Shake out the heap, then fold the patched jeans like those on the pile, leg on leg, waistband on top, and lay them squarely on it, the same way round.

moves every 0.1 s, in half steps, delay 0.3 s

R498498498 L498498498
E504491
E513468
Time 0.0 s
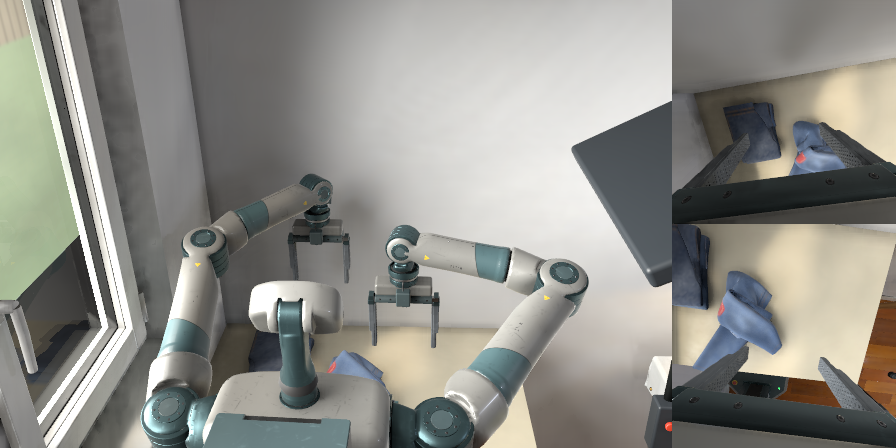C526 R530741579500600500599500487128e607686546 L480734644500600500599500488128e417679587

E527435
E541401
E553373
E560357
E560356
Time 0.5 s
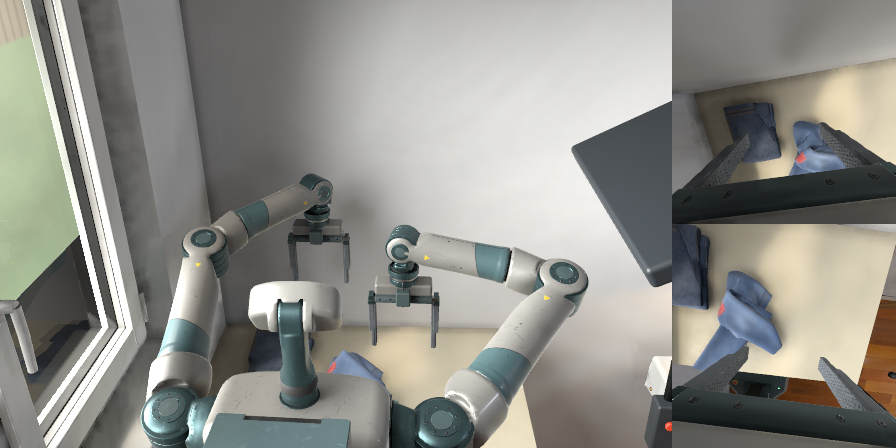C526 R530741579500600500599500487128e607686546 L480734644500600499599500488128e417679587

E555369
E544395
E529430
hold
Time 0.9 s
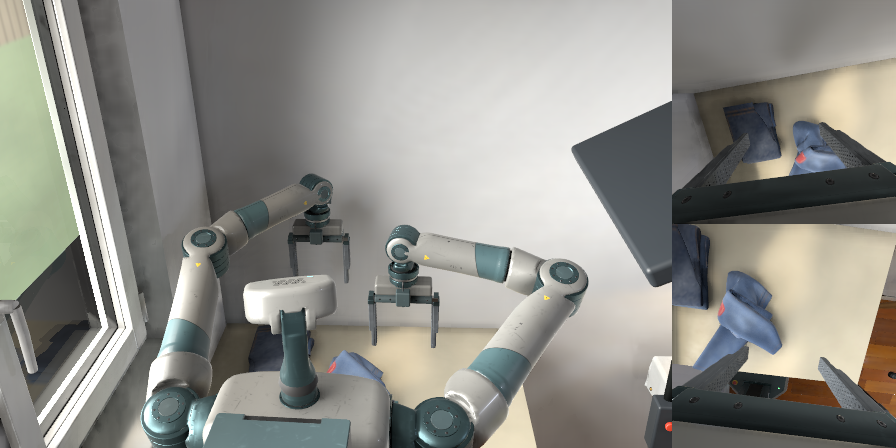C526 R530741579500600500599500487128e607686546 L480734644500600499599500488128e417679587

hold
hold
hold
hold
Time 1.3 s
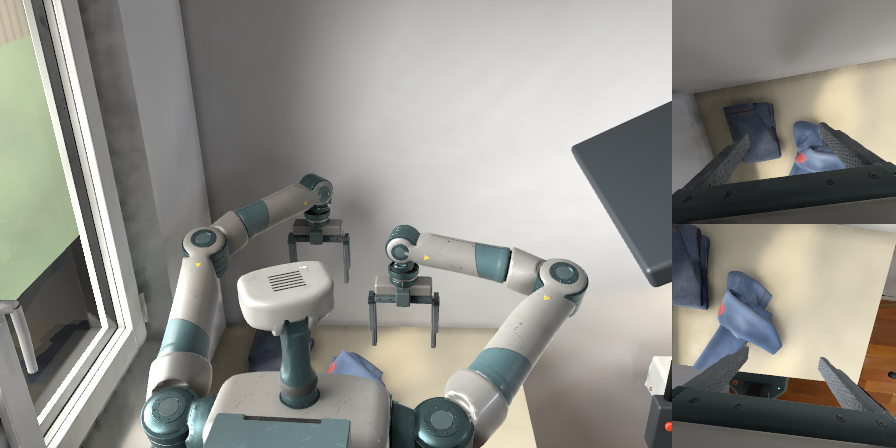C526 R530741579500600500599500487128e607686546 L480734644500600499599500488128e417679587

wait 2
E496511
E486535
E471569
E457603
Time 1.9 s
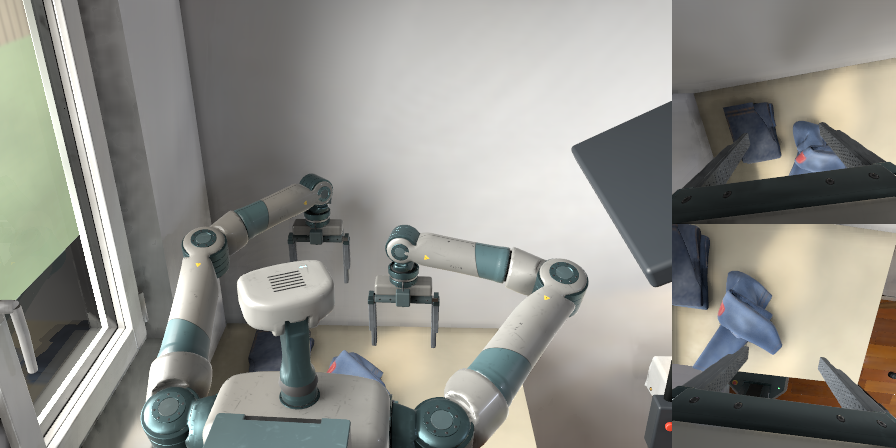C526 R530741579500600500599500487128e607686546 L480734644500600499599500488128e417679587

E446629
E440643
E440644
E446630
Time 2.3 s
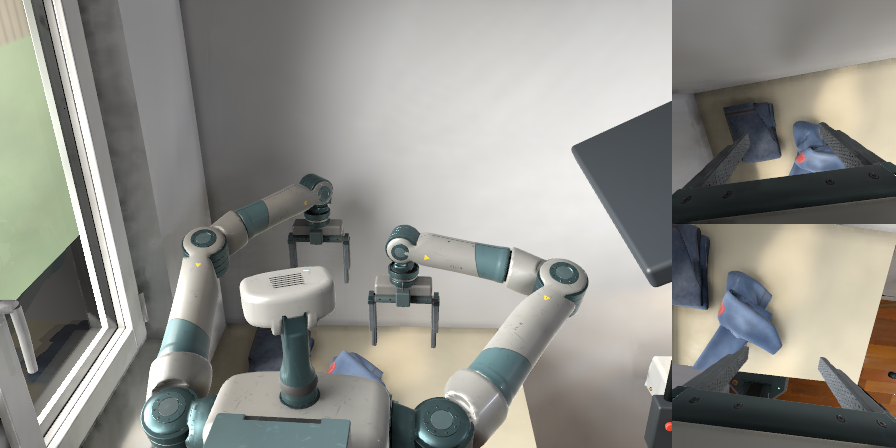C526 R530741579500600500599500487128e607686546 L480734644500600499599500488128e417679587

E457603
E473566
hold
hold
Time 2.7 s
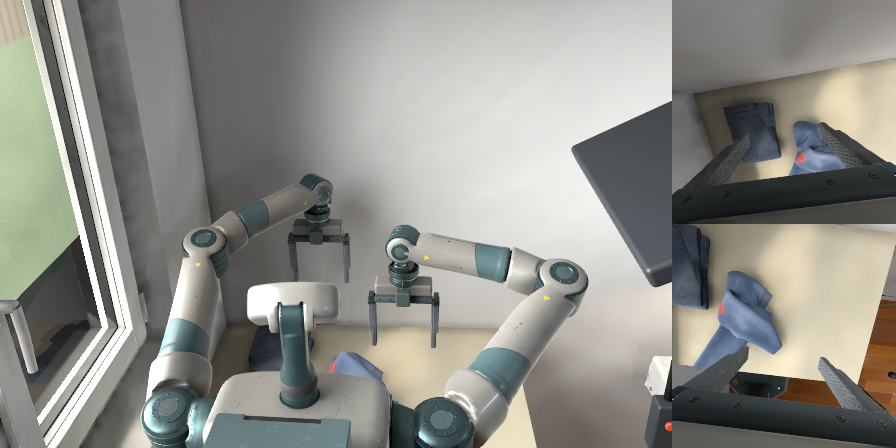C526 R530741579500600500599500487128e607686546 L480734644500600499599500488128e417679587

hold
hold
hold
hold
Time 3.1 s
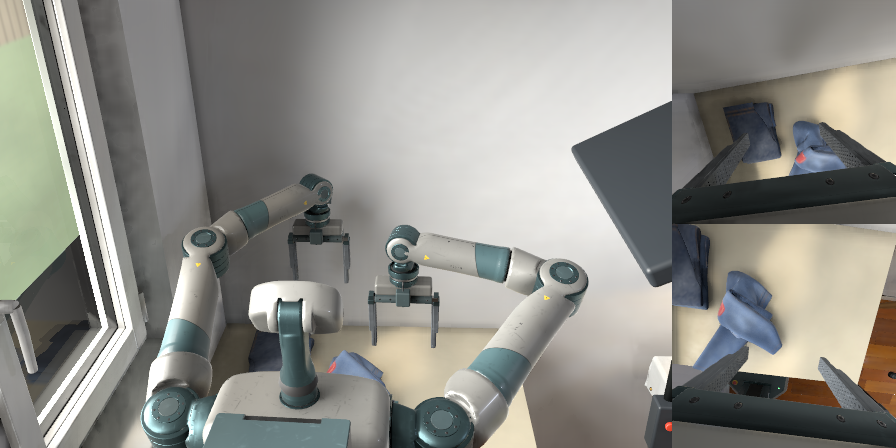C526 R530741579500600500599500487128e607686546 L480734644500600499599500488128e417679587

R483512526500508500487
R468528556500516500475
R456542577500524500500
R455546580502526500487
R458546573502526500500
R461548567502526500488
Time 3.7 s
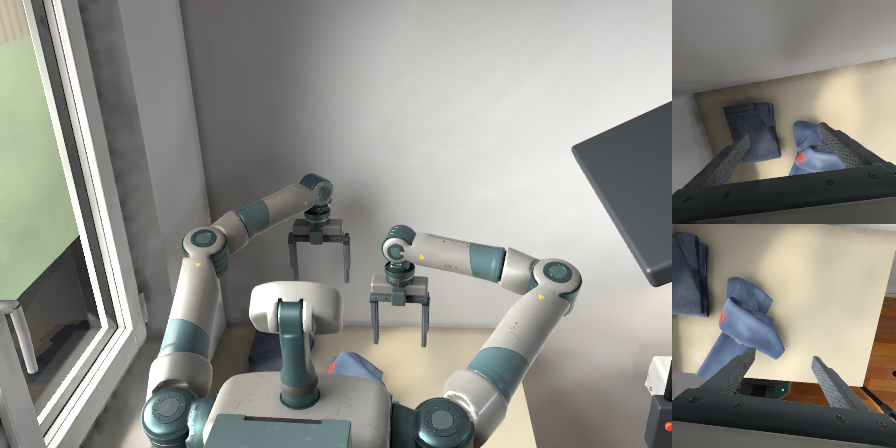C526 R527744584500600500598500482103e605687549 L480733644500600500599500488128e417679587

R467548562502526500500
R470552556502526500487e457524533
R475552549502526500500
R478552541502524500500
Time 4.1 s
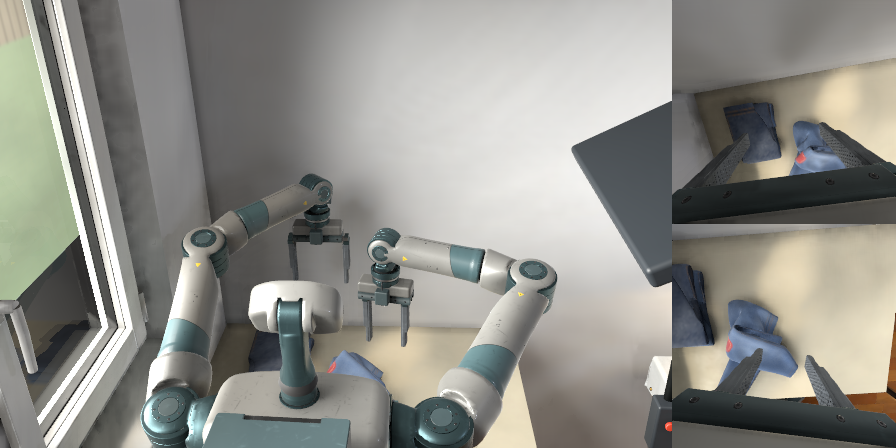C526 R520752597500600499594500467078e596691557 L480734644500600499599500488128e417679587

R481554532502518500500
R483556528502512500497 L500498496
R487558524502508500500
R488560521502506500500
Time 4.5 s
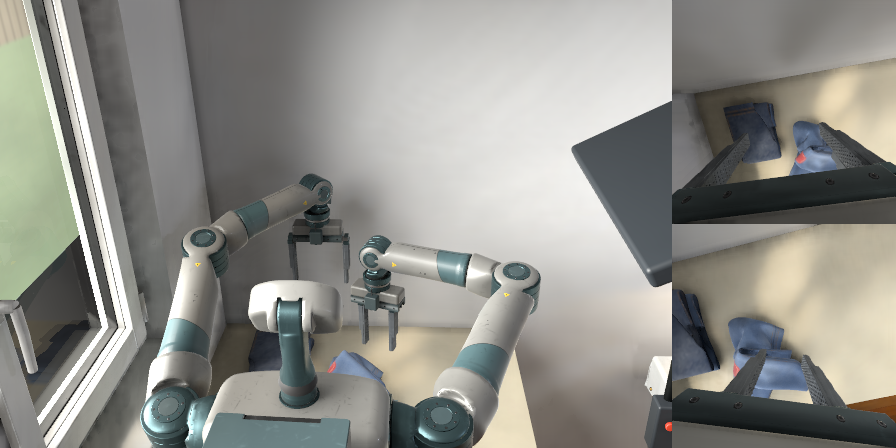C526 R516761606500600499588500453065e589695562 L480734644500600499599500488128e417678587

R492562515502506500500
R493560511
R497542506
R498520502500502500497
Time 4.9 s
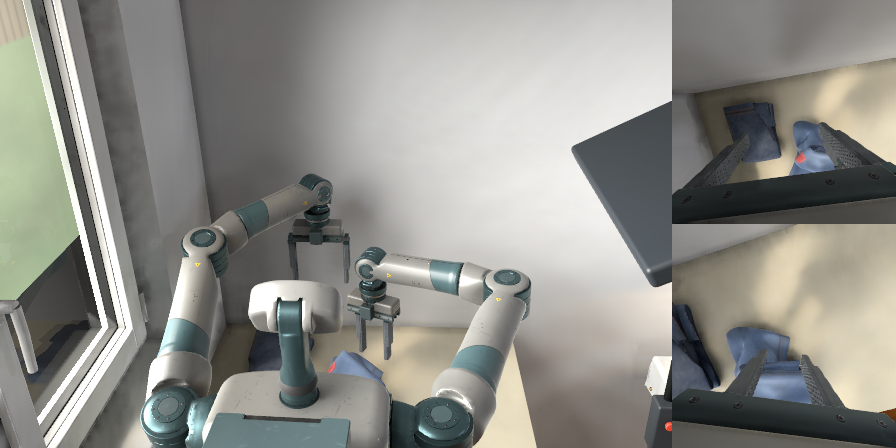C526 R514772610501600500586499449062e586701565 L480734644500600499599500488128e417678587

hold
hold
hold
hold
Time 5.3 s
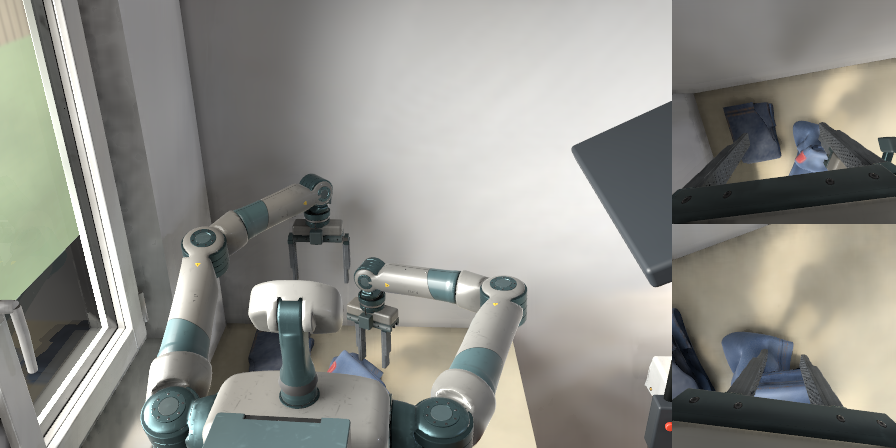C526 R513779611500600500585500447059e584706566 L480734644500600499599500488128e417678587

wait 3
R498496496
hold
hold
R500496498
hold
hold
R500522498
R502544500
R502558500
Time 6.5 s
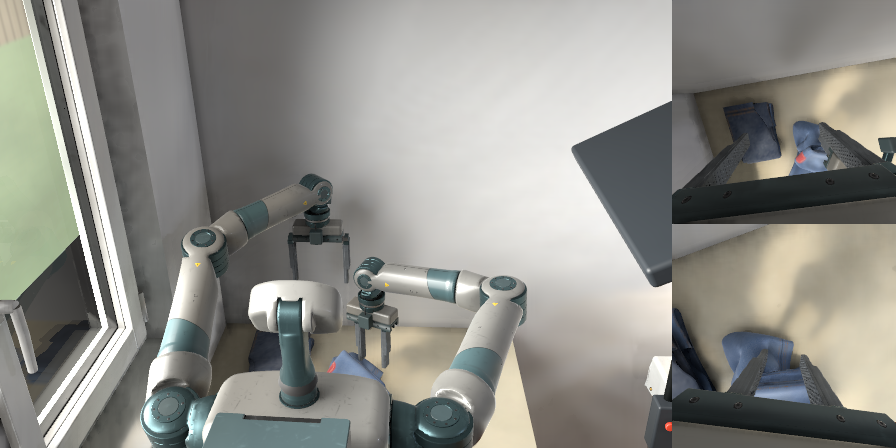C526 R513778611500600500585499447059e584706566 L480734644500600499599500488128e417678587

R502550502
R500540500
R500528498
R500520498
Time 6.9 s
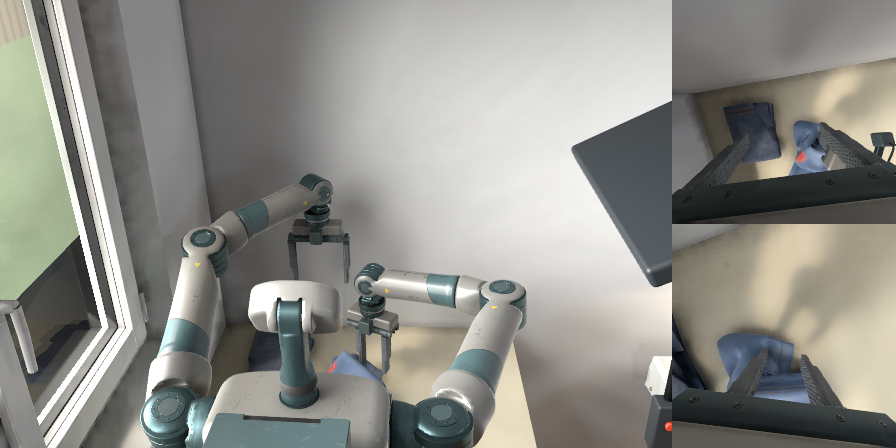C526 R513784611500600500585499447059e584709566 L480734644500600499599500488128e417678587

R500514498
hold
hold
R500506498500500500500
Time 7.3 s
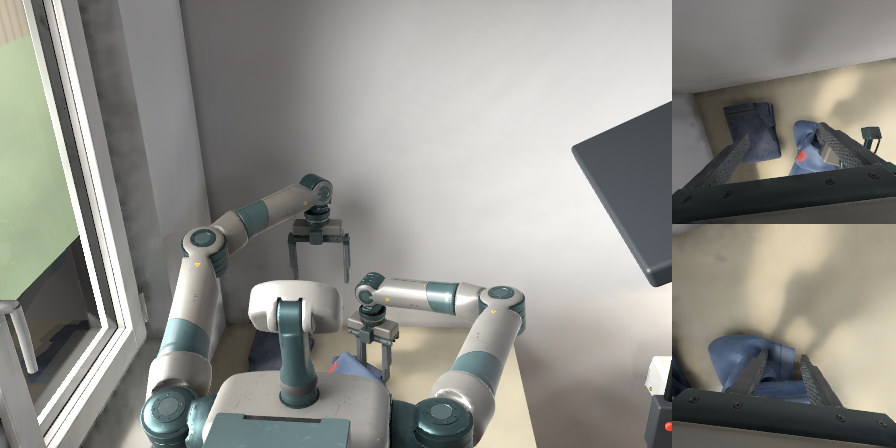C526 R513790612500600500585499447059e584713566 L480734644500600499599500488128e417678587

R500504498500500500493
hold
hold
hold
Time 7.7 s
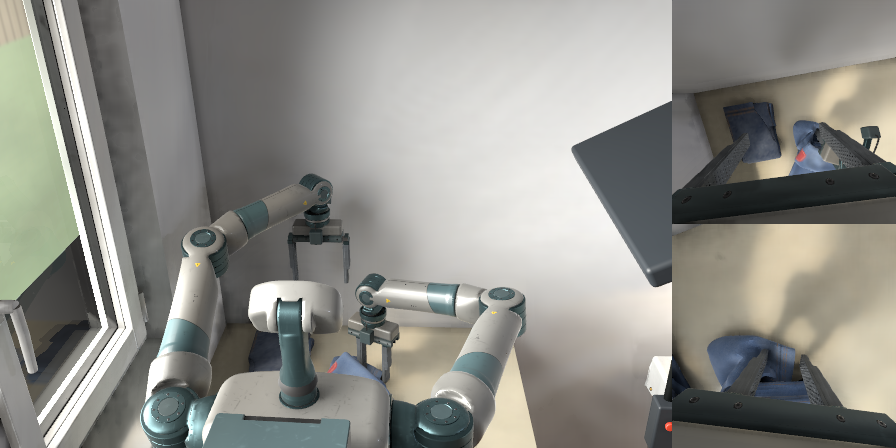C526 R513790612500600500585500447059e584713566 L480733644500600499599500488128e417678587

R502504498500500498492
hold
R502504498500500498490
R502504498500500498490
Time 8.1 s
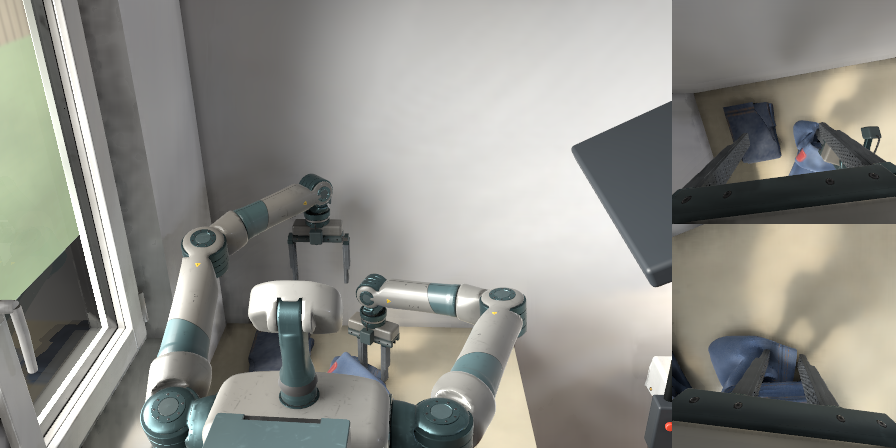C526 R513791612499600500585501447044e585713566 L480734644500600499599500488128e417678587

R502504496500500498490
R502504496500500498490
R504504496498500498492
hold
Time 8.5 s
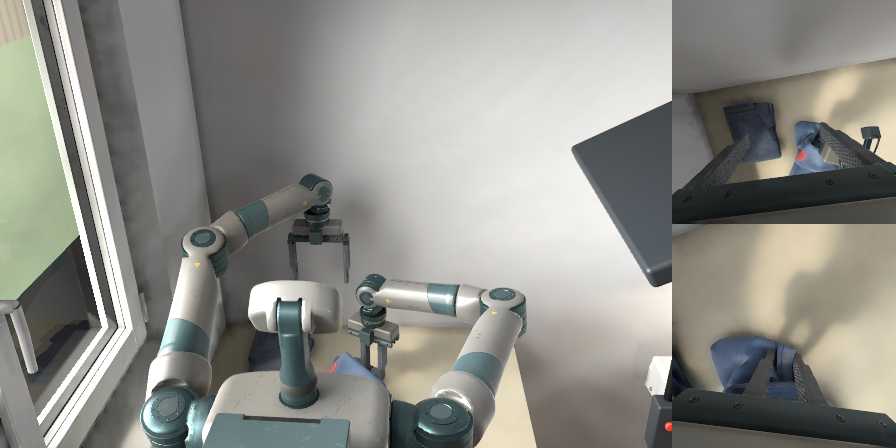C526 R513791612499600501585501447025e585713566 L480733644500600499599500488128e417678587

R504504498498500498492
R502504498
R502504498500500498494
R502504498500500498494
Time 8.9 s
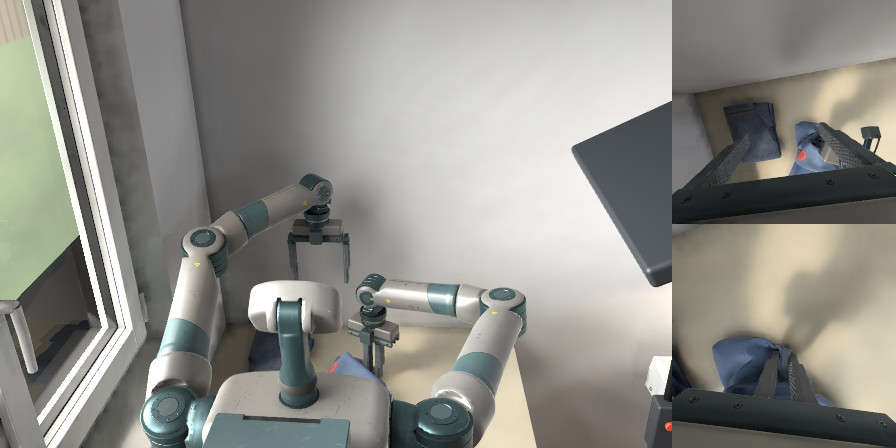C526 R513791612499600500585501447013e585713566 L480733644500600499599500488128e417678587

R502504498500500498495
R502504498500500498495
R502504498500500500495
hold
hold
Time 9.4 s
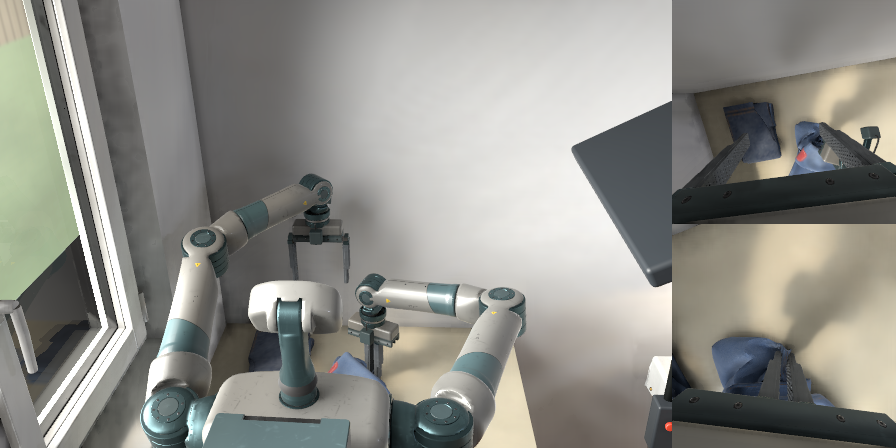C526 R513790612500600500585500447011e584713566 L480733644500600499599500488128e417678587

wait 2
R512488501
R524472501e511478495 Le508504501
R536454502
R540444502
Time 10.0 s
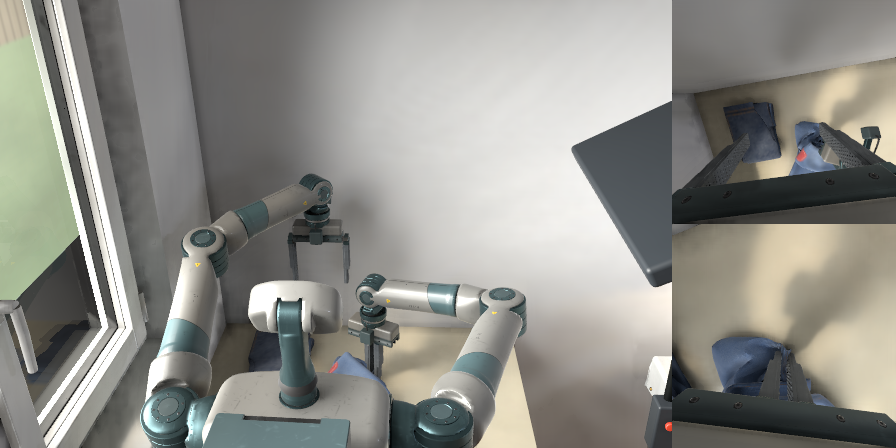C526 R513790612499600500585501447011e585713566 L480733644500600499599500488128e417678587

R542438499
R544438497
R546436495
R552434494
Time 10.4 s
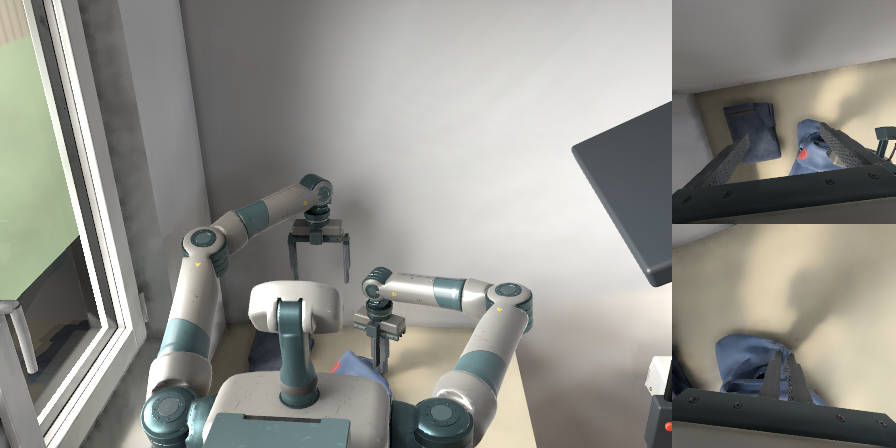C526 R518785612499600500585500447010e588709564 L480734644500600499599500488128e417678587

R558430494
R566426493
R567424490500500498500
R567422490
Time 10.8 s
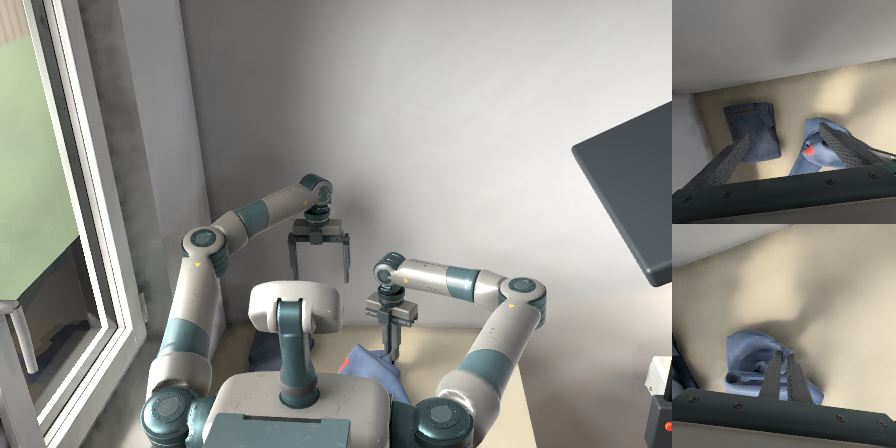C526 R526774612499600500585501447010e594703560 L480734644500600499599500488128e417678587

R565420491
R559418489
R551416492
R539416492e510458481
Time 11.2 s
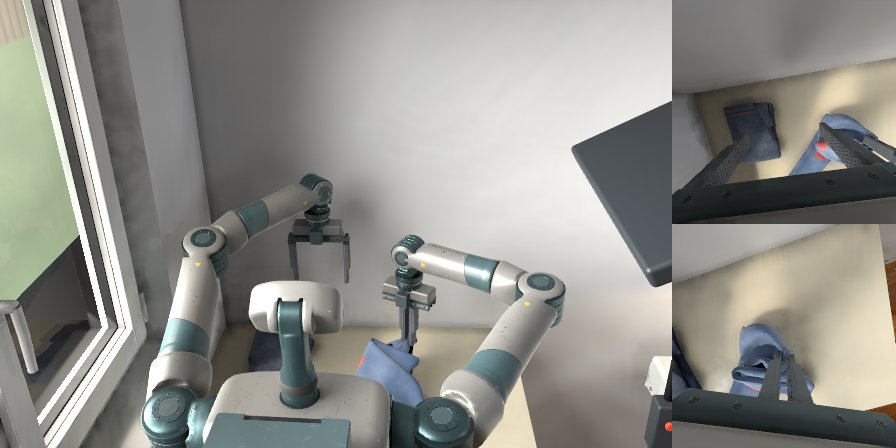C526 R538762611500600500585500447010e601697554 L480733644500600499599500488128e417678587

R529414493
R521414492
R517410492
R513410489
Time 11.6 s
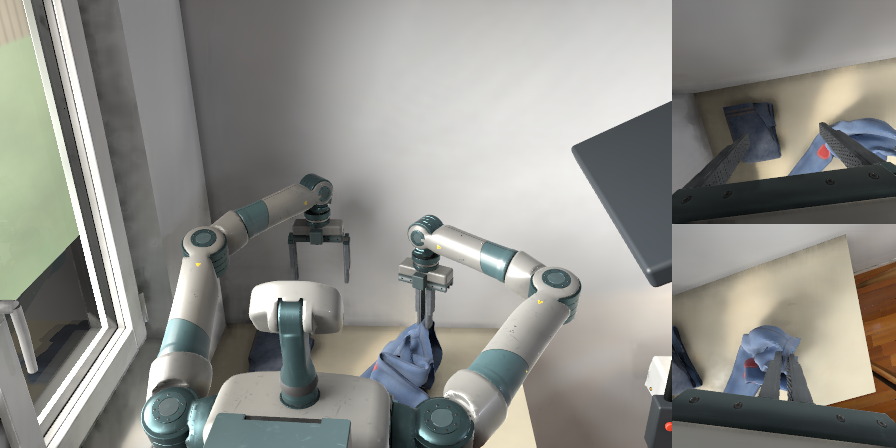C526 R547748610500600500585500447010e606691549 L480734644500600499599500488128e417678587

R511408487e491450489
R508406485e488434483
R508402483e486426479
R506400481e481420476
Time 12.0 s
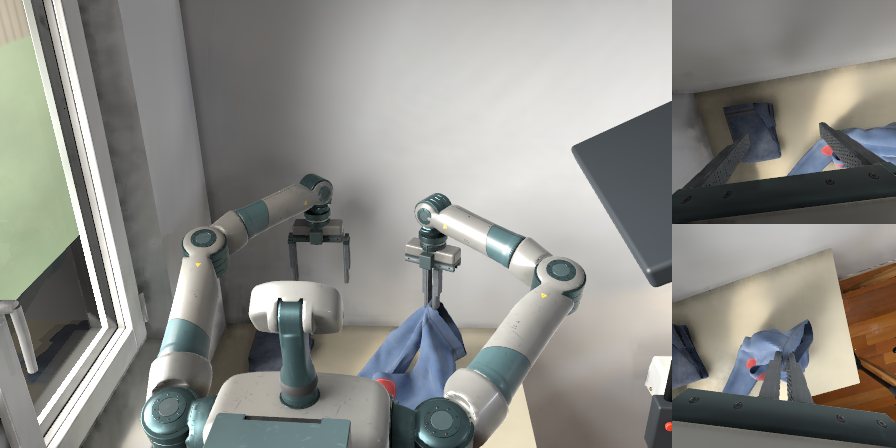C526 R551733609500600500585500447010e606684546 L480734644500600499599500488128e417678587

R502400482e477422476
R500404482e475422475
R498430486e478446484
Re487472491
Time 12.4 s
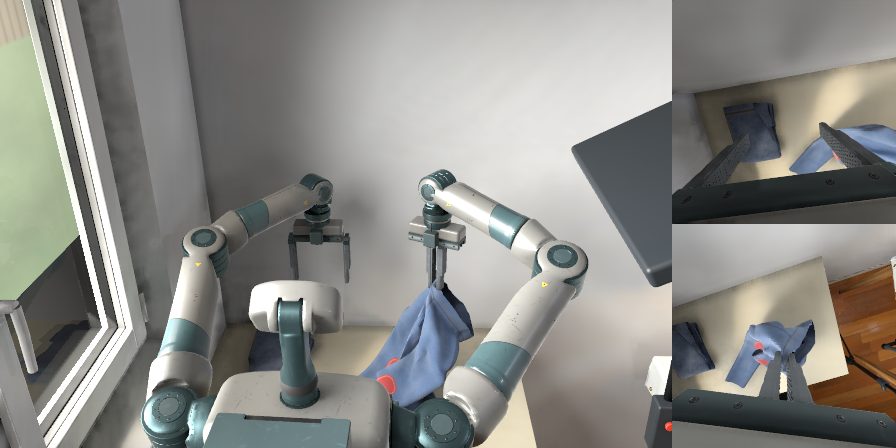C526 R553717606500600500585500447010e605672542 L480733644500600499599500488128e417678587

hold
hold
hold
hold
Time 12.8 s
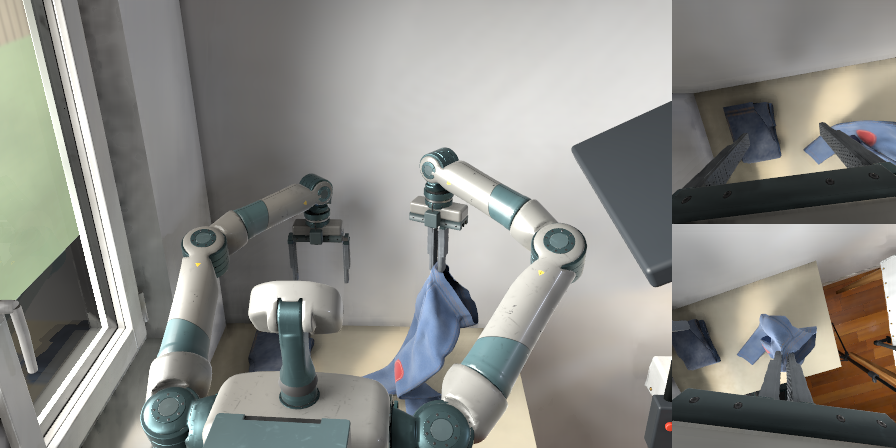C526 R553705604500600500585500447010e602661538 L480733644500600499599500488128e417678587

hold
R496496496
hold
hold
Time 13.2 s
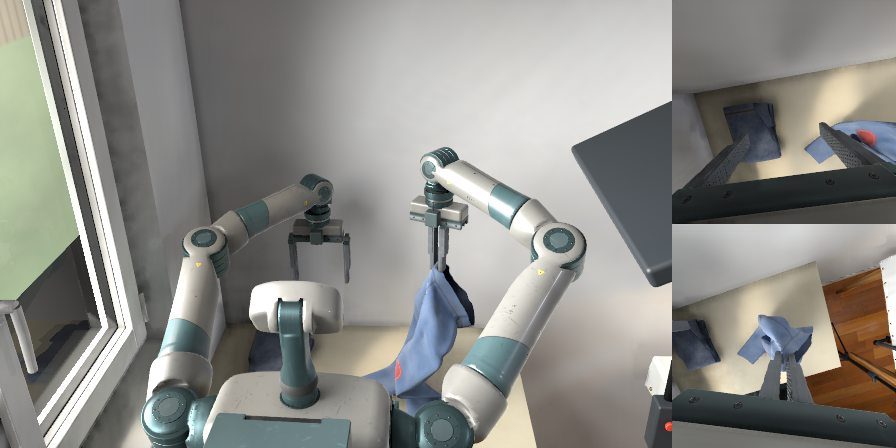C526 R553705604500600500585500447010e602661538 L480734644500600499599500488128e417678587

hold
hold
hold
hold
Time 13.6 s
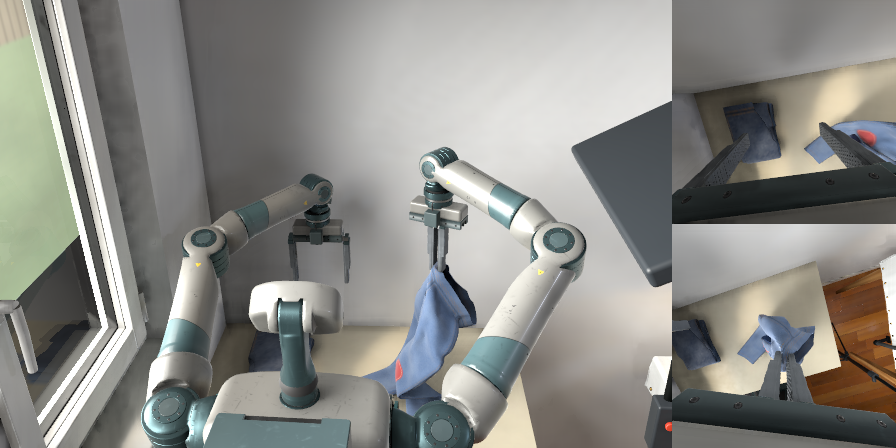C526 R553705604500600500585500447010e602661538 L480734644500600499599500488128e417678587

R498490498e497496506 L498492498e506500501
R498482498e497488506 L498484498e506492501
R498474496e496478504 L498474496e506482501
R498466496e496470504 L498468496e506474501
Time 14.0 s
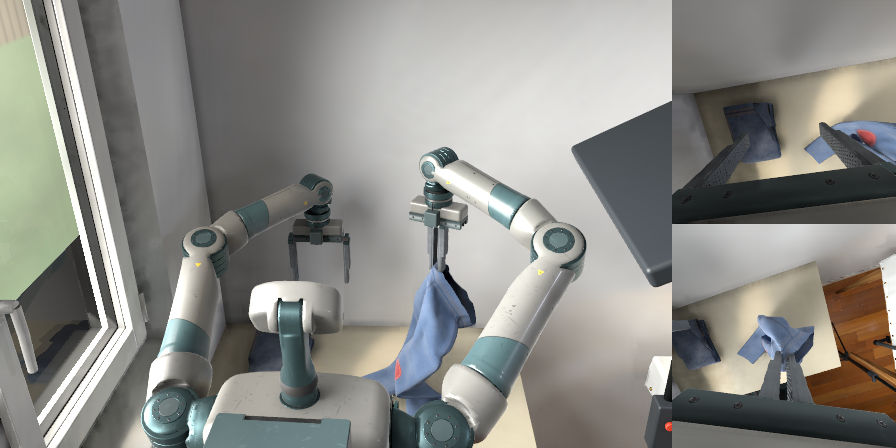C526 R553705604500600500585500447010e602661538 L480734644500600499599500488128e417678587

R498456496e496462504 L498458496e506464501
R498446498e497454506 L498448498e508456501
R498440498e495448507 L498440498e508450501
R496432498e493444507 L498434496e510446501
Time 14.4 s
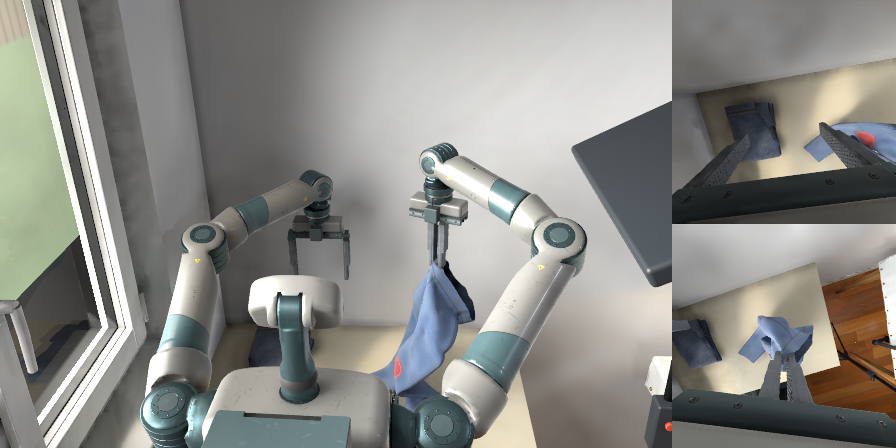C526 R553701604500600500585500447010e602657538 L480730644500600499599500488128e417675587

R496430496e492442505 L498434496e510444499
R496436496e494446505 L498438496e510446499
R498442496e496450504 L498444498e508450501
R498446498e497450506 L498446498e508452501
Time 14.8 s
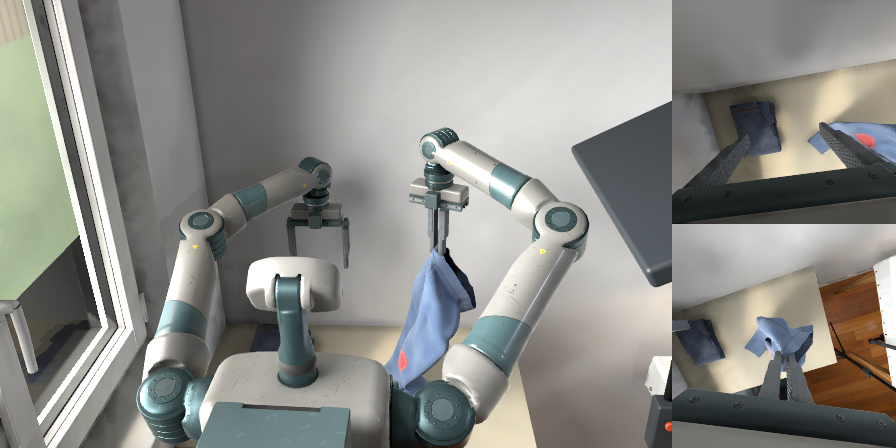C526 R553692604500600500585500447010e602648538 L480721644500600499599500488128e417666587

R498444498e497448506 L498446498e508452501
R498444498e496448504 L498444496e508452501
R498444498e496450504 L498446496e506452501
R498442496e497450506 L498444496e508452501
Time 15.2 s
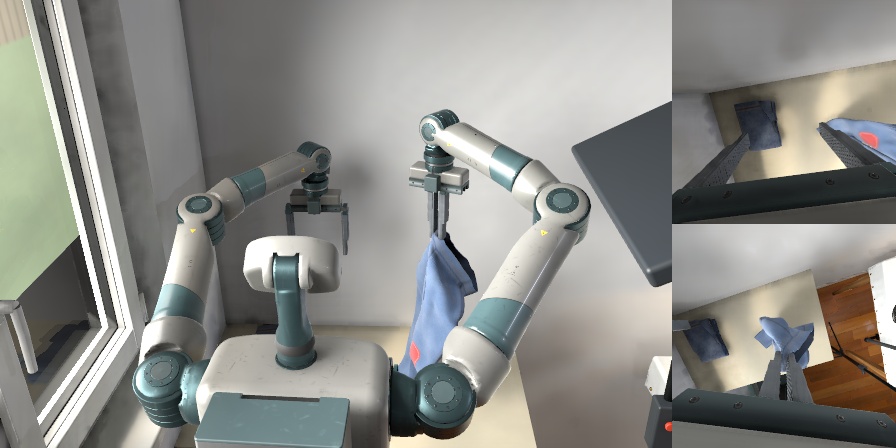C526 R553682604500600500585500447010e601639538 L480711644500600499599500488128e417656587

R496440496e495448507 L498442498e508450501
R494440497e495446507 L496442496e508450501
R494440497e494446505 L494442497e508450501
R494442497e494448505 L494446497e508452501
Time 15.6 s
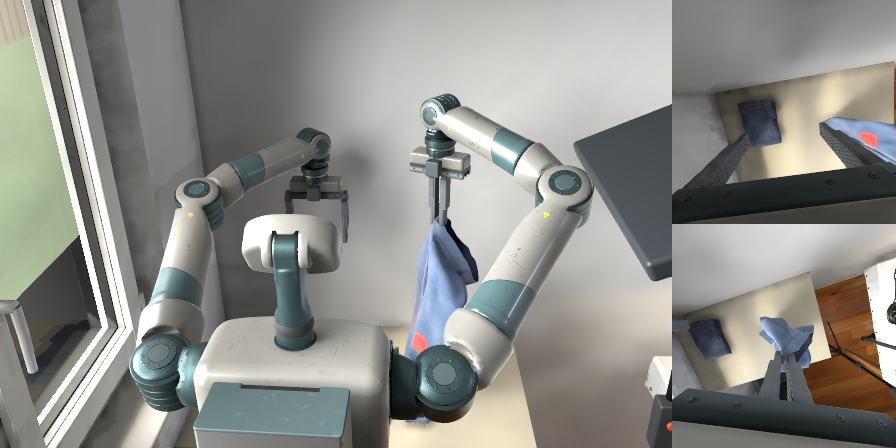C526 R553673604500600500585500447010e601630538 L480702644500600499599500488128e417647587

R498446498e497452506 L498448498e510454501
R500448498e497452506 L502450498e508454503
R500444498e497450506 L500446498e508452503
R498440496e496448504 L498442496e508450501
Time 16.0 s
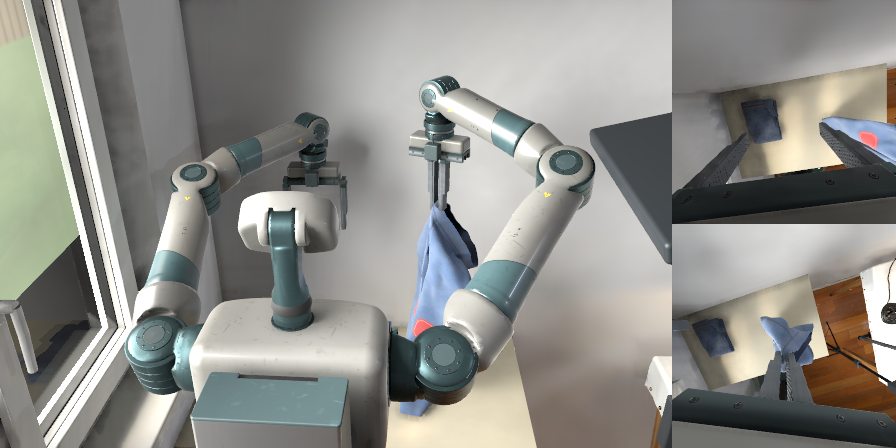C526 R552663604500600500585500447010e601620538 L479692644500600499599500488128e417638587

R498442496e494450505 L498444496e508452501
R496446496e495452507 L498448496e508454501
R498446496e495452507 L498448496e508454501
R498444498e495450507 L498446496e508454501
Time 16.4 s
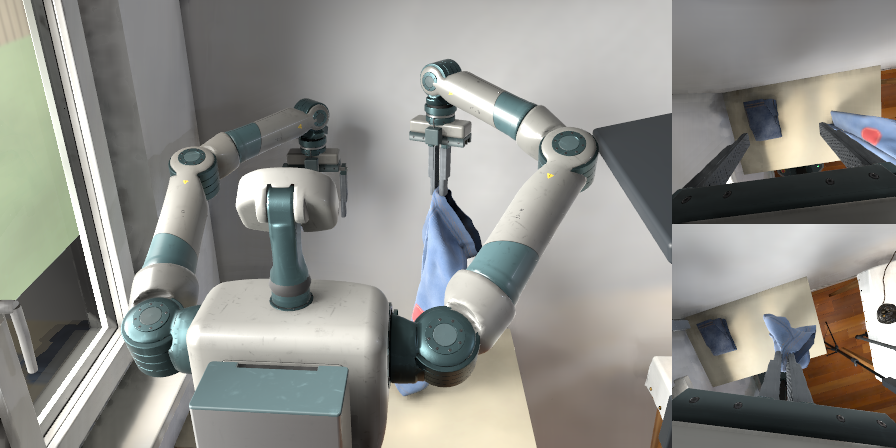C526 R553654604500600500585500447010e601611538 L480683644500600499599500488128e417629587

R498444498e495450507 L498444496e508452501
R498444496e495450507 L498446496e508452501
R498446496e497452506 L498448496e508454501
R498446496e497450506 L498448496e508454501
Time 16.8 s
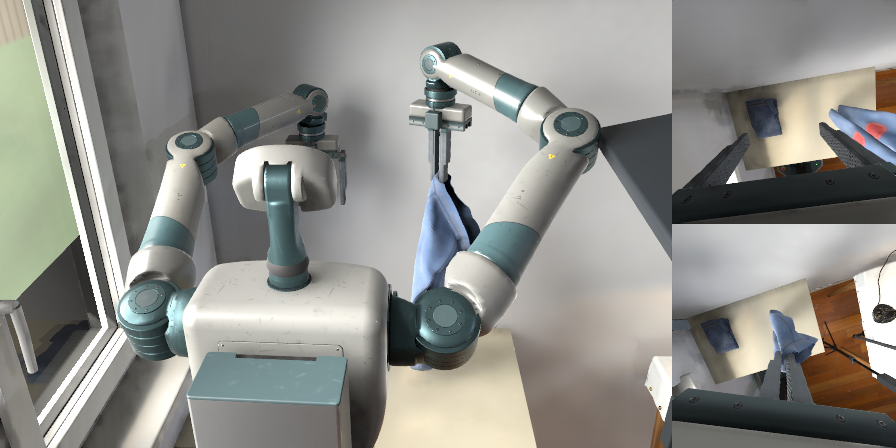C526 R553645604500600500585500447010e601602538 L480674644500600499599500488128e417620587

R498444496e495448507 L498444496e508452501
R498442496e495448507 L498444496e510452501
R498444496e495450507 L498446496e510454501
R496444496e495452507 L498446496e510454501
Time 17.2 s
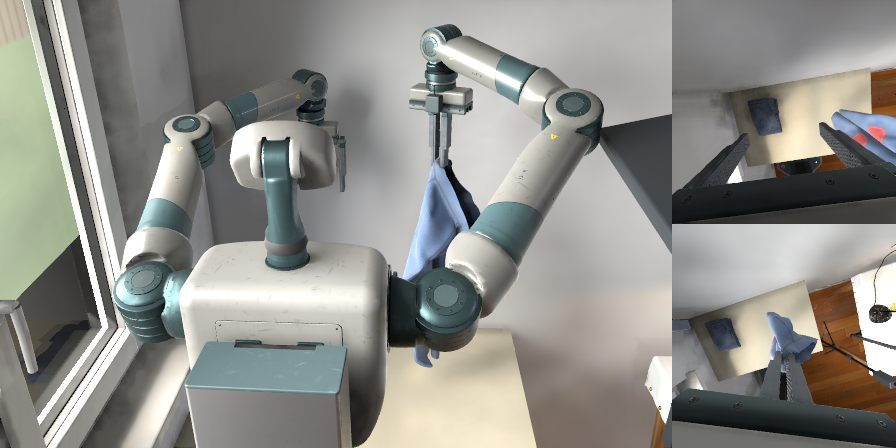C526 R553636604500600500585500447010e601593538 L480665644500600499599500488128e417611587

R496448498e495452507 L498448496e508456503
R496454498e497454506 L498454498e506456503
R498462498e499460506 L496464496e506464503
R498472496e499472506 L496474496e506474503
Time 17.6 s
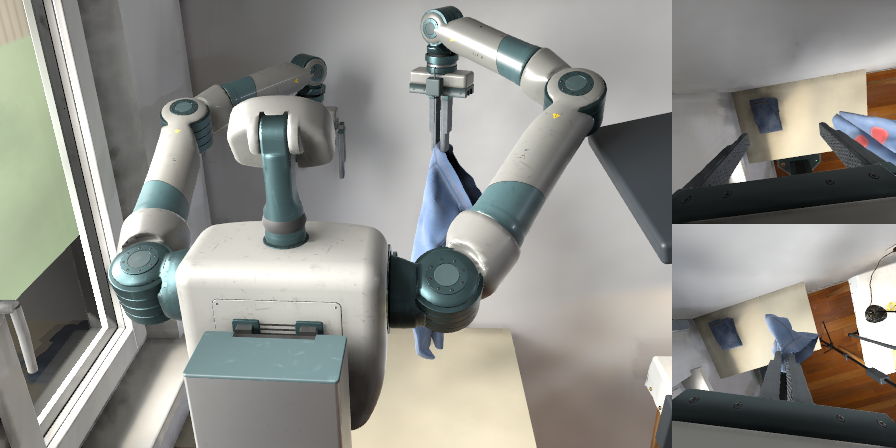C526 R553627604500600500585500447010e601584538 L480656644500600499599500488128e417602587

R498480496 L498484496
hold
hold
hold
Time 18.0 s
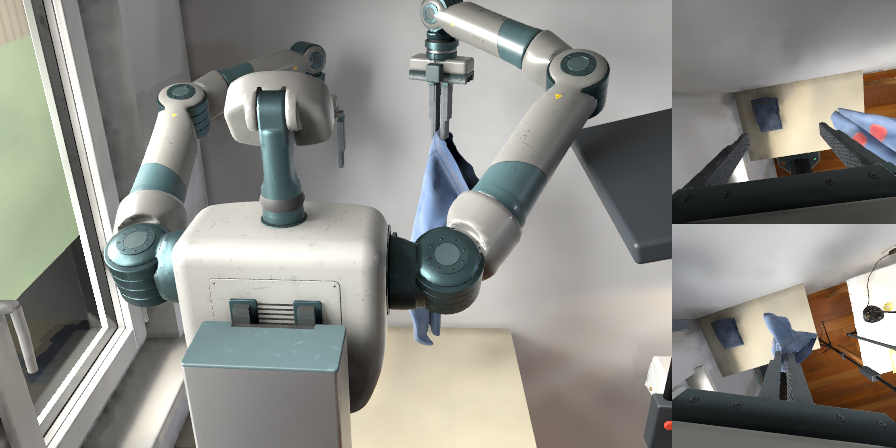C526 R553621604500600500585500447010e602577538 L480650644500600499599500488128e417594587

hold
hold
hold
L496496496
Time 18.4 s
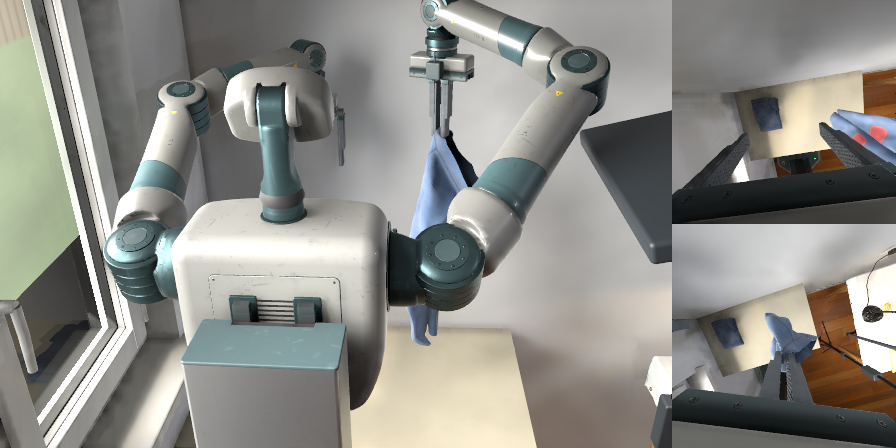C526 R553620604500600500585500447010e602576538 L480649644500600499599500488128e417594587

hold
hold
hold
hold
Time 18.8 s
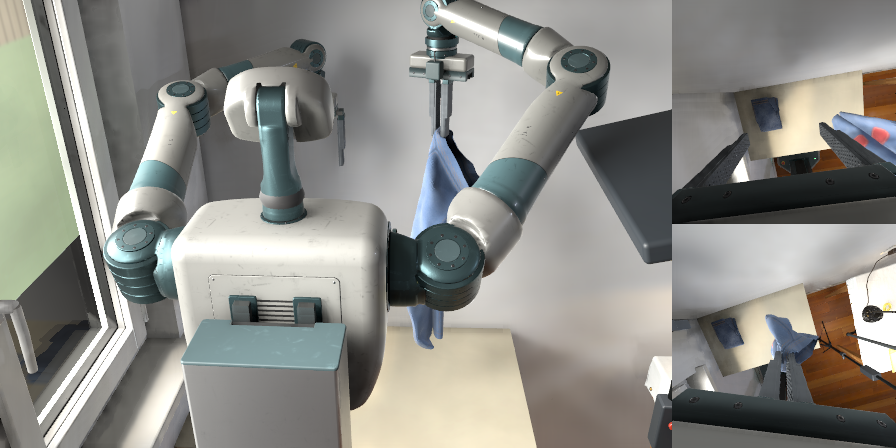C526 R553620604500600500585500447010e602576538 L480649644500600499599500488128e417594587

hold
hold
hold
hold
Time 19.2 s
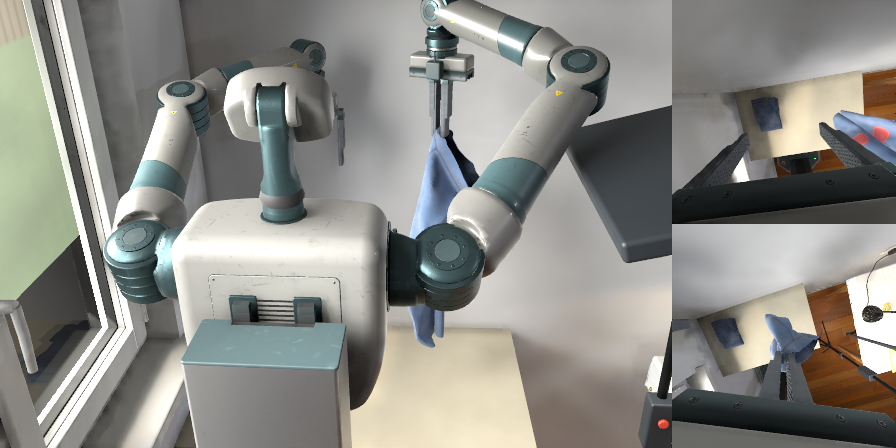C526 R553620604500600500585500447010e602576538 L480649644500600499599500488128e417594587

hold
L498498496
hold
hold
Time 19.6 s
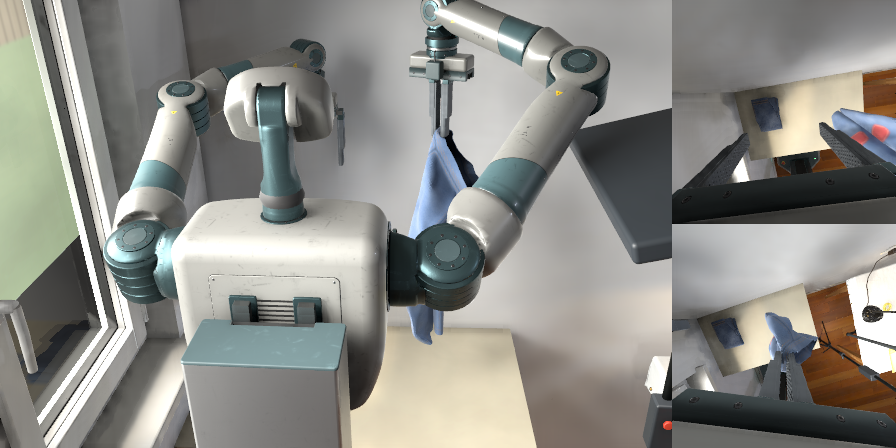C526 R553619604500600500585500447010e602576538 L480649644500600499599500488128e417594587

hold
hold
hold
hold
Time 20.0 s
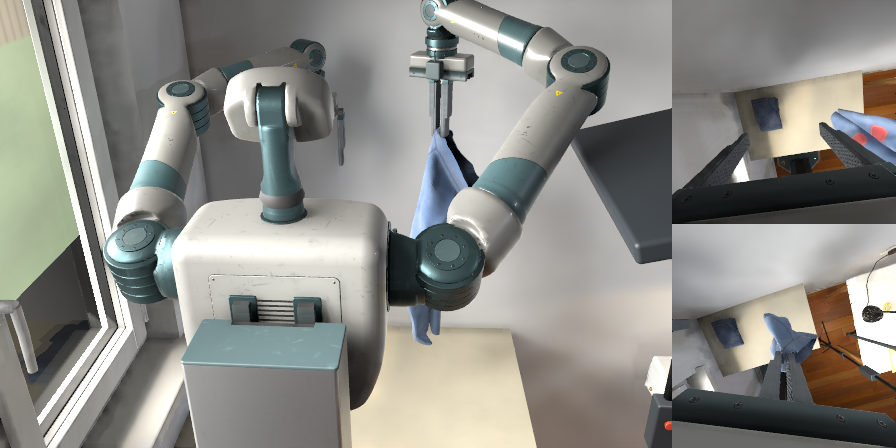C526 R553619604500600500585500447010e602576538 L480649644500600499599500488128e417594587

hold
hold
hold
hold
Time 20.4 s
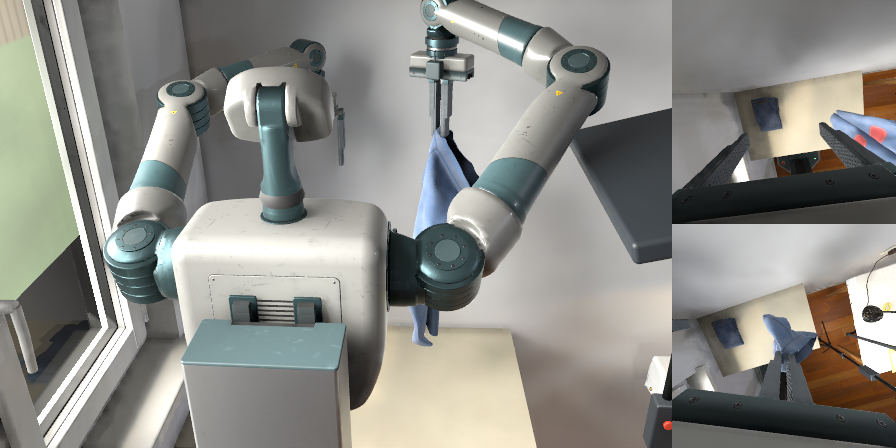C526 R553619604500600500585500447010e602576538 L480649644500600499599500488128e417594587

hold
hold
hold
hold
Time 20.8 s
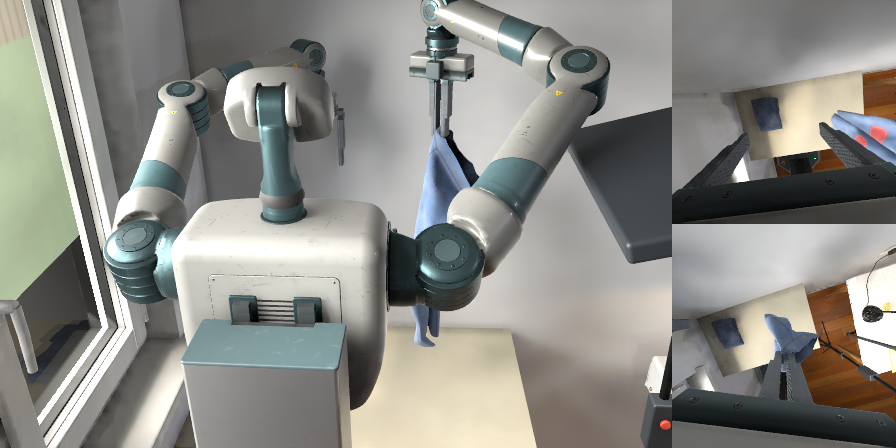C526 R553619604500600500585500447010e602576538 L480649644500600499599500488128e417594587

hold
hold
hold
hold
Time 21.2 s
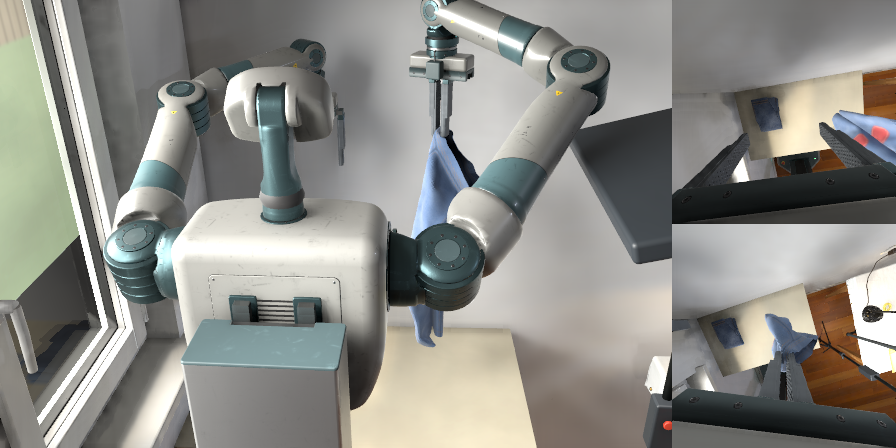C526 R553619604500600500585500447010e602576538 L480649644500600499599500488128e417594587

hold
hold
hold
hold
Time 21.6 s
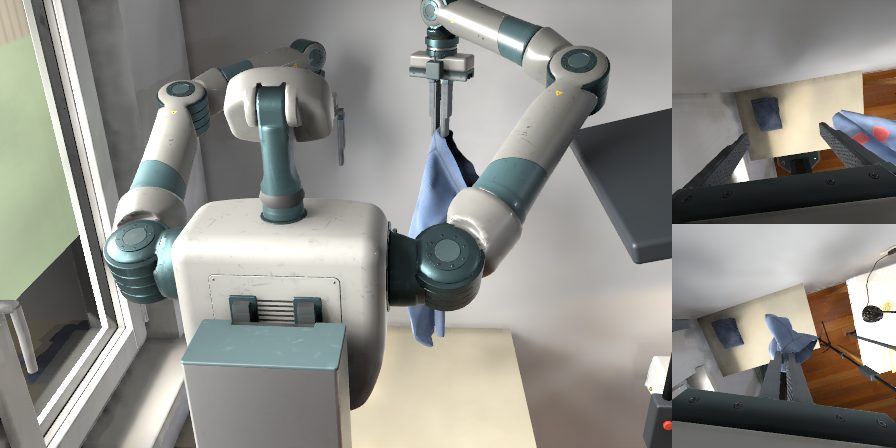C526 R553619604500600500585500447010e602576538 L480649644500600499599500488128e417594587

hold
hold
hold
hold
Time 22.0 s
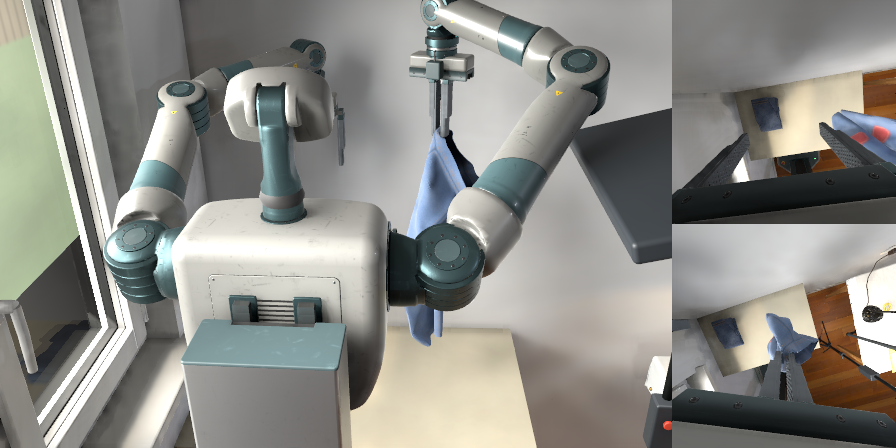C526 R553619604500600500585500447010e602576538 L480649644500600499599500488128e417594587

hold
hold
hold
hold
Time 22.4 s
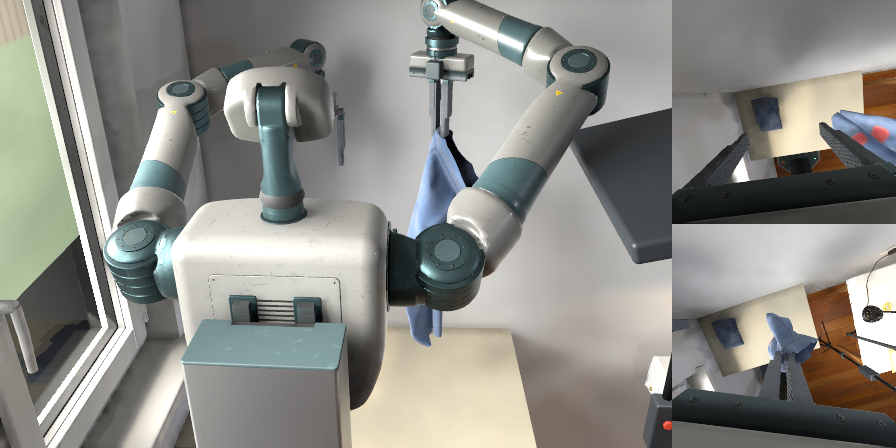C526 R553619604500600500585500447010e602576538 L480649644500600499599500488128e417594587

hold
hold
hold
hold
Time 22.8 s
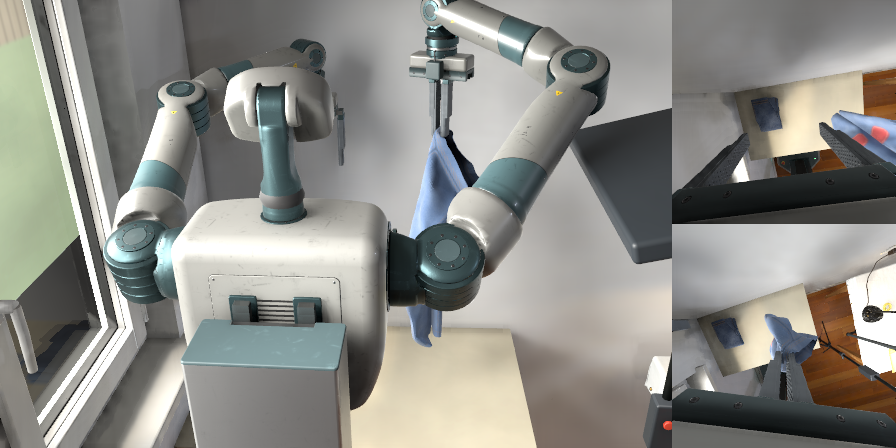C526 R553619604500600500585500447010e602576538 L480649644500600499599500488128e417594587

hold
hold
hold
hold
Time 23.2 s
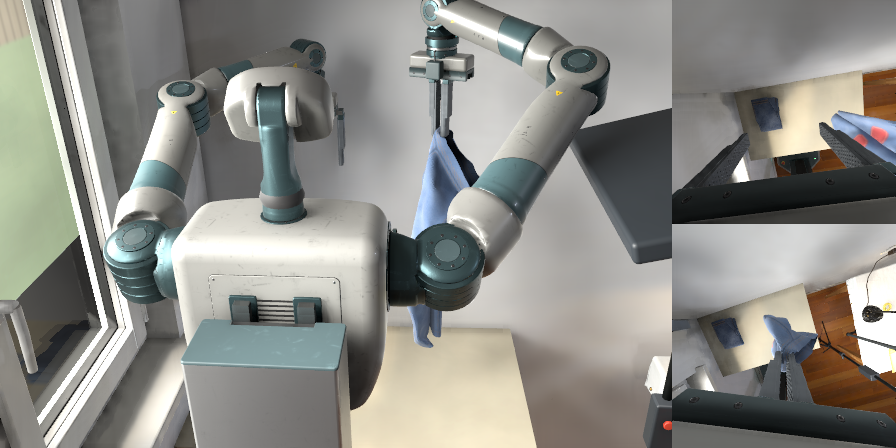C526 R553619604500600500585500447010e602576538 L480649644500600499599500488128e417594587

hold
hold
hold
hold
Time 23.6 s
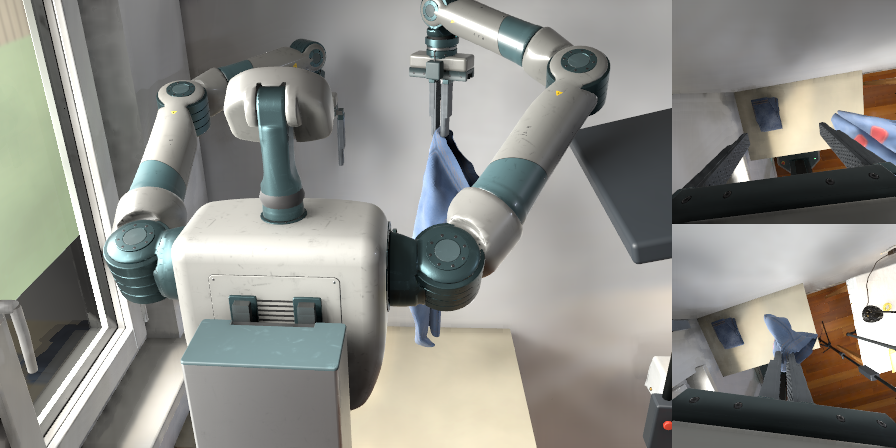C526 R553619604500600500585500447010e602576538 L480649644500600499599500488128e417594587

hold
hold
hold
hold
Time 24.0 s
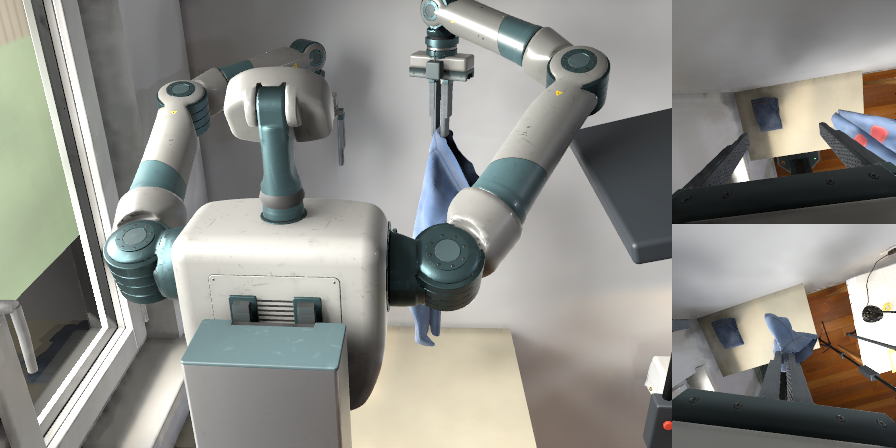C526 R553619604500600500585500447010e602576538 L480649644500600499599500488128e417594587

hold
hold
hold
hold
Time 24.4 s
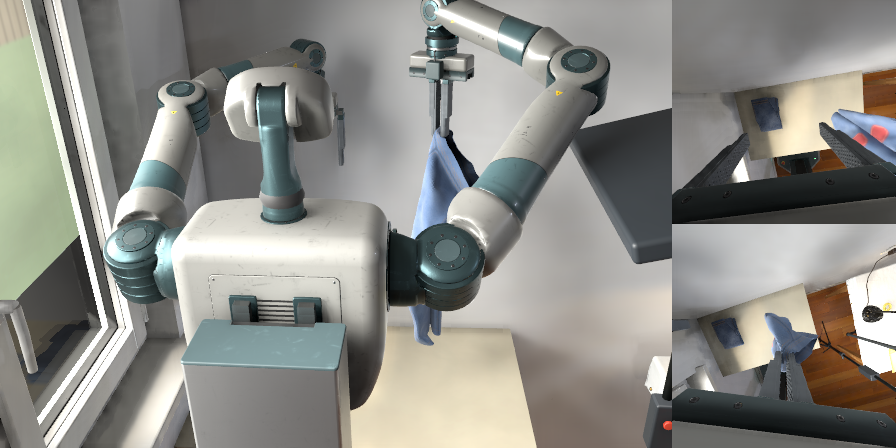C526 R553619604500600500585500447010e602576538 L480649644500600499599500488128e417594587

hold
hold
hold
hold
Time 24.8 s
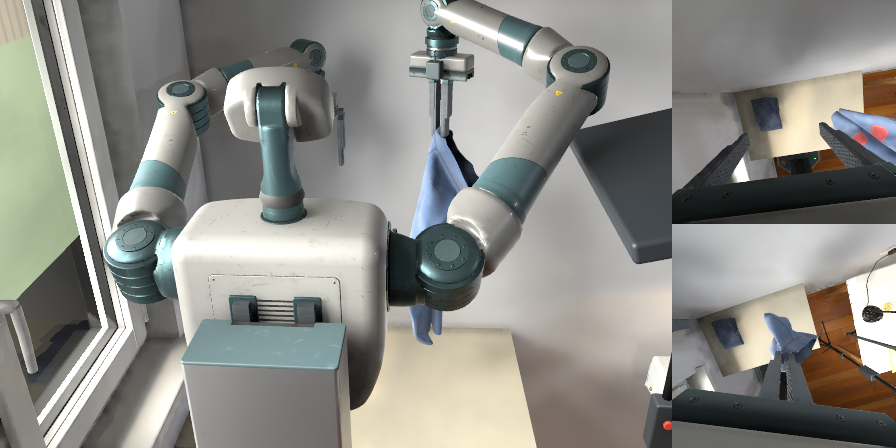C526 R553619604500600500585500447010e602576538 L480649644500600499599500488128e417594587

R502498504500512500500 L519502490508506497496
R507498509500526500500 L542504483513512494492
R512498515500534500500 L560506477519516494500
R514496515500538500500 L564506477521518494496
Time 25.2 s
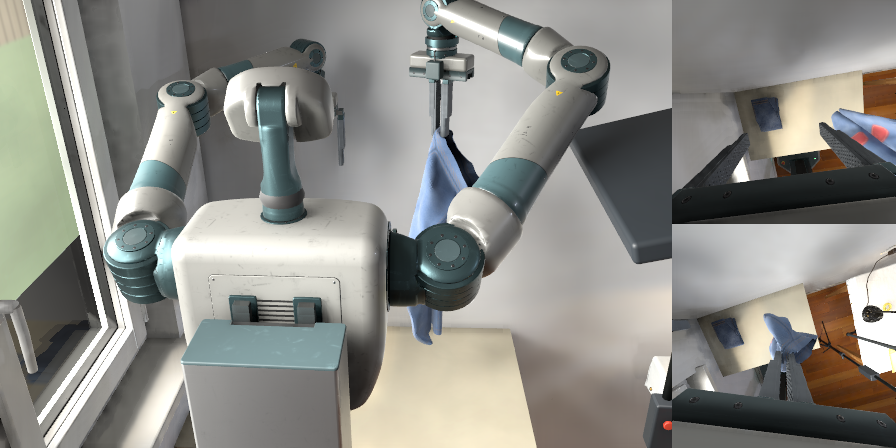C526 R553619604500600500585500447010e602576538 L480649644500600499599500488128e417594587

R516496516502536500500 L564506475521518492500
R514496517502538500500 L562504475521518492496
R514496517502536500500 L559502473521518492500
R512496517500536500500 L557502473521518492496
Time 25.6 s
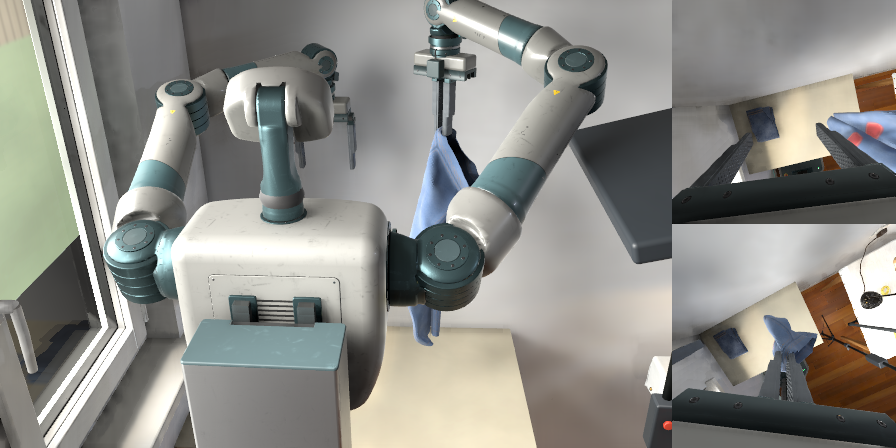C526 R555620607500600499573500431010e601576539 L490650641503599510598499478116e416593587

R514496517500536500500e487494510 L555502472521518492500
R514498517500538500500 L555500472521518492496
R514496517502538500500 L553498472521518492500
R512496517502536500500 L553498470521518492496
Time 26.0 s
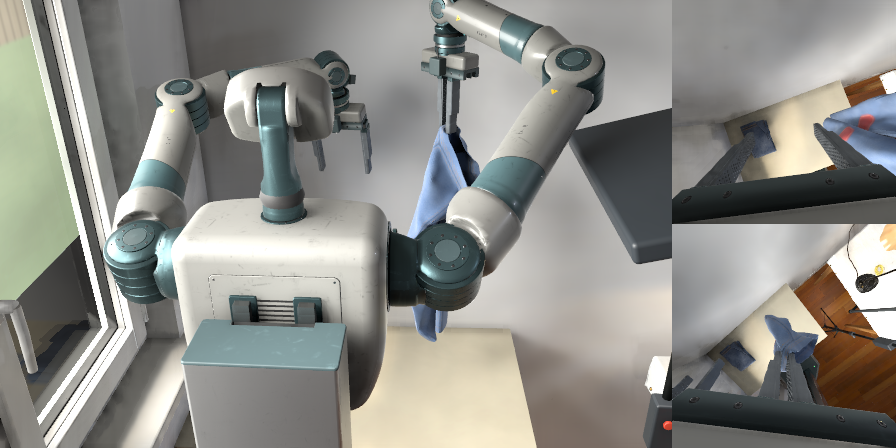C526 R558619610500600500556500417010e600575539 L501651637509597522595498468108e416592587

R512496517502536500500 L551498470519518492500
R512496517500536500500 L549496470519518492497
R512498517500538500500 L549496470521516490500
R512496517500538500500 L549494468521516486497
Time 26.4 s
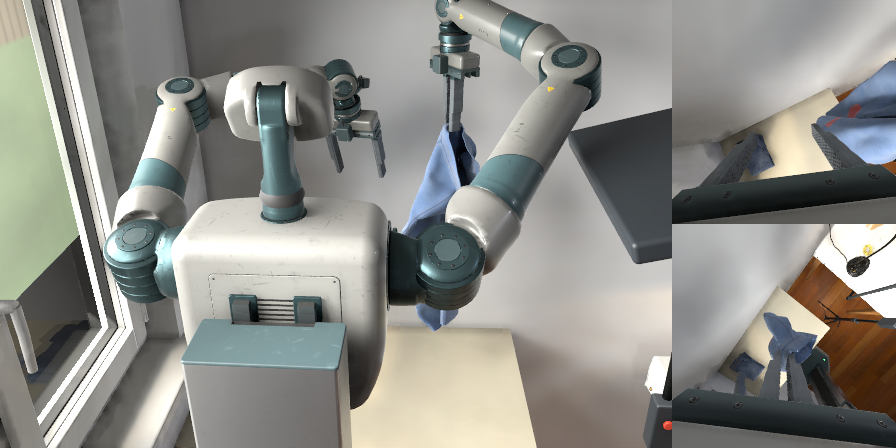C526 R561620614500600500536500407011e599574540 L510651633516593533591499458100e417592587

R512496517502536498500 L547494467520516484500e498502500
R514496517502536498500 L545492467520516484497
R512496515502536500500 L544490465520516484500
R514496515500538500500 L544490463520516482497
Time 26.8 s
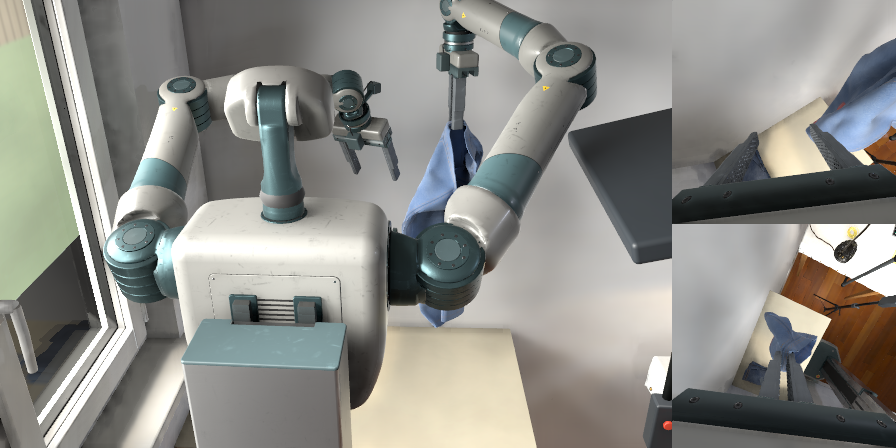C526 R564620617500600500515500401011e597574541 L520651628526587542586499449094e418591587

R512498517500536500500 L544490463520516482500
R514498517500536500500e480498516 L542488463520516482496
R512498517502536500500e481496514 L540486463520516482500
R512496517502538500500 L538484462520516484497
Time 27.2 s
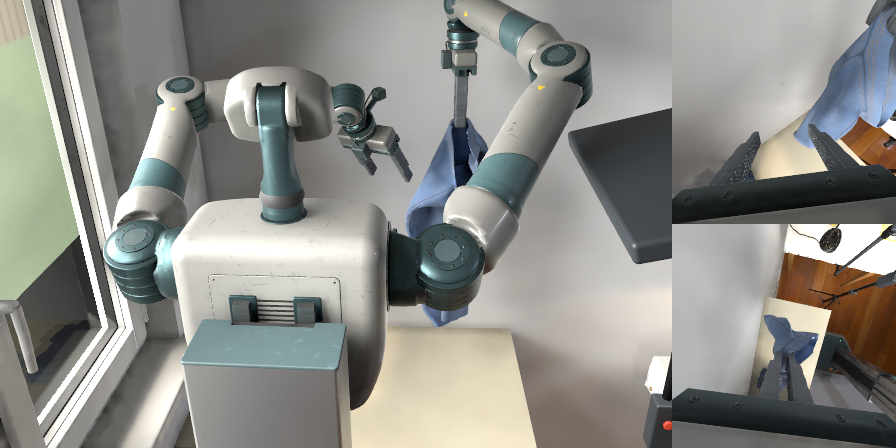C526 R567620620500600500493500400011e596574542 L528650622538578549581498441088e417591586

R512494517502538500500 L538484458520516484500
R512494515500536500500 L537484456520514484497
R514496517500536498500 L535484456520514482500
R514498517500536498500 L535482456520516482497
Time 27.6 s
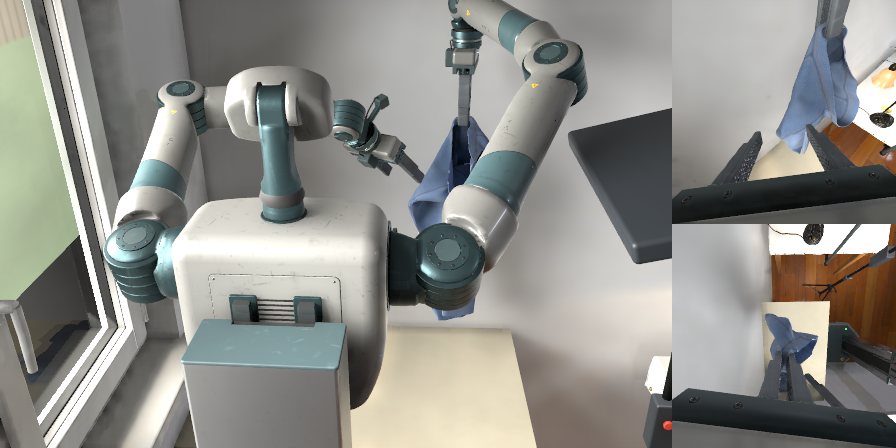C526 R569620624500600500471500404011e594574544 L535648617550567554575498434081e417593587

R514498517502536498500 L533480456520516482500
R510498515502534500500 L529480456518516484500
R507496509502524500500 L519484468513510489500
L508490481507506493500
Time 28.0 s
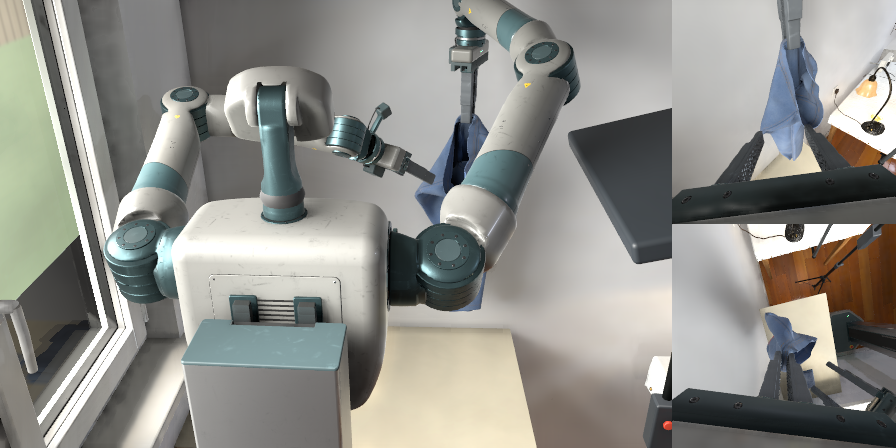C526 R572620627500600500451500413011e591574546 L542645610561555557568499427075e418597588

hold
hold
hold
hold
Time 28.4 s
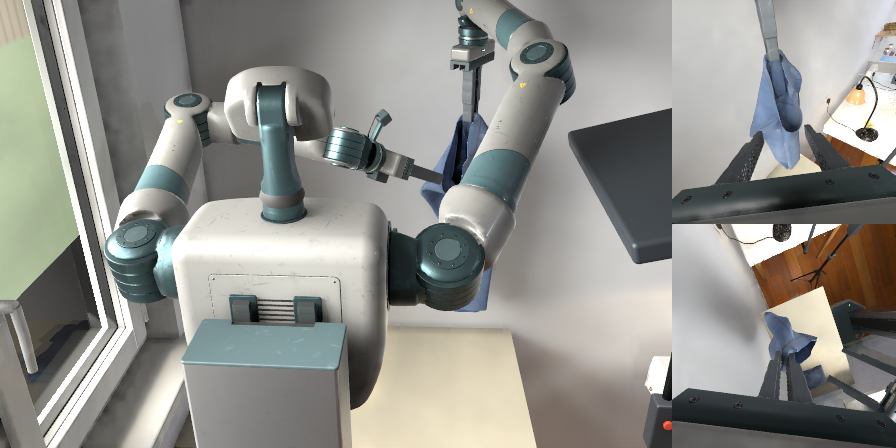C526 R574620629500600500440500420011e589574547 L546643605568547557564500423075e419601589

hold
L496496496
R496496496500502500500 L494496497
hold
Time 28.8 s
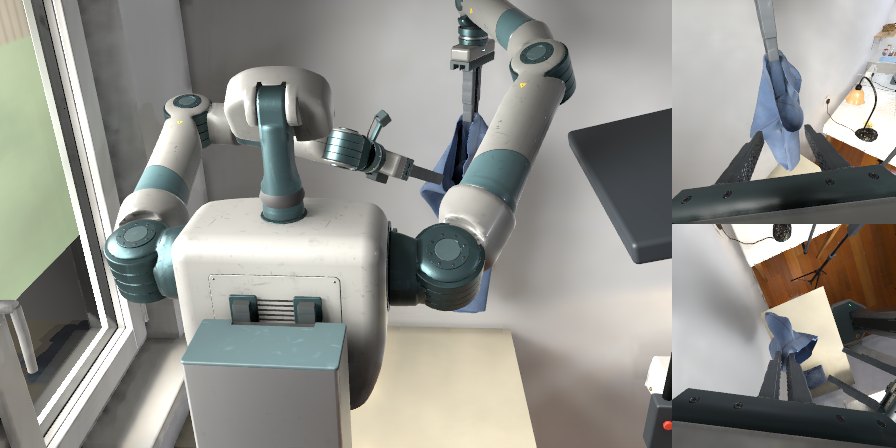C526 R574620629500600500440500420011e589574547 L545643605568547556564500423075e419601589

hold
hold
hold
hold
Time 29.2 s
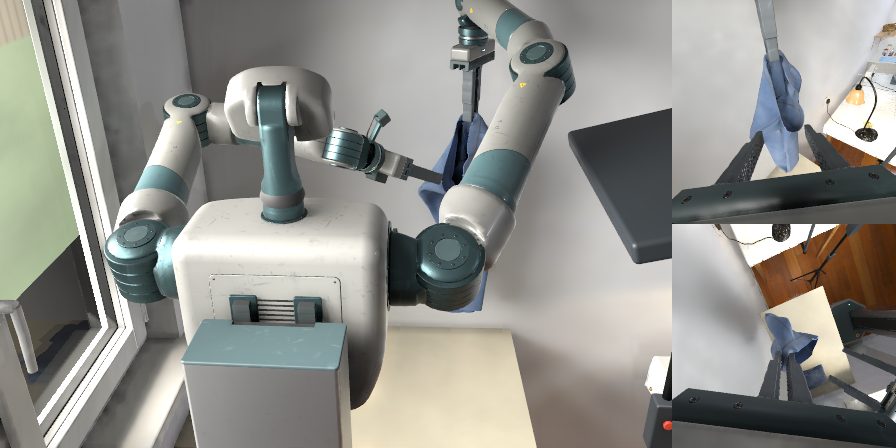C526 R574620629500600500439500421011e589574547 L545643605568547556564500423075e418601589

hold
hold
hold
hold
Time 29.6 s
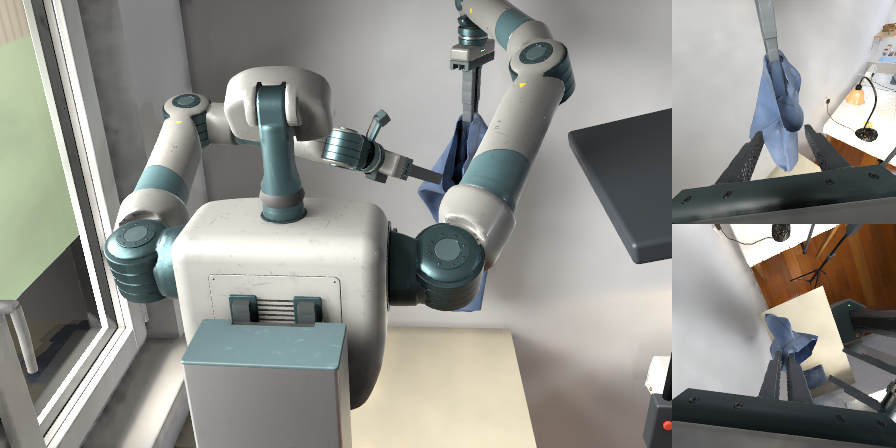C526 R574620629500600500439500421011e589574547 L545643605568547556564500423075e418601589

hold
hold
hold
hold
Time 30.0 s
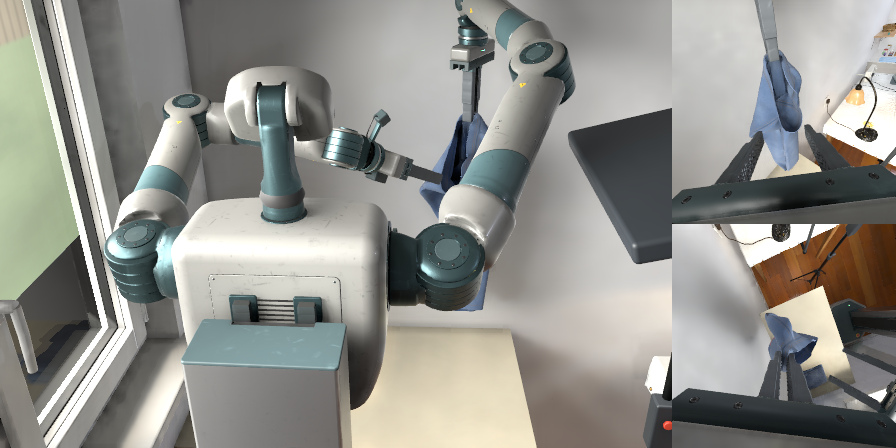C526 R574620629500600500439500421011e589574547 L545643605568547556564500423075e418601589

hold
hold
hold
hold
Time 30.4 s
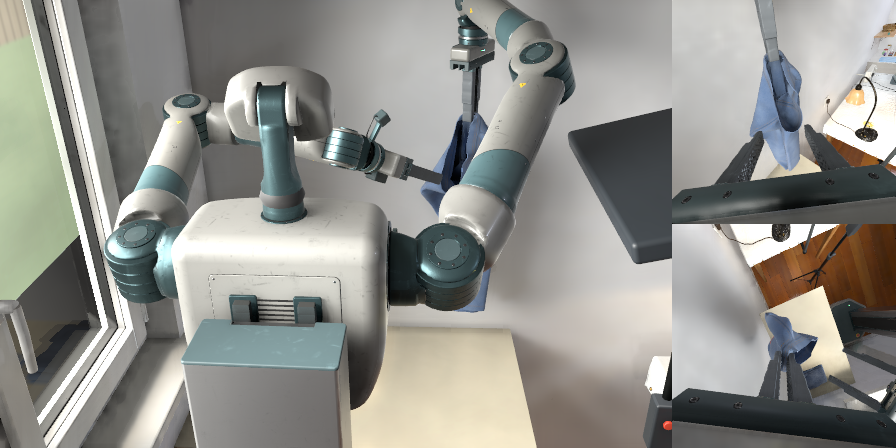C526 R574620629500600500439500421011e589574547 L545643605568547556564500423075e418601589

hold
hold
hold
hold
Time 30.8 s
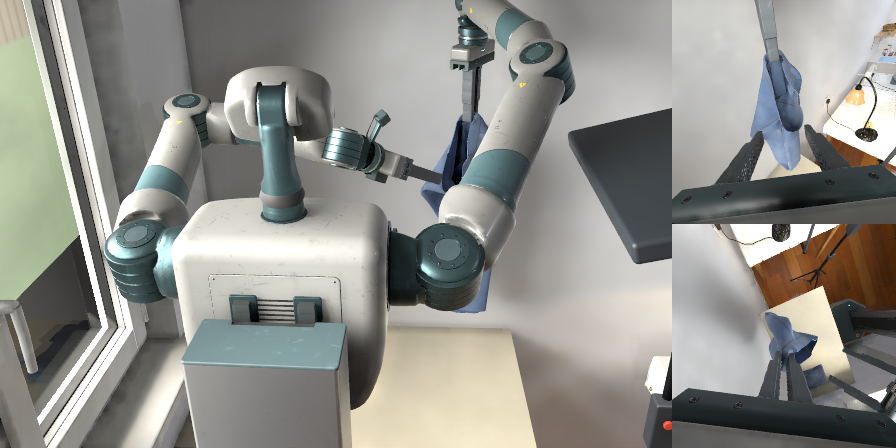C526 R574620629500600500439500421011e589574547 L545643605568547556564500423075e418601589

hold
hold
hold
hold
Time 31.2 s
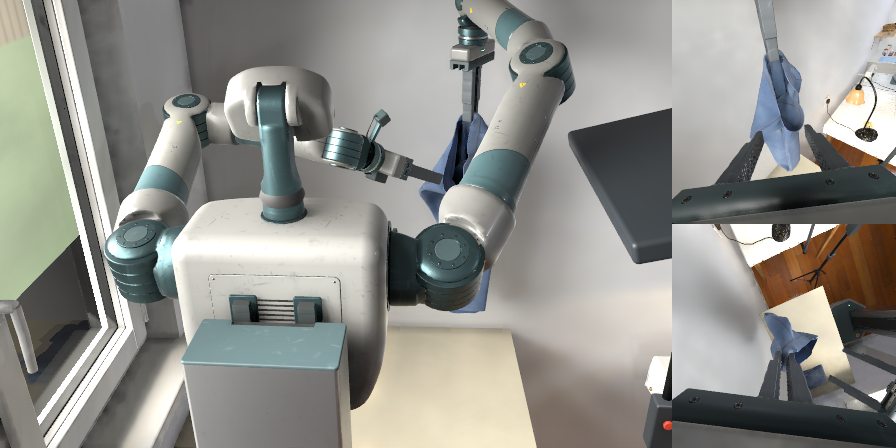C526 R574620629500600500439500421011e589574547 L545643605568547556564500423075e418601589

hold
hold
hold
hold
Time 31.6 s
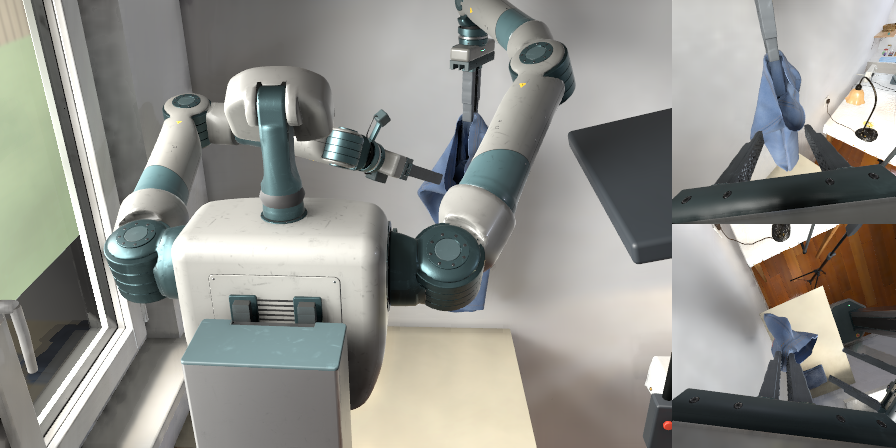C526 R574620629500600500439500421011e589574547 L545643605568547556564500423075e418601589

hold
hold
hold
hold
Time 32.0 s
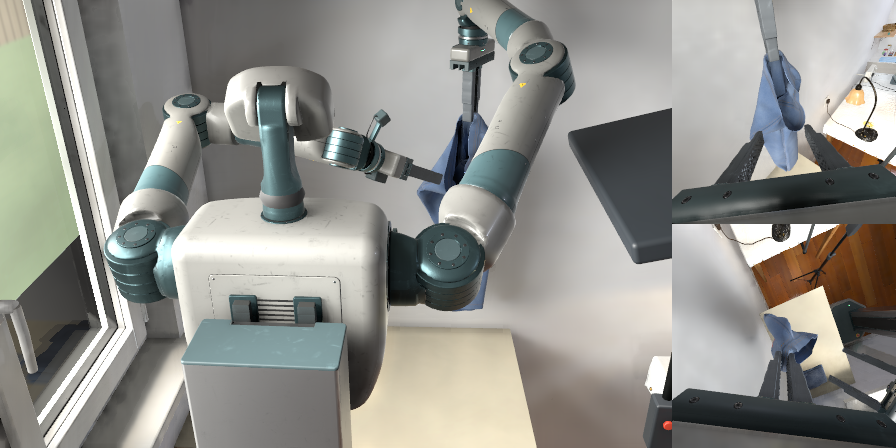C526 R574620629500600500439500421011e589574547 L545643605568547556564500423075e418601589

hold
hold
hold
hold
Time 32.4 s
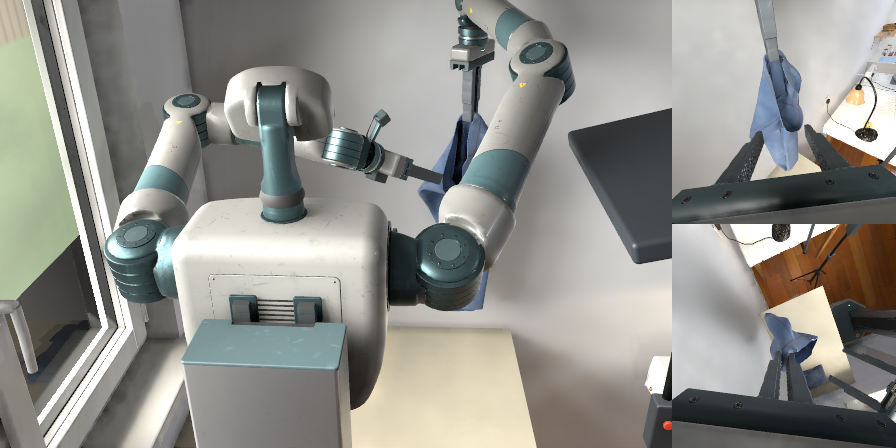C526 R574620629500600500439500421011e589574547 L545643605568547556564500423075e418601589

hold
hold
hold
hold
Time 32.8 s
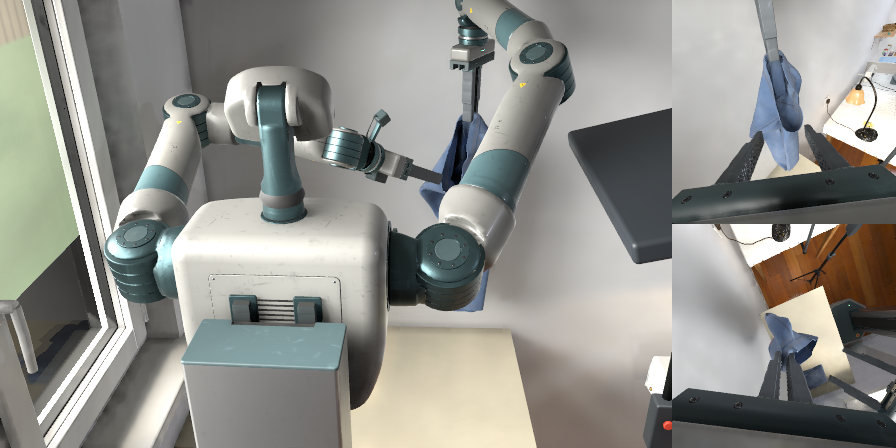C526 R574620629500600500439500421011e589574547 L545643605568547556564500423075e418601589

hold
hold
hold
hold
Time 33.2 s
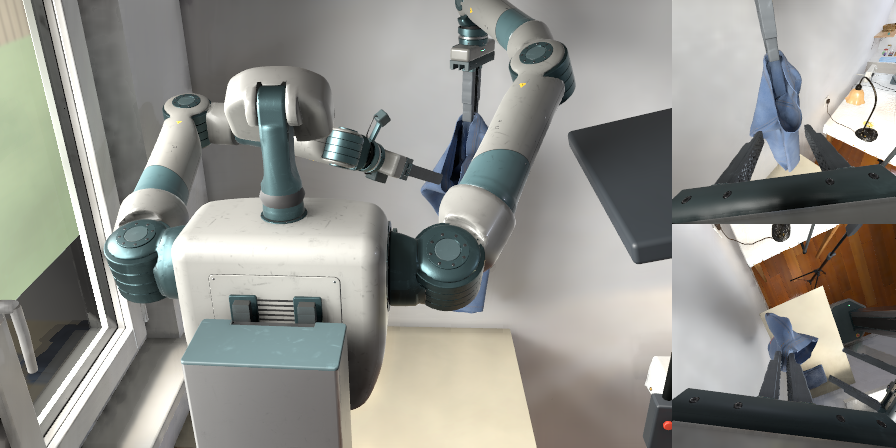C526 R574620629500600500439500421011e589574547 L545643605568547556564500423075e418601589

hold
L509496511500500500489
L521496526500500500478
L530498539
L533498543500500500489
R498498496 L533498543
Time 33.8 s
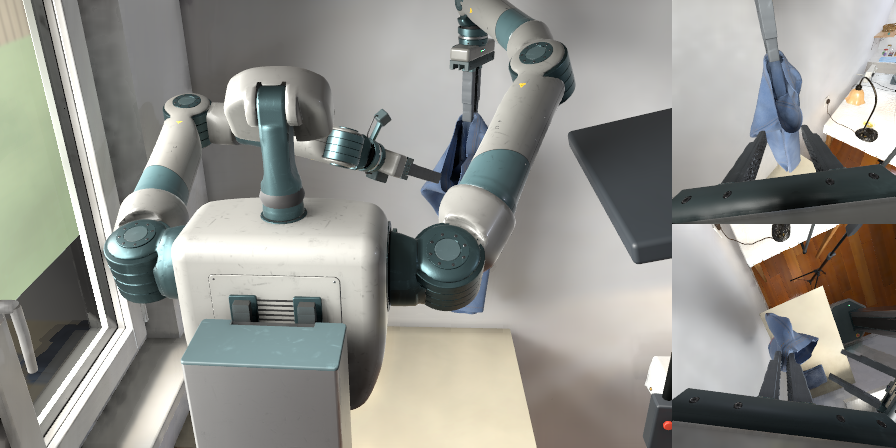C526 R574620629500600500439500421011e589574547 L546643606568547556564500423053e418601589

L532496539
L521496526
hold
hold
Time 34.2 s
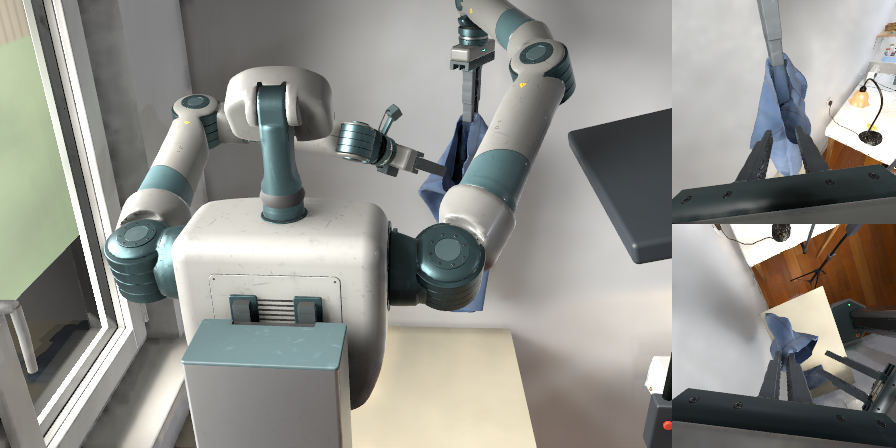C526 R574620629500600500439500421011e589574547 L552643614568547556564500423042e423602589

hold
hold
hold
hold
hold
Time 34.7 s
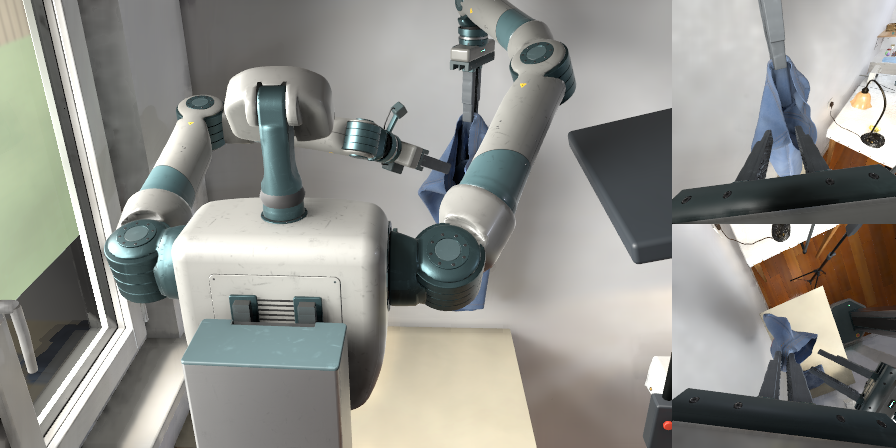C526 R574620629500600500439500421011e589574547 L555643616568547556564500423042e425602589

hold
hold
hold
hold
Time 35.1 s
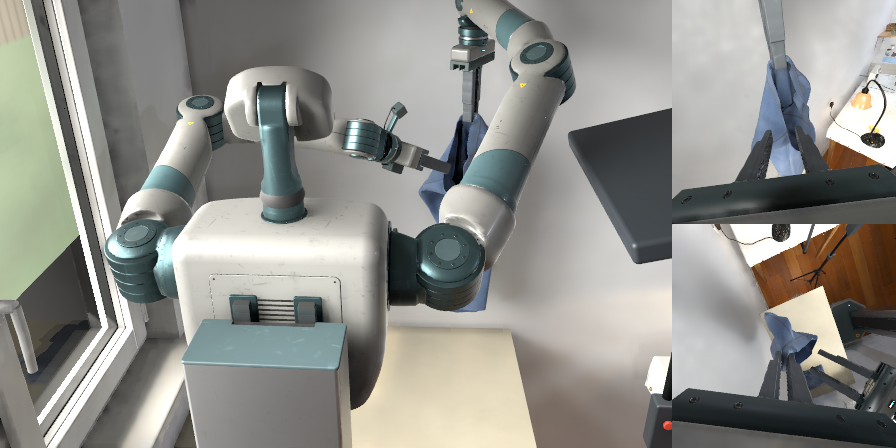C526 R574620629500600500439500421011e589574547 L555643617568547556564500423042e425602589

hold
hold
hold
hold
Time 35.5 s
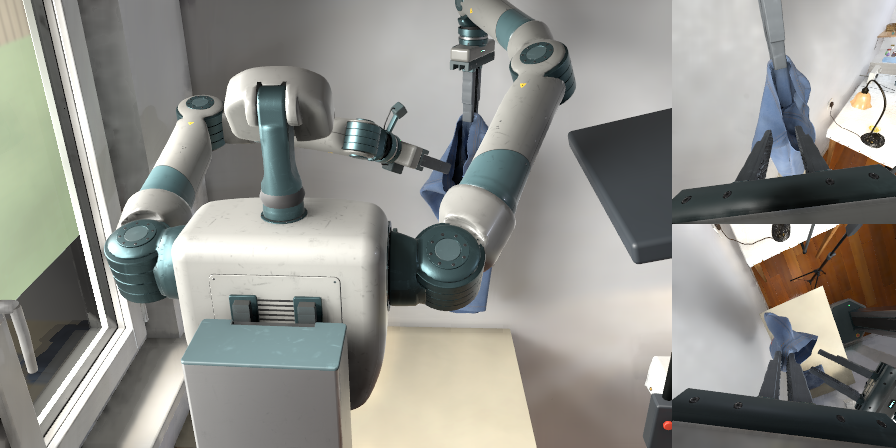C526 R574620629500600500439500421011e589574547 L555643616568547556564500423042e425602589

hold
hold
hold
hold
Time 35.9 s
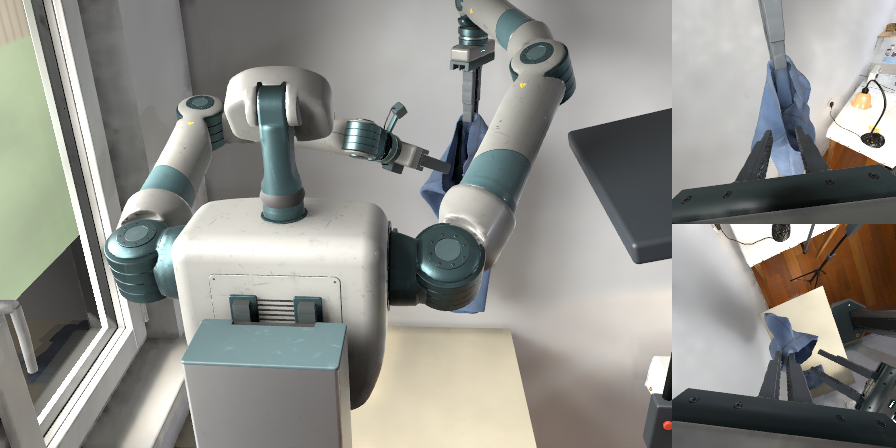C526 R574620629500600500439500421011e589574547 L555643617568547556564500423042e425602589

hold
hold
hold
hold
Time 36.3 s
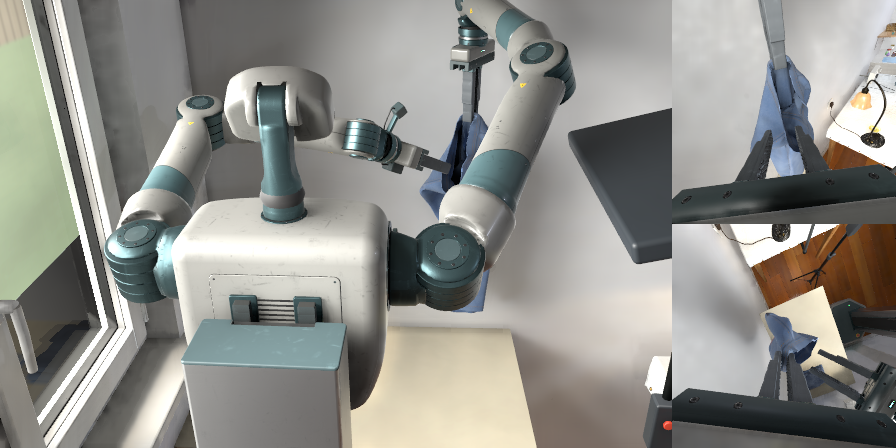C526 R574620629500600500439500421011e589574547 L555643617568547556564500423042e425602589

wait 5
L507504505
L517510512
L528514519
L530514521500500500497
L528514521500500500497
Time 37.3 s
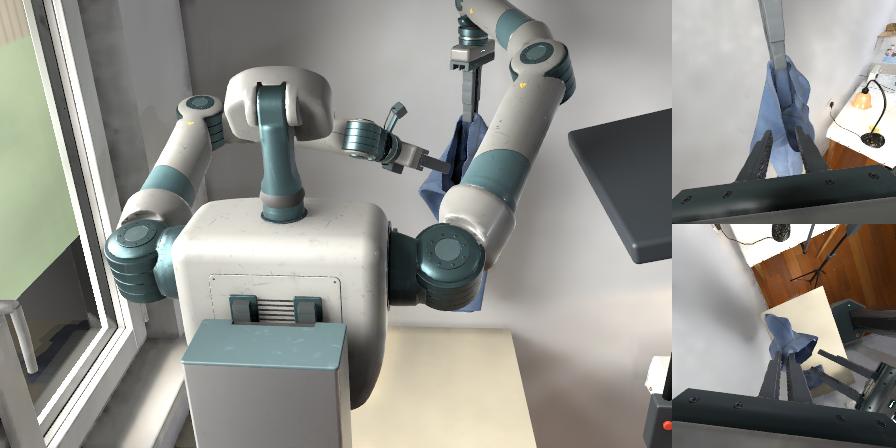C526 R574620629500600500439500421011e589574547 L555643617568547556564500423042e425602589

L526512517
L515508512
hold
L500498498
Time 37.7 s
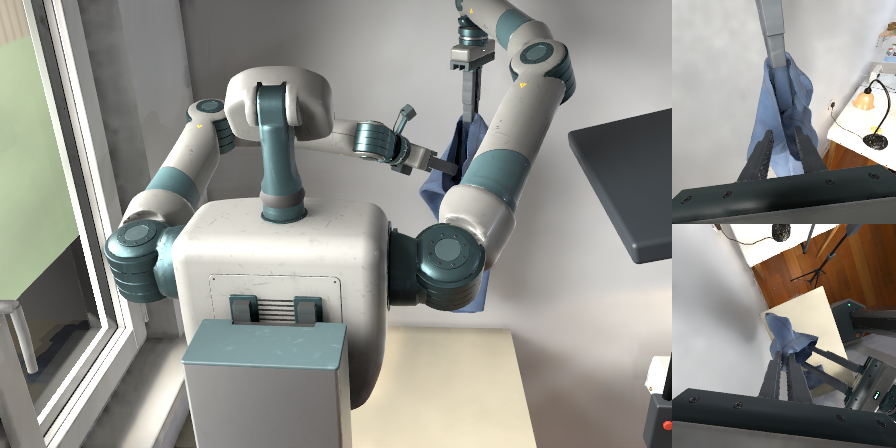C526 R574620629500600500439500421011e589574547 L560646621568547556564500423039e430605589

L498496496502500498489
hold
hold
hold
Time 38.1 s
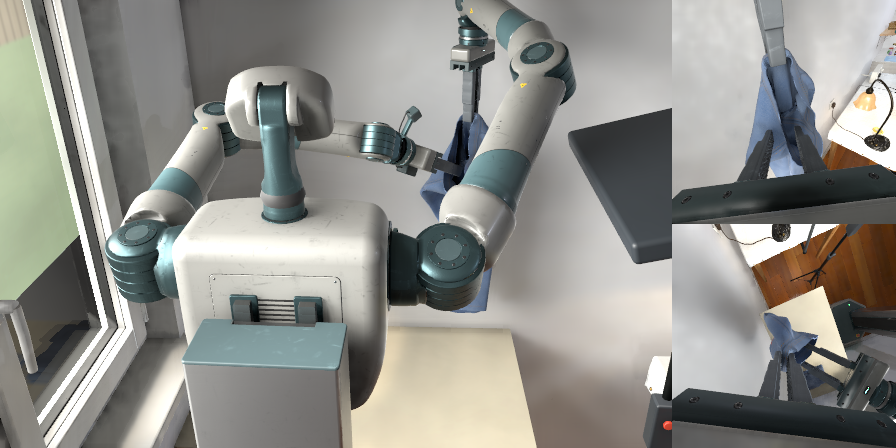C526 R574620629500600500439500421011e589574547 L563647623568547556564500423039e432606589

hold
L496498496500500500486
hold
hold
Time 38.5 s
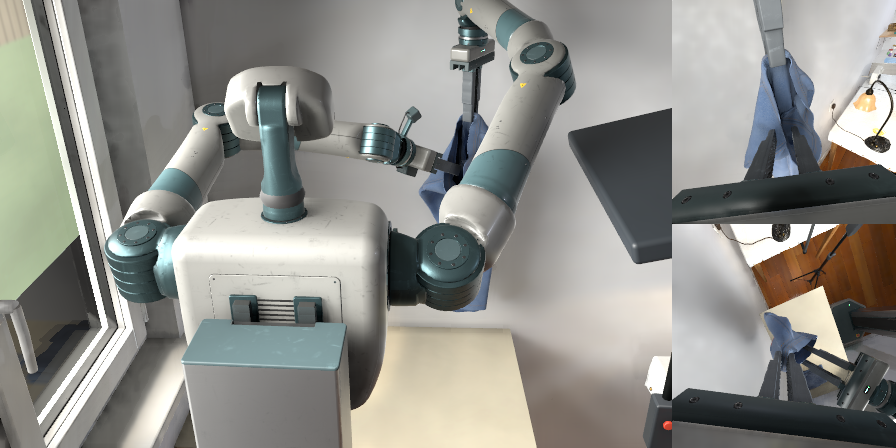C526 R574620629500600500439500421011e589574547 L563647623568546557564500423028e432606590

hold
L498498498500500500486
hold
hold
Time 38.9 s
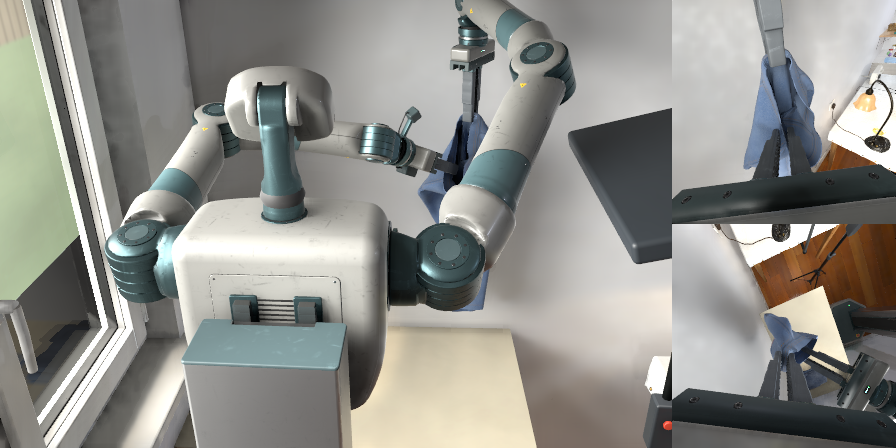C526 R574620629500600500439500421011e589574547 L563647622568547557564500423014e432606590

hold
hold
hold
hold
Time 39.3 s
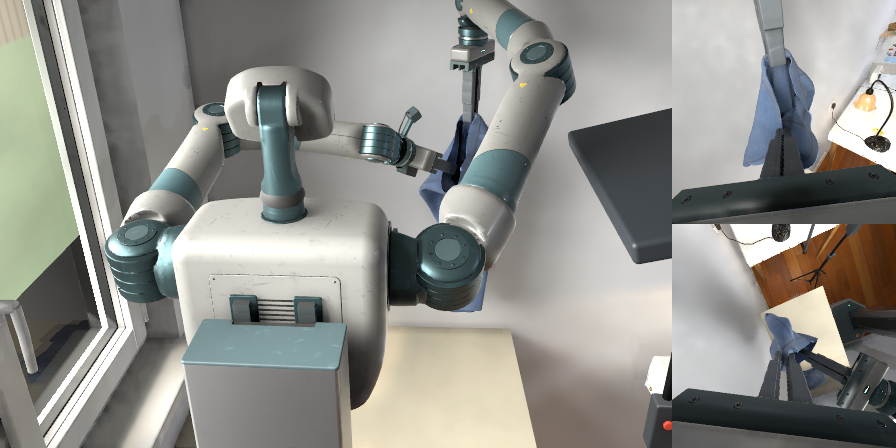C526 R574620629500600500439500421011e589574547 L563647623568547556564500423002e432606590

hold
hold
hold
hold
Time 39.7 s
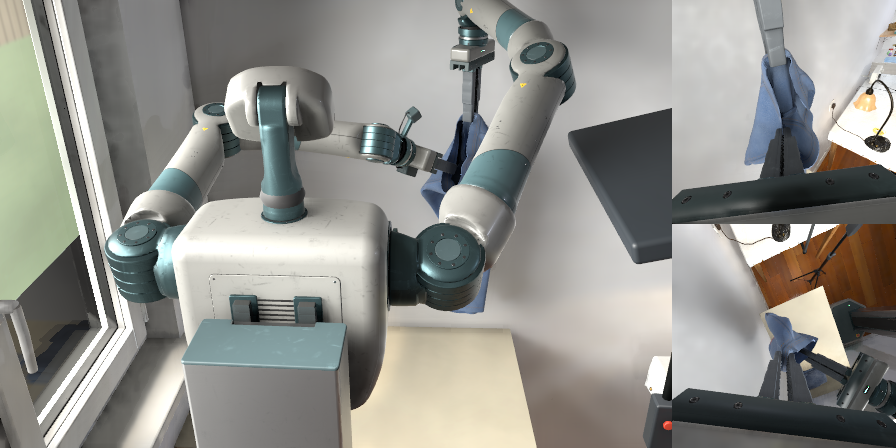C526 R574620629500600500439500421011e589574547 L563647623568547556564500423002e432606590

hold
hold
hold
hold
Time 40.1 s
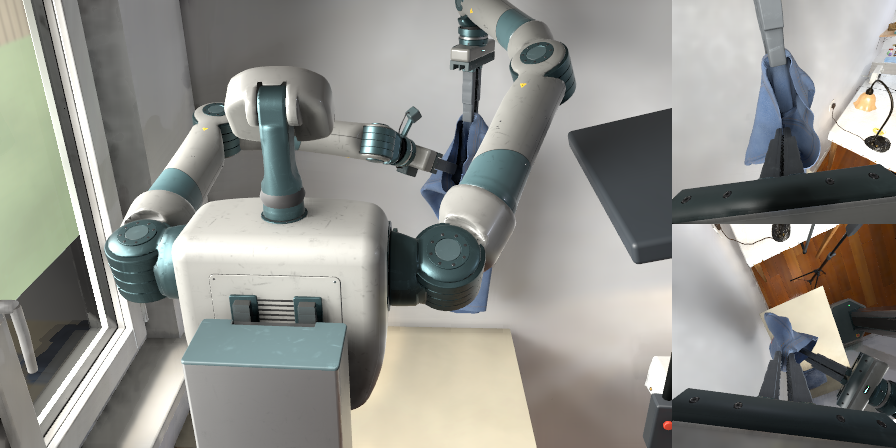C526 R574620629500600500439500421011e589574547 L563647623568547556564500423002e432606590

hold
hold
hold
hold
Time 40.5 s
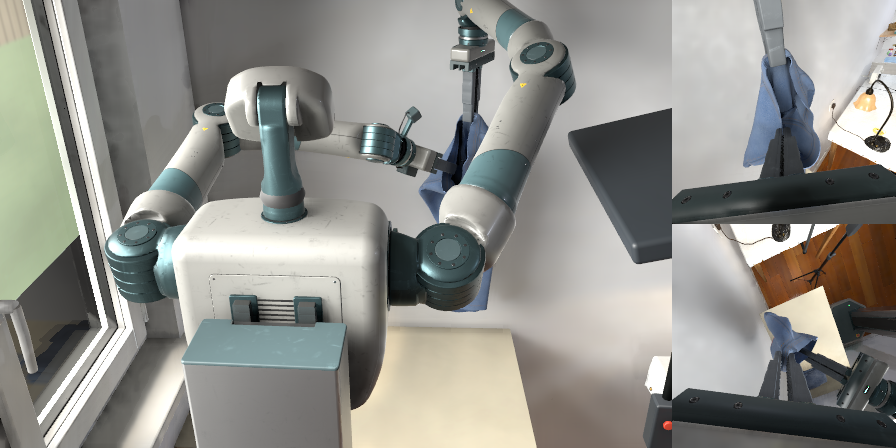C526 R574620629500600500439500421011e589574547 L563647623568547556564500423002e432606590

hold
hold
hold
hold
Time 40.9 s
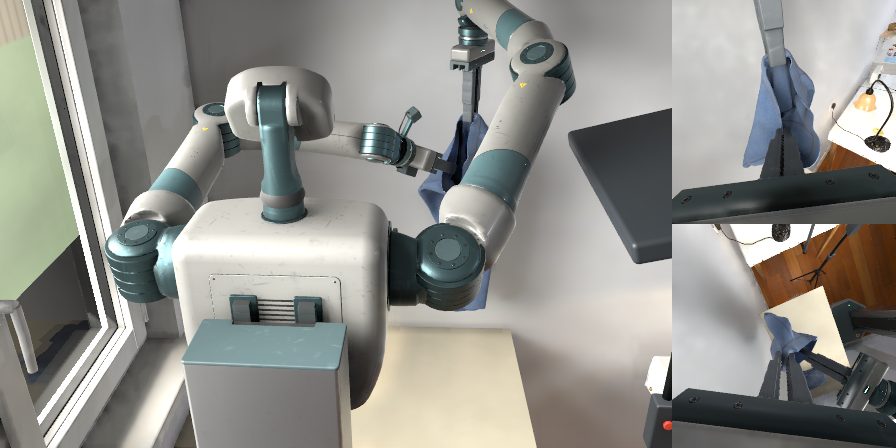C526 R574620629500600500439500421011e589574547 L563647623568547556564500423002e432606590

hold
hold
hold
hold
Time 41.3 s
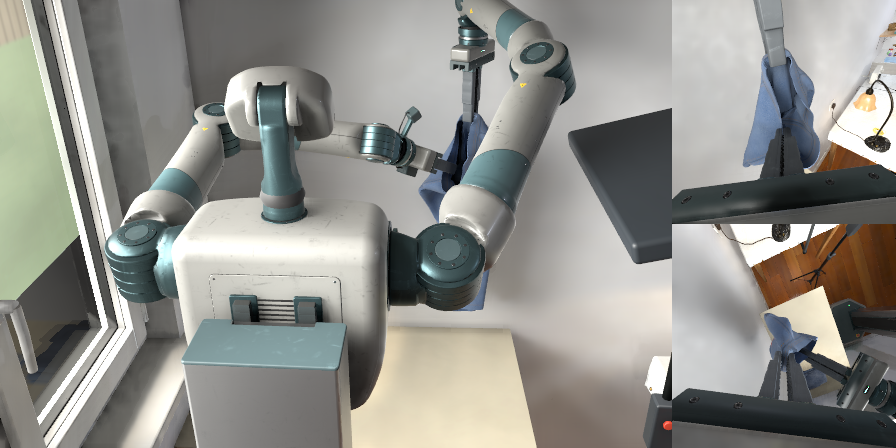C526 R574620629500600500439500421011e589574547 L563647623568547556564500423002e432606590

hold
hold
hold
hold
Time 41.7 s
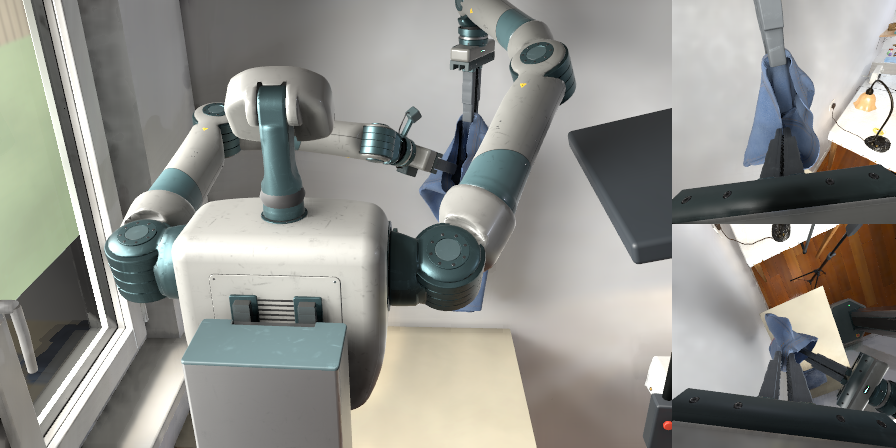C526 R574620629500600500439500421011e589574547 L563647623568547556564500423002e432606590

hold
hold
hold
hold
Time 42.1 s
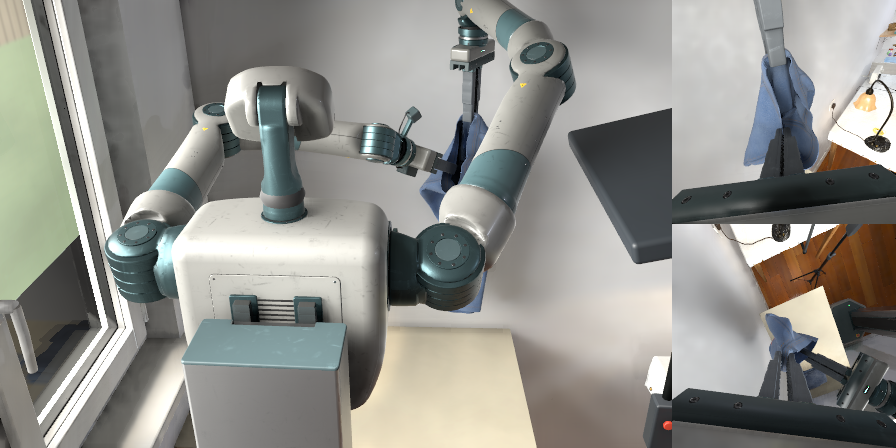C526 R574620629500600500439500421011e589574547 L563647623568547556564500423002e432606590

hold
hold
hold
hold
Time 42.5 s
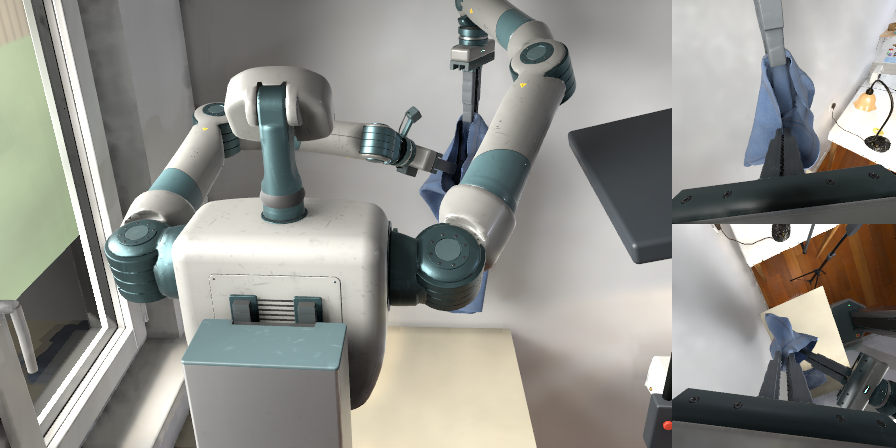C526 R574620629500600500439500421011e589574547 L563647623568547556564500423002e432606590

hold
hold
hold
hold
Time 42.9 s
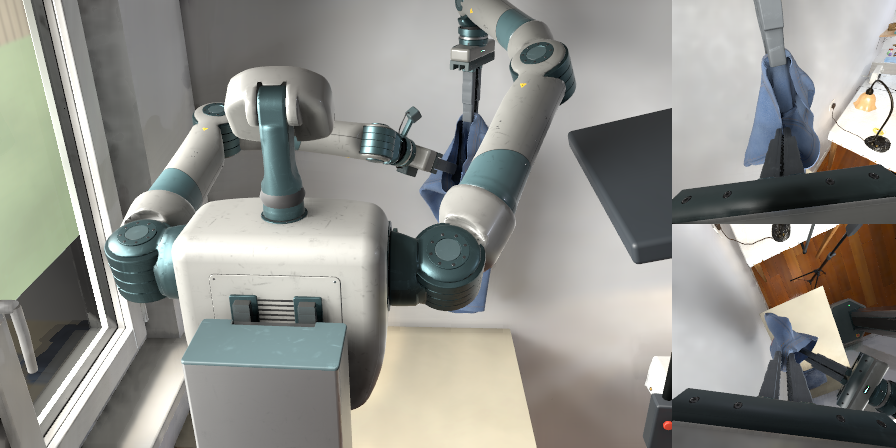C526 R574620629500600500439500421011e589574547 L563647623568547556564500423002e432606590

hold
hold
hold
hold
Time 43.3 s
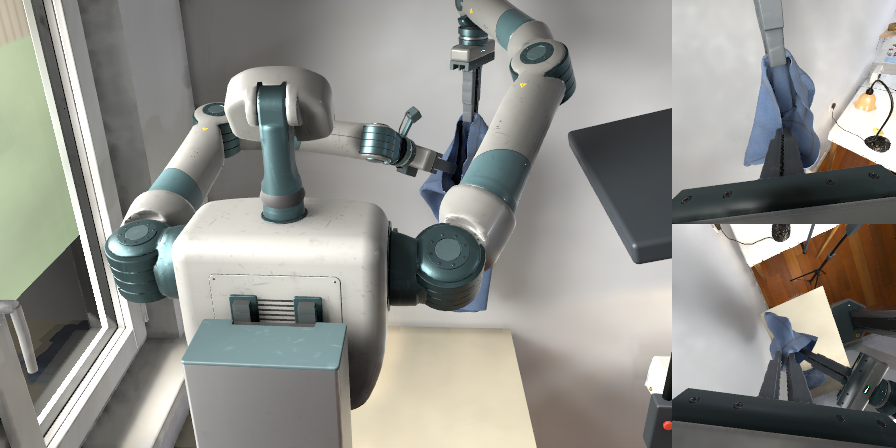C526 R574620629500600500439500421011e589574547 L563647623568547556564500423002e432606590

E498499
E484494
E459484
E425471
E393458
E366448
E350441
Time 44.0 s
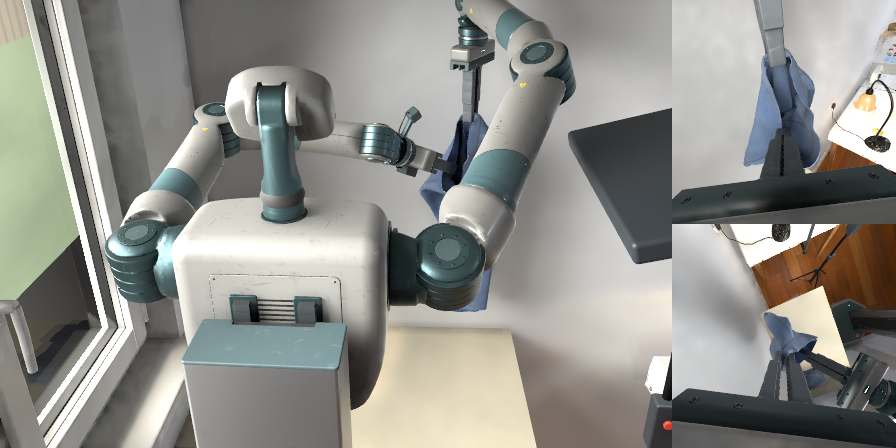C526 R574620629500600500439500421011e589574547 L563647623568547556564500423002e432606590

E344439
E350442
E368449
E395460
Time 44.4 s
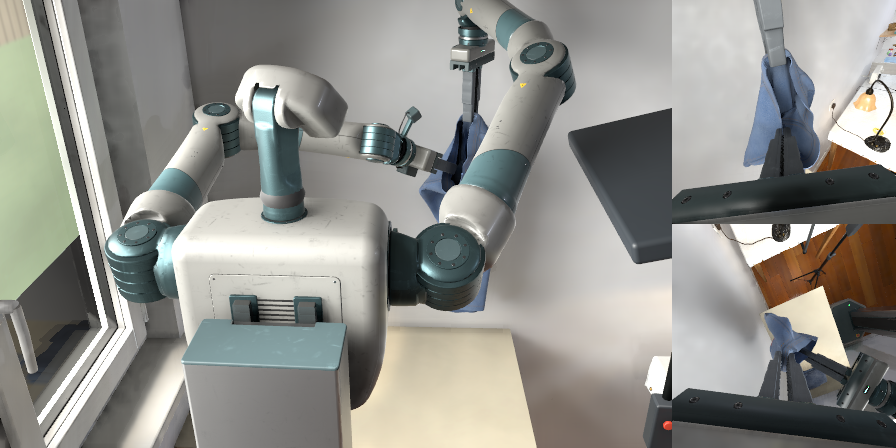C526 R574620629500600500439500421011e589574547 L563647623568547556564500423002e432606590

E430473
hold
hold
hold
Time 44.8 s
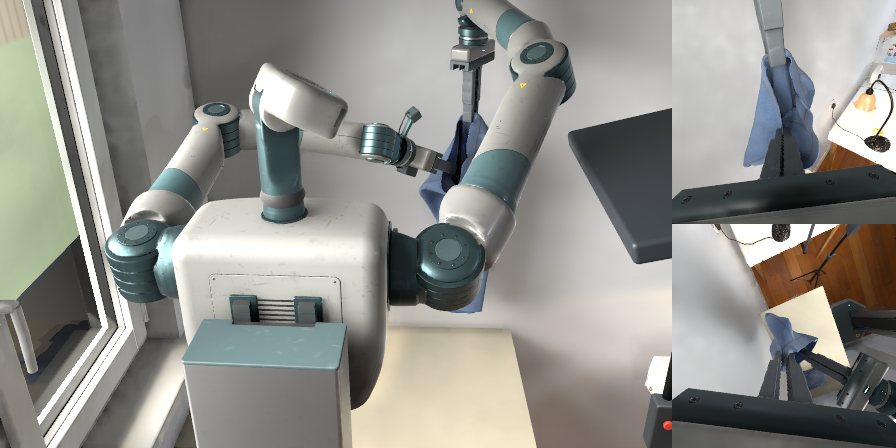C526 R574620629500600500439500421011e589574547 L563647623568547556564500423002e432606590

hold
hold
hold
hold
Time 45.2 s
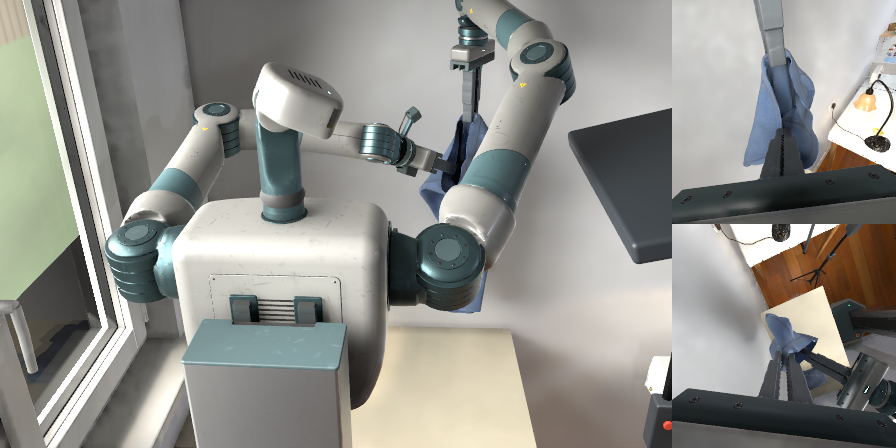C526 R574620629500600500439500421011e589574547 L563647623568547556564500423002e432606590

hold
hold
hold
hold
hold
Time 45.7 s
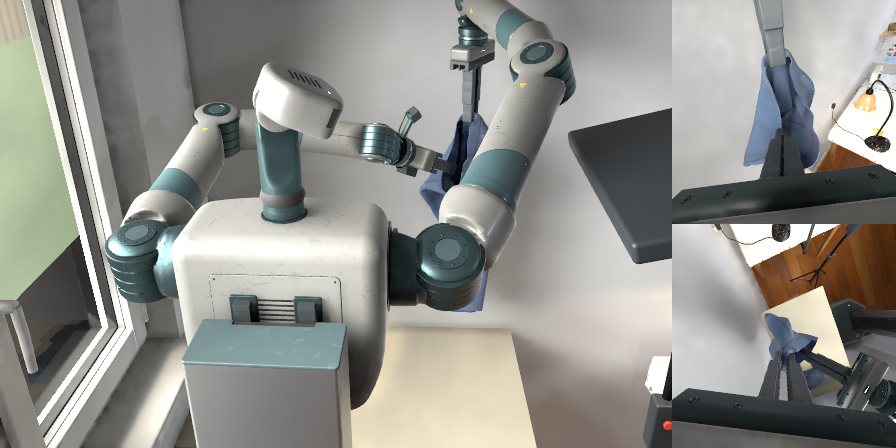C526 R574620629500600500439500421011e589574547 L563647623568547556564500423002e432606590

E503501
E518507
E545517
E578530
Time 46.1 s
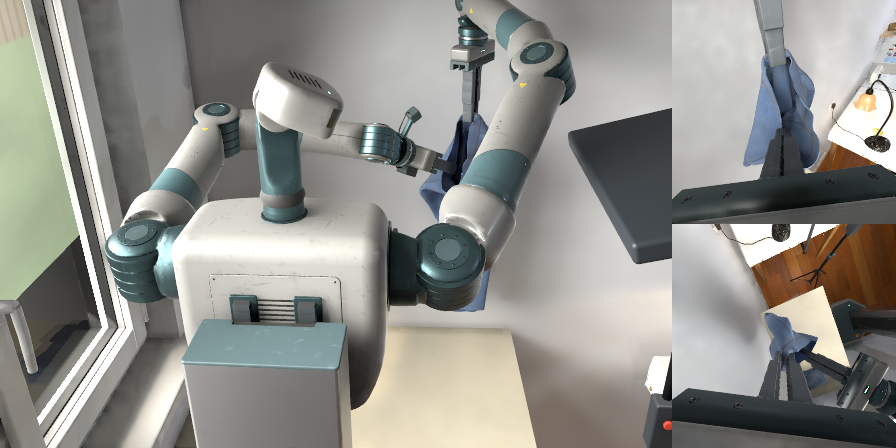C526 R574620629500600500439500421011e589574547 L563647623568547556564500423002e432606590

E610543
E636553
E651559
E656561
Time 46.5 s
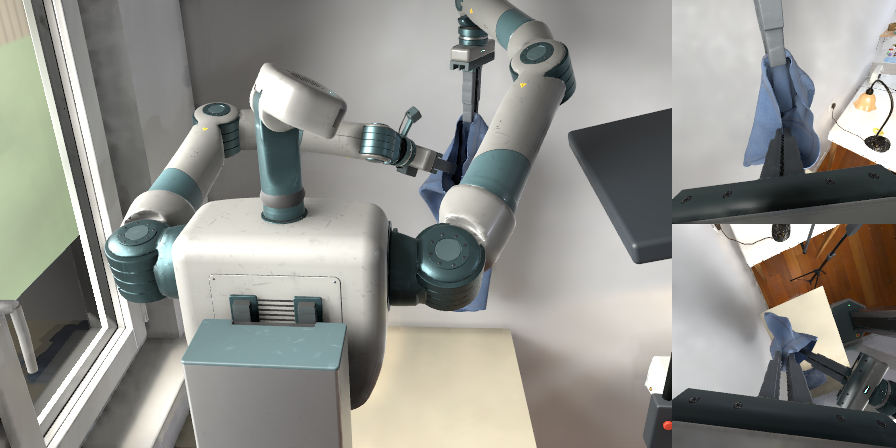C526 R574620629500600500439500421011e589574547 L563647623568547556564500423002e432606590

E648558
E630550
E602539
E566525
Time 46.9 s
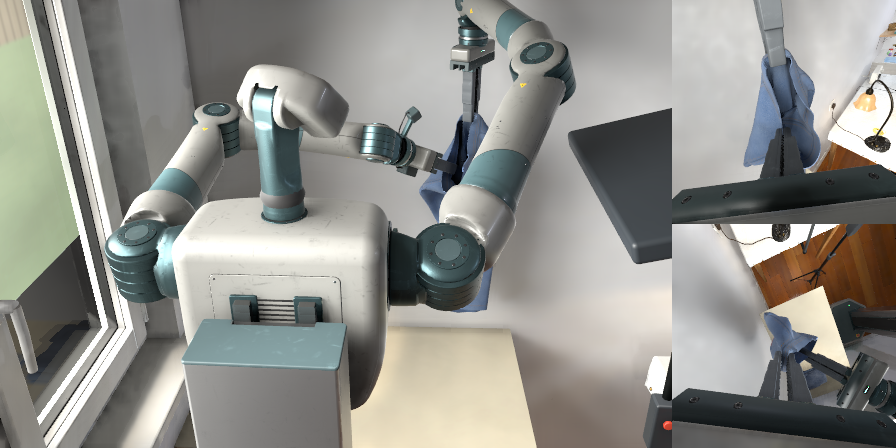C526 R574620629500600500439500421011e589574547 L563647623568547556564500423002e432606590

hold
hold
hold
hold
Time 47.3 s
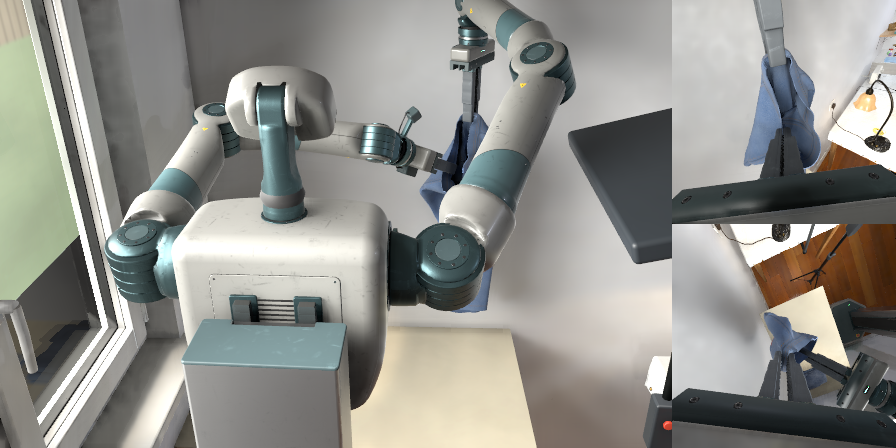C526 R574620629500600500439500421011e589574547 L563647623568547556564500423002e432606590

hold
hold
hold
hold
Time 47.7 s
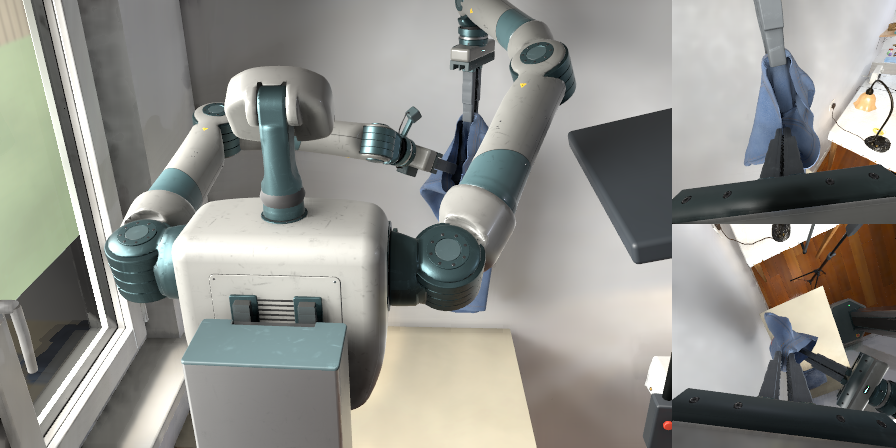C526 R574620629500600500439500421011e589574547 L563647623568547556564500423002e432606590

hold
hold
hold
hold
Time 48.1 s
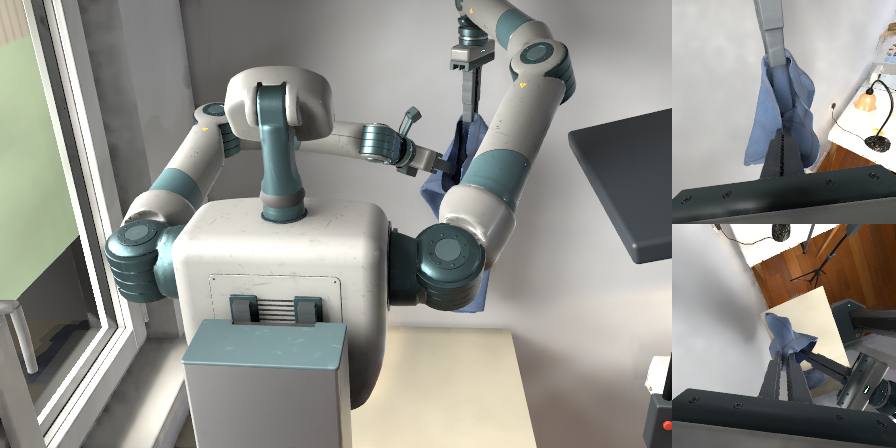C526 R574620629500600500439500421011e589574547 L563647623568547556564500423002e432606590

hold
hold
hold
hold
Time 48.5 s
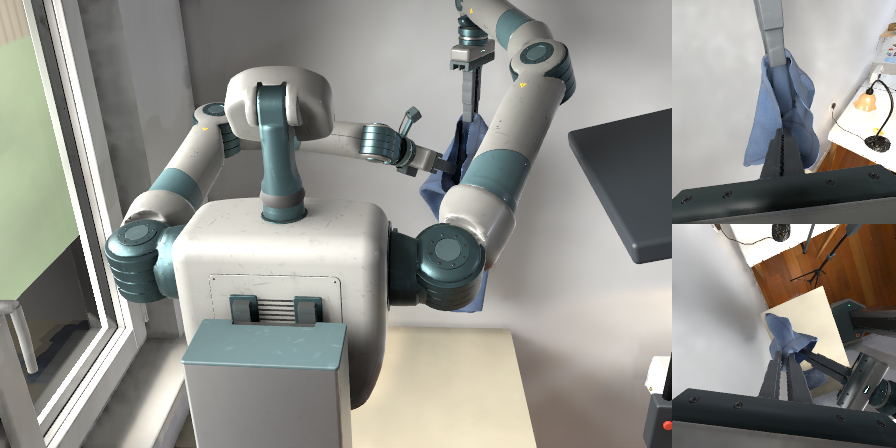C526 R574620629500600500439500421011e589574547 L563647623568547556564500423002e432606590

hold
R494496497 L493492495498498500500
R482498500 L473468491494498505500
R468500502 L452438487491496511500
R458500503 L436418483488496515500
R456500503 L431416482486496516500
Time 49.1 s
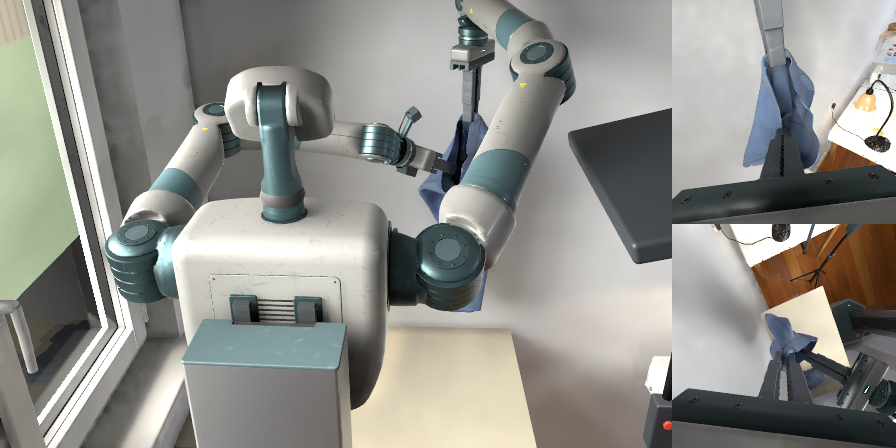C526 R574620629500600500439500421011e589574547 L563647623568547556564500423002e432606589

R460500503 L435422481486496516500
R464500504 L442428484486494516500
R468500504 L448436488486494518500
R472500503 L452442489486494516500e487442475
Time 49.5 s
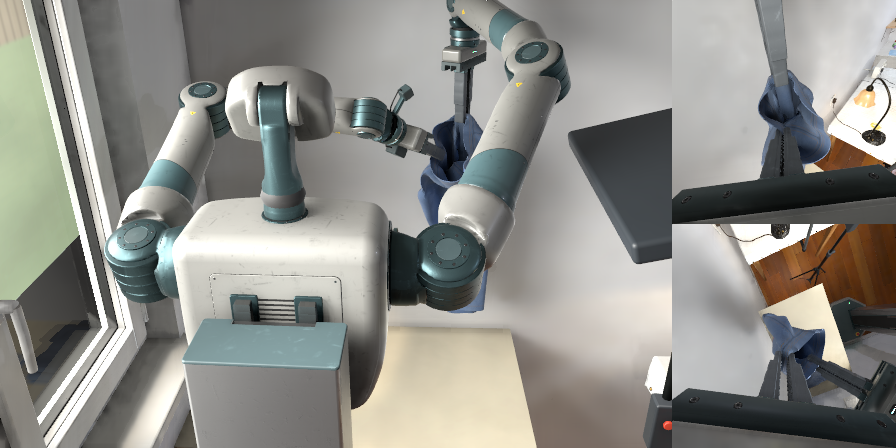C526 R569620630500600500439500421011e587574549 L554636621563555555566500425002e427593587

R476498503 L457450491486496516500
R478498500 L459458491486496516500
R482496500 L465468492486494516500
R488498497500500500510 L471478493486494516500
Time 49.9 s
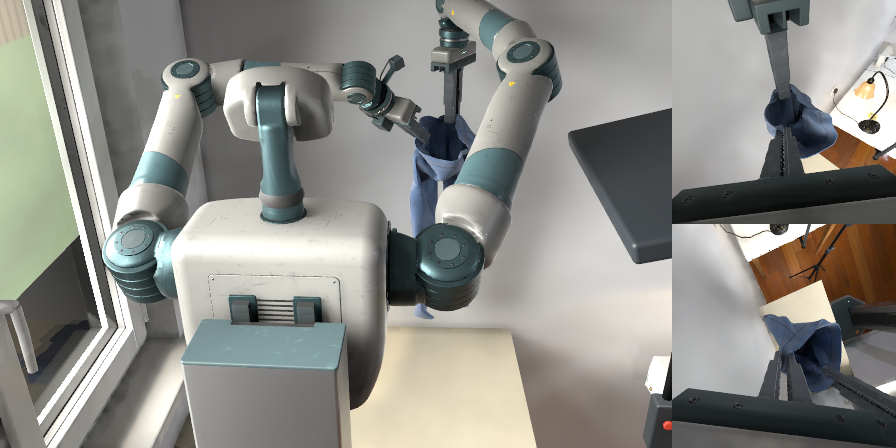C526 R563621632500600500439500421011e584574551 L545625619556565551568500427002e422581582

R494496497500500500505 L481484494
R496494496500500500514 L488490497
R498490496 L492492499
R496484496500500500518 L492492499
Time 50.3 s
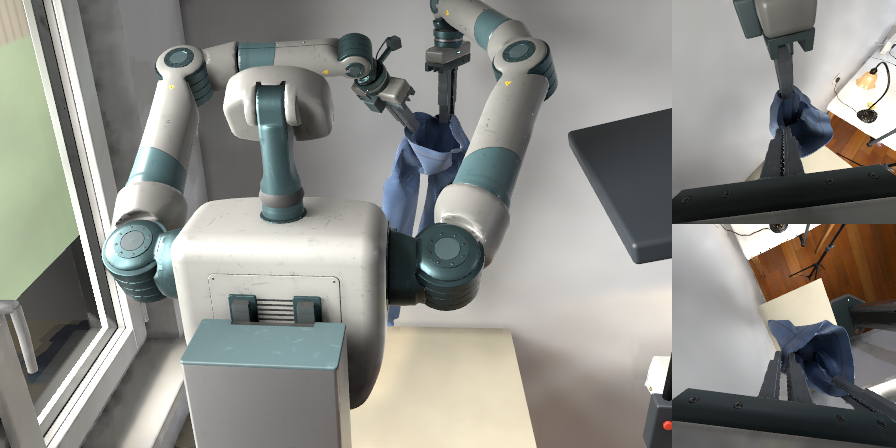C526 R560621632500600500439500421016e582574551 L539619618548574547570500428002e422574579

R496482496 L490492499
R496484496500500500504 L490492501500498500500
R496488496 L484494504494494505500
R498492496500500500503 L480494504489490507500
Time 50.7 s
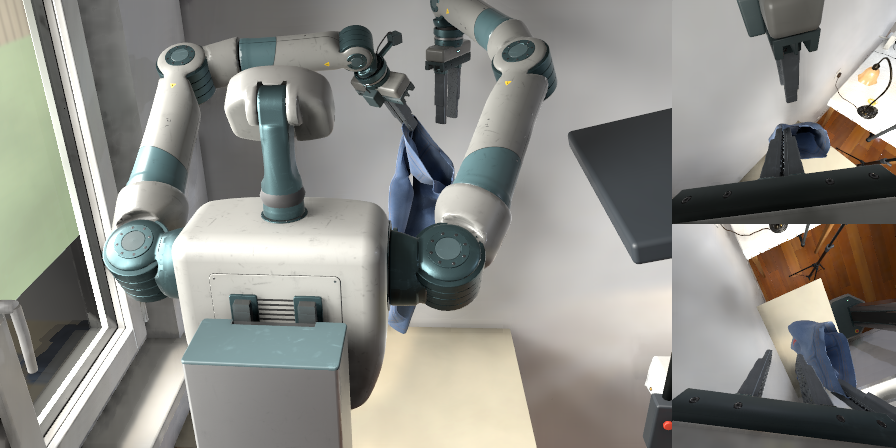C526 R561620632500600500439500421045e582573552 L538618618546576545570500429002e422574579

R498494496 L475494507483488510500
R498494496500500500504 L467494508481486512500
R498494496 L459492513481486512500
R496494496500500500504 L449492516483484512500
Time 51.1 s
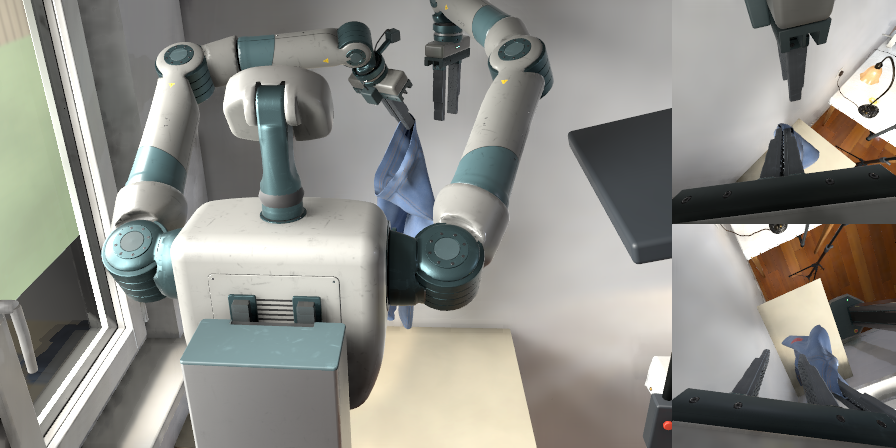C526 R560618632500600500439500421052e581573552 L536618619543579544572500431002e423573578

R495494494 L442490519483484512500
R495494494500500498504 L436490521483484512500
L430490526481484512500
R498494496500500500504 L425490529481484512500
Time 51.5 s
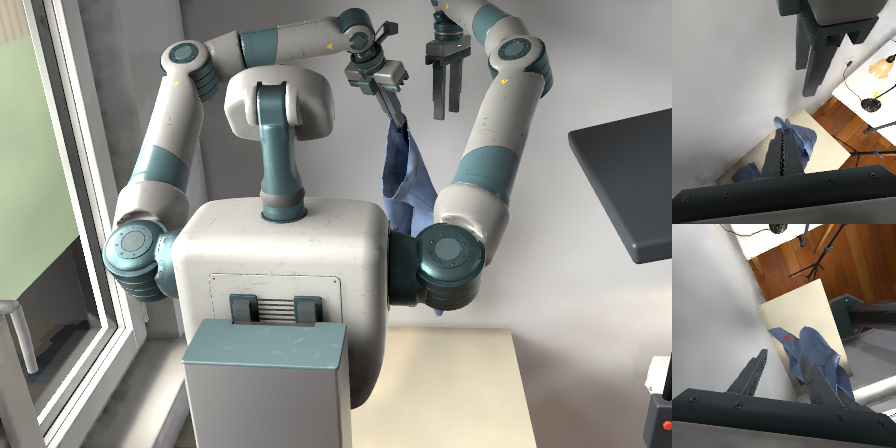C526 R561617632499600500439499421060e580573552 L531617621534586538578497437002e425572578

L419490533481484514500
R498496496500500500504 L415490534483486514500
R496496496 L410488536483486514500
R496496496500500500504 L404488537483486512500
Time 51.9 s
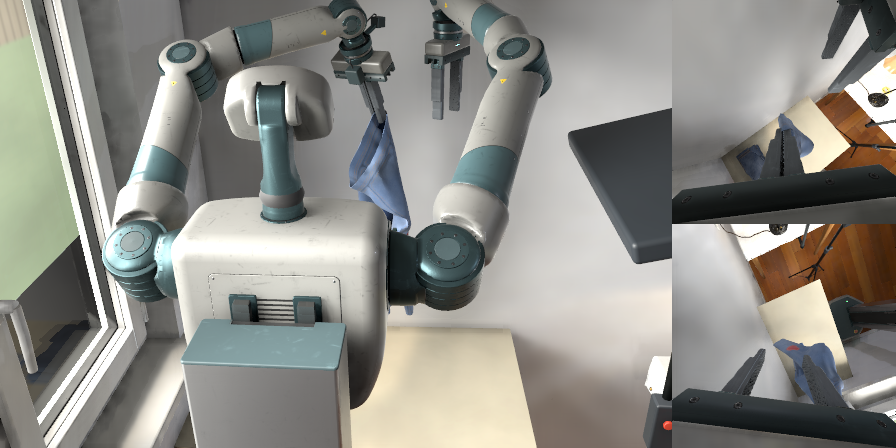C526 R560617632500600500439500421068e580572552 L519616626524592531583496445002e424572578

L398486540483484512500
R496496496502500500504 L394486542483484512500
L390484545481484512500
L394486544483486512500
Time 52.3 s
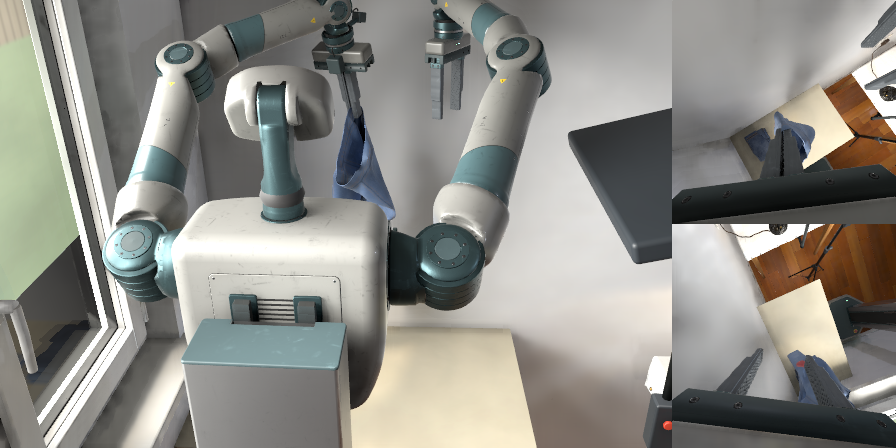C526 R560616632500600500439499421076e580572552 L505614632515596522588498452002e422573578

R499498494 L423488531489490509500
hold
hold
hold
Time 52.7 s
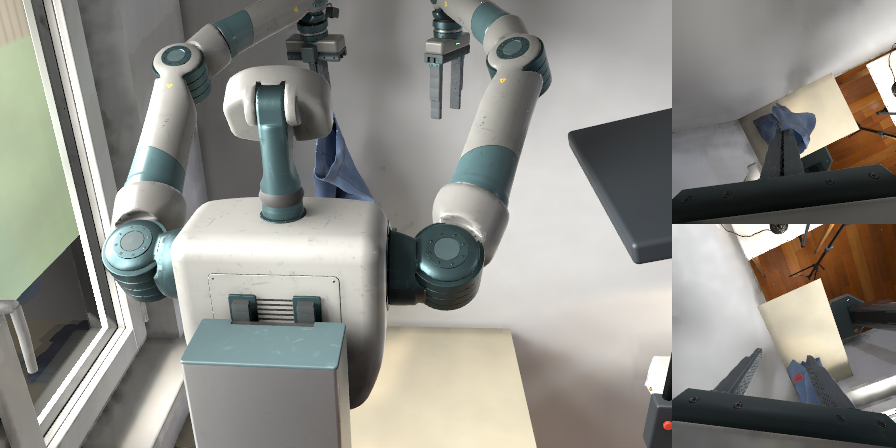C526 R560616632500600500439500421080e580572552 L487612640507599512592498460002e421574579

hold
hold
hold
hold
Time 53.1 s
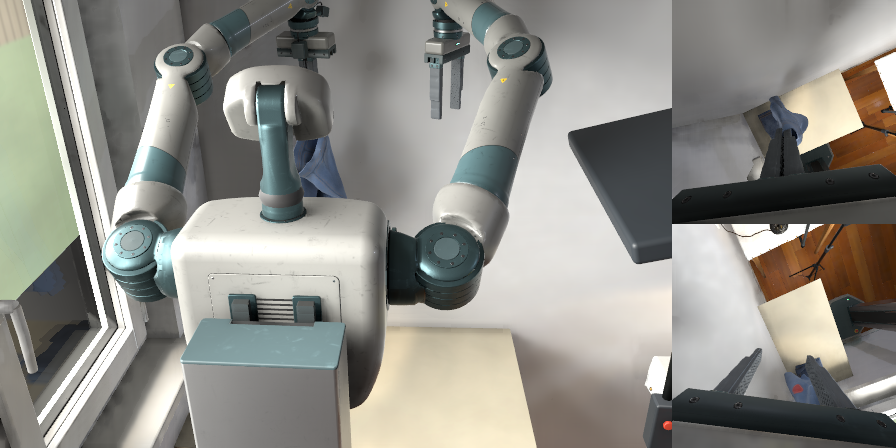C526 R560616632500600500439500421080e580572552 L482612643504599510593500462002e422574579

hold
hold
hold
hold
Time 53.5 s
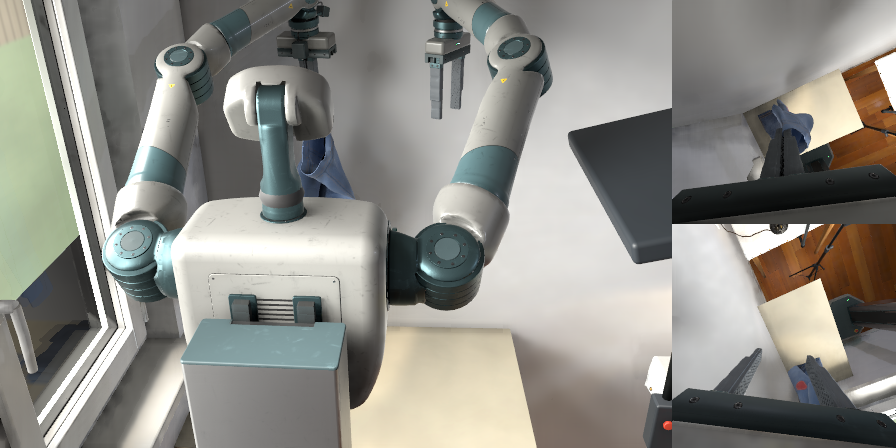C526 R560616632500600500439500421080e580572552 L482612643504599510593500462002e422574579

hold
hold
hold
hold
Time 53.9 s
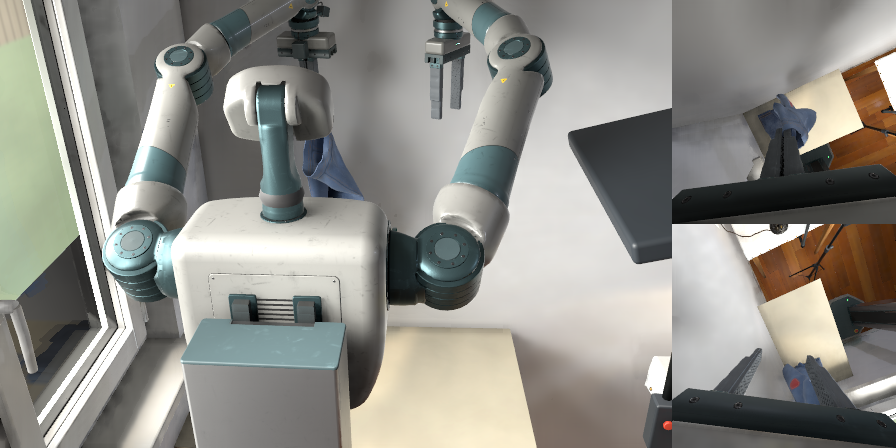C526 R560616632500600500439500421080e580572552 L482612643504599510593500462002e422574579

hold
hold
hold
hold
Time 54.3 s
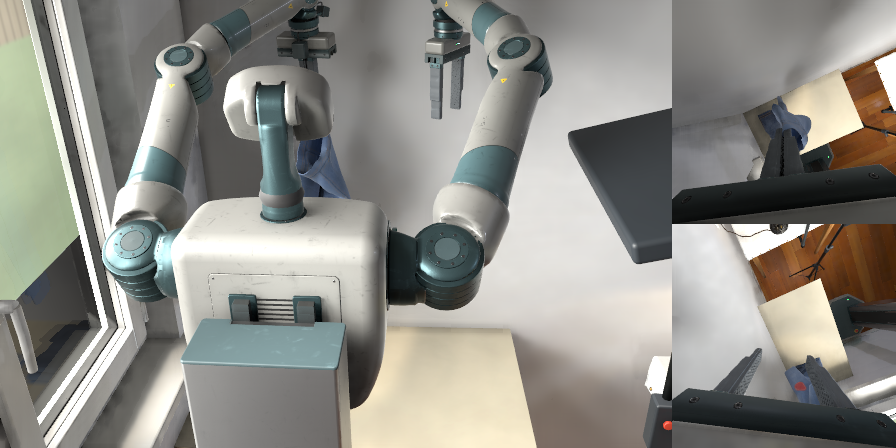C526 R560616632500600500439500421080e580572552 L482612643504599510593500462002e422574579

hold
hold
hold
hold
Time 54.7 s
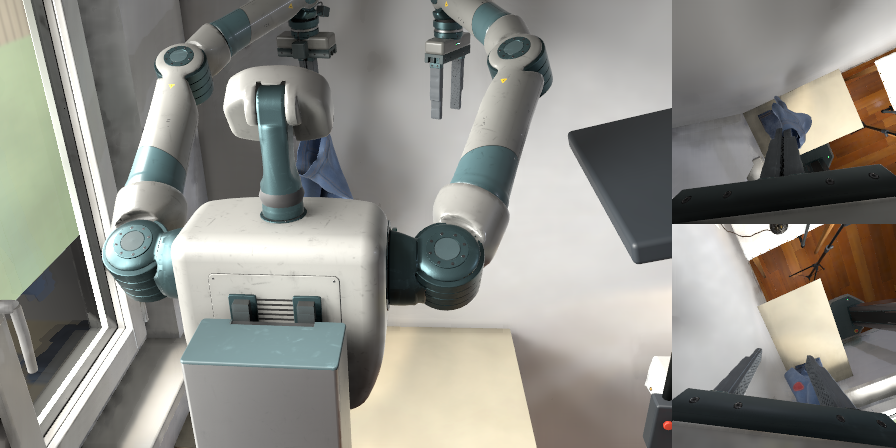C526 R560616632500600500439500421080e580572552 L482612643504599510593500462002e422574579

hold
hold
hold
hold
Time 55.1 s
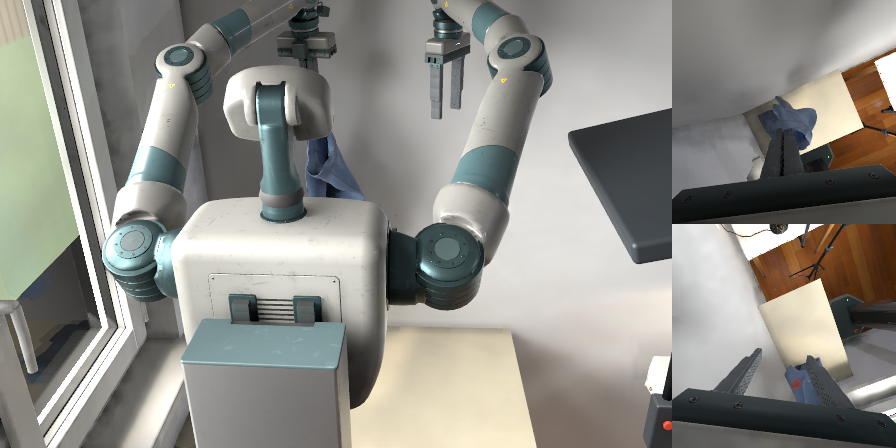C526 R560616632500600500439500421080e580572552 L482612643504599510593500462002e422574579

hold
hold
hold
hold
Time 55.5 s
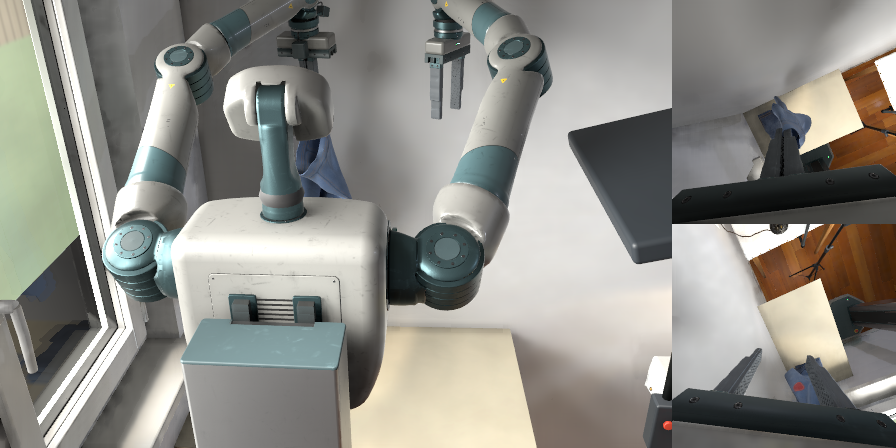C526 R560616632500600500439500421080e580572552 L482612643504599510593500462002e422574579

hold
hold
hold
hold
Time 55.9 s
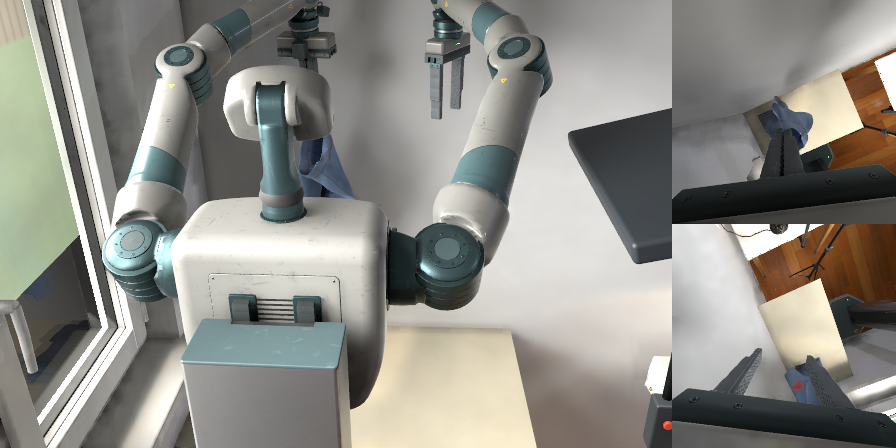C526 R560616632500600500439500421080e580572552 L482612643504599510593500462002e422574579

hold
hold
hold
hold
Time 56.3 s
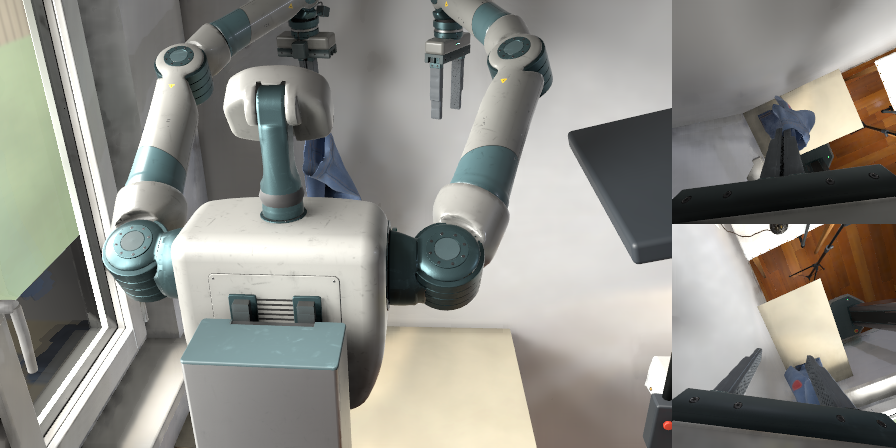C526 R560616632500600500439500421080e580572552 L482612643504599510593500462002e422574579

hold
hold
hold
hold
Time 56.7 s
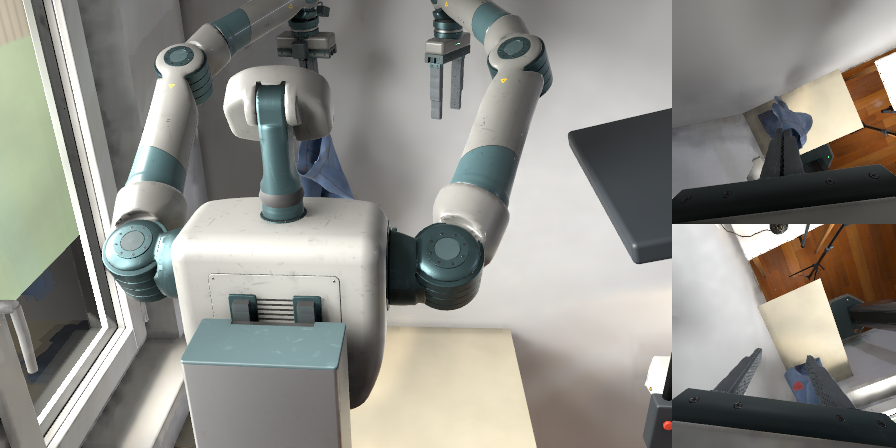C526 R560616632500600500439500421080e580572552 L482612643504599510593500462002e422574579

hold
hold
hold
hold
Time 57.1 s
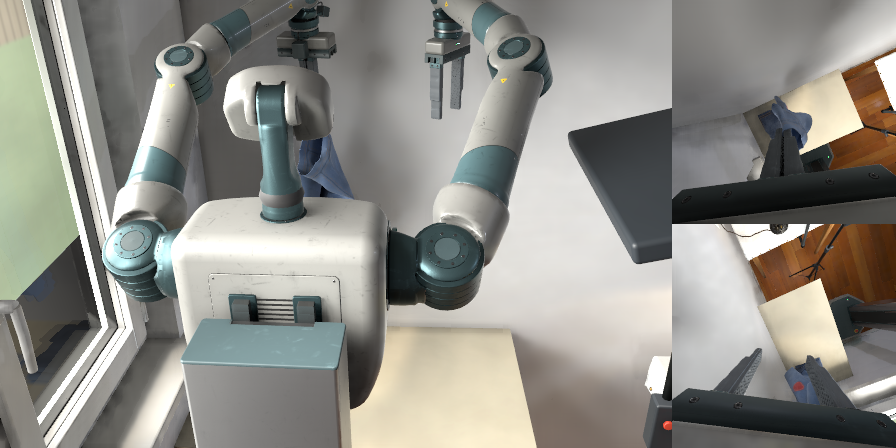C526 R560616632500600500439500421080e580572552 L482612643504599510593500462002e422574579

hold
hold
hold
hold
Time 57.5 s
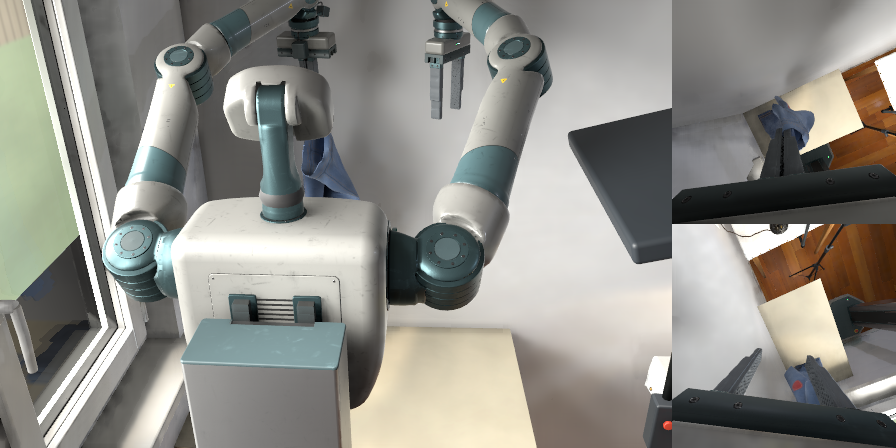C526 R560616632500600500439500421080e580572552 L482612643504599510593500462002e422574579

hold
hold
hold
hold
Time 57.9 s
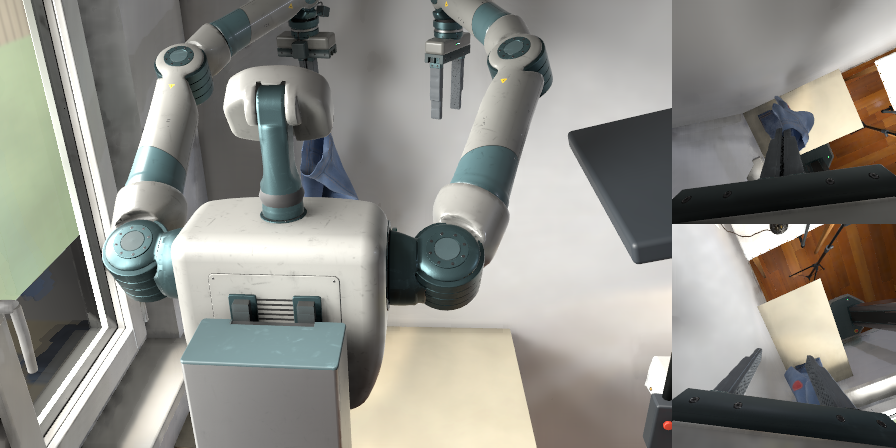C526 R560616632500600500439500421080e580572552 L482612643504599510593500462002e422574579

hold
hold
hold
Re483498508
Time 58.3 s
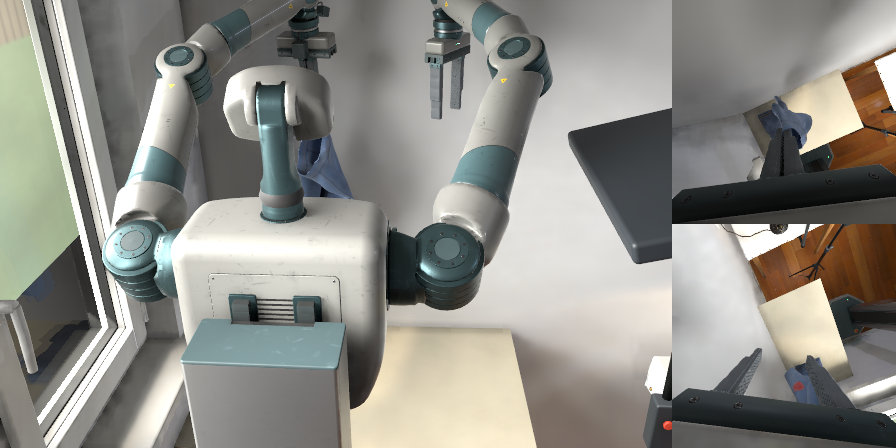C526 R560616632500600500439500421080e580572552 L482612643504599510593500462002e422574579

Re476490505 Le516500500
Re472480501
Re472476499
Re470474499 L497496494500500500500
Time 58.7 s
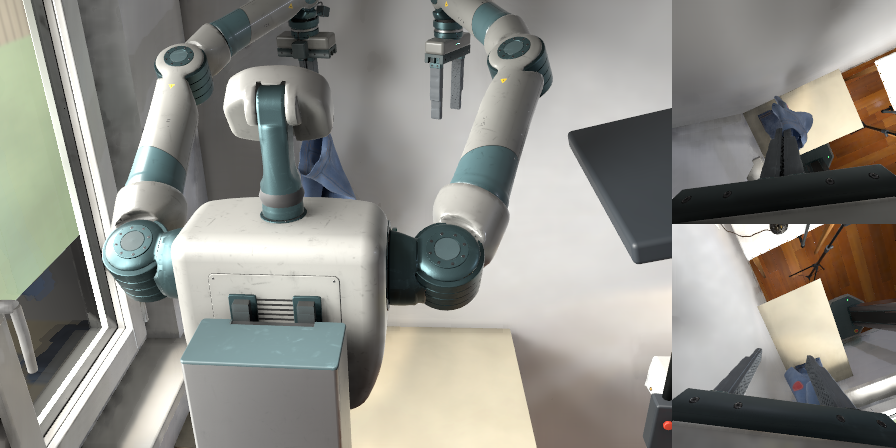C526 R560616632500600500439500421080e580572551 L482612643504599510593500462002e422574579

Re466474500
Re464478502
Re462478502
R498498496500500500500e462482504
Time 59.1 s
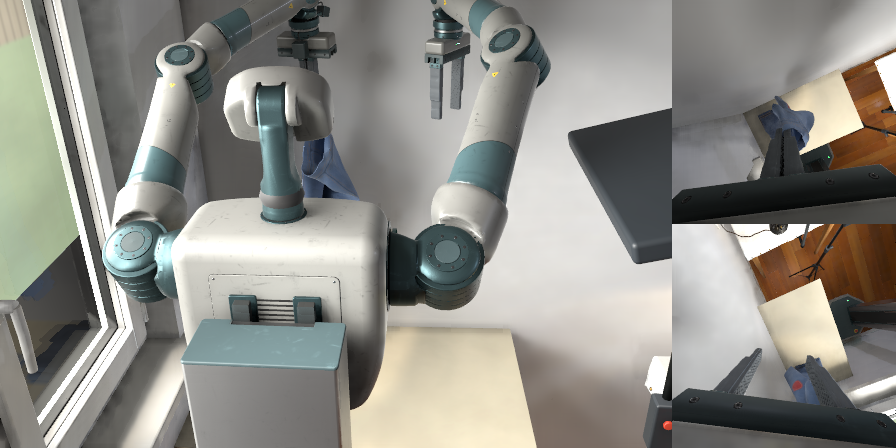C526 R560616632500600500439500421080e577567550 L482612643504599510593500462002e422573578

Re464486506
hold
hold
hold
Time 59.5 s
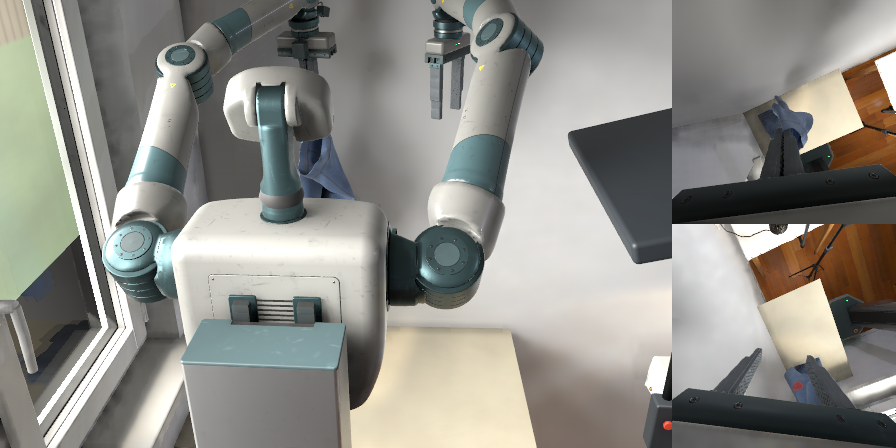C526 R560616632500600500439500421080e572562548 L482612643504599510593500462002e422573578

hold
L498498496
hold
hold
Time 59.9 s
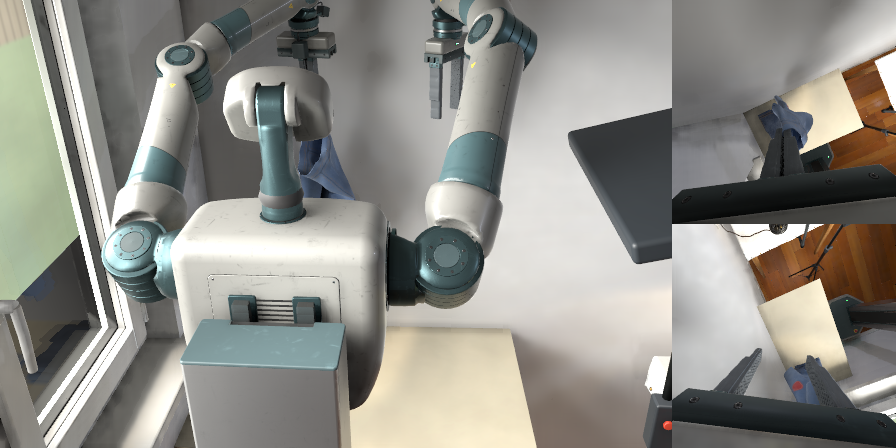C526 R560616632500600500439500421080e570560547 L482612643504599510593500462002e422573578

hold
R496498496502500504497 L495496494500486500500
R492498497505498507495 L493496493500472500500
R488498497507498511500e528514499 L491496491500462500500
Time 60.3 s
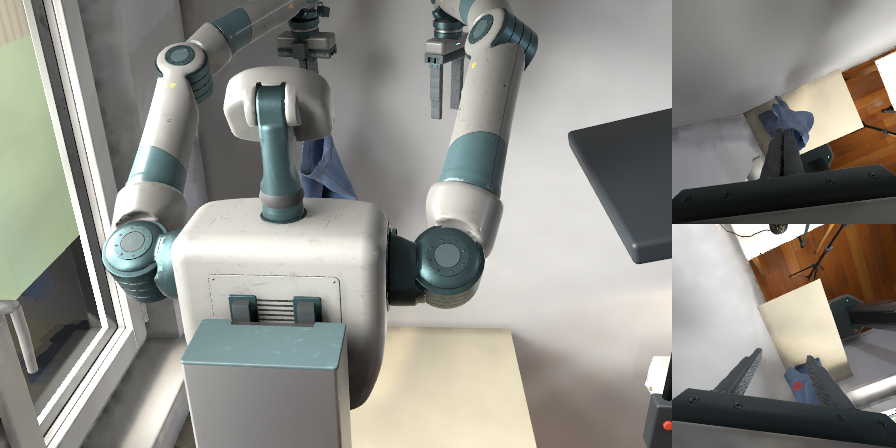C526 R560616632500600500439500421080e570560547 L482612643504599510593500462002e422573578

R486498498508498513497e532516498 L491498489500460500500
R484498498510498515500e534518500 L491498489500458498500
R480498498508498513500e528518501 L491498491500458498500
R478498498508498513500e528520501 L489498491500458500500
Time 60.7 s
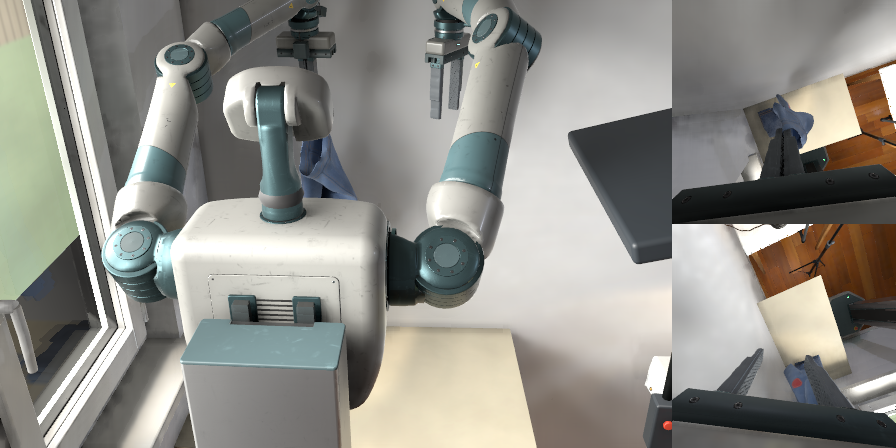C526 R559616632496600502440499420075e572560546 L481612642503599510597500474002e422573578

R474498499508500513495e527520503 L489496491500460500500
R472500499508500513500e526522501 L489498491500460500500
R472500501510498513500e522520502 L491496491500460500500
R470500499508498513500e523522503 L491496489500460500500
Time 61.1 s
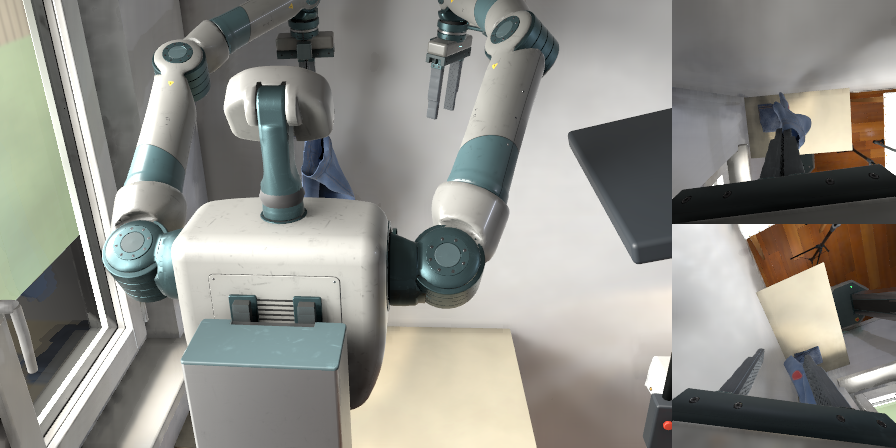C526 R556616633488599507441498419072e579561544 L480612641500599511600500498002e421572577

R468498500508498515495e521522504 L491496489502460500500
R468498500508498515500e519520504 L489498489502458500500
R466498500508498513500e514516502 L489498491500458498500
R464500500508498513500 L489498489500460498500
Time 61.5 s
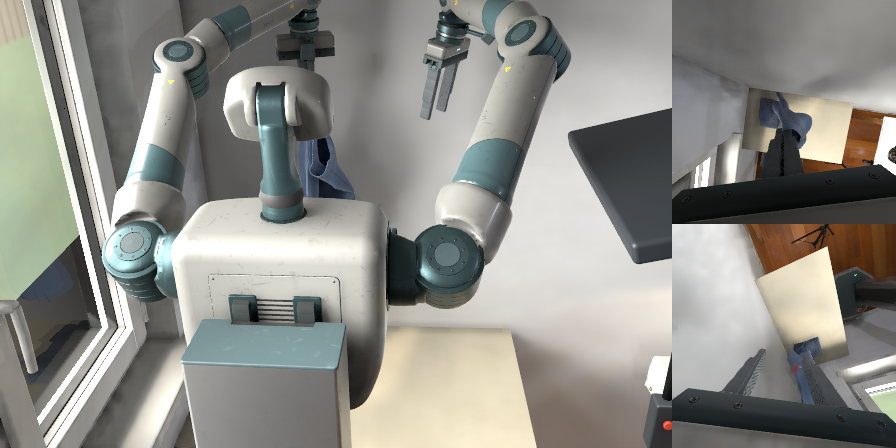C526 R552616633481597511442498419067e584564543 L479612640498599510598500522002e421571577

R464500500510500513495 L489496491500460500500
R462500500510498515500 L489498489500460500500
R460500501510498519500 L491498489500458500500
R458502501510498521500 L491498489500458500500
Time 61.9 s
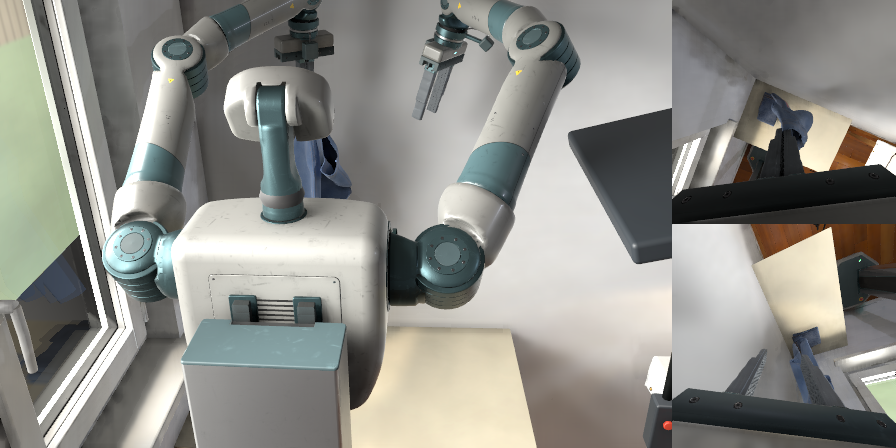C526 R547616634473595515443497418062e588565542 L478612639496599509589500545002e421570576

R452506501512498521496 L491496489500460500500
R450508502512498519500 L491496491500460500500
R444510502512498519500 L491496489502460500500
R442512503512498521500 L489498489502458500500
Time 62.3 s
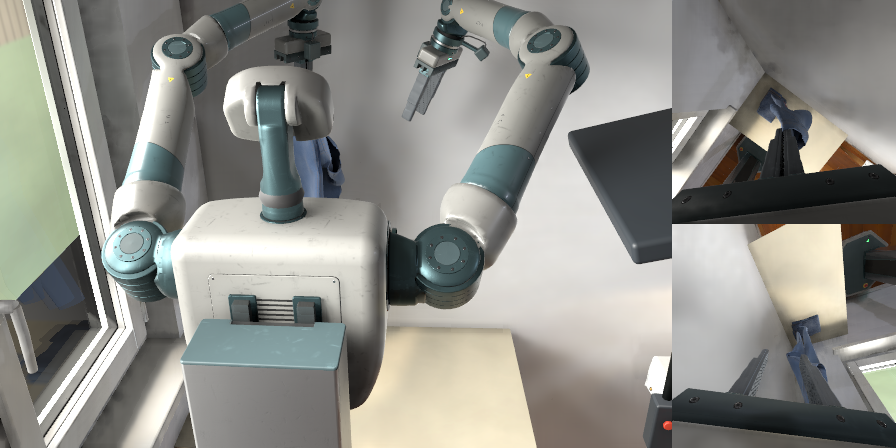C526 R540617635463591520444496417057e592568540 L476612638493599508575500566002e421569576

R438514503512498521496e515526508 L489498489500458500500
R434516503512498521500e511526511 L489498489500460498500
R432518504512498521497e508528515 L491498489500460498500
R430520504512498521500e508532517 L491498489500460500500
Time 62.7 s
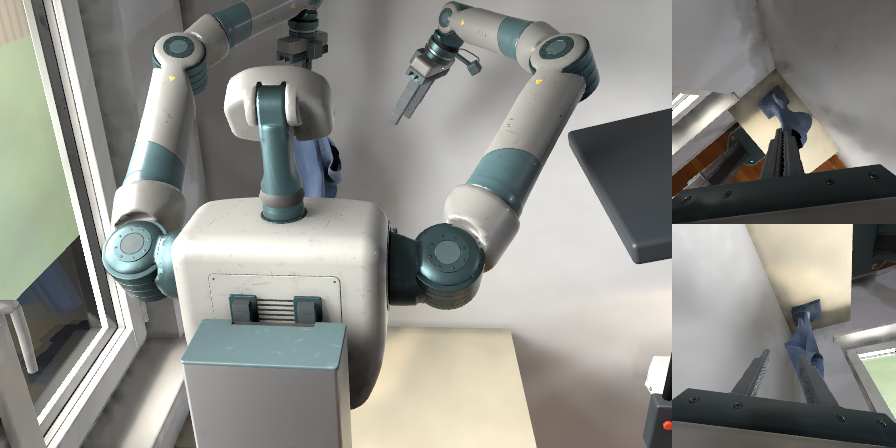C526 R532619636453584526445495416053e597571539 L475612637491599507558500582002e421568575

R428520504512496521500e506534519 L491498491500458500500
R426522504512496521500 L491496489500458500500
R424524505512498521496 L491496489500460500500
R422524505512498521500 L489496489500460500500e510498497
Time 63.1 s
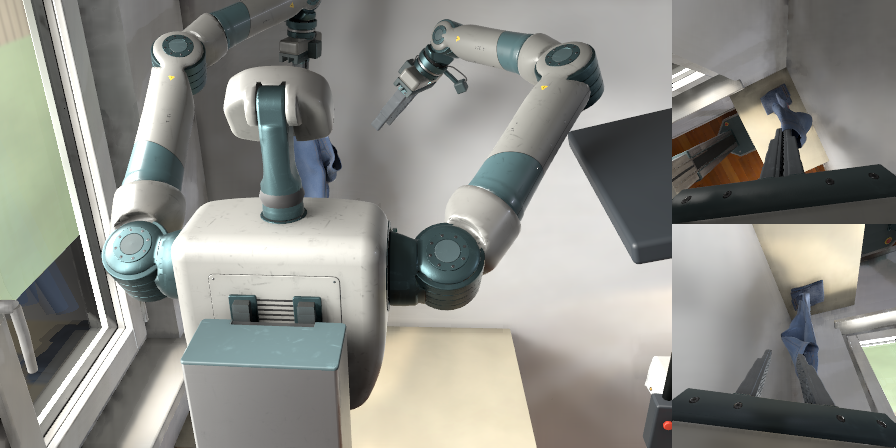C526 R521623637443576531447495415046e599575540 L474612636491599504536500593002e421568575

R426522504512498519500 L491498491500462500500e512500497
R446514502508498513500 L493498493500472500500
hold
R490500497
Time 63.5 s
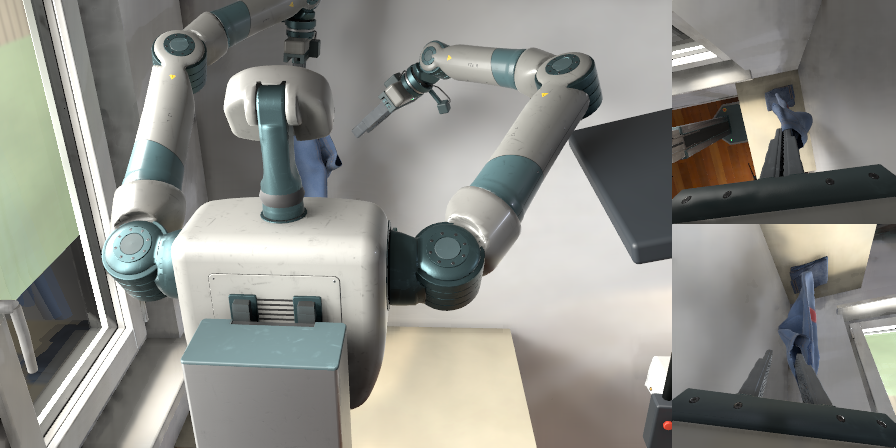C526 R508627638434567535449495414042e600580543 L473612635490599501513500599002e421567574

L497496494
hold
hold
hold
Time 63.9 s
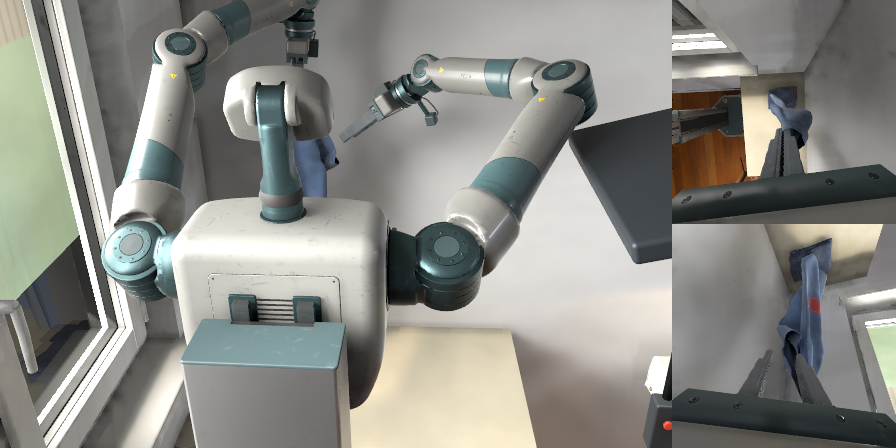C526 R501629639430561536450494414042e599583545 L472612634490599500500500600002e422566574

hold
L497498494
hold
hold
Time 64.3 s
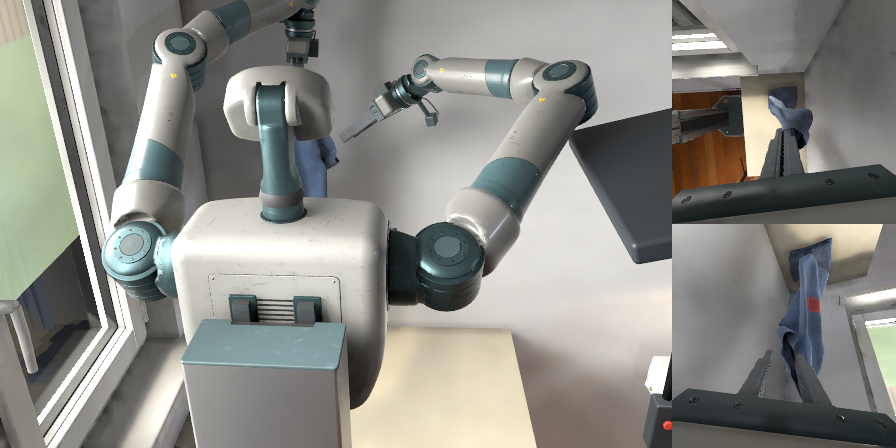C526 R501629639430561536450494414042e599583545 L472612634490599500501500600002e422566574

hold
hold
hold
hold
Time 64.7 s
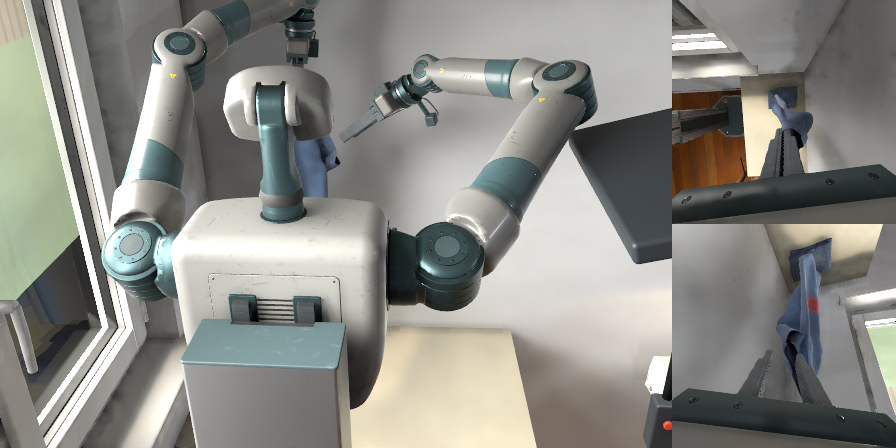C526 R501629639430561536450494414042e599583545 L472612634490599500501500600002e421566574

hold
hold
hold
hold
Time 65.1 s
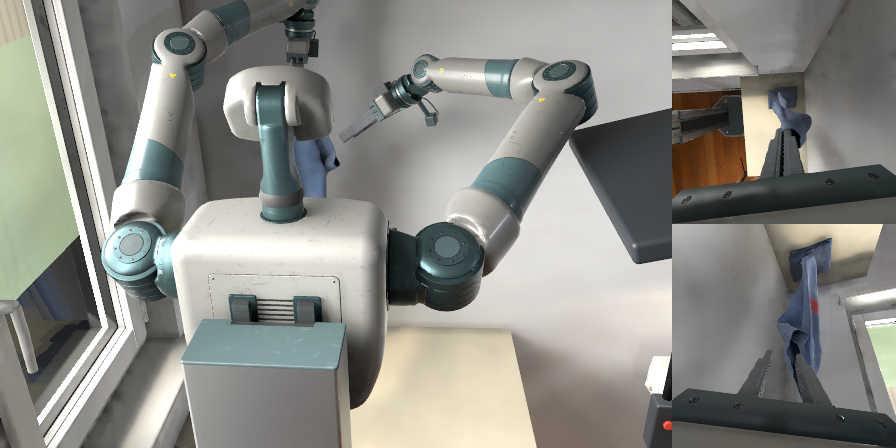C526 R501629639430561536450494414042e599583545 L472612634490599500501500600002e421566574

hold
hold
hold
hold
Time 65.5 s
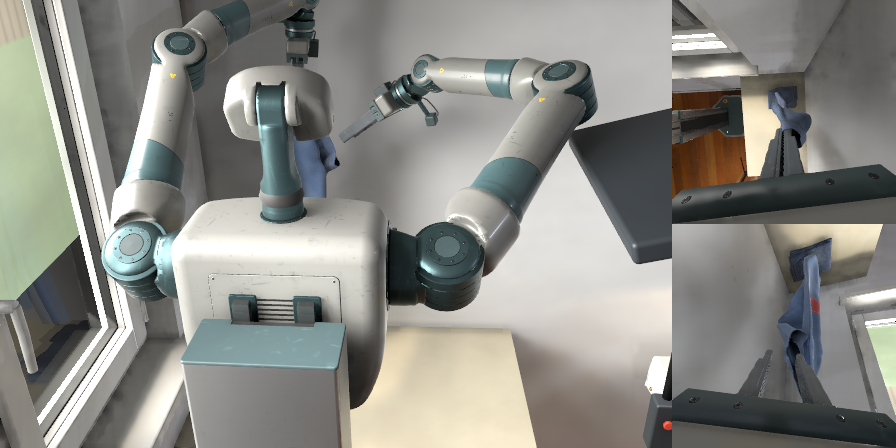C526 R501629639430561536450494414042e599583545 L472612634490599500501500600002e421566574

hold
hold
hold
hold
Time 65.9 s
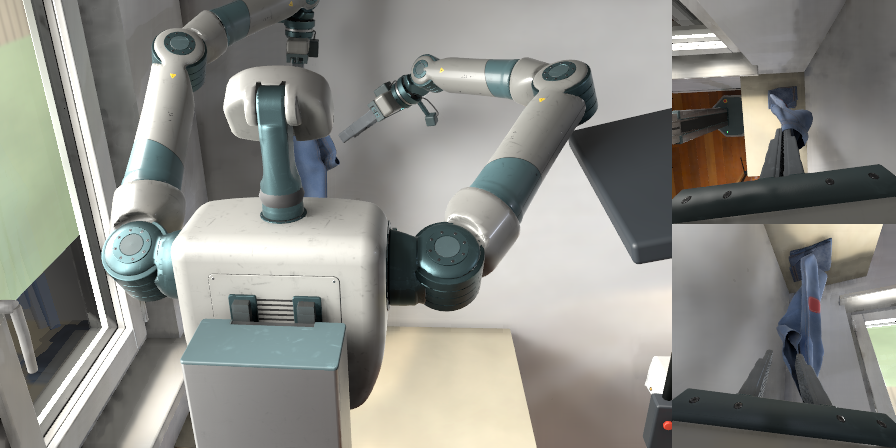C526 R501629639430561536450494414042e599583545 L472612634490599500501500600002e421566574

hold
hold
hold
hold
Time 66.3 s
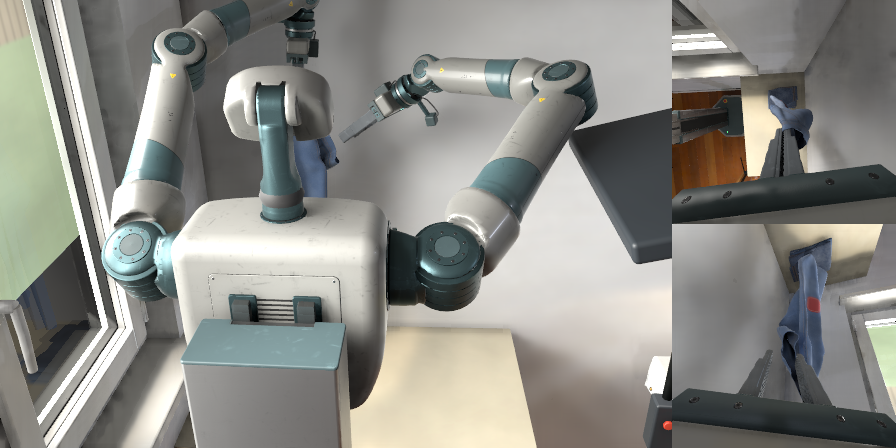C526 R501629639430561536450494414042e599583545 L472612634490599500501500600002e421566574

hold
hold
hold
hold
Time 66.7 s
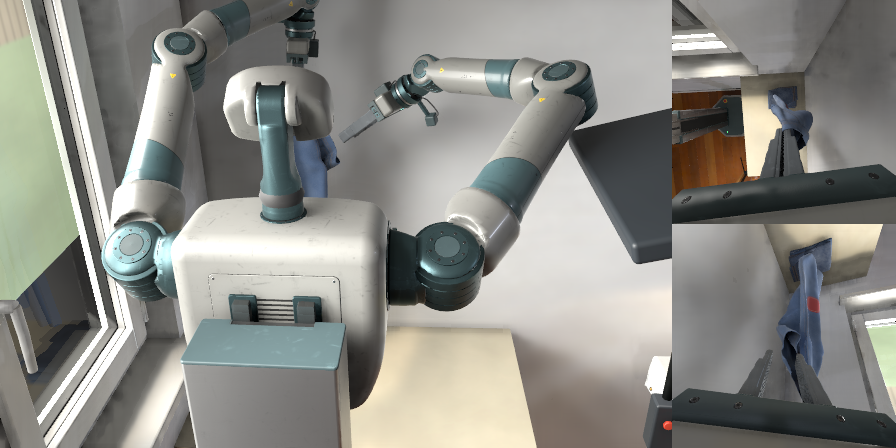C526 R501629639430561536450494414042e599583545 L472612634490599500501500600002e421566574

hold
hold
hold
hold
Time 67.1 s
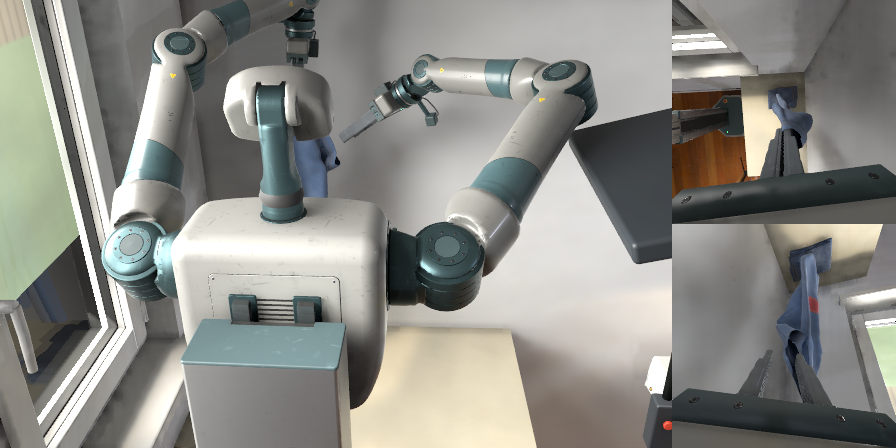C526 R501629639430561536450494414042e599583545 L472612634490599500501500600002e421566574

hold
hold
hold
hold
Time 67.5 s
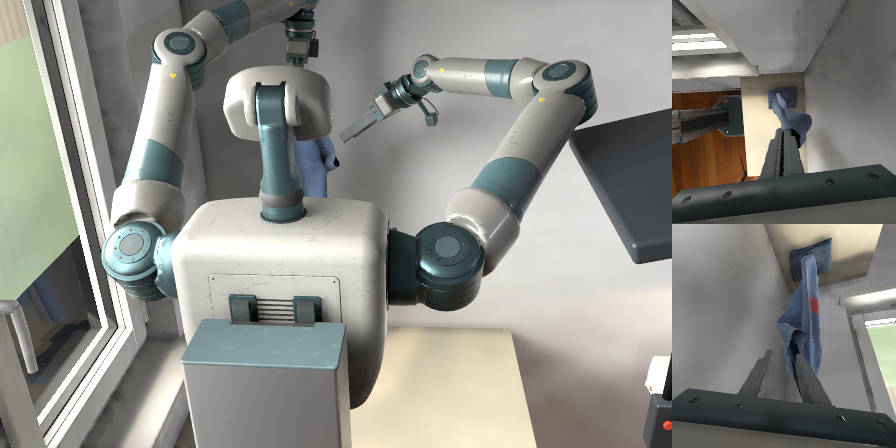C526 R501629639430561536450494414042e599583545 L472612634490599500501500600002e421566574

hold
hold
hold
hold
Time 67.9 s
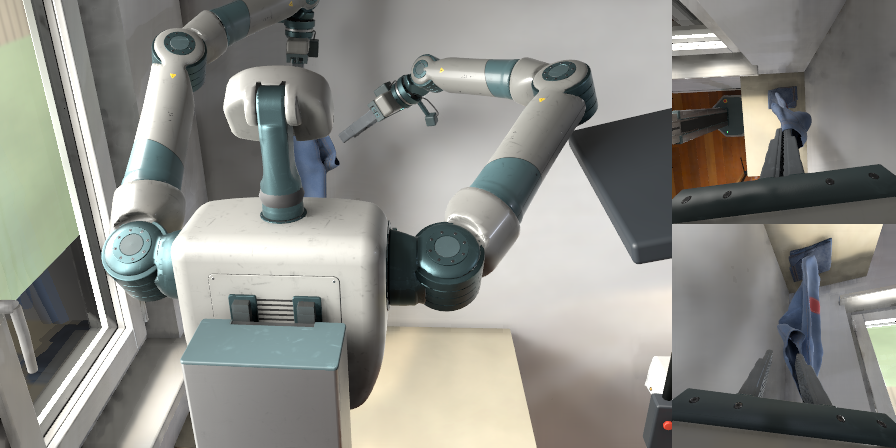C526 R501629639430561536450494414042e599583545 L472612634490599500501500600002e421566574

hold
hold
hold
hold
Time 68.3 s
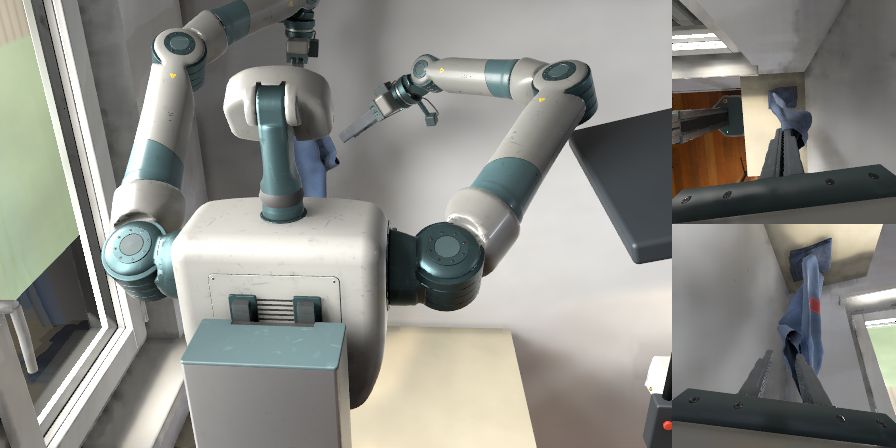C526 R501629639430561536450494414042e599583545 L472612634490599500501500600002e421566574

hold
hold
hold
hold
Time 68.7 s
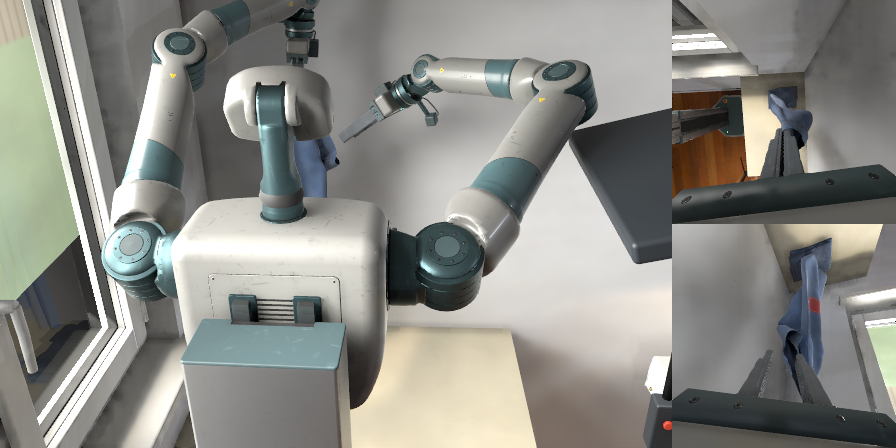C526 R501629639430561536450494414042e599583545 L472612634490599500501500600002e421566574

hold
hold
hold
hold
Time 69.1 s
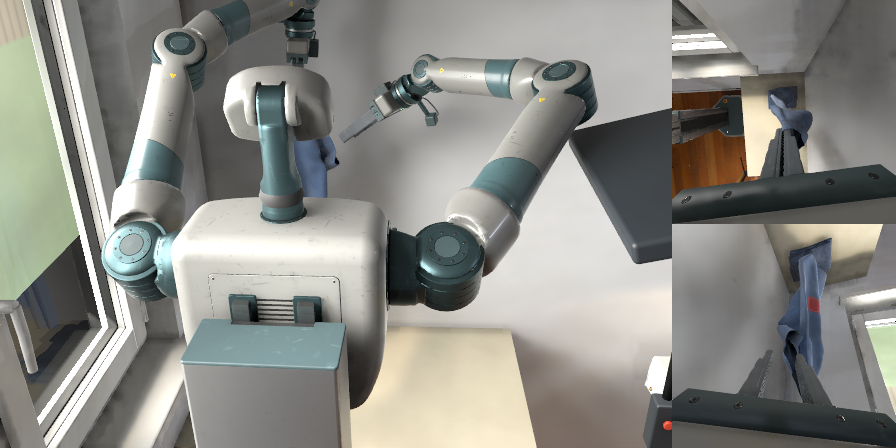C526 R501629639430561536450494414042e599583545 L472612634490599500501500600002e421566574

hold
hold
hold
hold
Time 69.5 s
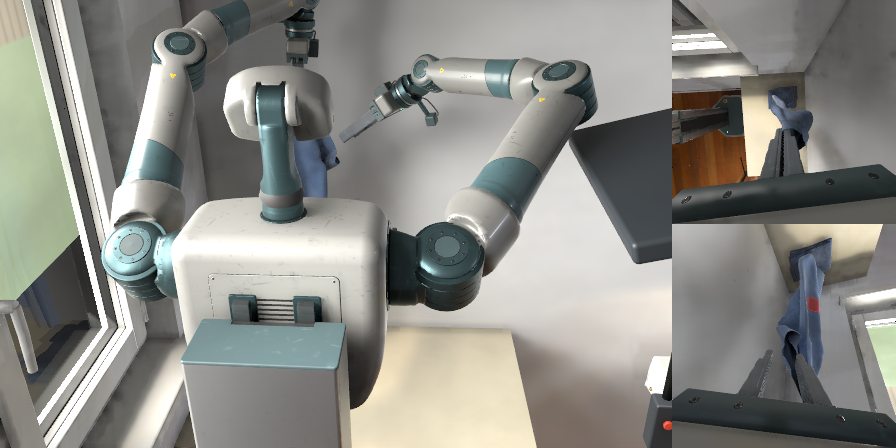C526 R501629639430561536450494414042e599583545 L472612634490599500501500600002e421566574

hold
hold
hold
hold
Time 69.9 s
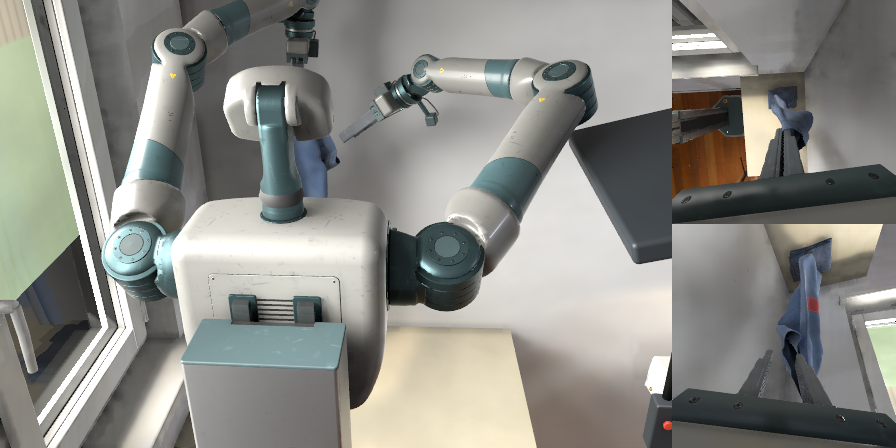C526 R501629639430561536450494414042e599583545 L472612634490599500501500600002e421566574

hold
hold
hold
hold
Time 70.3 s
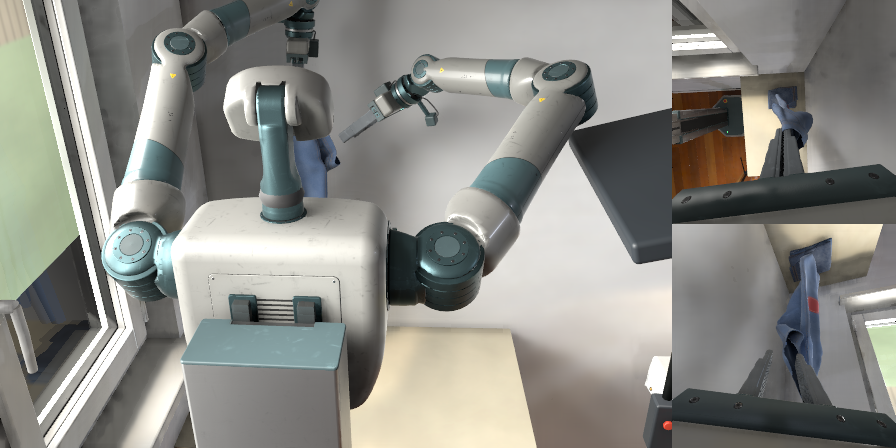C526 R501629639430561536450494414042e599583545 L472612634490599500501500600002e421566574

hold
hold
hold
hold
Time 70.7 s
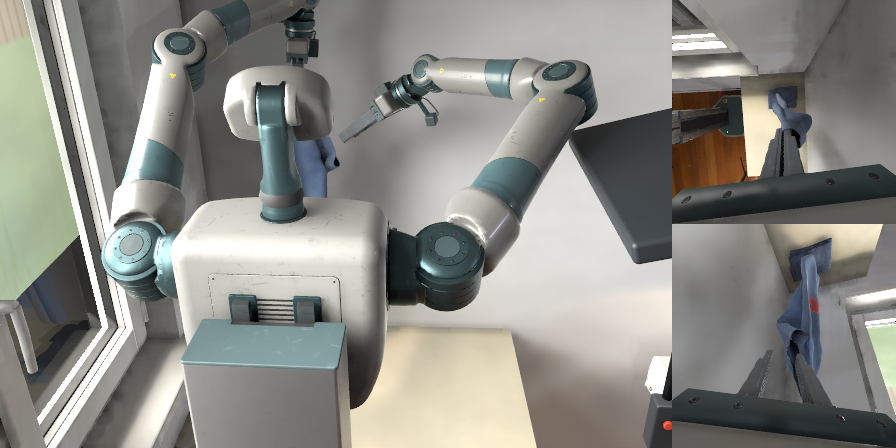C526 R501629639430561536450494414042e599583545 L472612634490599500501500600002e421566574

hold
hold
hold
hold
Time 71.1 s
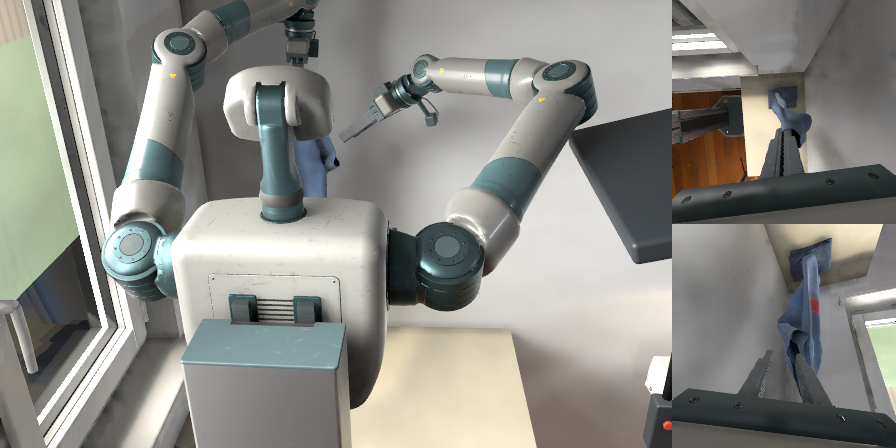C526 R501629639430561536450494414042e599583545 L472612634490599500501500600002e421566574

hold
hold
hold
hold
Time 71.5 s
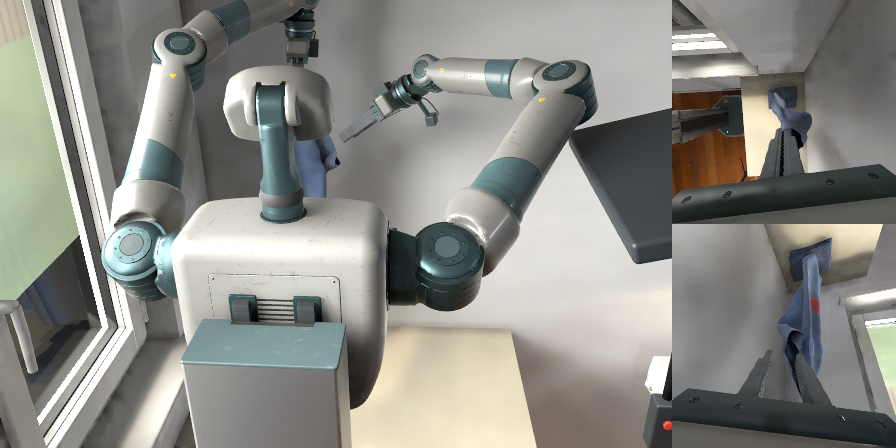C526 R501629639430561536450494414042e599583545 L472612634490599500501500600002e421566574

hold
hold
hold
hold
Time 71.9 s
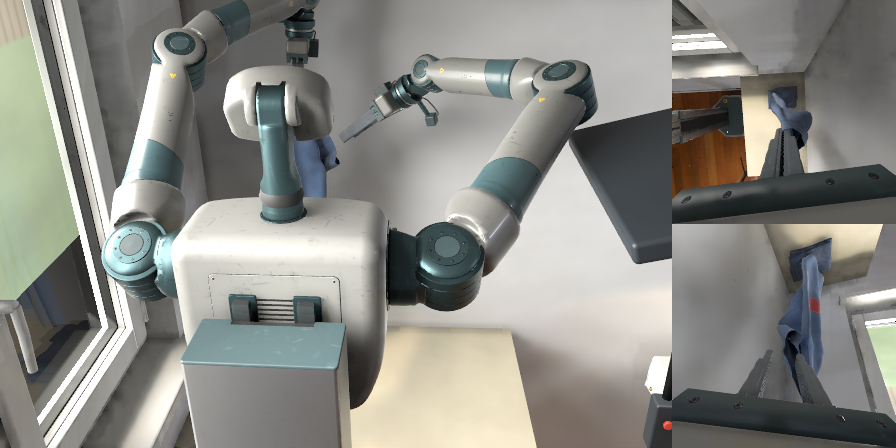C526 R501629639430561536450494414042e599583545 L472612634490599500501500600002e421566574

hold
hold
hold
hold
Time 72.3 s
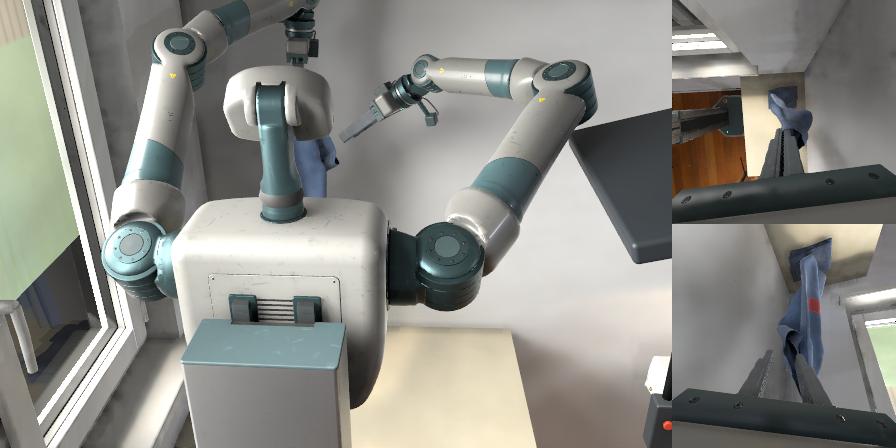C526 R501629639430561536450494414042e599583545 L472612634490599500501500600002e421566574

hold
hold
hold
hold
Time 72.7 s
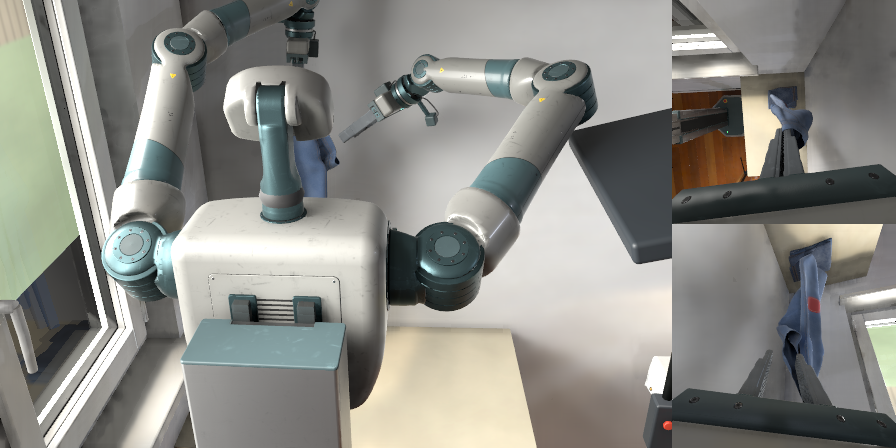C526 R501629639430561536450494414042e599583545 L472612634490599500501500600002e421566574

hold
R479514506500500500496
R462530516500500500492
R448542522
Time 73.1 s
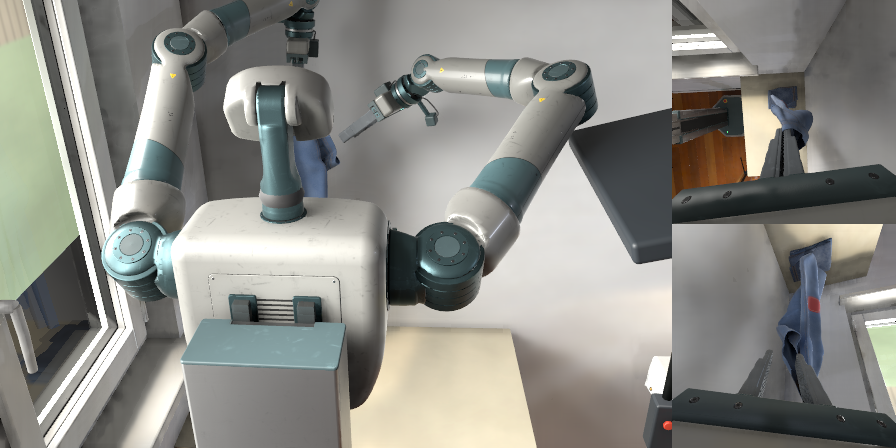C526 R501629639430561536450494414042e599583545 L472612634490599500501500600002e421566574

R450540524
R456534519
R463528514
R469524512
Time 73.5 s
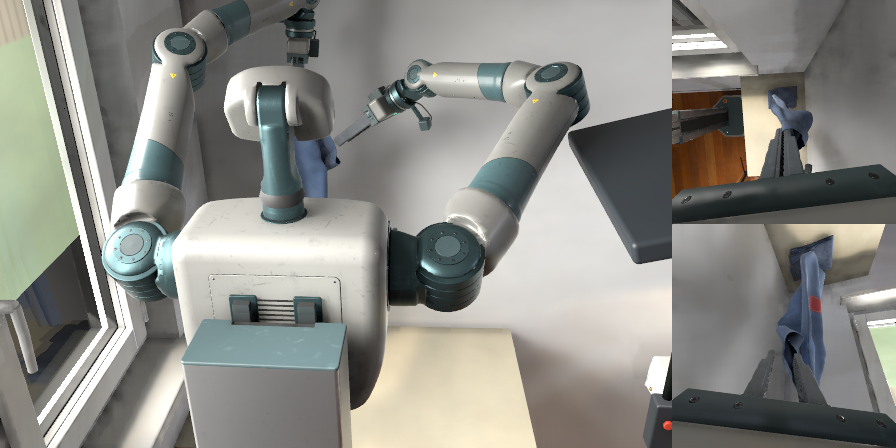C526 R497633641430561536450494414034e596585549 L472612634489599500501500600002e421566574

R473520509
R477516507
R481514506
hold
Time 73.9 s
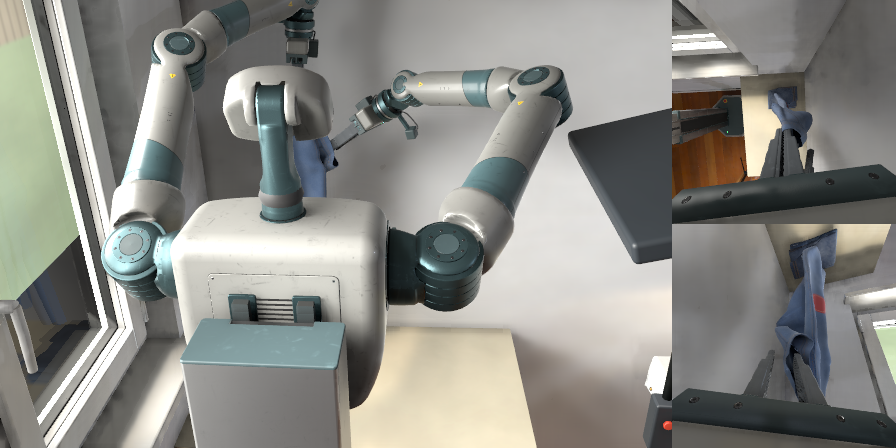C526 R490639645430562536450494414034e591587554 L472612634490599500501500600002e421566574

hold
hold
R498498496502500500488
hold
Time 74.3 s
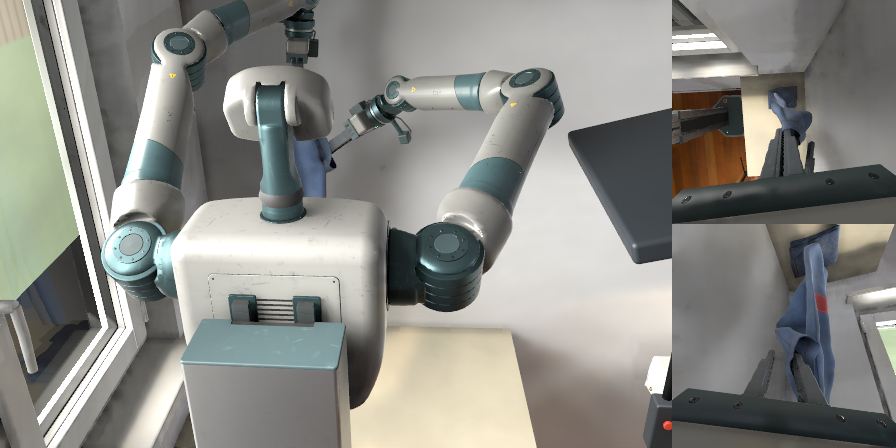C526 R487642646430561536450494414034e588588556 L472612634490599500501500600002e421566574

hold
hold
R500496496500500500490
R500496496
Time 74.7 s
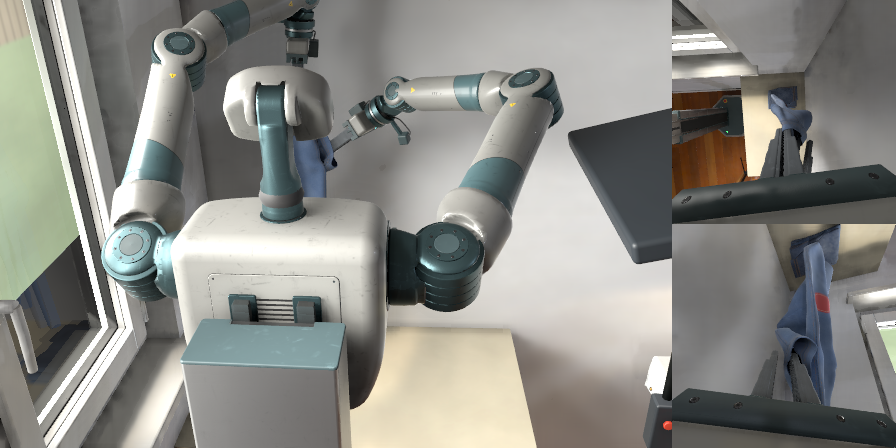C526 R487642646430561537450495414022e588588556 L472612634490599500501500600002e421566574

R500496496500500500488
hold
hold
hold
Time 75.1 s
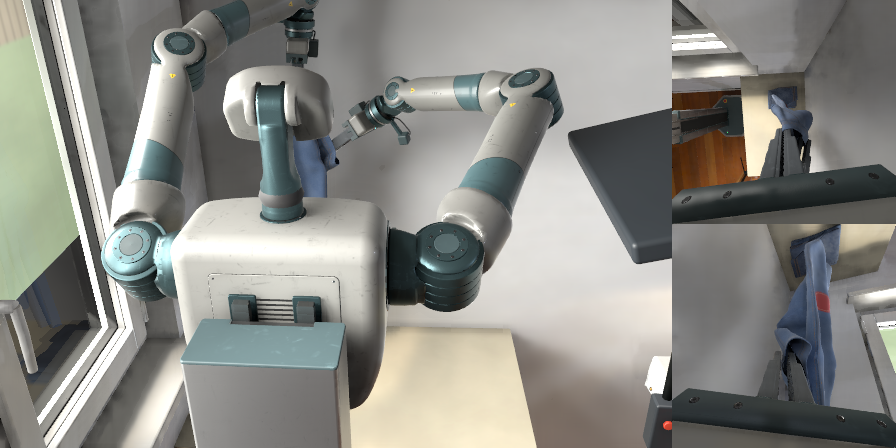C526 R487642646430561537450495414012e588588556 L472612634490599500501500600002e421566574

hold
hold
hold
hold
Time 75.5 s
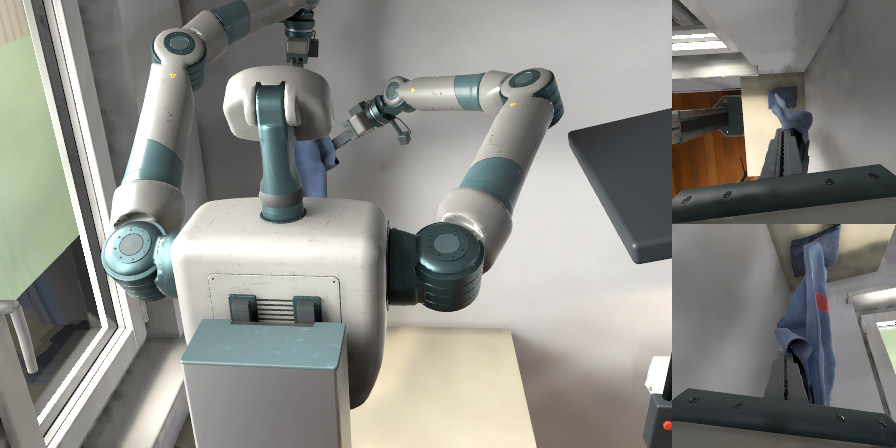C526 R487642646430561537450495414002e588588556 L472612634490599500501500600002e421566574

hold
hold
hold
hold
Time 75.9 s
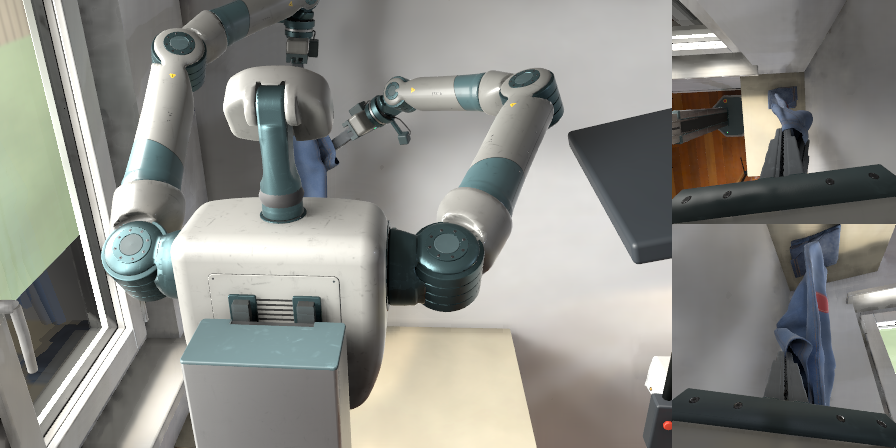C526 R487642646430561537450495414002e588588556 L472612634490599500501500600002e421566574

hold
hold
hold
hold
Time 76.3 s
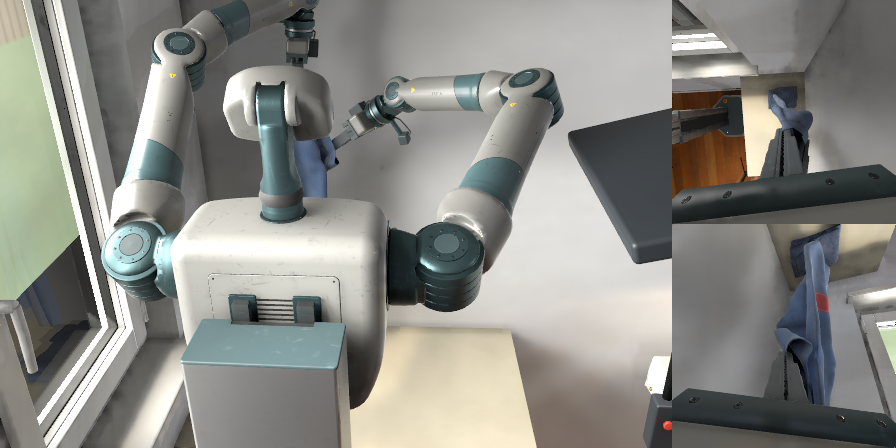C526 R487642646430561537450495414002e588588556 L472612634490599500501500600002e421566574

hold
hold
hold
hold
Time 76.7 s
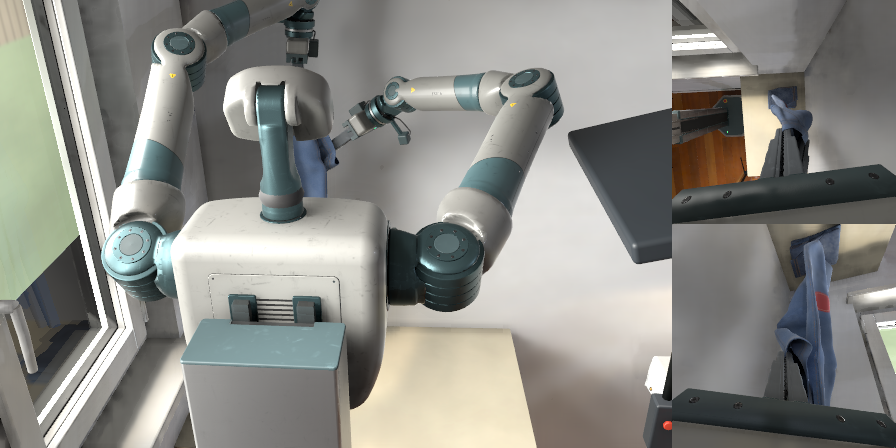C526 R487642646430561537450495414002e588588556 L472612634490599500501500600002e421566574

hold
hold
hold
hold
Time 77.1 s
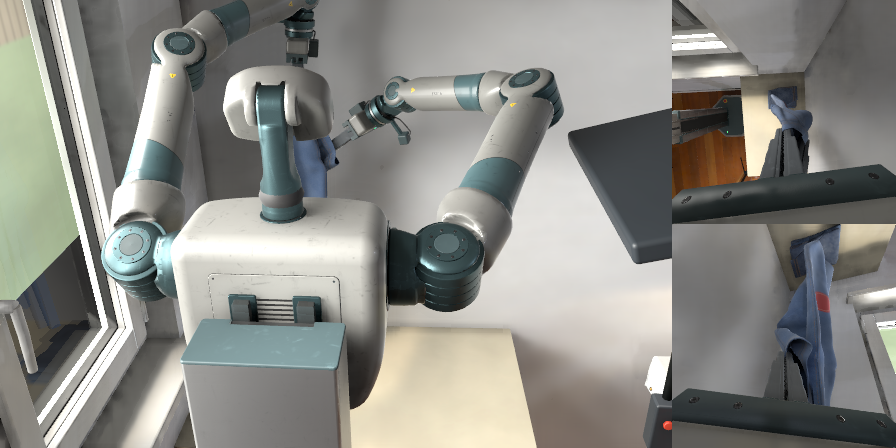C526 R487642646430561537450495414002e588588556 L472612634490599500501500600002e421566574

hold
hold
hold
hold
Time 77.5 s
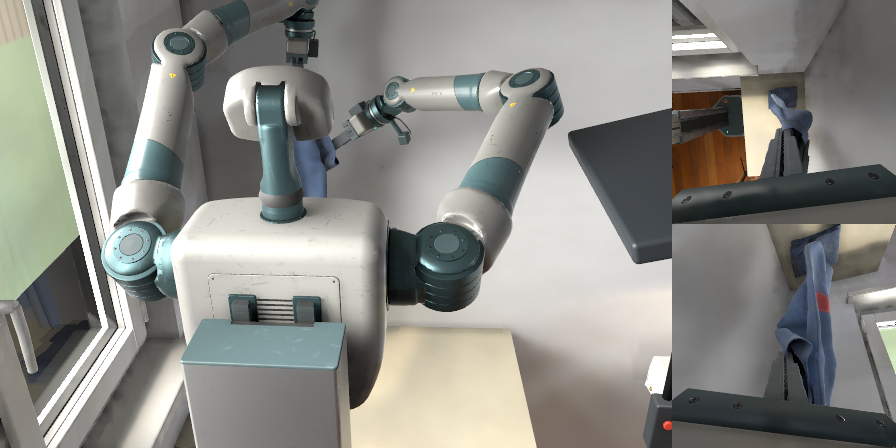C526 R487642646430561537450495414002e588588556 L472612634490599500501500600002e421566574

hold
hold
hold
hold
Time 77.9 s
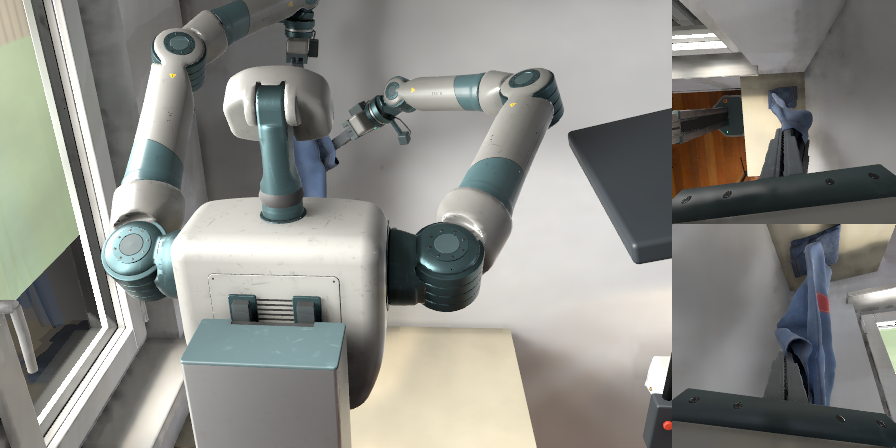C526 R487642646430561537450495414002e588588556 L472612634490599500501500600002e421566574

hold
hold
hold
hold
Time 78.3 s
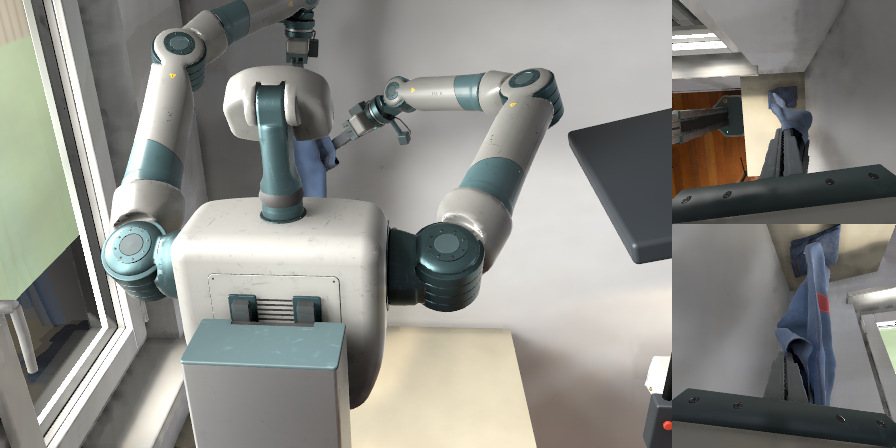C526 R487642646430561537450495414002e588588556 L472612634490599500501500600002e421566574

hold
hold
hold
hold
hold
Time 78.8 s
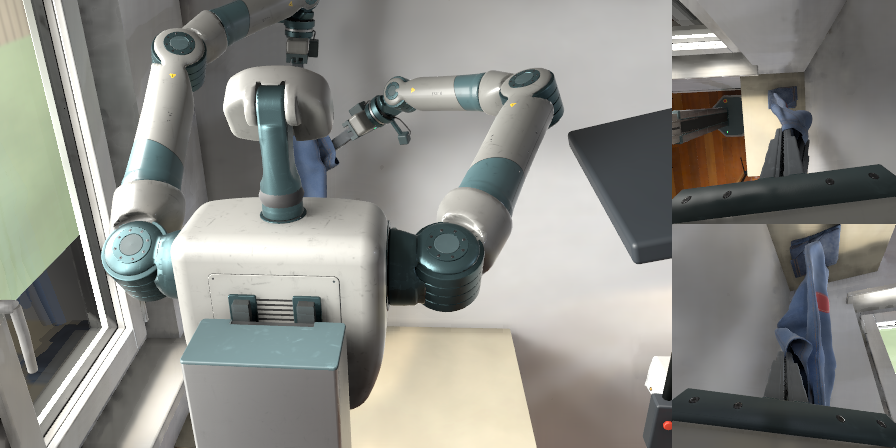C526 R487642646430561537450495414002e588588556 L472612634490599500501500600002e421566574

hold
hold
hold
hold
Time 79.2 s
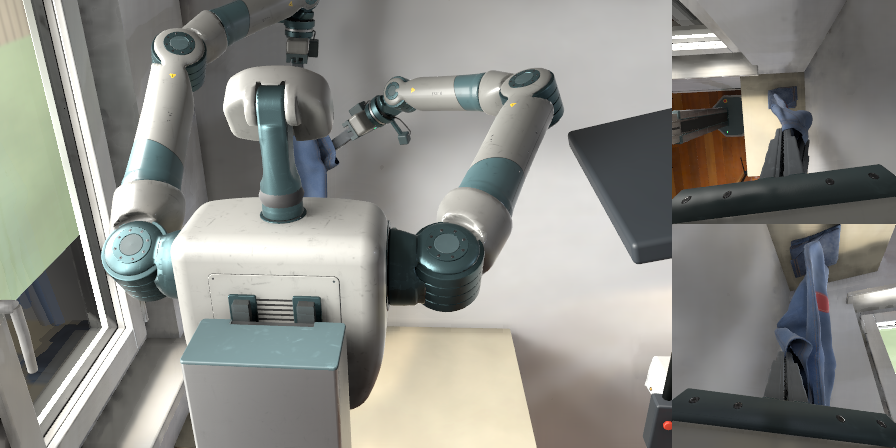C526 R487642646430561537450495414002e588588556 L472612634490599500501500600002e421566574

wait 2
R517484492499494492500 L510504483504514498500
R539472488496488486500 L525510469506528495500
R555460484496482480500 L537512458505540493500
R558458479496480478500e492484497 L541512455505542493500
R558460479496480478500 L543512457505544493500
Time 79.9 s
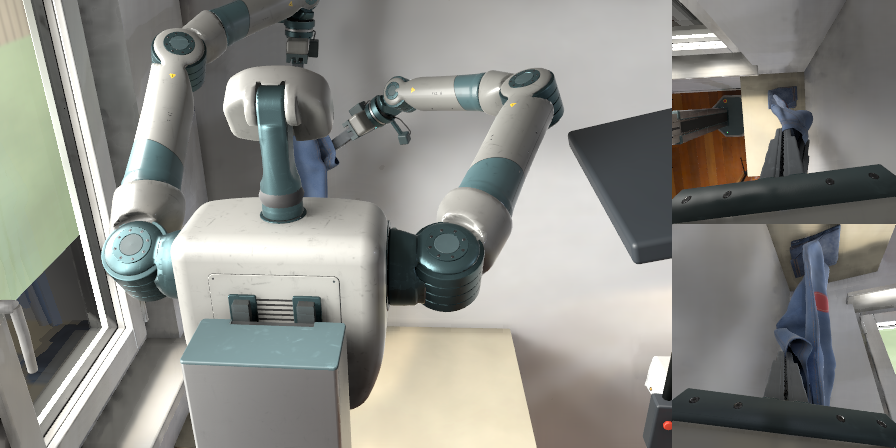C526 R487642646430562536451495413002e588588556 L473612633490599500502500600002e421566574

R556460482496480478500 L542514459505544493500
R555462484493480477500 L542514461505544491500
R555464484493480477500 L544514461505544491500
R554466482495480476500 L544512461505544491500e494506505
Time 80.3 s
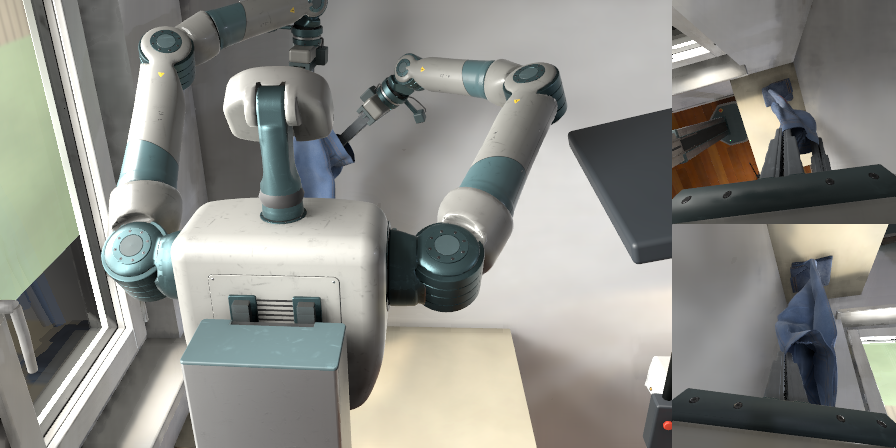C526 R497635644435571527460498408002e589585554 L479615627494600506526496596002e416565573

R554466482496480478500 L544510459505544493500
R552468480496480478500 L546510459505542493500
R552472480496480478500 L548510458505542493500
R552476482495480476500 L548510462505544493500
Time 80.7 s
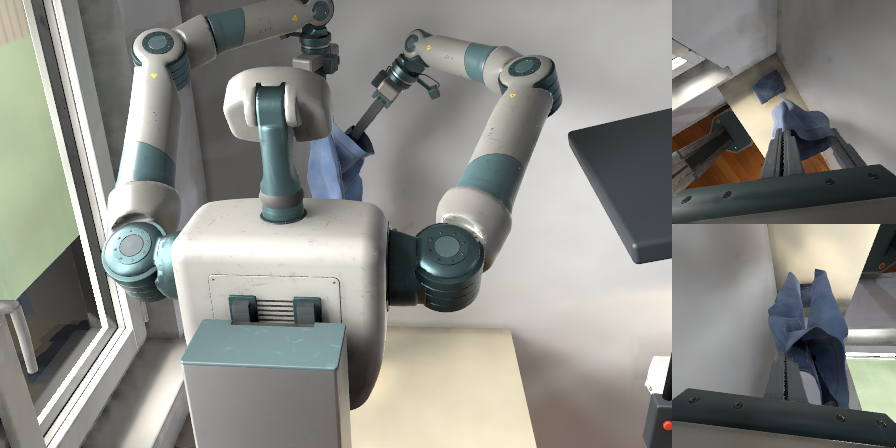C526 R507629642442580517470499404002e586581554 L487617621500599510550491586002e413565573

R553480484495480476500 L546508463505544493500
R551482484495480476500 L548506464505544493500
R548486482496480478500 L548506462505544493500
R546488483496480478500 L550506464505544491500
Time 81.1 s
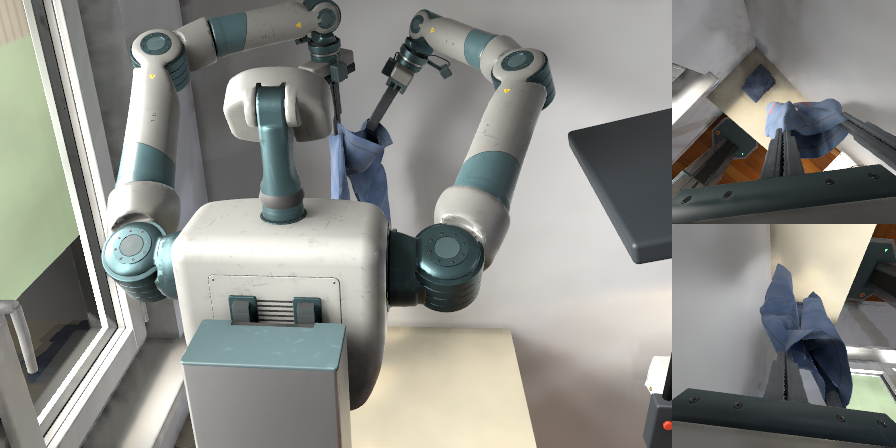C526 R517625639451587509482500402002e582579554 L496620614507599513569486571002e413566574

R546494481496480478500e460492517 L550506464505542491500
R546496483496474482500 L551504466505532489500
R544498483498468486500 L551504466503520488500e511512509
R542498483501462490500 L551502466502512484500e509510507
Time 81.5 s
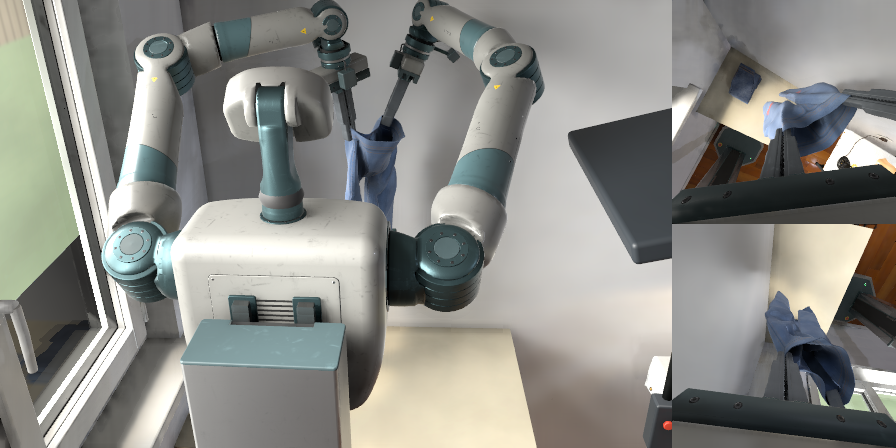C526 R526622637462592501494499400002e577577556 L504621609514598513585481550002e414569575

R542498483501460492500 L552502466502510482500e507512507
R540500481501460492500 L555502468504510481500e509516509
R540500481501460492500 L555502468504510481500e511516511
R538500482501460492500 L555502468502510484500
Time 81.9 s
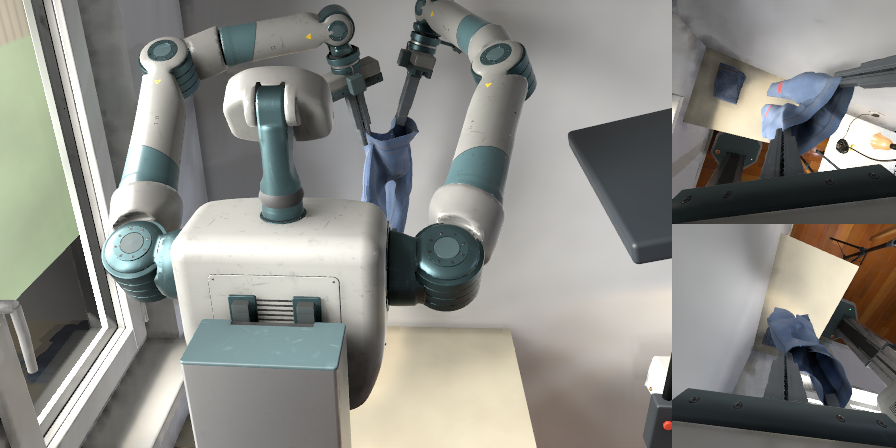C526 R534622635471595495511498401002e574576557 L513622603523597513590474536002e416570576

R538498482501460492500 L555502468502510484500
R538498482501460492500 L555500470502510482500
R538500482501460492500 L555500470502510482500
R538500484501460492500 L555500470502510482500
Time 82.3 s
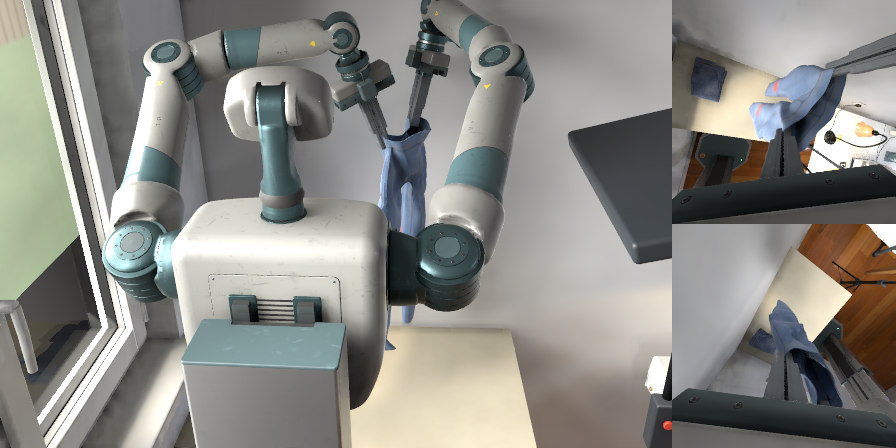C526 R541622632477597489534498406002e574577558 L523623598533594513589465530002e417572577

R536500482501460492500 L557500469504510481500
R534500482501460492500 L557498469504510481500
R534502482501460492500 L559498469504510481500
R534502482501458494500 L557498471502508482500e525518507
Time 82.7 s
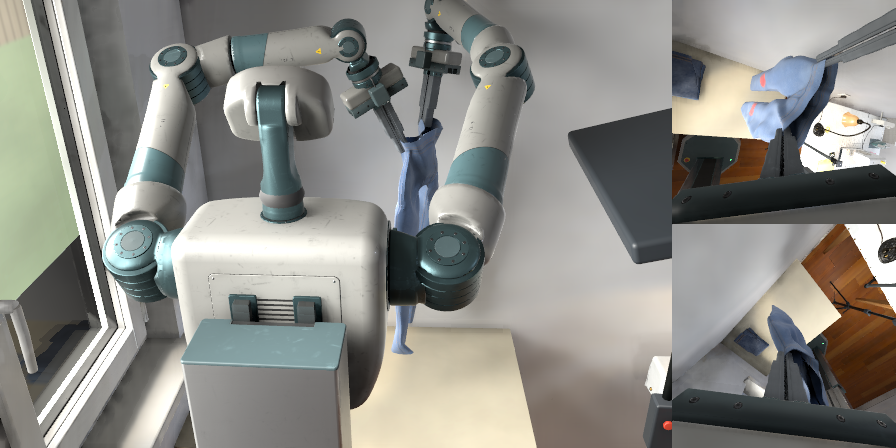C526 R548623630484598485555496417002e574577558 L533624594543590512586456525002e420574579

R534502482501458494500 L559498471502508484500e527518507
R532502484501460492500 L559496473502510484500e527520507
R530502484501460492500 L559496473502510482500e527524509
R530504484501460492500 L560496475504510481500
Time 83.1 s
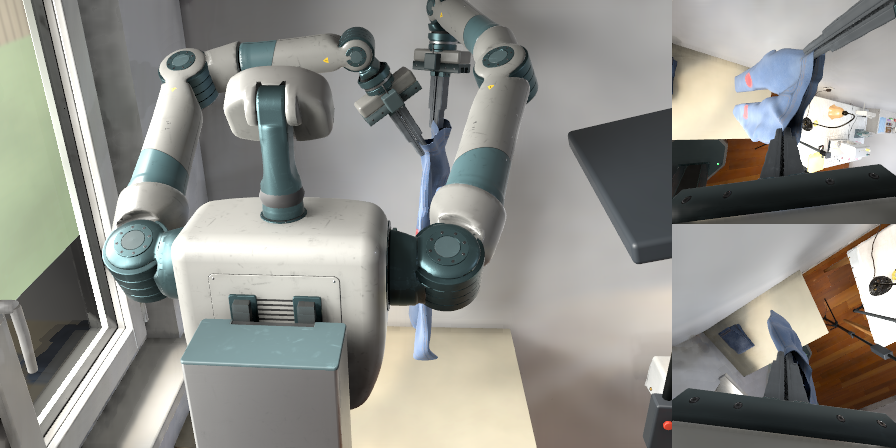C526 R555623628492598483573494432002e576577557 L544624589552585511582447519002e424577580

R526504485501462494500 L556494476504508481500
R517502488501474494500 L538494482503506488500
hold
R500498496500496498500
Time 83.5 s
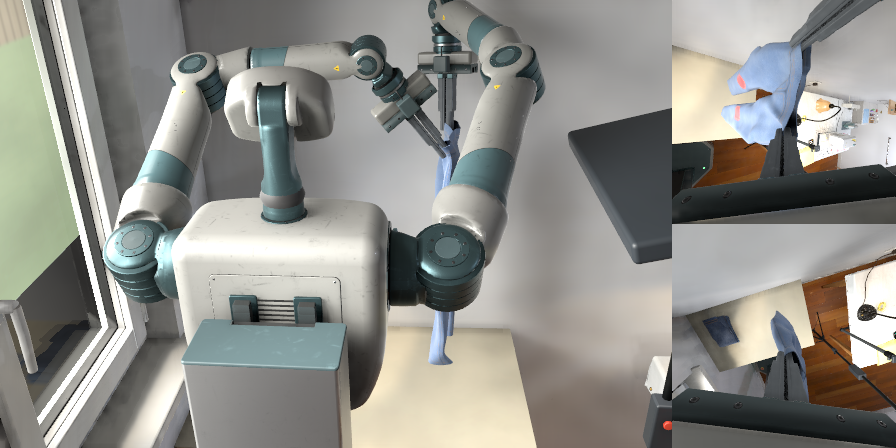C526 R561624626500599483587491452002e578577555 L554624585561579509578439514002e429579581

hold
hold
hold
hold
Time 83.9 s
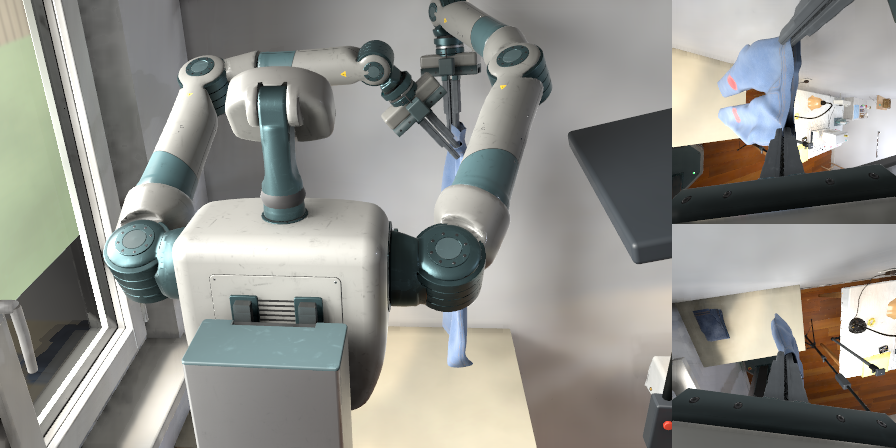C526 R564625625505599484592489462002e580576554 L560624583565576508575435511002e431581581

hold
R497496494
L498496498
hold
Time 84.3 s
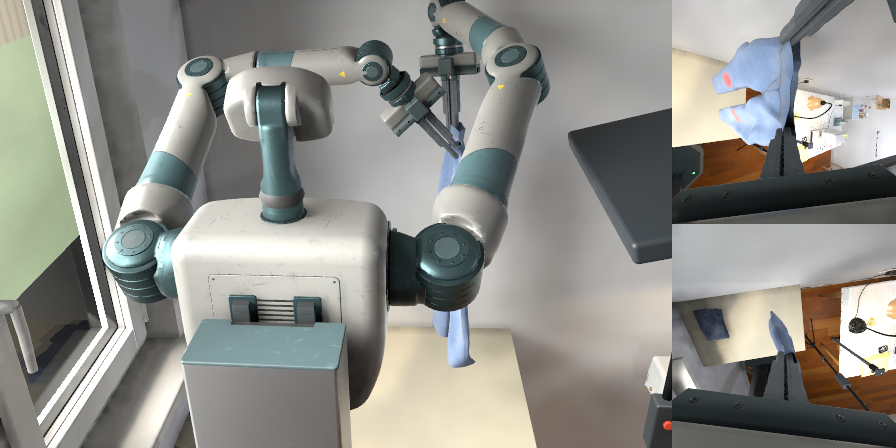C526 R563625625505599484592489462002e580577554 L560623583565576508575435511002e431581581

hold
hold
hold
hold
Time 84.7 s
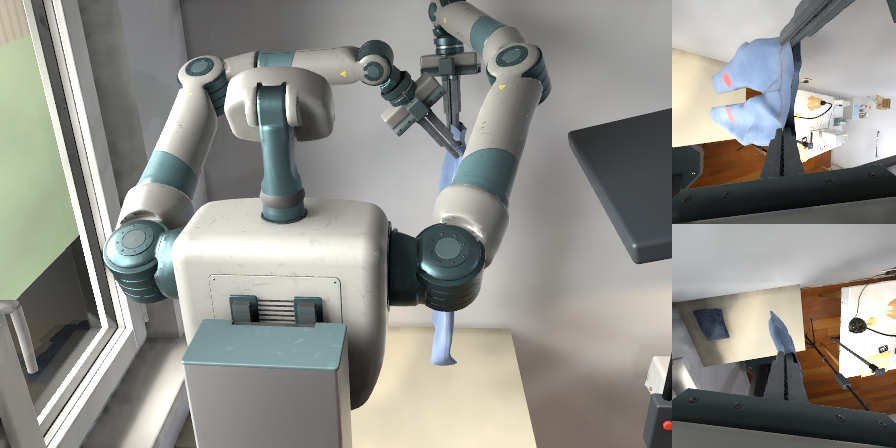C526 R564625625505599484592489462002e580576554 L560623583565576508575435511002e432581581

hold
L496498496
hold
hold
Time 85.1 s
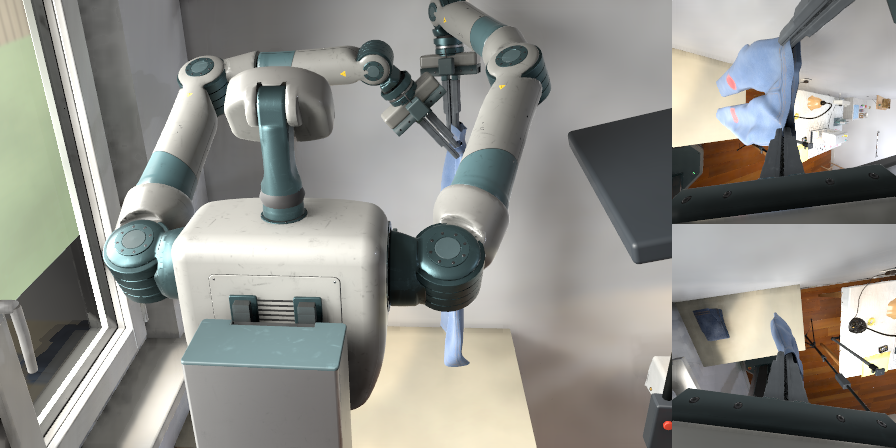C526 R564625625505599484592489462002e580576554 L560623583565576508575435511002e432581581

hold
hold
hold
hold
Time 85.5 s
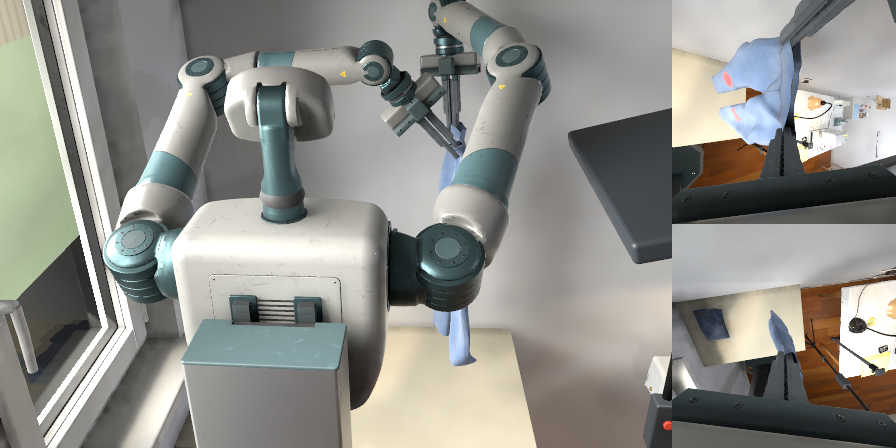C526 R563625625505599484592489462002e580576554 L560623583565576508575435511002e432581581

hold
hold
hold
hold
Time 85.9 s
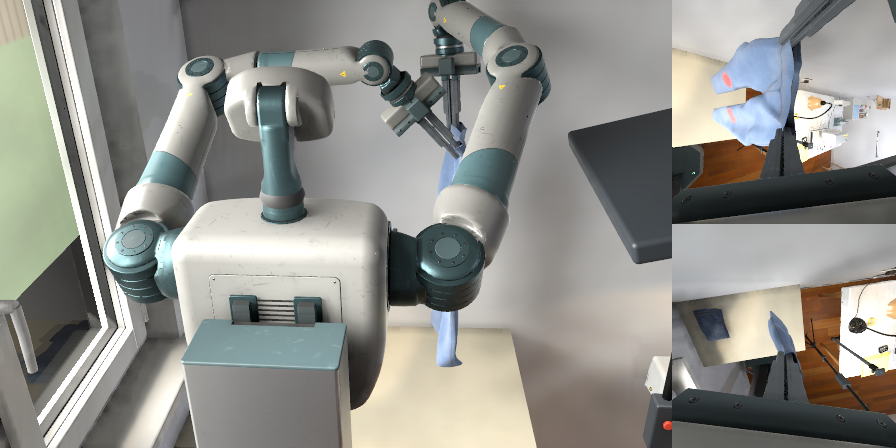C526 R564625625505599484592489462002e580576554 L560624583565576508575435511002e432581581

hold
hold
hold
hold
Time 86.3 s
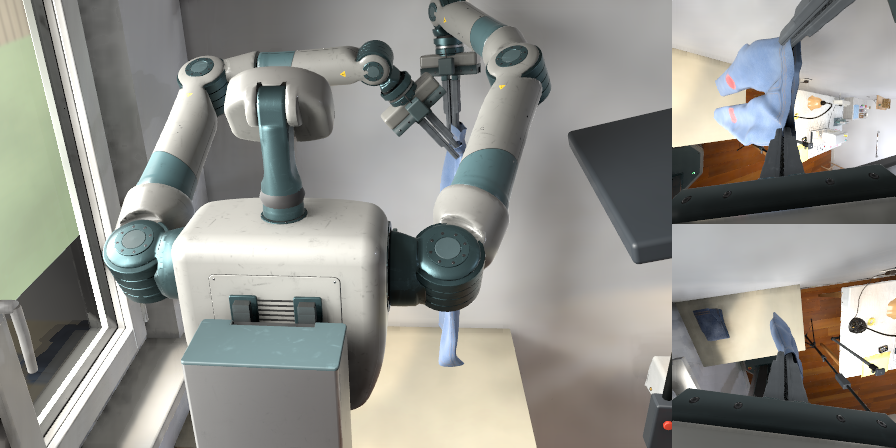C526 R563625625505599484592489462002e580576554 L560623583565576508575435511002e432581581

hold
hold
hold
hold
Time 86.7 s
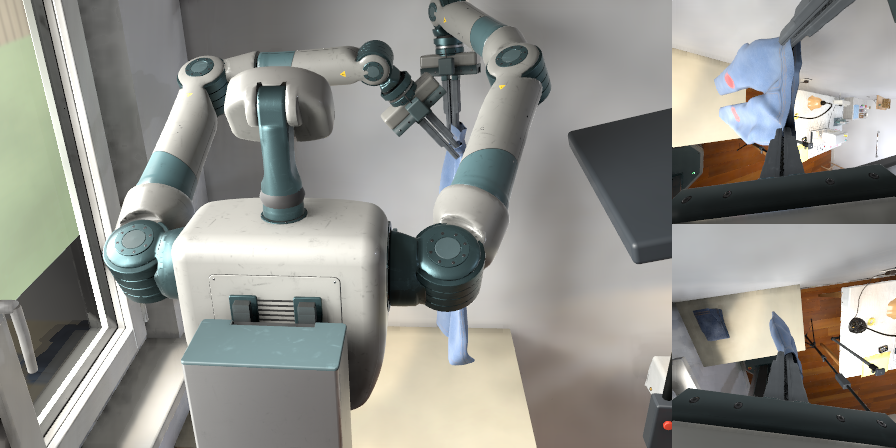C526 R564625625505599484592489462002e580576554 L560623583565576508575435511002e432581581

hold
hold
hold
hold
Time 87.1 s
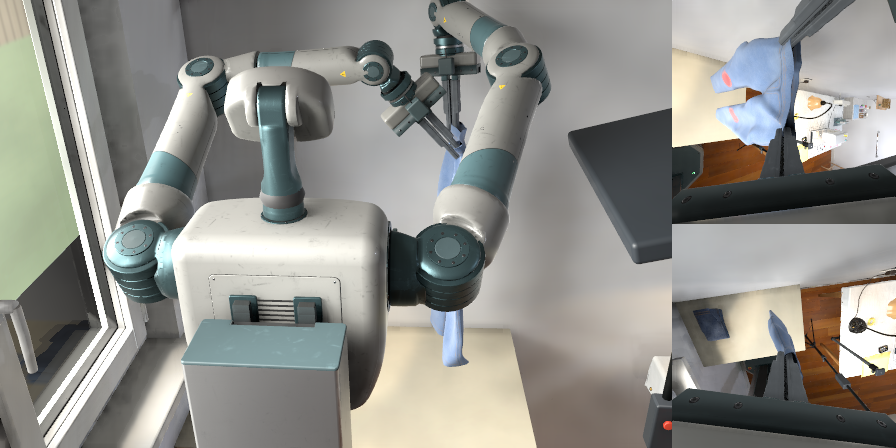C526 R563625625505599484592489462002e580576554 L560623583565576508575435511002e432581581

hold
hold
hold
hold
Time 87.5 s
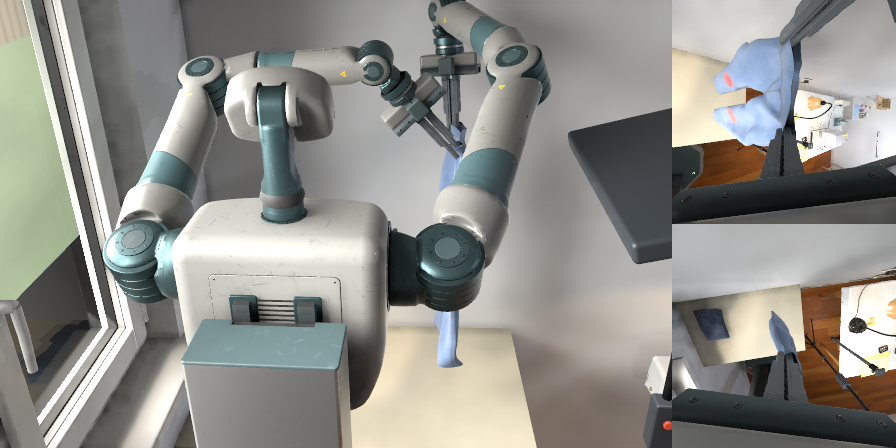C526 R563625625505599484592489462002e580576554 L560623583565576508575435511002e432581581

hold
hold
hold
hold
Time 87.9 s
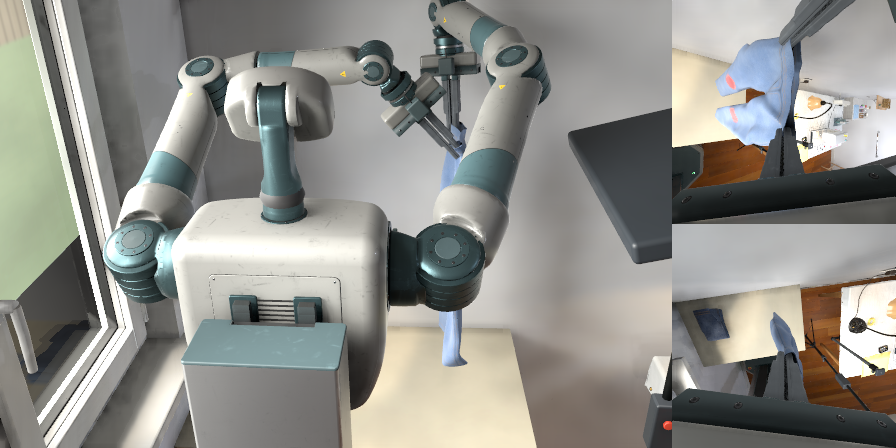C526 R564625625505599484592489462002e580576554 L560623583565576508575435511002e432581581

hold
hold
hold
hold
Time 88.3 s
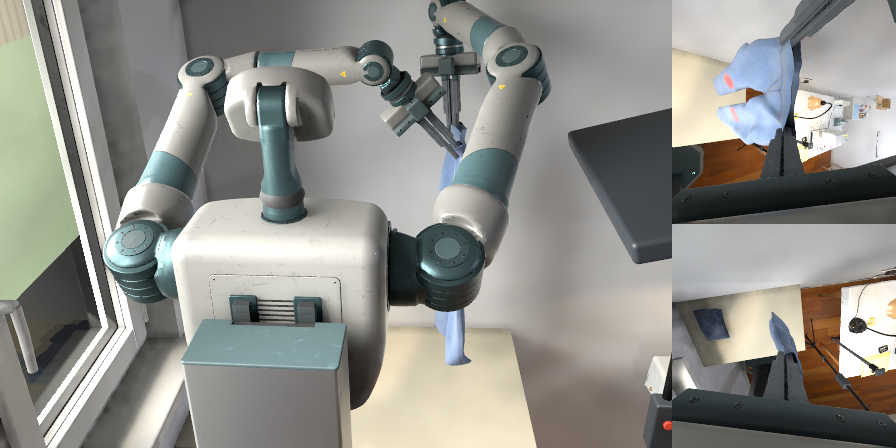C526 R563625625505599484592489462002e580576554 L560623583565576508575435511002e432581581

hold
hold
hold
hold
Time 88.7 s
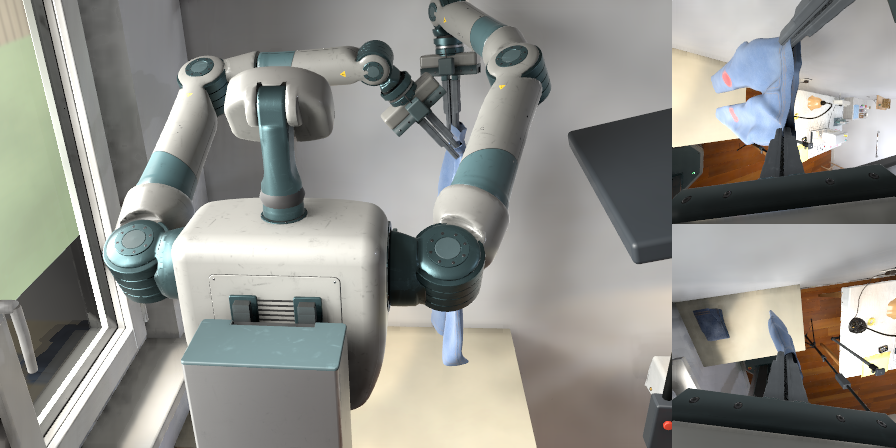C526 R563625625505599484592489462002e580576554 L560623583565576508575435511002e432581581

hold
hold
hold
hold
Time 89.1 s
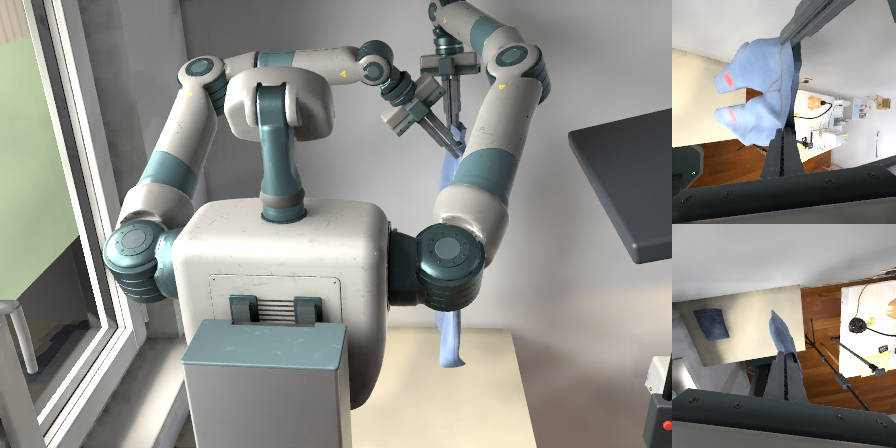C526 R563625625505599484592489462002e580576554 L560623583565576508575435511002e432581581

hold
hold
hold
hold
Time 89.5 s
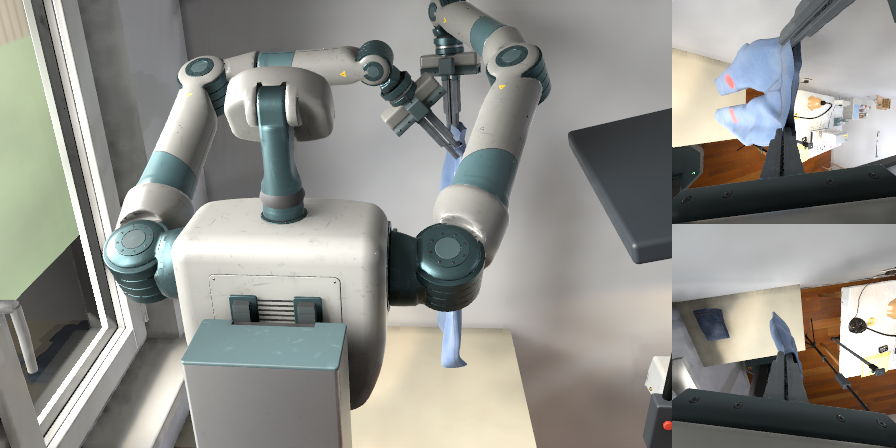C526 R564625625505599484592489462002e580576554 L560623583565576508575435511002e432581581

hold
hold
hold
hold
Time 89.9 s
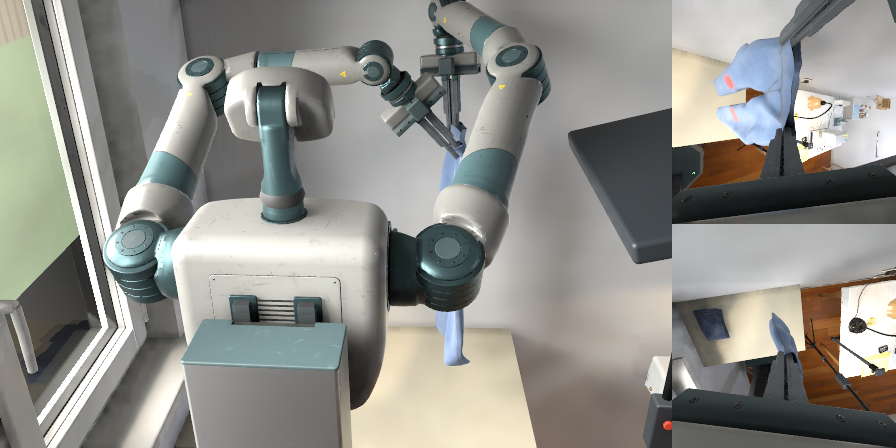C526 R564625625505599484592489462002e580576554 L560623583565576508575435511002e432581581

hold
hold
hold
hold
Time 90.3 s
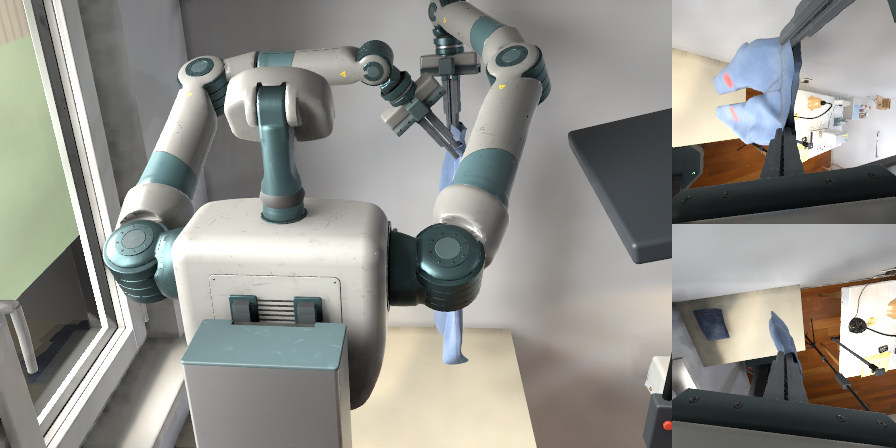C526 R563625625505599484592489462002e580576554 L560623583565576508575435511002e432581581

hold
hold
hold
hold
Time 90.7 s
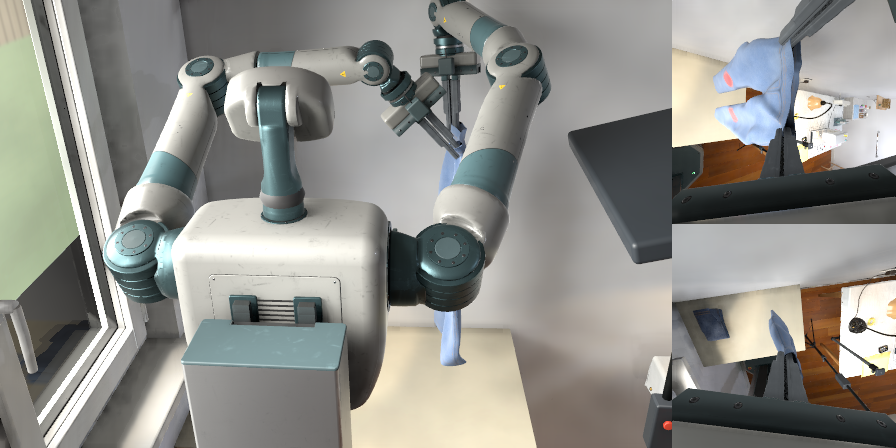C526 R563625625505599484592489462002e580576554 L560623583565576508575435511002e432581581

hold
hold
hold
hold
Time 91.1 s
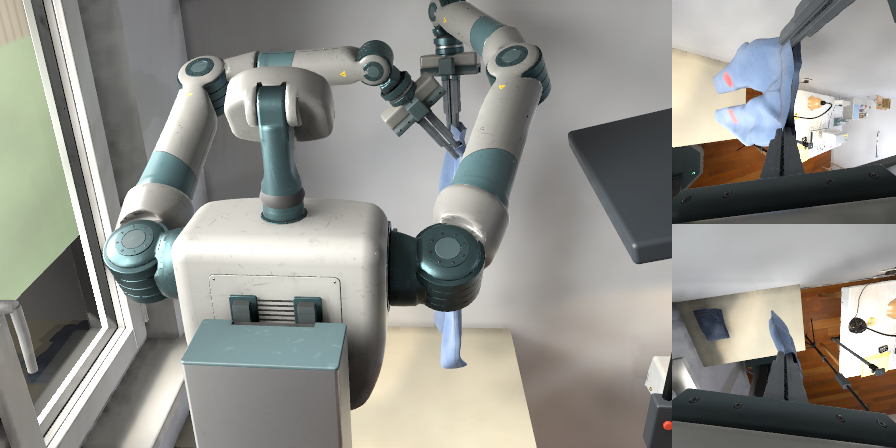C526 R563625625505599484592489462002e580576554 L560623583565576508575435511002e432581581

hold
hold
hold
hold
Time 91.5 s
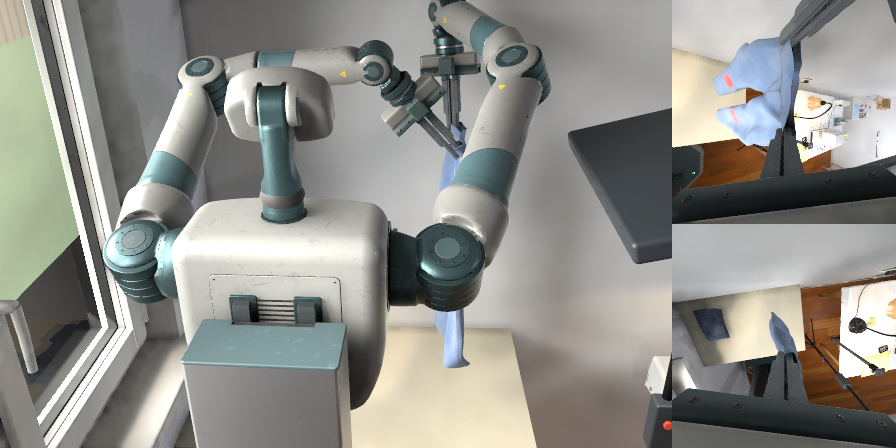C526 R564625625505599484592489462002e580576554 L560623583565576508575435511002e432581581

hold
hold
hold
hold
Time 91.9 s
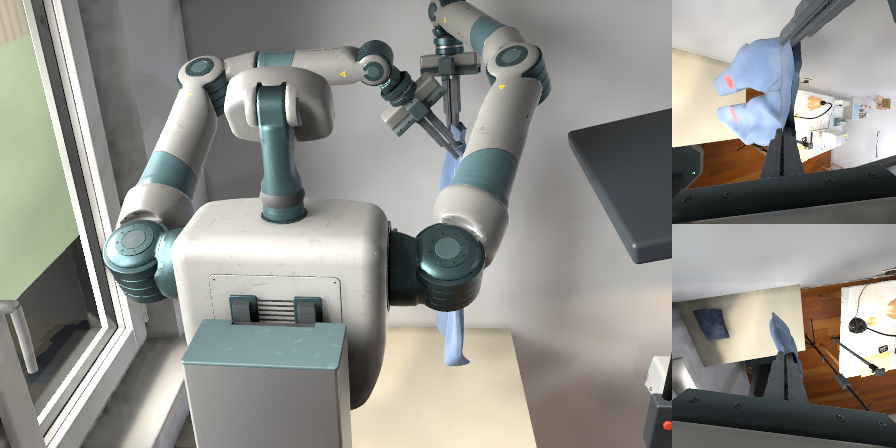C526 R564625625505599484592489462002e580576554 L560623583565576508575435511002e432581581

hold
hold
hold
hold
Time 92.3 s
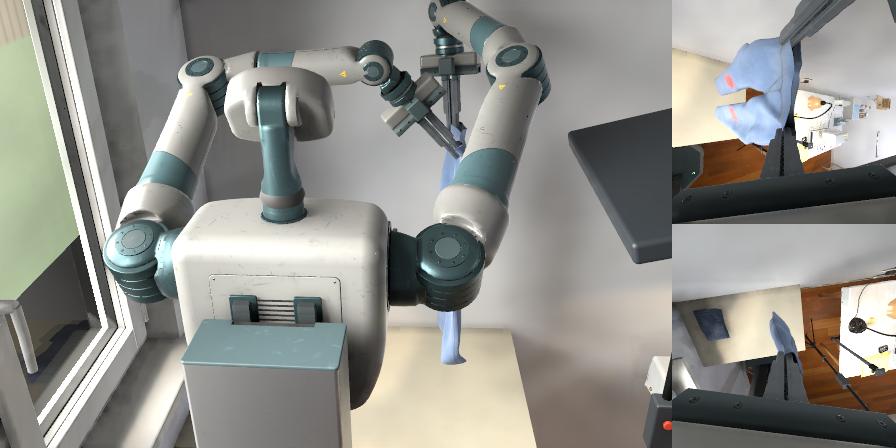C526 R563625625505599484592489462002e580576554 L560623583565576508575435511002e432581581

hold
hold
hold
hold
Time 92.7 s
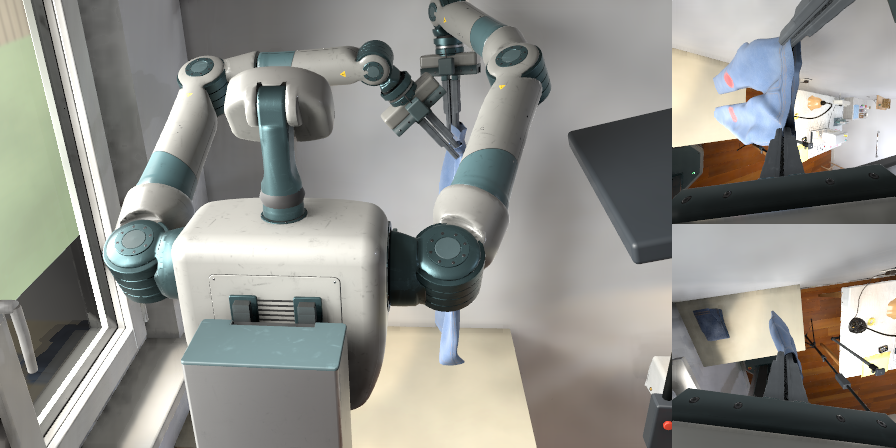C526 R563625625505599484592489462002e580576554 L560623583565576508575435511002e432581581

hold
hold
hold
hold
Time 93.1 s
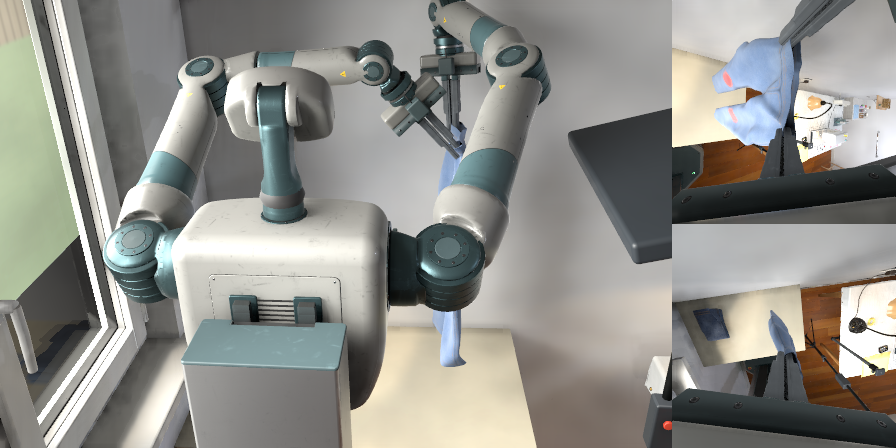C526 R563625625505599484592489462002e580576554 L560623583565576508575435511002e432581581

hold
hold
hold
hold
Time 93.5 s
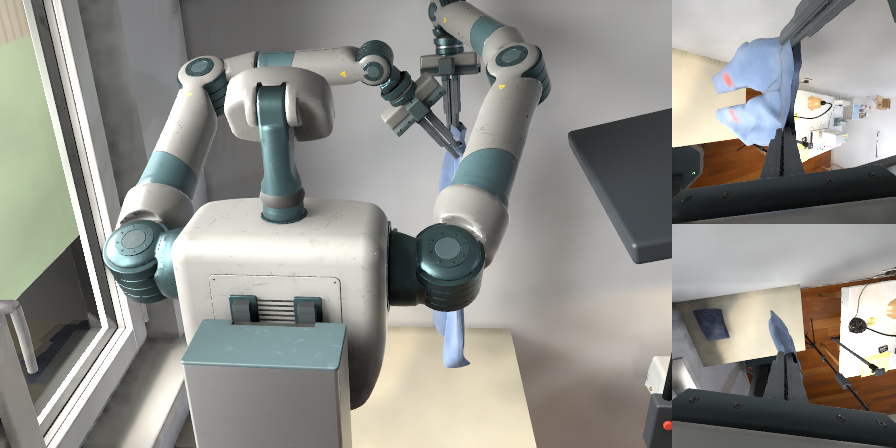C526 R563625625505599484592489462002e580576554 L560623583565576508575435511002e432581581

hold
hold
hold
hold
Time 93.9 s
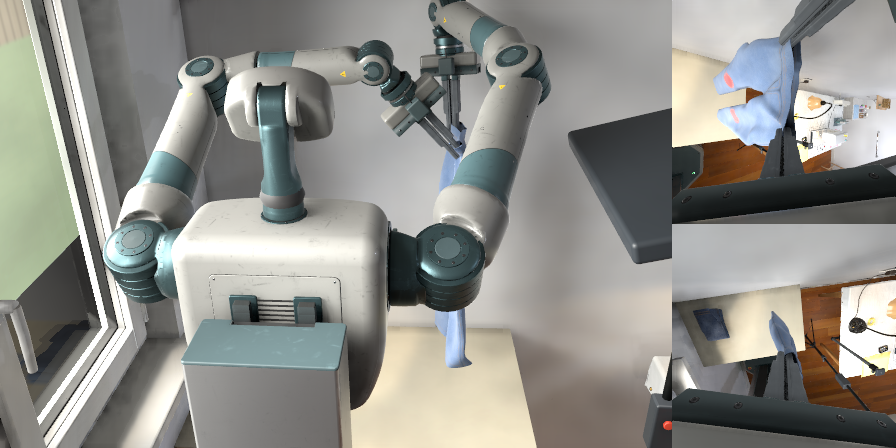C526 R564625625505599484592489462002e580576554 L560623583565576508575435511002e432581581

hold
hold
hold
hold
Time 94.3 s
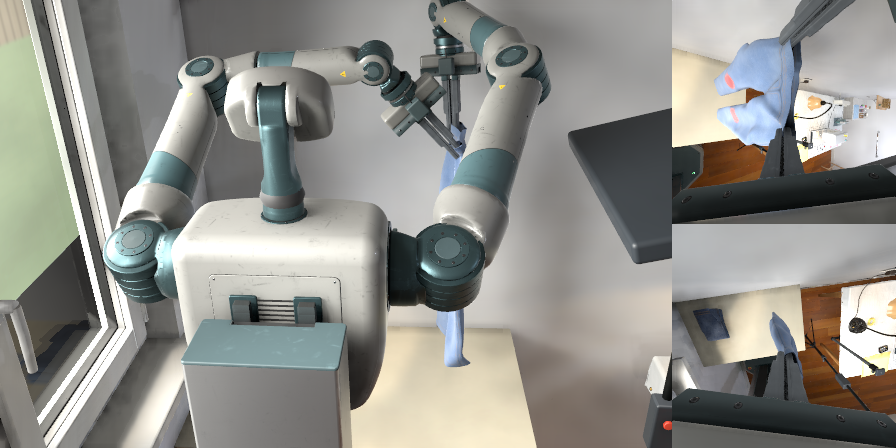C526 R564625625505599484592489462002e580576554 L560623583565576508575435511002e432581581

hold
hold
hold
Re485494506
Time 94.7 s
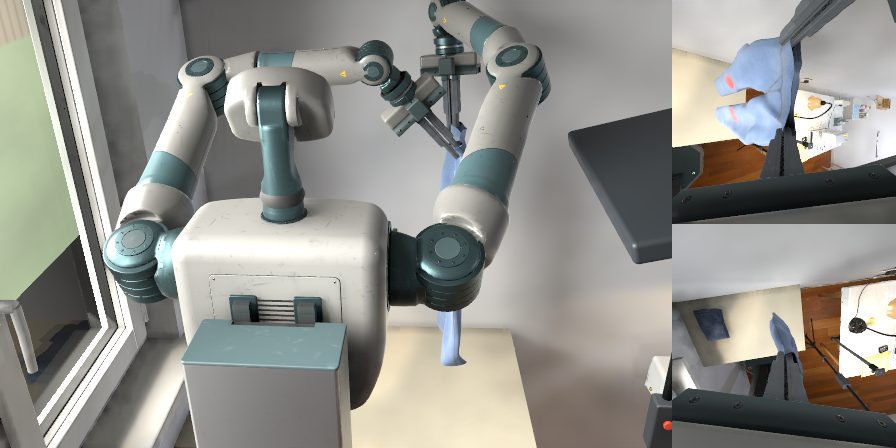C526 R563625625505599484592489462002e580576554 L560623583565576508575435511002e432581581

Re478484502
Re474476499
Re470474497
Re468474500
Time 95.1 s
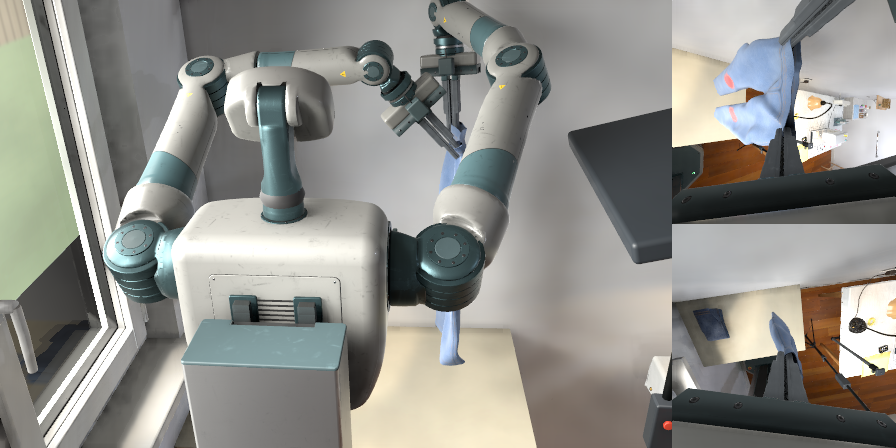C526 R564625625505599483592489462002e580576554 L560623583565576508575435511002e432581581

Re468476500
Re466478502
hold
Re479494506
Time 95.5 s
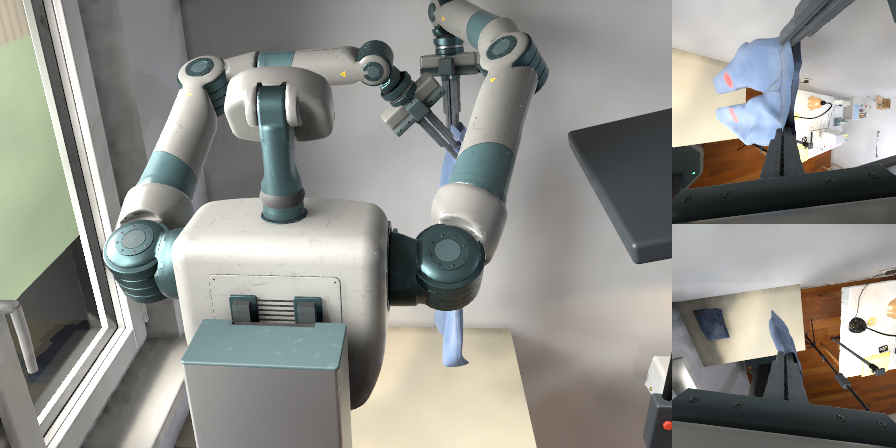C526 R563625625505598483592489462002e577571552 L560624583565576508575435511002e432581581

hold
hold
hold
hold
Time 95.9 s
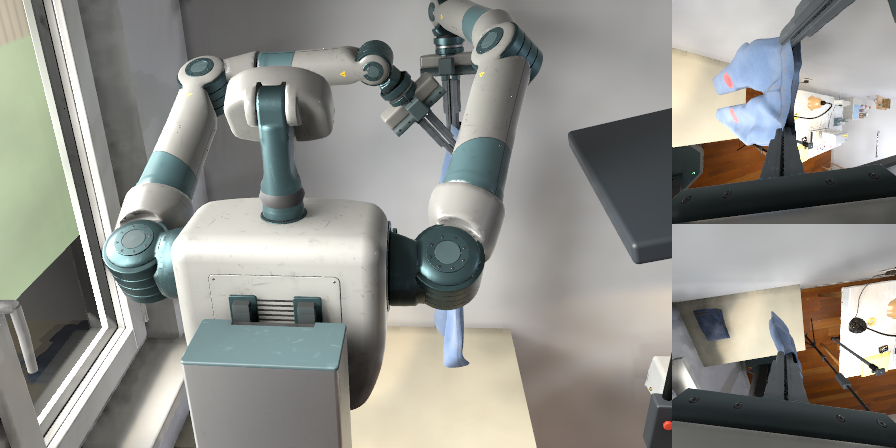C526 R563625625505599484592489462002e573567551 L560623583565576508575435511002e432581581

hold
hold
hold
R464556502e511542525 L464554500
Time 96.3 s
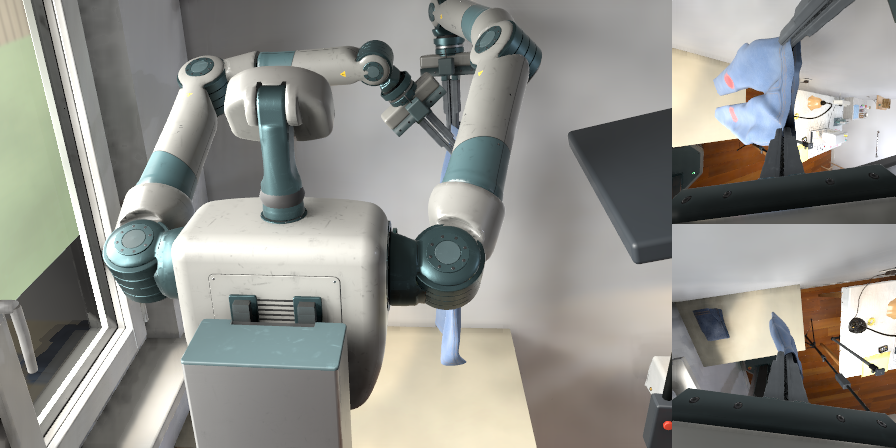C526 R563625625505599484592489462002e573566551 L560624583565576508575435511002e432581581

R436604507e516564536 L436604501
R435606509 L434604503500502498500
R469546508 L468548502
R545454493 L545456491
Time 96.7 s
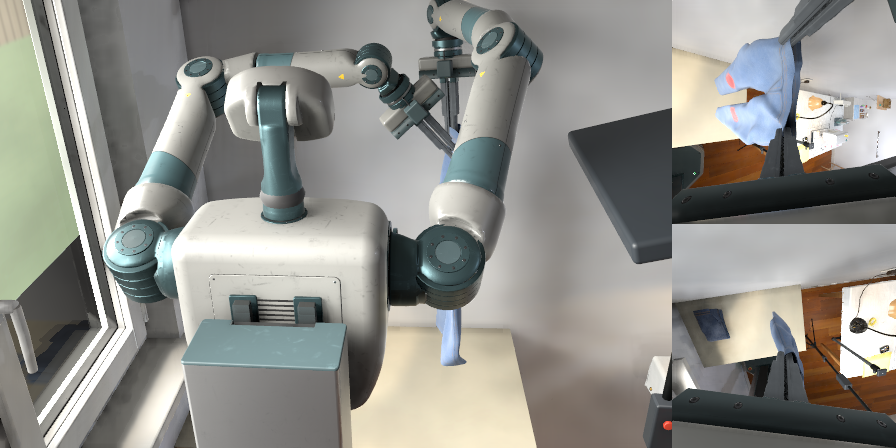C526 R561629625505599484592489462002e573567551 L558628583565576508575435511002e431581582

R612392477 L610394477500500502500
R614394473 L613396471
R562450479 L562450479
R460540500e476516523 L462538502
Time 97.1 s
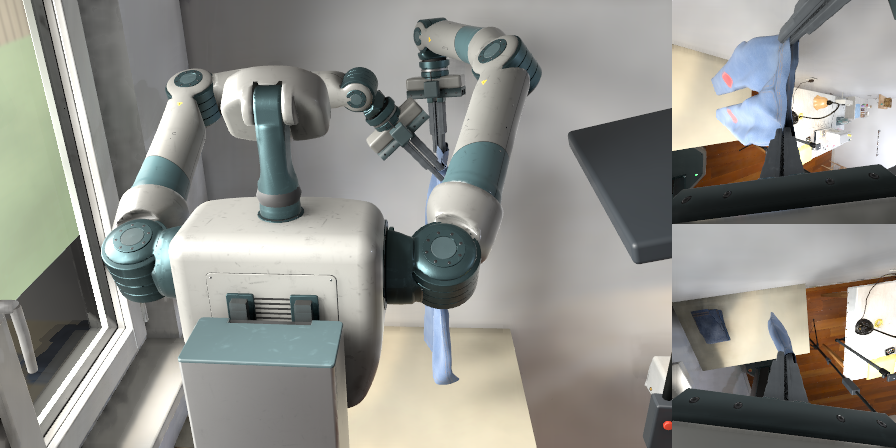C526 R559635627506598483592488462002e576573554 L555634585566575507574434511002e425587585

R377602520e460528539 L378598524
R370598523 L370596525
R427546510 L427546512
R539454490 L541456487
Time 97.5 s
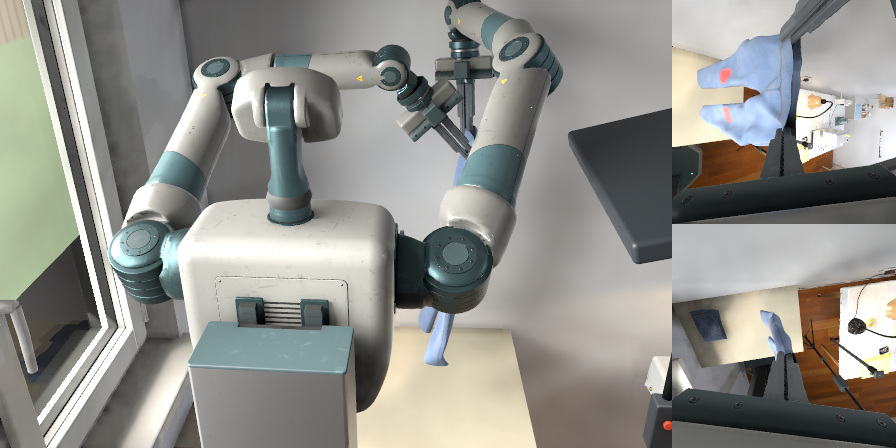C526 R569629623504599484592491462002e580571551 L565628581564576509576435511002e437582581

R627392469 L627394468e623450464
R631394467 L631398463
R574448478 L574450476
R468532502 L470528503
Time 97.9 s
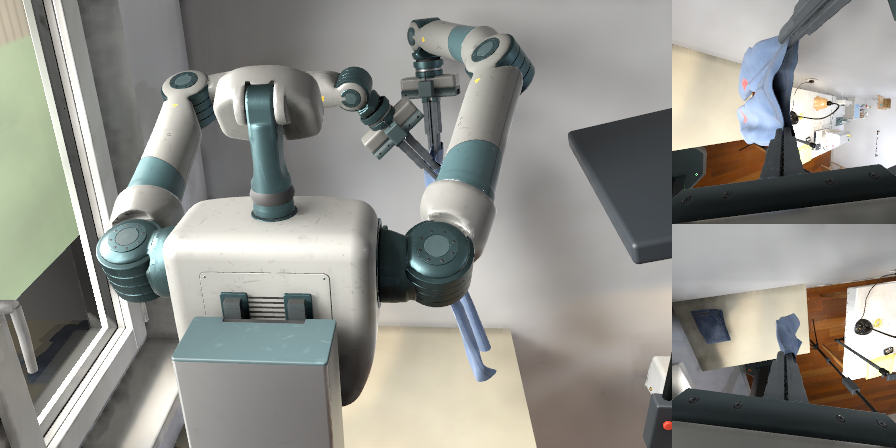C526 R556635628506598483592488463002e576573554 L553633586566575507574434512002e424588585

R392586522e466528534 L394578526
R386582523 L388578527
R435540509 L435542511
R507480491 L507482489
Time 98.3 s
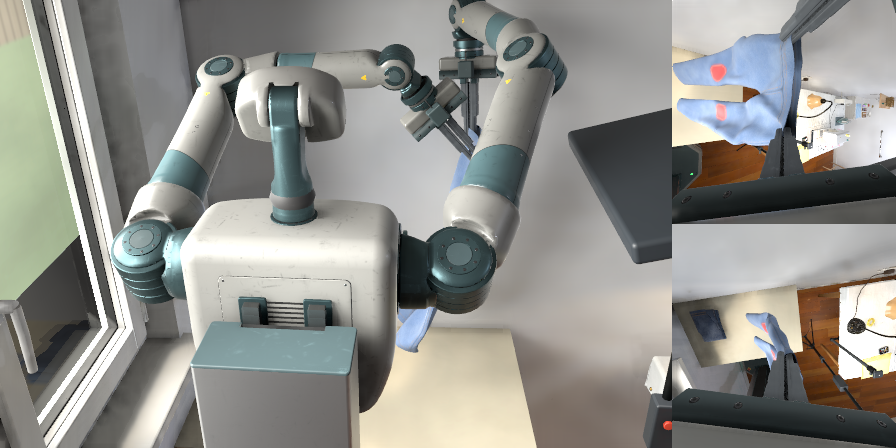C526 R571629623503599484592491462002e580571551 L567628580564577509576436510002e438581580

R556444478 L553448474
R556446478 L556448476
L531470487
hold
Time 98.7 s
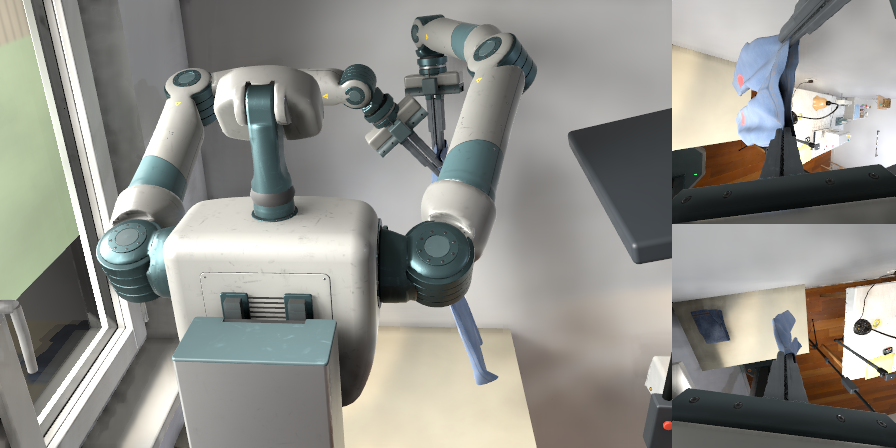C526 R557635627506598483592488462002e576572554 L553633585566575507574434512002e426587584

hold
hold
hold
hold
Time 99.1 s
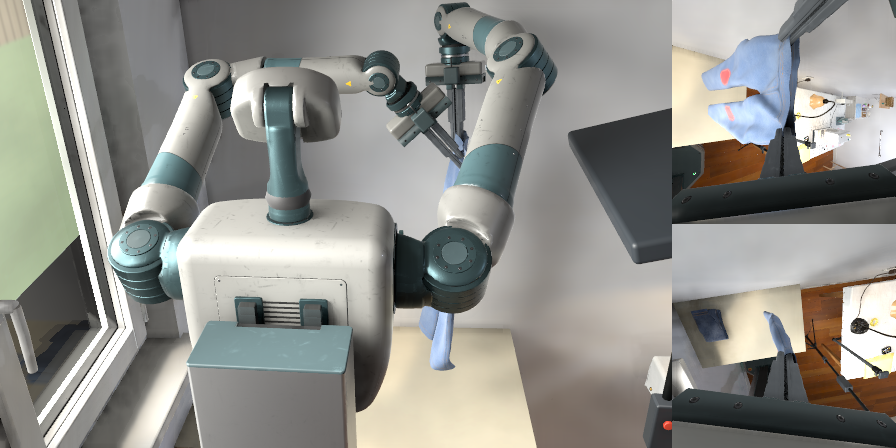C526 R565630624504599484592490462002e578571552 L562628582564576508575435511002e432583582

hold
R505496491
hold
L492498503
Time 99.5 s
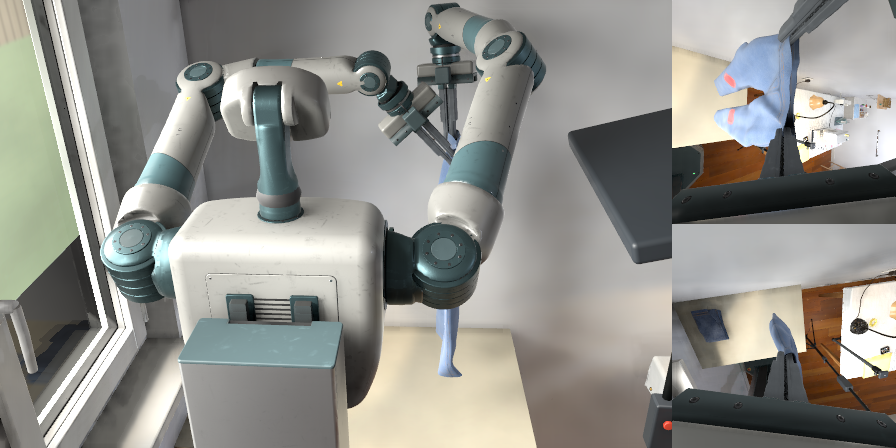C526 R563630626505598483592489462002e577571552 L559628583565576507575435511002e431583582

L490498503500500498500
hold
hold
hold
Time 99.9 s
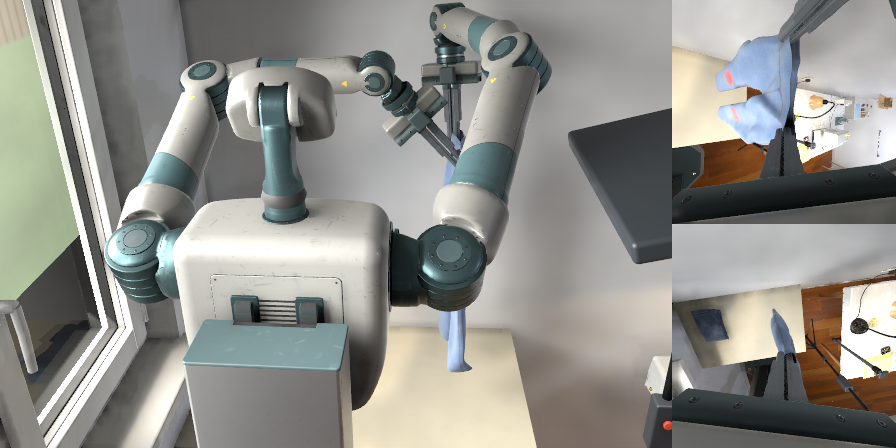C526 R564630625505599484592489462002e578571552 L560629583565576508575435511002e432583582

hold
hold
hold
hold
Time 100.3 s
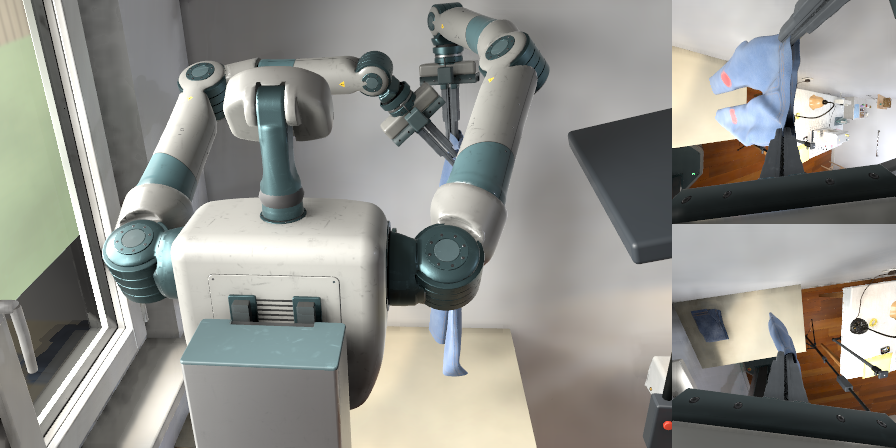C526 R563630625505599484592489462002e578571552 L560629583565576508575435511002e431584582

hold
hold
hold
hold
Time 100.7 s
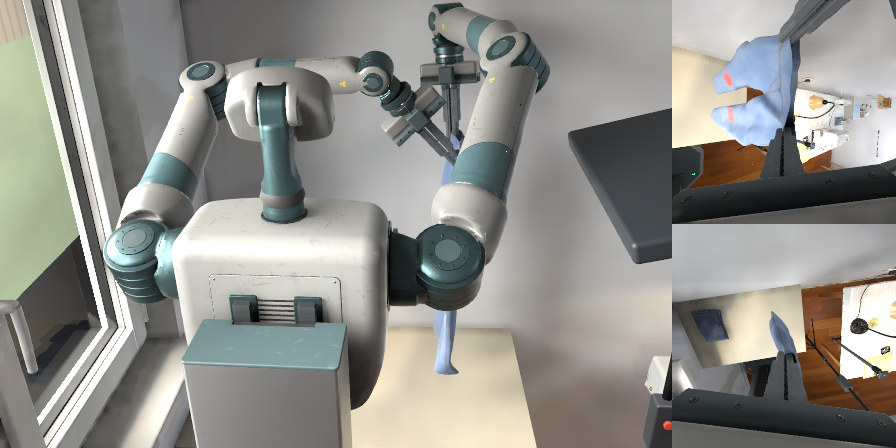C526 R563630625505599484592489462002e578571552 L560629583565576508575435511002e431584582

hold
hold
hold
hold
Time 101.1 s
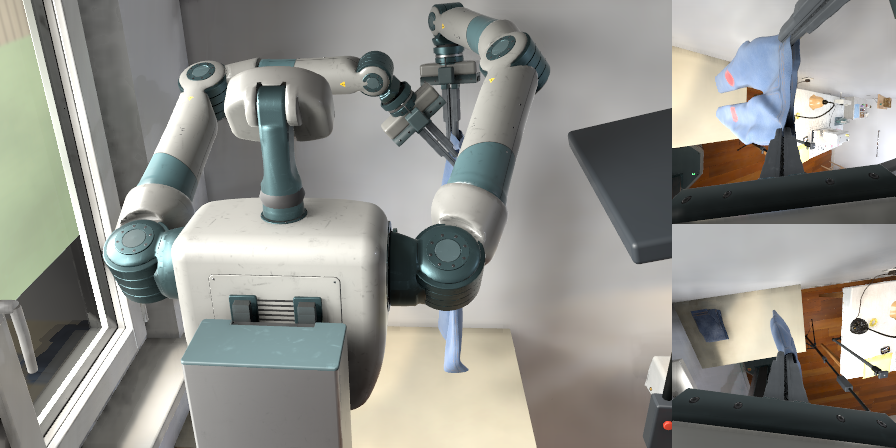C526 R564630625505599484592489462002e578571552 L560629583565576508575435511002e431584582

hold
hold
hold
hold
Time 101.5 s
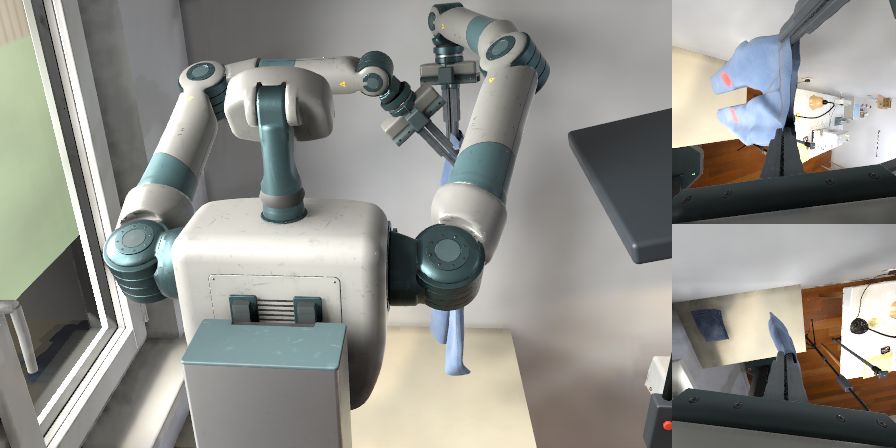C526 R563630625505599484592489462002e578571552 L560629583565576508575435511002e431584582

hold
hold
hold
hold
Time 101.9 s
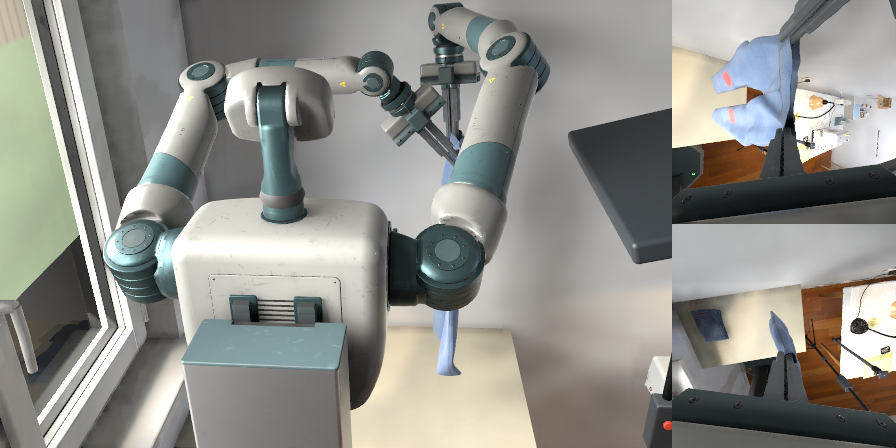C526 R564630625505599484592489462002e578571552 L560629583565576508575435511002e431584582

hold
hold
hold
hold
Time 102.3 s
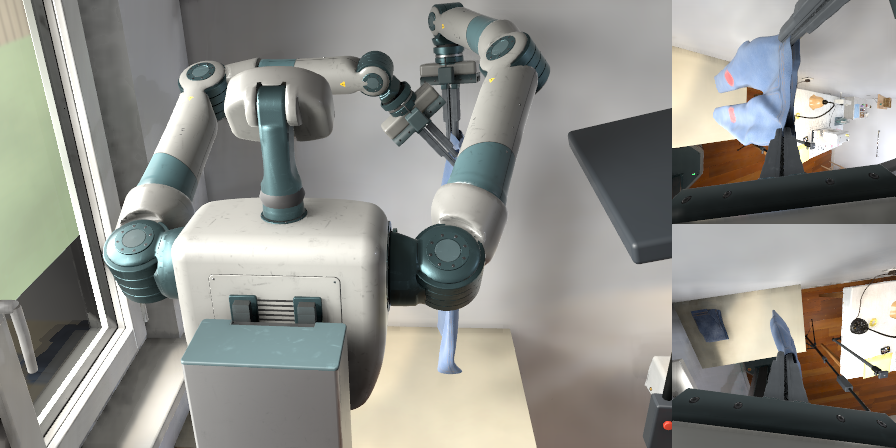C526 R563630625505599484592489462002e578571552 L560629583565576508575435511002e431584582

hold
hold
hold
hold
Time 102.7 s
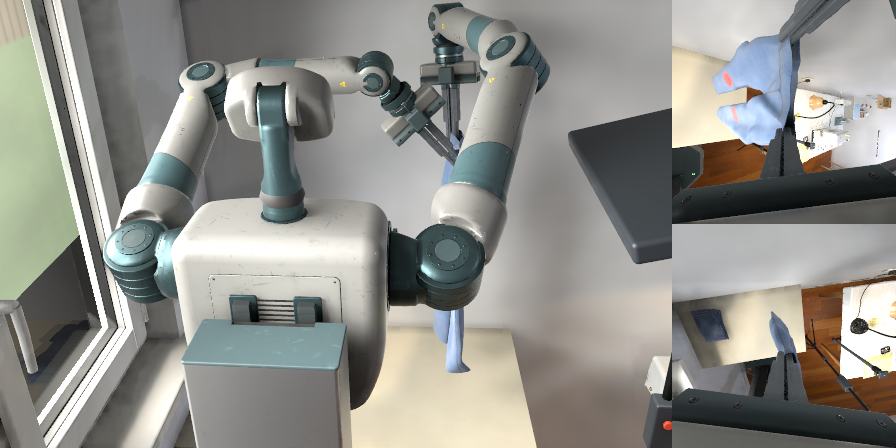C526 R564630625505599484592489462002e578571552 L560629583565576508575435511002e431584582

hold
hold
hold
hold
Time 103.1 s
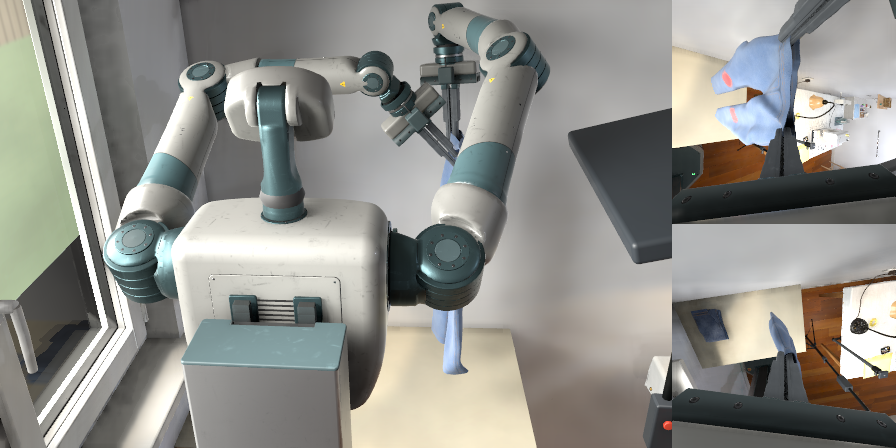C526 R563630625505599484592489462002e578571552 L560629583565576508575435511002e431584582

hold
hold
hold
hold
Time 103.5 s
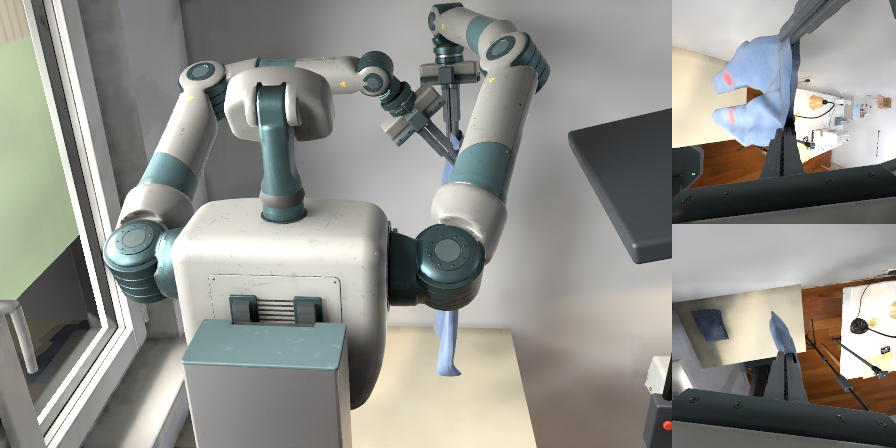C526 R563630625505599484592489462002e578571552 L560629583565576508575435511002e431584582

hold
hold
hold
hold
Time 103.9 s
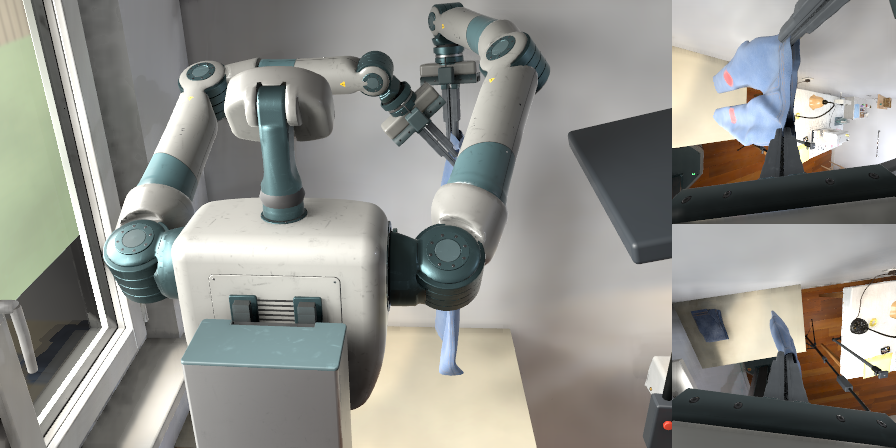C526 R564630625505599484592489462002e578571552 L560629583565576508575435511002e431584582

hold
hold
R535500492499498492500 L533500492501500490500
R573502486498496484500 L571502486500500482500e548520501
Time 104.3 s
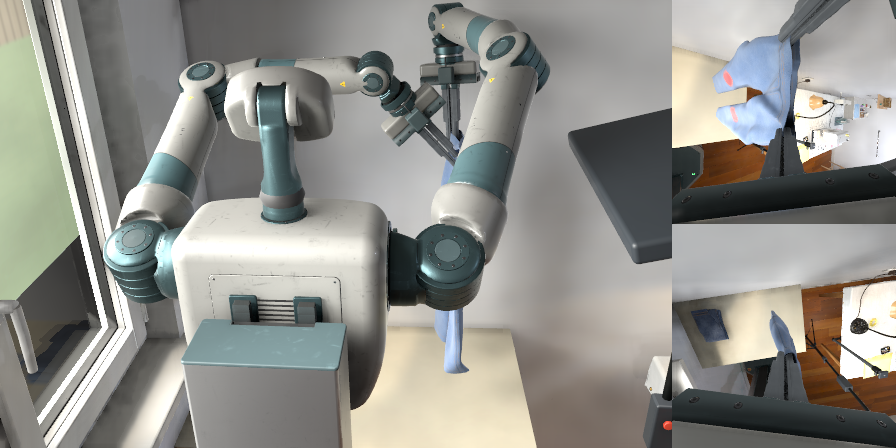C526 R564630625505599484592489462002e578571552 L560629583565576508575435511002e431584582

R603506482497496476500 L601508483500502478500
R611508481497494474500 L609508482499502476500
R605510482497494474500e522518502 L605512482499502474500
R599512485495494474500 L597512483499500472500
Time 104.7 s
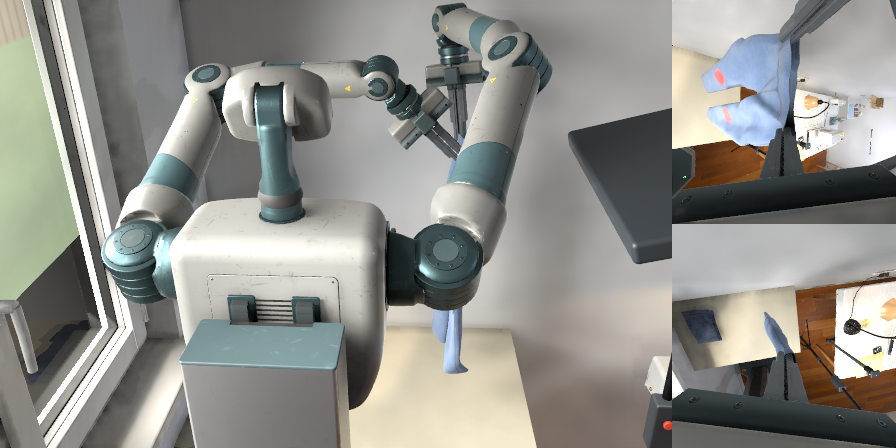C526 R570630624510598483592484463002e579571552 L567629582569572507571431511002e434585583

R589514486495496474500 L589514484499500472500
R585516486497496472500 L583514485499500474500
R581516485497496472500 L579516485501502474500
R579518485497494472500e522524502 L577518485501502474500
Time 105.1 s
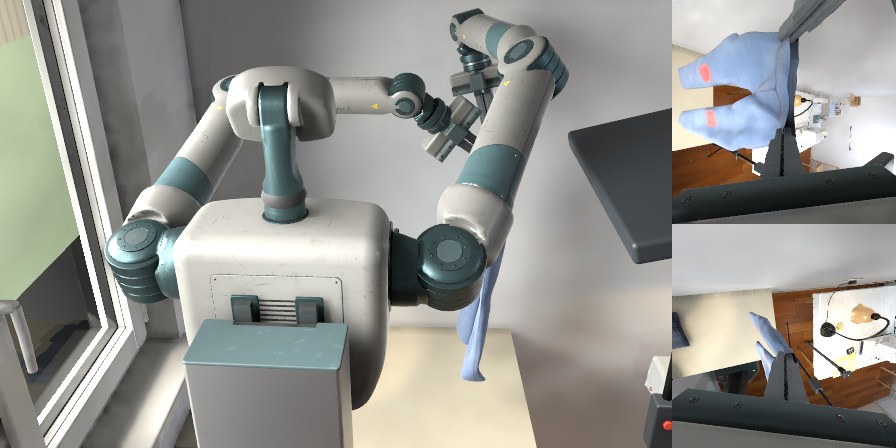C526 R589633622524595482590471467002e584573549 L586632579578562506561422511002e446591582

R573520486497496474500 L571520486501502474500
R567522488497496474500 L565522487499500474500
R561524489497496474500 L557524488499500474500
R553524490497494474500 L549524488499500474500
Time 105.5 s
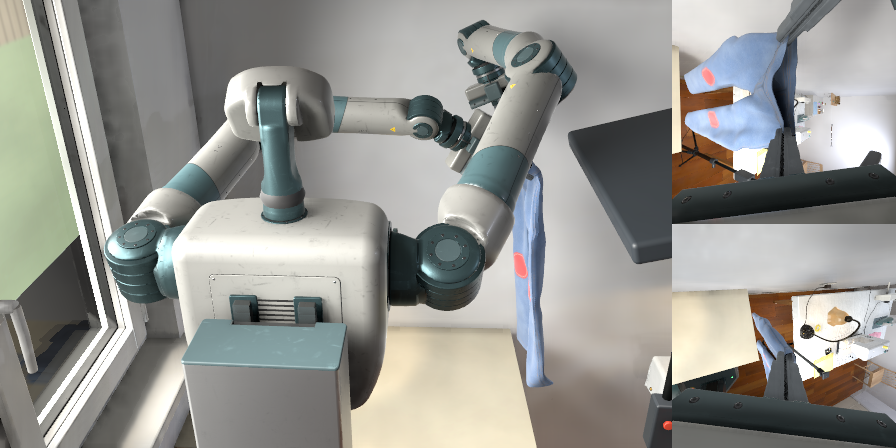C526 R604636620539590480585456470002e588574548 L600635578587550505549414511002e455599582

R547524491497494474500e509524511 L543524489499502474500
R541524491497494474500e513534513 L537526490499502474500
R536526494497496474500 L531526490499502474500
R530528495497496474500 L525528491499500474500
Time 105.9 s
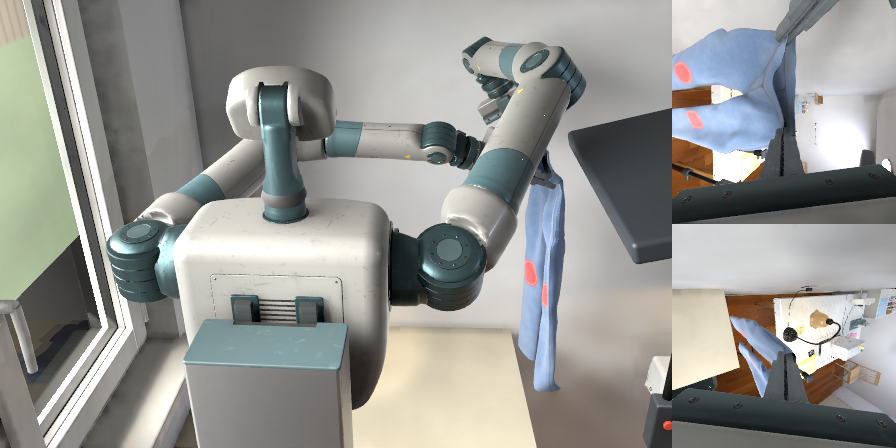C526 R615641619553583480578444473002e592577547 L610640576593537505536408511002e462612582

R521528494495496474500 L517528494499500474500
R511528495497496476500 L509530495499500474500
R504532496498496482500 L502534496
R498540496e504538518 L498542496
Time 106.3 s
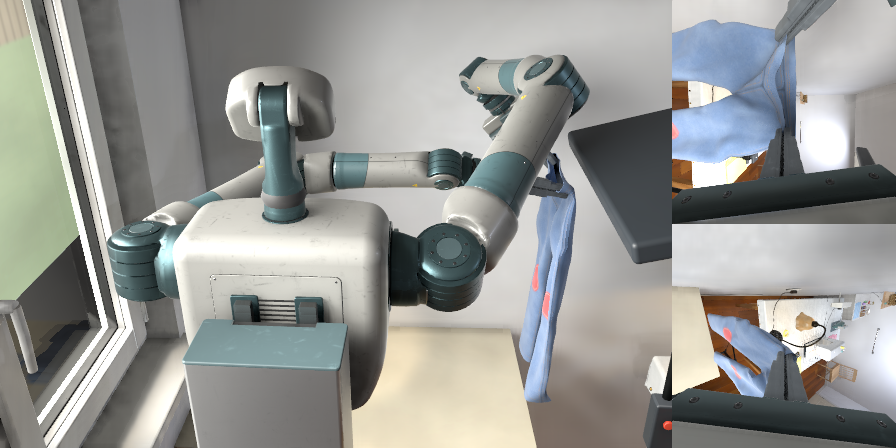C526 R622646618565573480569432476002e594581548 L616645575597523504523403512002e466631581

R496550496e510550519 L498550496500500496500
R496556496e512552517 L498558496
R496560498 L496562496
R494558499 L492558497
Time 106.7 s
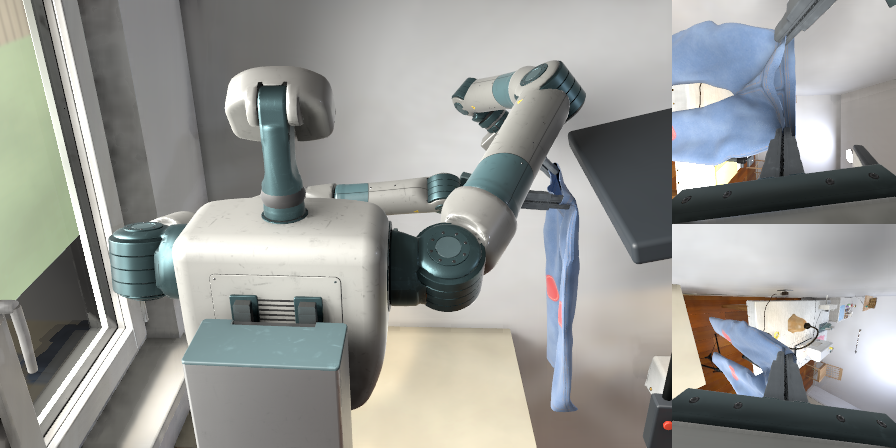C526 R623652618572566481563425478002e594584550 L617652575599514504514402512002e466649578

R490550499 L490552497
R490542497 L488540497
R492526497 L492524497
hold
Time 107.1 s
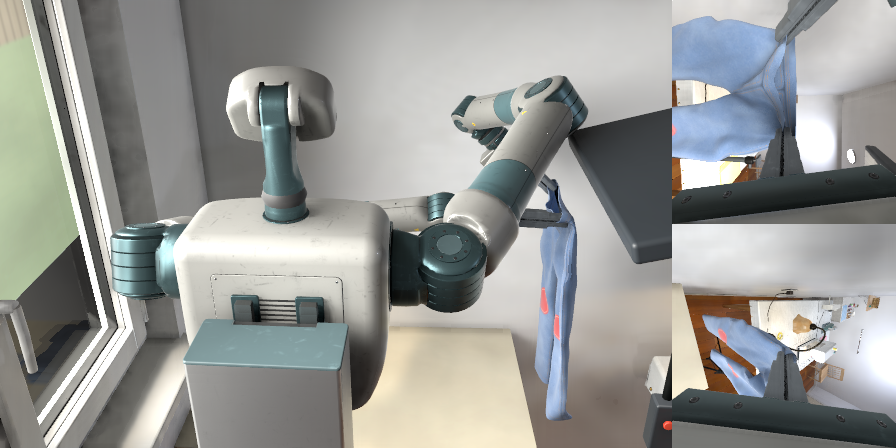C526 R623663618572567480563426478002e596591552 L617663575599514504513402512002e465657576

hold
hold
hold
hold
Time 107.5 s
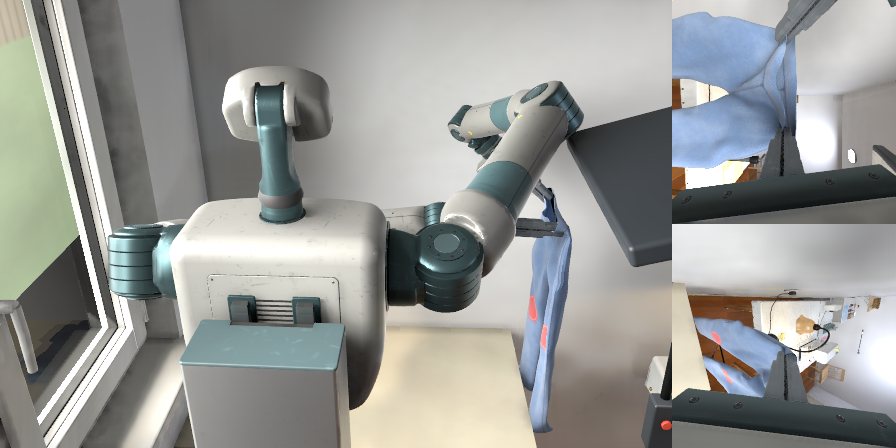C526 R621668618572567481563425478002e596594553 L616667575599514503513402512002e464662575

hold
R500498498
L498498500
hold
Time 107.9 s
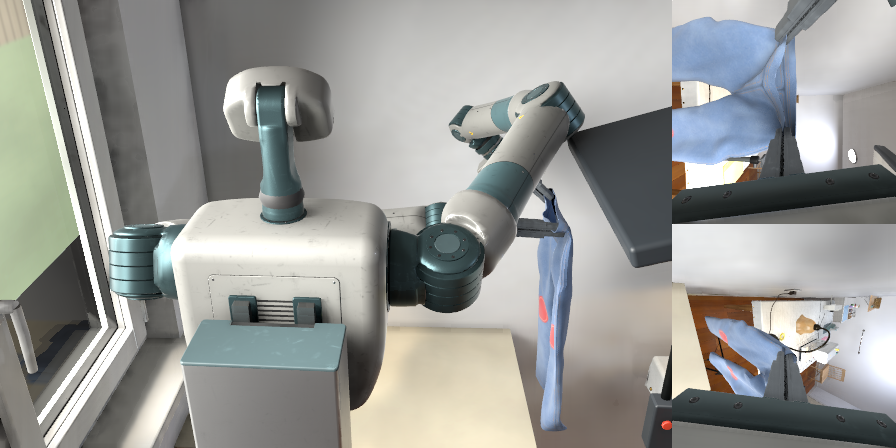C526 R622668618572567481563426478002e596594553 L616667575599514504513402512002e465662575

hold
hold
hold
hold
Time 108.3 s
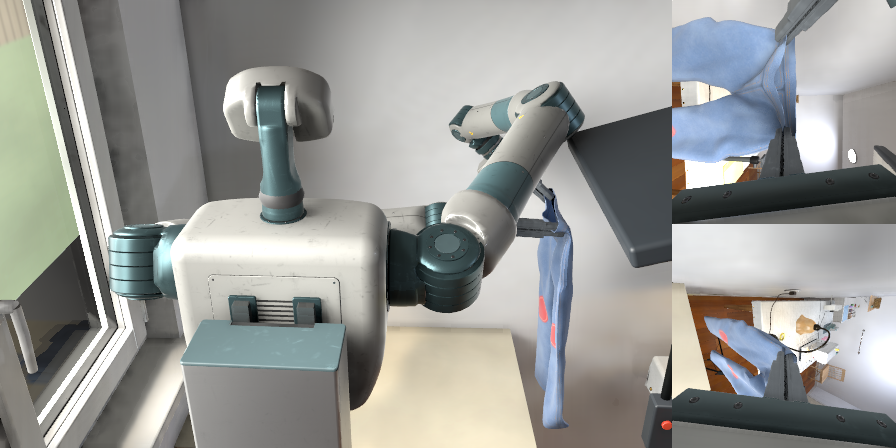C526 R622668618572567481563426478002e596595553 L616667575599514503513402512002e465661575

hold
hold
hold
hold
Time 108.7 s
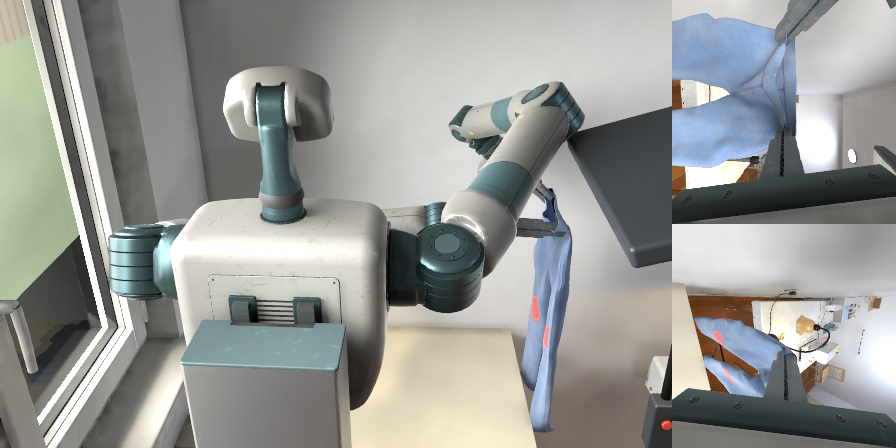C526 R622668618572567481563426478002e596595553 L616667576599514503513402512002e465661575

hold
hold
hold
hold
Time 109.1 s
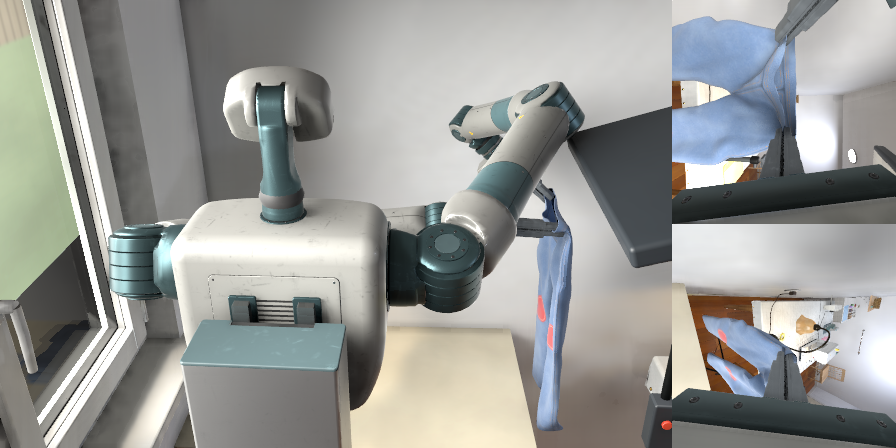C526 R622668618572567481563426478002e596595553 L616667576599514503513402512002e465661575

hold
hold
hold
hold
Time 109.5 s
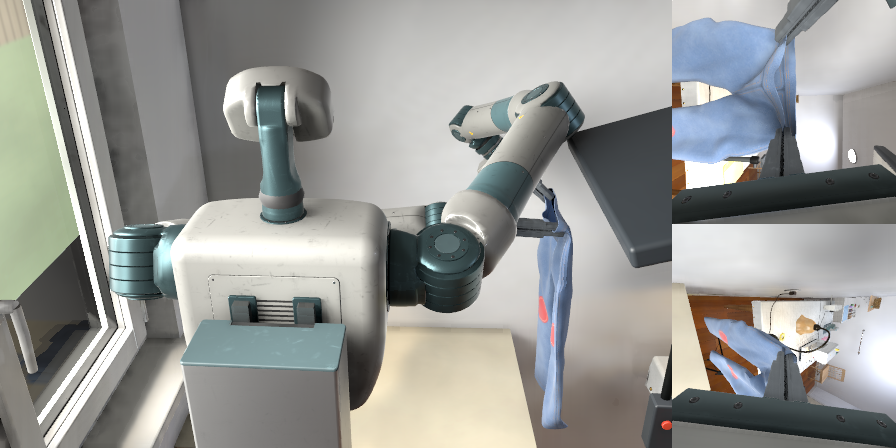C526 R622668618572567481563426478002e596595553 L616667576599514503513402512002e465661575

hold
hold
hold
hold
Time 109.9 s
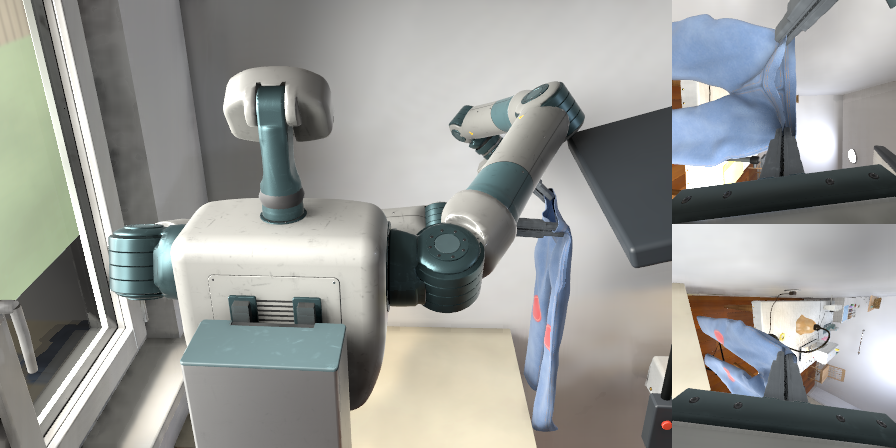C526 R622668618572567481563426478002e596595553 L616667576599514503513402512002e465661575

hold
hold
hold
hold
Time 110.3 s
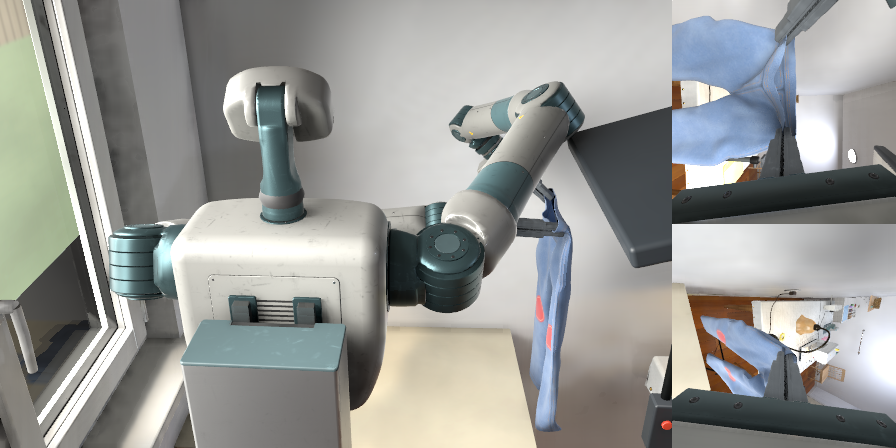C526 R622668618572567481563426478002e596595553 L616667576599514503513402512002e465661575

hold
hold
hold
hold
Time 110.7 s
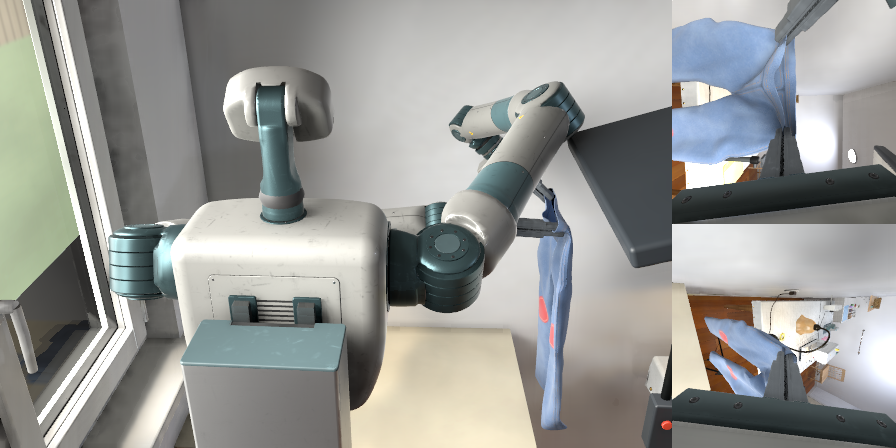C526 R622668618572567481563426478002e596595553 L616667576599514503513402512002e465661575

hold
hold
hold
hold
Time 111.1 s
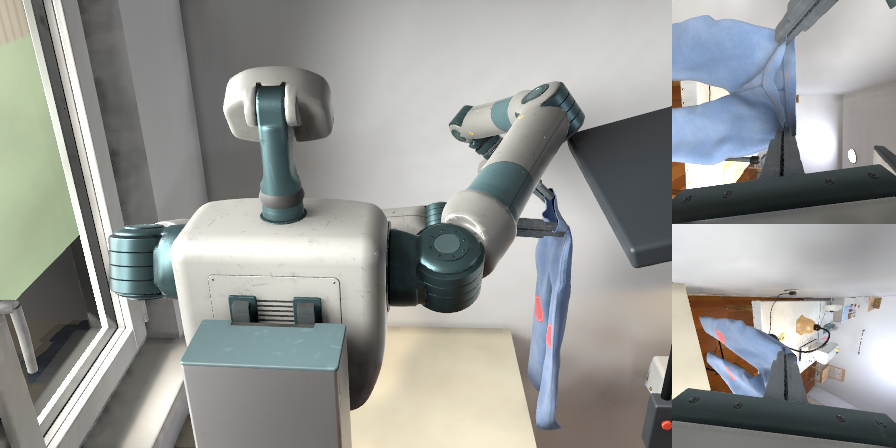C526 R622668618572567481563426478002e596595553 L616667576599514503513402512002e465661575

hold
hold
hold
hold
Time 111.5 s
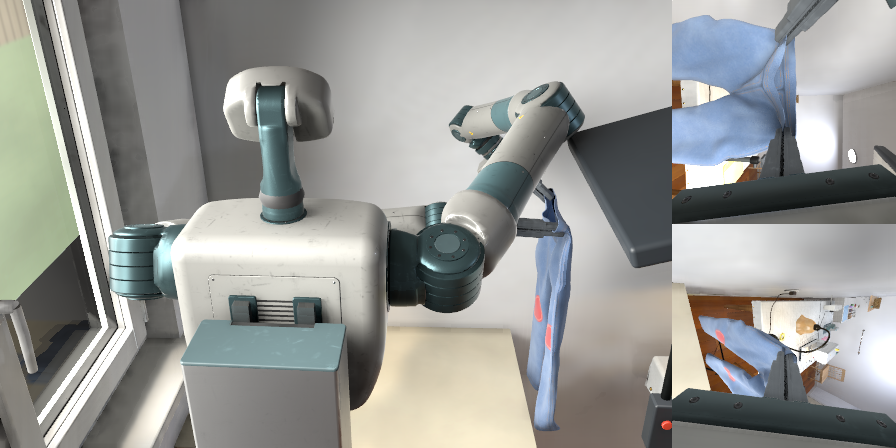C526 R622668618572567481563426478002e596595553 L616667576599514503513402512002e465661575

hold
hold
hold
hold
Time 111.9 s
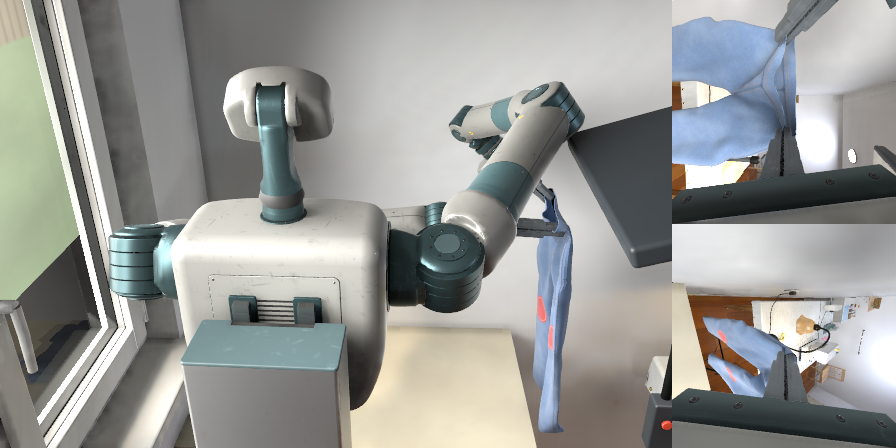C526 R622668618572567481563426478002e596595553 L616667576599514503513402512002e465661575

hold
hold
hold
hold
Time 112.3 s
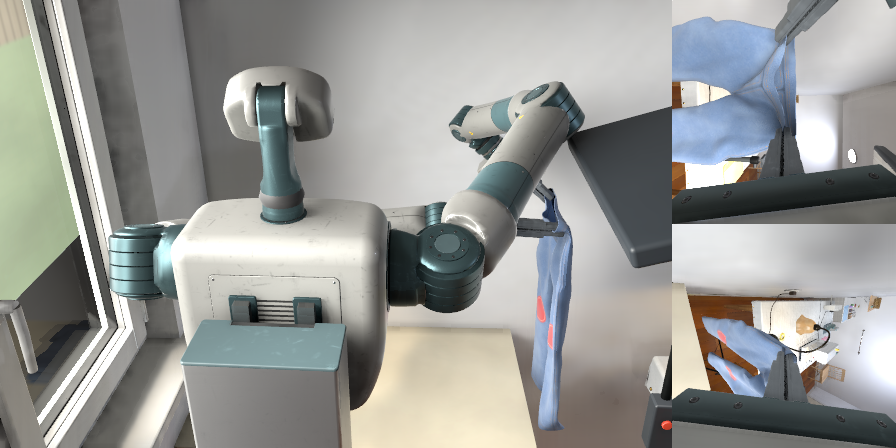C526 R622668618572567481563426478002e596595553 L616667576599514503513402512002e465661575

hold
hold
hold
hold
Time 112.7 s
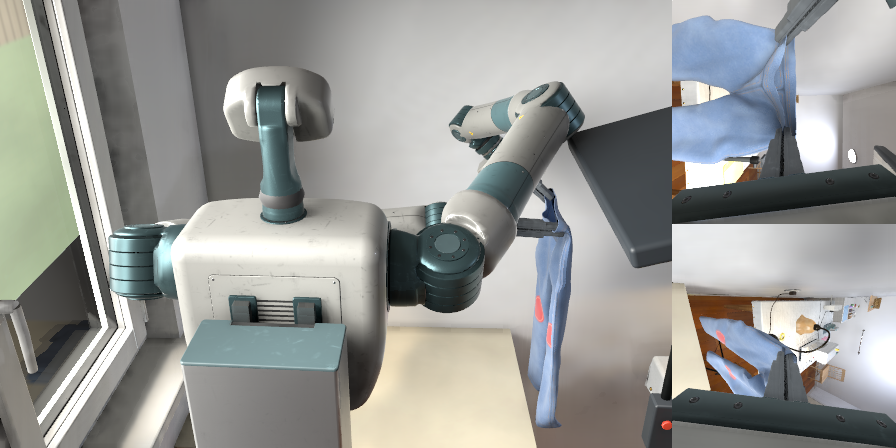C526 R622668618572567481563426478002e596595553 L616667576599514503513402512002e465661575

hold
hold
hold
hold
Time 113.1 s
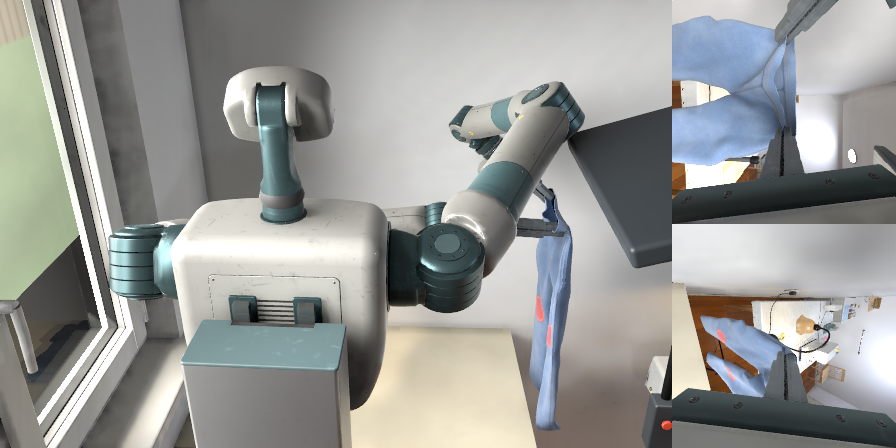C526 R622668618572567481563426478002e596595553 L616667576599514503513402512002e465661575

hold
hold
hold
hold
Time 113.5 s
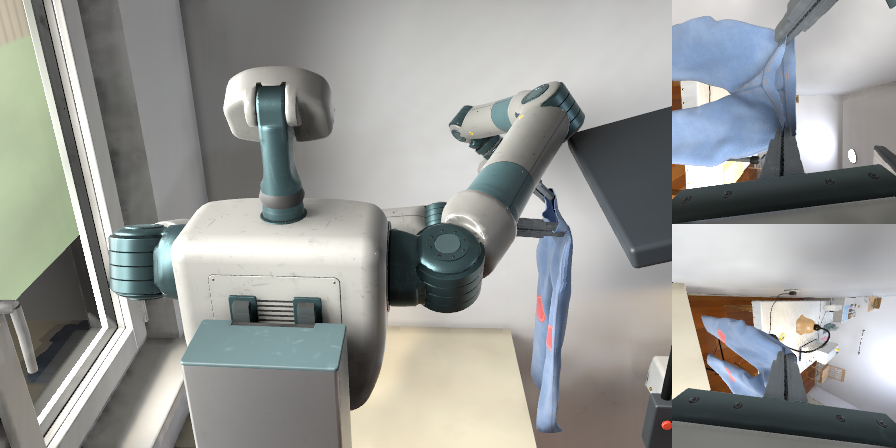C526 R622668618572567481563426478002e596595553 L616667576599514503513402512002e465661575

hold
hold
hold
hold
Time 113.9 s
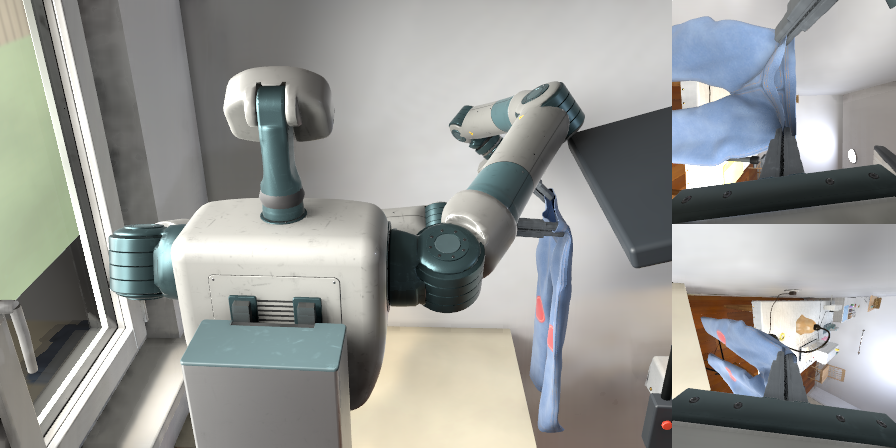C526 R622668618572567481563426478002e596595553 L616667576599514503513402512002e465661575

hold
hold
hold
hold
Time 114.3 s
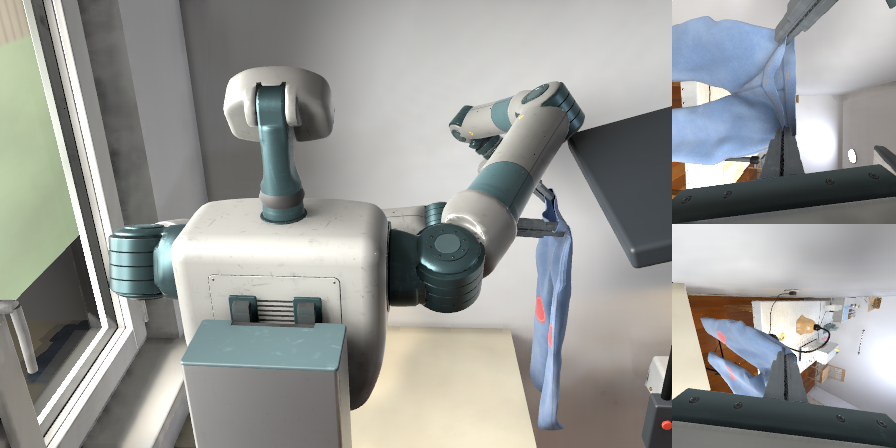C526 R622668618572567481563426478002e596595553 L616667576599514503513402512002e465661575

hold
hold
hold
hold
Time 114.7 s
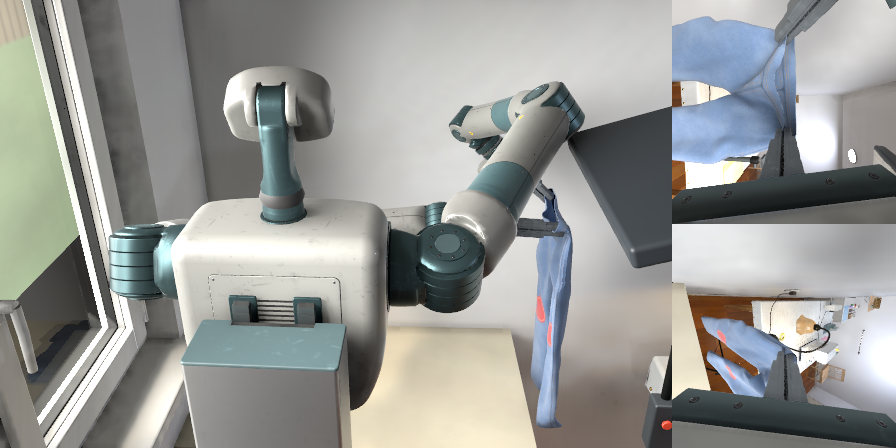C526 R622668618572567481563426478002e596595553 L616667576599514503513402512002e465661575

hold
hold
hold
hold
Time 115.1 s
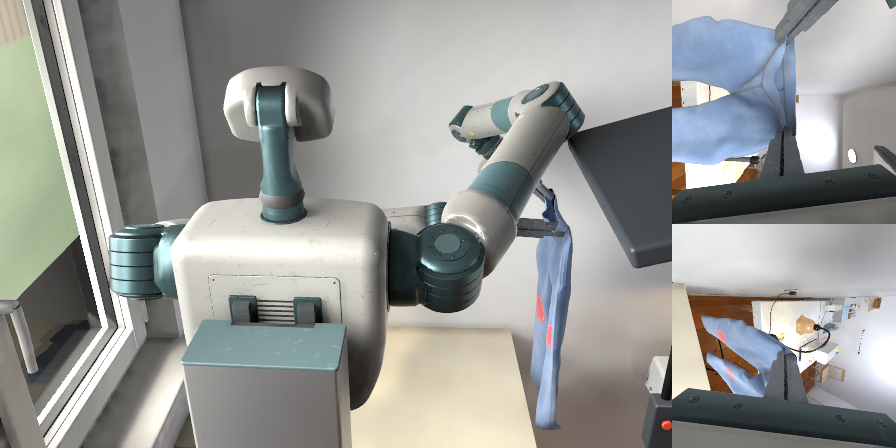C526 R622668618572567481563426478002e596595553 L616667576599514503513402512002e465661575

hold
hold
hold
hold
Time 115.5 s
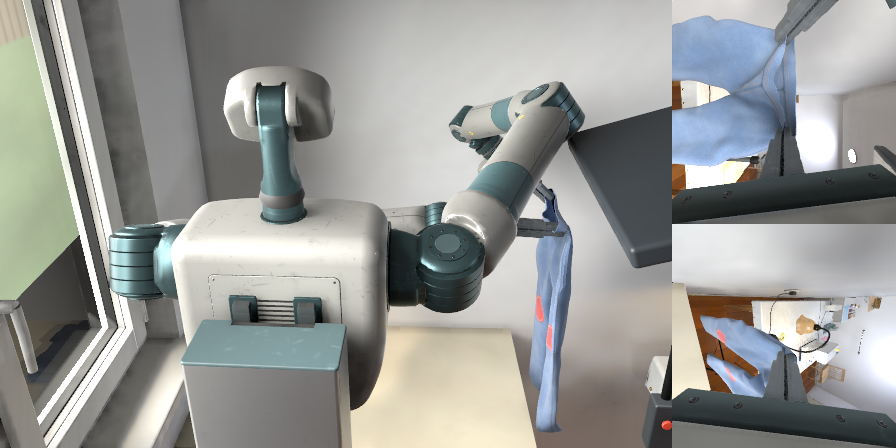C526 R622668618572567481563426478002e596595553 L616667576599514503513402512002e465661575

hold
hold
hold
hold
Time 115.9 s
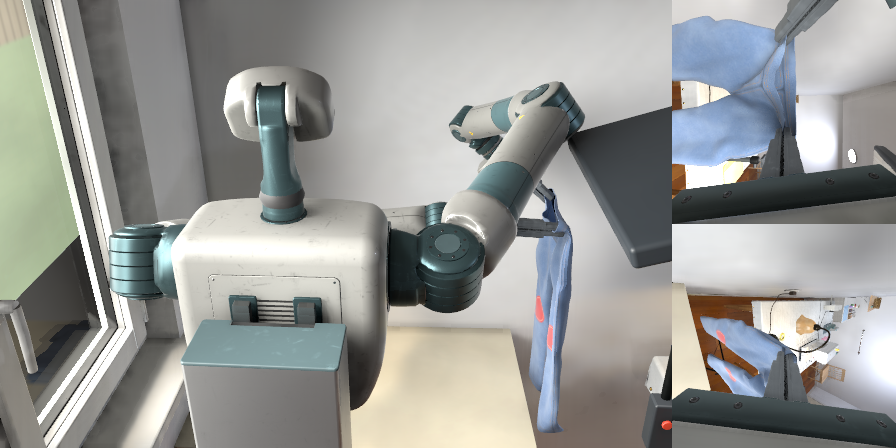C526 R622668618572567481563426478002e596595553 L616667576599514503513402512002e465661575

hold
hold
hold
hold
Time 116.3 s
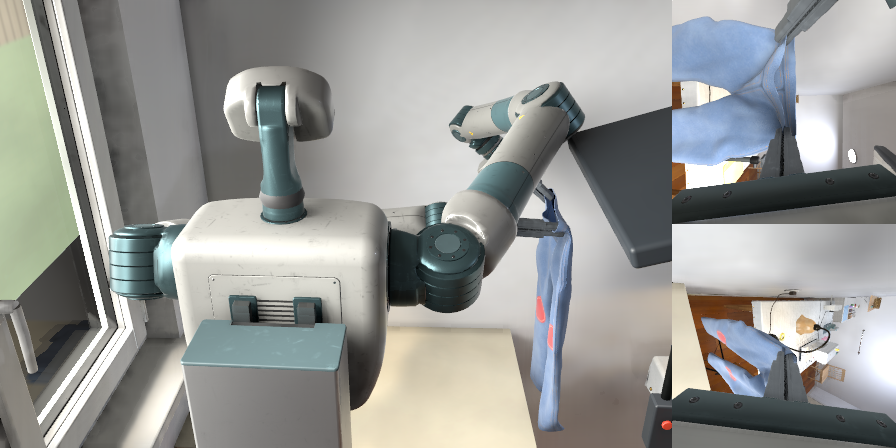C526 R622668618572567481563426478002e596595553 L616667576599514503513402512002e465661575

hold
hold
hold
hold
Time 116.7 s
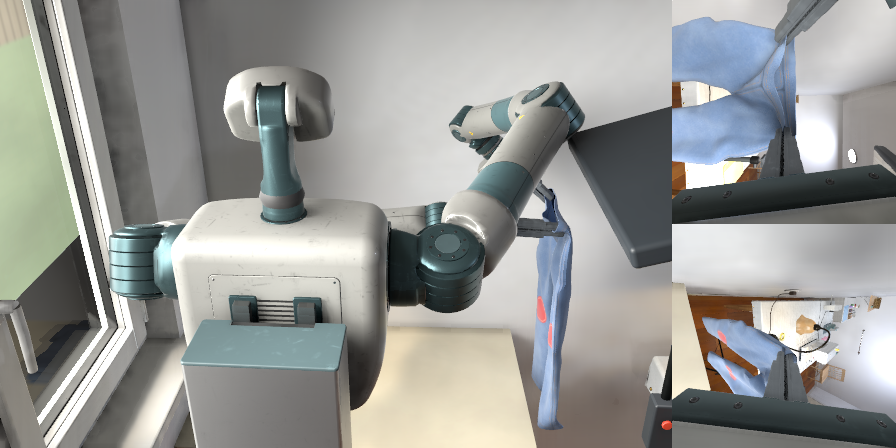C526 R622668618572567481563426478002e596595553 L616667576599514503513402512002e465661575

hold
hold
hold
hold
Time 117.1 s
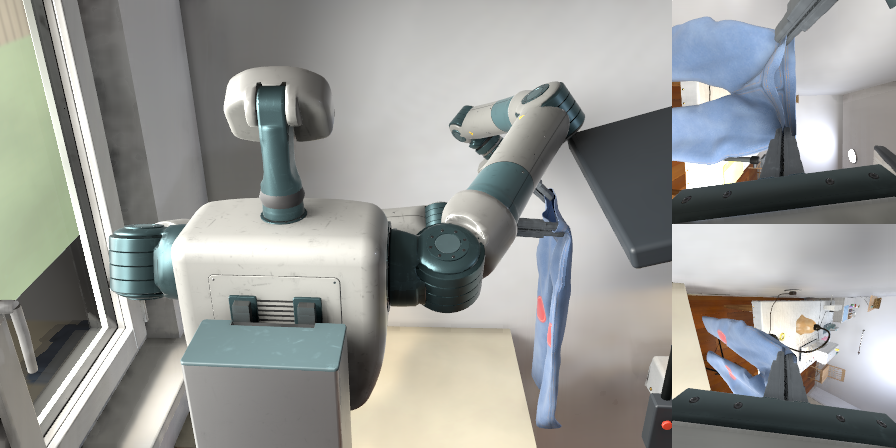C526 R622668618572567481563426478002e596595553 L616667576599514503513402512002e465661575

hold
hold
hold
hold
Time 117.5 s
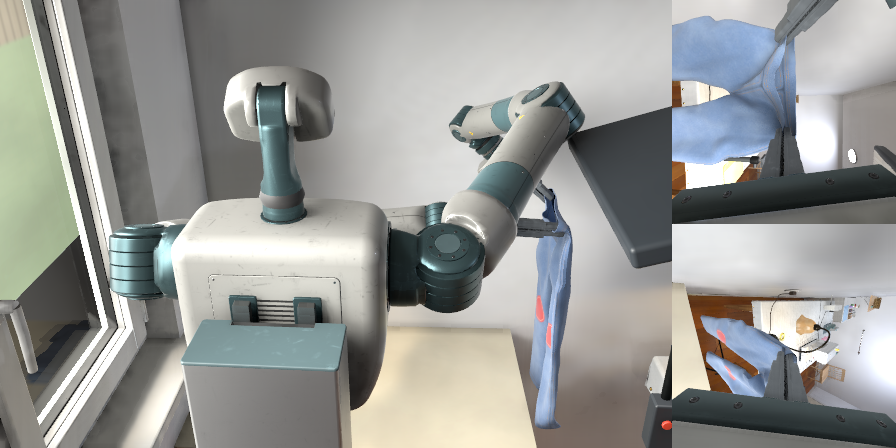C526 R622668618572567481563426478002e596595553 L616667576599514503513402512002e465661575

hold
hold
hold
hold
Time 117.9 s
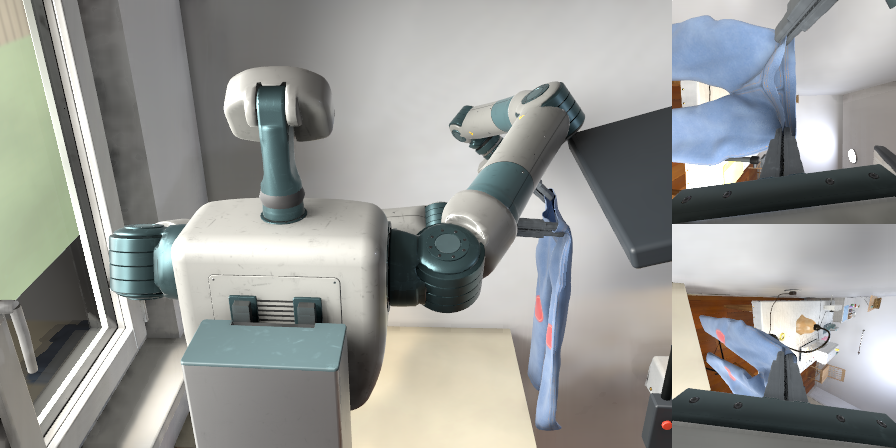C526 R622668618572567481563426478002e596595553 L616667576599514503513402512002e465661575

hold
hold
hold
hold
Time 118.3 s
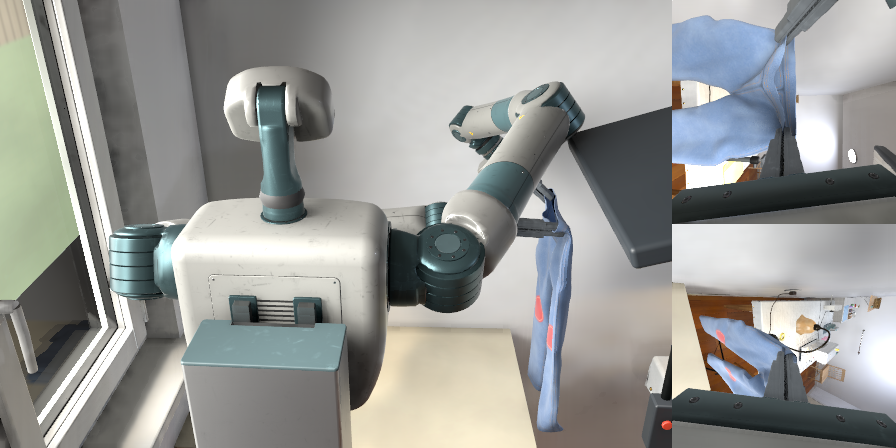C526 R622668618572567481563426478002e596595553 L616667576599514503513402512002e465661575

hold
hold
hold
hold
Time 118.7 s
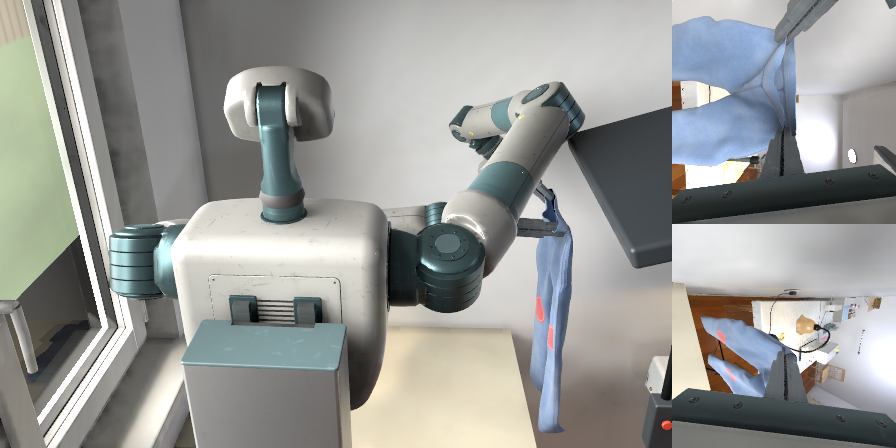C526 R622668618572567481563426478002e596595553 L616667576599514503513402512002e465661575

hold
hold
hold
hold
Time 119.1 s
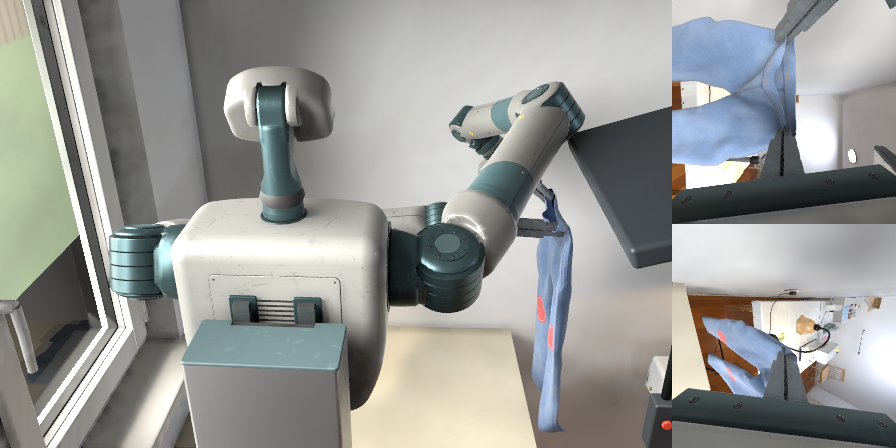C526 R622668618572567481563426478002e596595553 L616667576599514503513402512002e465661575

hold
hold
hold
hold
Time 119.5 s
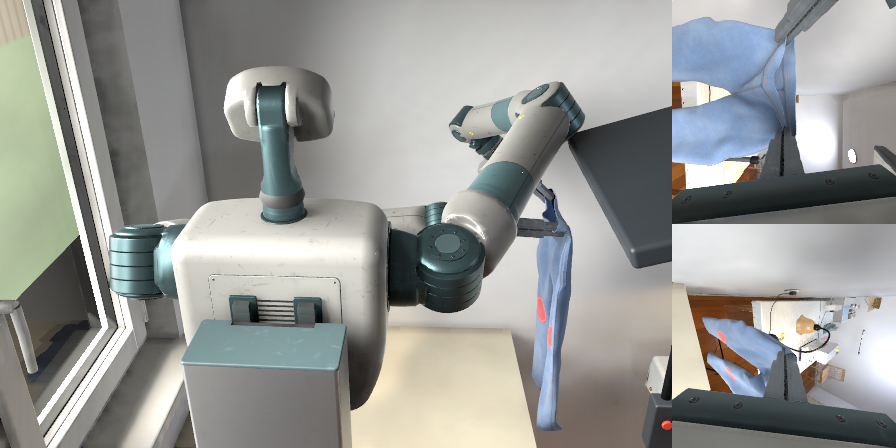C526 R622668618572567481563426478002e596595553 L616667576599514503513402512002e465661575

R478498500497502490500 L478498500
R458500503494504483500 L458500503
R440502505491506475500 L440504505
R432502508491508473500 L432504506
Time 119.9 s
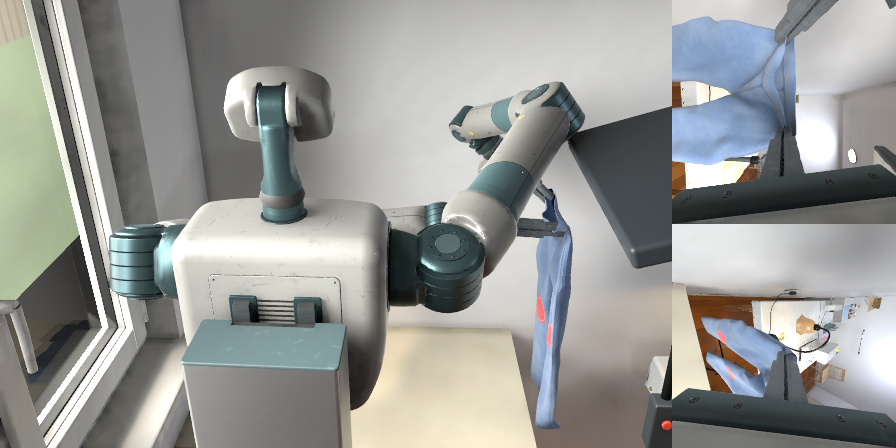C526 R622668618572567481563425478002e596595553 L616667576599514503513402512002e465661575

R430506506493508471500 L430506504e441528513
R430508504493506475500 L432508504e441528511
R428518502497504488500 L432518502503502510500e440496523
R426524504499502506500 L428526504504502522500
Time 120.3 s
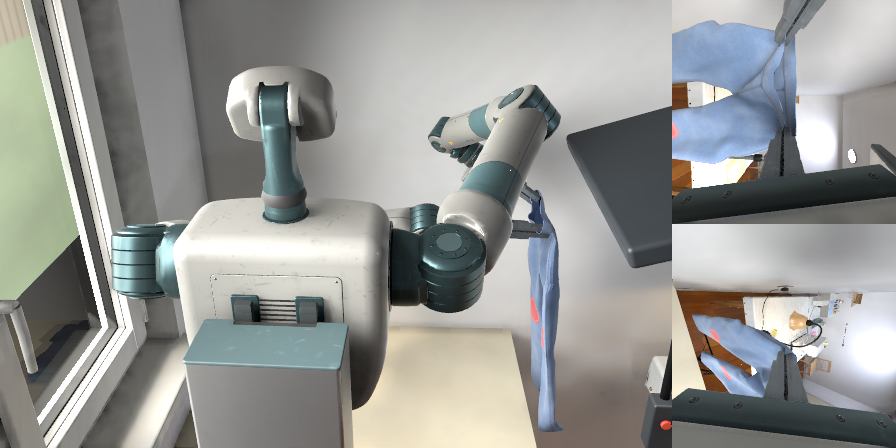C526 R613669620579555475552417480002e587597560 L607668577599514504514402512002e457665578

R422534507502500518500 L422532507506500532500
R418538507502500522500 L418540507504500534500
R414544508503500524500 L416546507504500536500
R414548508503500524500 L414550508504502536500
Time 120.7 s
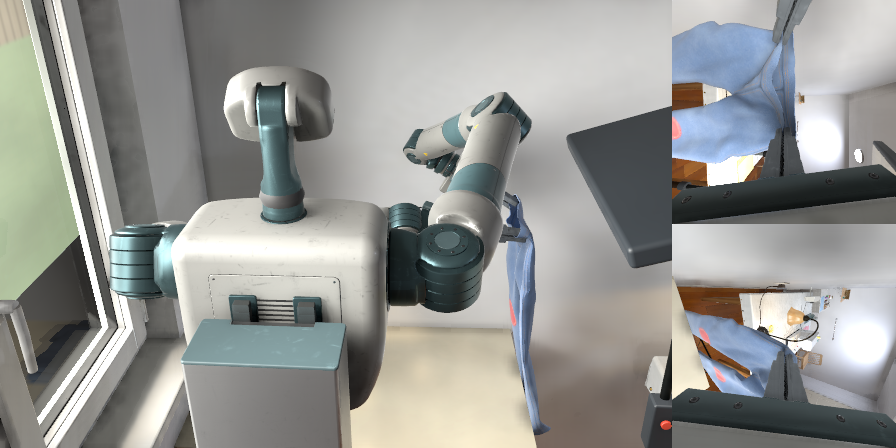C526 R601673621582551472547414480002e576602567 L595672578598521504520403511002e446667581

R416550507503500524500 L416552507504502536500
R420552505505500524500 L418554505504502536500e463416524
R424554507505500526500 L422556505504500532500e468432518
R426554506507500527500 L424554507503500530500
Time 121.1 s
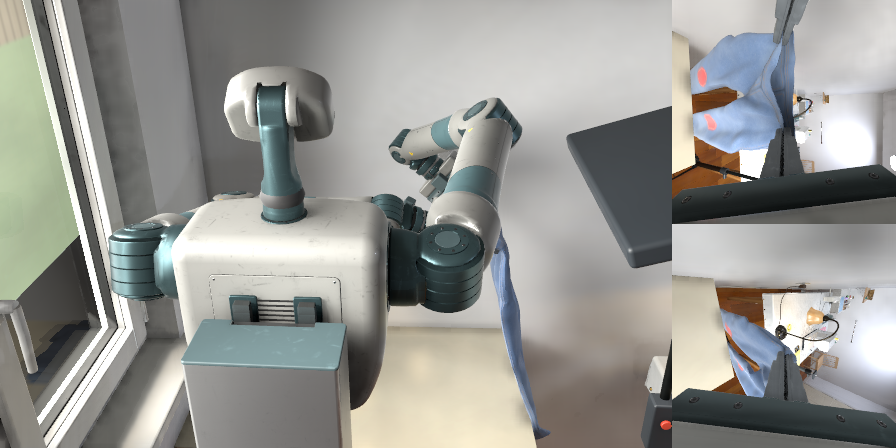C526 R587681623574562473558421479002e572605569 L581680580591540505540409508002e436655587

R426558506507498527500 L426556506503500528500
R426558506507498527500 L426558508505500526500
R426562506507498527500 L428562506505500526500
R426562508507498529500 L428564506505500526500
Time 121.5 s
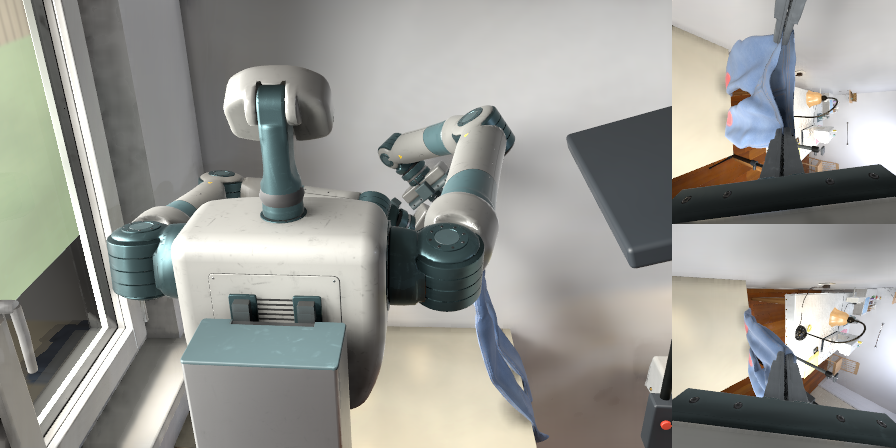C526 R574691624564573475569431477002e569610571 L568690582583556506556417506002e430644590

R428564506507498529500 L430564506503498526500
R430566506507498529500 L430568504503500526500
R432570506507498529500 L432570504503500526500
R434572505507498529500 L432572508505500526500e494490501
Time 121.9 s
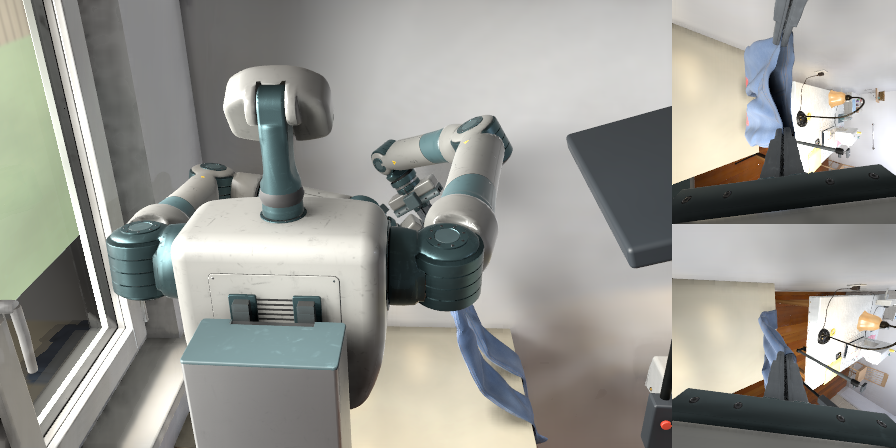C526 R561701626551583479579444476002e569615572 L556700584573567508567426505002e425640591

R434574505507498529500 L434574505505498526500e500494500
R436574505507498527500 L436576505505498526500
R438576505507498527500 L438580505503498528500
R442572505507498527500 L440578505503500526500
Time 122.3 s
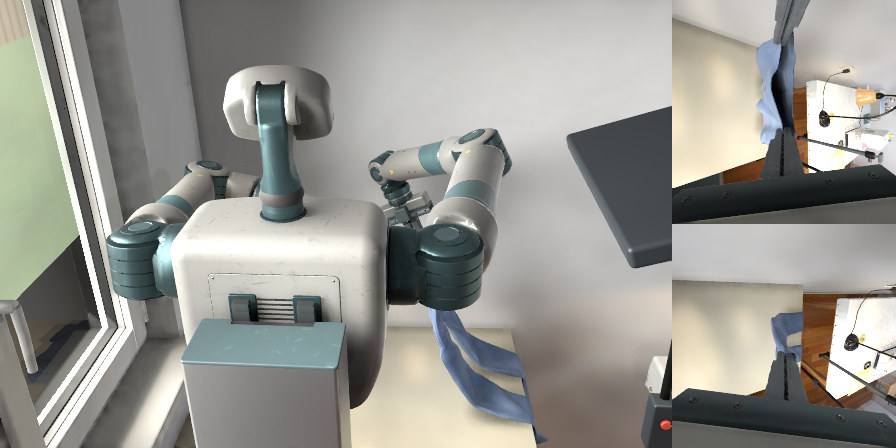C526 R550714627537591482588460475002e569621572 L545713585563577509577437503002e422639592

R460552501 L458554503502500520500
R478526498503500512500
hold
L498498496
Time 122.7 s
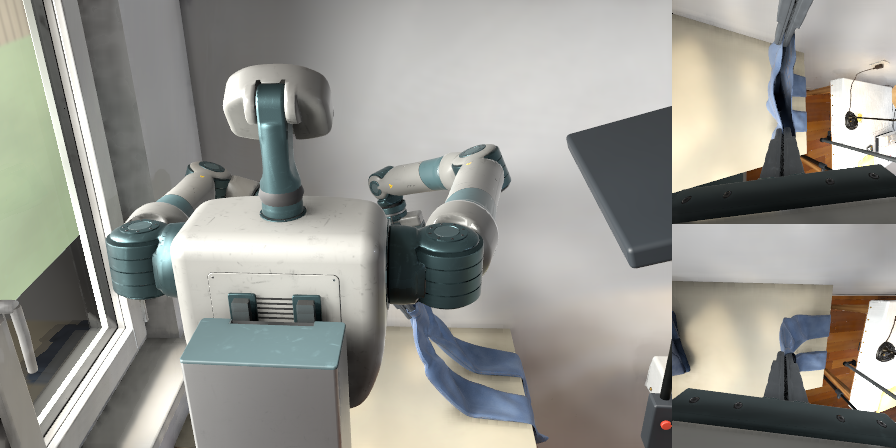C526 R540727629522596486593475474002e570630572 L534727586550586511586449503002e422639592

hold
L498498498
hold
hold
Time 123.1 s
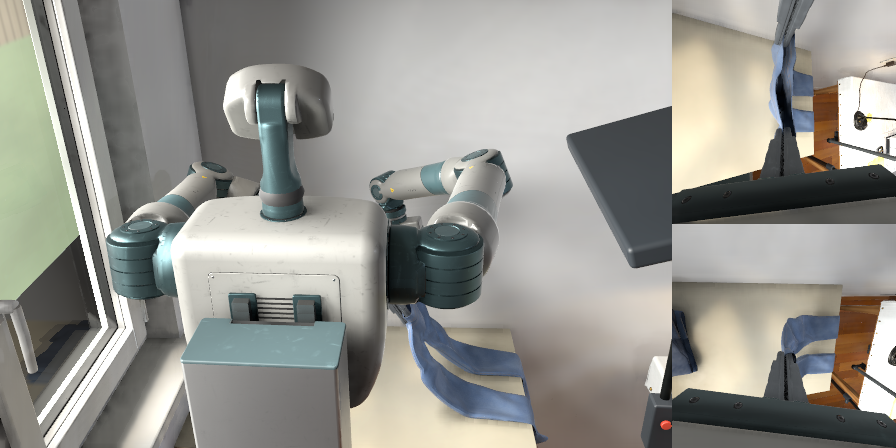C526 R538729629519597487594478474002e570632572 L533729586548587511588452503002e422640592

hold
L500498498
hold
hold
L498498496
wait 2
Re492500503 Le498500500
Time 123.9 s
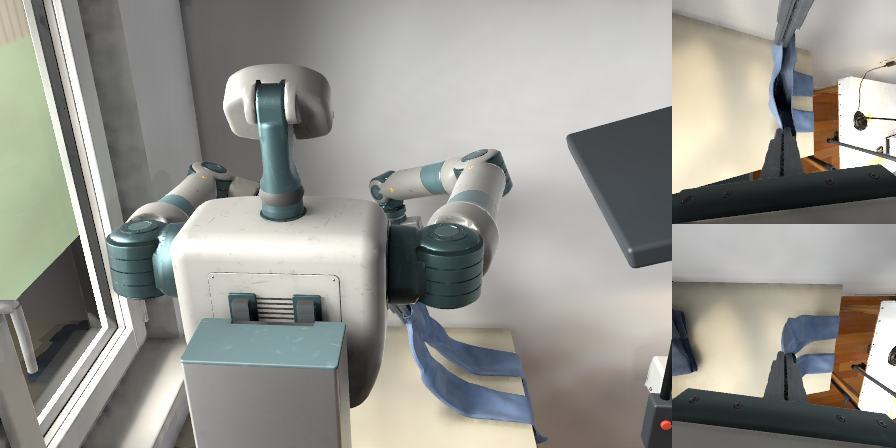C526 R538729629519597487594478474002e570632572 L533729586548587511588452503002e423640592

Re492500503 Le498502500
R498496498e494504503 Le498502502
R500494498e498510500 L498496498
Re498516500 Le496504504
Re500516500 Le496506502
Re498522500 Le496510502
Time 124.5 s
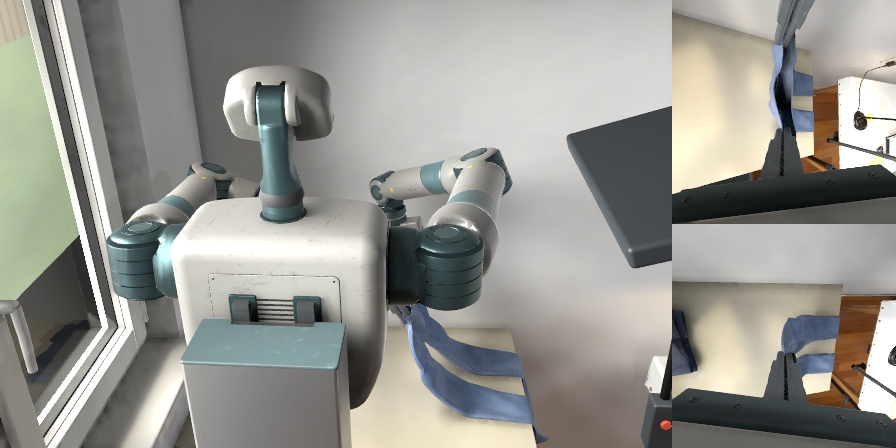C526 R538729629519597487594478474002e570632572 L533729586548587511587452503002e422640592

Re498520500 Le496510502
Re500524500 Le496512502
Re500524500 Le496512502
Re498524500 Le494510503
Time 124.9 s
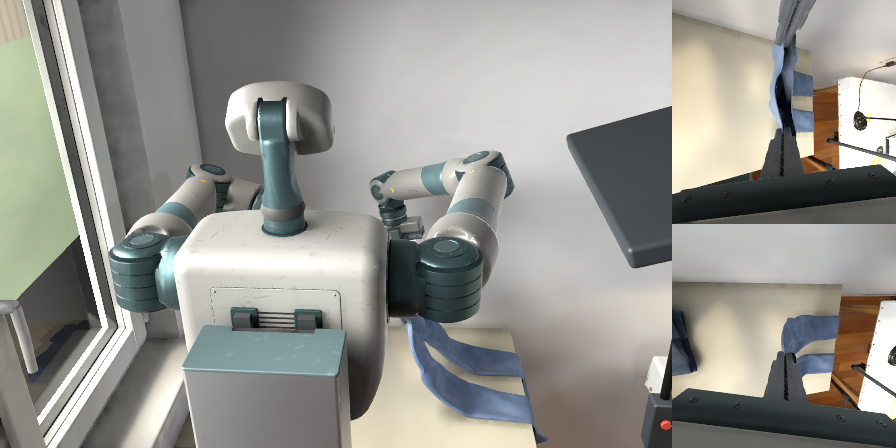C526 R539729629519597487594478474002e572633572 L533729586548587511587452503002e422641592

R498496498e496524500 Le494514503
Re500528498 Le496514498
Re498528498 Le496514500
Re498530498 Le496514498
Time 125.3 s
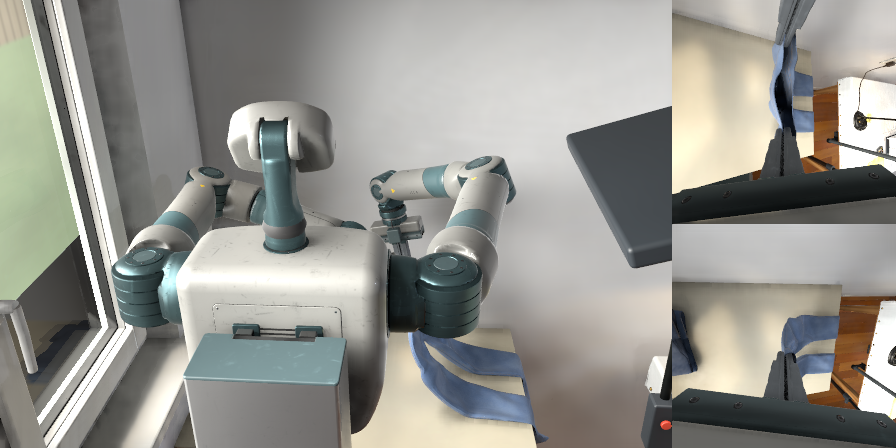C526 R538729629519597487594478474002e573636571 L533729586548587511587452503002e421643592

Re498530498 Le494516499
Re498528498 Le494516499
R498498496e496524500 Le494516497
R498500496e494520501 Le496512498
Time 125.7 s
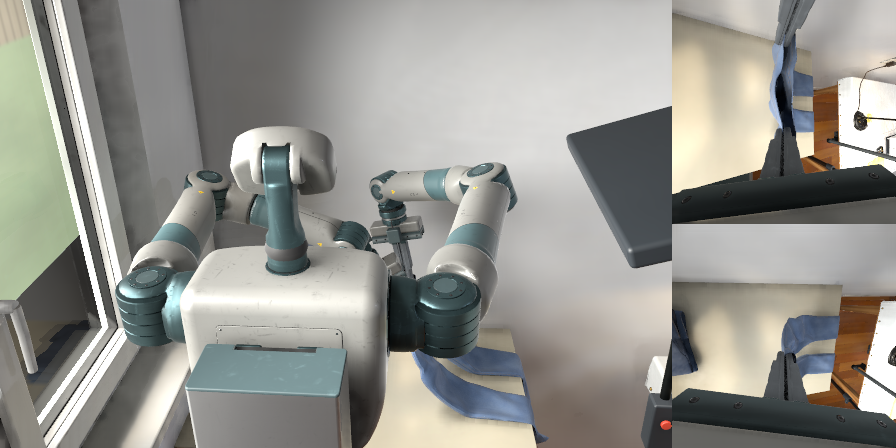C526 R538729629519597487594478474002e573640571 L533729586548587511587452503002e421645592

Re494516501 L498500498e498510498
Le498510500
Re494512503 Le498506500
hold
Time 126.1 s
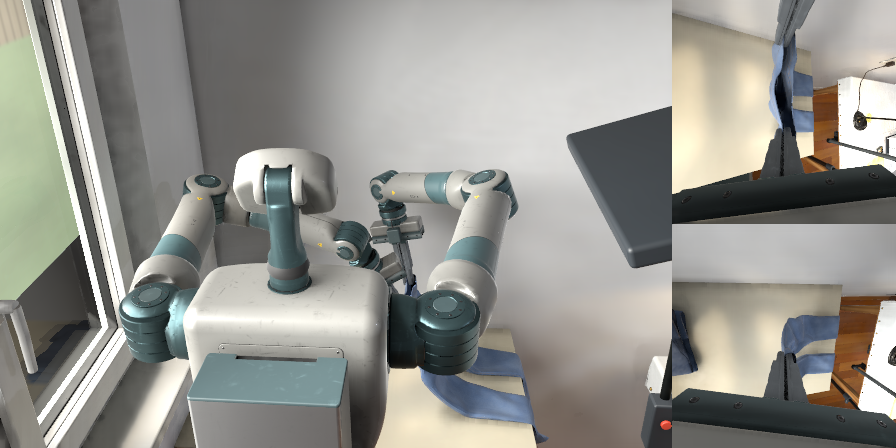C526 R538729629519597487594478474002e574643570 L533728586548587511587452503002e420648592

hold
hold
hold
hold
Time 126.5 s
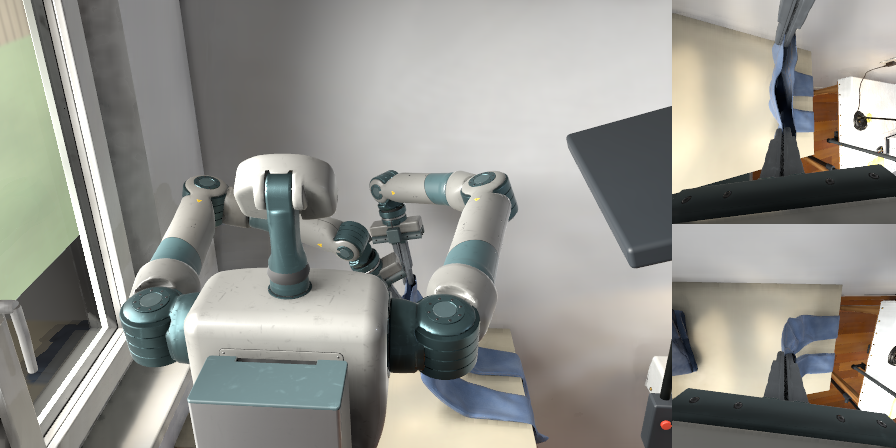C526 R538729629519597487594478474002e574644570 L533729586548587511587452503002e420648592

hold
L500498496e506476497
Le515446492
Le528418485
Le528416483
L498498496e534416478
Le537420476
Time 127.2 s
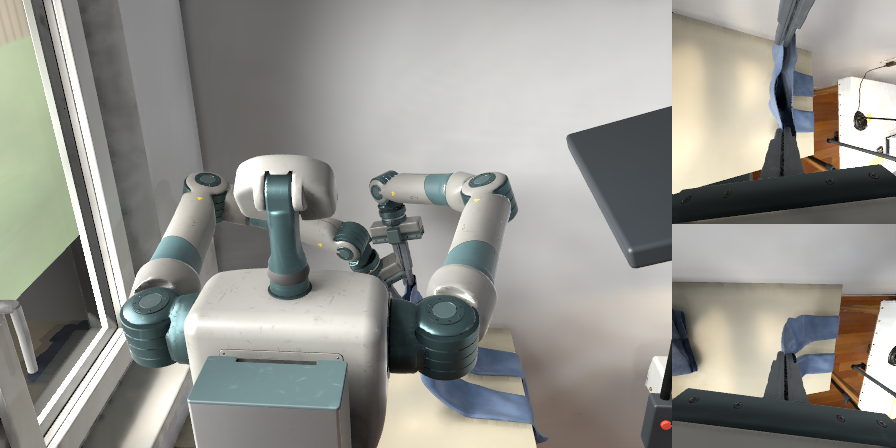C526 R538729629519597487594478474002e574645570 L533729586548587511587451503002e421644592

Le536430476
hold
hold
hold
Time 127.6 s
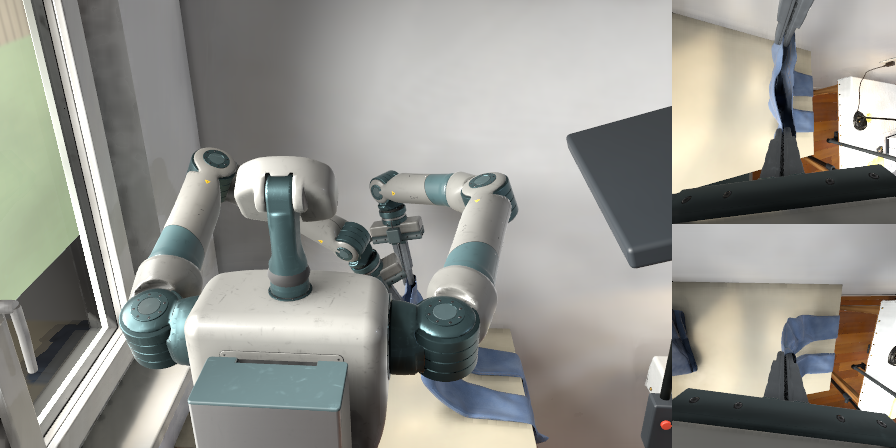C526 R538729629519597487594478474002e574645570 L533729586548587512587451503002e427630588

hold
hold
R474526501502500502500 L474526501501500508500e504506502
R450554504502500504500 L450554504500500516500e505516506
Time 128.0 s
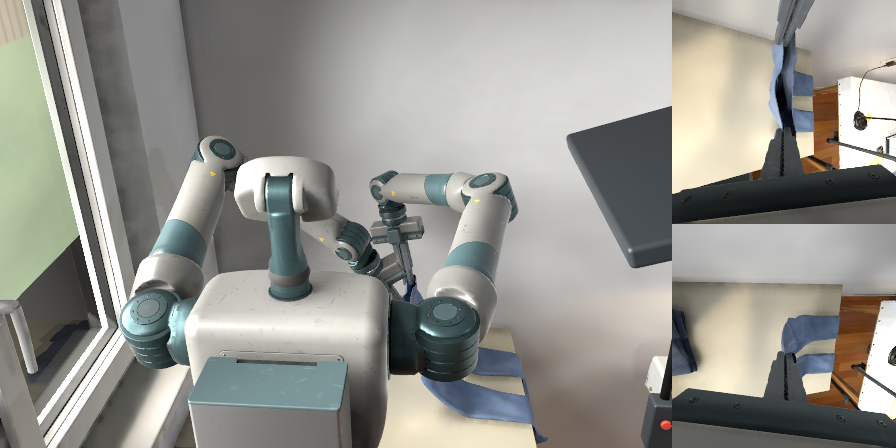C526 R538729629519597487594478474002e574645570 L533729586548587511587452503002e429624586

R430576506503500506500 L432578506500502522500e505524508
R428578508503500506500 L428582508499502524500e507530509
R428578508503500508500 L430578506499500524500e511528507
R432574506505500506500 L432574506501500524500e501542512
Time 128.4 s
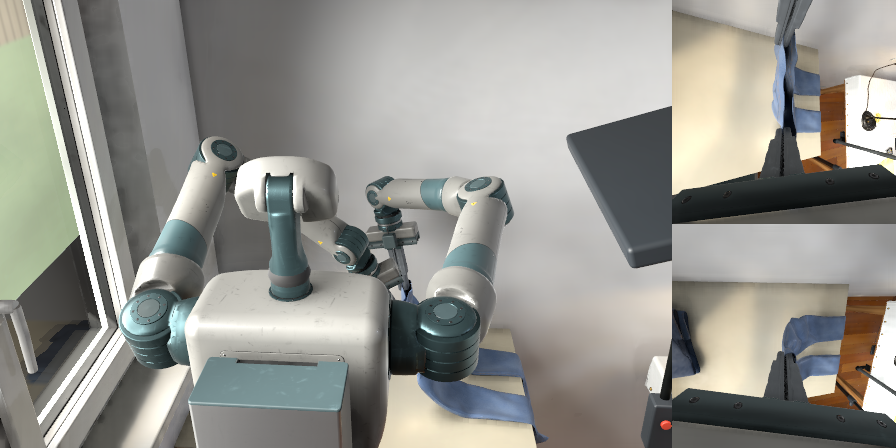C526 R534735629518598487594479474002e572647571 L529734587543589511590456503002e430625586

R434572505505500506500 L434572505501500524500e494554515
R436568505505498506500 L436570505501500524500e494556515
R438566505505498507500 L438568507499500524500e492564515
R440564505 L440564505499502524500e495562513
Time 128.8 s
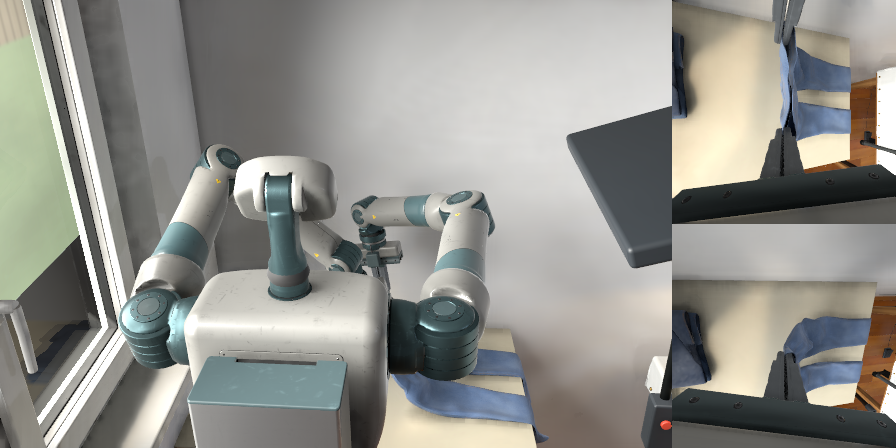C526 R522749631515598488595483474002e564656574 L517748588531595511595469502002e430630588

R444560504503500508500 L442562505501502524500e491566513
R446558504503500506500 L444558504501500524500e491566511
R450554504503500506500 L446556504500500520500e491562509
R450554504505500506500 L450554506500500516500e491554507
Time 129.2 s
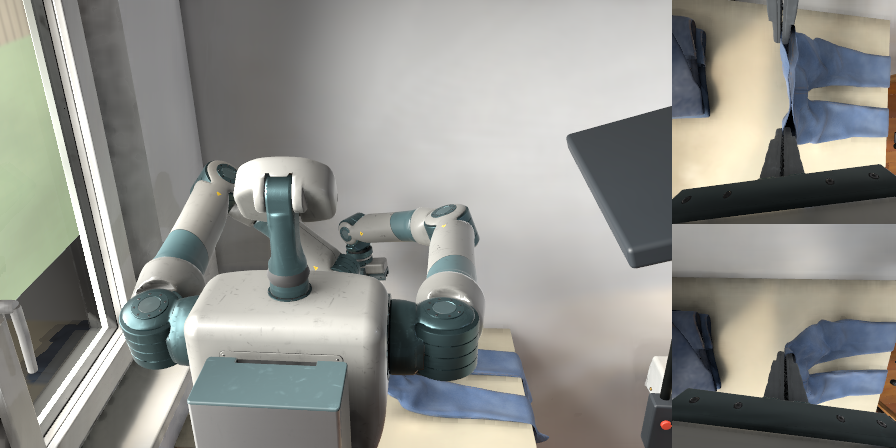C526 R511760632512599491596486474002e556665576 L507760590517598509598483502002e429640590

R452550503505500506500 L452552505499500512500e483554506
R452550503 L454550503501500512500e478558504
R456548503503500506500e449546498 L456548503501500512500e480556502
R458546503503500506500 L458546505501500512500
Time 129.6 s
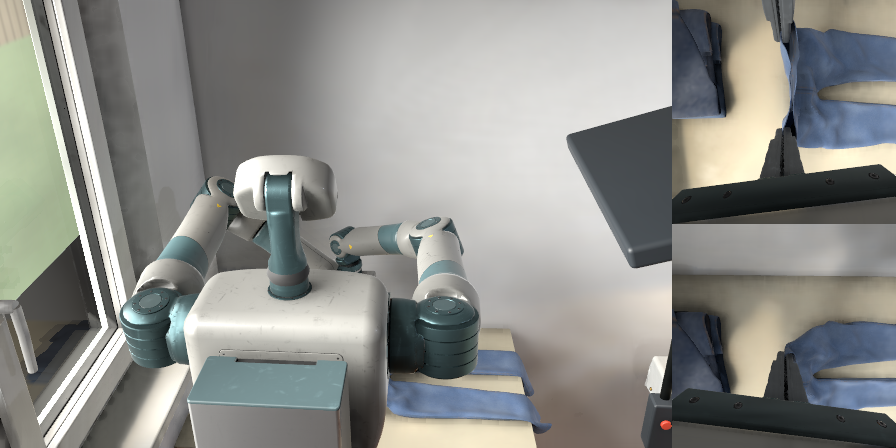C526 R503770633509599492596489474002e548672576 L498770591506599509600494501002e427650592

R460540504503500506500 L460540504499500512500e486546502
R462542500503500506500e449542494 L462544502499500512500e482556500
R464540502e448540488 L462540502499500512500
R468530504502500504500 L466534504499500510500
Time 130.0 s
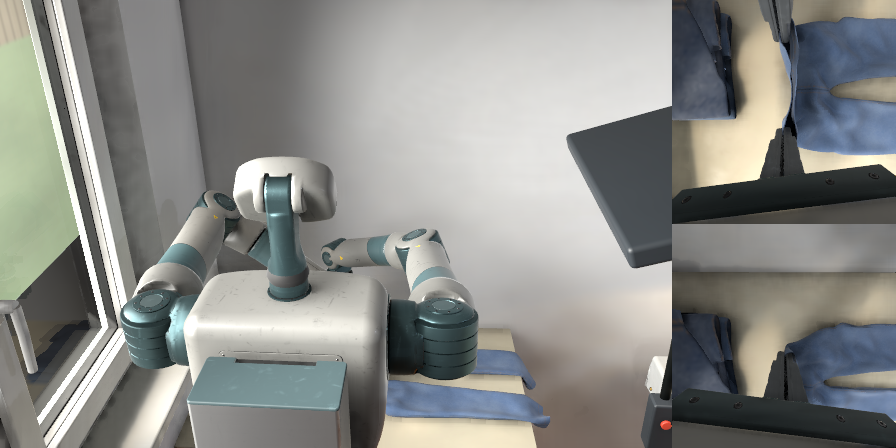C526 R495779635506600493596493474002e540679576 L490778592499600509600500501002e424658592

R478524498 L476524501
R490510497502500502500
hold
L500500496
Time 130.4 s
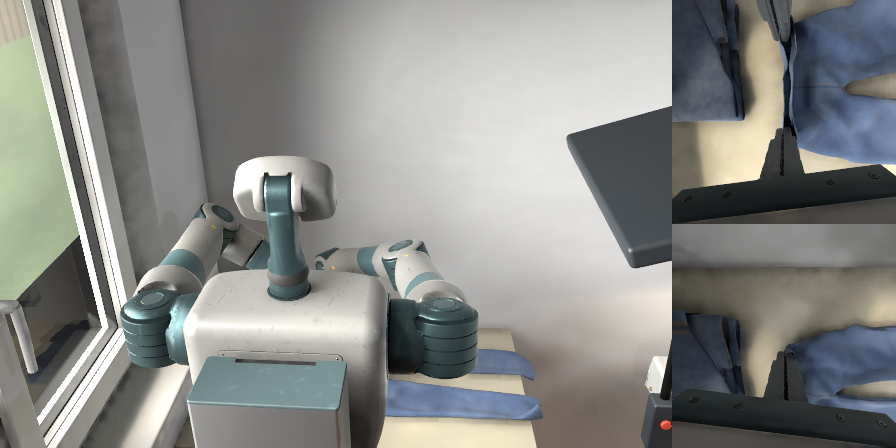C526 R489786635503600493596495474002e533685575 L484786593493599508600507501002e421666592

hold
hold
L500498498
hold
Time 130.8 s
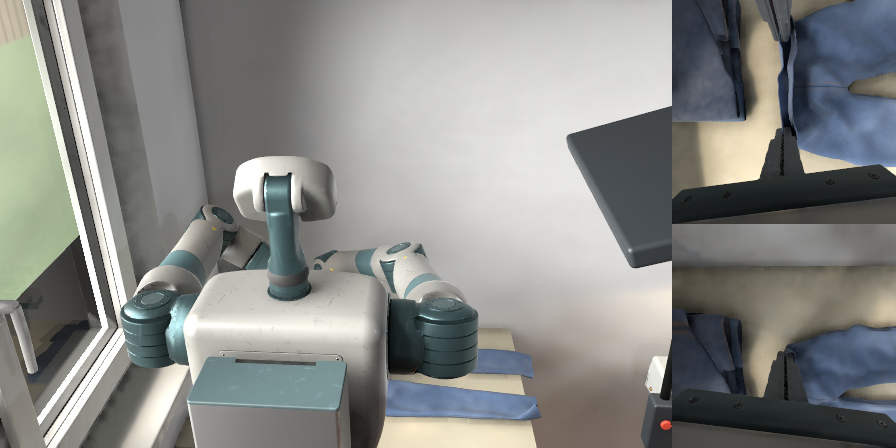C526 R488787635503600494596496474002e531686574 L483786593493599508600507501002e421667592

R504498498
hold
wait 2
R496504496 L494506499
R490510497 L490512499
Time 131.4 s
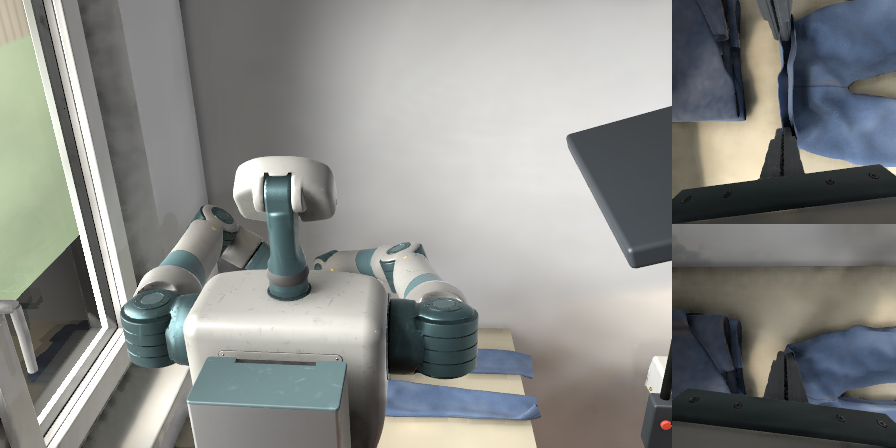C526 R489787635503600494596496474002e531686574 L483786593493599508600507501002e421667592

R488514497 L488516499e486526498
R490510497502500500510 L490512499500500500510e486528498
R494506497502500500506 L494506499500500500506
R498502496 L498502498
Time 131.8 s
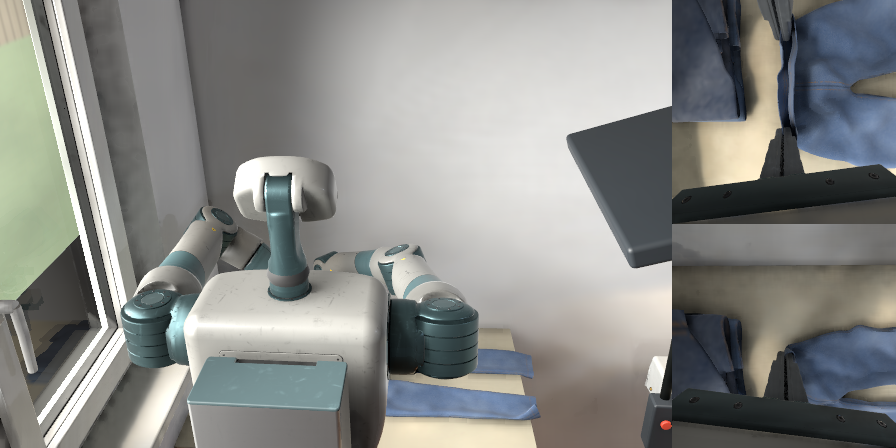C526 R488788635503600494596496474002e530687574 L482788593493599508600507501002e421668592

hold
R502496498500500500508 L500498498502500500508
R502496496
L500498498
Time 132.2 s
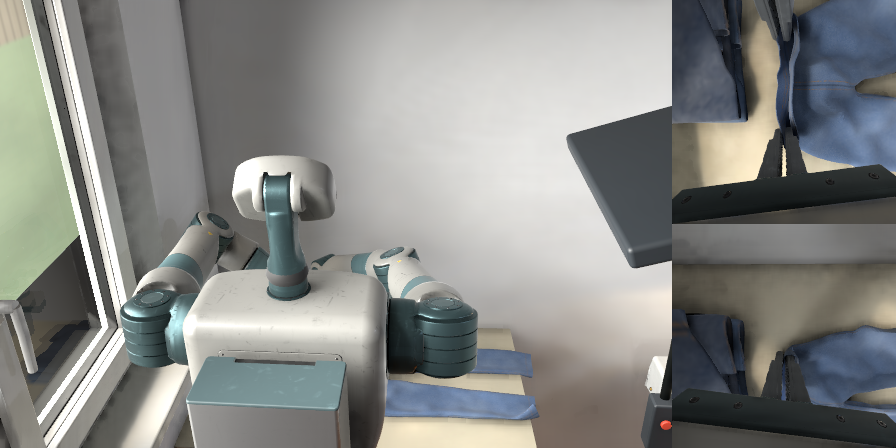C526 R487789636503600494596496474006e528688573 L481789593493599508600507501006e418671592

hold
hold
hold
hold
hold
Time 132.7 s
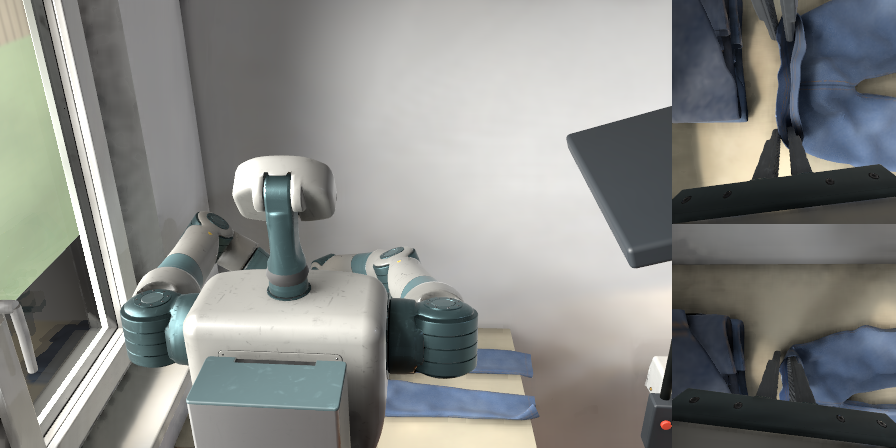C526 R487789636503600494596495474014e528688573 L481789593493599509600507501014e418671592

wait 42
L500498498
R494492497 L494492499
R486484500 L486484500
R480472500 L480474500
R478464498 L478468500
R484458498 L482462500
R492456497500500502504 L488456501500500502504
R498450498 L494452501
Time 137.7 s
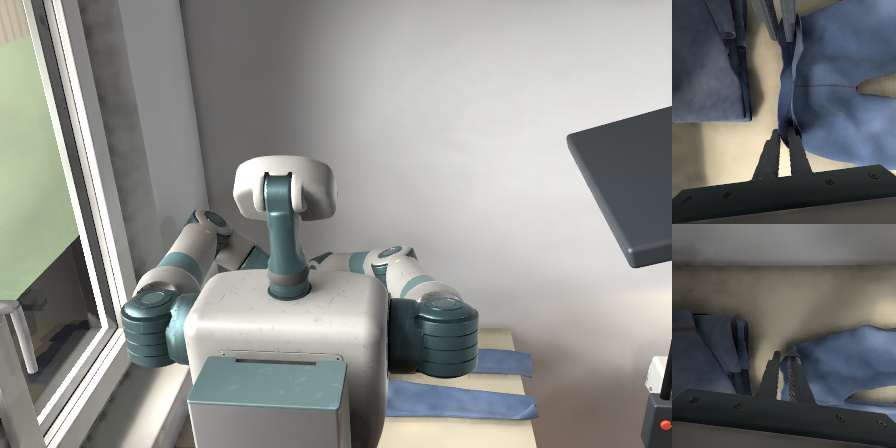C526 R485788636503600494596495474014e526687573 L479787593493599509600507501014e416669592

R502448496500500500504 L496448502
R500440496500500500500 L498442504
R500440496 L498442504
R502456496 L498456502
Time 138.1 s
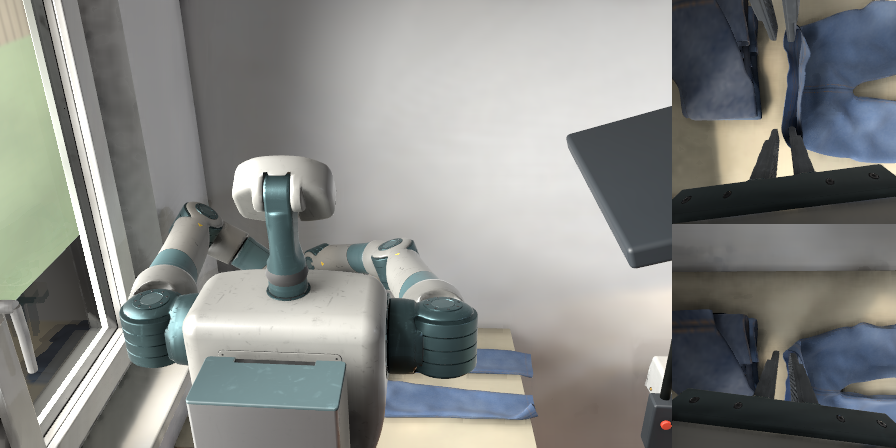C526 R482781636503600494596496474018e528683575 L477780594493599509600507501018e413664592

R502476496
hold
L502498498
R502498498
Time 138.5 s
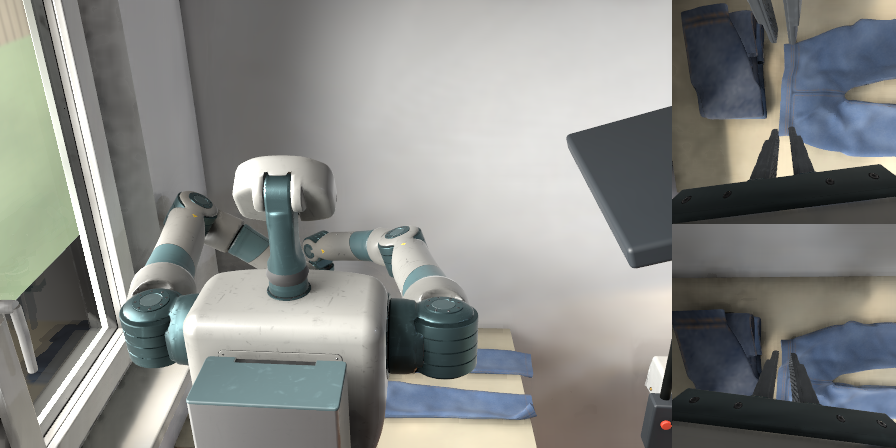C526 R482771636503600495596496474020e531676576 L476771595493599509600507501018e411657592

hold
hold
L502498498
R504498498 L504498498
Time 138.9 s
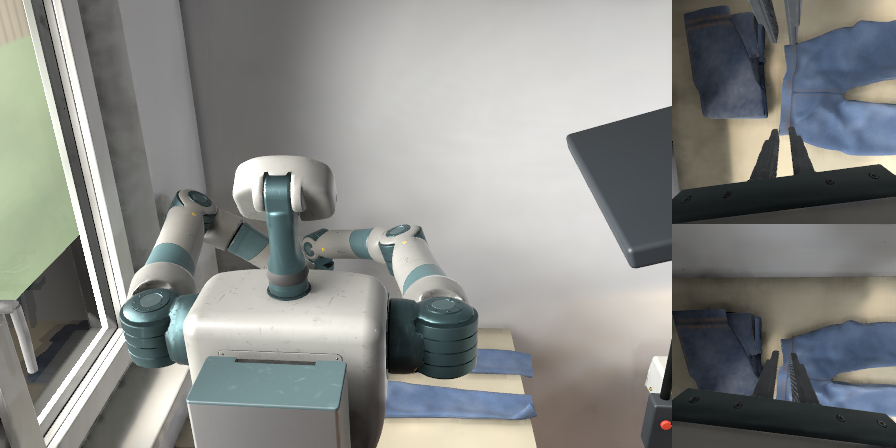C526 R482771636503600494596496474020e531676576 L476771595492599509600508501018e411657592

hold
hold
hold
R500498496
hold
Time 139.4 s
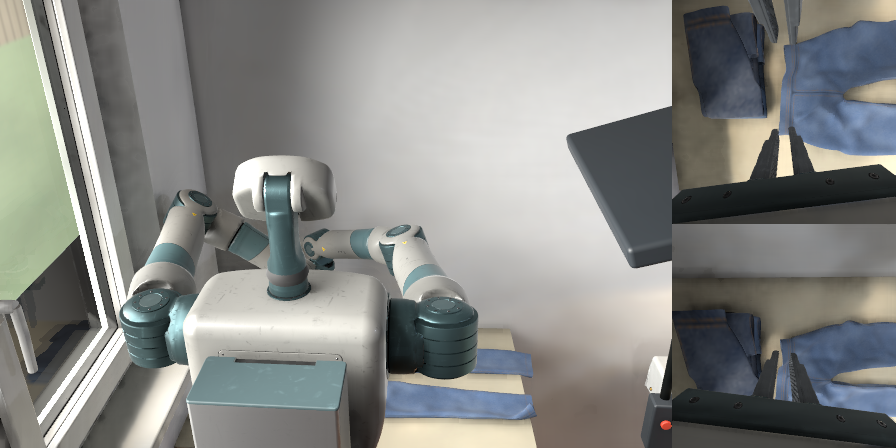C526 R483771636503600494596496474020e531676576 L477771595492599509600508501018e411657592

R524494495502506500504 L506498497498496498504
R566486495504516498500 L516500496496490496500
R606478494506526495504 L524500495495486494500
R626474492506530495500 L530500495495484493500
R628476490504532498504 L530500497495482493505
R626478490504532498500 L526500499493482493500
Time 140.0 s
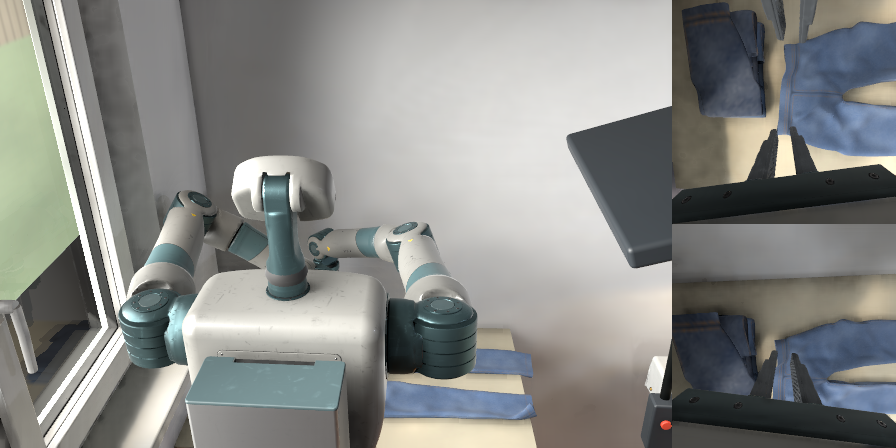C526 R488770636503600496595495469027e535675576 L478771594493600507600506504022e411657592

R622482490504532496504 L526500499493482493500
R618486491504532496500 L524500501495482493500
R616490491505532493500 L525500505495478494505
R616494491505532491500 L523498511498472496500e514508500
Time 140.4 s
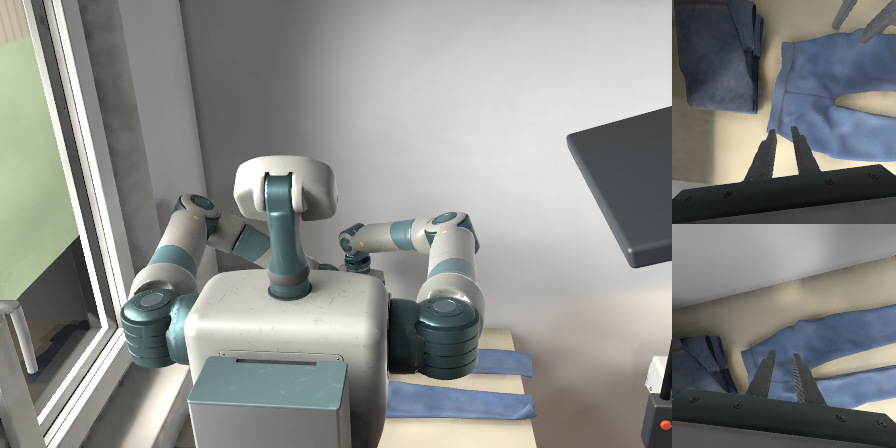C526 R510766635505600498587495451035e556669575 L483771594497600503599503514027e412659592

R616496491505534489503 L524496517500466498500e518508500
R614500489505534487500 L525494525500462498500e522506502
R614500489505534487500e544490483 L526494533500462498505
R612502489505534487500 L525496541500462500500
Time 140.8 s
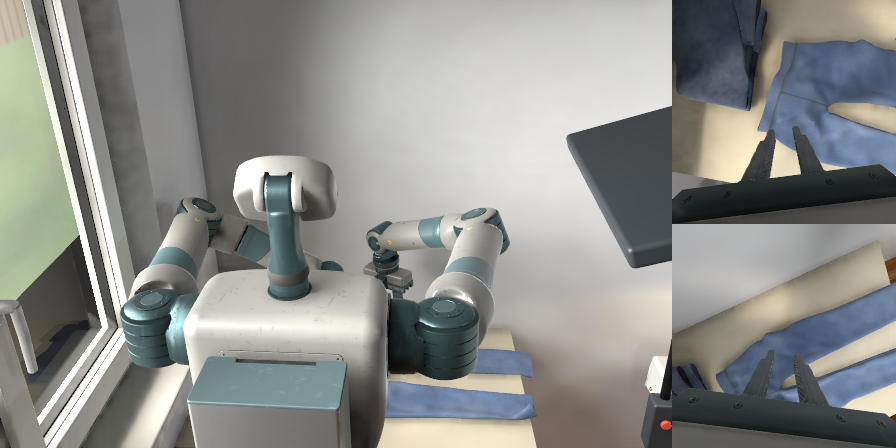C526 R530765634509600500576493435038e571666571 L487771596500600500596500528032e413661592

R612496491505534487504 L525492547502462500500
R610500490505534487500 L524494550502460500500
R607502488505534487500 L524494552502460500505
R604502490505534487500 L522492556500462500500
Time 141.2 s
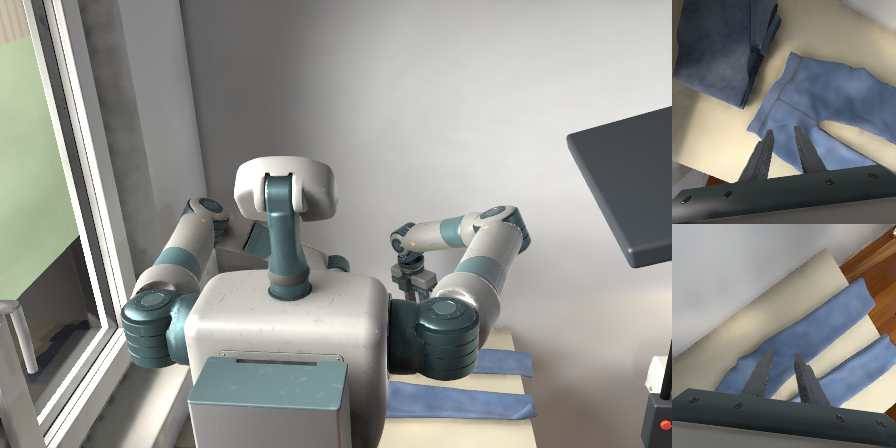C526 R550765633515599500561491421042e581663568 L491770602500600500587500549037e417662593

R600502491505534487504 L522494556500462498500
R593502489505534487500 L518494554502462498500
R587504490507534487500 L516496551502462500503
R581502491507534487500 L514498549500464500500
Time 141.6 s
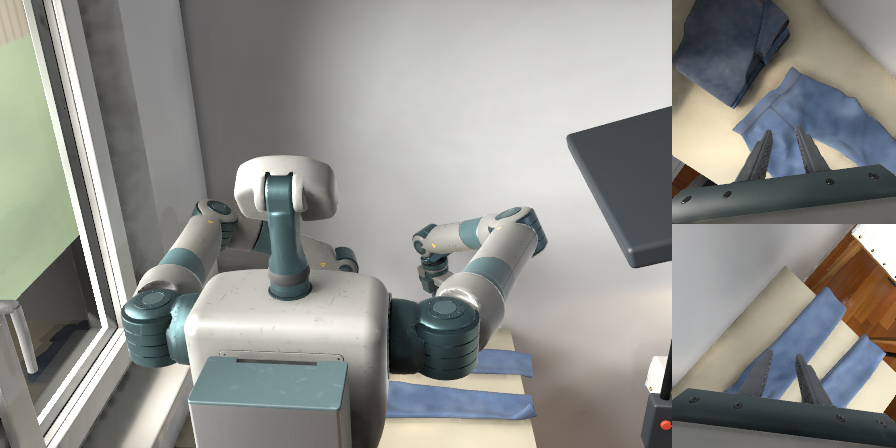C526 R568766631522598499542490410046e589662564 L496770611500600500573501568042e421663592

R578504491505534487500 L513504547498464500500
R572508494505530487500 L511508547496464500500
R566514495502528486503 L513512547496466502500
R562518495502526486500 L511514547496466502500
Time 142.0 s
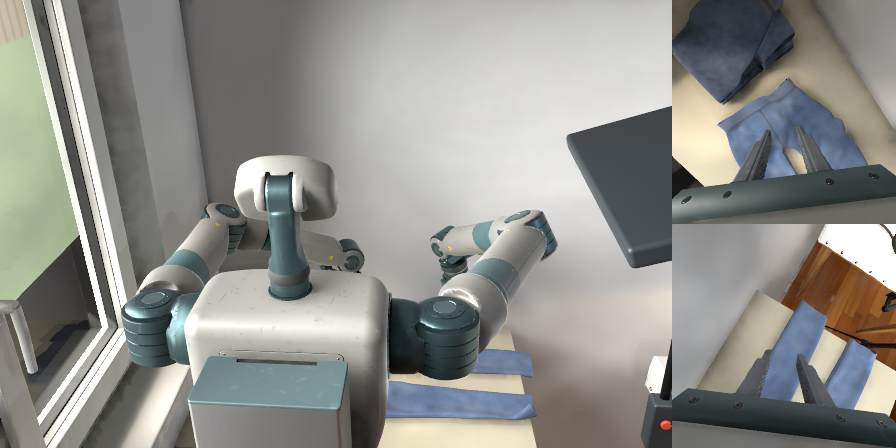C526 R584767630529596497522490403046e593663561 L499769620500600499556501583045e426666592

R558524495502526486500 L511516547498466502504
R556530496504526485500 L510518549498464500500
R550534496504526485500 L510522549498466500500
R546536497504526485500 L508524551498466500500
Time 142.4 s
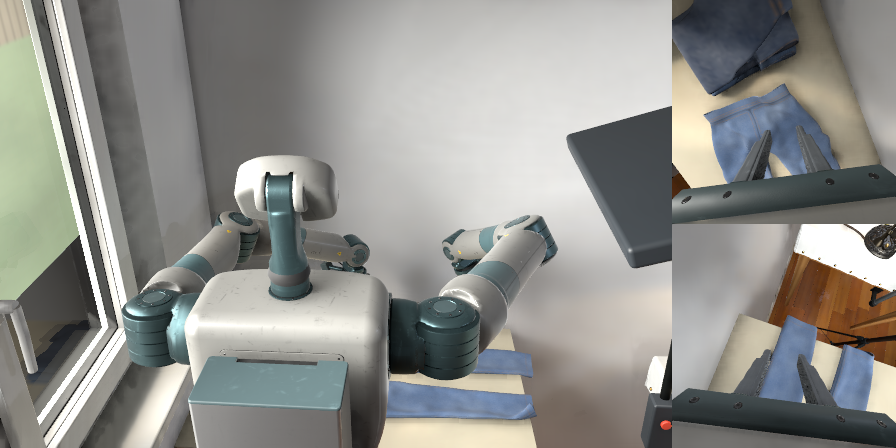C526 R596770630535593493505491401049e593666561 L501772629499600496538504593045e433671591

R534530496503522488500 L504520540498472502500
R520516496
hold
L496498498502498500500
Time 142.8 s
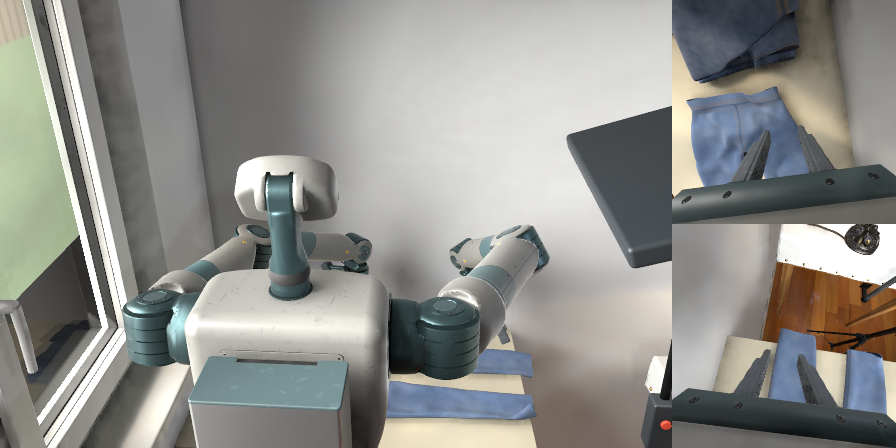C526 R605776629541591489488493401049e590672562 L503776638499600493518507598049e443678588

hold
hold
hold
R498498498
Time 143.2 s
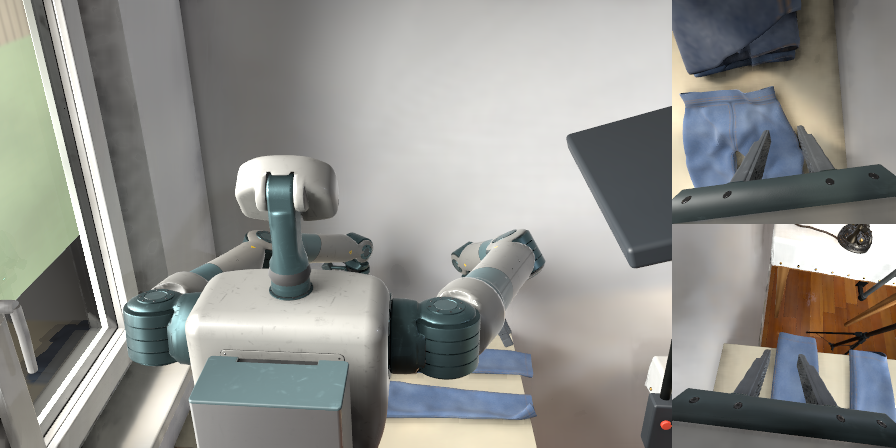C526 R607778629542590487484494401049e588675563 L504777640499600493513507599049e449681586

hold
L493496495
hold
L493496495
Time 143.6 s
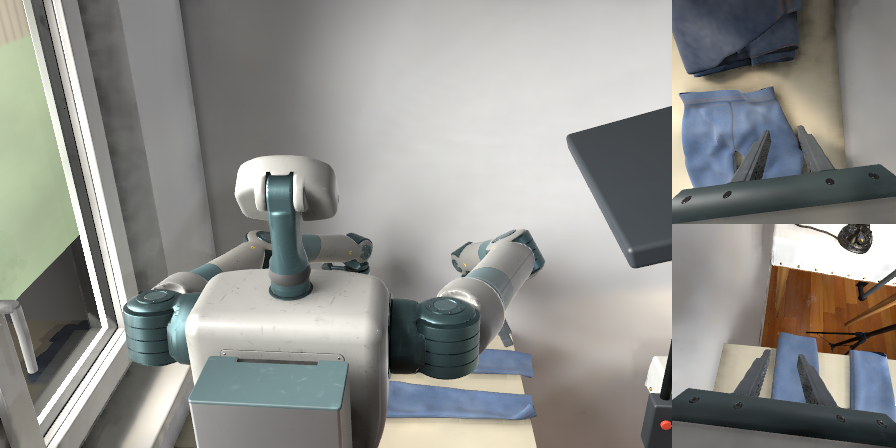C526 R607778629543590488484494401049e588675563 L504777640499600493512507599049e449681585

hold
hold
hold
R500520496 L500522496
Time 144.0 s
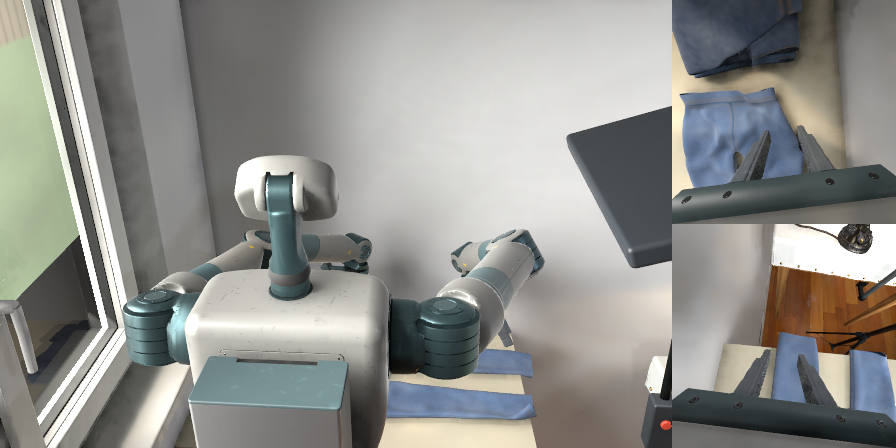C526 R607778629543590488484494401049e588675563 L503777640499600493512507599049e448681586

R500540496 L502548496
R500554496 L501562494
R500548498 L502556496
R500536498 L500540496
R498524498 L497530494
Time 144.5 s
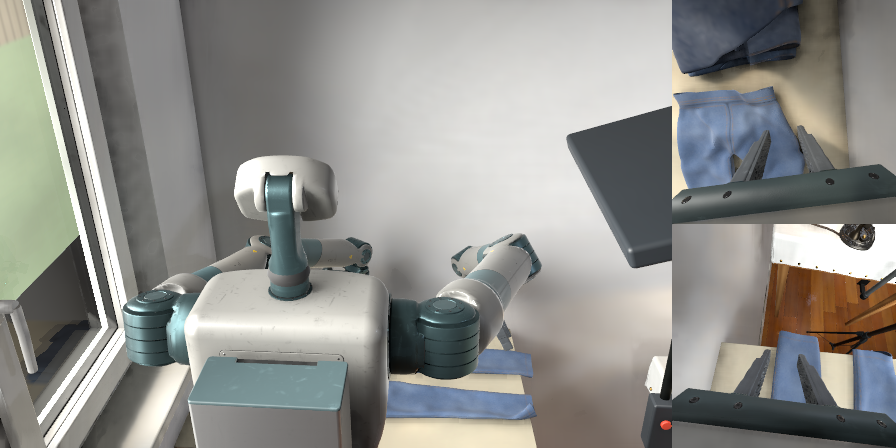C526 R607782629542590487484494401049e586678563 L504782640499600493512507599049e450683584

R498516496 L495518494
R498510496500500500493 L493510493502500500493e551528468
R497506494 L495504491e515512488
R497502492500500500494 L494498487500500500491e477496511
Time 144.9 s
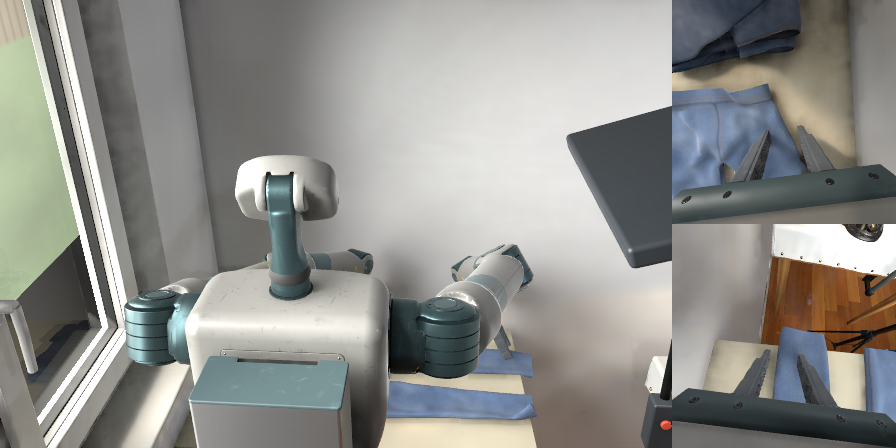C526 R607789629542590487484493401049e583684564 L504790641499600493512507599049e459692578

R497502490 L494498485
R497502488500500500493 L492498485500500500492
R496500486 L492498485
R498500486500500500492 L494498485500500500495
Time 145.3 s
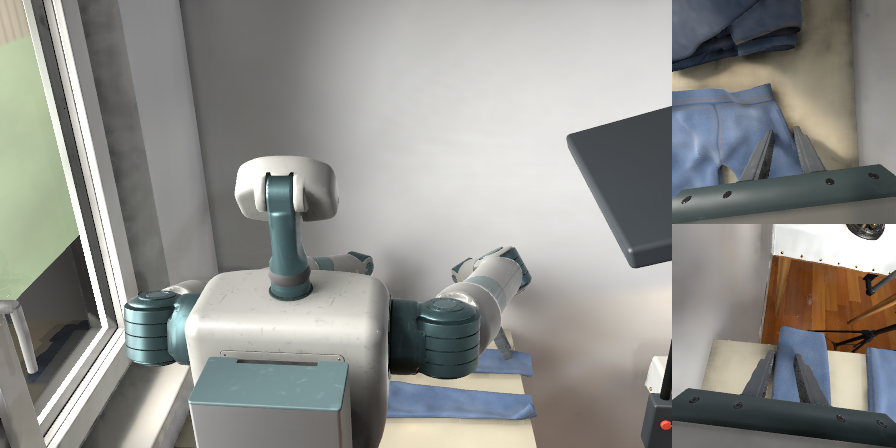C526 R607790629542590488484494401037e582686564 L504791640499600493512507599035e463694576

R499500488 L494498487
R499502490500500500495 L495498489500500500493
R497502490 L494498487
R497502490500500500494e494500501 L495500489500500500495
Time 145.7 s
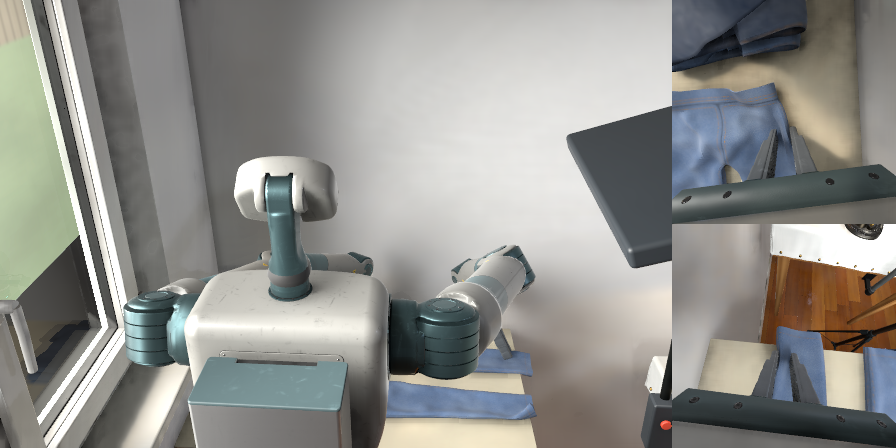C526 R607790628542590488484494401022e584684563 L504791639499600493512507599023e456691580

R497502488 L495498489
R499502488 L497500488
hold
hold
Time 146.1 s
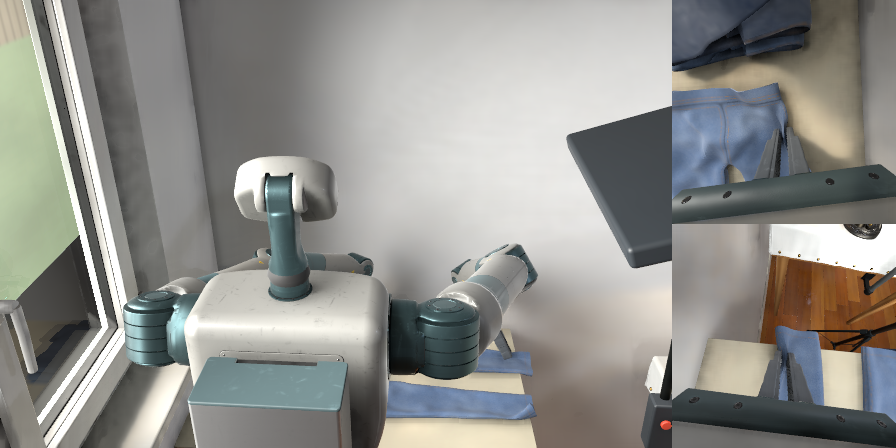C526 R607790627543590488484494401011e585684563 L504791637499600493512507599011e453690581

hold
R499502494500500500495 L495498494500500500494
R499502494500500500495 L495498494500500500494
hold
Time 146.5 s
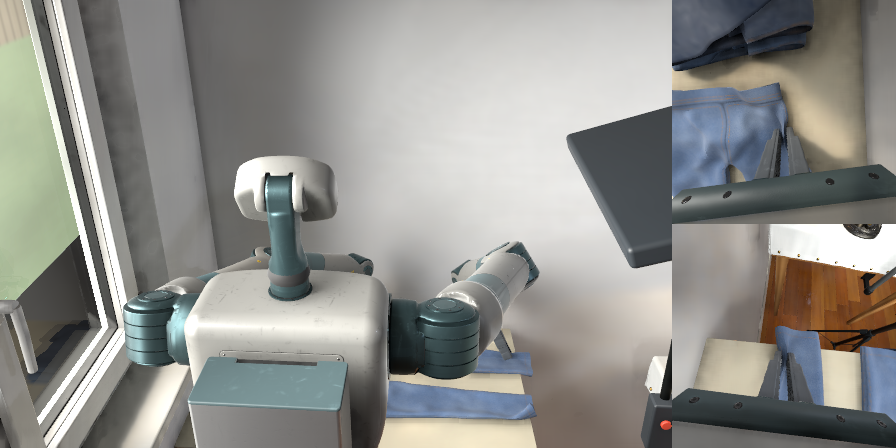C526 R606790626542590488484494401011e585682563 L504791637499600493512507599011e452690582

hold
hold
L495504494500500500490
hold
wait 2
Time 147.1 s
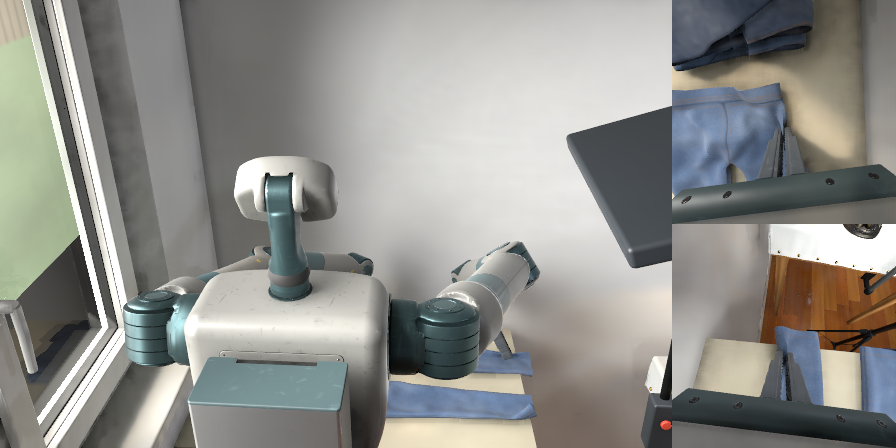C526 R606790626542590488484494401007e586682563 L504790636499600493512507599005e452689582

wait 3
R499486492 L493486493
R499468488 L492468487
R498452482 L490454481
R496442478 L489446473
R492438467502498500500 L488438465504500498500
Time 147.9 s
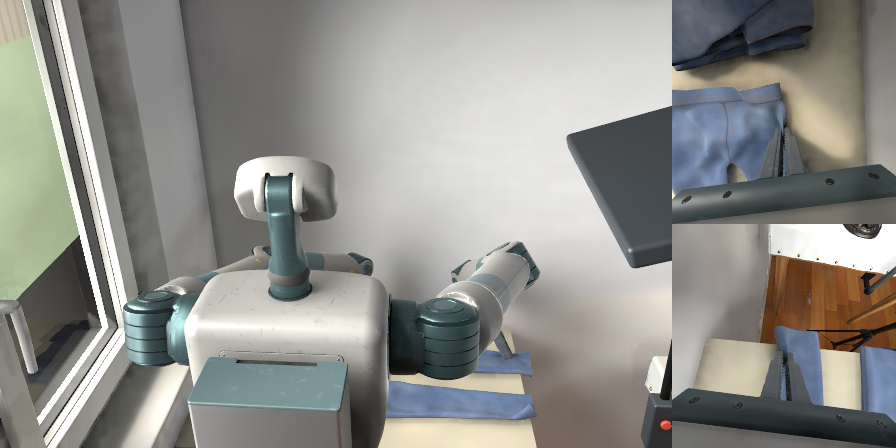C526 R606789626542590488484494401007e586682563 L504790636499600493512507599004e451689583

R491434457506496499500e563454467 L487436459508500499500
R490434445510496499500 L486438451510500499500
R489438437510496499500 L486444443510500499500
R488448429 L485452437
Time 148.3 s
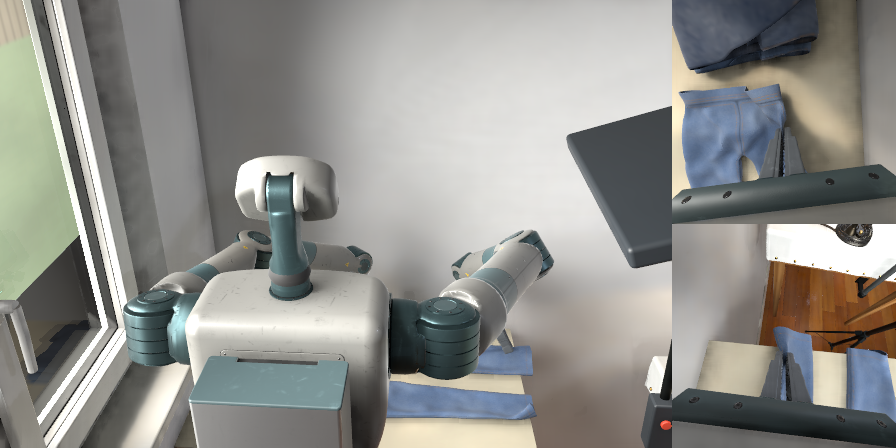C526 R606781623542590488485494401007e593673560 L503782633499600494513506599004e441680588

R486458427 L484462433
R484468425 L482472432
R483478423 L482480432
R483494423 L484492429502500500500
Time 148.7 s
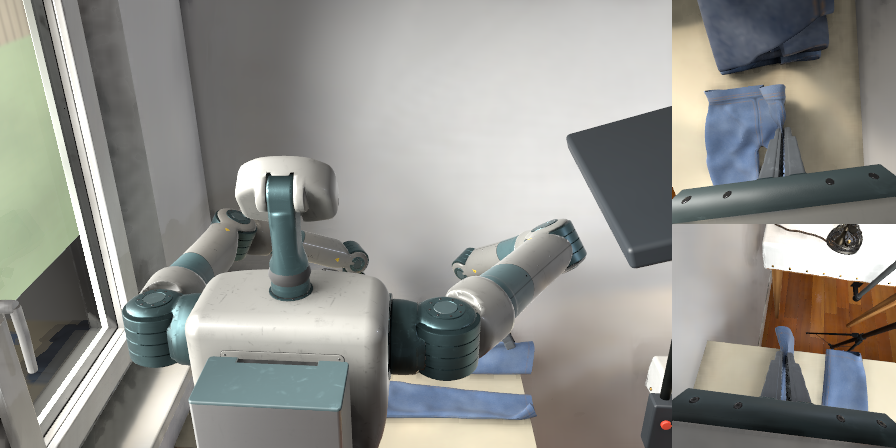C526 R604771613543590495488500401007e606664552 L501773624500600501513499599004e430668591

R485508423e529512471 L484504429504500500500
R486520427e528532467 L486516429508500499500e490490503
R486530431 L486524433508500499500e498500500
R487534435502500500500 L487528441508500499500e504498500
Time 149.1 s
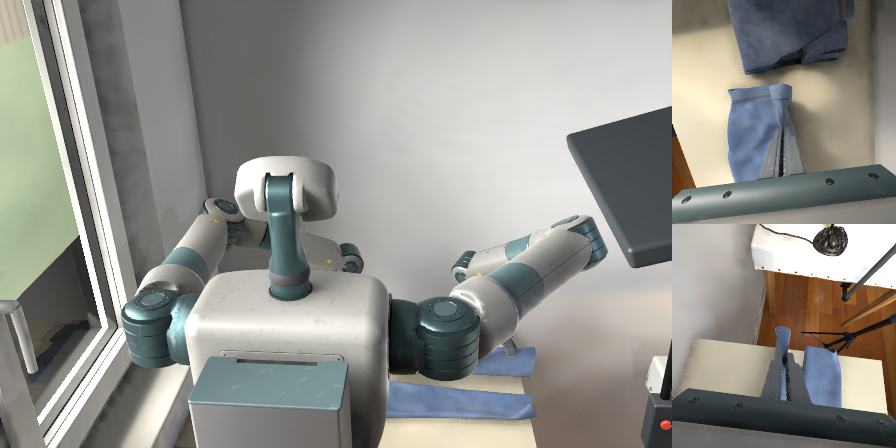C526 R602767601543590495488500401007e613660545 L498769613500600501513499599004e425662592

R487538439506498499500 L488536445508500499500e506514499
R488538445508496499500 L488538451508500497500
R489538453 L489538457508500499500
R489538457504498500500 L490536463508500499500
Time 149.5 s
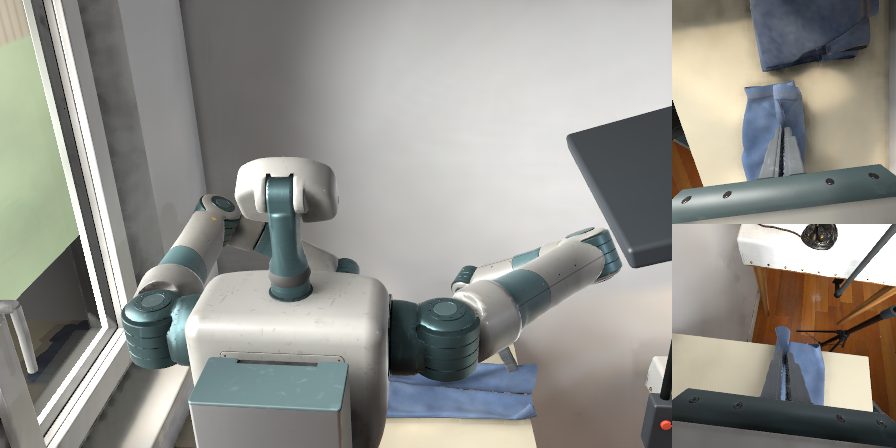C526 R600772589543590495487500401007e618664539 L496773601501600506513494599004e423661592

R490538461 L492534469506500499500
R490534465 L493532473506500499500
R492532469e499532494 L494530479506500499500
R494520479e499528494 L496520484
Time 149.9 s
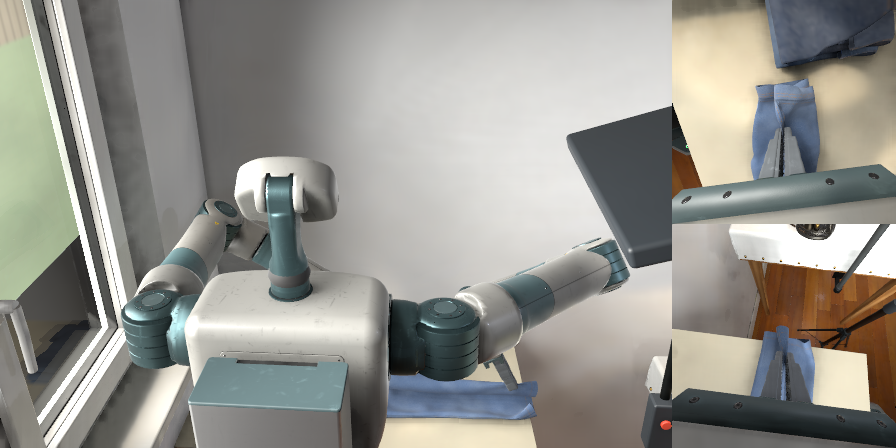C526 R598779580544590499489504401007e621668536 L495779594501599511513489599004e424664592

hold
hold
R498498498
hold
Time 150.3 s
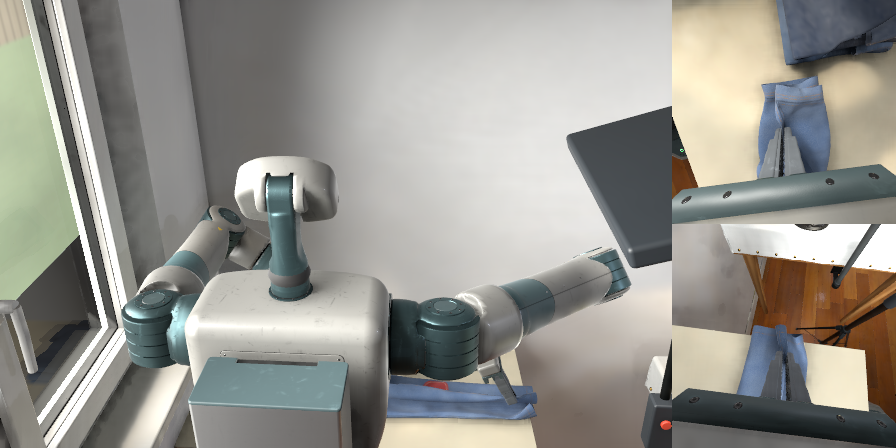C526 R597785575544590500489505401007e621673534 L494785590502599514513486598004e425668592

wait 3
R494496501 L496498500
hold
hold
R498498498
hold
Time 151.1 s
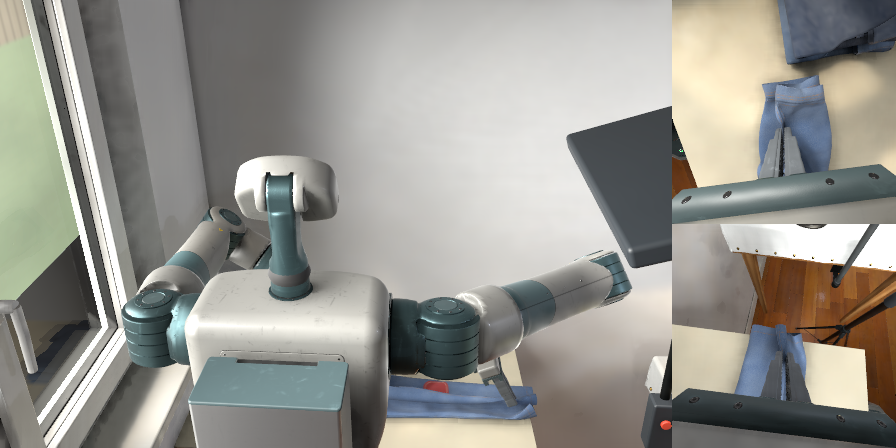C526 R597785575544590500489505401007e621673534 L494785590502599514513486598004e425668592

hold
R495500491 L498500496
R492500483 L495502493
R490502479 L493504489
R492502479 L493502489
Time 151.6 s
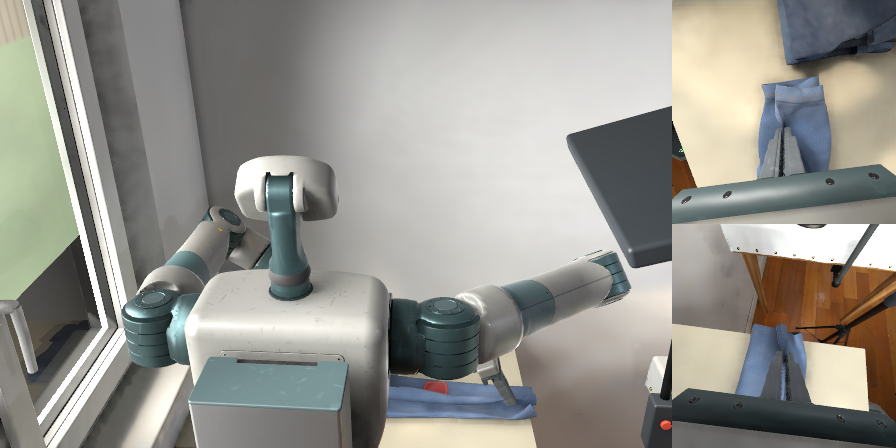C526 R596785575544590500489505401007e621673534 L494785590502599514513486598004e425668592

R492502479 L494500487
R494500479500500498508 L494500487500500500511
R496498480 L496500484
R496498482500500500515 L496498484500500500526
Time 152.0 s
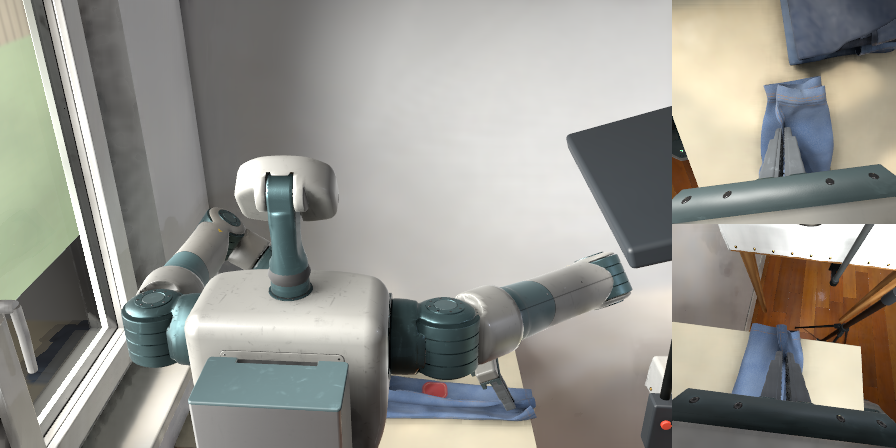C526 R595786572544590500490505401007e622674533 L493786589502599514513486598004e425669592

R496496484 L496498484
R496496482500500500500 L496496480
R496492478498502498500 L495494474
R493488475494502497504 L496488468500500498504
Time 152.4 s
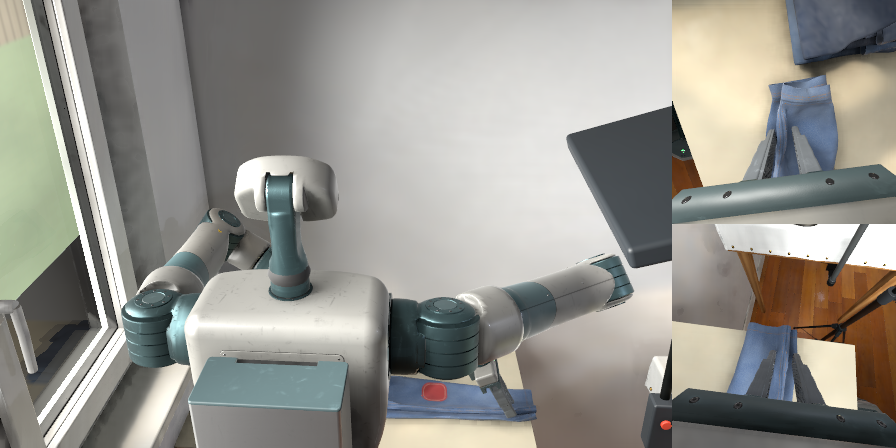C526 R595786569544590500490505401030e622675533 L493786587502599514513486598030e425669592

R491480473491504495500 L498484466e506488501
R489474477491504495500e490490515 L501478470e510488501
R486470485492504497500 L505474477496500500500
R488464497494504499504 L510468485490500503504
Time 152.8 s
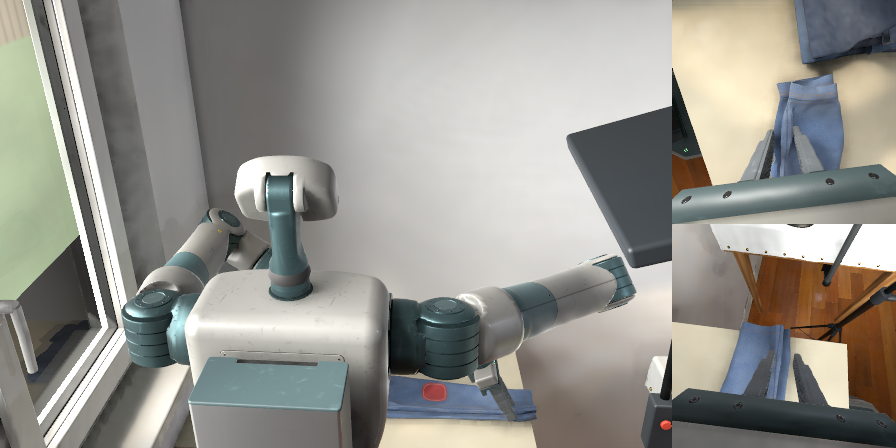C526 R594785565545589498489503401034e623675532 L493785583502599514512486598034e424669592

R485460508492504499500 L515462492486500504500
R484454516492504501500 L520456496484500502500
R479446529492504501500 L526448499484500502500
R480444533 L526446501484500502500
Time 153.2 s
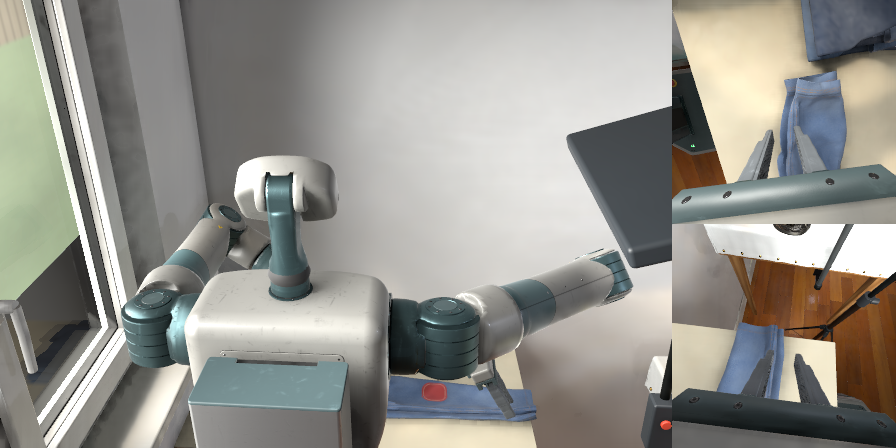C526 R592780564546588493487499401038e622672534 L494781579501599511513489599038e425666592

R485458526496502500500 L520458500
R491478513498502500503 L510478499494500501503
hold
hold
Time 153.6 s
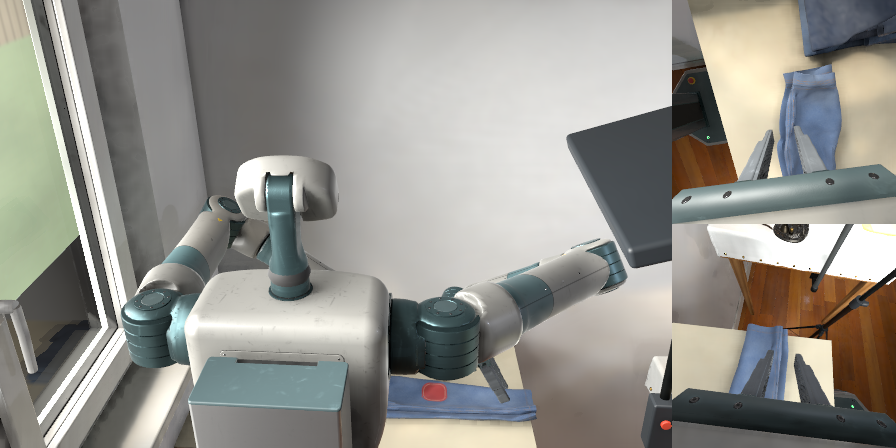C526 R589771568545588488485495401038e620668537 L498772579500600501513499599038e427661592

hold
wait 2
R507494511498510504500 L513468513502506496500
R517492524495520509503 L531438527501512494500e504464500
R526490535493528513500 L546412537501518492500e508448497
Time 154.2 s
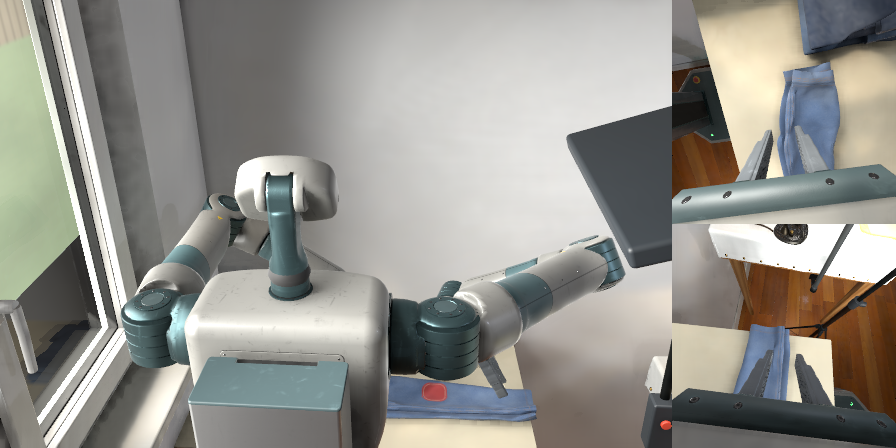C526 R589770569545588487484494402041e619667538 L499771579500600500513500599041e427660592

R526490535492532515500e502496500 L550408537501520492500e512446497
R524492534494532515500 L550406535501520492500e509452495
R522488534494532515503 L548398535501520492500
R521492530494530515500 L546398531499520492500
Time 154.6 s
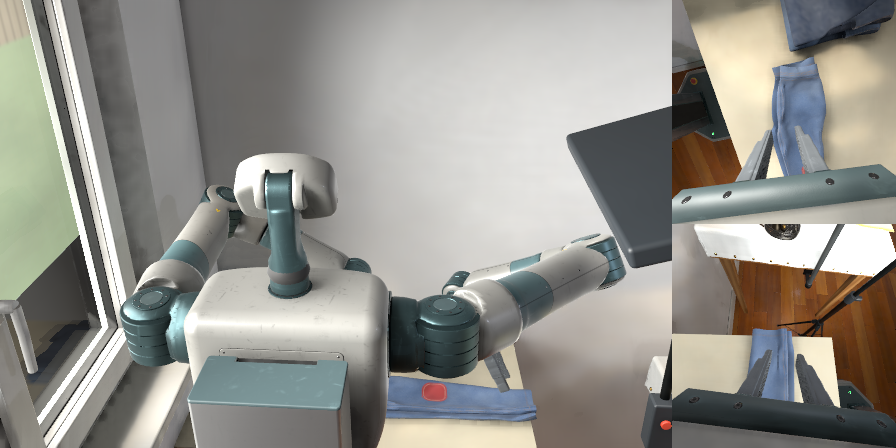C526 R592769574539590479473490404044e620666537 L505761584503600500520499598041e428655592

R521494528494530515500 L545398527499520492500
R519494526494532515500 L547396525501518492500
R519496524493532513504 L549394523501518492500
R518496520493532513500 L546390519501518492500
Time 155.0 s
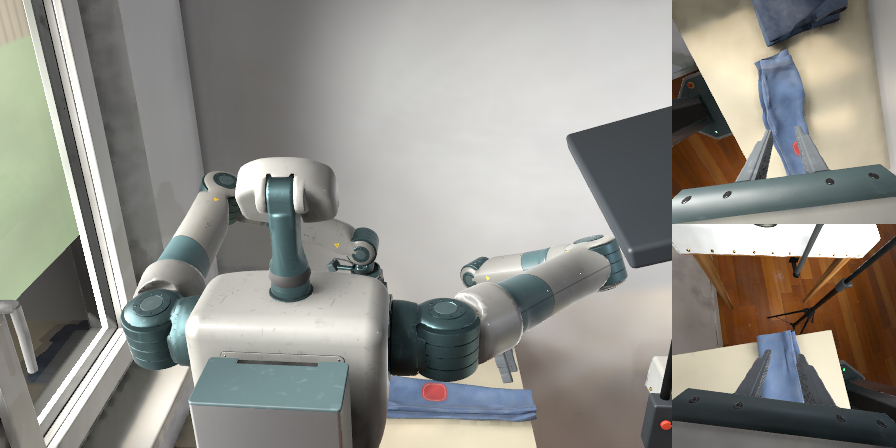C526 R596768579525592469457482412047e620666537 L513744590508600500531498595041e429646591

R518496516493530513500 L546388515501520492500
R515496512494530515500 L548386511502520486500
R513494511494530515504 L553382510504522479500
R513496505494532515500 L557378510505522475500e499466492
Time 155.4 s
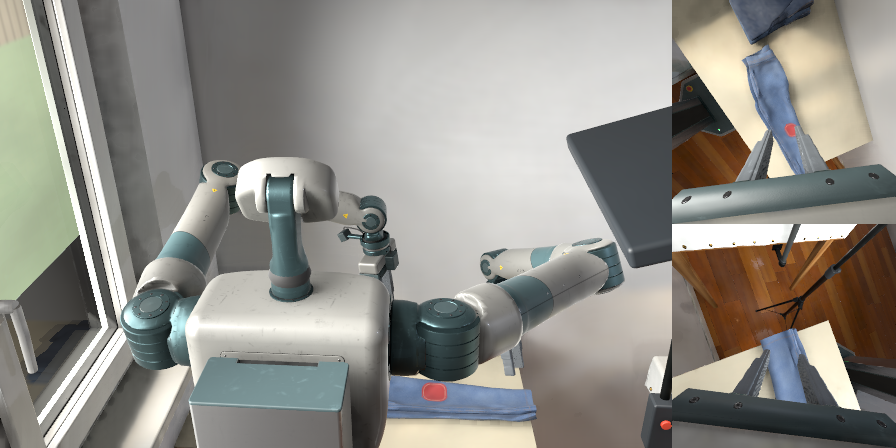C526 R600768584511592461443474422051e619668538 L522726594512599499541496591041e431639590

R512496503493532513500 L561374507507524473500e503466492
R512498499493530513500 L563370505507522473500e507468491
R512498497493526511500 L563366503505522473500e511474491
R511500495493526511500 L561364503505522473500e513476490
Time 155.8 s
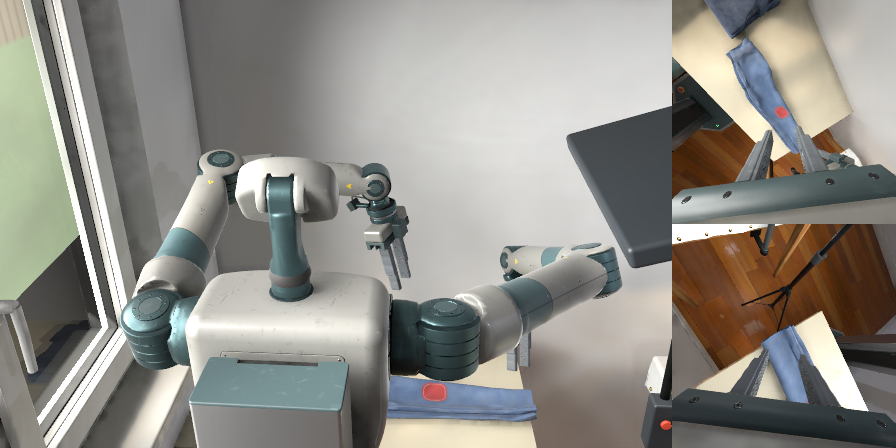C526 R602768586495590457432465436055e619671538 L532706596523597499552489585041e431633588

R511500495493524511500 L557364504505524471500e513478490
R511504495495526511500 L551364502507524471500
R509506493495524511503 L542366499507522471500
R509508493495526511500 L532368496507522473500
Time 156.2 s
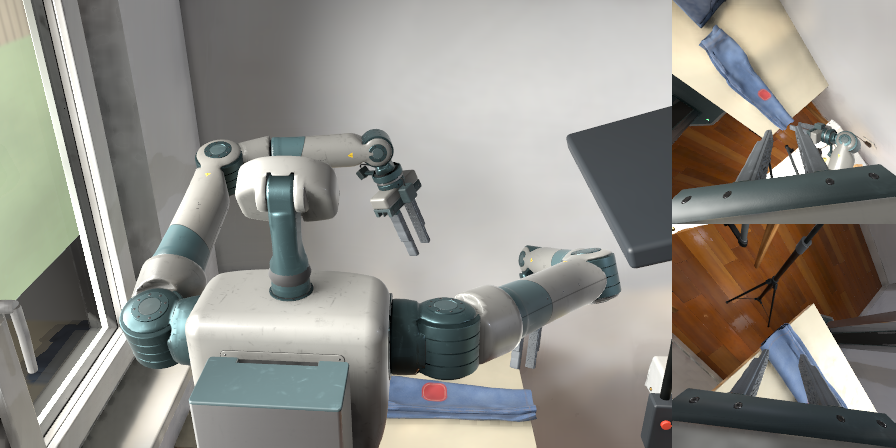C526 R605768585481587455425457449055e619673537 L543683597538592498560477576041e432626586

R509510491493524513500 L524372495507522473500
R509512491493526513500 L514376498509518473500
R509512491495524513500 L508380499513512472500
R509514491495526511500 L504380502517506472500
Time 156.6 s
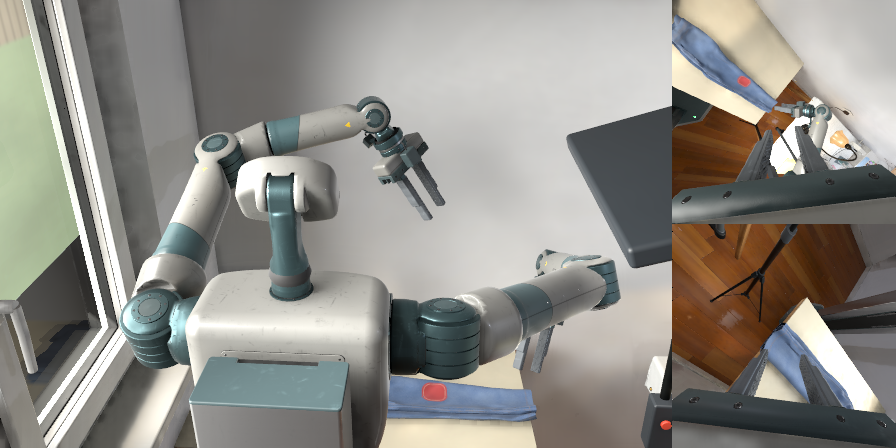C526 R607769585468584456422451462058e619677537 L550660598552585495565464566041e433622585

R507516487495524511500 L502380500517506472500
R506516485493526511500 L502380498517506472500
R506518483493524511500 L502384498517506472500
R506520483493526511500 L502386498519506472500
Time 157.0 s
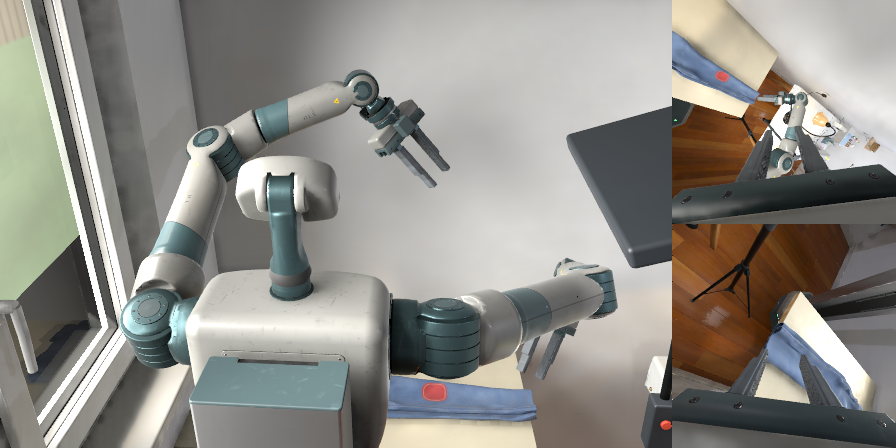C526 R609772584456579459421443476058e618682536 L552640598565576497563449558041e430618583

R504522481495524511500 L502388498519506474500e485476490
R503522477495526511500 L502388496517506474500
R503522475495524511503 L501388494517506472500
R505522471495526511500 L501388492517506472500
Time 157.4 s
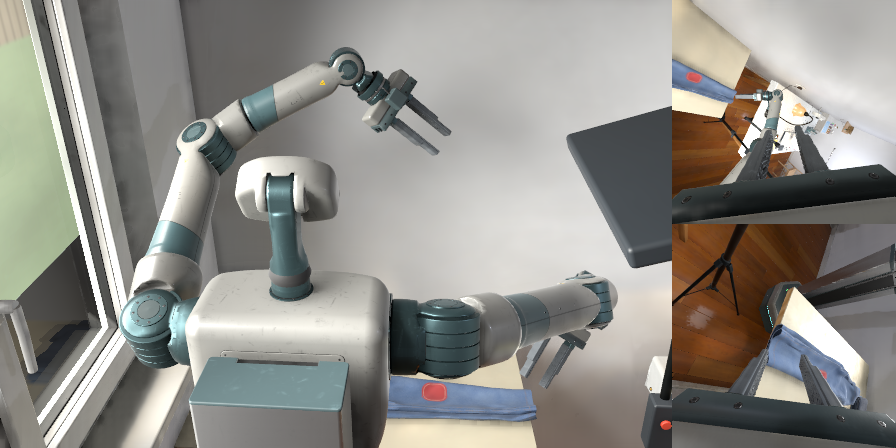C526 R611776581444574463423437491058e616688536 L553620598576565502555433550041e427613582

R503522472495524511500 L499396494517504474500
R502514478 L497426494512502481500
R496506486498508504500 L497462494
hold
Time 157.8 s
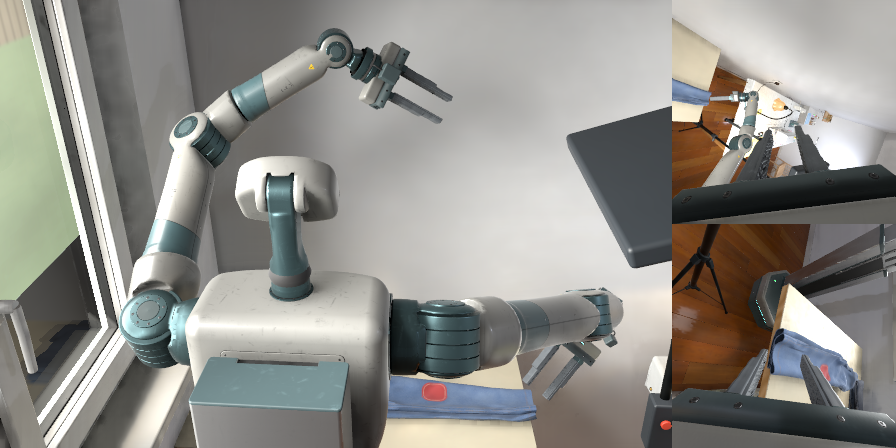C526 R612780578434569470427432504061e616694533 L554601598585552505546421540041e424609580

hold
hold
hold
hold
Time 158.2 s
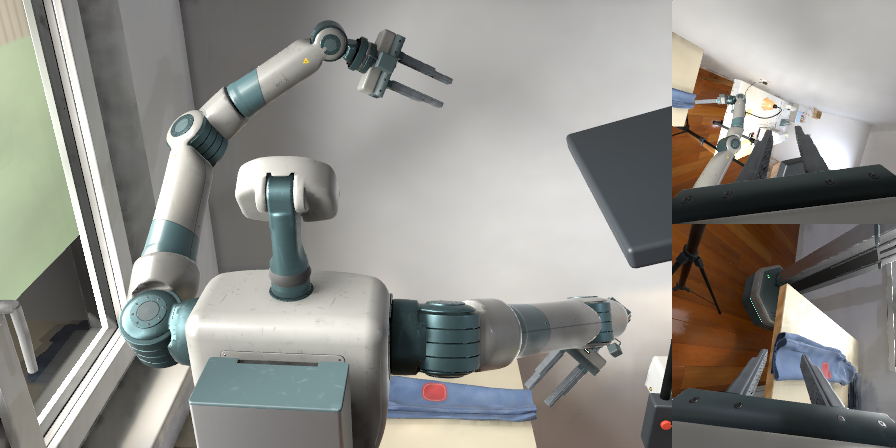C526 R612782576431567473429430509061e616696531 L554595597589546507541416537041e423608579

hold
hold
R493494495 L496498496
hold
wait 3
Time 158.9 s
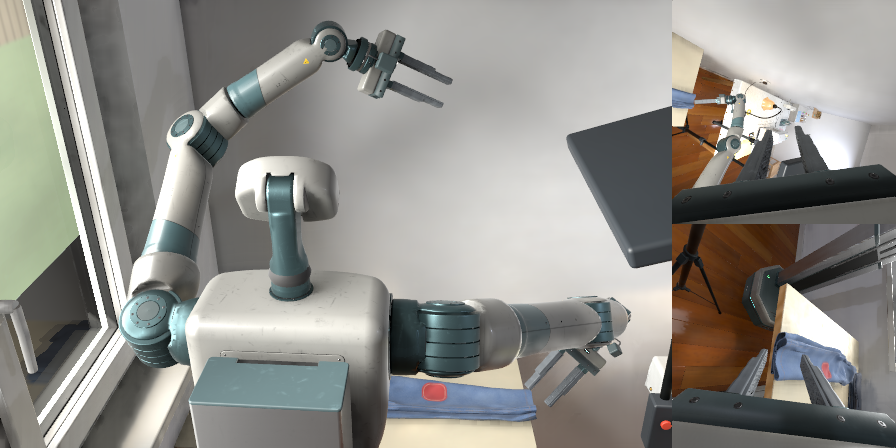C526 R612782576431567473429430509061e617696531 L554595597589546507541416537041e423608580

R496510496500500500495
R494524499500500500491
R490534501
R486532502
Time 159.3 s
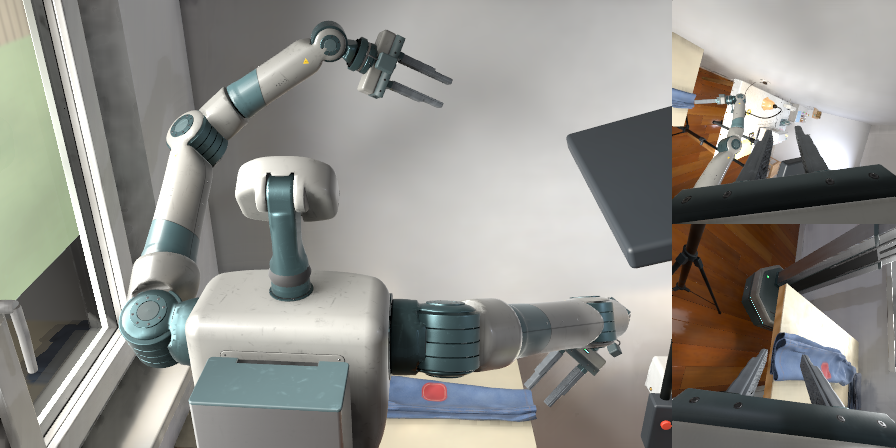C526 R612782576431567473429430509059e617696530 L554595597589546507541416537041e423608580

R480528498
R475522497
R473520495
R475516495500500498497
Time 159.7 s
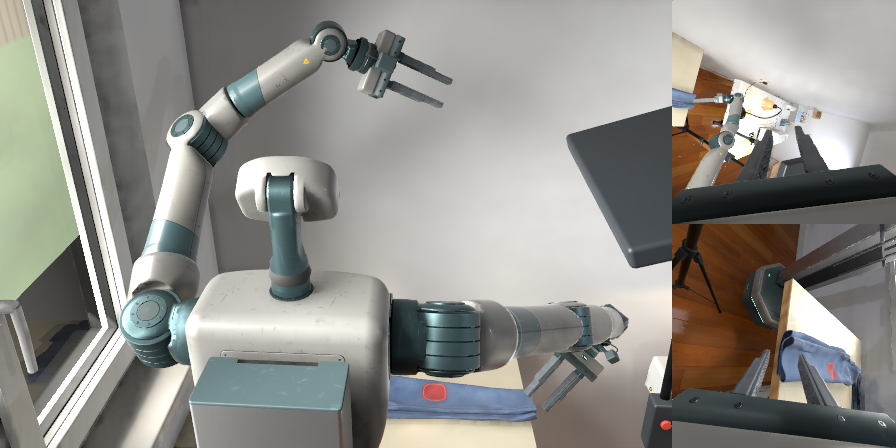C526 R611788576431567473429430509052e609703536 L554595597589546507541417537041e423608580

R481510494500500500497
R487504495
Re483510508
hold
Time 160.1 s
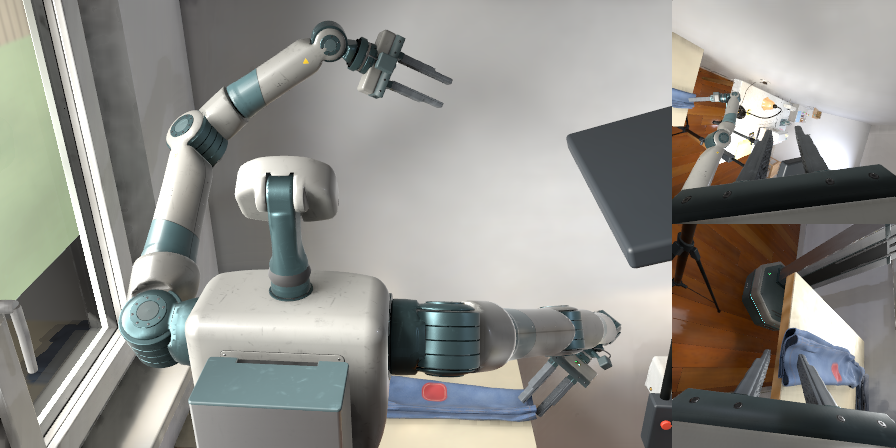C526 R608792577431567472429430509049e605706538 L554595597589546507541416537041e423608580

hold
hold
hold
hold
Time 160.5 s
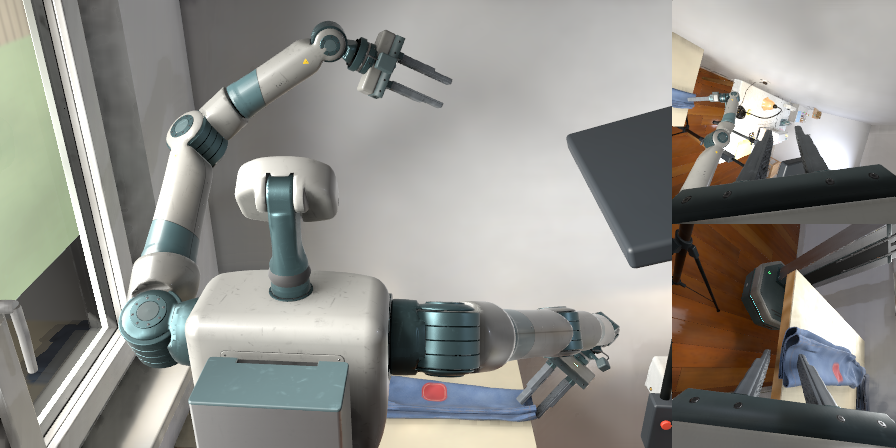C526 R607793577431567473429430509049e604707538 L554595597589546507541416537041e423608580

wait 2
R495498494502502498500
R495500494504504496500
R497500492506506495500
R497498494506506495500
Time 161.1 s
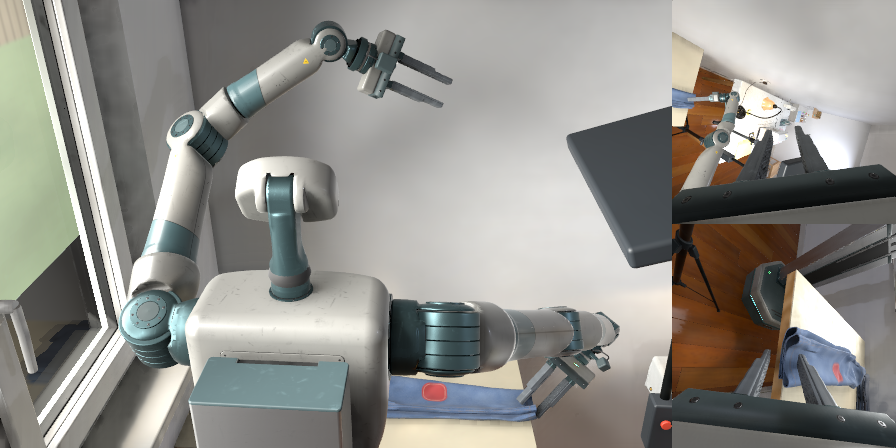C526 R607793577431567473429430509049e605707538 L554595597589546507541416537041e423608579

R500498496
R502496498502504498497
R504496498
R508496495
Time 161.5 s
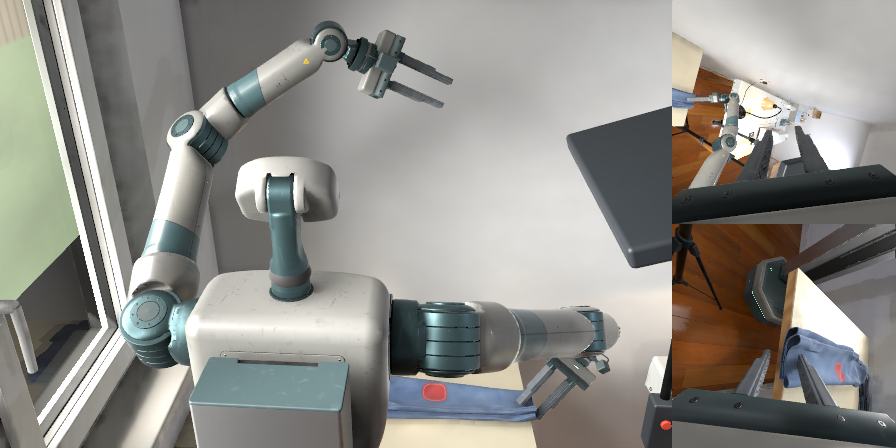C526 R607794576432569476428432509049e614702531 L554595597589546507541416537041e423608579

R511496493
R511494493502500500488
R506490495
R498490496500500498489
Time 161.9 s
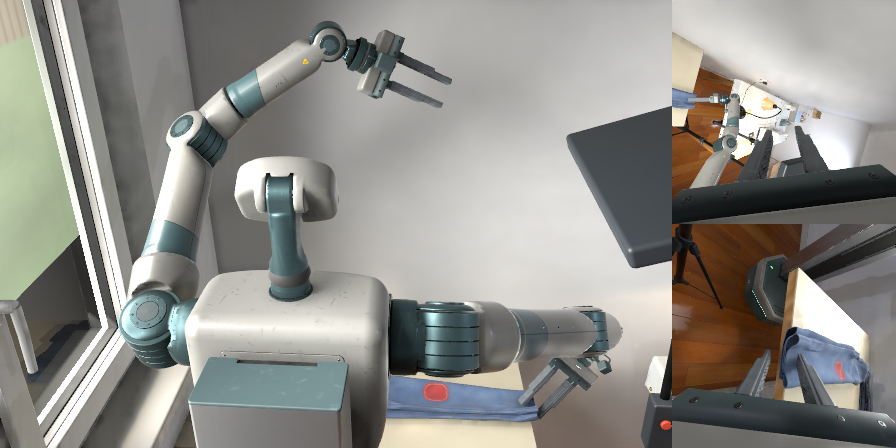C526 R609793576432570477427432510047e615702530 L554595597589546507541416537041e423608580

R490486499
R490486497500500498490
R488480497500500498500
R488480497500500498492
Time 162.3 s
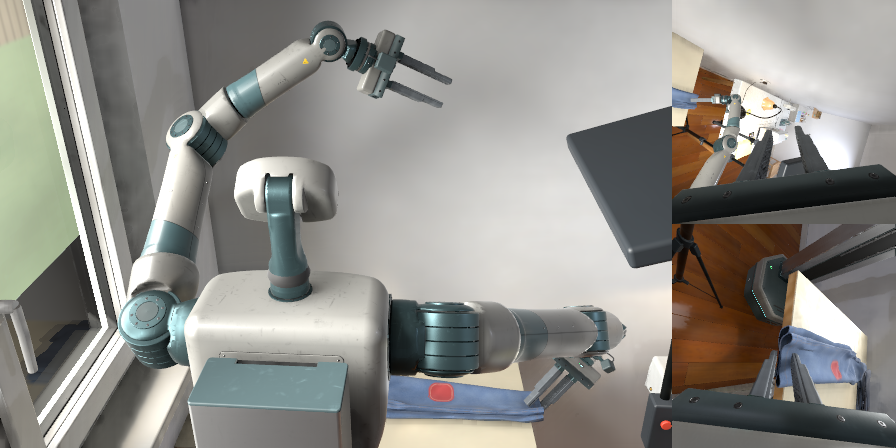C526 R609792576431569478428431509025e615701530 L554595597589546507541416537041e423608579

R488480497500500498492
R490486499
R494490499
hold
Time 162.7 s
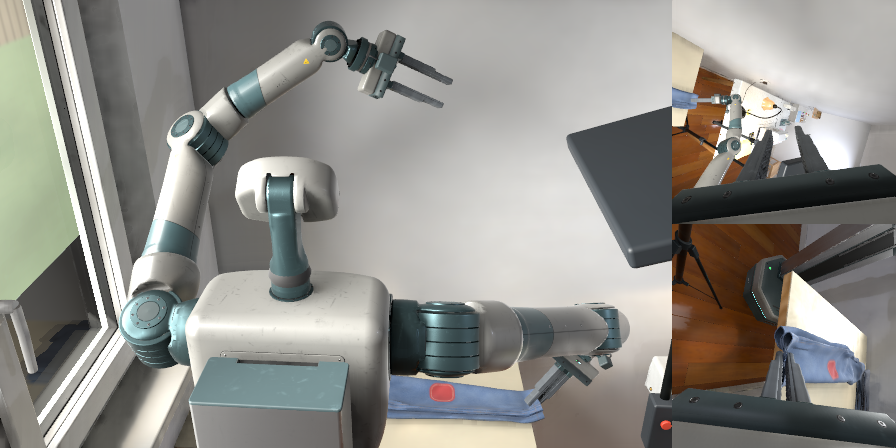C526 R608789576432570478427432510007e619698527 L554595597589546507541416537041e423608579

hold
hold
hold
hold
hold
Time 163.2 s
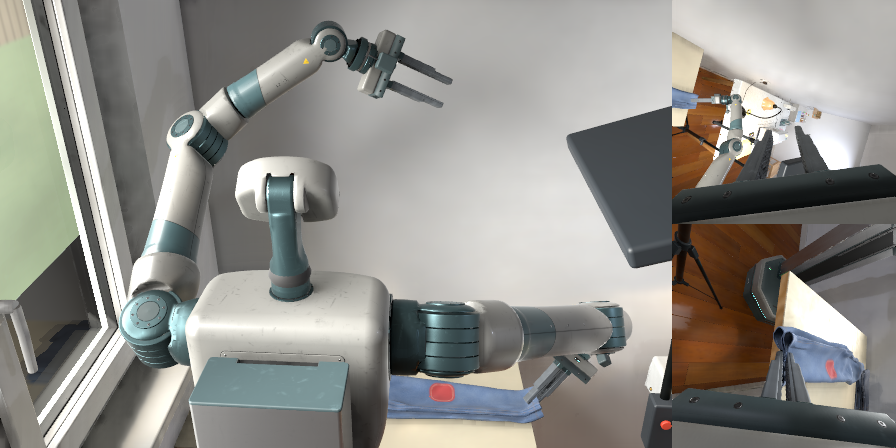C526 R607788576432570478427432510007e620696526 L554595597589546507541416537041e423608579

R498498498
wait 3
R504494500499498490500
R512492503498498480500
R519490506497498472500
R521492508497498470500
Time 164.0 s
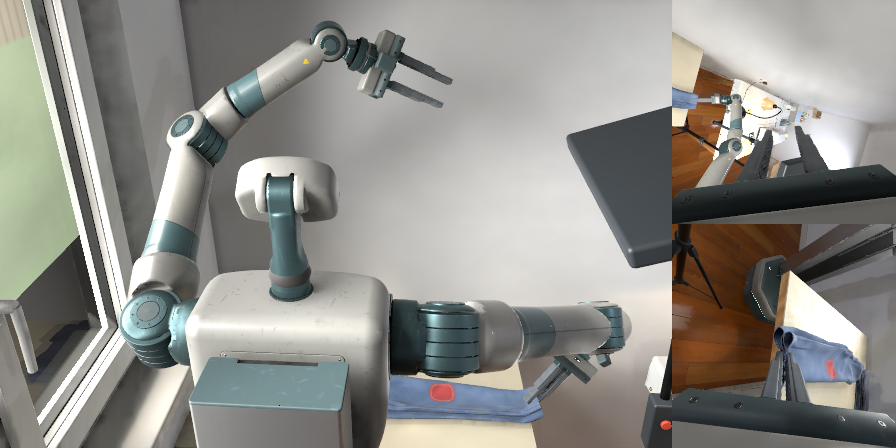C526 R607788576432570478427432510007e620696526 L554595597589546507541416537041e423608579

R525492507496496468500
R527492507496496468500
R527492507498496468500
R527494507499498470500e501468512
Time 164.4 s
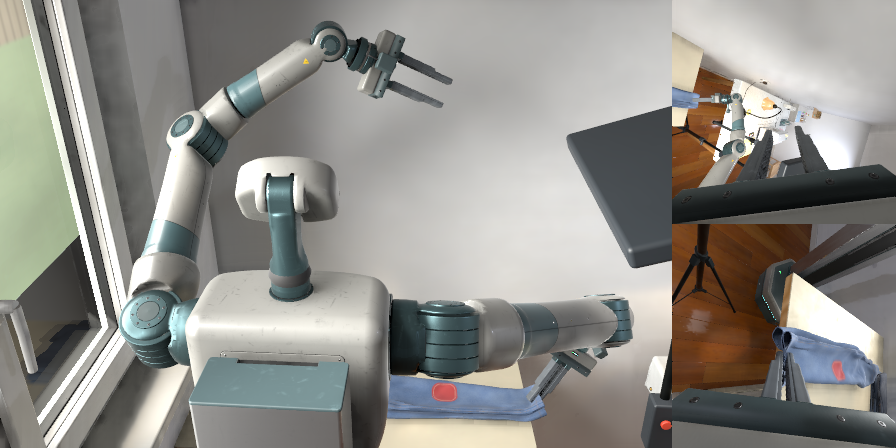C526 R610788578442578476419443510007e623691525 L554595597589546507541416537041e423608579

R529494507499498470500
R533494508497498470500
R537496508497496470500
R539496510497496470500
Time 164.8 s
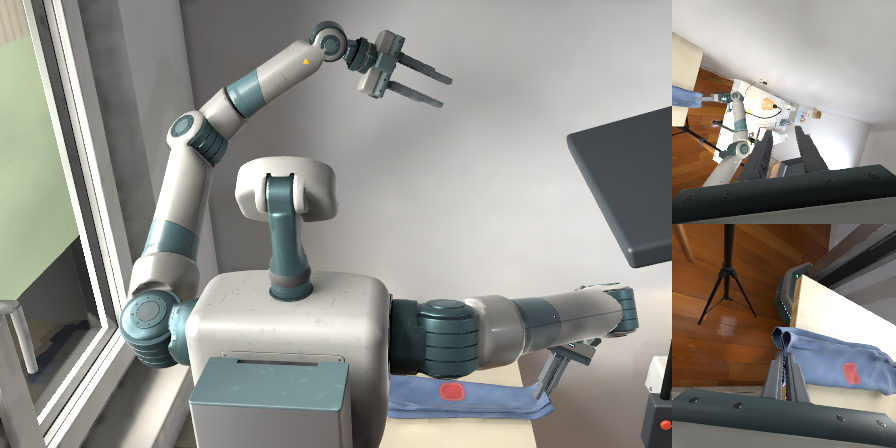C526 R615787579458587473409459509007e625685525 L554595597589546507541416537041e423608579

R541496509499496470500
R537496508499496470500
R531494505498498468500
R525492503498498468500
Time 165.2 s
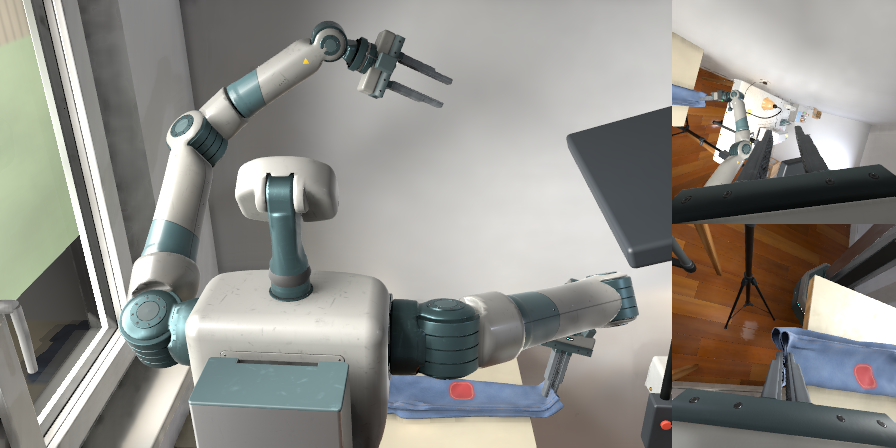C526 R622787581474592471403475508007e624681528 L554595597589546507541416537041e423608580

R512484501498498468500
R502476500498498468500
R490466499498500468500
R482458498498500468500
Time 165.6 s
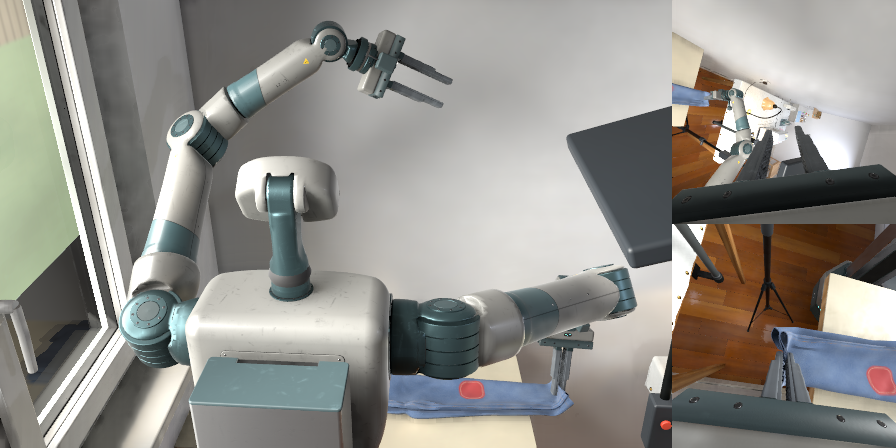C526 R628786582491595470400493506007e623678530 L554595597589546507541416537041e423608580

R472454499497500470500
R466456500496500468500
R454462501496500466500
R442468501498500462500e462476553
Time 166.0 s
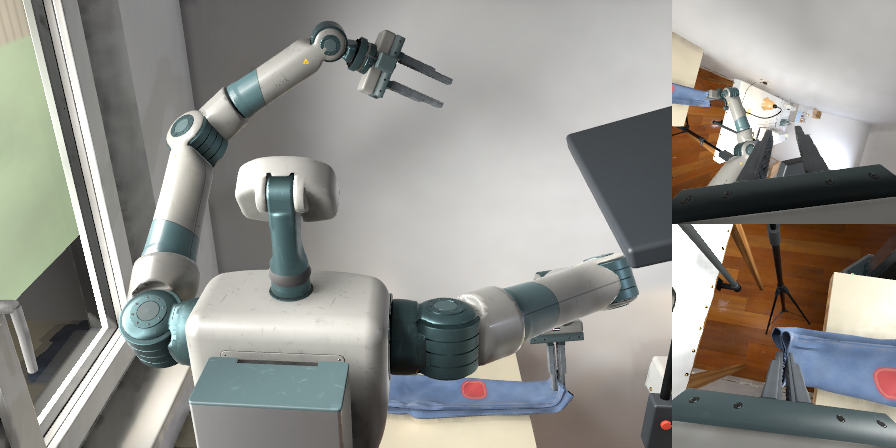C526 R627782583509595469401511506007e624672531 L554595597589546507541416537041e423608580

R430474502497500460500
R424480501497500460500
R422490501496500462500e435522568
R424500501496500464500e433542564
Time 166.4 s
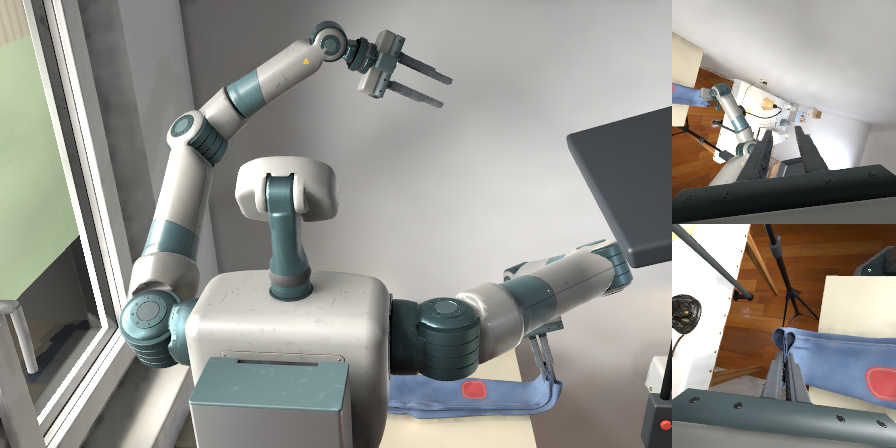C526 R620776583527591468405531506007e621667536 L554595597589546507541416537041e423608580

R428514500496500466500e430548558
R436520499498500468500e422546561
R444522500499500474500
R452522499498500482500
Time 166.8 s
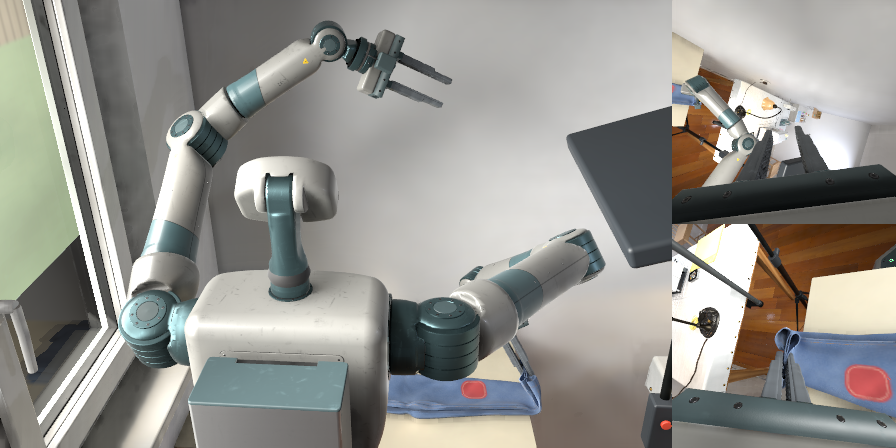C526 R607774584547582467414552505007e611668547 L554595597589546507541416537041e423608579

R460524501498500486500
R466524500499500488500
R472524499501500488500
R478522498501500490500
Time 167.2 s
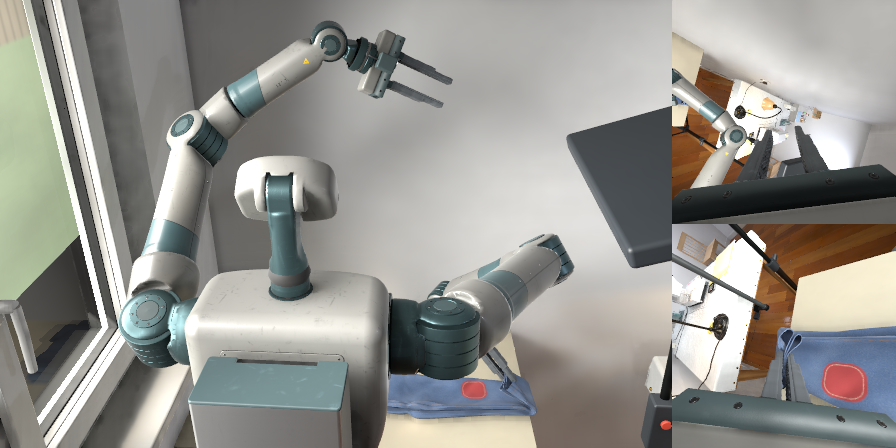C526 R597778584560572466424565504007e599675556 L554595597589546507541416537041e423608579

R486516498
R492506499
hold
hold
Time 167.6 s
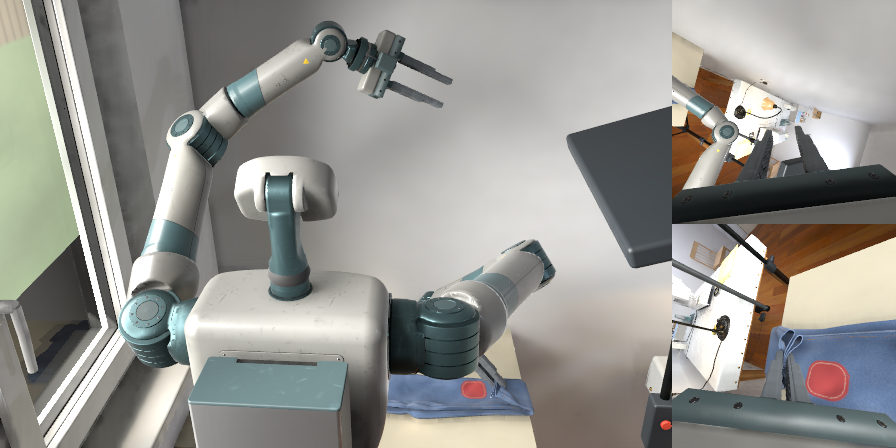C526 R592782584565568465429570504007e592680559 L554595597589546507541416537041e423608579

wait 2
R498498500
R500498500
hold
R500498498500500498500
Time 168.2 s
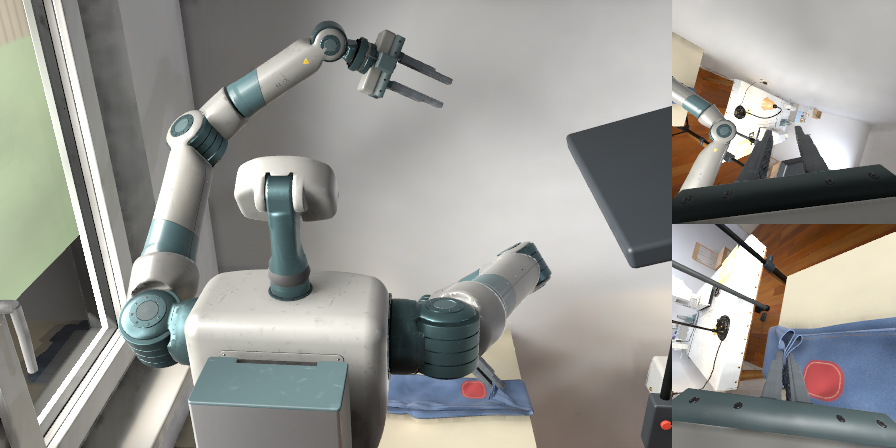C526 R592783584565567466429571504007e591681560 L554595597589546507541416537041e423608579

hold
hold
hold
hold
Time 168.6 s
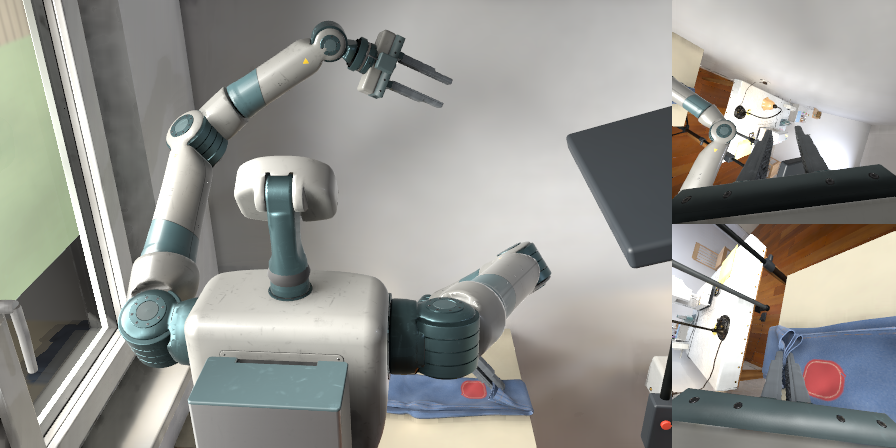C526 R592783584565567465429571504007e591681560 L554595597589546507541416537041e423608579

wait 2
R500494498500500500505
R504492498500500500516
R504490500
R502490498
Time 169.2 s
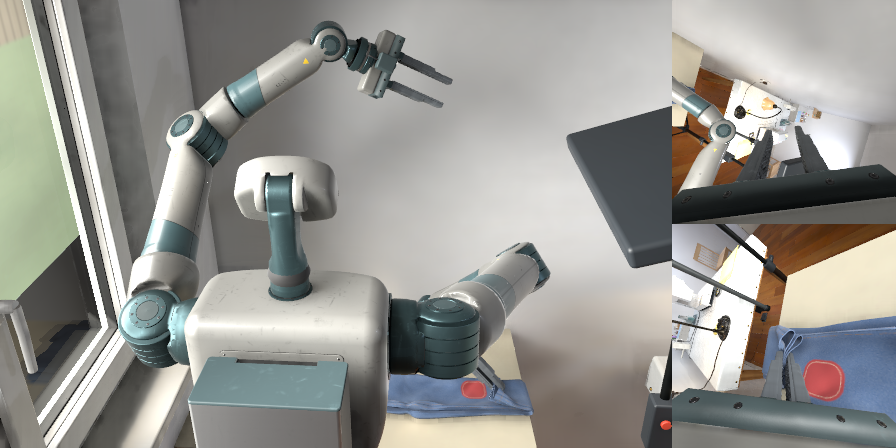C526 R592784584566567465430571504009e590682560 L554595597589546507541416537041e423608579

R494490499
R486490498
R474490499
R464490500
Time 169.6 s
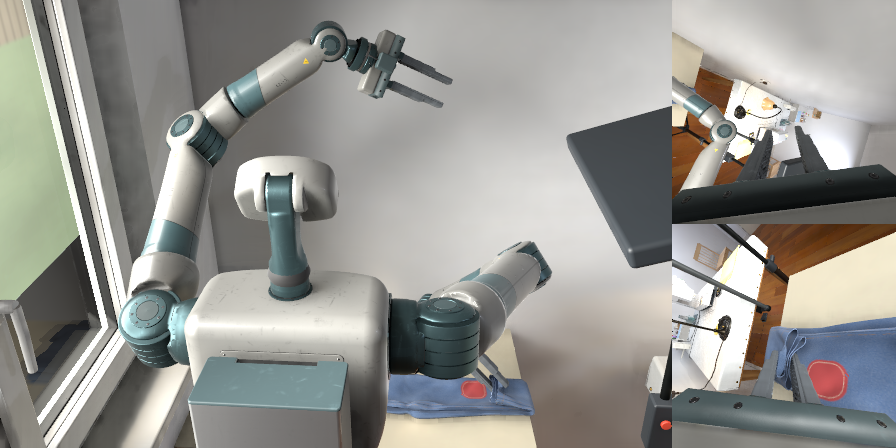C526 R593782584566567465430571504023e591681560 L554595597589546507541416537041e423608579

R456490501
R452490501500500500504
R446484504502498504500
R438478505505496509503
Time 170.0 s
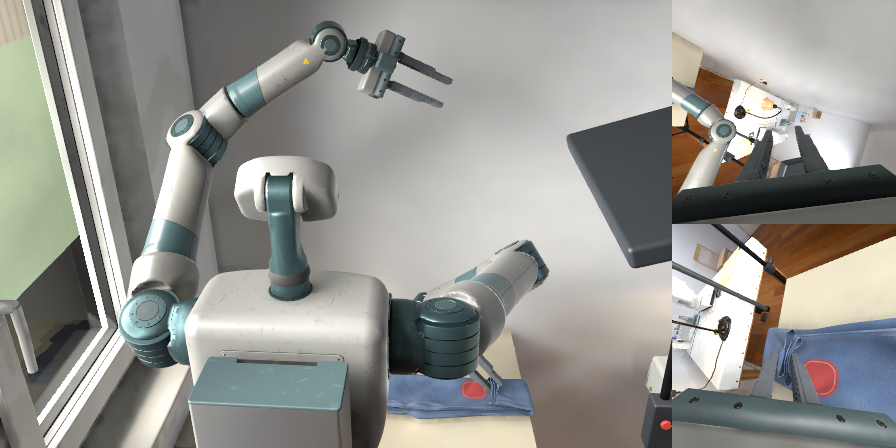C526 R588781584566567465430571504023e590681561 L554595597589546507541416537041e423608579

R430468508505496511500
R422464509506496513500
R417464509506496513500
R419468511506496513500
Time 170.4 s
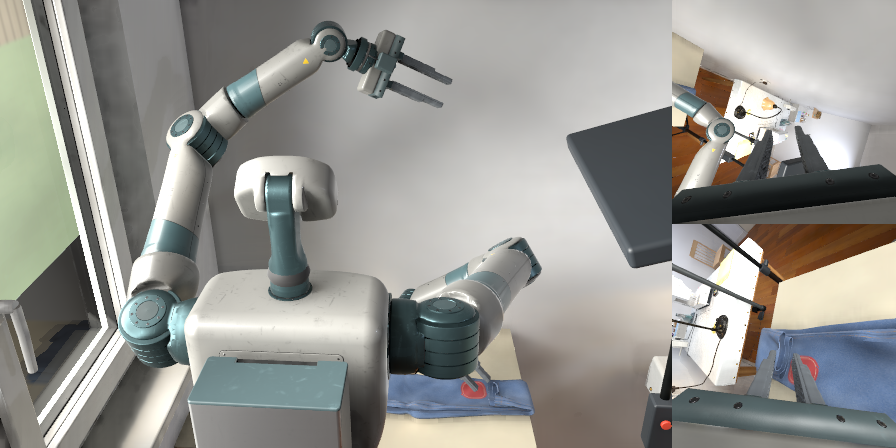C526 R579779585564570468427569504030e586680563 L554595597589546507541416537041e423608579

R440478507
R468488502502498504503
hold
hold
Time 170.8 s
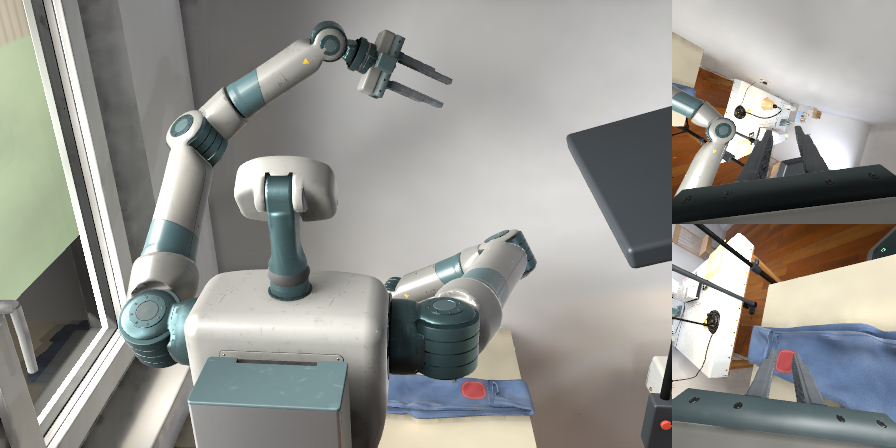C526 R566773587559575472422563505030e584676565 L554595597589546507541416537041e423608579

hold
hold
hold
R464496504503500508500e485498508
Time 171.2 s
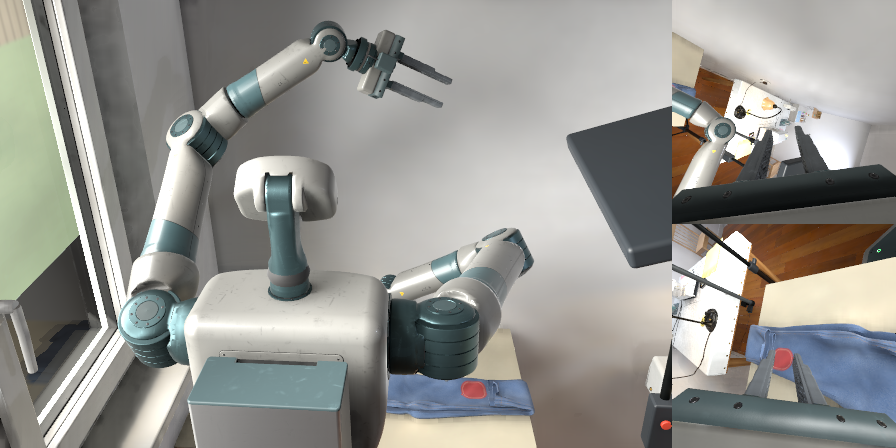C526 R563772588559576473422562504033e583675566 L554595597589546507541416537041e423608579

R431492510506498513505e475492513
R399488515506496519500
R387488517506494519505
R381490515506494521500
R379492516508496521503
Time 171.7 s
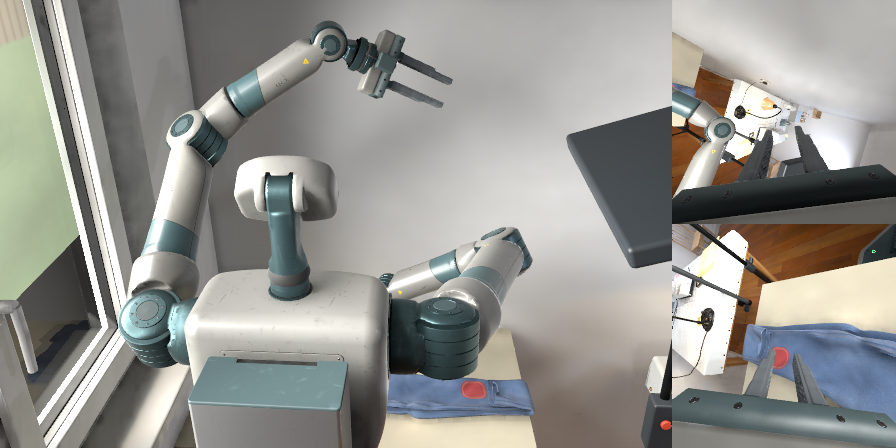C526 R559772588556578474420559505035e581675566 L554595597589546507541416537041e423608579

R381494515508496521500
R383494517506496521500
R391496514506496521500
R399498513506496521503
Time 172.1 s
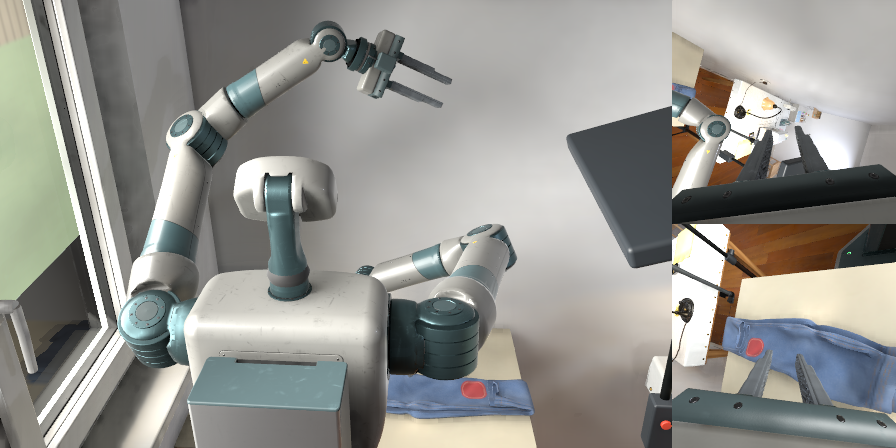C526 R539771591547586479413549504043e574674570 L554595597589546507541416537041e423608579

R409504512508496519500
R419510511506498517500
R424520509506498517500
R430530508504498516500
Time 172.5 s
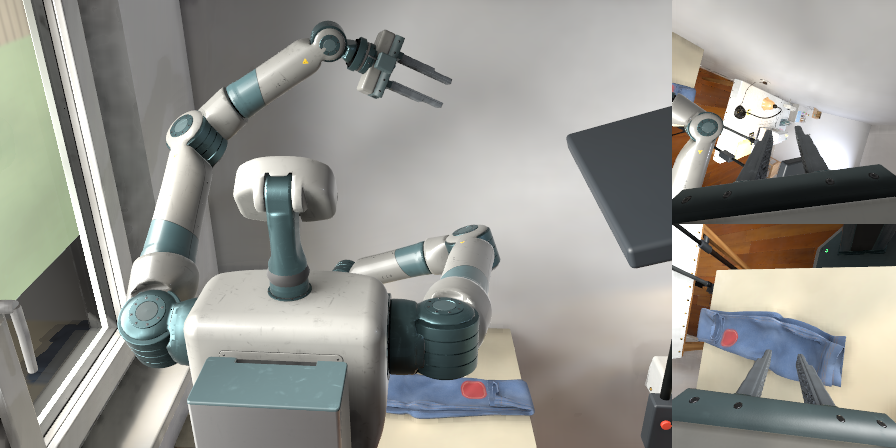C526 R520770594537591483407538504046e566676572 L554595597589546507541416537041e423608579

R434538507506498515500
R442540507506500515503
R460528504
hold
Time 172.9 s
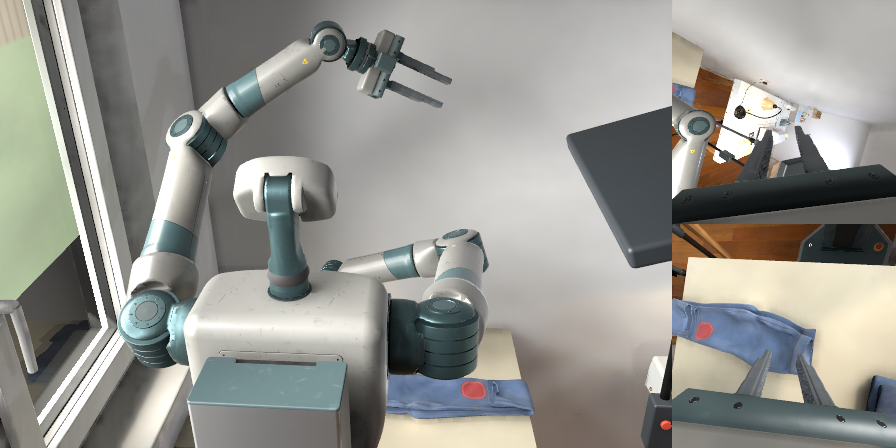C526 R507773596527595486404528504046e561679573 L554595597589546507541416537041e423608579

hold
hold
hold
hold
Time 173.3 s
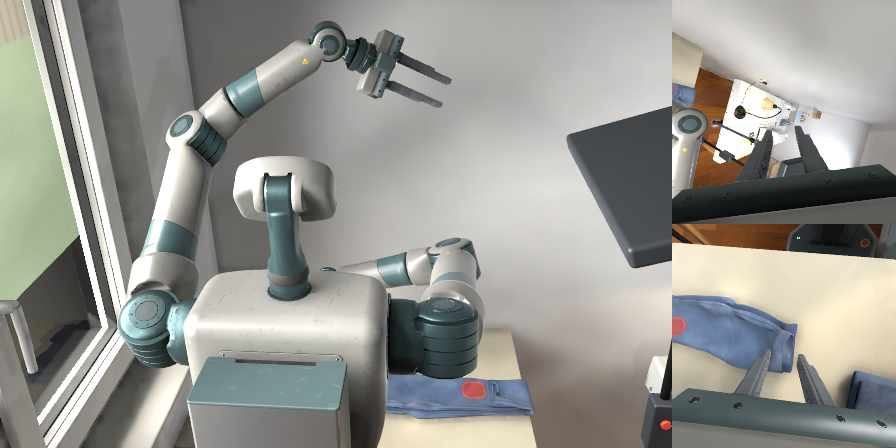C526 R499779598521597488402522504049e557684573 L554595597589546507541416537041e423608579

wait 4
R502500498
hold
hold
hold
R502512496502498502503
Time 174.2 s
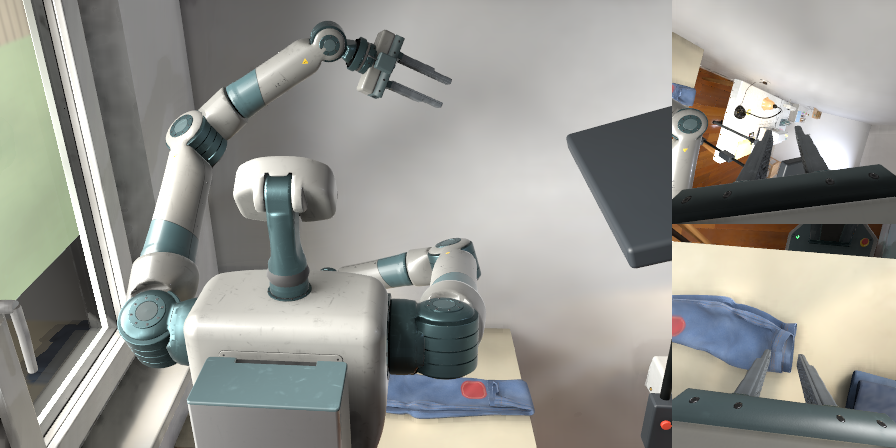C526 R499779598521597489402522504049e557684573 L554595597589546507541416537041e423608579

R504524496504498504505
R507534495507498505500
R506534495509498507500e517514492
R506530497509498507500
R502524498509498505500
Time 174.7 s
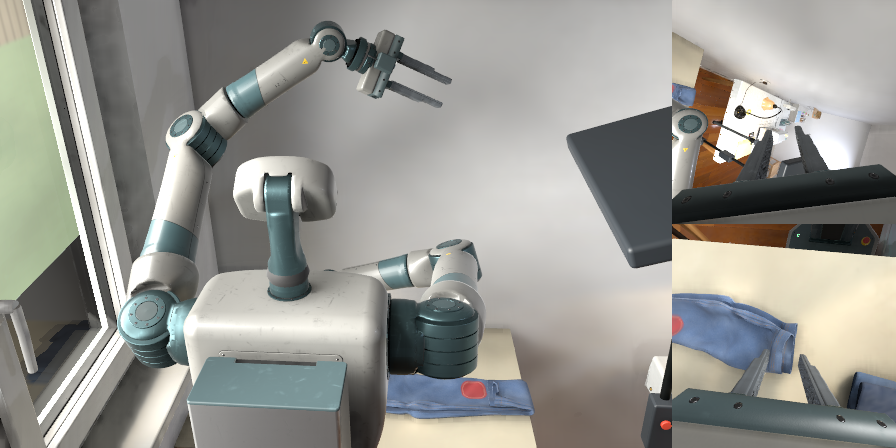C526 R499781597520597490402521504054e558685572 L554595597589546507541416537041e423608579

R502520498
R500516498502500502503
R500514500
R500512498
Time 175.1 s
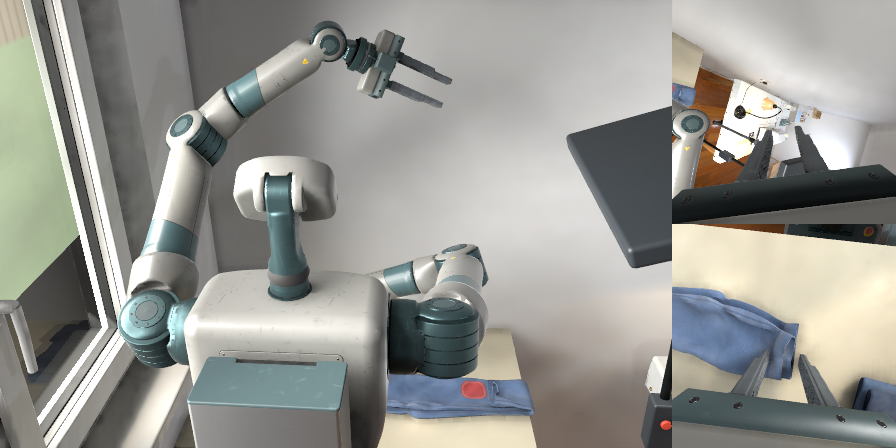C526 R500787597517598495402517504054e561687571 L554595597589546507541416537041e423608579

R500510498
R500506498502500500494
R502506498
R506506497500500500494
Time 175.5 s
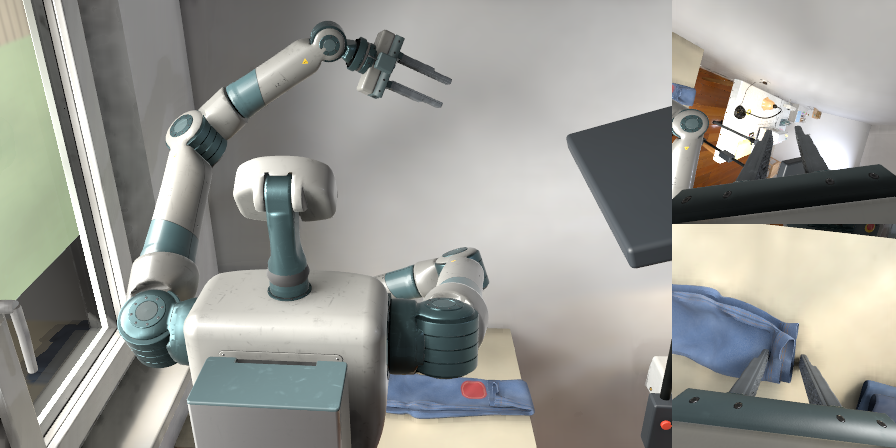C526 R501790597516599495401516504057e561689570 L554595597589546507541416537041e423608579

R508506497
R510506497500500498490
R512506497500500498490
R512504497500500498496
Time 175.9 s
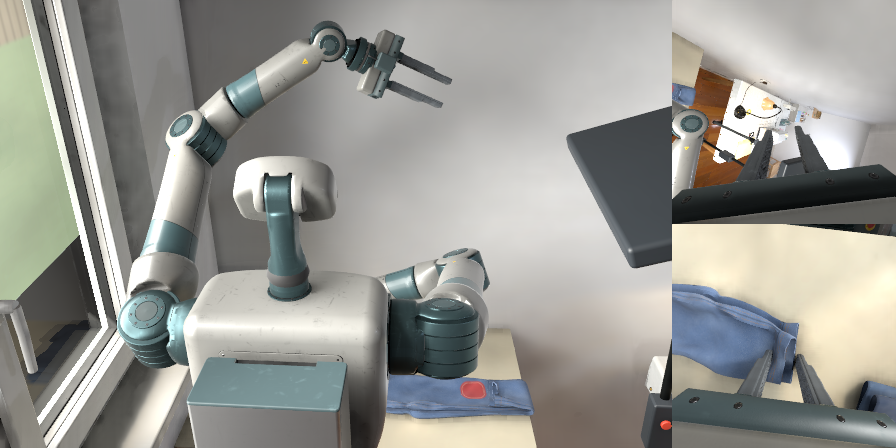C526 R501790597515599496401516504045e562689570 L554595597589546507541416537041e423608580

R514506496
R514506498500502498492
R516506498500502498490
R514506498500500498493
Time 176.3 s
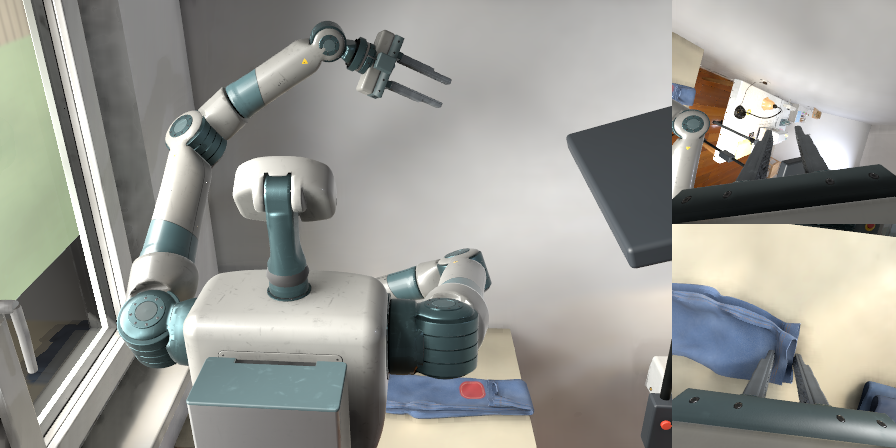C526 R501790597515599496401515504032e563689570 L554595597589546507541416537041e423608580

R512506497
R510506497500500498493
R512506497
R510508497500500500493
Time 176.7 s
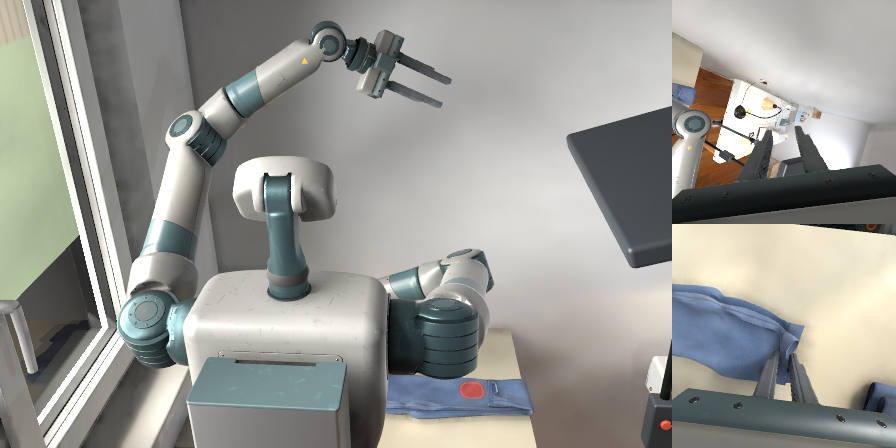C526 R503790597515599496401515504019e564689570 L554595597589546507541416537041e423608580

hold
R506510497498500500495
R504510498498500500495
hold
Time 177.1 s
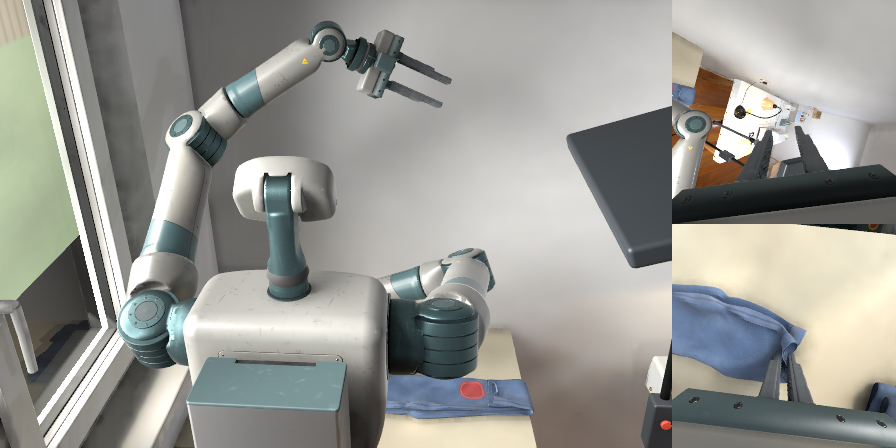C526 R504790597516599496401516504010e565688569 L554595597589546507541416537041e423608580

hold
hold
hold
R506502495500500498500
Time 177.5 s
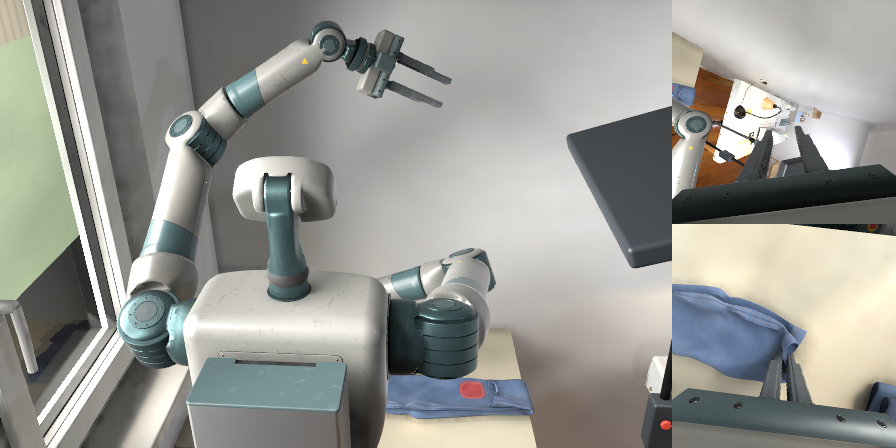C526 R504790597515599496401516504009e565688569 L554595597589546507541416537041e423608580

R507494495500500496500
R509486495498500496500
R509480495498500496500
R512474497498500496500
R512470497498500496500
R514466498498500496500
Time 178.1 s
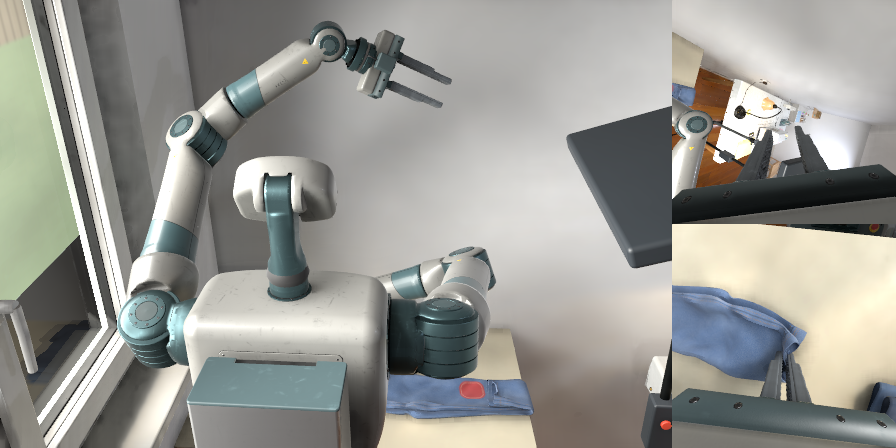C526 R505789597517598495402517504008e565688570 L554595598589546507541416537041e423608580

R516466498498502496500
R516466498498502496500
R516468496498500496500
R512474497498500496500
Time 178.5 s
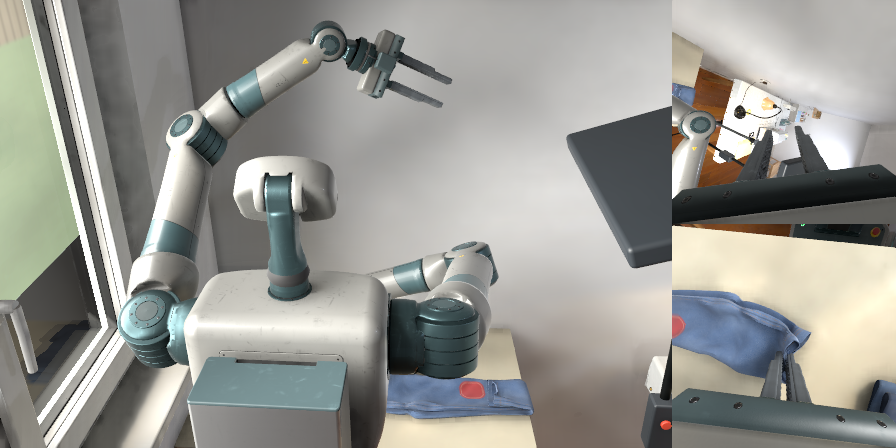C526 R507784597519598494402519504008e566685570 L554595597589546507541416537041e423608579

hold
hold
hold
R516478498496500502500
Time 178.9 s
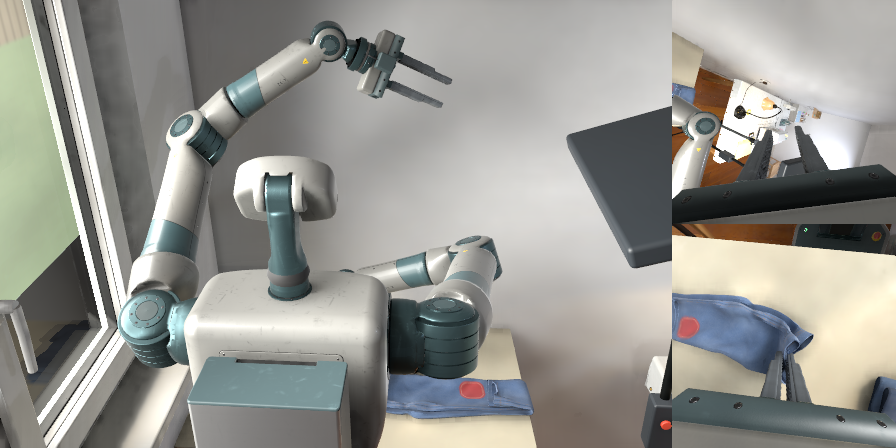C526 R510779597521598492402521504008e568681570 L554595597589546507541416537041e423608579

R534458498494500505500
R550442498493502505500
R554442496493502505500
R554444496493502505500
R556448494491502505500
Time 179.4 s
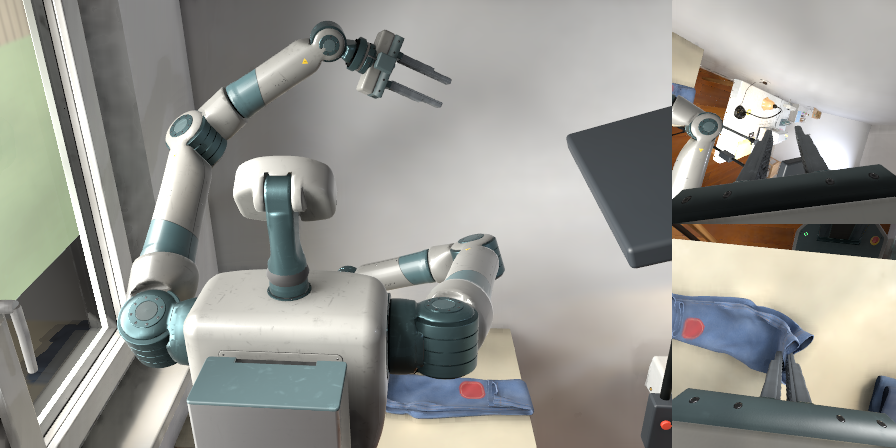C526 R512776597520598491402520504008e571679570 L554595597589546507541416537041e423608579

R558450495491502505500
R560452495491502507500
R562454495493502507500
R566456495493500509500e557474469
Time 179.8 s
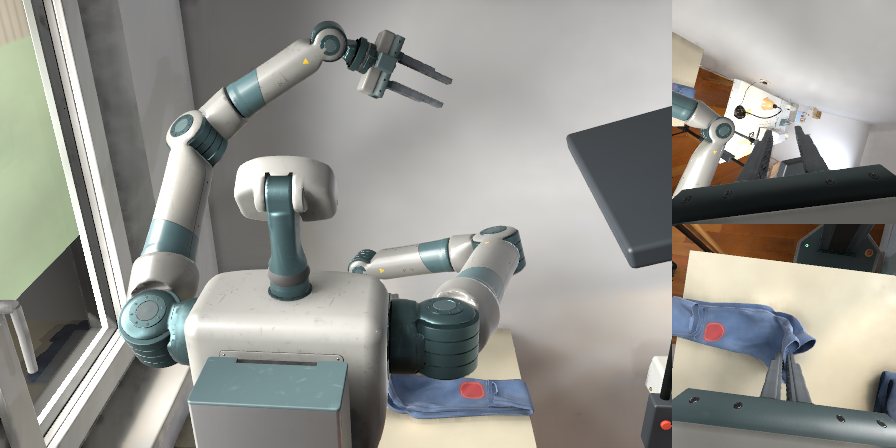C526 R522767596516598486402517504008e581674567 L554595597589546507541416537041e423608579

R568456494493500509500e557474467
R570456494493500509500e558476463
R572460496495500509500e554480464
R572464496495500509500
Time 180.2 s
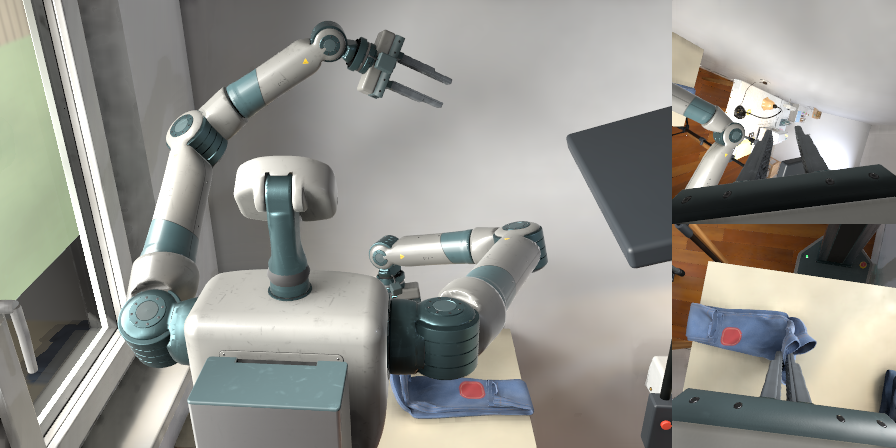C526 R533759596512598482401513504008e591669562 L554595597589546507541416537041e423608579

R574472494495502507500
R572478494495502509500
R570488494495500511500
R568496496495500513500
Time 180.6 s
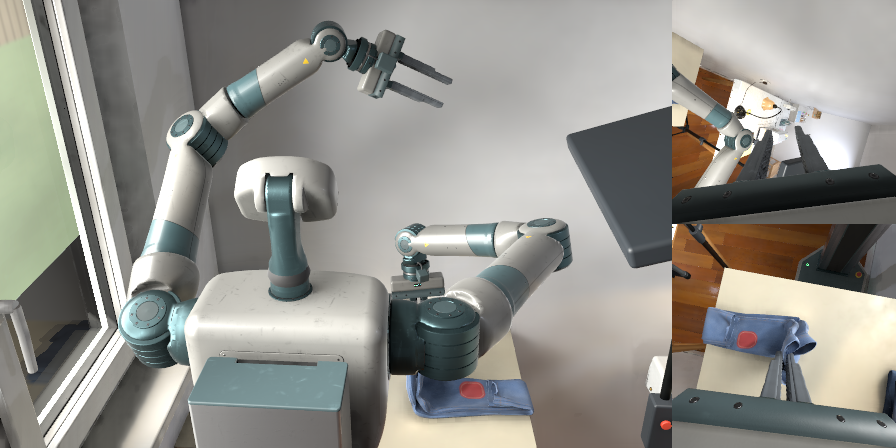C526 R545752595506597478400507504008e602665555 L554595597589546507541416537041e423608579

R566502497495500513500
R566506495498500514500
R564508495498500514500
R564510495500500514500 L496498496
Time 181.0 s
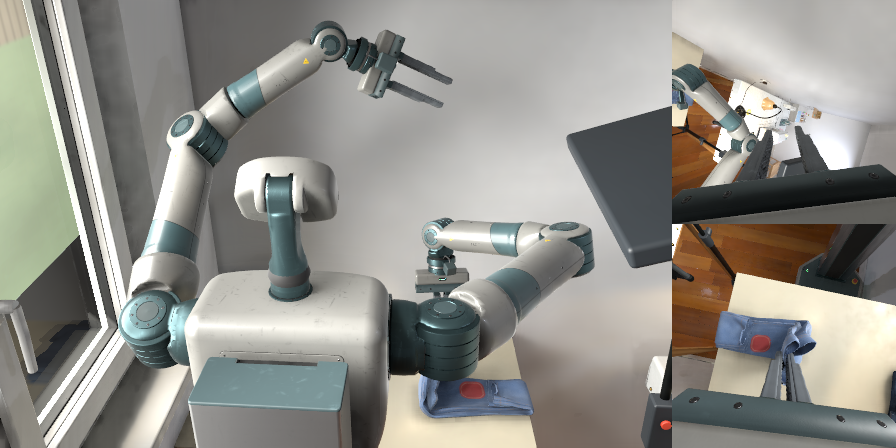C526 R558750595500597475400501504008e610664548 L554595597589546507541416537041e423608579

R562512495498500514500
R560512495500500514500
R556516496500500516500
R554518496500500518500
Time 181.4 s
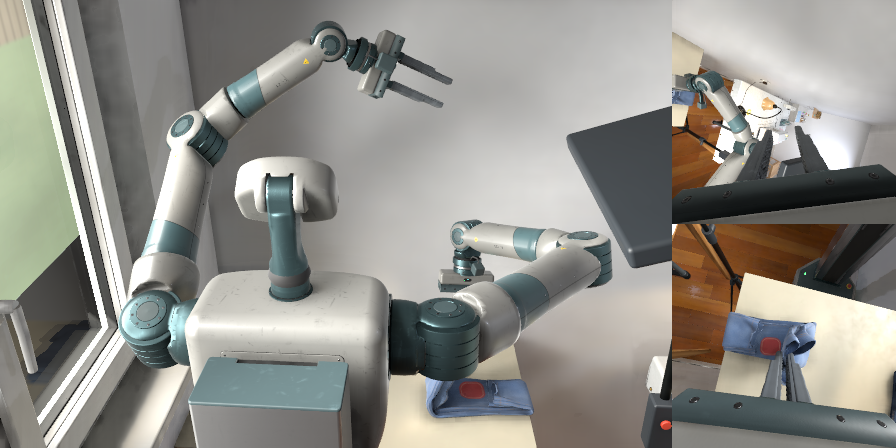C526 R569752594492596474400493504008e617667541 L554595597589546507541416537041e423608579

R550524496500500518500
R550526496502500520500
R546532495502500520500
R546534495502500520500
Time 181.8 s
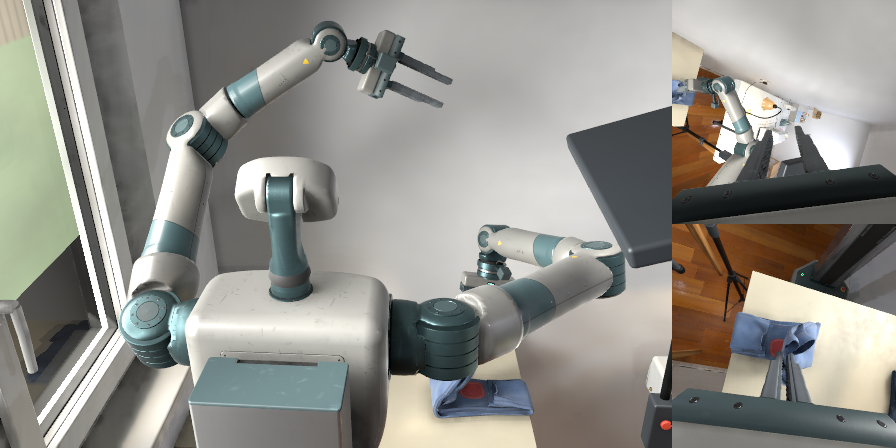C526 R580755594483595473402483504007e621669535 L554595597589546507541416537041e423608579

R542534495502500520500
R538532496502500520500
R534530498502500520500
R532530496502500520500
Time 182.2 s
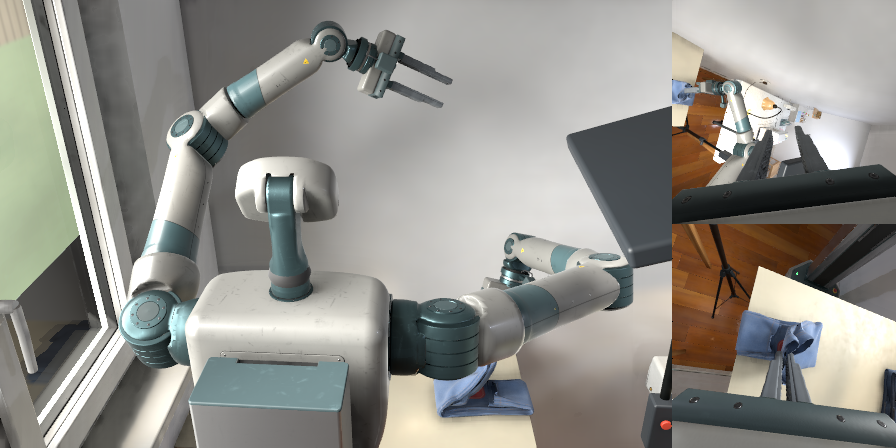C526 R588760594471592474404471504007e624674531 L554595597589546507541416537041e423608579

R530530497502500520500
R528530497502500520500
R526528497502502520500
R524526497502502520500
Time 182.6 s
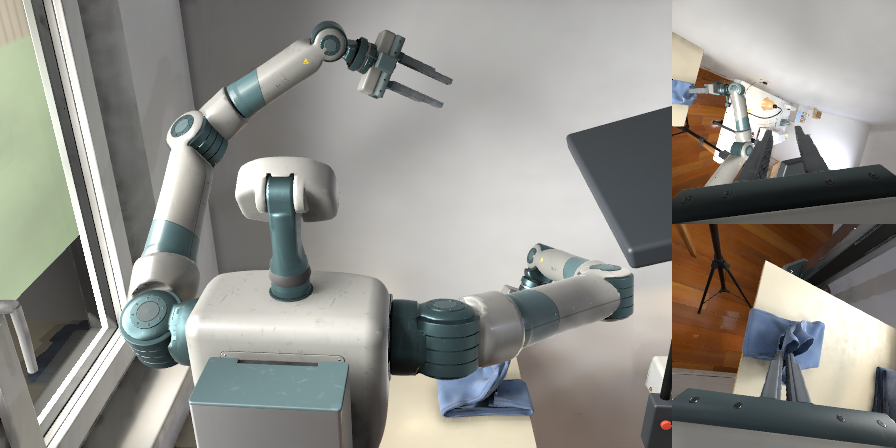C526 R595766593460588474409460504007e623679529 L554595597589546507541416537041e423608579

R522528496502502518500
R518526496504500518500
R512518497503500512500
hold
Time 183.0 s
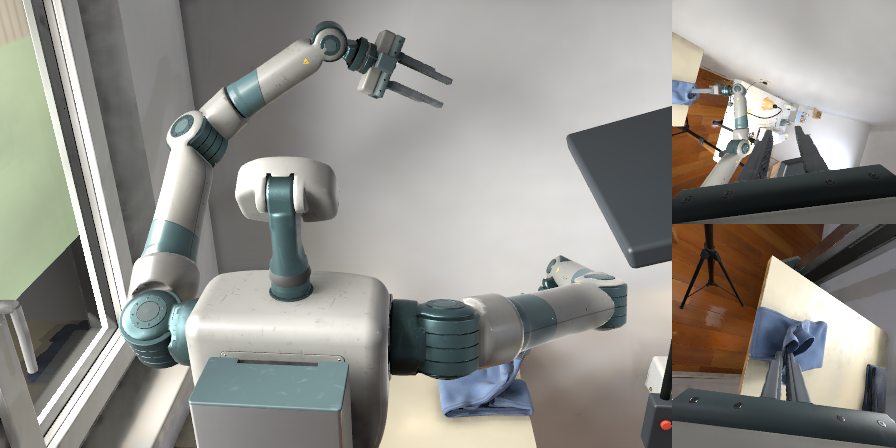C526 R600772593449583475414449504007e621685531 L554595597589546507541416537041e423608579

hold
hold
hold
hold
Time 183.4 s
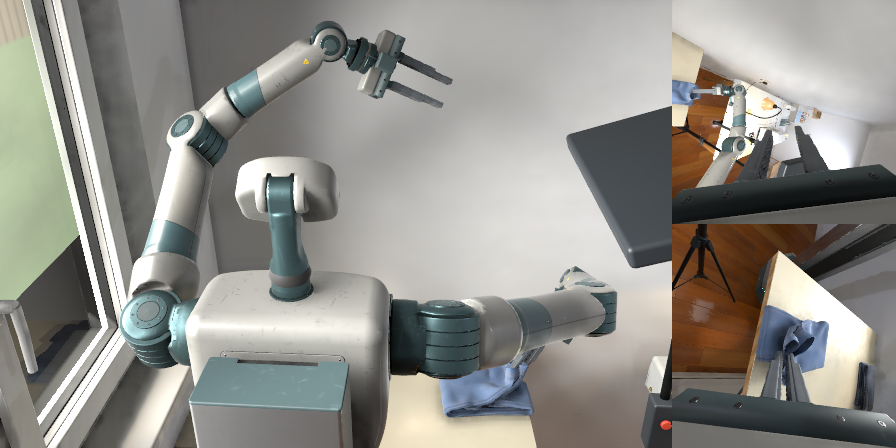C526 R603776593443579477419442503007e618690533 L554595597589546507541416537041e423608579

hold
R498496498
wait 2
Re488496517
Re488488521
Re489482523
Re491482523
R496496498500500500500e489482525
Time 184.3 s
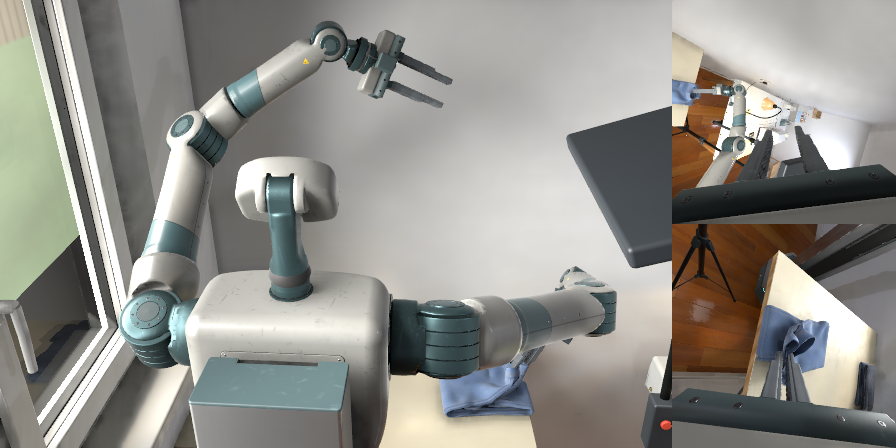C526 R603776593443579477419442503007e618689533 L554595597589546507541416537041e423608579

Re489482523
Re487482526
hold
Re486488522
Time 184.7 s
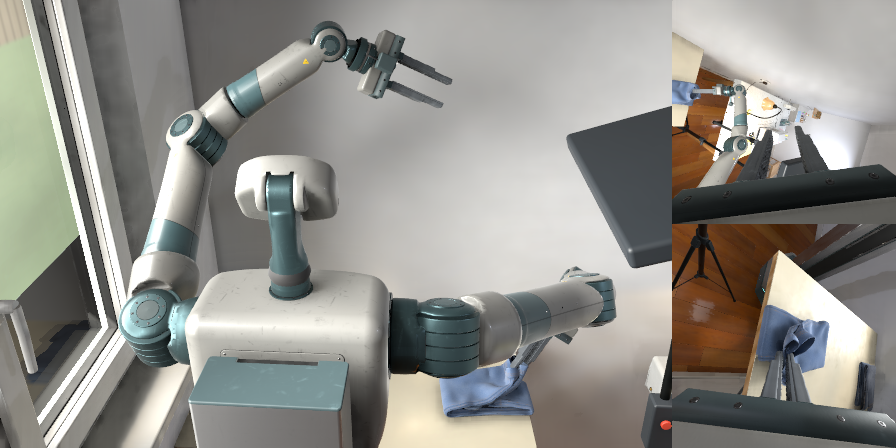C526 R603776593443579477419442503007e617685535 L554595597589546507541416537041e423608580

hold
hold
hold
R498496496
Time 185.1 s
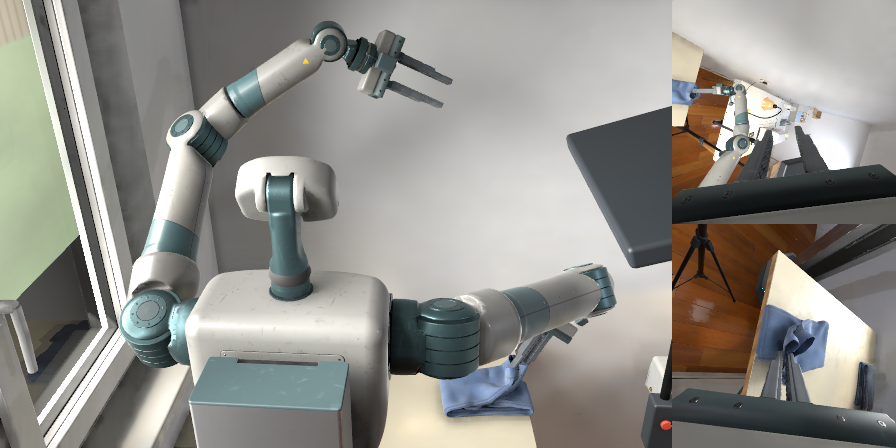C526 R602776593443579477419442503007e617682537 L554595597589546507541416537041e423608579

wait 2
R497496494
R497496492 B501500500
R497496490 B503500500
R497496488 B505500500
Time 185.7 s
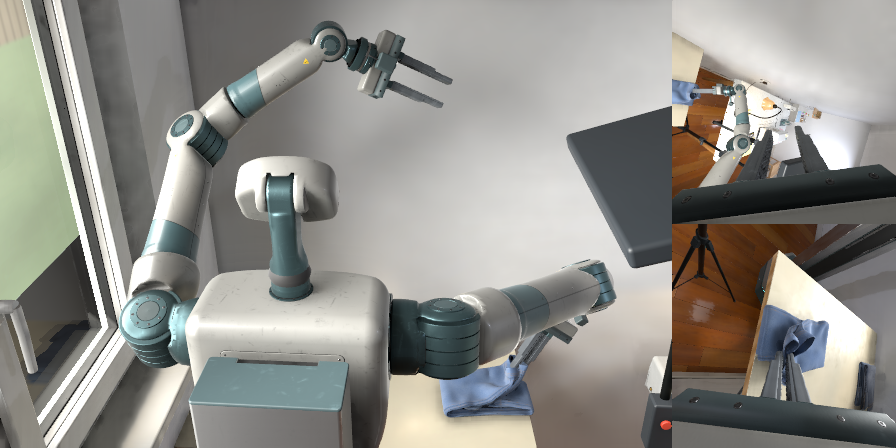C526 R603775593443579477419442503007e617680538 L554595597589546507541416537041e423608579

R496498484 B506500500
R496498480 B508500500
R495496476 B509500500
R495496472 B510500500
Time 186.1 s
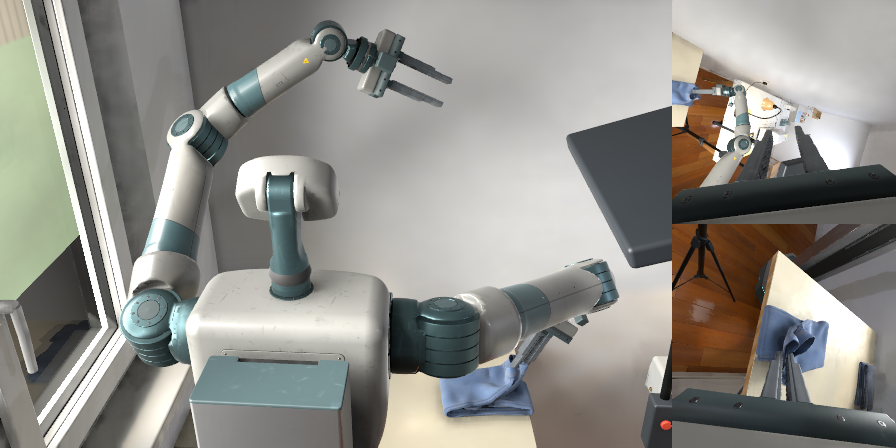C526 R603775593443579477419442503007e618680538 L554595598589546507541416537041e423608581

R495496470 B511500500
R494496466 B513500500
R494496466 B514500500
R492496465 B515500500
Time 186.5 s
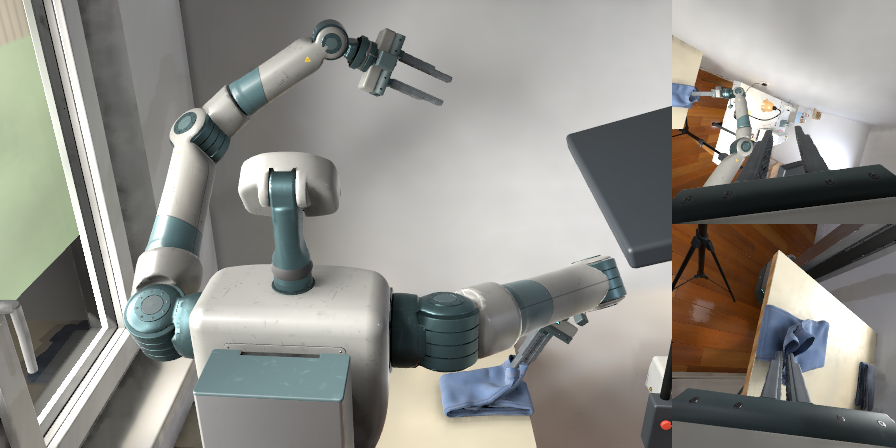C526 R603776593443579477419442503007e621678538 L555595602589546507541416537041e423608584

R494496460 B516500500
R493496458 B517500500
R493496457e517488476 B517500500
R491496457 B517500500
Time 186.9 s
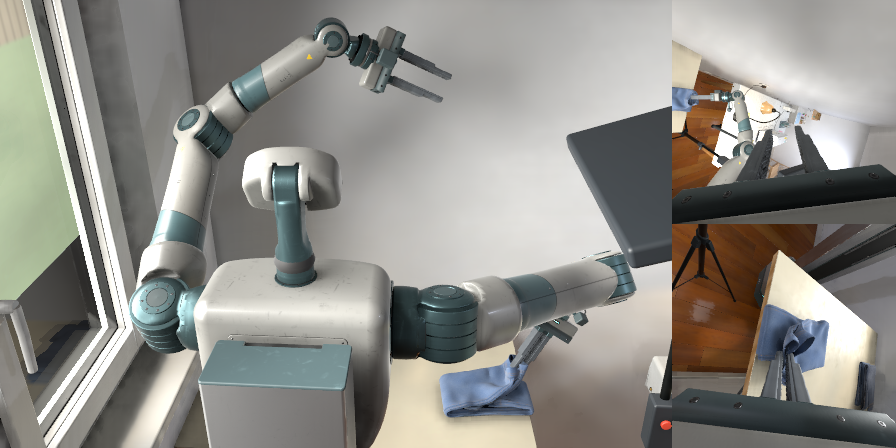C526 R603775594443579477419442503007e626676538 L555595608589546507541416537041e424608590

R491496455 B517500500
R493496455 B517500500
R493496455 B517500500
R493496457 B517500500
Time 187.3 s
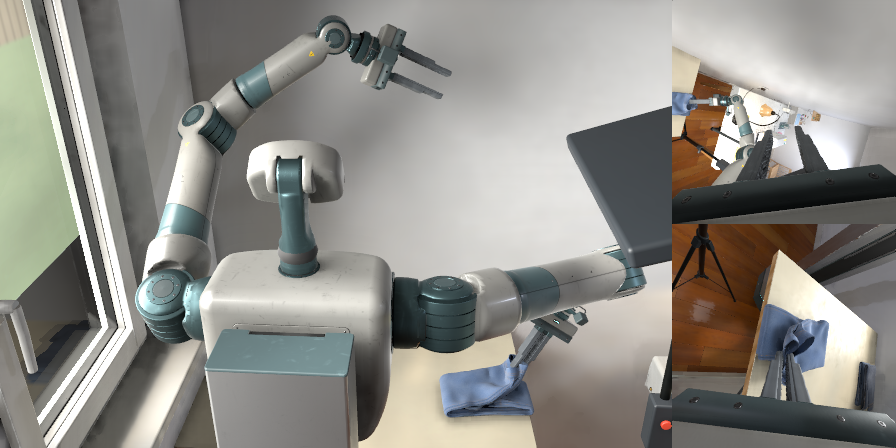C526 R603775594443579477419442503007e631673540 L556595615589546507541416537041e425608597

R491498457 B517500500
R493498458 B517500500
R494498460 B516500500
R494496462 B515500500
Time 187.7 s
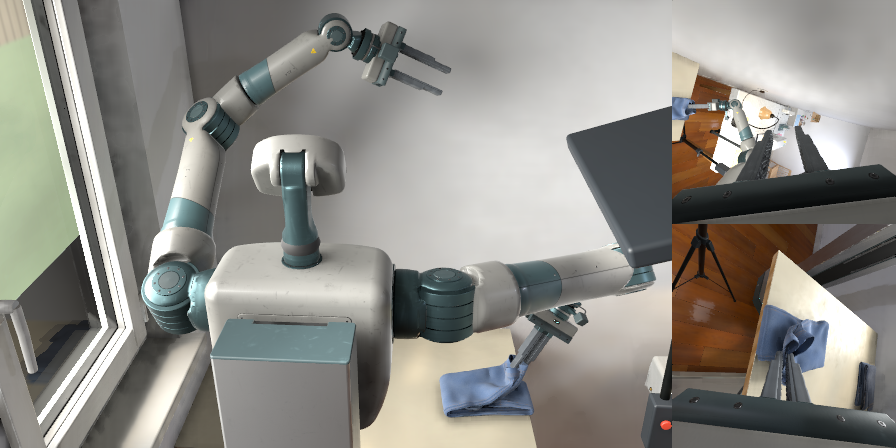C526 R603775593443579477419442503007e636671540 L557595622589546507541416537041e426608604

R492496463498500502500 B514500500
R494496464 B513500500
R494496468 B512500500
R495496470 B511500500
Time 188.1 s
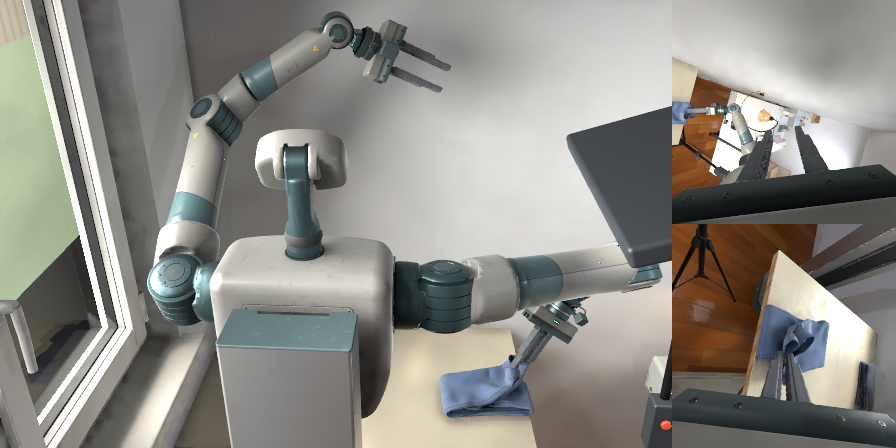C526 R603776593443579477419442503007e639670541 L558595629589546507541417537041e427608610

R495496474 B510500500
R496496478 B508500500
R496496482 B506500500
R496496484 B505500500
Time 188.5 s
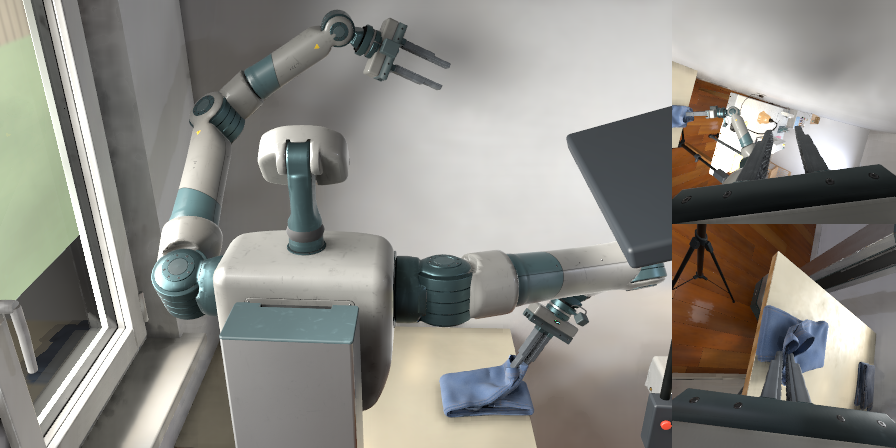C526 R603775593442578476419441504007e641670542 L559595634589546507541416537041e427608615

R497498488 B504500500
R497498492
hold
hold
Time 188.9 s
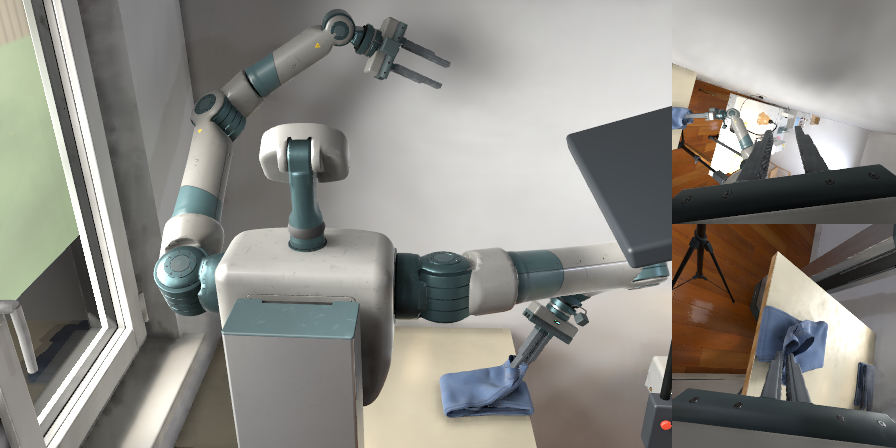C526 R602775593442578476419441504007e643669542 L559595636589546507541416537041e428608618

hold
hold
hold
hold
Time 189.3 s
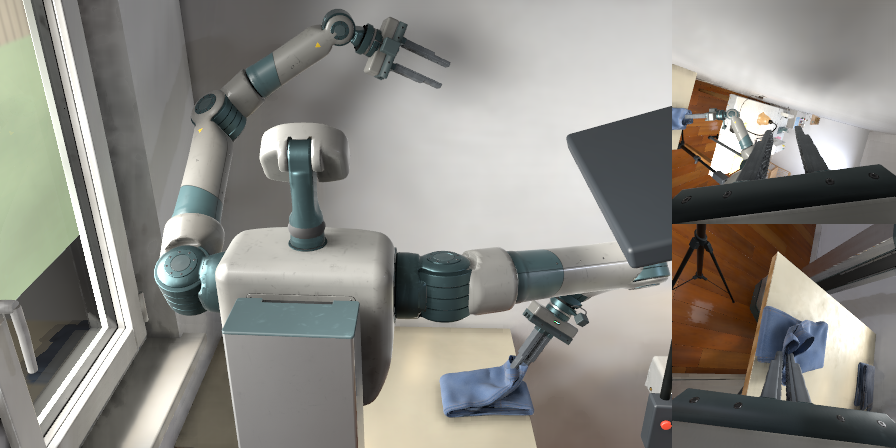C526 R602775593442578476419441504007e643669542 L559595636589546507541416537041e428608619

R502504498502500504500
R506510497503502506500
R510516499505502507500
R510518499505502507500
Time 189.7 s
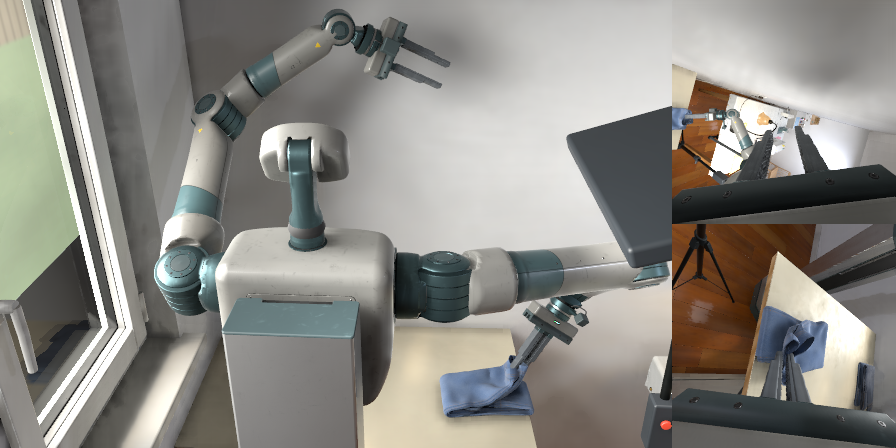C526 R602775593442578476419441504007e643669542 L559595637589546507541416537041e428608619

R512518499505502507500
R510518499505502509500
R512518499505504509500
R508516499503502508509
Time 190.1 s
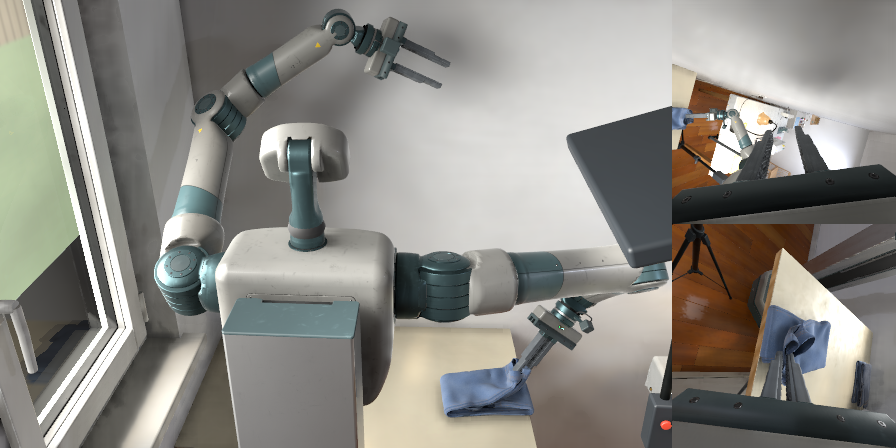C526 R604779593439576479422438503007e643671542 L559595636589546507541416537041e428608619

R504508498503502506500
R496498498500500502509
R494492499
R494488499
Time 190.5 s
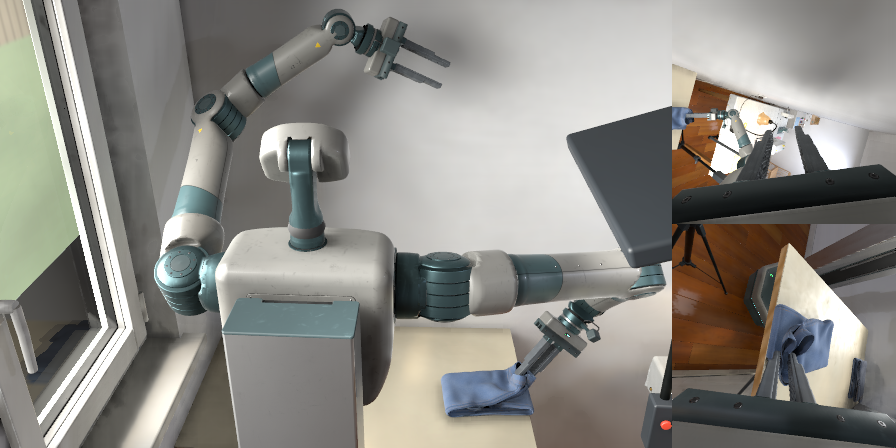C526 R606782593434573481425434503016e642675542 L559595636589546507541416537041e428608619

hold
R498494498
hold
hold
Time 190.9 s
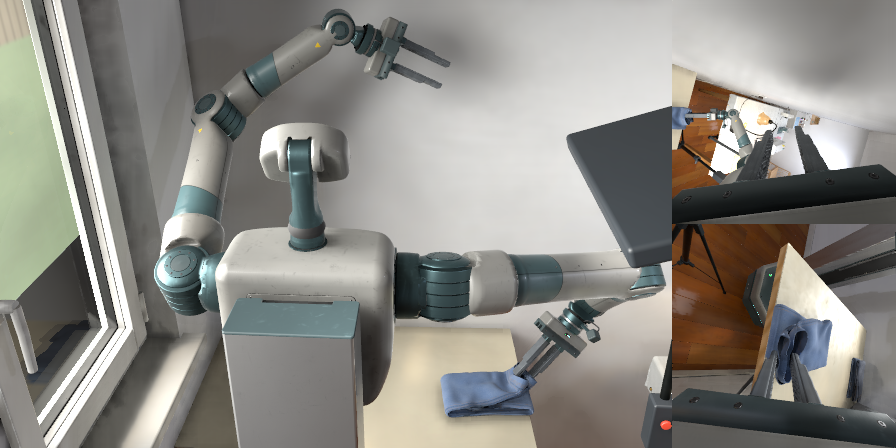C526 R606781593434573481426433503024e642675542 L559595636589546507541416537041e428608619

R506496499
R514494498502500500503
R522494498
R524494497
R524492497
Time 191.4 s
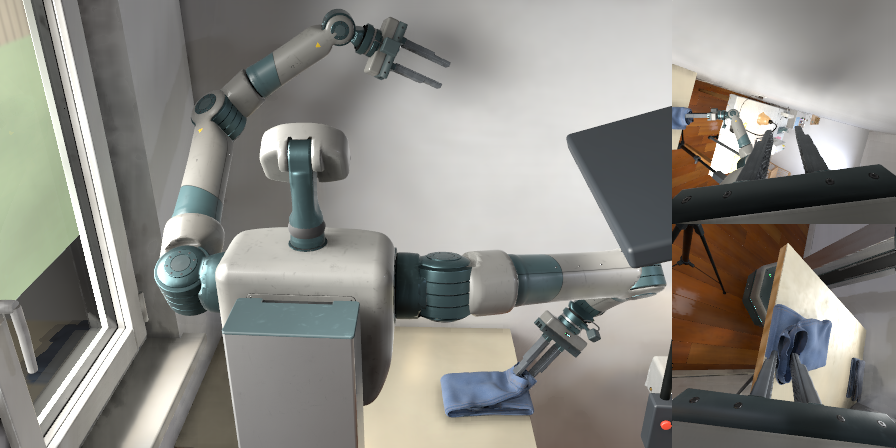C526 R606781593434573481426433503024e642675542 L559595637589546507541416537041e428608619

R522492498500500500505
R522492496500502500500
R519492494502502502504
R519490492
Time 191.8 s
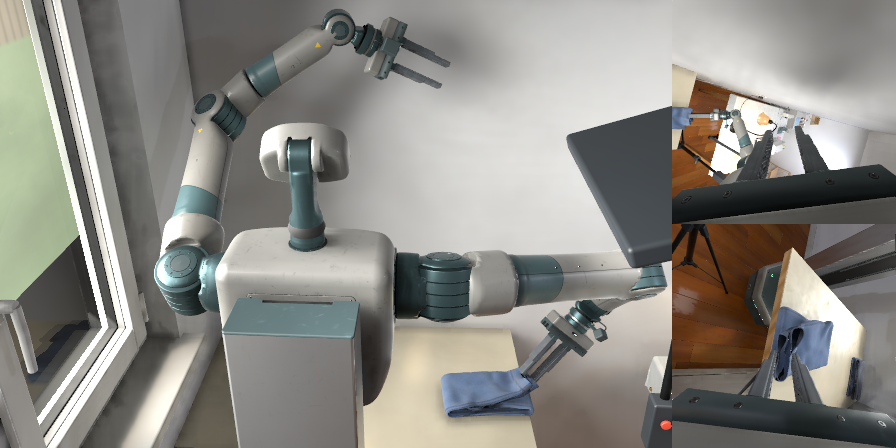C526 R610780593434573482426433502027e642675541 L559595636589546507541416537041e428608619

R521488490502502502504
R521488488502502502500
R519488488502504502500
R511490491
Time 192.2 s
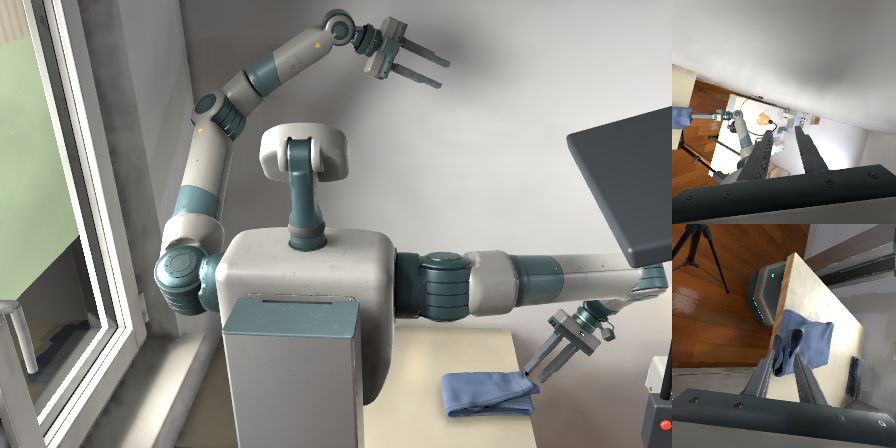C526 R614779592433572483426432502036e643675540 L559595637589546507541416537041e428608619

hold
hold
hold
R498498498
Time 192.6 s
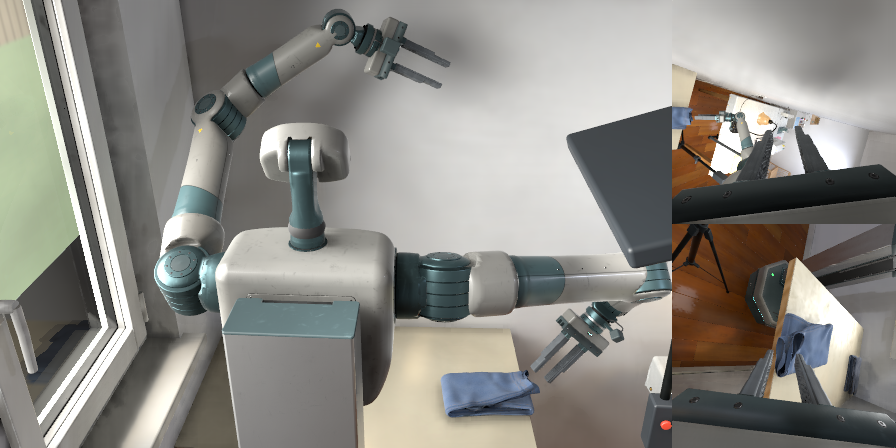C526 R618778590432572485427432503040e644674537 L559595636589546507541416537041e428608619

hold
R502500498502500502512
R506502497502500504500
R507504495503500506518
R507506495501500508500
R504508496501500510513
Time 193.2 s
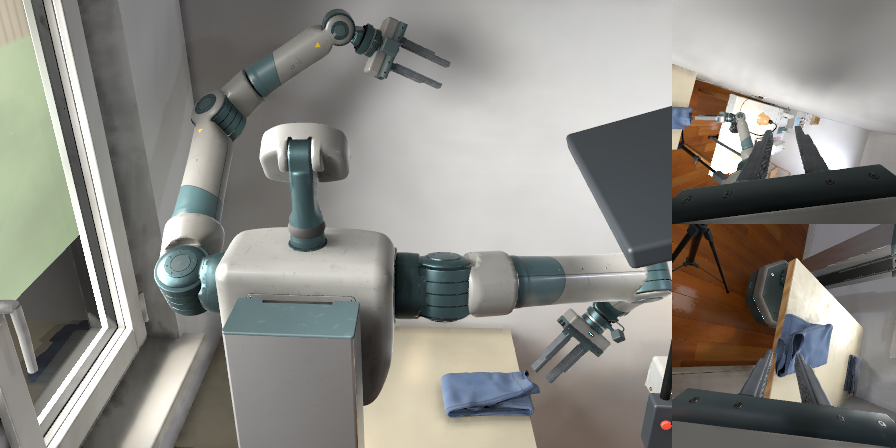C526 R618778590432572485427431503046e644675537 L559595637589546507541416537041e428608619

R501512494501502510500
R499512494501502510512
R497514492501502508500
R489514493501500508503
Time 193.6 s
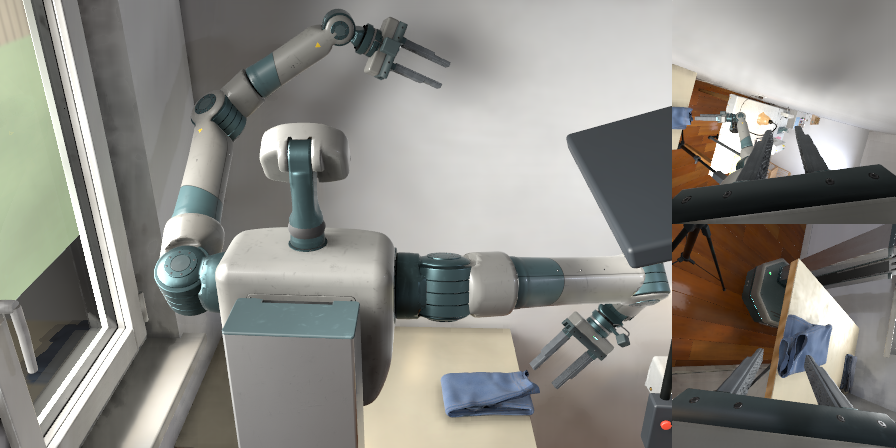C526 R620779590429569486430428502077e643677539 L559595636589546507541416537041e428608619

R477514493503502508500
R465516492503502508503
R453518493503502508500e494514505
R449522494e493512511
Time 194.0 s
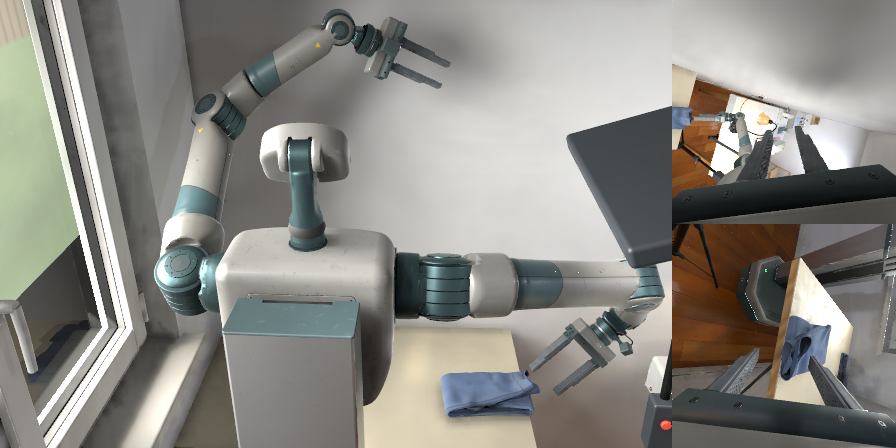C526 R620782589425565487435424503092e641681540 L559595636589546507541416537041e428608619

R449528496
R457530497
R465532496
R476528499
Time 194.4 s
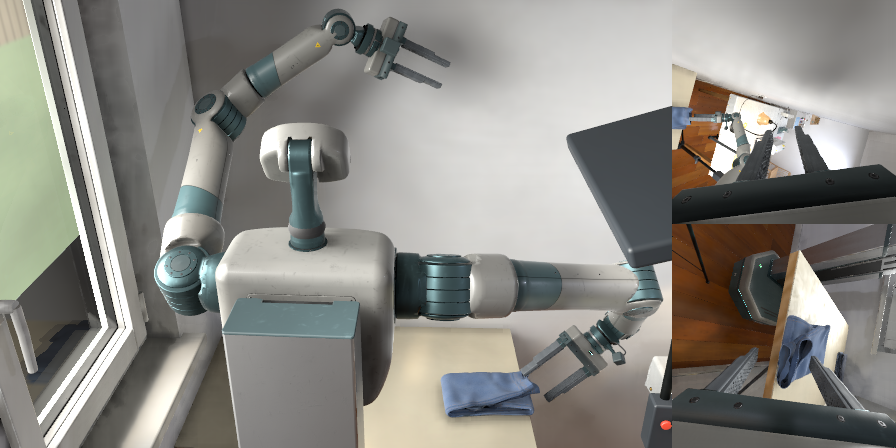C526 R613785588422561489438421502095e641683541 L559595636589546507541416537041e428608619

R486524498
R492520499
R496518498
R498516498
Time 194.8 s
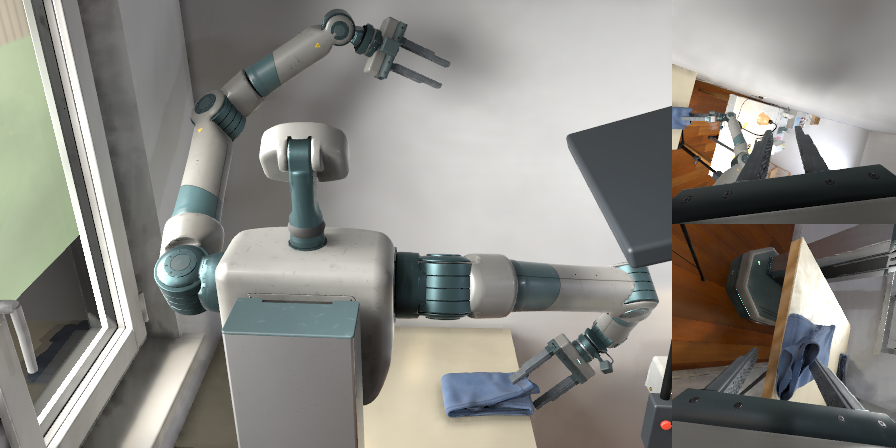C526 R607791588422561489438421502095e640686542 L559595637589546507541416537041e428608619

R498514498
R498510500
R496506500
R498504498
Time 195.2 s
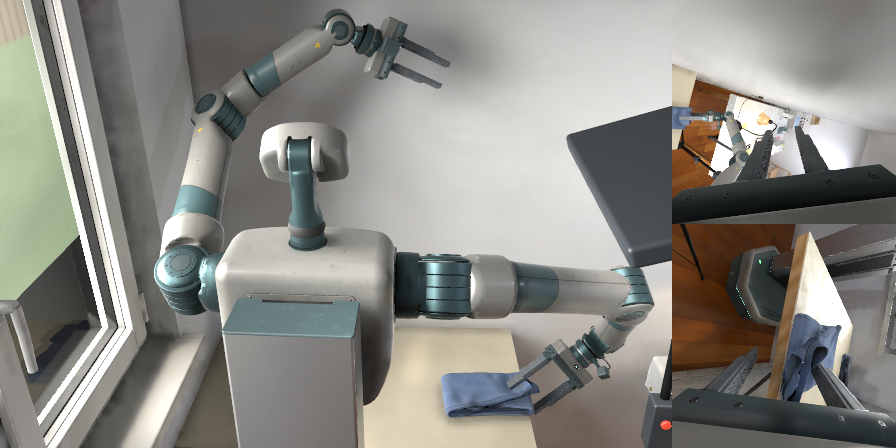C526 R606795588422561489438421502095e638689543 L559595636589546507541416537041e428608619

R498502498
hold
hold
R500502498
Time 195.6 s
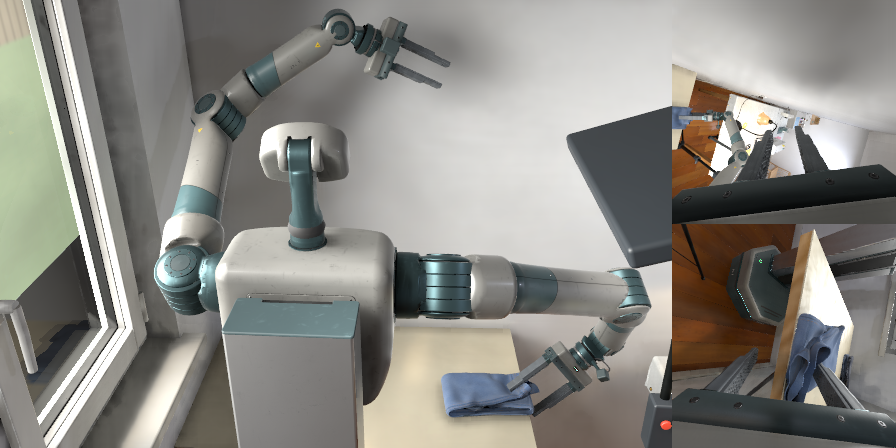C526 R606796588421561489439421502095e638690544 L559595636589546507541416537041e428608619

R500504498
R502504498
R504502498
R506500497
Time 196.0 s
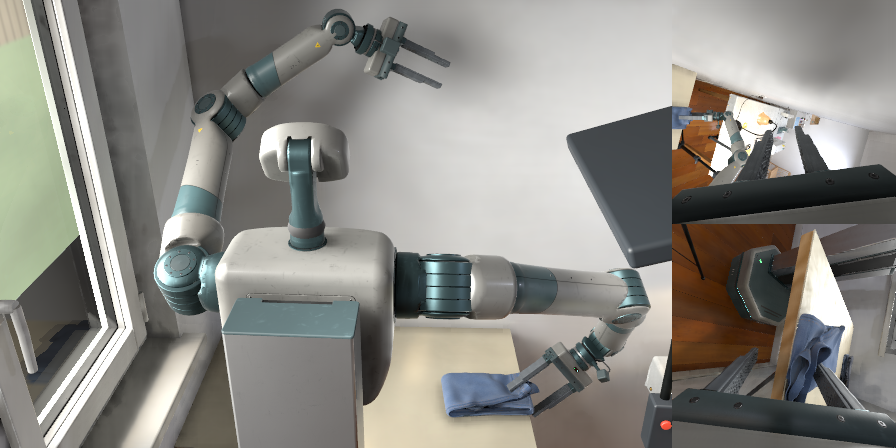C526 R606797588421561489439421502095e638690544 L559595636589546507541416537041e428608619

R508500497
R512500499
R514502498
R516502498
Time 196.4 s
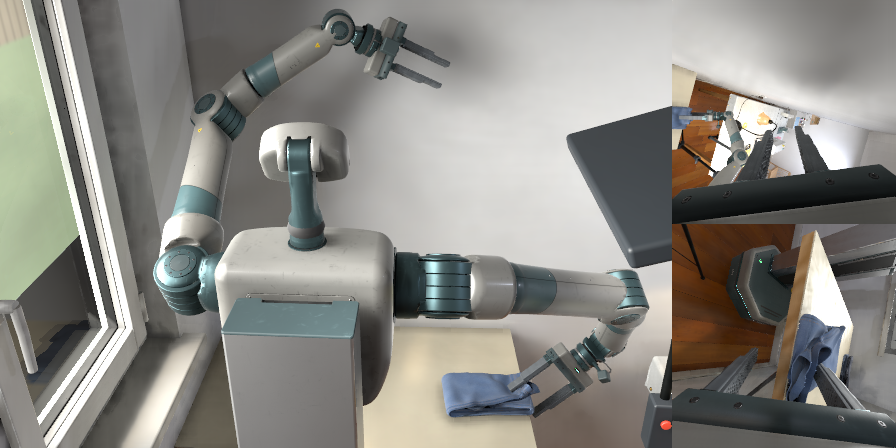C526 R607797588421560489439421502095e637691545 L559595636589546507541416537041e428608619

R516500496
hold
hold
hold
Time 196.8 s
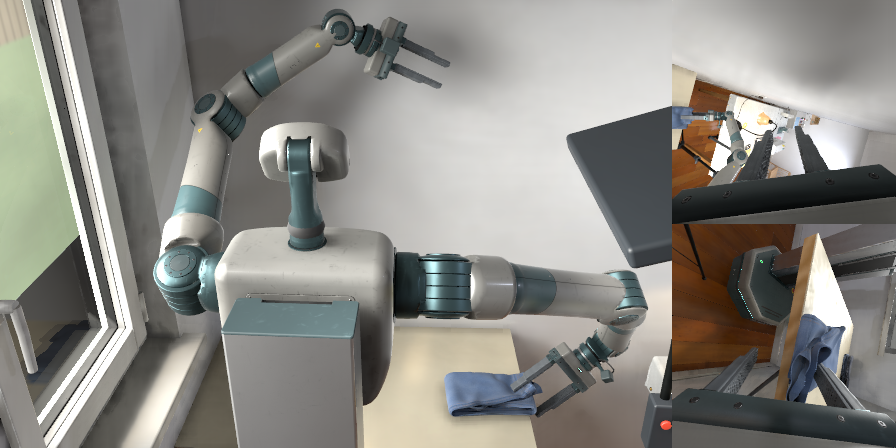C526 R609797588421560489439421502095e637692545 L559595636589546507541416537041e428608619

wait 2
R508502497
R512502497
R516502496
R516500496
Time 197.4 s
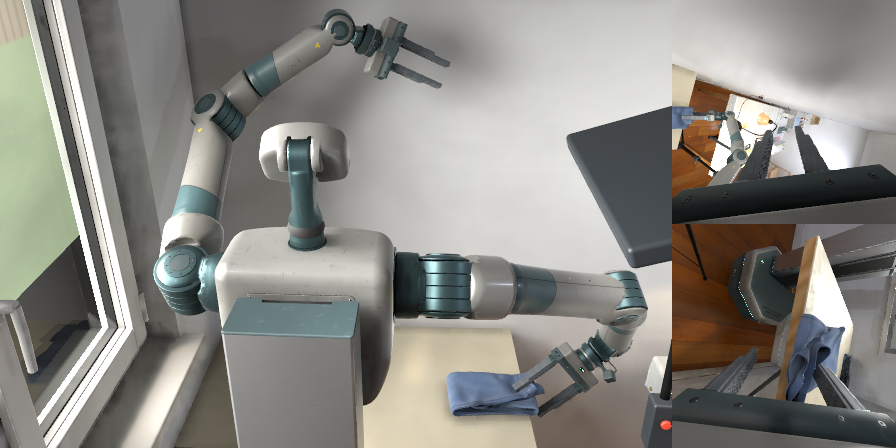C526 R610797588421560489439421502095e637692545 L559595636589546507541416537041e428608619

R514500496
R514502496
R514502496
R514500496500500498488
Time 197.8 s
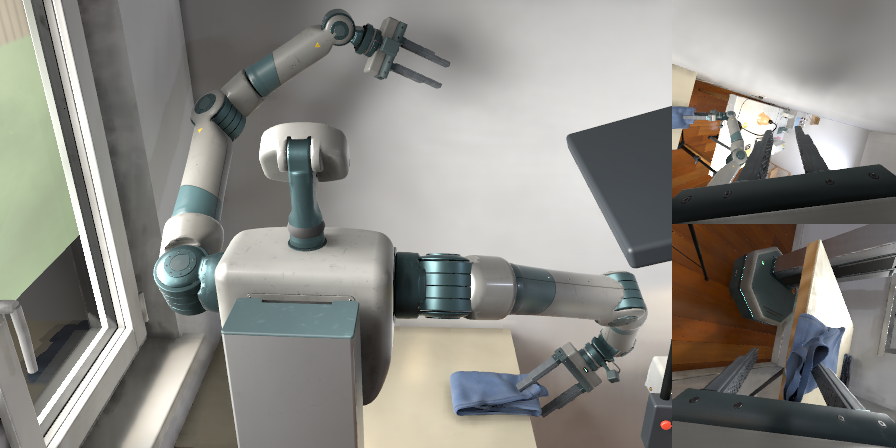C526 R612797588421560489439421502095e636693545 L559595636589546507541416537041e428608619

R506494497
R498490496500500498481
R492490497
R492494497500500496486
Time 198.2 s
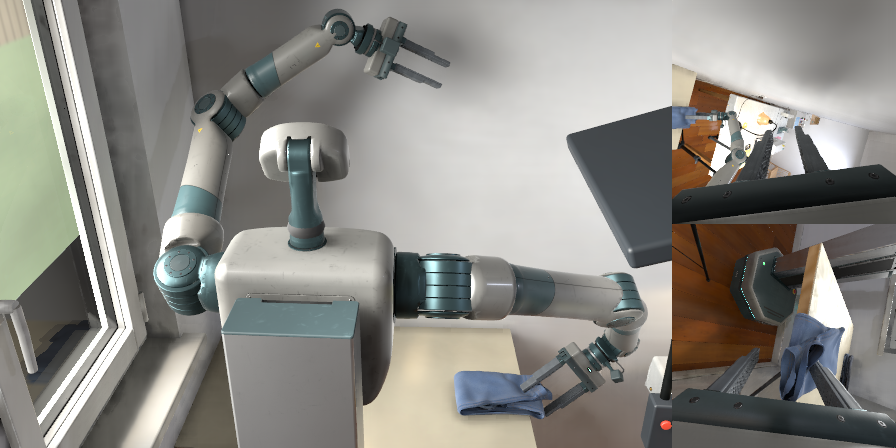C526 R614796588421560489440420502085e636694546 L559595636589546507541416537041e428608619

R490490497
R490494497499500494488
R490490497
R490492497500500496490
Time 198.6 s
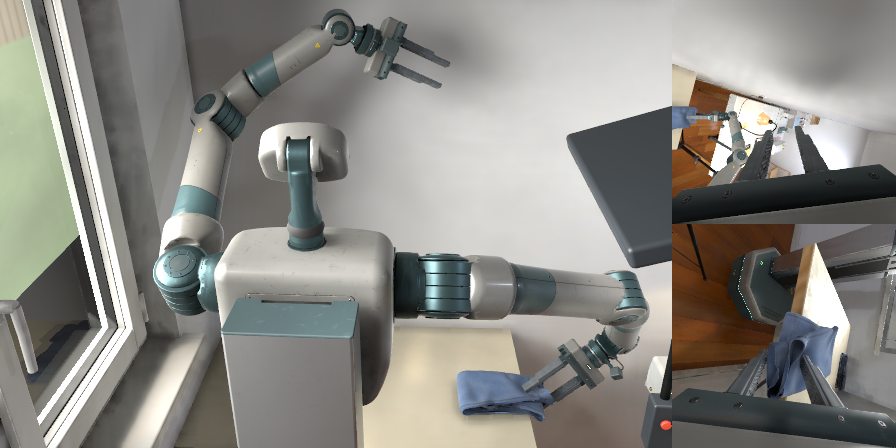C526 R613794588420559489440420502060e637692545 L559595636589546507541416537041e428608619

R490490497
R492492497500502496490
R490488497
R492486497500500496490
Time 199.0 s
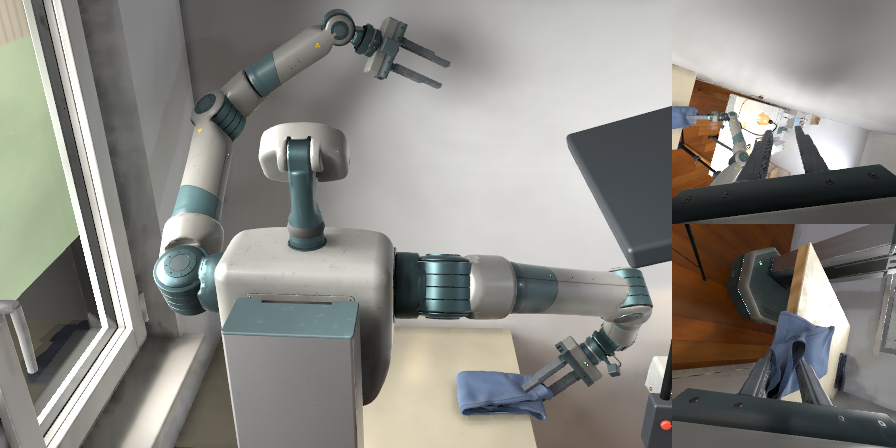C526 R611792588421560489440420502041e638689543 L559595636589546507541416537041e428608619

R490484497
R492482497500500498490
R490480497500500498490
R492482497500500498490
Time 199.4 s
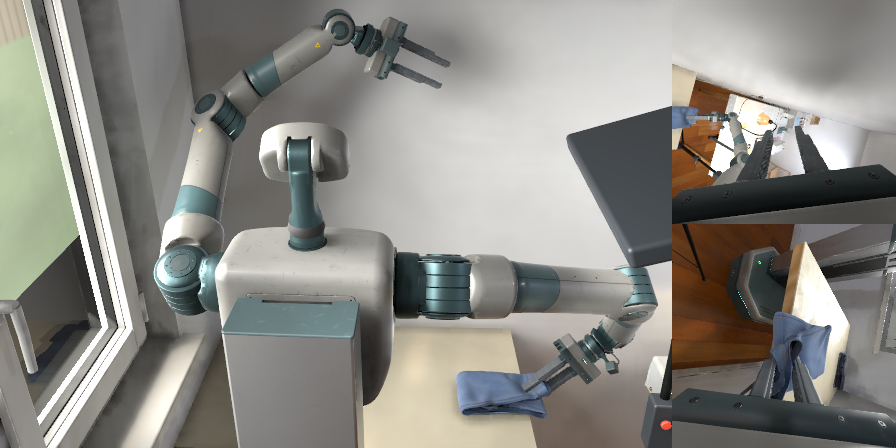C526 R610790588421561489439421502025e640687541 L559595636589546507541416537041e428608619

R492484499e502488504
R496488498500500500492e499492510
R496490498500500500492e499496508
R498492498500500500492
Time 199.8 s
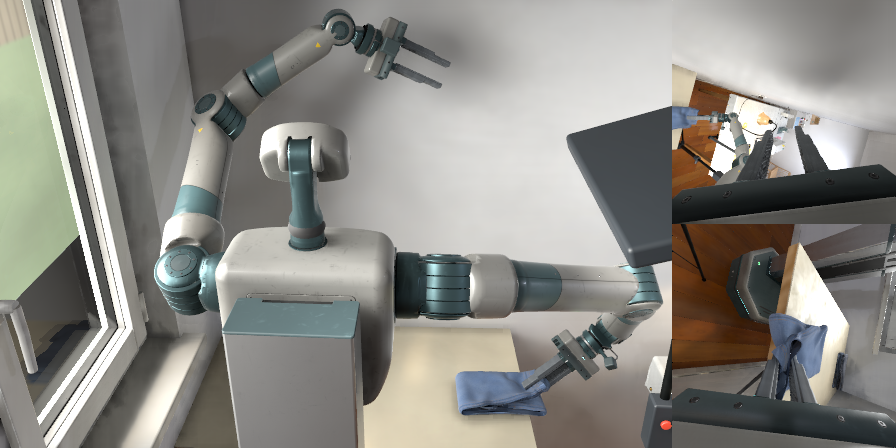C526 R609787588422561489438421502016e641684540 L559595636589546507541416537041e428608619

hold
hold
hold
R498486500499498494500
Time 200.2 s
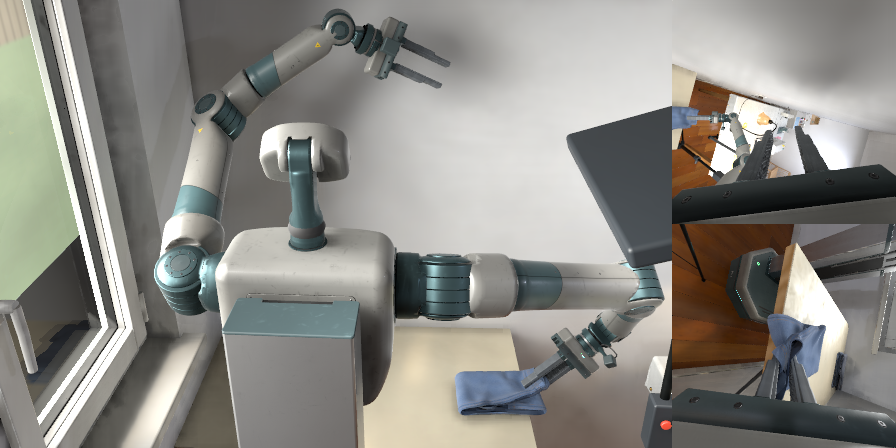C526 R609786588422561489438421502016e641682540 L559595637589546507541416537041e428608619

R496476500496496486500
R492466503494496483500
R491462505494496481500
R487460506494494481500
R485458506494494479500
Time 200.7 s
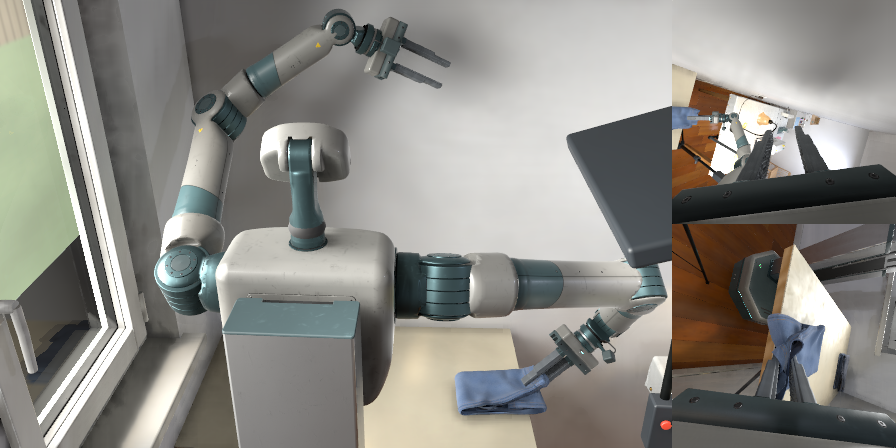C526 R609784588425565487435424502016e642680539 L559595637589546507541416537041e428608619

R481454506494494481500
R479452506494494479500
R477450507495496476500
R473446507497498474500
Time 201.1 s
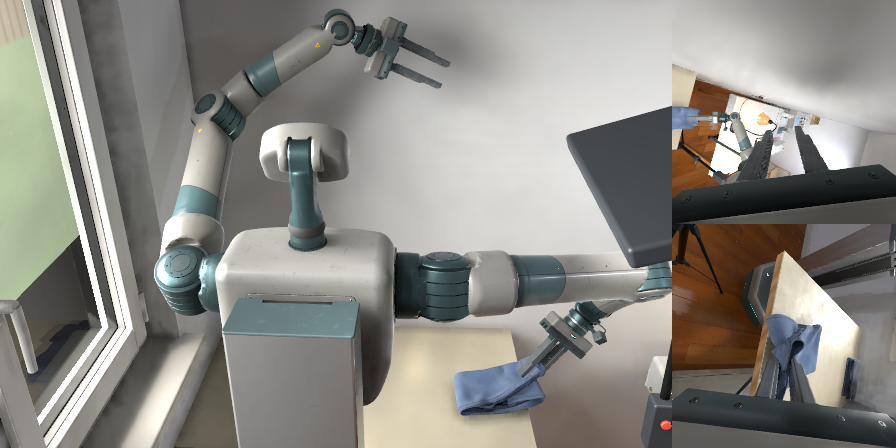C526 R607777589433573483426433503016e644673537 L559595636589546507541416537041e428608619

R467442508497498472500
R459438511497498472500
R453436511497498472500e500460514
R449436512497500472500
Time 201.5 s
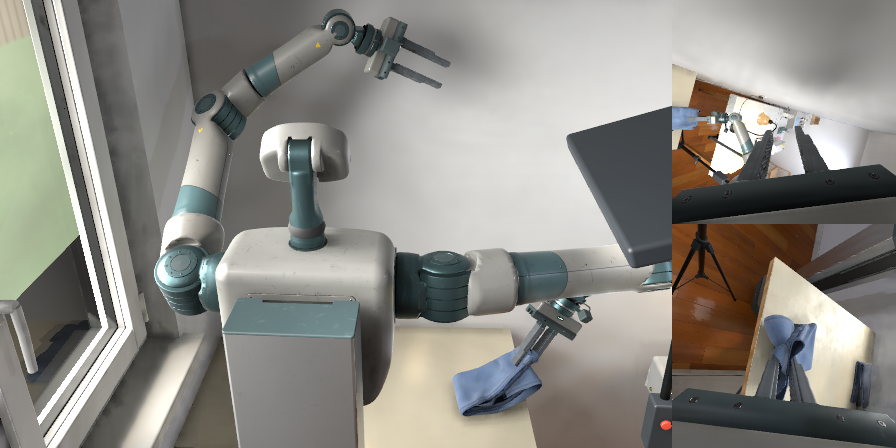C526 R603769591445581480417444503016e645667535 L559595637589546507541416537041e428608619

R447436512497500470500
R445438512497500470500
R443440512499498474500
R441442515499496476500
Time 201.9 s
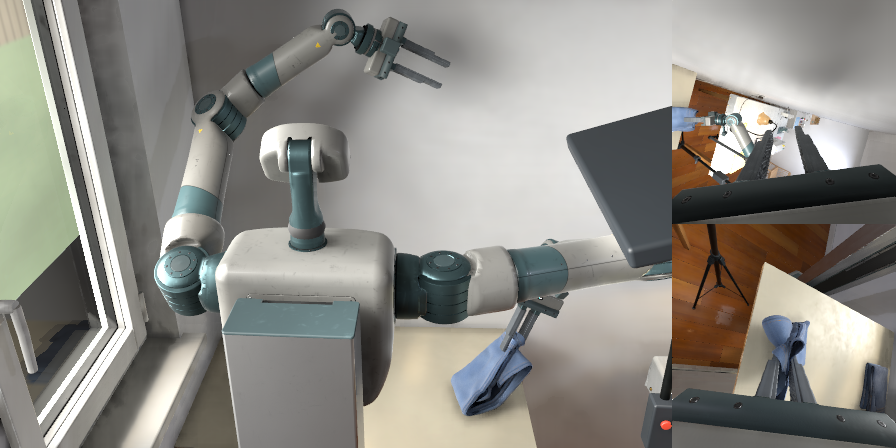C526 R595759593459589478409459503016e645660535 L559595637589546507541416537041e428608619

R437442515500496478500
R433442516500496478500
R429444516500496478500
R427448516502496478500e457452585
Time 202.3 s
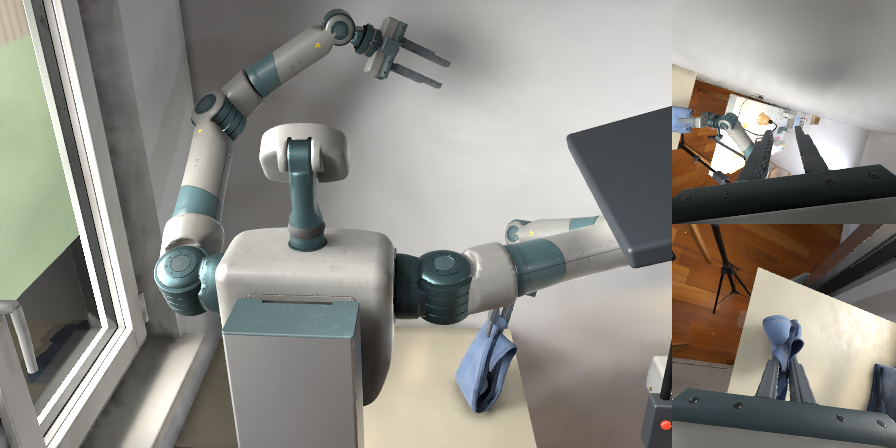C526 R586749596474594477404474503016e643655541 L559595636589546507541416537041e428608619

R427454516501494478500
R425458516502494480500
R423464515502488486500
R421468515503480492500
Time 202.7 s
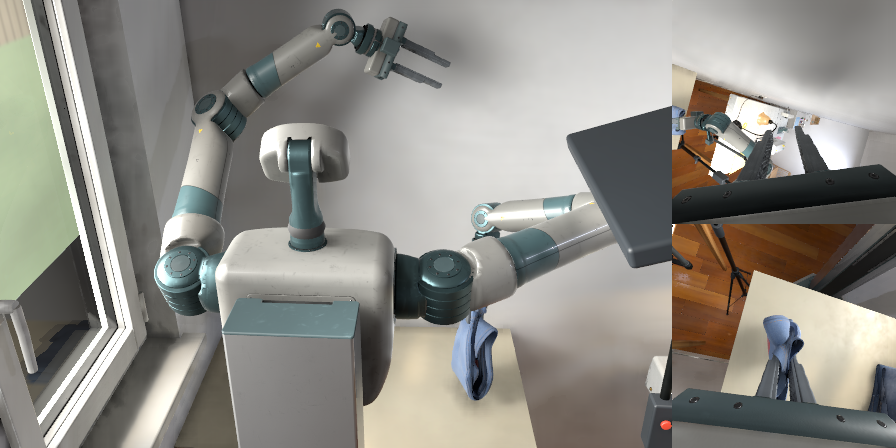C526 R574740599487597477401487500015e638648554 L559595637589546507541416537041e428608619

R421472515504474496500
R419474515502470498500e436476578
R415476516502470498500e434476576
R419478513504472498500e431474570
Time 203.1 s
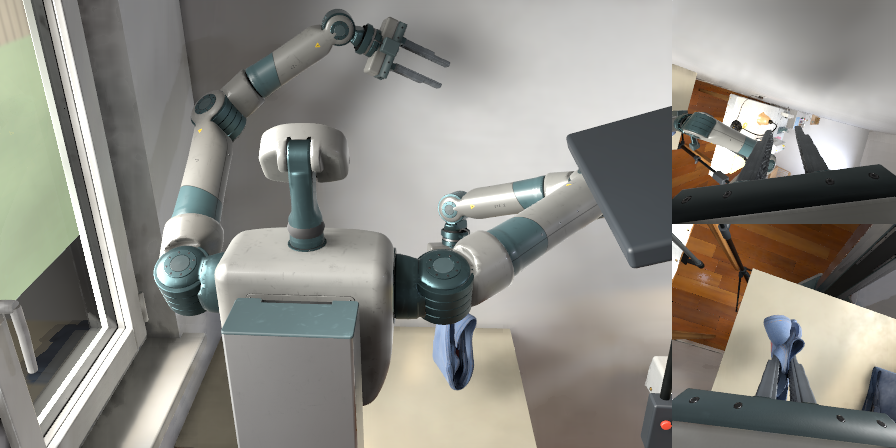C526 R561735602497598478400495492015e629641568 L559595637589546507541416537041e428608619

R441484509502480500500
hold
hold
hold
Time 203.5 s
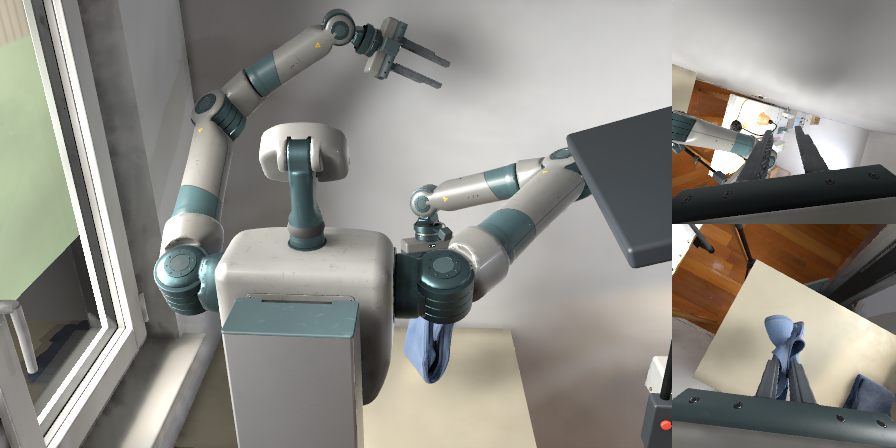C526 R548731605502598480403497475015e618636581 L559595637589546507541416537041e428608619

hold
hold
R496498498502498498500
hold
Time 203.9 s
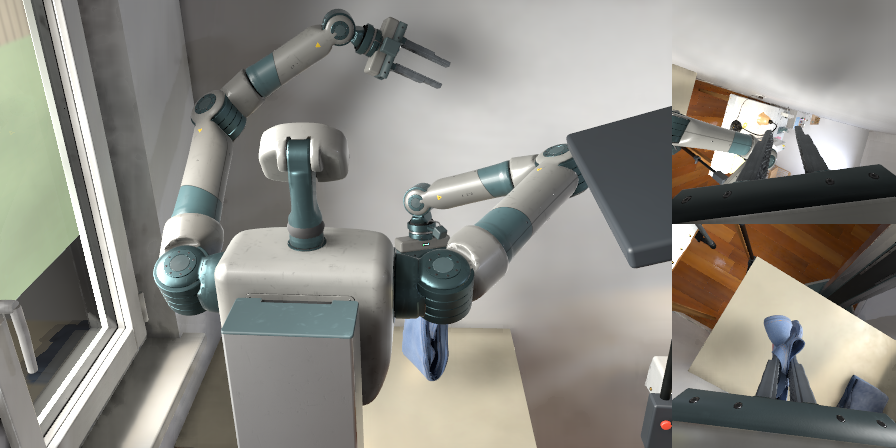C526 R546731605502598480404496473015e615635583 L559595636589546507541416537041e428608619

hold
hold
R466492504500490500500
R433486510502478498500
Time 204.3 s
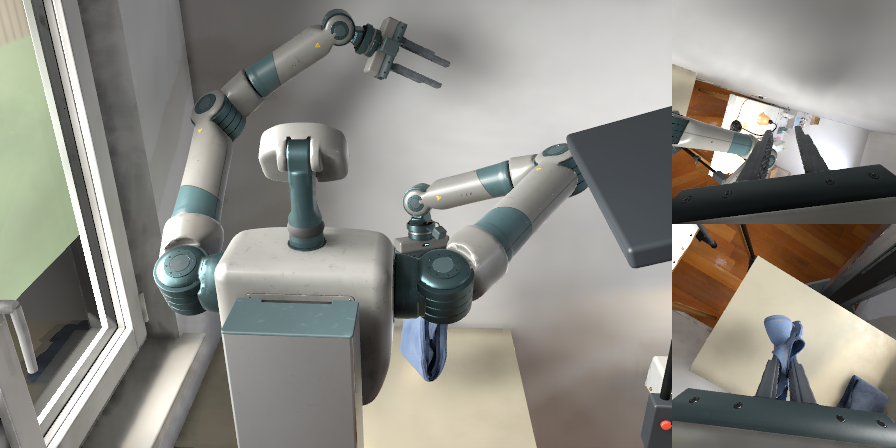C526 R545731605503598481404497472015e615635583 L559595637589546507541416537041e428608619

R405484515502470498500
R399484515504466498500
R401486515504468500500e412488560
R407486513504466500500e412486554
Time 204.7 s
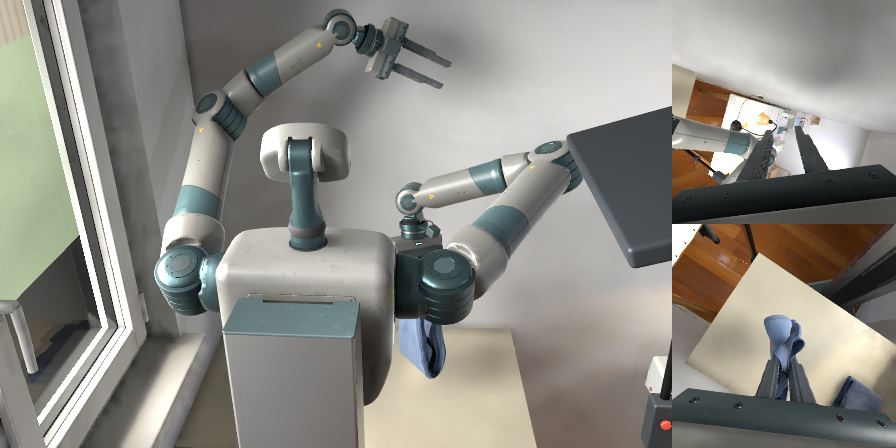C526 R539730606504598481406498466015e611635587 L560595636588546507541417537041e428608619

R411486510504468500500
R411488510502468500500
R411492510502468500500
R411494510502470500500
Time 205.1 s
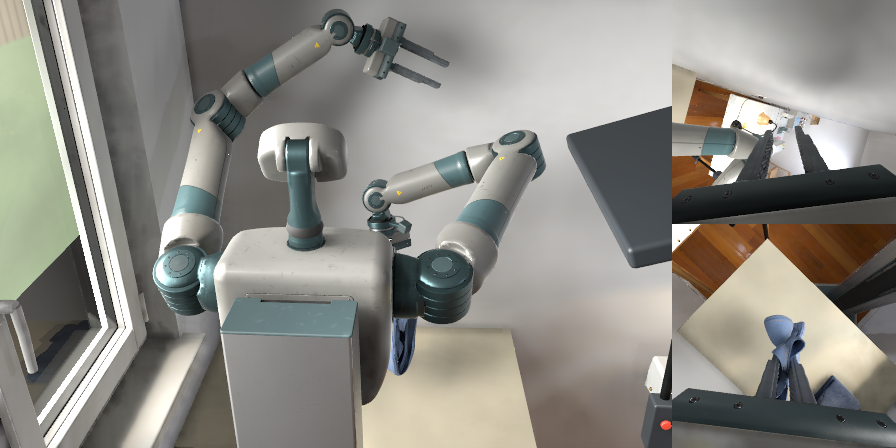C526 R523728609509598484414499448015e596632598 L559595637589546507541416537041e428608619

R412494508502470502500
R414494506502472502500
R418496503500470502500e418502525
R418496503500470500500e416502524
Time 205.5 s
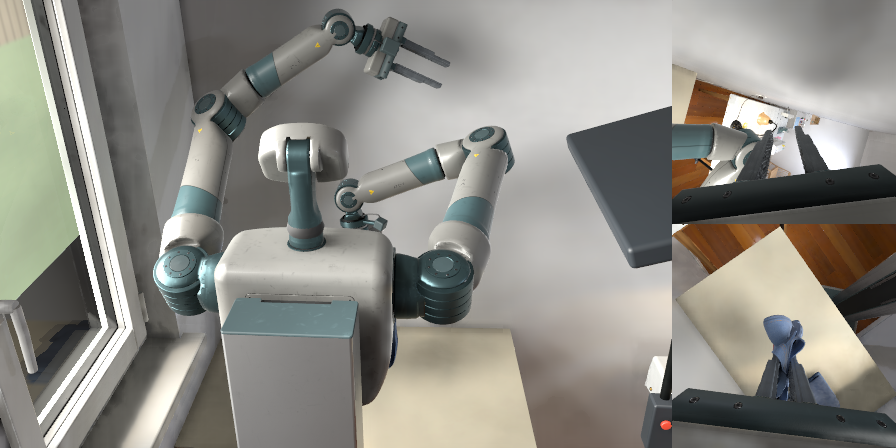C526 R508727611512598487425500434015e580632606 L559595637589546507541416537041e428608619

R420496501500472500500
R420494501502472502500
R424496501502472502500
R426496500502470502500
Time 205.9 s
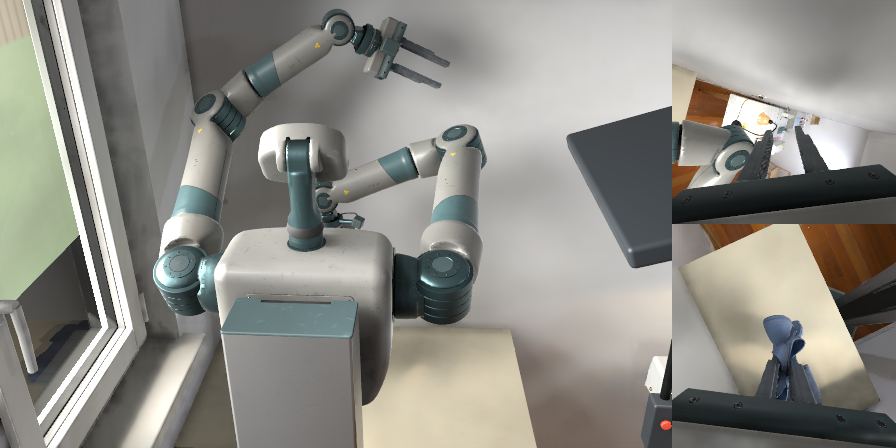C526 R493726612513599489438500422015e566632610 L559595636589546507541416537041e428608619

R430496500500470502500
R434496499500472502500
R438496501500476502500
R440498501502480502500
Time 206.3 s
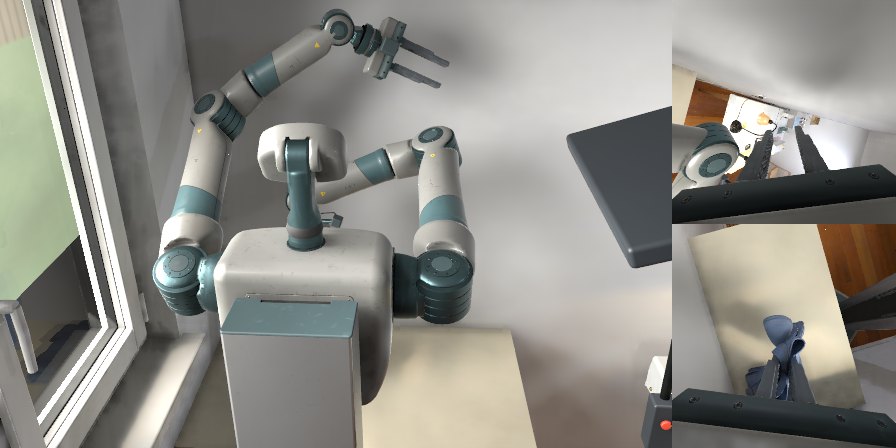C526 R480726613514599492451500413015e552633613 L559595637589546507541416537041e428608619

R442498501502482500500
R444500500500484500500
R444498500500484500500
R446500500500484502500
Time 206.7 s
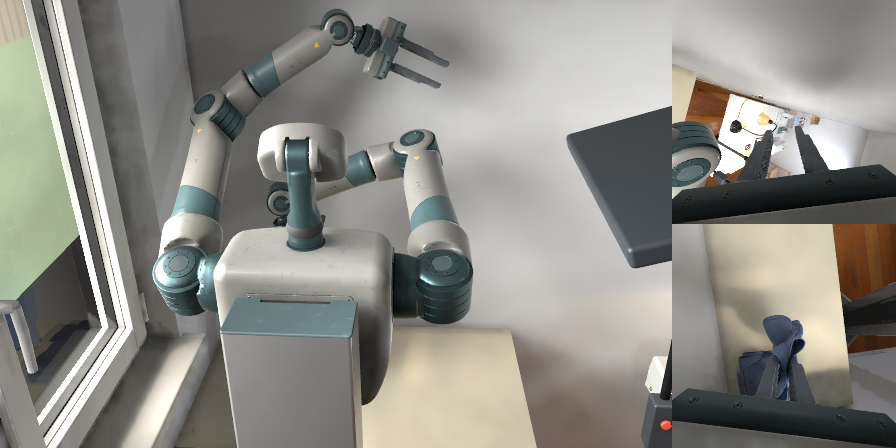C526 R469726613514599494464500407015e542634614 L558595637589546507541416537041e428608619

R448498500502484502500
R450500500502484502500
R452500499500484502500
R454500499500484502500
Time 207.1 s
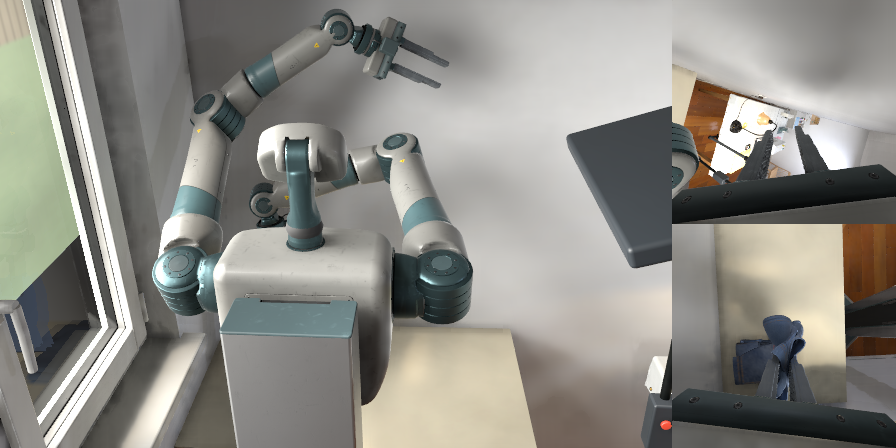C526 R459726614515599495473500404015e532636614 L558595637589546507541416537041e428608619

R458500499500486502500
R460500499502486502500
R462502498500484502500
R466502500500484502500
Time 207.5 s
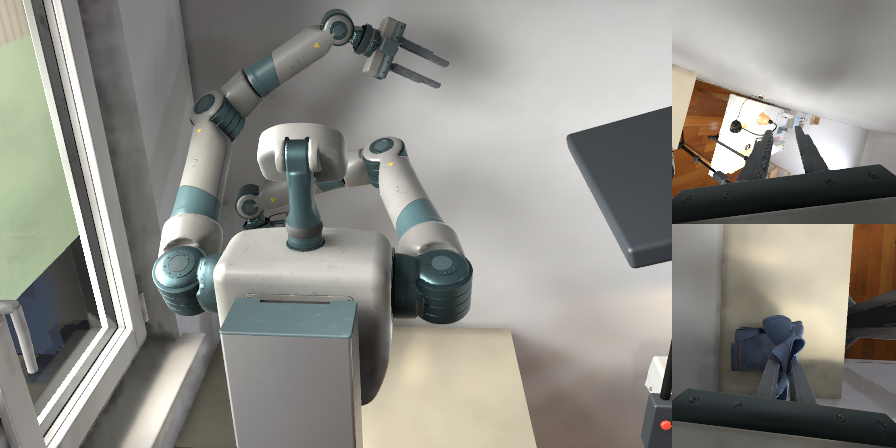C526 R451727614514599497481500402015e524638613 L558595637589546507541416537041e428608619

R478500498
R490498499502494500500
hold
hold
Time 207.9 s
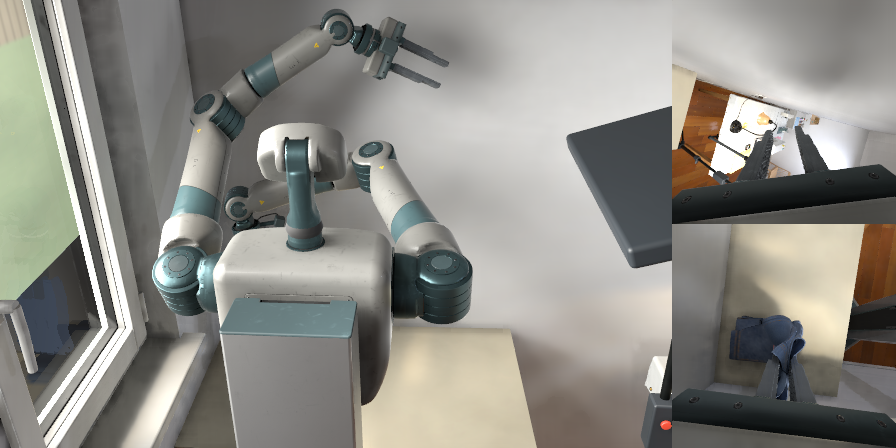C526 R444727614514599498490499401015e518640612 L558595637589546507541416537041e428608619

R502496496
hold
hold
hold
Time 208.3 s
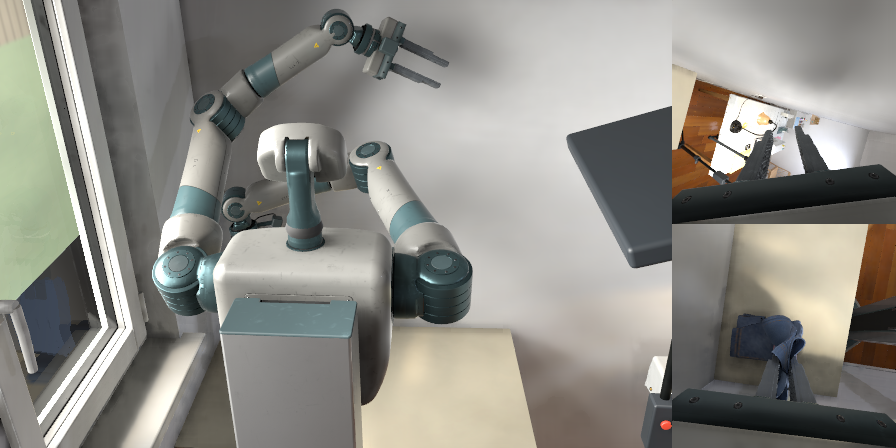C526 R443727614514599499491500400015e516640612 L558595637589546507541416537041e428608619

R504498496
hold
hold
hold
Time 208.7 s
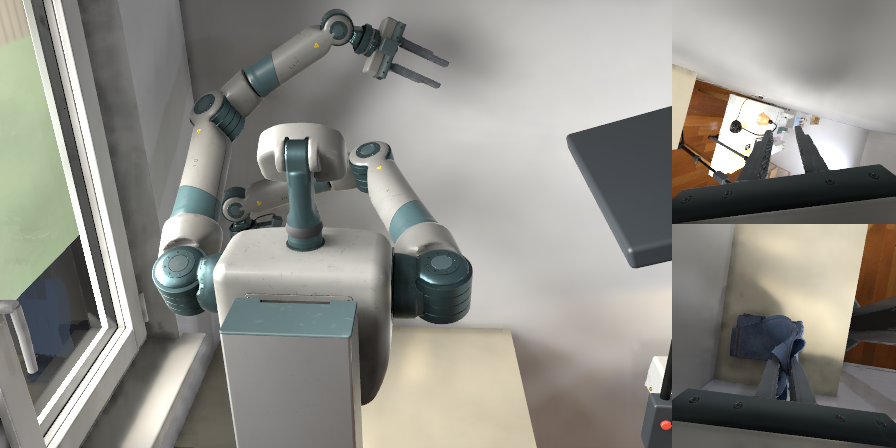C526 R443727614514599499491500400015e516640612 L558595637589546507540416537041e428608619

hold
R502508498500502498500
R502520498500506498500
R502528498500508496500
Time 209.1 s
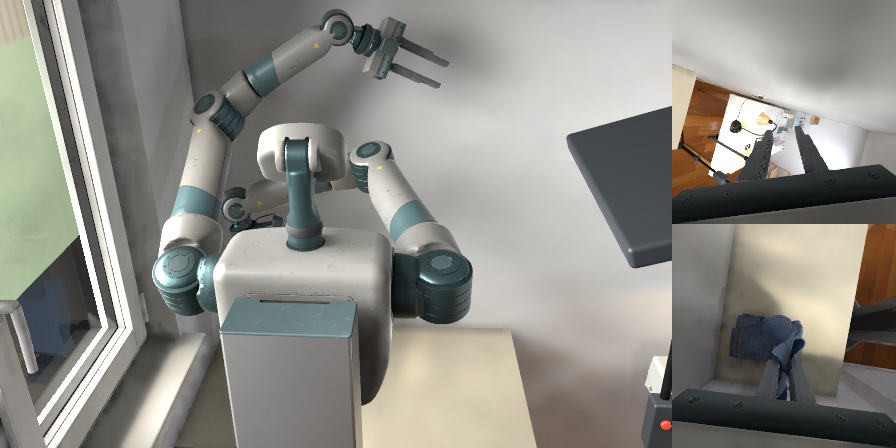C526 R444728614514599499491500400015e516640612 L558595637589546507541416537041e428608619

R502530498500510496500
R502530498500510496500
R504528498500510496500e488516499
R504528500500510496500
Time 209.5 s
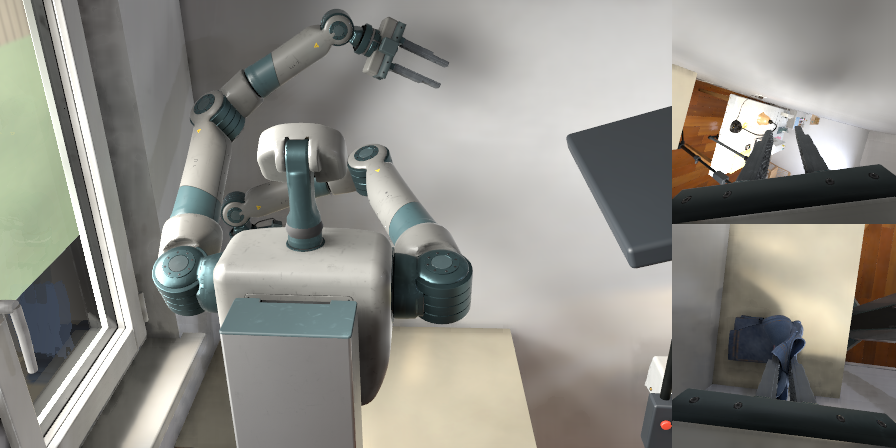C526 R444731614516599498487500401015e515642612 L558595637589546507541416537041e428608619

R504526500500508496500
R502526502498506498500
R502526504
R503526510496500500500
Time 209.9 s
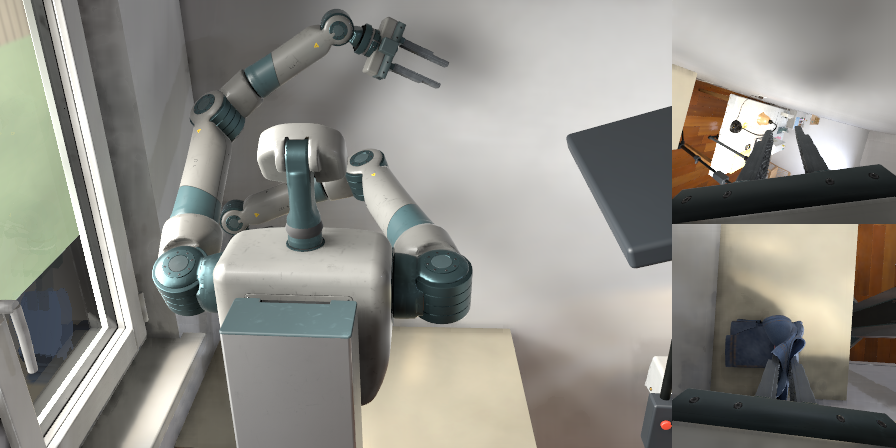C526 R444737614518598496481500402015e513644612 L558595637589546507541416537041e428608619

R502524514494498501500
R502522518
R502524520494498503500
R504524522496496502500
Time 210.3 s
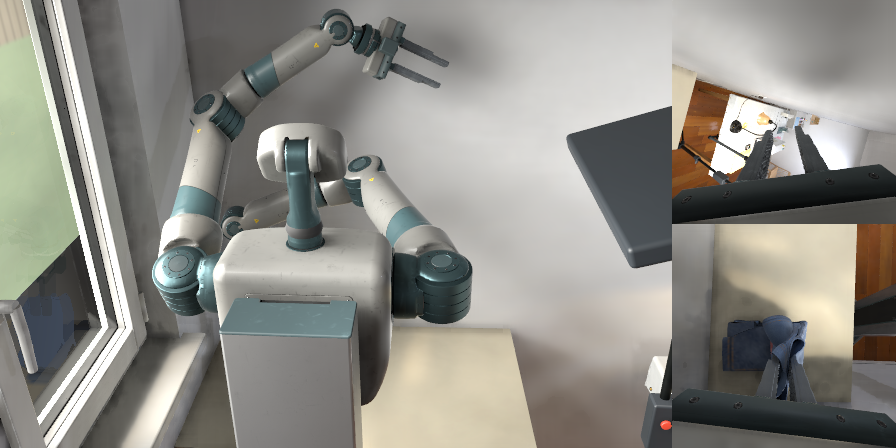C526 R444742616518598494479498402015e512648612 L558595637589546507541416537041e428608619

R505526524494496503500
R503526524494496503500
R503526526494498503500
R503526528496498502500
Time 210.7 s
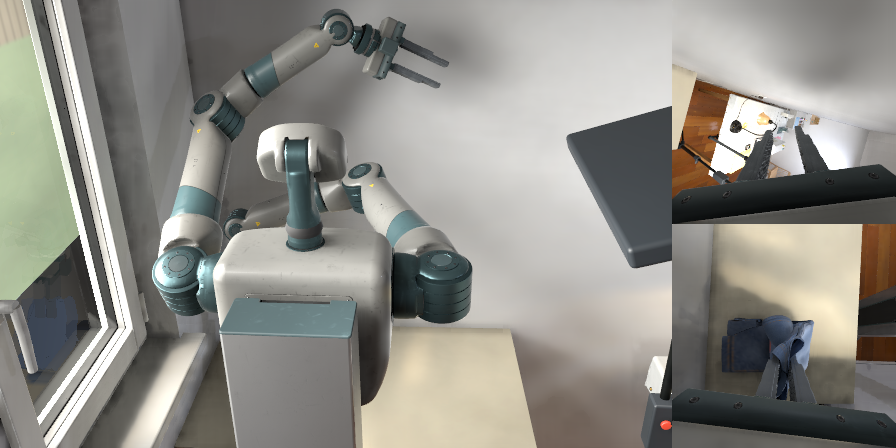C526 R444746619518598491481494402015e512653613 L558595637589546507541416537041e428608619

R503526530496496502500
R503526530496496502500
R503526528494496503500
R503526528
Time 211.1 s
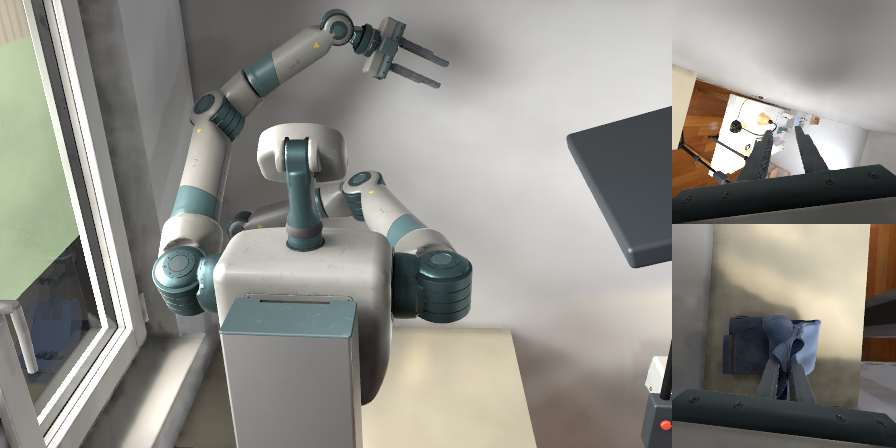C526 R445751624517598488482491402015e512658613 L558595637589546507541416537041e428608619

R503524526498496502500
R502516518
hold
hold
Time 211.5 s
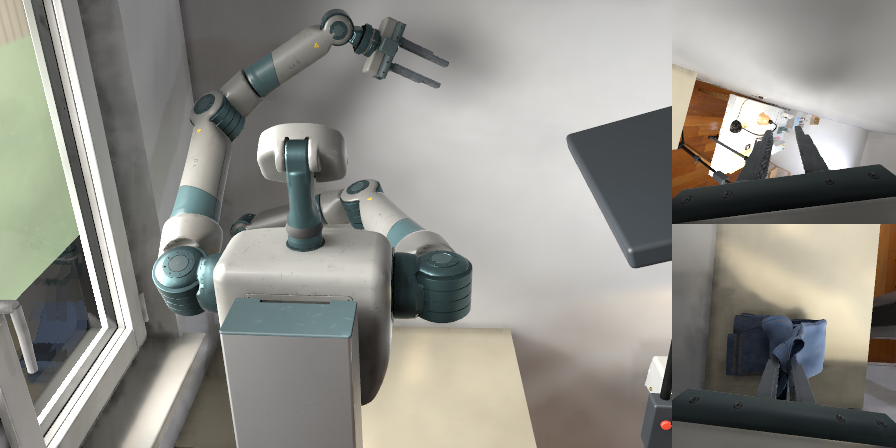C526 R445756630516598485484488402015e511663612 L558595637589546507541416537041e428608619

R502498496
hold
hold
R503502506
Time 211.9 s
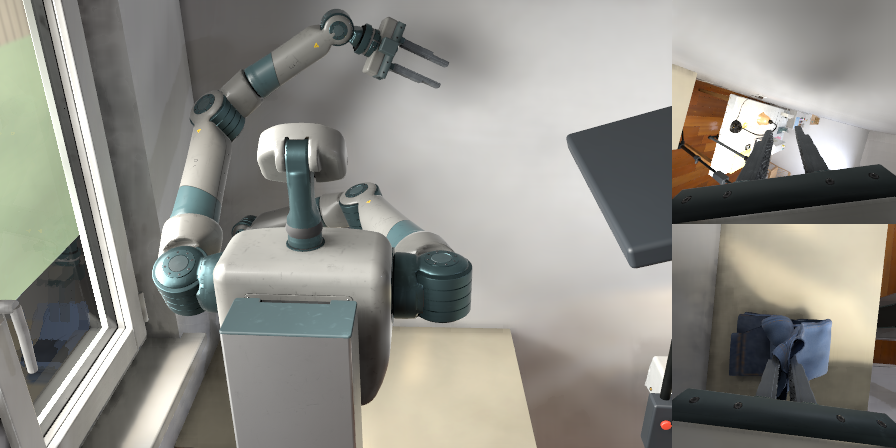C526 R445758632516598486485488402015e510665612 L558595637589546507541416537041e428608619

R504508516498500502500
R504512522
R503514524
R502514522502498502500
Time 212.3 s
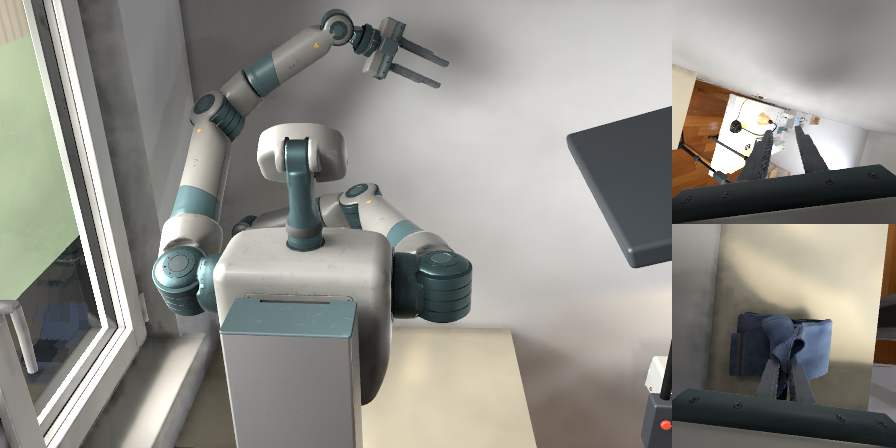C526 R445758632515598486485488402015e510665612 L558595637589546507541416537041e428608619

R502514522
R504516522
R504516522
R503518524502500502500
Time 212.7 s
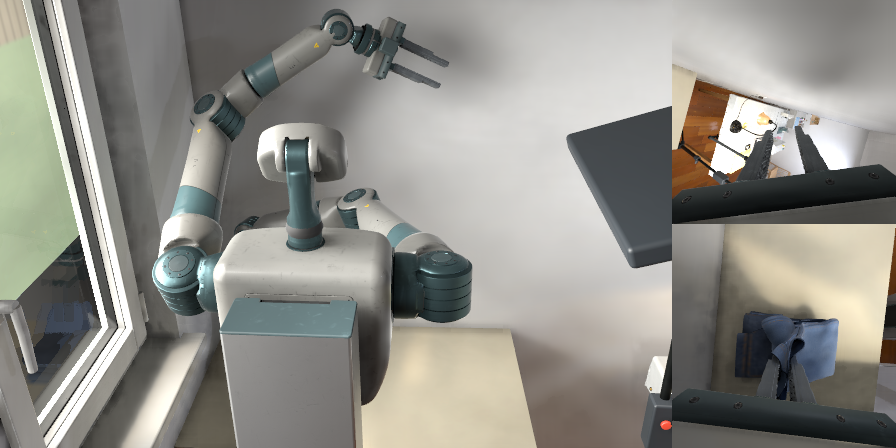C526 R445761637515598485486488402015e509668612 L558595637589546507541416537041e428608619

R503518524504498502500
R503520524506498501500
R502520522506496501500
R502520520506498501500
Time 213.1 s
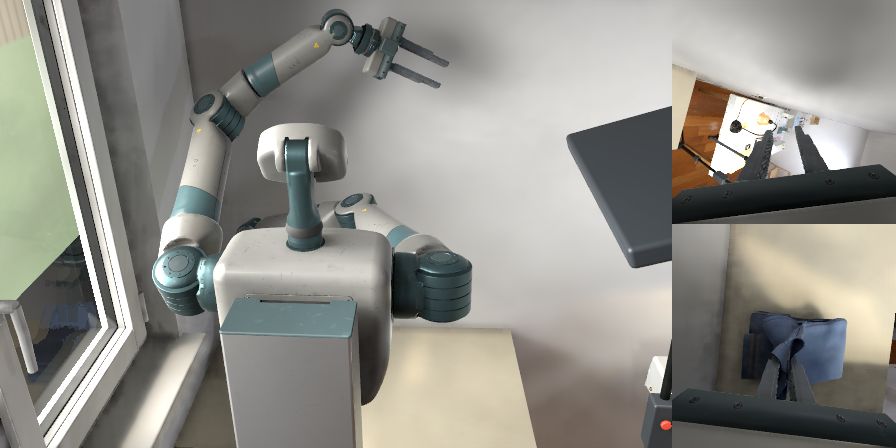C526 R446765641514598486486488402015e507671611 L558595637589546507541416537041e428608619

R502520518506498501500
R504520514506498501500
R503518510506498501500
R503516506506498501500
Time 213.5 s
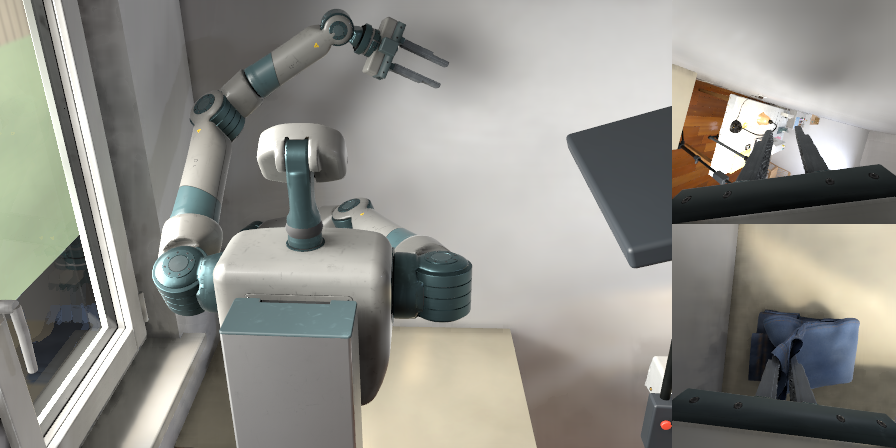C526 R446768645514598489487491401015e505674610 L558595637589546507541416537041e428608619

R503516506506498499500
R502516504
R500514502504498500500
hold
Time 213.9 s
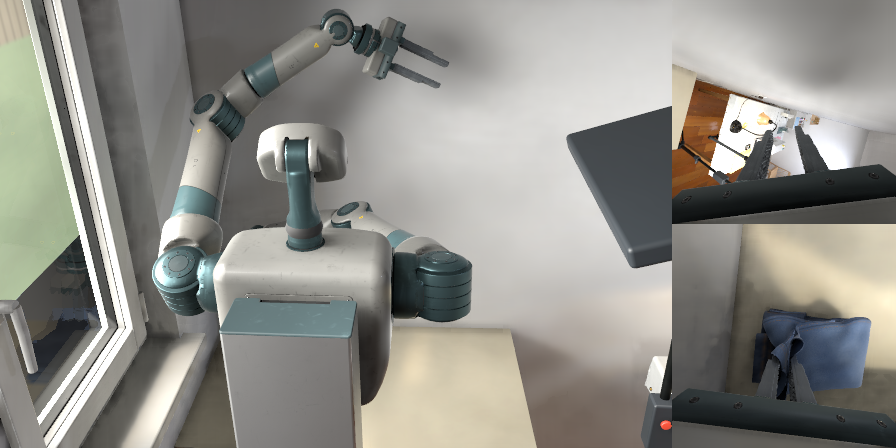C526 R446772647513599493488494401015e505676609 L558595637589546507541416537041e428608619

R502504498
R502502498
hold
hold
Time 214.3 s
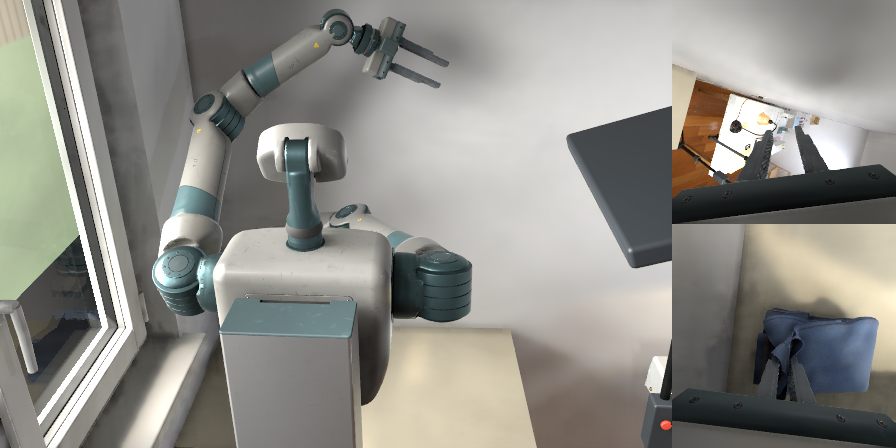C526 R446774648514599495489496401016e504677609 L558595636589546507541416537041e428608619

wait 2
R504500496502500500500
R505500493
R507498493504502500500
R507498493504502500510
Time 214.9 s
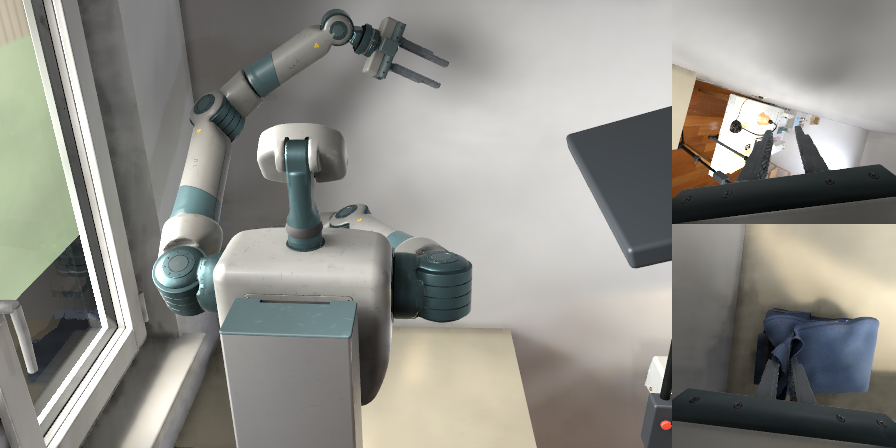C526 R446774648514599495489496401016e504677609 L558595637589546507540416537041e428608619

R507498493502502500509
hold
R504498496500500500497
hold
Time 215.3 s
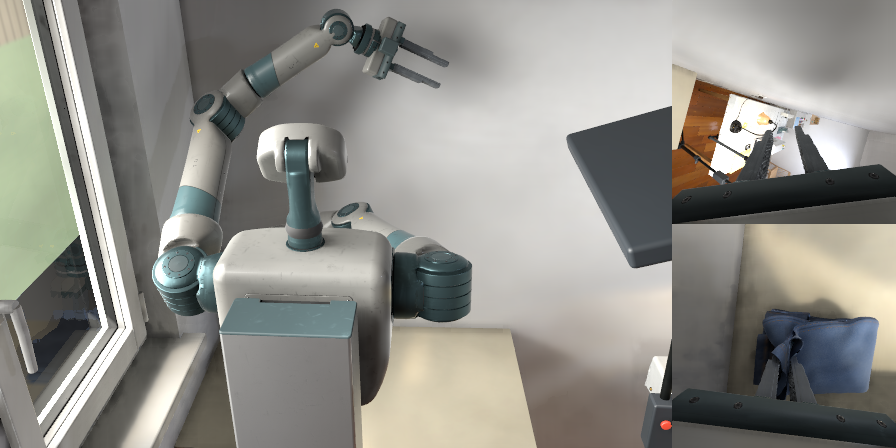C526 R446774648514599496488498401025e505676609 L558595637589546507540416537041e428608619

hold
R502498498500500500512
R502498504
R503496508500500500510
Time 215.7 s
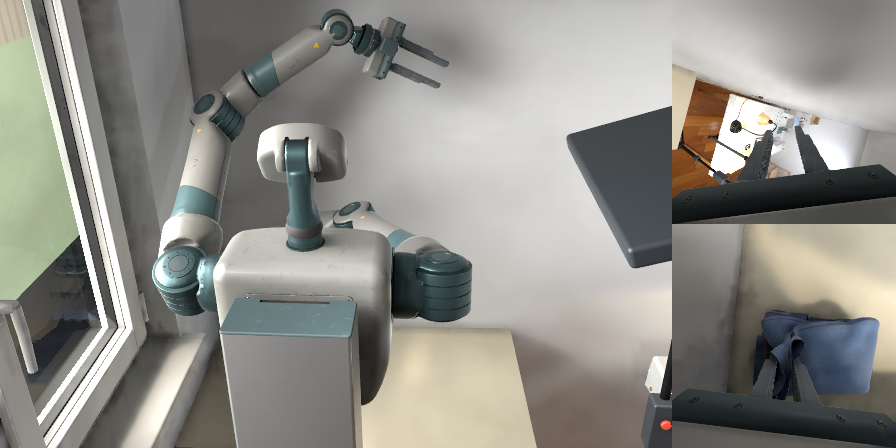C526 R447774647514599497488498401023e506676610 L558595637589546507541416537041e428608619

R503496512
R504494514502500500510
R506494515504500500500
R506494513504500500510
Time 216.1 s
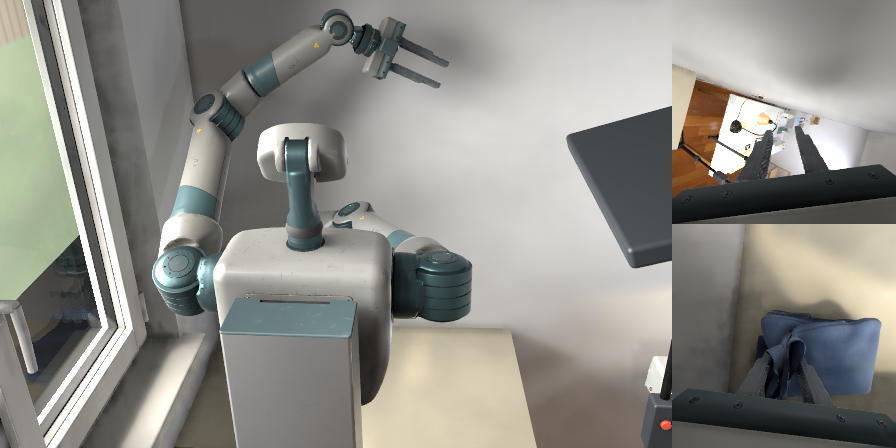C526 R447774648514599496488498401045e506676609 L558595637589546507541416537041e428608619

R506494515
R504496514502500500497
R503496510
hold
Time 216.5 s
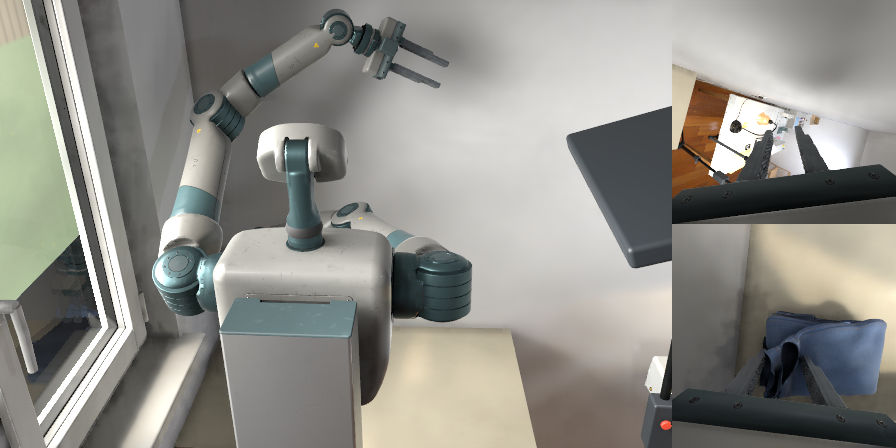C526 R447773651514599498488499401065e505676609 L558595637589546507540416537041e428608619

hold
hold
hold
R502498498500500500503
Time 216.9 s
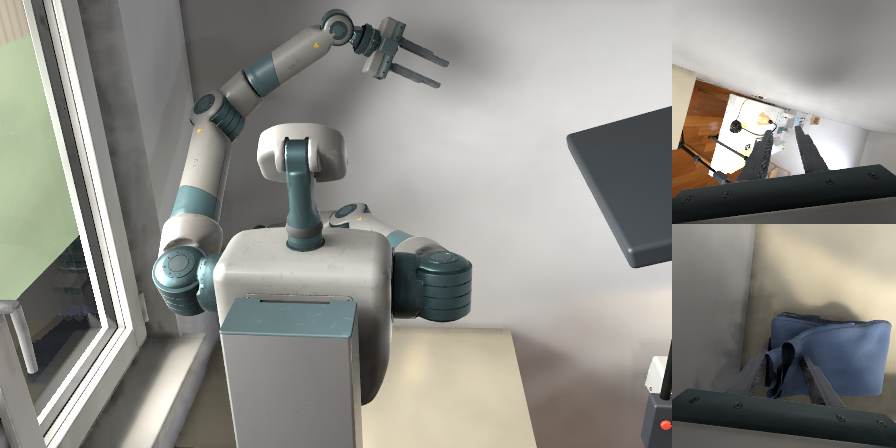C526 R447773653514599498488500401062e504677609 L558595637589546507540416537041e428608619

hold
R502498496
R502498496500500500497
hold
hold
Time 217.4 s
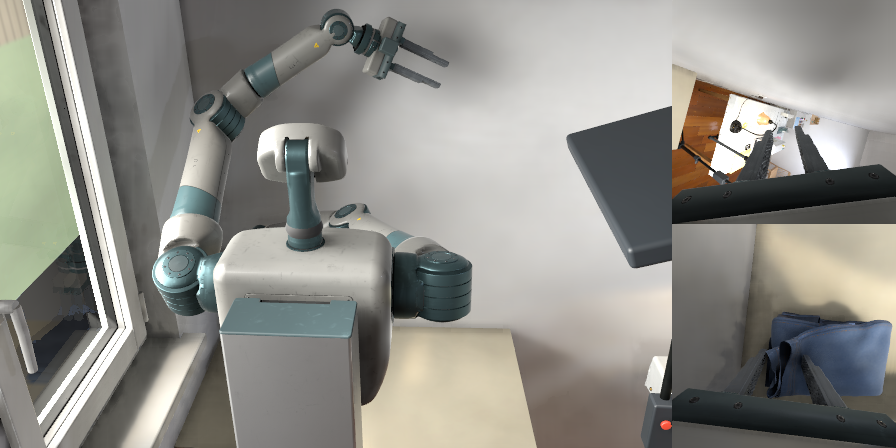C526 R447773654514599498488500401065e503677609 L558595637589546507541416537041e428608619

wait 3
R502482496500500502503
R502466496
R502452498
R502448498500500502500
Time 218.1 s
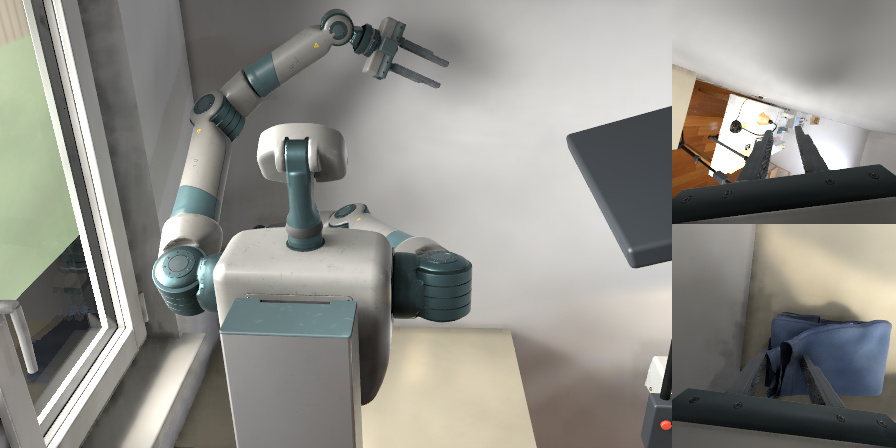C526 R447773653514599498488500401062e503677609 L558595637589546507540416537041e428608619

R504448496
R504446496500500504504
R507440489500504504500
R512434483501506506503
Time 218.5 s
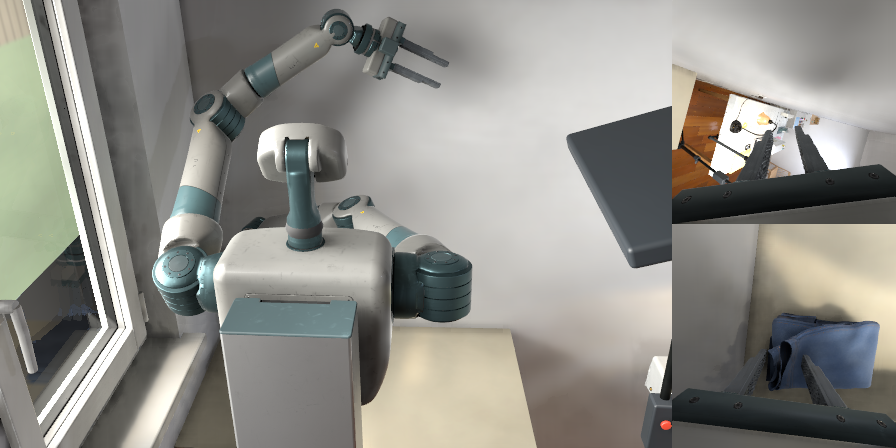C526 R447766653513599498488500401065e506672610 L558595637589546507540416537041e428608619

R521432471501510506500
R528430463501510506503
R533434458501510506500
R537440456500510504500
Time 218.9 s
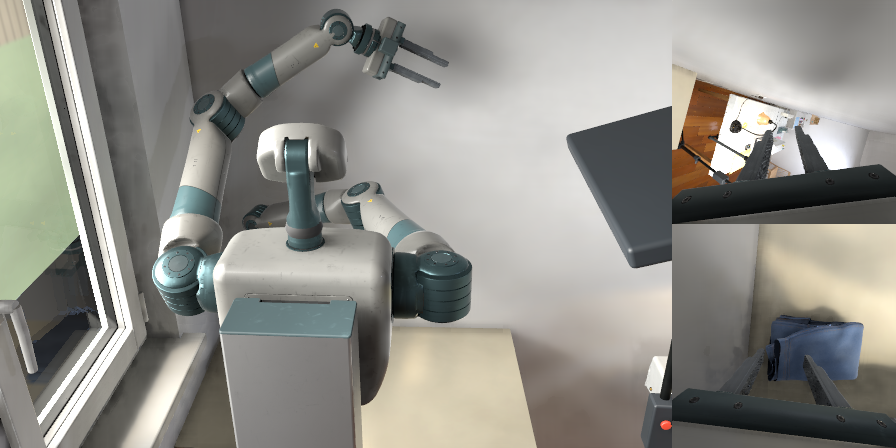C526 R448756652511599499486500401072e511665613 L558595637589546507540416537041e428608619

R539450455498512504500
R541460455498514504505
R543466457498516504500
R545468457500516502500
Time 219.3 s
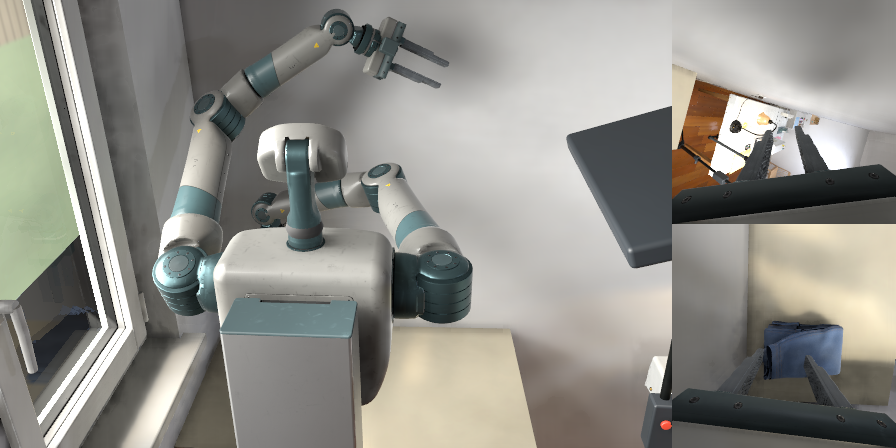C526 R454745645507600500480501402075e523655615 L558595637589546507540416537041e428608619

R547468456500518502500
R551470454500516502504
R553472454500516502500
R557474453500516502500
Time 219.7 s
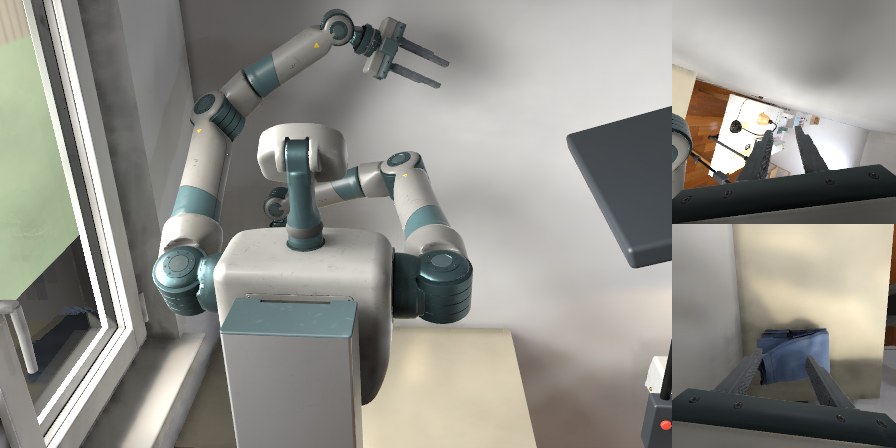C526 R461739638505600499471501404080e535648616 L558595637589546507540416537041e428608619

R559478451500518504500
R563480451500518504504
R565482450498516502500
R567486450498516502500
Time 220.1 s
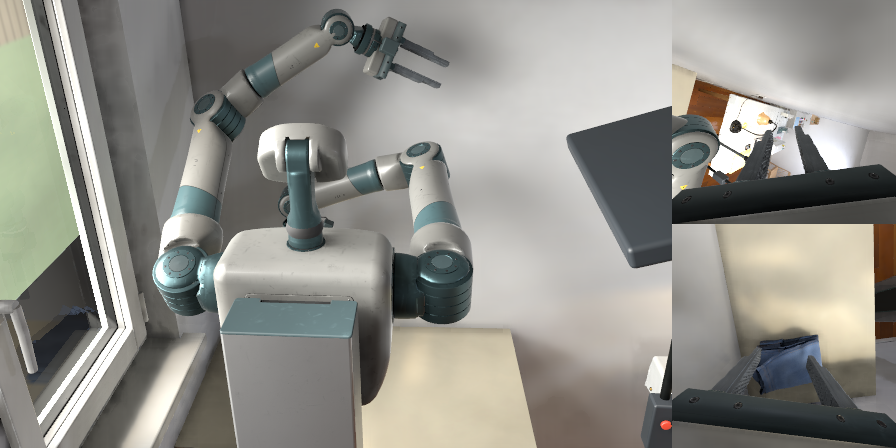C526 R470735631503600500461501408084e546643615 L558595637589546507541416537041e428608619

R569488448500516502500
R569492450500516502500e572486482
R550496462e551490486
R526498481498506500503e527496493
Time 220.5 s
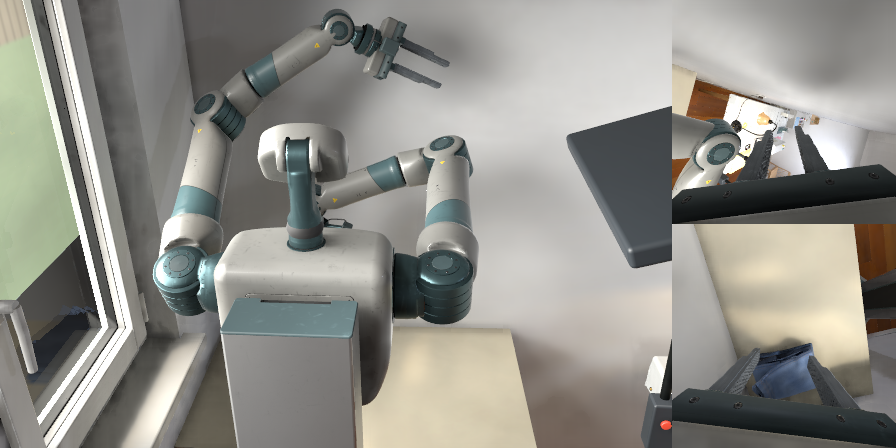C526 R481732623501600500452501412088e559639613 L559595637589546507541416537041e428608619

hold
hold
R498498498
hold
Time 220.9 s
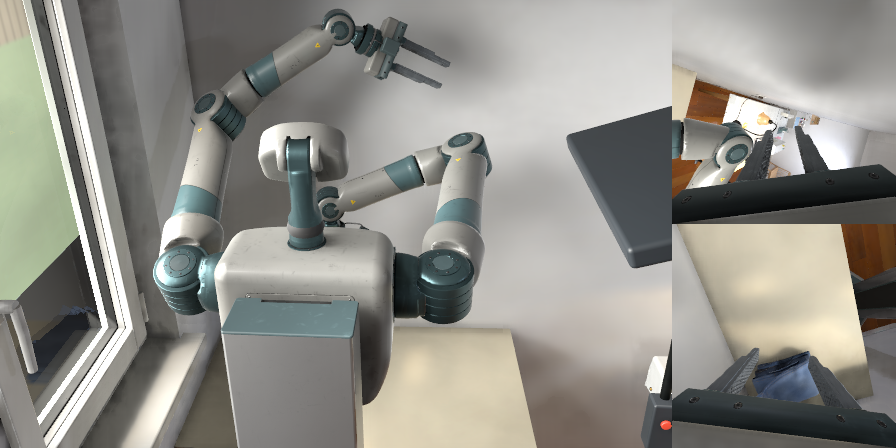C526 R489731617500600500447500415091e569636611 L559595636589546507541416537041e428608619

hold
R479504506504514504494
R456510519509528507489
R439516527513538509500
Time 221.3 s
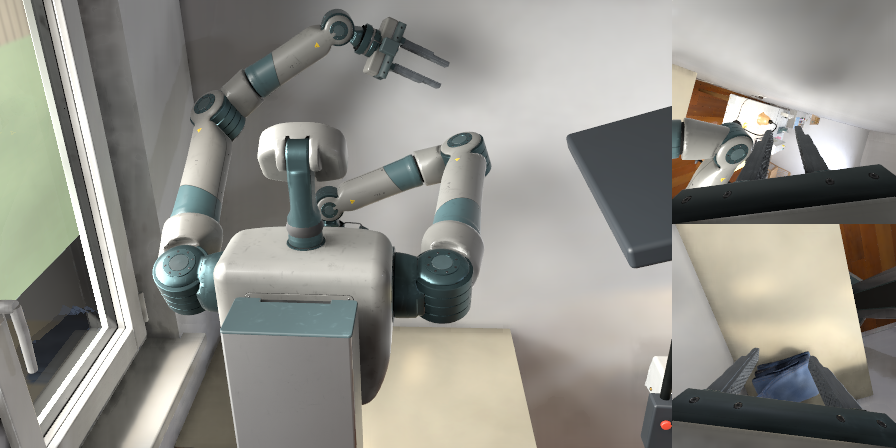C526 R489731617500600500447500415091e569636611 L559595637589546507541416537041e428608619

R435518530513540509495
R435520530513542509500
R437522531513542509495
R441522531513542509500
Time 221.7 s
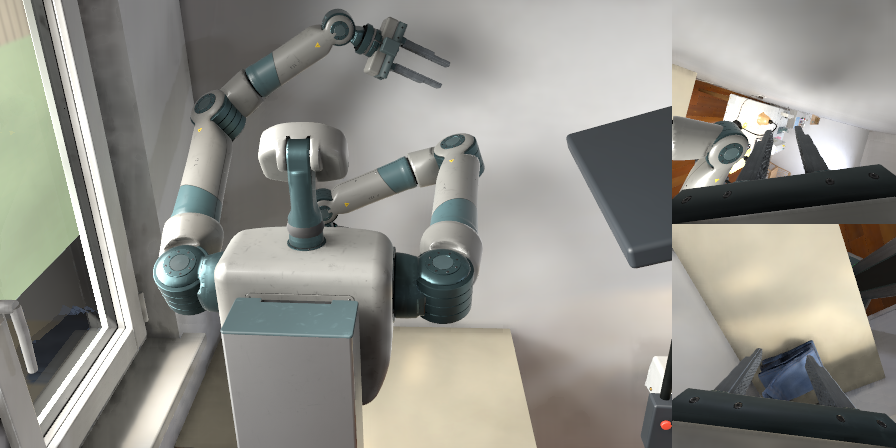C526 R482733620497600505434502425075e565637612 L559595637589546507541416537041e428608619

R443524533513540509495e447518510
R443524533513540511500
R444526535513540511495
R446526534513542511500
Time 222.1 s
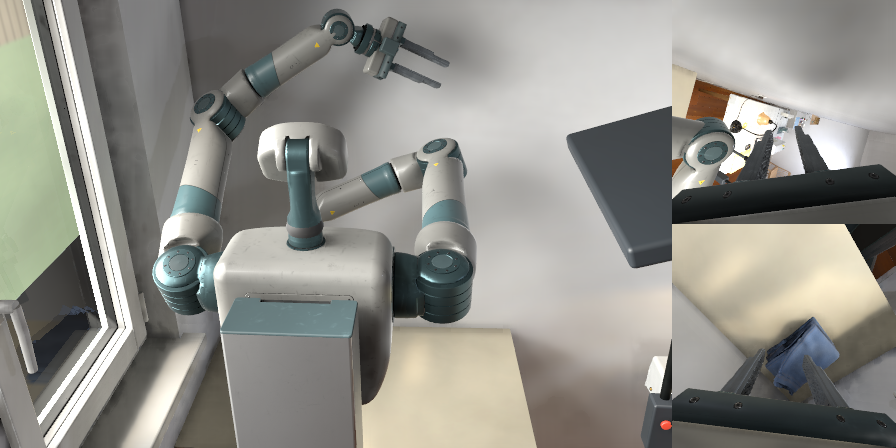C526 R472737626495599513417503444065e555640614 L559595637589546507541416537041e428608619

R446526536513540509500
R446528538513536507500
R444530541512532503495
R442532541512530503500
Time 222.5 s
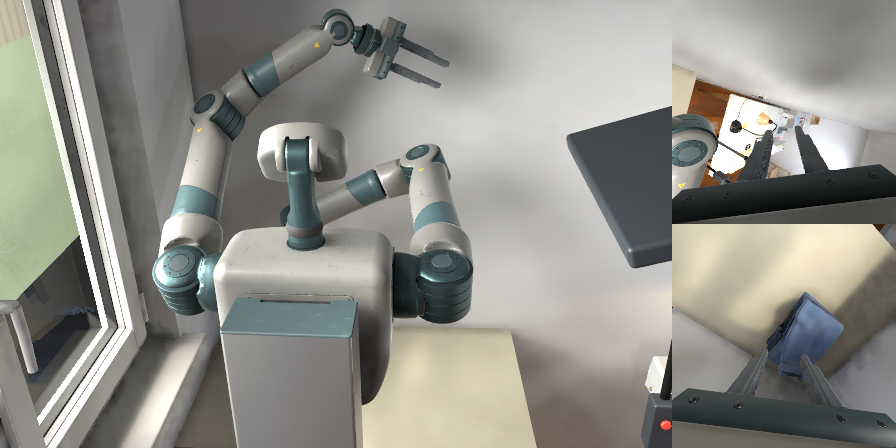C526 R462742632493597521406501466060e546644616 L559595637589546507541416537041e428608619

R440534541512528501497
R444536543512528503500
R450538542512526501500e429540492
R464538540512526501500e437538491
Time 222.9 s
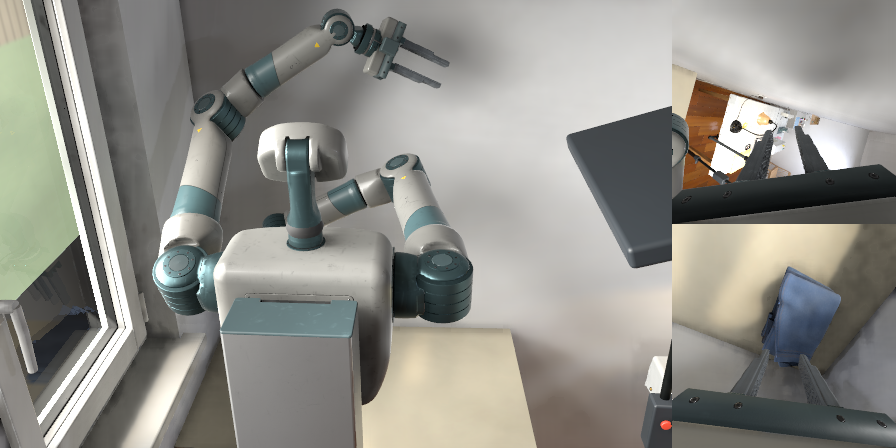C526 R452748640496596529401501485052e534650616 L558595637589546507541416537041e428608619

R476536535512526501500e445532492
R488526521e469526493
R497512510506510501497
hold
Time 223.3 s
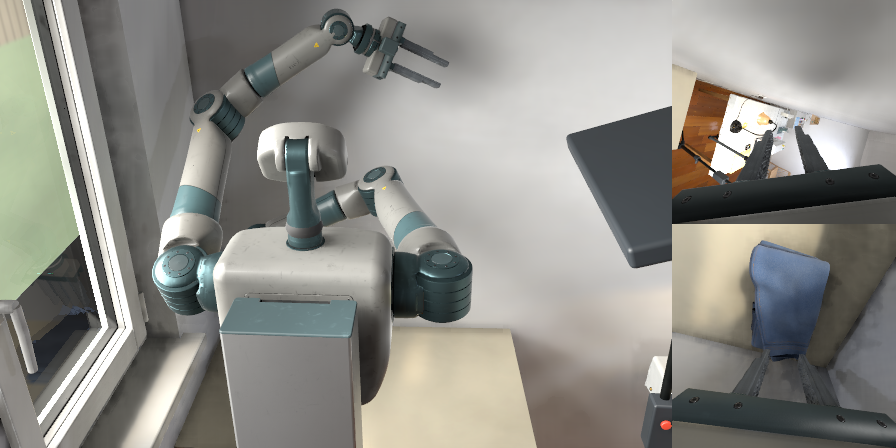C526 R444755647501594535400501501052e522657615 L558595637589546507541416537041e428608619

hold
hold
hold
hold
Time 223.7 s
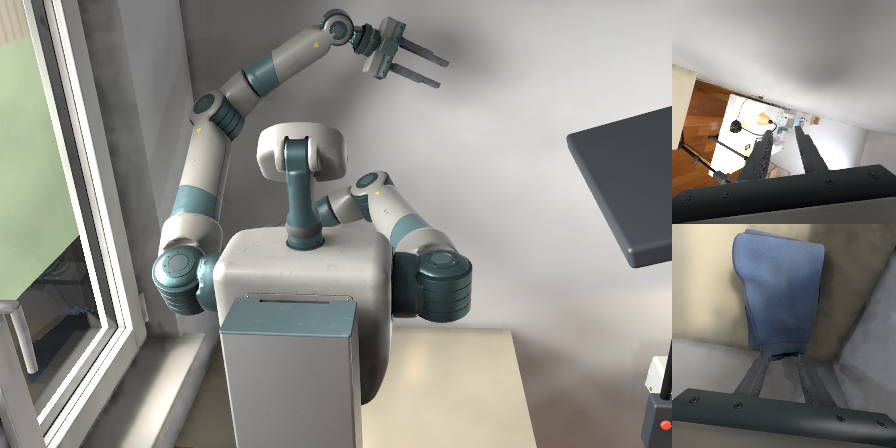C526 R443757649503593537400500508049e517659614 L558595637589546507541416537041e428608619

hold
hold
hold
R502498500
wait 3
R500512498
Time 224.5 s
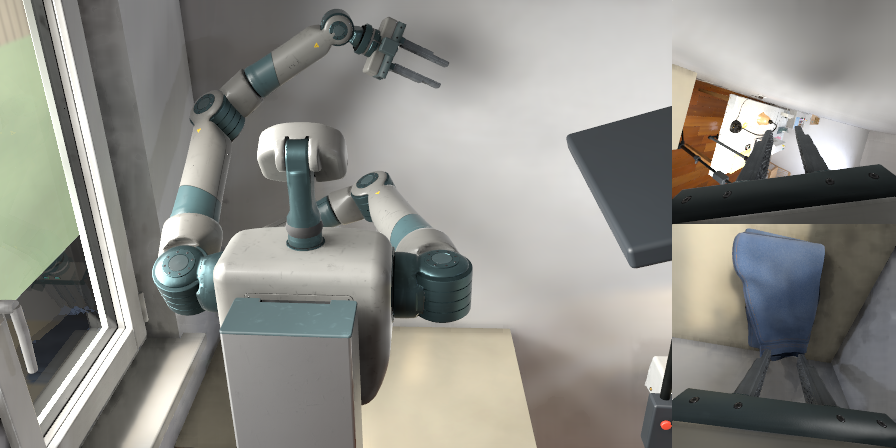C526 R443757650503593538400500508049e517659614 L558595637589546507541416537041e428608619

R502526498
R502536496
R502538498
R500536500
R500534504e504544498
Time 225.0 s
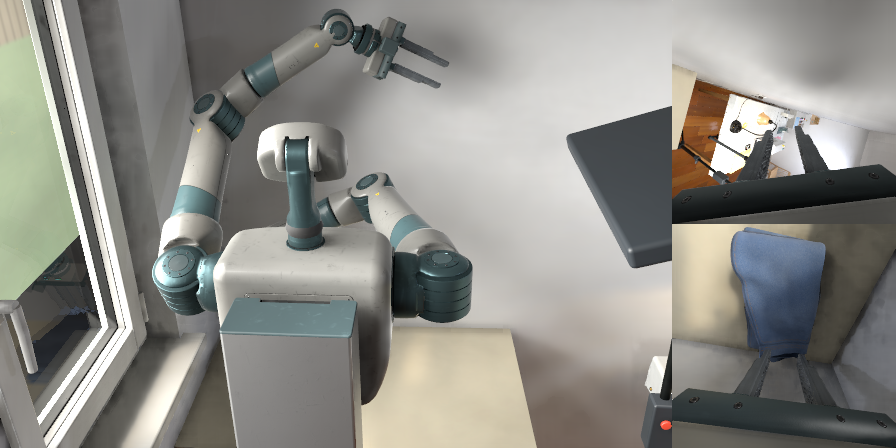C526 R443759650503593538400500508049e517661614 L558595637589546507541416537041e428608619

R503530510e506546497
R505528511e508548497
R503522512498500500500e508536497
R503520510496500500500e506528497
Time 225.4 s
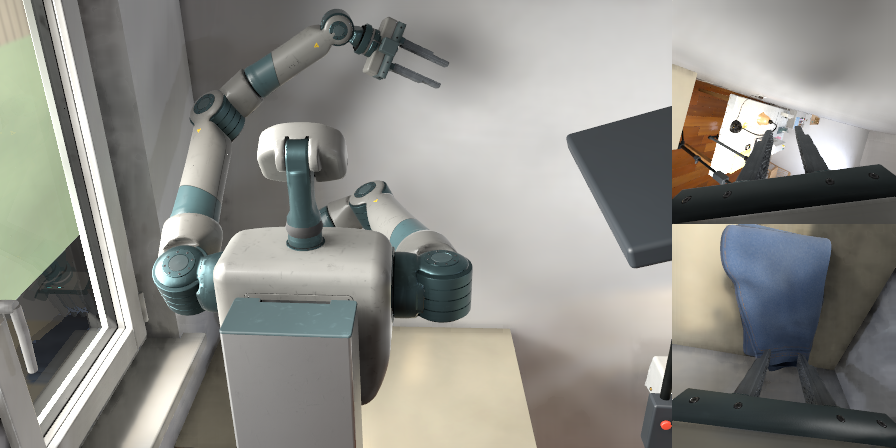C526 R443766650503593538400500508049e516666614 L558595637589546507541416537041e428608619

R503516510494500501500
R503512512
R503510512496500500500
R501510510494500501500
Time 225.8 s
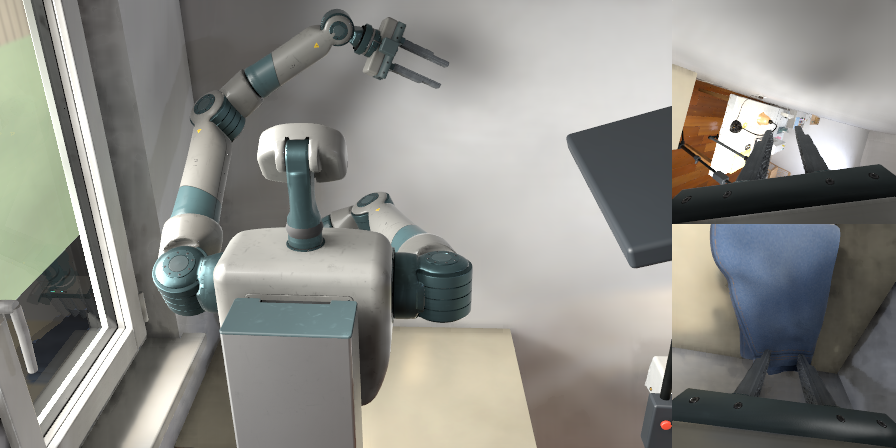C526 R443771652503593536400500507049e517673613 L558595637589546507541416537041e428608619

R501510510492500503500
R501512512492500503500
R503512512492500501500
R505512511494498501500
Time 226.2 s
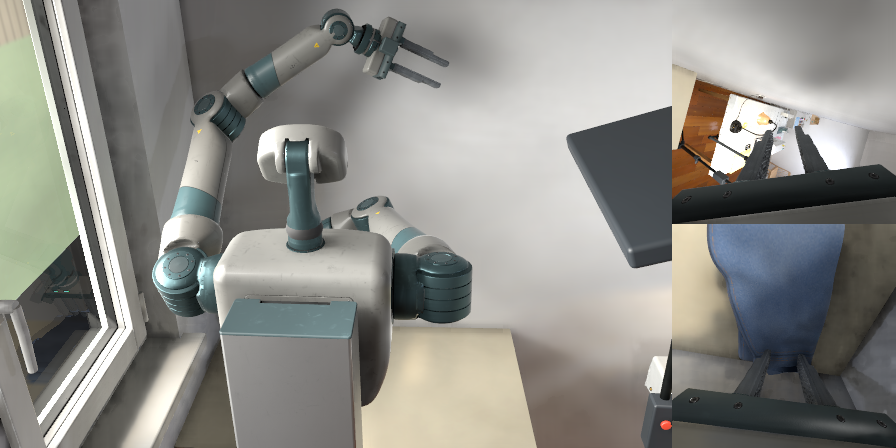C526 R444773654503594533400501508049e517675613 L558595636589546507541416537041e428608618

R505508509496498500500
hold
hold
hold
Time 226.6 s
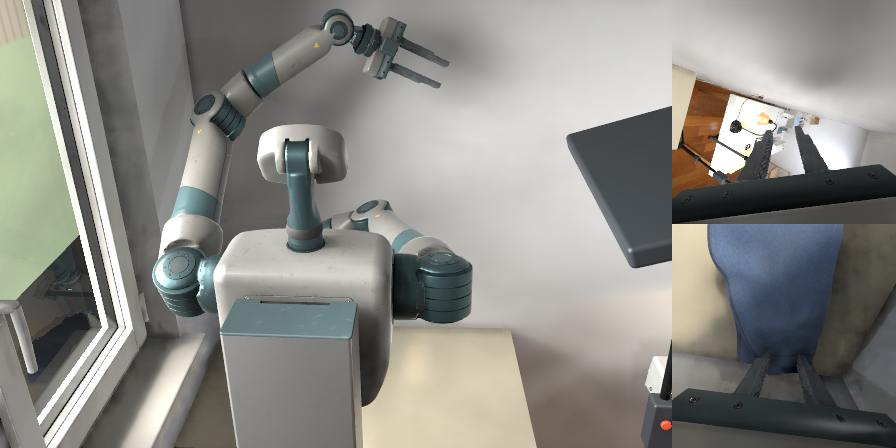C526 R444774656503596528400500508049e516677613 L558595636589546507541416537041e428608619

R502506502
hold
hold
hold
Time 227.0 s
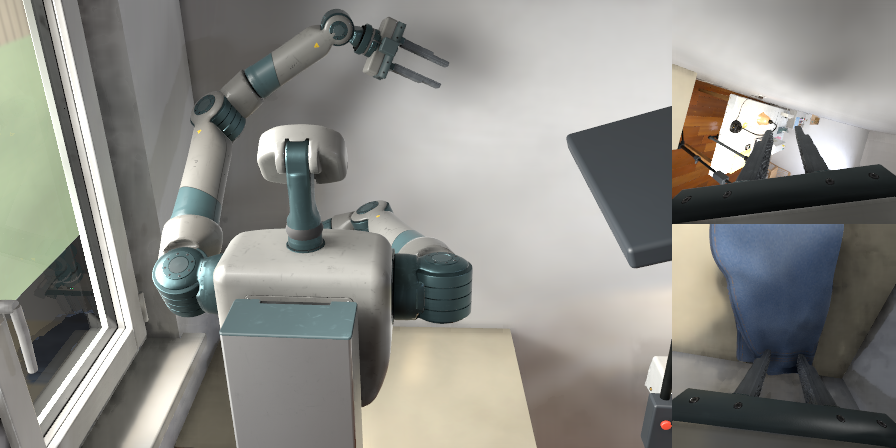C526 R444775657502596527400500507048e516677613 L558595636589546507541416537041e428609619

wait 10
R504506498
R504506496
R503504492
R501504492
R501504490
R501504488
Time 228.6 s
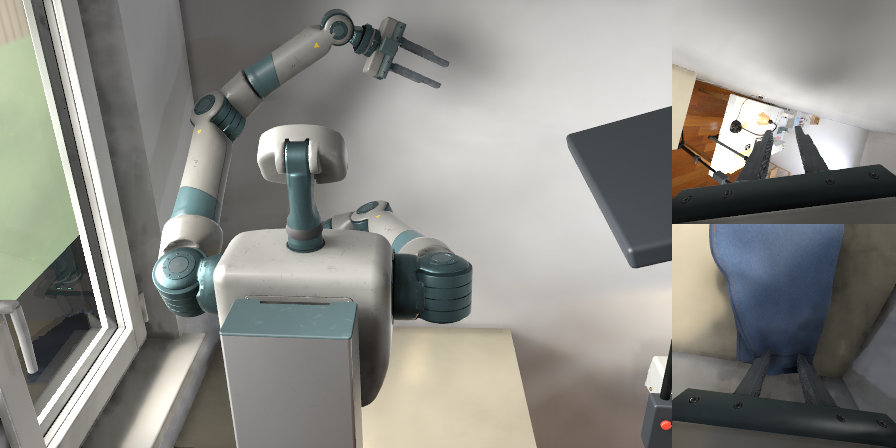C526 R444775657502596528400500507048e516677613 L558595636589546507541416537041e428609619

R500504486
R500504486
R500504486
R501504488
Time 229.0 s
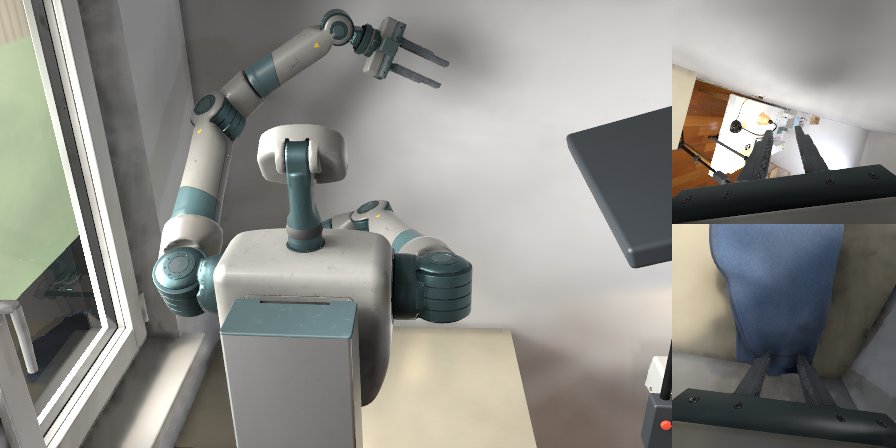C526 R444775656502596528400500507049e517677613 L558595637589546507541416537041e428608619

R503504490
hold
hold
R501502494
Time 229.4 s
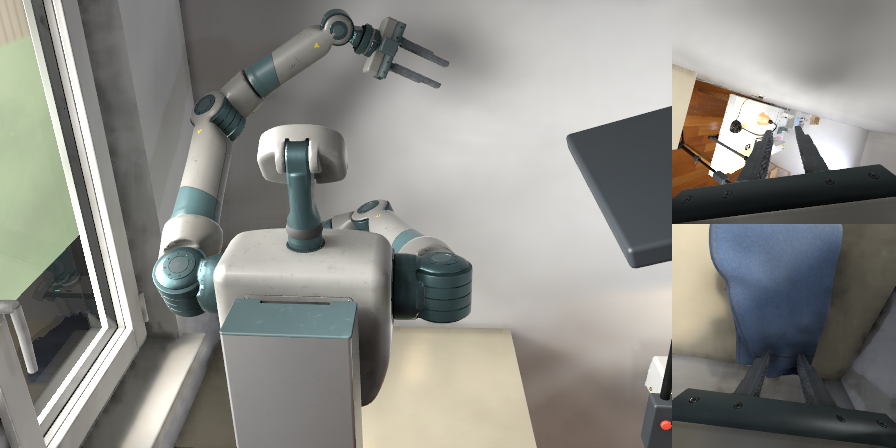C526 R443775654502596528400500507049e517677613 L558595637589546507541416537041e428608619

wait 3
R502498496
R502490496
R502480496
R502470496
R502460496
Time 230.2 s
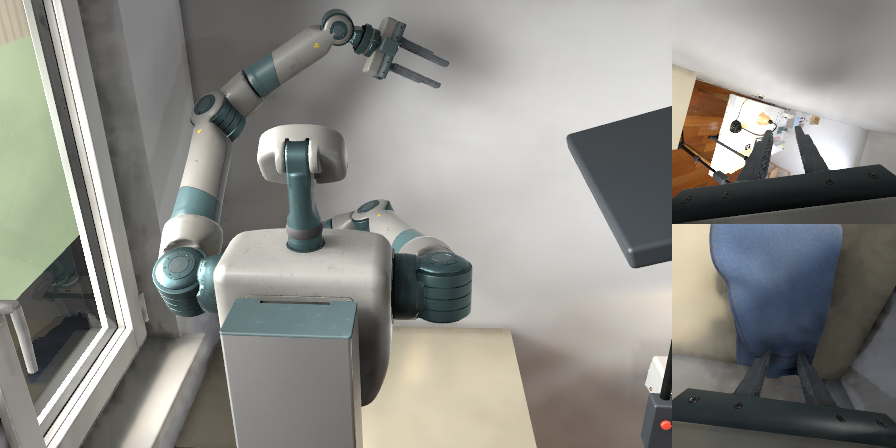C526 R443775654502596528400500507049e517677613 L558595637589546507541416537041e428608619

R502452498498502500506
R502442496
R501432494496500500505
R499424490494500501500
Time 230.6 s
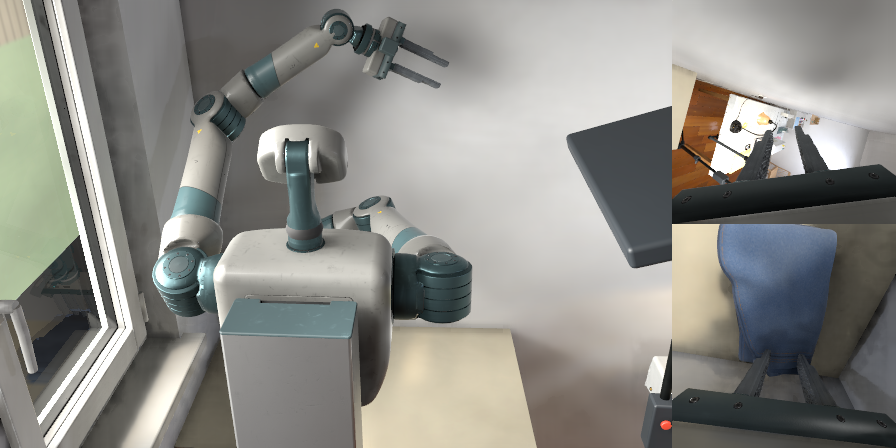C526 R443771654502596528400500507049e518674613 L558595637589546507540416537041e428608618

R501418488494500501510
R506422479492498501500
R515428474490496499510
R526436463488494499500
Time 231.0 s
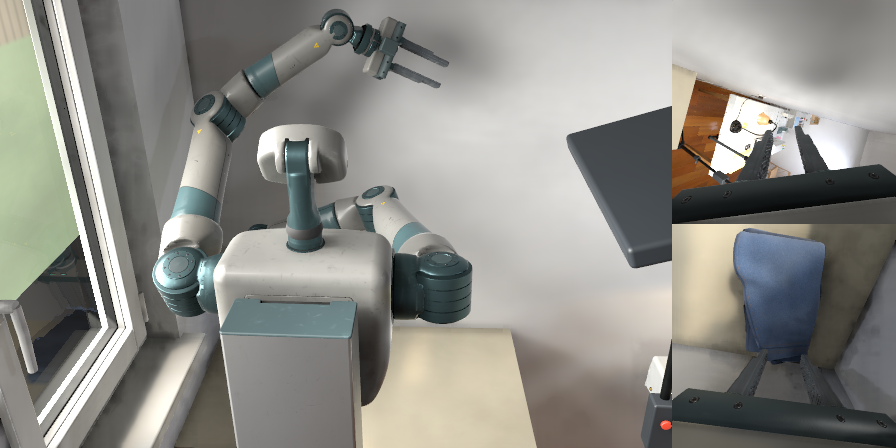C526 R444760653502597526400500507060e520667615 L558595637589546507540416537041e428608618

R537442454488494499510e549462507
R548448442488494501500e561460505
R555454437488496501500
R543470451
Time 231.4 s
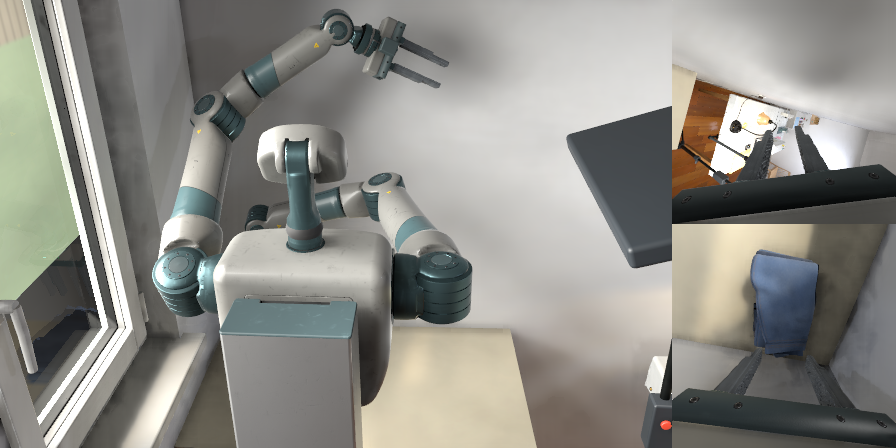C526 R445747650502598521400500506080e524660616 L558595637589546507540416537041e428608619

R523480473494498499500
hold
hold
R500500498500500500500
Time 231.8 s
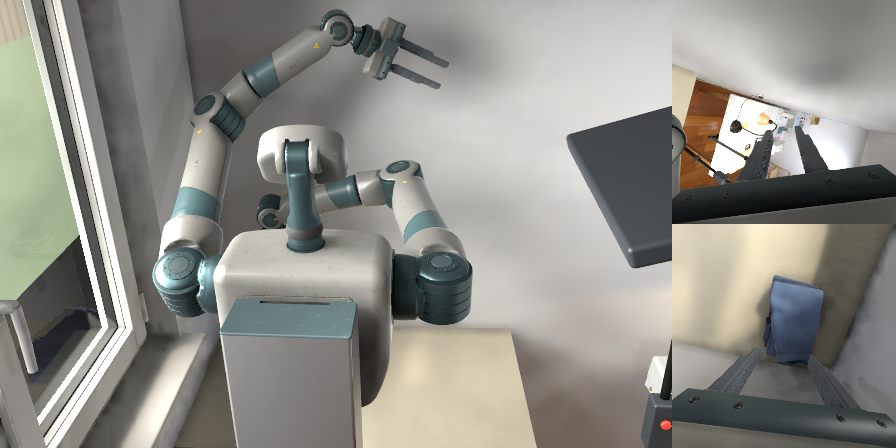C526 R453740640500599515400500503090e535653616 L558595637589546507541416537041e428609618

hold
hold
R528496483498500500506
R553494468496498500511
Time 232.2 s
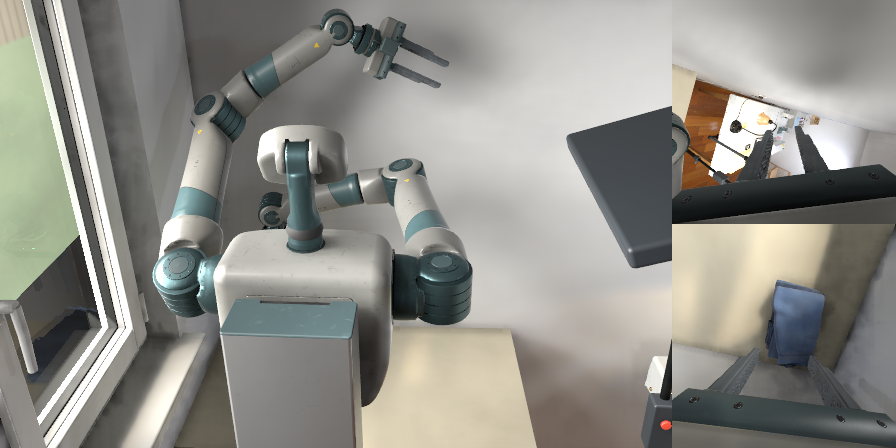C526 R454739639501599514400500502090e535653616 L558595637589546507541416537041e428609618

R574490457
R579490455496498500506
R581490455494498499500
R579490453494498499505
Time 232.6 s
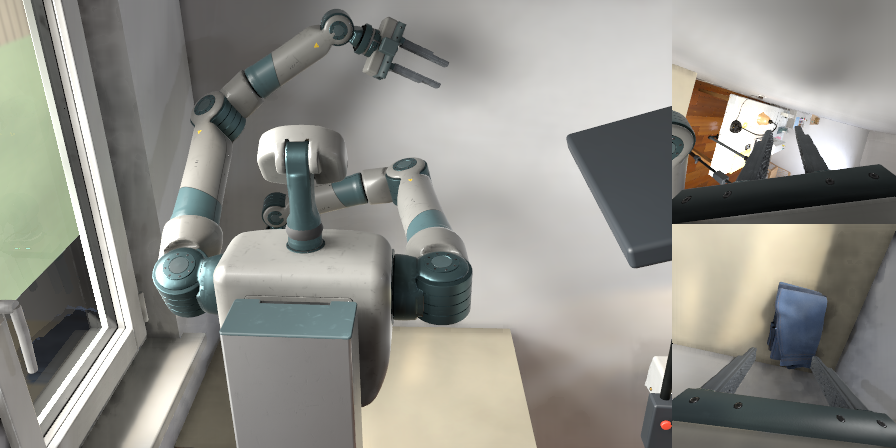C526 R457739637500599513400500502101e539652617 L558595637589546507540416537041e428609618

R577490453494500499500
R577490453494500499506
R579490455494498499500
R579490455494498499505
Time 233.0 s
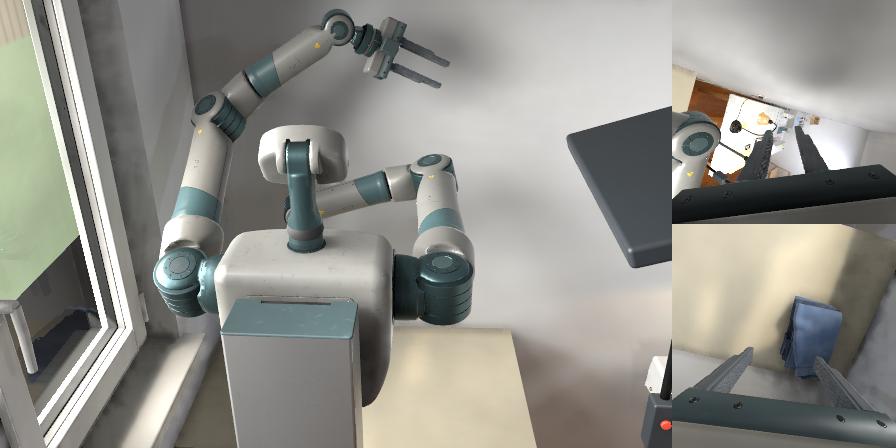C526 R471737630500599511400500500112e553650616 L559595636589546507541416537041e428609618

R579490455494498499500e578490479
R577490453494498499505e576490477
R577490453494498499500e577488473
R571492456494498499500
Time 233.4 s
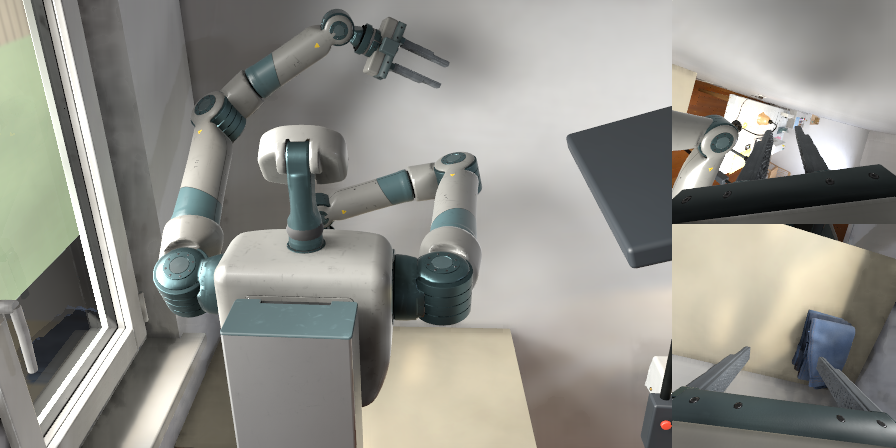C526 R485736623500600508400500500123e567649613 L559595637589546507541416537041e428609618

R551494468
hold
hold
hold
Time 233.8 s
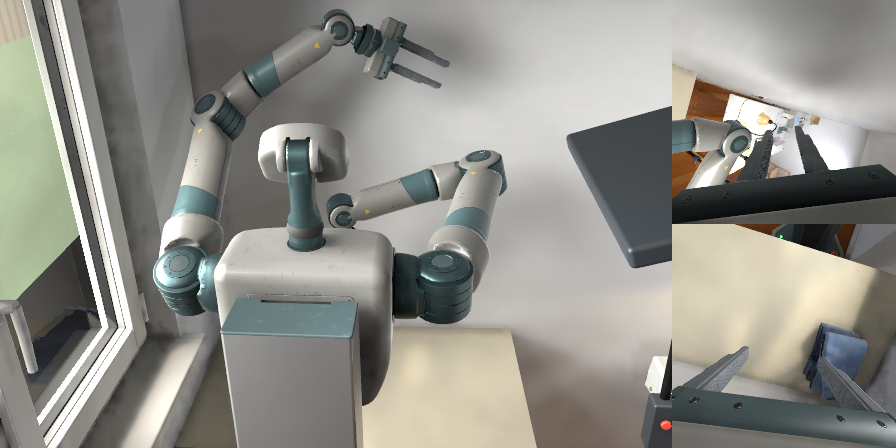C526 R498734615500600505400500498128e580647609 L559595637589546507541416537041e428608619

hold
hold
R500498498
hold
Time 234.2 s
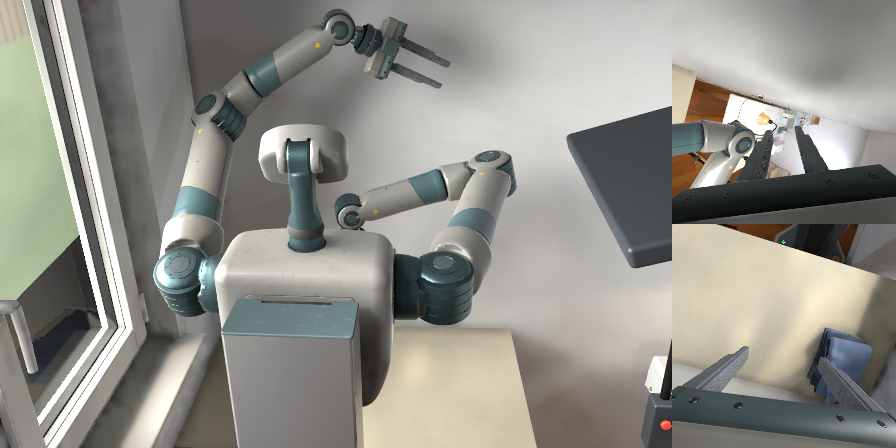C526 R501734613500600504400500498128e583646607 L559595637589546507541416537041e428608619

hold
hold
hold
hold
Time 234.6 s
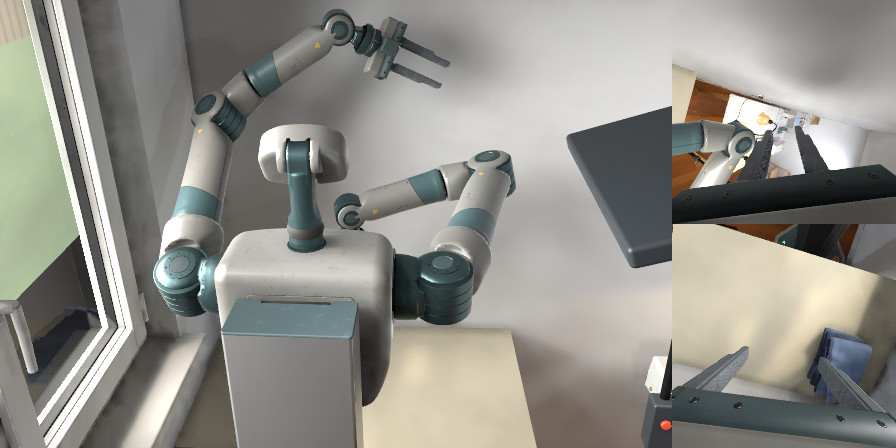C526 R501734613500600504400500498128e583646607 L559595636589546507541416537041e428608619

hold
hold
hold
hold
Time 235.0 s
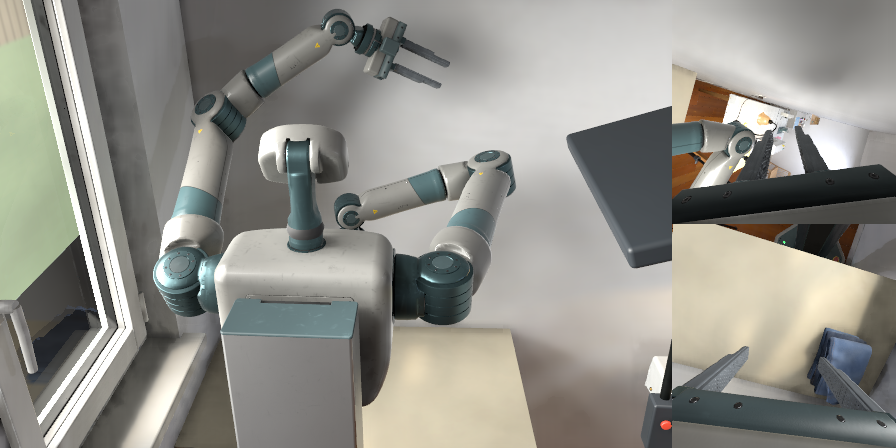C526 R501734613500600504400500498128e583646607 L559595637589546507541416537041e428608619

hold
hold
hold
hold
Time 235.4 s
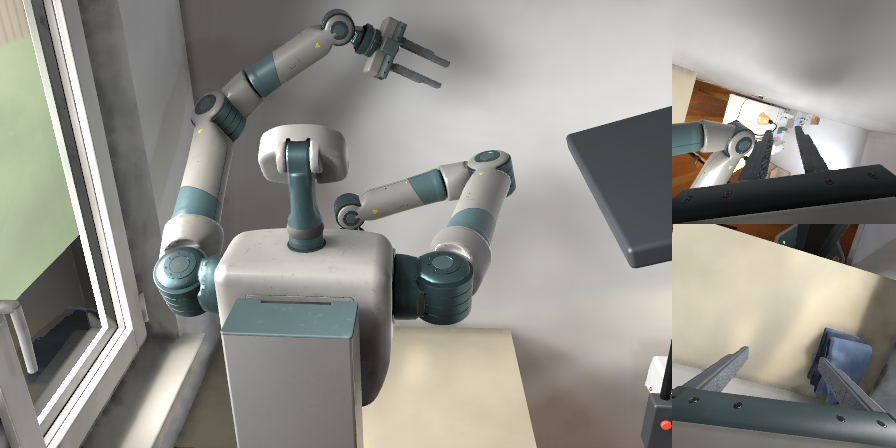C526 R501734613500600504400500498128e583646607 L559595637589546507541416537041e428608619

done
